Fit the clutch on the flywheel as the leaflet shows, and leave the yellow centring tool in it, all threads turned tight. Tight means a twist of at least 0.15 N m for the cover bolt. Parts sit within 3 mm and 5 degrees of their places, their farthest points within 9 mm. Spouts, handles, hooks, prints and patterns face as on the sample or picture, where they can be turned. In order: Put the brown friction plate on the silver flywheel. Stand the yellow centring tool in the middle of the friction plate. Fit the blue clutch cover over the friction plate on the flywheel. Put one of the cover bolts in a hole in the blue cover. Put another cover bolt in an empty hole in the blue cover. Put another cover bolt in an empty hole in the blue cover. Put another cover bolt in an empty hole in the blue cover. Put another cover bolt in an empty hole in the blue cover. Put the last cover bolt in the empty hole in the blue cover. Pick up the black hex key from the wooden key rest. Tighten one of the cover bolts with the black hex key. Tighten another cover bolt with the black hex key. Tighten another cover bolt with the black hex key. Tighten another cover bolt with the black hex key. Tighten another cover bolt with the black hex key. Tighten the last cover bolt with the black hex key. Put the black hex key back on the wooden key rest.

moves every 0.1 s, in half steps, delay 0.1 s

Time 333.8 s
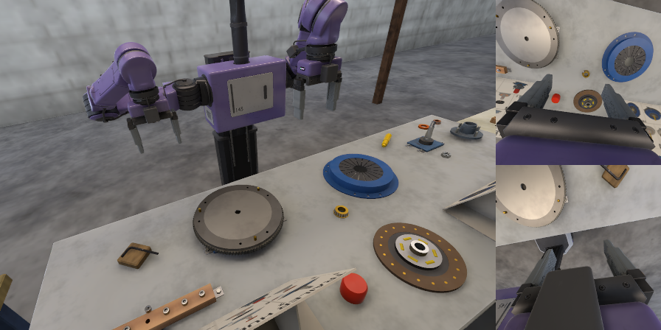C534 R434579398500600500410500457094e374561443 L542562399500600500590500543094e556511482

hold
R500494500 L500496500
R500482500e500484500 L500482500e500484500
R500466500e500466500 L500466500e500466500
R502448501e501450498 L500448500e500450500
R501436503e503446495 L501436503e498446499
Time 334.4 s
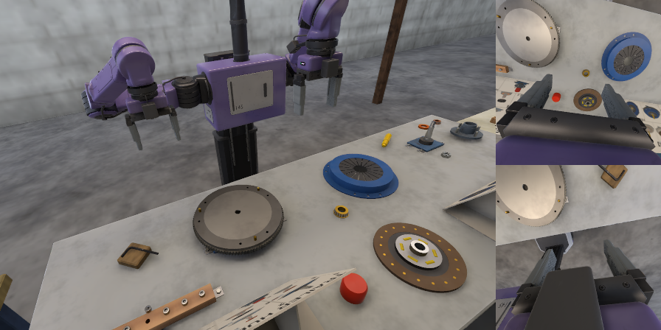C534 R434575398500600500410500457094e374559443 L542558399500600500590500543094e556508482

R502438501e502448497 L501440503e500448500
R500444500e502450497 L500444500e500450500
R500450500e500450500 L500450500e500450500
R500450500e500450500 L501450498e500450500
R500452500e500450500 L500452500e500450500
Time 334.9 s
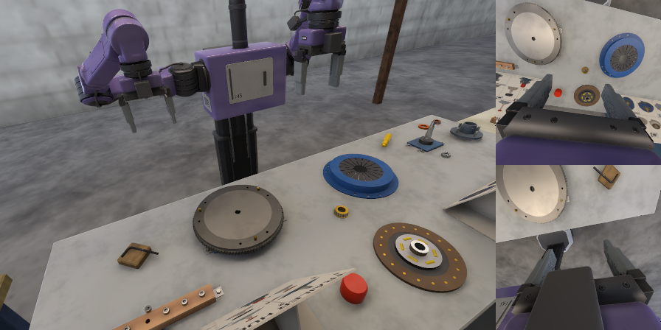C534 R434562398500600500410500457094e374547442 L542545399500600500590500543094e556497482

R500456500e498450503 L500458500e500450500
R502470501e496456507 L500470500e502456501
hold
R500496500
hold
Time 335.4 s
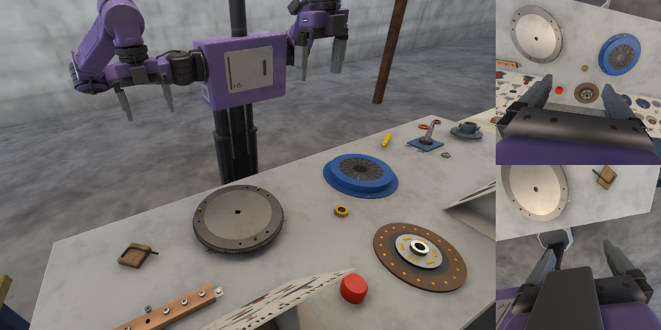C534 R434555398500600500410500457094e374537443 L542538399500600500590500543094e556487482

hold
hold
hold
B500500497
B500500486
B500500470
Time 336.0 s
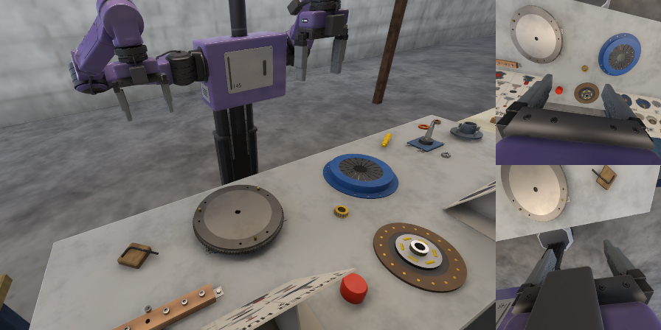C534 R434555398500600500409500458094e374537444 L542538399500600500590500543094e556487482

R497500501 B500500453
R494500501 L493498500 B500500440
R494500503 B500500431
B500500428
B500500430
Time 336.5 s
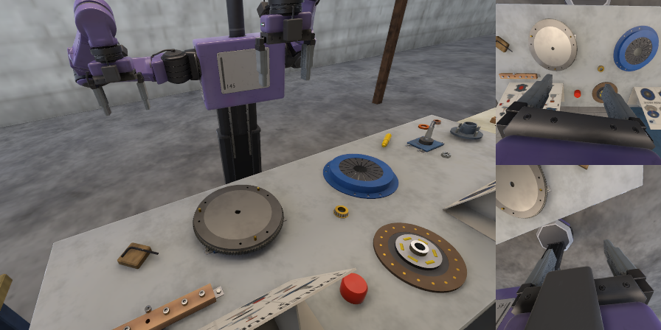C534 R411555411500600500403500476094e363537464 L517538390500600500597500524094e548487470

B500500436
B500500445
B500500459
R502500499 B500500475
L504500499 B502500491
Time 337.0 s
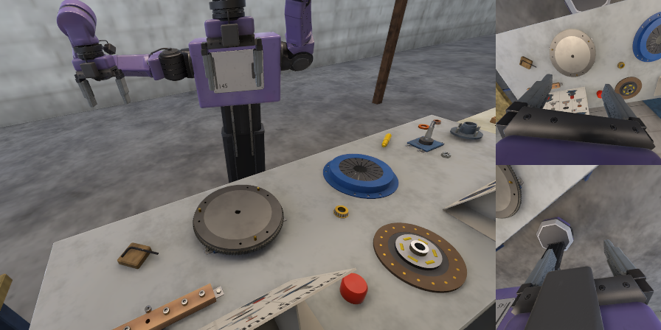C534 R391555428501600500400501495094e354537492 L491538387500600500600500505094e537487458

R507498497 L506500499 B512500497
B526500496
B541500492
R499506486 B552500489
L498506487 B559499488
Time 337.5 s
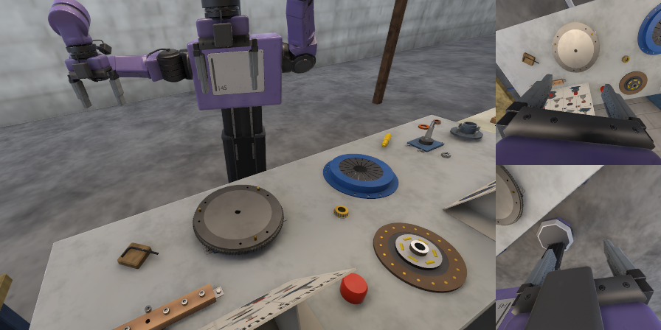C534 R391555419500600499400500498094e353537486 L489537376500600499600500503094e535487448

B561499487
B557499488
B549500491
B536500493
B521500496
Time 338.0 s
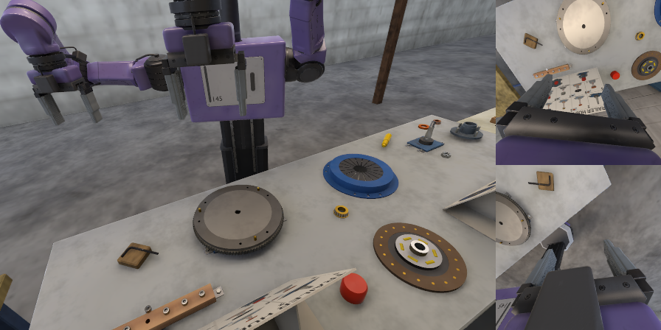C534 R387556393500600500400500502094e353537462 L484539345500600500600500499094e533487416

hold
hold
hold
hold
hold
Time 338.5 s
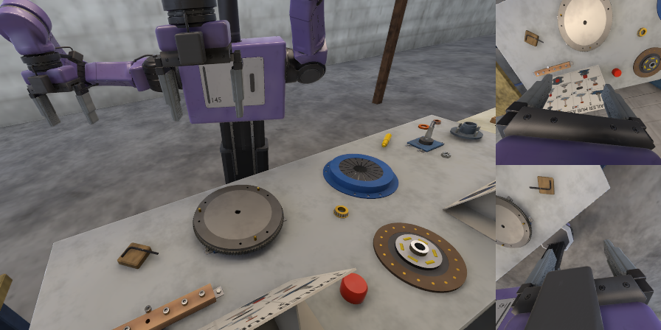C534 R386555392500600500400500502094e353537458 L483538344500600500600500498094e533487411

hold
hold
hold
hold
hold
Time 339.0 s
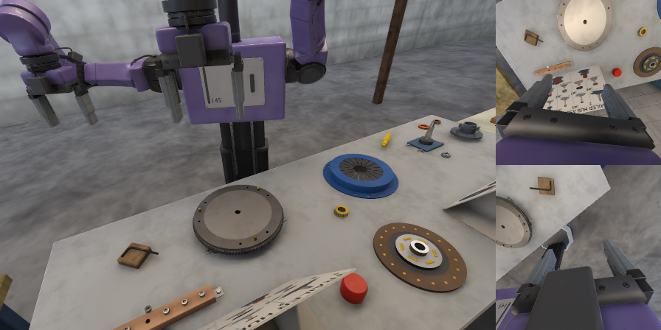C534 R386555391500600500400500502094e353537458 L483538343500600500600500498094e533487411

hold
L520516499500500500464
L546532502
L582554502
L608570504
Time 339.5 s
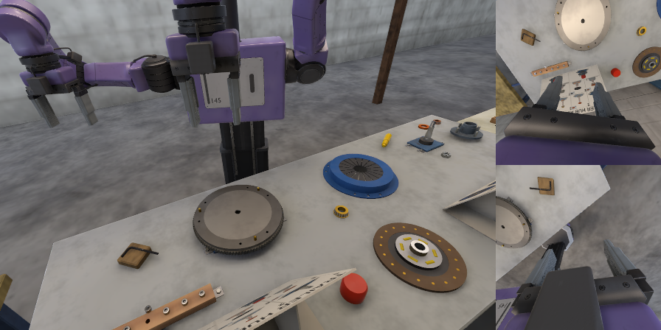C534 R386555391500600500400500502094e353537458 L487542343500600500600500498058e535486412

L625582502
L627586502
L627586504e584498505
L625584504
L625584504
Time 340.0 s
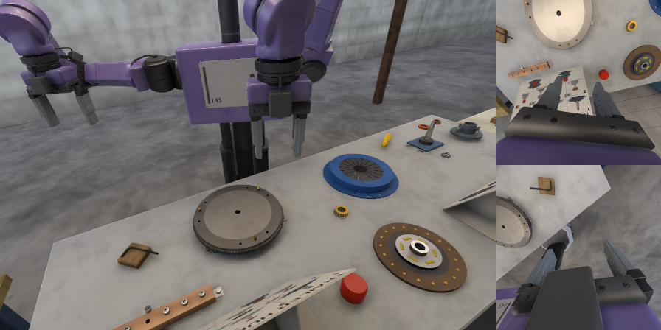C534 R386555391500600500400500502094e353537458 L514560344500600500600500498058e552482414

L627586504
L627586504
L627586502e571528497
L627584502e571532495
L627586504e569536495
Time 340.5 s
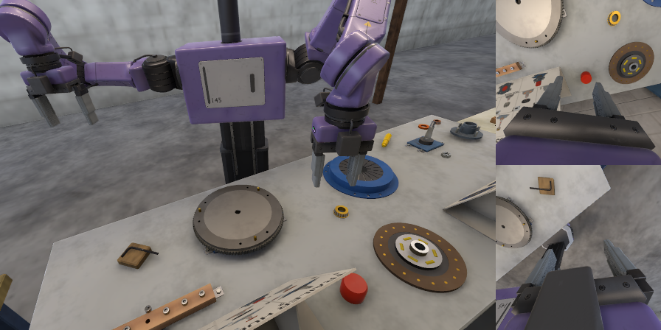C534 R386555391500600500400500502094e353537458 L542579344500600500600500498058e569486414

L627586504500502500500e565538494
L625586504e563544494
L625586502e561548494
L625584502e559552493
L627586502e557556493
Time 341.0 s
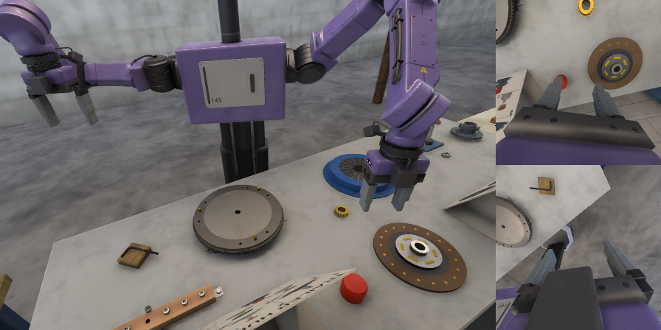C534 R386555391500600500400500502094e353537458 L570598345499600500600501497058e584495413

L627586502e553562493
L623586501e551566494
L615584502e543566493
L583574500e530558490
L546564500e516546486
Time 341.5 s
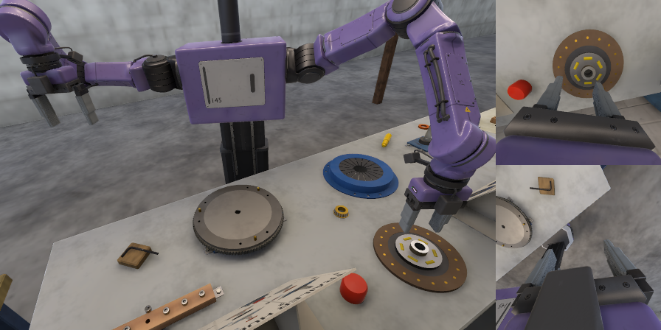C534 R387555391500600500400500502094e353537458 L597617345499600500600501497058e596509411

L516546498
L502530498
L500514500
hold
hold
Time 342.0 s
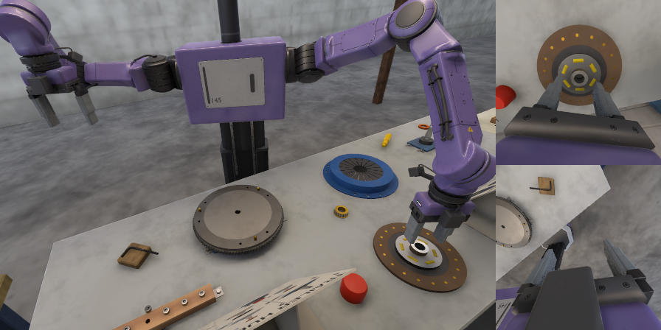C534 R386555391500600500400500502094e353537458 L601626345500600500600500497058e598516409

hold
hold
L500518500
L500534500
L502548500
L502546500
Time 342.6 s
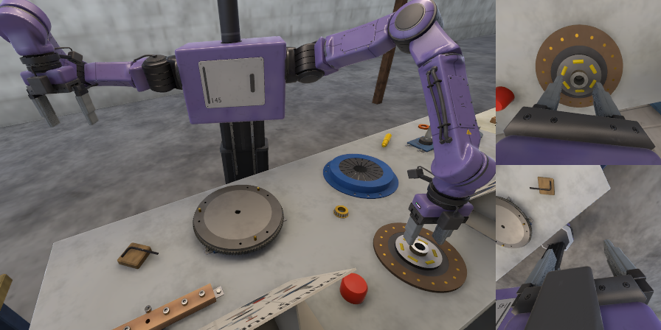C534 R386555391500600500400500502094e353537458 L601628346500600500600500497058e598517408

L502536502
L500524500
hold
hold
L500500500
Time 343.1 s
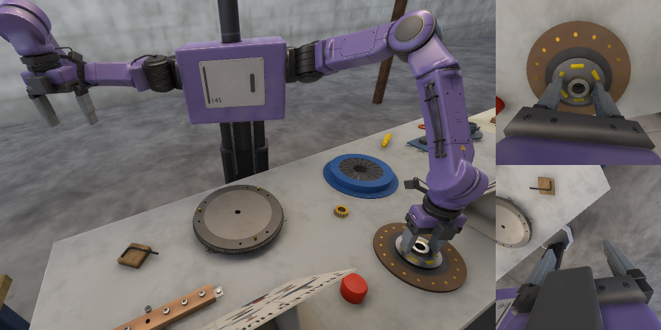C534 R386555391500600500400500502094e353537458 L601636346500600500600500497058e597522405

L500500500500500500460
L500500500500500500460
L500500500500500500460
L500500500500500500490
L500500500500500500490
L500500500500500500490
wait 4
L500480500500502500500
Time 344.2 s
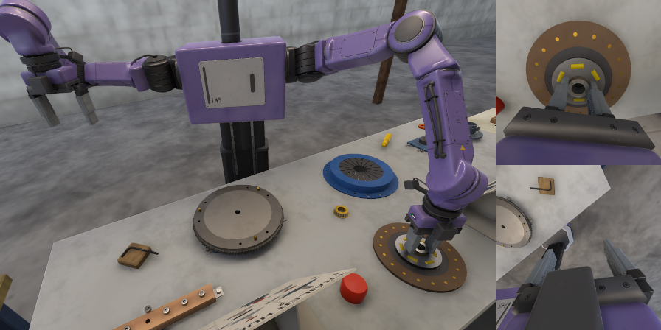C534 R386555391500600500400500502094e353537458 L601636346500600500600500497036e597522405

L500458500
L498426500500506500500
L494404503500506498500e508448535
L477402507500508498500e503444537
L458416513500508500500e496446532
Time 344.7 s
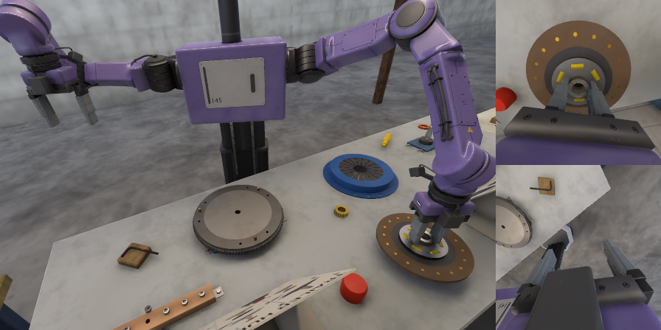C534 R387555391500600500400500502094e353537458 L600621346500600500600500493036e598513411

L429444521500508500500e482448518
L406466528500508500500
L385484536500508500500
L376492539500508500500
L370496542502508500500
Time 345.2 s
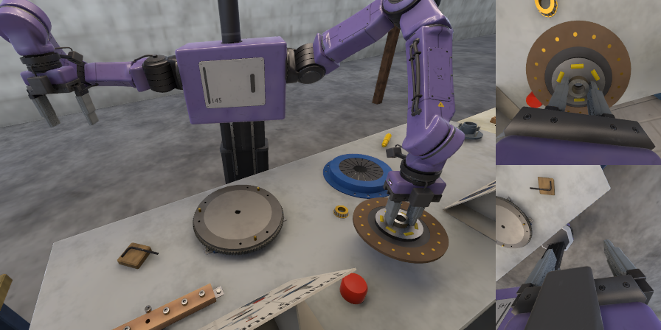C534 R387555391500600500400500502094e353537458 L583614351500600500599500488036e594504413

L370496542502508500500e442466481
L370496540500508502500e440470480
L370496540500508502500e436472482
L370498540500508502500e426474479
L370498542500508500500e420478480
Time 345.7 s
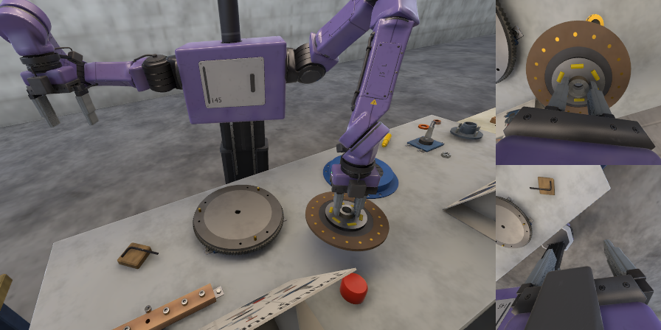C534 R387555391500600500400500502094e353537458 L554614360500600500598500482036e580496409

L370496540500508500500
L370496542500508500500
L370496540500508502500
L370498542502508502500
L370498540502508502500e415500489
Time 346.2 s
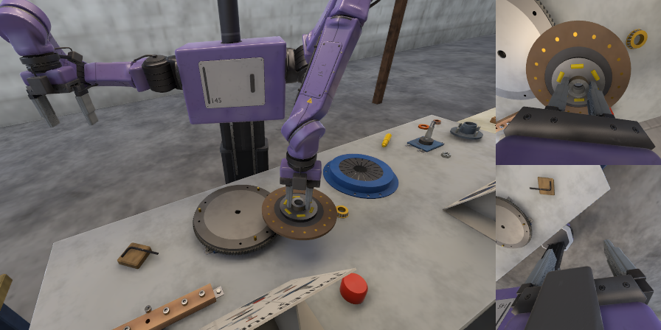C534 R386555391500600500400500502094e353537458 L525614369501600500597499476036e560491405

L368498540500508500500e414504493
L368498540500508500500e412506497
L370498540500508500500e413508501
L380504537500508502500
L397512531500506502500
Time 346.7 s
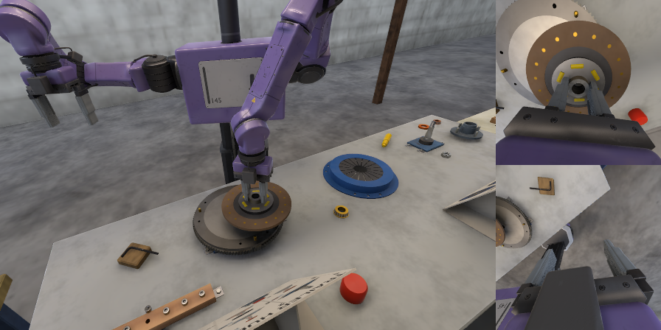C534 R386555391500600500400500502094e353537458 L497614378501600500596499471036e540491404

L431528521500504502500
L463540509
L486538502
L498528500
L500512500
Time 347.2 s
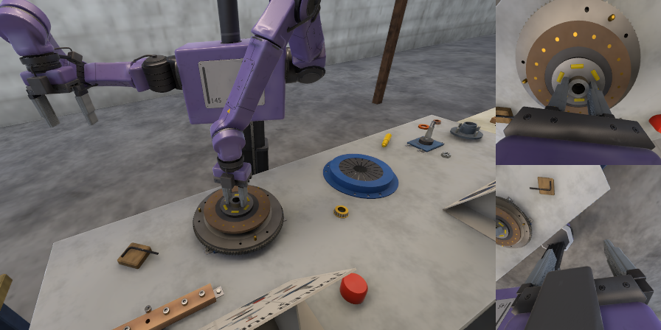C534 R386555391500600500400500502094e353537458 L485622381500600500595500468036e527497403

hold
L500498500
hold
hold
L500504498
L500510498
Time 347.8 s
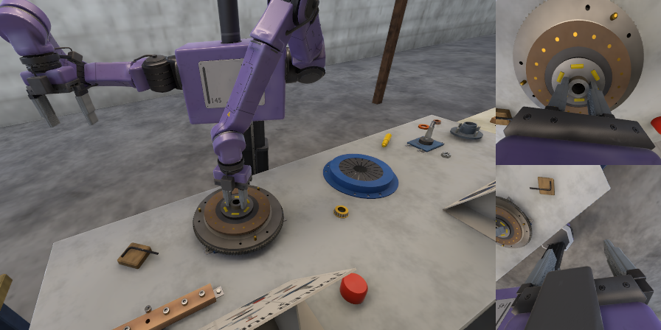C534 R386555391500600500400500502094e353537458 L485623381500600500595500468036e526498402

L500514500
L500512500
L500508500
hold
L502502502
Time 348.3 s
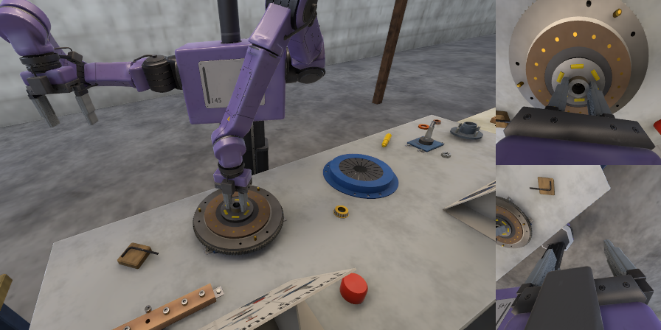C534 R386555391500600500400500502094e353537458 L485626381500600500595500468037e525500401

hold
hold
L500498500
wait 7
L500498500500500500522
L500500500
hold
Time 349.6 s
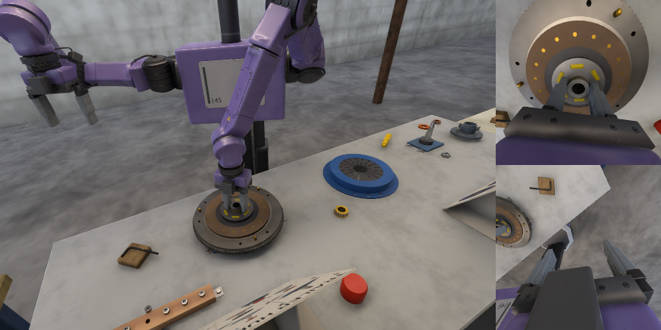C534 R386555391500600500400500502094e353537458 L485626381500600500595500468056e525500401

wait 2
L502492500
L502478502
L502454502
L502434502
L500430500
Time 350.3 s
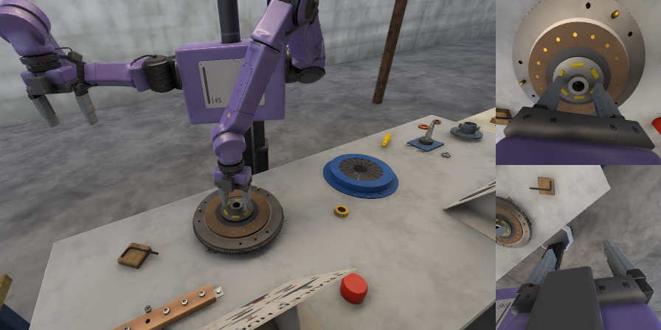C534 R386555391500600500400500502094e353537458 L485622381500600500595500468058e526497402

L500442500
L500466500
L500484500
hold
hold
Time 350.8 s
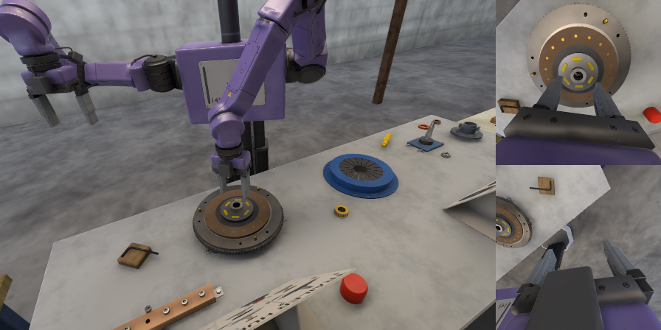C534 R386555391500600500400500502094e353537458 L485611381500600500595500468058e532491406

hold
B500500501
B500500508
B500500521
R502500498 L502500498 B500500537
L504500499 B500500551
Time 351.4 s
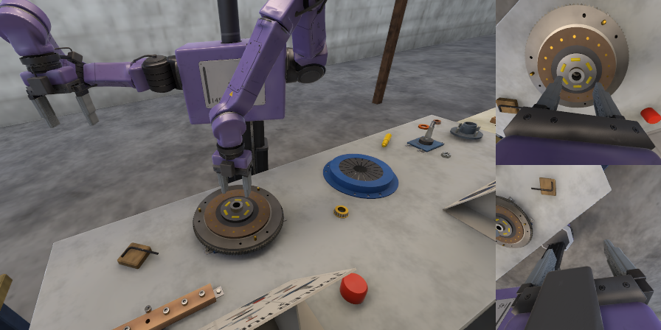C534 R388555389500600500400500500094e353537455 L487611381500600500596500471058e533491407

B500500562
R504498499 B500500570
L502500501 B500500575
R502500501 B500500577
B500500576
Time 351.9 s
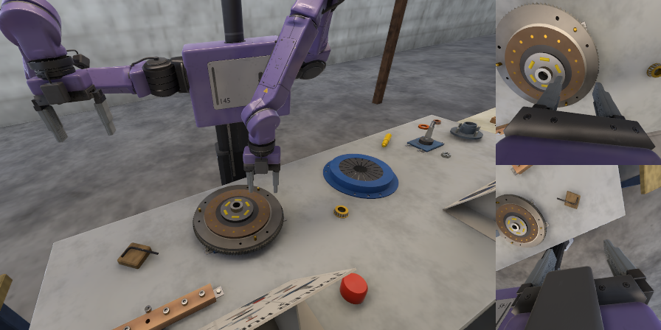C534 R410555368500600500402500478094e361537425 L508611383500600500600500493058e547491419

B500500573
B500500566
B500500557
B500500545
B500500531
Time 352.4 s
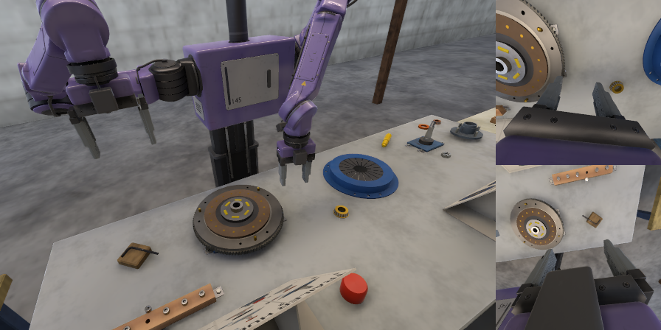C534 R439555353500600500411500454094e377537395 L530611391500600500598500518058e559491436

R497500500 B500500516
R494500501 L496498499 B496500498
B487500480
R495498503 L496498502 B477501464
R491496508 L494496505 B474501460
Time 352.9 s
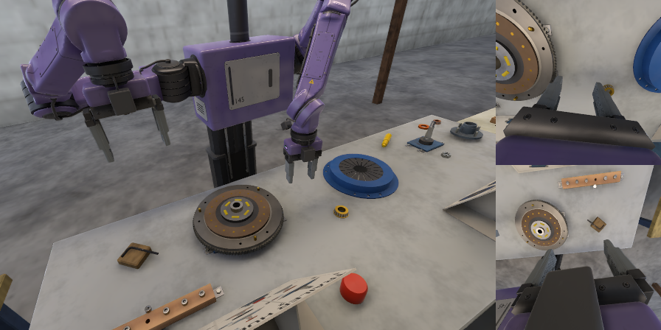C534 R443556352500600501413500451094e379537393 L533612394499600501598500521058e559491440

B480501470
hold
L510506492
hold
L506504494
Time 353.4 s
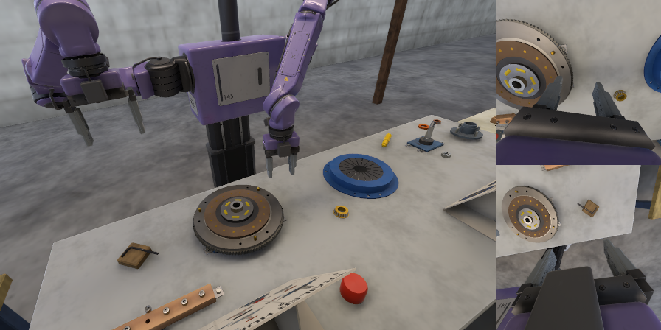C534 R428555365501600500409501458094e369537410 L521611399500600500599500513058e552491441

R497498505
hold
hold
hold
hold
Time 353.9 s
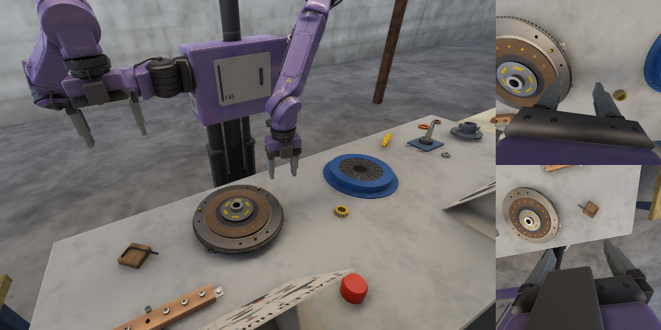C534 R428555364501600500409500458094e369537409 L521611398500600500599500513058e553491441

hold
hold
hold
L500480500
L503456499
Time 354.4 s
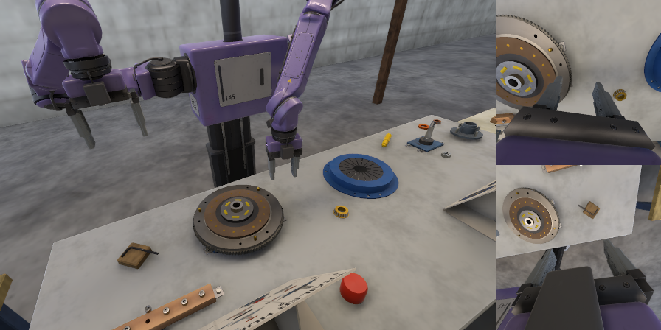C534 R429555364500600500409500458094e369537409 L522611398500600500599500513058e553491441

L501422498
L499400502
L498394503
L499404502
L502430501
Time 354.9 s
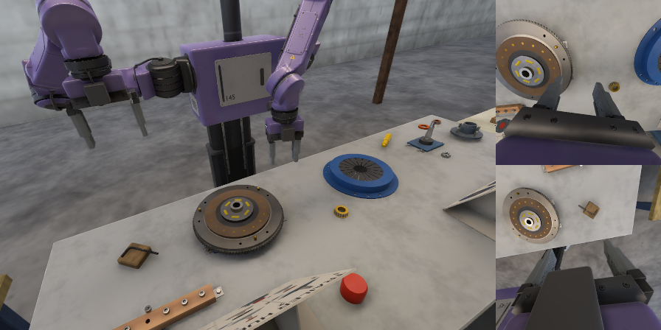C534 R429555364500600500409500458094e369537409 L522595398500600500599500513058e556484450

L501454498e515490522
L500478500
L500490500
hold
hold
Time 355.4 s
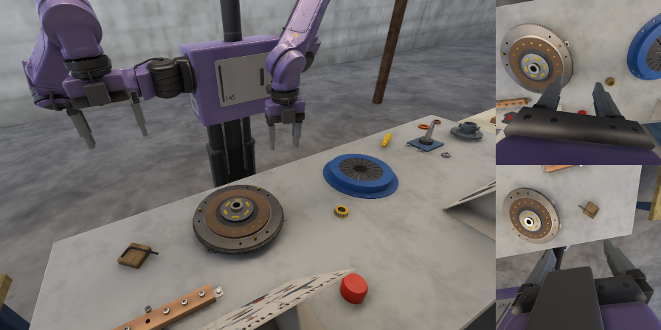C534 R429555363500600500409500458094e369537409 L522585398500600500599500513058e559481455

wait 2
L498500499
L494498498501498506500
L488492500502496511500e528508494
L484486499503494517500e545516494
L481480497506492523500e559524491
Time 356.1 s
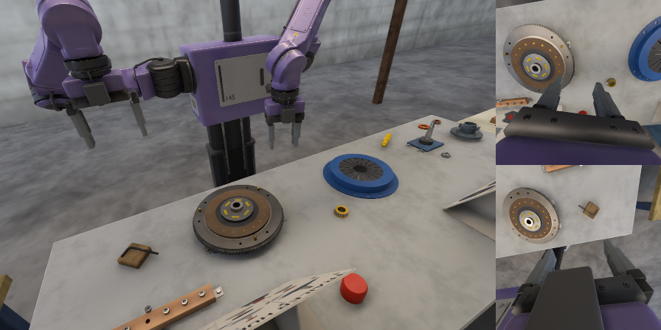C534 R429555363500600500409500458094e369537409 L521584398497600501599503514058e560482455

L478476493507488529500e570532491
L482468488509484534500e584542493
L489462483510480540500e594552495
L502456479512476544500e604566501
L516454475514472548500e610578508
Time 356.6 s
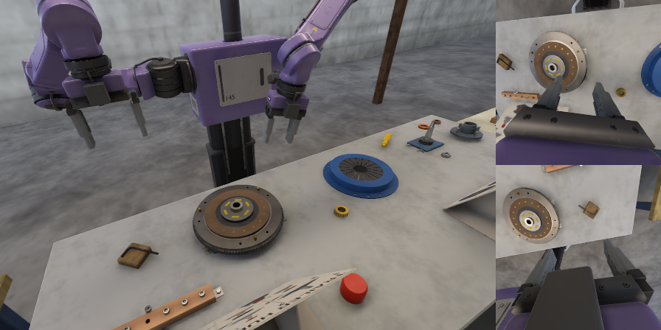C534 R429555363500600500409500458094e369537409 L516578396475597505594523525058e576489454

L539454470515466550500e612592519
L564458468516462551500e613604531
L593466468519456551500e610614548
L621478469522452550500e601622561
L650496479523448549500e589622580
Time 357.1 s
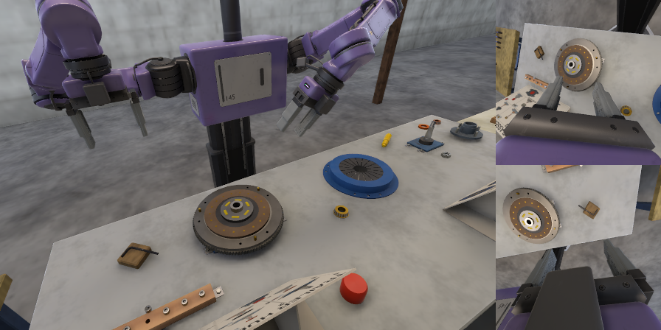C534 R429555363500600500409500458094e369537409 L526568389440580504570550551058e601509459

L675516493525444545500e576618600
L696536514527438542500e560610616
L712554538531436537500e544602629
L722568567531434533500e528586640
L724578599533434526500e507564646
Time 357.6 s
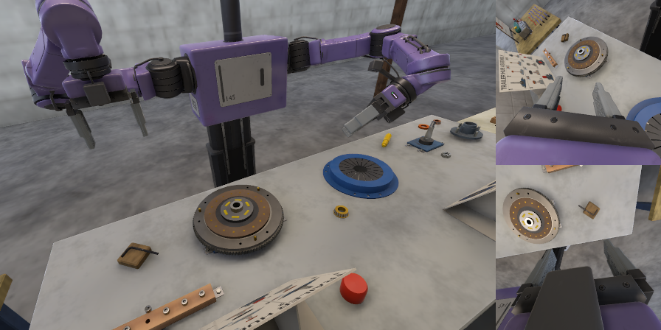C534 R429555363500600500409500458094e369537409 L565572389418556484521553582058e617535481

L719582629535434520500e491542649
L706578657536436514500e476522647
L692568678538438508500e465504640
Re499496502 L672554694538440504500e458484630
Re499500502 L651536704538444501500e450466616
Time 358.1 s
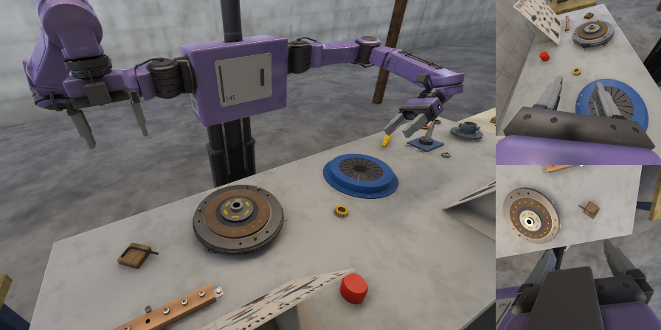C534 R429555363500600500409500458094e369538409 L613589418425551458469529590058e616544514

L631520708538450496500e448454597
L616500703537454491500e445442584
L600486695537458488500e450440565
L583472679533464486500e453436550
L568464659530468486500e456440538
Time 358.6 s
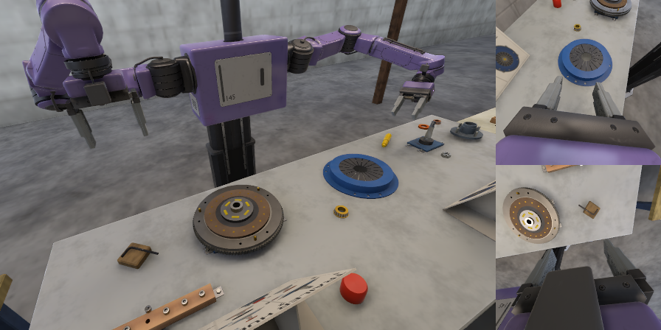C534 R429555364500600500409500458094e369538409 L642593463446566448435507576058e604534536

L554460636526474486500e464446526
L542462611522480488500e469456518
L529468586518486490500e476464511
L518476557513490494500e484474506
L509486530
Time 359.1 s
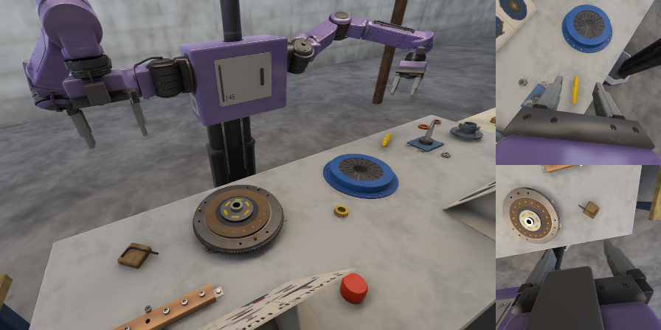C534 R429555364500600500409500458094e369538409 L654585493464580453422501562058e596522542

L504494512
L502498501501500498500
L500500500
hold
hold
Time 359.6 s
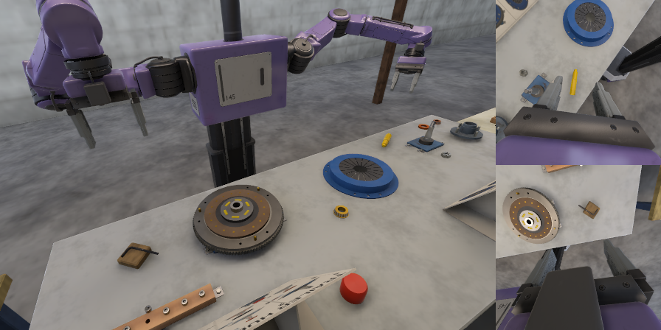C534 R429555364500600500409500458094e369538409 L655583497466583455420500560058e594520543

L500518500500500500490
L501540498
L501570498
L500592500
L500606500
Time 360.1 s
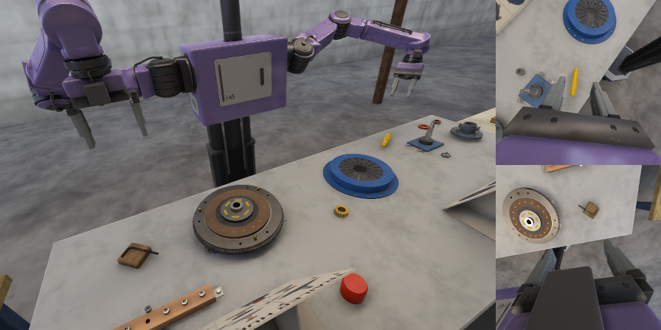C534 R429555364500600500409500458094e369538409 L655591497466583455420500560048e596522542

L499610502500500500500
L500610500
L498608499
L500598500
L500584500
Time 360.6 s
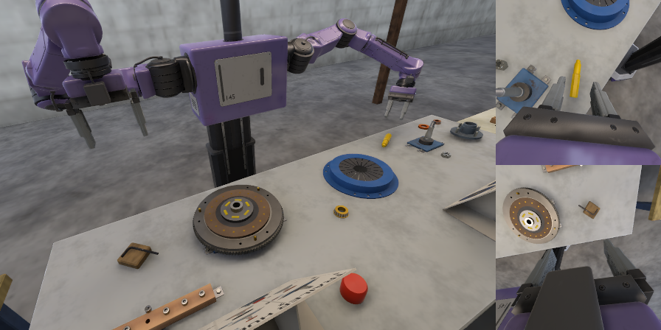C534 R429555364500600500409500458094e369538409 L655615496465582455420500560048e601530539

L499562502
L500542500
hold
L500508500
hold
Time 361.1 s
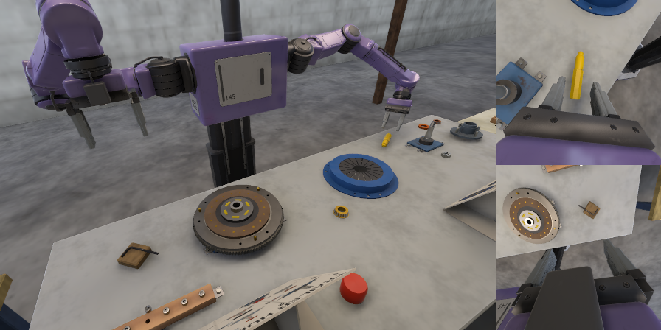C534 R429555364500600500409500458094e369538409 L655627497466582455420500560048e605535535

hold
hold
L500512500500498500500
L500526500500496500500
L501540498
L501542498
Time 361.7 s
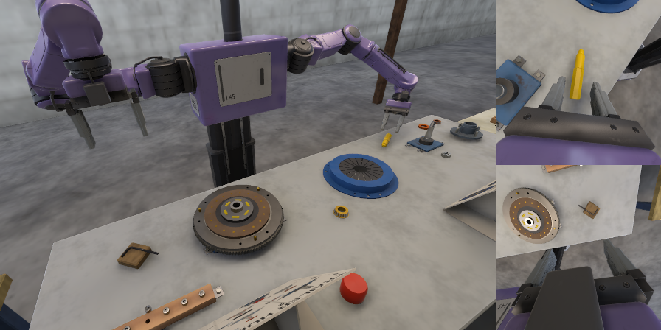C534 R429555364500600500409500458094e369538409 L655629497467582454419500559048e605536534

L503540499500498500500
L500534500
L500524500
L498516499
hold
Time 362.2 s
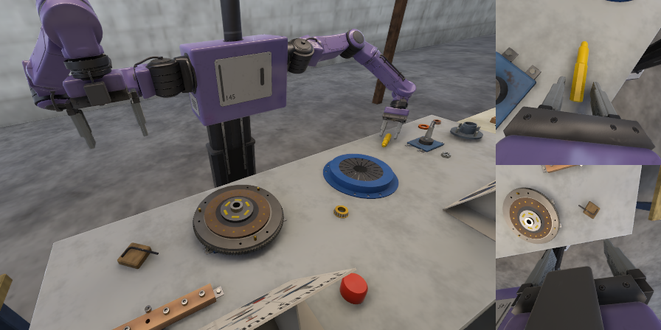C534 R429555364500600500409500458094e369538409 L655637496467582454419500558048e608540531

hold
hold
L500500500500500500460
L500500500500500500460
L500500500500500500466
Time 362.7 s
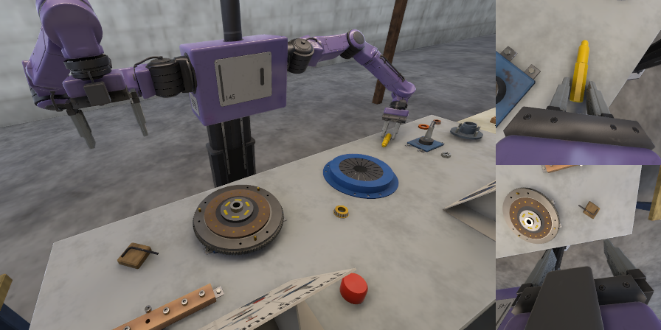C534 R429555364500600500409500458094e369538409 L655638496467582454419500558023e608540530

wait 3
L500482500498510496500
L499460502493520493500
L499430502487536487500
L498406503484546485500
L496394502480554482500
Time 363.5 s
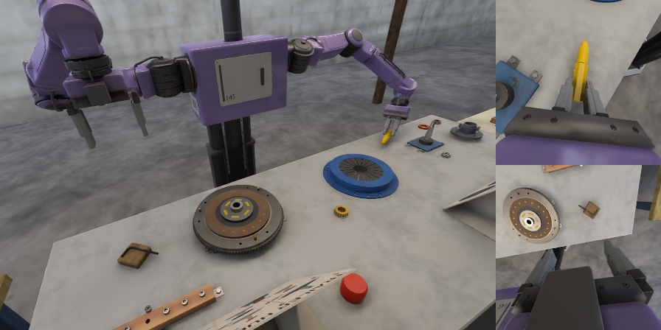C534 R429555364500600500409500458094e369538409 L655630497465582455428507569024e605537534

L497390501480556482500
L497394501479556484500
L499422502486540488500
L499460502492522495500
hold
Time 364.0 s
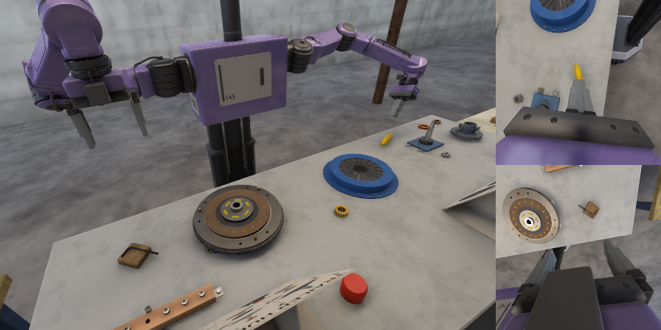C534 R429555364500600500409500458094e369538409 L655609497459581459459524588000e602534539

hold
L500502500500498500540
L502514501505490503540
L503530502510480507540
L507554504517464514511
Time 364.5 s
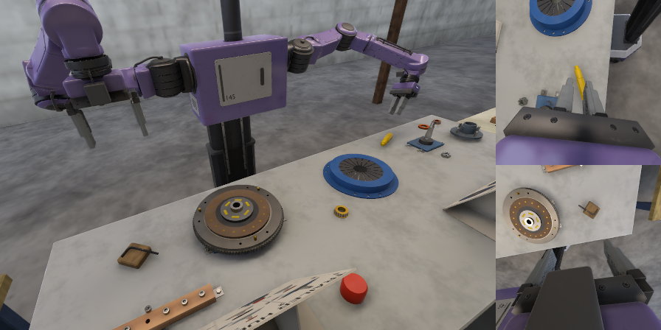C534 R429555364500600500409500458094e369538409 L655609497459581459460525588037e602533539

L508568505521454519500
L510574507523450520500
L509566504520454518500
L507550504516464513500
L503532502509476508500
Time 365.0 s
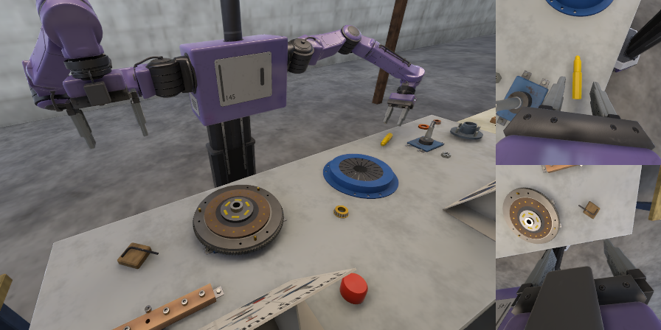C534 R429555364500600500409500458094e369538409 L657622498461582458432506573048e605537534

L501516503505488503500
hold
L500502500
hold
hold
L501512498
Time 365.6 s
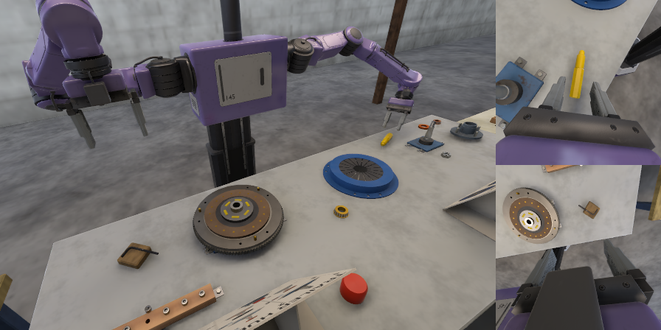C534 R429555364500600500409500458094e369538409 L657627498463583457425500566048e607538533

L501526498500502500500
L499540497
L500542500
L500540500
L500534500
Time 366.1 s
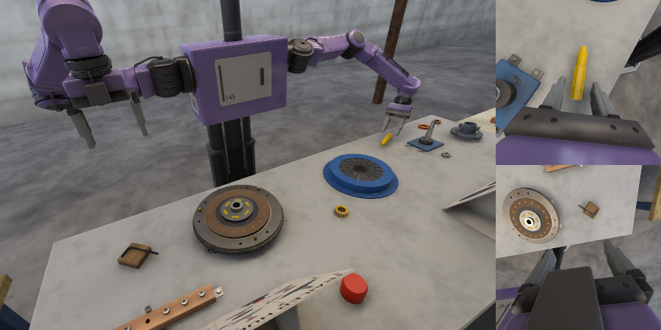C534 R429555363500600500409500458094e369538409 L657633498462582458425500566048e609540530

L500526500
L500516500
L499508502
hold
hold
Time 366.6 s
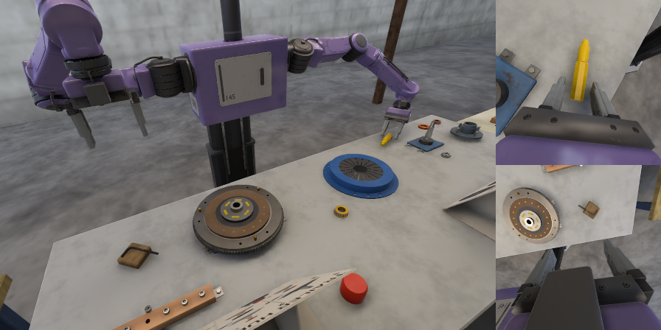C534 R429555363500600500409500458094e369538409 L657638498462582458425500566048e610543527

L500500500500500500460
L500500500500500500460
L500500500500500500470
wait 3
L500482500497510498500
L500460500493520493500
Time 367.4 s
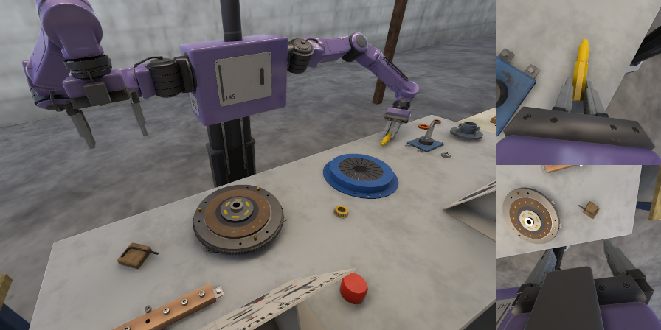C534 R429555364500600500409500458094e369538409 L657638498462582458425500566023e610543527

L500428500486534488500
L497404501483544486500
L496390502478552486500
L496388502478554486500
L497390501477554485500
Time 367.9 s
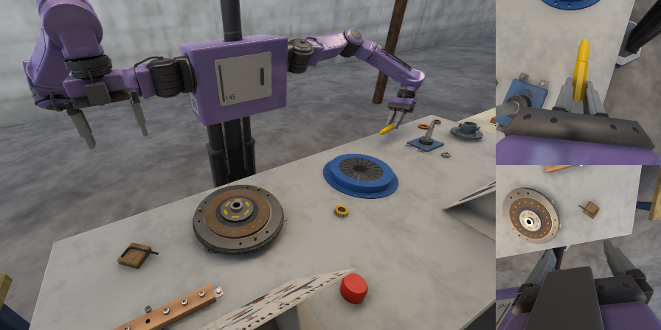C534 R429555364500600500409500458094e369538409 L657623498459582460445513583023e606538533

L497390498475554486500
L487398494474554485500
L472410484473554487500
L445434464473554487500
L419456445472554489500
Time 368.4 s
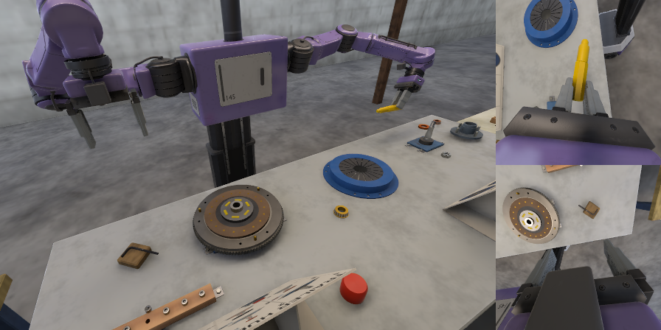C534 R429555364500600500409500458094e369538409 L655600498453580464485533593023e602535539

L392478427472552489500
L379490418471552490500
L371496413471552490500
L369498412469552492500
L369498412468552491500
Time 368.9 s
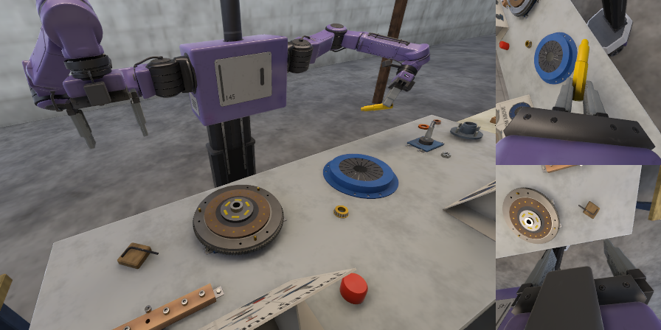C534 R429555364500600500409500458094e369538409 L630594481446578468529553579023e593534548

L370498410467550492500
L370498410467550492500
L369498412467550492500
L369498412465550491500
L369498412464550493500
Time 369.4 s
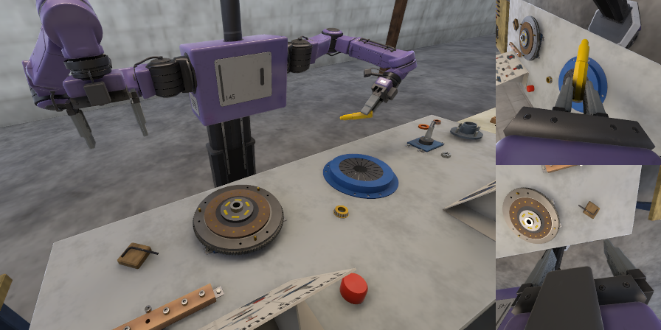C534 R429555364500600500409500458094e369538409 L605594463441575471557565551023e592538549

L370498410463548495500
L369498412463548495500
L369498412463548495500
L369496412463548495500
L369496412460546495500
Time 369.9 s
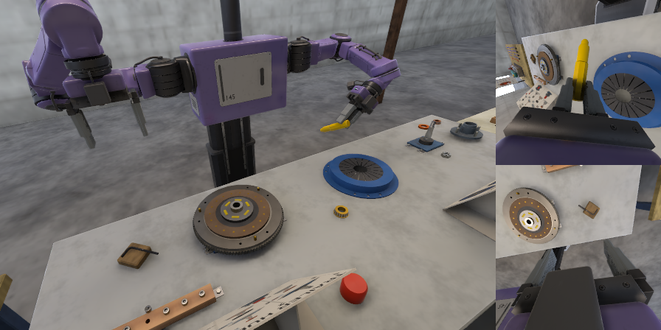C534 R429555364500600500409500458094e369538409 L576594444435572474572569507023e601543540

L369496412460546495500
L369498412460544495500
L369498412460544495500
L371498413459544497500
Re499500502 L371496413458544499500e526504333
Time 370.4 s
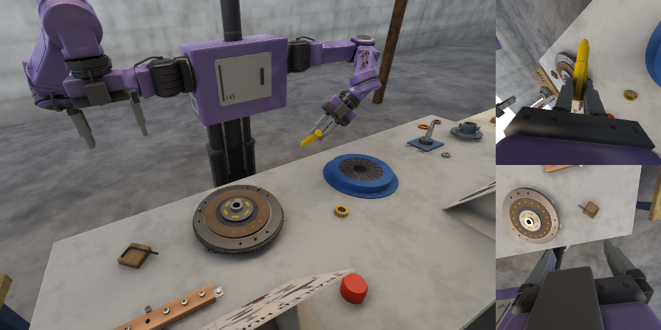C534 R429555364500600500409500458094e369538409 L548593425430568478570560462023e615543514

L369496412456544498500e508512328
L369496412455542499500
L369498412455540499500
L368498413455540499500
L368498413455540499500e443528350
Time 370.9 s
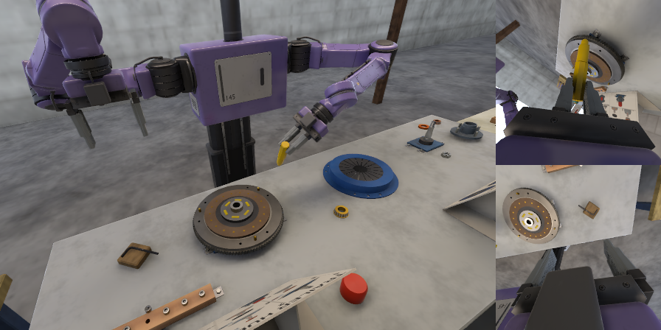C534 R429555363500600500409500458094e369538409 L520593405425563481552540424023e617545477

L369496412455540499500e427536359
L371498413454538501500e416544373
L377502417455536499500e410544389
L406516439466526501500e428542424
L442528464480516501500
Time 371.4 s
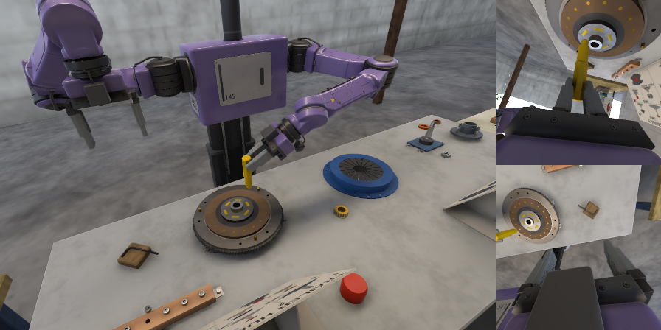C534 R429555363500600500409500458094e369537409 L492593386420558485525509404023e601552447

L474532485
L491526496
L498516499
hold
hold
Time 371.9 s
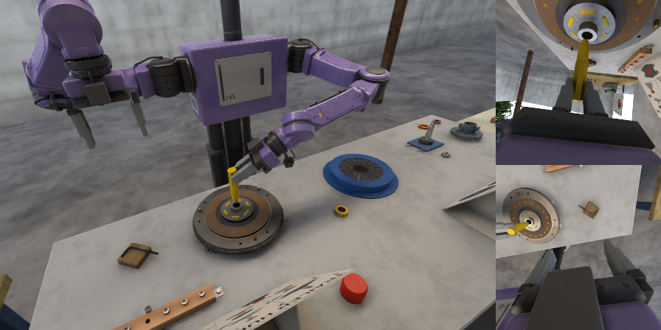C534 R429555364500600500409500458094e369538409 L485598381419556485518500402023e595557441

hold
hold
L502506501
L500512500
L500518500
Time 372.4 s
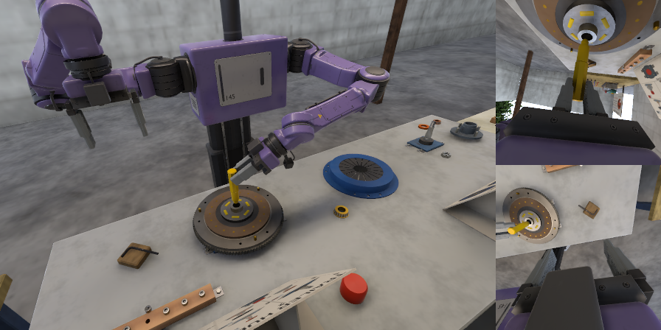C534 R429555363500600500409500458094e369538409 L485599381419556485518500402023e594557441

L498518499
L500518500
L500516500
L502514501
L502512501
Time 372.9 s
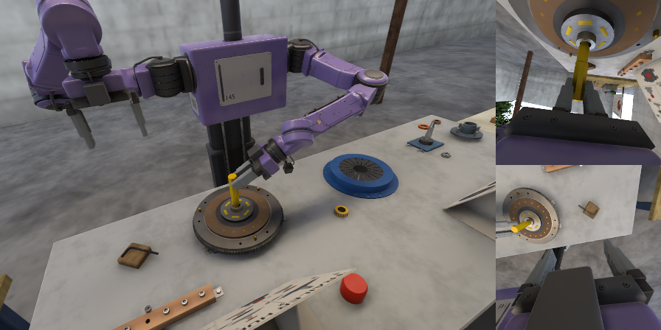C534 R429555363500600500409500458094e369538409 L484603381419556486518501402023e594560441

L502512501
L500512500
hold
L500504500500500500500
hold
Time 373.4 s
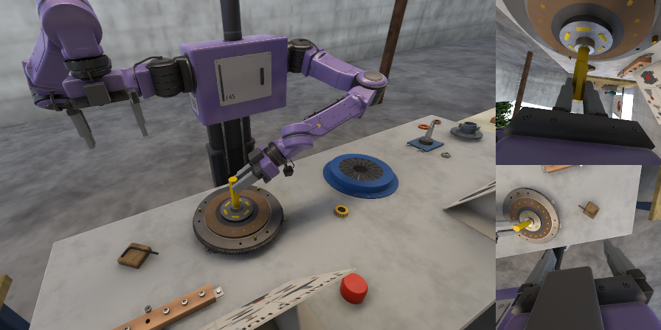C534 R429555363500600500409500458094e369538409 L484605381419556485518500402023e593561441

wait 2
L499502502
L501504503
L501508503
L501510503
L502512501
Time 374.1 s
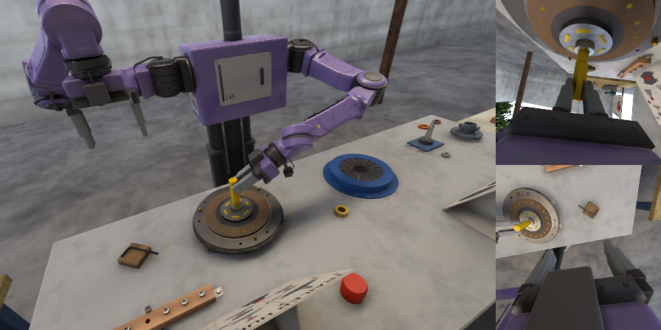C534 R429555363500600500409500458094e369538409 L485606381419556485518500402023e594561441

L502512501
L502512501
L501512503
L499512502
L499512502e498512503
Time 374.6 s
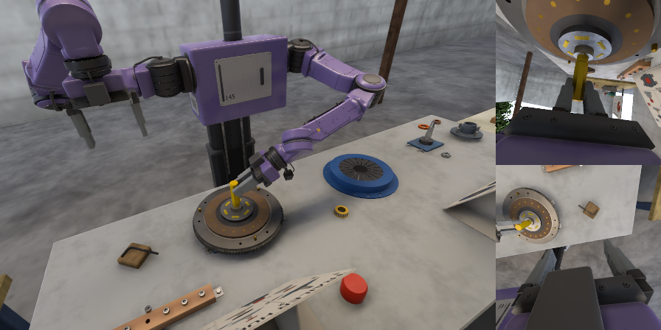C534 R429555363500600500409500458094e369538409 L485609381419556485518500402023e593563442

L499512502
L500512500
L500510500
hold
hold
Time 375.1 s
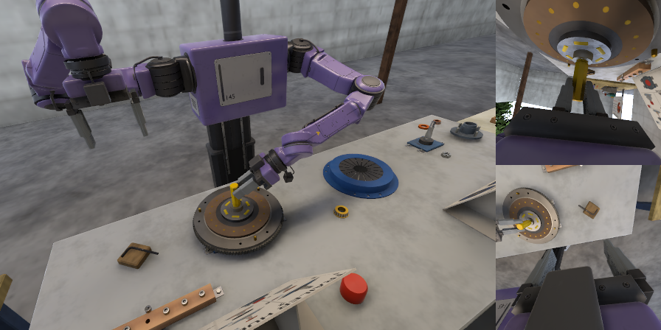C534 R429555364500600500409500458094e369538409 L485611381419556485518500402023e593565442

hold
L500500500500500500500
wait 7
L500500500500500500527
hold
hold
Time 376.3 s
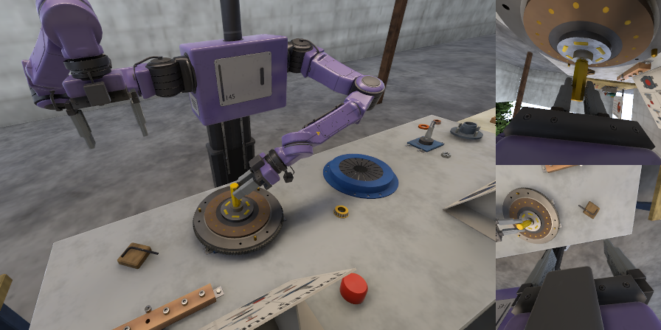C534 R429555363500600500409500458094e369538409 L485611381419556485518500402050e593565442

hold
hold
L506492502
L512482503
L524462504
L532444506
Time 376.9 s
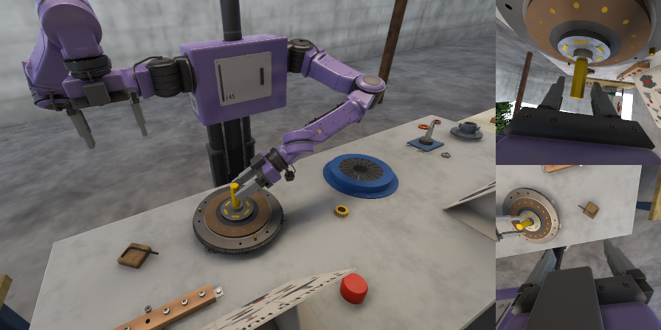C534 R429555363500600500409500458094e369538409 L486609381419556485518500402050e594564443

L534442506
L527452506
L517472504
L508486503
hold
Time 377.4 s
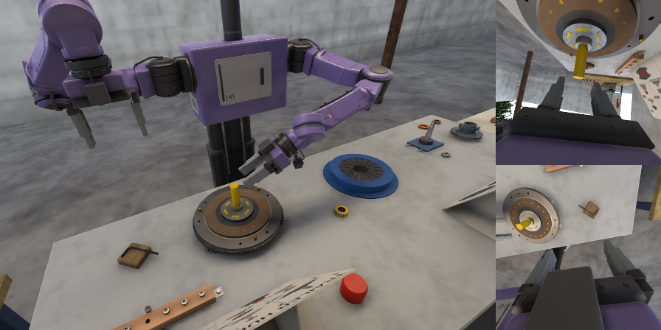C534 R429555364500600500409500458094e369538409 L492599383419556485518500402050e599558446

hold
L500498500501500498500
L503484502509494489500e498470489
L516472505520488477540
L556476525532478461540
L602490545540470450523e528380523
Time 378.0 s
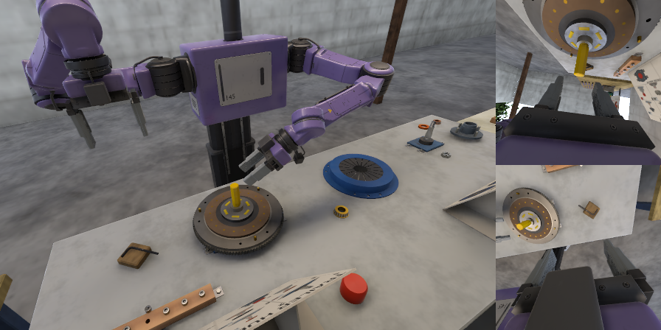C534 R429555363500600500409500458094e369537409 L493597383422561486521504402071e599553445

L640502563543462442500e536380547
L656506572541458438500e530390556
L663508573537454436500e523396560
L660508574533452435500e512402558
L651512568529450433500e501414546
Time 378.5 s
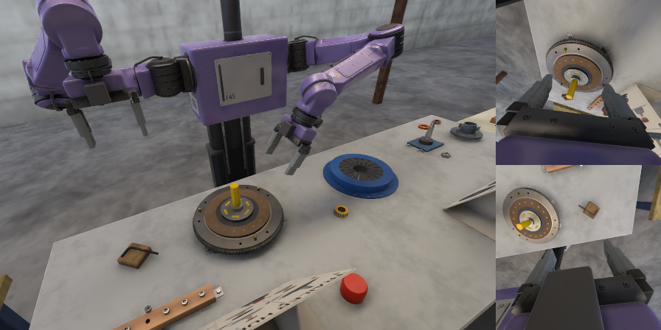C534 R429555364500600500409500458094e369538409 L521596395458590491552516416094e606528454

L639516562523452436500e491426532
L607530549517464452500e493458517
L573546534510480471500
L540566519
L517578507
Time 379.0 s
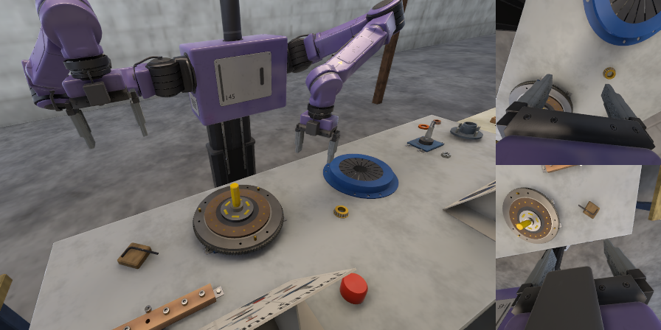C534 R429555364500600500409500458094e369538409 L549603408499600500579501439094e606516461

L503578502e500538474
L500568500
L499550502
L499532502
L500516500
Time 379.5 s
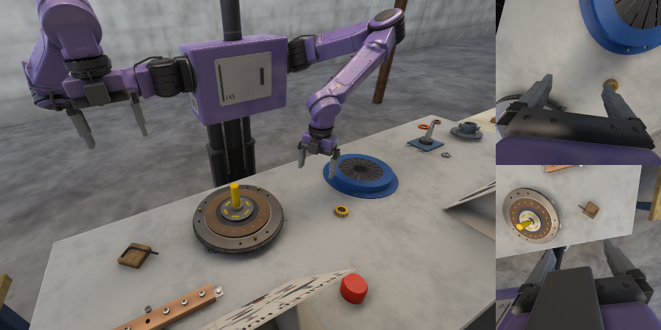C534 R429555363500600500409500458094e369538409 L550617409500600500579500439094e606522457

hold
hold
hold
B501500500
B509500500
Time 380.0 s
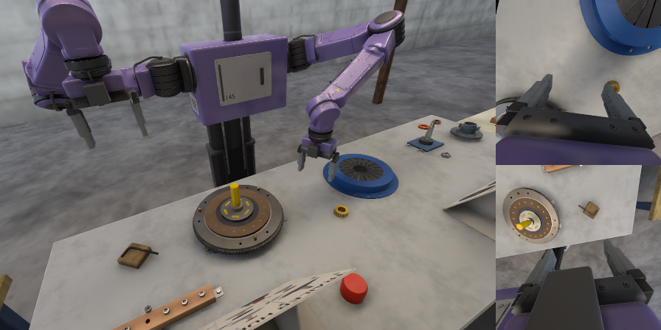C534 R429555363500600500409500458094e369538409 L550619409500600500579500439094e606523456

B521500499
B528500496
B523499490
B511499492
B501499502
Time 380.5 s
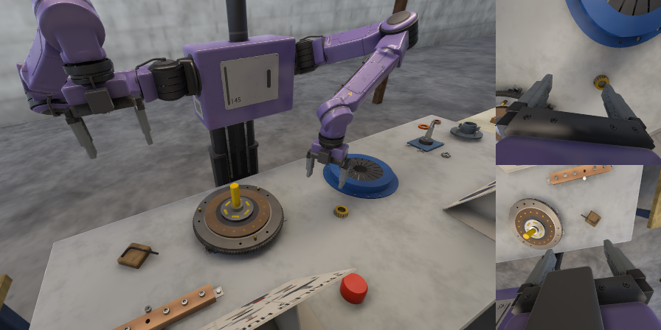C534 R435556353500600501409500458094e374538399 L555620399499600501579501439094e610523449

B498499519
B499499535
R509500497 L507502500 B500499547
R514504488 B500499556
L504504498500498500500 B500499563
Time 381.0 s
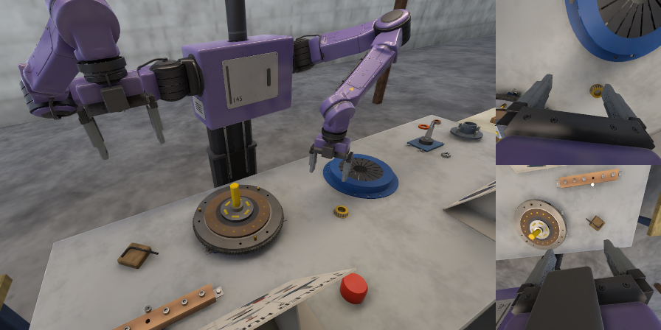C534 R445555350500600500414500449094e379538392 L561619407500600500585500447094e612523457

B500499569
B500499575
R501498504 L500498503 B500499580
B500500582
B499500582
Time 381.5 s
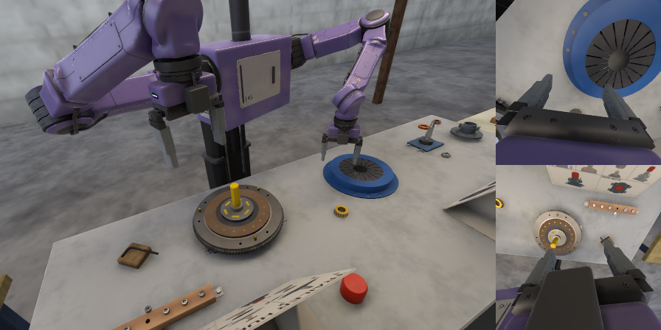C534 R479555344500600500430500429094e404538367 L576619429500600500596500472094e612523489

B499500582
B500500580
B500500575
B500500568
B499500560
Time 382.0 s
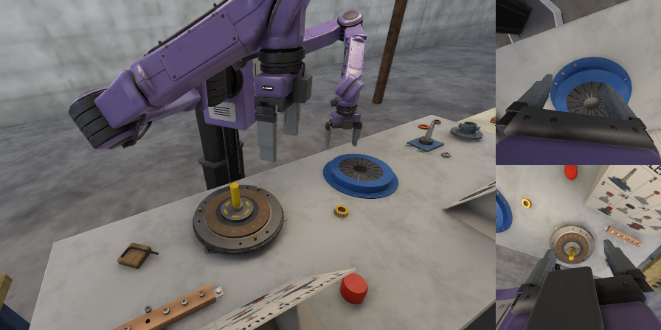C534 R516555347500600500453500412094e438538348 L585619456500600500600500500094e602523524

R497500499 B500500552
B500500541
B500500531
R500500498 L500500498 B499500518
R497500496 B500500508
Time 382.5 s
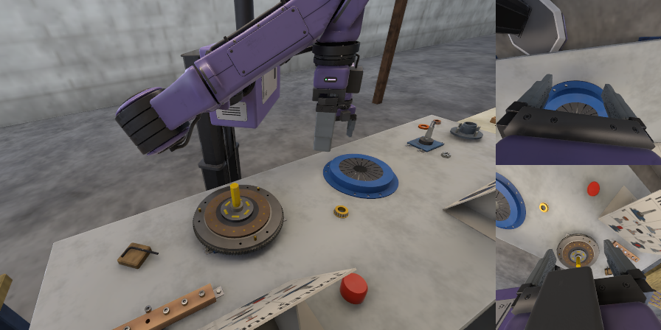C534 R536555353500600500467500406094e461538341 L587619472500600500599500515094e592523544

L499500496
hold
hold
hold
R503502504500498500500
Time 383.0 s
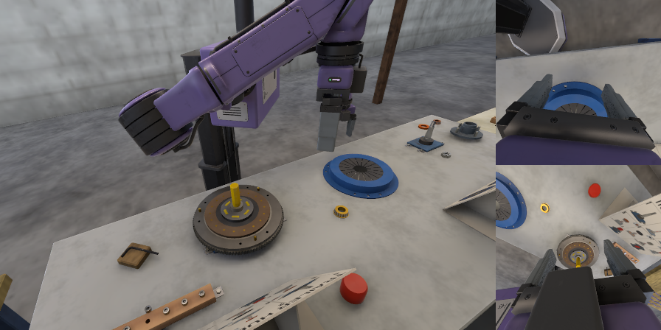C534 R536555353500600500468500405094e462538341 L587619472500600500599500516094e591523545

R517516513500484500500 L502500498
R535534526500468500500 L503500493
R563560546500444500500 L508500486
R584580562500426500500 L511500480
R596592572500414500500 L517500472
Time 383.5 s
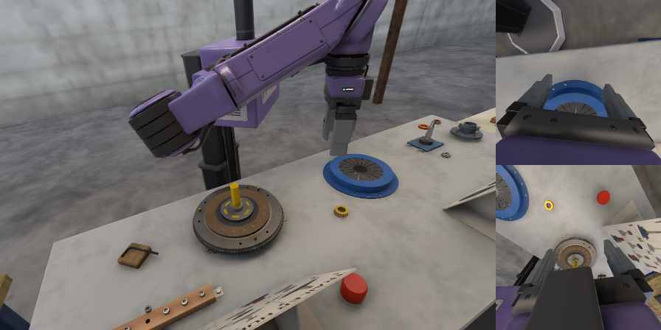C534 R543562358500600500490500401094e467538340 L587619470500600500599500516094e591523544

R599596576500410498500 L520500466
R599596576500410498500e611544498 L522502464
R599596576500410498500e619560509 L518504464
R601594575502410498500 L515510471
R601594575502410498500 L513514479
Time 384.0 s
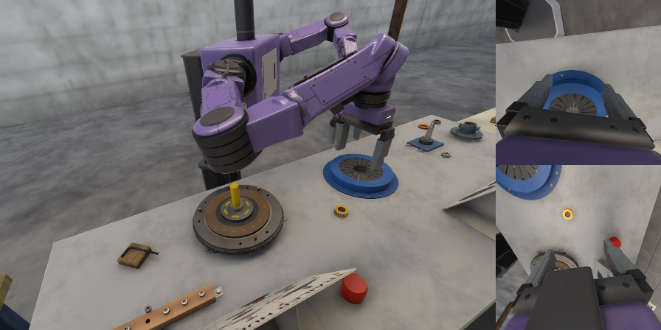C534 R565583374499600500555500416094e490546338 L592620463500600500599500516094e593524537

R601596575502410498500e609580543 L508518488
R599596578500410498500e606586556 L503518495
R599596578500412498500e600590569 L502518498
R599594576500412498500e592586581 L500518500
R596596572500412498500e581580587 L500516500
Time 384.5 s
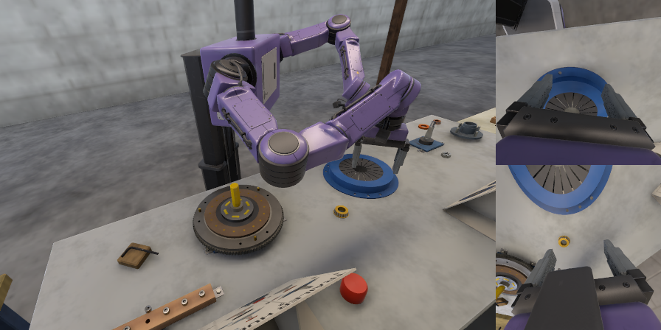C534 R587604391499600500595501470094e515563348 L593623461500600500599500516094e594526533

R587594566500416498500e565572588 L498514500
R561584548500442498500e541558570 L500510500
R533570527500470498500e516542544 L500508500
R512552508e500528520
R504534499 L498502500
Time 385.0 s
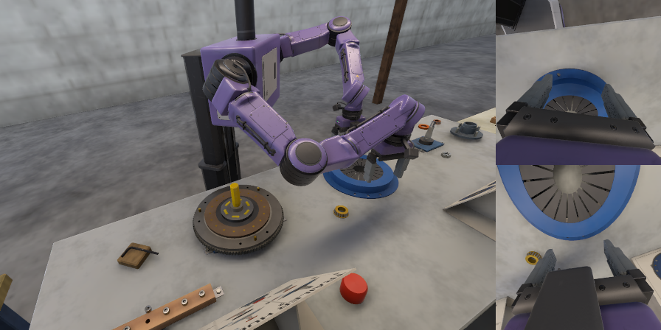C534 R602623402499600500599501516094e528577364 L593626461500600500599500516094e594528533

hold
hold
L500500500
hold
hold
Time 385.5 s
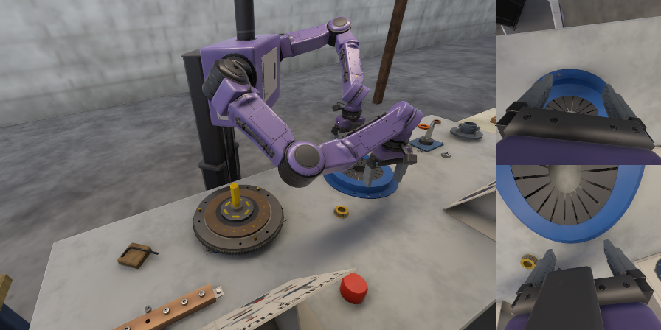C534 R602626402500600500599500516094e527579366 L593627461500600500599500516094e594528533

R501516504 L502516500
R503532506 L504534499
R503546508 L506546497e506532489
R503546506 L503546495
R501536506 L503536493
R499524508e494514511 L501526494
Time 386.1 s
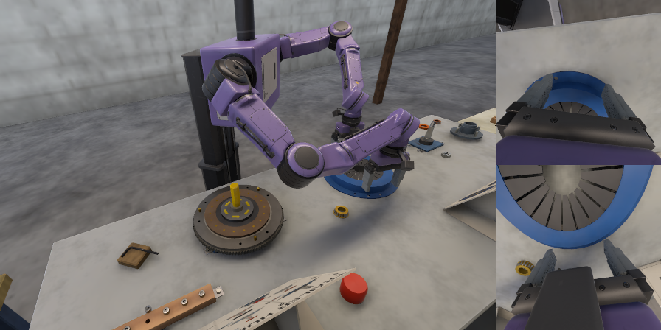C534 R603633403499600500599501516094e527581367 L594633460500600500599500516094e595532531

R498512511 L500514490
R497506515 L501504486
R497502519 L503500481
R496500525 L504498477
R495502531 L505498473
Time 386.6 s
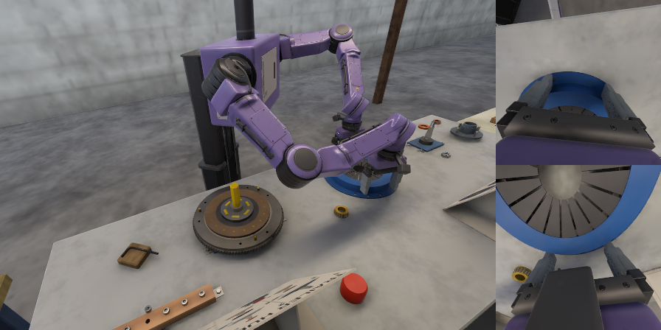C534 R603636404500600498599500516094e527583369 L594637459500600501599500516094e595534528

R494502536 L507500468
hold
hold
R495502538510500500500
hold
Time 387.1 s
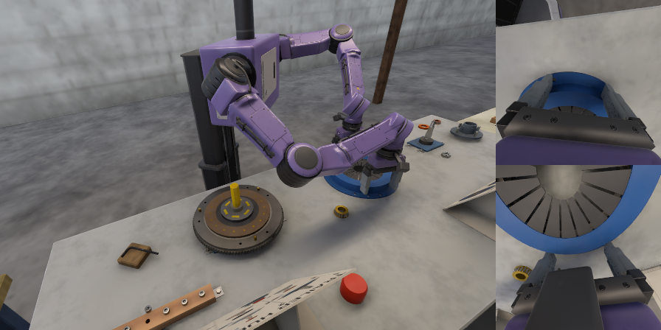C534 R603636404500600495599500516094e527583369 L594637459500600503599500515094e595534526

hold
R500500535 L508496466
R504496532 L508492466
R504488532 L508486466
R502480534 L508476466e500498498
R500470535 L505468469
R497462537e507496505 L503460473
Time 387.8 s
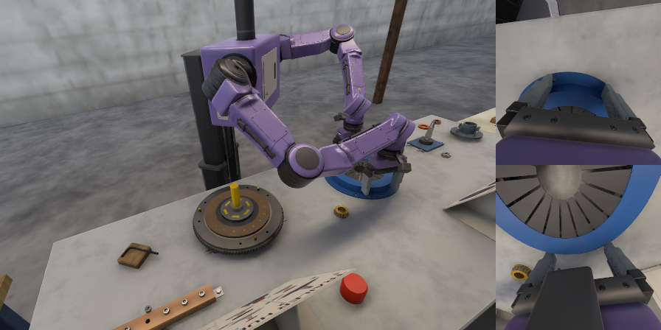C534 R603636403500600495599501516094e528582369 L594637458499600504599500516094e595534525

R493462542 L500458476
R493468542 L498462476
hold
L503474473
R497484537
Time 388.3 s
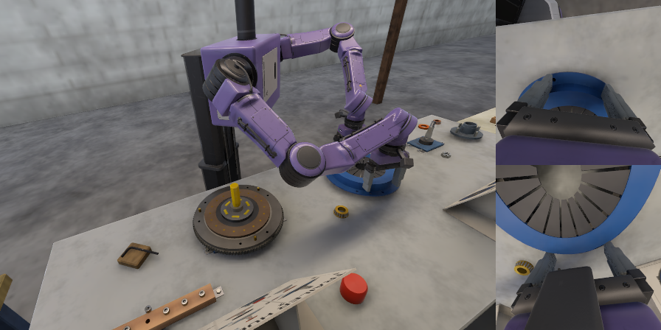C534 R604632403500600495599501516094e528581369 L594633458499600504599500516094e595533527

L501478473
R493482538
L499478474
R493480538512502500500 L501474473489502498500
R491476538512504500500 L503468473491504497500
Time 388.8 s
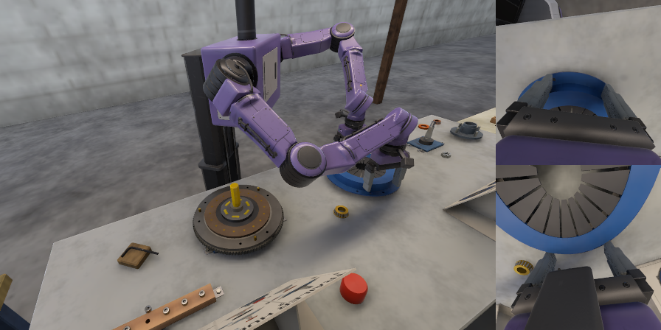C534 R604632403500600495599501516094e528581368 L595633458499600504599500516094e595532527

R487466539512508500500 L508458474491508497500
R482456538512512498500 L510450476491512496500
R480446536512516498500 L512440476489516496500
R478440536514518498500e499486486 L514434475489518496500
R476438537512518498500e499484486 L514432475489518498500
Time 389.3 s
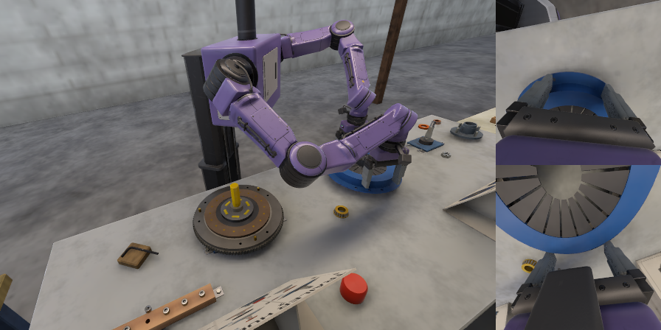C534 R602628403500600495600500509094e528579366 L597629458499600505600500509094e595530528

R478436534512520498500e499482486 L514432475491518497500
R478436534512520498500 L512432476491520497500
R478436534512520498500 L512432476489520498500
R478436534512518498500 L510432474490520500500e496488513
R478436534512518498500 L508434474490520500500
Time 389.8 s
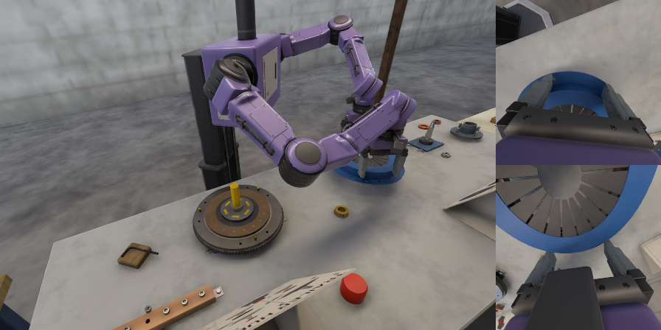C534 R598618403500600495600499494094e526575362 L601618459500600505600500494094e594525531

R480436534512518498500 L508434474490520500500
R479436532512518498500e504472487 L506434475490520500500
R479434532512520498500e504472489 L506432475490520500500
R479434532511520496500 L504432475490520500500
R479434532511520496500 L504434475490520500500
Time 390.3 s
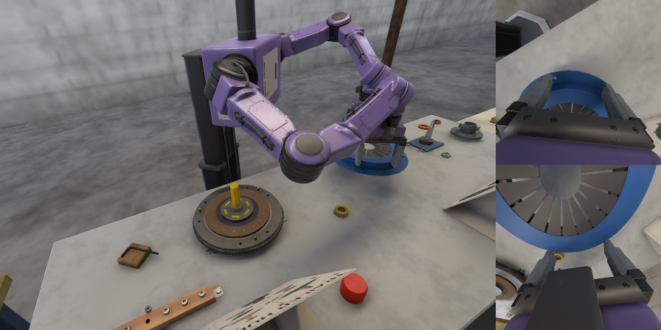C534 R593607404500600496597500478094e526567357 L605607458501600505598501479094e593522533

R481436530509520496500 L504436475490522500500
R484450515506522499500 L510450490494520499500
R487462508504522501500 L520460496496520501500
R494468511504522501500 L527468503498520500500
R495470517502520502500e510478500 L528470507498520500500e501504514
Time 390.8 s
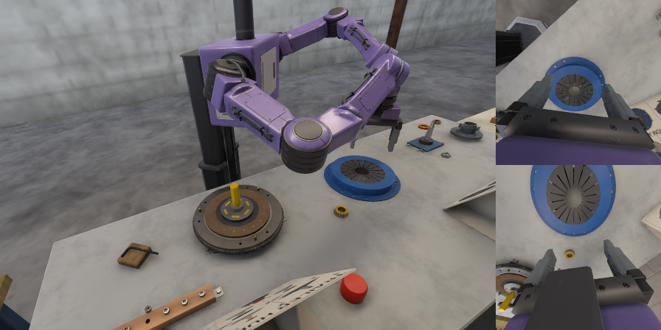C534 R589596408501600500594498465094e527560355 L606596455501600501594499465094e592519534

R496474523500520500500e513482506 L526474511500520500500e501508514
R497478529500518500500 L527478513500518500500
R502484532500520500500 L531484517500518500500
R508488535500520500500 L536490520500518500500
R511494539500520500500 L539494524500520500500
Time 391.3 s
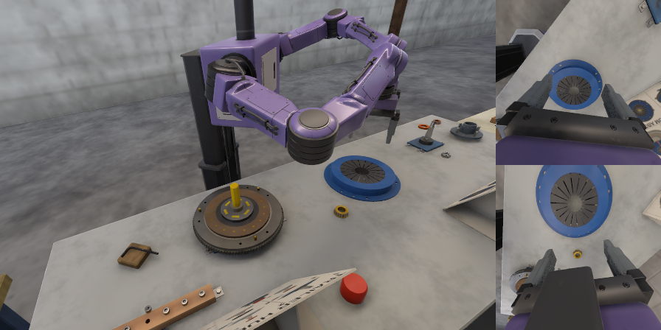C534 R589591413501600500587499451094e530556356 L613591457501600500587499452094e592520537

R512496543500518500500 L539496525500520500500
R512498545500518500500e527496526 L541498525500520500500
R512498543500518500500e527498528 L539500524500518500500
R511500537500516500500 L534500520500516498500
R510500531500514500500 L528500517500512498500
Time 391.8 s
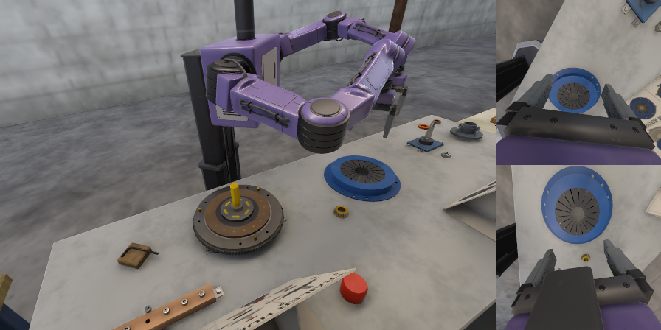C534 R591590422501600500579499439094e537553361 L621590462500600500579500439094e592523540

R508498523 L519498513500510500500
R505498515502506498500 L512498508500506500500
R501500508
hold
R500500500500500500500 L500500500
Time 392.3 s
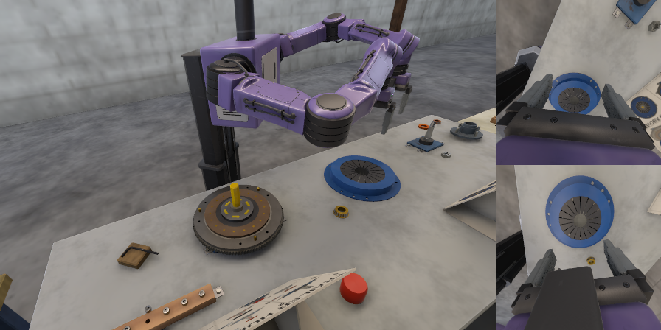C534 R593590427501600500574499433094e540552365 L626590465501600500575499433094e592524541

hold
hold
R499514484500490502500 L487516496500492500500
R500534465500480502500 L472534491500480500500
R503562437500464502500e461560476 L448564481500464500500e505514493
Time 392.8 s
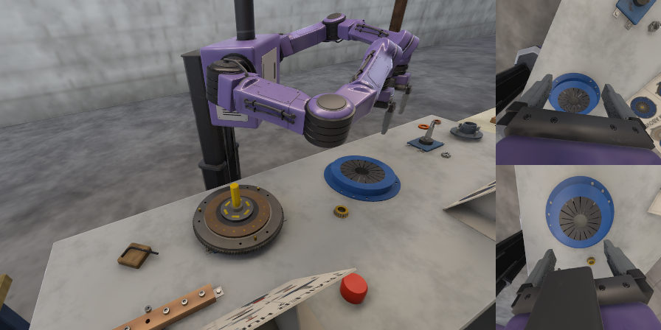C534 R593590427501600500575499434094e539553364 L626591465501600500575499434094e592524541

R503582416500452500500e448576473 L430584474500450502500e508518486
R505594402498444500500e438584473 L417598470500442502500e508520478
R504598398498442500500e437576477 L417602470500440502500e509520470
R503596406498444500500e440566484 L424598473498444500500e508522466
R502592418498452500500e448556491 L435592479498454500500e508526466
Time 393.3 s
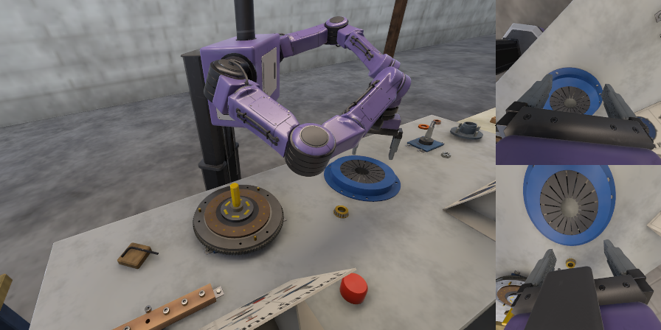C534 R594608409500600500593500464094e529568359 L611609460500600500594500465094e594528538

R501580447500468500500 L457578487498470500500e507526472
R501564473 L479560494e505526483
R501542494 L494540499
R502526502 L500526500
R500512502
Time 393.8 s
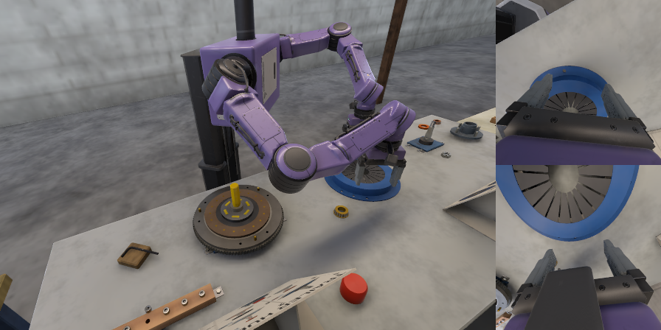C534 R594624398500600500599501486094e521577359 L602625457500600500599500487094e595533532

hold
L500500500
hold
hold
hold
hold
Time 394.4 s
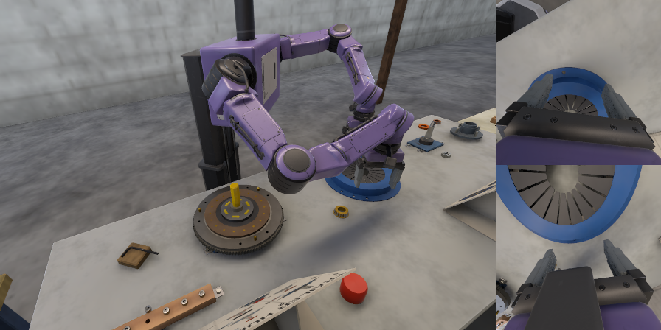C534 R594626398500600500599500486094e521578359 L602627457500600499599500486094e595534532

R499516504 L498514502
R499532508 L496530503
R498546511500498500500 L496544503
R499544508e494522513 L500544498
R499536506 L499536496
R501524506 L499528494
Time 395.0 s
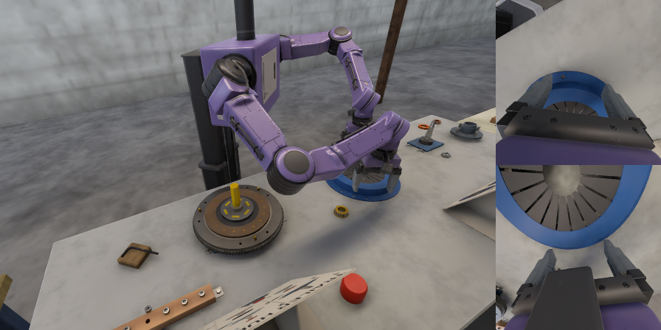C534 R594632400500600500599500487094e520580360 L602633457500600500599500486094e595537530

R502514512502500500500 L498516490e501516494
R503506518504500499500 L497506484498500500500
R502502522506500499500 L496500480494500501500
R503500530510500498500 L496498476492500501500
R504500536 L495498472490500502500
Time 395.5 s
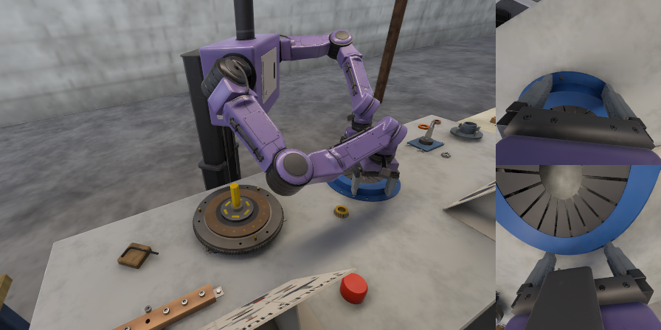C534 R594636401500600501599500487094e520582362 L602637456500600500599500487094e596540528

R505500538512500498500 L496498468490500502500
R505500540
hold
hold
R509498541 L498496464
R511494541 L499492462
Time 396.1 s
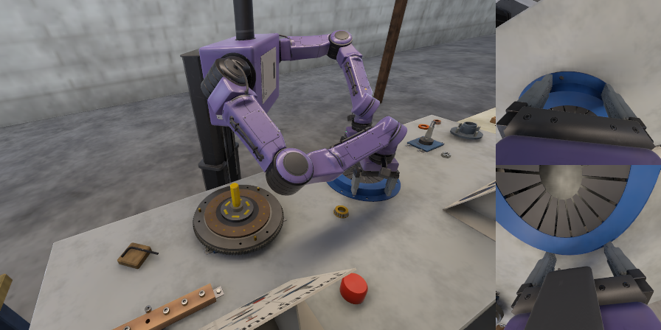C534 R594636401500600500599500487094e520582362 L602637456500600500599500487094e596540528

R511486541 L499484460
R509478541e505504507 L497476462
R506470544 L493468463
R502462544 L490460465
R498458547 L486456466
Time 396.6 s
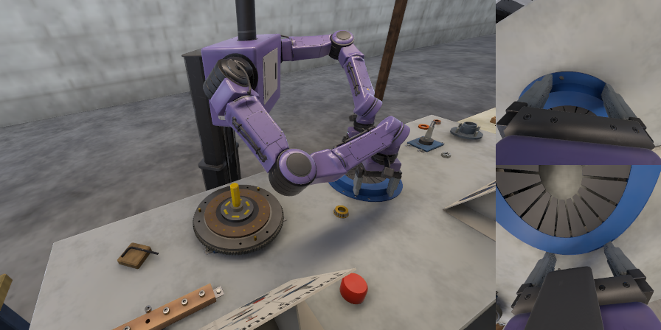C534 R596635400499600500599501487094e521582362 L603636455500600500599500487094e596539528

R498464547 L484460468
hold
R502480544 L490474465
hold
R500480545515502495500
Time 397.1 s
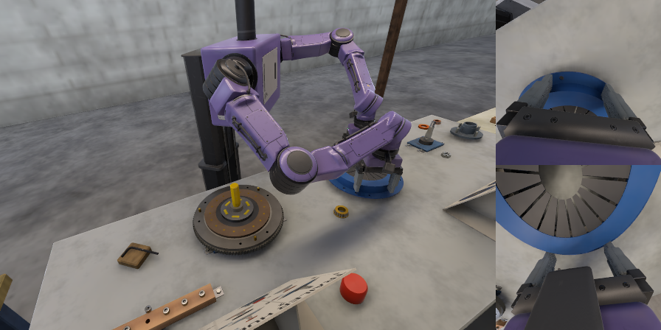C534 R596632400499600499599501487094e522580361 L603633455500600501599500487094e596537528

hold
hold
hold
hold
R500476545 L490472467
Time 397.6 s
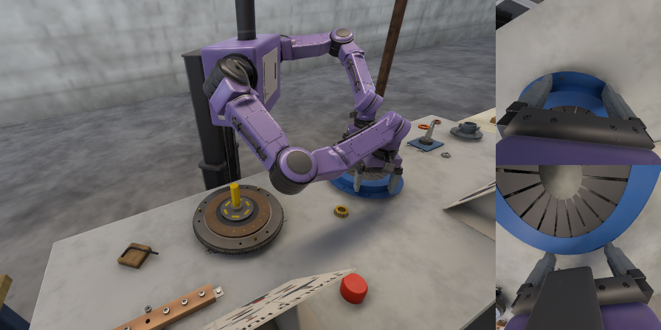C534 R596632400499600499599501487094e521580361 L603633455500600501599500486094e596537528

R500468545515504495500 L490464467488502500500
R496454545515506495500 L492448469488506500500e499488506
R494442544515510495500 L494436469488508500500e498482513
R489428543515512495500e503484491 L494422467488510500500e498476513
R489420543515514495500e504480489 L496414466488512502500
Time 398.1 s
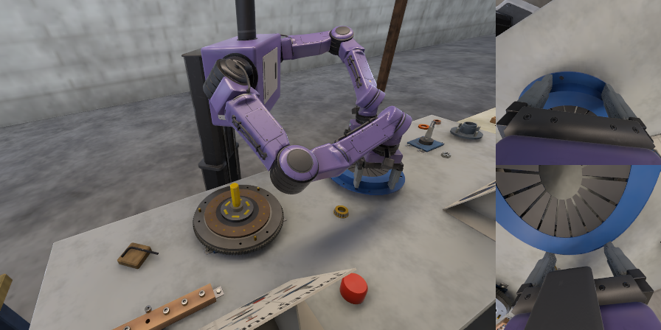C534 R595627400500600500599500483094e521578360 L604628455500600501599500483094e595536529

R487412541515514495500e506474487 L496408466488514502500
R487412541515516495500e507468484 L496408468486514502500
R489410541513516494500e507466484 L494408469486514502500
R489412539513516494500e508464486 L494408469486514502500
R489412539513514494500e510462488 L492408467488514502500
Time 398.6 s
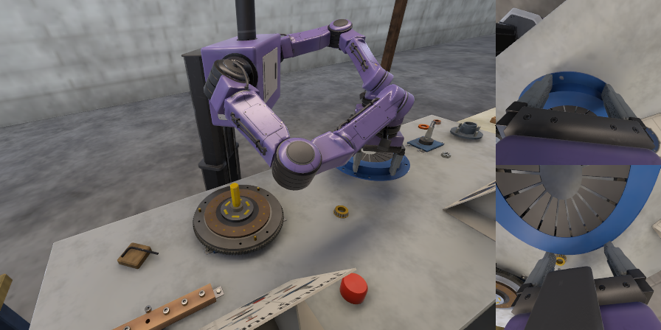C534 R592612401500600501596500473094e522572356 L607613455500600501596500473094e595529532

R488412537513516494500e510458488 L490410467488516502500
R486416533511516494500e508460488 L488414466486516502500
R481420530511516494500e502464487 L483418462487516504500
R476430525511516494500 L474428458487516504500
R469438518513516494500 L467436453489516504500
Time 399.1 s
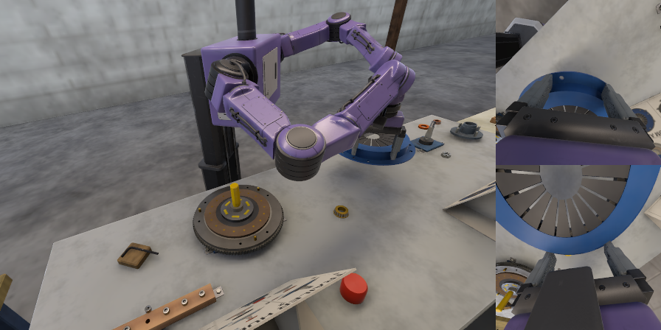C534 R588598402501600501593500463094e522562352 L609598453500600501593500463094e593523533

R459450509511516494500 L456448445489516504500
R452460503511516494500 L447458440489516504500
R443470498511516494500 L438468436487516504500
R440476495511516494500e440496472 L433476433487516504500
R438480495511516494500 L431478431487516506500
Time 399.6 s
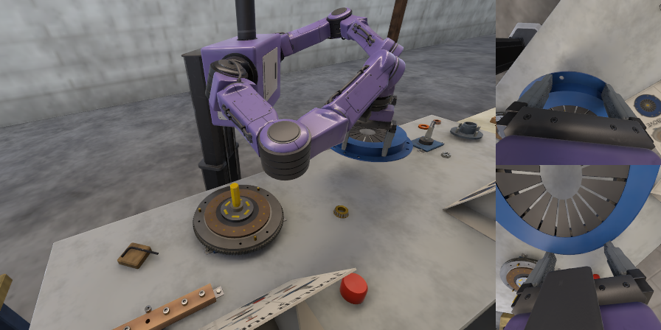C534 R578592397502600501588499453094e514557346 L603592446501600501589500453094e592519528

R442482494509516494500 L431480433489516506500
R451484499509514494500 L436480438489514506500e499506462
R460484503509512494500 L441482446489512506500
R474484511 L449482456
R487482517511506494500 L459482465487506506500
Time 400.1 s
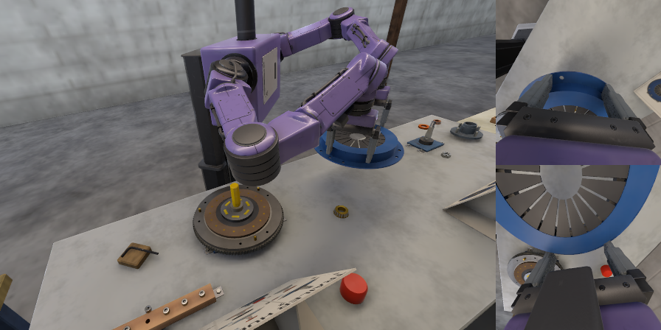C534 R565592391502600501584499445094e500554340 L595592437501600501584500446094e592519520

R498482521
hold
L472482479
R507484525
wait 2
B492500504
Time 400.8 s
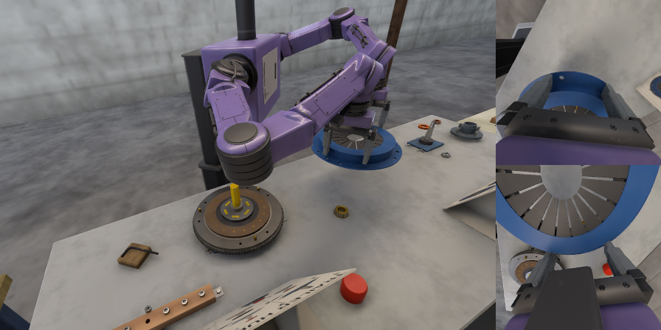C534 R563592390502600501583499445094e497553340 L594592436501600501583500445094e592519518

B477500509
B461499516
B449499521
B443499524
R492478533 B441499523
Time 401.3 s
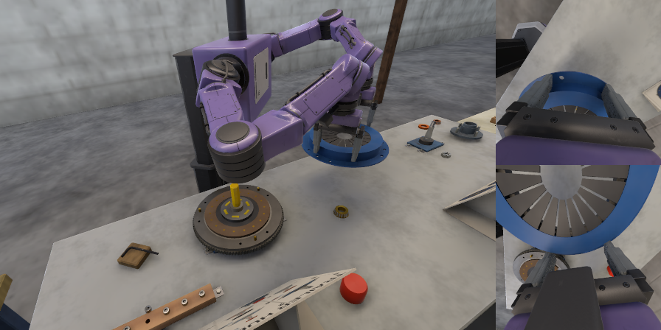C534 R555592397501600502585500448094e489553344 L584593444500600501586501448094e577519527

B445499522
B454499519
R516490521 B468499513
B485500506
R510486523 B497500495
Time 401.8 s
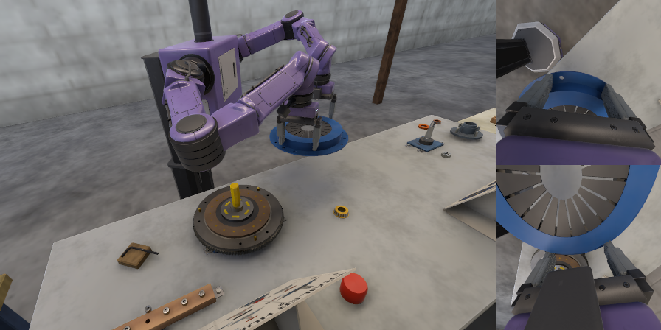C534 R534591410502600501589499454094e474553352 L559592459501600501589500455094e548519540

B501500485
B501500472
L474482472 B500500460
L467478473488504505500 B500500448
R499482522 B499500439
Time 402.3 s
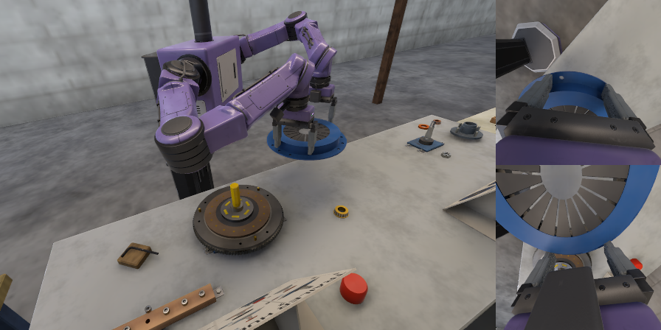C534 R529592404501600501586500448094e464553351 L557593452500600501586500449094e551519533

B500500432
L472484477 B500500426
L471484479 B500500422
B500500419
R508482525507502491500 B500500419
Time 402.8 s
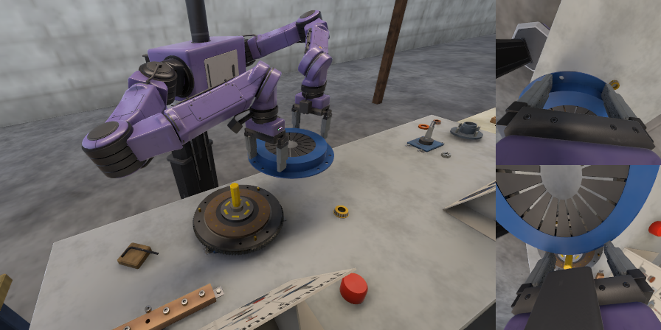C534 R503592385502600501568500427094e422553352 L544592423501600501568500427094e560519500

B500500421
B500500426
B500500432
B500500440
B500500449
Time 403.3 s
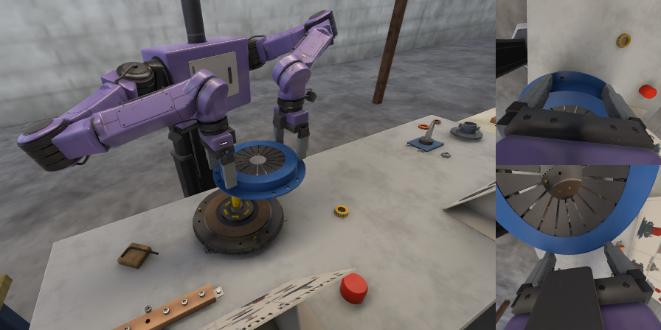C534 R476592375502600500548499412094e394553361 L525592401501600501548500412094e561519475

B500500460
R523482520 L467480500 B500500472
B500500485
R527482519 L470482501
hold
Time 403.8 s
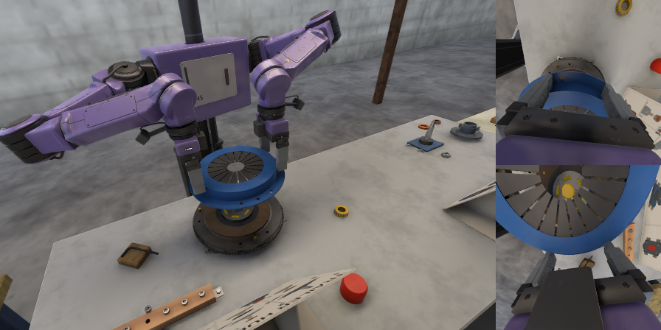C534 R462592372502600500536499407094e378553369 L513592392501600500536500407094e559519460

hold
hold
L465482499494502511500
hold
hold
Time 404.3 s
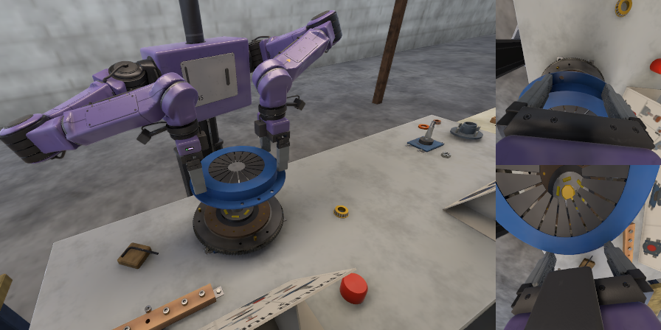C534 R462592372502600500536499407094e379553369 L514592392501600500536500407094e559519460

hold
R517484517 L460482497494504511500
R513486518506506489500 L455484495496506513500
R504490518506508489500 L449490492496508513500
R503498520504508490500 L446498489496510513500
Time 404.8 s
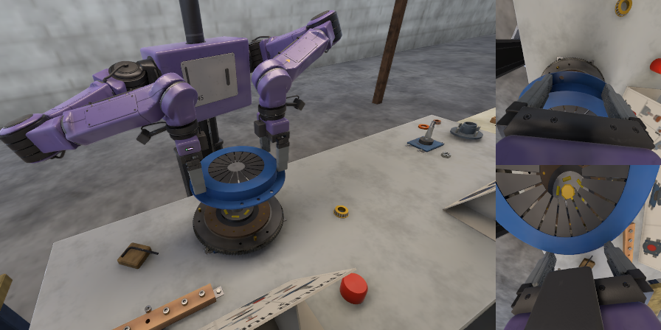C534 R462592372502600500536499407094e378553369 L513592392501600500536500407094e559519460

R507512518 L452512492
R516524518 L458524494
R523534517 L462532499e503530492
R526536517506502489500 L463536497e504534493
R526536517 L462536499e503536492
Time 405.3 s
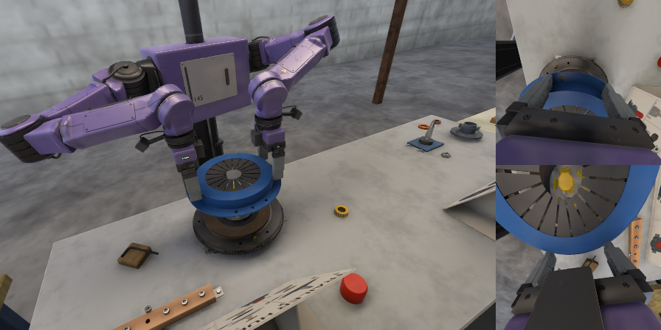C534 R459599372501600500533499405094e375554371 L511599390501600501533500406094e557523457

R524536518 L460534497
R524536518 L460534497
R526536517504502487500 L460534497
R526534517e504528507 L462534499494502514500
R526532517e501526507 L462532499
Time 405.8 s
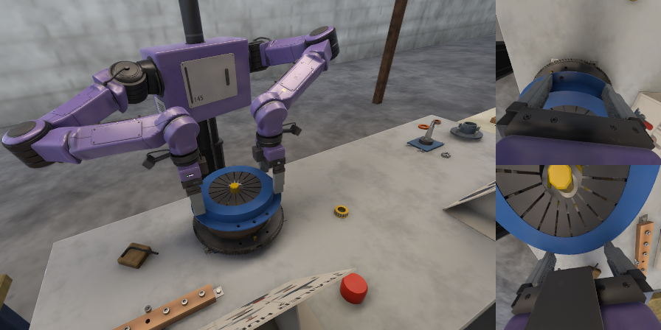C534 R459611372501600500532500405094e375559372 L512611390501600501532500405094e557530455

R527526518 L460526500
R527518518 L460516497
R526506517 L460504497
R526496517 L460496497
hold
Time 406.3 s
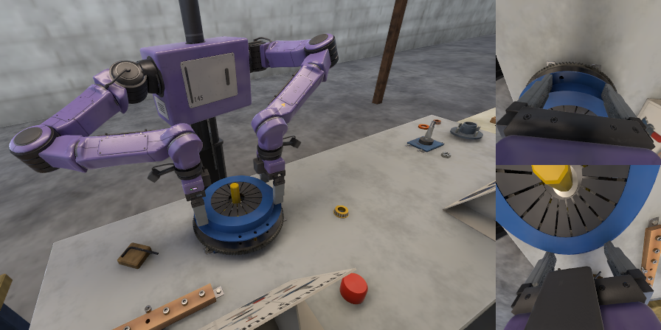C534 R459620372501600500532500405094e375563373 L512621390501600501533501405094e557534454

R527486518
hold
L460482497
hold
hold
L460482497
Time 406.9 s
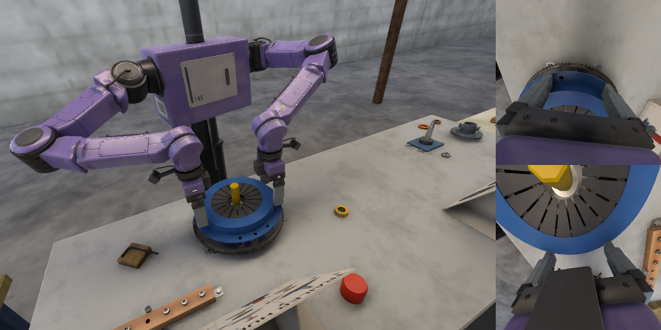C534 R459621372501600500532500405094e375563374 L512621390501600501533501405094e557535454

R527484518 L459484496
R527488518 L458488497
R527492518 L458492497
R527494518 L458494497e501518499
R527496518e506508500 L459496496e503518500
R528496517 L459498496
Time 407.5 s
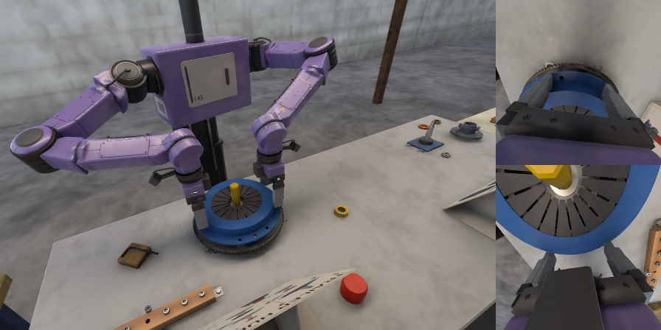C534 R459623372501600500532500405094e375563374 L511623390501600501533501405094e556536453

R528498517504502487500 L460498497
R528496517 L459496496
R528496517 L459496496
R530496518 L459494496
R530496518 L459494496
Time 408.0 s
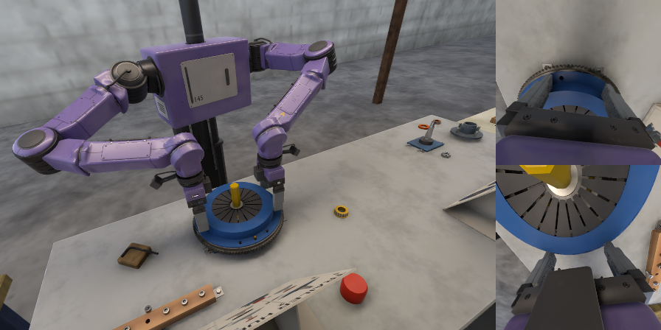C534 R459625372501600499532499405094e375564374 L511626390500600500533500405094e556538453

R530498518
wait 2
R523498514504502490500 L467494499496502510500
R516498510504500493500 L476494499497502508500
R506500506503500497500 L487496501497500506500
R497498500501500499500 L500494503499500504500
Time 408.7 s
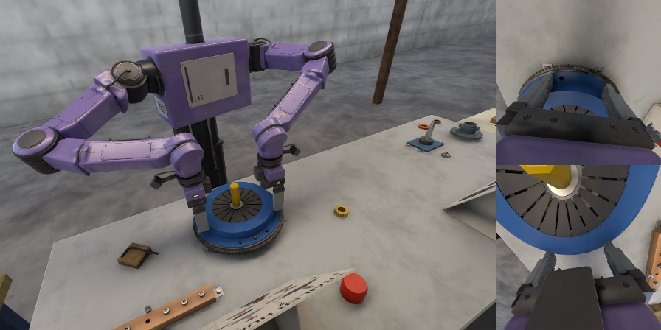C534 R459625372501600499532499405094e375564374 L511626390500600500533500405094e556538453

R489480497501498499500 L510482504500500503500
R482460493500498500500 L518466507500500500500
R479444493e480474503 L524448507e520474520
R483440494 L521438507e518472521
R487452496 L516446504
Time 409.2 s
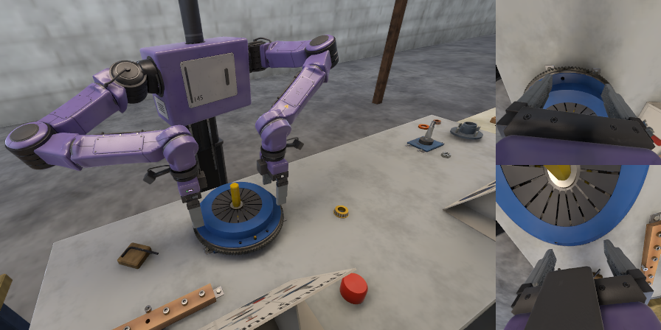C534 R456619371500600499533499406094e373561374 L514620391500600500533500406094e558535455

R492466497 L511460503
R496484499
L501490501
hold
hold
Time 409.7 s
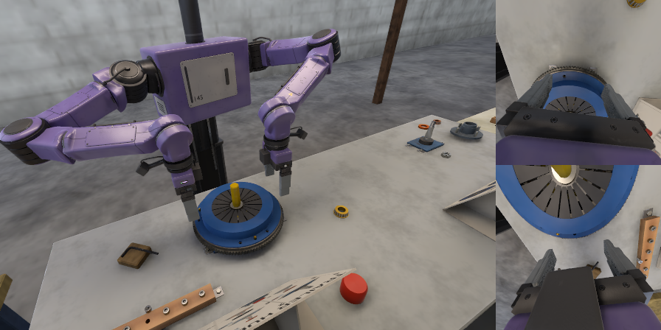C534 R455613370500600500533499406094e371558374 L516614392500600500533500406094e560531458

hold
R489500477501510501460
R479500451501522501460
R460502412500540500460
R450504386500552500466
R440506367500560500500e476484513
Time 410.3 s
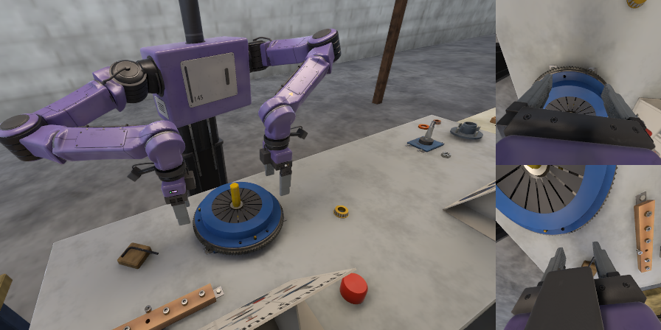C534 R450613361500600500518500402039e369556375 L516614392500600500533500406094e560531458

R439506363500560500500e487492507 L500500500
R439506363500562500500e499500501
R440504362497562500500e508504494
R440504362497562500500e520512489
R440506362499562501500
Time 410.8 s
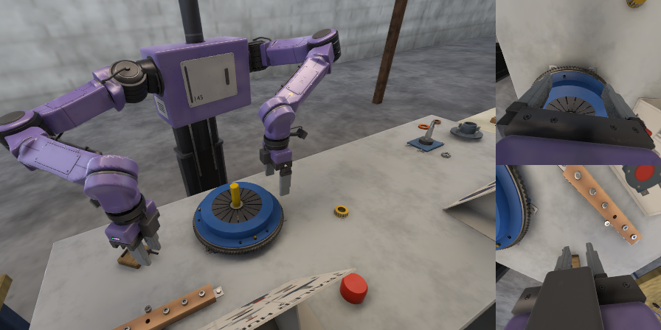C534 R437615330500600501472501404030e367554376 L516614392500600500533500406094e560531458

R440506364499562501500
R443510370499560501500
R453522394497548500500
R466536424497534500500
R481550459
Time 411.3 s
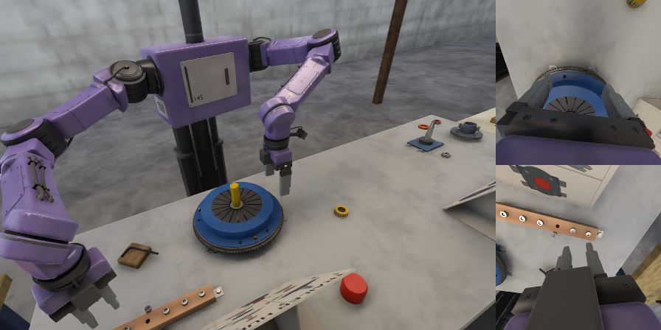C534 R425617303500600501434501425030e375557371 L516614392500600500533500406094e560531458

R493552482
R501544496499502501500
R501530499
R501516501
hold
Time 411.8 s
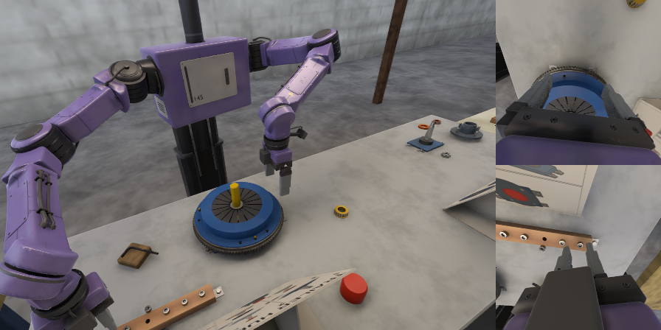C534 R423627299500600500430500429030e380560370 L516614392500600500533500406094e560531458

hold
hold
R499512499
R499526496
R499532496
R500528497
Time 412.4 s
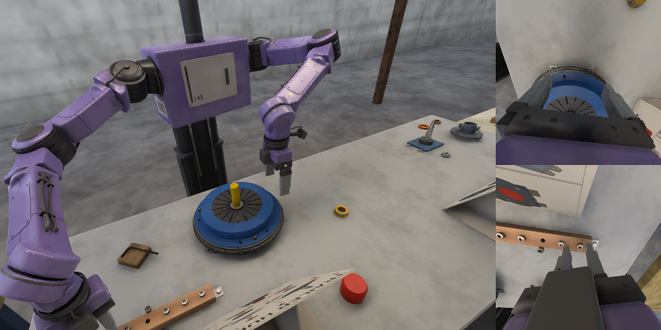C534 R423629299500600500430500429030e381561370 L516614392500600500533500406094e560531458

R500520500
R501512501
R500506500
R500502500
hold
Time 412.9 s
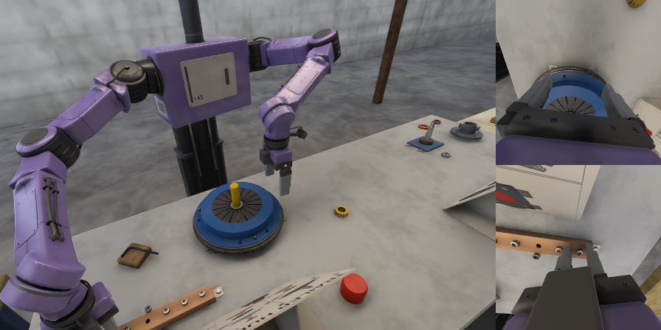C534 R423633299500600500430500429030e382562370 L516614392500600500533500406094e560531458

R500500500500500500470
hold
hold
hold
hold
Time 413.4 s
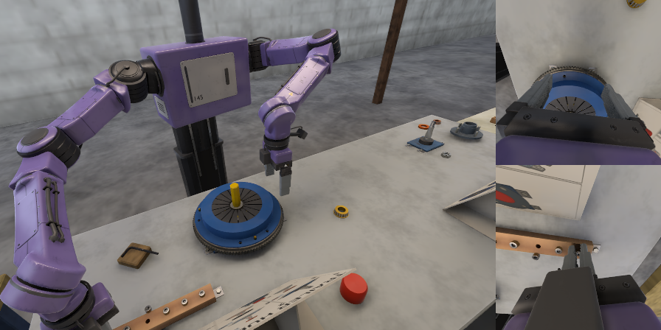C534 R423634298500600500430500429010e382562370 L516614392500600500533500406094e560531458

hold
R500480500 L507496510
R500460500 L517494520
R501428501 L534486539
R506412506 L547482558e543484559
R518410515 L558476572e550484575
R538424530 L564476578e550486583
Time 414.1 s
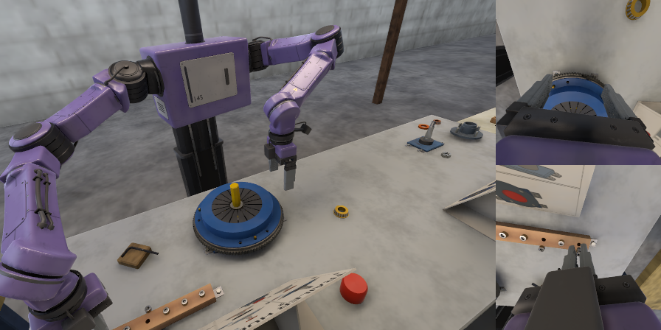C534 R423624298500600500430500429010e380558370 L521612397500600500533500406094e565529464

R568448551 L564474578e546488588
R594472568 L564476578
R611490582e516510496 L565476579
R619496587e525510491 L565474579
R623500591e537516489 L565474579
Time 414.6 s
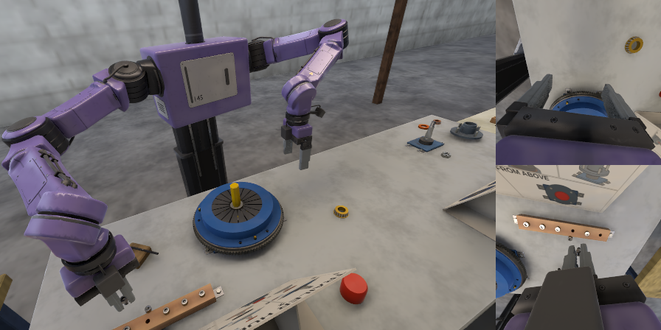C534 R438613309499600500430499429010e379556369 L535606414500600499533499406094e575526484

R625500590e548516486 L565476579
R625500590e557518486 L565476579
R623500589e566514484 L565476579
R623500589499500499500e573514486 L565476579
R625498590e581510487 L565474579
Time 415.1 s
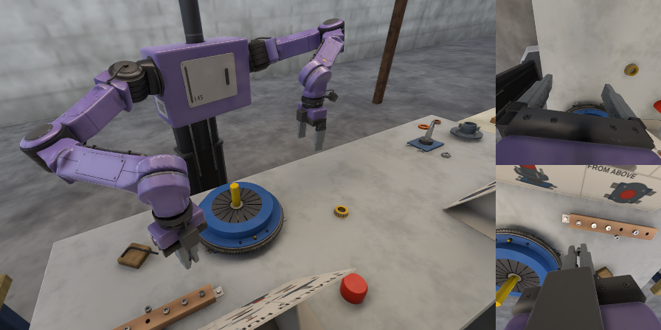C534 R465613329499600500430500429010e390559366 L549601431500600499533499406094e579527508

R623500591e588512491 L565474579
R623498591e596506494 L565474579
R621500589e600508501 L565476579
R616504584e600506507 L567476578
R595520569e583514512 L562478573
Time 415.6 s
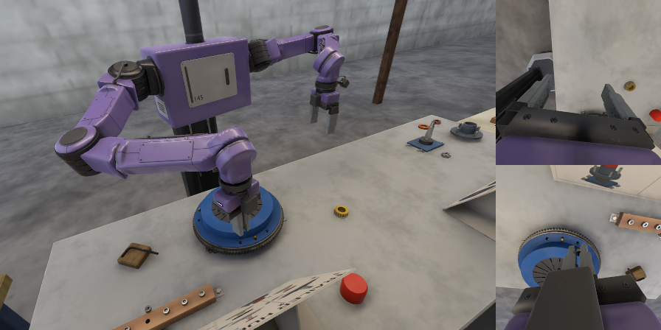C534 R493613349500600499430499429010e411561364 L563595449500600499533499406094e576534532

R568534551e561520515 L557478568
R537548528e533526515 L547480558
R514552511e513526513 L537484545
R501546501 L526490531
R499532499 L517494520
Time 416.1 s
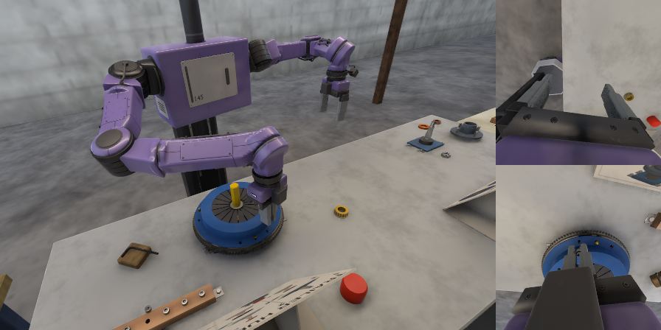C534 R507620360500600500430499429010e424565367 L575591463499600499533499406094e569542547

R499516499 L510496510
hold
hold
hold
hold
hold
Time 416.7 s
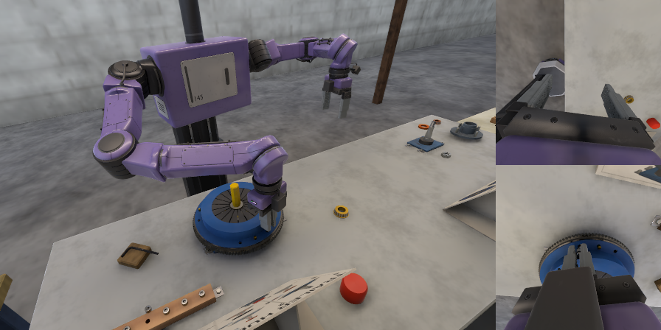C534 R507624360500600500430500429010e424567368 L577590465500600500533500406094e568544548

R501502499
R501504499
R500508500
R500510500
R499510499
R499512499
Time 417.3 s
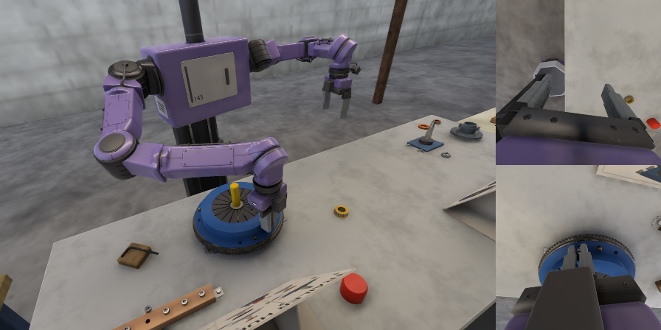C534 R507625360500600500430500429010e424567368 L577590465500600500533500406094e568544548

R499514499
R499516499 L501500499
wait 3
R500510497
R501506496
R503506497
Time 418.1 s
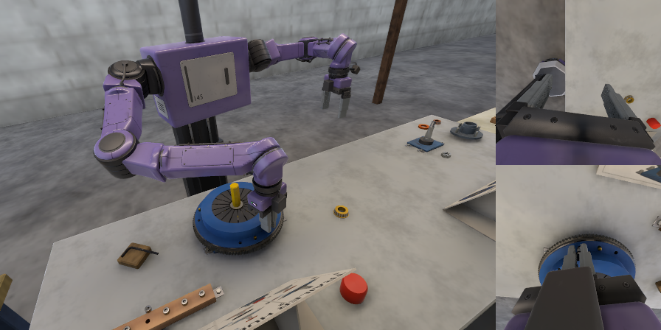C534 R507625360500600500430500429010e424567368 L577590466500600500533500406094e568544548

R503504500500500500500
R501500504
R499498507
R496498507
R494498503
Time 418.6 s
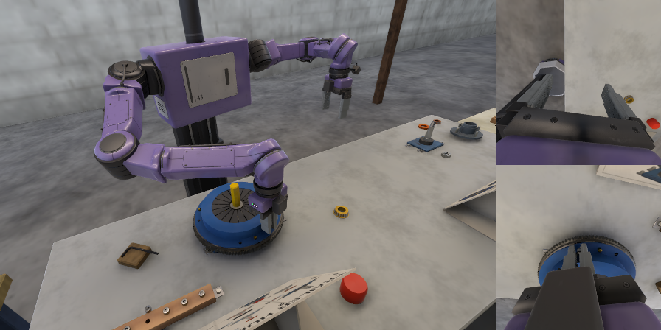C534 R507626359500600499430499429010e424567368 L577590465500600500533500406094e568544548

Re493508501
R496500496
R499500496
R501500496
R503504500
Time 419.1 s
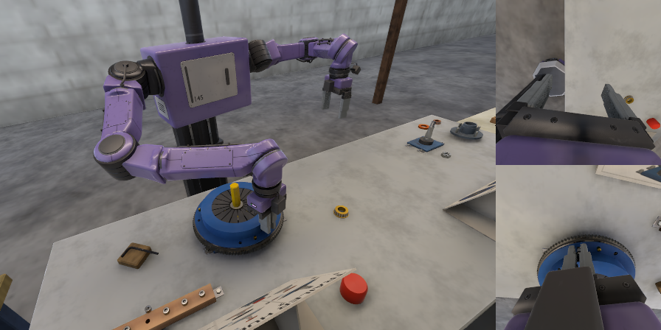C534 R507626359500600500430500429010e423568368 L577590465500600500533500406094e568544548

R503510503
hold
hold
R500502503
hold
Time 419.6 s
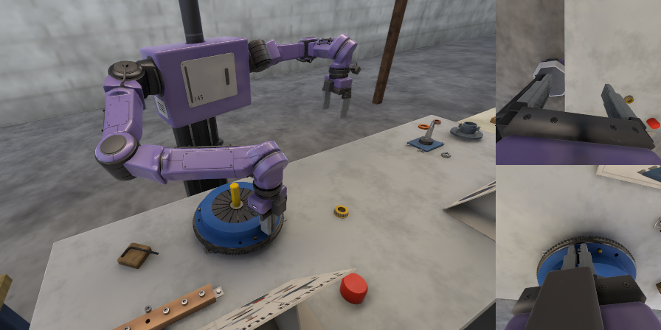C534 R507627359500600500430500429010e424568368 L577590465500600500533500406094e568544548

hold
R500502503501500499516
hold
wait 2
R500490500 L500500500
R500474500
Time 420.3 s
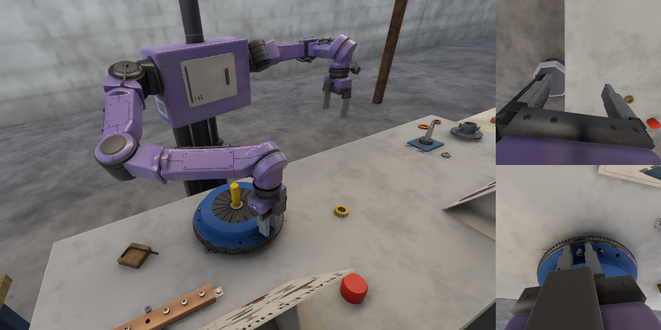C534 R507627360500600500430500429026e424569368 L577590465500600500533500406094e568544548

R493454496500498500504
R482438487e484474487
R457442469499494501500e462476485
R425460448500490500500e433484485
R398482427500486500500e409492489
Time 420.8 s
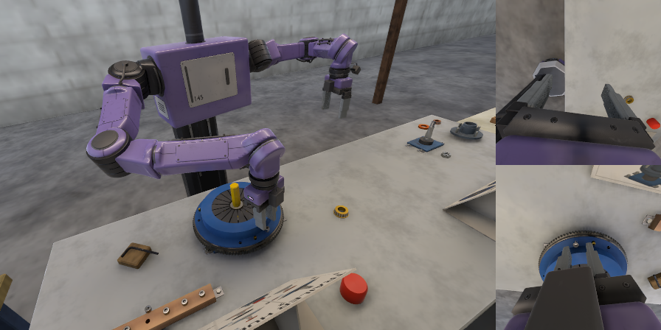C534 R505618358500600500431500428030e421564366 L577590465500600500533500406094e568544548

R382496417501486501500e401494495
R379500414501486501500e402494502
R379502414501486501500e407490506
R381500416500484500500e412486509
R379500414499484501500e419486513
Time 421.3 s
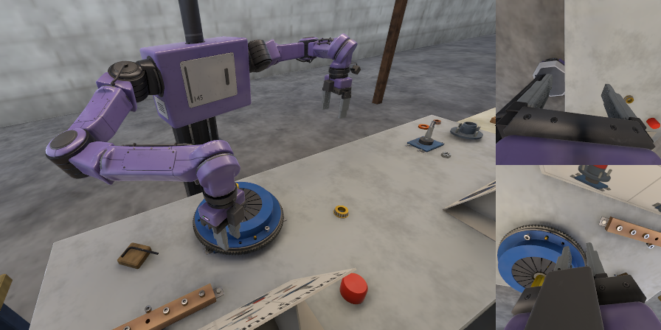C534 R480616340501600500439501421030e400562365 L577590465500600500533500406094e568544548

R379500414499484501500e425486516
R379502414499484501500e436486516
R379500414499484501500e441484517
R379500414500484500500e452486514
R384502418500486500500e462490513
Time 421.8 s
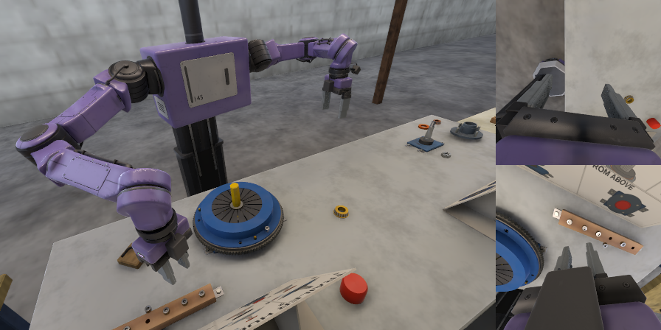C534 R454616321500600500449500414030e384559368 L577590465500600500533500406094e568544548

R391508423500486500500e473494510
R412522438499488501500e484500507
R438538455499492501500
R465556476
R484568490
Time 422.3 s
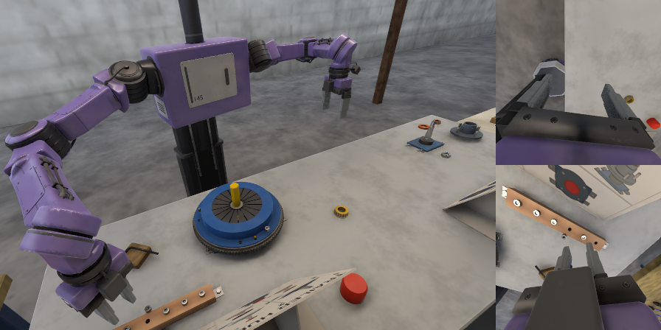C534 R431619306501600500458500409030e378558370 L577590465500600500533500406094e568544548

R496566496
R500554500
R500538500
R500522500
R500512500
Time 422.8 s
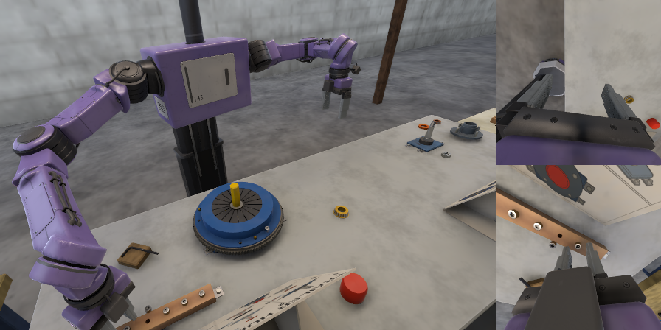C534 R429632304500600500459500409030e380562370 L577590465500600500533500406094e568544548

hold
hold
hold
R500500500500500500470
hold
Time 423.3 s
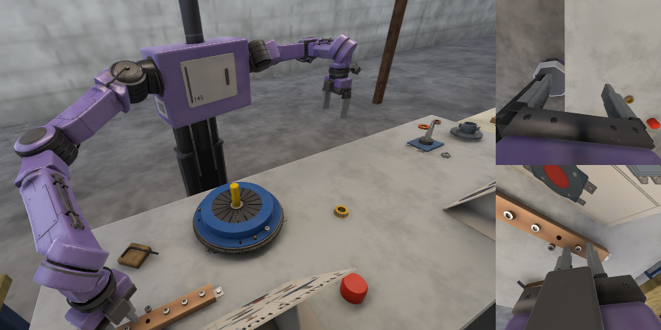C534 R429633304500600500459500409030e380562370 L577590465500600500533500406094e568544548

hold
hold
hold
hold
R500480500e497502503
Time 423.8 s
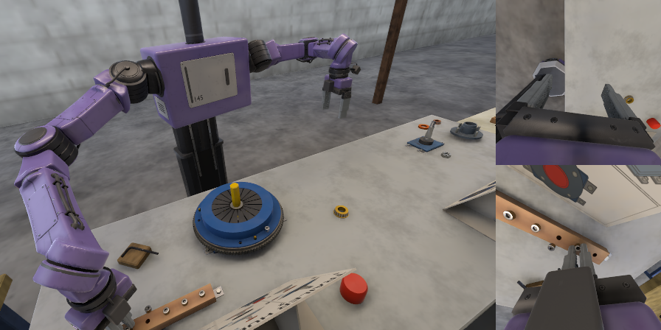C534 R429633304500600500459500409010e380562370 L577590465500600500533500406094e568544548

R500460500
R501428501
R500412506
R509410525
R514426551
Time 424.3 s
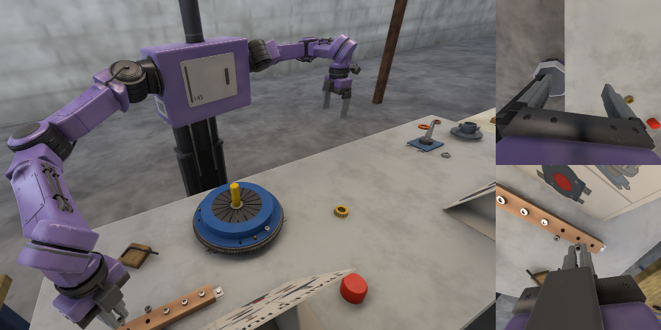C534 R430621305500600499459499409010e378559371 L577590465500600500533500406094e568544548

R526452585
R533474614e455482523
R541492637
R544498648
R546500653
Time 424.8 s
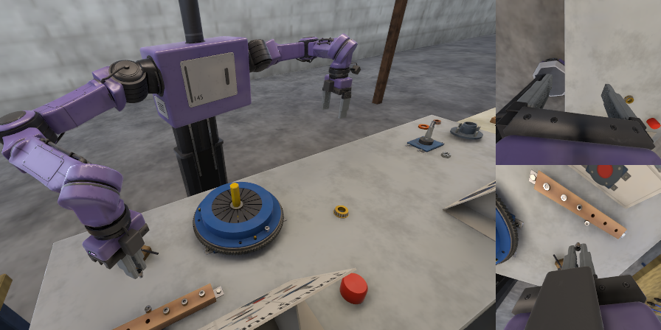C534 R436613326500600499459499409010e369553375 L577590465500600500533500406094e568544548

R546500653
R546502653
R544502651e499506501
R544502651e511516494
R544502651e523528489
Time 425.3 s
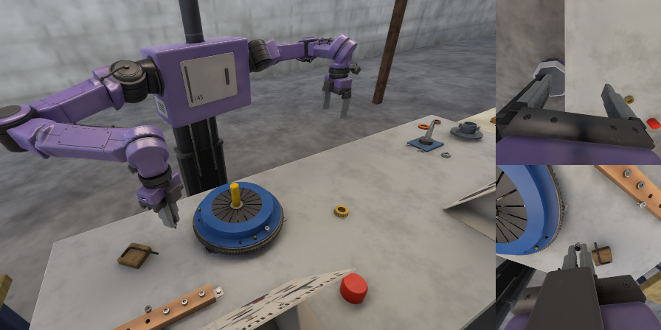C534 R446613359500600499459499409010e364551377 L577590465500600500533500406094e568544548

R546500650
R544504646
R537516621
R527532589
R514548551
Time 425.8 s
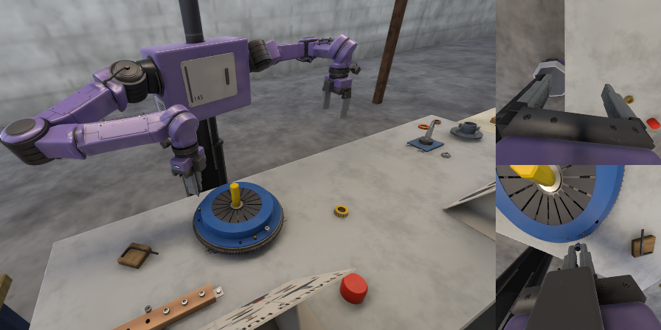C534 R455614390500600499459499409010e372558373 L577590465500600500533500406094e568544548

R506554523
R501546507
R500532500e499518507
R500516500
hold
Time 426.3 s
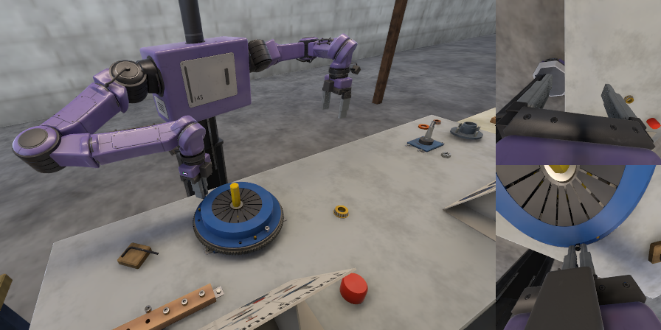C534 R457624394500600500459500409010e376563373 L577590465500600500533500406094e568544548

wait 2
R500502500
hold
R500506500
R500508500
R500512500
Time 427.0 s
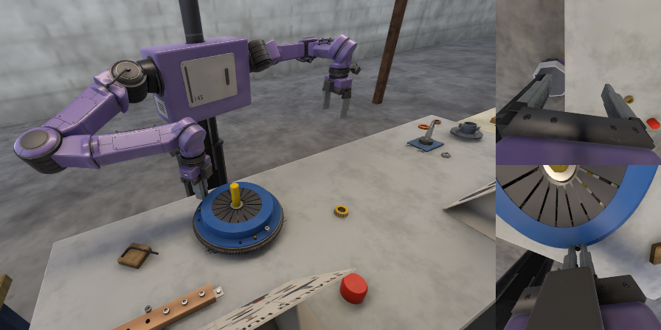C534 R457625394500600500459500409010e376564374 L577590465500600500533500406094e568544548

R500512500
R500510500
R500506500
hold
hold
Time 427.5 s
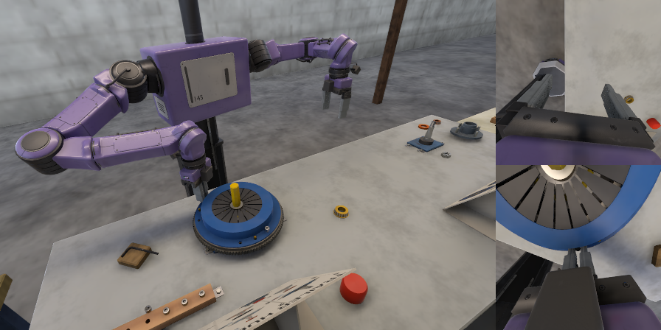C534 R457627394500600500459500409010e376565374 L577590465500600500533500406094e568544548

R501502501501500499516
hold
R500500500
hold
R499490499
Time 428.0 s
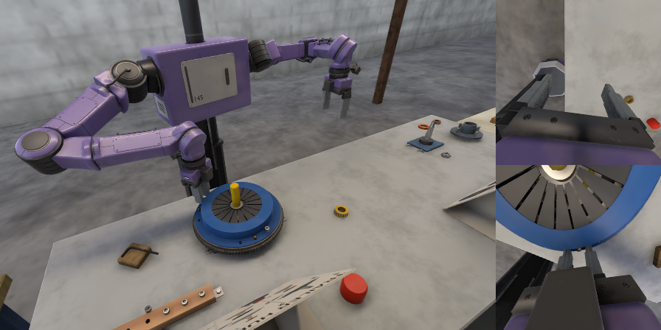C534 R457627394500600500459501409026e375565374 L577590465500600500533500406094e568544548

R500474500
R497454492499500501504
R496438479499502501500
R487444448497506500500
R478464408499510499500e459460513
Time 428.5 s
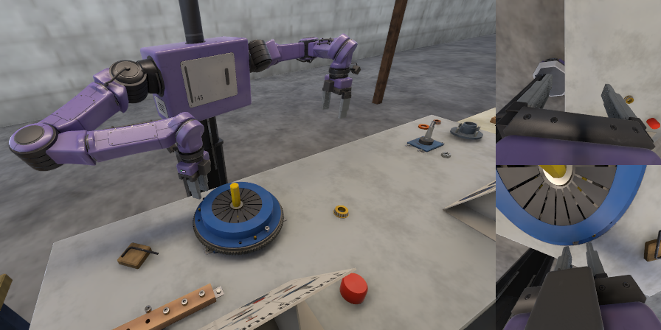C534 R456619392500600500458500409030e375562373 L577590465500600500533500406094e568544548

R468486376499514499500e453466521
R466496359499514499500
R464500354496516499500
R466500353496516499500
R466500353494516497500
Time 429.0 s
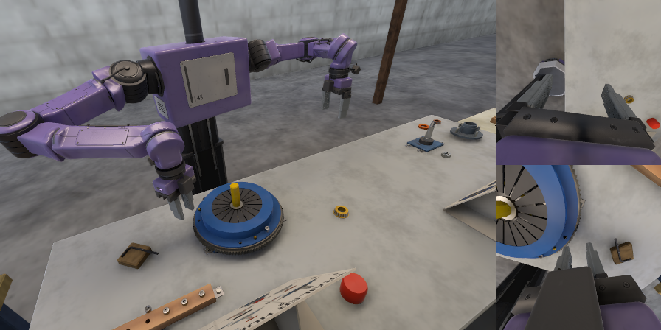C534 R450616364501600498449499414030e367554376 L577590465500600500533500406094e568544548

R464500354494516497500
R464500354496516499500e508506494
R464500354496516499500e520514489
R468504362496514499500e525518486
R470512374494514497500e530520484
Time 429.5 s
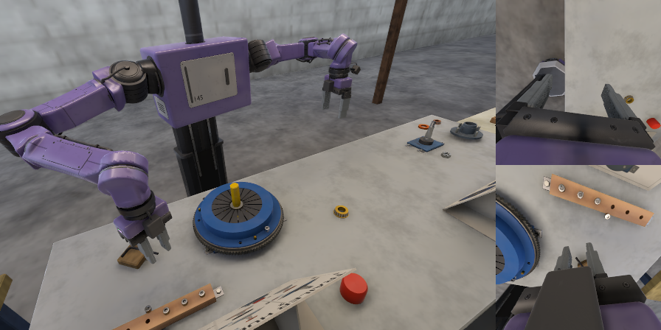C534 R442615332502600496439498421030e367553376 L577590465500600500533500406094e568544548

R477526401496512499500e528520486
R484544434
R493556465
R499560487
R501554499
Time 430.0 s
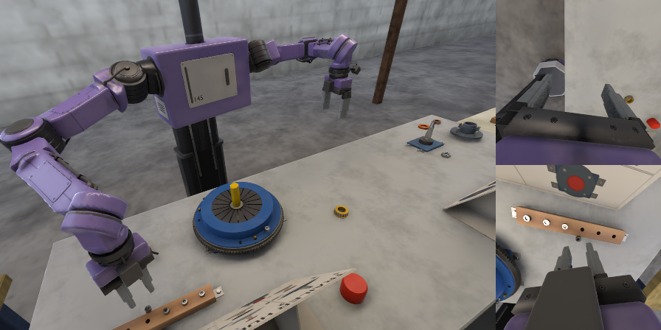C534 R437623315503600494434498425030e373557373 L577590465500600500533500406094e568544548

R501538501
R501522501
R500510500
hold
hold
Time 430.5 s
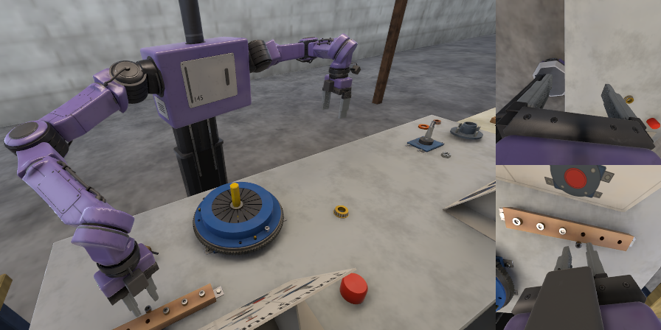C534 R437630314503600494434497425030e374560373 L577590465500600500533500406094e568544548

hold
R499510501
R497518500
R497522500
R497516500
hold
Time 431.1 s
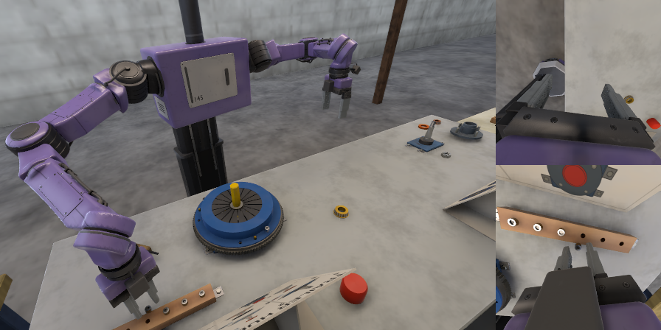C534 R437633314503600494434497425030e374560373 L577590465500600500533500406094e568544548

hold
R500500500
R500500500500500500470
hold
hold
hold
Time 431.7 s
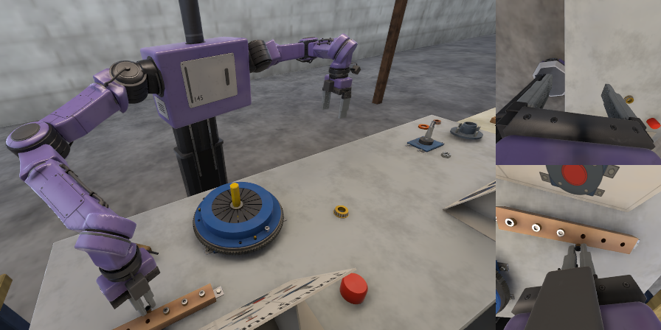C534 R437633315503600494434497425010e374560373 L577590465500600500533500406094e568544548

hold
hold
R500482500500492500500
R500462500501484501500e494494503
R500432500501470501500e494488500
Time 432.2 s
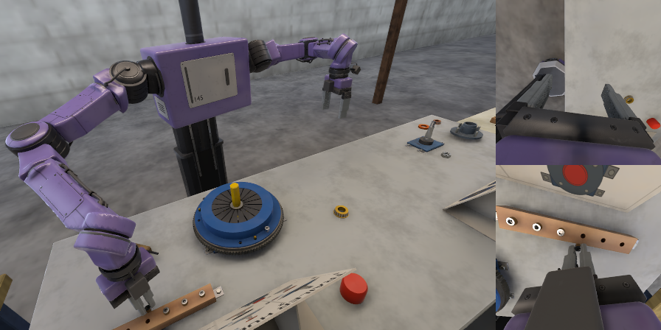C534 R437632314503600494436497423010e374560373 L577590465500600500533500406094e568544548

R500416506501462504500
R504416518501458504500
R506446520500470503500
R504476513501484501500
hold
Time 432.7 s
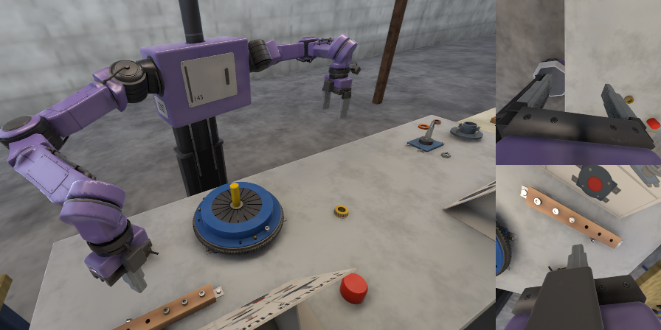C534 R438617317502600495457496410000e372556373 L577590466500600500533500406094e568544548

hold
hold
hold
hold
hold
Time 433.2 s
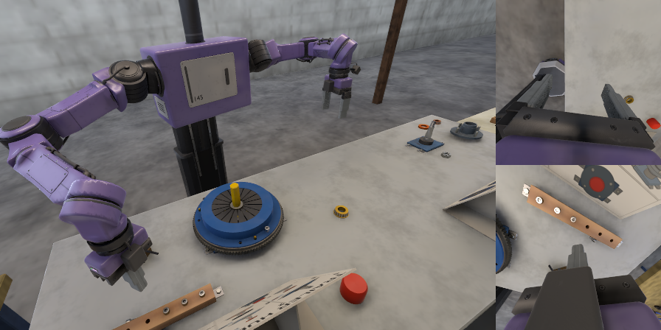C534 R438617317502600495458497409000e372556373 L577590465500600500533500406094e568544548

R492510497500514500536
R482524493503532500500
R467542487506558500500
R459554482506576500500
R458556480506580500500
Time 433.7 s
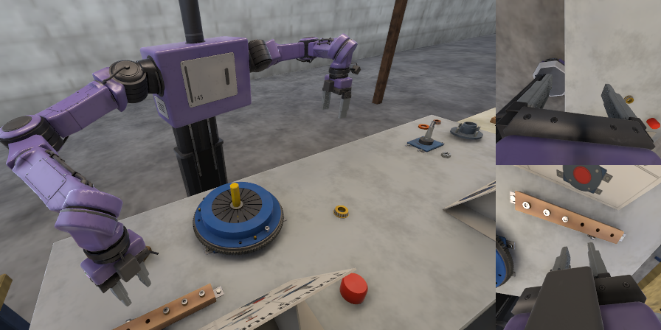C534 R434622316501600497439499421036e372556373 L577590465500600500533500406094e568544548

R462552485504572501500e501512501
R472538489504552501500e503514503
R482526493503534500500
R490512496500518500500
hold
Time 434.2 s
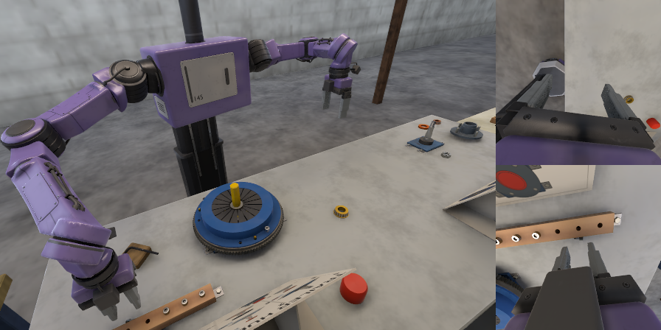C534 R427631313500600500411500455036e372558374 L577590465500600500533500406094e568544548

hold
hold
R500510500
R500522497
R500532497
R501532496
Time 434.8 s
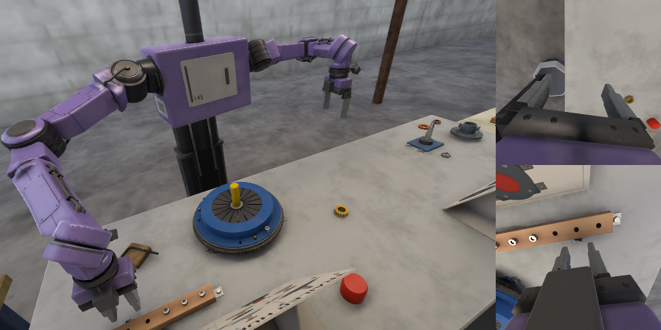C534 R427633313500600500410500457036e372559374 L577590465500600500533500406094e568544548

R504528496
R503522494
R501514496
R500508497
hold
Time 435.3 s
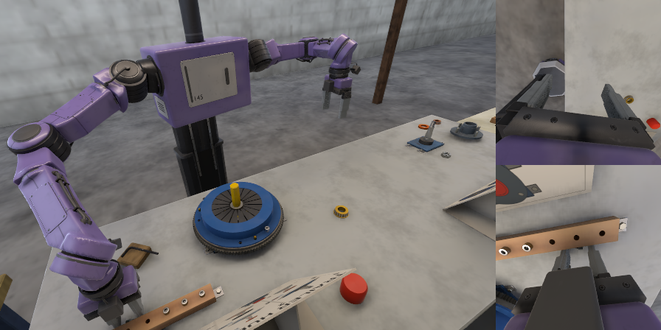C534 R428639311500600500410500457036e375561373 L577590465500600500533500406094e568544548

hold
R500500500500500500464
hold
hold
hold
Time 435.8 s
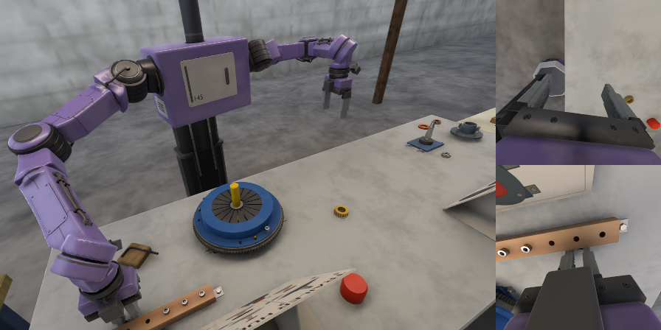C534 R428639311500600500410500457019e375561373 L577590465500600500533500406094e568544548

hold
hold
R497496508
R494494520501496501500
R492492534501478501500
R492492545500454500500
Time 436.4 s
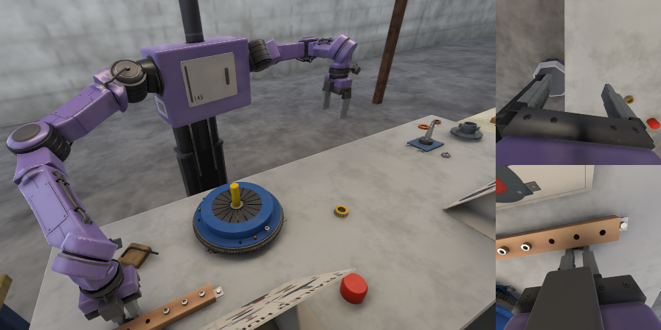C534 R427639312500600500410500456019e374561373 L577590465500600500533500406094e568544548

R496494552501432499500e465488519
R500498554501424499500
R502504538503442500500
R501508521500468500500
R501508507500488500500
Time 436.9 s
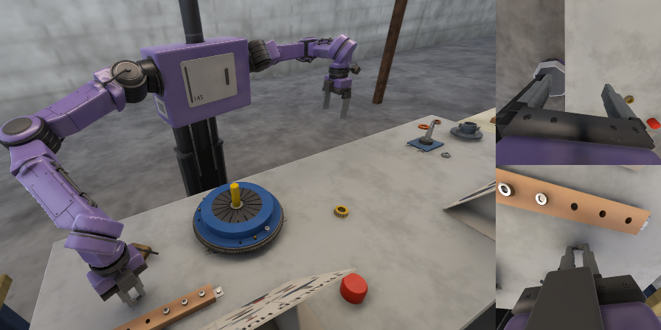C534 R426638323500600500437500422019e367558377 L577590465500600500533500406094e568544548

R500506503
hold
R500502500
hold
hold
R500500500500500500510
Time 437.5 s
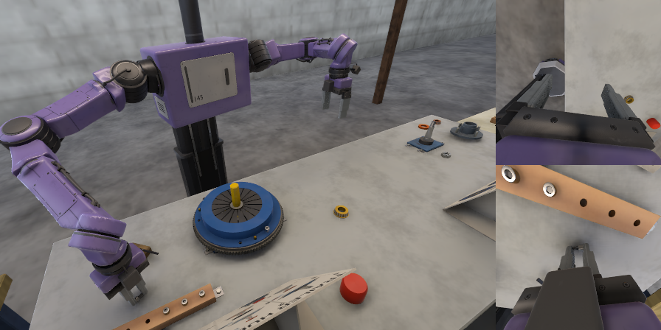C534 R426639324500600500442500419019e367558377 L577590465500600500533500406094e568544548

R500500500500500500509
R500500500500500500507
hold
hold
hold
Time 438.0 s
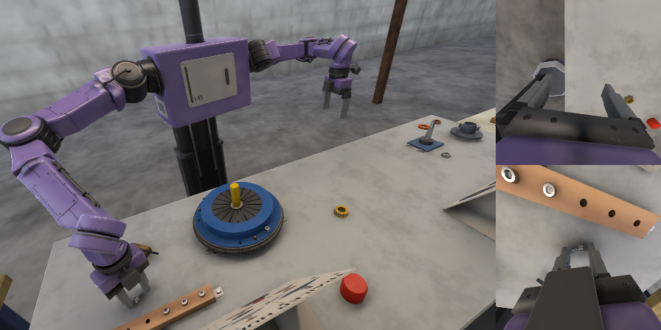C534 R427639324500600500442500419036e367558377 L577590465500600500533500406094e568544548

R500498500
R500490500
R500482500500504500500
R501476501500520500500
R501476501500540500500
R504482501500564500500
R507488501500582500500
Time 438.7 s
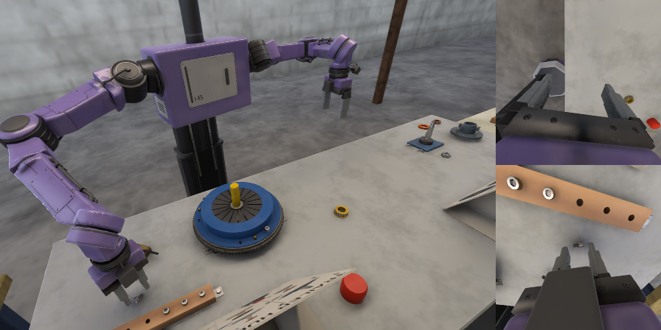C534 R427636324500600500433500425036e366556377 L577590465500600500533500406094e568544548

R508496503500592500500e506506497
R508498503500596500500
R507498504500596500500
R507496504500596500500
R507496504500596500500
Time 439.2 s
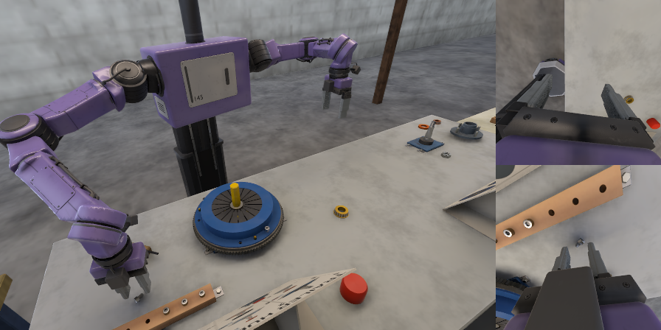C534 R428634324500600500401500483036e367556377 L577590465500600500533500406094e568544548

R508498503500596500500
R507498501500588500500e506506497
R506498503500578500500
R503498503500558500500
R503498503500538500500
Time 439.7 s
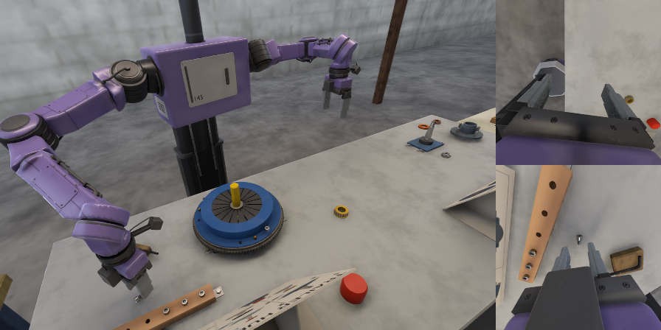C534 R430633325500600500414500550036e367556376 L577590465500600500533500406094e568544548

R503498500500520500500
hold
hold
hold
R497514500500494500500
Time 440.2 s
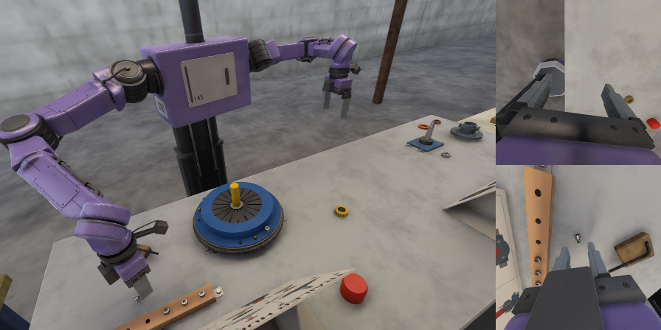C534 R430633325500600500424500565036e368556376 L577590465500600500533500406094e568544548

R494526500500490500500
R494532503500490500500
R497526503
R499518501
R500512500
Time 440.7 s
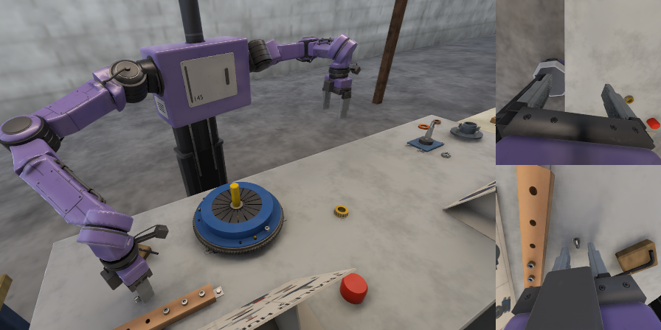C534 R430638325500600500421500561036e368557376 L577590465500600500533500406094e568544548

hold
hold
hold
R500500500500500500464
hold
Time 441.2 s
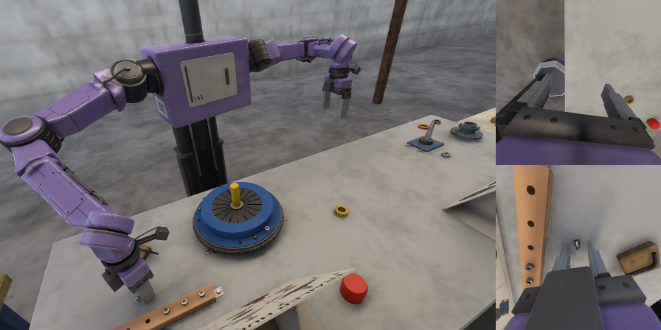C534 R430639325500600500421500561015e368557376 L577590465500600500533500406094e568544548

hold
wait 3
R500482500503488497500 L493500493499500501460
R500460500503472494500 L484500485497498503460
R501430501504452490500 L469498466496496507460
R503410503507438487500 L455498452493494510475
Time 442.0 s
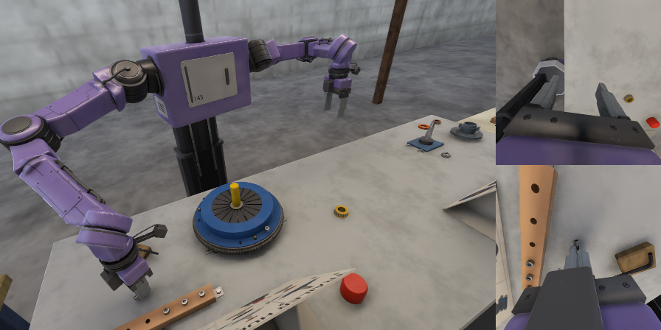C534 R430637325501600501417500556005e368556376 L576590464499600499533500406055e568543548

R503396503507428484500 L443496441492492514500
R504392501506424483500 L436498434490492516500
R504390501504424482500e486480509 L435496430489492517500
R503390503503424480500 L435498430487492516500
R509394506501424479500 L435496430489492517500
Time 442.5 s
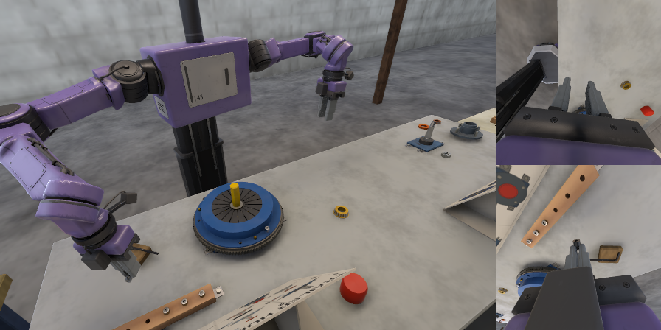C534 R431615326511599507401510507005e363550378 L564589452490599493538498408030e573537539

R517402511500424477500 L432496430489492517500
R541422524499426476500 L432496430489492517500
R565444539496426476500 L432496430489490517500
R598468558493426473500 L433496428489490517500
R618484572491426472500 L435496430490492518500e511484438
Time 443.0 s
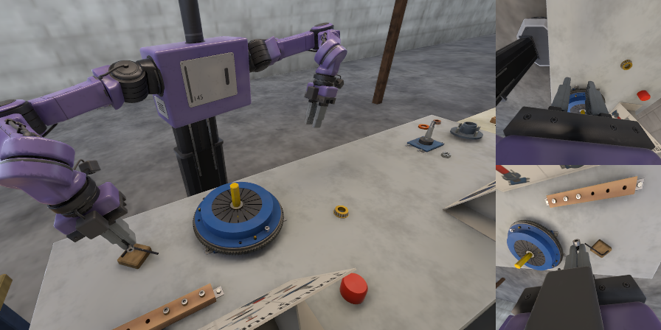C534 R437595330521596516416526452005e363547378 L550588436479596485545495411030e577530527

R630496579491428472500 L435496430490492518500e508486435
R635498580490430470500 L435496430490492518500e507490436
R635498580489430469500 L433494428490492518500e504490434
R633498582486430466500 L433494428490492518500e503492435
R632498580484432465500 L432494430492492517500e501494436
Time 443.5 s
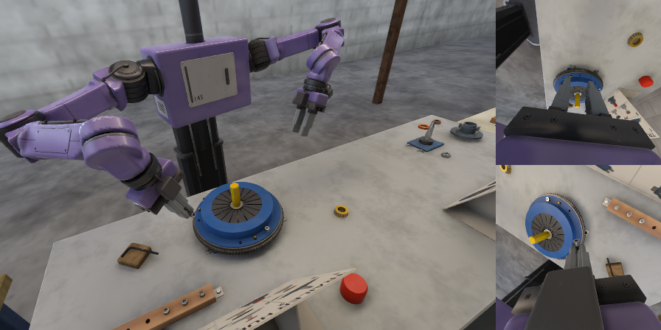C534 R465593346531592523462534414005e374553371 L535588420468592477551496414030e579526512

R633496582484434465500e576528474 L433494431492492517500
R629496583481434465500e578528479 L435496432492492517500
R622496587480434463500e578530484 L436494431490492518500
R598498603479436462500e558538496 L442496437492492517500
R571496616477438460500e538540504 L447494442492494514500
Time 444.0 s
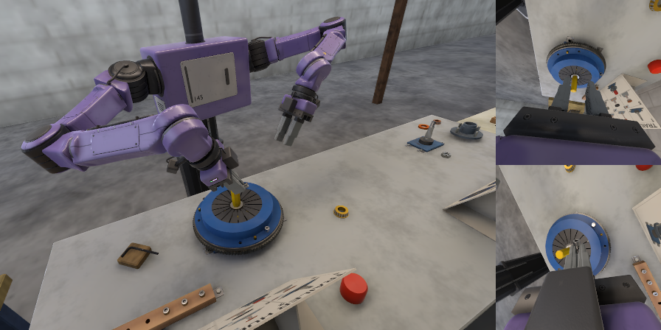C534 R493592364540586530519525405005e391560366 L521587405458585470556498417030e578525497

R540498619477444463500e514540511 L457494455494494511500
R520500607481454468500 L465496465494496509500
R509506571489470480500 L476498476496498507500
R504512535 L484498485
L493498490
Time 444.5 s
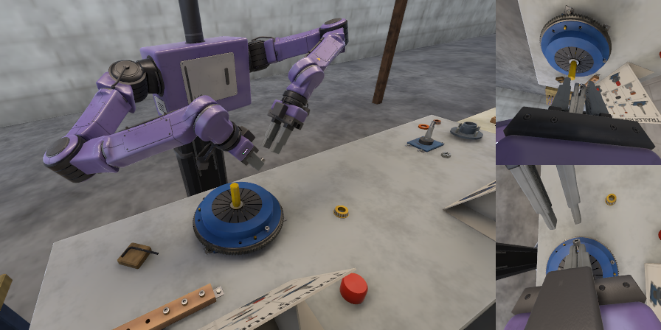C534 R503592388548580535558501418005e395568368 L511586395452580465559500419030e576526488

L499500496499498501500
hold
R499500501
R499500501 L499498501
L500500500499500501500
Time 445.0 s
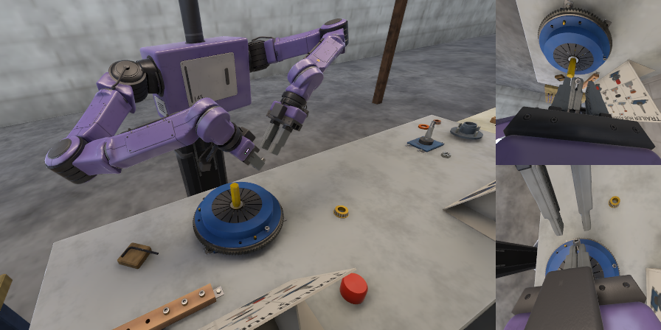C534 R504594389548580536560500420005e395569368 L510586394451579463560500420030e576526487

L497506497493500510500
L496512496486500520500
L496518496479500530500
L496522496475500534500
L493522493476500533500
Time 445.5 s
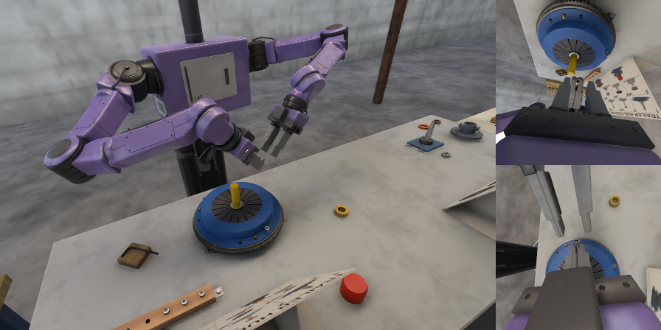C534 R503594389548580536559500420005e395569368 L510587393444571458560500420030e578532490

L490520493482500524500
L487516490489500514500
L487512490
L490508493
L493504496
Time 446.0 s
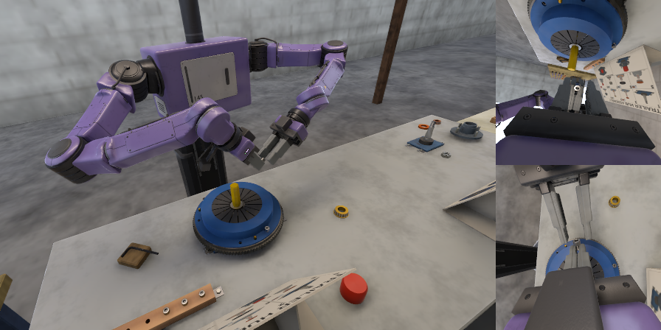C534 R504594389548580536559500420005e395569368 L508592392433555450559500420030e579544493

hold
hold
L500500500
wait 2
L500500500500500500470
hold
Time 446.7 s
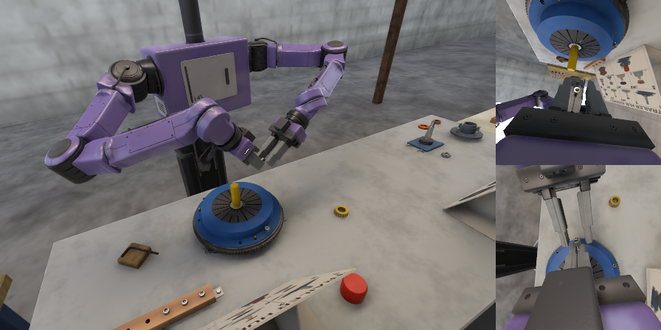C534 R504594389548580536559500420005e395569368 L507592391433555450559500420030e579544492

hold
L500500500
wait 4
R500500500501500499525
hold
hold
hold
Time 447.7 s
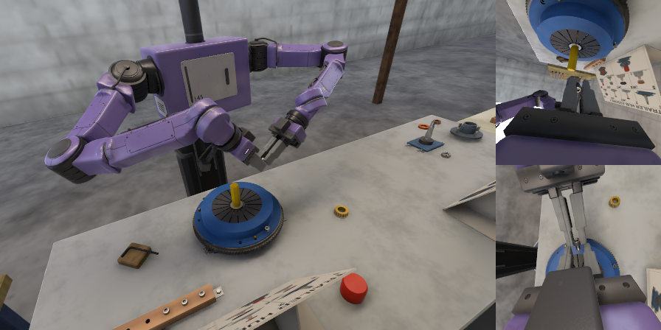C534 R504594389549580536559500419030e395569368 L507592391433555450559500420012e579544492

R494494497
R484486490
R472476480
R462466470e463458494
R460464469
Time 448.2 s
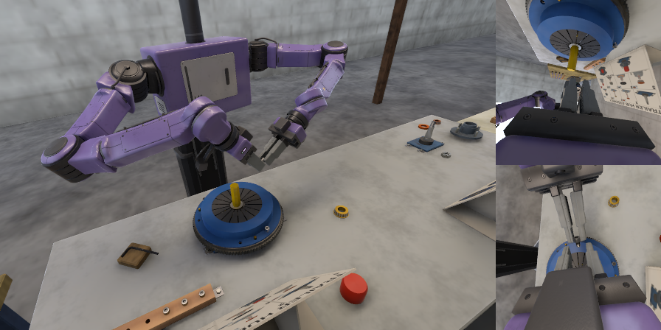C534 R501592387549580536559500419030e393567368 L507592391433555450559500420012e579544492

R467468476
R480482486
R491492494
hold
hold
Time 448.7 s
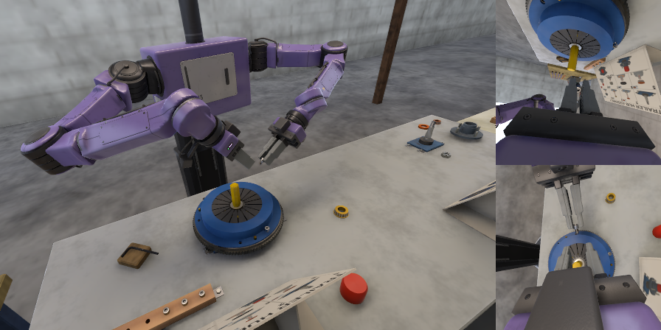C534 R495586383549579536559500419030e387561368 L507592391433555450559500420012e579544492

hold
L500514503508500491500
L501532507515500482500
L503556511527500465500e487444453
L504574516535500450500e474428429
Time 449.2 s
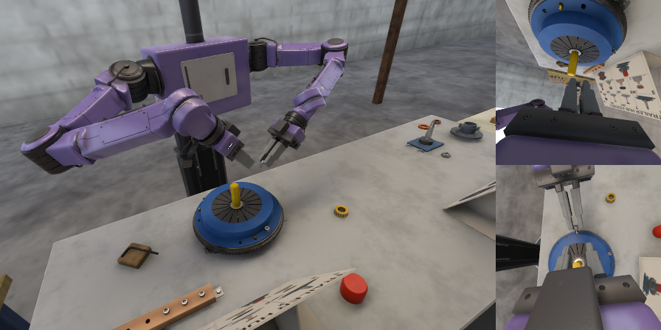C534 R495586383549580536559500419030e387561368 L507596392437562454559501420012e579542491

L507582518541502442500
L511584520544502439500
L513584521544500439500
L513580521542500440500e418448390
L511570520538500445500e416468400
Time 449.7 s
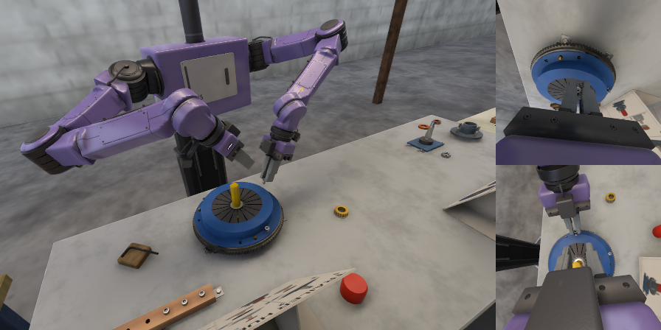C534 R495586383549580536559500419030e387561368 L508614396470593479559501419012e570526472

L511558517532502453500
L507542513525502466500
L504526510515500479500
L501516507508500489500
L501518507
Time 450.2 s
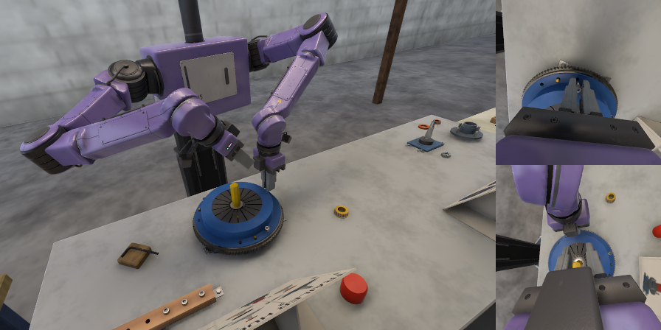C534 R495586383549580536559500419030e387561368 L510622398498600498559500419012e554521455

hold
hold
L504514507
L506508508
L506502508
L503488503
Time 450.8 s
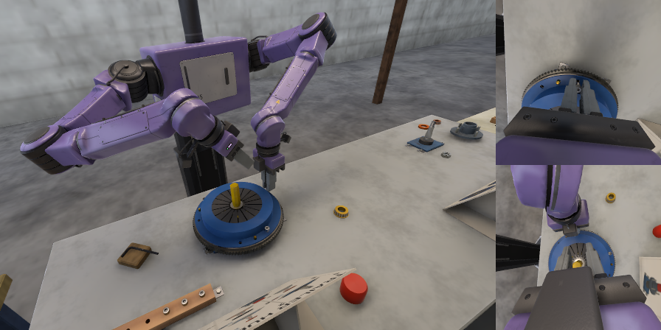C534 R495586383549580536559500419030e387561368 L511624399500600500558500419012e553521454

hold
R499498501
L499504499
L499512499
L499516499
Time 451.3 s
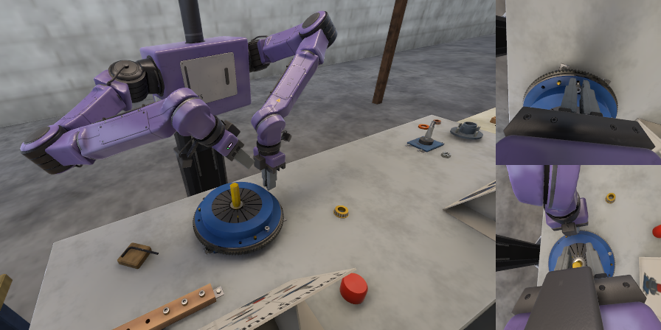C534 R495586383549580536559500419030e387561368 L511622400500600500558500419012e554520455

L497514500
L499508499
hold
hold
hold
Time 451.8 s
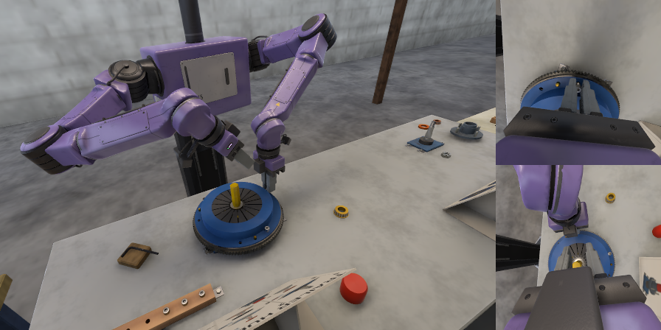C534 R495586383549580536559500419030e387561368 L511625399500600500558500419012e553522454

L500502500
L500504500
L500508500
L500510500
L500510500
L499510501
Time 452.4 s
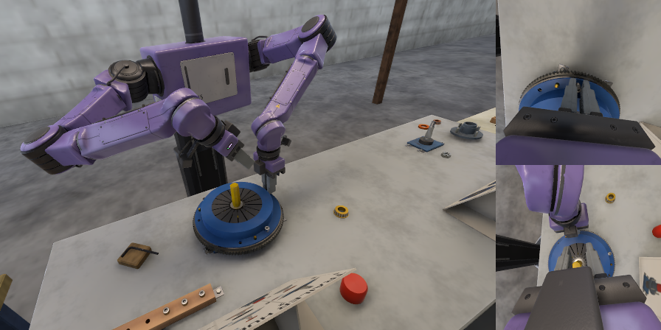C534 R495586383549580536559500419030e387561368 L511626399500600500558500419012e553522453

L500512503
L500514503
hold
hold
hold
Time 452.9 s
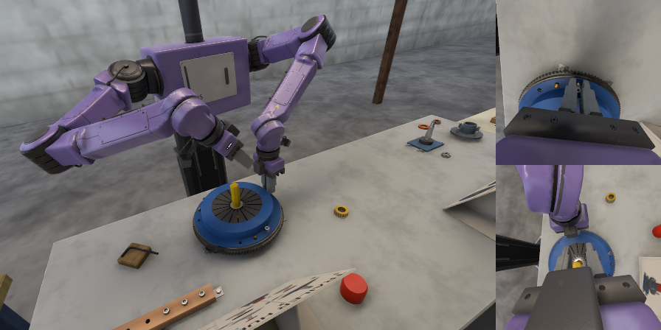C534 R495586383549579536559500419030e387561368 L510626399500600499558500419012e553522453

L501510504
L500506506
L499506504
L497506503
L499506499
L501506499
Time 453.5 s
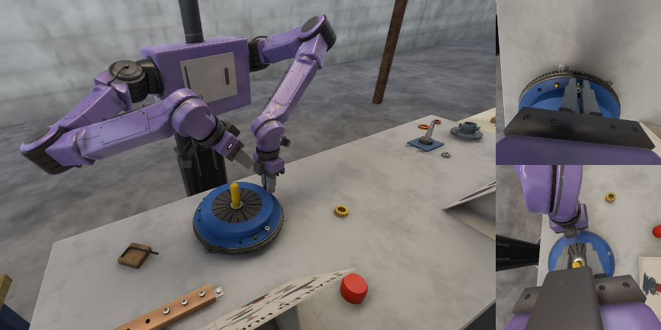C534 R495586382549580536559500419030e387561368 L510626399500600499558500419012e553522453

hold
L506506500
L506506503e506506503
L504504507e507506504
L503502508
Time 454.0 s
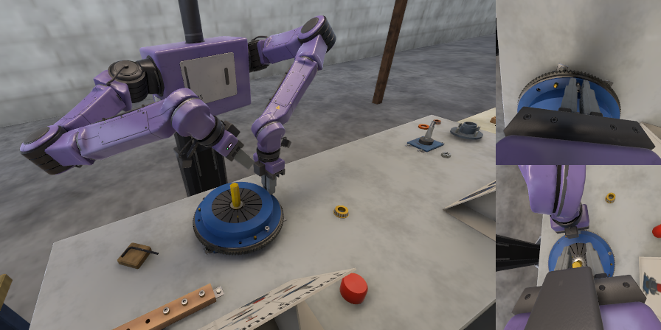C534 R495586382549579536559500419030e387561368 L510627399499600500558500419012e553523453

L500502508
L499502504
L500506500
hold
hold
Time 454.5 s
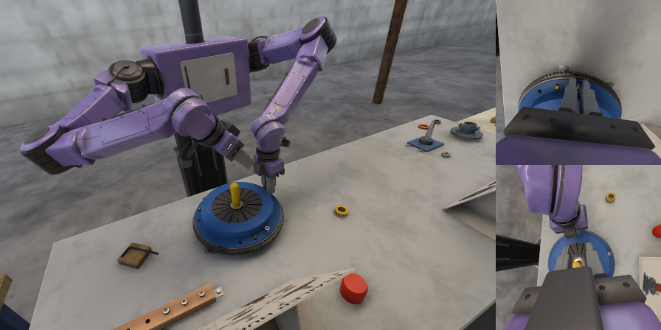C534 R495586383549580536559500419030e387561368 L510627400499600500558500419012e553524453

hold
hold
L501500499
hold
hold
hold
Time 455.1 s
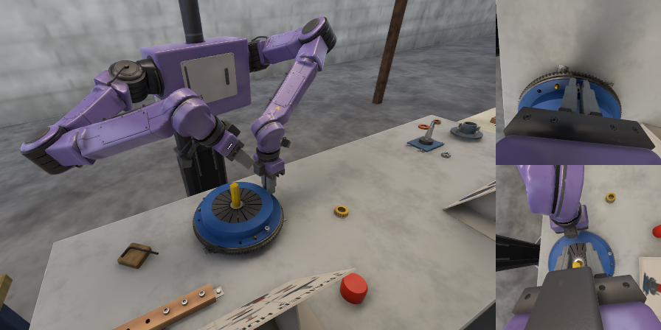C534 R495586383549580536559500419030e387561368 L510627399499600500558500419012e553524453

hold
L500500500500500500514
hold
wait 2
L499496501
L501482501
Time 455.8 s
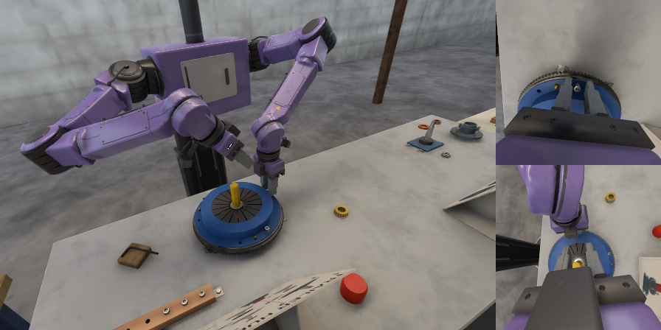C534 R495586382549580536559500419030e387561368 L511627399500600500558500419026e553524453

L503468503
L506462503
L503468503
L501480501
hold
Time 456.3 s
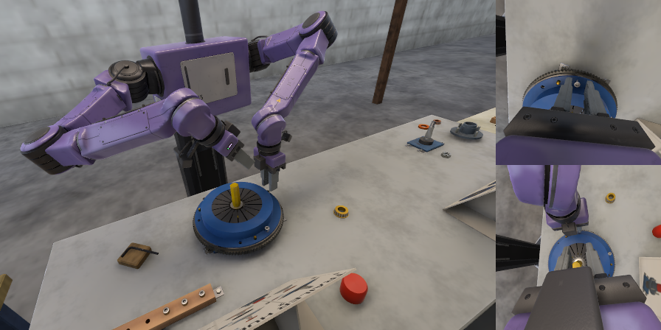C534 R495586383549580536559500419030e387561368 L511622400500600500558500419026e554520455

hold
hold
R516514484497502506500
R531528466494504511500
R542544438493508518500
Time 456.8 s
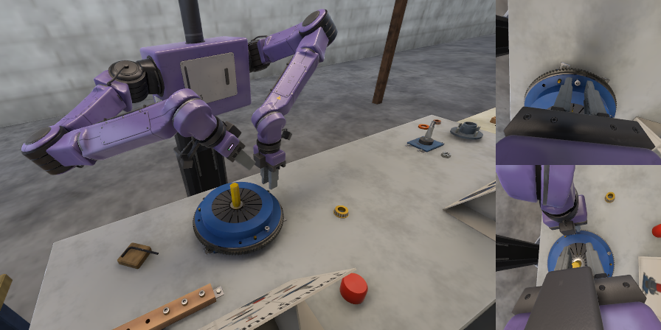C534 R496587381548581535559501419030e387561367 L511620400500600500558500419026e554519455

R535550416492512525500e566504487
R494542398489516528500e534494491
R446526390489516528500e496482496
R405512386487516527500e460472500
R388504383487516527500e452470503
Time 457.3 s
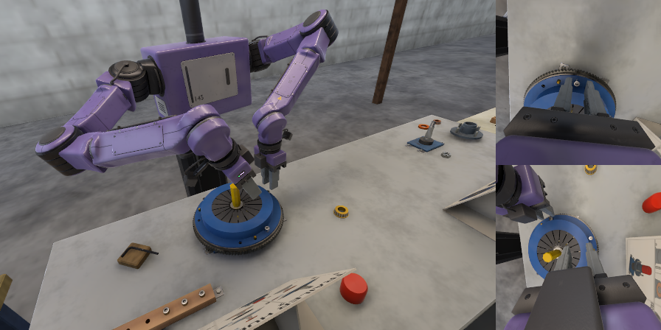C534 R496596361534590526550506414030e397561365 L511621400499600500558500419026e554519455

R384502384486516528500e453468504 L499498501
R385502383485516527500e459470504
R386502384485516527500e467476504
R386502384485516527500
R386502384485516527500
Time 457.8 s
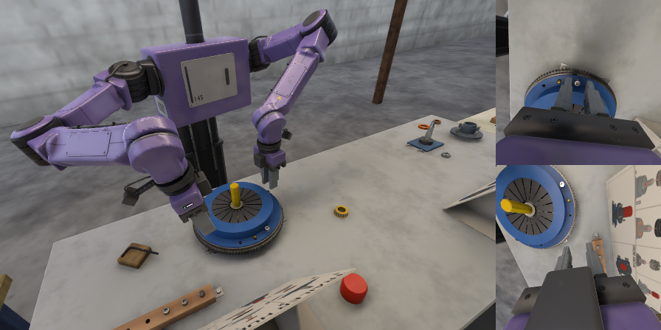C534 R471596336517598513538505408030e387554366 L511620400499600500558500419026e554519455

R388504386483516526500
R401514401486514523500e492498503
R421526421487512518500
R450546451492508511500
R473562473
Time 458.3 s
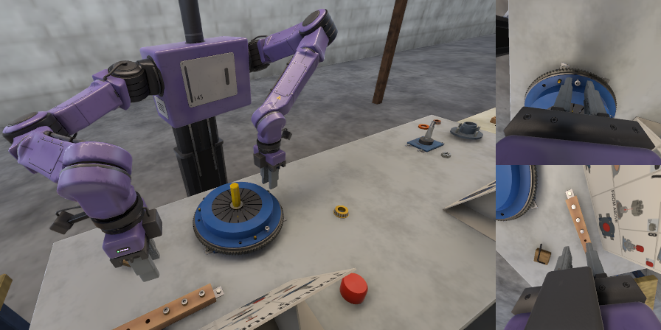C534 R449599314502600502527501404030e384552366 L511620400500600500558500419026e554519455

R490576490
R497580497
R500584500
R500584500e507532504
R501582501e509534506
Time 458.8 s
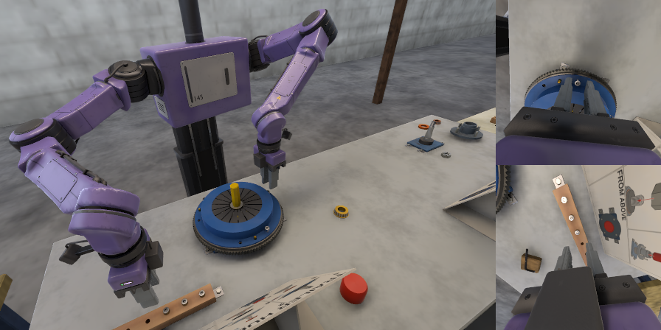C534 R447616312500600501526501404030e384556367 L511620400500600500558500419026e554519455

R501580501
R501568501
R500554500
R499534501
R500518500
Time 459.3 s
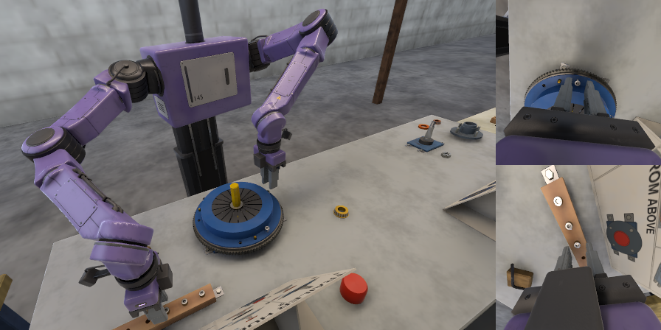C534 R447632312500600501526500404030e386562368 L511620400500600500558500419026e554519455

R500508500
hold
hold
hold
R500498500500500500470
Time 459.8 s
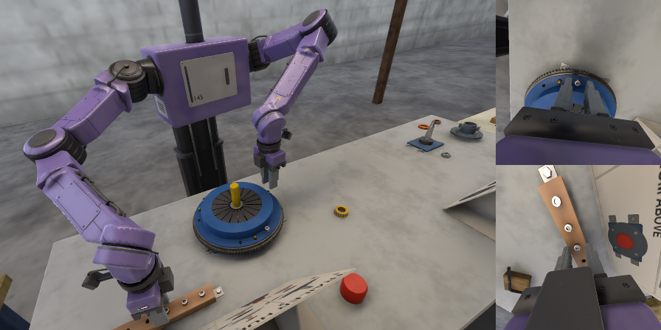C534 R447634312500600500526500404030e387563368 L511620400500600500558500419026e554519455

hold
hold
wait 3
R501482501
R500462503
R499432501e489482497
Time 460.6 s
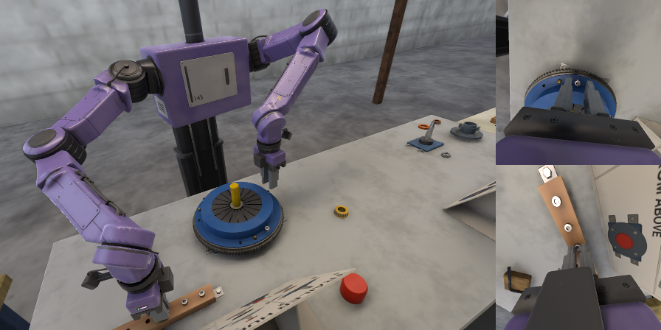C534 R447633312500600500526500404011e387562368 L511620400500600500558500419026e554519455

R500414506
R503412520
R506424545
R510450581
R513472612
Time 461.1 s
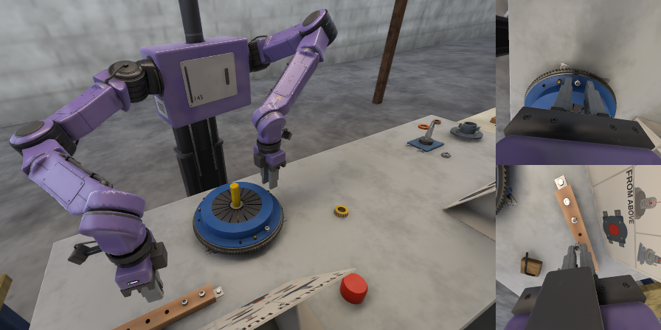C534 R447616315501600500526499404011e382557368 L511620400500600500558500419026e554519455

R517488633e455488520
R517496644e456492521
R519500651e469494517
R518502653e475494514
R519504651e484500510
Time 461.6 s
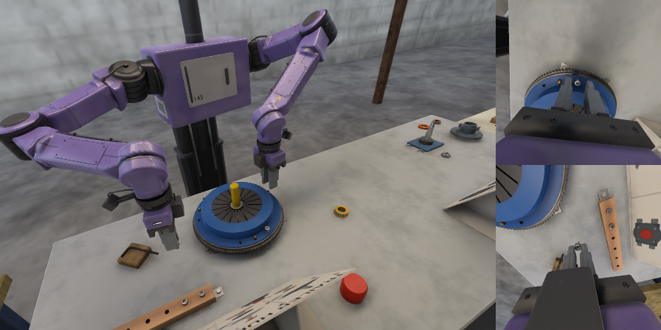C534 R451612342500600499526499404011e372553372 L511620400499600500558500419026e554519455

R519506643
R515520616 L500500500
R510536583
R504550547
R501554521
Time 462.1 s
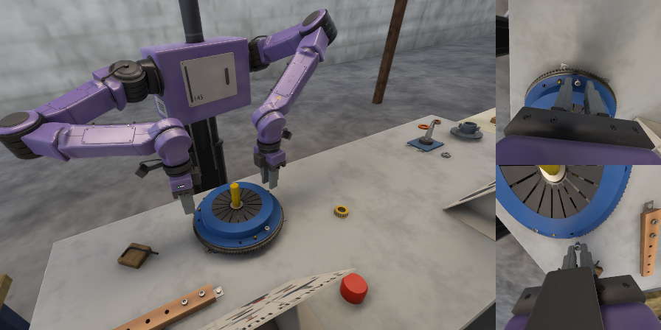C534 R454615370500600500526500404011e371554374 L511620400500600500558500419026e554519455

R501544507
R501530501
R500514500
R500506500
hold
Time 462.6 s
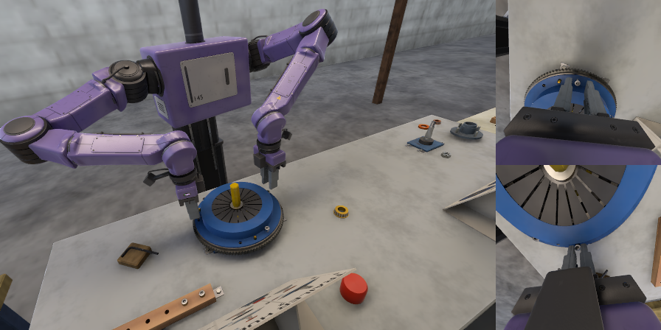C534 R455624373500600500526500404011e372557374 L511620400500600500558500419026e554519455

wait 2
R500502500
R500504500
R500506500
R500508500
R500510500
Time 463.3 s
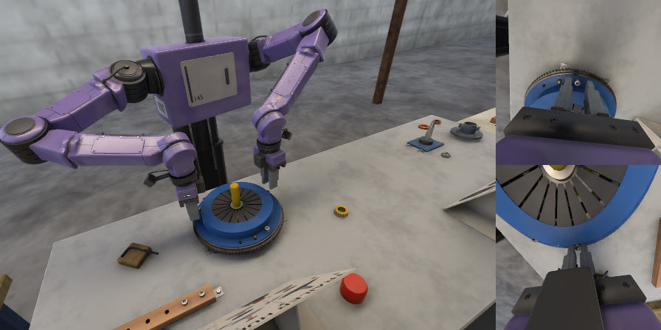C534 R454625373500600500526500404011e372557374 L511620400500600500558500419026e554519455

R500510500
R501510501
hold
R501504501
hold
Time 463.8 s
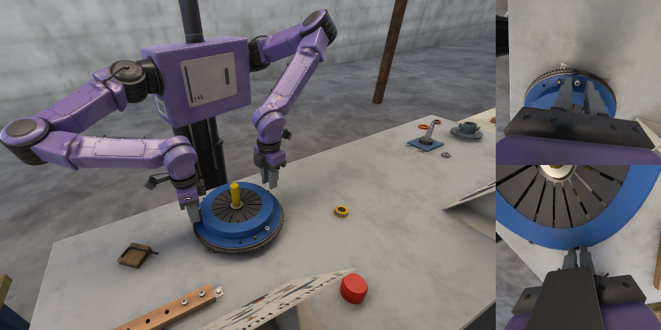C534 R454627373500600500526500404010e372558374 L511620400500600500558500419026e554519455

hold
R500500500
hold
hold
hold
R500500500500500500516
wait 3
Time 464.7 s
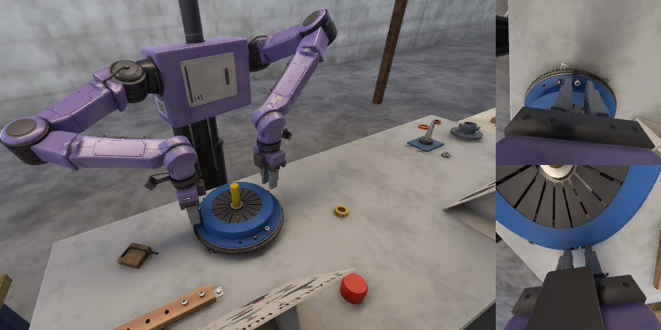C534 R454627372500600500526500404026e372558374 L511620400500600500558500419026e554519455

R501494501
R500480503
R500460497500496500504
R501442484500492500500
R503440458500478500500
R505458418500456500500
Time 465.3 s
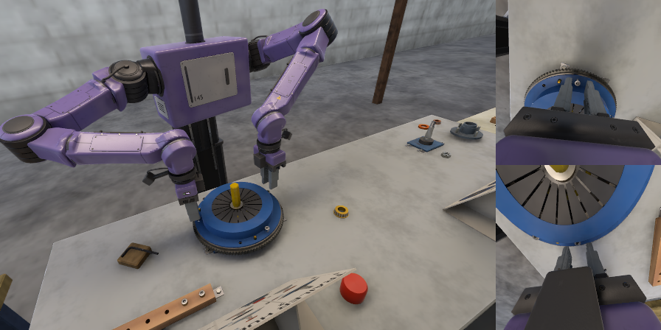C534 R455621372500600500528500404030e371555373 L511620400500600500558500419026e554519455

R508480384500436500500e518504490
R511494361500424500500e531514486
R509500354500420500500e540520483
R509500354499418501500e548518480
R509504360499418501500e554520480
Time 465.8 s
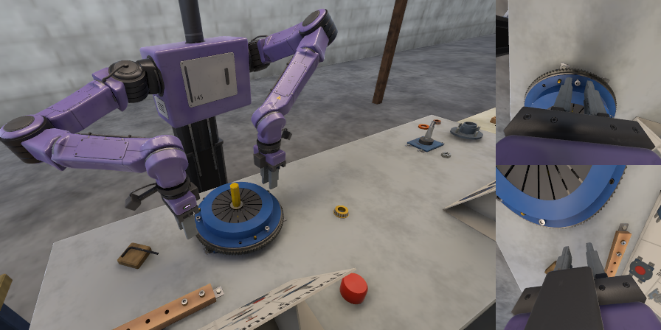C534 R456616348500600501568500426030e376556371 L511620400500600500558500419026e554519455

R509508368497418500500e558520481
R507520388499430499500e557524486
R504536419499456499500
R503554452497480500500
R500568477
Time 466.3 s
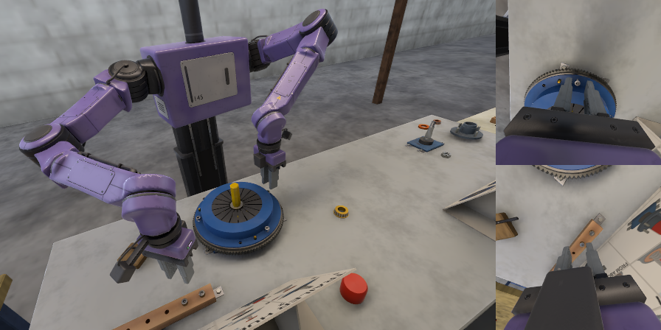C534 R458618321500600502596500473030e388560367 L511620400500600500558500419026e554519455

R501568493
R500558500
R501542501
R500528500e504516504
R500514500
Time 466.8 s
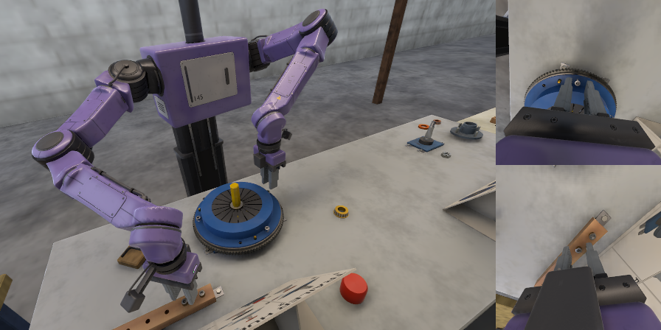C534 R458631318500600500597500475030e391564367 L511620400500600500558500419026e554519455

hold
hold
R500500500500500500470
hold
hold
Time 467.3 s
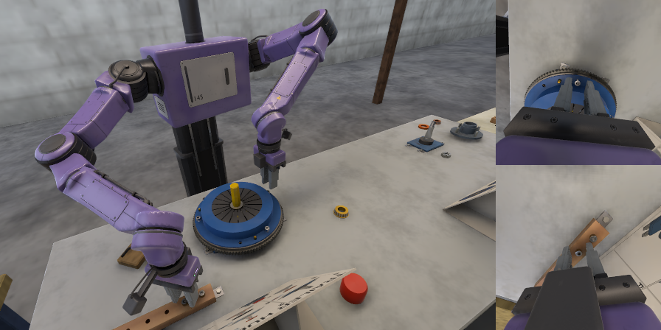C534 R458633318500600500597500475010e392566368 L511620400500600500558500419026e554519455

hold
hold
hold
R500482500 L500492500
R500460500 L503482503
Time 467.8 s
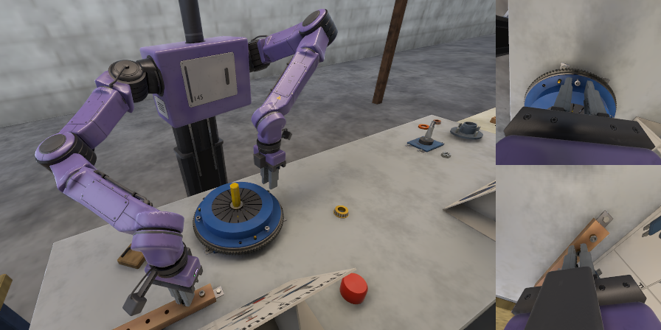C534 R458633318500600500597500475010e392566368 L511620400500600500558500419026e554519455

R500430500 L517470517
R500412506e486470494 L534464537
R503410525e480472497 L555464555
R507424552 L567468566
R512452588 L572470572e553478586
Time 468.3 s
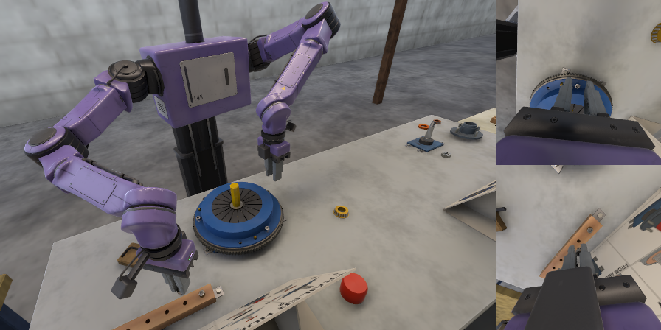C534 R458619319500600500597500475010e389561367 L516615405500600500558500419026e558514462

R513474617 L572470575e548480593
R516490640 L572470575e546486599
R516498651 L572472575e540490602
R518500656 L574472573e536496606
R518502656 L574472573e532502610
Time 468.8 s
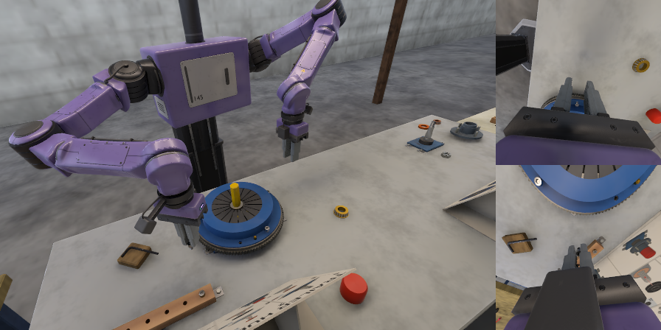C534 R461612344500600499597500475010e381557369 L532608421499600499558500419026e569510483

R518502656 L574470573501500499500e526508613
R520502653 L574470573e520514619
R530502648 L574472573
R544500643 L574472573
R566500633e599528477 L575472575
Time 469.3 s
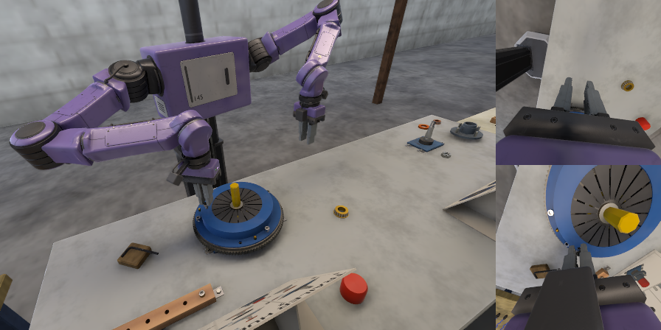C534 R466613377500600499597500475010e383559368 L548601437499600499558500419026e575512509

R584500620e624530480 L577470573
R599502610501500499500e646528490 L577472573
R604504600e648522501 L575472572e486600605
R589516583e623524512 L570474569e483620591
R567532561 L564476563
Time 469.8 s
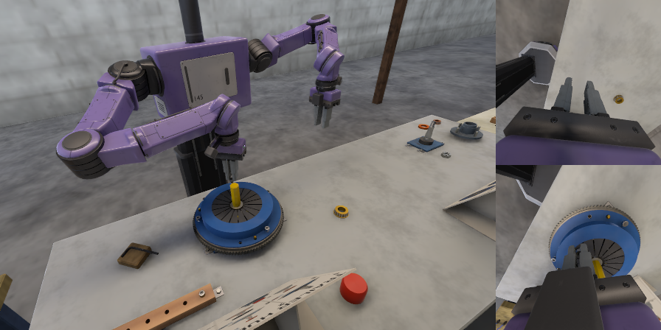C534 R484613403499600500597501475010e410564365 L564595453499600499558500419026e573526535

R538548532 L557480556
R516554513 L545482545
R503546500 L531486531
R497532497e492524509 L520492520
R499516499 L511496511
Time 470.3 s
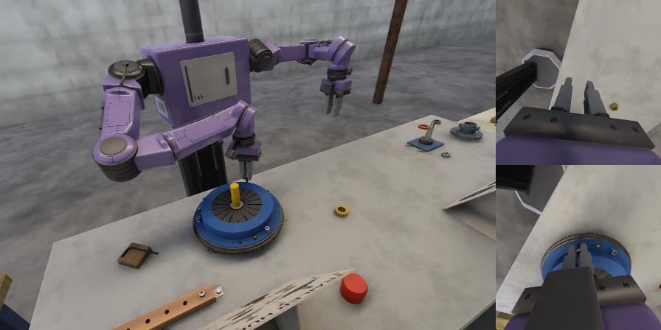C534 R493622412500600500597500475010e421570368 L576590464499600499558500419026e569547547

hold
R500502500
L501500501
hold
hold
R500502500
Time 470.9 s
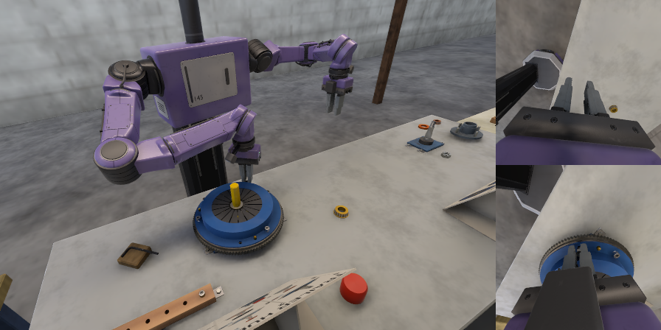C534 R493624411500600500597500475010e420572369 L577590465500600500558500419026e568549548

R500504500
R499506499
R499508499
R499510499
R500512500
R500510500
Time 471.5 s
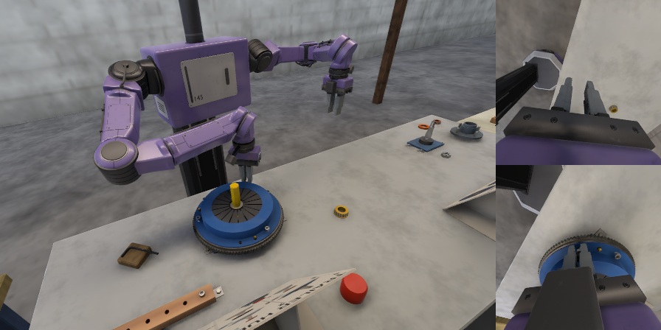C534 R493626411500600500597500475010e420573369 L577590465500600500558500419026e568549548

R500508500
hold
hold
R500500500
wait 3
R500500500500500500516
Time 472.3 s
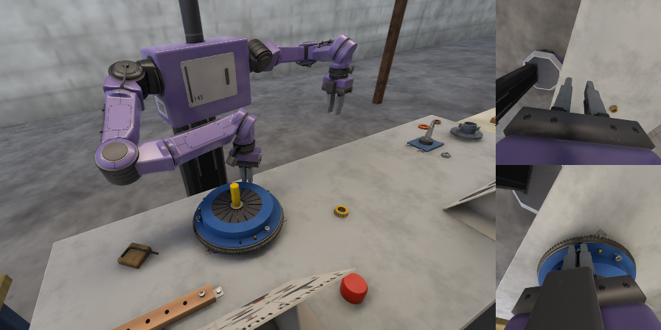C534 R493627411500600500597500475010e420573370 L577590465500600500558500419026e568549548

hold
hold
hold
R500498500
R499486501
R497468500500500500504
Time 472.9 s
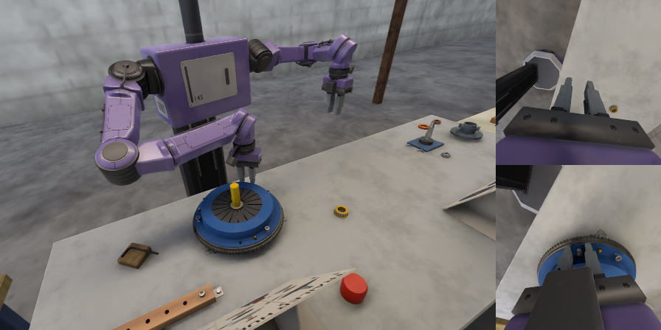C534 R493627411500600500597500475026e420573370 L577590465500600500558500419026e568549548

R487450490
R473438476e472462480
R443450449e429468480
R413472425500498500500e384476486
R395492404e356478498
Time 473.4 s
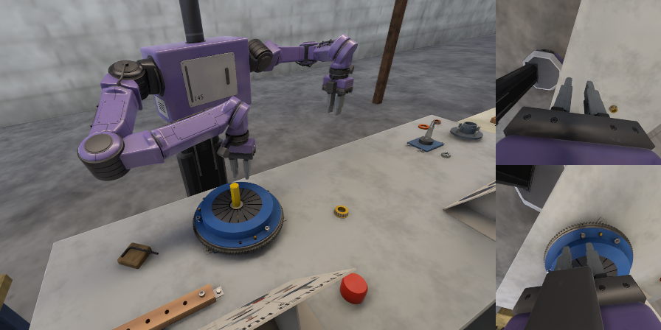C534 R487616406500600500597500475030e416567366 L578590466500600500558500419026e568549548

R392498396e349474510
R408500386500498503500e369472519
R429502376
R457502364500496503500
R480502353
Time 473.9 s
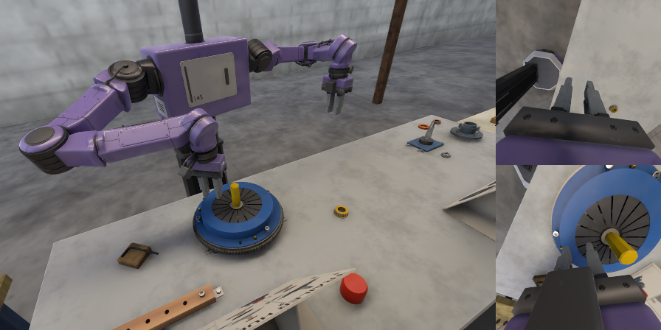C534 R467616382500600500597500477030e386561368 L577590465500600500558500419026e568549548

R495500346e493496501
R502500344500498500500
R502502344
R504500346
R504502349497498500500e547510487
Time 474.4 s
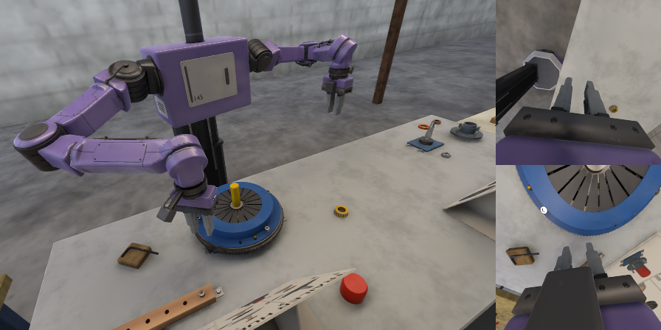C534 R466616348500600501598501479030e384559368 L577590465500600500558500419026e568549548

R505506356e555514487
R504522383e555518490
R504538414e545518494
R503558452e531522500
R503570480e520528506
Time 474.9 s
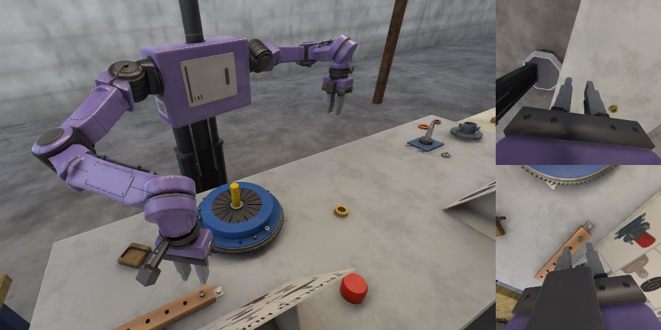C534 R466620321500600501598501479030e395561366 L577590465500600500558500419026e568549548

R501570496
R503558500
R501540501
R501524501
hold
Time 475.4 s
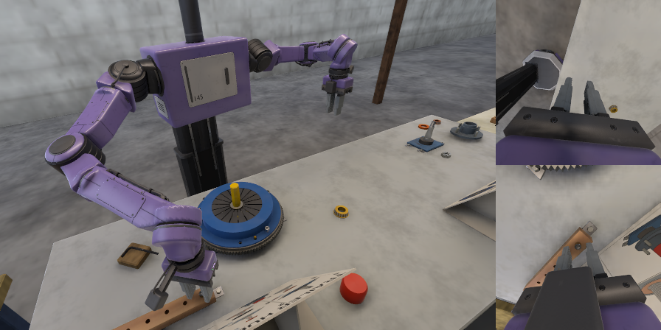C534 R466633320500600500598500479030e398566367 L577590465500600500558500419026e568549548

hold
R500500500
hold
hold
R500500500500498500470
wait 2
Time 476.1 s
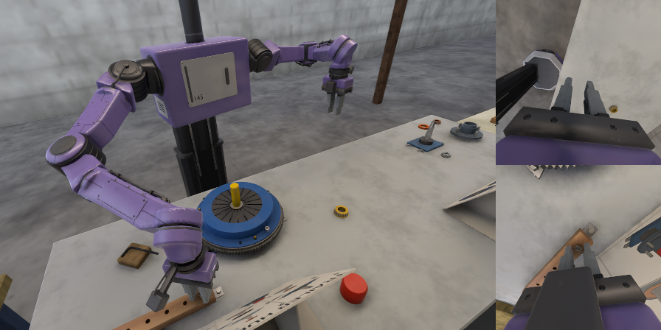C534 R466633320500600500598500480011e398567367 L577590465500600500558500419026e568549548

hold
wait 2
R500482500500498500500
R500460500500494500500
R500430500500488500500e489480494
R503412506500484500500e490474493
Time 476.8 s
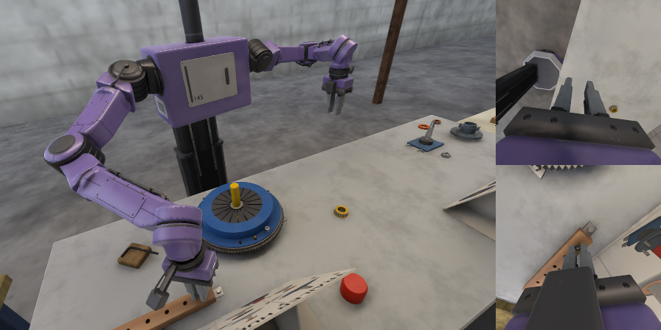C534 R466631319500600500598500481010e398565366 L577590465500600500558500419026e568549548

R514410520500480500500e493474493
R528424539500480500500e499474493
R550452569501480501500e511488494
R567474595503480500500e524500496
R581492614503480500500e534508497
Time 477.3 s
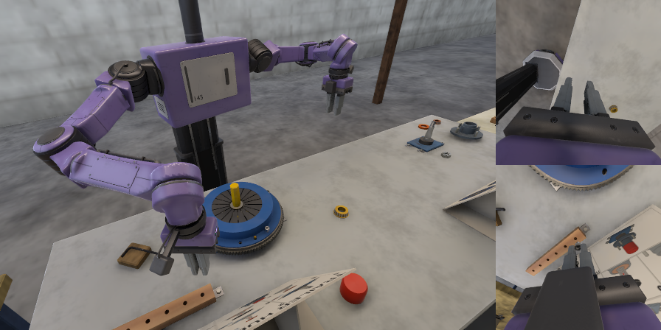C534 R471614325500600499600500495010e396560365 L577590465500600500558500419026e568549548

R582502616501480499500e541510498
R570518597500484500500e541516501
R550534572500488500500e533522504
R527548541e521526507
R511554517
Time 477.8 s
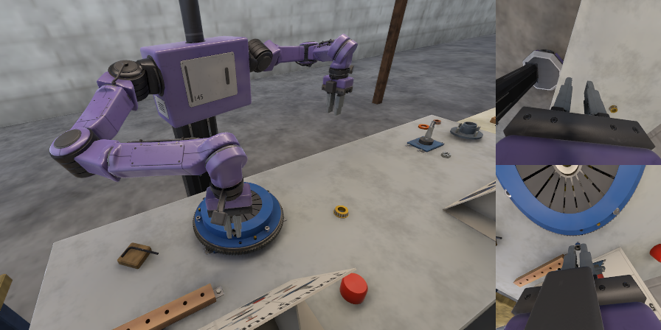C534 R487615348500600500600500509010e405563365 L577590466500600500558500419026e568549548

R503544503
R500532500
R500516500
hold
hold
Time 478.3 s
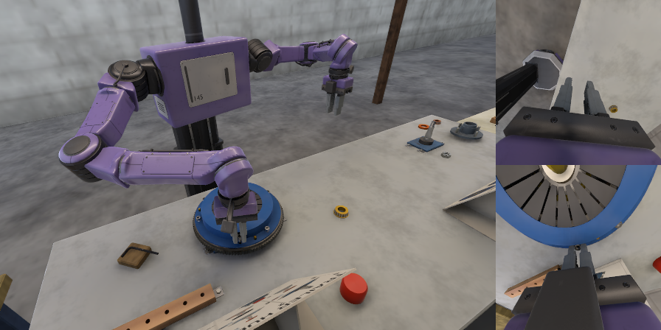C534 R488624350500600500600500510010e406567366 L577590465500600500558500419026e568549548

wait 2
R500502500
R500506500
R500510500
R500512500
R499510501
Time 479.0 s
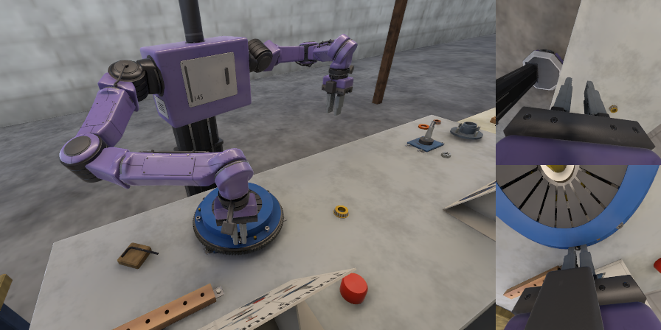C534 R488625350500600500600500510010e406567366 L577590465500600500558500419026e568549548

R499508501
R499508501
hold
hold
hold
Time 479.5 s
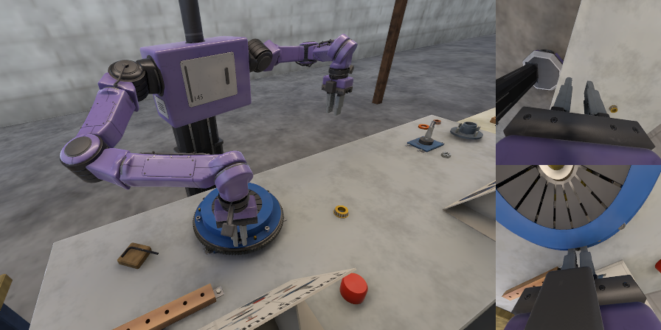C534 R488627350500600499600500510010e406568366 L577590465500600500558500419026e568549548

hold
R500500500500500500500
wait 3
R500500500500500500516
hold
hold
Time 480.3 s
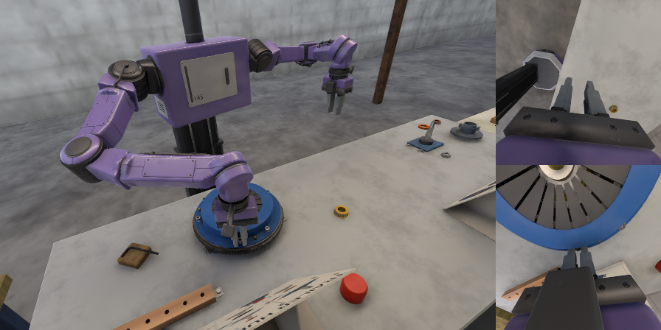C534 R488627350500600500600500510025e406568366 L577590465500600500558500419026e568549548

hold
R500490500
R499466501
R499446501
R499440501
R500452500e500482494
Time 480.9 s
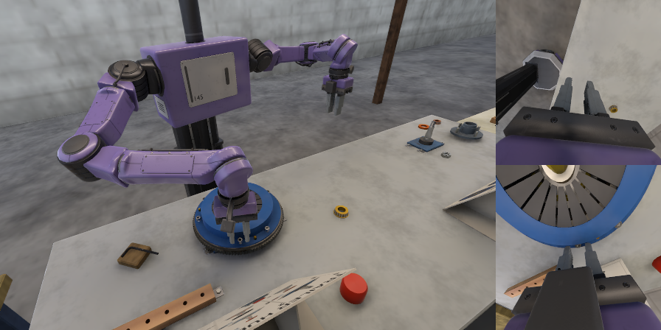C534 R488622350500600500600500510026e405565366 L577590465500600500558500419026e568549548

R500472500
hold
hold
hold
B499500497
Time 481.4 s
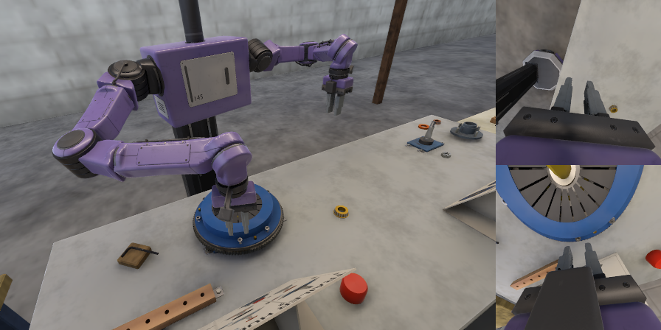C534 R488616350500600500600500510026e405563365 L577590465500600500558500419026e568548548

B497500487
B494500471
R496500499 L497498497 B490500453
B487501440
R493500499 B485501431
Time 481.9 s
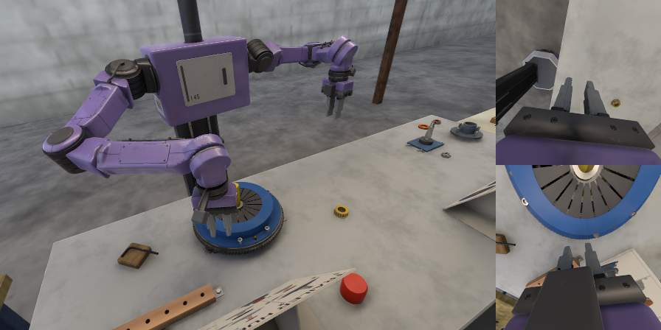C534 R474616349500600500600500500026e396563370 L574590456500600500550500414026e571548541

B485501429
L500500500 B485501431
R502498501 B487501437
B489501448
B492500463
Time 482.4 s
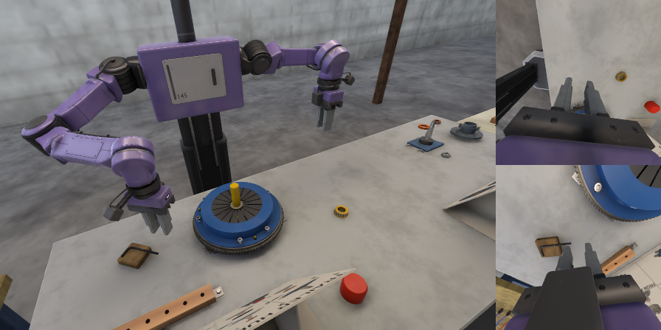C534 R436616354500600500597500476026e365563393 L559590432500600500528500404026e577548515

R503500499 L502500501 B495500481
R504500500 B499500488
R507500499 L503502503 B500500480
R503500499 L502502501 B500500465
R496502499 L496500499 B500500458
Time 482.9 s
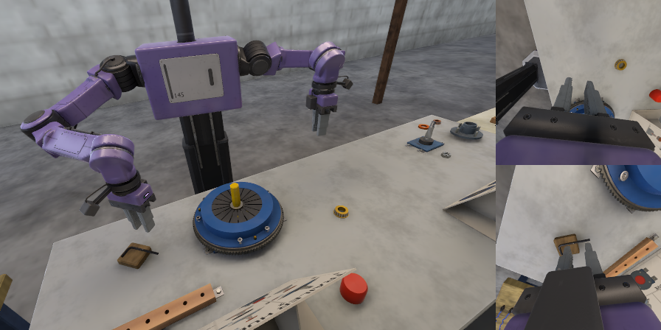C534 R424616356500600500595500468026e356563403 L553590425500600500520500402026e578548505

B500500466
B500500483
R504498501 L506500502
hold
hold
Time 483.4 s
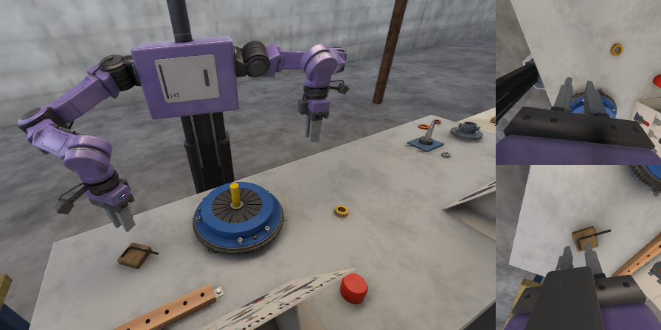C534 R413616358500600500592500460026e347563411 L547590416500600500512500401026e578548492

hold
hold
R501500498500516500510
R509500496500534500500
R517498492500560500500
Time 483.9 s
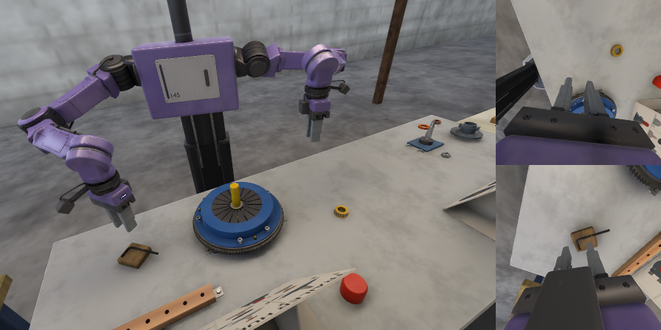C534 R413616358500600500590500456036e348563411 L547590416500600500512500401026e578548493

R518500489500578500500e516492488
R518500487500590500500e518494489
R518500487500592500500e520494487
R520500487500594500500e520490487
R520500487500594500500e518490489
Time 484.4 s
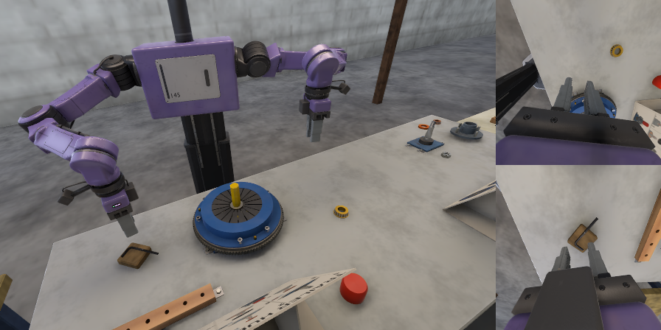C534 R417616355500600500548500413036e351561408 L547590416500600500512500401026e578548493

R522500488500594500500e520488487
R520502487500592500500e517492490
R518510489500582500500
R513524491500566500500
R508540494500540500500
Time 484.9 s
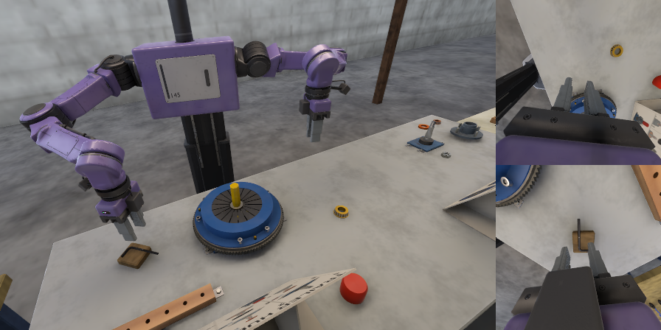C534 R422617353500600500482500402036e356559405 L547590416500600500512500401026e578548493

R505546497498518499500
R500542500
R499530502
R499516502
hold
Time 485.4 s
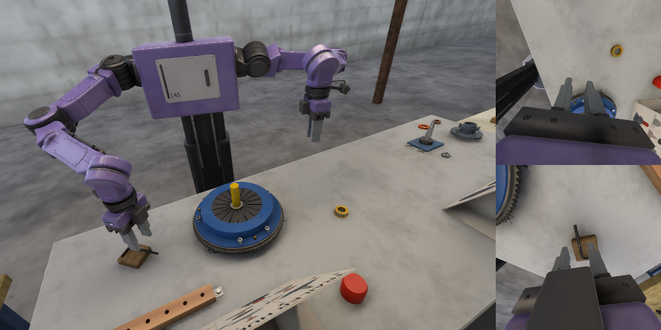C534 R422625352500600500470500405036e358561405 L547590416500600500512500401026e578548493

hold
hold
R509508496e513514499
R519518491500498500500e524516496
R527530491e533520495
R526536491500496500500
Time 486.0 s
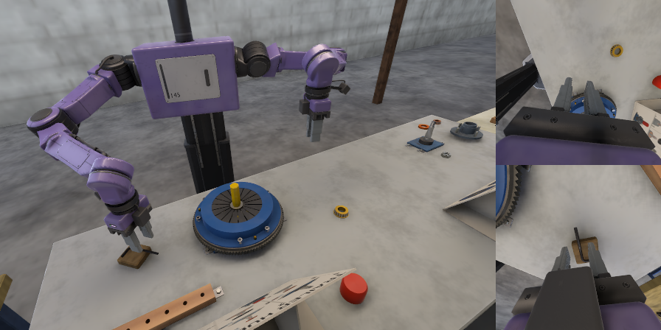C534 R424627352500600500470500405036e360563405 L547590416500600500512500401026e578548493

R518536495
R509534496
R501526498
R500516500
R500508500
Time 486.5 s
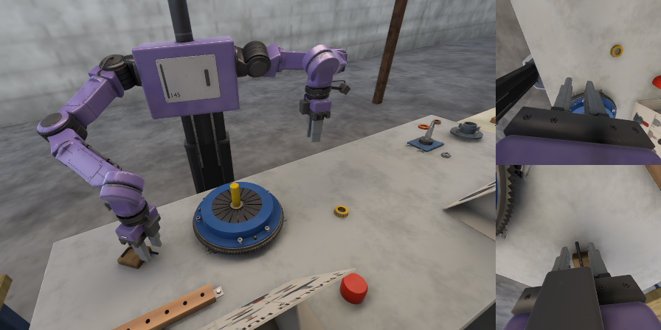C534 R427635350500600500472500404036e365566404 L547590416500600500512500401026e578548493

hold
hold
R498500499500500500464
hold
hold
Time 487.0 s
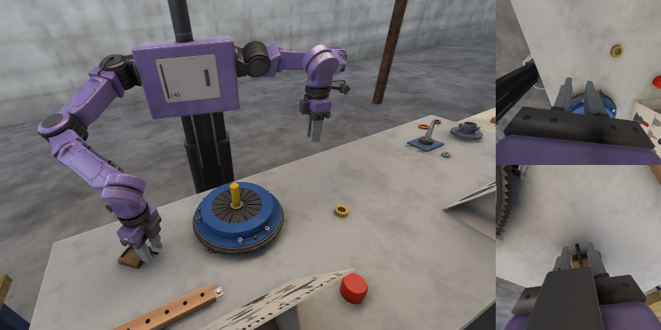C534 R427636350500600500472500404018e365566404 L547590416500600500512500401026e578548493

hold
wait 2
R502488501502516494500 L482502497499508504504
R504474501503534490500e484496504 L459504492498516508500
R504456501505560483500e472488504 L423506484496532515500
R506444502508578479500e467484505 L394508478494544521500
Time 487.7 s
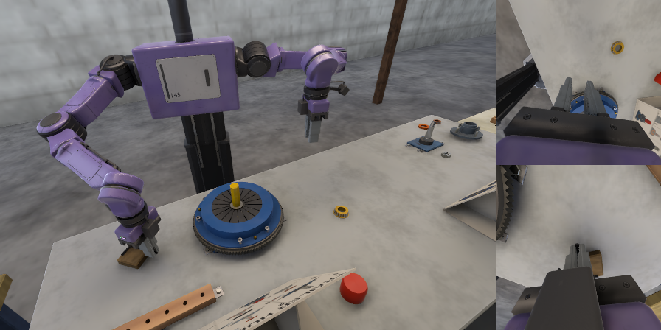C534 R428634350502600500464501407005e364565405 L544590416498600500508500400026e578547492

R504436501513588477500e463476506 L375510472490552526500e497412447
R507432504517590476500e463476506 L369512471488554528500e492414435
R511434512522590475500e462476508 L367512470486554527500
R518434518526590476500e464478510 L367512472483554529500
R521438527529590477500e463478512 L367510472480554527500
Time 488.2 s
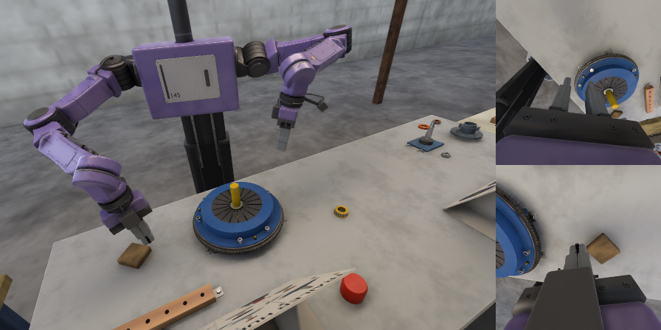C534 R429620351521598503417519447005e356561406 L519593410481598498472492404030e578529480

R527440537533590478500e463480514 L367510472477554529500
R534440549536588477500e463478514 L367508470475552528500
R537442559540586478500e461482518 L369504471473552528500
R540442564543584479500e466484517 L380492468471550527500
R541442566548582478500 L393476467469550527500
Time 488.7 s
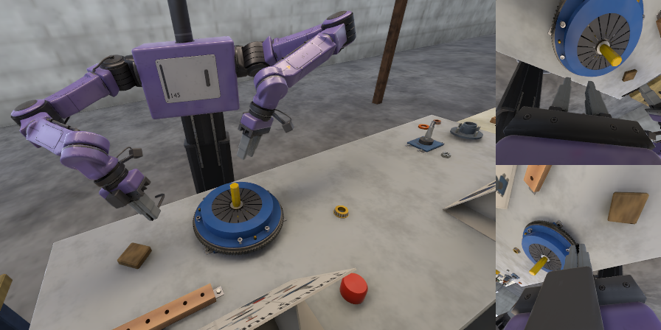C534 R435607360540591505409539517005e347556409 L490595404460592495441470425030e571520461

R543442567550580479500 L413452462468548526500
R545442569554578480500 L433430460466546525500
R543442567556576481500e475484516 L453408455464544525500
R543442567559574482500e477486514 L466396453464542525500
R539446561557566483500e479492515 L477402458467536522500
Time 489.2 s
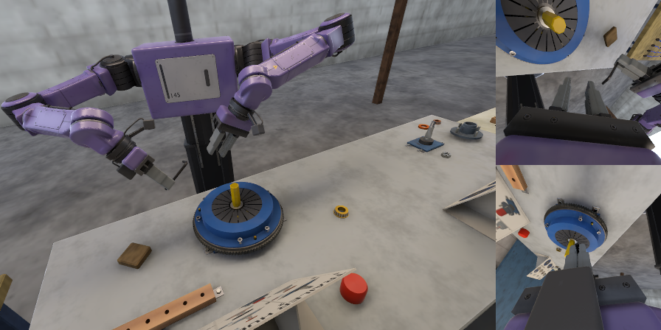C534 R445594375558581508446531578005e341552413 L471584395442581492427444461030e567521452

R534452554552556486500 L483416464472530517500
R524466540541542489500 L488440476480520513500
R516478525527528491500 L490458483487512509500
R509488513514514496500 L496478493493506504500
hold
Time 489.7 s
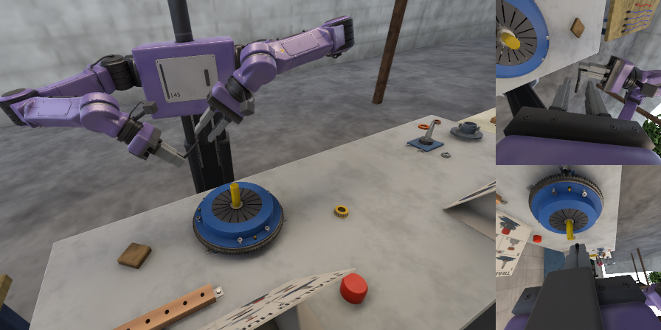C534 R452585385569571509484502599005e337549415 L468567388431571491429430489030e567523451

R501498502 L500498500
hold
hold
L490510499
L482518497
L474528497
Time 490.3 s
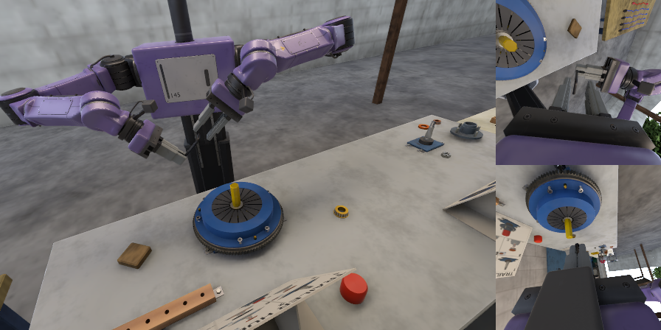C534 R452584386570571509487500599005e337549415 L467566388430571490430429491030e567523451

L470530496
L470528497
L474524497
L482518499
L488512499
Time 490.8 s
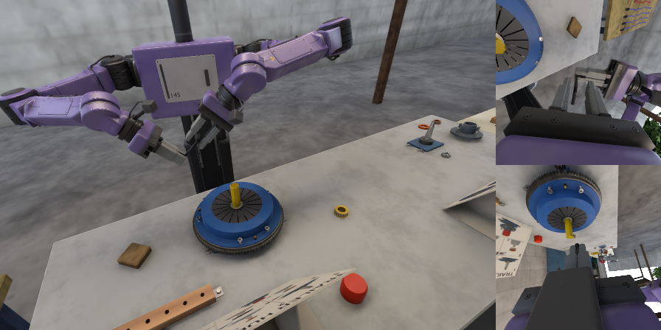C534 R452584386570571509486500599005e337549415 L461573387430571490430430491030e563523445

hold
L498502499
hold
L500500500500500500470
hold
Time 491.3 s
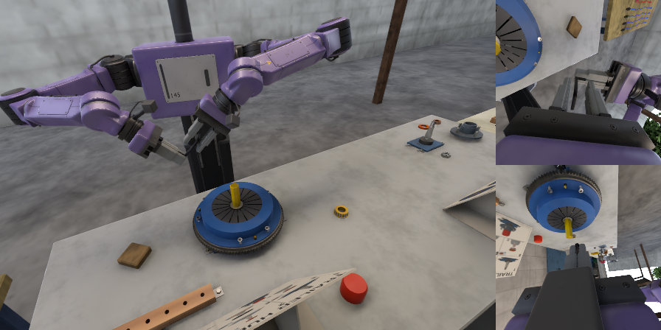C534 R452584386570571509486500599005e337549415 L459574387430571490430430490030e563523444

hold
hold
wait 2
R502500501501500498525
hold
hold
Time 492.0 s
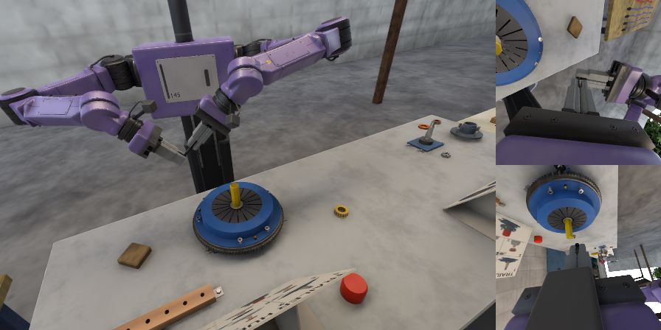C534 R452584386570571510486500599011e337549415 L460574387431571490429430490005e563523444

hold
R494494498
R484482497
R468466497
R452452494
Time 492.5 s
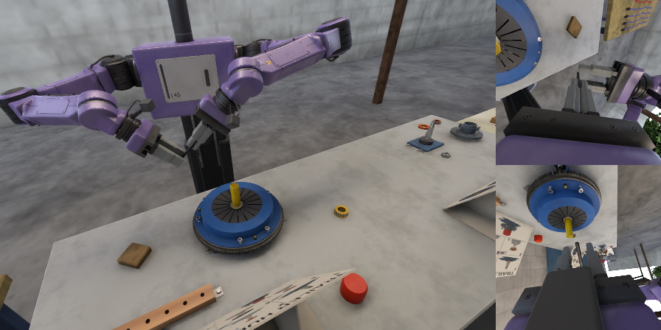C534 R451582386570570510486500599030e336549416 L460574387430571490430430490005e563523444

R448450493e469484529
R458458494e477490521 Le502504501
R474474497
hold
hold
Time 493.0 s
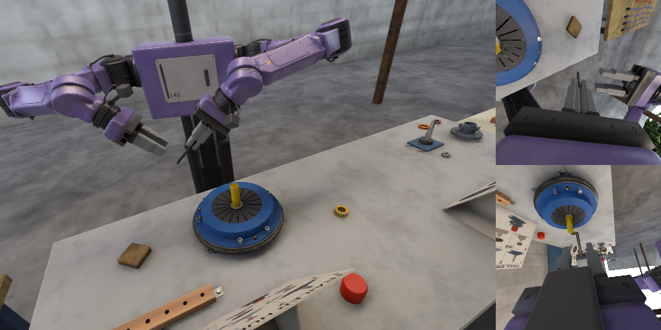C534 R441574384570570509486500599030e331545421 L459574387430571490430430490005e563524444

hold
hold
hold
R463508504495496511500 L510502495523476498500
R425516508490494522500 L520504489549450497500
R385524510487488532500 L530504484572424496500
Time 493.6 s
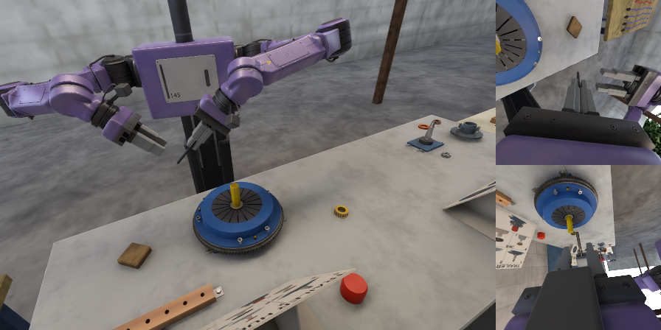C534 R440574384569571510486500599030e330545421 L460574387431571490430430486005e563523444

R363530515485486537500e455486562 L532504482581410494500
R352532514484484541500e453490568 L535502479583400493500
R348532514483482543500e457492569 L538504478583396493500
R349532513485482544500 L540504478581394492500
R348532515487480544500 L540504478579392494500
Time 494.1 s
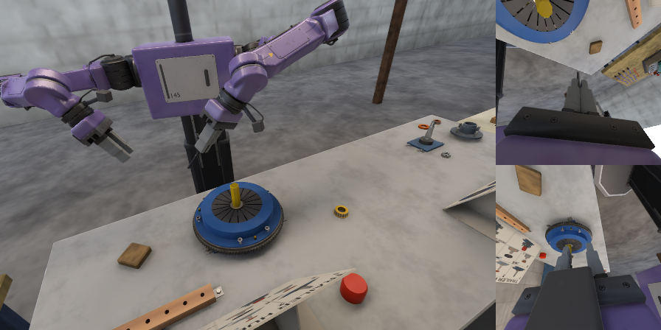C534 R412580387547588506475507597030e320542435 L467575382440579491464463414005e558511445

R349530513489480545500 L538504478575390492500
R348528515491480545500 L538504478571388491500e450442500
R352528514492482543500 L538504478567386490500
R365524513493484540500 L540504478565384490500
R395518509495486532500 L540504478561382491500
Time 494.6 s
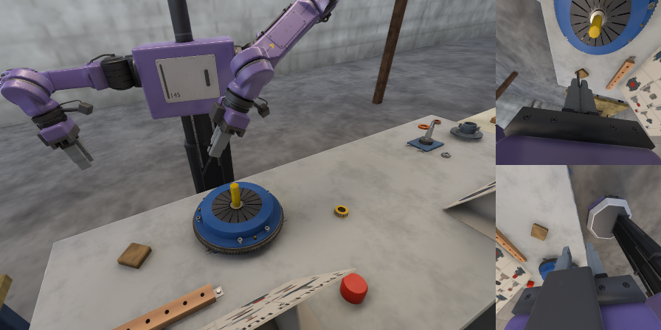C534 R379586390516599502460505591030e314540451 L476576377451587493544518412005e548498445

R427512506498490522500 L540504478559380490500
R462508503498494514500 L538504478555378489500
R483504501 L538504478551376490500
L538504478547376489500
L540502478543374487500
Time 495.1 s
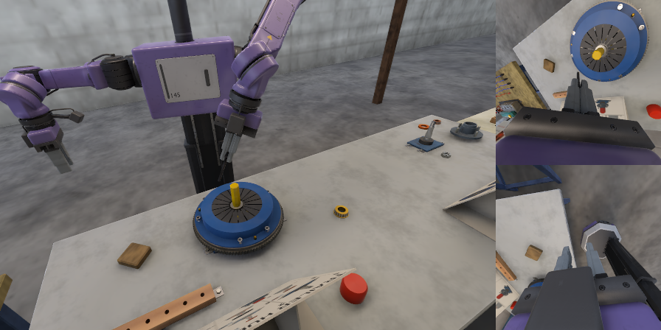C534 R364589391500600500453501588030e312540458 L484577372464593495593535495005e531487445

L540504478541374489500
L540502478537372488500
L540504478533372487500
L540502478531370486500e427504485
L537504479527370487500
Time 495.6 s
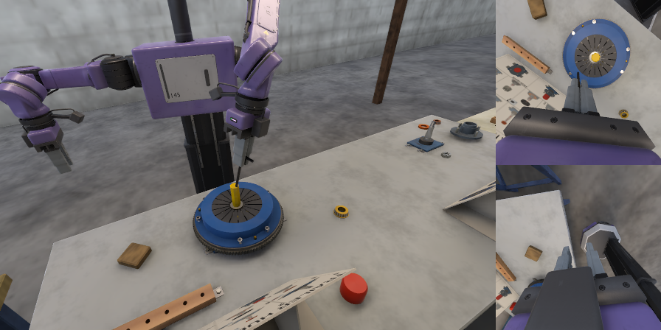C534 R364589392500600500453500588030e312540458 L493578367478597496554515583005e513483443

L537504479523368486500
L540504478517368484500
L540504478515368484500e455520483
L535512479511374484500e462524481
L532526482508386486500
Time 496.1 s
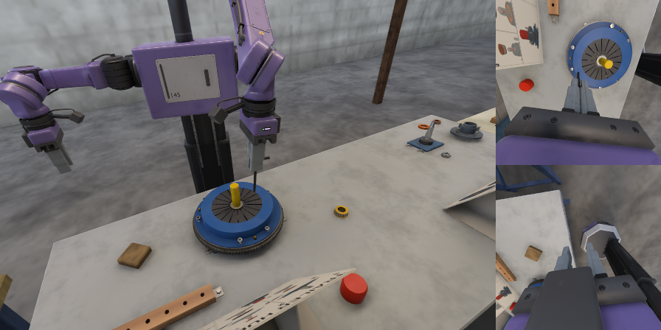C534 R363589392500600500453500588030e312540458 L501579363492600498458498591005e498487439

L522556488503422490500e481532472
L512582493e503534468
L504604499e512538464
L502610501e509544461
L500594500
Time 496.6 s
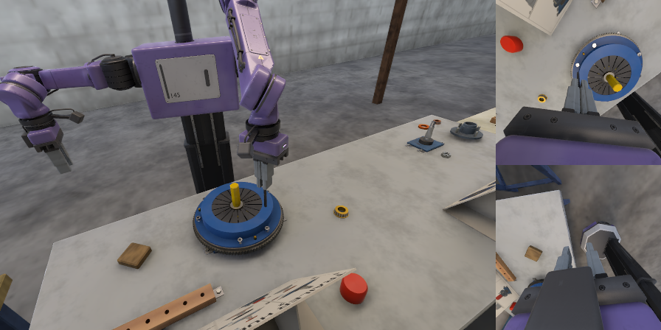C534 R363589392500600500453500588030e312540458 L506592360499600499418500557005e496494432

L500570500
L500542500
L499526502
hold
hold
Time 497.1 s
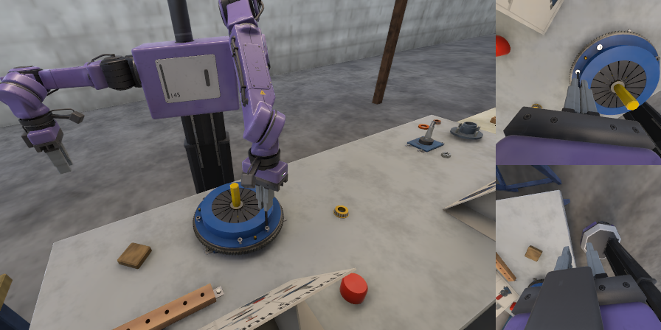C534 R363589391500600500453500588030e312540458 L506607360499600499418500557005e496501427

hold
L500504500
L500506500
L500510500
L502510501
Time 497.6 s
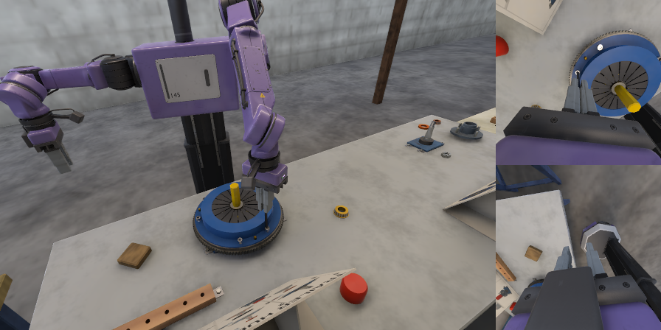C534 R363589392500600500453500588030e312540458 L506608360499600499418500557005e496501426

L502510501
L500508500
L500506500
hold
R501500498
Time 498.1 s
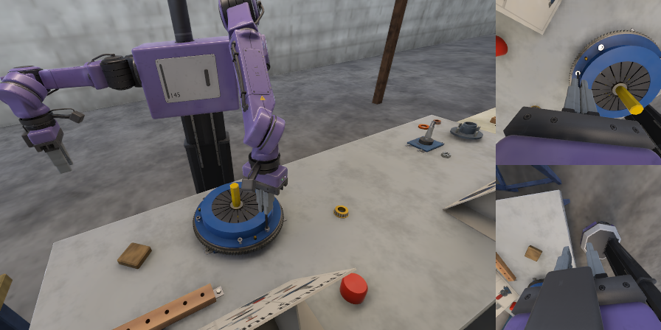C534 R363589392500600500453500588030e312540458 L506609360499600499418500557005e496502426

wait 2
L500502500500548500500
L498500501500594500500
L498498501499630502500
L499498502501638502500
L501498502499640502500
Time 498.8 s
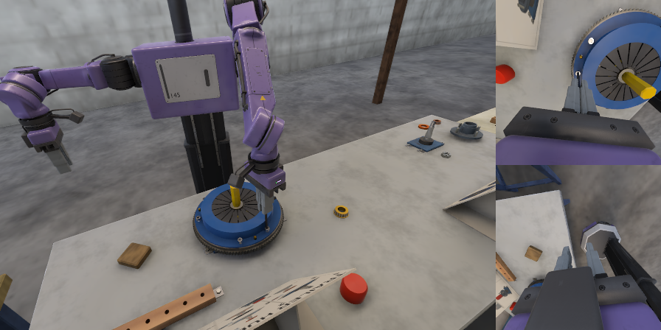C534 R363589391500600500453500588030e312540458 L506609360499600499450500587005e501501426

L501500502500640500500
L501500502500640500500
L500500500500640500500e556510500
L502500501500640500500
L502500501500640500500
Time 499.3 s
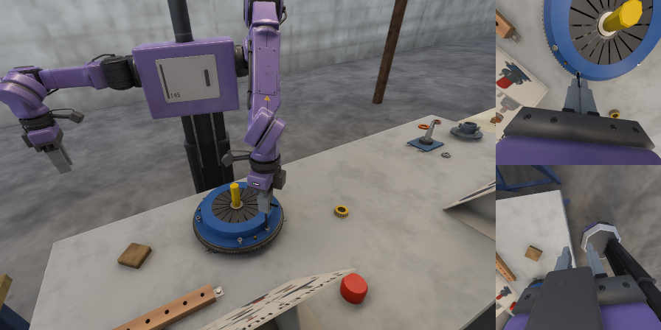C534 R363589391500600500453500588030e312540458 L506609361498600501553500585005e512502425

L502500501500640500500
L502500501500640500500
L502500501500640500500e554522501
L502500499500640500500
L502500499500640500500
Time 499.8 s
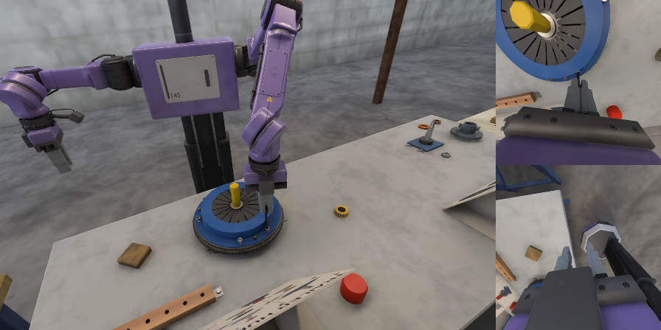C534 R363589391500600500453500588030e312540458 L506609361500600502600500494005e524505426

L502500499500640500500
L500500500500640500500
L498500499500640500500e545532503
L499500498500640500500
L501500498500640500500
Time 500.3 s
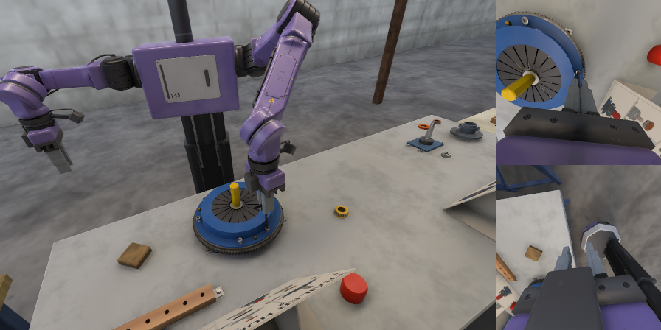C534 R364589391500600500453500588030e312540458 L506609360502600501542500409005e534511426

L501500498499640502500
L500500500499640502500
L498500499499640502500e536538506
L498502499500634500500
L498500499498606499500
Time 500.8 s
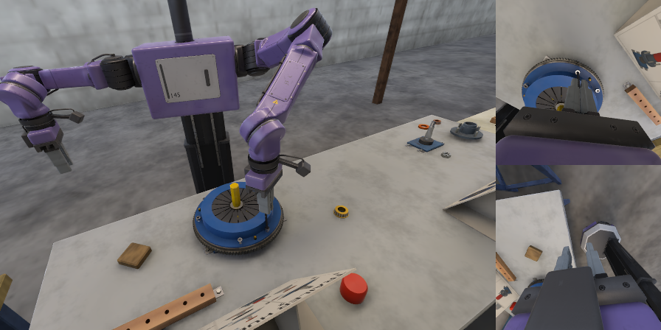C534 R364589391500600500453500588030e312540458 L506609360501600499440500420005e542518427

L500500500498570499500
L500500500500536500500
hold
hold
hold
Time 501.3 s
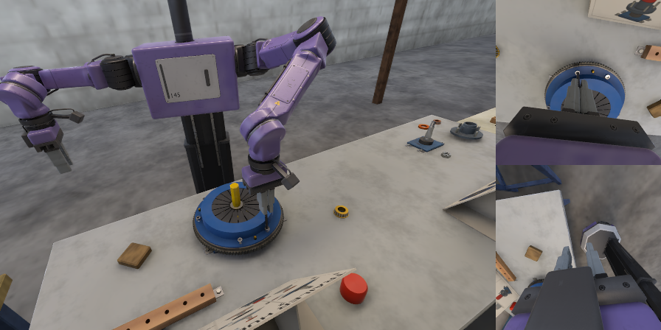C534 R364589391500600500453500588030e312540458 L506609360501600499408500462005e545522428

L499494502
L499488502500492500500
L500488500500452500500
L500492500500406500500e484478497
L500498500500372500500e478474496
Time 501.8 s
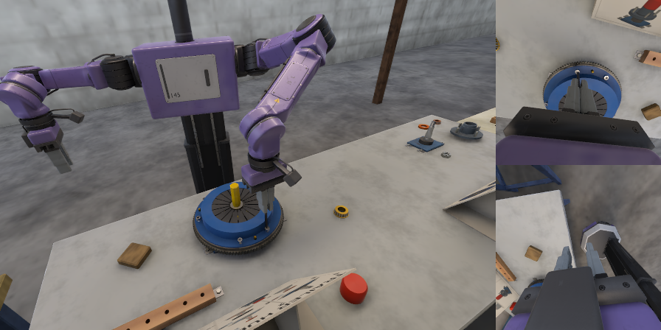C534 R364589391500600500453500588030e312540458 L506608360501600499415500448005e544521428

L502500501500362500500
L502500501500360500500
L502498501500360500500
L501498502500360500500
L501498502500360500500e462470495
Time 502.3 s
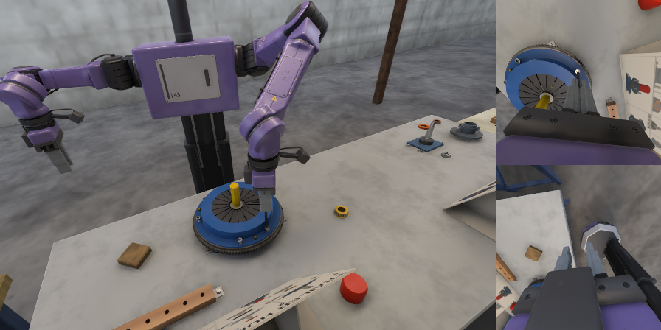C534 R364589391500600500453500588030e312540458 L506608360501600500503500400005e538514427

L499500502500360500500
L499500502500360500500
L499500502500360500500
L499498502500360500500e459476499
L499498502500360500500
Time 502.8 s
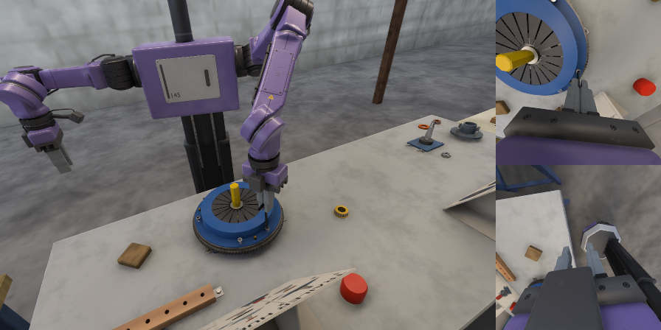C534 R364589391500600500453500588030e312540458 L506608360501600501589500455005e529507426

L499500502500360500500
L500500500500360500500
L498500499500360500500
L498498499500360500500
L498500499500360500500
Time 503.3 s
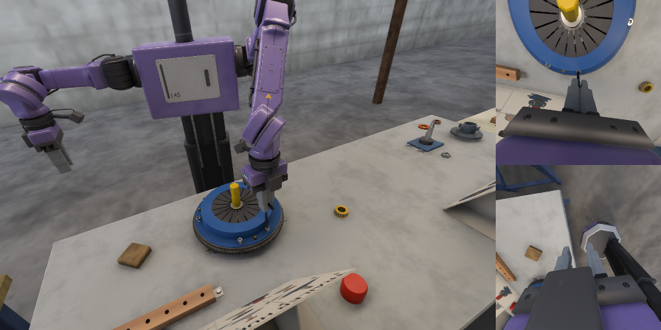C534 R364589391500600500453500588030e312540458 L506608361499600501582500557005e518502426

L498500499500360500500e454492501
L498500499500360500500
L500500500500360500500
L500500500500360500500
L500500500500360500500
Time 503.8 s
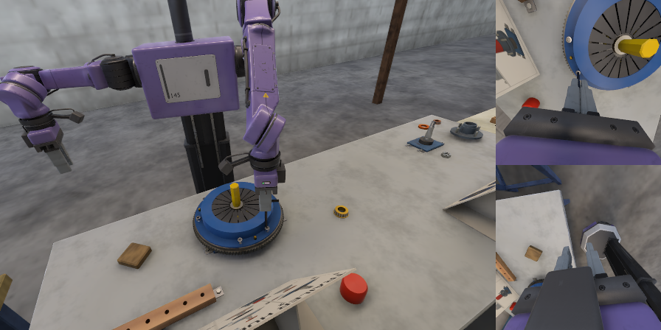C534 R364589391500600500453500588030e312540458 L506608360498600500488500599005e507501426

L501500498500366500500
L501500498500396500500
L501500498500430500500
L500500500500466500500
L501500502500486500500
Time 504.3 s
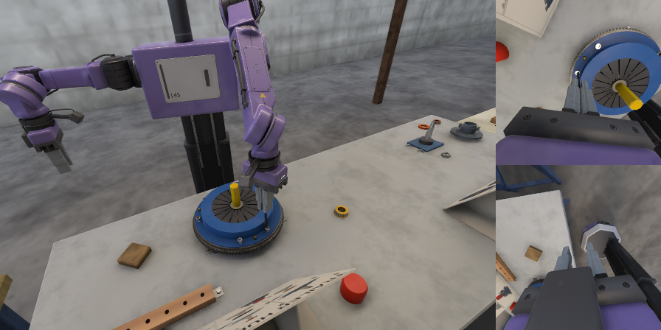C534 R364589391500600500453500588030e312540458 L506608360499600499419500558005e496501426

hold
hold
hold
L501500498
L501504498
L501506498
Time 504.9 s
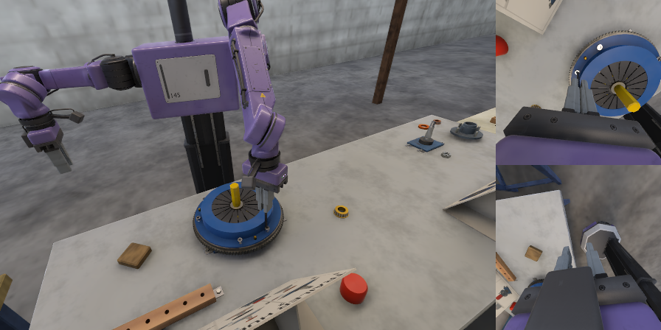C534 R364589391500600500453500588030e312540458 L506608360499600499418500557005e496501426

L500510500
hold
L500504500
hold
hold
L499500502500548500500
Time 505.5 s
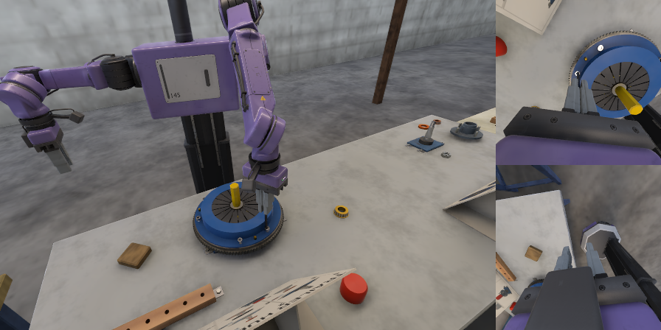C534 R364589391500600500453500588030e312540458 L506609360499600499418500557005e496502426

L499500502498596501500
L499500502498630501500
L501500502499638502500
L501500502500640500500
L501500502500640500500e559504498
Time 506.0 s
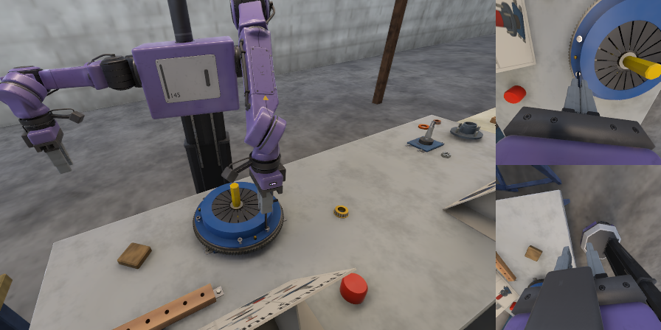C534 R364589391500600500453500588030e312540458 L506609360498600499481500598005e503501426

L501500502500640500500
L502500501500640500500
L502500501500640500500
L502500501500640500500
L502500501500640500500
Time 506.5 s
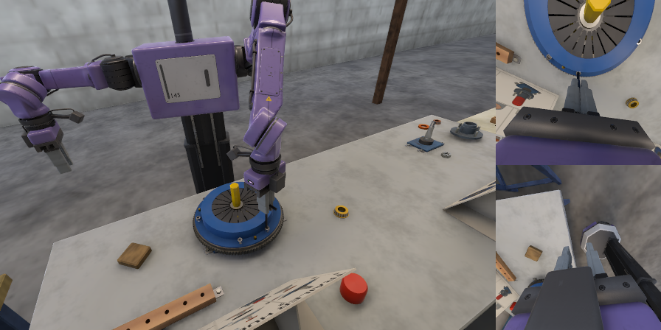C534 R364589391500600500453500588030e312540458 L506609361499600502577500564005e515503425

L502500499502640501500e554522499
L502500499500640500500
L502500499500640500500
L502502499500640500500
L501500498500640500500
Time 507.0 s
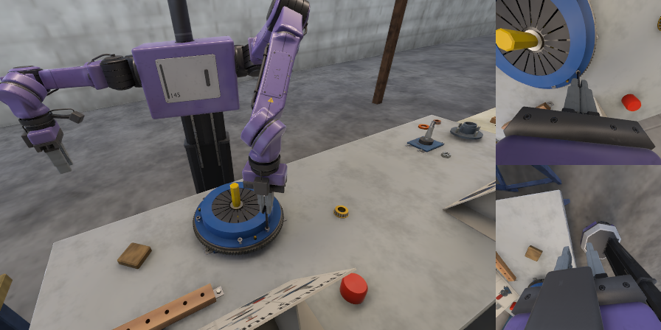C534 R364589391500600500453500588030e312540458 L506609360501600502593500462005e526507425

L499500498500640500500e545530503
L499500498500640500500
L501502498500640500500
L500502500500640500500
L500502500500640500500
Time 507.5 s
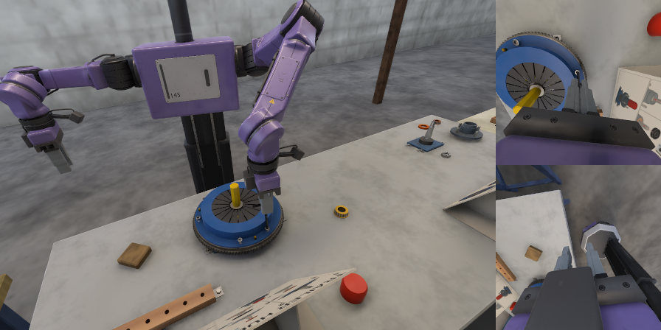C534 R364589391500600500453500588030e312540458 L506609360503600500510500401005e535513426

L498502499500640500500e538536507
L498502499502640501500
L498502499501634502500
L498502501499604502500
L499502502499570502500
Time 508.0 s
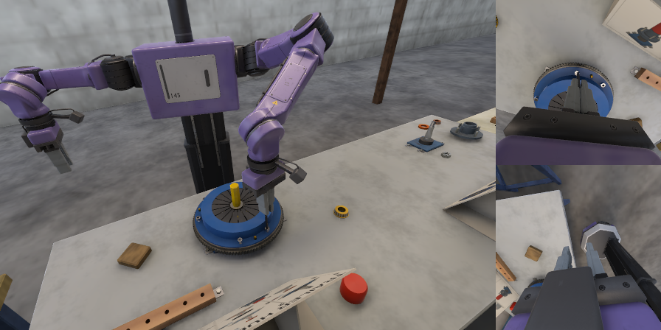C534 R364589391500600500453500588030e312540458 L506609360501600498419500442005e543520427

L499502502500536500500
hold
hold
hold
L500496500
L500490500500492500500e502498501
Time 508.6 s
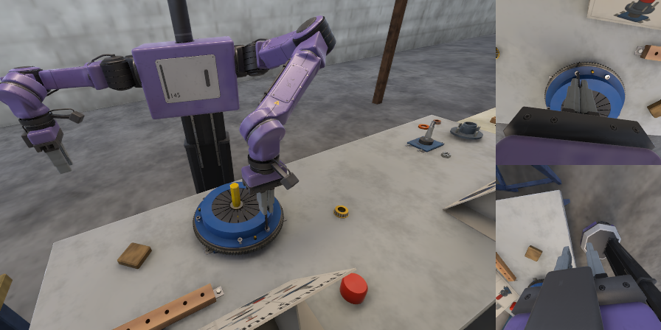C534 R363589391500600500453500588030e312540458 L506609360501600498408500462005e545522428

L500488500500452500500e494486500
L500492500500406500500e484478497
L500496500500372500500e471468494
L500498500500362500500
L502498501500360500500
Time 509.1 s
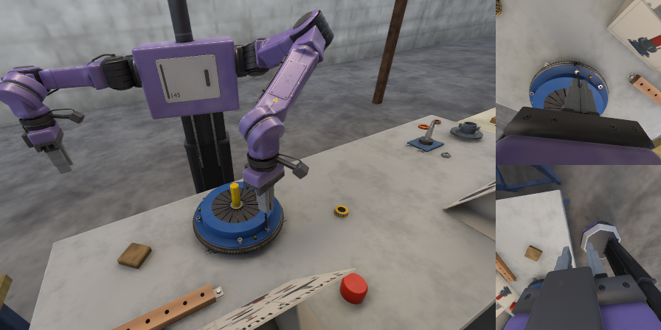C534 R364589391500600500453500588030e312540458 L506608360502600498442500418005e543519428

L503500503500360500500e464468494
L503500503500360500500
L501500502502360501500
L501498502502360501500e460474495
L499498502500360500500
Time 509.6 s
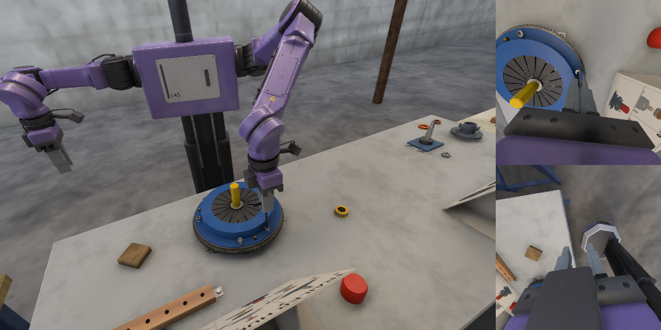C534 R364589391500600500453500588030e312540458 L506608360502600501544500410005e534511426

L499500502500360500500
L499500502500360500500
L499500502502360501500e459480499
L499500502502360501500
L498500501500360500500
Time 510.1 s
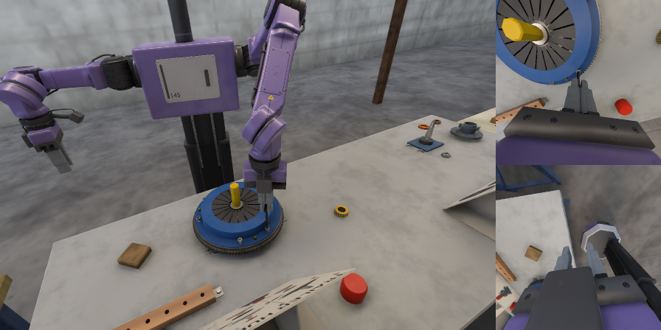C534 R364589391500600500453500588030e312540458 L506608361499600503600501507005e523505426

L498498501500360500500
L498498501500360500500e454484501
L498498499500360500500
L498500499500360500500
L498500499500360500500
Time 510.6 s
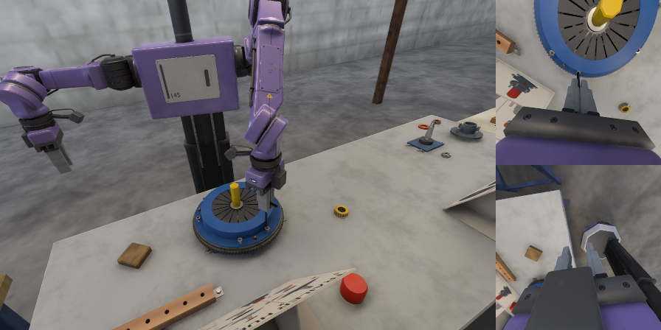C534 R363589391500600500453500588030e312540458 L506608361497600501551500586005e514502426

L498500499500360500500
L498500499500360500500
L501500498500360500500
L501500498500366500500
L501500498500394500500
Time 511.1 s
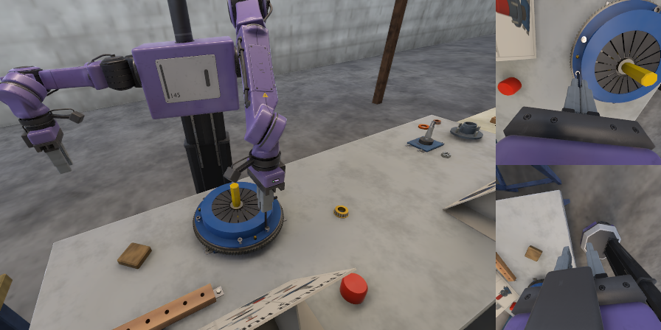C534 R363589391500600500453500588030e312540458 L506608360497600498448500585005e502500426

L501500498500430500500
L500500500500466500500
L500500500
hold
L500498500500500500500
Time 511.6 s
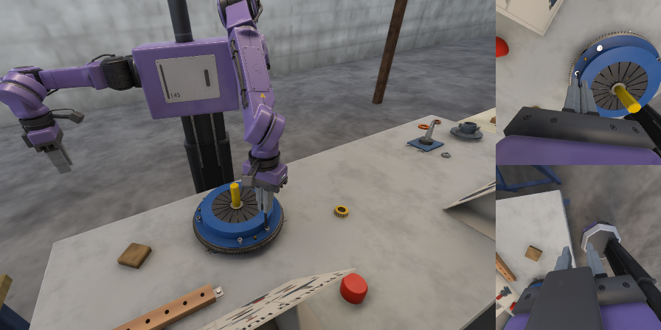C534 R364589391500600500453500588030e312540458 L506608360498600498418500557005e496501427

hold
L500500500
L502502501
L502504501
L502508501
L500510500
L500508500
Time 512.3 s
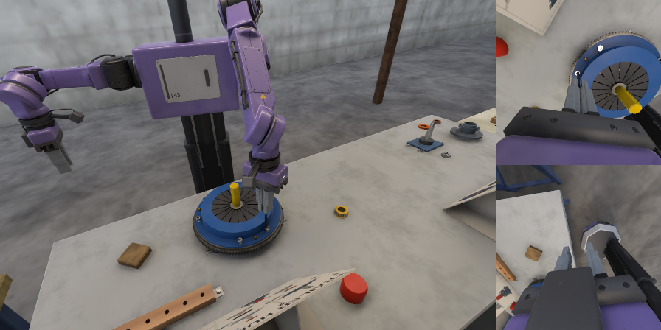C534 R364589391500600500453500588030e312540458 L506609360498600498418500557005e496501426

hold
hold
L499502502500548500500e528496498
L499502502500596500500
L501502502499630502500
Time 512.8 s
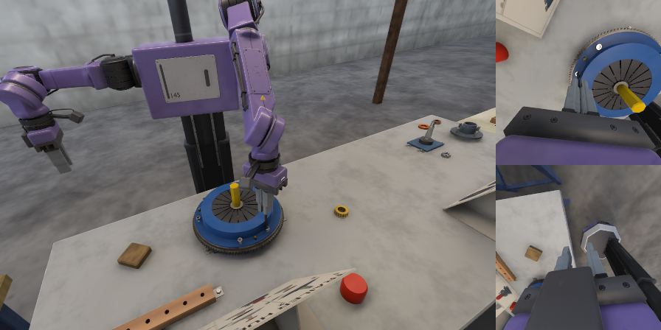C534 R363589391500600500453500588030e312540458 L506609360499600498427500568005e497502426

L501502502501638502500
L503502503502640501500
L502502501500640500500
L502502501500640500500
L502502501500640500500
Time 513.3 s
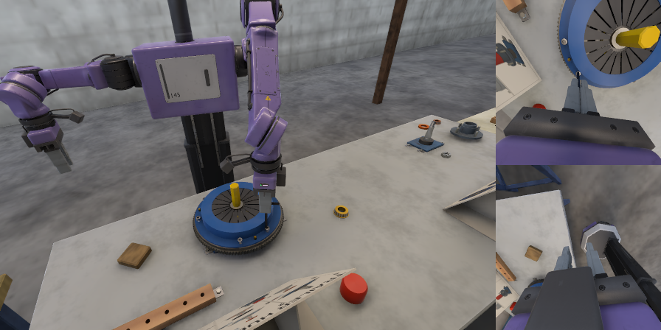C534 R363589391500600500453500588030e312540458 L506609360497600500523500597005e509501425

L502502501500640500500
L502502501502640501500
L502502501502640501500e554520499
L502502501502642501500
L502502501499640502500
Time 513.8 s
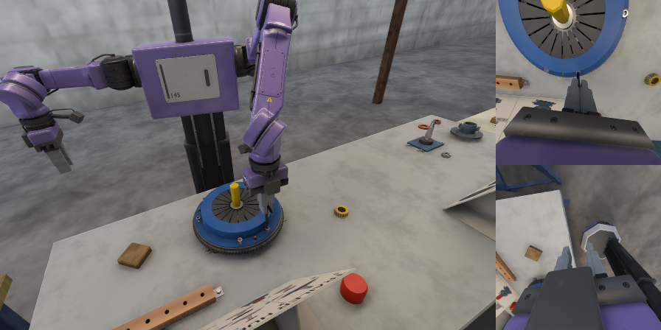C534 R363589391500600500453500588030e312540458 L506609360500600503597500526005e519504425

L502504499501640502500
L502502499500640500500
L501502498500640500500e545528503
L501500498500640500500
L501500498500640500500
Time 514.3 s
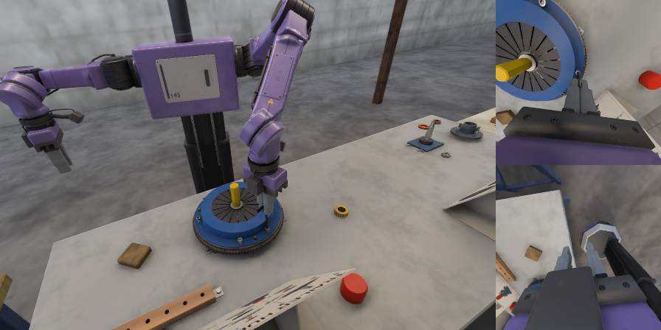C534 R363589391500600500453500588030e312540458 L506610360502600502569500427005e529509425

L501500498500640500500
L501500498498640501500e542528506
L501500498498640501500
L499500496499640502500e541536508
L499500496500640500500
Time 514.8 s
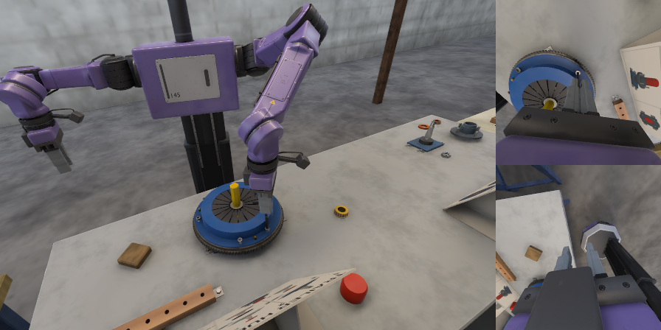C534 R363589392500600500453500588030e312540458 L506610360503600499469500405005e538515427

L499500498498634499500
L499500498496606501500
L499500498498572501500
L499500498498536501500e513514504
hold
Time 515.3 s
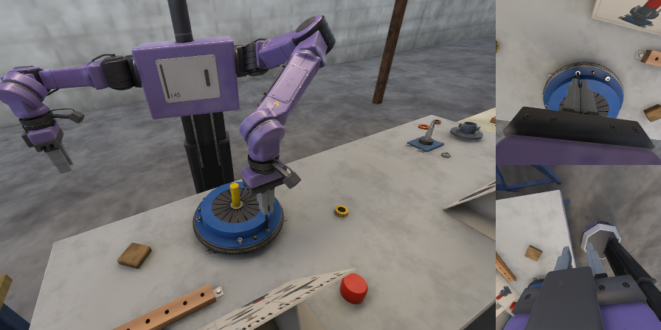C534 R364589392500600500453500588030e312540458 L506610360501600498409500459005e544521428

hold
hold
L499494498500498500500
L499490498502492501500
L499488498501452502500
L499494502501406502500
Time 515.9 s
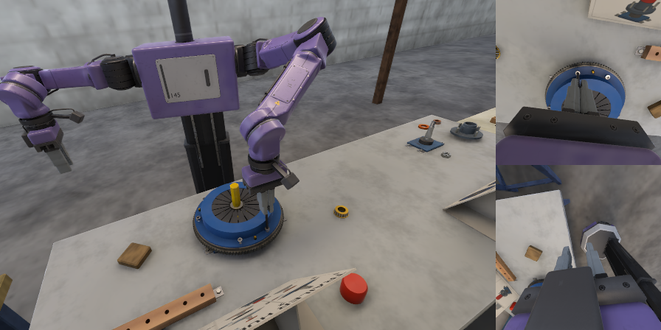C534 R364589391500600500453500588030e312540458 L506609360501600498408500461005e545522428

L501496502500372500500
L501498502500362500500e470466496
L502500501500360500500
L502500501500360500500
L501500502502360501500e462468493
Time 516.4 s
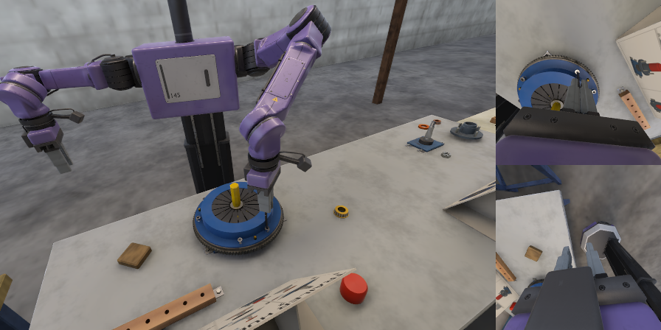C534 R363589391500600500453500588030e312540458 L506608360501600499471500404005e540515427

L499498502502360501500
L499500502502360501500e462474495
L499498502501360498500
L499500502501360498500
L499498502500360500500
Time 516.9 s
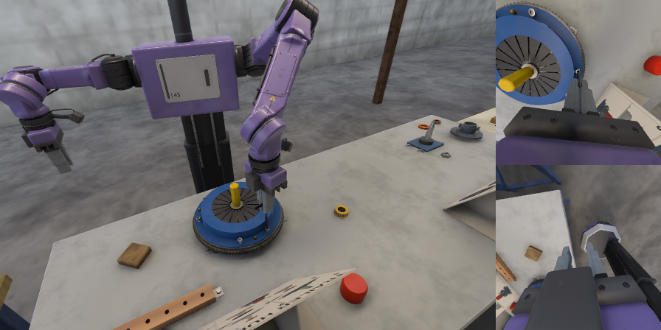C534 R364589391500600500453500588030e312540458 L506608360501600501570500429005e531509426

L499500502500360500500e457478498
L499500502500360500500
L498500501500360500500
L498500499500360500500
L498500499500360500500
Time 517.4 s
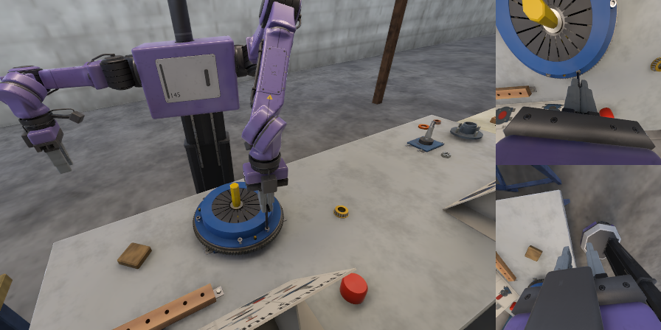C534 R364589391500600500453500588030e312540458 L506608361499600502596500528005e520503426

L498498499500360500500
L498498499500360500500e454492501
L500500500500360500500
L500500500500360500500
L501500498500360500500
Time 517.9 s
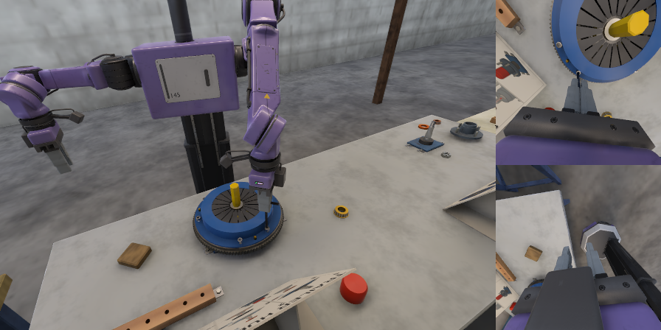C534 R364589391500600500453500588030e312540458 L506608360498600500510500599005e507501426

L501500498500360500500
L501500498500366500500
L500500500500394500500
L500500500500430500500
L500500500500466500500
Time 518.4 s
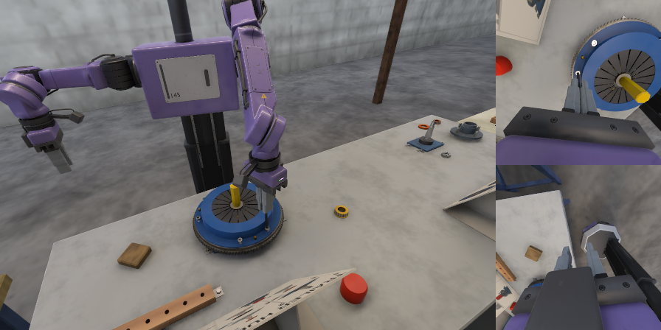C534 R363589391500600500453500588030e312540458 L506608360498600499427500569005e498501426

L500500500500486500500
hold
hold
hold
L502502501
L502504501
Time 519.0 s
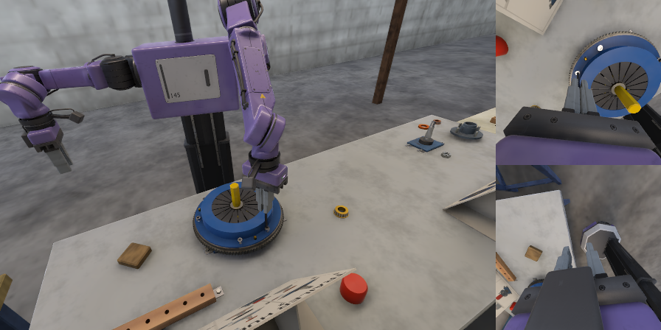C534 R364589391500600500453500588030e312540458 L506608360499600498417500556005e496502426

L502508501
L500508500
L499506502
hold
hold
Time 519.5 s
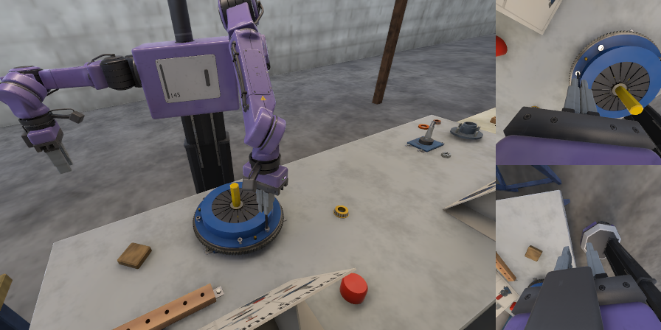C534 R364589391500600500453500588030e312540458 L506609360499600499418500557005e496502426

L500504500
hold
L500504500502508501500
L499504502500548500500
L499504502500594500500
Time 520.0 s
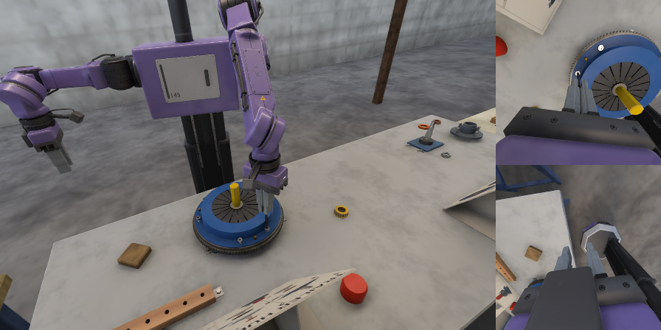C534 R363589392500600500453500588030e312540458 L506609360499600498418500557005e496502426

L501504502499628502500
L501504502501638502500
L501504502502642501500e561502497
L501504504500642500500
L501504502500642500500
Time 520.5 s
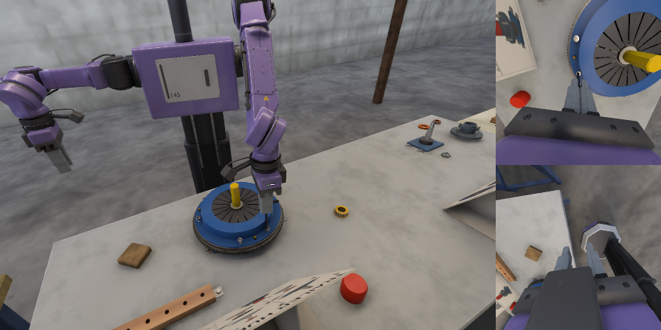C534 R363589392500600500453500588030e312540458 L506609360498600500490500600005e505501425

L501504502501642502500
L501504502502642501500
L500504500502642501500
L500504500502642501500
L502504501501642502500e556522500
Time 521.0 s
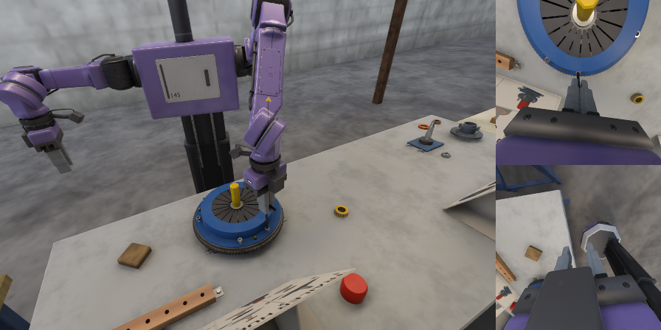C534 R364589391500600500453500588030e312540458 L506610361500600501583500556005e516503425

L502504501501642502500
L502502501499640502500
L501500498499640502500e551526502
L501500498500640500500
L501500498500640500500
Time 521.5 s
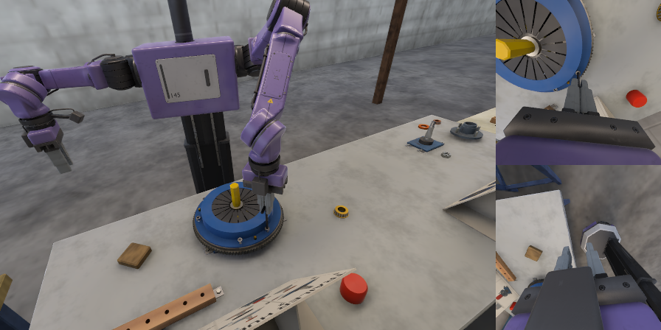C534 R364589392500600500453500588030e312540458 L506610361501600502588500453005e527507426

L501500498499640502500
L499500498499640502500e546534505
L499500498499640502500
L499500498499640502500
L499500498499640502500
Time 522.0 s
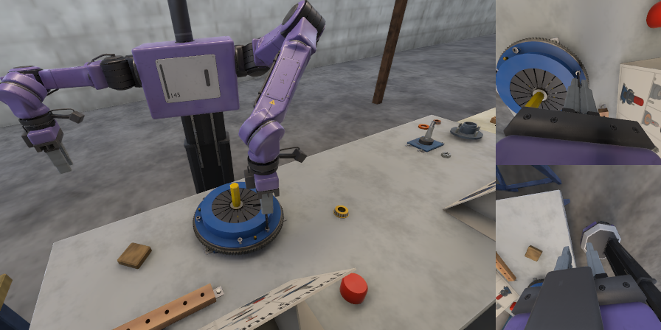C534 R364589391500600500453500588030e312540458 L507610360503600500500500400005e537514426

L497500497499640502500e537536509
L496500499499634502500
L498500499499606502500
L498500499499572502500
L498500499498536501500
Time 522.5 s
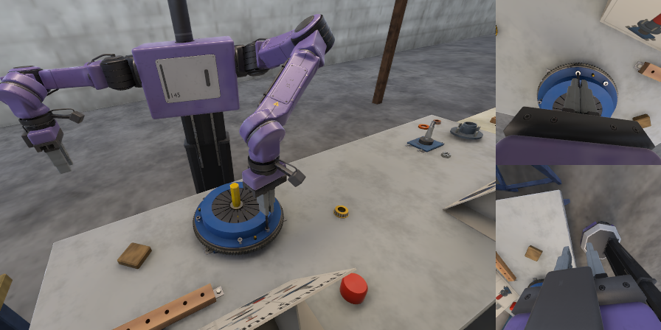C534 R364589391500600500453500588030e312540458 L506610360501600499415501447005e544521427

hold
hold
hold
L498494499
L498488499500492500500
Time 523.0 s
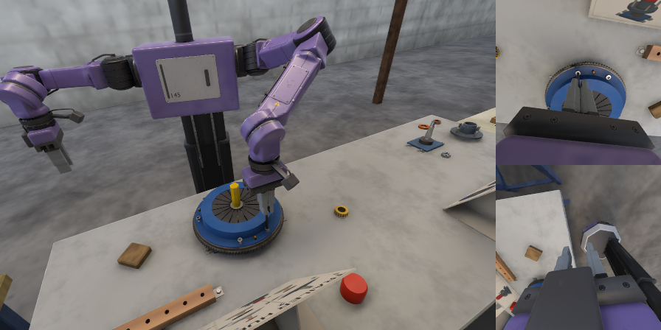C534 R364589391500600500453500588030e312540458 L506610360501600498408500461005e545522428

L500488500500454500500
L502492501500410500500e486480498
L502498501500380500500
L502500501500368500500
L502500501500366500500
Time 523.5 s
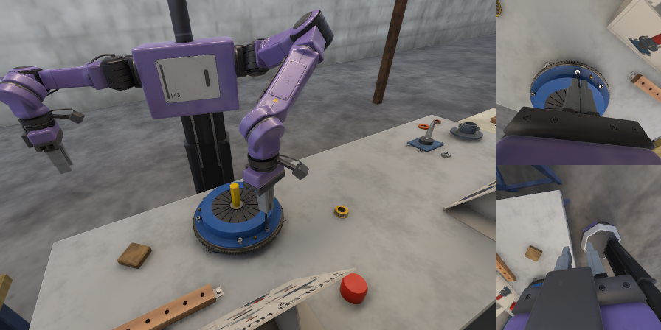C534 R363589391500600500453500588030e312540458 L506608360502600499440500420005e543519428

L501498502500366500500e466468494
L501498502500366500500
L501500502500366500500
L501500502500366500500
L499500502502366501500e462476495
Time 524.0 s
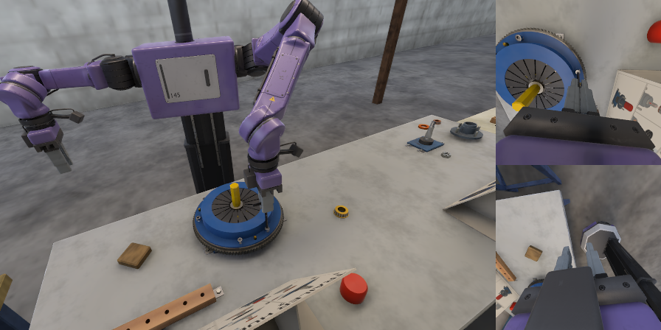C534 R364589391500600500453500588030e312540458 L507608360502600500538500407005e535511427

L499500502502366501500
L498500501500366500500
L499500502500366500500
L498498501500366500500e459480499
L500498500500366500500
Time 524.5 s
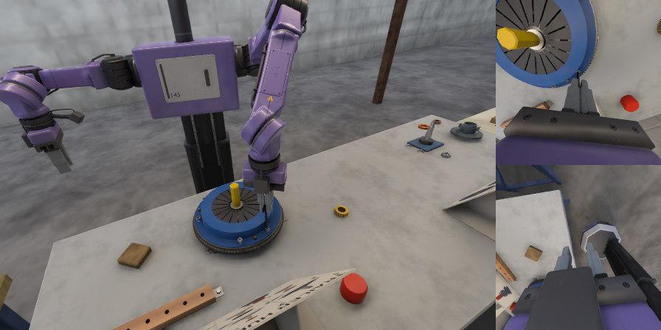C534 R364589391500600500453500588030e312540458 L506609361500600502600500495005e523505426

L500500500500366500500
L500500500500366500500
L498500499500366500500
L498498499500368500500
L498500499500372500500
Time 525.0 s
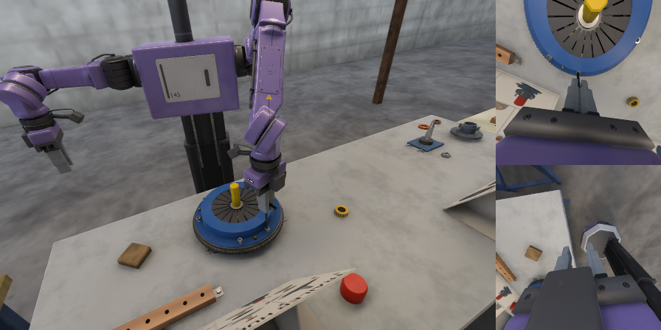C534 R364589391500600500453500588030e312540458 L506608361498600501564500577005e515502426

L500500500500400500500
L501500498500432500500
L502500499500466500500
hold
hold
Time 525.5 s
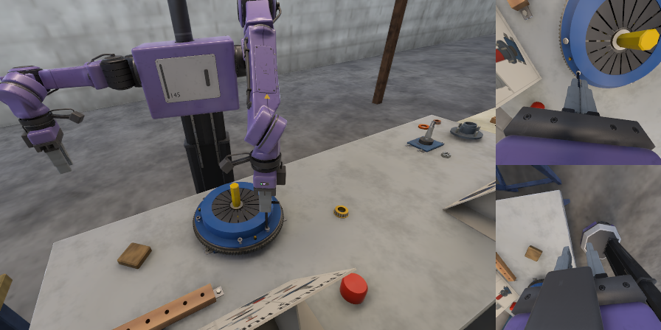C534 R364589391500600500453500588030e312540458 L506608360498600500509500600005e507501426

L499500502500500500500
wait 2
L500500500
L500504500
L500508500
L500510500
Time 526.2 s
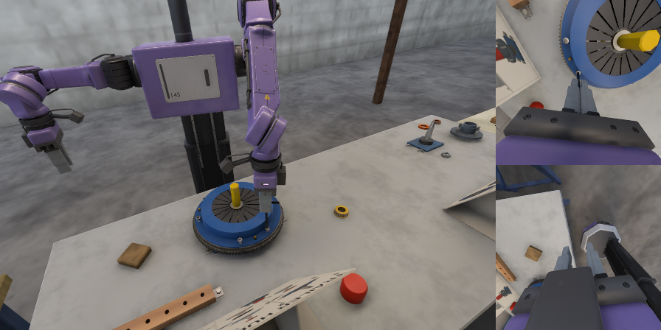C534 R364589391500600500453500588030e312540458 L506609360498600500508500600005e507501426

hold
hold
L503502503
hold
L501502504
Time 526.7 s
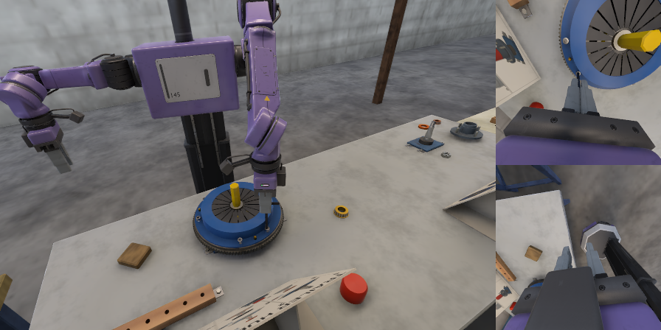C534 R363589392500600500453500588030e312540458 L506610361497600500508500600005e507501425

L497502503e504500501
L496502501
L495502496
L500502494
L506502495
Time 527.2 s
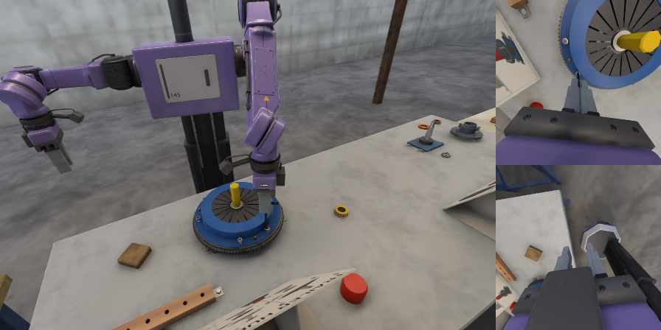C534 R364589392500600500453500588030e312540458 L505610361498600500508500600005e507501425

L508502500
L507502504
L503502505
L498504501
hold
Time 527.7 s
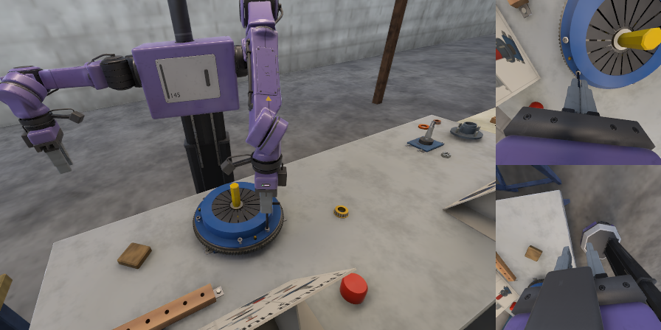C534 R364589391500600500453500588030e312540458 L506610361497600500508501600005e508501426

hold
hold
hold
L499500502500548500500
L499500502500598500500
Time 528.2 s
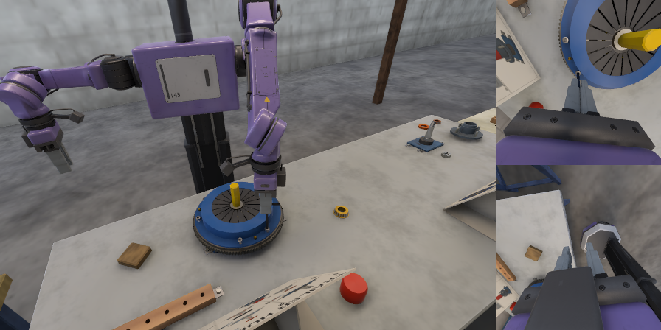C534 R364589391500600500453500588030e312540458 L506610361498600500509500600005e508502425

L499500502500634500500
L502500501502642501500
L502500501501642502500
L502500501501642502500e562518501
L500500500499642502500
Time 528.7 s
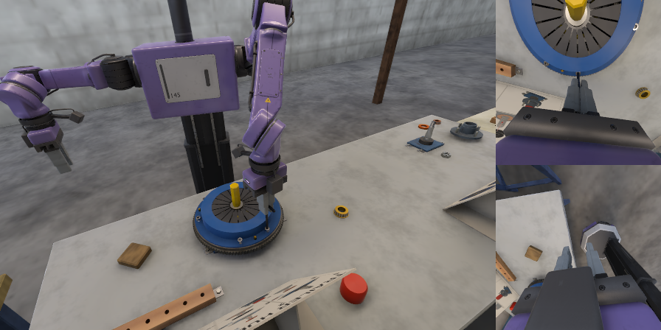C534 R364589391500600500453500588030e312540458 L506610361500600501589500546005e516503425

L500500500499642502500
L501500498499644502500
L501500498499644502500
L501500498499644502500e553530503
L499500498499642502500
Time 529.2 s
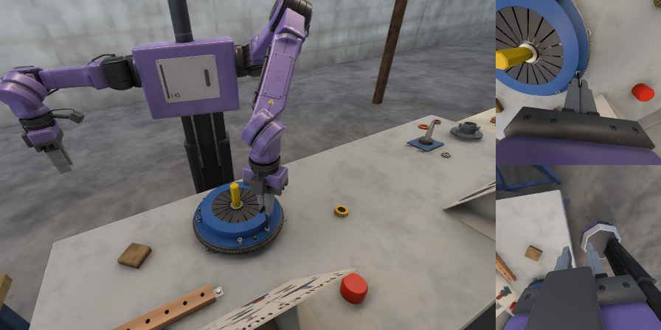C534 R364589391500600500453500588030e312540458 L507610361501600501581500442005e528508426

L499500498499642502500
L499500498499642502500e544536504
L498500499499642502500
L498500499499642502500
L498500499499644502500
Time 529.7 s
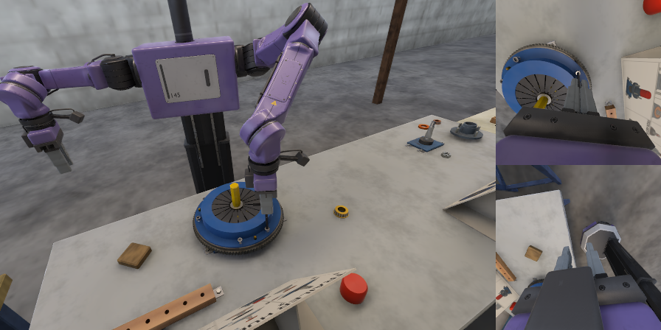C534 R364589391500600500453500588030e312540458 L507610360502600500486501401005e538515426

L496500499499642502500e536538506
L496500499499628502500
L498500499499610502500
L498500499499590502500
L498500501499574502500
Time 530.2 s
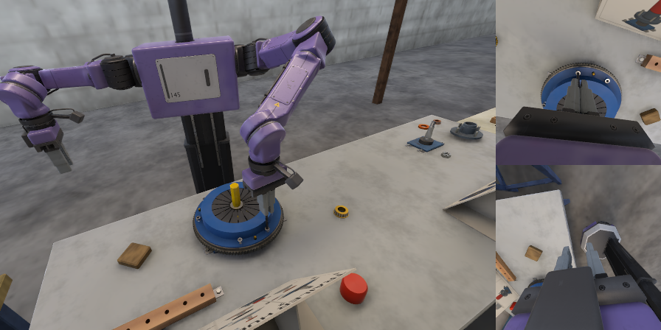C534 R364589391500600500453500588030e312540458 L506610360501600499410500456005e544522427

L498500501500558500500
L498500499499542502500
L498500499501524502500
hold
hold
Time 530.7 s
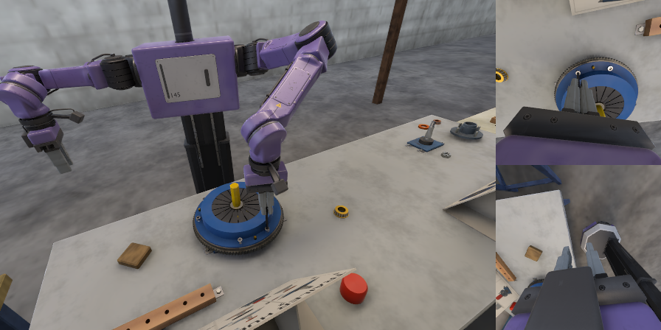C534 R364589391500600500453500588030e312540458 L506610360500600499400500491005e546524428

hold
L498500501500516500500e506510502
L498500501500532500500
L498500501499544502500
L499500502499548502500
L499500502499548502500
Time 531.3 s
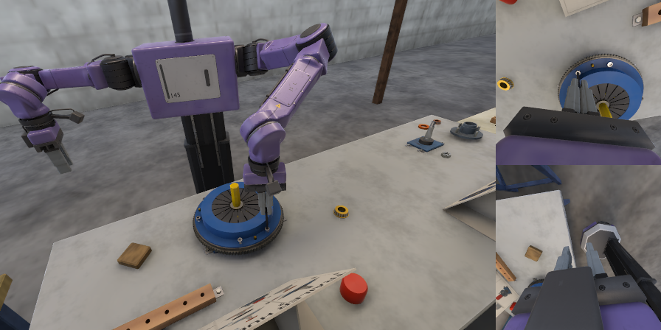C534 R364589391500600500453500588030e312540458 L506610360501600499400501507005e547526428

L498500499499548502500
L498500499502546501500
L498500499502546501500
L498500501499546502500e508514502
L499500502499546502500
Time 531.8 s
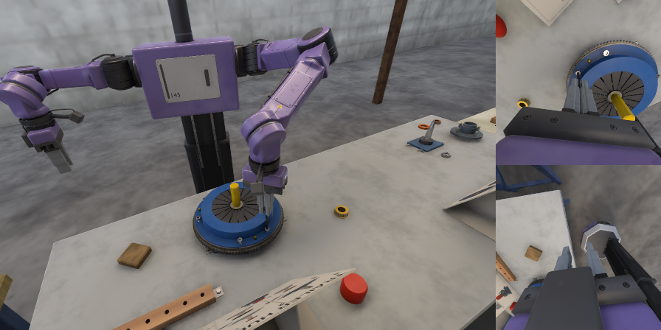C534 R364589391500600500453500588030e312540458 L506610360500600499409500542005e548528428

L499500502499546502500
L499500502499548502500
L498500499500548500500
L498500499500544500500
L498500499500530500500
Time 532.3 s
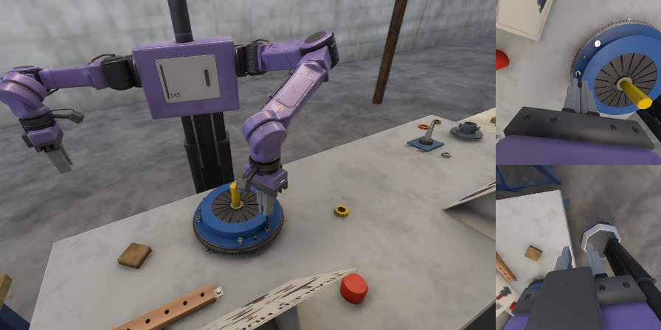C534 R364589391500600500453500588030e312540458 L506610360499600499430500572005e549530429

hold
L500500500499504502500
hold
hold
L500494500e502502501
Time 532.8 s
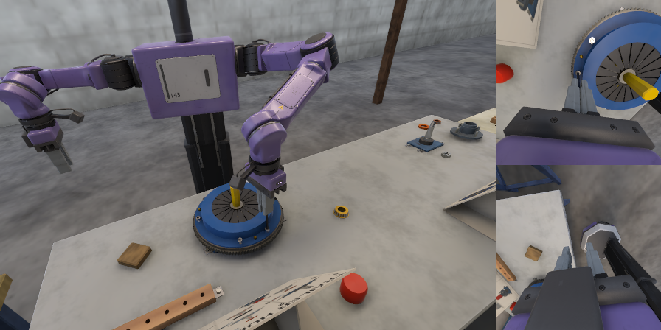C534 R364589391500600500453500588030e312540458 L506610360499600499441500580005e549531429

L500488500500494500500e503500503
L498486499500464500500e499490502
L500492500500430500500e494484498
L500498500500404500500e490478497
L502500501500396500500
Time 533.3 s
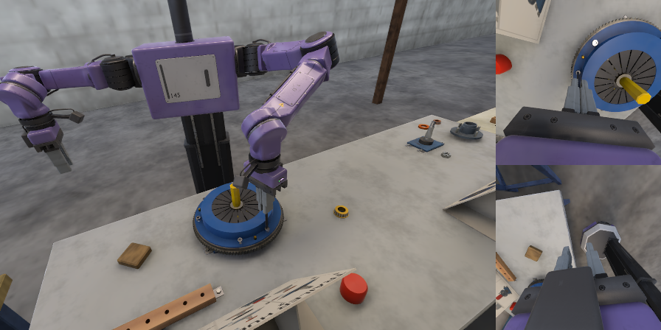C534 R364589391500600500453500588030e312540458 L506609360499600499427500568005e549530429

L502500499500394500500
L502500501500398500500
L500500500500418500500e490484497
L500498500500442500500
L500500500500468500500
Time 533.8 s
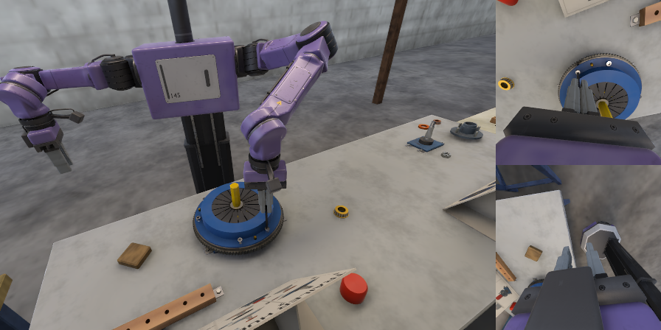C534 R364589391500600500453500588030e312540458 L506609360500600499400500498005e547524428

hold
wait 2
L500500500
L500504500
L500508500
L500510500
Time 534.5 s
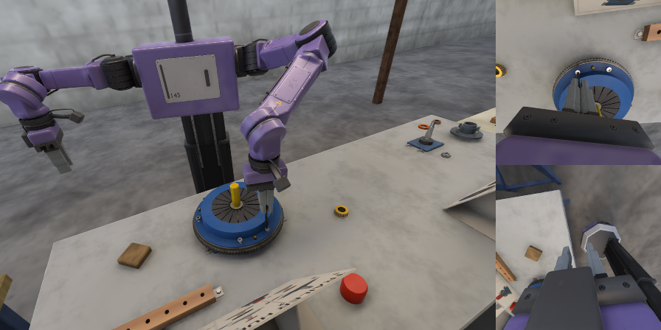C534 R364589391500600500453500588030e312540458 L506609360500600499401500484005e546524428

hold
hold
L499504502500514500500
L500504500500530500500
L500504500500540500500
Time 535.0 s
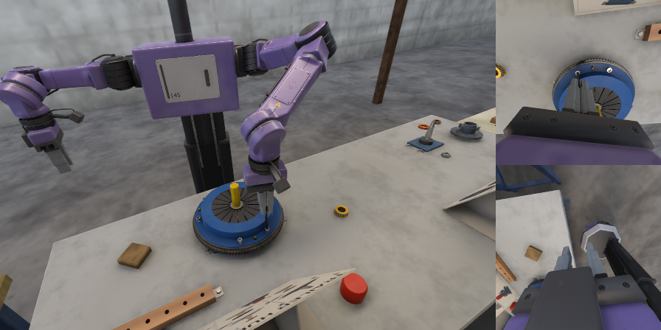C534 R363589392500600500453500588030e312540458 L506610360500600498401500486005e546524428

L500504500500542500500
L499504502500542500500
L499504502500542500500
L501504502500530500500
hold
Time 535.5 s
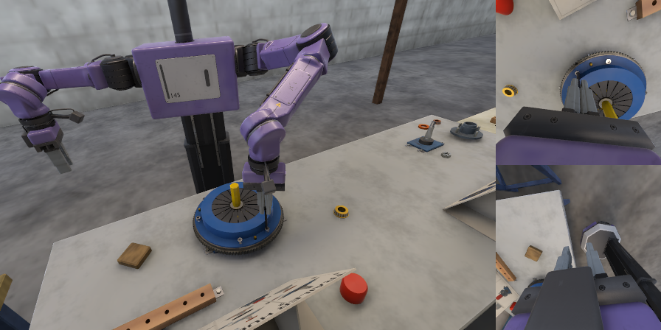C534 R363589392500600500453500588030e312540458 L506610360500600498402500520005e547526428

L502504501502504501500
hold
hold
L501504502500516500500
L501504502500532500500e508514502
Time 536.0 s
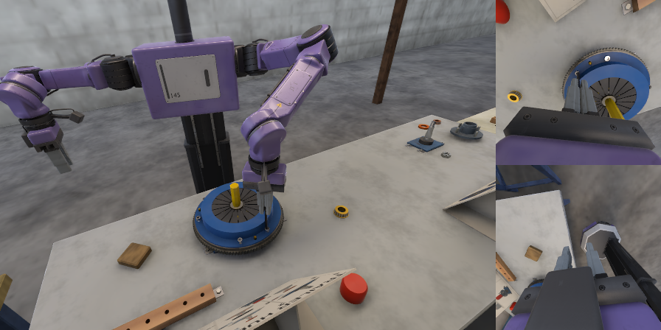C534 R363589392500600500453500588030e312540458 L506610360499600498403500523005e547526428

L501504502500542500500
L501504502502544501500
L502504501502546501500
L502504501502546499500
L501504502501546498500
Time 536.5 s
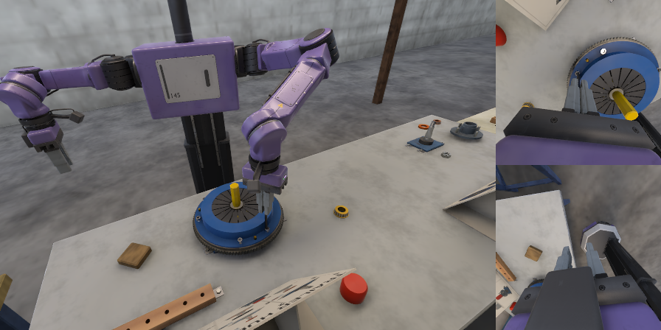C534 R363589391500600500453500588030e312540458 L506610360499600498413500550005e549529429

L501504502501546498500
L501504502500546500500
L502504501502544501500e502514499
L502504501502530501500
hold
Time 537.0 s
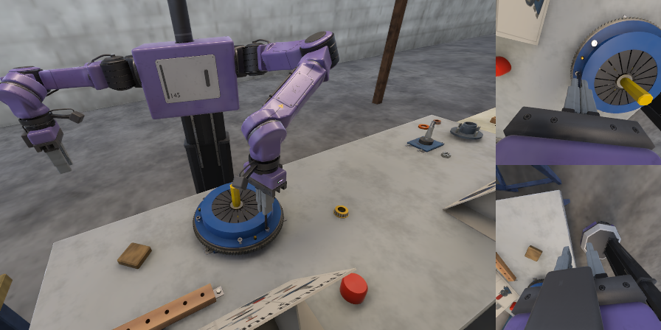C534 R364589391500600500453500588030e312540458 L506610360498600499437500578005e550531429

hold
hold
L502498501499500502500
L502492501498494501500
L502490501498464501500
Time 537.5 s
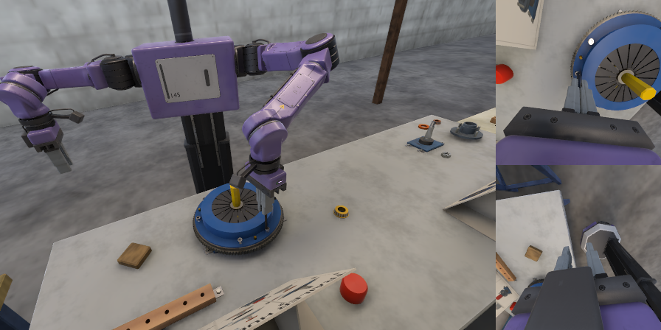C534 R363589391500600500453500588030e312540458 L506610360498600499440500580005e550531429

L501492498498430501500e499486502
L501496498499406502500
L500500500500396500500
L500500500500394500500
L500500500500398500500e487476496
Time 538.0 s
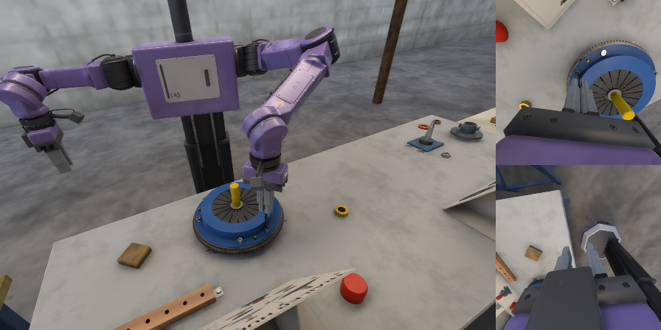C534 R364589391500600500453500588030e312540458 L506609360498600496406500534005e550528430

L502498499500418500500
L502498499500442500500
L502500501500468500500
hold
hold
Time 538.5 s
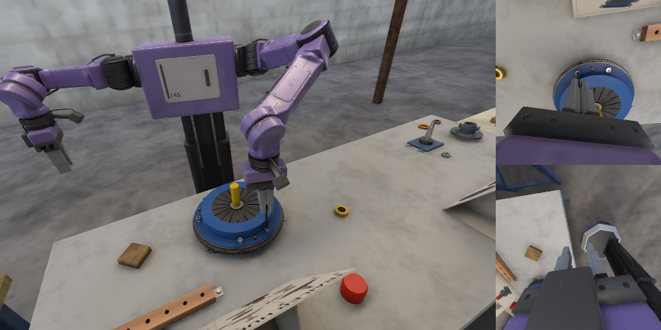C534 R364589391500600500453500588030e312540458 L506609360500600496401500485005e547524429

hold
L500502500
L500504500
L500508500
L500508500
L500508500
hold
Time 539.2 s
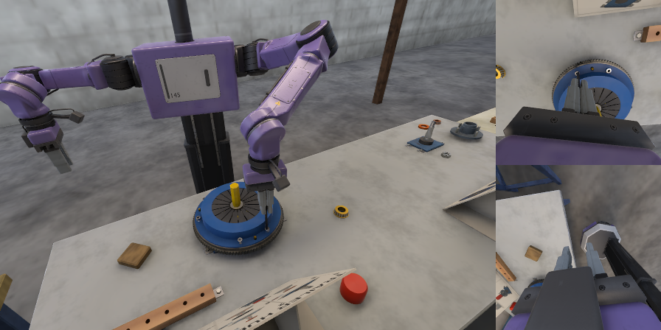C534 R364589391500600500453500588030e312540458 L506610360500600496401500484005e547524429

hold
hold
L500504500500514500500
L500504500500528500500
L499504502500540500500
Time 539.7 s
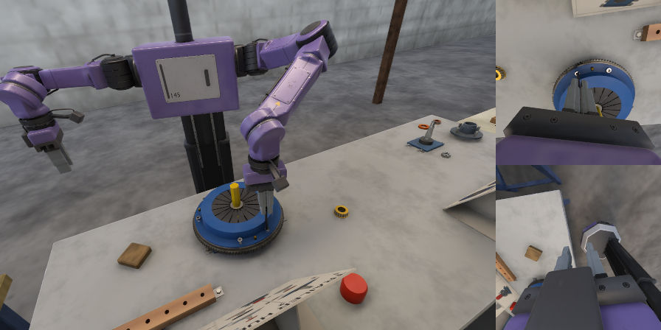C534 R364589392500600500453500588030e312540458 L506610360500600496401500488005e547524429

L499504502500544500500
L499504502500544500500
L499504502500542500500
L499504502502530501500
hold
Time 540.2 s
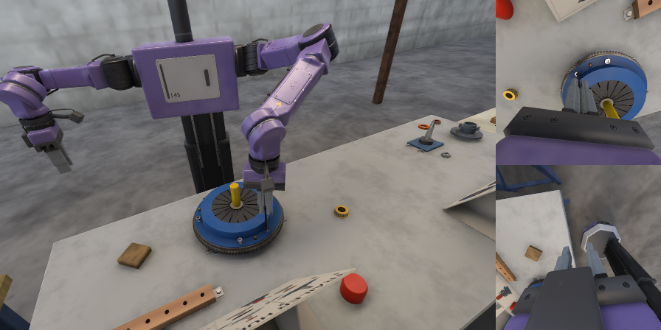C534 R363589392500600500453500588030e312540458 L506610360499600495402500520005e548526429

hold
hold
L499504502500516500500e506512502
L499504502500530500500
L499504502500542500500
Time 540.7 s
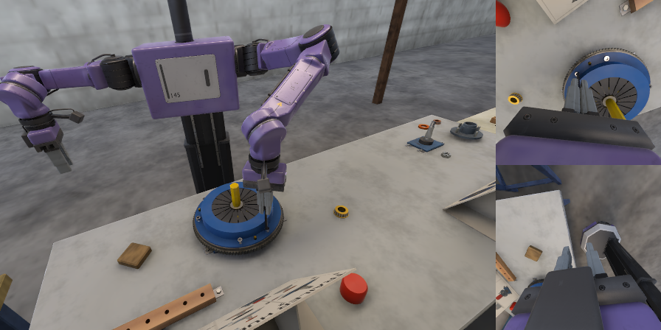C534 R363589392500600500453500588030e312540458 L506610360499600495404500528005e549527429

L499504502502546501500
L501504502502546501500
L501504502502546501500
L501504502500546500500
L501504502500546500500
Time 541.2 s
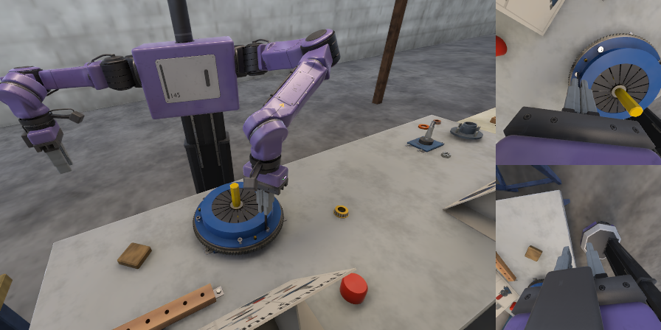C534 R363589391500600500453500588030e312540458 L506610360497600496419500558005e550529430

L501504502501546498500
L501504502502544499500e502516499
L502504501502532499500
hold
hold
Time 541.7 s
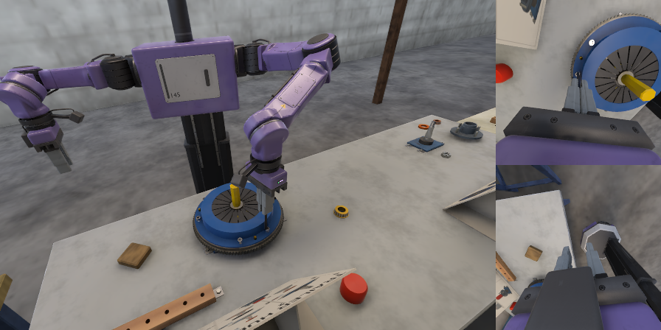C534 R363589391500600500453500588030e312540458 L506610360496600497440500580005e551532430

hold
L500498500500500500500
L500492500499494502500
L500490500499464502500
L502492501500430500500
L500496500500406500500e492474500
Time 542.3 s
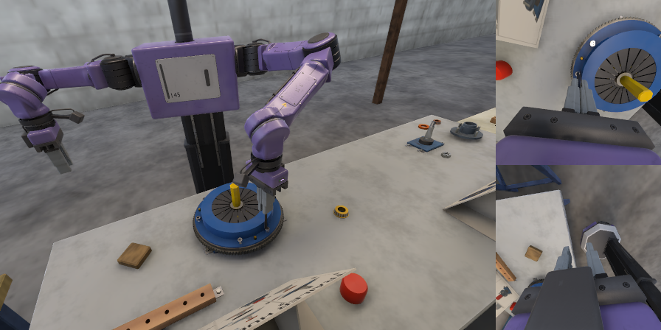C534 R364589391500600500453500588030e312540458 L506609360496600497431499573005e551531430

L501498498500396500500
L501500498500394500500e488478497
L502500499500398500500
L502500501500418500500
L502500501500442500500
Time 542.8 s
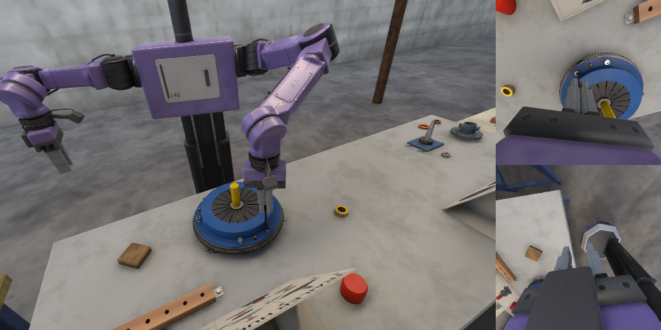C534 R364589391500600500453500588030e312540458 L506609360499600495400499504005e549526429

L500500500500468500500
hold
hold
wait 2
L499504502
L499508502
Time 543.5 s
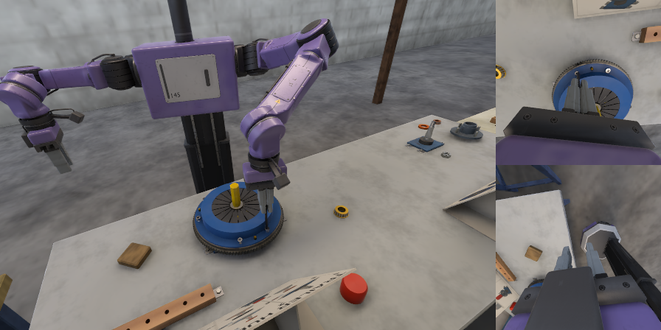C534 R364589391500600500453500588030e312540458 L506609360500600495401499484005e547523429

L500510500
L500508500
hold
hold
hold
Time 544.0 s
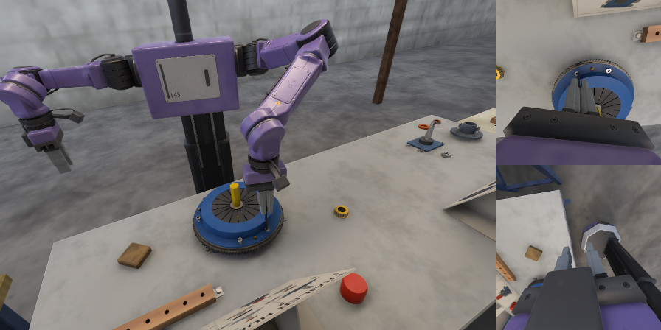C534 R363589392500600500453500588030e312540458 L506610360500600495401500484005e547524429

L500504500500514500500
L500504500500528500500
L500504500500540500500
L500504500500544500500e508518500
L500504500500544500500
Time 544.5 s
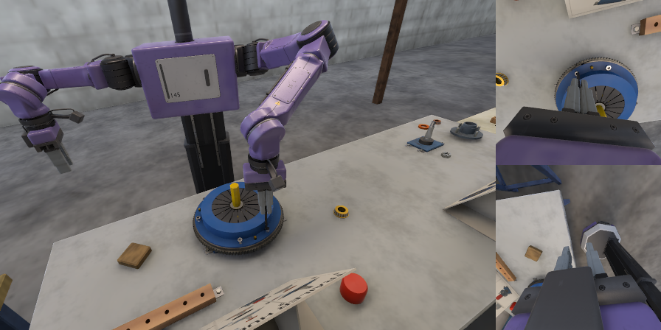C534 R363589392500600500453500588030e312540458 L506610360500600495400500497005e548524429

L500504500500542500500
L500504500500528500500
hold
hold
L500504500502502501500
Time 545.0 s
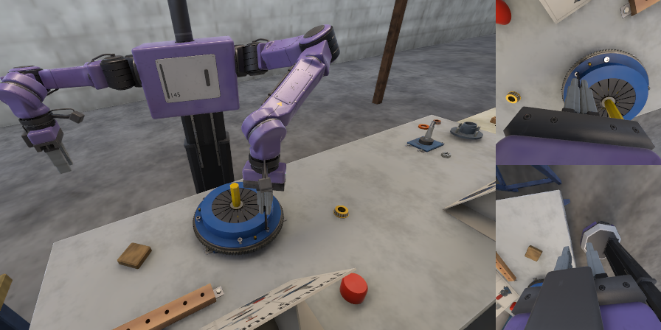C534 R364589392500600500453500588030e312540458 L506610360499600495403500523005e549527429

hold
hold
L499504502500516500500
L499504502500532500500
L499504502500544500500
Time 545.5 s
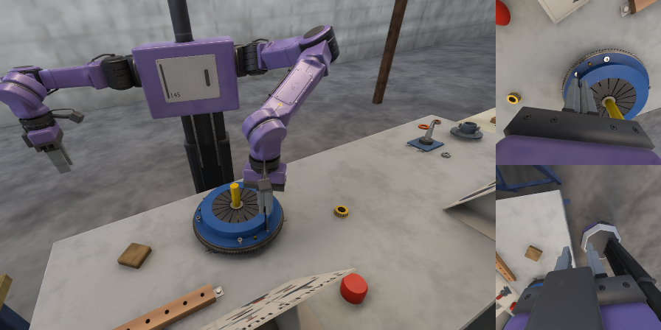C534 R364589392500600500453500588030e312540458 L506610360498600495403500525005e549527429

L499504502500546500500
L501504502500546500500
L501504502500546500500e506520500
L501504502502546499500
L499504502502546499500
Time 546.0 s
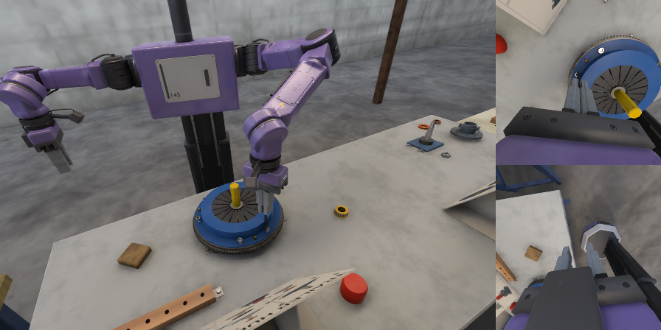C534 R363589392500600500453500588030e312540458 L506610360497600495417500556005e550529430

L499504502502546501500
L499504502500544500500
L501504502500530500500
hold
hold
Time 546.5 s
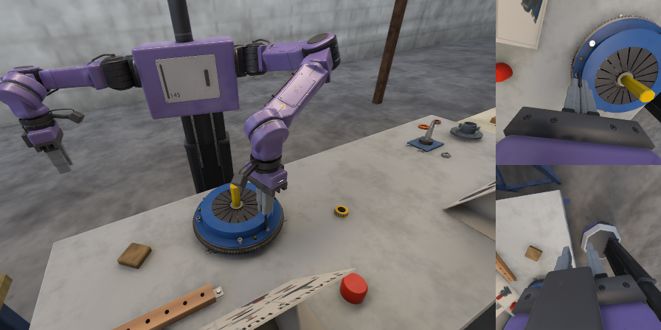C534 R363589391500600500453500588030e312540458 L506610360496600497439500579005e551532430

hold
L499498502
L500492500500496500500
L500490500499466502500
L500492500499430502500e496484499
L500496500500404500500e492480498
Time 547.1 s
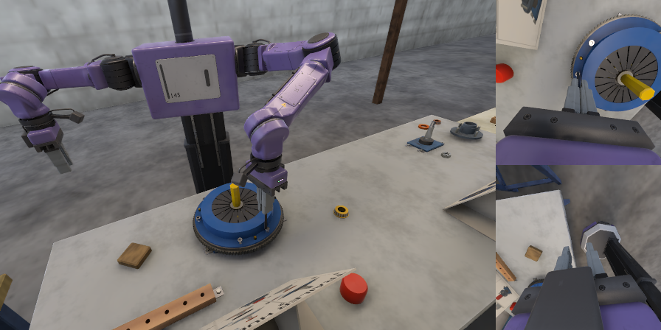C534 R364589391500600500453500588030e312540458 L506609360496600497436500577005e551531430

L501500498500396500500
L501500498500394500500
L502500499500398500500
L502498501500418500500
L502498501500442500500
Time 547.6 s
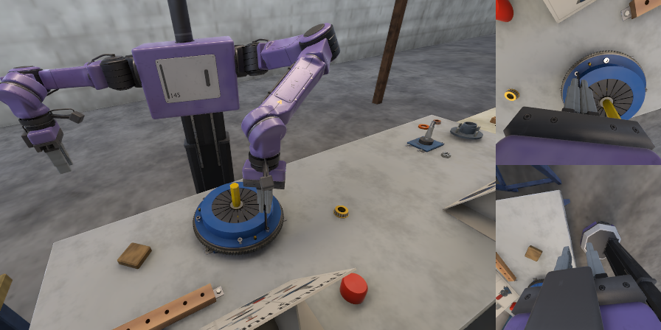C534 R364589391500600500453500588030e312540458 L506609360499600495401500511005e549525430

L502500501500468500500e498498499
hold
hold
L500500500
hold
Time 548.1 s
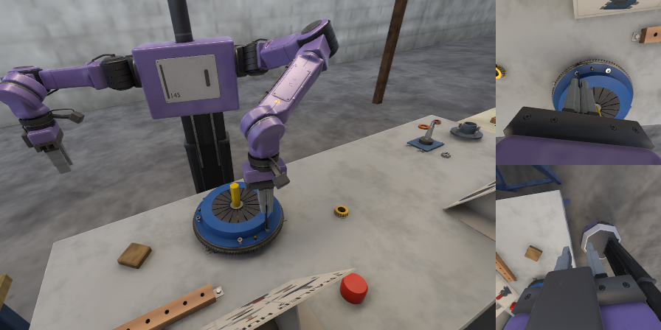C534 R364589391500600500453500588030e312540458 L506609360501600495401500484005e548524429

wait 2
L500502500
L500504500
L500508500
L500510500
hold
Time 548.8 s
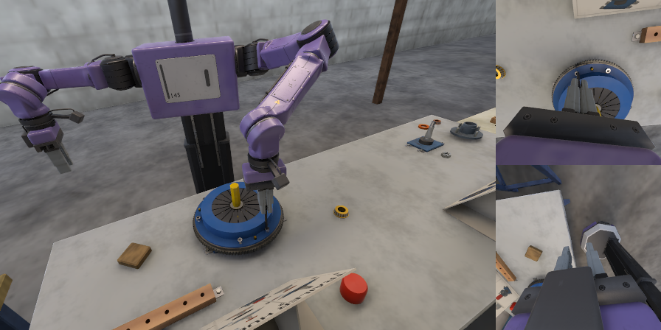C534 R364589391500600500453500588030e312540458 L506609360501600495401500484005e547524429

hold
L500504500500514500500
L500504500500530500500
L500504500502540501500
L500504500500542500500
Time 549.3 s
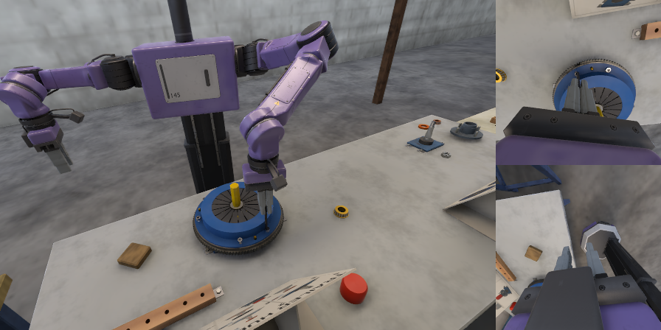C534 R363589392500600500453500588030e312540458 L506610360500600494400500491005e548525429

L500504500500542500500
L499504502500542500500
L499504502500530500500
hold
hold
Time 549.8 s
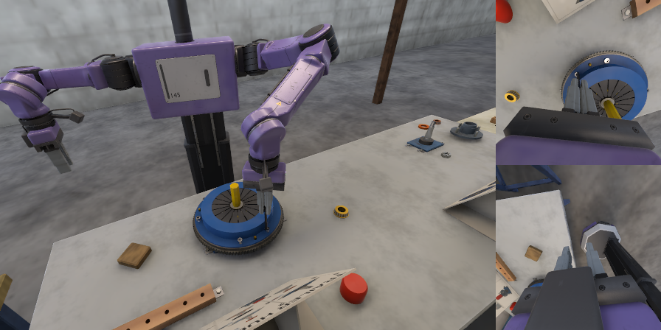C534 R364589392500600500453500588030e312540458 L506610360499600494402500522005e549526429

hold
L500504500502516501500
L500504500502532501500
L499504502502542501500e508516502
L499504502500544500500
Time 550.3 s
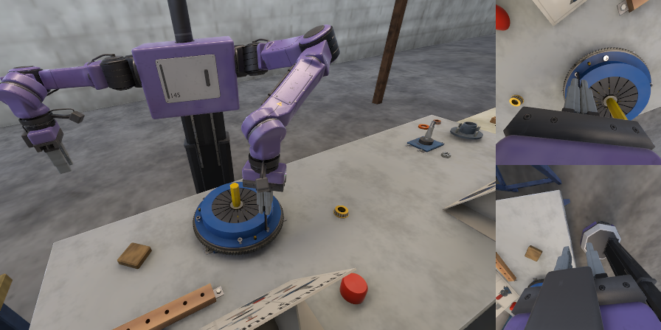C534 R363589392500600500453500588030e312540458 L506610360498600495405500531005e549527429

L501504502500546500500
L501504502502546501500
L501504502502546501500
L499504502502546501500
L499504502500546500500
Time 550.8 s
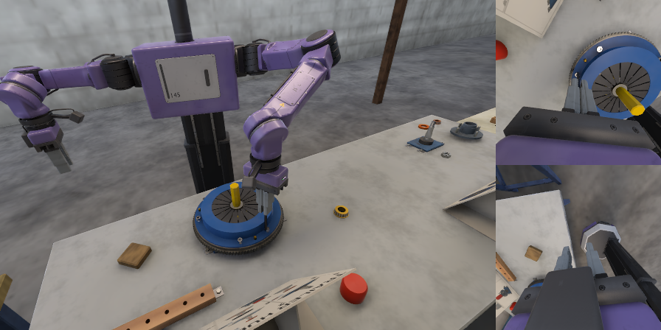C534 R363589392500600500453500588030e312540458 L506610360497600495421500561005e551530430

L499504502500544500500e506518502
L501504502500530500500
hold
hold
hold
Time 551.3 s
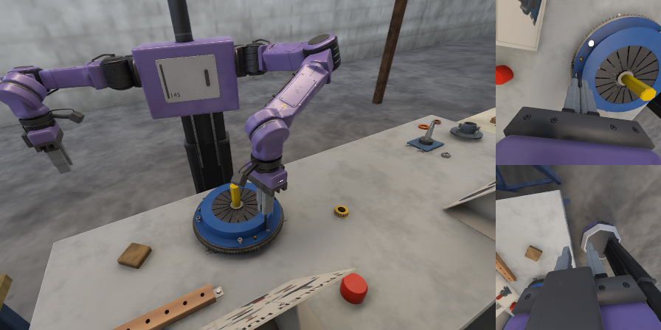C534 R363589392500600500453500588030e312540458 L506610360495600496440500580005e552532430

L499498502
L499492502499496502500
L500490500499466502500
L501492498499430502500
L501496498500404500500
L501498498500396500500e488474497
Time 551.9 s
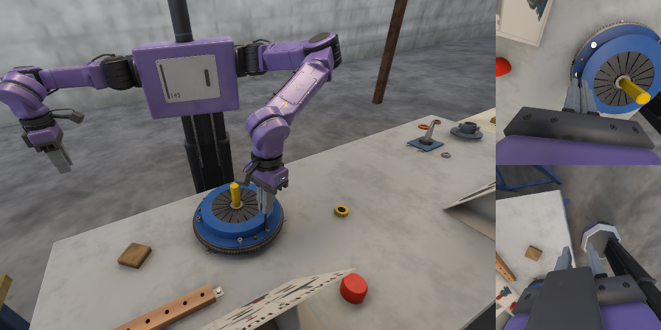C534 R364589391500600500453500588030e312540458 L506609360495600495427500568005e552530431

L502500499500394500500
L502500499500398500500
L502500501500418500500
L500500500500442500500
L499500502500468500500
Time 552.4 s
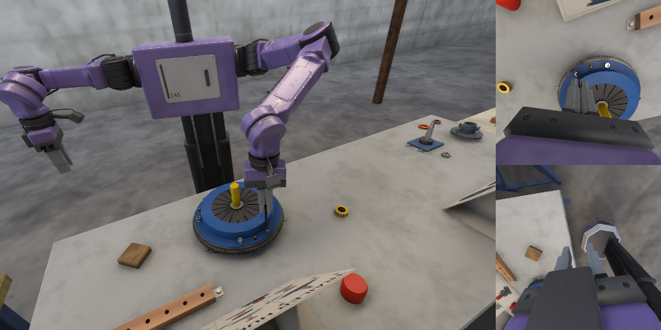C534 R364589391500600500453500588030e312540458 L506609360500600493400500498005e548524430

L500500500
hold
hold
L500502500
L500504500e502508499
L500508500e502510499
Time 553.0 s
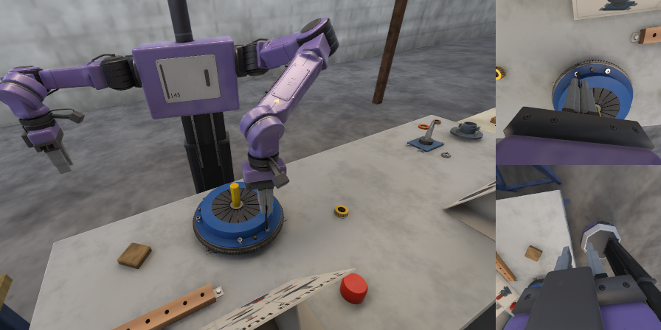C534 R364589391500600500453500588030e312540458 L506609360501600493401500484005e547523429

L502510501
hold
hold
L500504500501514498500
L500504500501528498500
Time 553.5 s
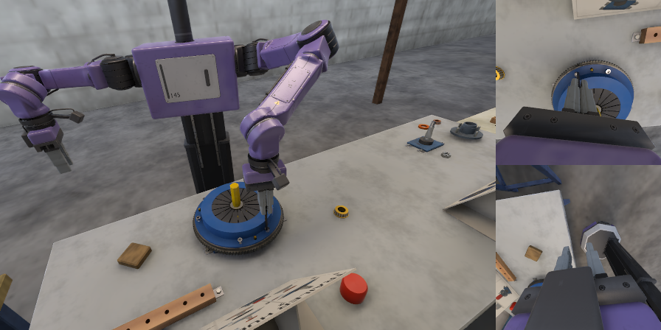C534 R363589392500600500453500588030e312540458 L506610360501600493401499484005e548524429

L500504500500540500500
L500504500500544500500
L499504502500544500500
L499504502500542500500
L499504502502528501500
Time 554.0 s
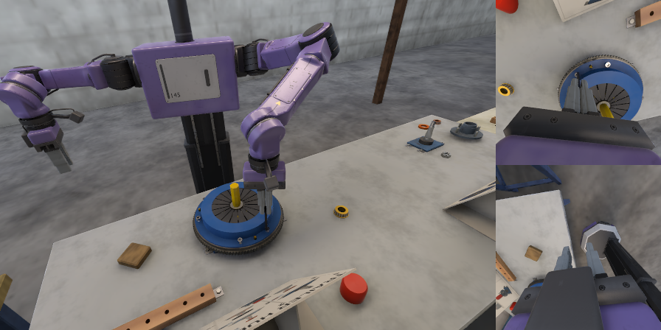C534 R364589392500600500453500588030e312540458 L506610360499600493401500511005e549526430

hold
L500504500502504501500
hold
hold
L499504502500516500500
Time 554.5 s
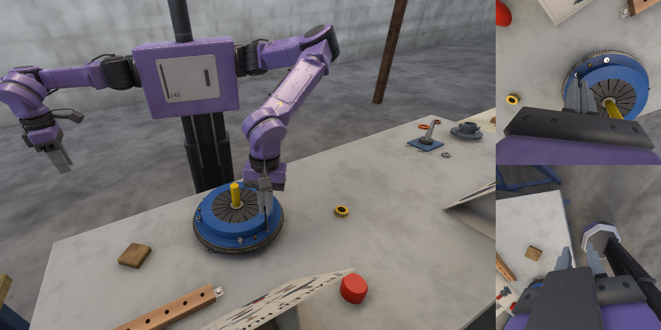C534 R364589392500600500453500588030e312540458 L506610360498600494403500523005e549526430

L499504502500532500500e508514502
L499504502500544500500
L499504502502546501500
L499504502502546501500
L499504502502546501500
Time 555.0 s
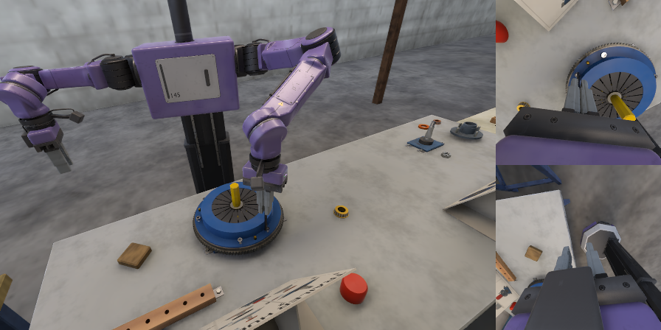C534 R364589391500600500453500588030e312540458 L506610360497600494410500544005e550528430

L499504502500546500500
L499504502500546500500
L499504502502546501500e506520502
L499504502502544501500
L501504502502530501500
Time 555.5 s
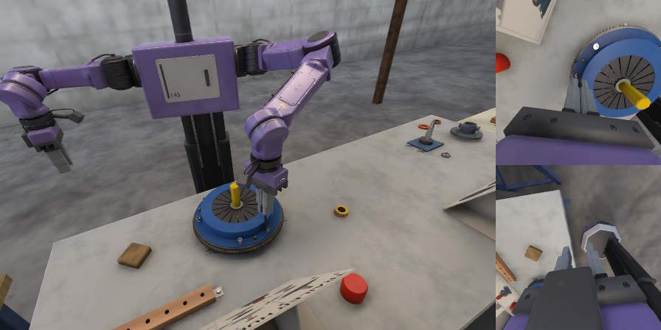C534 R364589392500600500453500588030e312540458 L505610360496600495430501572005e551531430

hold
hold
hold
L500498500
L500492500500496500500
L500490500500466500500
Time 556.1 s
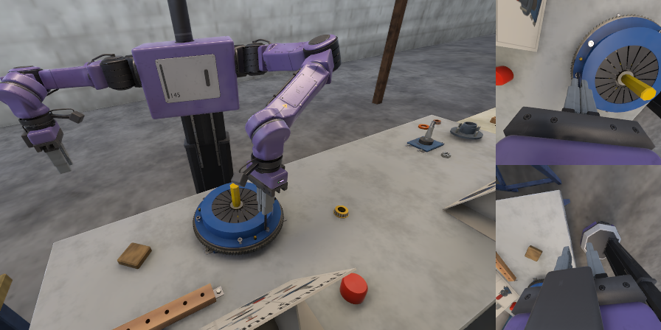C534 R363589391500600500453500588030e312540458 L506610360495600496440500580005e552532431

L500492500500430500500
L500496500500404500500e492478498
L501498498500396500500
L502500499500394500500
L502502499500398500500
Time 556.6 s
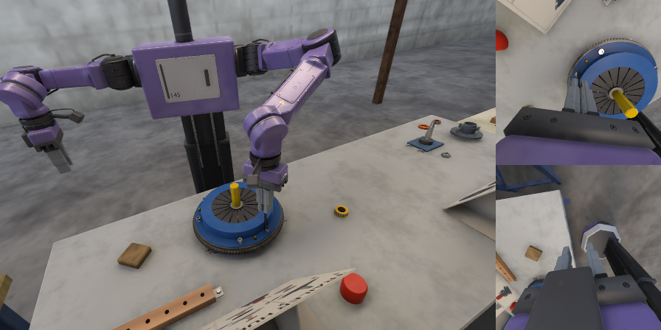C534 R364589391500600500453500588030e312540458 L506608360497600494409500542005e551528430

L502500501500418500500
L500500500500442500500
L502498501500468500500
hold
hold
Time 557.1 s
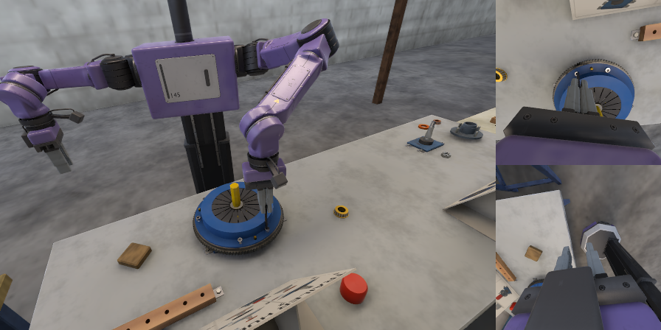C534 R363589391500600500453500588030e312540458 L506609360501600493401500486005e547523429

hold
L500504500
L498506499e502510499
L498508499
L500508500
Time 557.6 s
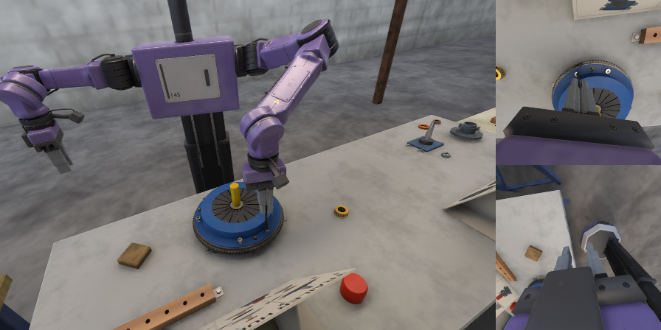C534 R364589391500600500453500588030e312540458 L506609360501600494401500484005e547523429

hold
L500504500
hold
L500504500
hold
L500504500500502500500
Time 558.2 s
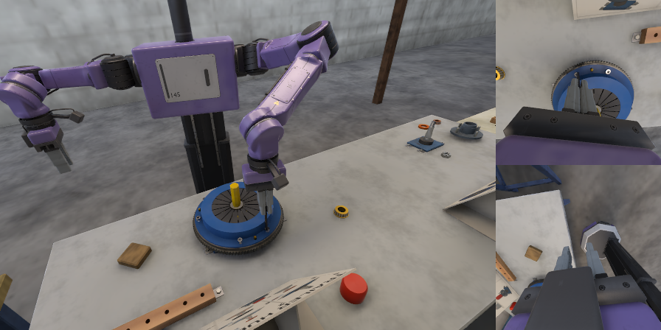C534 R363589392500600500453500588030e312540458 L506610360501600493401500484005e548524429

L500504500500514500500
L500504500500528500500
L500504500500540500500
L500504500500542500500
L499504502500544500500
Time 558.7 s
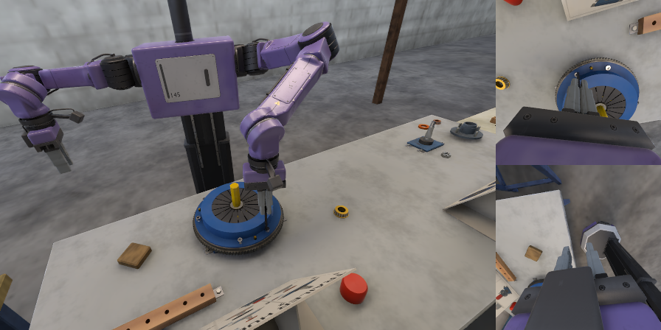C534 R363589392500600500453500588030e312540458 L506610360500600493400500501005e548525429

L499504502500542500500
L499504502500530500500
hold
hold
hold
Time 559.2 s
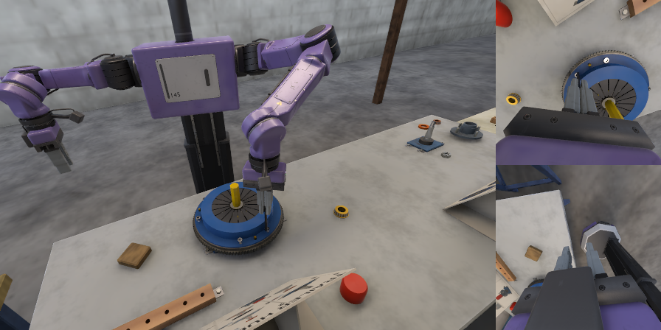C534 R364589392500600500453500588030e312540458 L506610360499600493403500523005e550527430

L500504500502516501500
L499504502502532501500e506514502
L499504502502542501500
L499504502500546500500
L499504502502546501500
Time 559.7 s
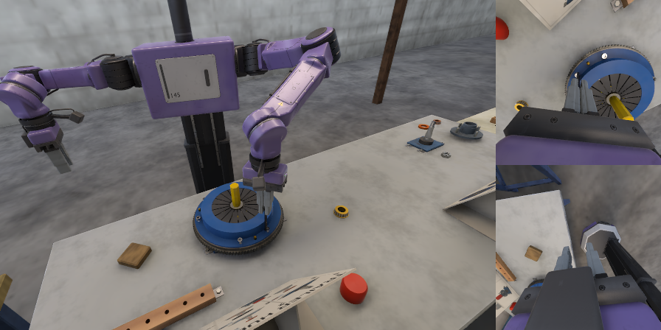C534 R364589391500600500453500588030e312540458 L506610360497600493408500540005e550528430

L499504502502546501500
L499504502502546501500
L499504502500546500500
L499504502500546500500e504520499
L499504502502544501500
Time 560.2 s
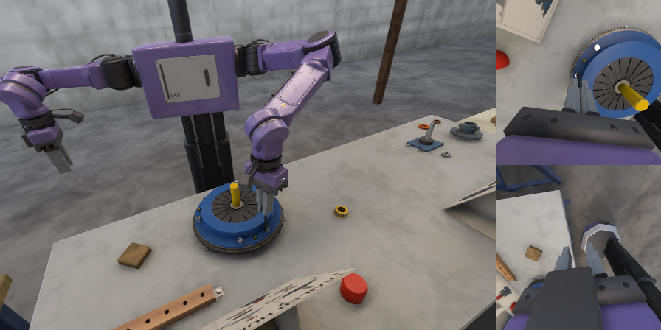C534 R364589391500600500453500588030e312540458 L505610360496600495428501569005e551530430

L499504502502532501500
hold
hold
hold
L499498502
L500492500502494501500
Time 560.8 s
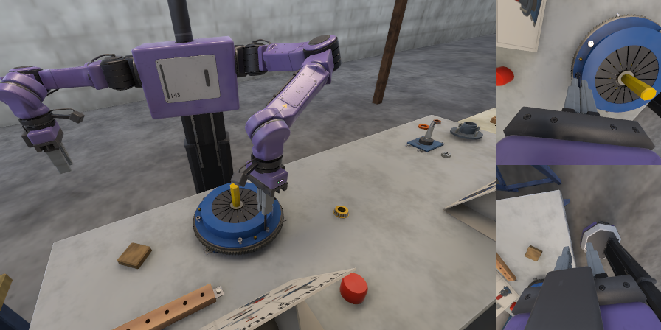C534 R364589392500600500453500588030e312540458 L505610360495600496441500580005e552532431

L500492500500464500500
L501492498500430500500
L500496500500404500500e496480501
L502498499500396500500
L502500499500394500500
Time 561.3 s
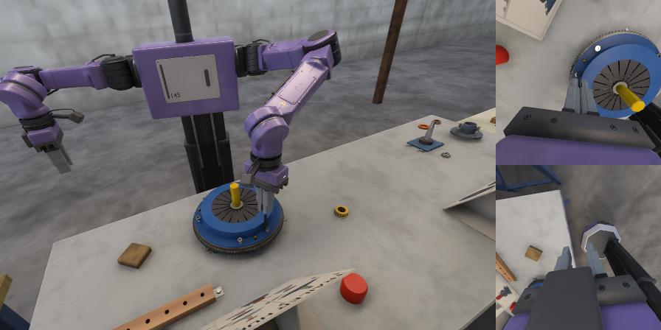C534 R364589391500600500453500588030e312540458 L505609360496600494417500556005e551529430

L502500499500398500500
L500500500500418500500
L500500500500442500500
L500500500500468500500
hold
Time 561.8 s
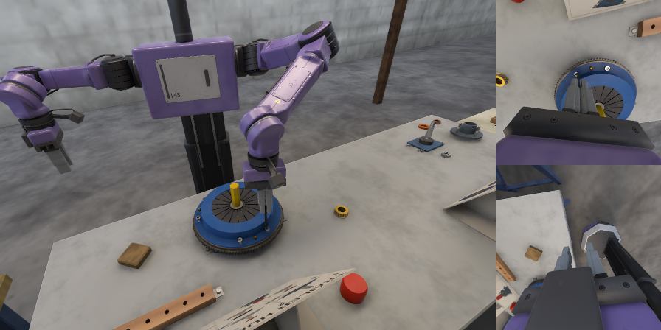C534 R364589391500600500453500588030e312540458 L506609360500600493400500490005e548524429

hold
hold
hold
L500504500
L502508501
L502510501
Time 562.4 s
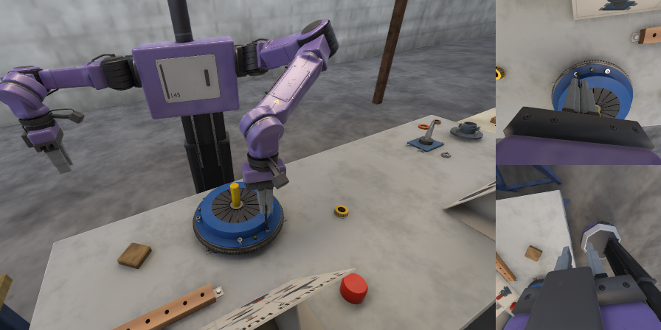C534 R364589391500600500453500588030e312540458 L506609360501600493401500484005e548524429

hold
L500504500
hold
hold
L500504500500514500500
L500504500500530500500e510516503
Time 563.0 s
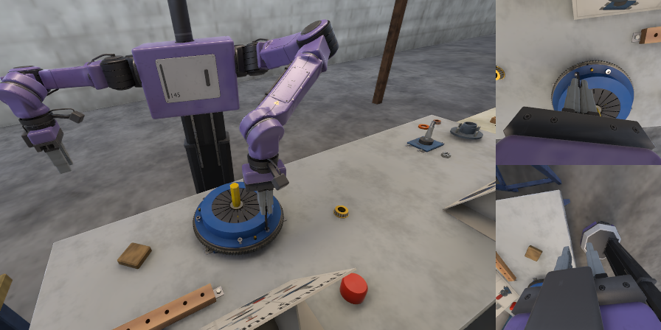C534 R364589392500600500453500588030e312540458 L506610360501600493401500484005e547524429

L500504500500540500500
L500504500500544500500
L500504500500544500500
L499504502500542500500
L499504502500528500500
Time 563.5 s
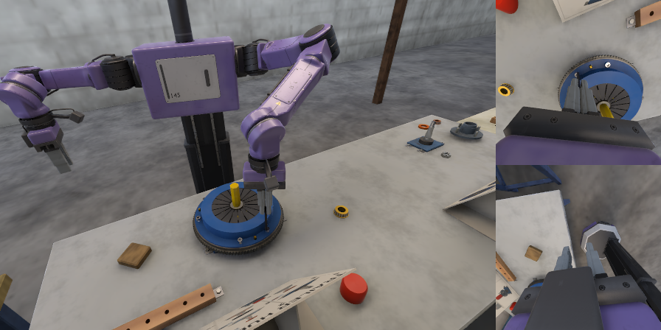C534 R364589392500600500453500588030e312540458 L506610360499600493401500511005e549527430

hold
hold
L500504500502502501500
hold
hold
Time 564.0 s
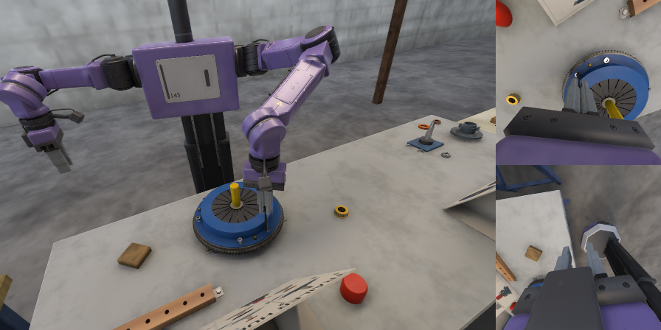C534 R363589392500600500453500588030e312540458 L506610360499600493403500523005e550527430

L499504502500516500500
L499504502500530500500
L499504502500542500500
L499504502502546501500
L499504502502546501500e506522500
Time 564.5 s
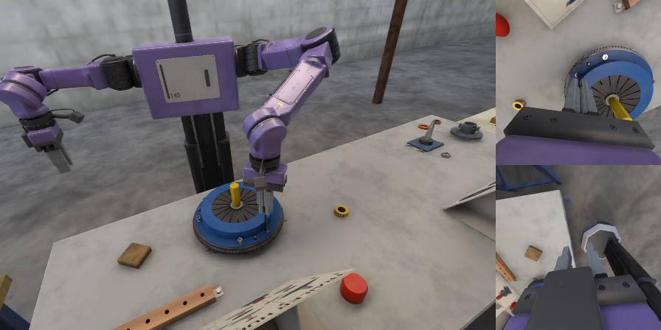C534 R364589392500600500453500588030e312540458 L506610360498600493407500537005e550528430

L499504502502546501500
L499504502500546500500
L499504502500546500500
L499504502500546500500
L499504502502544501500
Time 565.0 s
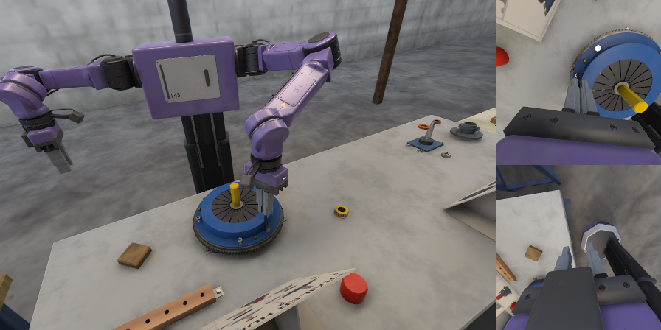C534 R364589392500600500453500588030e312540458 L506610360496600494425501566005e552531431

L499504502502532501500
hold
hold
hold
L497498497506500495500
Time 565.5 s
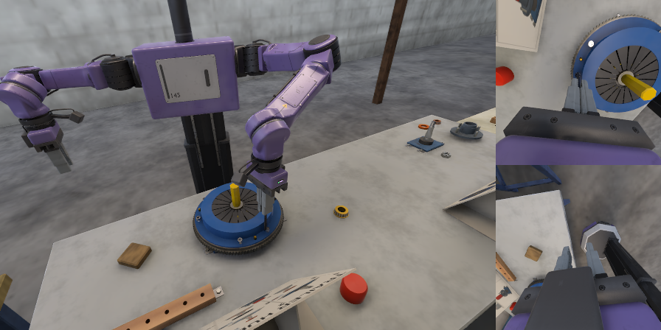C534 R364589392500600500453500588030e312540458 L505610360495600495440501580005e552532431

L495494494509492490500
L499492498509454490500
L507494504506408493500e487478494
L510498507502374499500
L509500507500362500500
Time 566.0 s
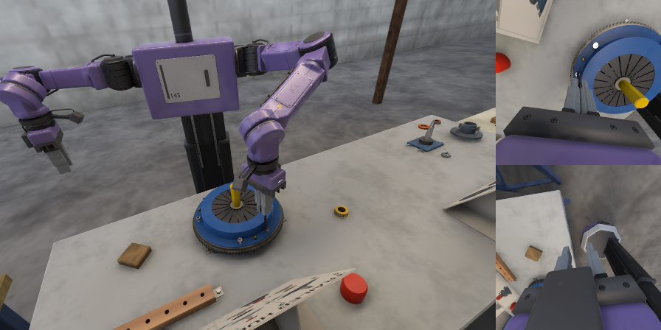C534 R363589391500600500453500588030e312540458 L505609359500600500423500564005e548530428

L504500501500360500500
L501500498500360500500e482468497
L501498498500360500500
L500498500500362500500
L502498501500362500500e478466498
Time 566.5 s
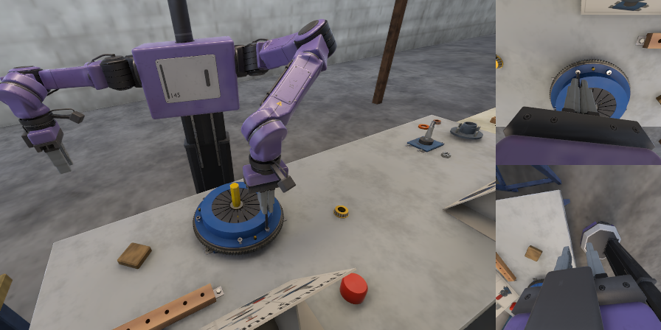C534 R363589391500600500453500588030e312540458 L506609360500600500407500464005e545523428

L501500502500362500500
L501500502500360500500
L499500502500360500500e470466496
L499500502502360501500
L499500502502360501500
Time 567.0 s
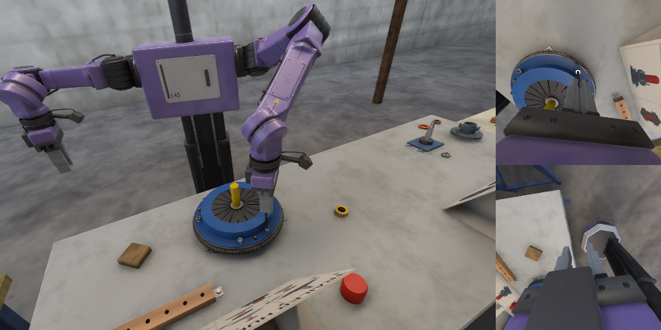C534 R364589391500600500453500588030e312540458 L507609360500600500487500401005e539515427

L502500501500360500500
L502498501500360500500e457470496
L499498502500362500500
L499500502500362500500
L499500502500362500500
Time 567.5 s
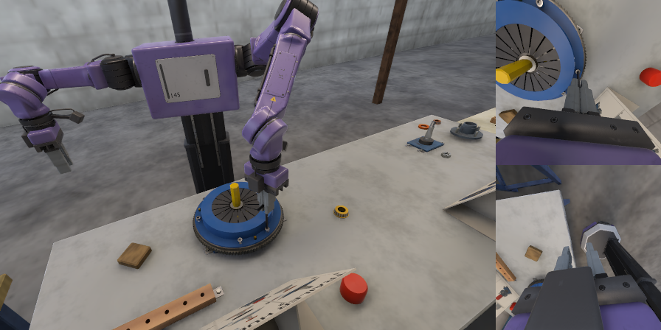C534 R364589391500600500453500588030e312540458 L507609361500600500586500449005e528506426

L498500499500360500500e451478498
L498498499500360500500
L498500499502360501500
L500500500500362500500
L500500500500362500500
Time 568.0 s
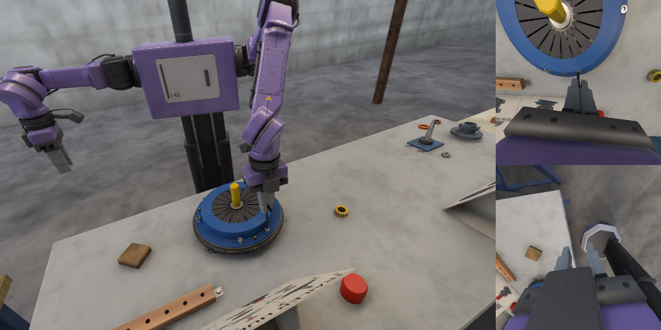C534 R364589391500600500453500588030e312540458 L506609361500600500591500542005e519503426

L500500500500362500500
L498500499500360500500
L498498499500360500500e450498500
L500498500500366500500
L500500500500396500500
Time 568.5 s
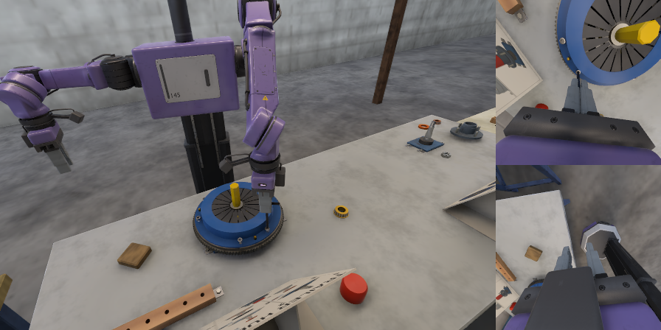C534 R364589391500600500453500588030e312540458 L506609360500600500507500600005e506501426

L500500500500430500500
L500500500500466500500
L500500500500486500500
hold
hold
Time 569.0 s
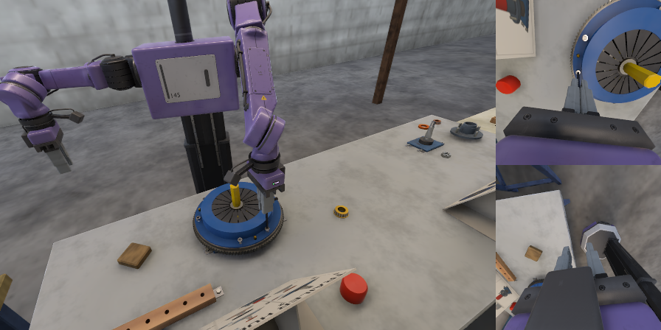C534 R364589391500600500453500588030e312540458 L506609360499600500456500590005e501502426

hold
hold
L500500500499500502500
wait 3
L502502501
L502504501
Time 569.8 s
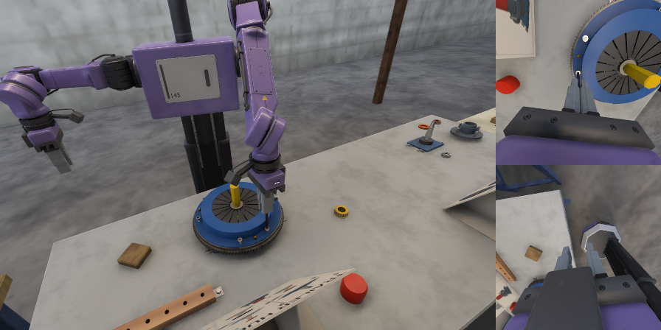C534 R364589391500600500453500588030e312540458 L506609360499600500456500590005e502502426

L502508501
L500510500
hold
hold
L500508500500502500500
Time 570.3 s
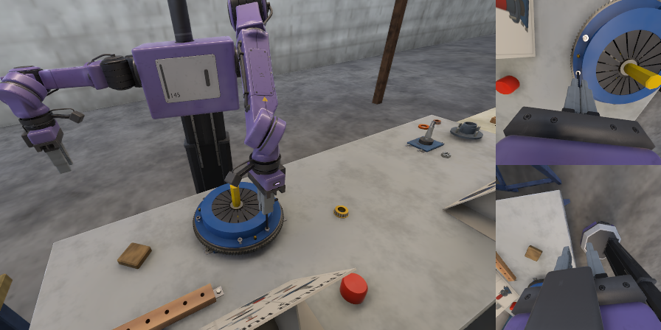C534 R363589392500600500453500588030e312540458 L506610360499600500456500590005e502502425

hold
hold
L500508500500546500500
L502508501500594500500
L501508502500630500500
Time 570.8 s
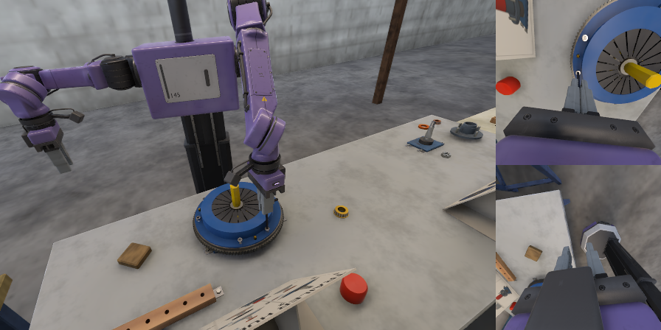C534 R363589392500600500453500588030e312540458 L506610360499600500461500592005e502502425

L502508501499638502500
L502508501501640502500e561508499
L502508501502642501500e563512497
L502508501502642501500
L502508501502640501500
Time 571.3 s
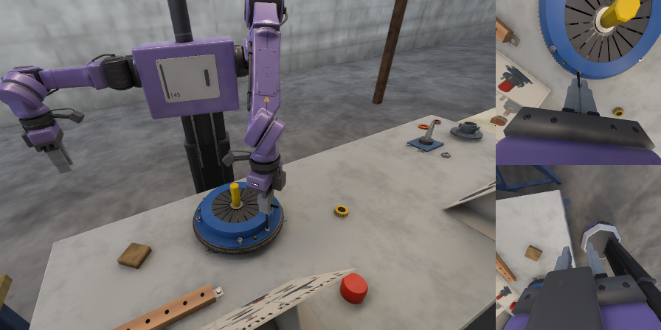C534 R363589392500600500453500588030e312540458 L506610361500600500558500581005e513502425

L502508499501640502500
L502508499499640502500
L503508497499642502500
L503508497499642502500e554528501
L501508496500642500500e554532501
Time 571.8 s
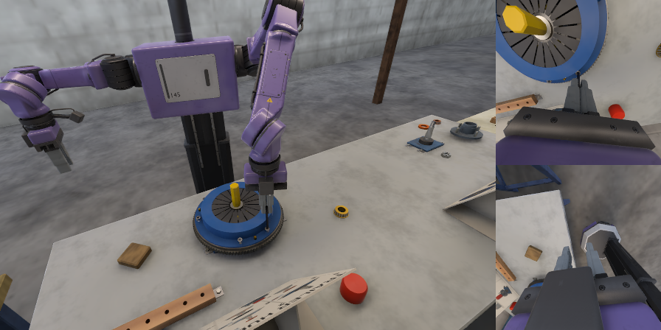C534 R363589392500600500453500588030e312540458 L507610361501600501599500489005e524506425

L501508496499640502500
L501508496499640502500
L501508498499640502500
L501508498500640500500
L499508496500640500500e541540503
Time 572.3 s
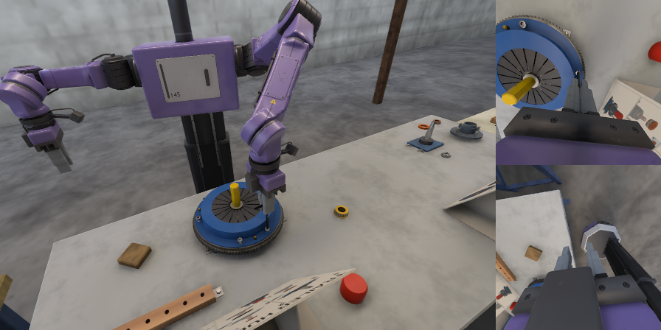C534 R364589392500600500453500588030e312540458 L507610361501600501538500407005e534512426

L501508496500640500500
L501508496499640502500
L501508496499642502500
L501508496498642501500e533540507
L501506498498640499500e529540506
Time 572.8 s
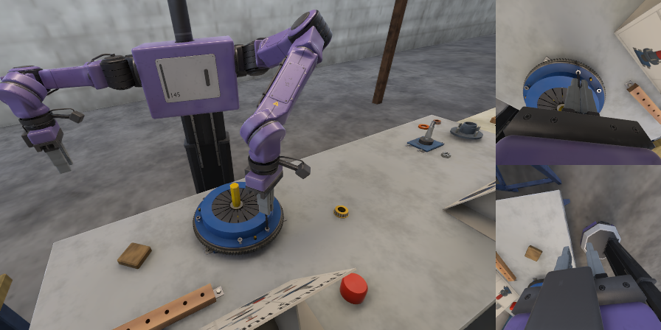C534 R363589392500600500453500588030e312540458 L506610360501600500437500422005e542519427

L501502498498640499500
L501502498498640499500
L501502498499640502500
L499502498499640502500e519536506
L498502499499634502500
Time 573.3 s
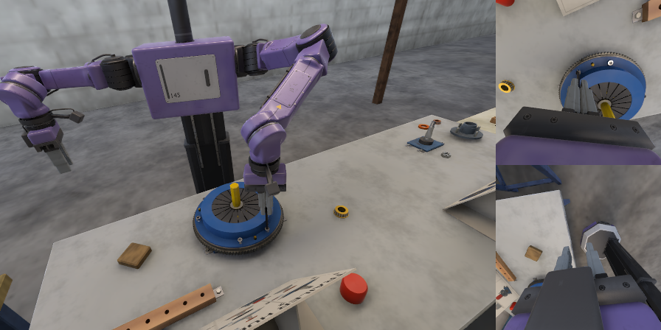C534 R364589392500600500453500588030e312540458 L506611360500600499402500518005e547527428

L498502499498606501500
L498502499498570501500
L498502499499536502500
hold
hold
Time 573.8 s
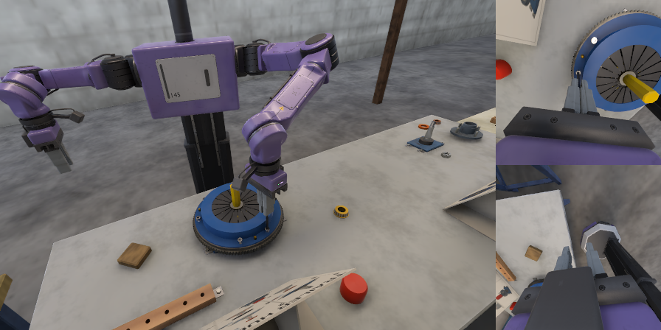C534 R364589392500600500453500588030e312540458 L506611360500600499438500579005e549532429

hold
L498496499500500500500
L500490500501492498500
L500488500501452498500
L500492500500406500500e494478500
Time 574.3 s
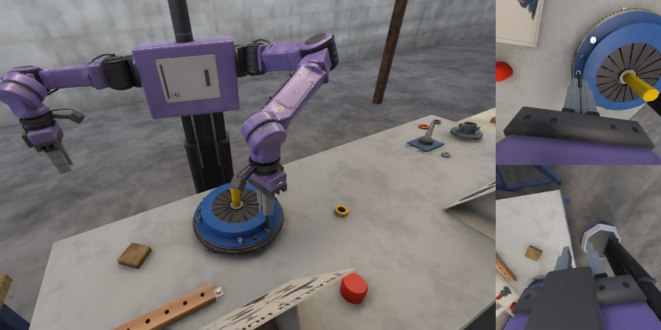C534 R364589391500600500453500588030e312540458 L506610360500600500438500578005e549531428

L500496500500372500500e488476497
L500498500500362500500
L501498498500360500500
L502500499500360500500e484468497
L502500501500360500500
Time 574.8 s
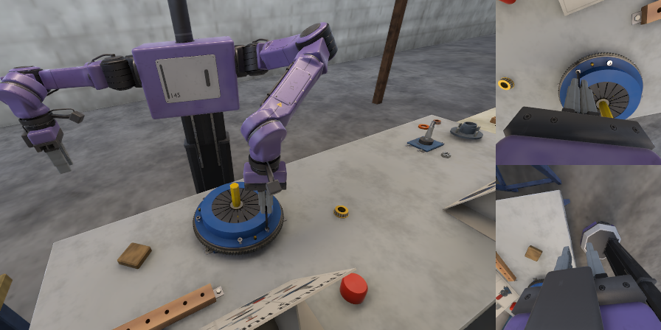C534 R364589391500600500453500588030e312540458 L506609360500600500400500493005e546525428

L502500501500360500500
L502500501500360500500e476466497
L500500500500360500500
L500500500500360500500e472468496
L500498500500360500500
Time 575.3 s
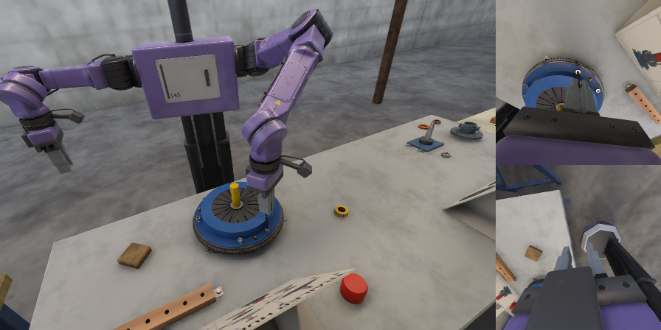C534 R364589391500600500453500588030e312540458 L506610360500600500458500409005e542518427

L500498500500360500500
L501498502500360500500e463466498
L501500502500360500500
L501500502502360501500
L500500500502360501500
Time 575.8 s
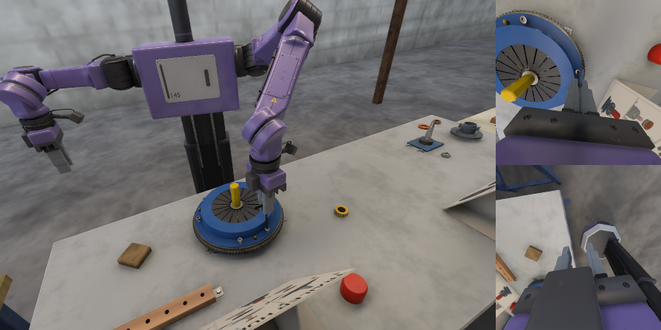C534 R364589391500600500453500588030e312540458 L507610360500600499560500420005e534510427

L500498500500358500500e453474497
L500500500500360500500
L499500502500360500500
L499500502500360500500
L500498500500360500500
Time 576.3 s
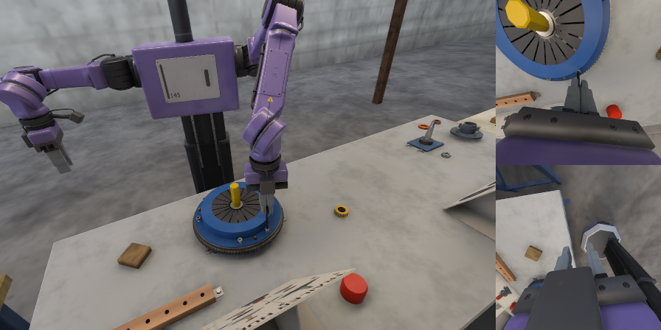C534 R364589391500600500453500588030e312540458 L507610360500600500599500515005e523504426

L500500500500360500500
L500500500500366500500
L498500499500394500500e463494500
L500500500500430500500
L500498500500464500500
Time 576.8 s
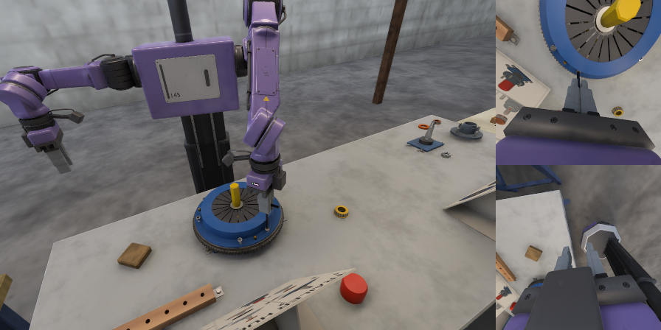C534 R363589391500600500453500588030e312540458 L506610360500600500544500590005e511502426

hold
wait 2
L500502500
L500506500
L502508501
L502510501
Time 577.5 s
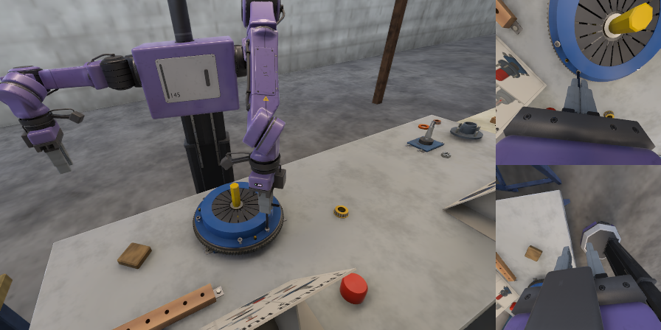C534 R364589391500600500453500588030e312540458 L506610360500600500534500594005e510502425

hold
L500506500
hold
hold
hold
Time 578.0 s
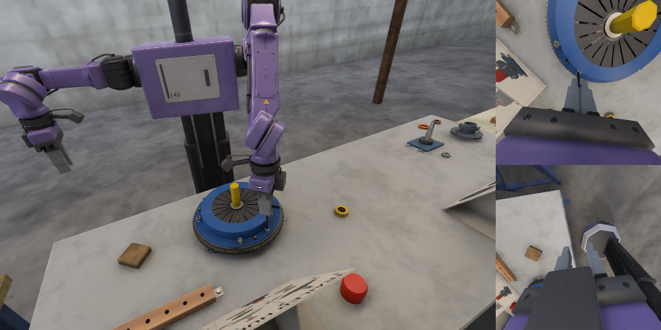C534 R364589391500600500453500588030e312540458 L506611360500600500534500594005e510502425

L500500500500548500500
L502500501500596500500
L502500501500632500500
L502500501499638502500
L502500501500640500500e560516503
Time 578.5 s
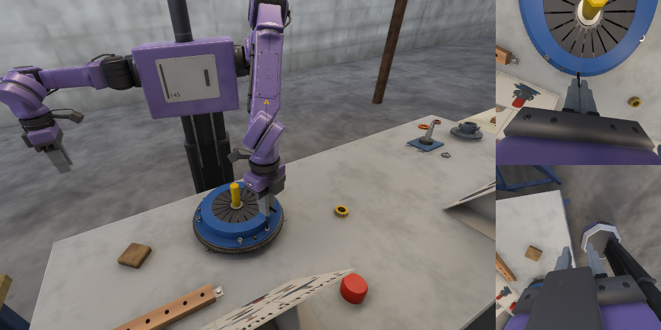C534 R363589391500600500453500588030e312540458 L506611361500600500579500561005e514503425

L502500501500640500500
L500500500500640500500
L500500500500640500500
L501500498500640500500
L501500498500640500500
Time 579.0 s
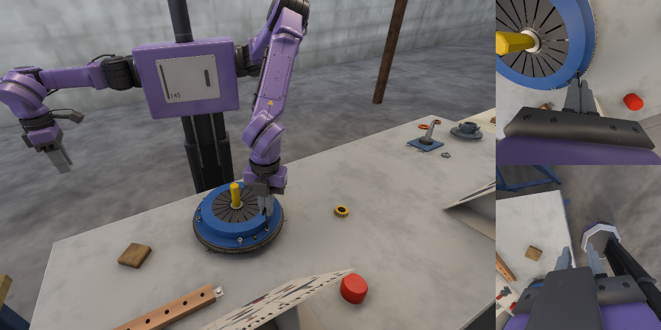C534 R364589391500600500453500588030e312540458 L506611361500600500592499460005e526507426

L501500498502640501500e551534504
L500500500500640500500
L500500500500640500500
L500500500499640502500
L500500500500640500500e538538505
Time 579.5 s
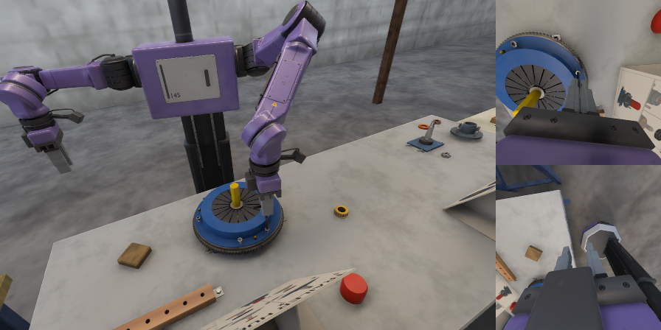C534 R364589391500600500453500588030e312540458 L506611360500600500508500400005e536514426

L500500500500640500500
L500500500500640500500
L500500500499640502500
L500500500499640502500e526534505
L498500499500640500500
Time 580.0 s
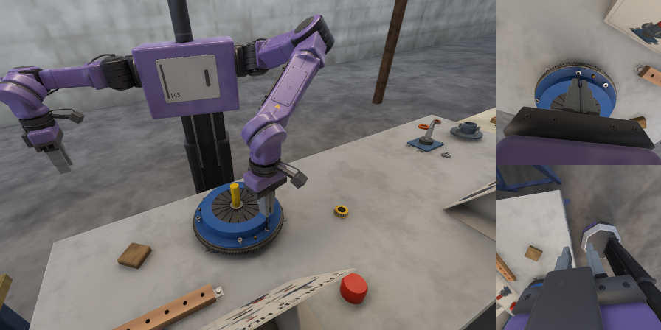C534 R364589391500600500453500588030e312540458 L506611360500600500416500445005e543521427

L498500499500640500500e522538504
L500500500500640500500
L499500502499640502500
L499500502499634502500
L499500502500606500500e512528503
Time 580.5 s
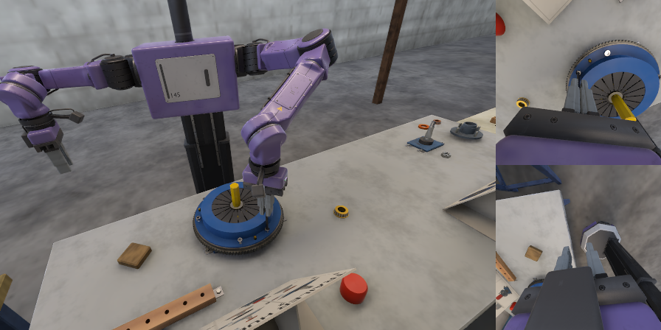C534 R364589391500600500453500588030e312540458 L506611360500600500412500547005e548529428

L500500500500572500500
L500500500500536500500
hold
hold
hold
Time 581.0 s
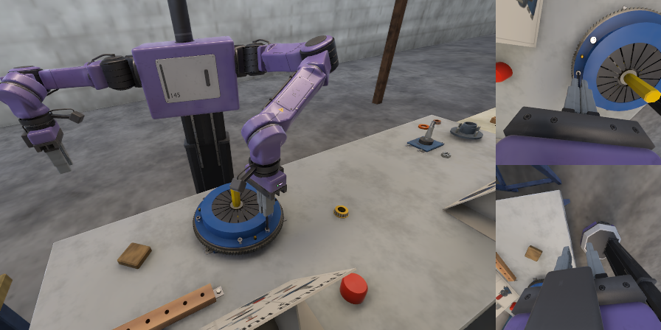C534 R364589391500600500453500588030e312540458 L506611360500600500439500580005e549533428

L500494500500500500500
L500488500500492500500
L500488500500452500500
L500492500500406500500
L500498500500374500500
L500498500500362500500e488470499
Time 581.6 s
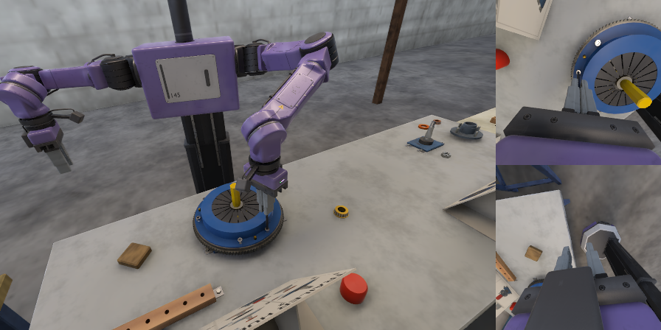C534 R364589391500600500453500588030e312540458 L506610360500600500422500562005e549530428

L500500500500360500500
L502500501500360500500
L502500501500360500500
L500498500500360500500e478468496
L500498500500360500500
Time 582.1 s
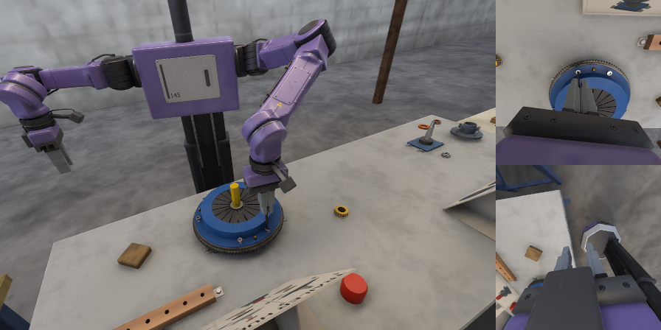C534 R364589391500600500453500588030e312540458 L506610360500600500407500462005e545523428

L500498500500360500500
L502500501500360500500
L501500502500360500500e470466497
L499500502500360500500
L499500502500360500500
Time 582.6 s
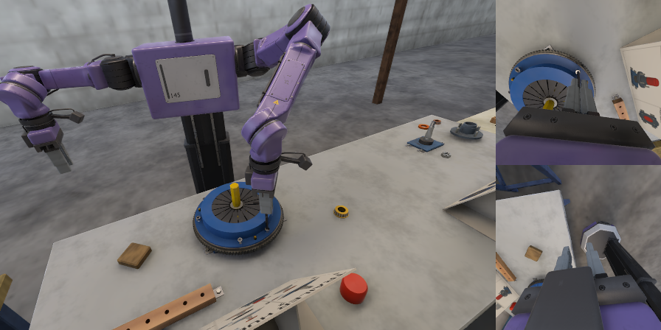C534 R364589391500600500453500588030e312540458 L507610360500600500489500401005e539515427

L500498500500360500500
L500498500500360500500e459470497
L500498500500360500500
L499500502500360500500
L501500502500360500500
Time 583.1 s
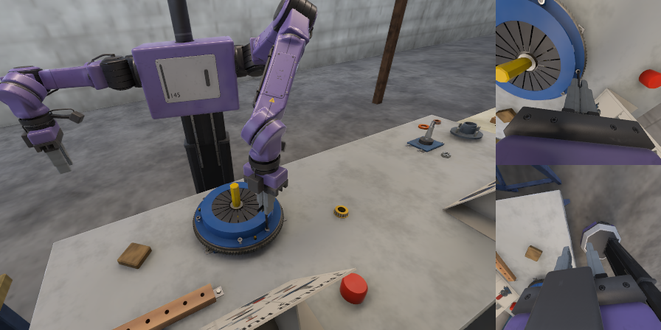C534 R364589391500600500453500588030e312540458 L506610360500600500582500443005e530508426

L500500500499360502500
L500500500499360502500
L500500500500360500500
L500500500500360500500e449490498
L498498499500366500500
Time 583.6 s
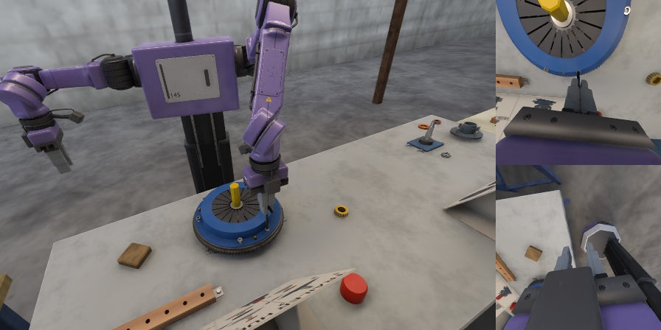C534 R364589391500600500453500588030e312540458 L506610361500600500589500546005e517503426

L498498499500394500500
L500500500500430500500
L502500501500464500500
hold
hold
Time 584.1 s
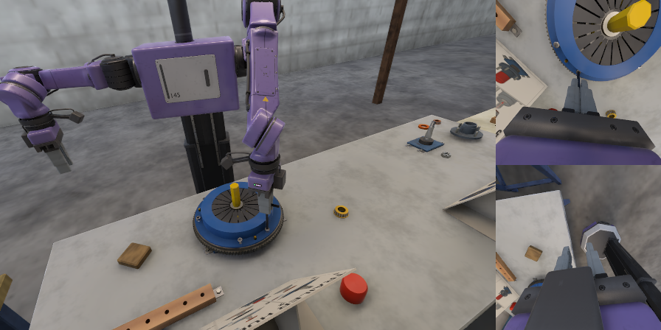C534 R363589391500600500453500588030e312540458 L506610360500600500535500593005e510502425

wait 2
L500502500
L500504500
L500508500
L500510500
hold
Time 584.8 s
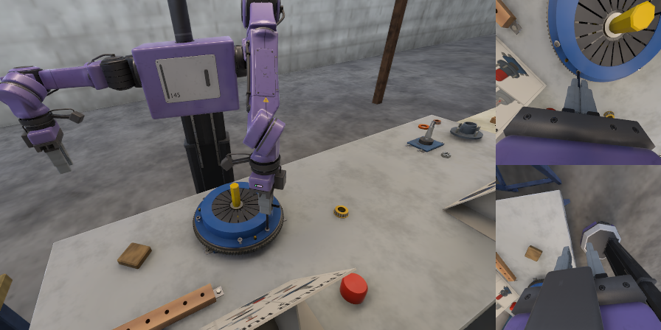C534 R364589391500600500453500588030e312540458 L506610360500600500534500594005e509502425

hold
hold
hold
L500500500500544500500
L500500500500590500500
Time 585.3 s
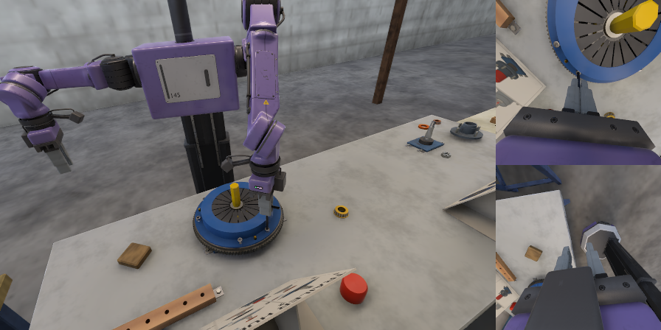C534 R364589391500600500453500588030e312540458 L506611360500600500534500594005e509503425

L502500501500624500500
L502500501499630502500
L502500501499630502500e560512503
L502500501500630500500
L500500500500630500500
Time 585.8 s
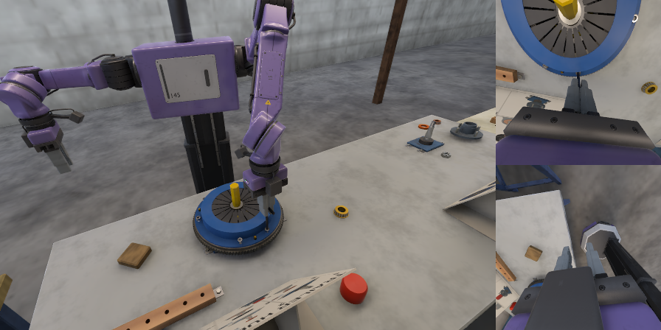C534 R364589391500600500453500588030e312540458 L506611361500600500592500539005e518504425

L500500500500630500500
L500500500500630500500e551526502
L500500500500632500500
L500500500500632500500
L500500500500630500500
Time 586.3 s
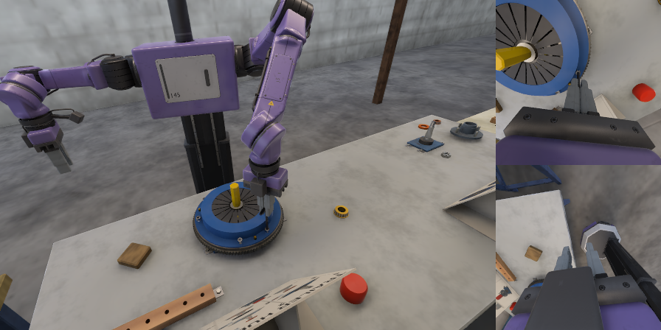C534 R364589391500600500453500588030e312540458 L506611361500600500582499443005e530509426

L500500500500630500500
L501500498500630500500e541536503
L501500498502630501500
L500500500502630501500
L500500500499630502500
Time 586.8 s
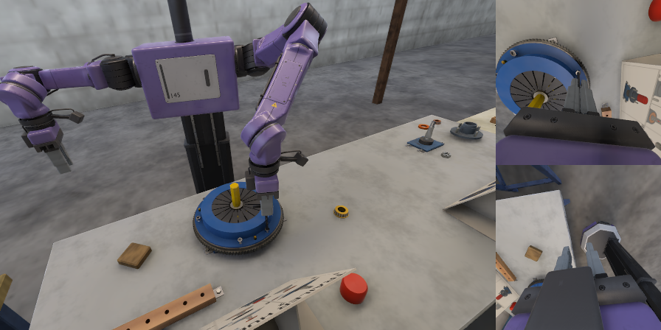C534 R363589391500600500453500588030e312540458 L506612360501600500496500400005e538516426

L500500500499630502500e532536505
L500500500499620502500
L500500500500608500500
L500500500500590500500
L500500500500574500500
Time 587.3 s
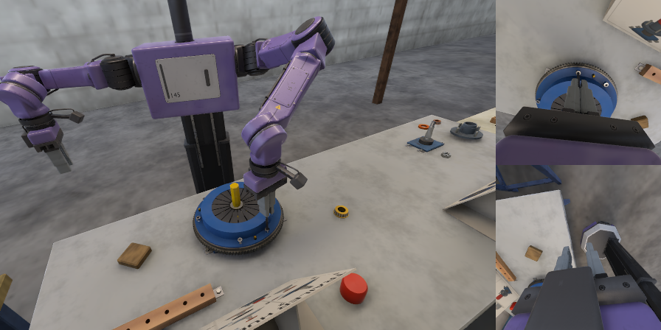C534 R364589391500600500453500588030e312540458 L506612360500600500417500445005e544523427

L500500500500556500500
L500500500500542500500
L500500500500524500500
hold
hold
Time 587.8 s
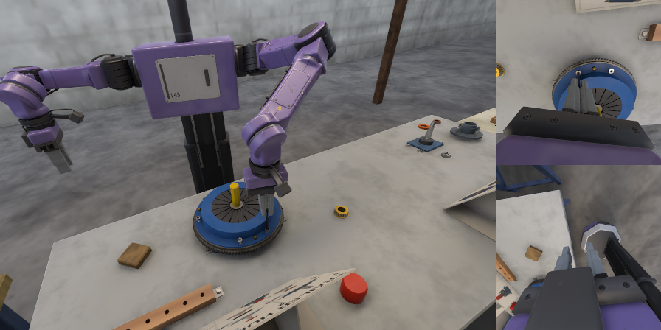C534 R364589391500600500453500588030e312540458 L506612360500600500401500484005e545525427

hold
L500500500500516500500
L500500500499530502500
L500500500499542502500e510514503
L500500500498544501500
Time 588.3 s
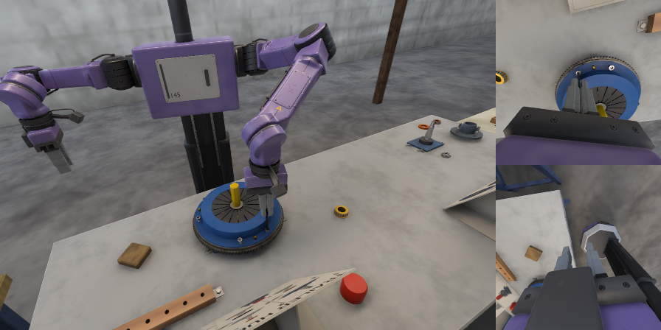C534 R364589391500600500453500588030e312540458 L506612360500600500400500496005e546525427

L499500502498544499500
L500500500498544499500
L500500500500544500500
L500500500500544500500
L500500500500544500500e506512502
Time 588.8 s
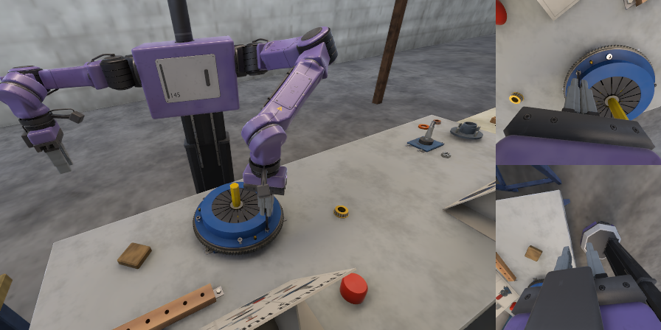C534 R364589391500600500453500588030e312540458 L506612360500600500405500530005e547528428

L500500500500544500500
L500500500500544500500
L500500500500544500500
L500500500500544500500
L500500500500544500500
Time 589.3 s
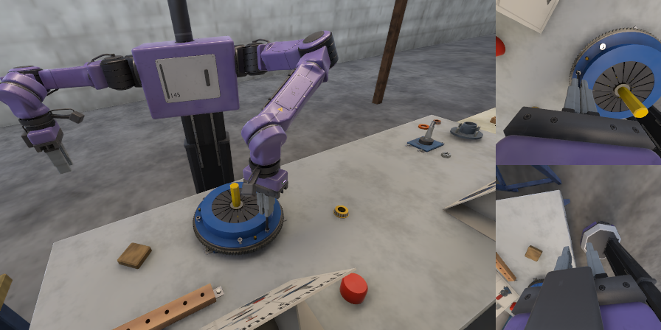C534 R364589391500600500453500588030e312540458 L506612360500600500420500560005e548530428

L500500500500544500500e506516502
L500500500500540500500
L500500500500528500500
hold
hold
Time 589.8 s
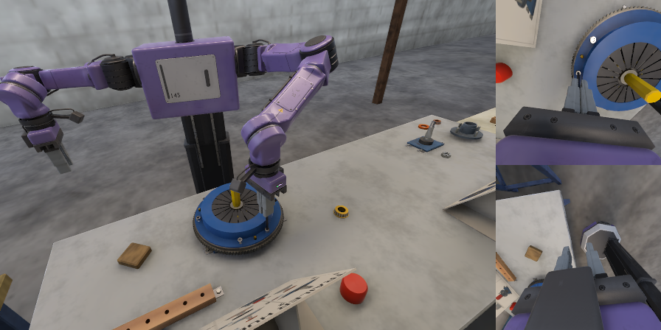C534 R364589391500600500453500588030e312540458 L506612360500600500441500581005e549532428

hold
L500492500
L500488500500492500500
L500488500500456500500
L500494500500412500500
L500496500500382500500e492474500
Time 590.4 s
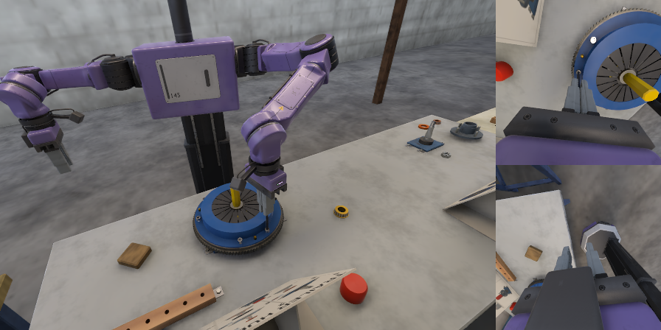C534 R364589391500600500453500588030e312540458 L506610360500600500435500576005e549531428

L500498500500370500500
L500500500500368500500
L502500501500368500500e486470498
L502498501500368500500
L500498500500368500500
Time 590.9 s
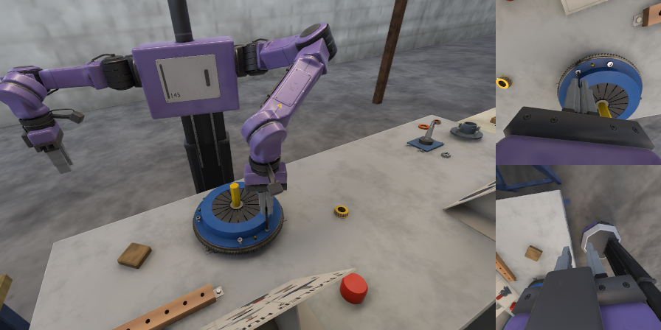C534 R364589391500600500453500588030e312540458 L506610360500600500400500491005e546525428

L499500502500368500500e478470496
L500500500500374500500
L502500501500400500500
L502500501500432500500
L502500501500466500500
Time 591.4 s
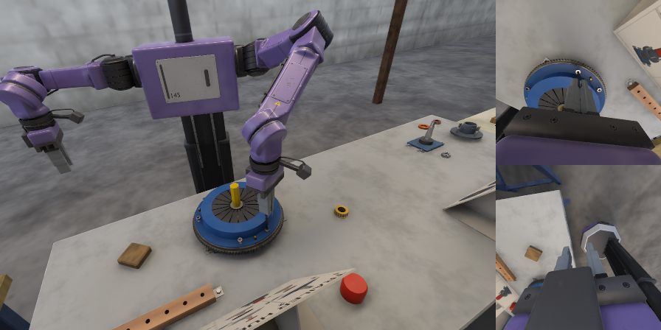C534 R363589391500600500453500588030e312540458 L506610360500600500450500414005e542518427

hold
hold
hold
L499502502
L498504501
L499508502
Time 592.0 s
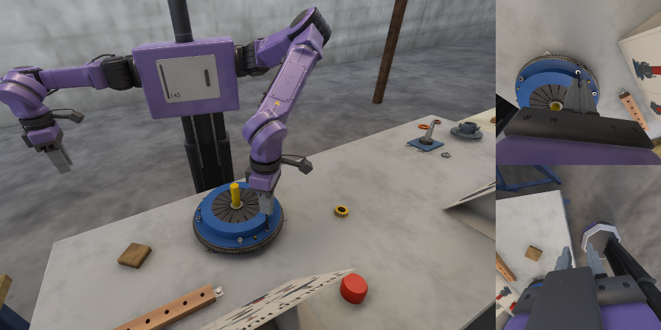C534 R364589391500600500453500588030e312540458 L507610360500600500463500407005e541517427

L500510500
hold
hold
hold
hold
L500498500500514500500
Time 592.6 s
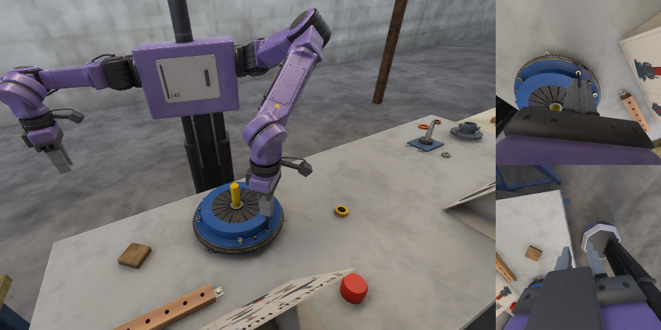C534 R364589391500600500453500588030e312540458 L507612360500600500463500407005e541518427

L500500500500528500500
L500500500500540500500
L500500500500542500500e512516501
L500500500500544500500
L500500500500540500500
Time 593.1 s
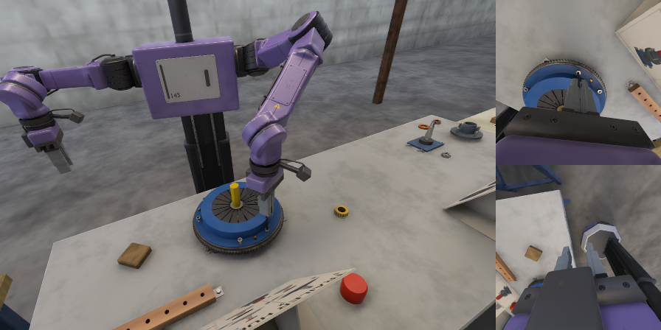C534 R364589391500600500453500588030e312540458 L506611360500600500443500418005e542519427

L500500500500528500500
hold
hold
hold
L500500500500516500500
L500500500500532500500
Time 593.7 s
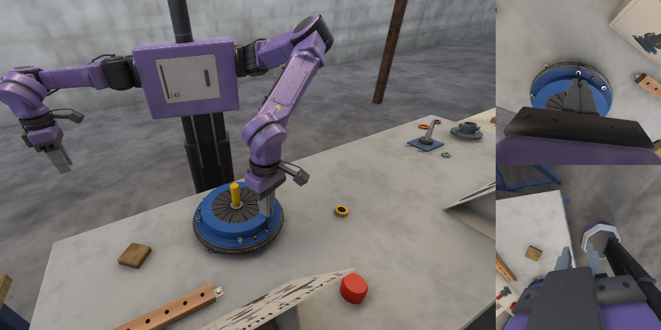C534 R364589391500600500453500588030e312540458 L506611360500600500431500428005e543521427

L500500500500546500500
L500500500500548500500
L500500500498548501500
L500500500498546501500
L500500500498538501500
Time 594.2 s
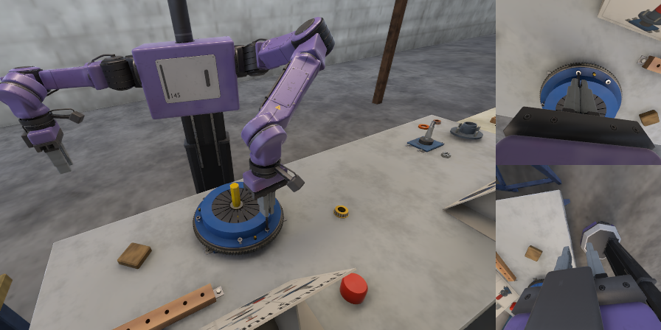C534 R364589391500600500453500588030e312540458 L507612360500600501413501451005e544523427

L500500500500490500500
hold
hold
hold
hold
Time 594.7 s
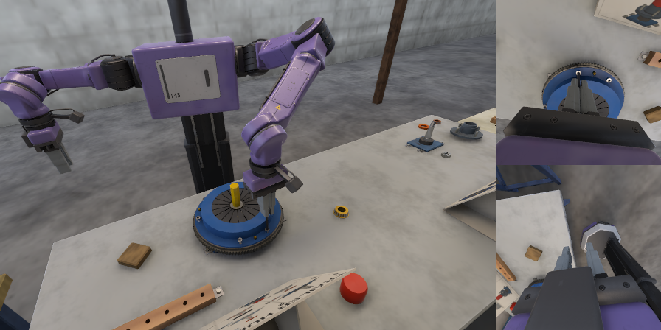C534 R364589391500600500453500588030e312540458 L507612360500600500412500453005e544522427

hold
L500496500
L499490502
L499484502
hold
L500492500
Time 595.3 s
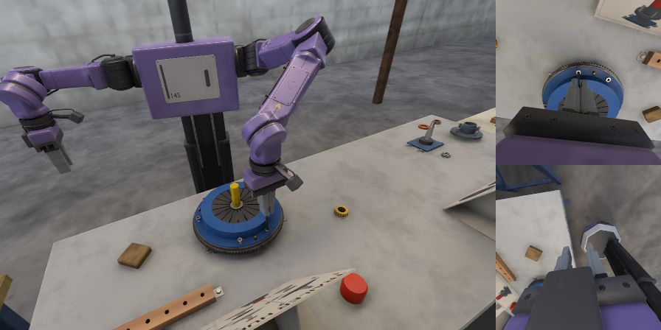C534 R364589391500600500453500588030e312540458 L506610360500600500412500453005e544522427

hold
hold
hold
L500490500500468500500
L500480500500432500500e493478504
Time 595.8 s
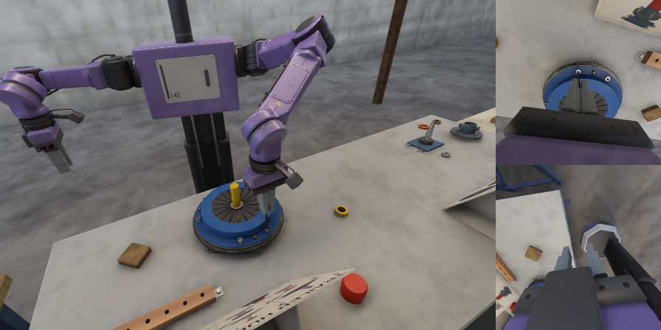C534 R364589391500600500453500588030e312540458 L506609360500600500412500452005e544521428

L500470500500398500500e486466504
L498466501500384500500
L488468505500376500500
L475474507500372500500
L452484513500370500500
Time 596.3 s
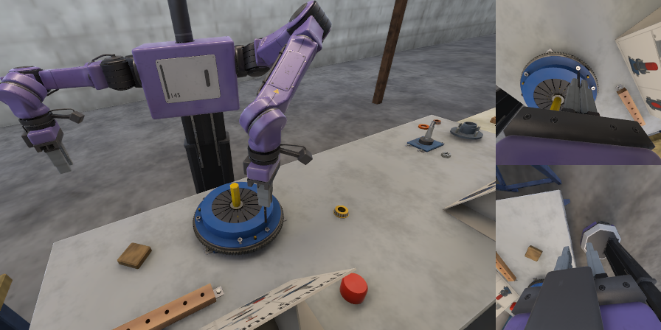C534 R364589391500600500453500588030e312540458 L505603361500600500473500404005e540514429

L432492518500370500500e433454493
L421498521500370500500
L417500522502372501500
L418500524502372501500
L421498529500372500500
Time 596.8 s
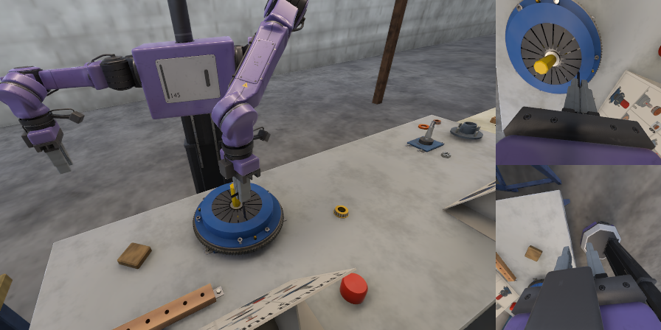C534 R364589391500600500453500588030e312540458 L490602365500600500566500424005e525503428

L425498535500370500500
L428498542500370500500e410464522
L434500548500370500500
L438500555500372500500
L445500561500372500500e424468540
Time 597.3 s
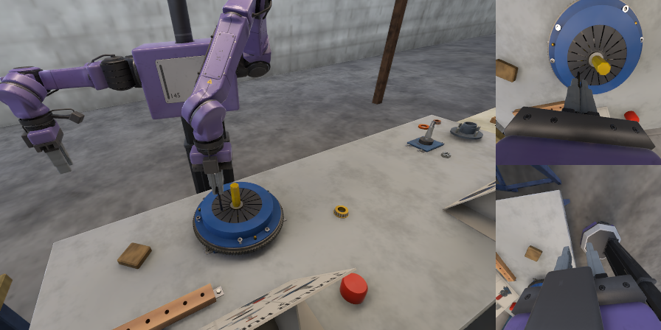C534 R363589391500600500453500588030e312541458 L474602373500600500599500514005e504494431

L448500566499370502500e452472536
L448500570499370502500e477476529
L451500569501372502500e491480523
L455504564502384501500e491486518
L462512553502400501500e488492511
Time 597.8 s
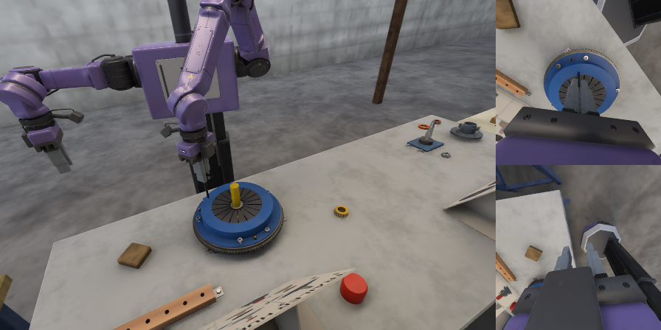C534 R364589391500600500453500588030e312540458 L462602388500600500543500590005e493488439

L474524534500436500500e485504500
L487534517500468500500e489512488
L496534505e494518484
L502526501e500514485
L502514499e505508491
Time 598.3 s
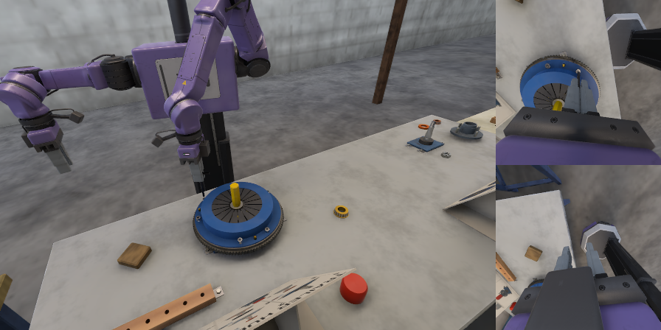C534 R363589391500600500453500588030e312540458 L458608394500600500508500600005e490489439

hold
hold
hold
hold
L500502500
L500504500
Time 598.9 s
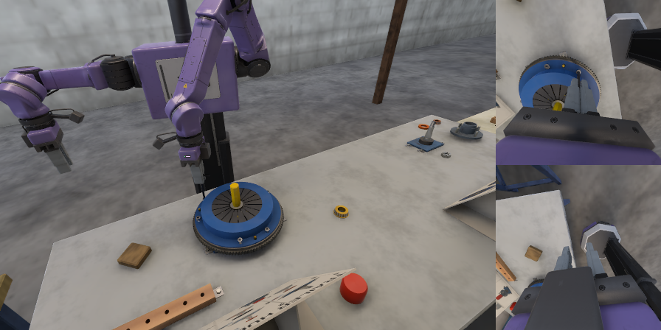C534 R363589391500600500453500588030e312541458 L458609394500600500508500600005e491490437

L500508500
L500508500
L502506501
hold
hold
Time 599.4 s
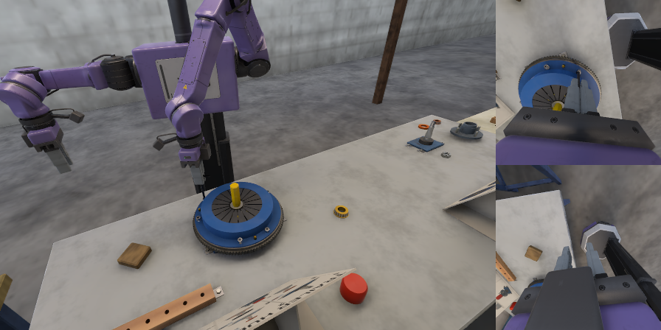C534 R363589392500600500453500588030e312540458 L458609393500600500508500600005e490490437

L503506503
L503504505
L501504504
L497504503
L496504499
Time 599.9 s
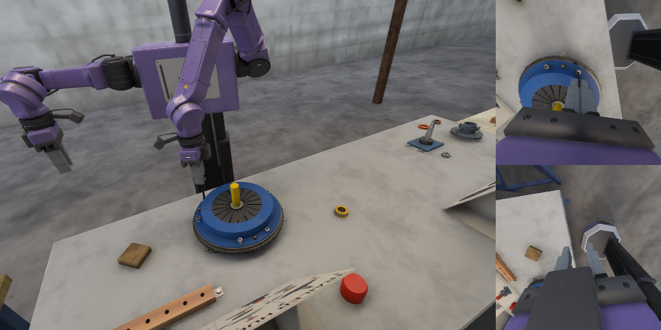C534 R363589391500600500453500588030e312541458 L458609394500600499508501600005e490490437

L497504495
L502504494
L505504497
L506504502
L505504506
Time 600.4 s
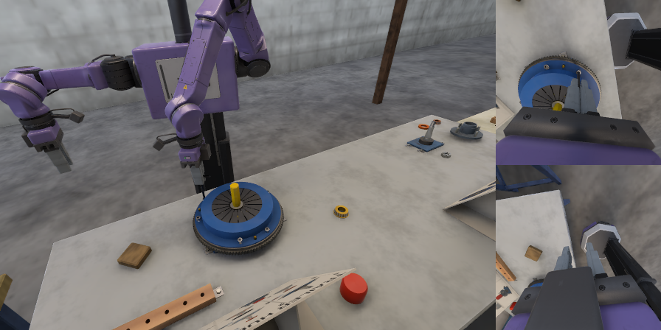C534 R363589392500600500453500588030e312541458 L458609393500600500508500600005e490491437

L503506503
L500506500
hold
hold
hold
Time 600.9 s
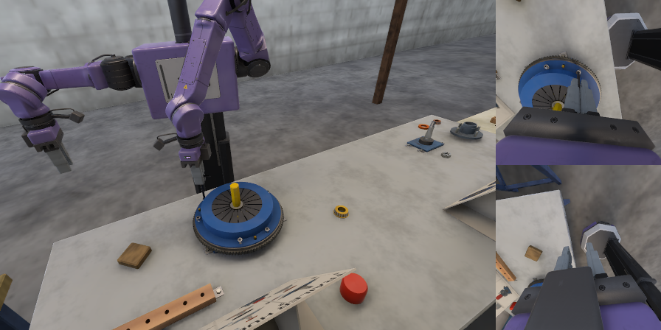C534 R363589392500600500453500588030e312541458 L458609394500600500508500600005e490490437

L504506501
L506504502
L503504505
L500504506
L497504503
L494504500e505506491
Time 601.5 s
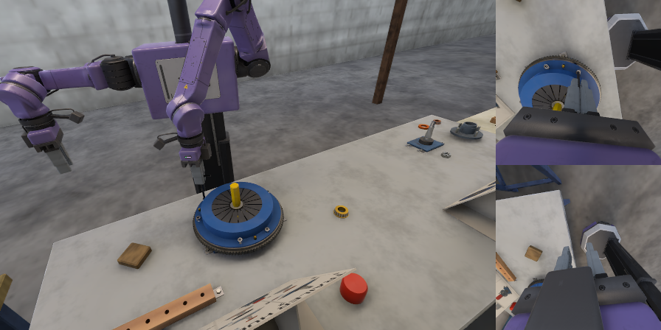C534 R364589391500600500453500588030e312541458 L458609394500600499508501600005e490490437

L495504496e512508487
L498504493e519508485
L502504492
L506504493
L507504498
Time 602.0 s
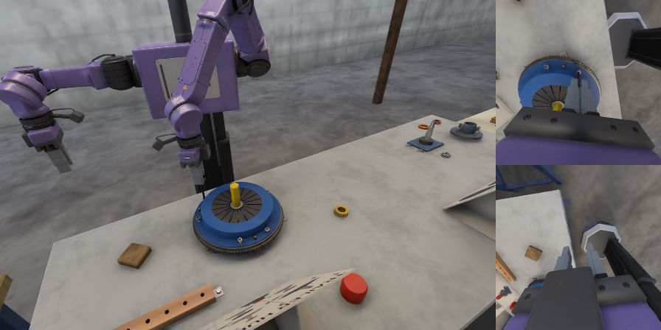C534 R364589392500600500453500588030e312540458 L458609393500600501508499600005e492491436

L508504502
L507504506
L502504509
L496504507
L493504504
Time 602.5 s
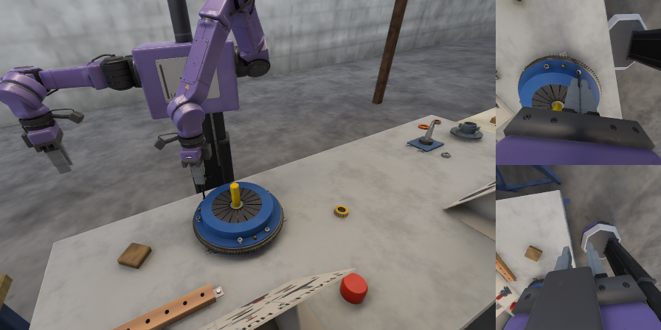C534 R363589391500600500453500588030e312540458 L458609394500600499508501600005e493490436

L492504498
L493504494
L498504491
L502504492
L507504496
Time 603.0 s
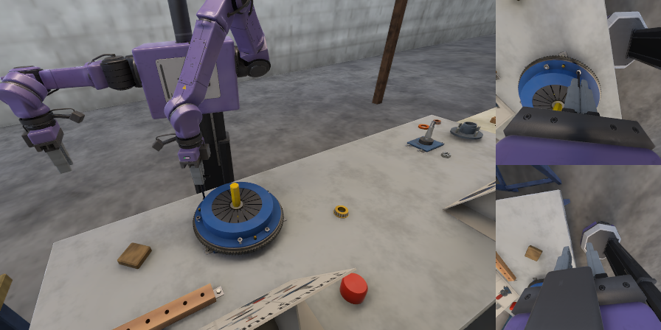C534 R364589392500600500453500588030e312540458 L458609393501600501508499600005e492491436

L508504500
L506506502
L499506502
hold
hold
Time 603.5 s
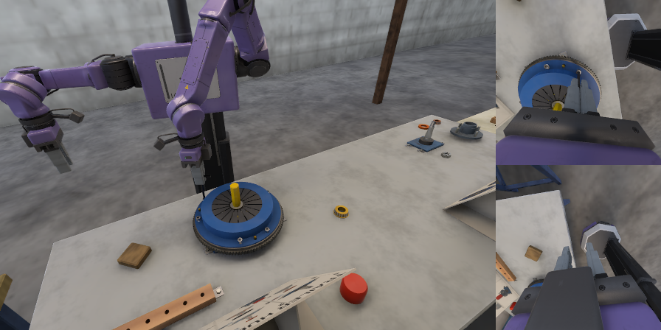C534 R363589392500600500453500588030e312540458 L458609393500600500508500600005e493491436

hold
L499506502500548500500
L499506502500598500500e546516476
L499506502502634501500
L502506501501644502500
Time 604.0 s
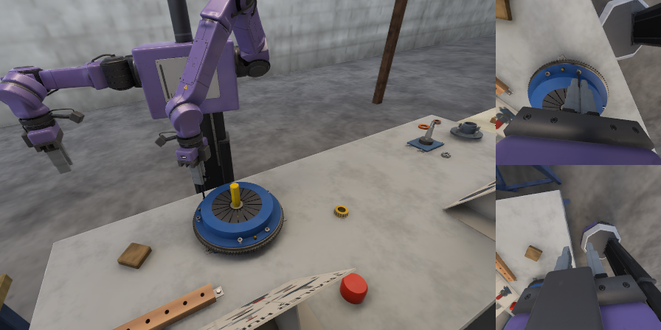C534 R363589392500600500453500588030e312540458 L458609394501600499541500591005e495491435

L502506501503644503500e575536463
L502506501502646501500
L500506500502644501500e570546468
L502502501502644501500
L502502501502644501500e566552473
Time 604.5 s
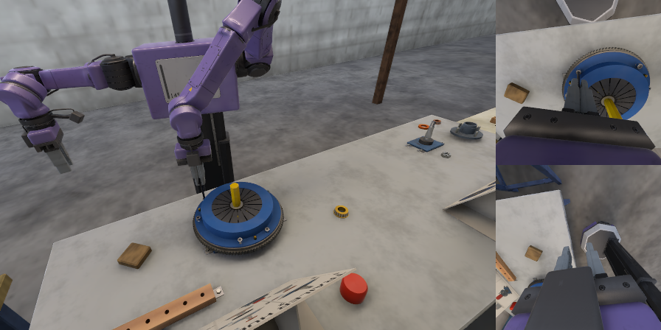C534 R363589391500600500453500588030e312540458 L458610394500600500600500505005e509498428

L502502501502644501500
L502502501500644500500e554556478
L502502501500644500500
L502502501500644500500e546558484
L500502500500644500500
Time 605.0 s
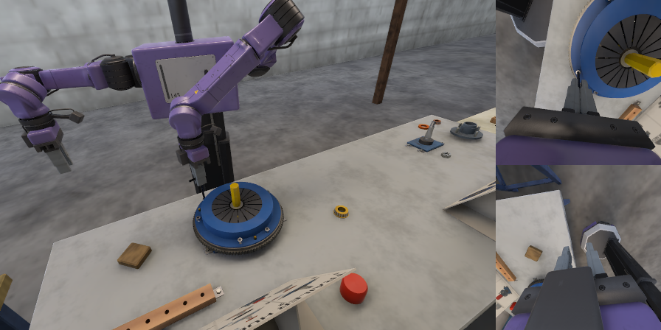C534 R363589391500600500453500588030e312540458 L458610394500600500549500413005e522509423

L501502498500644500500e535558487
L501502498500644500500
L501502498500644500500e529556492
L501502498500642500500
L501502498500642500500e522548496
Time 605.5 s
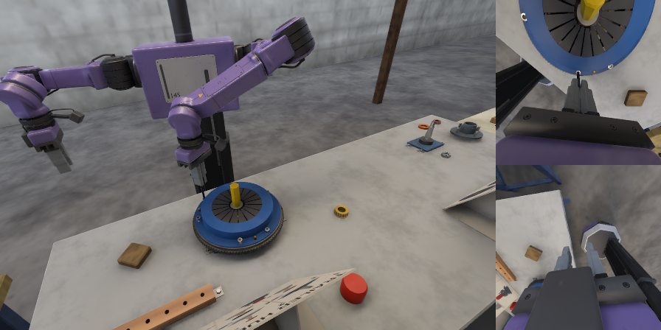C534 R363589392500600500453500588030e312540458 L458610394500600500445500417005e530521421

L501502498500644500500
L500502500500644500500e518552497
L500502500499644502500
L500502500499644502500
L500502500499644502500e516542503
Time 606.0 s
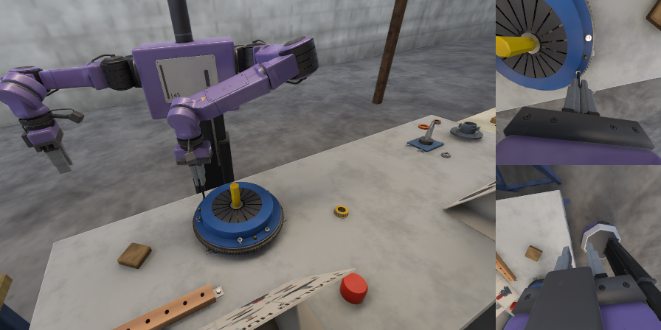C534 R364589391500600500453500588030e312540458 L458610393500600500402500522005e534533420

L500502500500644500500e514544502
L500502500500644500500
L500500500500644500500e508542500
L500500500500638500500
L500500500499608502500e507538504
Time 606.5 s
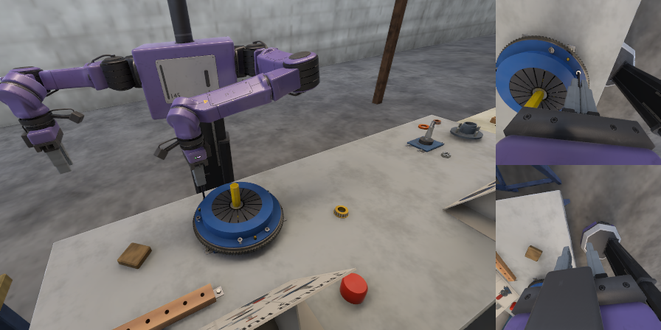C534 R363589391500600500453500588030e312541458 L458610393500600500465500594005e536540420

L500500500499572502500
L500500500500536500500
hold
hold
hold
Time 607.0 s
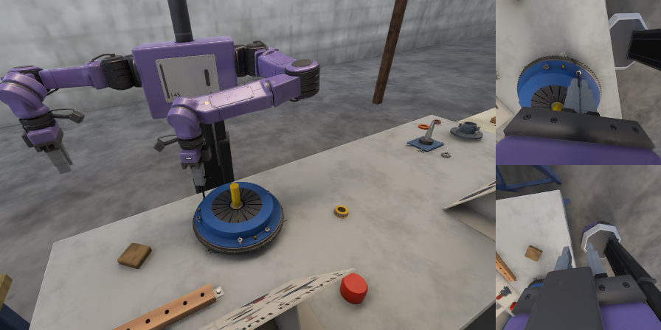C534 R364589391500600500453500588030e312540458 L458610394500600500507500600005e537545421

hold
L500494500
L500488500499492502500
L500488500500452500500
L500492500500406500500e498470499
L500498500500374500500e496462499
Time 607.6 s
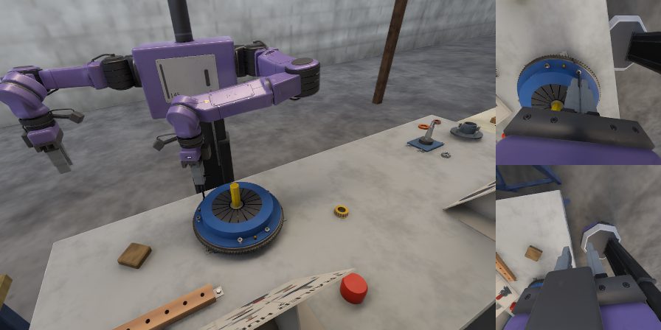C534 R364589391500600500453500588030e312540458 L458609393500600500499500600005e537543421

Re500502500 L500500500500362500500e496464499
L500500500500360500500
L502498501500360500500e492458500
L502500501500360500500
L502500501500360500500e489460501
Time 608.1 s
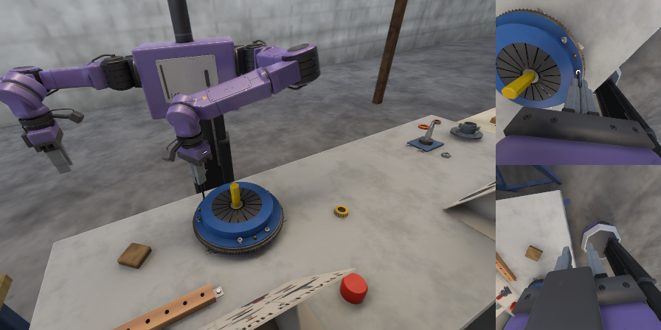C534 R364589391500600500453500588030e312540458 L458609393500600500415500552005e535534420

L500500500500360500500
L500500500500360500500e485458502
L500498500500360500500
L502498501500360500500e480456505
L502498501500360500500
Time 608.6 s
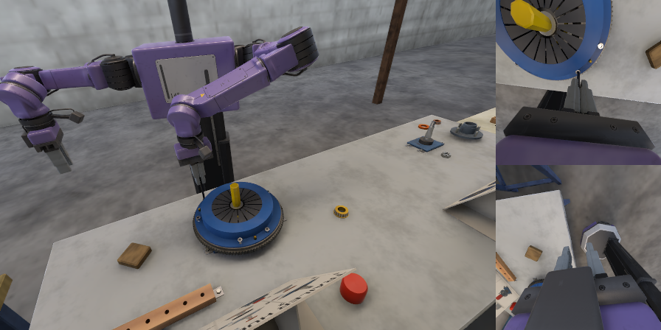C534 R364589391500600500453500588030e312540458 L458609393500600500413500450005e532525421

L499500502500360500500e476456505
L499500502500358500500
L499500502502358501500e471454508
L502500501502360501500
L500498500500360500500e463452512
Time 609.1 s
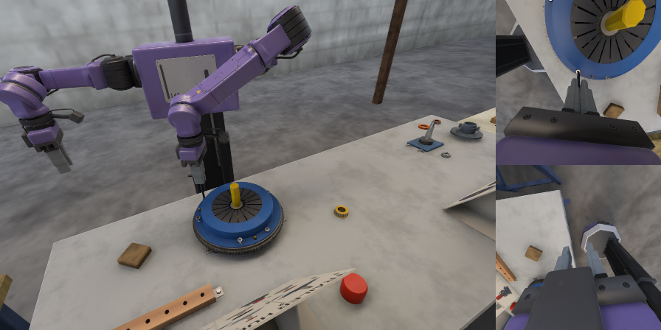C534 R364589391500600500453500588030e312540458 L458609394500600500503500400005e526514422

L500498500500360500500
L500498500500360500500
L500500500500360500500e451452519
L500500500500360500500
L500500500500360500500
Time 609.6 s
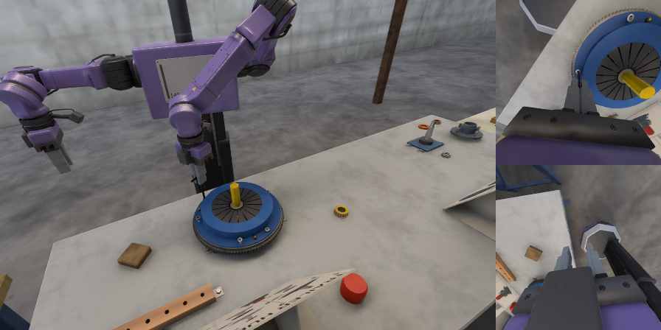C534 R364589391500600500453500588030e312540458 L458609394500600500589500455005e517503426

L500500500500366500500e445462524
L500498500500394500500
L500498500500430500500
L502500501500464500500
hold
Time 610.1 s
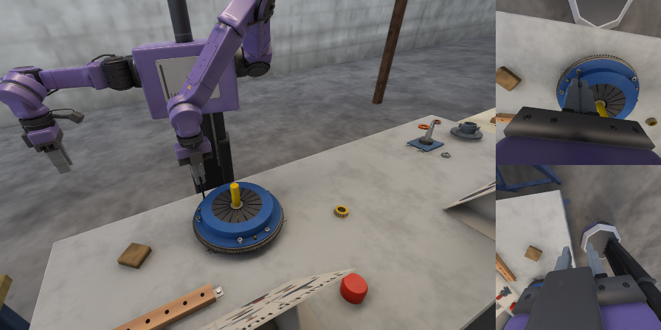C534 R363589391500600500453500588030e312540458 L458609394500600500591500542005e506495430

L500500500
hold
hold
L500502500
L502504501
L502508501
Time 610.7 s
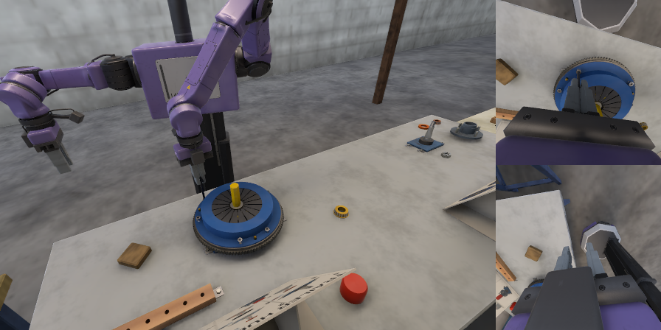C534 R363589391500600500453500588030e312540458 L458609394500600500588500548005e505495430

L502510501
hold
hold
L500500500
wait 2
L500500500500548500500
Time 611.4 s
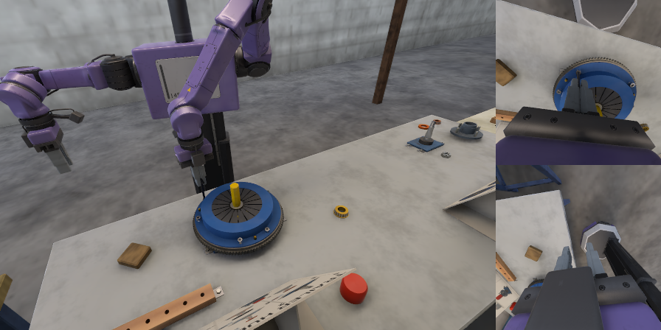C534 R364589391500600500453500588030e312540458 L458611394500600500588500548005e504496430

L500500500500596500500e547526480
L500500500500632500500
L502500501501638502500
L502500501501640502500e563550477
L502500501502640501500
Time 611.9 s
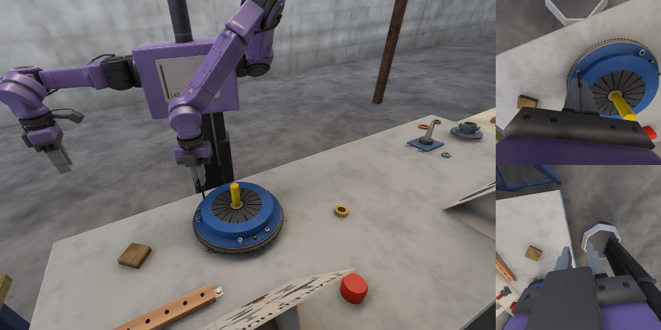C534 R364589391500600500453500588030e312540458 L458611394500600500599500483005e512501426

L500500500500640500500e554554480
L500500500500640500500
L500500500500640500500e544554486
L500500500500640500500
L500500500500640500500e536554490
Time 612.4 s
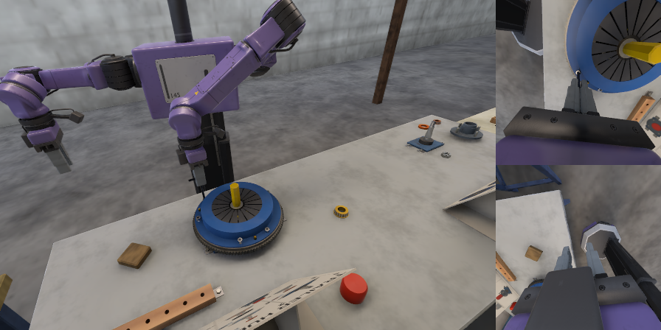C534 R363589391500600500453500588030e312540458 L458611394500600500532500405005e524512422

L500500500500640500500
L500500500500640500500e529554492
L500500500499640502500
L500500500499640502500
L500500500500640500500e520546497
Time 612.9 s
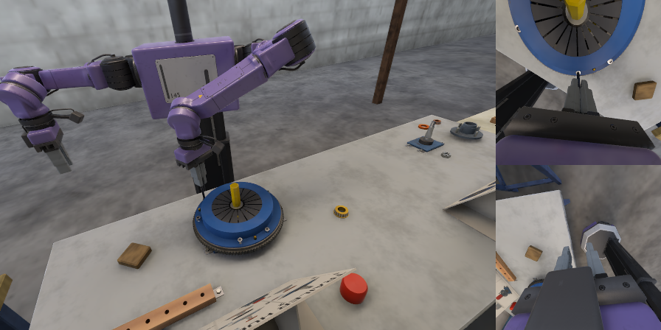C534 R363589391500600500453500588030e312540458 L458611393500600500432500427005e531523420

L500500500500640500500
L500500500500640500500
L500500500500640500500e516542501
L500500500500640500500
L500500500500640500500e514546502
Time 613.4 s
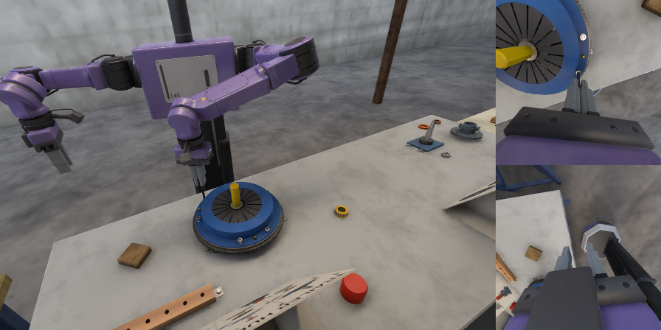C534 R363589391500600500453500588030e312541458 L458611393500600500403500525005e534532420

L500500500500640500500
L500500500500642500500e510544501
L500500500500636500500
L500500500500606500500
L500500500499570502500
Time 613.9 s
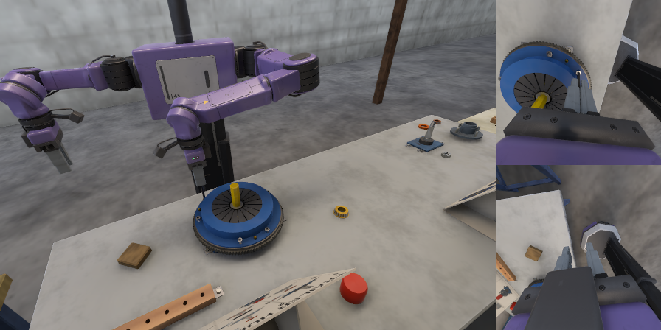C534 R363589391500600500453500588030e312541458 L458611393500600500475500597005e536542420

L500500500500536500500e505516504
Re500498500
hold
hold
hold
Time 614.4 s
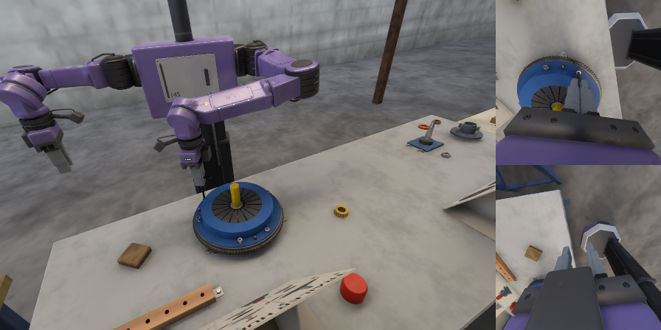C534 R364589392500600500453500588030e312540458 L458611393500600500508500600005e536545420

L500494500
L500490500499492502500
L500488500500452500500
L500492500500406500500
L500496500500374500500e496454499
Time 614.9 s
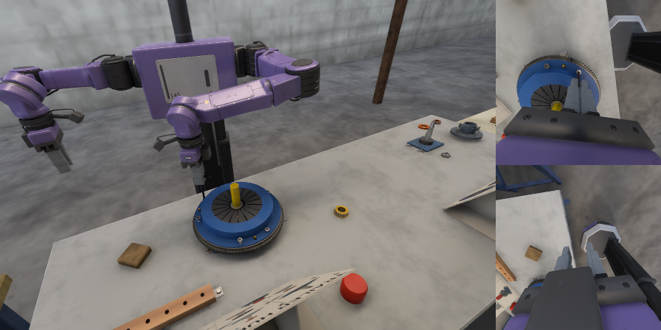C534 R364589391500600500453500588030e312541458 L458609393500600500499500600005e537544421

Re500500500 L500498500500362500500
L502500501500360500500e496458501
L502498501500360500500
L502502501500360500500e488464499
L500500500500360500500
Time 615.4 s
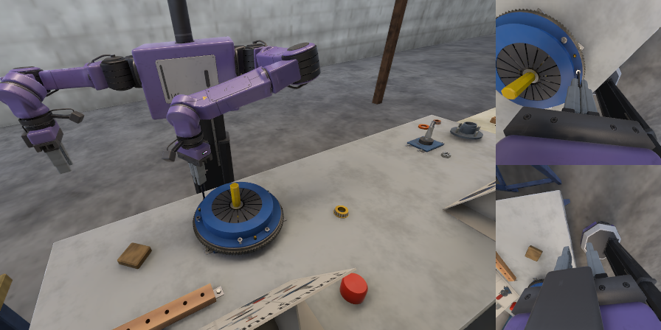C534 R364589391500600500453500588030e312541458 L458609393500600500415500552005e535534420

L500500500500360500500e485458502
L500500500500360500500e484454504
L500498500500360500500e482458503
L502498501500358500500
L502500501500358500500e477454506
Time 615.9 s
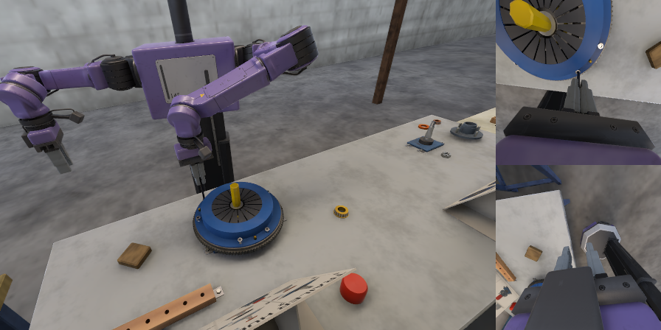C534 R363589391500600500453500588030e312541458 L458609393500600500413500450005e532524421

L501500502500360500500
L499498502502360501500e473454509
L500498500502360501500
L500500500500360500500e466452511
L502500501500360500500
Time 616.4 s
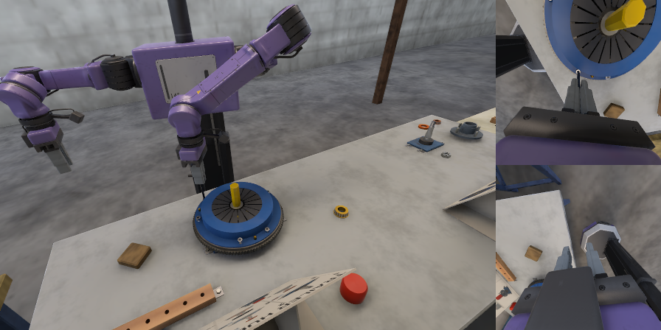C534 R363589391500600500453500588030e312541458 L458609394500600500503500400005e526513422

L499500502500360500500e458452515
L499498502500360500500
L500498500500360500500
L500498500500360500500e446454522
L500500500500360500500
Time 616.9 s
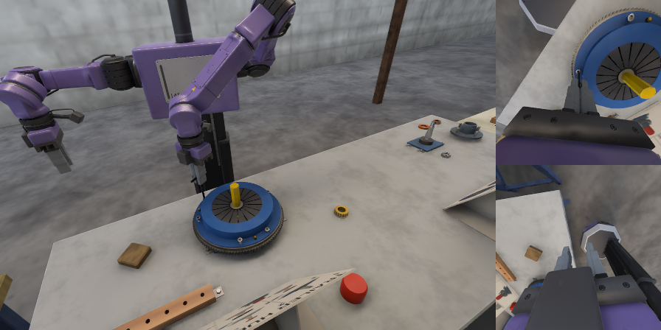C534 R364589391500600500453500588030e312541458 L458609394500600500589500455005e516502426

L500500500500366500500
L500500500500394500500e455474518
L500500500500430500500
L500500500499464502500
hold
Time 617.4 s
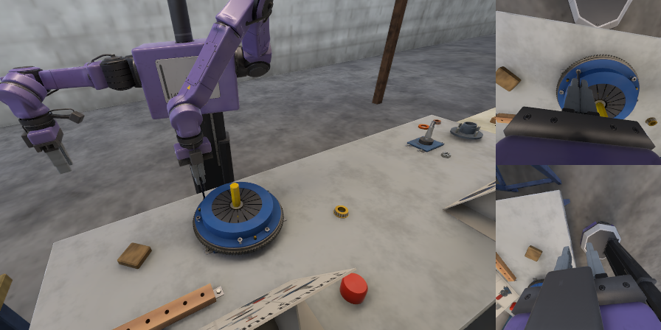C534 R363589391500600500453500588030e312540458 L458609394500600500591500542005e505495430

hold
hold
hold
L499502502
L499504502
L499508502
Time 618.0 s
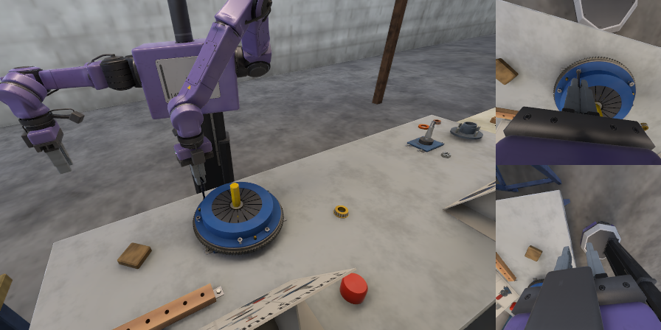C534 R363589391500600500453500588030e312540458 L458609394500600500588501548005e504494431

L500510500
hold
hold
hold
L500500500500548500500
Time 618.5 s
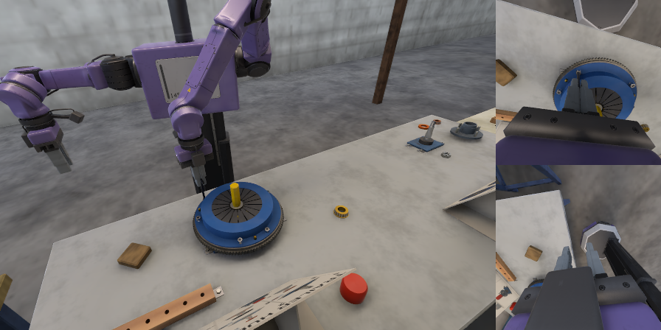C534 R363589391500600500453500588030e312540458 L458611394500600500588500548005e504495430

L500500500500596500500
L500500500500632500500e560538473
L500500500502638501500
L500500500502640501500e565550475
L500500500502640501500
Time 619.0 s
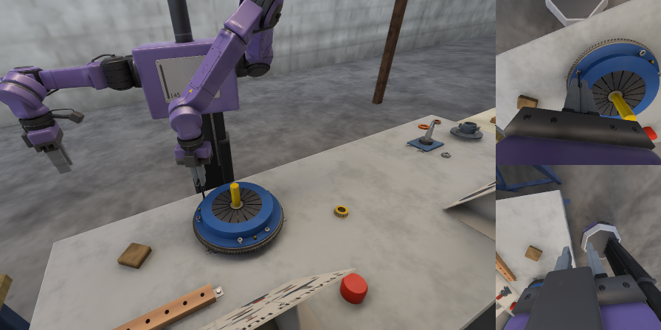C534 R364589391500600500453500588030e312540458 L458611394500600500599499483005e512500427

L500500500499640502500e557552481
L500500500499640502500
L500500500499640502500e548552485
L500500500500640500500
L500500500500640500500e538552490
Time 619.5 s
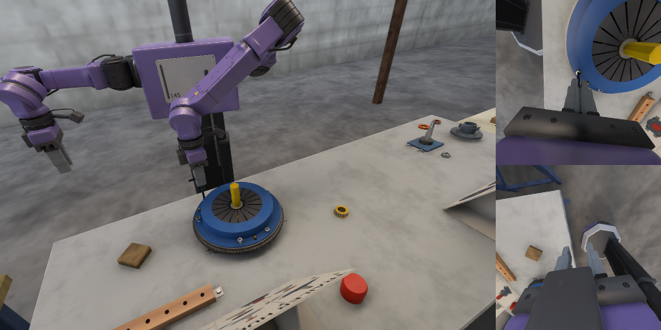C534 R364589391500600500453500588030e312540458 L458611394500600500532500405005e523511422

L500500500502640501500
L500500500502640501500e531554492
L500500500499640502500
L500500500499640502500e526552495
L500500500499640502500
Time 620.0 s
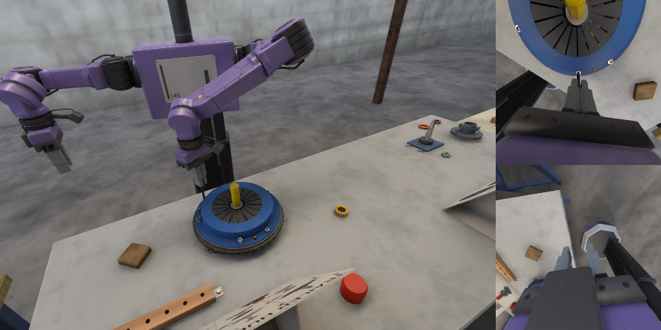C534 R363589391500600500453500588030e312540458 L458611393500600500432501427005e530522420

L498500499500640500500e518548497
L498500499500640500500
L498500499500640500500e516544501
L500500500499640502500
L500500500499640502500e516544503
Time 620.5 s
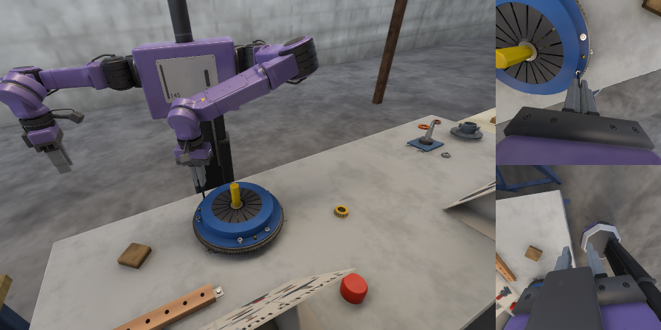C534 R363589391500600500453500588030e312541458 L458611393501600500403500525005e534532420

L500500500499640502500
L500500500500640500500e508544500
L499500502500636500500
L500500500500606500500
L500500500500572500500
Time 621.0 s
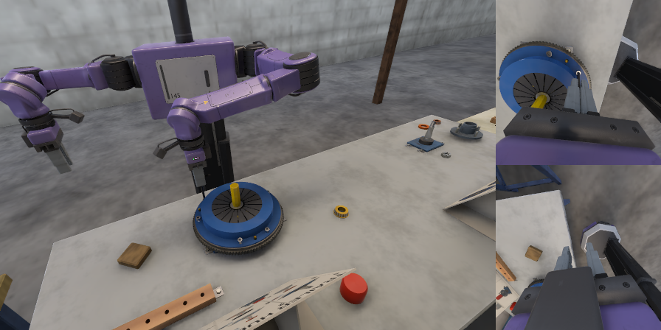C534 R363589391500600500453500588030e312541458 L458611393500600500475500597005e536541420

L500500500500536500500
hold
hold
hold
L500494500
L500488500500492500500e500498500
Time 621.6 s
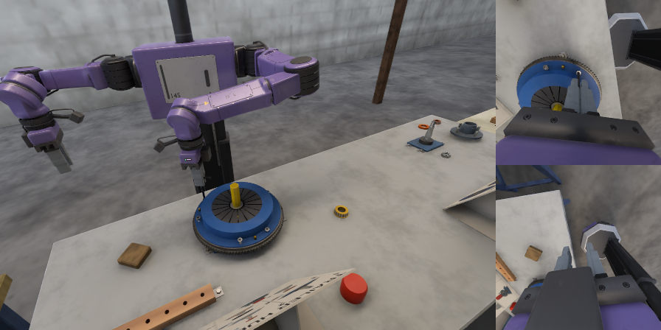C534 R364589391500600500453500588030e312541458 L458611393500600500507500600005e536543420

L500488500500452500500e502488501
L500494500500406500500e498476499
L500498500500374500500
L500500500500362500500e492462498
L500498500500360500500
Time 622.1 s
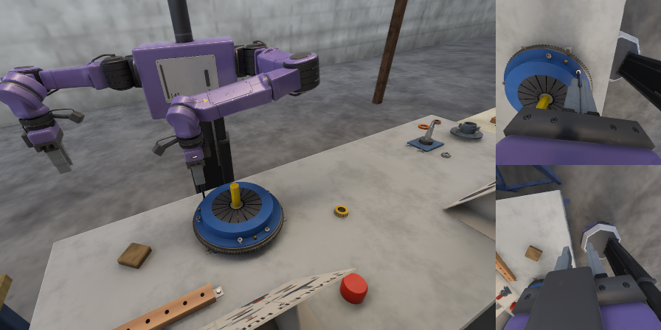C534 R364589391500600500453500588030e312540458 L458609393500600500463500593005e536539420

L502500501500360500500
L502500501500360500500e489456501
L502500501500360500500
L500498500500360500500e487460502
L500498500500360500500
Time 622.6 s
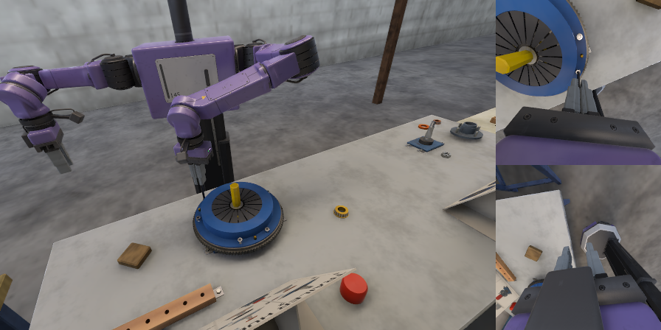C534 R364589391500600500453500588030e312540458 L458610393500600500401500512005e534530420

L500498500500360500500e482460503
L502500501500358500500
L501500502500360500500
L501500502501360498500e471452506
L499498502500360500500
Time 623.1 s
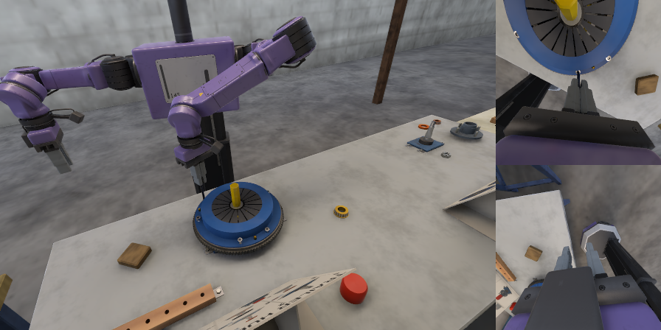C534 R364589391500600500453500588030e312540458 L458610394500600500451500413005e528517422

L500498500500360500500
L500498500500360500500e463450512
L500500500502360501500
L499500502502360501500e458454515
L500500500500360500500
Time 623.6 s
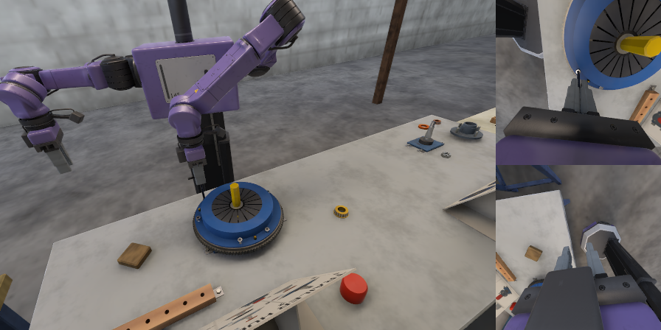C534 R364589391500600500453500588030e312540458 L458609394500600500544500410005e522508423

L500498500500360500500e448454520
L500498500500360500500
L499498502500360500500e445460524
L500500500500364500500
L500500500500394500500
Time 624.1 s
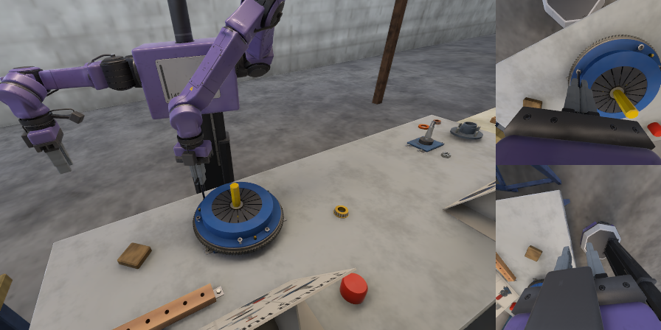C534 R363589391500600500453500588030e312540458 L458609394500600500600500496005e510498428

L500500500500430500500
L500500500500466500500
L500500500500486500500
hold
hold
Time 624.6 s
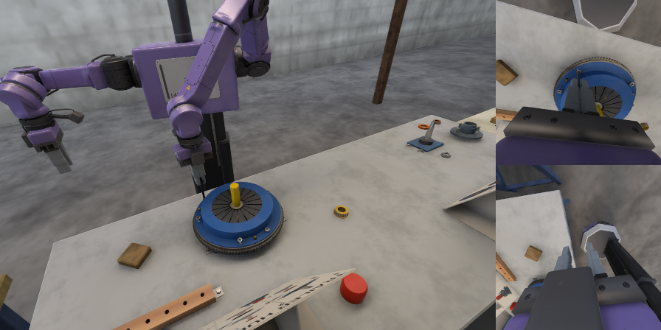C534 R363589391500600500453500588030e312540458 L458609394500600500588500548005e503494431

L500502500
L500504500
L500508500
L502510501
hold
hold
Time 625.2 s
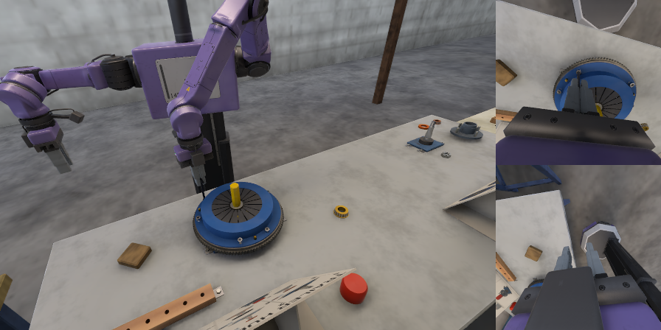C534 R364589391500600500453500588030e312540458 L458610394500600500588500548005e502495431

L500500500
hold
hold
L500500500500548500500e528514489
L500500500500596500500
L502500501500632500500
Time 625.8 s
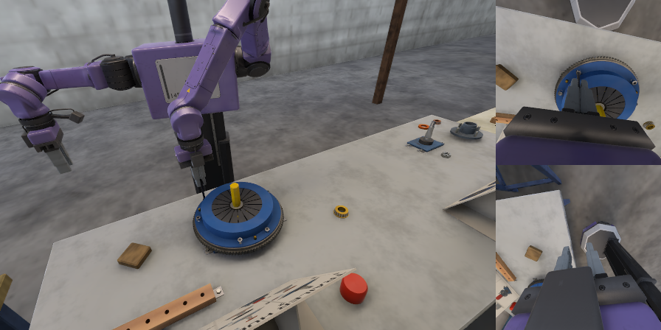C534 R363589392500600500453500588030e312541458 L458611394501600500597499525005e505497429

L502500501501638502500e567542471
L502500501501640502500
L500500500500640500500e563550477
L500500500500640500500
L500500500500640500500
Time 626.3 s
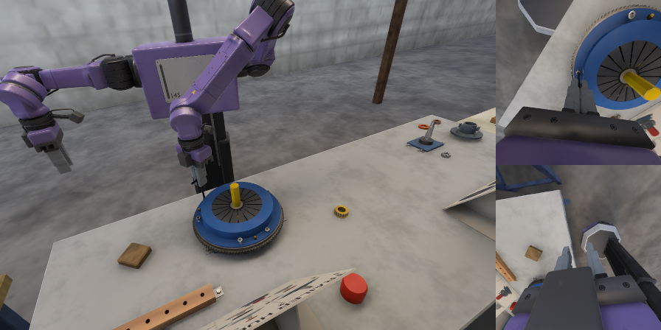C534 R364589391500600500453500588030e312540458 L458611394500600500576500435005e516504425

L500500500502640501500e546552484
L500500500502640501500
L500500500499640502500e541554489
L500500500499640502500
L500500500499640502500e533552493
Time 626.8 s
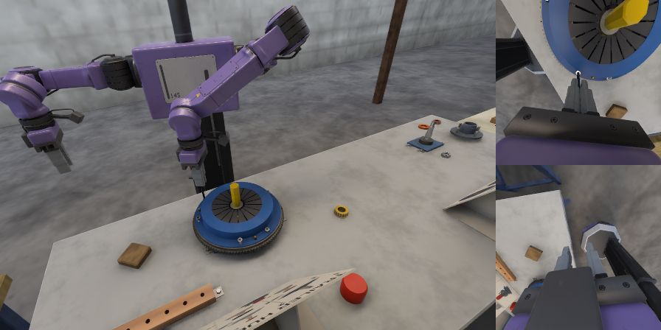C534 R364589391500600500453500588030e312540458 L458611394500600500479500402005e526515421

L500500500500640500500
L500500500500640500500e524550495
L498502499500640500500
L500502500500640500500e521548498
L500502500500640500500
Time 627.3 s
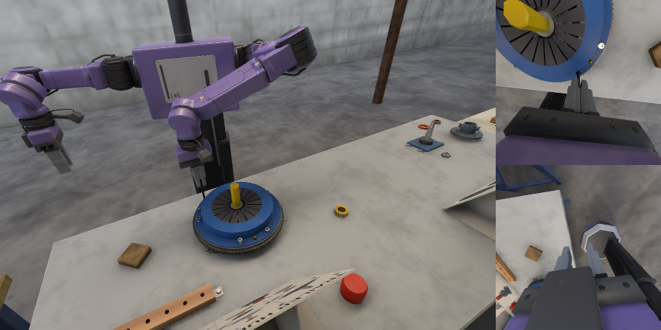C534 R363589391500600500453500588030e312541458 L458611393500600500404500472005e532526420

L500502500499640502500e517552499
L500502500502640501500
L500502500500640500500e511548499
L500502500500640500500
L499502502500640500500e510544503
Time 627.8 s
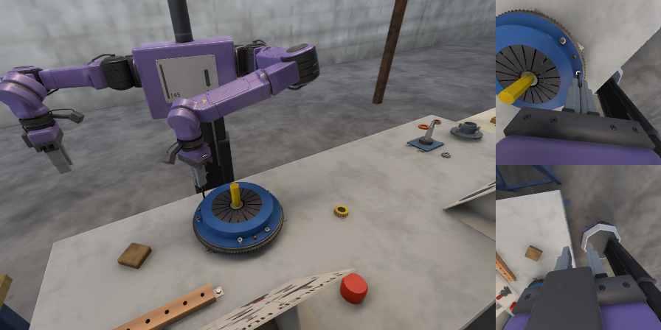C534 R364589391500600500453500588030e312540458 L458611393500600500429500571005e535535420

L499502502500636500500
L500500500500606500500
L500500500502572501500
L500500500500536500500
hold
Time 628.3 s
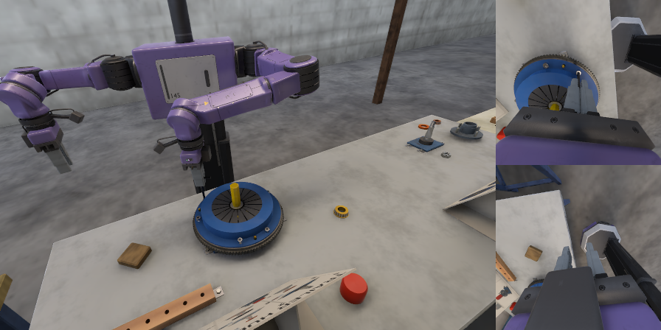C534 R363589391500600500453500588030e312541458 L458611393500600500504500600005e536542420

hold
hold
L500494500
L500488500500492500500e500496500
L500488500500452500500e500488500
L500494500500406500500e498476499
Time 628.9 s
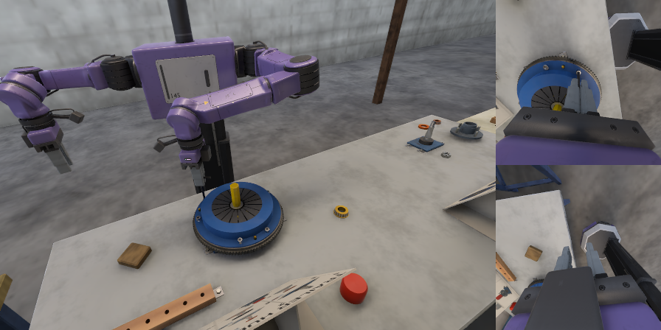C534 R364589391500600500453500588030e312541458 L458610393500600500506500600005e536542420

L500498500500374500500
L501498498500362500500e492460498
L500498500500360500500
L502500501500360500500e493458502
L502502501500360500500
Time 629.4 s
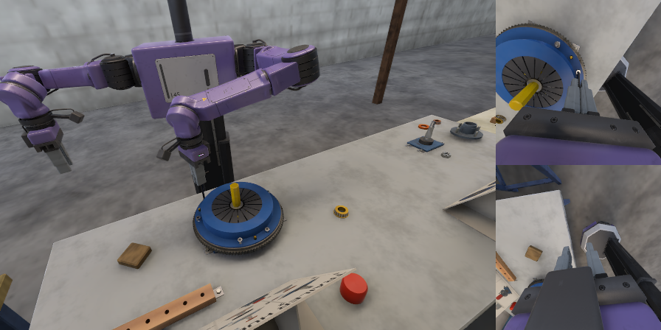C534 R364589391500600500453500588030e312540458 L458609393500600500428500569005e535535420

L502500501500360500500e489458503
L502498501500360500500
L502498501500360500500e485460502
L502500501500360500500
L499500502500358500500e478456504
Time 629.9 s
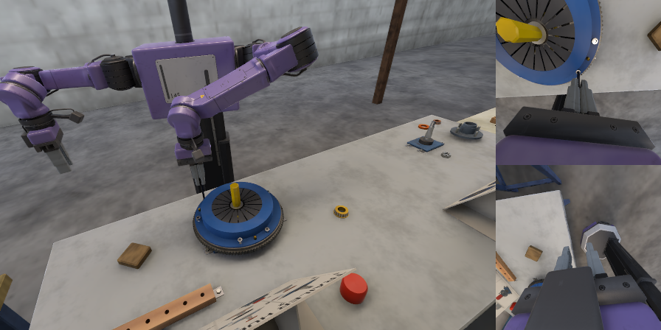C534 R363589391500600500453500588030e312540458 L458610393500600500405500470005e532525420

L499500502500360500500
L499498502500360500500e473452509
L502498501500360500500
L502500501500360500500e468452511
L500500500500360500500
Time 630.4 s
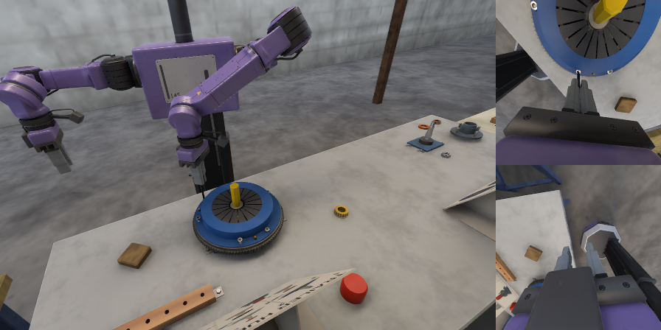C534 R363589391500600500453500588030e312541458 L458610394500600500481500402005e526515422

L499500502502360501500e459452513
L500498500500358500500
L500498500500360500500e453454518
L500498500500360500500
L499500502500360500500
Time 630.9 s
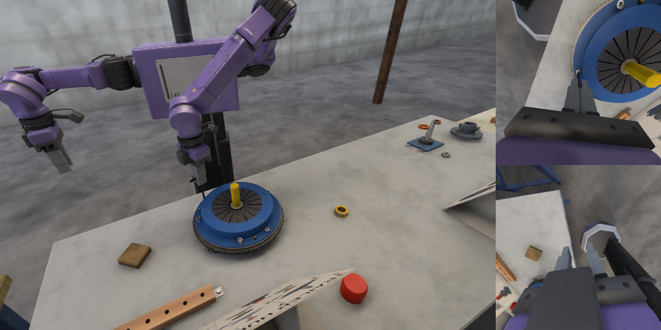C534 R364589391500600500453500588030e312540458 L458610394500600500578500437005e516503425

L500500500500360500500e441460525
L500500500500366500500
L498498499500394500500
L500500500500430500500
L500500500500464500500
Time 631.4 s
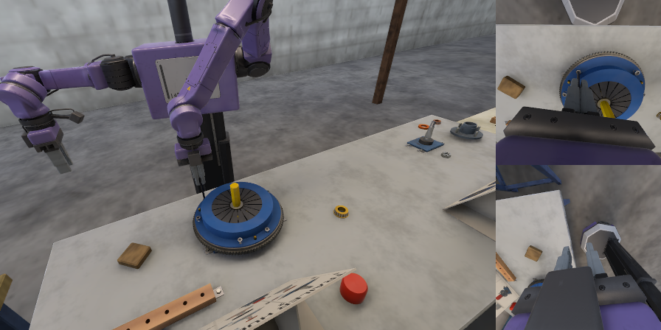C534 R363589391500600500453500588030e312540458 L458610394500600500594500534005e504495431

hold
hold
hold
L502502501
L502504501
L502508501
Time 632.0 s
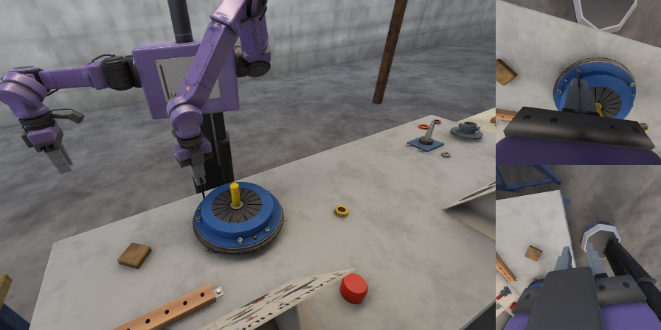C534 R364589391500600500453500588030e312540458 L458610394500600500588500548005e501494432

L500508500
L500506500
L500504500
hold
hold
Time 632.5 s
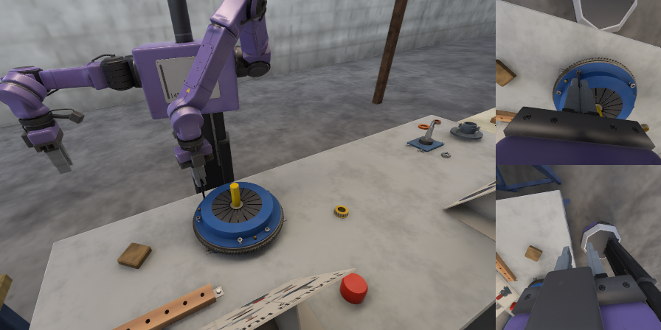C534 R363589391500600500453500588030e312540458 L458611394500600500588500548005e501495431

hold
L500500500500548500500e529512487
L502500501500594500500
L502500501499628502500
L502500501501636502500e568540474
L502500501502638501500
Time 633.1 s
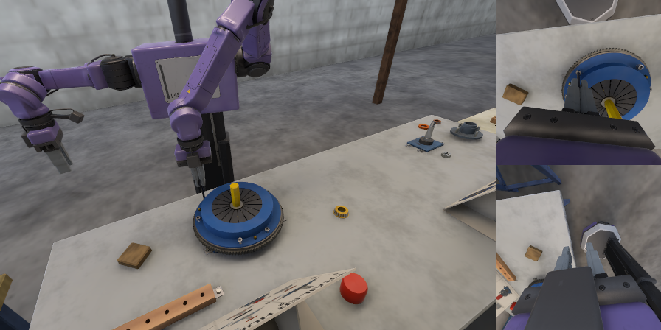C534 R363589391500600500453500588030e312540458 L458611394501600500600499505005e507497428

L500500500500638500500e561550476
L500500500500636500500
L500500500500636500500
L501500498502636501500e548552485
L501500498502638501500
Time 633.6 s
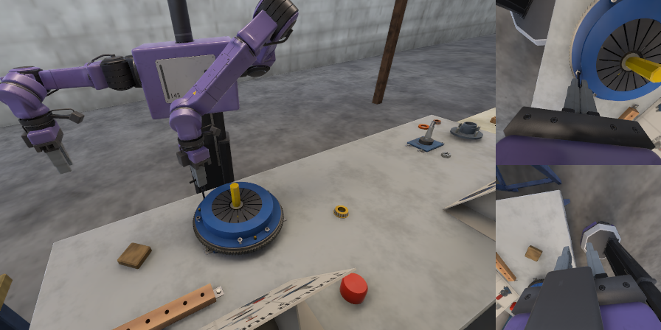C534 R363589391500600500453500588030e312540458 L458611394500600500554500416005e519507424

L500500500502638501500e543554487
L500500500499638502500
L500500500499638502500e534552491
L500500500499634502500
L500502500500624500500
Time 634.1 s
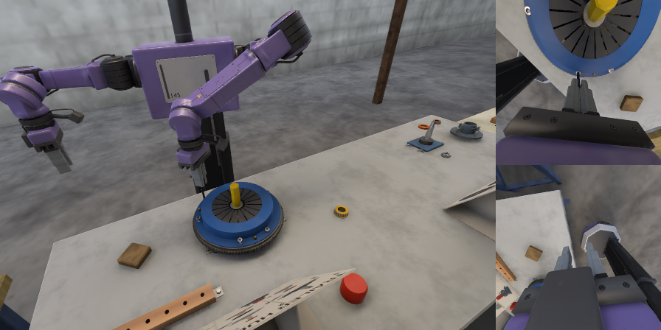C534 R364589391500600500453500588030e312540458 L458611393500600500453500412005e528519421

L500502500500608500500e518538497
L500502500500590500500
L500502500500574500500
L500500500500558500500
L500500500500542500500
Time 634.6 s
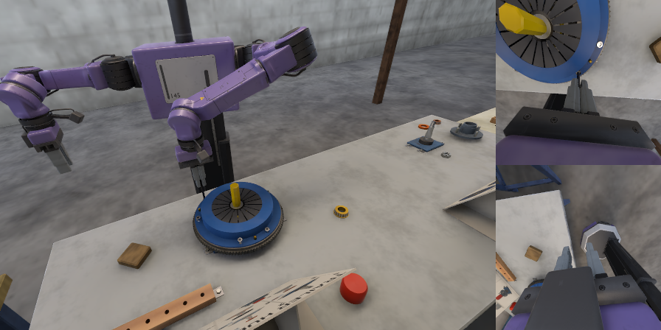C534 R363589391500600500453500588030e312541458 L458611393500600500404500472005e532526420

L500500500500524500500
hold
hold
hold
L500500500500516500500
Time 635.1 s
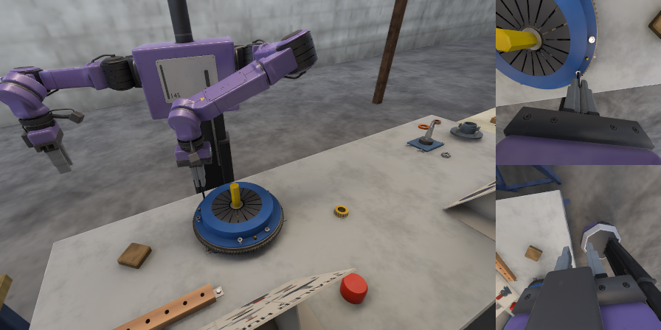C534 R364589391500600500453500588030e312541458 L458611393500600500400500491005e532528420

L500500500500532500500e508516500
L500500500500546500500
L500500500499548502500
L500500500499548502500
L499500502499546502500
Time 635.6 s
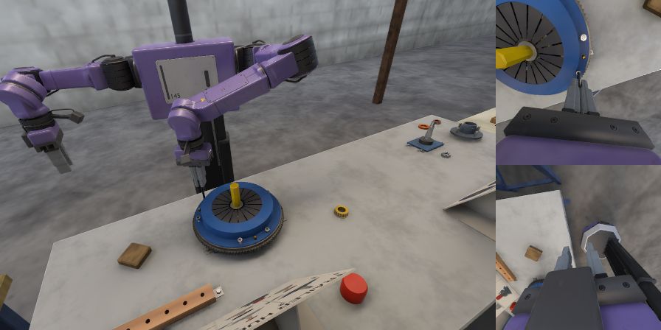C534 R364589391500600500453500588030e312541458 L458611393500600500402500520005e533531420

L500500500500500500500
hold
hold
hold
hold
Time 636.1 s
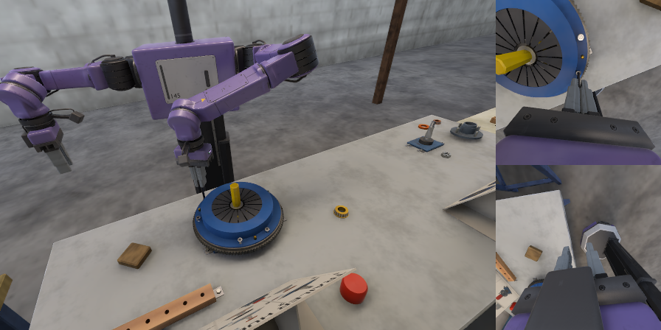C534 R363589391500600500453500588030e312541458 L458611393500600500402500520005e533530420

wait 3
L499492502
L499486502
L499486502
hold
hold
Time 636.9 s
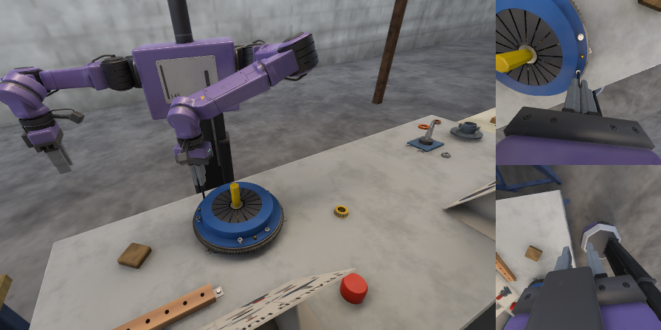C534 R364589391500600500453500588030e312541458 L458610393500600500402500520005e533529420

hold
L500494500500466500500e501490502
L500486500500430500500
L500478500500396500500e492460506
L502474501500380500500e487448509
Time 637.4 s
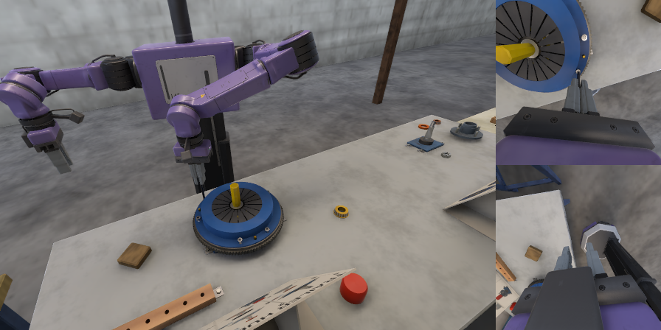C534 R364589391500600500453500588030e312541458 L458609393500600500400500503005e533527420

L502474501500370500500e486444513
L502474499500368500500e481438515
L507476491500366500500e479444515
L511480482500366500500e481448515
L521490469500366500500e482456513
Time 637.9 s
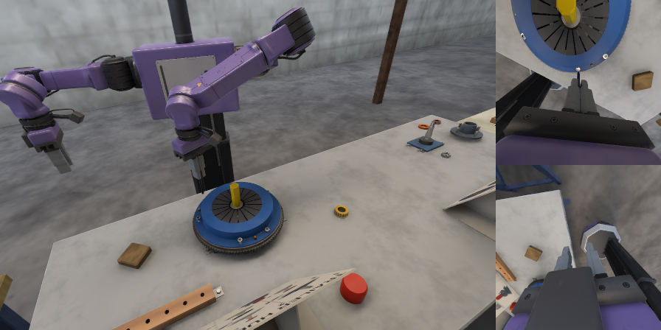C534 R364589391500600500453500588030e312541458 L458603393500600500441500419005e530515423

L531496459500368500500e482462513
L537498450500366500500e480466511
L538498448500366500500e478470510
L536498448500366500500e474472509
L535500450500368500500e471476508
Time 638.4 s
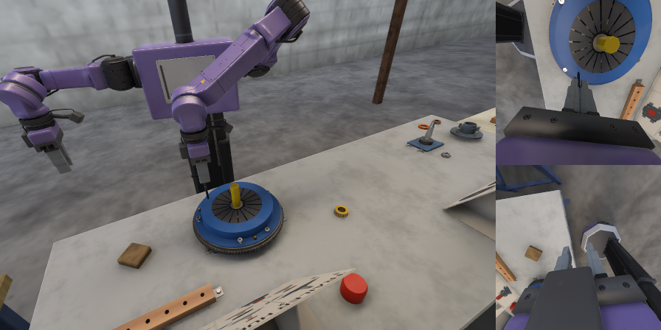C534 R364589391500600500453500588030e312541458 L465602384500600500539500408005e525506426

L535498450500368500500e469478506
L537500450500368500500e465480505
L538500448500368500500e464484502
L538500448498368499500e463488500
L536498448498366499500e463494498
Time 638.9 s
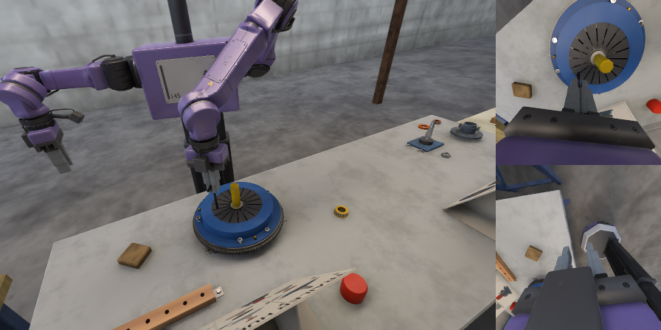C534 R364589391500600500453500588030e312541458 L473602373500600500599500485005e518502427

L535498450500366500500
L535498450500368500500
L537500450500368500500
L538500448498368499500
L537500450498368499500e468516489
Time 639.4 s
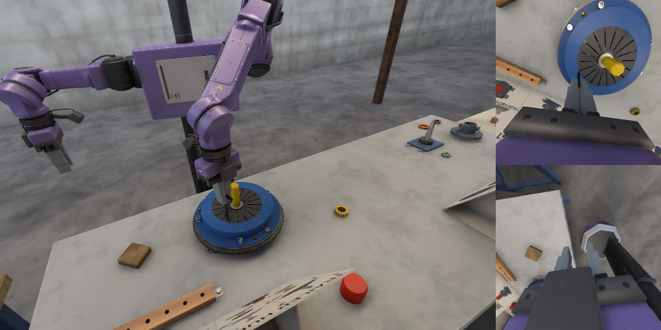C534 R364589391500600500453500588030e312541458 L481602362500600501565500576005e509501426

L534502454498376499500e475522486
L530510461500392500500
L518524472500428500500
L510536486
L503536497
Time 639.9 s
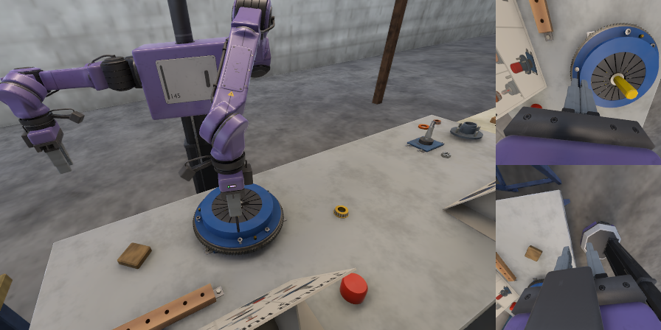C534 R364589391500600500453500588030e312541458 L488603352500600500482500598005e504506423

L500526500
L500512500
hold
hold
hold
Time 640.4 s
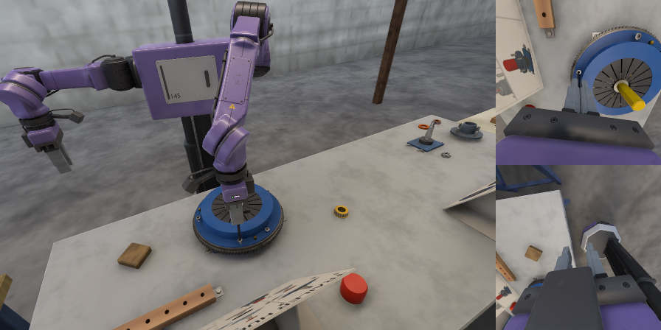C534 R364589391500600500453500588030e312541458 L488609351500600500479500598005e503510421

L499502502
L499504502
L500508500
L500510500
hold
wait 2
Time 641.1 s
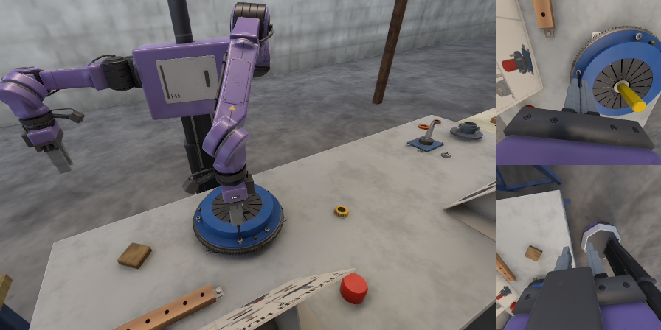C534 R363589392500600500453500588030e312541458 L488609352500600500479500598005e503510421

L503506497
L504506495
L504506499
L505506504
L503506505
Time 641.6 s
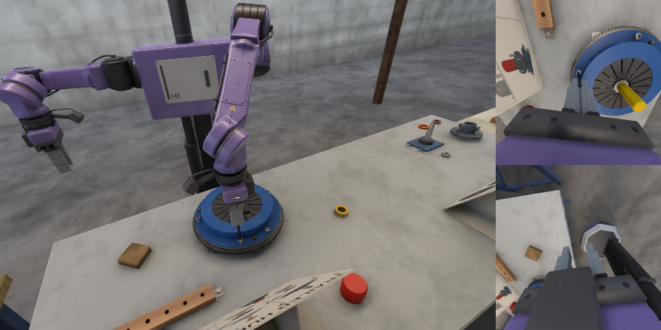C534 R363589392500600500453500588030e312541458 L488609351500600501479499598005e503511421

L498506506
L496506501
L495506496
L500504494
L504506495
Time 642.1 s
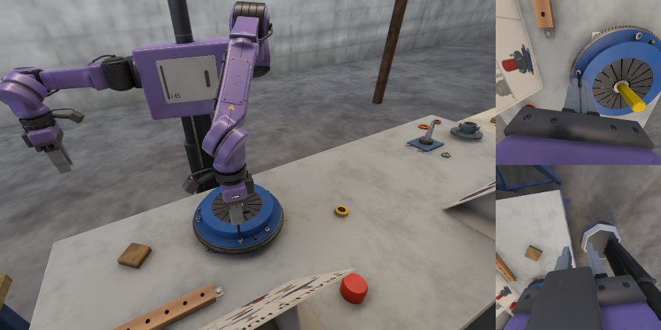C534 R364589392500600500453500588030e312541458 L488609352500600500479500598005e502510421

L503506497
L502508501
hold
hold
hold
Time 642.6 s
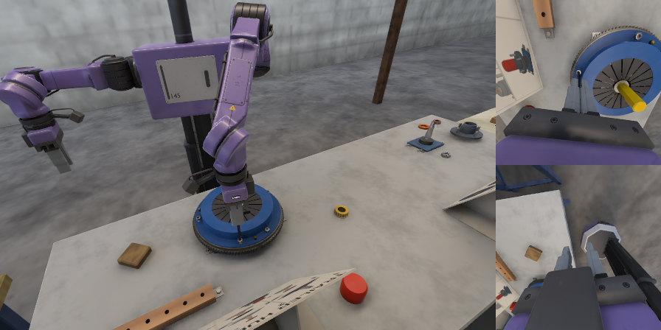C534 R363589392500600500453500588030e312541458 L488609352500600500479500598005e503510421

L498506501
L496506501
L496506499
L497504495
L502504494
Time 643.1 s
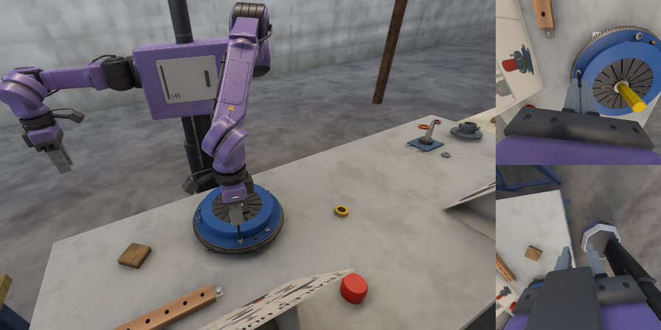C534 R364589392500600500453500588030e312541458 L488609352501600500479500598005e502510421

L506504495
L508504500
L507504504
L504504507
L500504508
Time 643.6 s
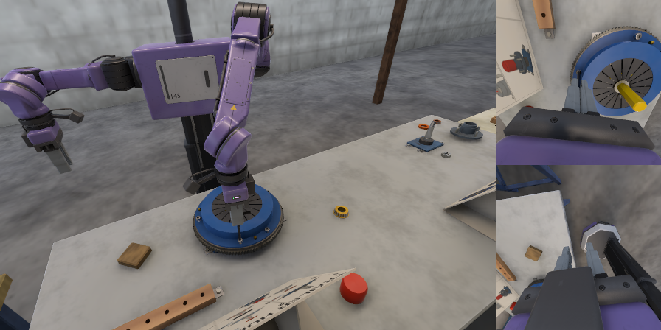C534 R363589392500600500453500588030e312541458 L488609352499600500479500598005e503510421

L496504505
L493504502
L495504496
L496504493
L500504492
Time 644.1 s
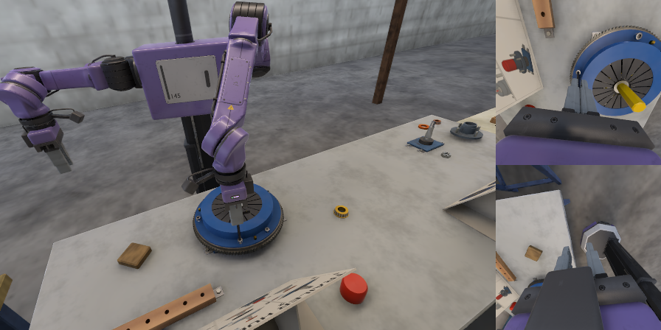C534 R364589392500600500453500588030e312541458 L488609352501600500479500598005e502510421

L504504493
L509504496
L510504501
L507504506
L504504509
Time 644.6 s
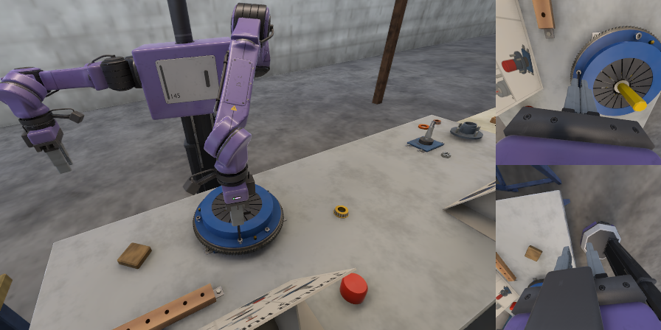C534 R363589392500600500453500588030e312541458 L488609351499600500479500598005e503510421

L498504508
L493504504
L496506501
L499506498
L501508498
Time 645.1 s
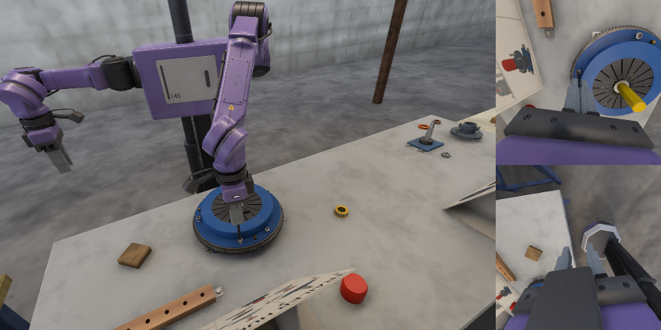C534 R364589391500600500453500588030e312541458 L488609352501600499479501598005e502509422

hold
hold
L500508500500546500500
L500508500500592500500e533508495
L500508500500628500500e546512492
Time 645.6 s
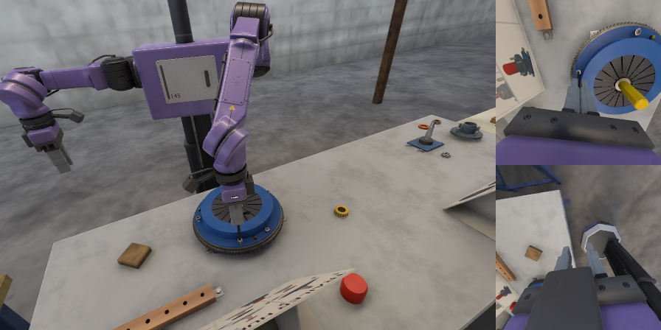C534 R363589392500600500453500588030e312541458 L488609352501600499501501600005e504510421

L500508500502636501500
L502508501502638501500
L502508501502636501500
L502508501502636501500
L502508501502638501500e545526494
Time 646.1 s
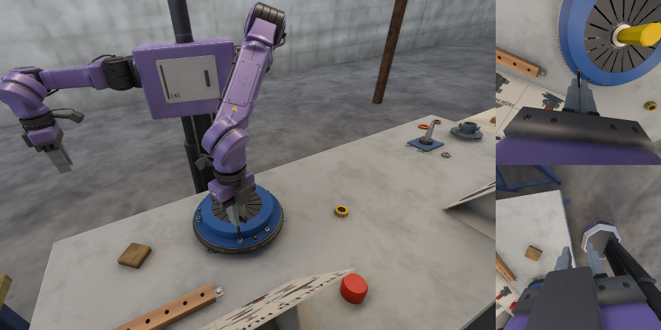C534 R363589392500600500453500588030e312541458 L488609352501600499581500559005e512512420

L502508501502638501500e547528497
L502508501502638501500e545532496
L502508501502638501500
L502508501502638501500
L502508501502638501500
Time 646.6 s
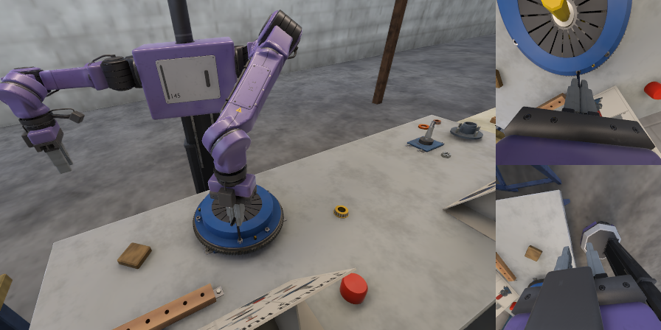C534 R363589392500600500453500588030e312541458 L488610352500600499592500460005e521517420

L502508501500638500500e532534497
L502508501500638500500e532534499
L502508499500638500500e528536498
L502508499500636500500e525534499
L502508499500636500500e521534498
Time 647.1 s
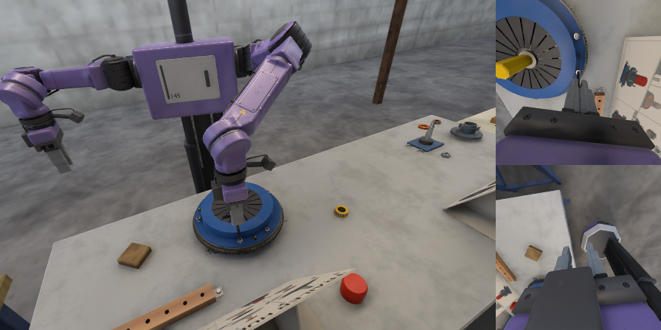C534 R363589392500600500453500588030e312541458 L488610352500600500511500401005e527523419

L502508499500638500500e519532499
L502508499500638500500e517534499
L502508499500638500500e518536501
L501508498500638500500e515536500
L501508498500638500500e511534499
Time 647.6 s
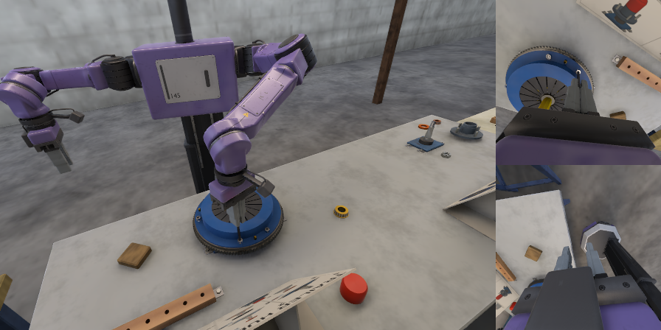C534 R363589392500600500453500588030e312541458 L488610352500600500420500440005e531530419

L501508498498638499500e511532499
L501508498498638499500e512532501
L501508498498636499500e513530504
L501508498500636500500e510530503
L501508498500632500500e508528502
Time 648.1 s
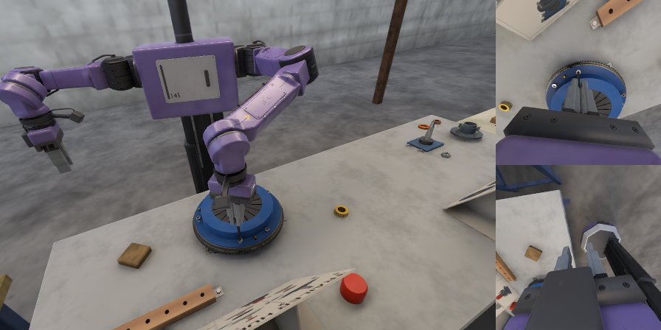C534 R363589392500600500453500588030e312541458 L488610352500600500408500539005e534537419

L501508498500606500500e506522502
L501506498499572502500e506518502
L501506498499536502500
hold
L501506498500504500500
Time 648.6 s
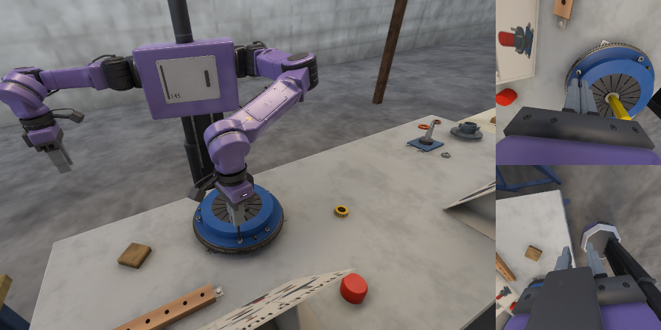C534 R364589392500600500453500588030e312541458 L488610352500600500447500585005e535541420

hold
hold
L500500500
L500496500500492500500
L501494498500452500500
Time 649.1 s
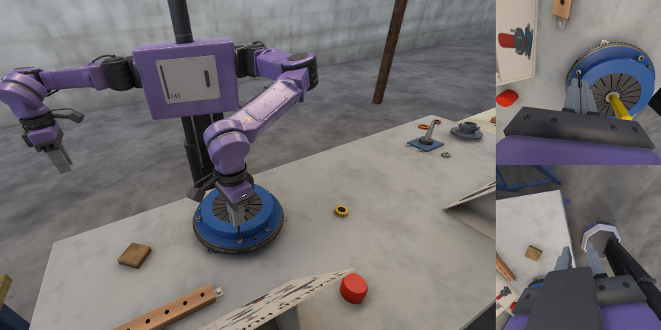C534 R364589392500600500453500588030e312541458 L488610352500600500448500585005e535541420

L501494498500404500500
L500494500498372499500e494474498
L500498500498360499500
L500498500500358500500
L502500501499356502500e494472500
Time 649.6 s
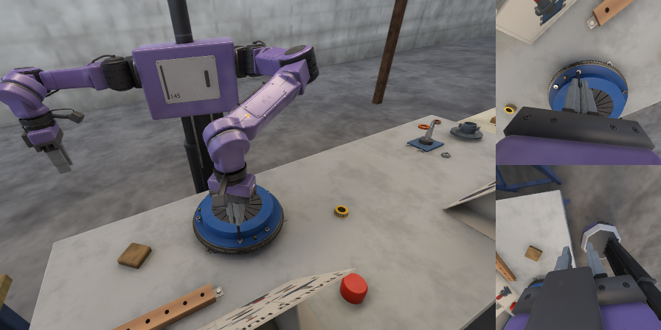C534 R363589391500600500453500588030e312541458 L488609351500600500403500524005e534536419

L502500501499356502500
L501500502500356500500
L502498501500358500500e485468500
L500498500500358500500
L499500502500358500500e484474499
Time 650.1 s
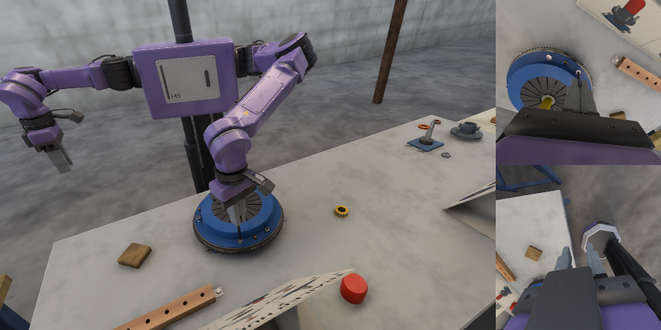C534 R364589391500600500453500588030e312541458 L488609351500600499434500425005e531529419

L499500502502356501500
L499500502502356501500
L500498500500356500500e475468501
L500498500500356500500
L499500502500358500500
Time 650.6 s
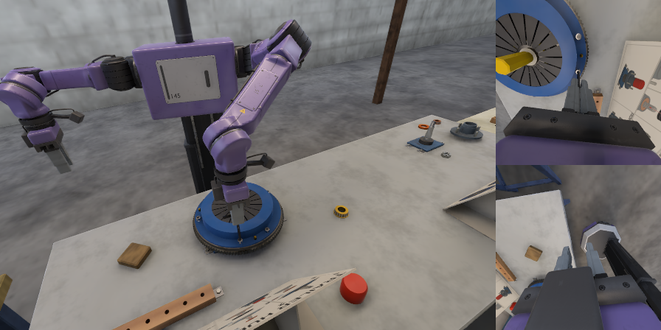C534 R364589391500600500453500588030e312541458 L488609352500600500537500407005e527522419

L499500502500358500500e470472502
L500500500500358500500
L500500500500356500500
L500500500500356500500
L498498499500356500500e463476504
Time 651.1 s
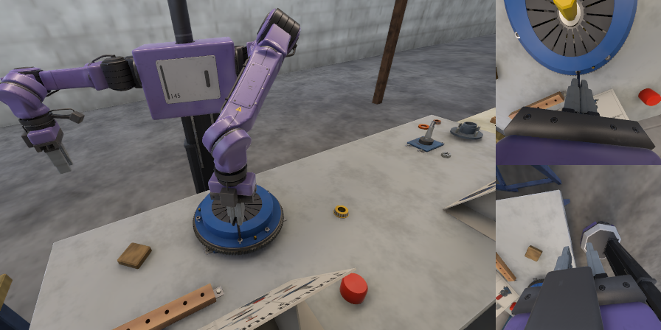C534 R364589391500600500453500588030e312541458 L488609352500600500600500491005e520516420

L500498500500358500500
L500500500500358500500
L500500500500358500500
L500500500500356500500
L498498499498356499500e459488505
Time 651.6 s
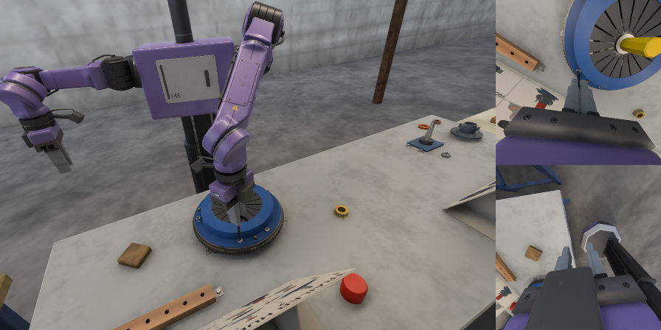C534 R364589391500600500453500588030e312541458 L488609352500600500554500584005e510511420

L501498498498358499500
L500500500500358500500
L502500499500358500500
L500500500500362500500
L500500500500392500500
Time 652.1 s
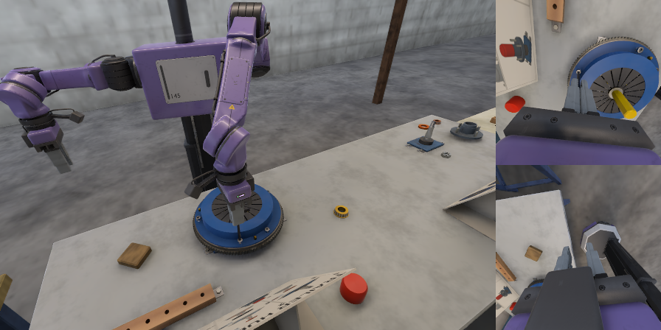C534 R364589391500600500453500588030e312541458 L488609351500600500450500586005e501509422

L500500500500428500500
L502500501500464500500
hold
hold
hold
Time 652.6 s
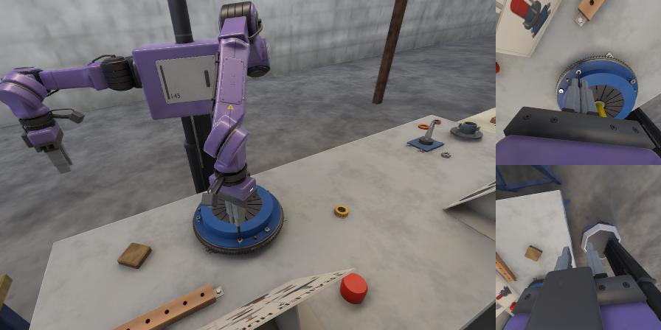C534 R364589391500600500453500588030e312541458 L488609351500600500418500557005e496509422

hold
L498500499
L498504499
L498508499
L500510500
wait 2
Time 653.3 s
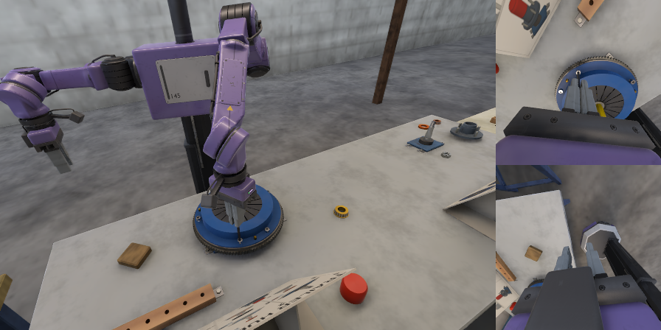C534 R364589392500600500453500588030e312541458 L488610351500600500418500557005e496510422

hold
L500508500500550500500
L499508502500598500500e533502495
L499508502500634500500e545502494
L499508502501642502500
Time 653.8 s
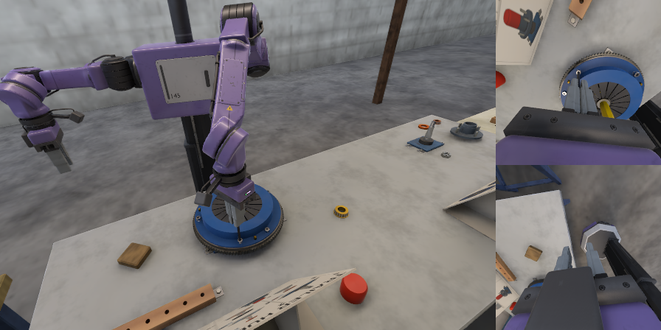C534 R363589392500600500453500588030e312541458 L488610351501600500434501575005e497510422

L500508500501644502500
L500508500501646502500
L499508502502646501500
L500506500502644501500e550518494
L500502500502644501500
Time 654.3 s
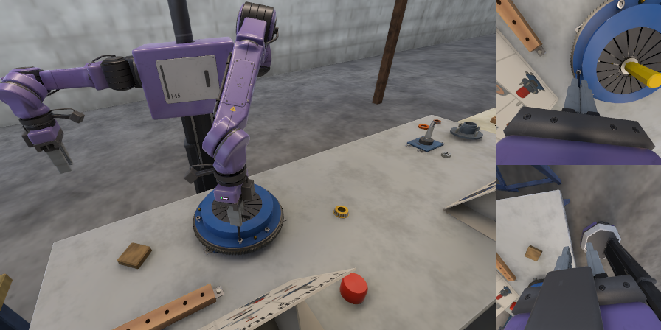C534 R364589392500600500453500588030e312541458 L488610352500600499536500593005e507511421

L500502500501644502500
L502502501501644502500
L502502501499644502500e547524497
L500502500500644500500
L500502500500644500500
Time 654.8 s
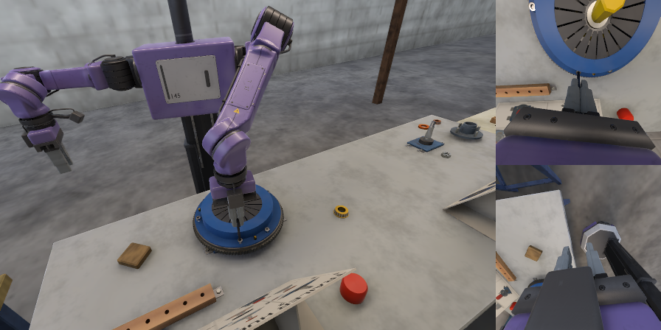C534 R364589392500600500453500588030e312541458 L488610352500600500600500510005e517515420

L500502500500642500500e538532497
L502502501502642501500
L502502501502642501500
L502502499502644501500
L501502498500644500500e527534500
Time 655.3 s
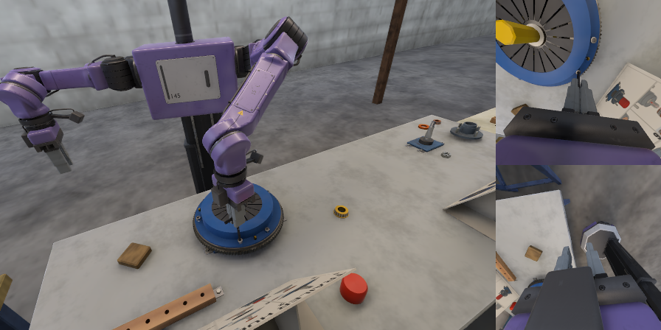C534 R364589391500600500453500588030e312541458 L488610352500600500554500416005e525521419

L501502498500644500500
L501502498500642500500
L501502498499642502500e523534500
L501502498499644502500
L500502500499644502500
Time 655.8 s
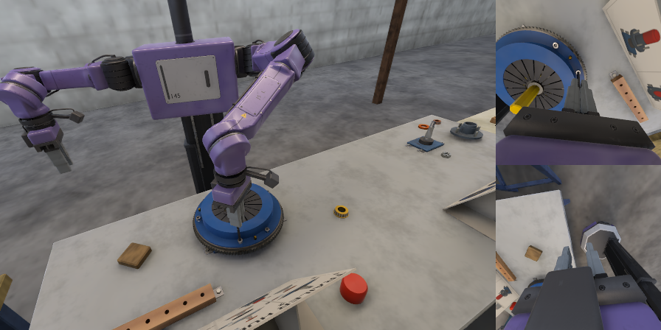C534 R364589391500600500453500588030e312541458 L488610352500600501450501413005e530528419

L500502500498644499500e518530503
L500502500498642499500
L498502499498642499500
L499502498500642500500e510536501
L499502498500644500500
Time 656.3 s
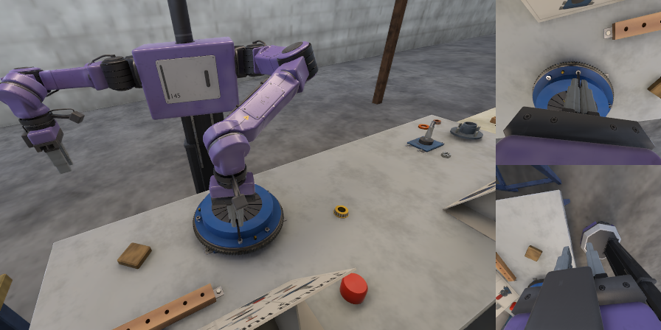C534 R364589392500600500453500588030e312541458 L488611352501600500400501505005e533535419

L501502498499638502500
L500502500499608502500
L500502500499572502500
L498502499500536500500
hold
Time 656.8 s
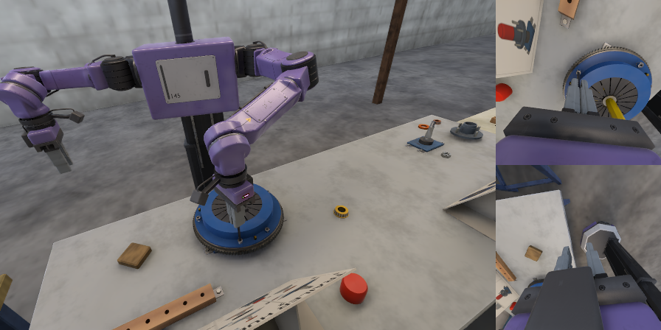C534 R364589392500600500453500588030e312541458 L488611352500600500443500582005e535540420

hold
hold
L500496500
L500490500499492502500
L500488500499452502500e504494501
L500490500500408500500
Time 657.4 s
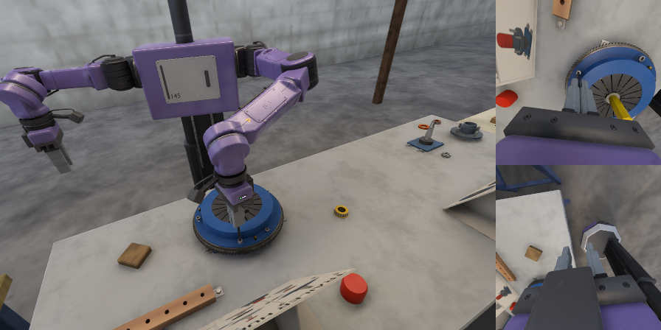C534 R364589391500600500453500588030e312541458 L488610352500600500447500585005e535540420

L500496500500374500500
L500498500500362500500
L500500500500360500500e492470500
L502500501500360500500
L502500501500360500500e492478500
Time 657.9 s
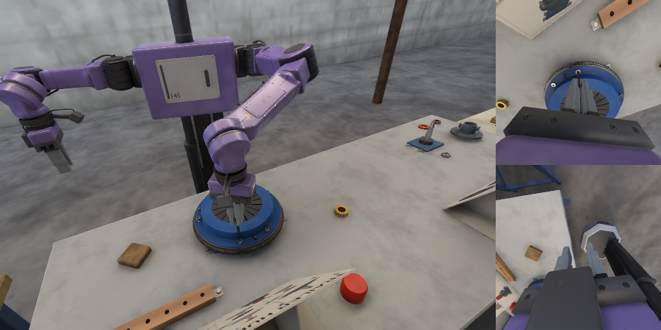C534 R364589391500600500453500588030e312541458 L488609351500600500401500515005e533534419

L502498501500360500500
L500500500500360500500
L500498500500360500500
L500500500500358500500e482470499
L499498502500358500500
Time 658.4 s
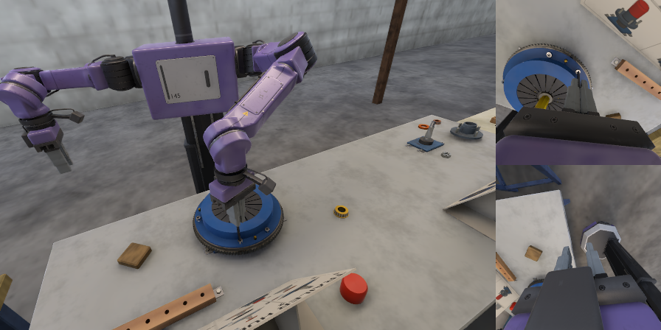C534 R364589391500600500453500588030e312541458 L488609351500600500440500420005e531528419

L499500502502360501500
L500500500500360500500e477472502
L500500500500360500500
L499500502500360500500
L499498502500360500500
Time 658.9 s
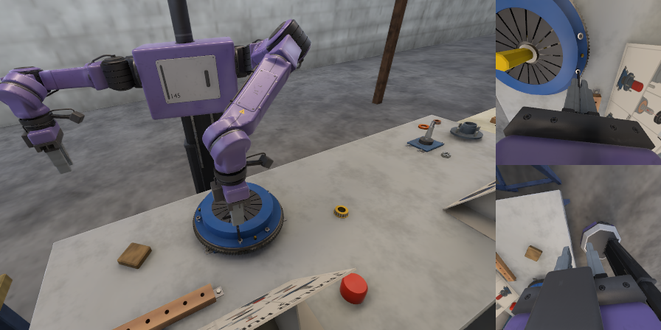C534 R364589391500600500453500588030e312541458 L488609352500600500542500409005e526522419

L500498500500360500500e470474502
L500498500500360500500
L500500500499360502500
L500500500499360502500
L500500500500360500500
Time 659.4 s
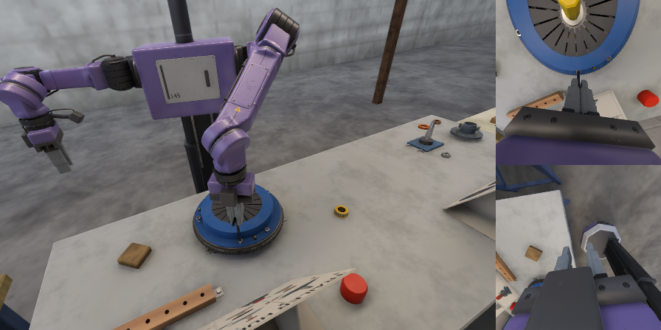C534 R364589391500600500453500588030e312541458 L488609352500600500600500493005e518515420

L500498500500360500500e462482503
L500498500500366500500
L500500500500394500500
L500500500500428500500
L500500500500464500500
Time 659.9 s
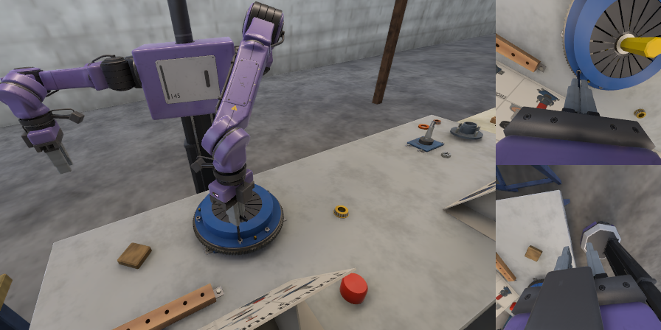C534 R363589391500600500453500588030e312541458 L488609352500600500558500582005e510511421

hold
L502500501
hold
hold
hold
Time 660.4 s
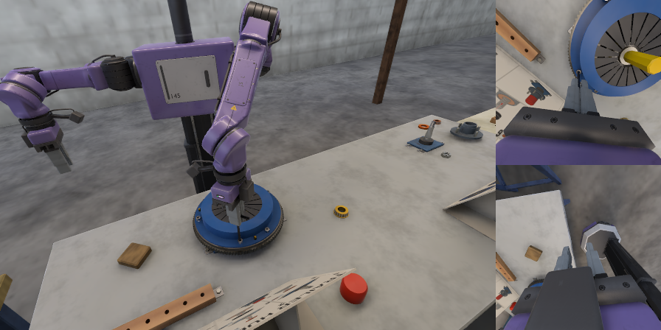C534 R364589391500600500453500588030e312541458 L488609352500600500544500590005e508511421

L500502500
L499504502
L499508502
L500510500
L500508500
hold
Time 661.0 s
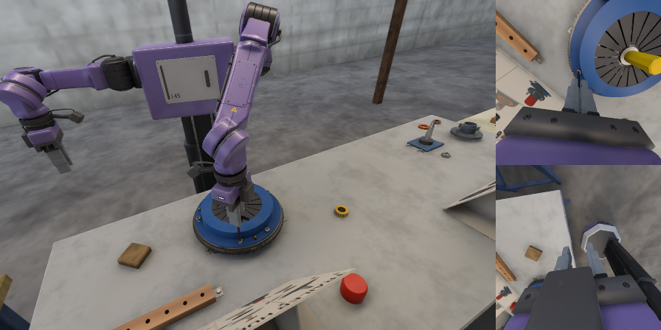C534 R364589391500600500453500588030e312541458 L488610352500600500544500590005e508511420

hold
L500500500500548500500
L500500500500596500500
L500500500500630500500e545516496
L500500500499638502500
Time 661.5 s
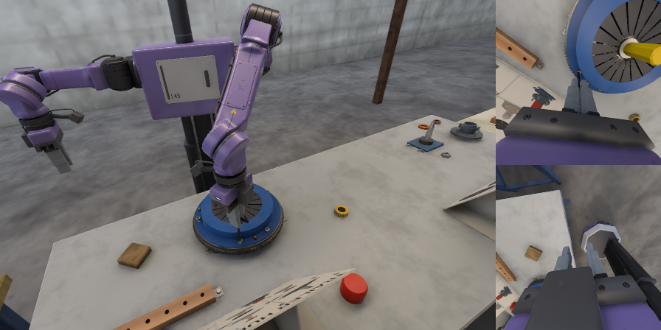C534 R363589391500600500453500588030e312541458 L488611352501600500565500576005e510512420

L502500501499640502500
L502500501501640502500
L500500500500640500500e540526497
L500500500500640500500
L500500500500640500500
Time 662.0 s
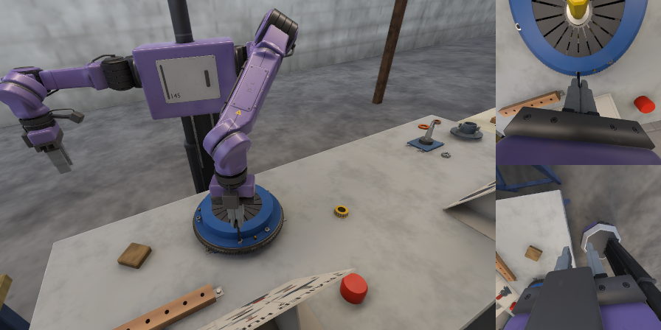C534 R364589391500600500453500588030e312541458 L488611352500600500598500480005e519517419

L500500500500640500500
L500500500500640500500e532532499
L500500500500640500500
L500500500500640500500
L500500500499640502500e525532499
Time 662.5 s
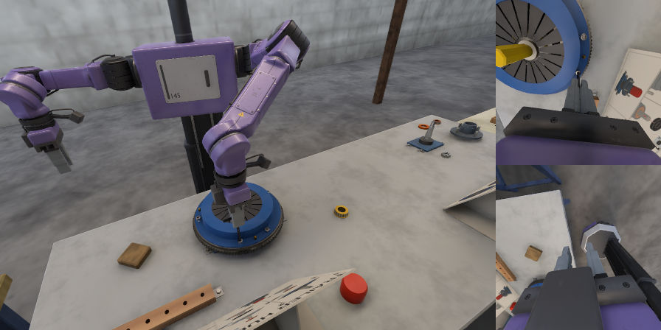C534 R364589391500600500453500588030e312541458 L488611352501600500529500404005e526523419

L500500500500640500500
L500500500500640500500e521534500
L500500500500640500500
L500500500500640500500
L500500500500640500500e515532500
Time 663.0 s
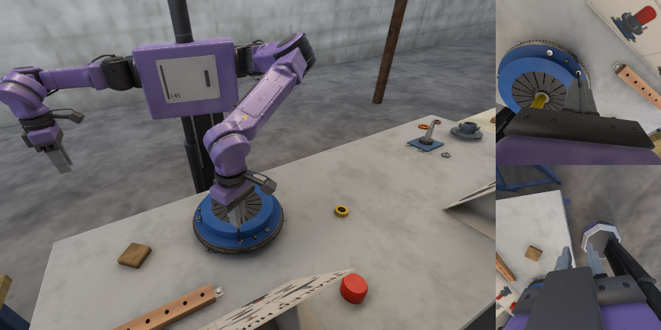C534 R364589391500600500453500588030e312541458 L488611352500600500430500429005e531530419

L500500500500642500500
L500500500500640500500
L500500500500640500500e510530501
L500500500500640500500
L500500500500636500500e510530503
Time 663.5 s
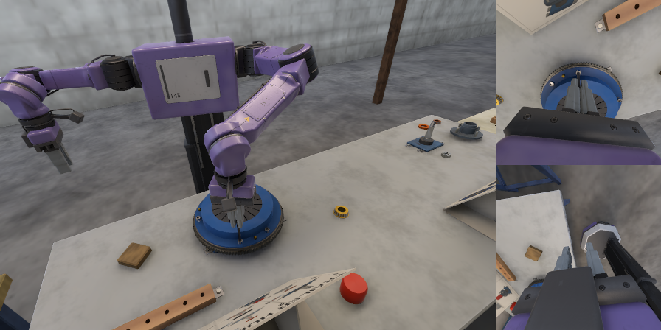C534 R364589391500600500453500588030e312541458 L488611352500600500404500527005e534536419

L500500500500606500500
L500500500500570500500
L500500500500536500500
hold
hold
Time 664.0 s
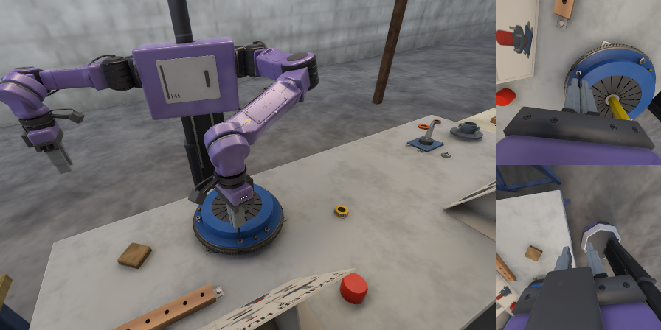C534 R364589391500600500453500588030e312541458 L488611352500600500447500585005e535540420

hold
L500494500
L500488500500492500500
L500488500500452500500e500492500
L500492500500406500500
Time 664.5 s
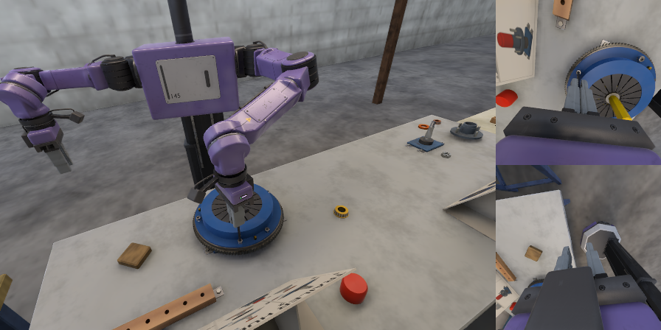C534 R364589391500600500453500588030e312541458 L488610351500600500446500584005e535540420

L500496500500374500500
L500498500500362500500e494474500
L502500501500360500500
L502500501500360500500
L502498501500360500500
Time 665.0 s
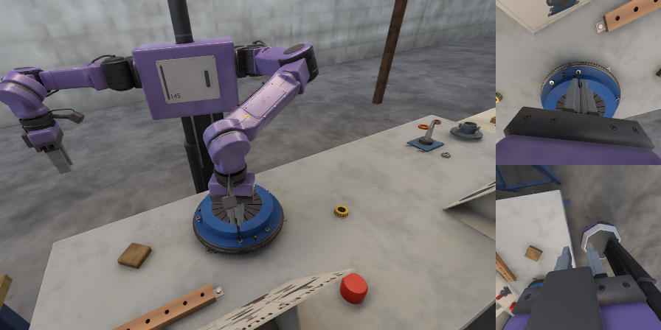C534 R364589391500600500453500588030e312541458 L488610351500600500400500504005e534535419

L500498500500360500500e487468501
L499500502500360500500
L499500502500360500500e487474501
L500500500500360500500
L500500500500358500500
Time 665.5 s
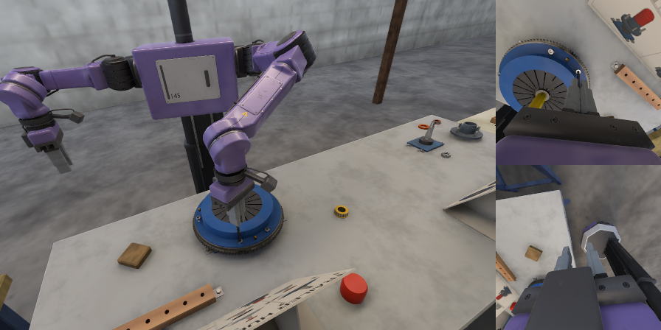C534 R364589391500600500453500588030e312541458 L488610352500600500449500414005e531528419

L500500500500360500500e477470500
L502498501500360500500
L499498502500360500500
L499498502500360500500e473472500
L499500502500360500500
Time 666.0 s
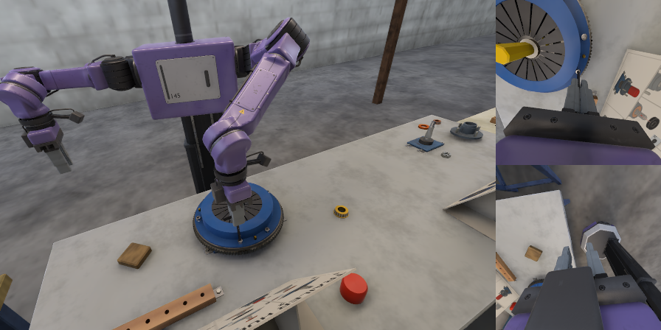C534 R364589391500600500453500588030e312541458 L488610352500600500551500414005e526521419

L500500500500360500500
L500500500500360500500
L500498500499360502500e466474503
L500498500499360502500
L500500500500360500500
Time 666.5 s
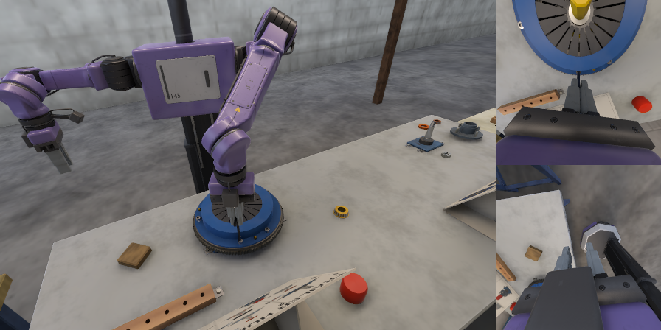C534 R363589391500600500453500588030e312541458 L488610352500600500600500504005e518515420

L500500500500360500500e460482503
L500500500500364500500
L500498500500394500500
L500500500500430500500
L500498500500466500500
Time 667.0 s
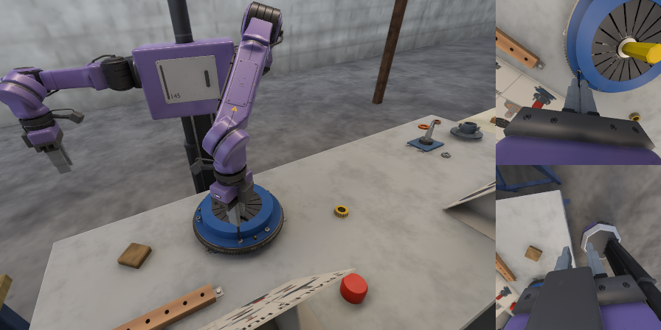C534 R363589391500600500453500588030e312541458 L488610352500600500553500585005e510511420

L500500500500486500500
L500500500
hold
hold
L500502500
L502504501
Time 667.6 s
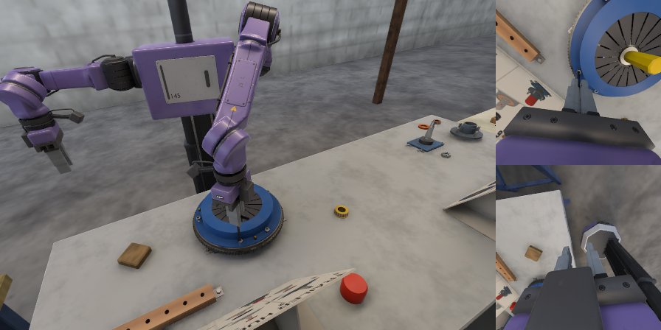C534 R364589391500600500453500588030e312541458 L488610352500600500544500590005e508511421

L502508501
L500508500
L500506500
hold
hold
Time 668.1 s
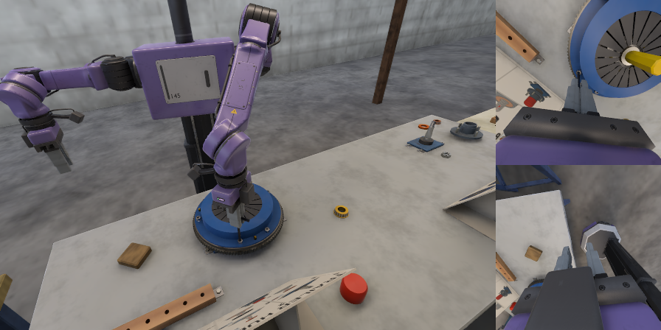C534 R364589391500600500453500588030e312541458 L488611352500600500544500590005e508512420

L500500500500548500500
L499500502500594500500e534510497
L500500500500630500500
L502500501499638502500
L502500501501640502500
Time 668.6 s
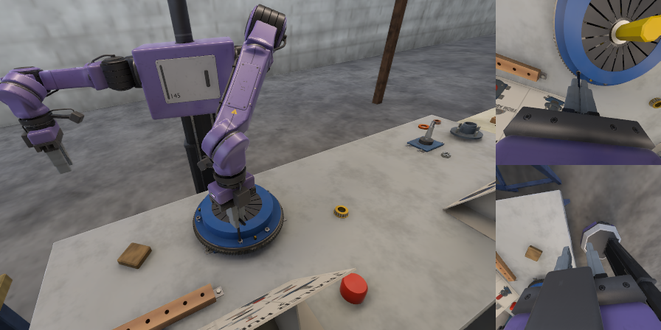C534 R364589391500600500453500588030e312541458 L488611352501600500585499553005e512513420

L502500501500640500500
L500500500500640500500e540528497
L500500500500640500500
L500500500500640500500
L500500500500640500500
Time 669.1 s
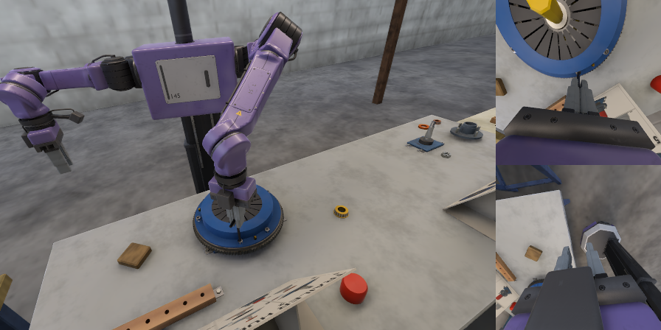C534 R364589391500600500453500588030e312541458 L488611352500600500587500450005e521518419

L500500500500640500500e532532499
L500500500500640500500
L500500500500640500500
L500500500500640500500e525534499
L500500500500640500500
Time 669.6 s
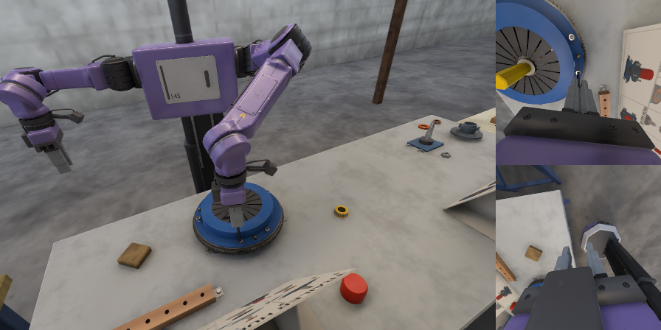C534 R364589391500600500453500588030e312541458 L488611352500600500498500400005e527525419

L500500500500640500500
L500500500501640502500
L500500500500642500500e516530501
L500502500500642500500
L500502500500640500500e516536503
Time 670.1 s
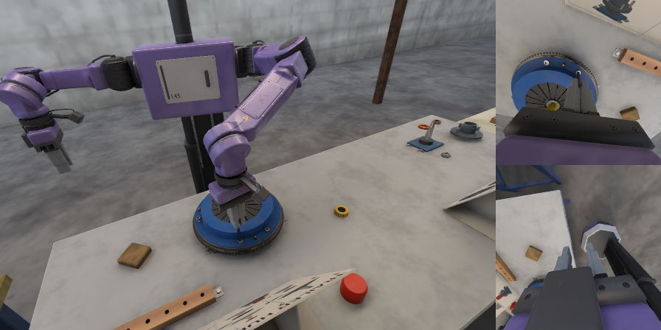C534 R364589391500600500453500588030e312541458 L488611352500600500411500455005e531531419

L500500500500640500500
L500500500500640500500
L500500500499640502500
L500500500500634500500e510528503
L500500500500606500500
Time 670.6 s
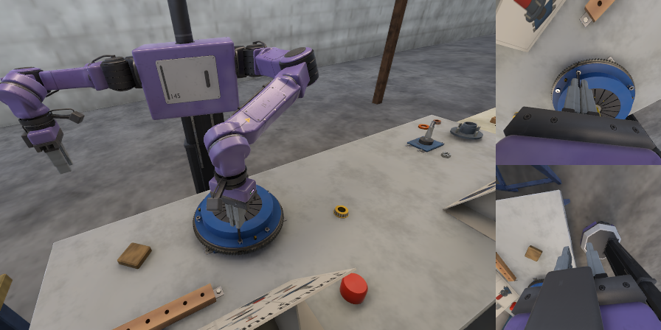C534 R364589391500600500453500588030e312541458 L488611352500600500417500556005e534537419

L500500500500572500500
L500500500500536500500
hold
hold
hold
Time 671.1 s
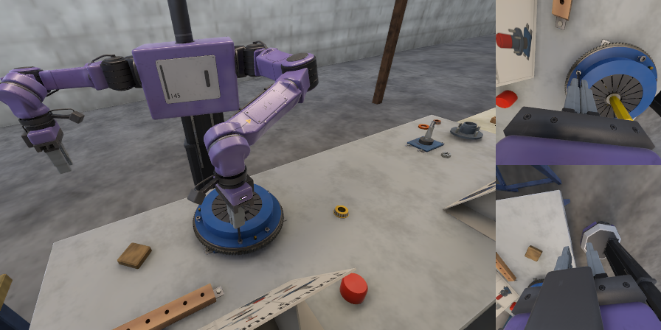C534 R364589391500600500453500588030e312541458 L488611352500600500448500586005e535541420

L500494500
L500490500500492500500
L500488500499454502500
L500492500499412502500e498480499
L502496501500380500500e494478498
L500500500500368500500
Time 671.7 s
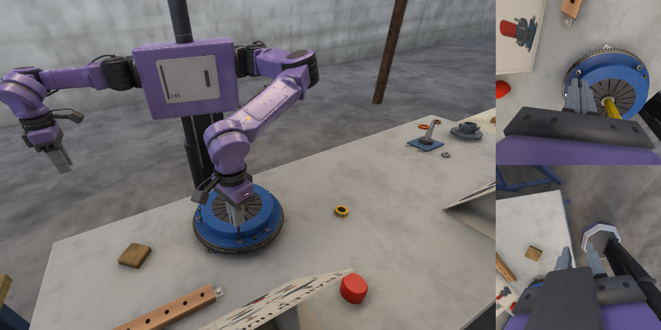C534 R364589391500600500453500588030e312541458 L488610351500600500430500571005e535538420

L501500498500366500500
L500500500500366500500e490472499
L500498500500366500500
L501498502500366500500e490474499
L502500501500366500500
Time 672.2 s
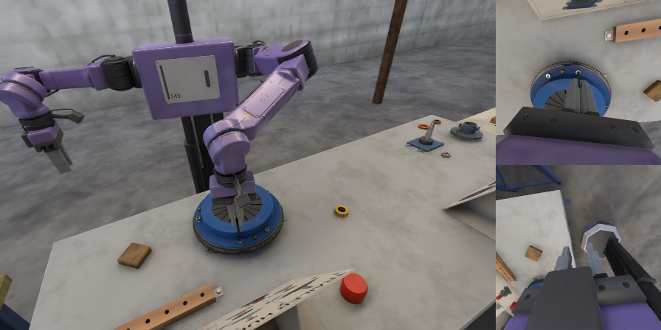C534 R363589391500600500453500588030e312541458 L488610351500600500402500478005e533533419

L501500502500366500500
L500500500500366500500e484474499
L500498500500366500500
L499498502500366500500
L500498500500366500500e479472500
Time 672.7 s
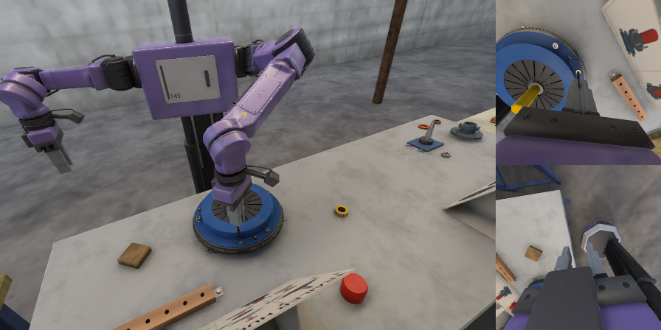C534 R364589391500600500453500588030e312541458 L488610352500600500468500405005e529526419

L499500502499366502500
L500500500499366502500
L500500500500366500500
L500500500502366501500e470476502
L500498500500366500500
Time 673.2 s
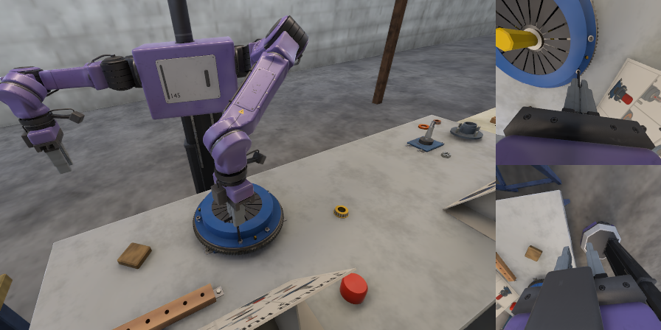C534 R364589391500600500453500588030e312541458 L488610352500600500565500424005e524520419

L500500500500370500500
L500500500500398500500
L499500502500432500500
L500498500500466500500
L502498501500486500500
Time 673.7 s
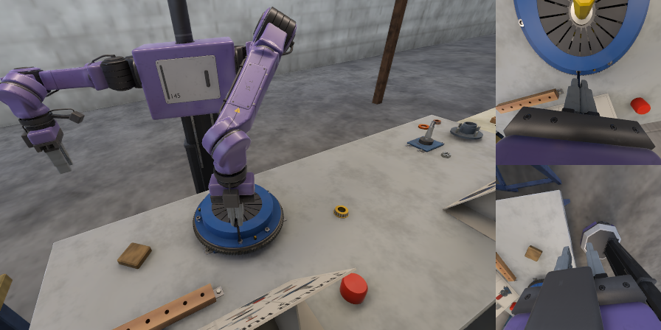C534 R363589391500600500453500588030e312541458 L488610352500600500600500500005e517515420

hold
hold
hold
L498502501
L498504501
L499508502
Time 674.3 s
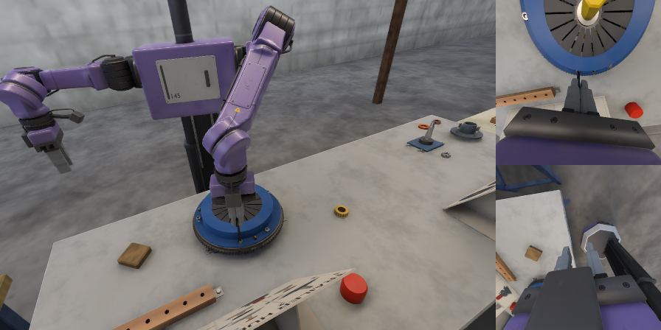C534 R364589391500600500453500588030e312541458 L488610352500600500600500506005e517515420

L500510500e507510498
Le507508498
L500504500
hold
hold
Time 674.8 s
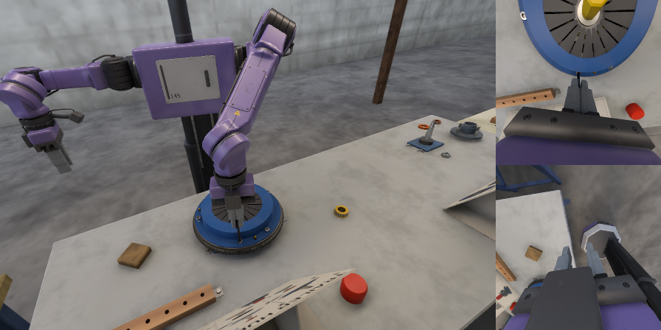C534 R364589391500600500453500588030e312541458 L488611352500600500600500506005e517516419

L500500500500540500500
L500500500500582500500
L500500500500614500500
L500500500499620502500
L500500500499620502500e534528497
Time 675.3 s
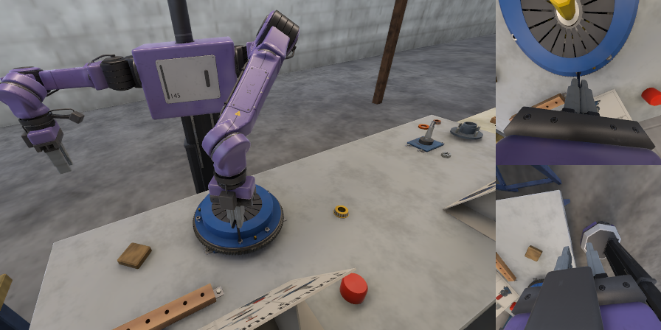C534 R364589391500600500453500588030e312541458 L488611352501600500595499468005e520518419

L500500500500620500500
L500500500500620500500
L500500500500622500500
L500500500500622500500e525530499
L500500500500620500500
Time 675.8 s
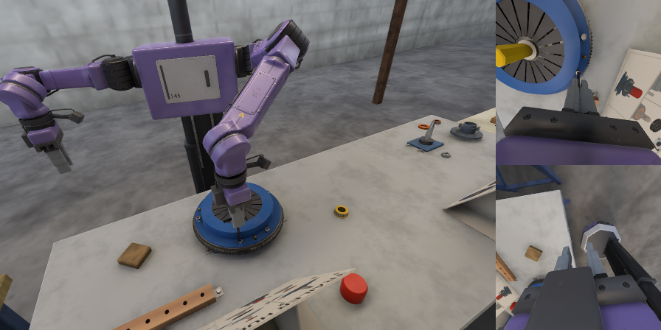C534 R364589391500600500453500588030e312541458 L488611352500600500532500405005e526523419

L500500500502612501500
L500500500501604502500
L500500500500590500500
L500500500500574500500e514522502
L500500500500556500500
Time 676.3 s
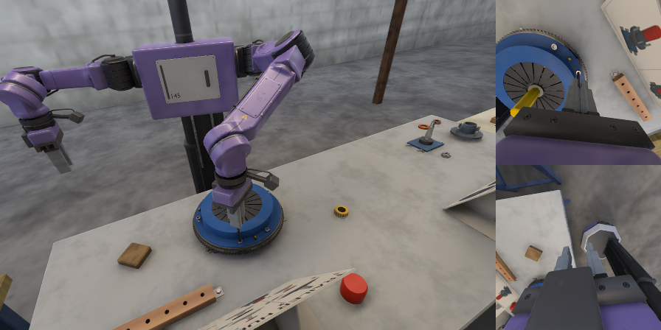C534 R364589391500600500453500588030e312541458 L488611352500600500450500413005e530528419

L500500500500542500500
L500500500499524502500
hold
hold
L500500500500500500500
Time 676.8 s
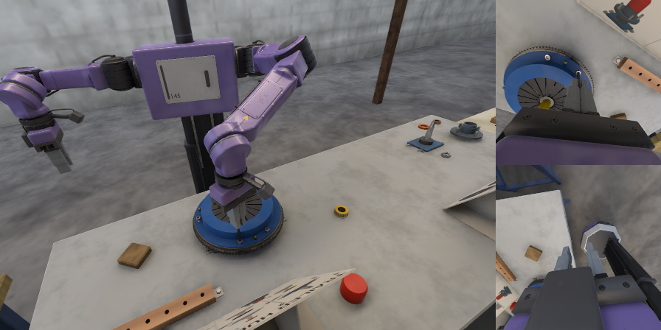C534 R364589391500600500453500588030e312541458 L488611352500600500427500432005e531531419

hold
L500500500500502500500
L500500500500516500500
L500500500500530500500
L500500500500540500500
L500500500500544500500
L500500500500544500500
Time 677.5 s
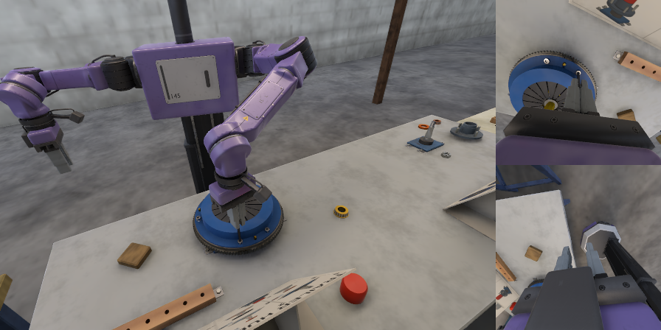C534 R364589391500600500453500588030e312541458 L488612352500600500416500446005e532532419

L500500500500544500500
L500500500500544500500
L500500500500544500500
L500500500500544500500
L500500500500544500500e508514502
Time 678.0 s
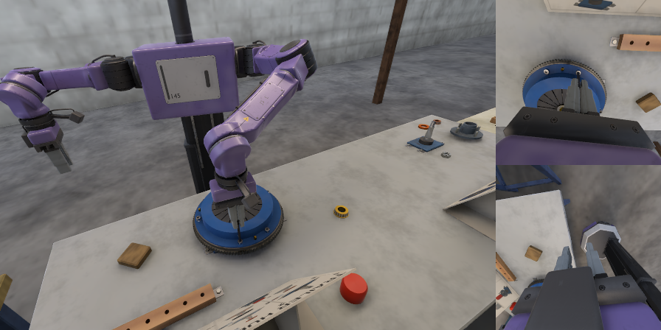C534 R364589391500600500453500588030e312541458 L488612352500600500403500474005e532533419

L500500500500544500500
L500500500499544502500
L500500500499546502500
L500500500498544501500
L499500502498536499500
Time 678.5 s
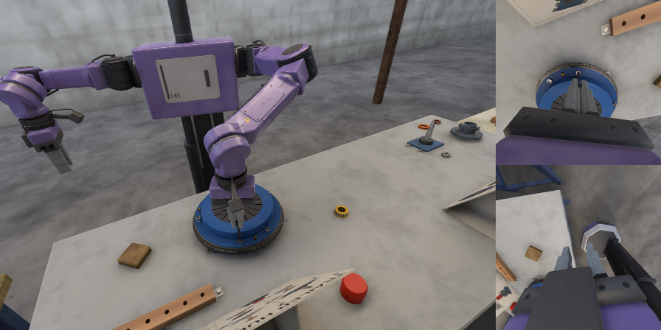C534 R364589391500600500453500588030e312541458 L488612351500600500400500507005e533536419

L500500500500492500500
hold
hold
hold
hold
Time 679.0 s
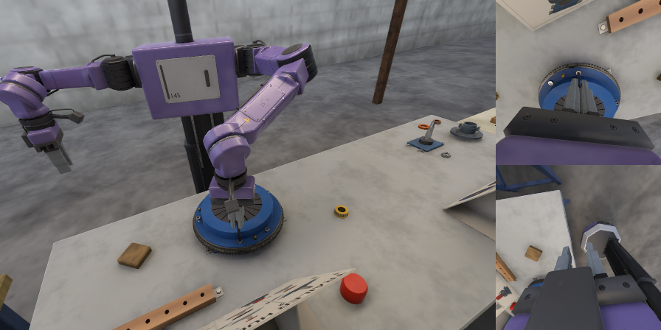C534 R364589391500600500453500588030e312541458 L488612351500600500401500511005e533535419

hold
L499498502
L499490502
L501484502
hold
L500492500
hold
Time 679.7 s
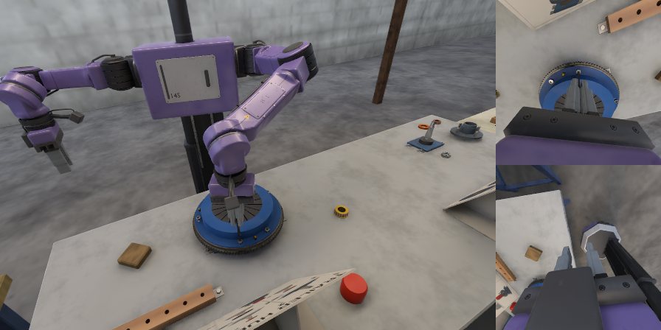C534 R364589391500600500453500588030e312541458 L488610352500600500401500510005e533534419

hold
hold
L502490501499466502500
L502482501499432502500e501482502
L502472501500396500500e497470503
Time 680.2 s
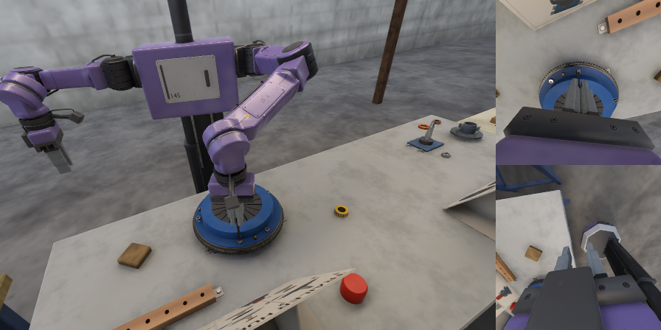C534 R364589391500600500453500588030e312541458 L488609351500600500400500506005e533534419

L499470502500380500500e491464502
L501468504500370500500e492454506
L505472512500366500500e495450509
L514480531502366501500e509444519
L522490552502366501500e523442528
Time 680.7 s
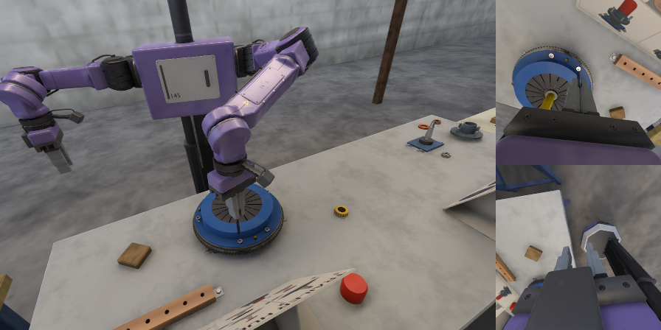C534 R363589391500600500453500588030e312541458 L488603352500600500433499426005e532525421

L531496567502366501500e531438536
L533498572502366501500e528434541
L533500572502366501500e519432543
L531500573502366501500e511434543
L526500574502366499500e502434542
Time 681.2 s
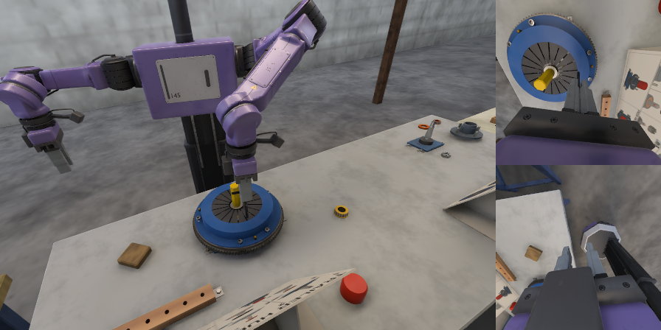C534 R364589391500600500453500588030e312541458 L494602365499600499528500404005e538511428

L520498574502366499500e490432541
L514500575502366501500e476430541
L508500575502366501500e464430539
L499500575502366501500e451432540
L493498575502366501500e439434539
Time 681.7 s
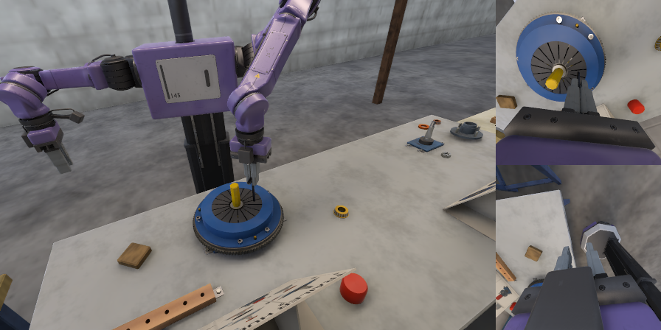C534 R364589391500600500453500588030e312541458 L499602382499600500597500475005e535496438

L487500575502366501500e426438539
L482498576502366501500e420442539
L480500576502368501500e415450542
L481500574500368500500e415456542
L484504570501376498500e420466539
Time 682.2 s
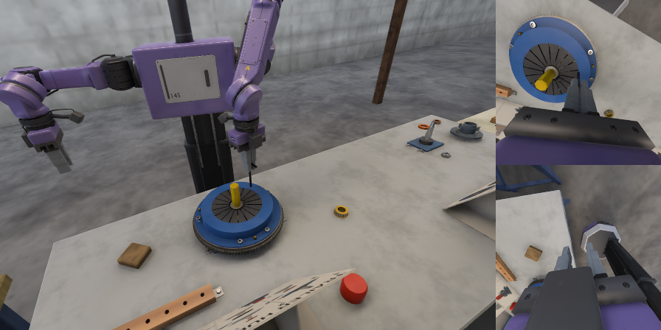C534 R364589391500600500453500588030e312541458 L496602398499600500572501570005e519482447

L484508562500390500500e431478530
L490524541502428501500e452496507
L496536520e473510484
L501536504e487516471
L500528500e494512477
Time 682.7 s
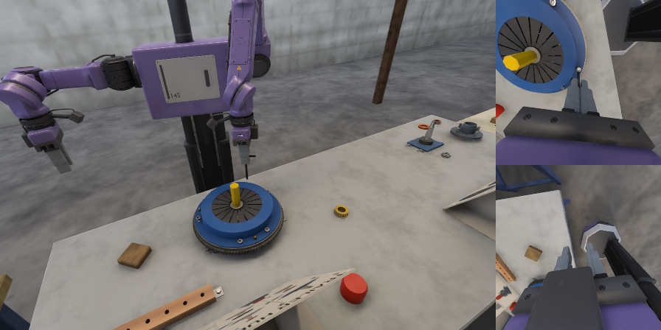C534 R363589392500600500453500588030e312541458 L493605410500600500508500600005e505478451

L498514499500500500500
hold
hold
hold
hold
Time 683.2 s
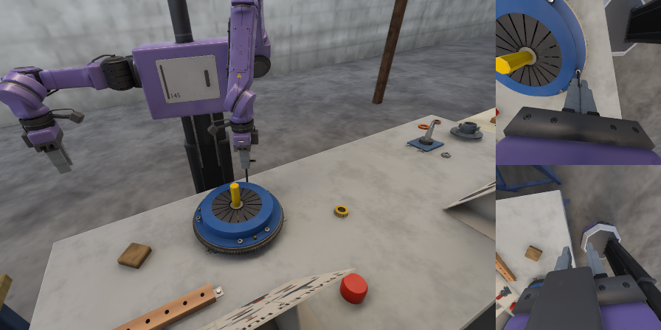C534 R363589392500600500453500588030e312541458 L493609410500600500508500600005e504480448

L502502499
L501504498
L500508500
L500508500
L500508500
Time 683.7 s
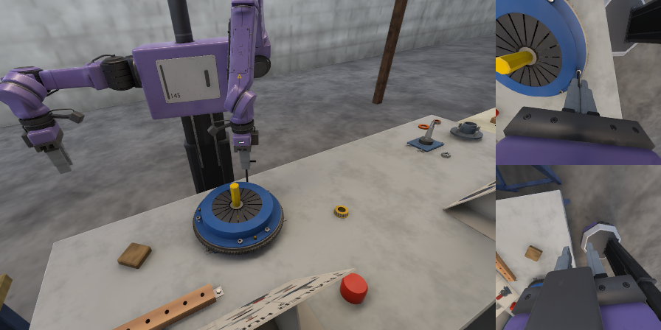C534 R364589391500600500453500588030e312541458 L493609410500600500508500600005e504480448

hold
hold
L499506502
L497506503
L498504501
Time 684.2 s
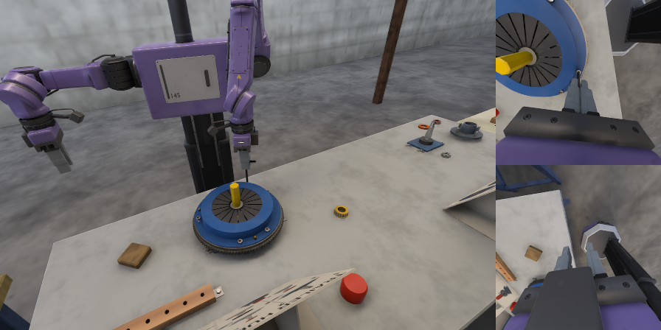C534 R363589392500600500453500588030e312541458 L493609410500600500508500600005e503480447

L499504498
L501504496
L505504497
L506504502
L505504506
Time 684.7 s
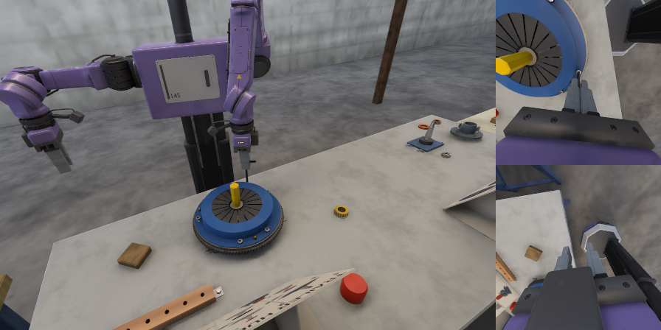C534 R363589392500600500453500588030e312541458 L493609410499600501508500600005e504480447

L500504506
L496506505
L498506501
L500508500
hold
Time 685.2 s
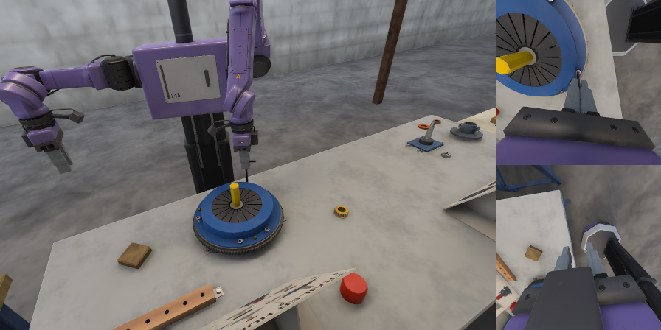C534 R363589392500600500453500588030e312541458 L493609410500600500508500600005e503480448

hold
hold
L499506498
L497506497
L497504495
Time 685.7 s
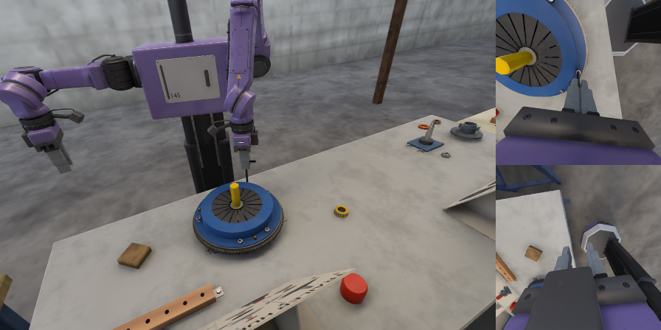C534 R363589392500600500453500588030e312541458 L493609410500600500508500600005e503480448

L502504494
L505504497
L508504500
L507504504
L504504507
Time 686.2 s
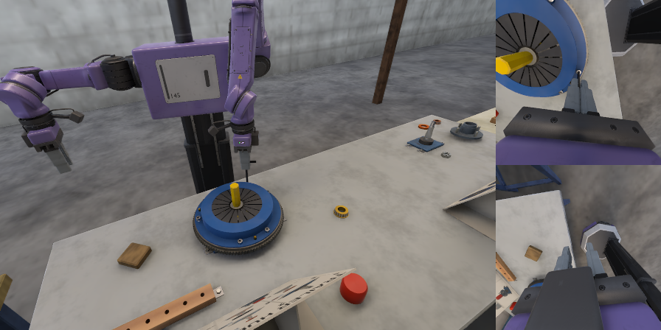C534 R363589392500600500453500588030e312541458 L493609410499600501508499600005e504480447

L500504508
L494504507
L493504502
L492504498
L498504493
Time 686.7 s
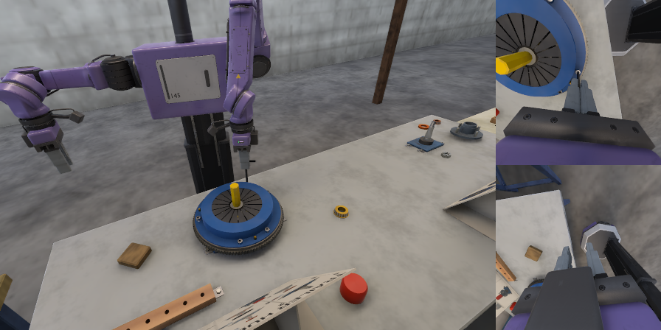C534 R364589392500600500453500588030e312541458 L492609410501600500508500600005e503480448

L503504490
L507504491
L509504496
L510504503
L508504509
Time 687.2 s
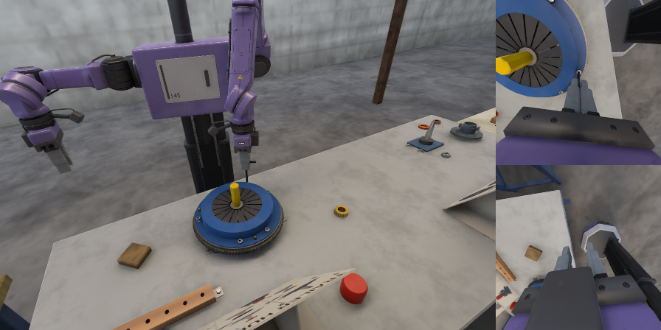C534 R363589392500600500453500588030e312541458 L493609410499600501508499600005e505480447

L502504509
L495504509
L491504504
L490504499
L494506498
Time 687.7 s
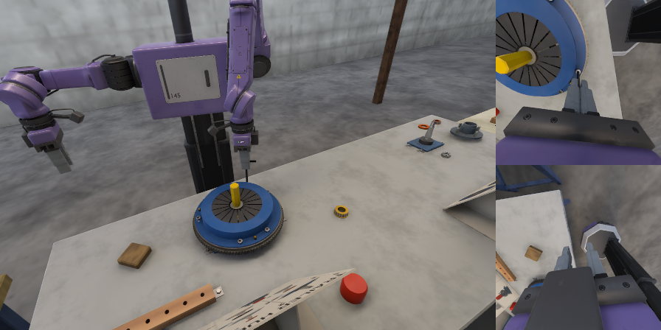C534 R364589391500600500453500588030e312541458 L493609410501600499508501600005e502480448

L501506498
L504506499
hold
hold
hold
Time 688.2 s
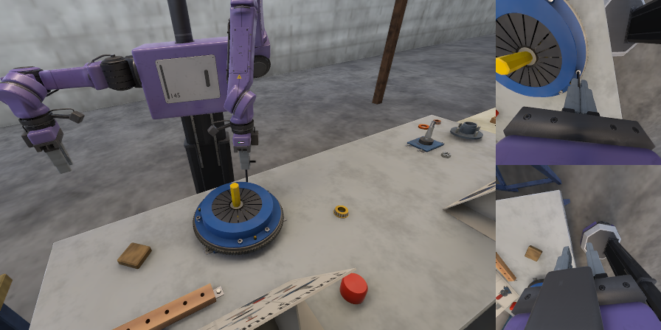C534 R363589392500600500453500588030e312541458 L493609410500600500508500600005e503480447

L502506501500536500500
L502506501500570500500
L502506501500596500500e543508489
L502506501500602500500
L502506501500604500500
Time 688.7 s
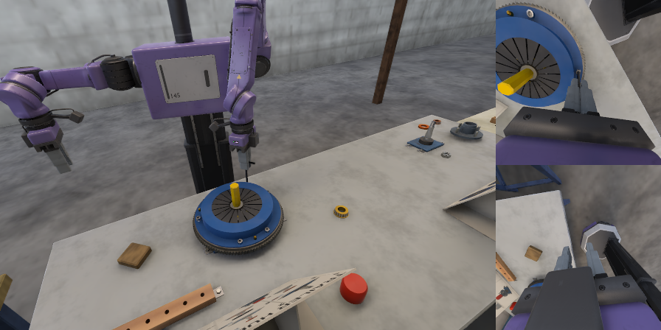C534 R363589392500600500453500588030e312541458 L493609410500600500546500589005e507480447

L502506501499604502500
L500506500500604500500e556516487
L500506500500604500500
L502506501502606501500
L502506501501606502500
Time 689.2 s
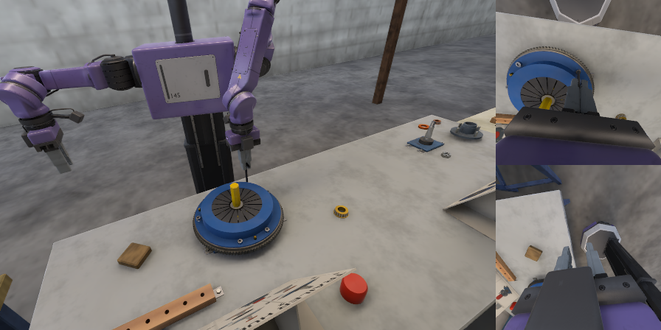C534 R363589392500600500453500588030e312541458 L493610410500600499598500522005e520483445

L502506501502604501500
L501506502500604500500
L501506502500604500500e559534490
L502506501502604501500
L502506501502604501500
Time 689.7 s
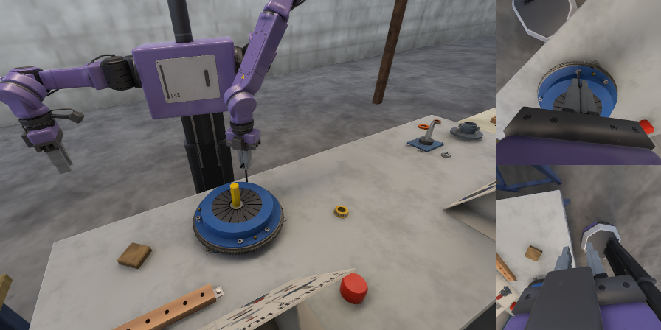C534 R363589392500600500453500588030e312541458 L493610410500600499588500453005e530487444

L502506501502604501500
L502506501500604500500e551540496
L502506501500604500500
L502506501500604500500
L504506501500606500500e543542496
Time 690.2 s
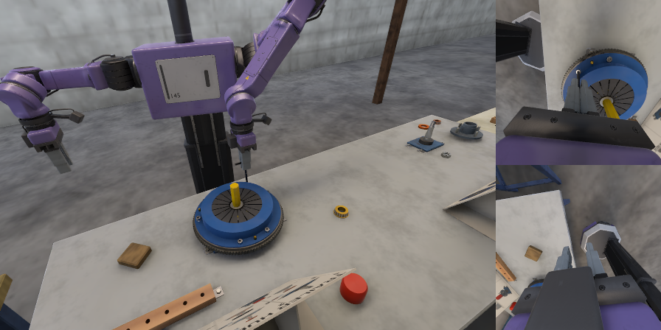C534 R363589392500600500453500588030e312541458 L493610410500600500529500404005e542495443

L504506501500606500500
L504506501500606500500
L502506499500604500500e532538499
L502506499500604500500
L502506499500604500500
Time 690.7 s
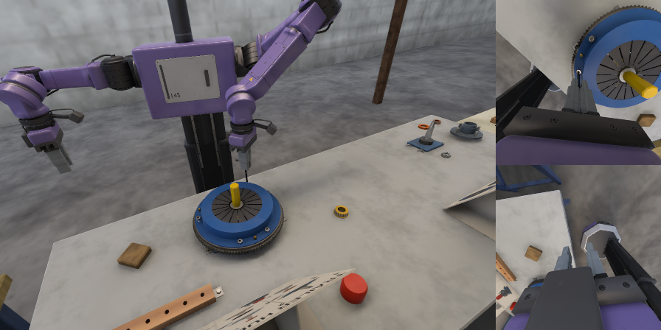C534 R363589392500600500453500588030e312541458 L493610410499600500452500412005e551503443

L502506499498604499500e525536499
L502506499498604499500
L502506499498604499500
L502506499500604500500e519534499
L502506499500604500500
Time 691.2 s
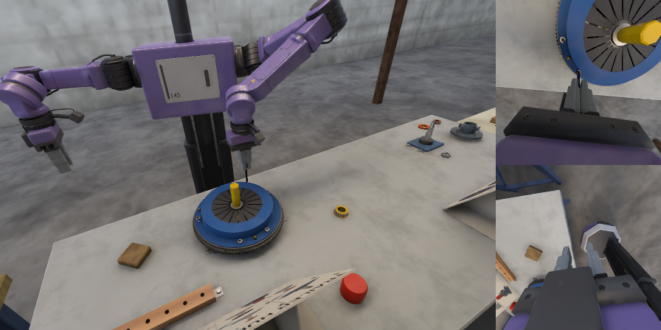C534 R363589392500600500453500588030e312541458 L493610410500600500402500479005e557512443

L502506499500604500500
L501506498498606499500
L501506498498606499500e515530500
L501506498498604499500
L501506498499604502500
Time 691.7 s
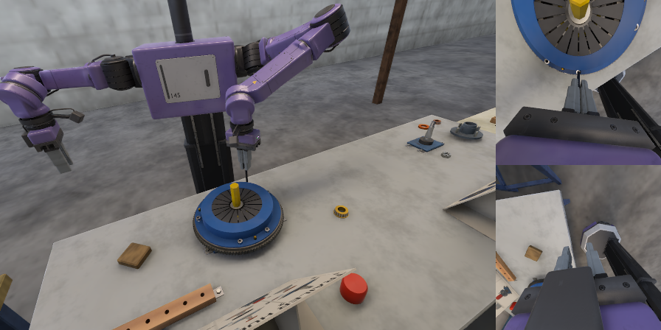C534 R363589392500600500453500588030e312541458 L493610410500600500413500549005e559516443

L501506498499604502500
L501506498499604502500e512532501
L500506500499600502500
L500506500499582502500
L500506500500560500500e513526504
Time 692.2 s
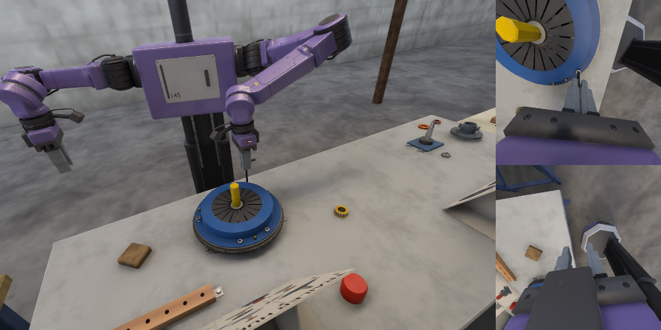C534 R364589392500600500453500588030e312541458 L493610410500600500471500596005e562522444

L500506500500534500500
hold
hold
hold
L500500500
L500494500499492502500
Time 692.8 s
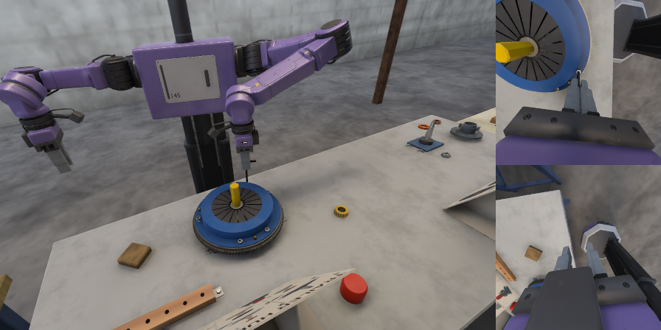C534 R364589392500600500453500588030e312541458 L493610410500600500491500600005e563525444

L500494500500452500500
L500494500500406500500e496482501
L500498500500372500500
L500498500500360500500
L500498500500356500500e488468499
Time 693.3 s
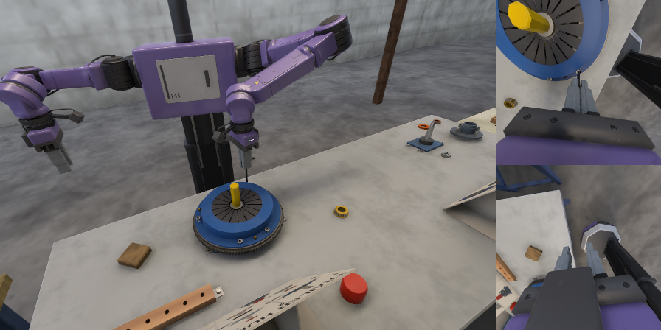C534 R364589392500600500453500588030e312541458 L493609410500600500439500580005e562522445

L502500501500356500500
L502500501500356500500
L502500501500356500500e482464499
L500500500502356501500
L500500500502356501500e478466498
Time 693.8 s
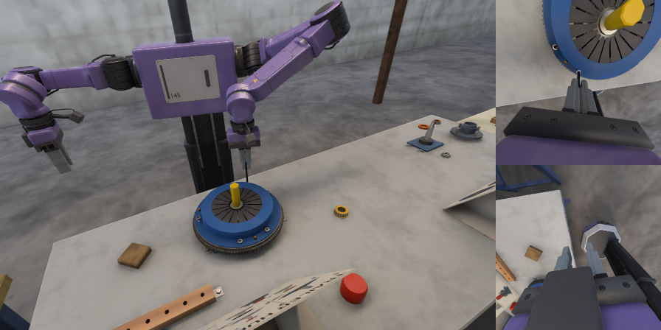C534 R364589391500600500453500588030e312541458 L493609410500600500402499482005e559514444

L500500500502356501500
L500500500500356500500e471460498
L499500502500356500500
L499498502500356500500e463454500
L500498500502358501500
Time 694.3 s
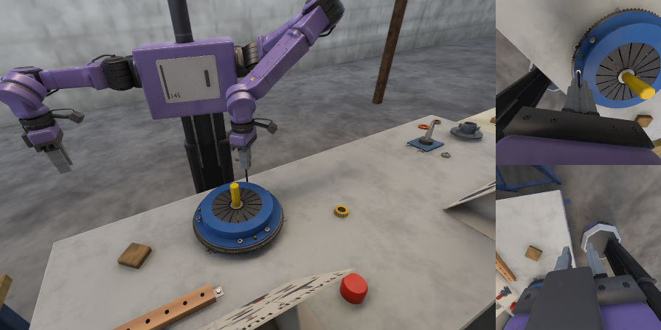C534 R364589391500600500453500588030e312541458 L493609410499600500472499404005e553506444

L500500500502358501500e452452499
L500500500502356501500
L500500500501356498500e442450500
L499500502500356500500
L499500502500356500500
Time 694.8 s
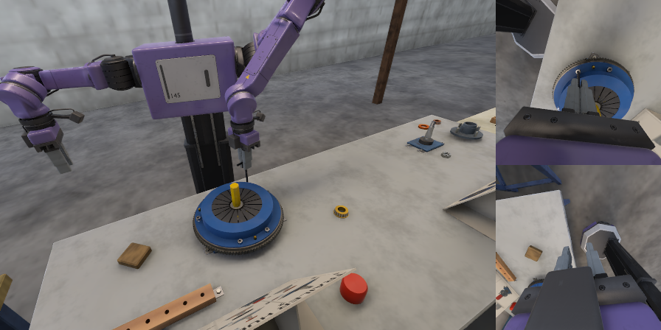C534 R364589391500600500453500588030e312541458 L493609410500600500573500431005e542494444

L500500500502356501500
L500498500502358501500e425460508
L500498500500358500500
L500500500500358500500e426470510
L500500500500356500500
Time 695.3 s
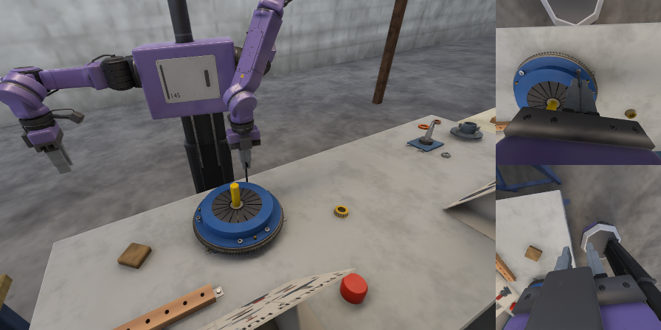C534 R364589391500600500453500588030e312541458 L493609410500600500590500544005e521483446

L500500500500356500500
L501500498500358500500e433484508
L501500498500358500500
L501500498500358500500
L500500500500358500500
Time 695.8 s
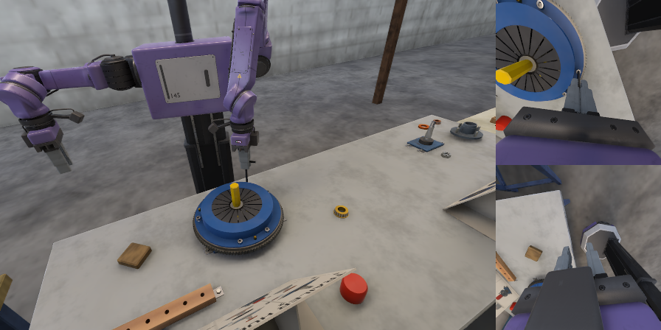C534 R363589391500600500453500588030e312541458 L493609410500600500513500599005e509480447

L500500500500358500500e445498511
L500500500500358500500
L502498501500356500500
L502498501500362500500
L500500500500392500500
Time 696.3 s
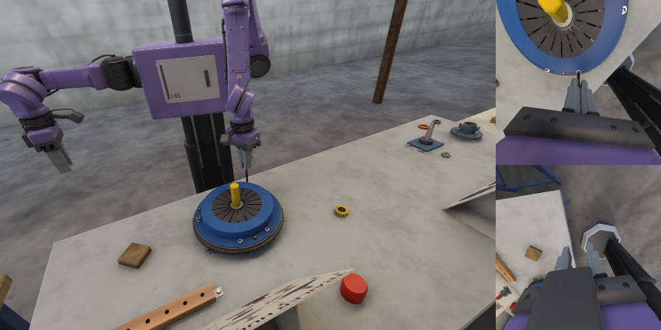C534 R364589391500600500453500588030e312541458 L493609410500600500417500556005e496480449

L500500500500430500500
L500500500500466500500
hold
hold
hold
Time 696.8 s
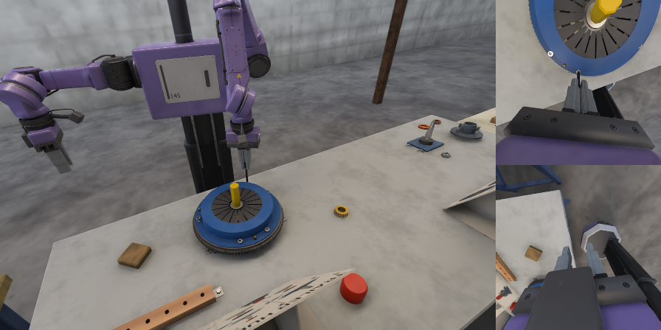C534 R364589391500600500453500588030e312541458 L493609410500600500401500517005e489481451

hold
L498502501
L498506501
L498508501
L500510500
hold
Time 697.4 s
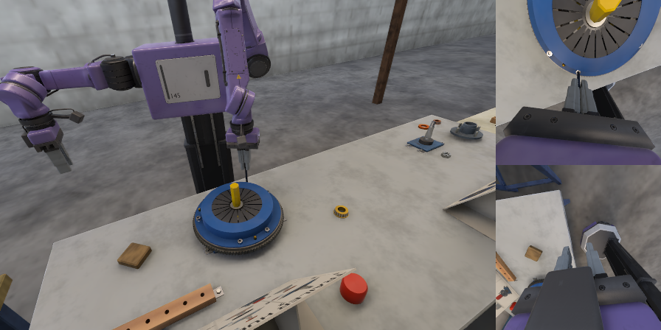C534 R364589391500600500453500588030e312541458 L493610410500600500401500517005e489481450

hold
hold
hold
L500508500500534500500
L500508500500568500500e535498485
L500508500500594500500e546498484
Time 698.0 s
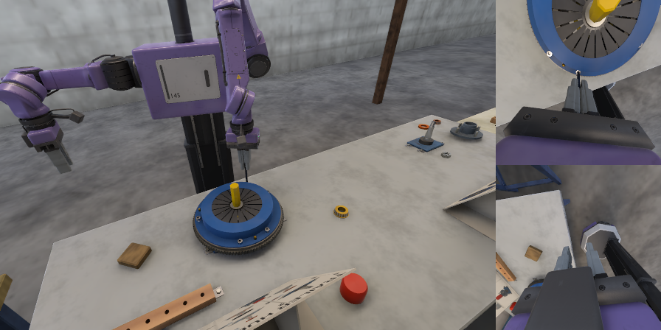C534 R363589392500600500453500588030e312541458 L493610410500600500404501527005e490481450

L500508500501602502500e551500483
L500508500501604502500e548502487
L499508502501604502500e546504486
L500508500501602502500e546504486
L500508500501602502500e546504486
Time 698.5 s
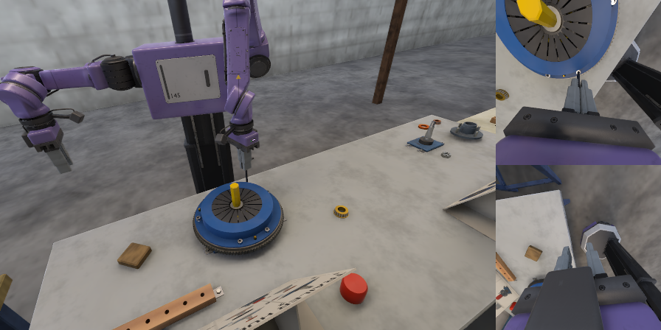C534 R363589392500600500453500588030e312541458 L493610410500600499443501582005e498480448

L500508500502602501500e546506484
L500508500500604500500
L499508502501604502500
L499508502501602502500
L499508502501602502500
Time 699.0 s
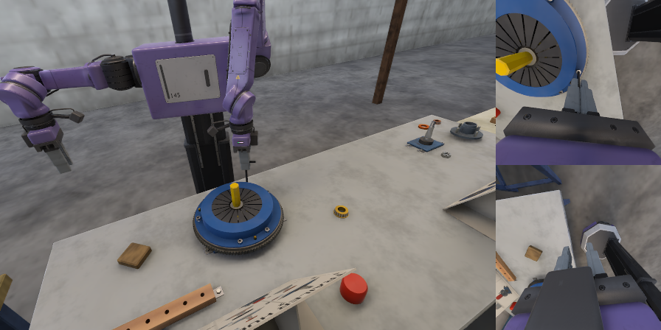C534 R363589392500600500453500588030e312541458 L493610410501600499517501599005e507481447

L499508502501602502500
L499508502502604501500e558518486
L499508502502604501500
L499508502502604501500
L500508500501602502500
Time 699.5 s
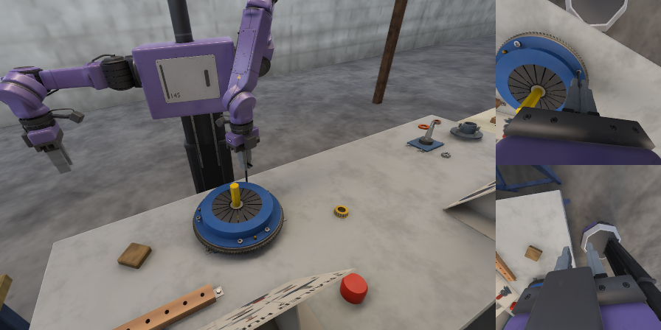C534 R363589392500600500453500588030e312541458 L492610410501600499581500558005e517483445

L500508500501602502500
L500508500502602501500e566534488
L499508502502604501500
L501508502502604501500
L502508501502604501500
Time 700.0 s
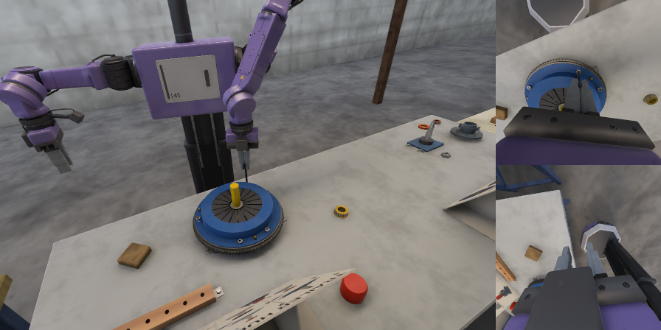C534 R363589392500600500453500588030e312541458 L492610410500600499599499485005e530488444

L502508501502602501500e554540493
L502508501502602501500e554542493
L502508501500596500500e549540495
L502508501499568502500e533528495
Le516516496
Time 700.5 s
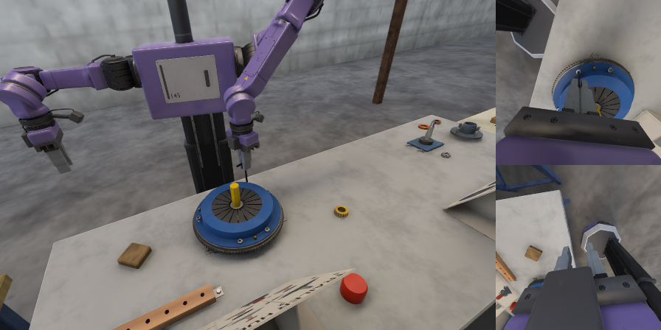C534 R363589392500600500453500588030e312541458 L492610410500600500560500420005e542496443

L502508501500512500500
hold
hold
L502508501502534501500
L502508501502568501500
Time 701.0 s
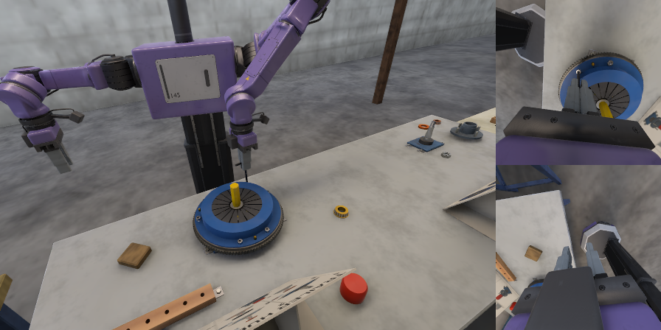C534 R363589392500600500453500588030e312540458 L492610410500600500547500412005e544497443

L502508501500594500500e536538498
L502508501500602500500
L502508501500604500500
L502508499500604500500
L502508499500602500500e530538498
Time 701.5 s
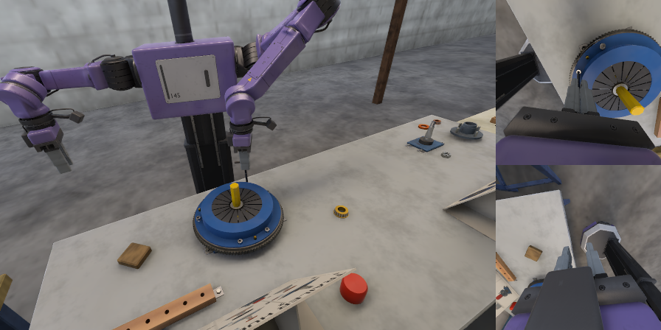C534 R363589392500600500453500588030e312541458 L492610410500600500486500401005e550503443

L502508499500602500500e530542498
L502508499499602502500
L502508499499602502500
L502508499499604502500
L501508498500604500500e517532499
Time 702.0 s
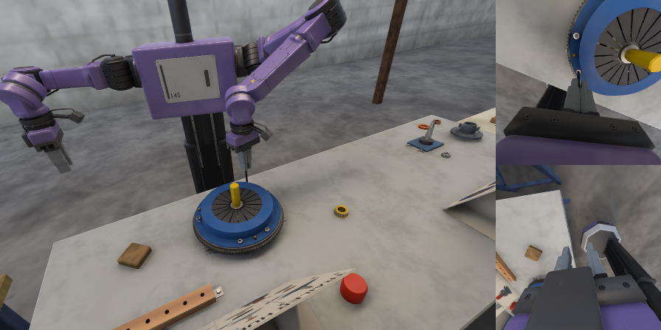C534 R363589392500600500453500588030e312541458 L493610410500600500421500439005e556510443

L501508498500604500500e517532499
L501508498500602500500e515532498
L501508498499602502500e515530500
L501508498499602502500e516530503
L501508498499602502500e516530503
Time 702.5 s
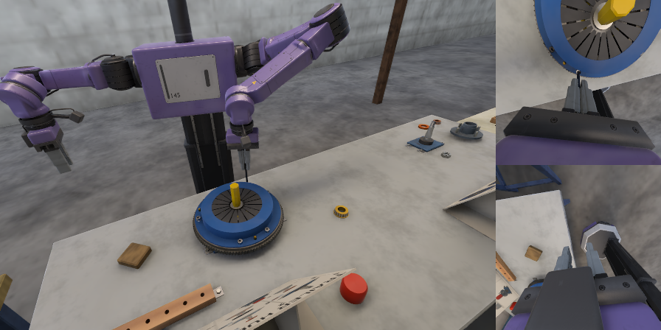C534 R363589392500600500453500588030e312541458 L493610410500600501401500513005e559516443

L501508498499602502500e512530501
L500508500499604502500e515528504
L500508500499604502500e512528503
L498508499499604502500e513524504
L498508499499600502500e508526500
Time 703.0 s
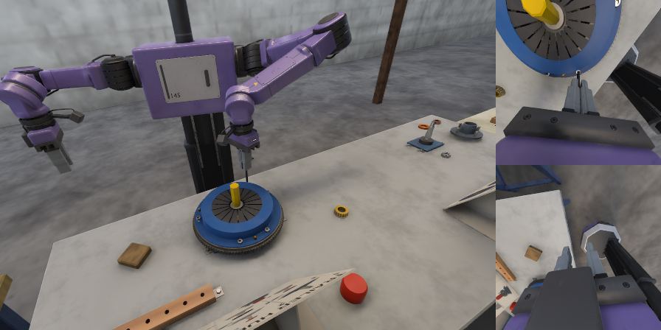C534 R364589392500600500453500588030e312541458 L493610410500600500439500579005e562521444

L498508499499580502500
L498508499501558502500
L498508499501532502500
hold
hold
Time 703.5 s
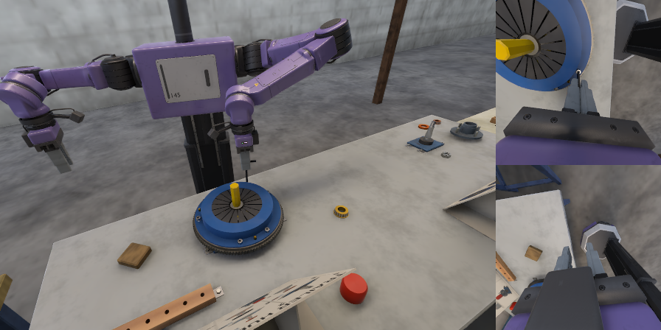C534 R364589392500600500453500588030e312540458 L493610410501600500490500600005e563524444

hold
L498502499
L498496499499494502500
L498494499499452502500
L500494500499404502500e495482503
L502498501502370501500
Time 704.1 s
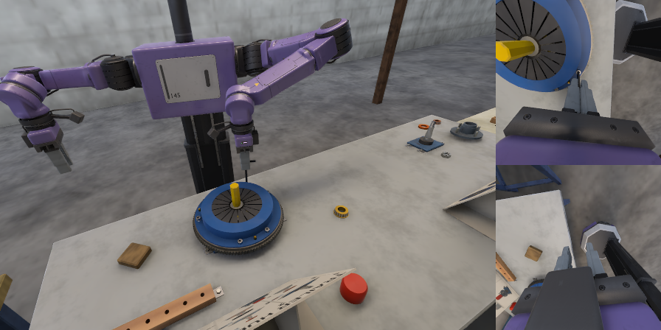C534 R364589391500600500453500588030e312541458 L492610410500600500484500599005e563524444

L502498501502360501500e488474499
L502500501500358500500
L500500500500356500500e484468497
L500500500500356500500
L500500500500356500500e480466496
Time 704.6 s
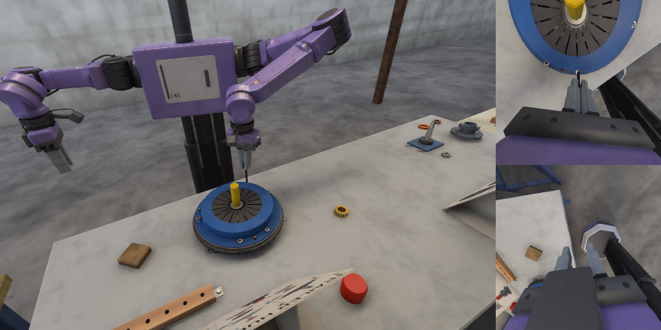C534 R364589391500600500453500588030e312541458 L493609410499600500407499536005e560517444

L500500500501356498500
L500500500502356501500e476464497
L502498501502356501500
L502500501500356500500e471460500
L501500502501358498500
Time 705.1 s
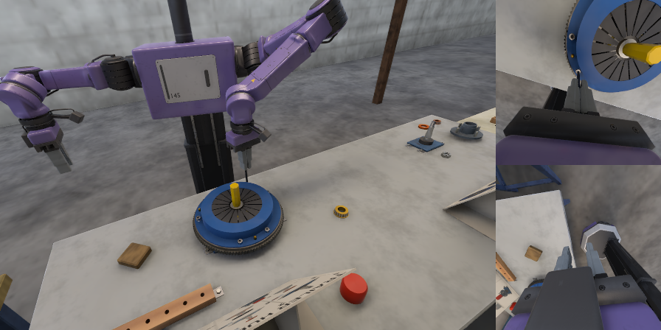C534 R364589391500600500453500588030e312541458 L493609410499600500426499433005e555509444

L499500502502358501500e461456497
L499498502502358501500
L498500499500356500500e454454499
L500500500500356500500
L500500500500356500500
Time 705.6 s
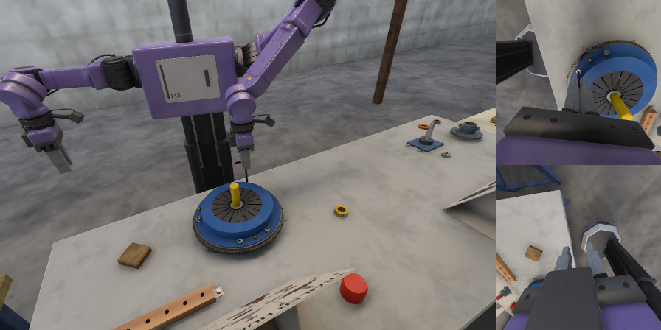C534 R364589391500600500453500588030e312540458 L493609410500600500526500403005e546498443

L500498500500356500500e434450504
L500500500502356501500
L500500500502356501500
L500500500500358500500
L500500500500358500500e421464508
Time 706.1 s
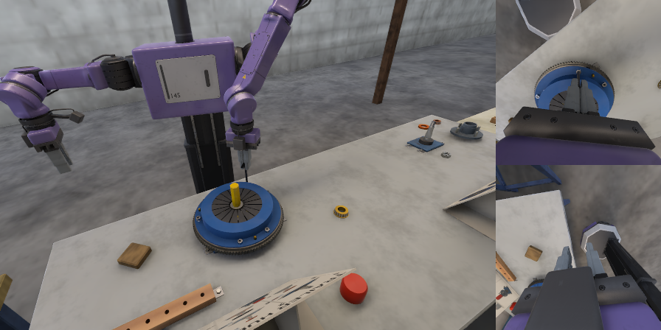C534 R364589391500600500453500588030e312541458 L493609410500600500598501480005e531488444

L498498499500358500500
L500500500500356500500
L500500500500356500500e431482509
L500500500500358500500
L500500500500358500500
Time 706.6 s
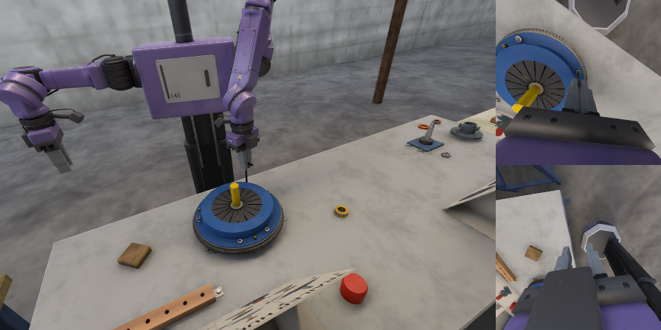C534 R364589391500600500453500588030e312541458 L492609410500600500562500578005e514481446

L500500500500358500500
L501500498500358500500
L500498500500358500500e447498510
L500500500500358500500
L502500501500356500500
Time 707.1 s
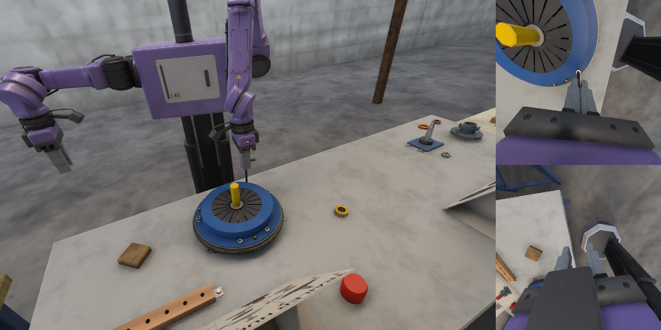C534 R363589391500600500453500588030e312541458 L492609410500600500459500591005e500480448

L502500501500362500500
L500500500500392500500
L500500500500430500500
L500500500500466500500
hold
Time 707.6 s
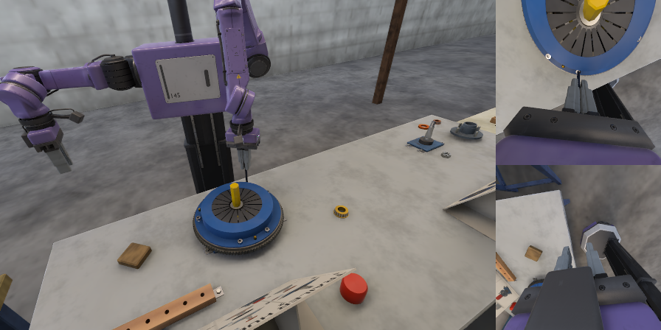C534 R363589391500600500453500588030e312541458 L493609410500600500403500523005e489481450

hold
hold
hold
L500502500
L500504500
L500508500
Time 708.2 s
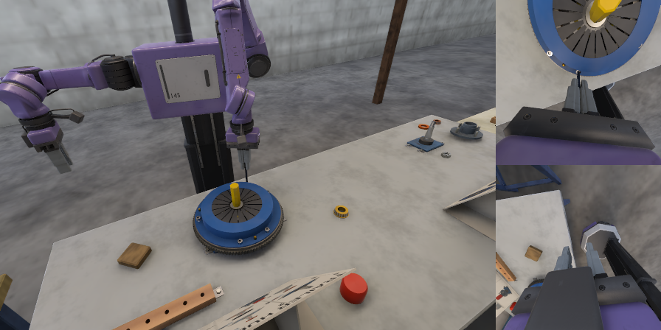C534 R363589391500600500453500588030e312541458 L493609410500600500401500517005e488481450

L500508500
L500508500
hold
hold
hold
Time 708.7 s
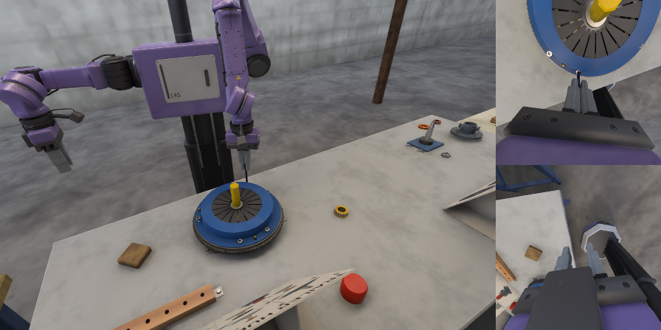C534 R363589392500600500453500588030e312540458 L493610410500600500401500517005e488481450

L500508500499534502500
L500508500499568502500
L500508500500596500500
L500508500502602501500e548500485
L500508500502604501500
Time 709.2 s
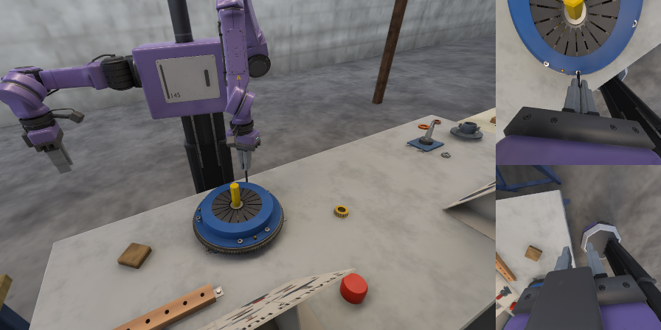C534 R363589392500600500453500588030e312541458 L493610410500600499416501554005e492481449

L500508500501602502500
L500508500501602502500
L500508500501602502500
L498508499499604502500
L498508499501604502500
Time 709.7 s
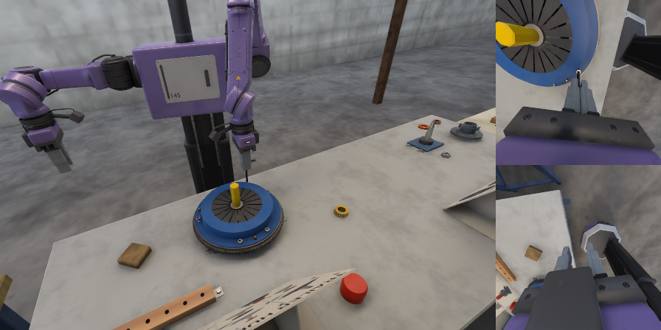C534 R363589392500600500453500588030e312541458 L493610410501600500477500597005e501480447

L498508501501604502500e552508486
L498508501501604502500e556510485
L499508502501604502500
L499508502501602502500
L499508502501602502500
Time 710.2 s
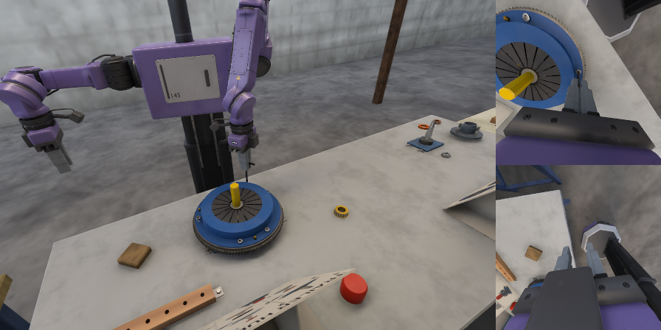C534 R363589392500600500453500588030e312541458 L493610410501600499553500585005e510481446

L499508502501602502500
L499508502502604501500e562522487
L499508502502604501500e564526487
L499508502502604501500
L499508502504604501500
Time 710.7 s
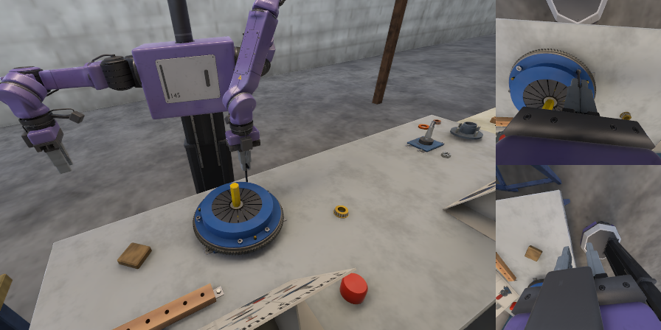C534 R363589392500600500453500588030e312541458 L492610410501600499597500523005e521484444

L501508502502602501500
L501508502502602501500e563536489
L501508502502602501500
L501508502502604501500
L501506502502604501500
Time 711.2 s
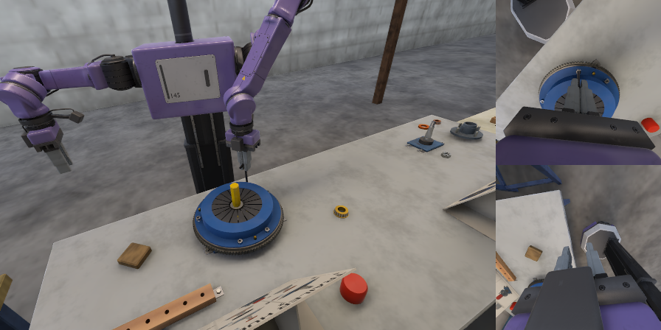C534 R363589391500600500453500588030e312540458 L492610410500600499586499449005e534490443

L501504502502598501500e551540496
L502502501502568501500
hold
L502502501500510500500
hold
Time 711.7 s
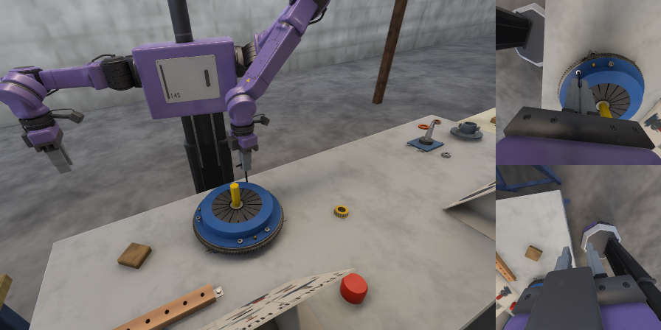C534 R364589391500600500453500588030e312540458 L493611410499600500547500412005e544497442

hold
L500502500501534498500
L502502501500568500500
L502502501500594500500e535534500
L502502501500602500500
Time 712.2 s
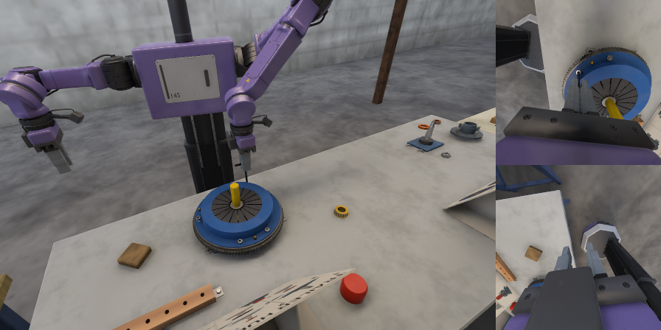C534 R363589391500600500453500588030e312540458 L493611410500600500524500403005e545498442

L502502501500604500500
L500502500500604500500e531536501
L500502500500602500500
L500502500500602500500
L500502500500602500500e525534501
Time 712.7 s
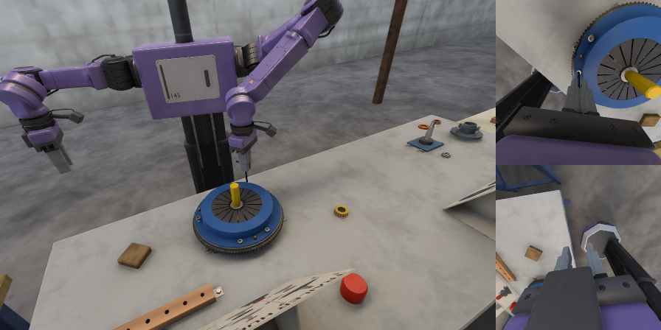C534 R364589391500600500453500588030e312541458 L493611410500600500449500414005e552506442

L500502500500602500500
L500502500500602500500
L501502498500602500500
L501502498499602502500e518534501
L500502500499602502500
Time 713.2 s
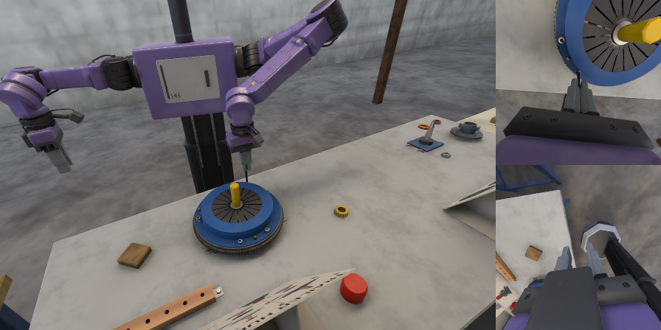C534 R364589391500600500453500588030e312541458 L493611410500600500403500474005e556512443

L500502500499602502500
L500502500498602501500e515526504
L500502500498604499500
L498502499500602500500e514528502
L498502499500602500500
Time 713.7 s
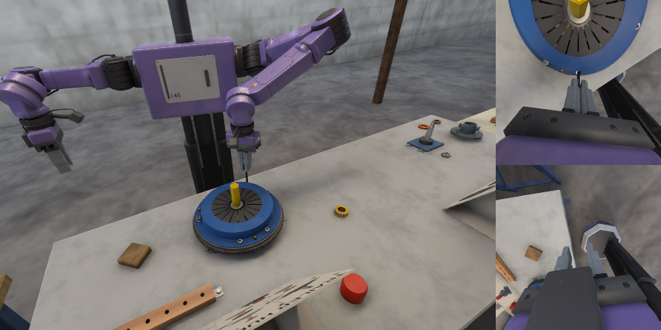C534 R364589392500600500453500588030e312541458 L493611410500600500413500550005e560518443

L498502499500602500500
L500502500499604502500
L500502500499600502500e510526503
L498500499499582502500
L498500499500558500500
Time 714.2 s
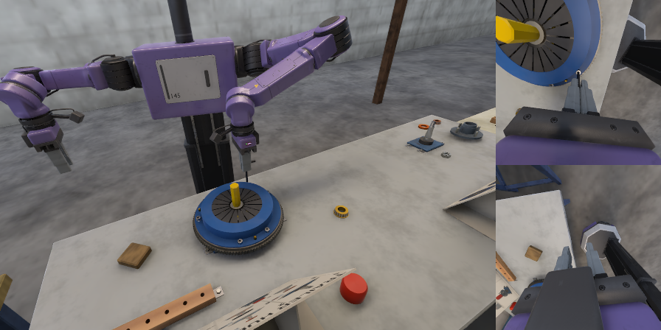C534 R364589391500600500453500588030e312541458 L493611410500600500472500596005e562523444

L498500499499532502500
hold
hold
hold
L498494499e503508503
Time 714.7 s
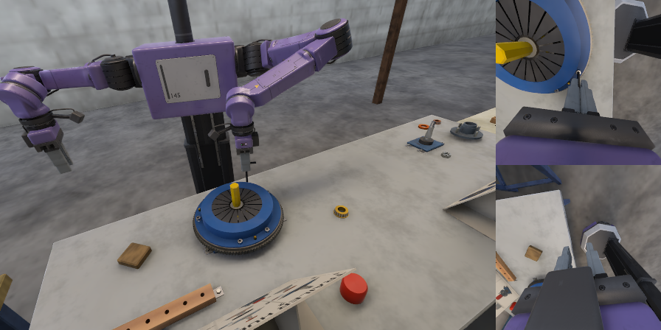C534 R364589392500600500453500588030e312541458 L493611410500600500491500600005e563524444

L500490500500492500500
L500488500500452500500
L500492500500406500500
L500496500500374500500e492472500
L500500500500364500500
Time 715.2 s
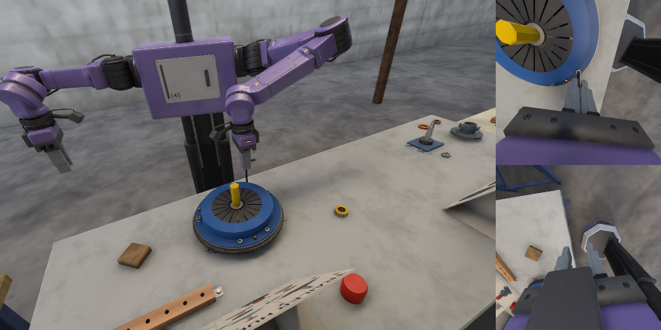C534 R364589391500600500453500588030e312541458 L493610410500600500458500591005e562523444

L500500500500360500500e490474499
L500500500500360500500
L500500500500360500500
L500500500500360500500e482466497
L500500500500358500500
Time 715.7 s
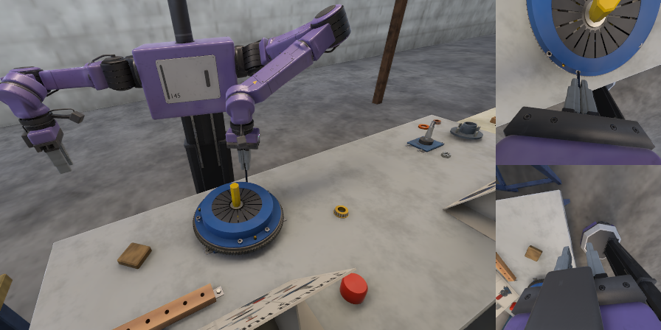C534 R364589391500600500453500588030e312541458 L493610410500600500400500507005e559516444

L502500501500358500500
L502500501500360500500e475460499
L500498500502360501500
L499498502502360501500e471460500
L500498500500360500500
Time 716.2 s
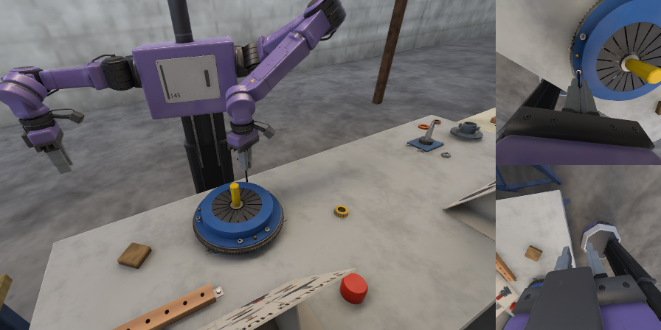C534 R364589391500600500453500588030e312541458 L493610410500600500446500416005e554508443

L500500500500360500500e461456499
L500500500500360500500
L500500500502360501500e452454499
L500500500502360501500
L500500500500360500500e441454502
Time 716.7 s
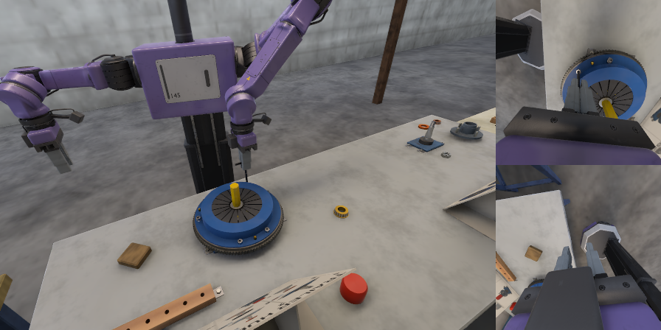C534 R364589391500600500453500588030e312541458 L493610410499600500549500413005e545498443

L500500500500360500500
L499498502500360500500
L500498500502360501500e425458508
L500500500500360500500e425464508
L500500500500366500500
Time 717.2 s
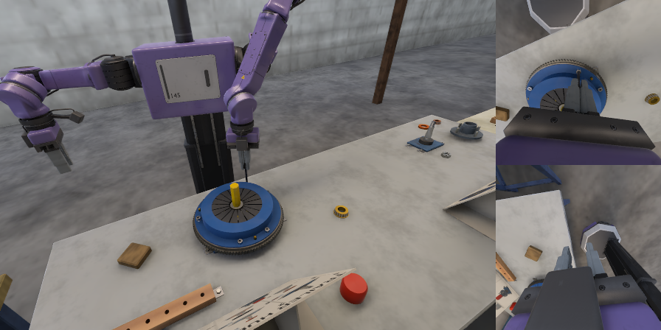C534 R364589391500600500453500588030e312541458 L493610410500600500600500502005e530487444

L500500500500394500500
L500500500500430500500
L500500500500464500500
hold
hold
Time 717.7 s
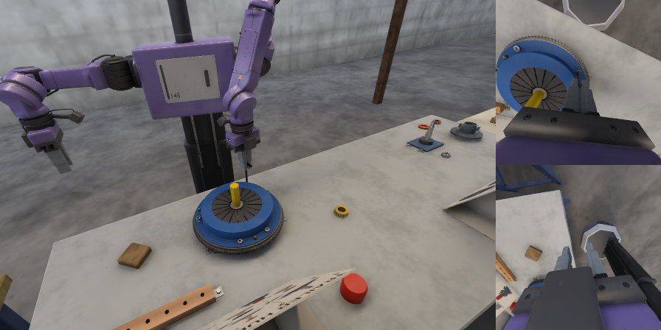C534 R363589391500600500453500588030e312541458 L492610410500600500579500561005e518483445

hold
L500502500
L502504501
L502508501
L500508500
L500506500
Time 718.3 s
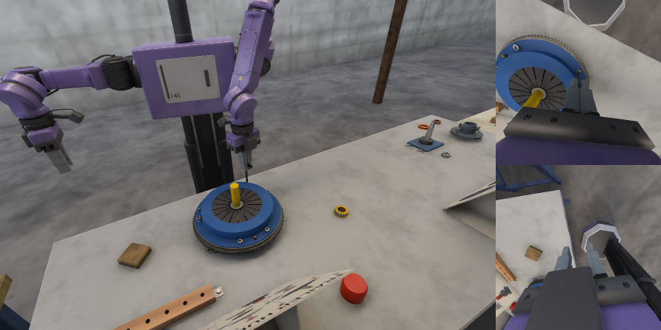C534 R364589391500600500453500588030e312541458 L493611410500600500579500561005e517483445

L500504500
hold
hold
hold
L500500500500534500500
L500500500500570500500e543514496
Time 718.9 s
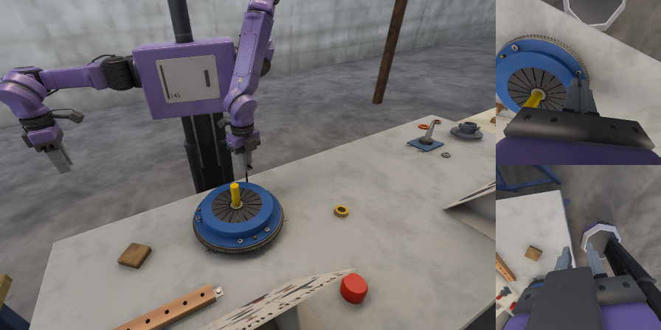C534 R364589391500600500453500588030e312541458 L493611410500600500579500561005e517483444

L500500500500594500500
L500500500501600502500
L500500500501600502500
L500500500500600500500e562528495
L499500502500600500500
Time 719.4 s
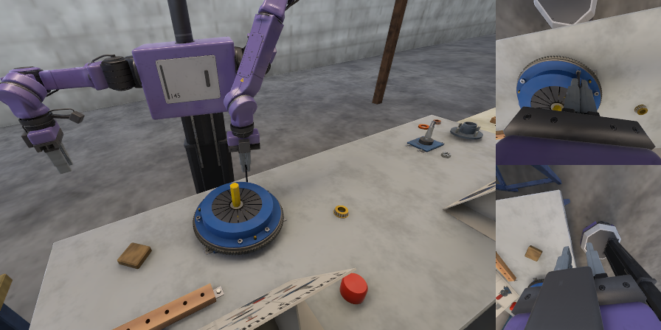C534 R364589391500600500453500588030e312541458 L493611410500600500600500502005e527487443

L499500502500600500500
L500500500500600500500
L500500500500600500500e552536498
L500500500500600500500
L500500500500600500500
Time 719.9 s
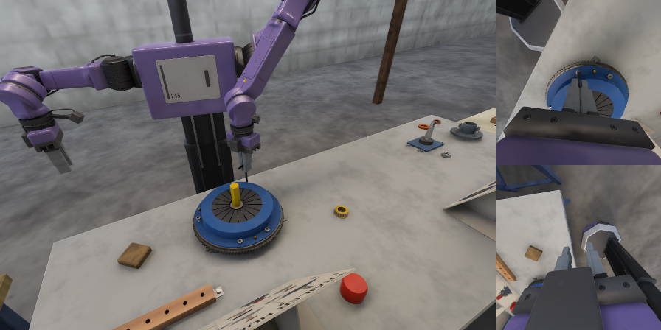C534 R364589391500600500453500588030e312541458 L493611410500600500573500431005e539494442

L500500500499600502500
L500500500500600500500e542538500
L500500500500600500500
L500500500500602500500
L500500500499602502500
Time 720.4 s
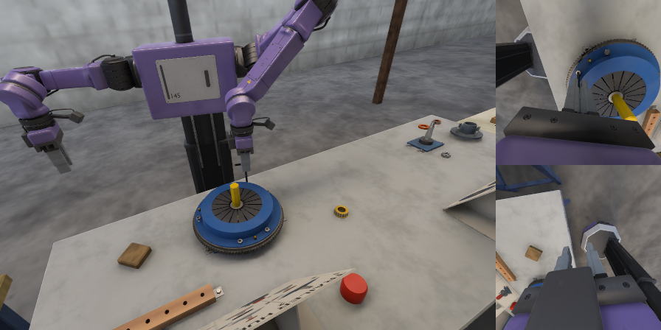C534 R364589391500600500453500588030e312541458 L493611410500600500505500400005e548502442

L499500502499600502500e530534503
L499500502500600500500
L499500502500600500500
L500500500500600500500e522532502
L500500500500600500500
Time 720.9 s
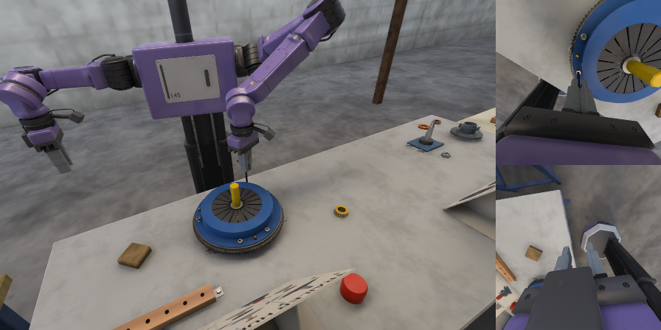C534 R364589391500600500453500588030e312540458 L493612410500600500433500426005e554509442

L500500500500600500500
L500500500499600502500
L500500500499600502500e519530506
L500500500500598500500
L500500500500588500500
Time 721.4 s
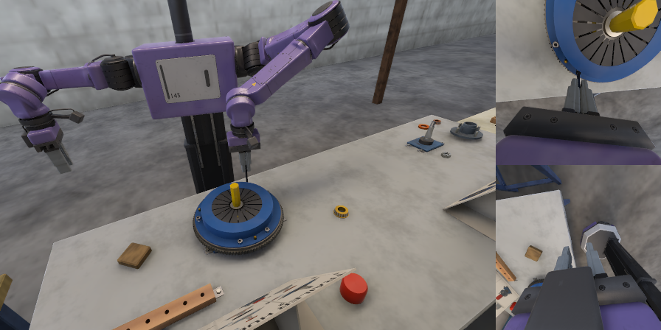C534 R364589391500600500453500588030e312541458 L493612410500600500400500493005e558515443

L500500500500574500500
L500500500499556502500
L500500500499542502500
L500500500500524500500e510510503
hold
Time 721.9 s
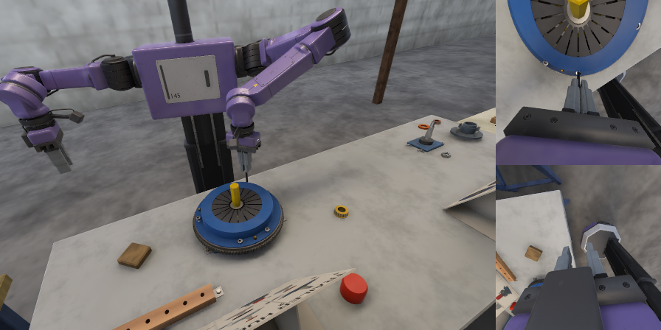C534 R364589391500600500453500588030e312541458 L493612410500600500411499545005e560518443

hold
hold
L500500500500516500500
L500500500500532500500
L500500500500542500500
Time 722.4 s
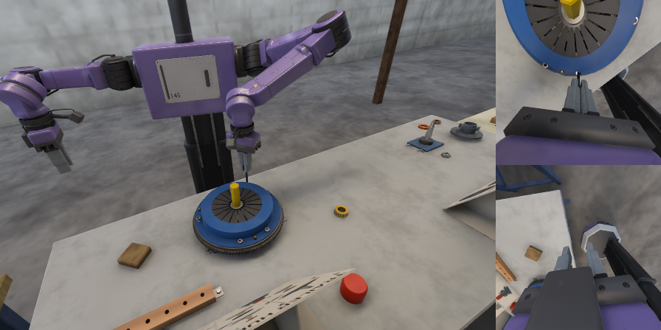C534 R364589391500600500453500588030e312541458 L493612410500600500414500551005e560519443

L500500500499544502500
L500500500499544502500
L500500500498546501500
L500500500498546499500
L500500500500544500500e506514502
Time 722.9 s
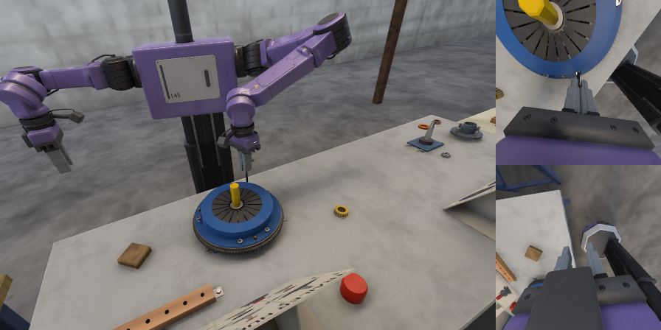C534 R364589391500600500453500588030e312541458 L493612410500600500436500577005e561521443

L500500500500544500500
L500500500500544500500
L500500500500544500500
L500500500500544500500
L500500500500544500500
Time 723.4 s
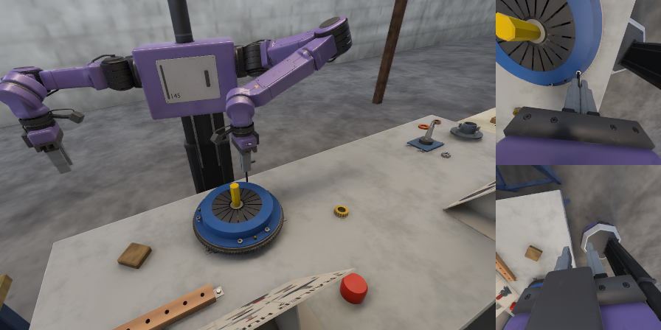C534 R364589391500600500453500588030e312541458 L493612410500600500466500594005e562523444

L500500500500542500500e508518502
L500500500500530500500
hold
hold
hold
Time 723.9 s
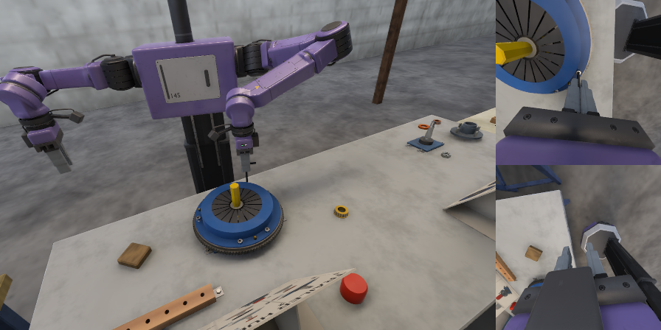C534 R364589391500600500453500588030e312541458 L493612410500600500492500600005e563526444

L500494500
L500488500500492500500
L500488500500456500500
L500492500500412500500
L500496500500380500500e492474500
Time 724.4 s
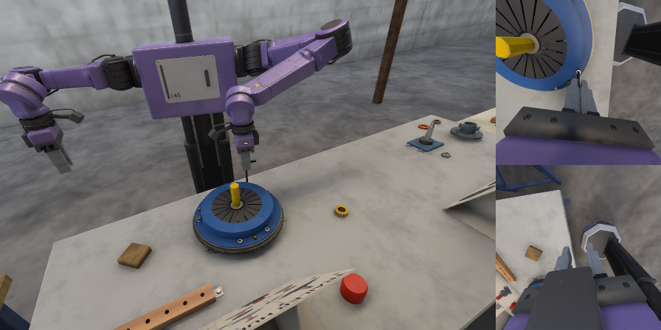C534 R364589391500600500453500588030e312541458 L493610410500600500478500597005e563525444

L500500500500370500500
L499500502500368500500
L502500501500368500500e488472499
L502500501500368500500
L502500501500368500500
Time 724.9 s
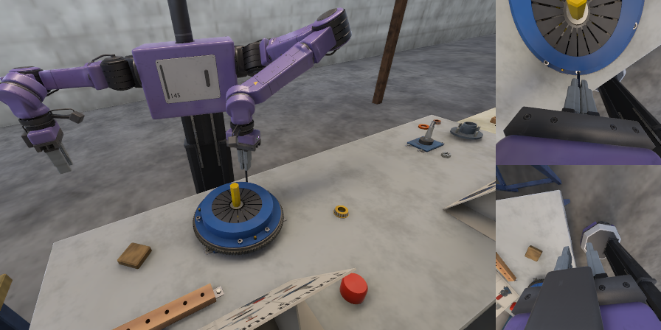C534 R364589391500600500453500588030e312541458 L493610410500600500406500535005e560518444

L500500500500368500500e480468496
L498498499500374500500
L498500499500400500500
L500500500500432500500
L501500502502466501500
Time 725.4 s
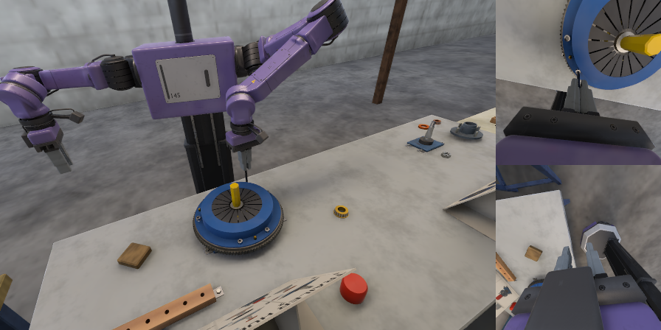C534 R364589391500600500453500588030e312541458 L493610410500600499415499447005e557511443

hold
hold
hold
hold
L498502499
L498504499
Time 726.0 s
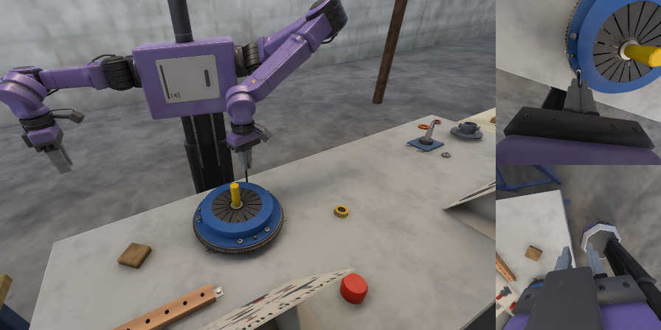C534 R364589391500600500453500588030e312541458 L493610410499600500421500439005e556510443

L500508500
L500508500
L500508500
hold
hold
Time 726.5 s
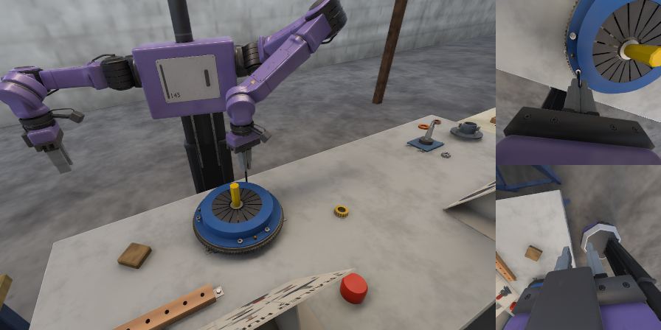C534 R363589392500600500453500588030e312540458 L492611410499600500420500439005e555510443

hold
L504506499
L506506500
L506504502
L503504505e500502500
L499504504e495502494
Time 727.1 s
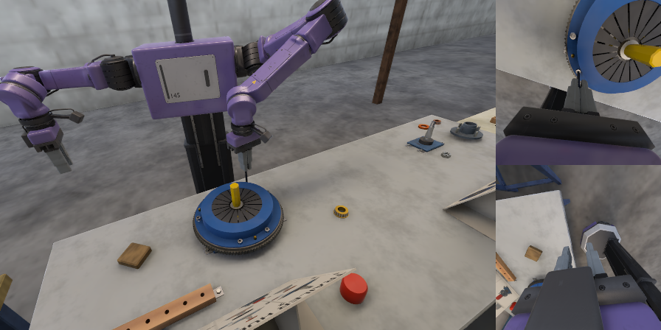C534 R363589392500600500453500588030e312541458 L493611410498600500420499439005e556511443

L496504501e492500491
L497504497501500498500e493504490
L500504494
L504504495
L507504498
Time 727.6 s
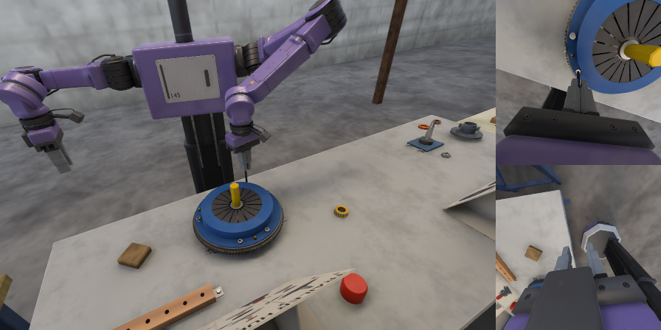C534 R363589392500600500453500588030e312541458 L492611410500600500420500439005e555511442

L506506502
L501508502
hold
L499508502
hold
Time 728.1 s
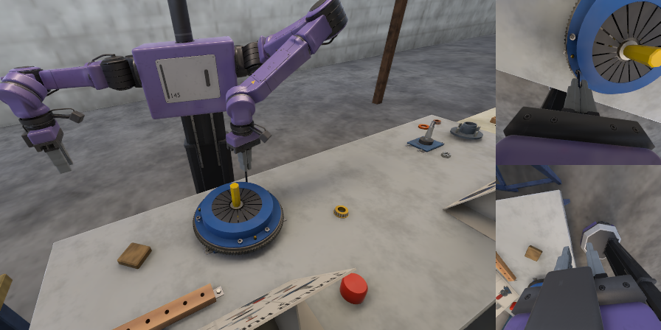C534 R363589392500600500453500588030e312540458 L493611410500600499421499439005e556511443

hold
L503506505
L502506507
L500504506
L496504505
L496504501
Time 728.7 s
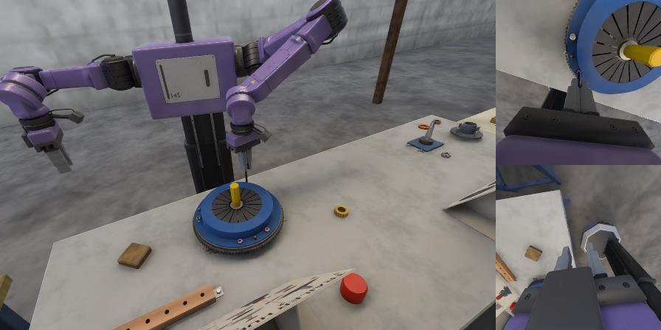C534 R363589391500600500453500588030e312541458 L493611410500600499421499439005e556511443

L495504496
L500504494
L504504493
L507504496
L510504501
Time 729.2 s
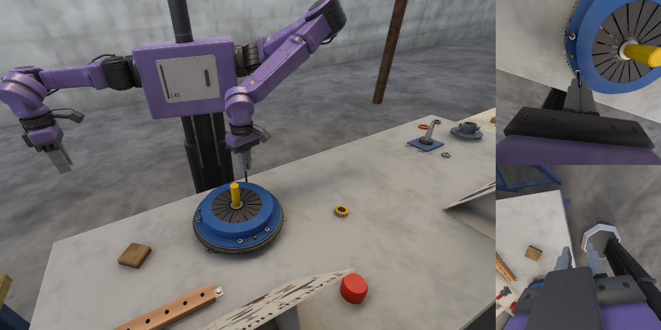C534 R363589392500600500453500588030e312541458 L492611410500600500420500439005e555511442

L507504506
L504504509
L497504510
L493504509
L491504504
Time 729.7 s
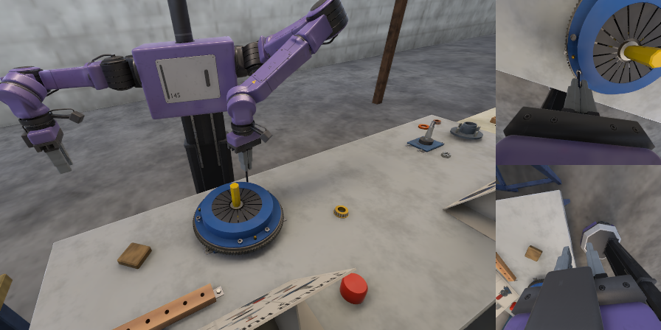C534 R364589391500600500453500588030e312541458 L493611410500600499421499439005e556510443

L491504495
L496504491
L501504490
L509504492
L511504497
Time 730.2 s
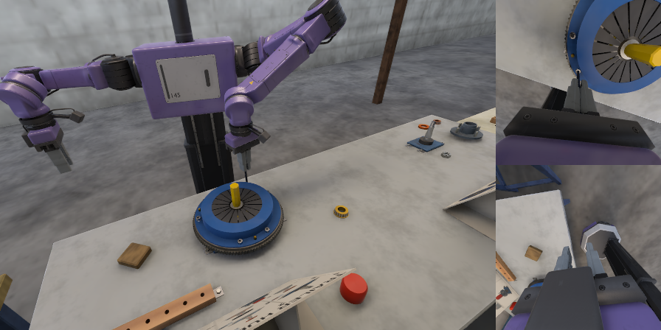C534 R364589392500600500453500588030e312540458 L492611410500600501421501439005e555511442

L510504501
L507504506
L501504504
L498506501
L496504499
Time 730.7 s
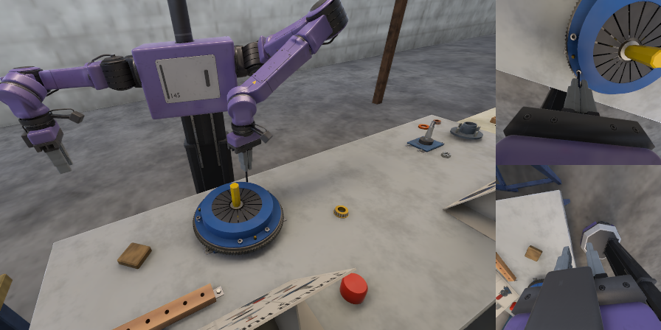C534 R363589391500600500453500588030e312541458 L493611410499600499421499439005e556511443

hold
hold
hold
L500500500500514500500
L500500500500528500500e512514503
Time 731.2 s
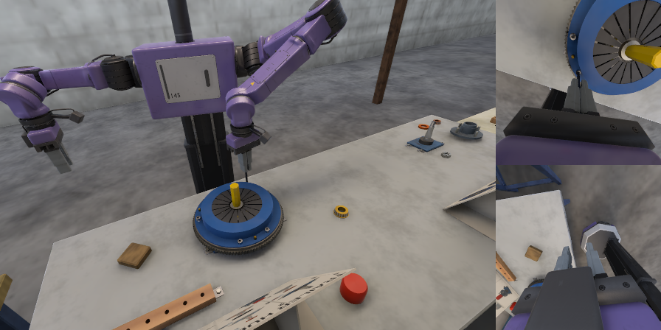C534 R364589391500600500453500588030e312541458 L493612410500600500420500439005e555510442

L500500500500540500500
L500500500499542502500
L500500500499544502500
L500500500499540502500
L500500500500528500500
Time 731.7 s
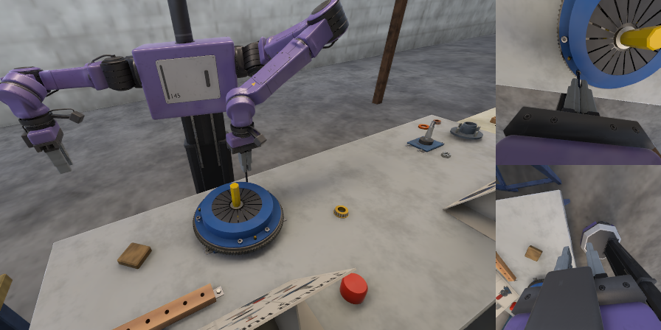C534 R364589391500600500453500588030e312541458 L493612410500600500407500462005e557513443

L500500500500514500500
hold
hold
hold
L500500500500516500500
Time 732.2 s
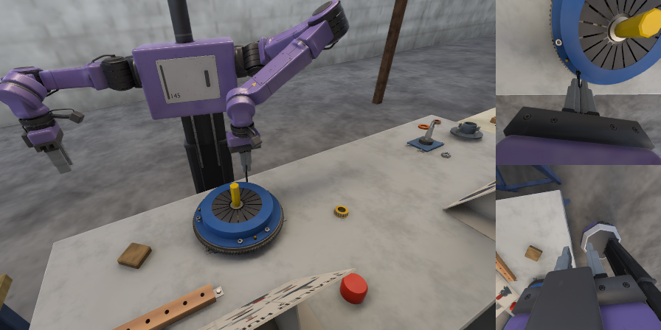C534 R364589391500600500453500588030e312541458 L493612410500600500403500475005e557514443

L500500500500532500500
L500500500500544500500
L500500500500546500500e510516501
L500500500500548500500
L500500500500548500500
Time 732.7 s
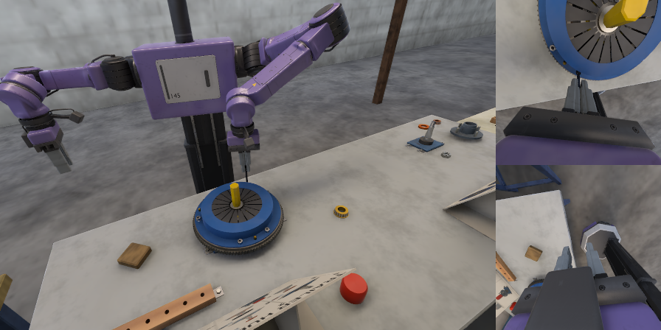C534 R363589391500600500453500588030e312541458 L493612410500600500400500500005e558515443

L500500500500548500500
L500500500500546500500
L500500500500546500500
L500500500499546502500
L499500502499548502500e511516505
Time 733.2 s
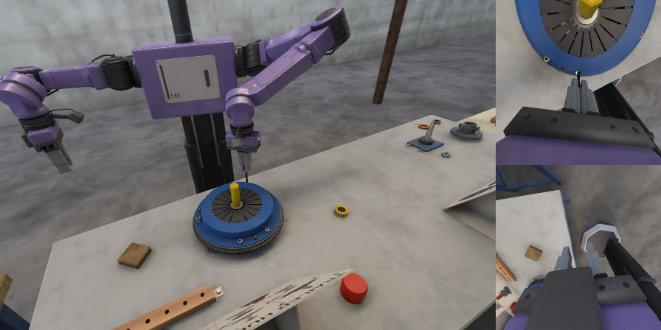C534 R363589391500600500453500588030e312541458 L493612410500600500406500535005e559518443

L499500502499548502500
L499500502499538502500
L500500500500488500500
hold
hold
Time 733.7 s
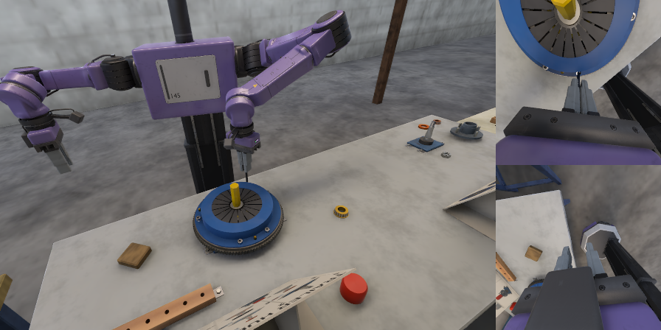C534 R364589391500600500453500588030e312541458 L493612410500600500414500551005e560520443

hold
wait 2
L499498502
L501492502499500502500
L501484502
hold
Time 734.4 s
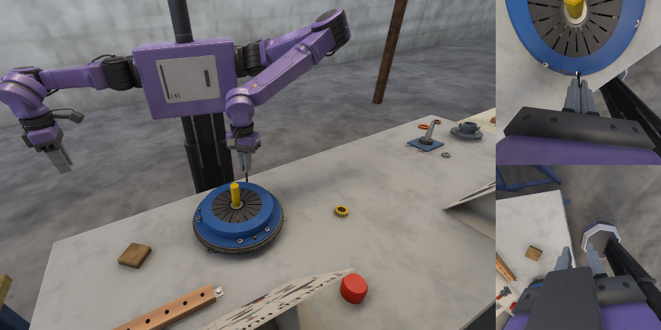C534 R364589391500600500453500588030e312541458 L493611410500600500412500547005e560518444

L500492500
hold
hold
hold
L500496500500468500500
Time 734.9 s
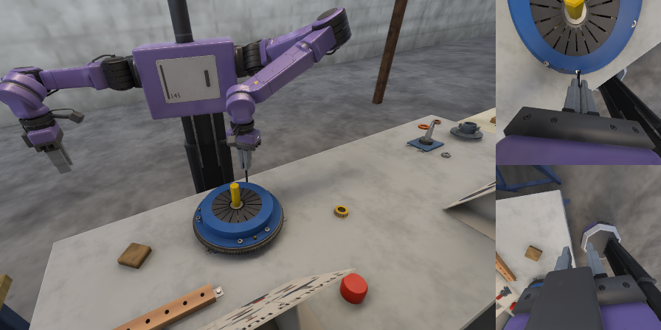C534 R364589391500600500453500588030e312541458 L493610410499600500411499547005e560518444

L500492500500434500500
L500488500500398500500e487470502
L500486500501382498500e485466502
L500486500502372499500
L500486500502370501500
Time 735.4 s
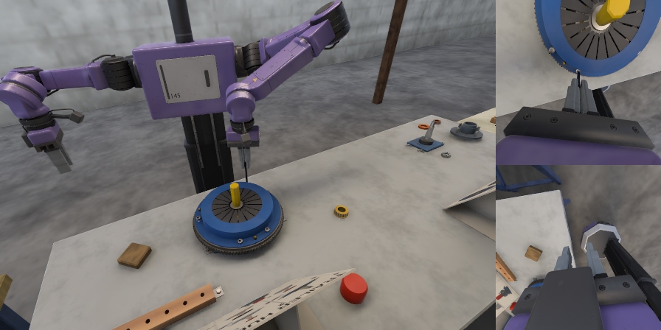C534 R364589391500600500453500588030e312541458 L493608410499600500400499497005e559514445

L500486500500370500500e476454505
L499486502500370500500e475454507
L499486502501370498500e471454506
L499486502502370501500
L500486500500370500500
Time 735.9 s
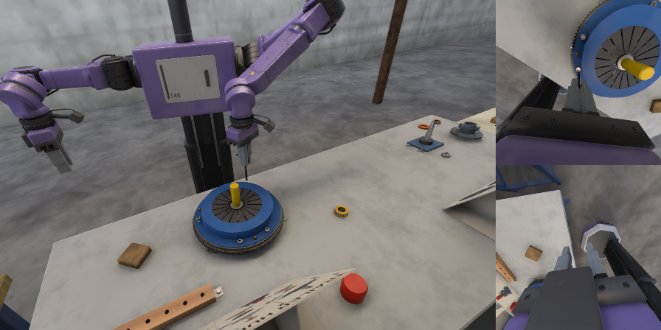C534 R364589391500600500453500588030e312541458 L493605410500600500448500414005e553504446

L500486500500370500500
L505488497501370498500e453448511
L508490494502368501500e455454512
L515494490502368501500e457458513
L521496485500370500500e452460513
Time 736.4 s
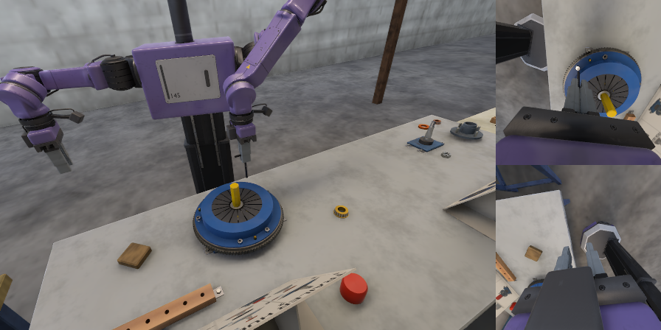C534 R363589392500600500453500588030e312541458 L493602410500600500544500410005e544492448

L526498482500370500500e449462510
L526498482500370500500e446466507
L526498482500370500500e444468505
L526500482501370498500e443474504
L526500481501370498500e443478502
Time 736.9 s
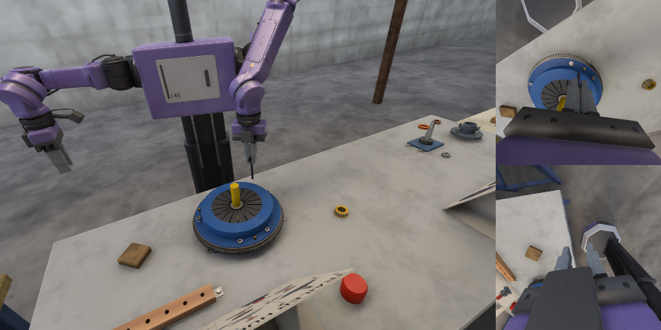C534 R364589391500600500453500588030e312541458 L498602406499600500599501489005e532484450

L528500481500370500500
L528498481500372500500
L528500481500372500500
L526500482501372498500
L526500482498372499500e448496493
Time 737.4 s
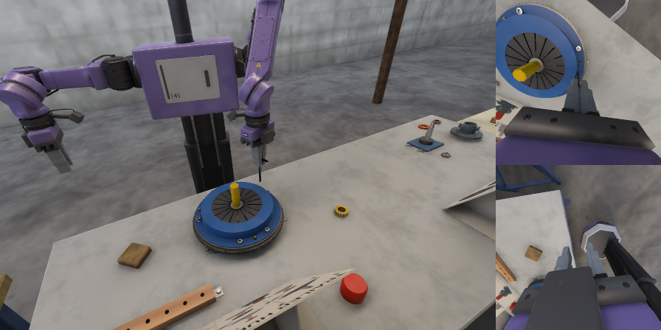C534 R364589391500600500453500588030e312541458 L504602402500600501563500578005e520480450

L523504484498382499500e455500489
L521510485500398500500e465506484
L513524491500434500500e474514476
L507534496500468500500e487518471
L502536501e497518474
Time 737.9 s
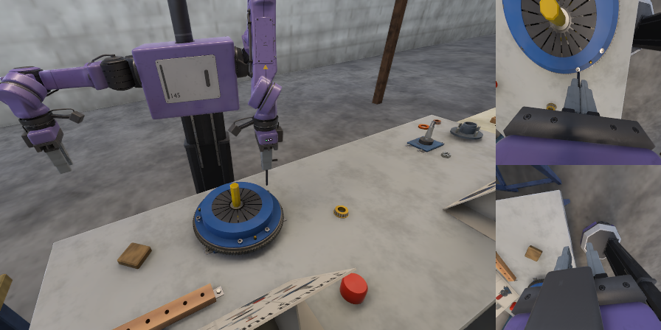C534 R364589392500600500453500588030e312541458 L509603399500600500484500599005e510480447

L500526500e499514481
Le501508490
L500504500
hold
hold
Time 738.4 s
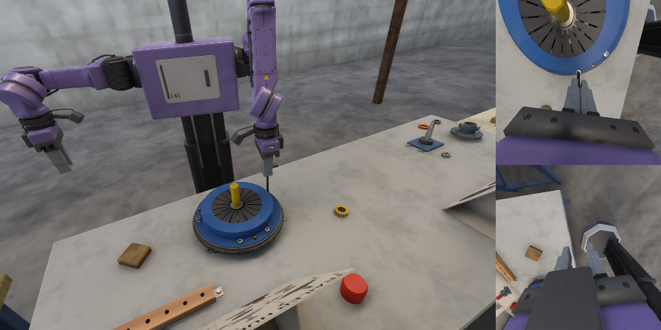C534 R364589391500600500453500588030e312541458 L509609398500600500480500598005e510483444

L500502500
L500504500
L500508500
L500510500
hold
hold
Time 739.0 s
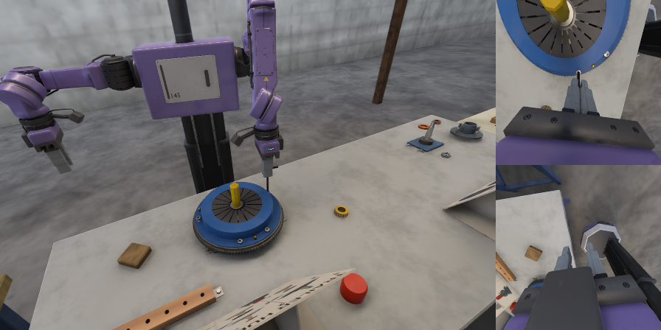C534 R364589392500600500453500588030e312541458 L509609398500600500480500598005e510483443

hold
hold
L500506500500546500500
L500506500500594500500
L500506500500632500500
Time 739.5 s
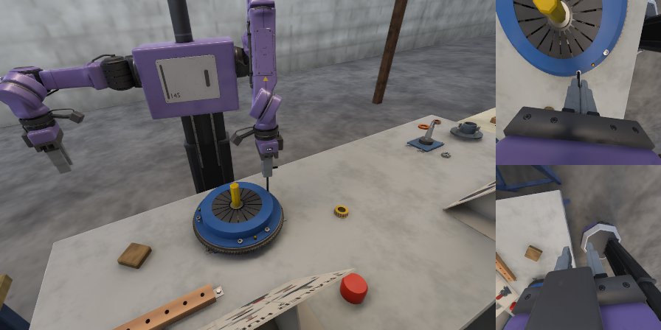C534 R363589392500600500453500588030e312541458 L509609398500600500494500600005e510483443

L502506501501640502500e573512500
L502506501501642502500
L502506501501642502500e582522503
L500506500502642501500
L500506500502642501500e582532505
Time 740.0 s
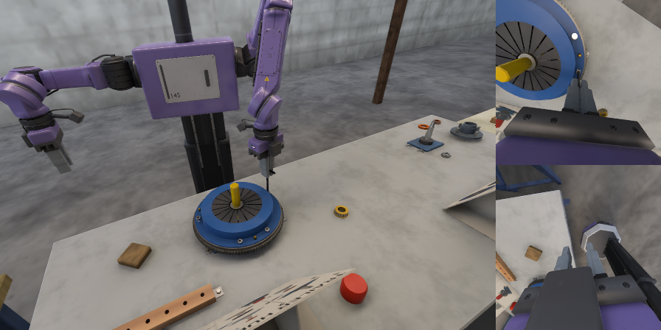C534 R363589392500600500453500588030e312541458 L509610398500600500584500554005e524485444

L500506500501642502500
L500506500501642502500
L501506502501642502500e579544506
L501506502499642502500
L502506501499640502500e573552508
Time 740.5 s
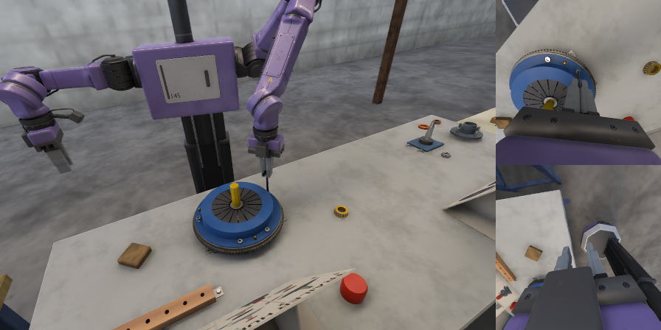C534 R363589392500600500453500588030e312541458 L509610398500600500588500452005e540492445

L500506500500640500500
L500506500500642500500e559556506
L502506501500642500500
L502506501502642501500
L502508501502642501500e541552508
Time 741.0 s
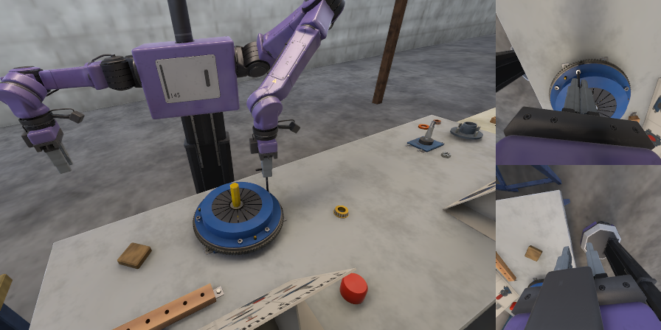C534 R363589392500600500453500588030e312540458 L509610399500600500500500400005e554503447

L502508501500642500500e538552507
L502508501499642502500e535550508
L502508499499642502500e529544506
L502506499500642500500e524542505
L501506498500642500500
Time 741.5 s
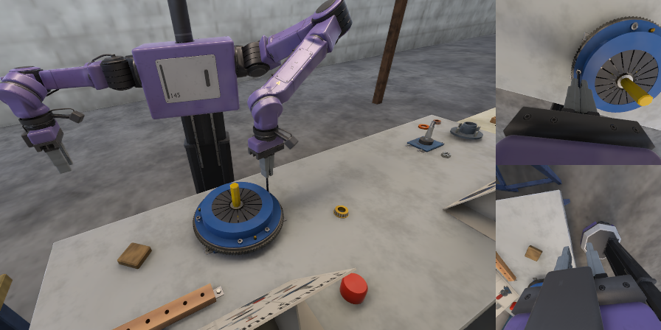C534 R363589392500600500453500588030e312541458 L509610399500600500412500452005e561513449

L501506498500642500500
L501506498500642500500e519538506
L501506498499642502500
L500506500499642502500
L500506500499636502500
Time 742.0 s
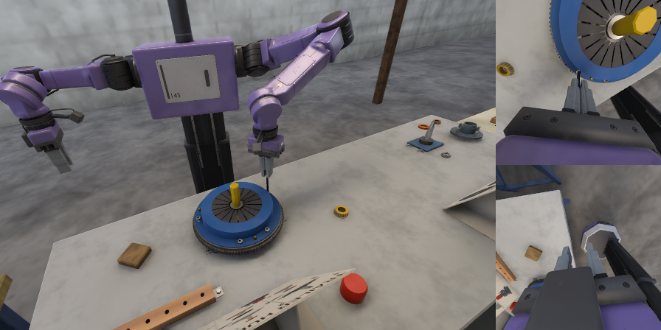C534 R363589392500600500453500588030e312541458 L509610399501600500416500555005e565520450

L500506500499606502500e511530505
L500502500500572500500e513538506
L500502500500536500500
hold
hold
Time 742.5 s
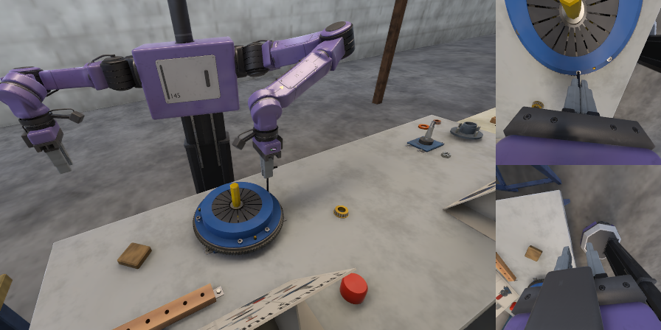C534 R363589391500600500453500588030e312541458 L509610399501600500466500594005e568527451

hold
L500496500
L500490500500492500500
L500488500500452500500e499494502
L500492500500406500500e496488499
L500496500500374500500e494482498
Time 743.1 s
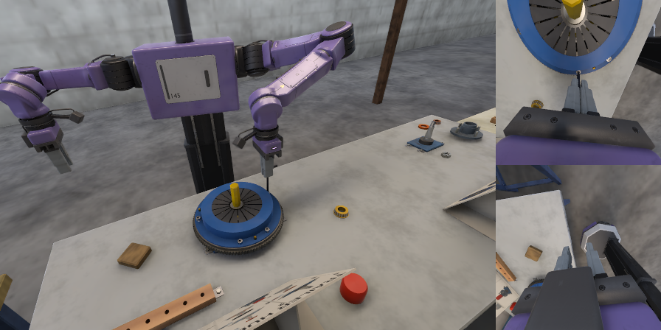C534 R364589391500600500453500588030e312541458 L509609399500600500459500591005e568526452

L500500500500362500500
L500500500500360500500
L500500500500360500500e489474495
L500498500500360500500
L500500500500360500500
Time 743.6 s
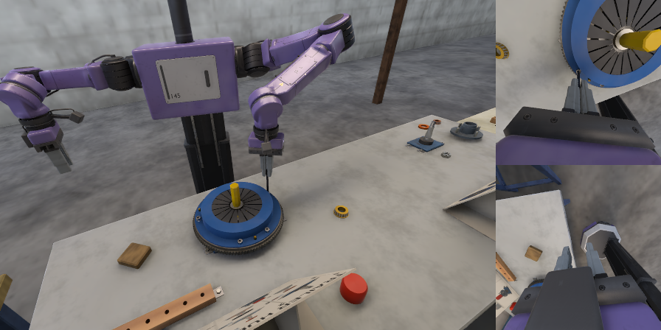C534 R364589391500600500453500588030e312541458 L509609399500600500401500513005e566521451

L500500500500358500500e485470496
L500500500500360500500
L500500500500360500500
L500498500500360500500e476464491
L500500500501360498500
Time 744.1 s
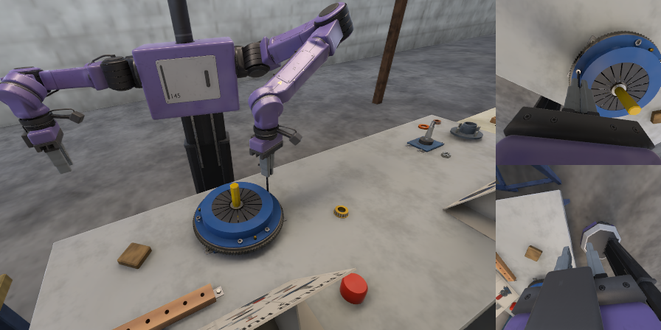C534 R364589391500600500453500588030e312541458 L509609398500600500441500419005e563514450

L500500500500360500500e473462492
L500500500500360500500
L500500500500358500500e467460493
L500498500502360501500
L500500500500360500500
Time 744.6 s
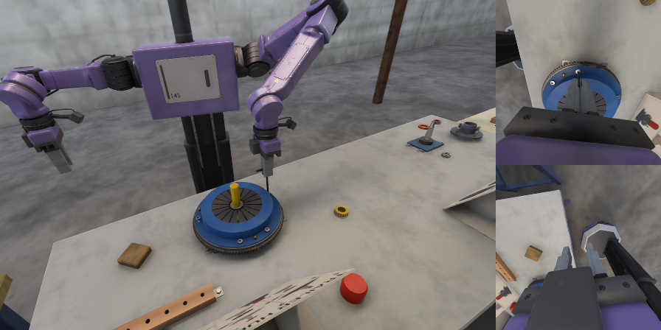C534 R364589391500600500453500588030e312541458 L509609398500600500543500410005e556505448

L500500500500360500500e450452492
L500500500500360500500
L499498502500360500500
L502498501500360500500e436456492
L502500501500360500500
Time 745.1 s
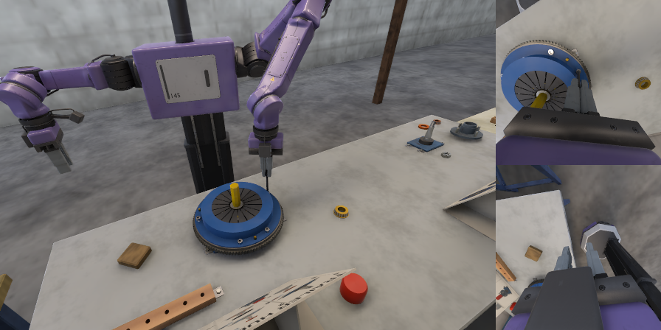C534 R364589391500600500453500588030e312541458 L509609398500600500600500495005e545495446

L500500500500364500500
L500500500500394500500e445474495
L500498500500430500500
L500500500500466500500
L502500501500486500500
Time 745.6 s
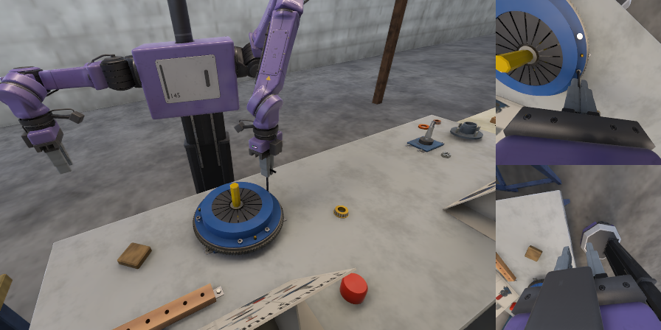C534 R363589391500600500453500588030e312541458 L509609398500600500563500577005e531487445

hold
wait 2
L499502502
L499504502
L499508502
L500510500
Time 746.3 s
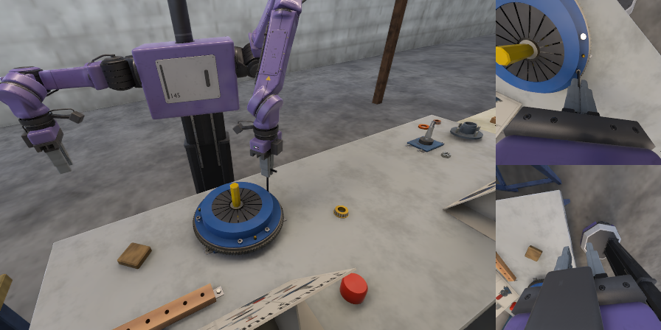C534 R364589391500600500453500588030e312541458 L509609399500600500561500579005e530487444

hold
hold
hold
hold
L501506496
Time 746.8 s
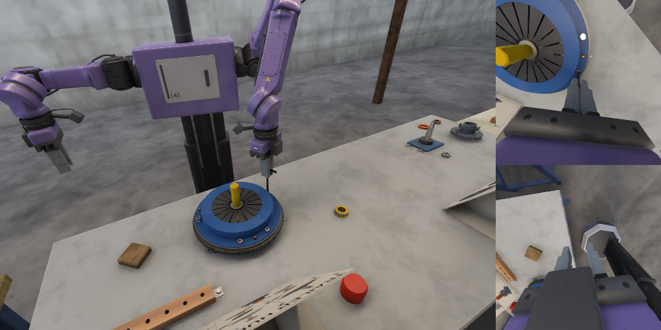C534 R363589392500600500453500588030e312541458 L509610399501600500561499579005e530487444

L502504494
L505504497
L506504502
L502504507
L498500508
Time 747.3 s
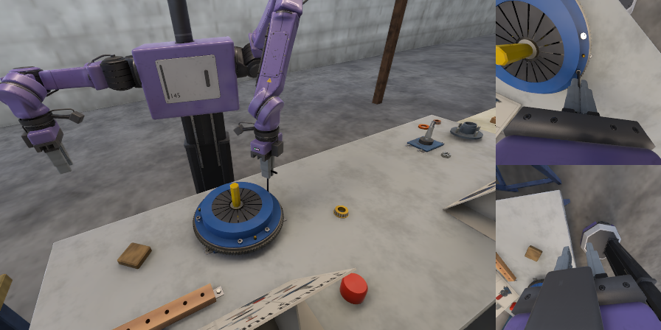C534 R363589391500600500453500588030e312541458 L510610398500600500561500579005e531488444

L494500505
L494500498
L497500495
L502500494
L501500498
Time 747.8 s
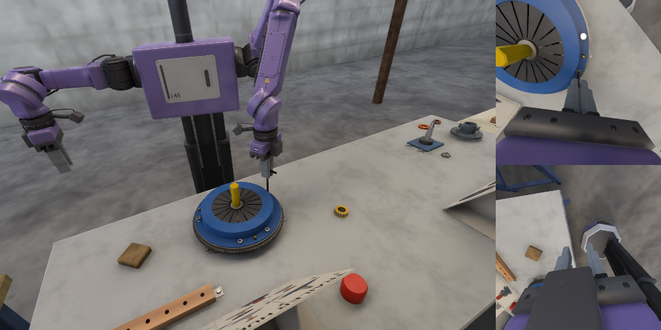C534 R364589391500600500453500588030e312541458 L509610398501600501561499579005e529487443

L501502502
hold
hold
hold
L499500502500548500500e530512503
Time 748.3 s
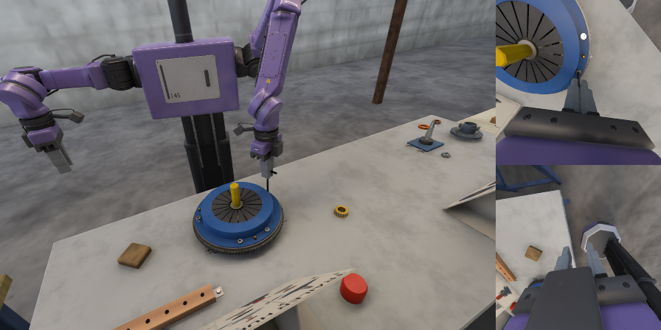C534 R364589391500600500453500588030e312541458 L509611398500600500561500579005e530488444

L499500502500596500500
L499500502500632500500
L500500500501638502500e580544511
L500500500501638502500
L500500500502640501500e576554511
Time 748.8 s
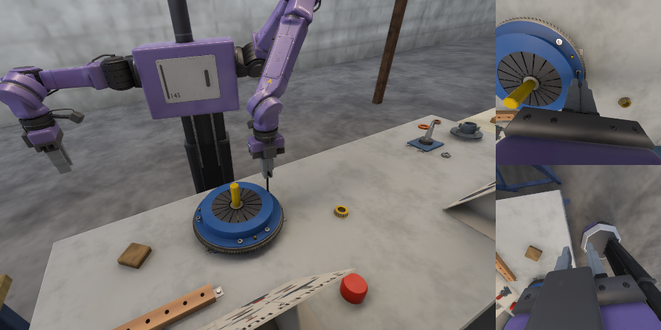C534 R364589391500600500453500588030e312541458 L509611398500600500599500514005e540492445

L500500500500640500500
L499500502500640500500
L499500502502640501500e552550509
L499500502502640501500
L500500500502640501500
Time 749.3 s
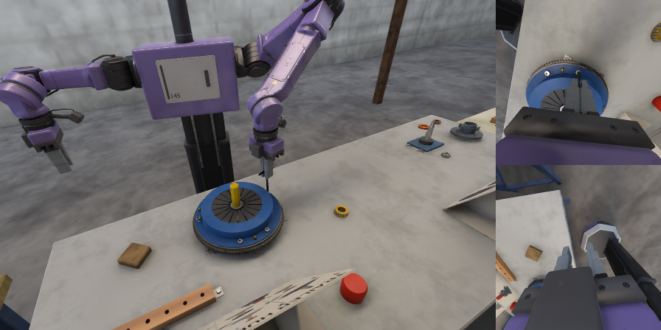C534 R364589391500600500453500588030e312541458 L509611399500600500560500420005e553503447

L500500500499640502500e537544511
L500500500499640502500
L499500502500640500500e531544509
L500500500500640500500
L500500500500640500500
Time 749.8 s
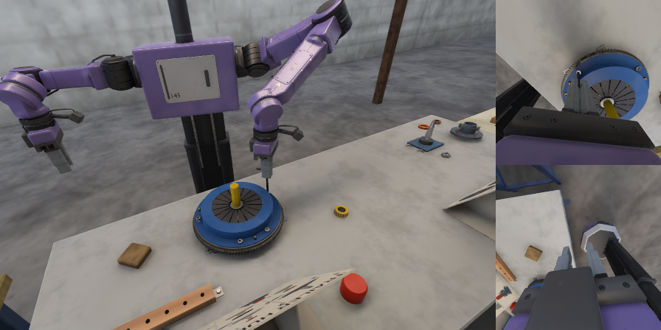C534 R364589391500600500453500588030e312541458 L509611399500600500458500409005e561513449

L500500500499640502500e521536508
L499500502499640502500
L499500502500640500500
L499500502500640500500e515530506
L500500500500640500500
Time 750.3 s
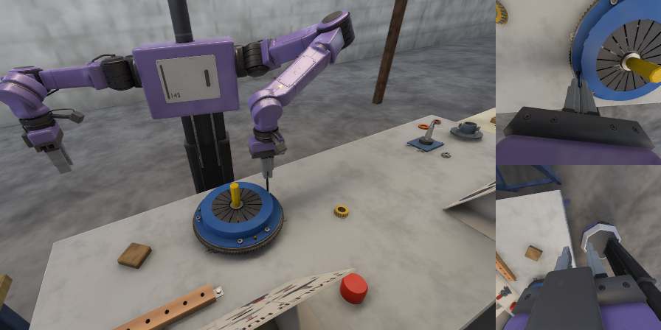C534 R364589391500600500453500588030e312541458 L509611399500600500400500494005e565520450

L500500500500640500500
L500500500500640500500e511530505
L500500500500636500500
L500500500502608501500
L500500500502572501500
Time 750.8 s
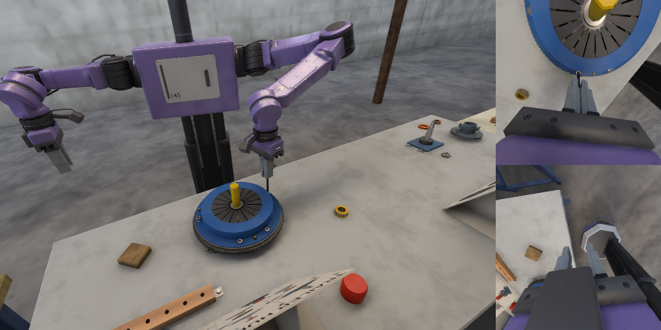C534 R364589391500600500453500588030e312541458 L509611399500600500445500584005e568526451

L500500500500536500500
hold
hold
hold
L500494500
L500488500500492500500
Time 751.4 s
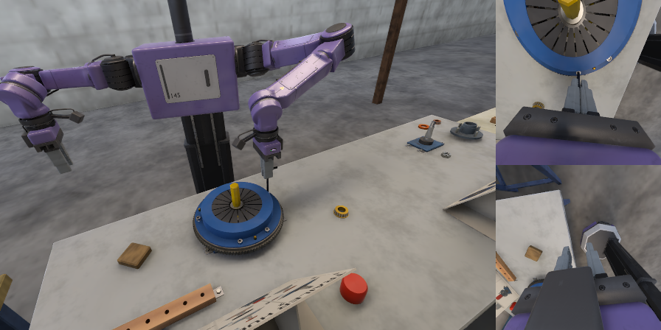C534 R364589391500600500453500588030e312541458 L509611399500600500466500594005e568528451

L500488500500452500500
L499492502500406500500e498486501
L499498502500372500500e494482498
L500500500500362500500
L500500500500360500500
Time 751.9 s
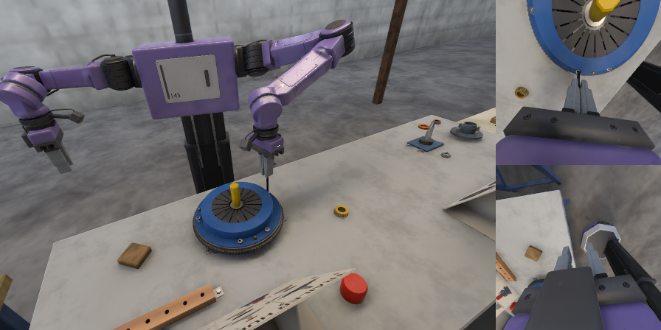C534 R364589392500600500453500588030e312541458 L509609399500600500428500570005e568525451

L500500500500360500500e490474497
L500498500500360500500
L500500500500360500500
L500500500500360500500e483470493
L500500500500360500500
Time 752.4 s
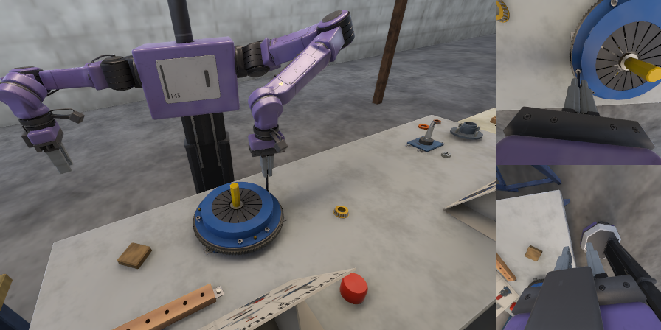C534 R364589391500600500453500588030e312541458 L509609399500600500404500470005e565519451

L500500500500360500500e483468495
L500498500500360500500
L500500500500360500500e475462493
L500500500502358501500
L502500501502358501500e469460491
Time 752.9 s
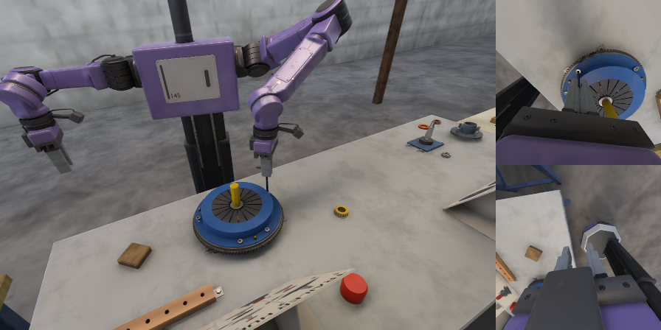C534 R364589391500600500453500588030e312541458 L509609398500600499480499402005e561511449

L502498501502360501500
L502498501501360498500e460456493
L500500500501360498500
L499500502500360500500e450454492
L500500500500360500500
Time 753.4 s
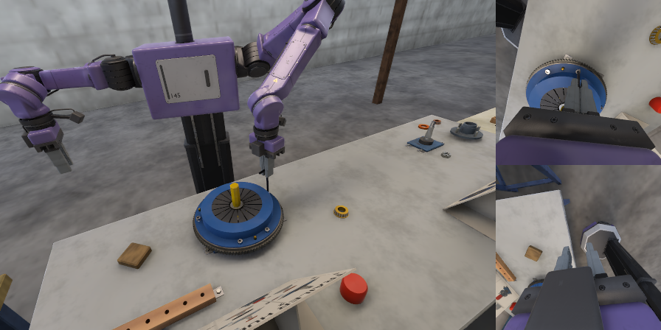C534 R364589391500600500453500588030e312541458 L509609399500600500577500436005e553501447

L500500500500360500500e442454492
L500500500500360500500
L500498500500360500500
L500498500500366500500e433464493
L500498500500394500500
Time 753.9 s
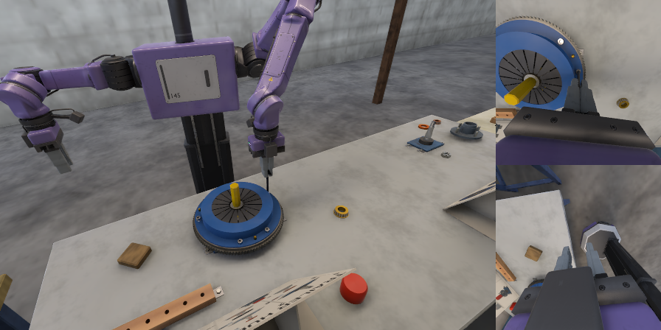C534 R364589391500600500453500588030e312541458 L509609399500600500588500547005e535489445

L500500500500430500500
L502500501500464500500
hold
hold
hold
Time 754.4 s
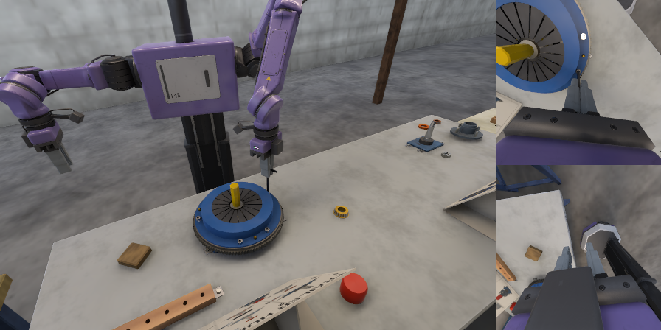C534 R364589391500600500453500588030e312541458 L509609398500600500560500580005e531487445

L499502502
L499504502
L499508502
L500510500
hold
L500508500
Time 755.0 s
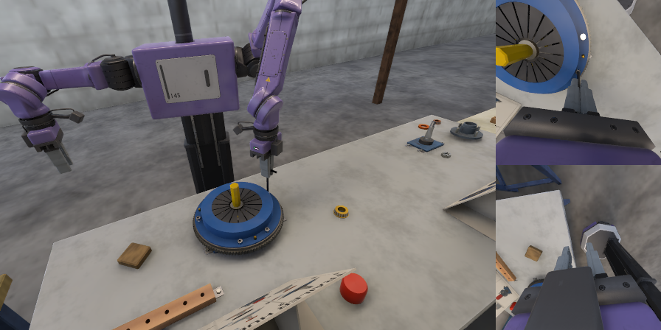C534 R363589392500600500453500588030e312541458 L509610399500600500561500580005e530488444

hold
hold
L501506496
L504506495
L505504497
L506504502
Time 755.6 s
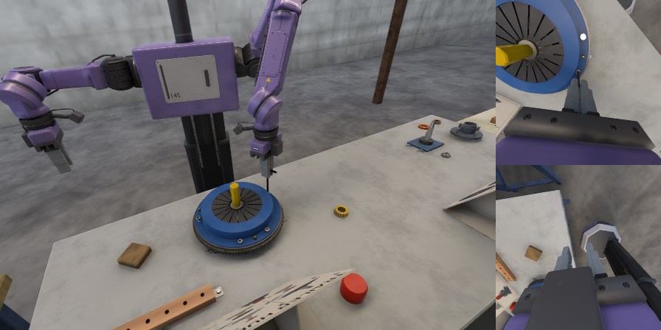C534 R363589392500600500453500588030e312541458 L509610399500600501561499580005e530488444

L501504504
L496504505
L496504501
L495504496
L499504496
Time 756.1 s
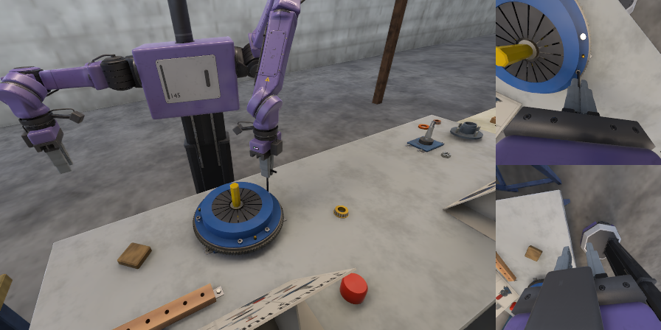C534 R364589392500600500453500588030e312541458 L509610399501600500561500580005e530487444

L502506494
L502506499
L502508501
hold
hold
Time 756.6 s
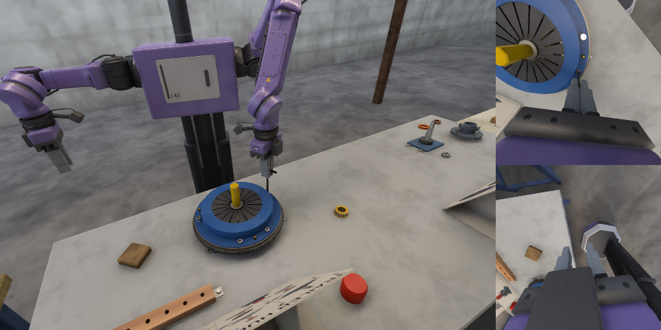C534 R363589392500600500453500588030e312541458 L509610399500600500561500580005e530488444

hold
L504506499
hold
L506504502
L505504504
L500504506
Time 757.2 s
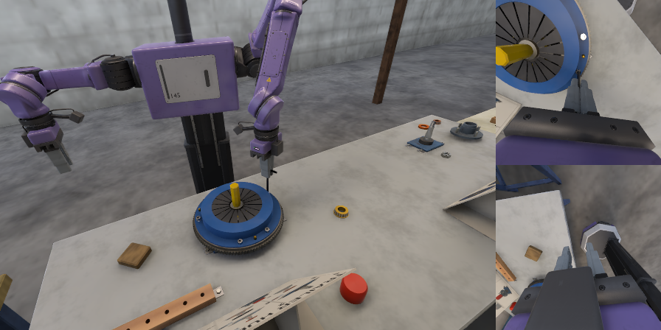C534 R363589392500600500453500588030e312541458 L509610399500600500561500580005e531488444

L496504505
L493504502
L492504498
L495504494
L500504492
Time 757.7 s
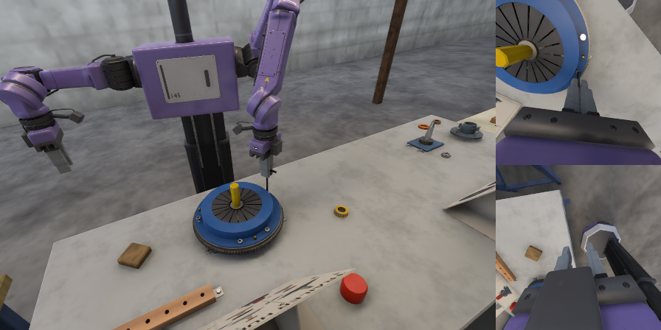C534 R364589392500600500453500588030e312541458 L509610399501600500561500580005e529487444

L506504493
L509504496
L510504501e512502503
L507504506
L502504509
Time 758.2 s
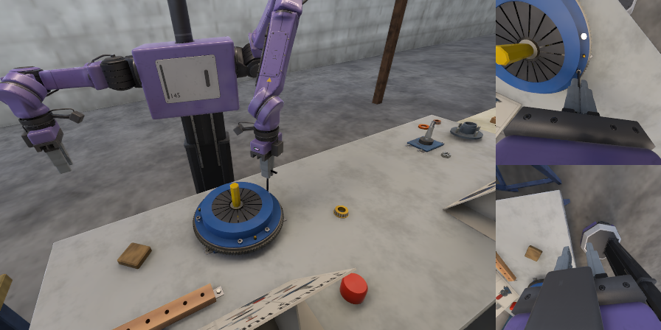C534 R363589392500600500453500588030e312541458 L510610398500600500561500580005e531488444

L495502509
L492500506
L489500503
L491500495
L496500493
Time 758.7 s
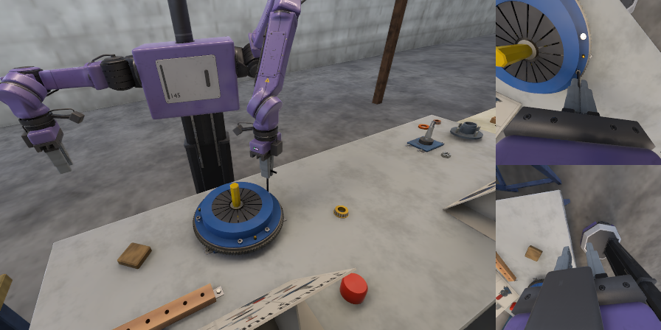C534 R364589391500600500453500588030e312541458 L509610399501600499561500580005e530487444

L503500490
L508500494
L507502498
L501502502
L499502504
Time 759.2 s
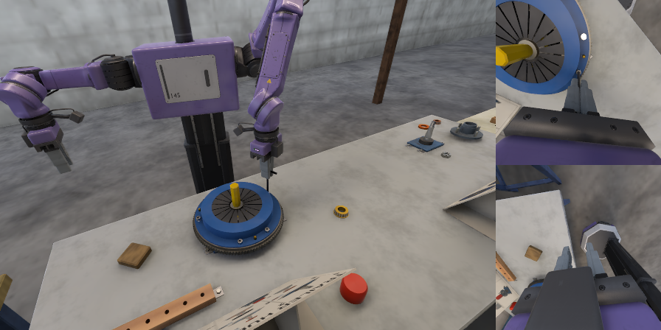C534 R363589392500600500453500588030e312541458 L509611398499600501561500580005e531489443

hold
hold
L499500502500548500500
L500500500500596500500e557526506
L500500500502632501500
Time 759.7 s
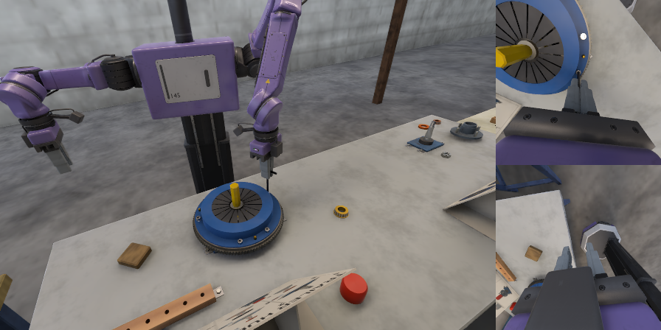C534 R363589391500600500453500588030e312541458 L509611398501600500565500576005e531488443

L500500500501638502500
L500500500501640502500e576548509
L499500502499640502500
L499500502500640500500e564552510
L500500500502640501500
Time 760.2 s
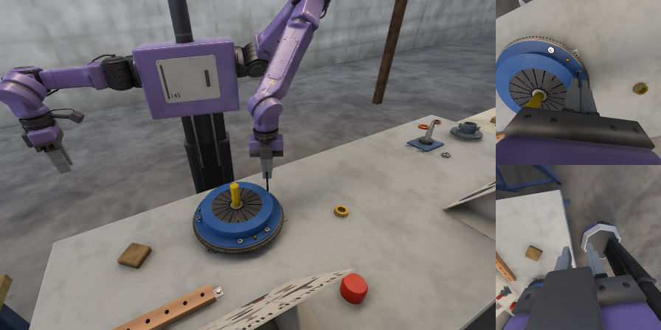C534 R364589391500600500453500588030e312541458 L509611399500600500598500482005e546497445

L500500500502640501500
L500500500502640501500e547550509
L499500502499640502500
L499500502499640502500
L499500502499640502500e531542509
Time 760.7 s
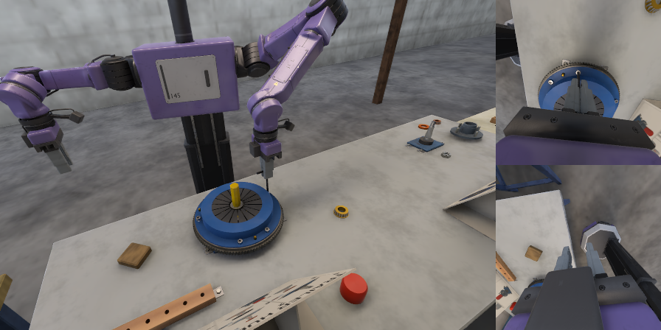C534 R364589391500600500453500588030e312541458 L509611398500600500531500405005e557508447

L499500502500640500500
L499502502500640500500e525542507
L500502500500640500500
L500502500500640500500
L500502500502640501500e517534505
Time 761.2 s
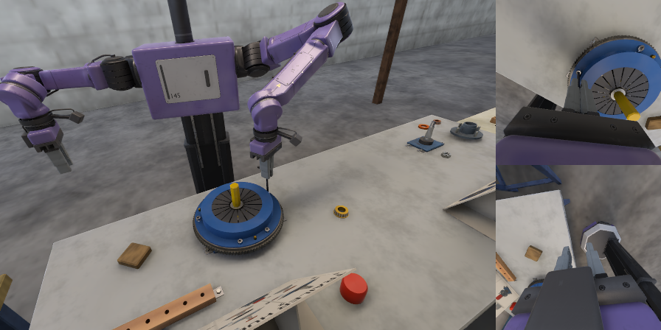C534 R364589391500600500453500588030e312541458 L509611399500600500431500427005e563516449

L500502500502640501500
L500502500500640500500
L499500502499640502500e514530508
L499500502499640502500
L500500500502640501500
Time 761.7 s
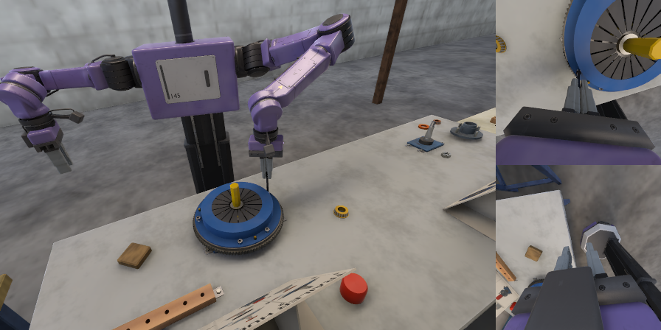C534 R364589391500600500453500588030e312541458 L509611399501600500403501526005e566523450

L500500500502636501500e511524505
L500500500500606500500
L499500502500572500500
L499500502500536500500
hold
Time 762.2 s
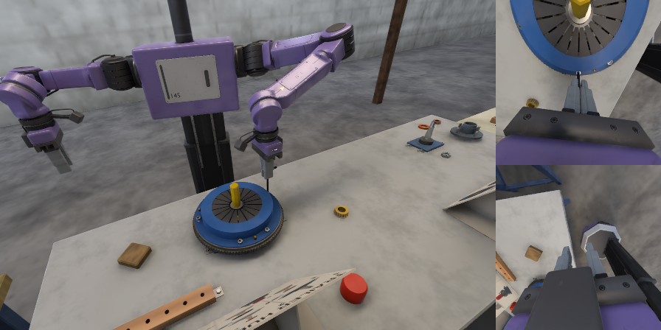C534 R364589391500600500453500588030e312541458 L509611399500600500460500592005e568528451

L500500500
hold
hold
L500494500
L500488500500492500500
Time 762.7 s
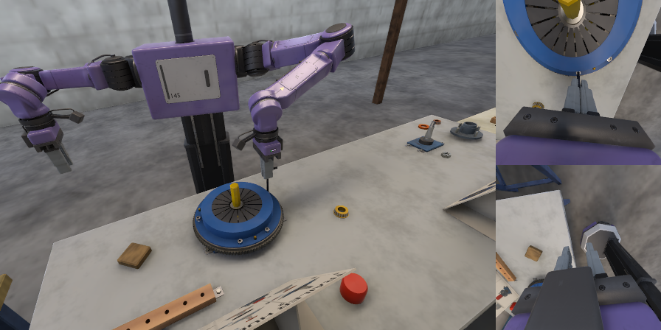C534 R364589391500600500453500588030e312541458 L509611399500600500466500594005e568528451

L500488500500452500500
L499492502500406500500e498486501
L499498502500374500500
L500500500500362500500
L500500500500360500500
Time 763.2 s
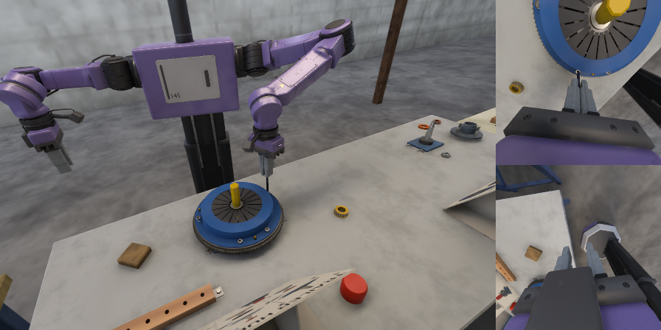C534 R364589391500600500453500588030e312541458 L509609399500600500421500562005e568525451

L500500500500360500500e490474497
L500500500500360500500
L500500500500360500500e488472497
L500498500500360500500
L500498500500360500500e481470493
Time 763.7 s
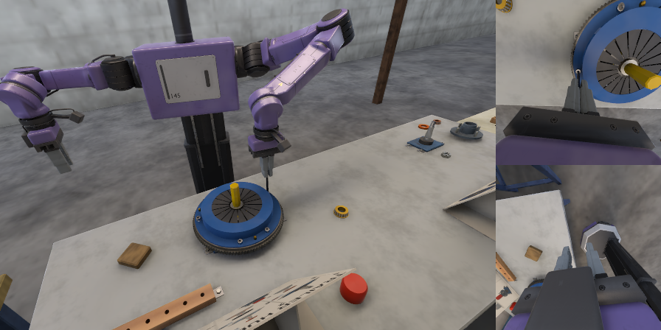C534 R364589391500600500453500588030e312541458 L509609399500600500413500451005e565518450

L500500500501360498500
L500500500501358498500e479468492
L500500500500358500500
L500500500500360500500
L500500500500360500500e469458493
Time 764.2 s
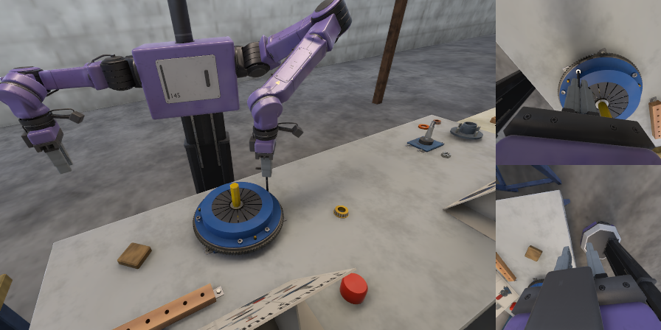C534 R364589391500600500453500588030e312541458 L509610399500600500492500400005e561511449

L500498500500360500500
L500498500500360500500
L500500500500360500500e457454492
L500500500500360500500
L502500501500360500500
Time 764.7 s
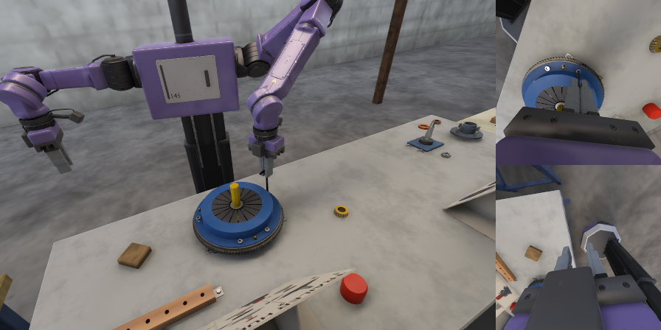C534 R364589391500600500453500588030e312541458 L509610399500600500583500445005e552501447

L502500501500360500500e440454491
L500500500500360500500
L500498500500360500500
L500498500500366500500e433464493
L502498501500394500500
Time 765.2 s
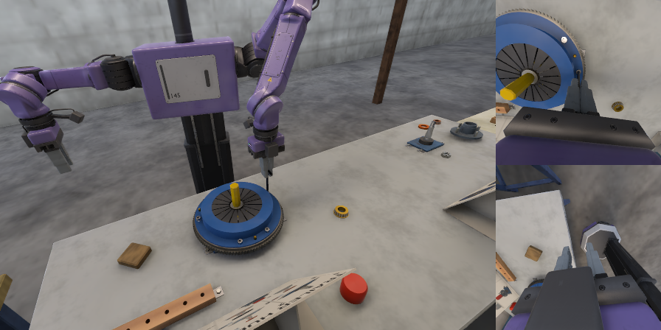C534 R364589391500600500453500588030e312541458 L509610399500600500588500547005e538491445

L500500500500430500500
L502500501500464500500
hold
hold
hold
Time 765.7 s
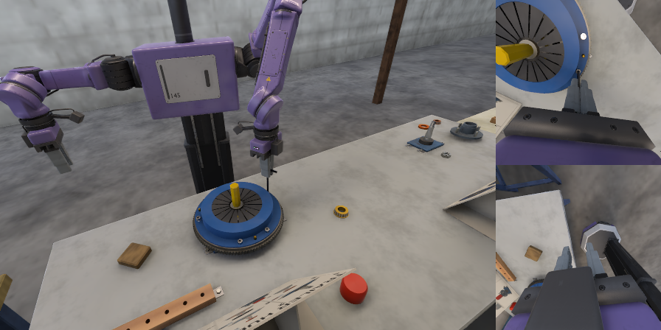C534 R364589391500600500453500588030e312541458 L509609399500600500561500580005e531487444

L499502502
L498504501
L500508500
L500510500
hold
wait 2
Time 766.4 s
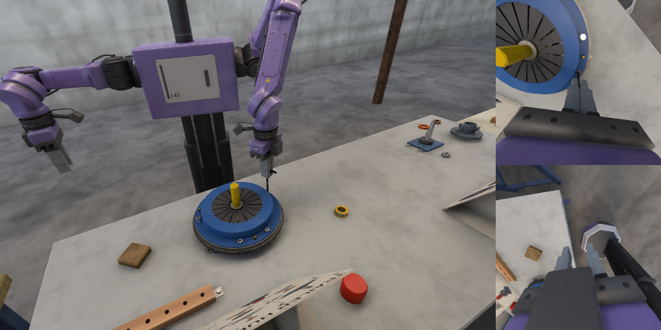C534 R363589392500600500453500588030e312541458 L509610399500600500561500579005e530488444

hold
L503506497
L504506495
L504506499
L505506504
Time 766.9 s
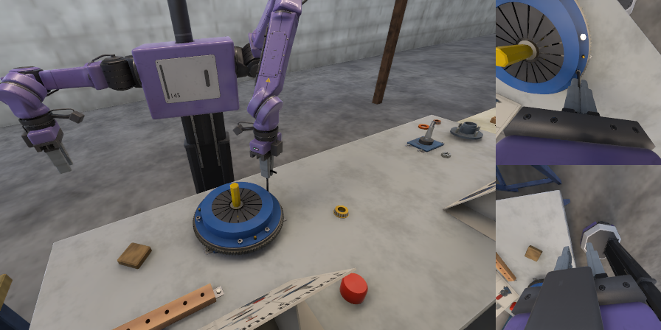C534 R363589392500600500453500588030e312541458 L509610399500600501561499579005e531488444

L501504504
L496506505
L496506501
L495506496
L499506496
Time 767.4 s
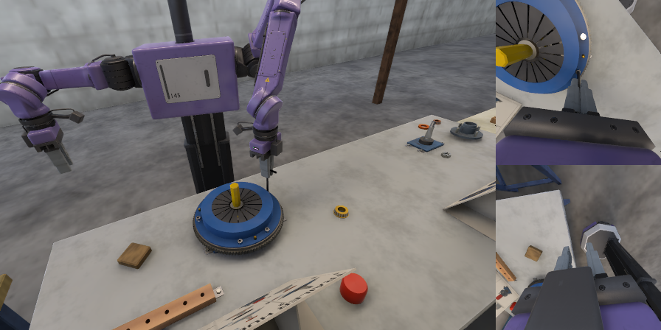C534 R364589392500600500453500588030e312541458 L509610399501600499561500579005e529487444

L504506495
L502506499
L502508501
hold
hold
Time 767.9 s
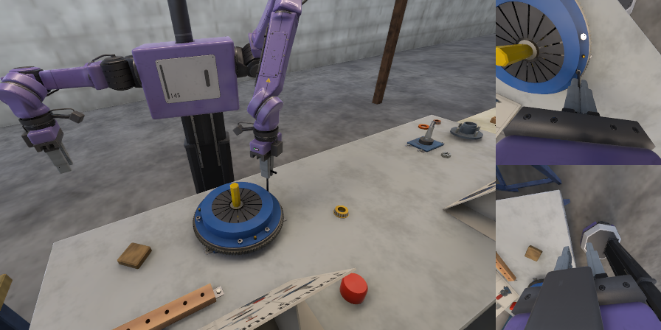C534 R363589392500600500453500588030e312541458 L509610398500600501561499579005e530488444

hold
L502506499
L505506497
L506504500
L505504504
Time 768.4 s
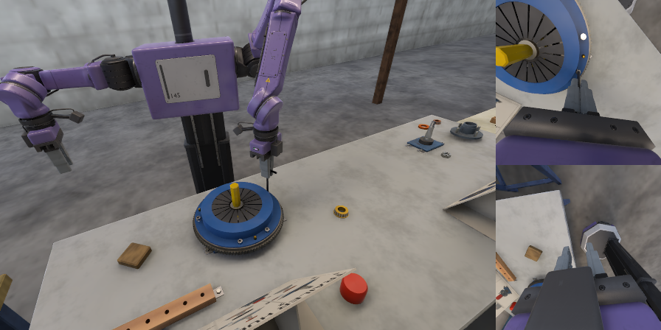C534 R363589392500600500453500588030e312541458 L509610398500600501561500579005e530488444

L500504506
L498504508
L494504505
L492504500
L495504496
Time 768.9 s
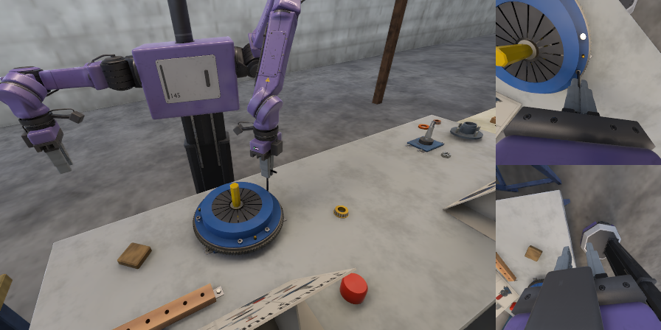C534 R364589391500600500453500588030e312541458 L509610399501600499561500579005e529487444

L498504493
L504506493
L508506494
L511506499
L509504505e509500505
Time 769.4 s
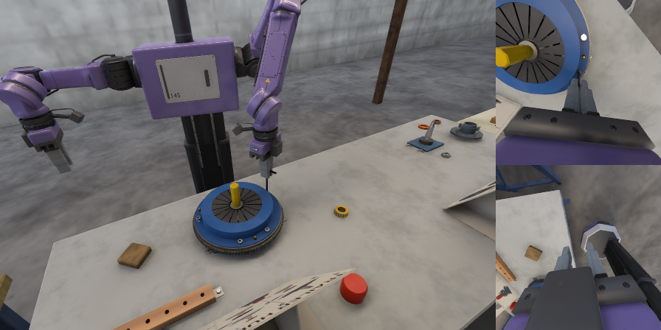C534 R363589392500600500453500588030e312541458 L509610398500600501561499579005e530488443

L504504507
L499504510
L493504509
L491504504
L490504497
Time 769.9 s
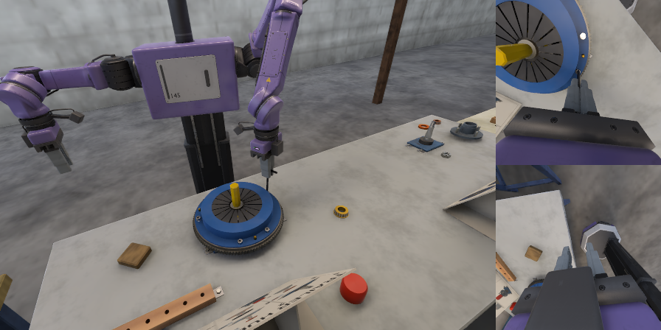C534 R364589391500600500453500588030e312541458 L510610399500600499561500579005e531487444

L496504491
L501504490
L507504491
L507506498
L505508506
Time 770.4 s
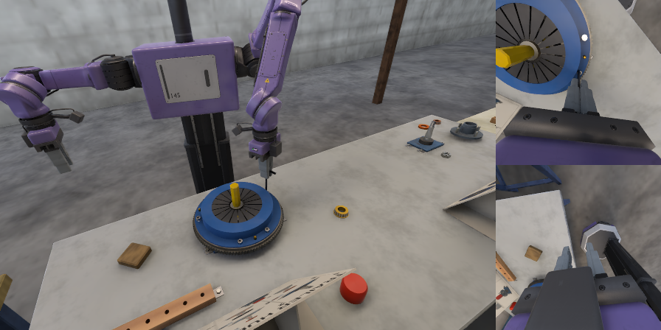C534 R363589392500600500453500588030e312541458 L509610398500600501561499579005e531488443

hold
hold
hold
hold
L503508503502548501500
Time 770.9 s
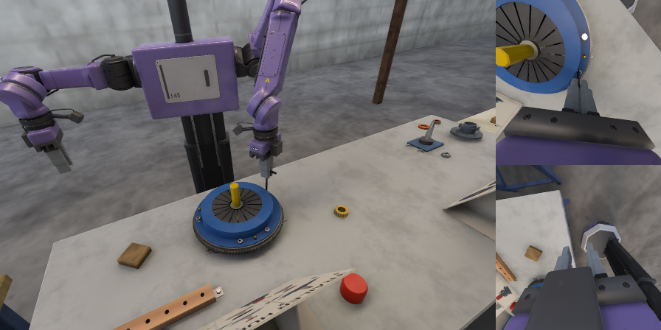C534 R363589392500600500453500588030e312541458 L509610398500600499561501579005e530488444

L501508504502596501500e554528501
L501508504502632501500e572540504
L501508502502640501500e577546506
L501508502504642501500e576552505
L501508502502642501500e569554505
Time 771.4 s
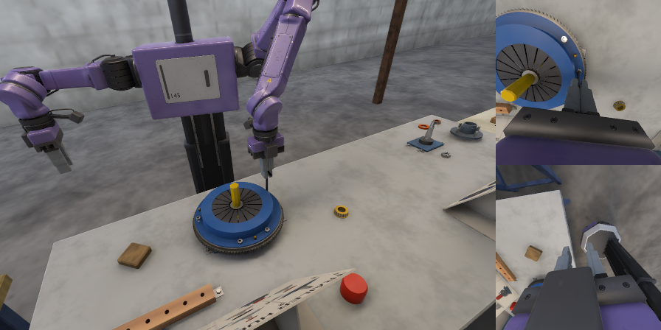C534 R363589391500600500453500588030e312541458 L509610398500600499597500526005e540492445

L501508504502642499500e563554506
L501508504502642501500e559554506
L503508505502642499500e551554504
L503508503502642501500e546552507
L503508503502642501500e538552505
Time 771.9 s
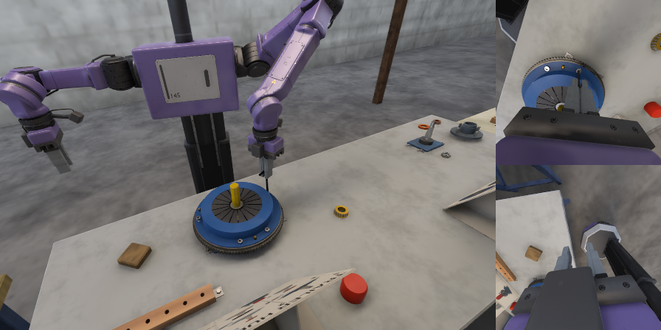C534 R363589391500600500453500588030e312541458 L509610398500600499569499427005e554503447

L504508501502642499500e534548506
L504508501501642498500e530546504
L504508501501642498500e529544506
L504508501500642500500
L504508499500642500500
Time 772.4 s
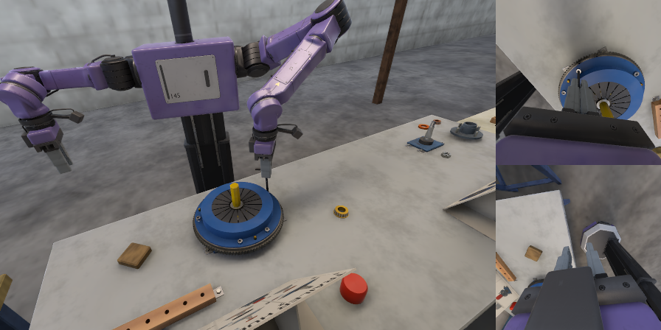C534 R363589392500600500453500588030e312541458 L509610399500600500469500405005e561513449

L502508499500642500500
L502508499500642500500e519536506
L502508499500642500500e521538508
L502508499499642502500e517538507
L501506498499642502500e513530506
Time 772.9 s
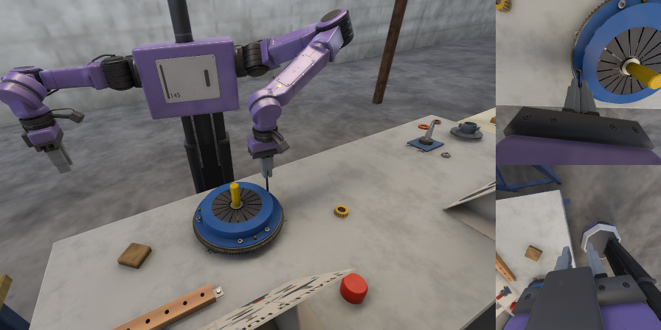C534 R363589392500600500453500588030e312541458 L509610399501600501402501482005e565520450

L501506498499642502500
L501506498499642502500
L501506498499636502500e512532508
L499506498499608502500
L499506498499572502500
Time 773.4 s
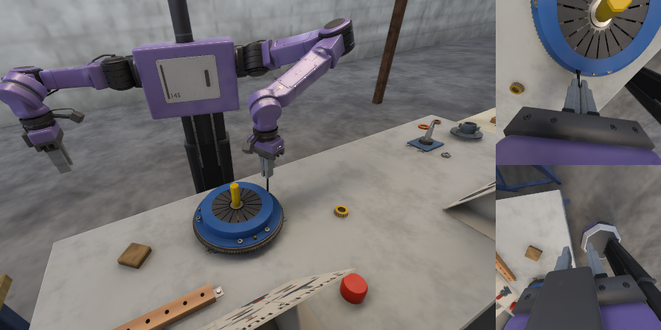C534 R364589392500600500453500588030e312541458 L510611399501600500437501578005e567525451

L499506498501538504500
hold
hold
hold
L498500499
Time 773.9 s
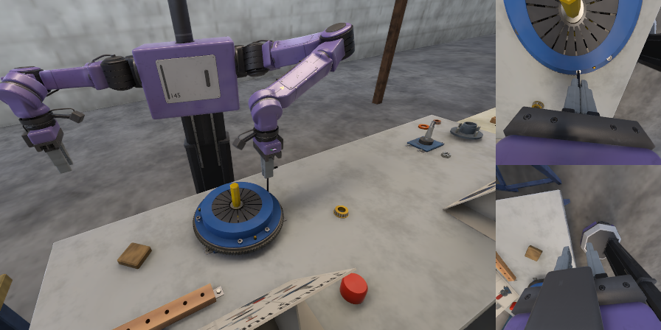C534 R364589392500600500453500588030e312541458 L510611399501600500466500594005e568527451

L498496499499492502500
L498494499499454502500
L498494501500408500500e496486499
L499496502500374500500
L500498500500364500500
L500500500500362500500e489474495
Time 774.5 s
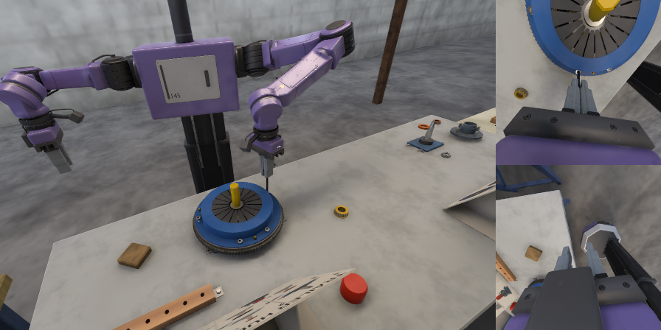C534 R363589391500600500453500588030e312541458 L509610399500600500429500570005e568525451

L500500500501362498500
L500500500501360498500e489474495
L500500500501360498500
L500500500500360500500
L500500500500362500500e483468495
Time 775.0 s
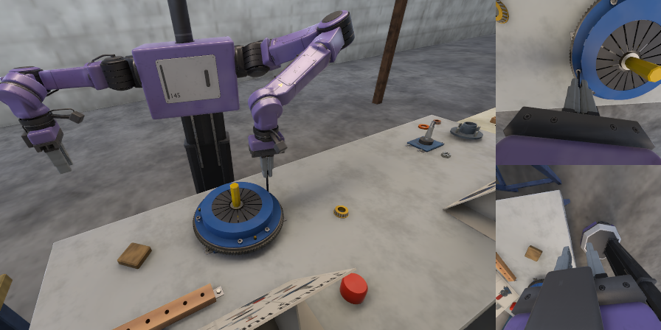C534 R364589391500600500453500588030e312541458 L509610399500600500404500472005e565519450

L500500500500362500500
L500500500500362500500e481468494
L500498500500360500500
L500500500500360500500e473462492
L500500500501362498500
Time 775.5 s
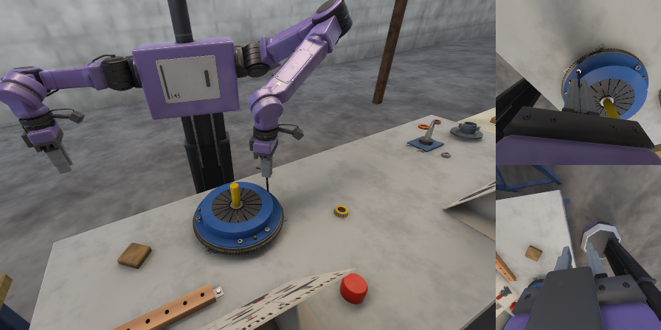C534 R364589391500600500453500588030e312541458 L509610399500600500478500402005e561512449

L500500500500362500500e465460490
L500498500500362500500
L500500500500360500500e460458493
L502500501500360500500
L500500500500360500500
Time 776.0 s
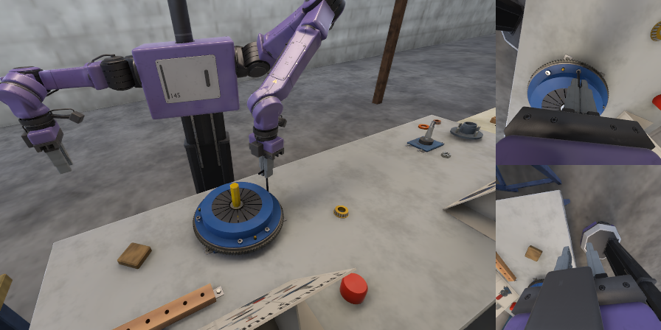C534 R364589391500600500453500588030e312541458 L509610399500600500575500433005e553502447

L500498500500362500500e442454492
L500498500500362500500
L502500501500362500500
L502500501500366500500e434464491
L500500500500396500500
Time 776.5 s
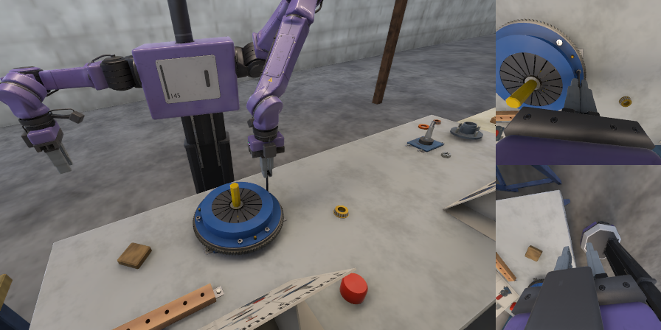C534 R364589391500600500453500588030e312541458 L509610399500600500594500533005e539492445

L500500500500430500500
L500500500500466500500
hold
hold
hold
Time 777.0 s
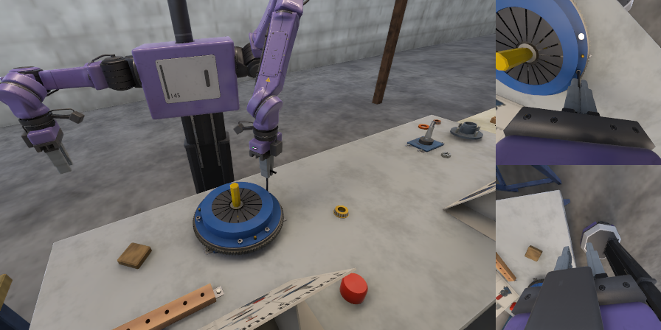C534 R364589391500600500453500588030e312541458 L509610399500600500565500576005e532488444

L500502500
L500504500
L500508500
L502508501
L502508501
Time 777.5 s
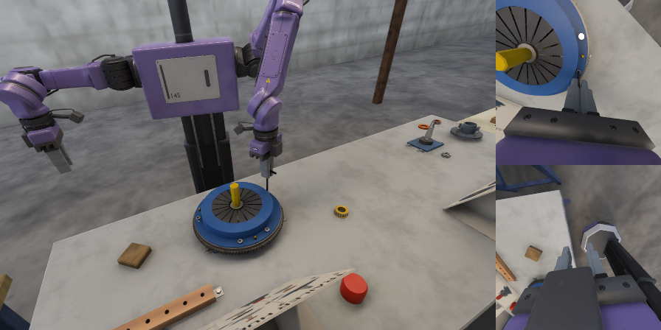C534 R363589391500600500453500588030e312541458 L509610398500600500565500576005e531488444

hold
hold
L500508500500542500500
L500508500500586500500e548524501
L500508500500618500500e565536504
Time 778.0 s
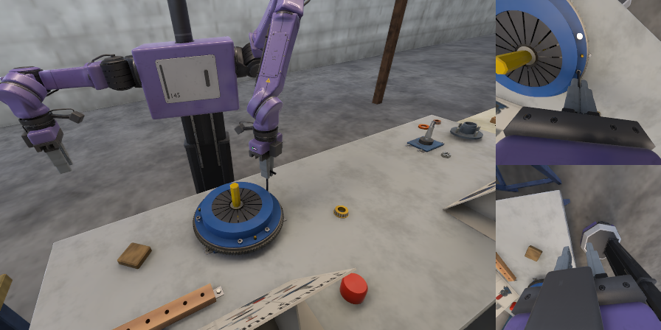C534 R363589392500600500453500588030e312541458 L509610398501600500574500567005e532489444

L501508502501626502500
L501508502503628503500
L501508502502630501500e565548506
L499508502502630501500e559550505
L499508502502628501500e555550505
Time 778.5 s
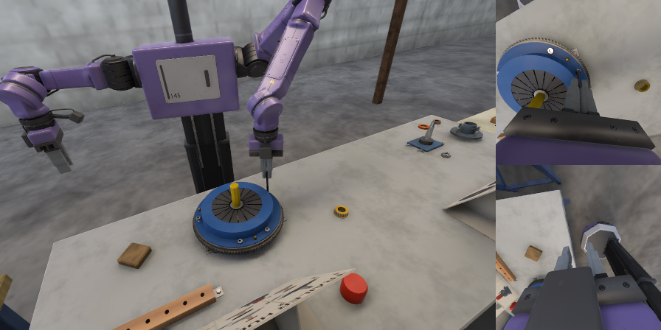C534 R363589391500600500453500588030e312541458 L509611398500600499598499479005e546496445

L499504502502628501500e550546508
L501502502502628501500
L501502502500628500500e540544507
L501502502500626500500
L501502502500626500500e531542507
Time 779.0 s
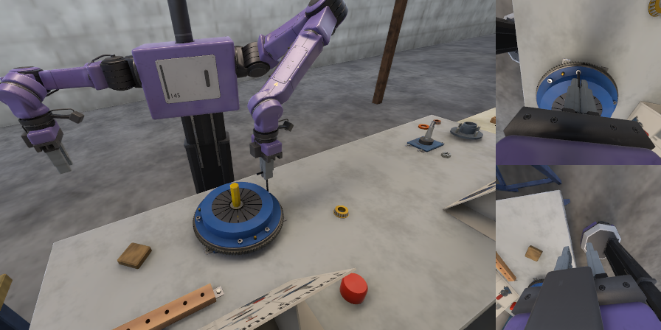C534 R363589391500600500453500588030e312541458 L509611398500600500537500407005e556506447

L502502501500626500500
L500502500500628500500e525540507
L500502500500622500500
L500500500500598500500
L500500500500566500500
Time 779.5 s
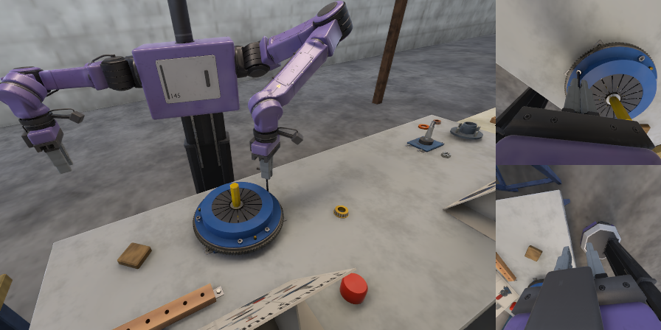C534 R364589392500600500453500588030e312541458 L509611399500600500446500416005e562515449

L500500500500534500500
hold
hold
hold
L500500500500516500500
L500500500500532500500e508512502
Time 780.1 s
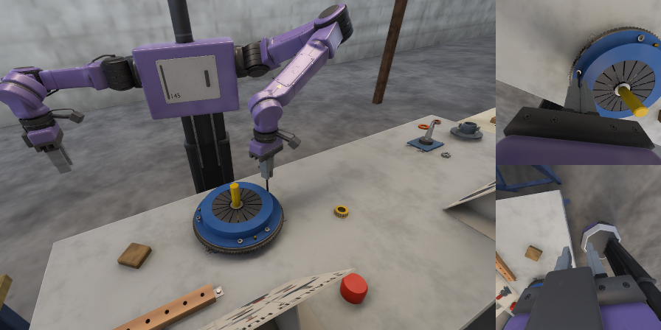C534 R364589391500600500453500588030e312541458 L509611399500600500429500430005e563516449

L500500500500544500500
L500500500500544500500
L500500500500544500500
L500500500498544499500
L500500500498546499500
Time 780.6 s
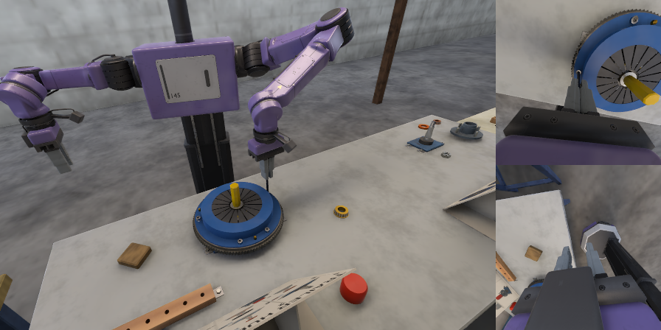C534 R364589391500600500453500588030e312541458 L509611399500600501412500453005e564518449

L500500500499546502500
L501500498499544502500
L501500498500544500500e509514505
L500500500500544500500
L500500500500546500500
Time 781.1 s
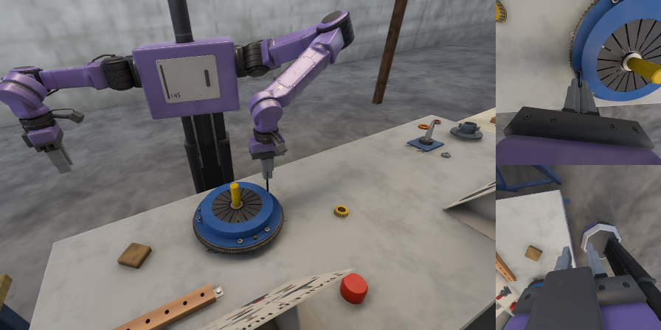C534 R364589391500600500453500588030e312541458 L509611399500600501401500486005e565520450

L500500500499546502500
L500500500498546501500
L500500500498544501500
L500500500500544500500
L499500498500544500500
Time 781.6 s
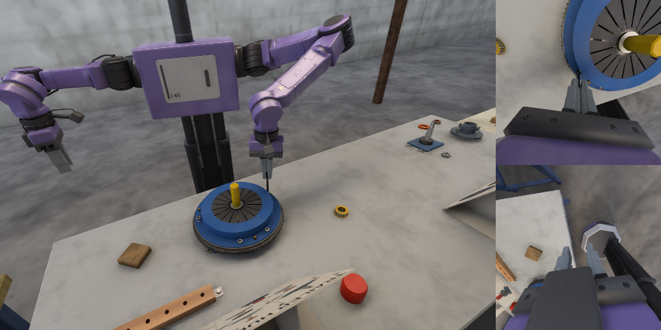C534 R364589392500600500453500588030e312541458 L509611399500600500402500521005e566523450

L498500499500544500500
L498500499500544500500e506516502
L500500500499544502500
L500500500499546502500
L500500500499546502500
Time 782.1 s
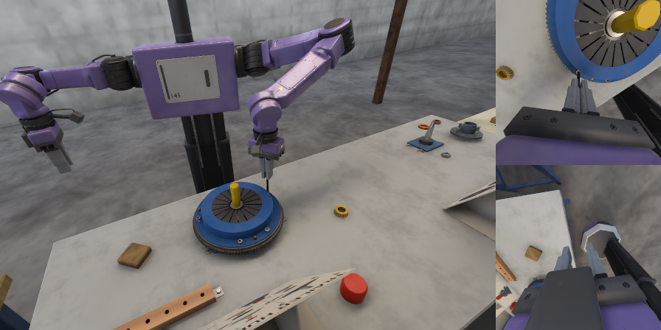C534 R364589391500600500453500588030e312541458 L509611399501600501415500552005e567525450

L498500499500546500500
L498500499500544500500
L498500499499544502500
L500500500499544502500
L500500500499544502500
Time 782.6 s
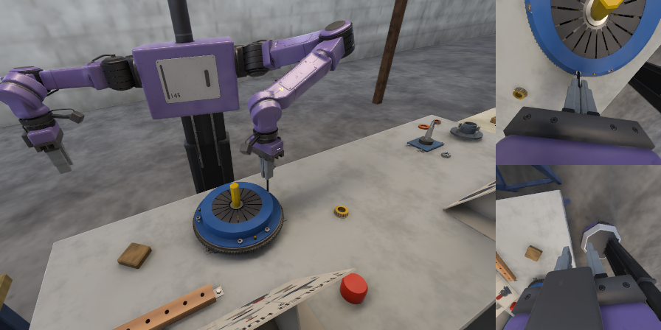C534 R364589391500600500453500588030e312541458 L509611399501600501438500579005e568526450

L500500500499542502500
L498500499500530500500
hold
hold
L500500500499500502500
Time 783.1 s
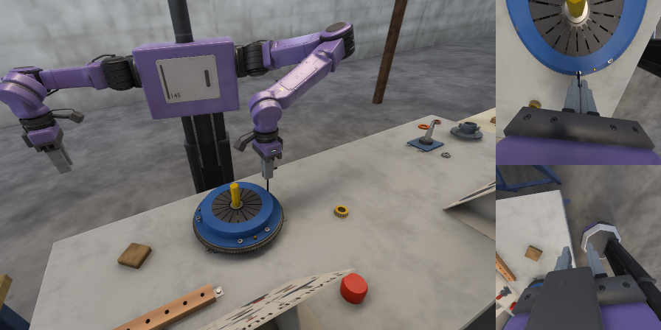C534 R364589391500600500453500588030e312541458 L509612399501600500461500592005e568527451

hold
hold
L500494500
L500488500500492500500
L499486502500456500500e501494504
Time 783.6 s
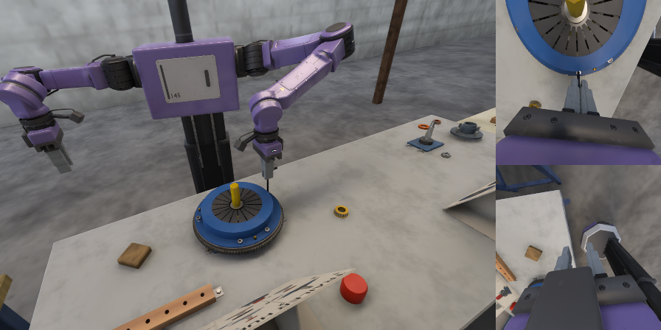C534 R364589391500600500453500588030e312541458 L510611399500600500461500592005e568527451

L499492502500412500500e498488501
L499498502500382500500e494484498
L500500500500370500500
L500500500500368500500
L498500499500368500500e489474495
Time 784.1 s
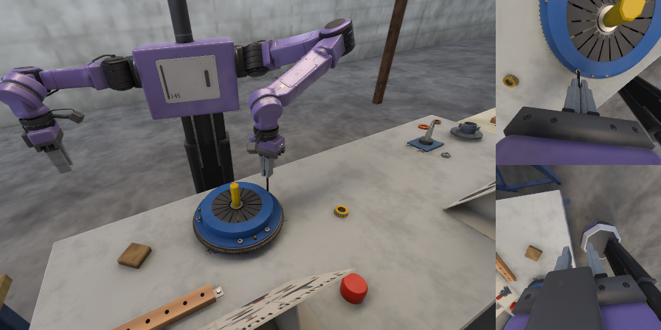C534 R364589391500600500453500588030e312541458 L509610399500600500410500543005e567523451

L498500501500368500500
L498500499500368500500e489476495
L500500500500368500500
L500500500500374500500
L500498500501400498500
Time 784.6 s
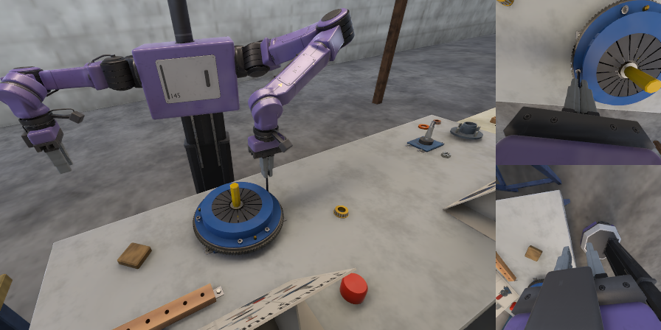C534 R364589391500600500453500588030e312541458 L509610399500600500410500455005e565518450

L500498500501432498500e491484495
L500500500500466500500
L500500500500486500500
hold
hold
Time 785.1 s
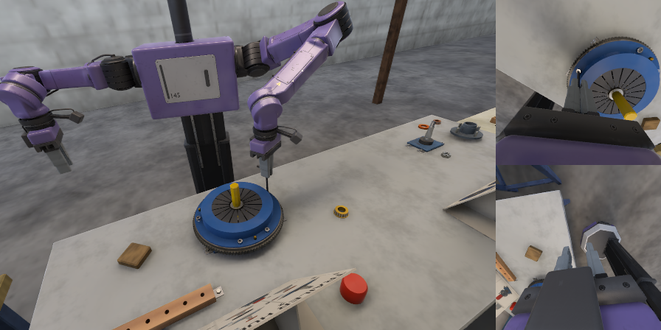C534 R363589391500600500453500588030e312540458 L509610399500600500443500418005e563515449

hold
L500502500
L500504500
L500508500
L500510500
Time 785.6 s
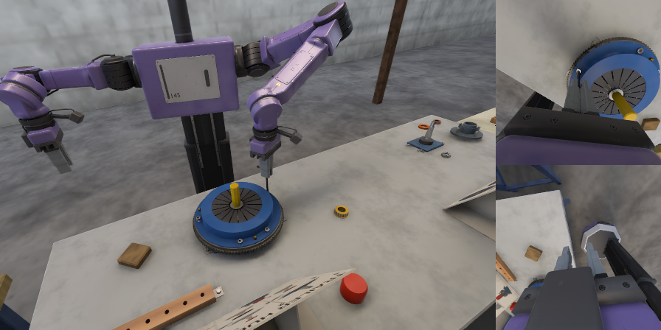C534 R363589391500600500453500588030e312540458 L509610399500600500443500418005e563515449

hold
hold
hold
L500500500500514500500
L500500500500530500500
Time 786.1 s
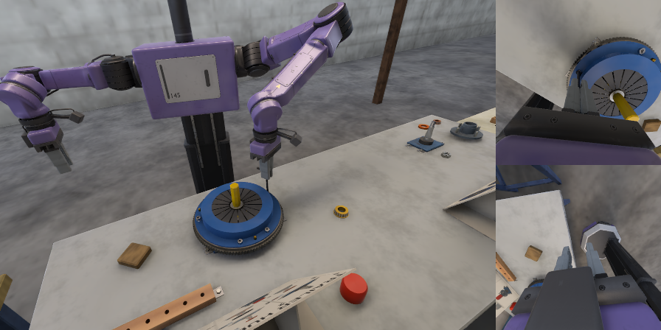C534 R364589391500600500453500588030e312540458 L509612399500600500443500418005e563515448

L500500500500540500500
L500500500499542502500
L500500500499542502500
L500500500500540500500
L500500500500528500500
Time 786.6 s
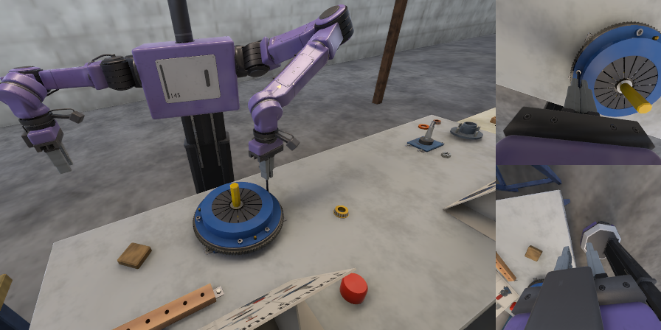C534 R364589391500600500453500588030e312540458 L509612399500600500421500438005e564517449

L500500500500514500500
hold
hold
L500500500500516500500e507510504
L500500500500530500500
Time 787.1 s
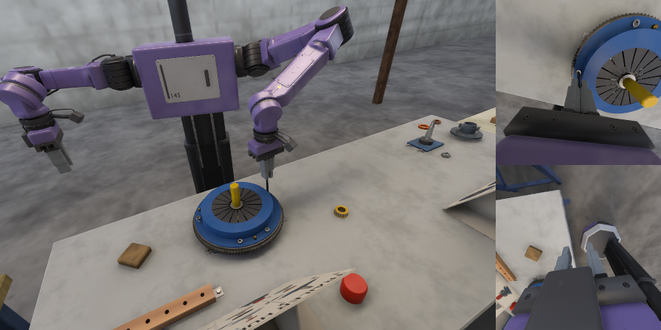C534 R364589391500600500453500588030e312540458 L509612399500600500416500446005e564517449

L500500500500542500500
L500500500500544500500
L500500500500546500500
L500500500500546500500
L500500500500544500500
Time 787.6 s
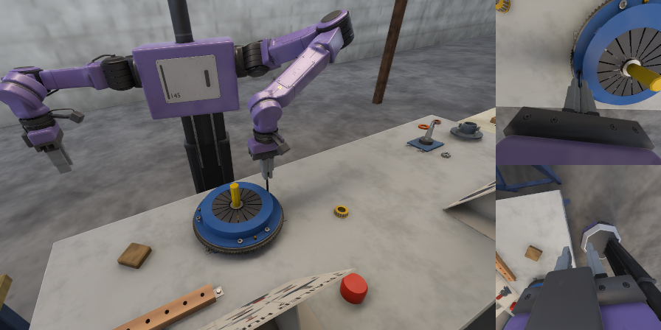C534 R364589391500600500453500588030e312541458 L509612399500600500403500475005e565520449

L500500500499544502500
L500500500499544502500
L500500500499544502500e507514504
L500500500500544500500
L500500500500544500500
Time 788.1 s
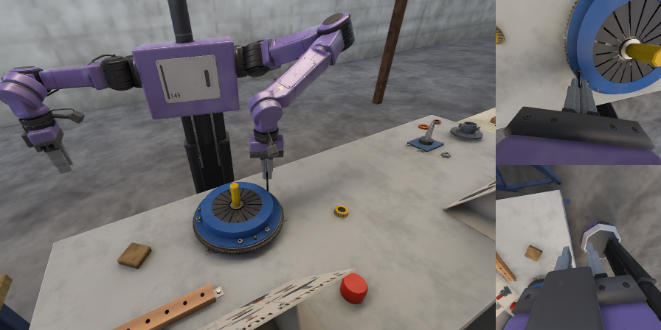C534 R364589391500600500453500588030e312541458 L509612399500600500400500509005e566521450

L500500500500546500500
L500500500500544500500
L500500500500544500500
L500500500499544502500e505514504
L500500500499544502500
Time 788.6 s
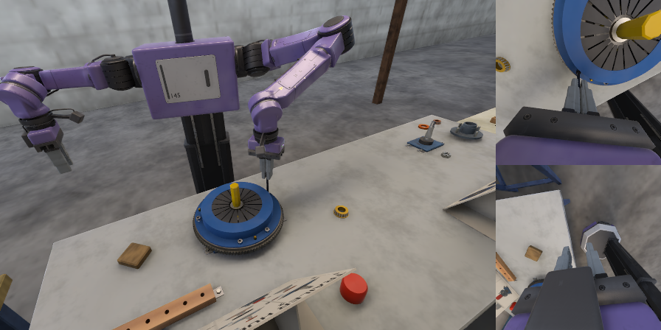C534 R364589391500600500453500588030e312541458 L509612399500600500409500542005e566523450

L500500500499544502500
L500500500500544500500
L500500500500546500500
L500500500500546500500
L500500500500544500500
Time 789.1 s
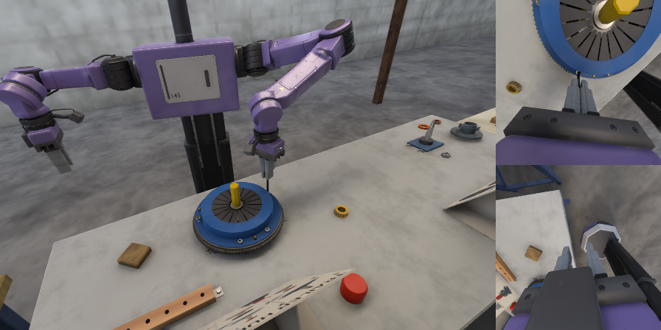C534 R364589391500600500453500588030e312541458 L510612399500600500429500571005e567525450

L500500500500544500500e507514504
L500498500500544500500
L500498500499544502500
L500498500499542502500
L500498500500530500500
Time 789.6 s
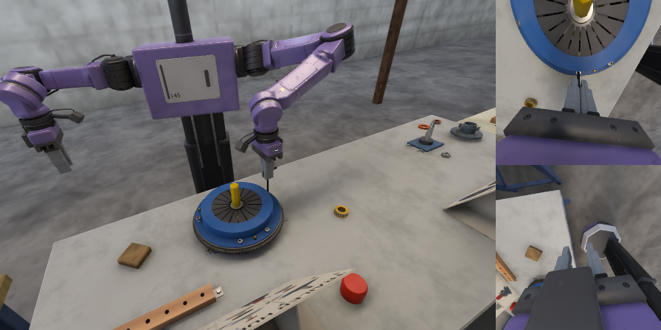C534 R364589391500600500453500588030e312541458 L510612399500600500457500590005e568527451

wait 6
L499498502
hold
hold
L499490502499498502500
L499484502499488502500
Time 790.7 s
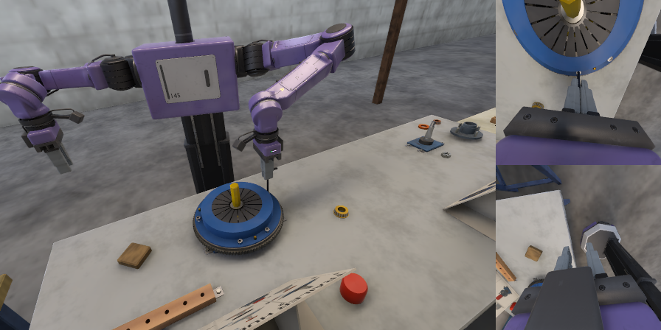C534 R364589391500600500453500588030e312541458 L510612399500600500466500594005e568528451

L499482502500458500500e504494507
L499484502500426500500
L499498504500404500500
L500502500500398500500
L500502500500396500500
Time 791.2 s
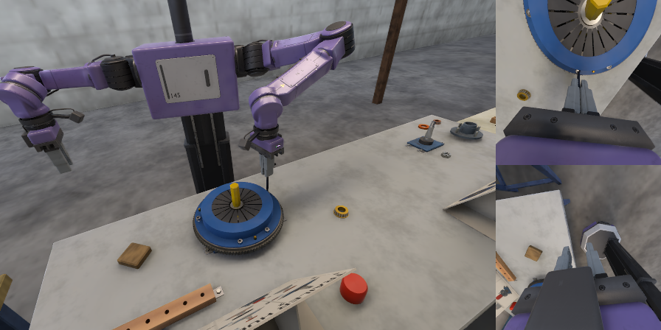C534 R363589392500600500453500588030e312541458 L509609399500600500434500575005e568526452

L500500500500400500500e493484496
L499500502500418500500
L499500502500442500500
L500500500500468500500
hold
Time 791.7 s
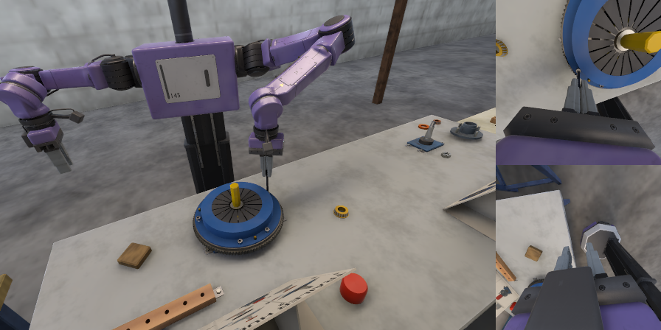C534 R364589392500600500453500588030e312540458 L509610399500600500401500517005e567523451

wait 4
L500500500
hold
hold
L500504500
L500506500
L500508500
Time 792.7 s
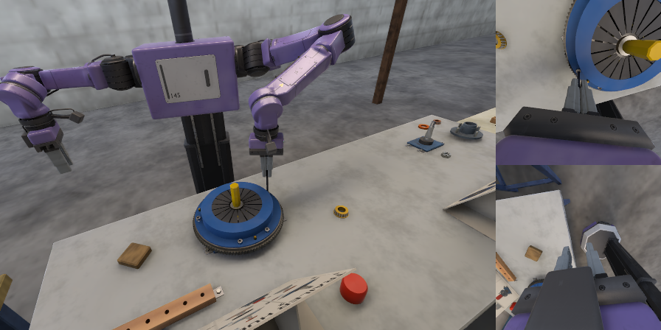C534 R364589391500600500453500588030e312540458 L509610399500600500401500511005e567522451

L500508500
L500508500
hold
hold
hold
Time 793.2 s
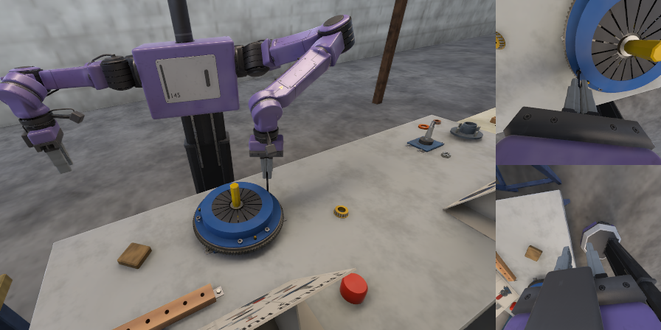C534 R364589392500600500453500588030e312540458 L509611399500600500401500511005e567523450

hold
L500498500500512500500
L500498500500524500500
L500498500500532500500
L500500500500534500500
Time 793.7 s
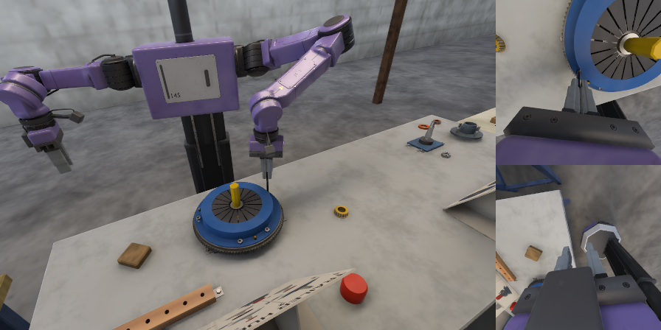C534 R364589391500600500453500588030e312540458 L509611399500600500401500517005e567523450

L500500500500536500500
L500500500500534500500
L499500502500524500500
hold
L499500502499506502500
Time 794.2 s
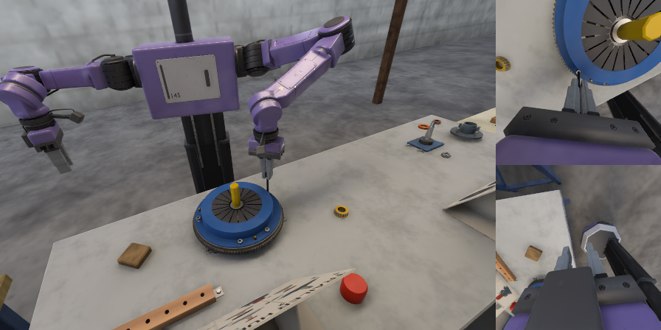C534 R364589391500600500453500588030e312540458 L510611399501600500408501539005e567524450

hold
hold
L498500501500494500500e502506501
L498498501500486500500
L498492501500486500500
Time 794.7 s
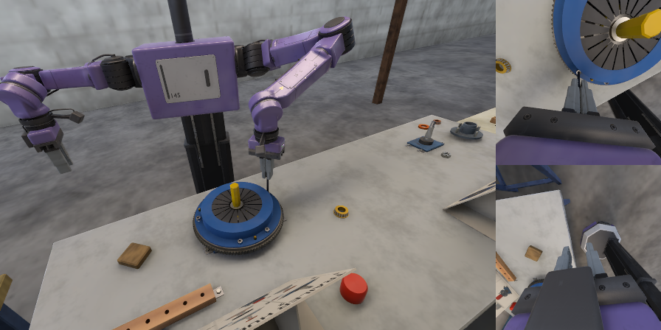C534 R364589391500600500453500588030e312541458 L510611399500600500408500540005e567524450

L499486502
L500486500
hold
hold
hold
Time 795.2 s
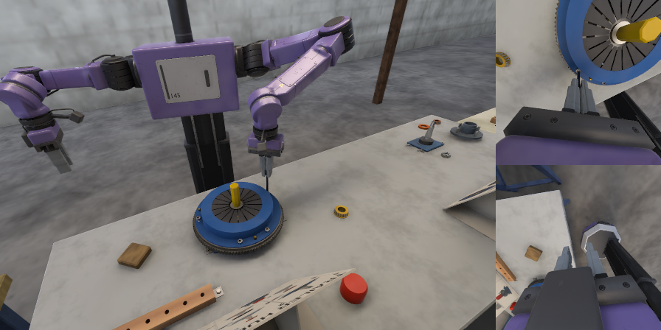C534 R364589392500600500453500588030e312541458 L509609399500600500406500534005e567523451

hold
L500492500500466500500
L499482502500432500500
L500474500500398500500
L499472502500382500500e492468506
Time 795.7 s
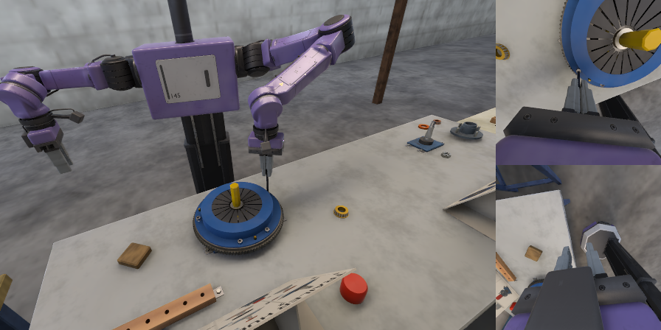C534 R364589391500600500453500588030e312541458 L509608399500600500402500518005e567522451

L498470499500374500500e493466509
L496470501500370500500
L478478498500370500500
L457486496500370500500
L440494493500370500500e437444457
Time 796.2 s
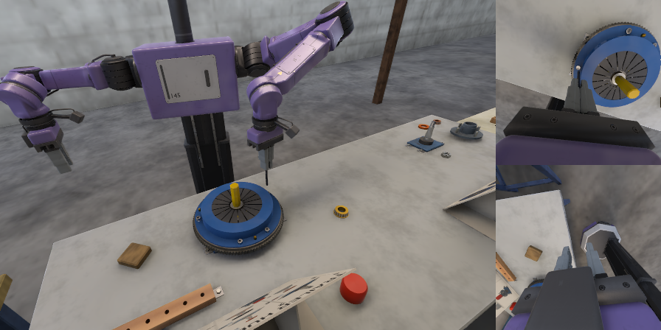C534 R364589391500600500453500588030e312541458 L508602399500600500428500431005e564513452

L431498493500370500500e428448454
L427500492500370500500e421448456
L427500492500370500500e412446460
L430498490499370502500e406448467
L431498488499370502500e400450471
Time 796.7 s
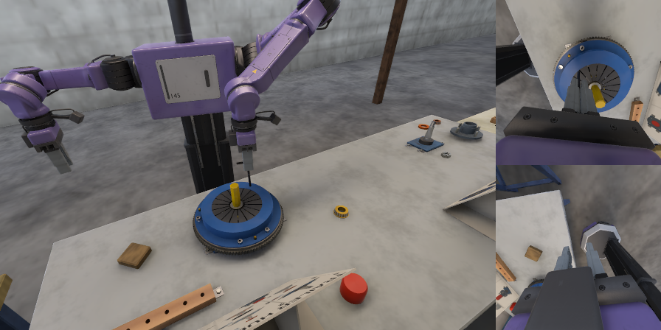C534 R364589391500600500453500588030e312541458 L494602397501600500519500402005e547501442

L432500483499370502500e396456476
L434500477500370500500e393464480
L437500472500370500500e394472484
L441498466500370500500e397480489
L445498461499370502500e399488490
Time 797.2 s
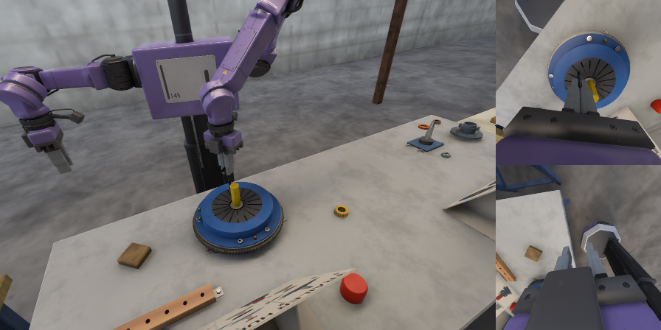C534 R363589391500600500453500588030e312541458 L477602392501600501596500472005e519490436

L446498455498370499500e400496492
L447500452498370499500e404502493
L448500450498370499500
L448500450498370501500
L450500450499372502500e432524489
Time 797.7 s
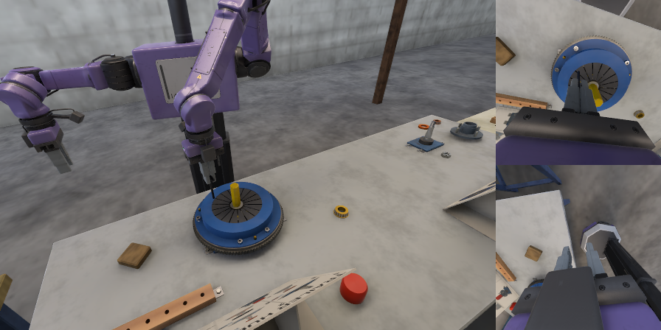C534 R364589391500600500453500588030e312541458 L467602383501600501581499558005e502491435

L453504453499382502500e465534477
L462510460500398500500e488538469
L476524474498434499500e498536470
L489536488498468499500e505530474
L496534499
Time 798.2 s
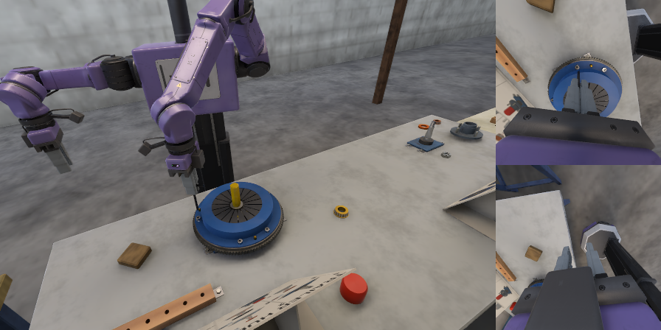C534 R364589391500600500453500588030e312541458 L457603374500600501512499599005e492498430

L499526502
hold
hold
hold
hold
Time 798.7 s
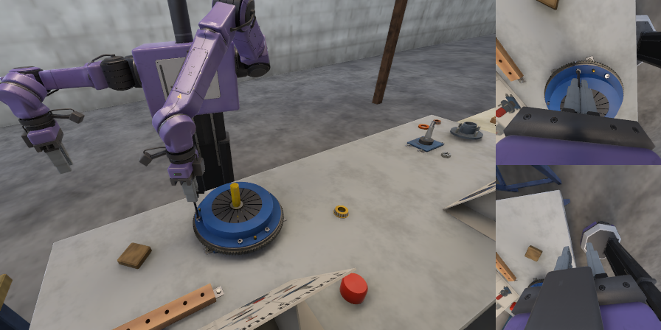C534 R364589391500600500453500588030e312541458 L457609373500600500508500600005e493501428

L500502500
L500504500
L500508500
L500508500
L500508500
hold
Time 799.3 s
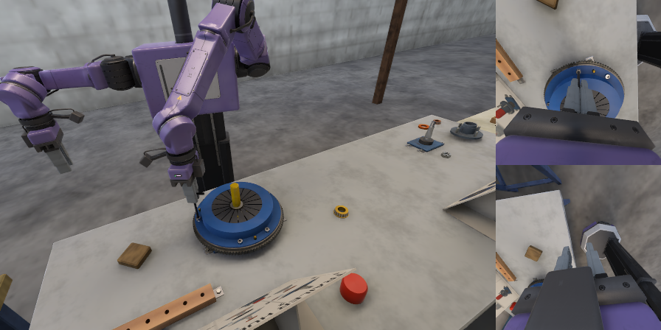C534 R364589391500600500453500588030e312541458 L457609373500600500508500600005e493501427

hold
hold
L500506500502548501500
L500506500502596501500e540516483
L501506498500630500500
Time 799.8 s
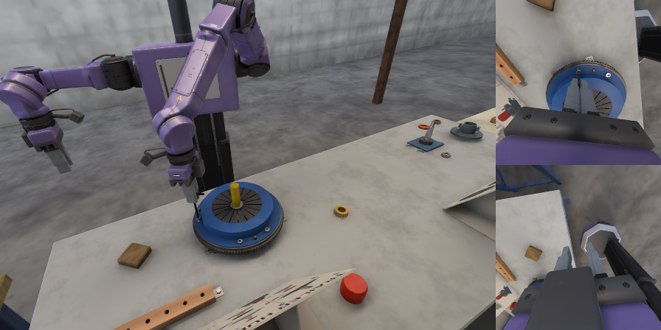C534 R363589392500600500453500588030e312541458 L456609373500600500522500598005e493501427

L502506499502638501500
L502506499502640501500e559532477
L500504500502642501500
L500502500499640502500
L500502500499640502500e551540481
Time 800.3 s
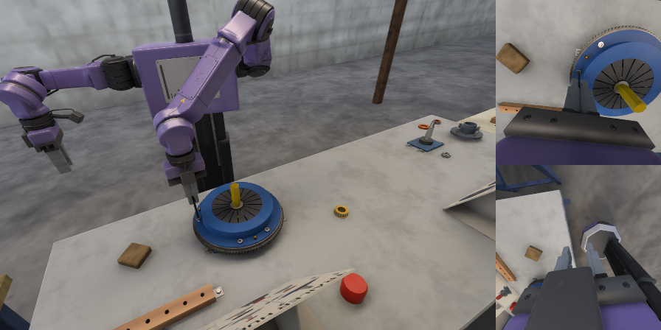C534 R363589391500600500453500588030e312541458 L456610373500600500598500519005e506508422

L500502500502640501500
L498502499502640501500e546546484
L498502499502640501500
L499502502499640502500e541546487
L499502502499640502500
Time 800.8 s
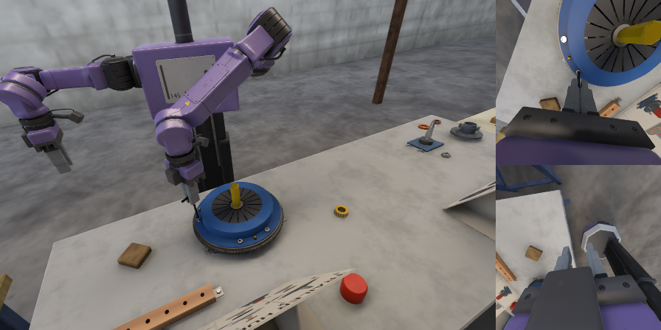C534 R364589391500600500453500588030e312541458 L456610373500600500571500430005e514515419

L499502502499640502500e534546491
L499502502500638500500
L499502502500638500500e527548493
L499502502500640500500
L500502500502640501500
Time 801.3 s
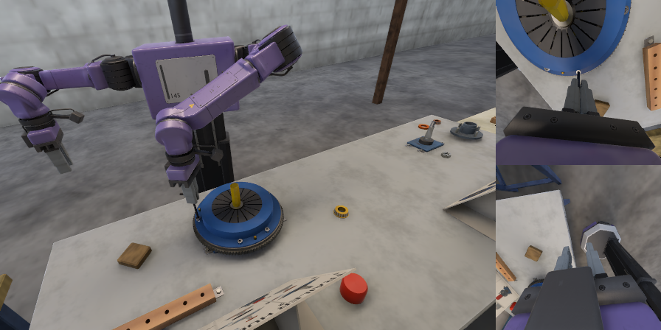C534 R363589391500600500453500588030e312541458 L456610373500600500473500404005e521524417

L500502500502640501500e520546497
L500502500501640502500
L502502501499640502500e519544499
L502502501499640502500
L502502501499640502500e513542499
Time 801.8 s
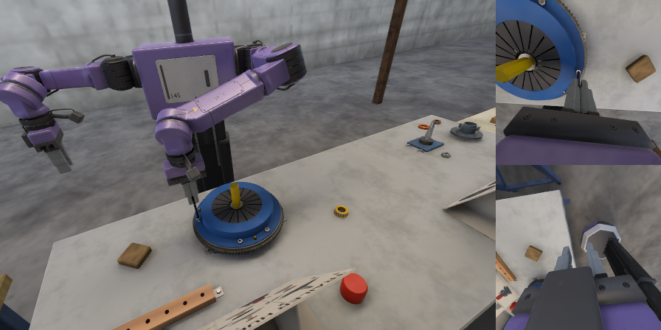C534 R364589391500600500453500588030e312541458 L456610373500600500403500477005e525534417

L500502500500640500500
L500502500500640500500e512544503
L500502500500640500500
L500502500500640500500e509544505
L500502500502634501500
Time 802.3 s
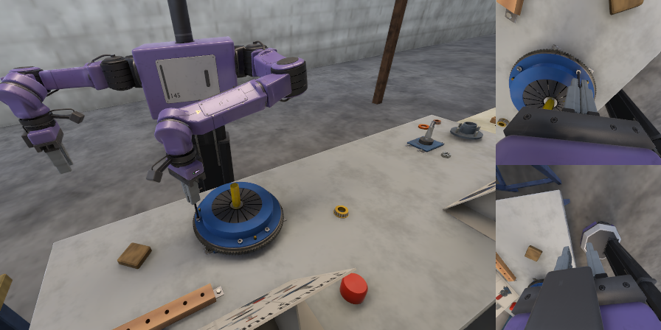C534 R363589392500600500453500588030e312541458 L457610373500600500434500575005e527542417

L500500500502606501500
L500500500501570502500
L500500500499536502500
hold
hold
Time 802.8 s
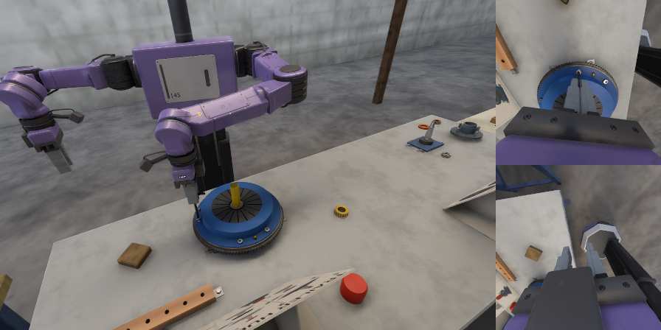C534 R364589391500600500453500588030e312540458 L457610373500600500491500600005e528547417

hold
L500494500
L500490500500492500500
L500488500500452500500e499486498
L499492502500406500500e497478497
L499496502500374500500e495474496
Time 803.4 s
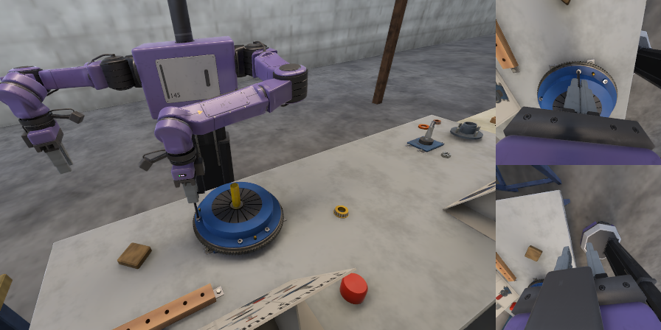C534 R364589391500600500453500588030e312541458 L457609373500600500483500599005e528546417

L499498502500362500500
L499502502500360500500
L499500502500360500500e490464497
L498498499500360500500
L498498499500360500500e488468499
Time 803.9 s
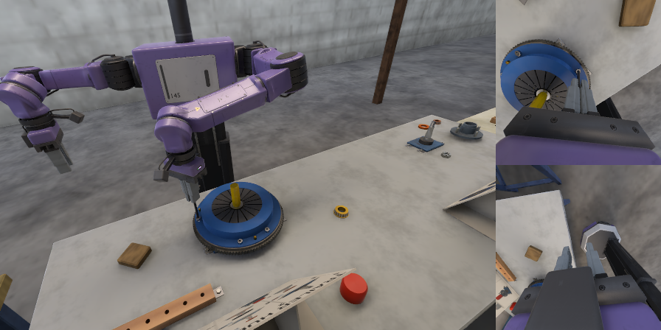C534 R364589391500600500453500588030e312541458 L457609374500600500407500538005e527538417

L500498500500360500500
L500500500500360500500
L500500500500360500500e485460502
L498500499500358500500
L500500500500358500500e482462503
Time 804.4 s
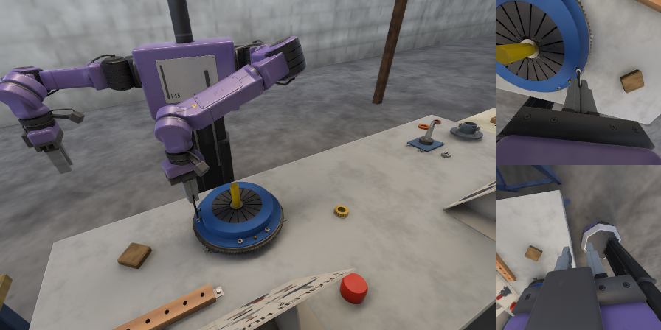C534 R364589391500600500453500588030e312541458 L456609373500600500423500437005e524530417

L501498498500360500500
L500498500500360500500e477460506
L501498498500360500500
L500500500500360500500
L502500499500360500500e468458510
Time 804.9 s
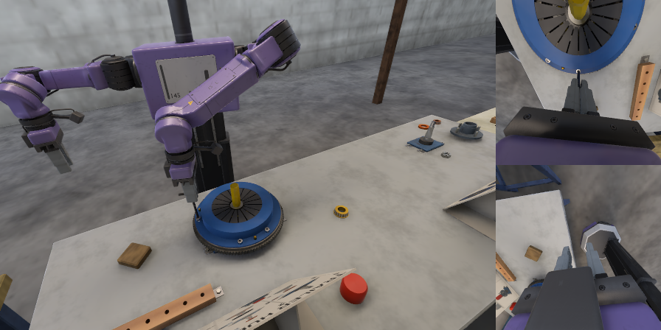C534 R364589391500600500453500588030e312541458 L456609373500600500519500402005e519521418

L500500500500360500500
L500498500500360500500e466462511
L502498499500360500500
L502498499500360500500
L502500501500360500500e456464516
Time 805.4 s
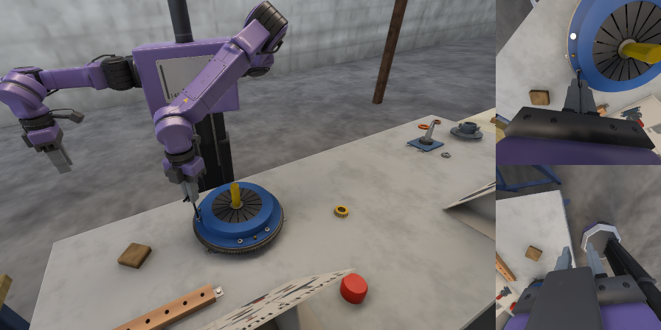C534 R364589391500600500453500588030e312540458 L456609373500600500598500481005e509509421

L500500500500366500500
L502500501500394500500
L502500501500428500500
L502498501500464500500
hold
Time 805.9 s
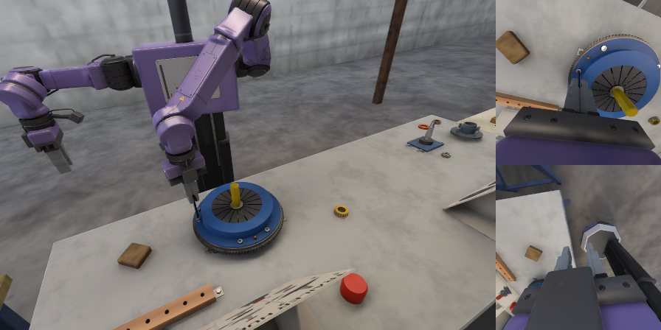C534 R363589391500600500453500588030e312540458 L457609373500600500581500559005e501504424

L500500500
hold
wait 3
L499504502
L501508502
L502510501
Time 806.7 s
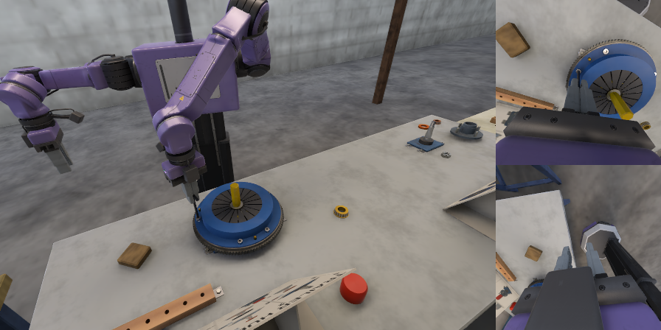C534 R364589391500600500453500588030e312540458 L457609373500600500579500561005e501504424

hold
L500506500
hold
hold
L501504496
L502504494
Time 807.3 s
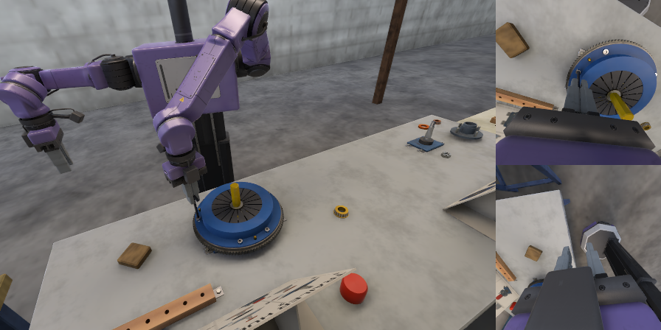C534 R364589392500600500453500588030e312540458 L457610373500600500579500561005e501505424

L503502497
L506502502
L503500505
L500500508
L494500505
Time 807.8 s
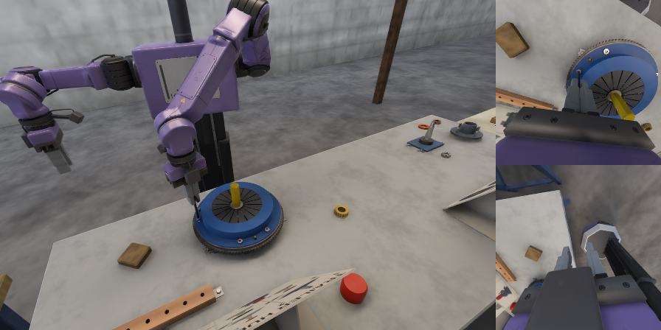C534 R363589391500600500453500588030e312540458 L457610373499600500579500561005e502505424

L494500500
L497500497502500501500
L499500496
L501500498
L502502501e511502499
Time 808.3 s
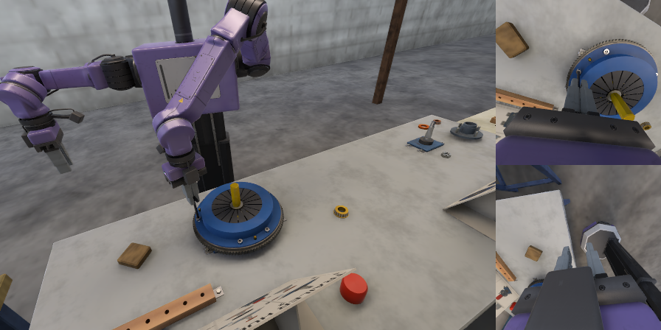C534 R364589391500600500453500588030e312540458 L456610373501600500579499561005e500505424

hold
hold
hold
L499500502500548500500
L499500502500596500500
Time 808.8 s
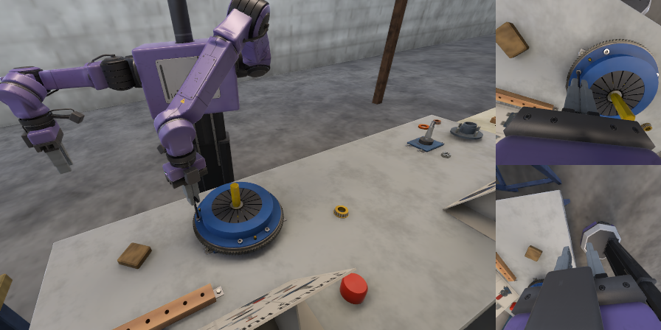C534 R364589391500600500453500588030e312541458 L457610373500600500579500561005e502505423

L500500500500632500500e549532483
L500500500502638501500
L500500500502638501500
L500500500501640502500e546544484
L498500501499640502500
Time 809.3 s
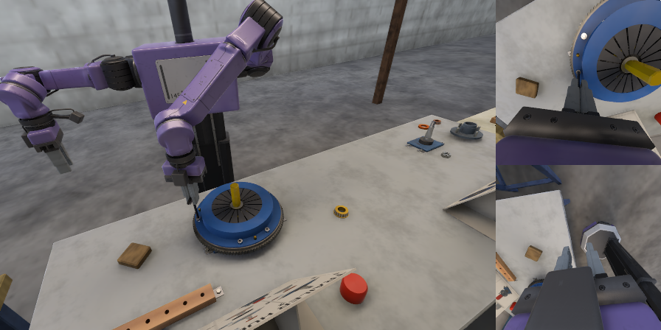C534 R364589391500600500453500588030e312541458 L456610373500600500598500478005e510511420

L498500501500640500500e541546487
L498500501500640500500
L499500502502640501500
L499500502501640502500e531546492
L499500502501640502500
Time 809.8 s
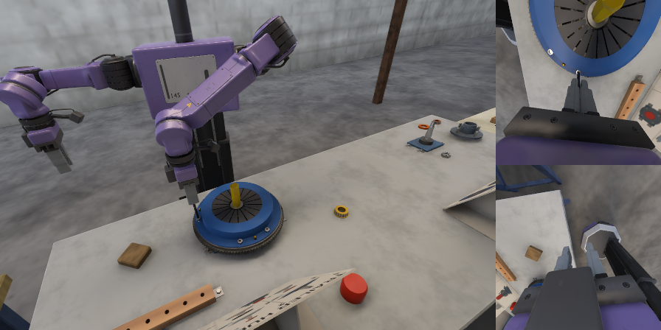C534 R364589391500600500453500588030e312540458 L456610373501600500527500404005e518520418

L499500502499640502500e528546496
L499500502499640502500
L499500502500640500500e521544498
L499500502500640500500
L502500501500640500500e517544499
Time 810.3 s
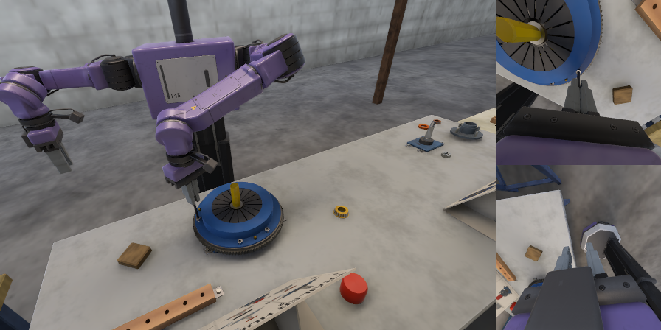C534 R364589391500600500453500588030e312541458 L456610373500600500428500430005e523530417

L502500501501640502500
L502500501501640502500e513544499
L502500501499640502500
L500500500500642500500e510540501
L500500500500642500500
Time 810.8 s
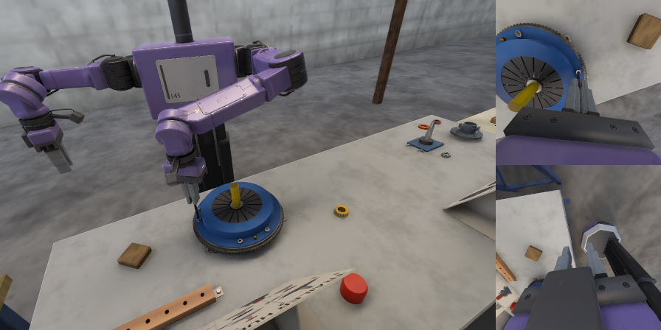C534 R364589391500600500453500588030e312541458 L457611373500600500404500530005e527539417

L500500500500640500500e507540504
L500500500499634502500
L500500500499606502500
L500500500499572502500
L500500500500536500500
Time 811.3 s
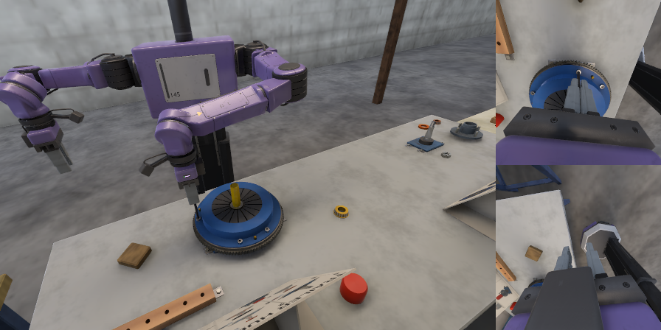C534 R364589391500600500453500588030e312540458 L457611373500600500475500597005e528546417

Le500510500
hold
hold
hold
L500494500
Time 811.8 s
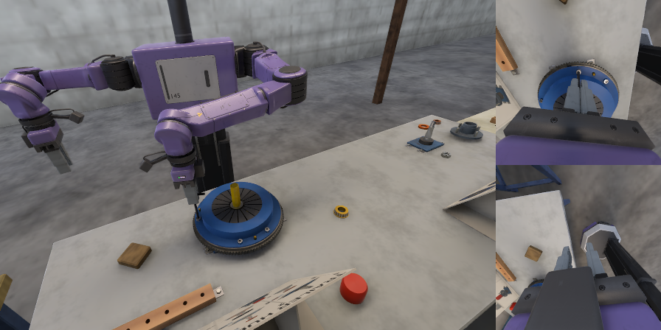C534 R363589391500600500453500588030e312541458 L457611373500600500491500600005e528548417

L500488500500492500500
L500488500500452500500
L499492502500406500500e497472497
L499498502500374500500e497466497
L499498502500362500500
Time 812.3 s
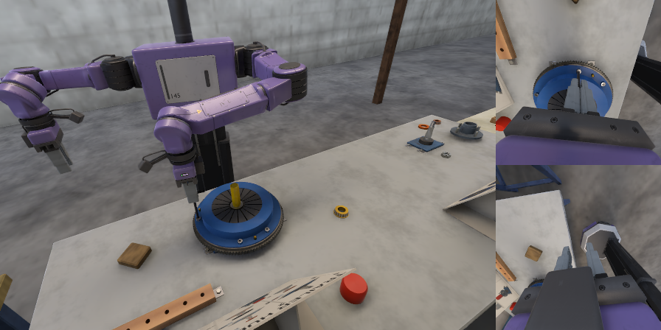C534 R363589391500600500453500588030e312541458 L457609373500600500467500594005e528545417

L499500502500360500500e494464498
L499498502500360500500
L499500502500360500500e492466500
L500500500500360500500
L500500500500360500500e489464501
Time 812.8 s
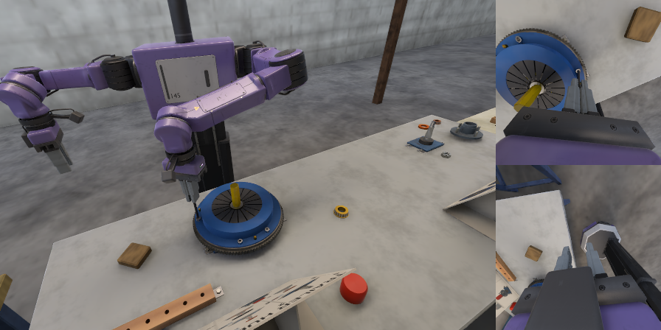C534 R364589391500600500453500588030e312541458 L456609374500600500401500517005e526536417

L498498499500360500500
L498498499500360500500e485462502
L498498499500360500500
L501500498500360500500e482458505
L501500498500360500500
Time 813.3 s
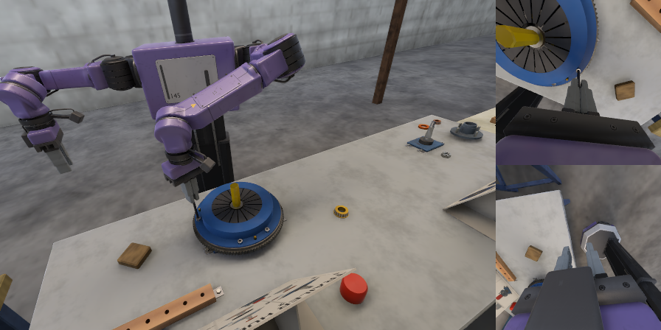C534 R364589391500600500453500588030e312541458 L456609374500600500438500421005e523528417

L501500498500360500500e477460506
L500498500500358500500
L500500500500360500500e473464507
L502500501500360500500
L502500499502360501500
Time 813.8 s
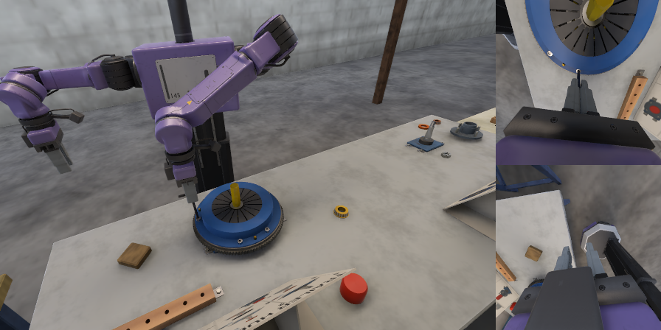C534 R364589391500600500453500588030e312541458 L456609373500600500540500408005e517518418

L502498499500360500500e463458512
L501498498500360500500
L500498500500360500500
L502500501500360500500e455464518
L502500501500364500500
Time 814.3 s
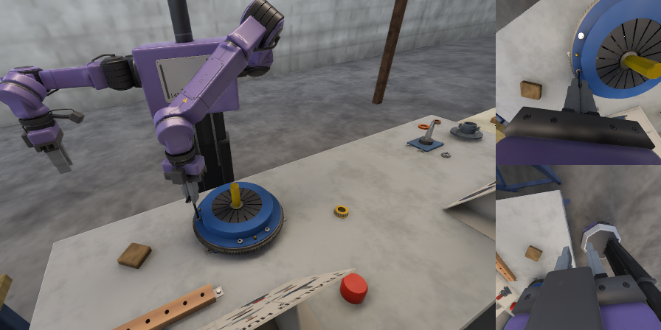C534 R364589391500600500453500588030e312540458 L456609373500600500600500491005e509509421

L502500501500394500500
L502498501500430500500
L500498500500466500500
L500498500500486500500
L500500500
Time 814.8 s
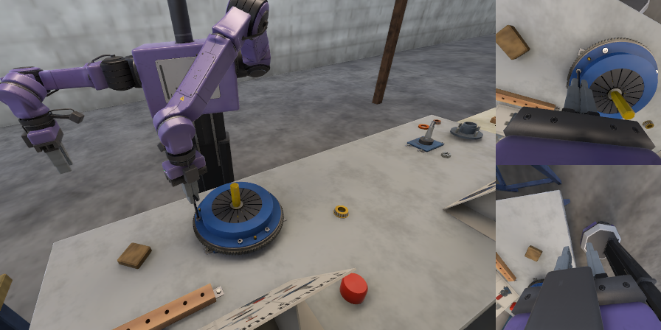C534 R363589391500600500453500588030e312541458 L457609373500600500580500560005e501504424

hold
hold
L499502502
L499504502
L499508502
L502510501
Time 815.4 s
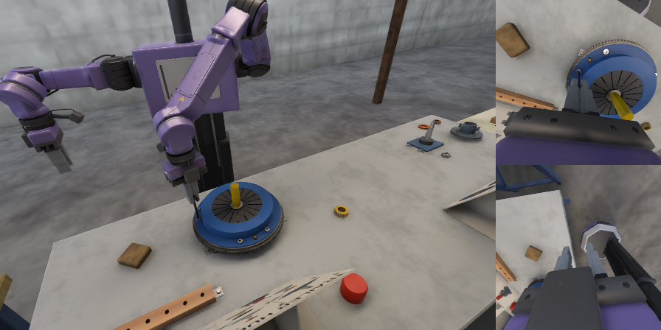C534 R364589391500600500453500588030e312541458 L457609373500600500579500561005e501504424

L502508501
hold
hold
hold
L503506497
L504504495
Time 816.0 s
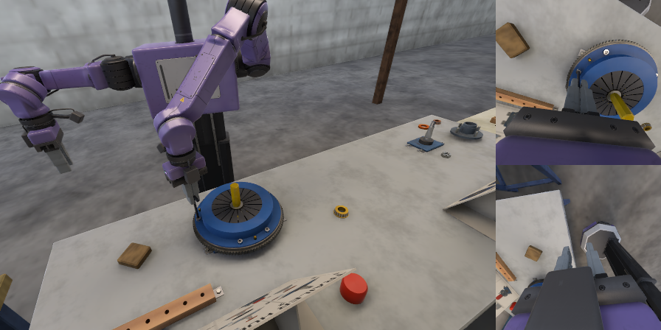C534 R363589392500600500453500588030e312541458 L457610373500600500579500561005e501505424

L504504499
L505504504
L500500506
L496498505
L493498502
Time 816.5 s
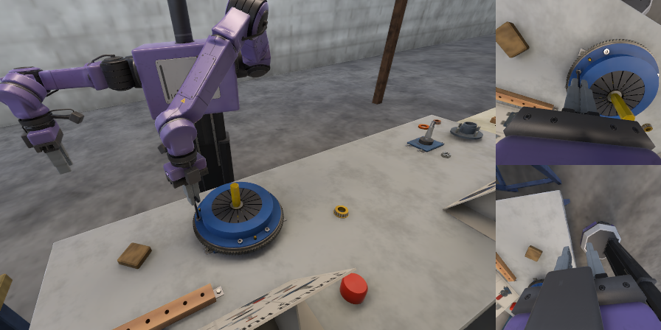C534 R363589391500600500453500588030e312541458 L457610373500600499579500561005e500504424

L495498496
L499500496e510508495
L504500495
L504502499
L501502502
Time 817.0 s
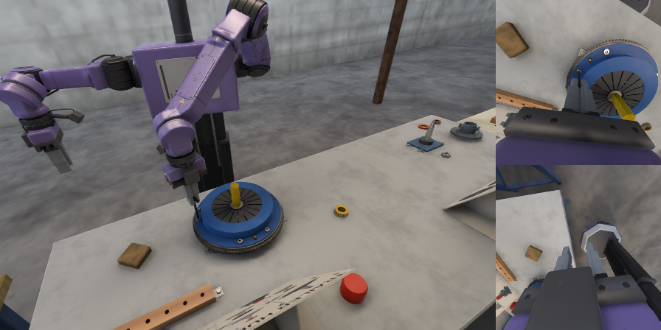C534 R363589391500600500453500588030e312541458 L457610373500600501579500561005e501506423

hold
hold
hold
L500500500500548500500
L500500500500596500500
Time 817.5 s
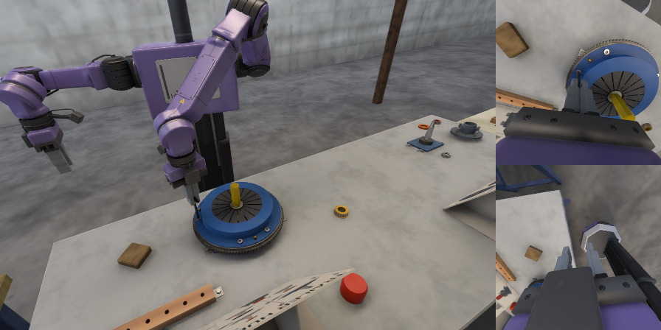C534 R363589391500600500453500588030e312541458 L457611373500600500579500561005e501505424

L500500500502632501500e551532481
L500500500502638501500
L500500500501638502500e553542482
L499500502501640502500
L499500502499640502500e546544486
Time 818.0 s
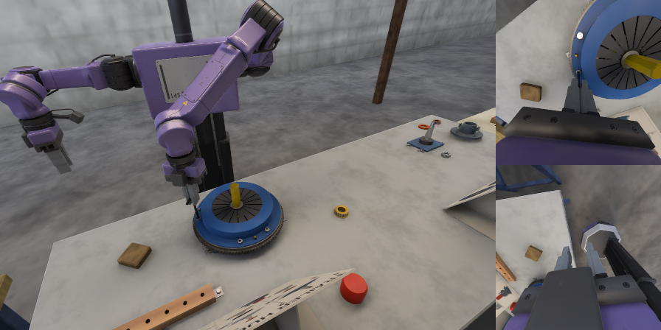C534 R364589391500600500453500588030e312540458 L456611373500600500595500468005e509511420

L499500502500640500500
L499500502500640500500e537548488
L499500502500640500500
L499500502500640500500
L499500502502640501500e525546493
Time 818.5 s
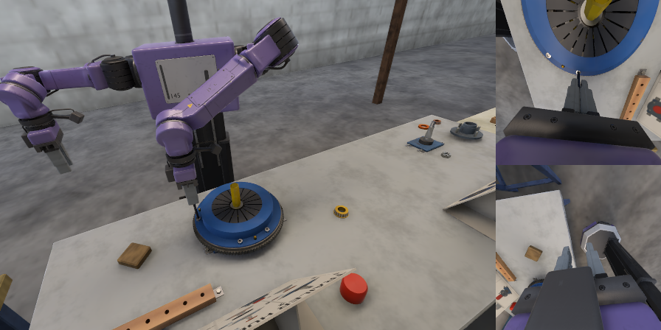C534 R363589391500600500453500588030e312541458 L456611373500600500517500401005e518521418

L499500502500640500500
L501500502502640501500
L501500502499640502500e522546496
L501500502499640502500
L501500502500640500500
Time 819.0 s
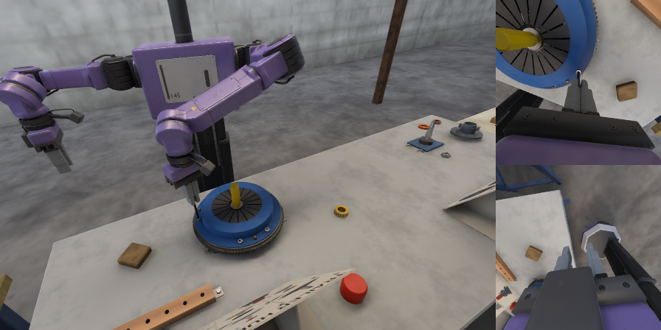C534 R363589391500600500453500588030e312541458 L456611374500600500421500438005e523530417

L502500501502640501500e515544500
L500500500500640500500
L500500500500640500500
L502500501500642500500e511536499
L502500501500642500500
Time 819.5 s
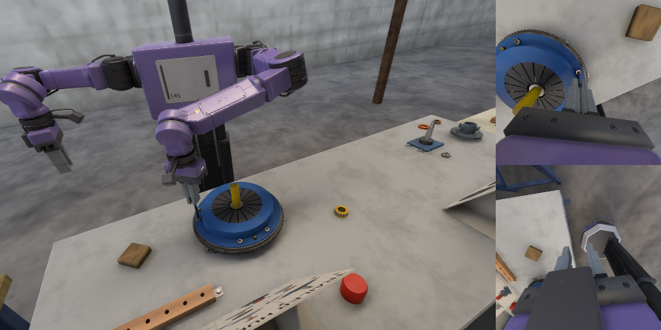C534 R364589391500600500453500588030e312541458 L457611373500600500408500540005e526538417

L500500500500640500500e506540502
L500500500500634500500
L500500500502606501500
L502500501502572501500e503522503
L500500500500536500500
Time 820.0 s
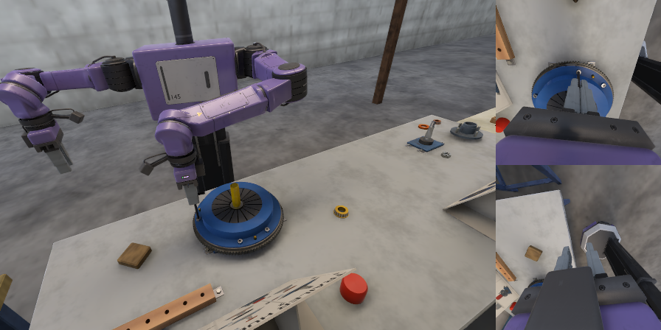C534 R364589391500600500453500588030e312542458 L457611373500600500481500598005e528546417

hold
hold
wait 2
L502494501
L501488502500492500500
L499488502500452500500
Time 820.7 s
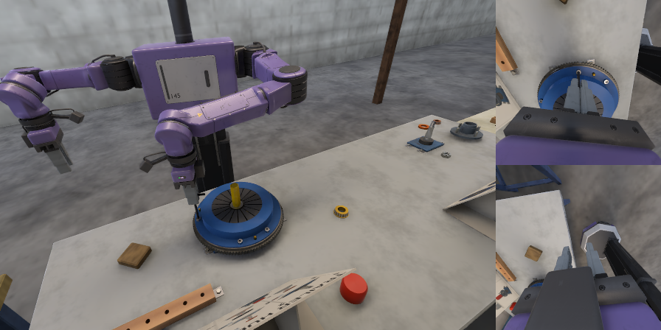C534 R364589391500600500453500588030e312541458 L457611373500600500491500600005e528547417

L499492502500406500500e497470497
L499498502500374500500e495466496
L500500500500362500500
L500500500500360500500e492464498
L500500500500360500500
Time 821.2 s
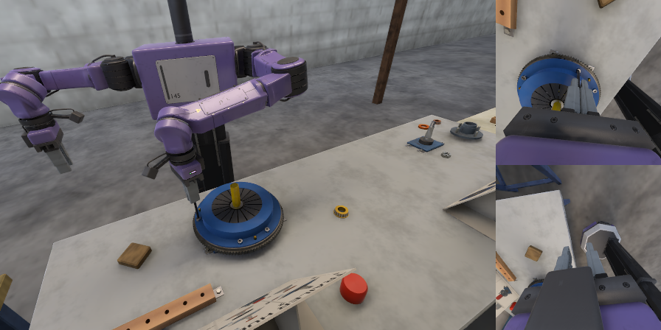C534 R363589391500600500453500588030e312541458 L457609374500600500431500573005e527541417

L498500501500360500500e492468500
L498498501500360500500
L500498500500360500500
L500498500500360500500e487458502
L500500500500360500500
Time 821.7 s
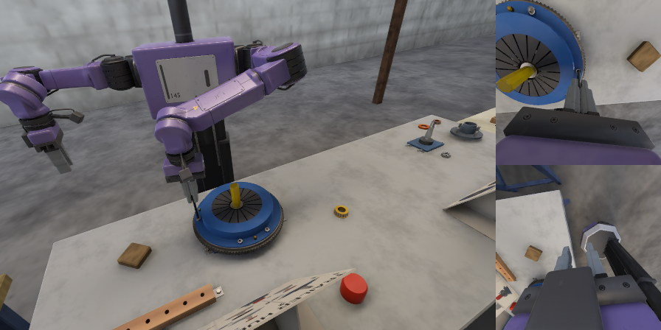C534 R364589391500600500453500588030e312541458 L456609374500600500403500474005e525533417

L500500500500360500500e484462504
L500500500500360500500
L500500500500360500500e478462504
L500500500500360500500
L501498498500358500500e473460507
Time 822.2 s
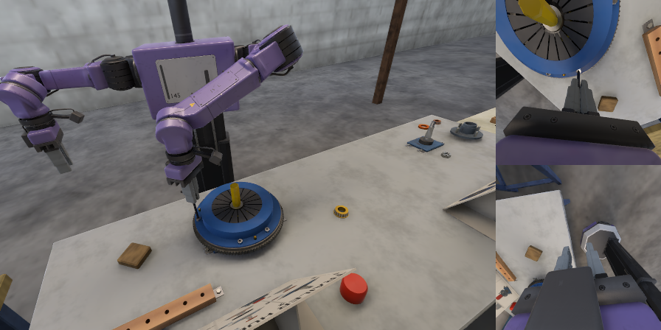C534 R364589391500600500453500588030e312541458 L456609374500600500476500403005e521523418

L501498498500358500500
L501498498502360501500e468460510
L502500501502360501500
L502500501500360500500e463462512
L502500501500360500500
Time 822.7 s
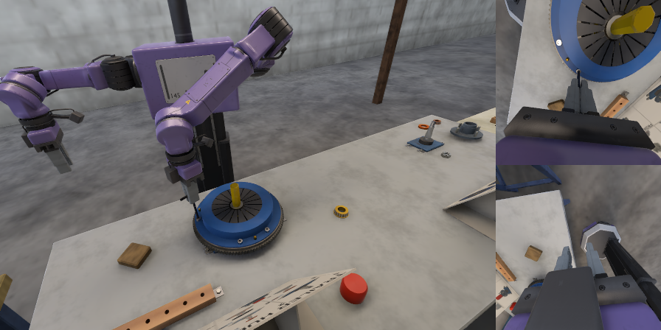C534 R364589391500600500453500588030e312541458 L456609373500600500581501442005e512512420

L500498500500360500500
L500498500500360500500e454466516
L500498500500366500500
L502500501500394500500
L502500499500430500500
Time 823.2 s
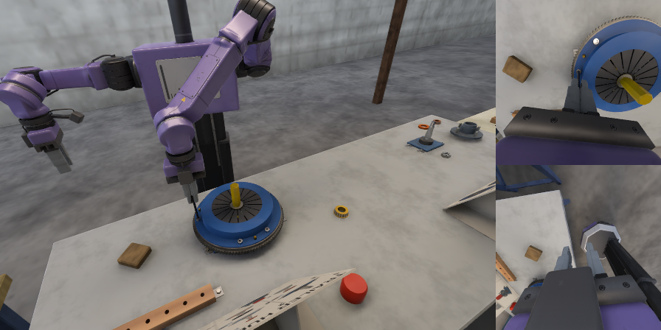C534 R363589391500600500453500588030e312541458 L456609373500600500594500533005e504506423

L502500501500464500500
hold
hold
hold
L500502500
L500504500
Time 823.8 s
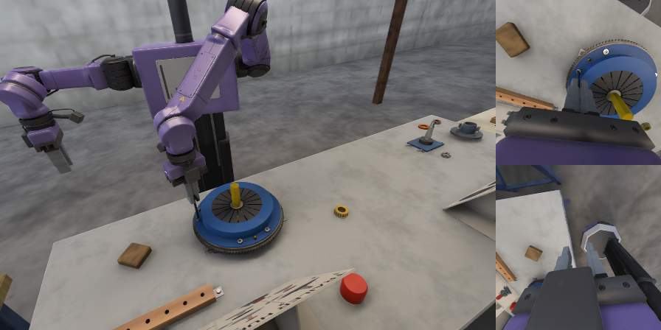C534 R364589391500600500453500588030e312541458 L457609373500600500579500562005e500504424

L500508500
L500510500
hold
hold
hold
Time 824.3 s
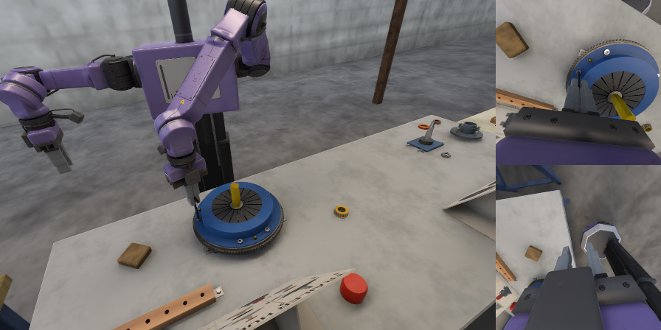C534 R364589391500600500453500588030e312541458 L457611373500600500579500561005e500505424

hold
L500500500500548500500e523512492
L500500500500596500500
L500500500500632500500
L500500500502638501500e554538480
L500500500502640501500
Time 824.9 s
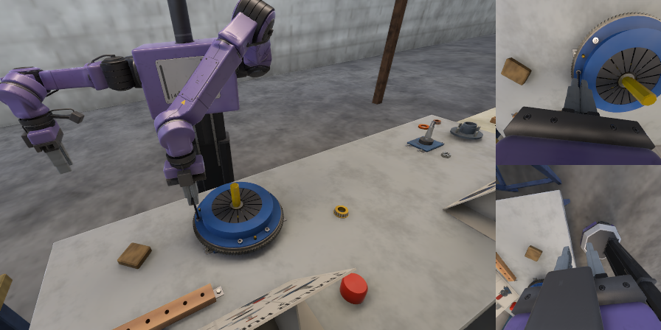C534 R363589391500600500453500588030e312541458 L456611373500600500599500510005e505508422

L500500500502640501500
L499500502501640502500e544542486
L499500502499640502500
L499500502499640502500e538542490
L499500502500640500500e534546491
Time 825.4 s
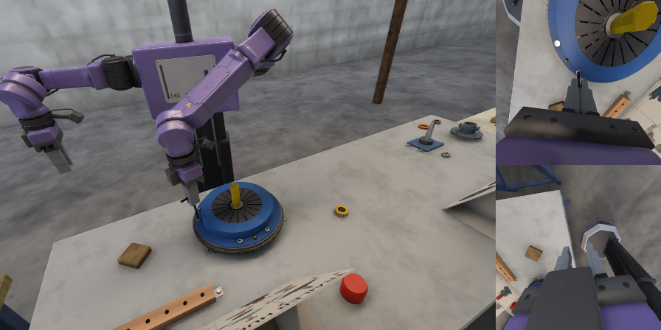C534 R364589391500600500453500588030e312540458 L456611373500600500556500417005e515516419

L499500502500640500500
L499500502500640500500
L499500502500640500500e524542495
L499500502500640500500
L499500502502640501500e524550496
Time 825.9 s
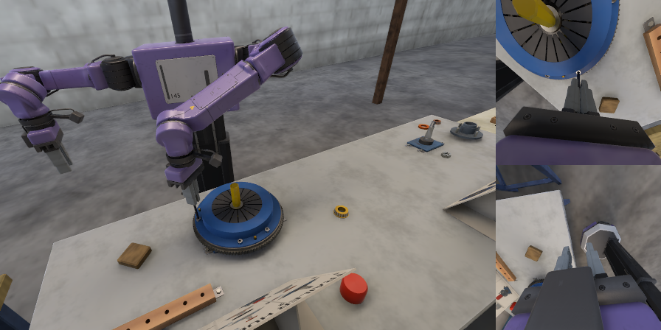C534 R364589391500600500453500588030e312541458 L456611373500600500454500411005e521525417

L500500500502640501500
L502500501501640502500
L501500502499640502500e518538501
L501500502499640502500
L499500502500640500500e512540501
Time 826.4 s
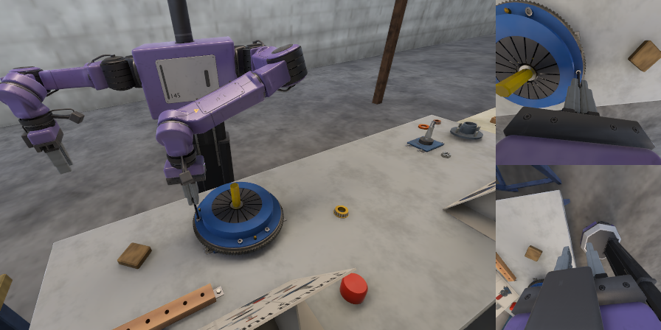C534 R364589391500600500453500588030e312541458 L457611373500600500400500498005e525535417

L500500500502642501500
L500500500500642500500e508544502
L502500501500640500500
L502500501499634502500
L500500500502606501500e503528503
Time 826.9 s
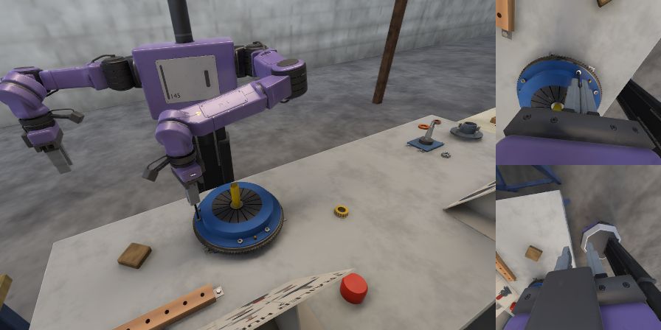C534 R363589391500600500453500588030e312541458 L457611373500600500451500587005e527543417

L500500500500572500500
L500500500500536500500
hold
hold
hold
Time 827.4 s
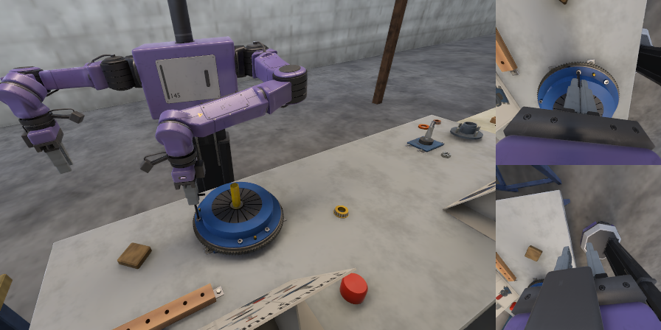C534 R364589391500600500453500588030e312541458 L457611373500600500491500600005e528547417

L500494500
L499488502500492500500
L499488502500452500500
L499492502500406500500e497472497
L499498502500374500500e495468496
L500498500500362500500
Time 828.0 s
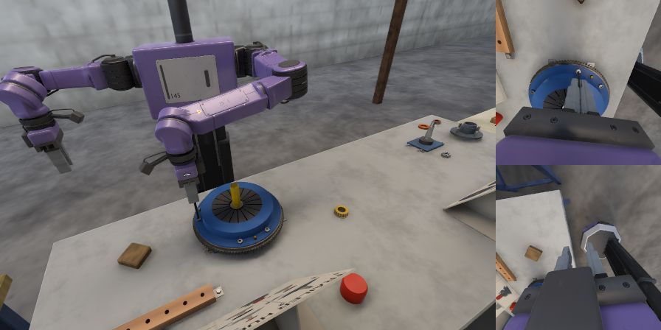C534 R364589392500600500453500588030e312541458 L457610374500600500458500591005e528544417

L500500500500360500500e492466498
L499500502500360500500
L499500502500360500500e490464499
L500498500500360500500
L500500500500360500500e487462501
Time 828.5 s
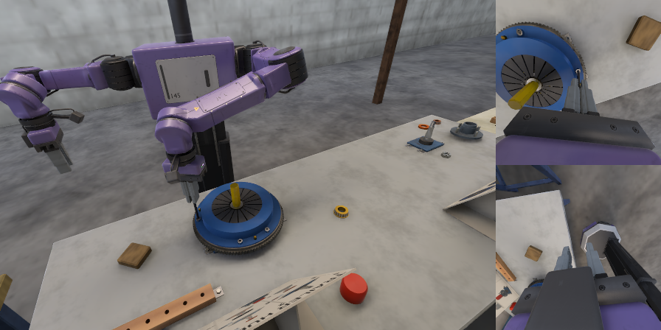C534 R364589391500600500453500588030e312541458 L456610374500600500400500506005e526536417

L500500500500360500500
L498500499500360500500e483466501
L500498500500360500500
L500498500502360501500
L500498500500360500500e477456506
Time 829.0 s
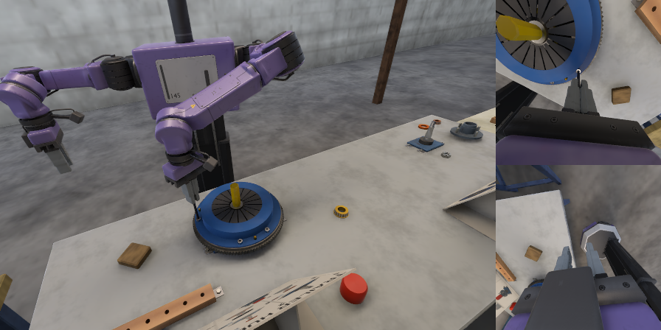C534 R364589391500600500453500588030e312541458 L456610373500600500447500415005e523527417

L501500498500358500500
L501500498500358500500e473460507
L501500498500360500500
L500500500500360500500e468460510
L502498501500360500500
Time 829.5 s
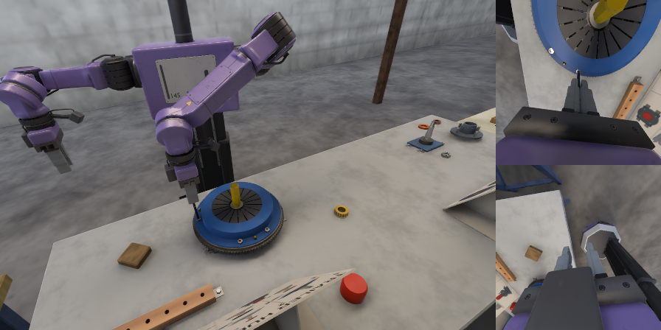C534 R364589391500600500453500588030e312541458 L456610373500600500549500413005e517518418

L502498501500360500500
L502498501500360500500e458462515
L500500500500360500500
L500500500500360500500
L500500500500366500500e456470516
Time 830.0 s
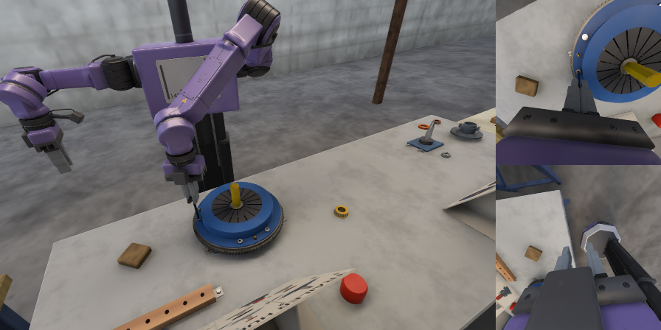C534 R364589391500600500453500588030e312541458 L456610373500600500600500502005e508509422

L502498501500394500500
L502498501500430500500
L502500501500464500500
L500500500
hold
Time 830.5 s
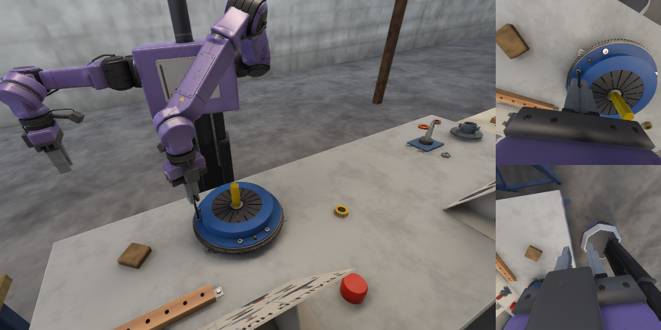C534 R364589391500600500453500588030e312541458 L457610373500600500579500561005e500504424

hold
L500502500
L500504500
L502508501
L502510501
hold
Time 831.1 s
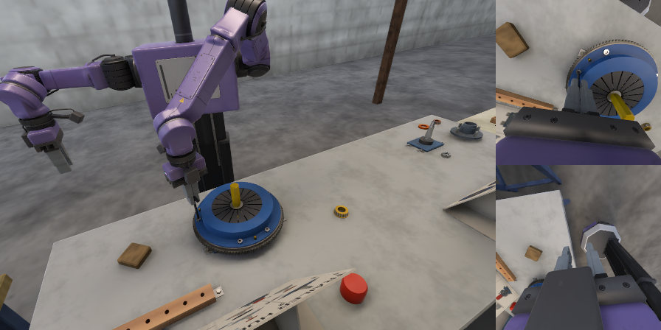C534 R364589391500600500453500588030e312541458 L457611373500600500579500562005e500505424

hold
L500500500
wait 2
L500500500500544500500
L500500500500588500500
L500500500500620500500e549528483
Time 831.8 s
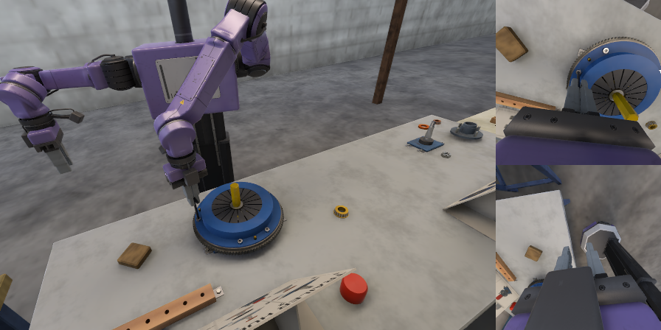C534 R363589391500600500453500588030e312541458 L456611373500600500590500543005e502506423

L500500500499626502500
L500500500501626502500
L500500500501626502500
L500500500500626500500e539538486
L499500502500626500500
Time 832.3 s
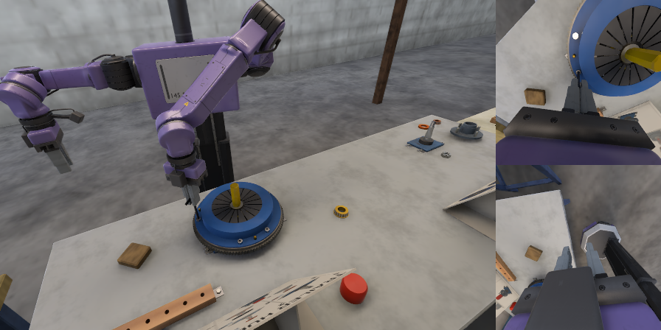C534 R364589391500600500453500588030e312540458 L457611373500600500591500458005e510512420

L499500502500626500500
L499500502500626500500e534544489
L499500502500628500500
L499500502500628500500
L500500500502628501500
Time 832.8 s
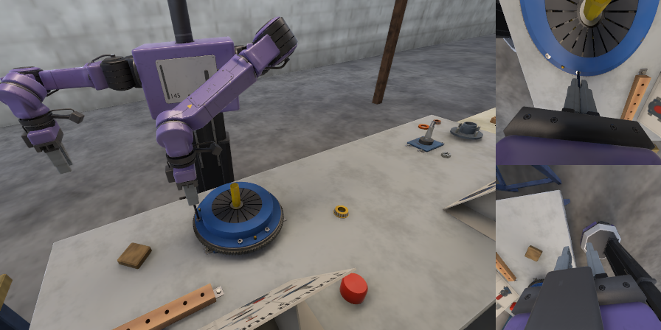C534 R364589391500600500453500588030e312541458 L456611373500600500507500400005e519522418

L499500502502626501500e523542494
L499500502500626500500
L501500502499624502500
L501500502499618502500e520538497
L502500501501606502500
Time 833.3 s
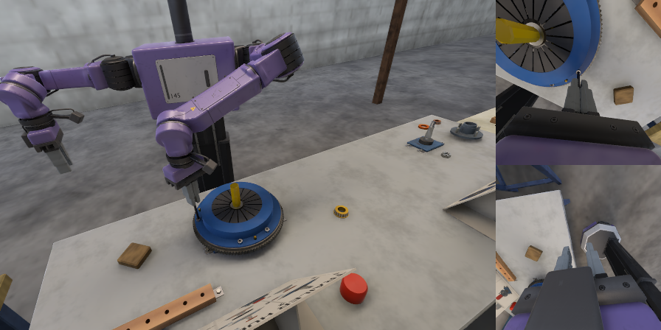C534 R364589391500600500453500588030e312541458 L456611373500600500428500430005e522528417

L500500500500590500500
L500500500502574501500
L499500502500558500500
L499500502500542500500
L499500502500524500500e502514499
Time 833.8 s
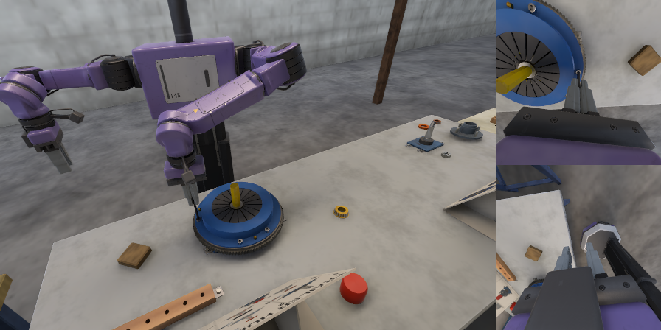C534 R364589391500600500453500588030e312541458 L457611373500600500401500484005e525534417

hold
hold
hold
L500500500500516500500
L500500500500532500500
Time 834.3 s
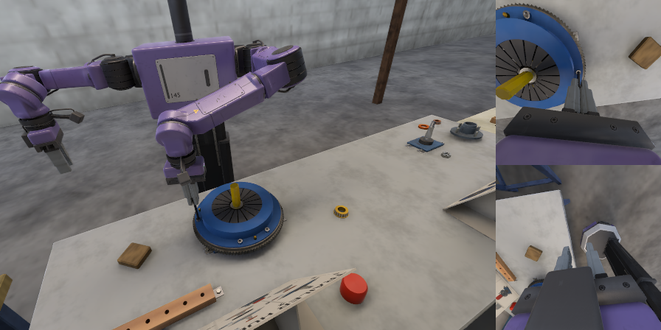C534 R364589391500600500453500588030e312540458 L456611373500600500400500492005e525535417

L500500500500544500500
L502500501499546502500
L502500501499546502500
L502500501500546500500e508514502
L500500500500546500500
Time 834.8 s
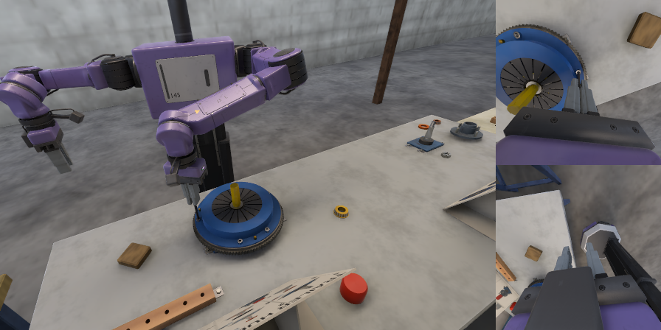C534 R364589391500600500453500588030e312540458 L457611373500600500403500524005e526537417

L500500500500546500500
L500500500500546500500
L499500502500546500500
L500500500500496500500
hold
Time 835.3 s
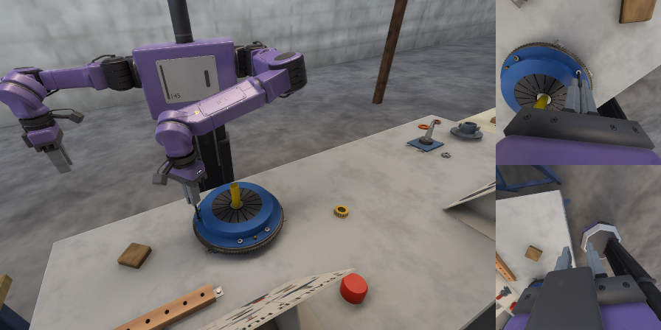C534 R363589391500600500453500588030e312541458 L457611373501600500416501554005e526539417

hold
hold
L502500501500500500500
hold
L501500502500510500500
L501500502500520500500e506510502
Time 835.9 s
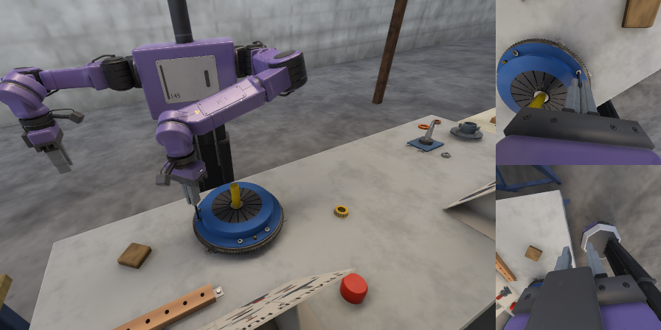C534 R363589391500600500453500588030e312541458 L457611373500600500411500545005e526538417

L499500502500520500500
hold
hold
hold
L499500502499494502500
L499498502499488502500
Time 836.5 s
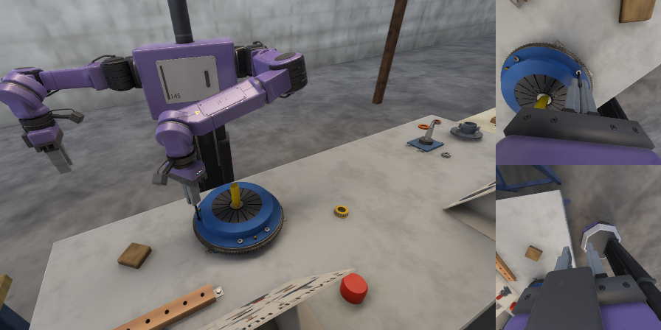C534 R364589391500600500453500588030e312541458 L457611373501600500415501553005e526539417

L499492502
L500486500502494501500
L500486500
hold
hold
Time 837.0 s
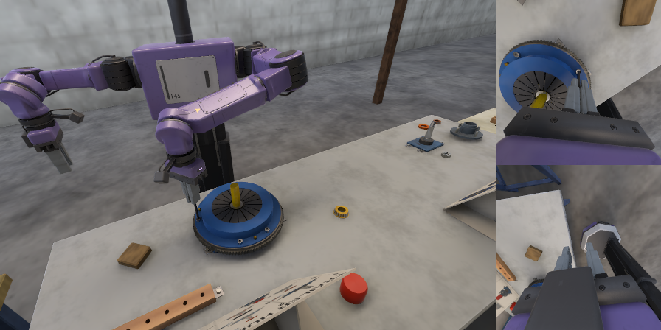C534 R363589391500600500453500588030e312541458 L457610374500600500412500548005e527538417

hold
R530496498502504492500 L502472501
R562492495503508484500 L500440500e503472503
R607484491504514470500 L500396500e506448508
R638480490507516462500 L501372502500498500500e505434512
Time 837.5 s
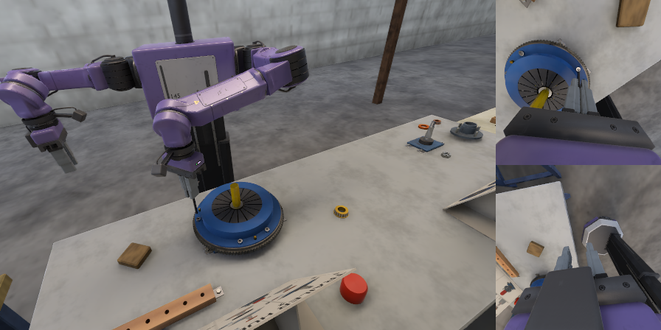C534 R370588391506600501456502590030e313541455 L457603373500600500412500548005e527535417

R660476488509520455500 L502366507500492508500e520436518
R668474488511520453500 L504384514498484520500
R668474488513520454500 L505422524500468542500
R670472487513520454500 L508456536501454561500
R670472487515520454500e544512421 L511480543508444573500e586524541
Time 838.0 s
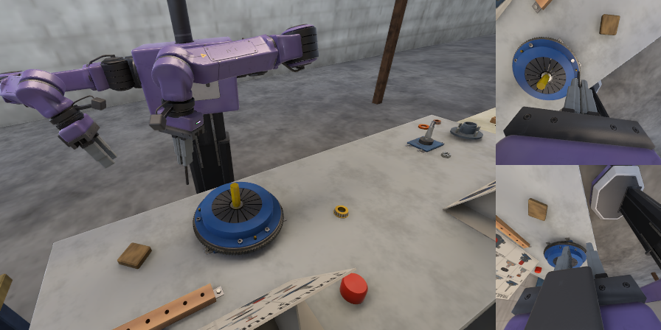C534 R404583388538592505471506595030e318541439 L457579376484599498408486537005e534524422

R668470486515518454500e549518425 L512484545513444577500e629566579
R653472490517516457500e549522431 L511484543516450573500e612578580
R632474490515514461500 L510486538518456568500e597576582
R598482493511510470500 L507490527517468551500e559548561
R566488494506508479500 L503492520513480533500
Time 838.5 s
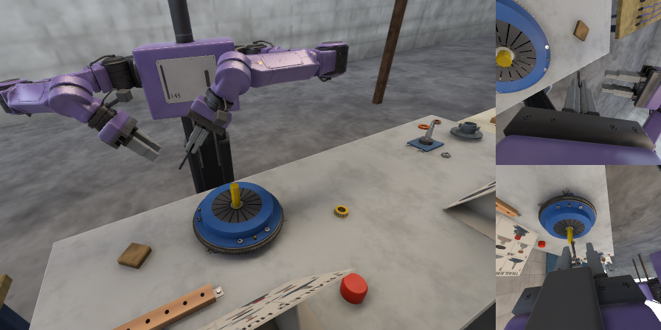C534 R438577385565576510484501599030e329544423 L459575385438578491422437498005e560536438

R532494497503504488500 L501496511506492516500
R511496497 L499498504502496507500
hold
hold
hold
R508508502
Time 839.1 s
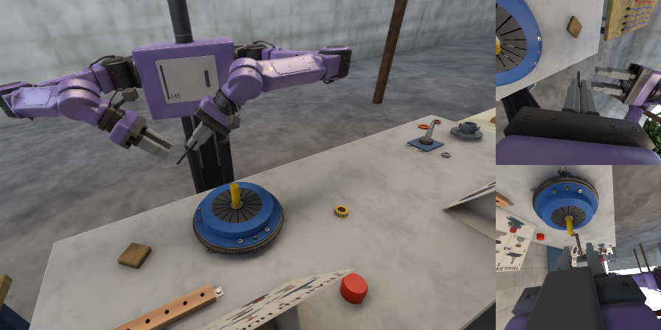C534 R444576385570571510486500599030e332545419 L460575387430571490430429490005e565540443

R518518503
R526528505
R530530504
R530528504
R526524503
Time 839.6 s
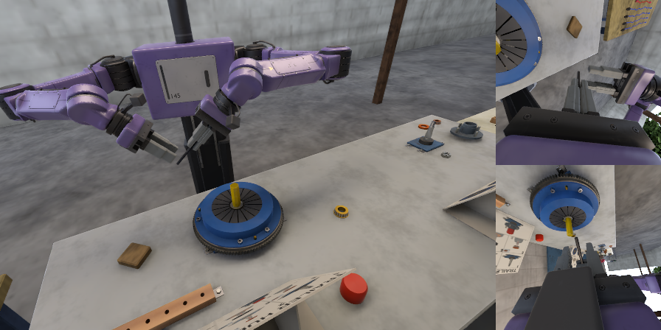C534 R448580385570571510486500599030e334546417 L460575387430571490430429490005e565540443

R518518503
R512512503
R506506502
hold
hold
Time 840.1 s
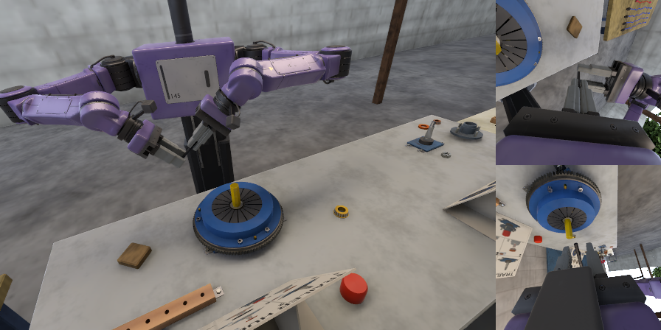C534 R452584386570571510486500599030e337548415 L460574387430571490430429490005e565540443

R500500500498500499470
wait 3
L500500500
hold
hold
L500500500500500500525
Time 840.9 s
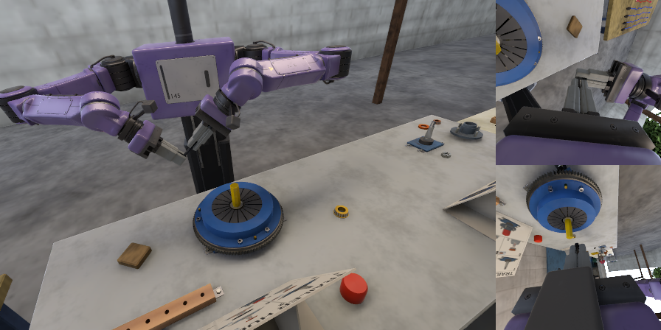C534 R452584386570571509486501599005e337548415 L460575387430571490430429490005e565540443

hold
hold
hold
L506494502
L518482503
L536462506
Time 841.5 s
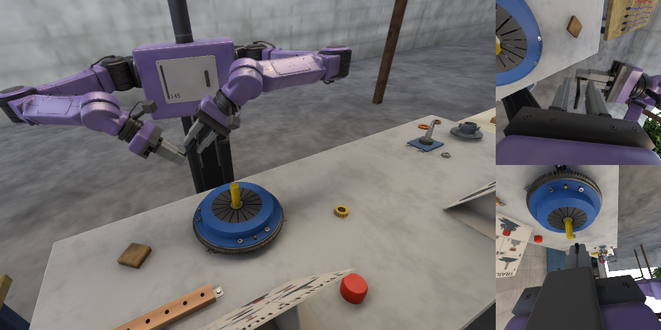C534 R452584386570571509486501599005e337548415 L460574387430571491430429490030e565540443

L554444509
L558440508
L550450508
L532468505
hold
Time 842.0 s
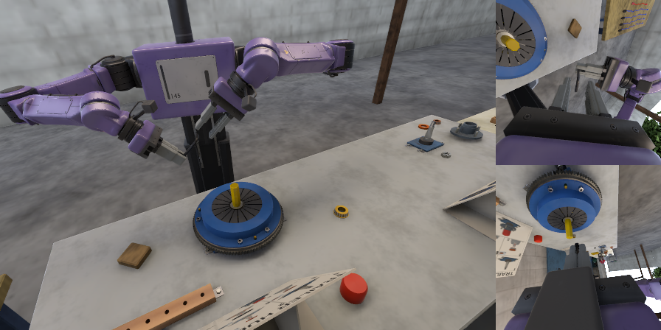C534 R452584386570571509486501599005e337548415 L470564388430571490430429490030e569537450

L504496499
hold
hold
hold
R495506494491490504500 L500512506501500498500
R491512487479476507500 L501528511500500494500
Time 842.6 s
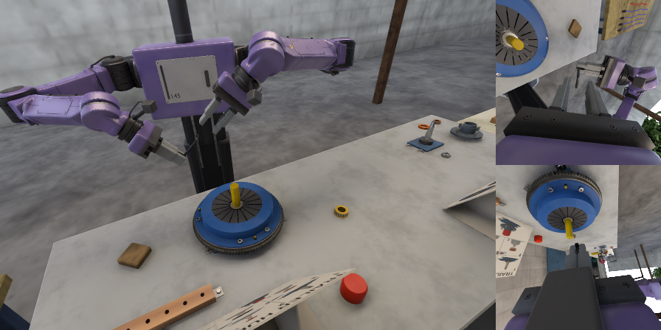C534 R452584386570571509486501599005e337548415 L472562389430571490430429490030e570536452

R484522475462458510500e513508489 L503558520501500488500
R478530467450444515500e516514488 L505580526503500484500
R474536461443436517500e516514488 L507598533503500482500
R472536459443430517500e521508485 L508600536502500480500
R472536459447428518500e523506484 L514592537502500478500
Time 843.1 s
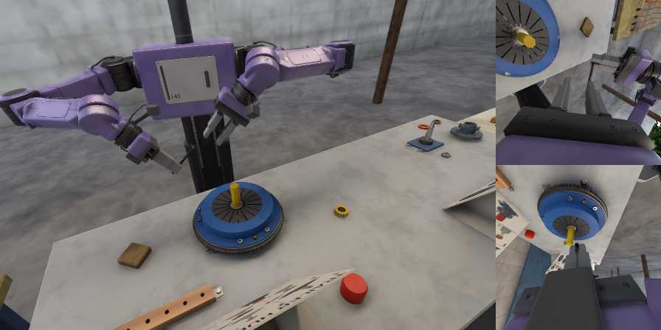C534 R448589380561579509455525586005e340549413 L472575393436577491424436490030e571538453

R474534461449426519500e525512484 L523576536502500478500
R472536461453424520500 L538554534504500478500
R474536461455422520500 L552532530504500478500
R472534461459420519500 L567506528502500478500e516496538
R474534461461420520500 L578484525502500478500e521492550
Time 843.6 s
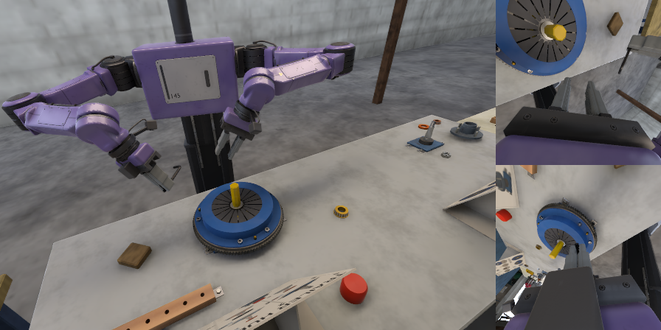C534 R442597371545589507415540534005e345551409 L479591401450586493415449488030e572540456

R472534461463418521500 L591468524502500478500e519490556
R472534461467416522500 L596456521504500478500
R472532461471414523500e531514486 L600450522504500478500
R472534461475414522500e533516487 L600450521504500478500
R472534461477414522500e532520489 L600450521504502478500
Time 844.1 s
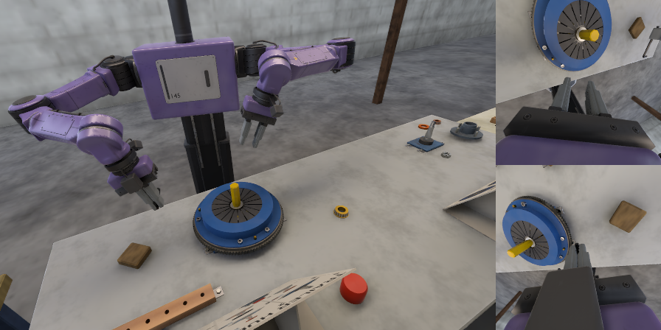C534 R436605363526596504410526466005e351553406 L498584406464593494408464487030e577538468

R472532459481414522500 L600448521504502478500
R474534461483412522500 L600448521504500478500
R473538463487414523500e534514489 L602448521505500476500
R477544471490428520500e531520492 L602448521505500476500
R484552477495446517500e525526499 L600448521504500478500
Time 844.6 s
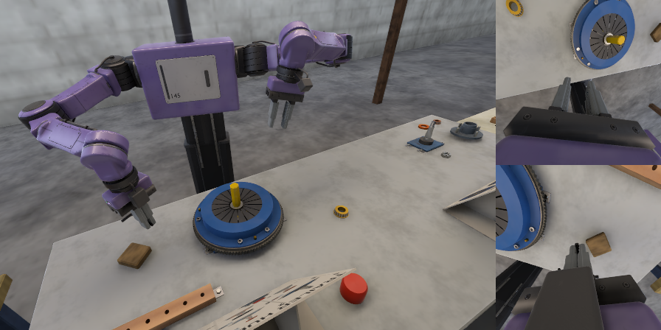C534 R430613354508600502449505414005e359556403 L520573410480598497403480487030e578537480

R490560485497468510500e518526501 L596450521504500478500
R494568492e513530504 L590454520504500480500
R497566497e509530507 L577460516503502482500
R498560499e509528507 L561466511502500486500
R500544500 L543476508501500490500
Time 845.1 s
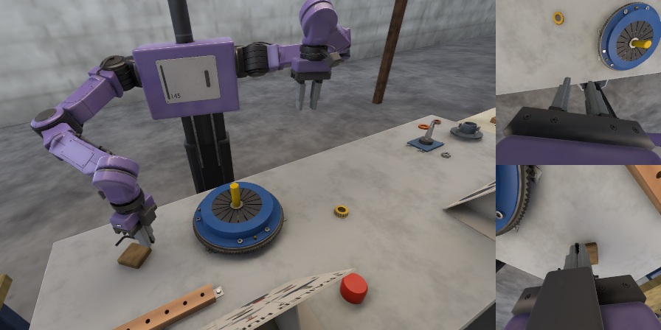C534 R428626351500600501472500404005e363563403 L541563415495600499401495487030e579537486

R500530500 L527484506
L515492504501500496500
R500506500
hold
hold
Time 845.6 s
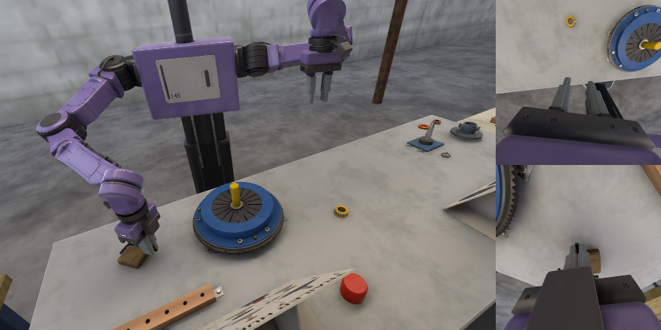C534 R428632350500600500472500404005e364565404 L547560416500600500401500487030e579537487

hold
R500504500
R500508500
R499514502
R499514502
R500512500
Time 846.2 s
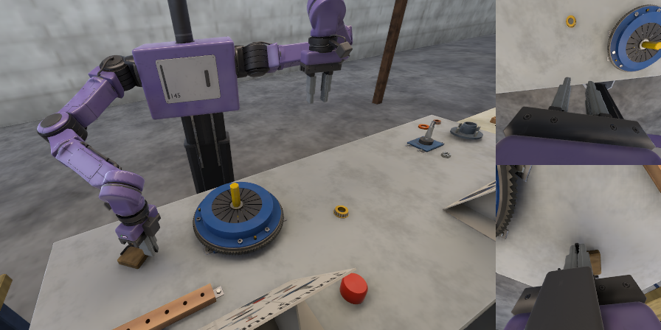C534 R428634350500600500472500404005e365566404 L547560416500600500401500486030e579537487

R500508500
hold
hold
hold
R500500500500500500535
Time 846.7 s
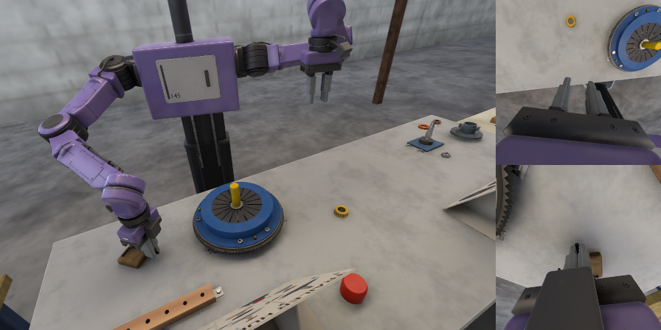C534 R428636351500600500472500404005e365567404 L547560416500600500401500487030e579537487

hold
hold
hold
R500498500
R500488500
R500474500
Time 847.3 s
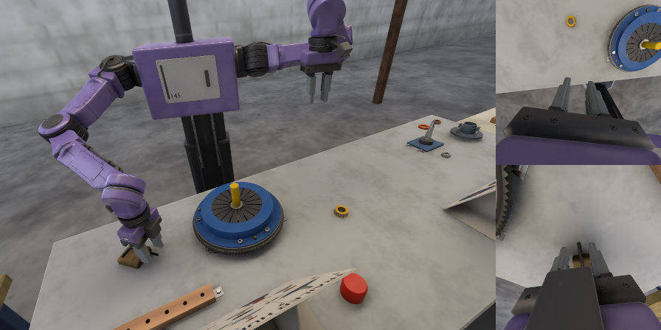C534 R428636351500600500472500404040e365567404 L547560416500600500401500487030e579537487

R498450499e491482495
R500428500e487472494
R500412500e488464492
R500406500e488458492
R500408500e491462493
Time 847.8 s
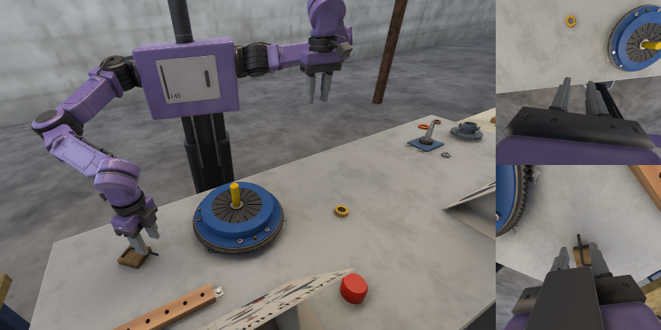C534 R428624350500600500472500404040e363562403 L547560416500600500401500486030e579537487

R500414500
R500432500
R500452500
R498474501
hold
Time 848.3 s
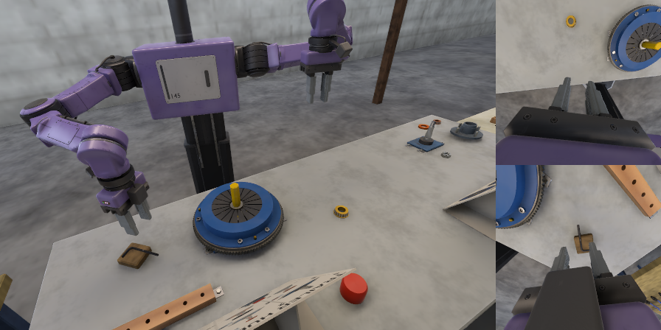C534 R428607351500600500472500404040e361554402 L547560416500600500401500487030e579537487

hold
hold
hold
hold
hold
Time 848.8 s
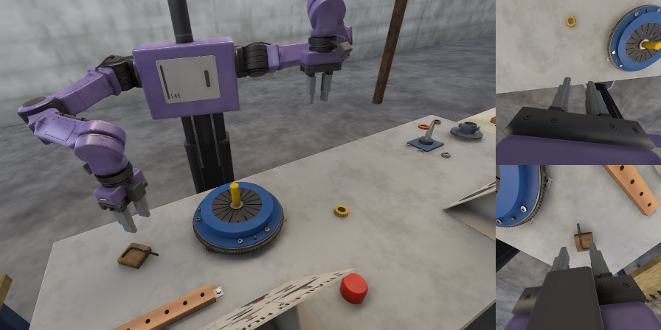C534 R427606351500600500472500404040e361553402 L547560416500600500401500486030e579537487

hold
hold
hold
hold
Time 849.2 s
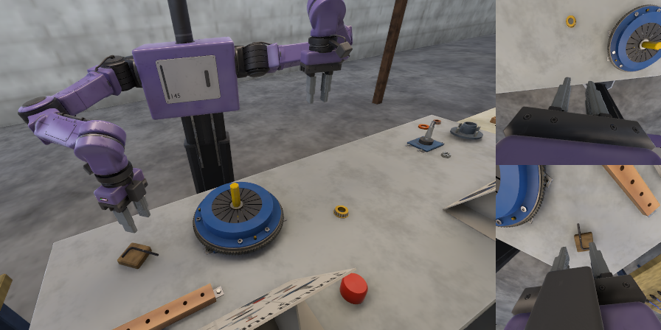C534 R427606351500600500472500404040e361553402 L547560416500600500401500486030e579537487

hold
hold
hold
R500500500
done
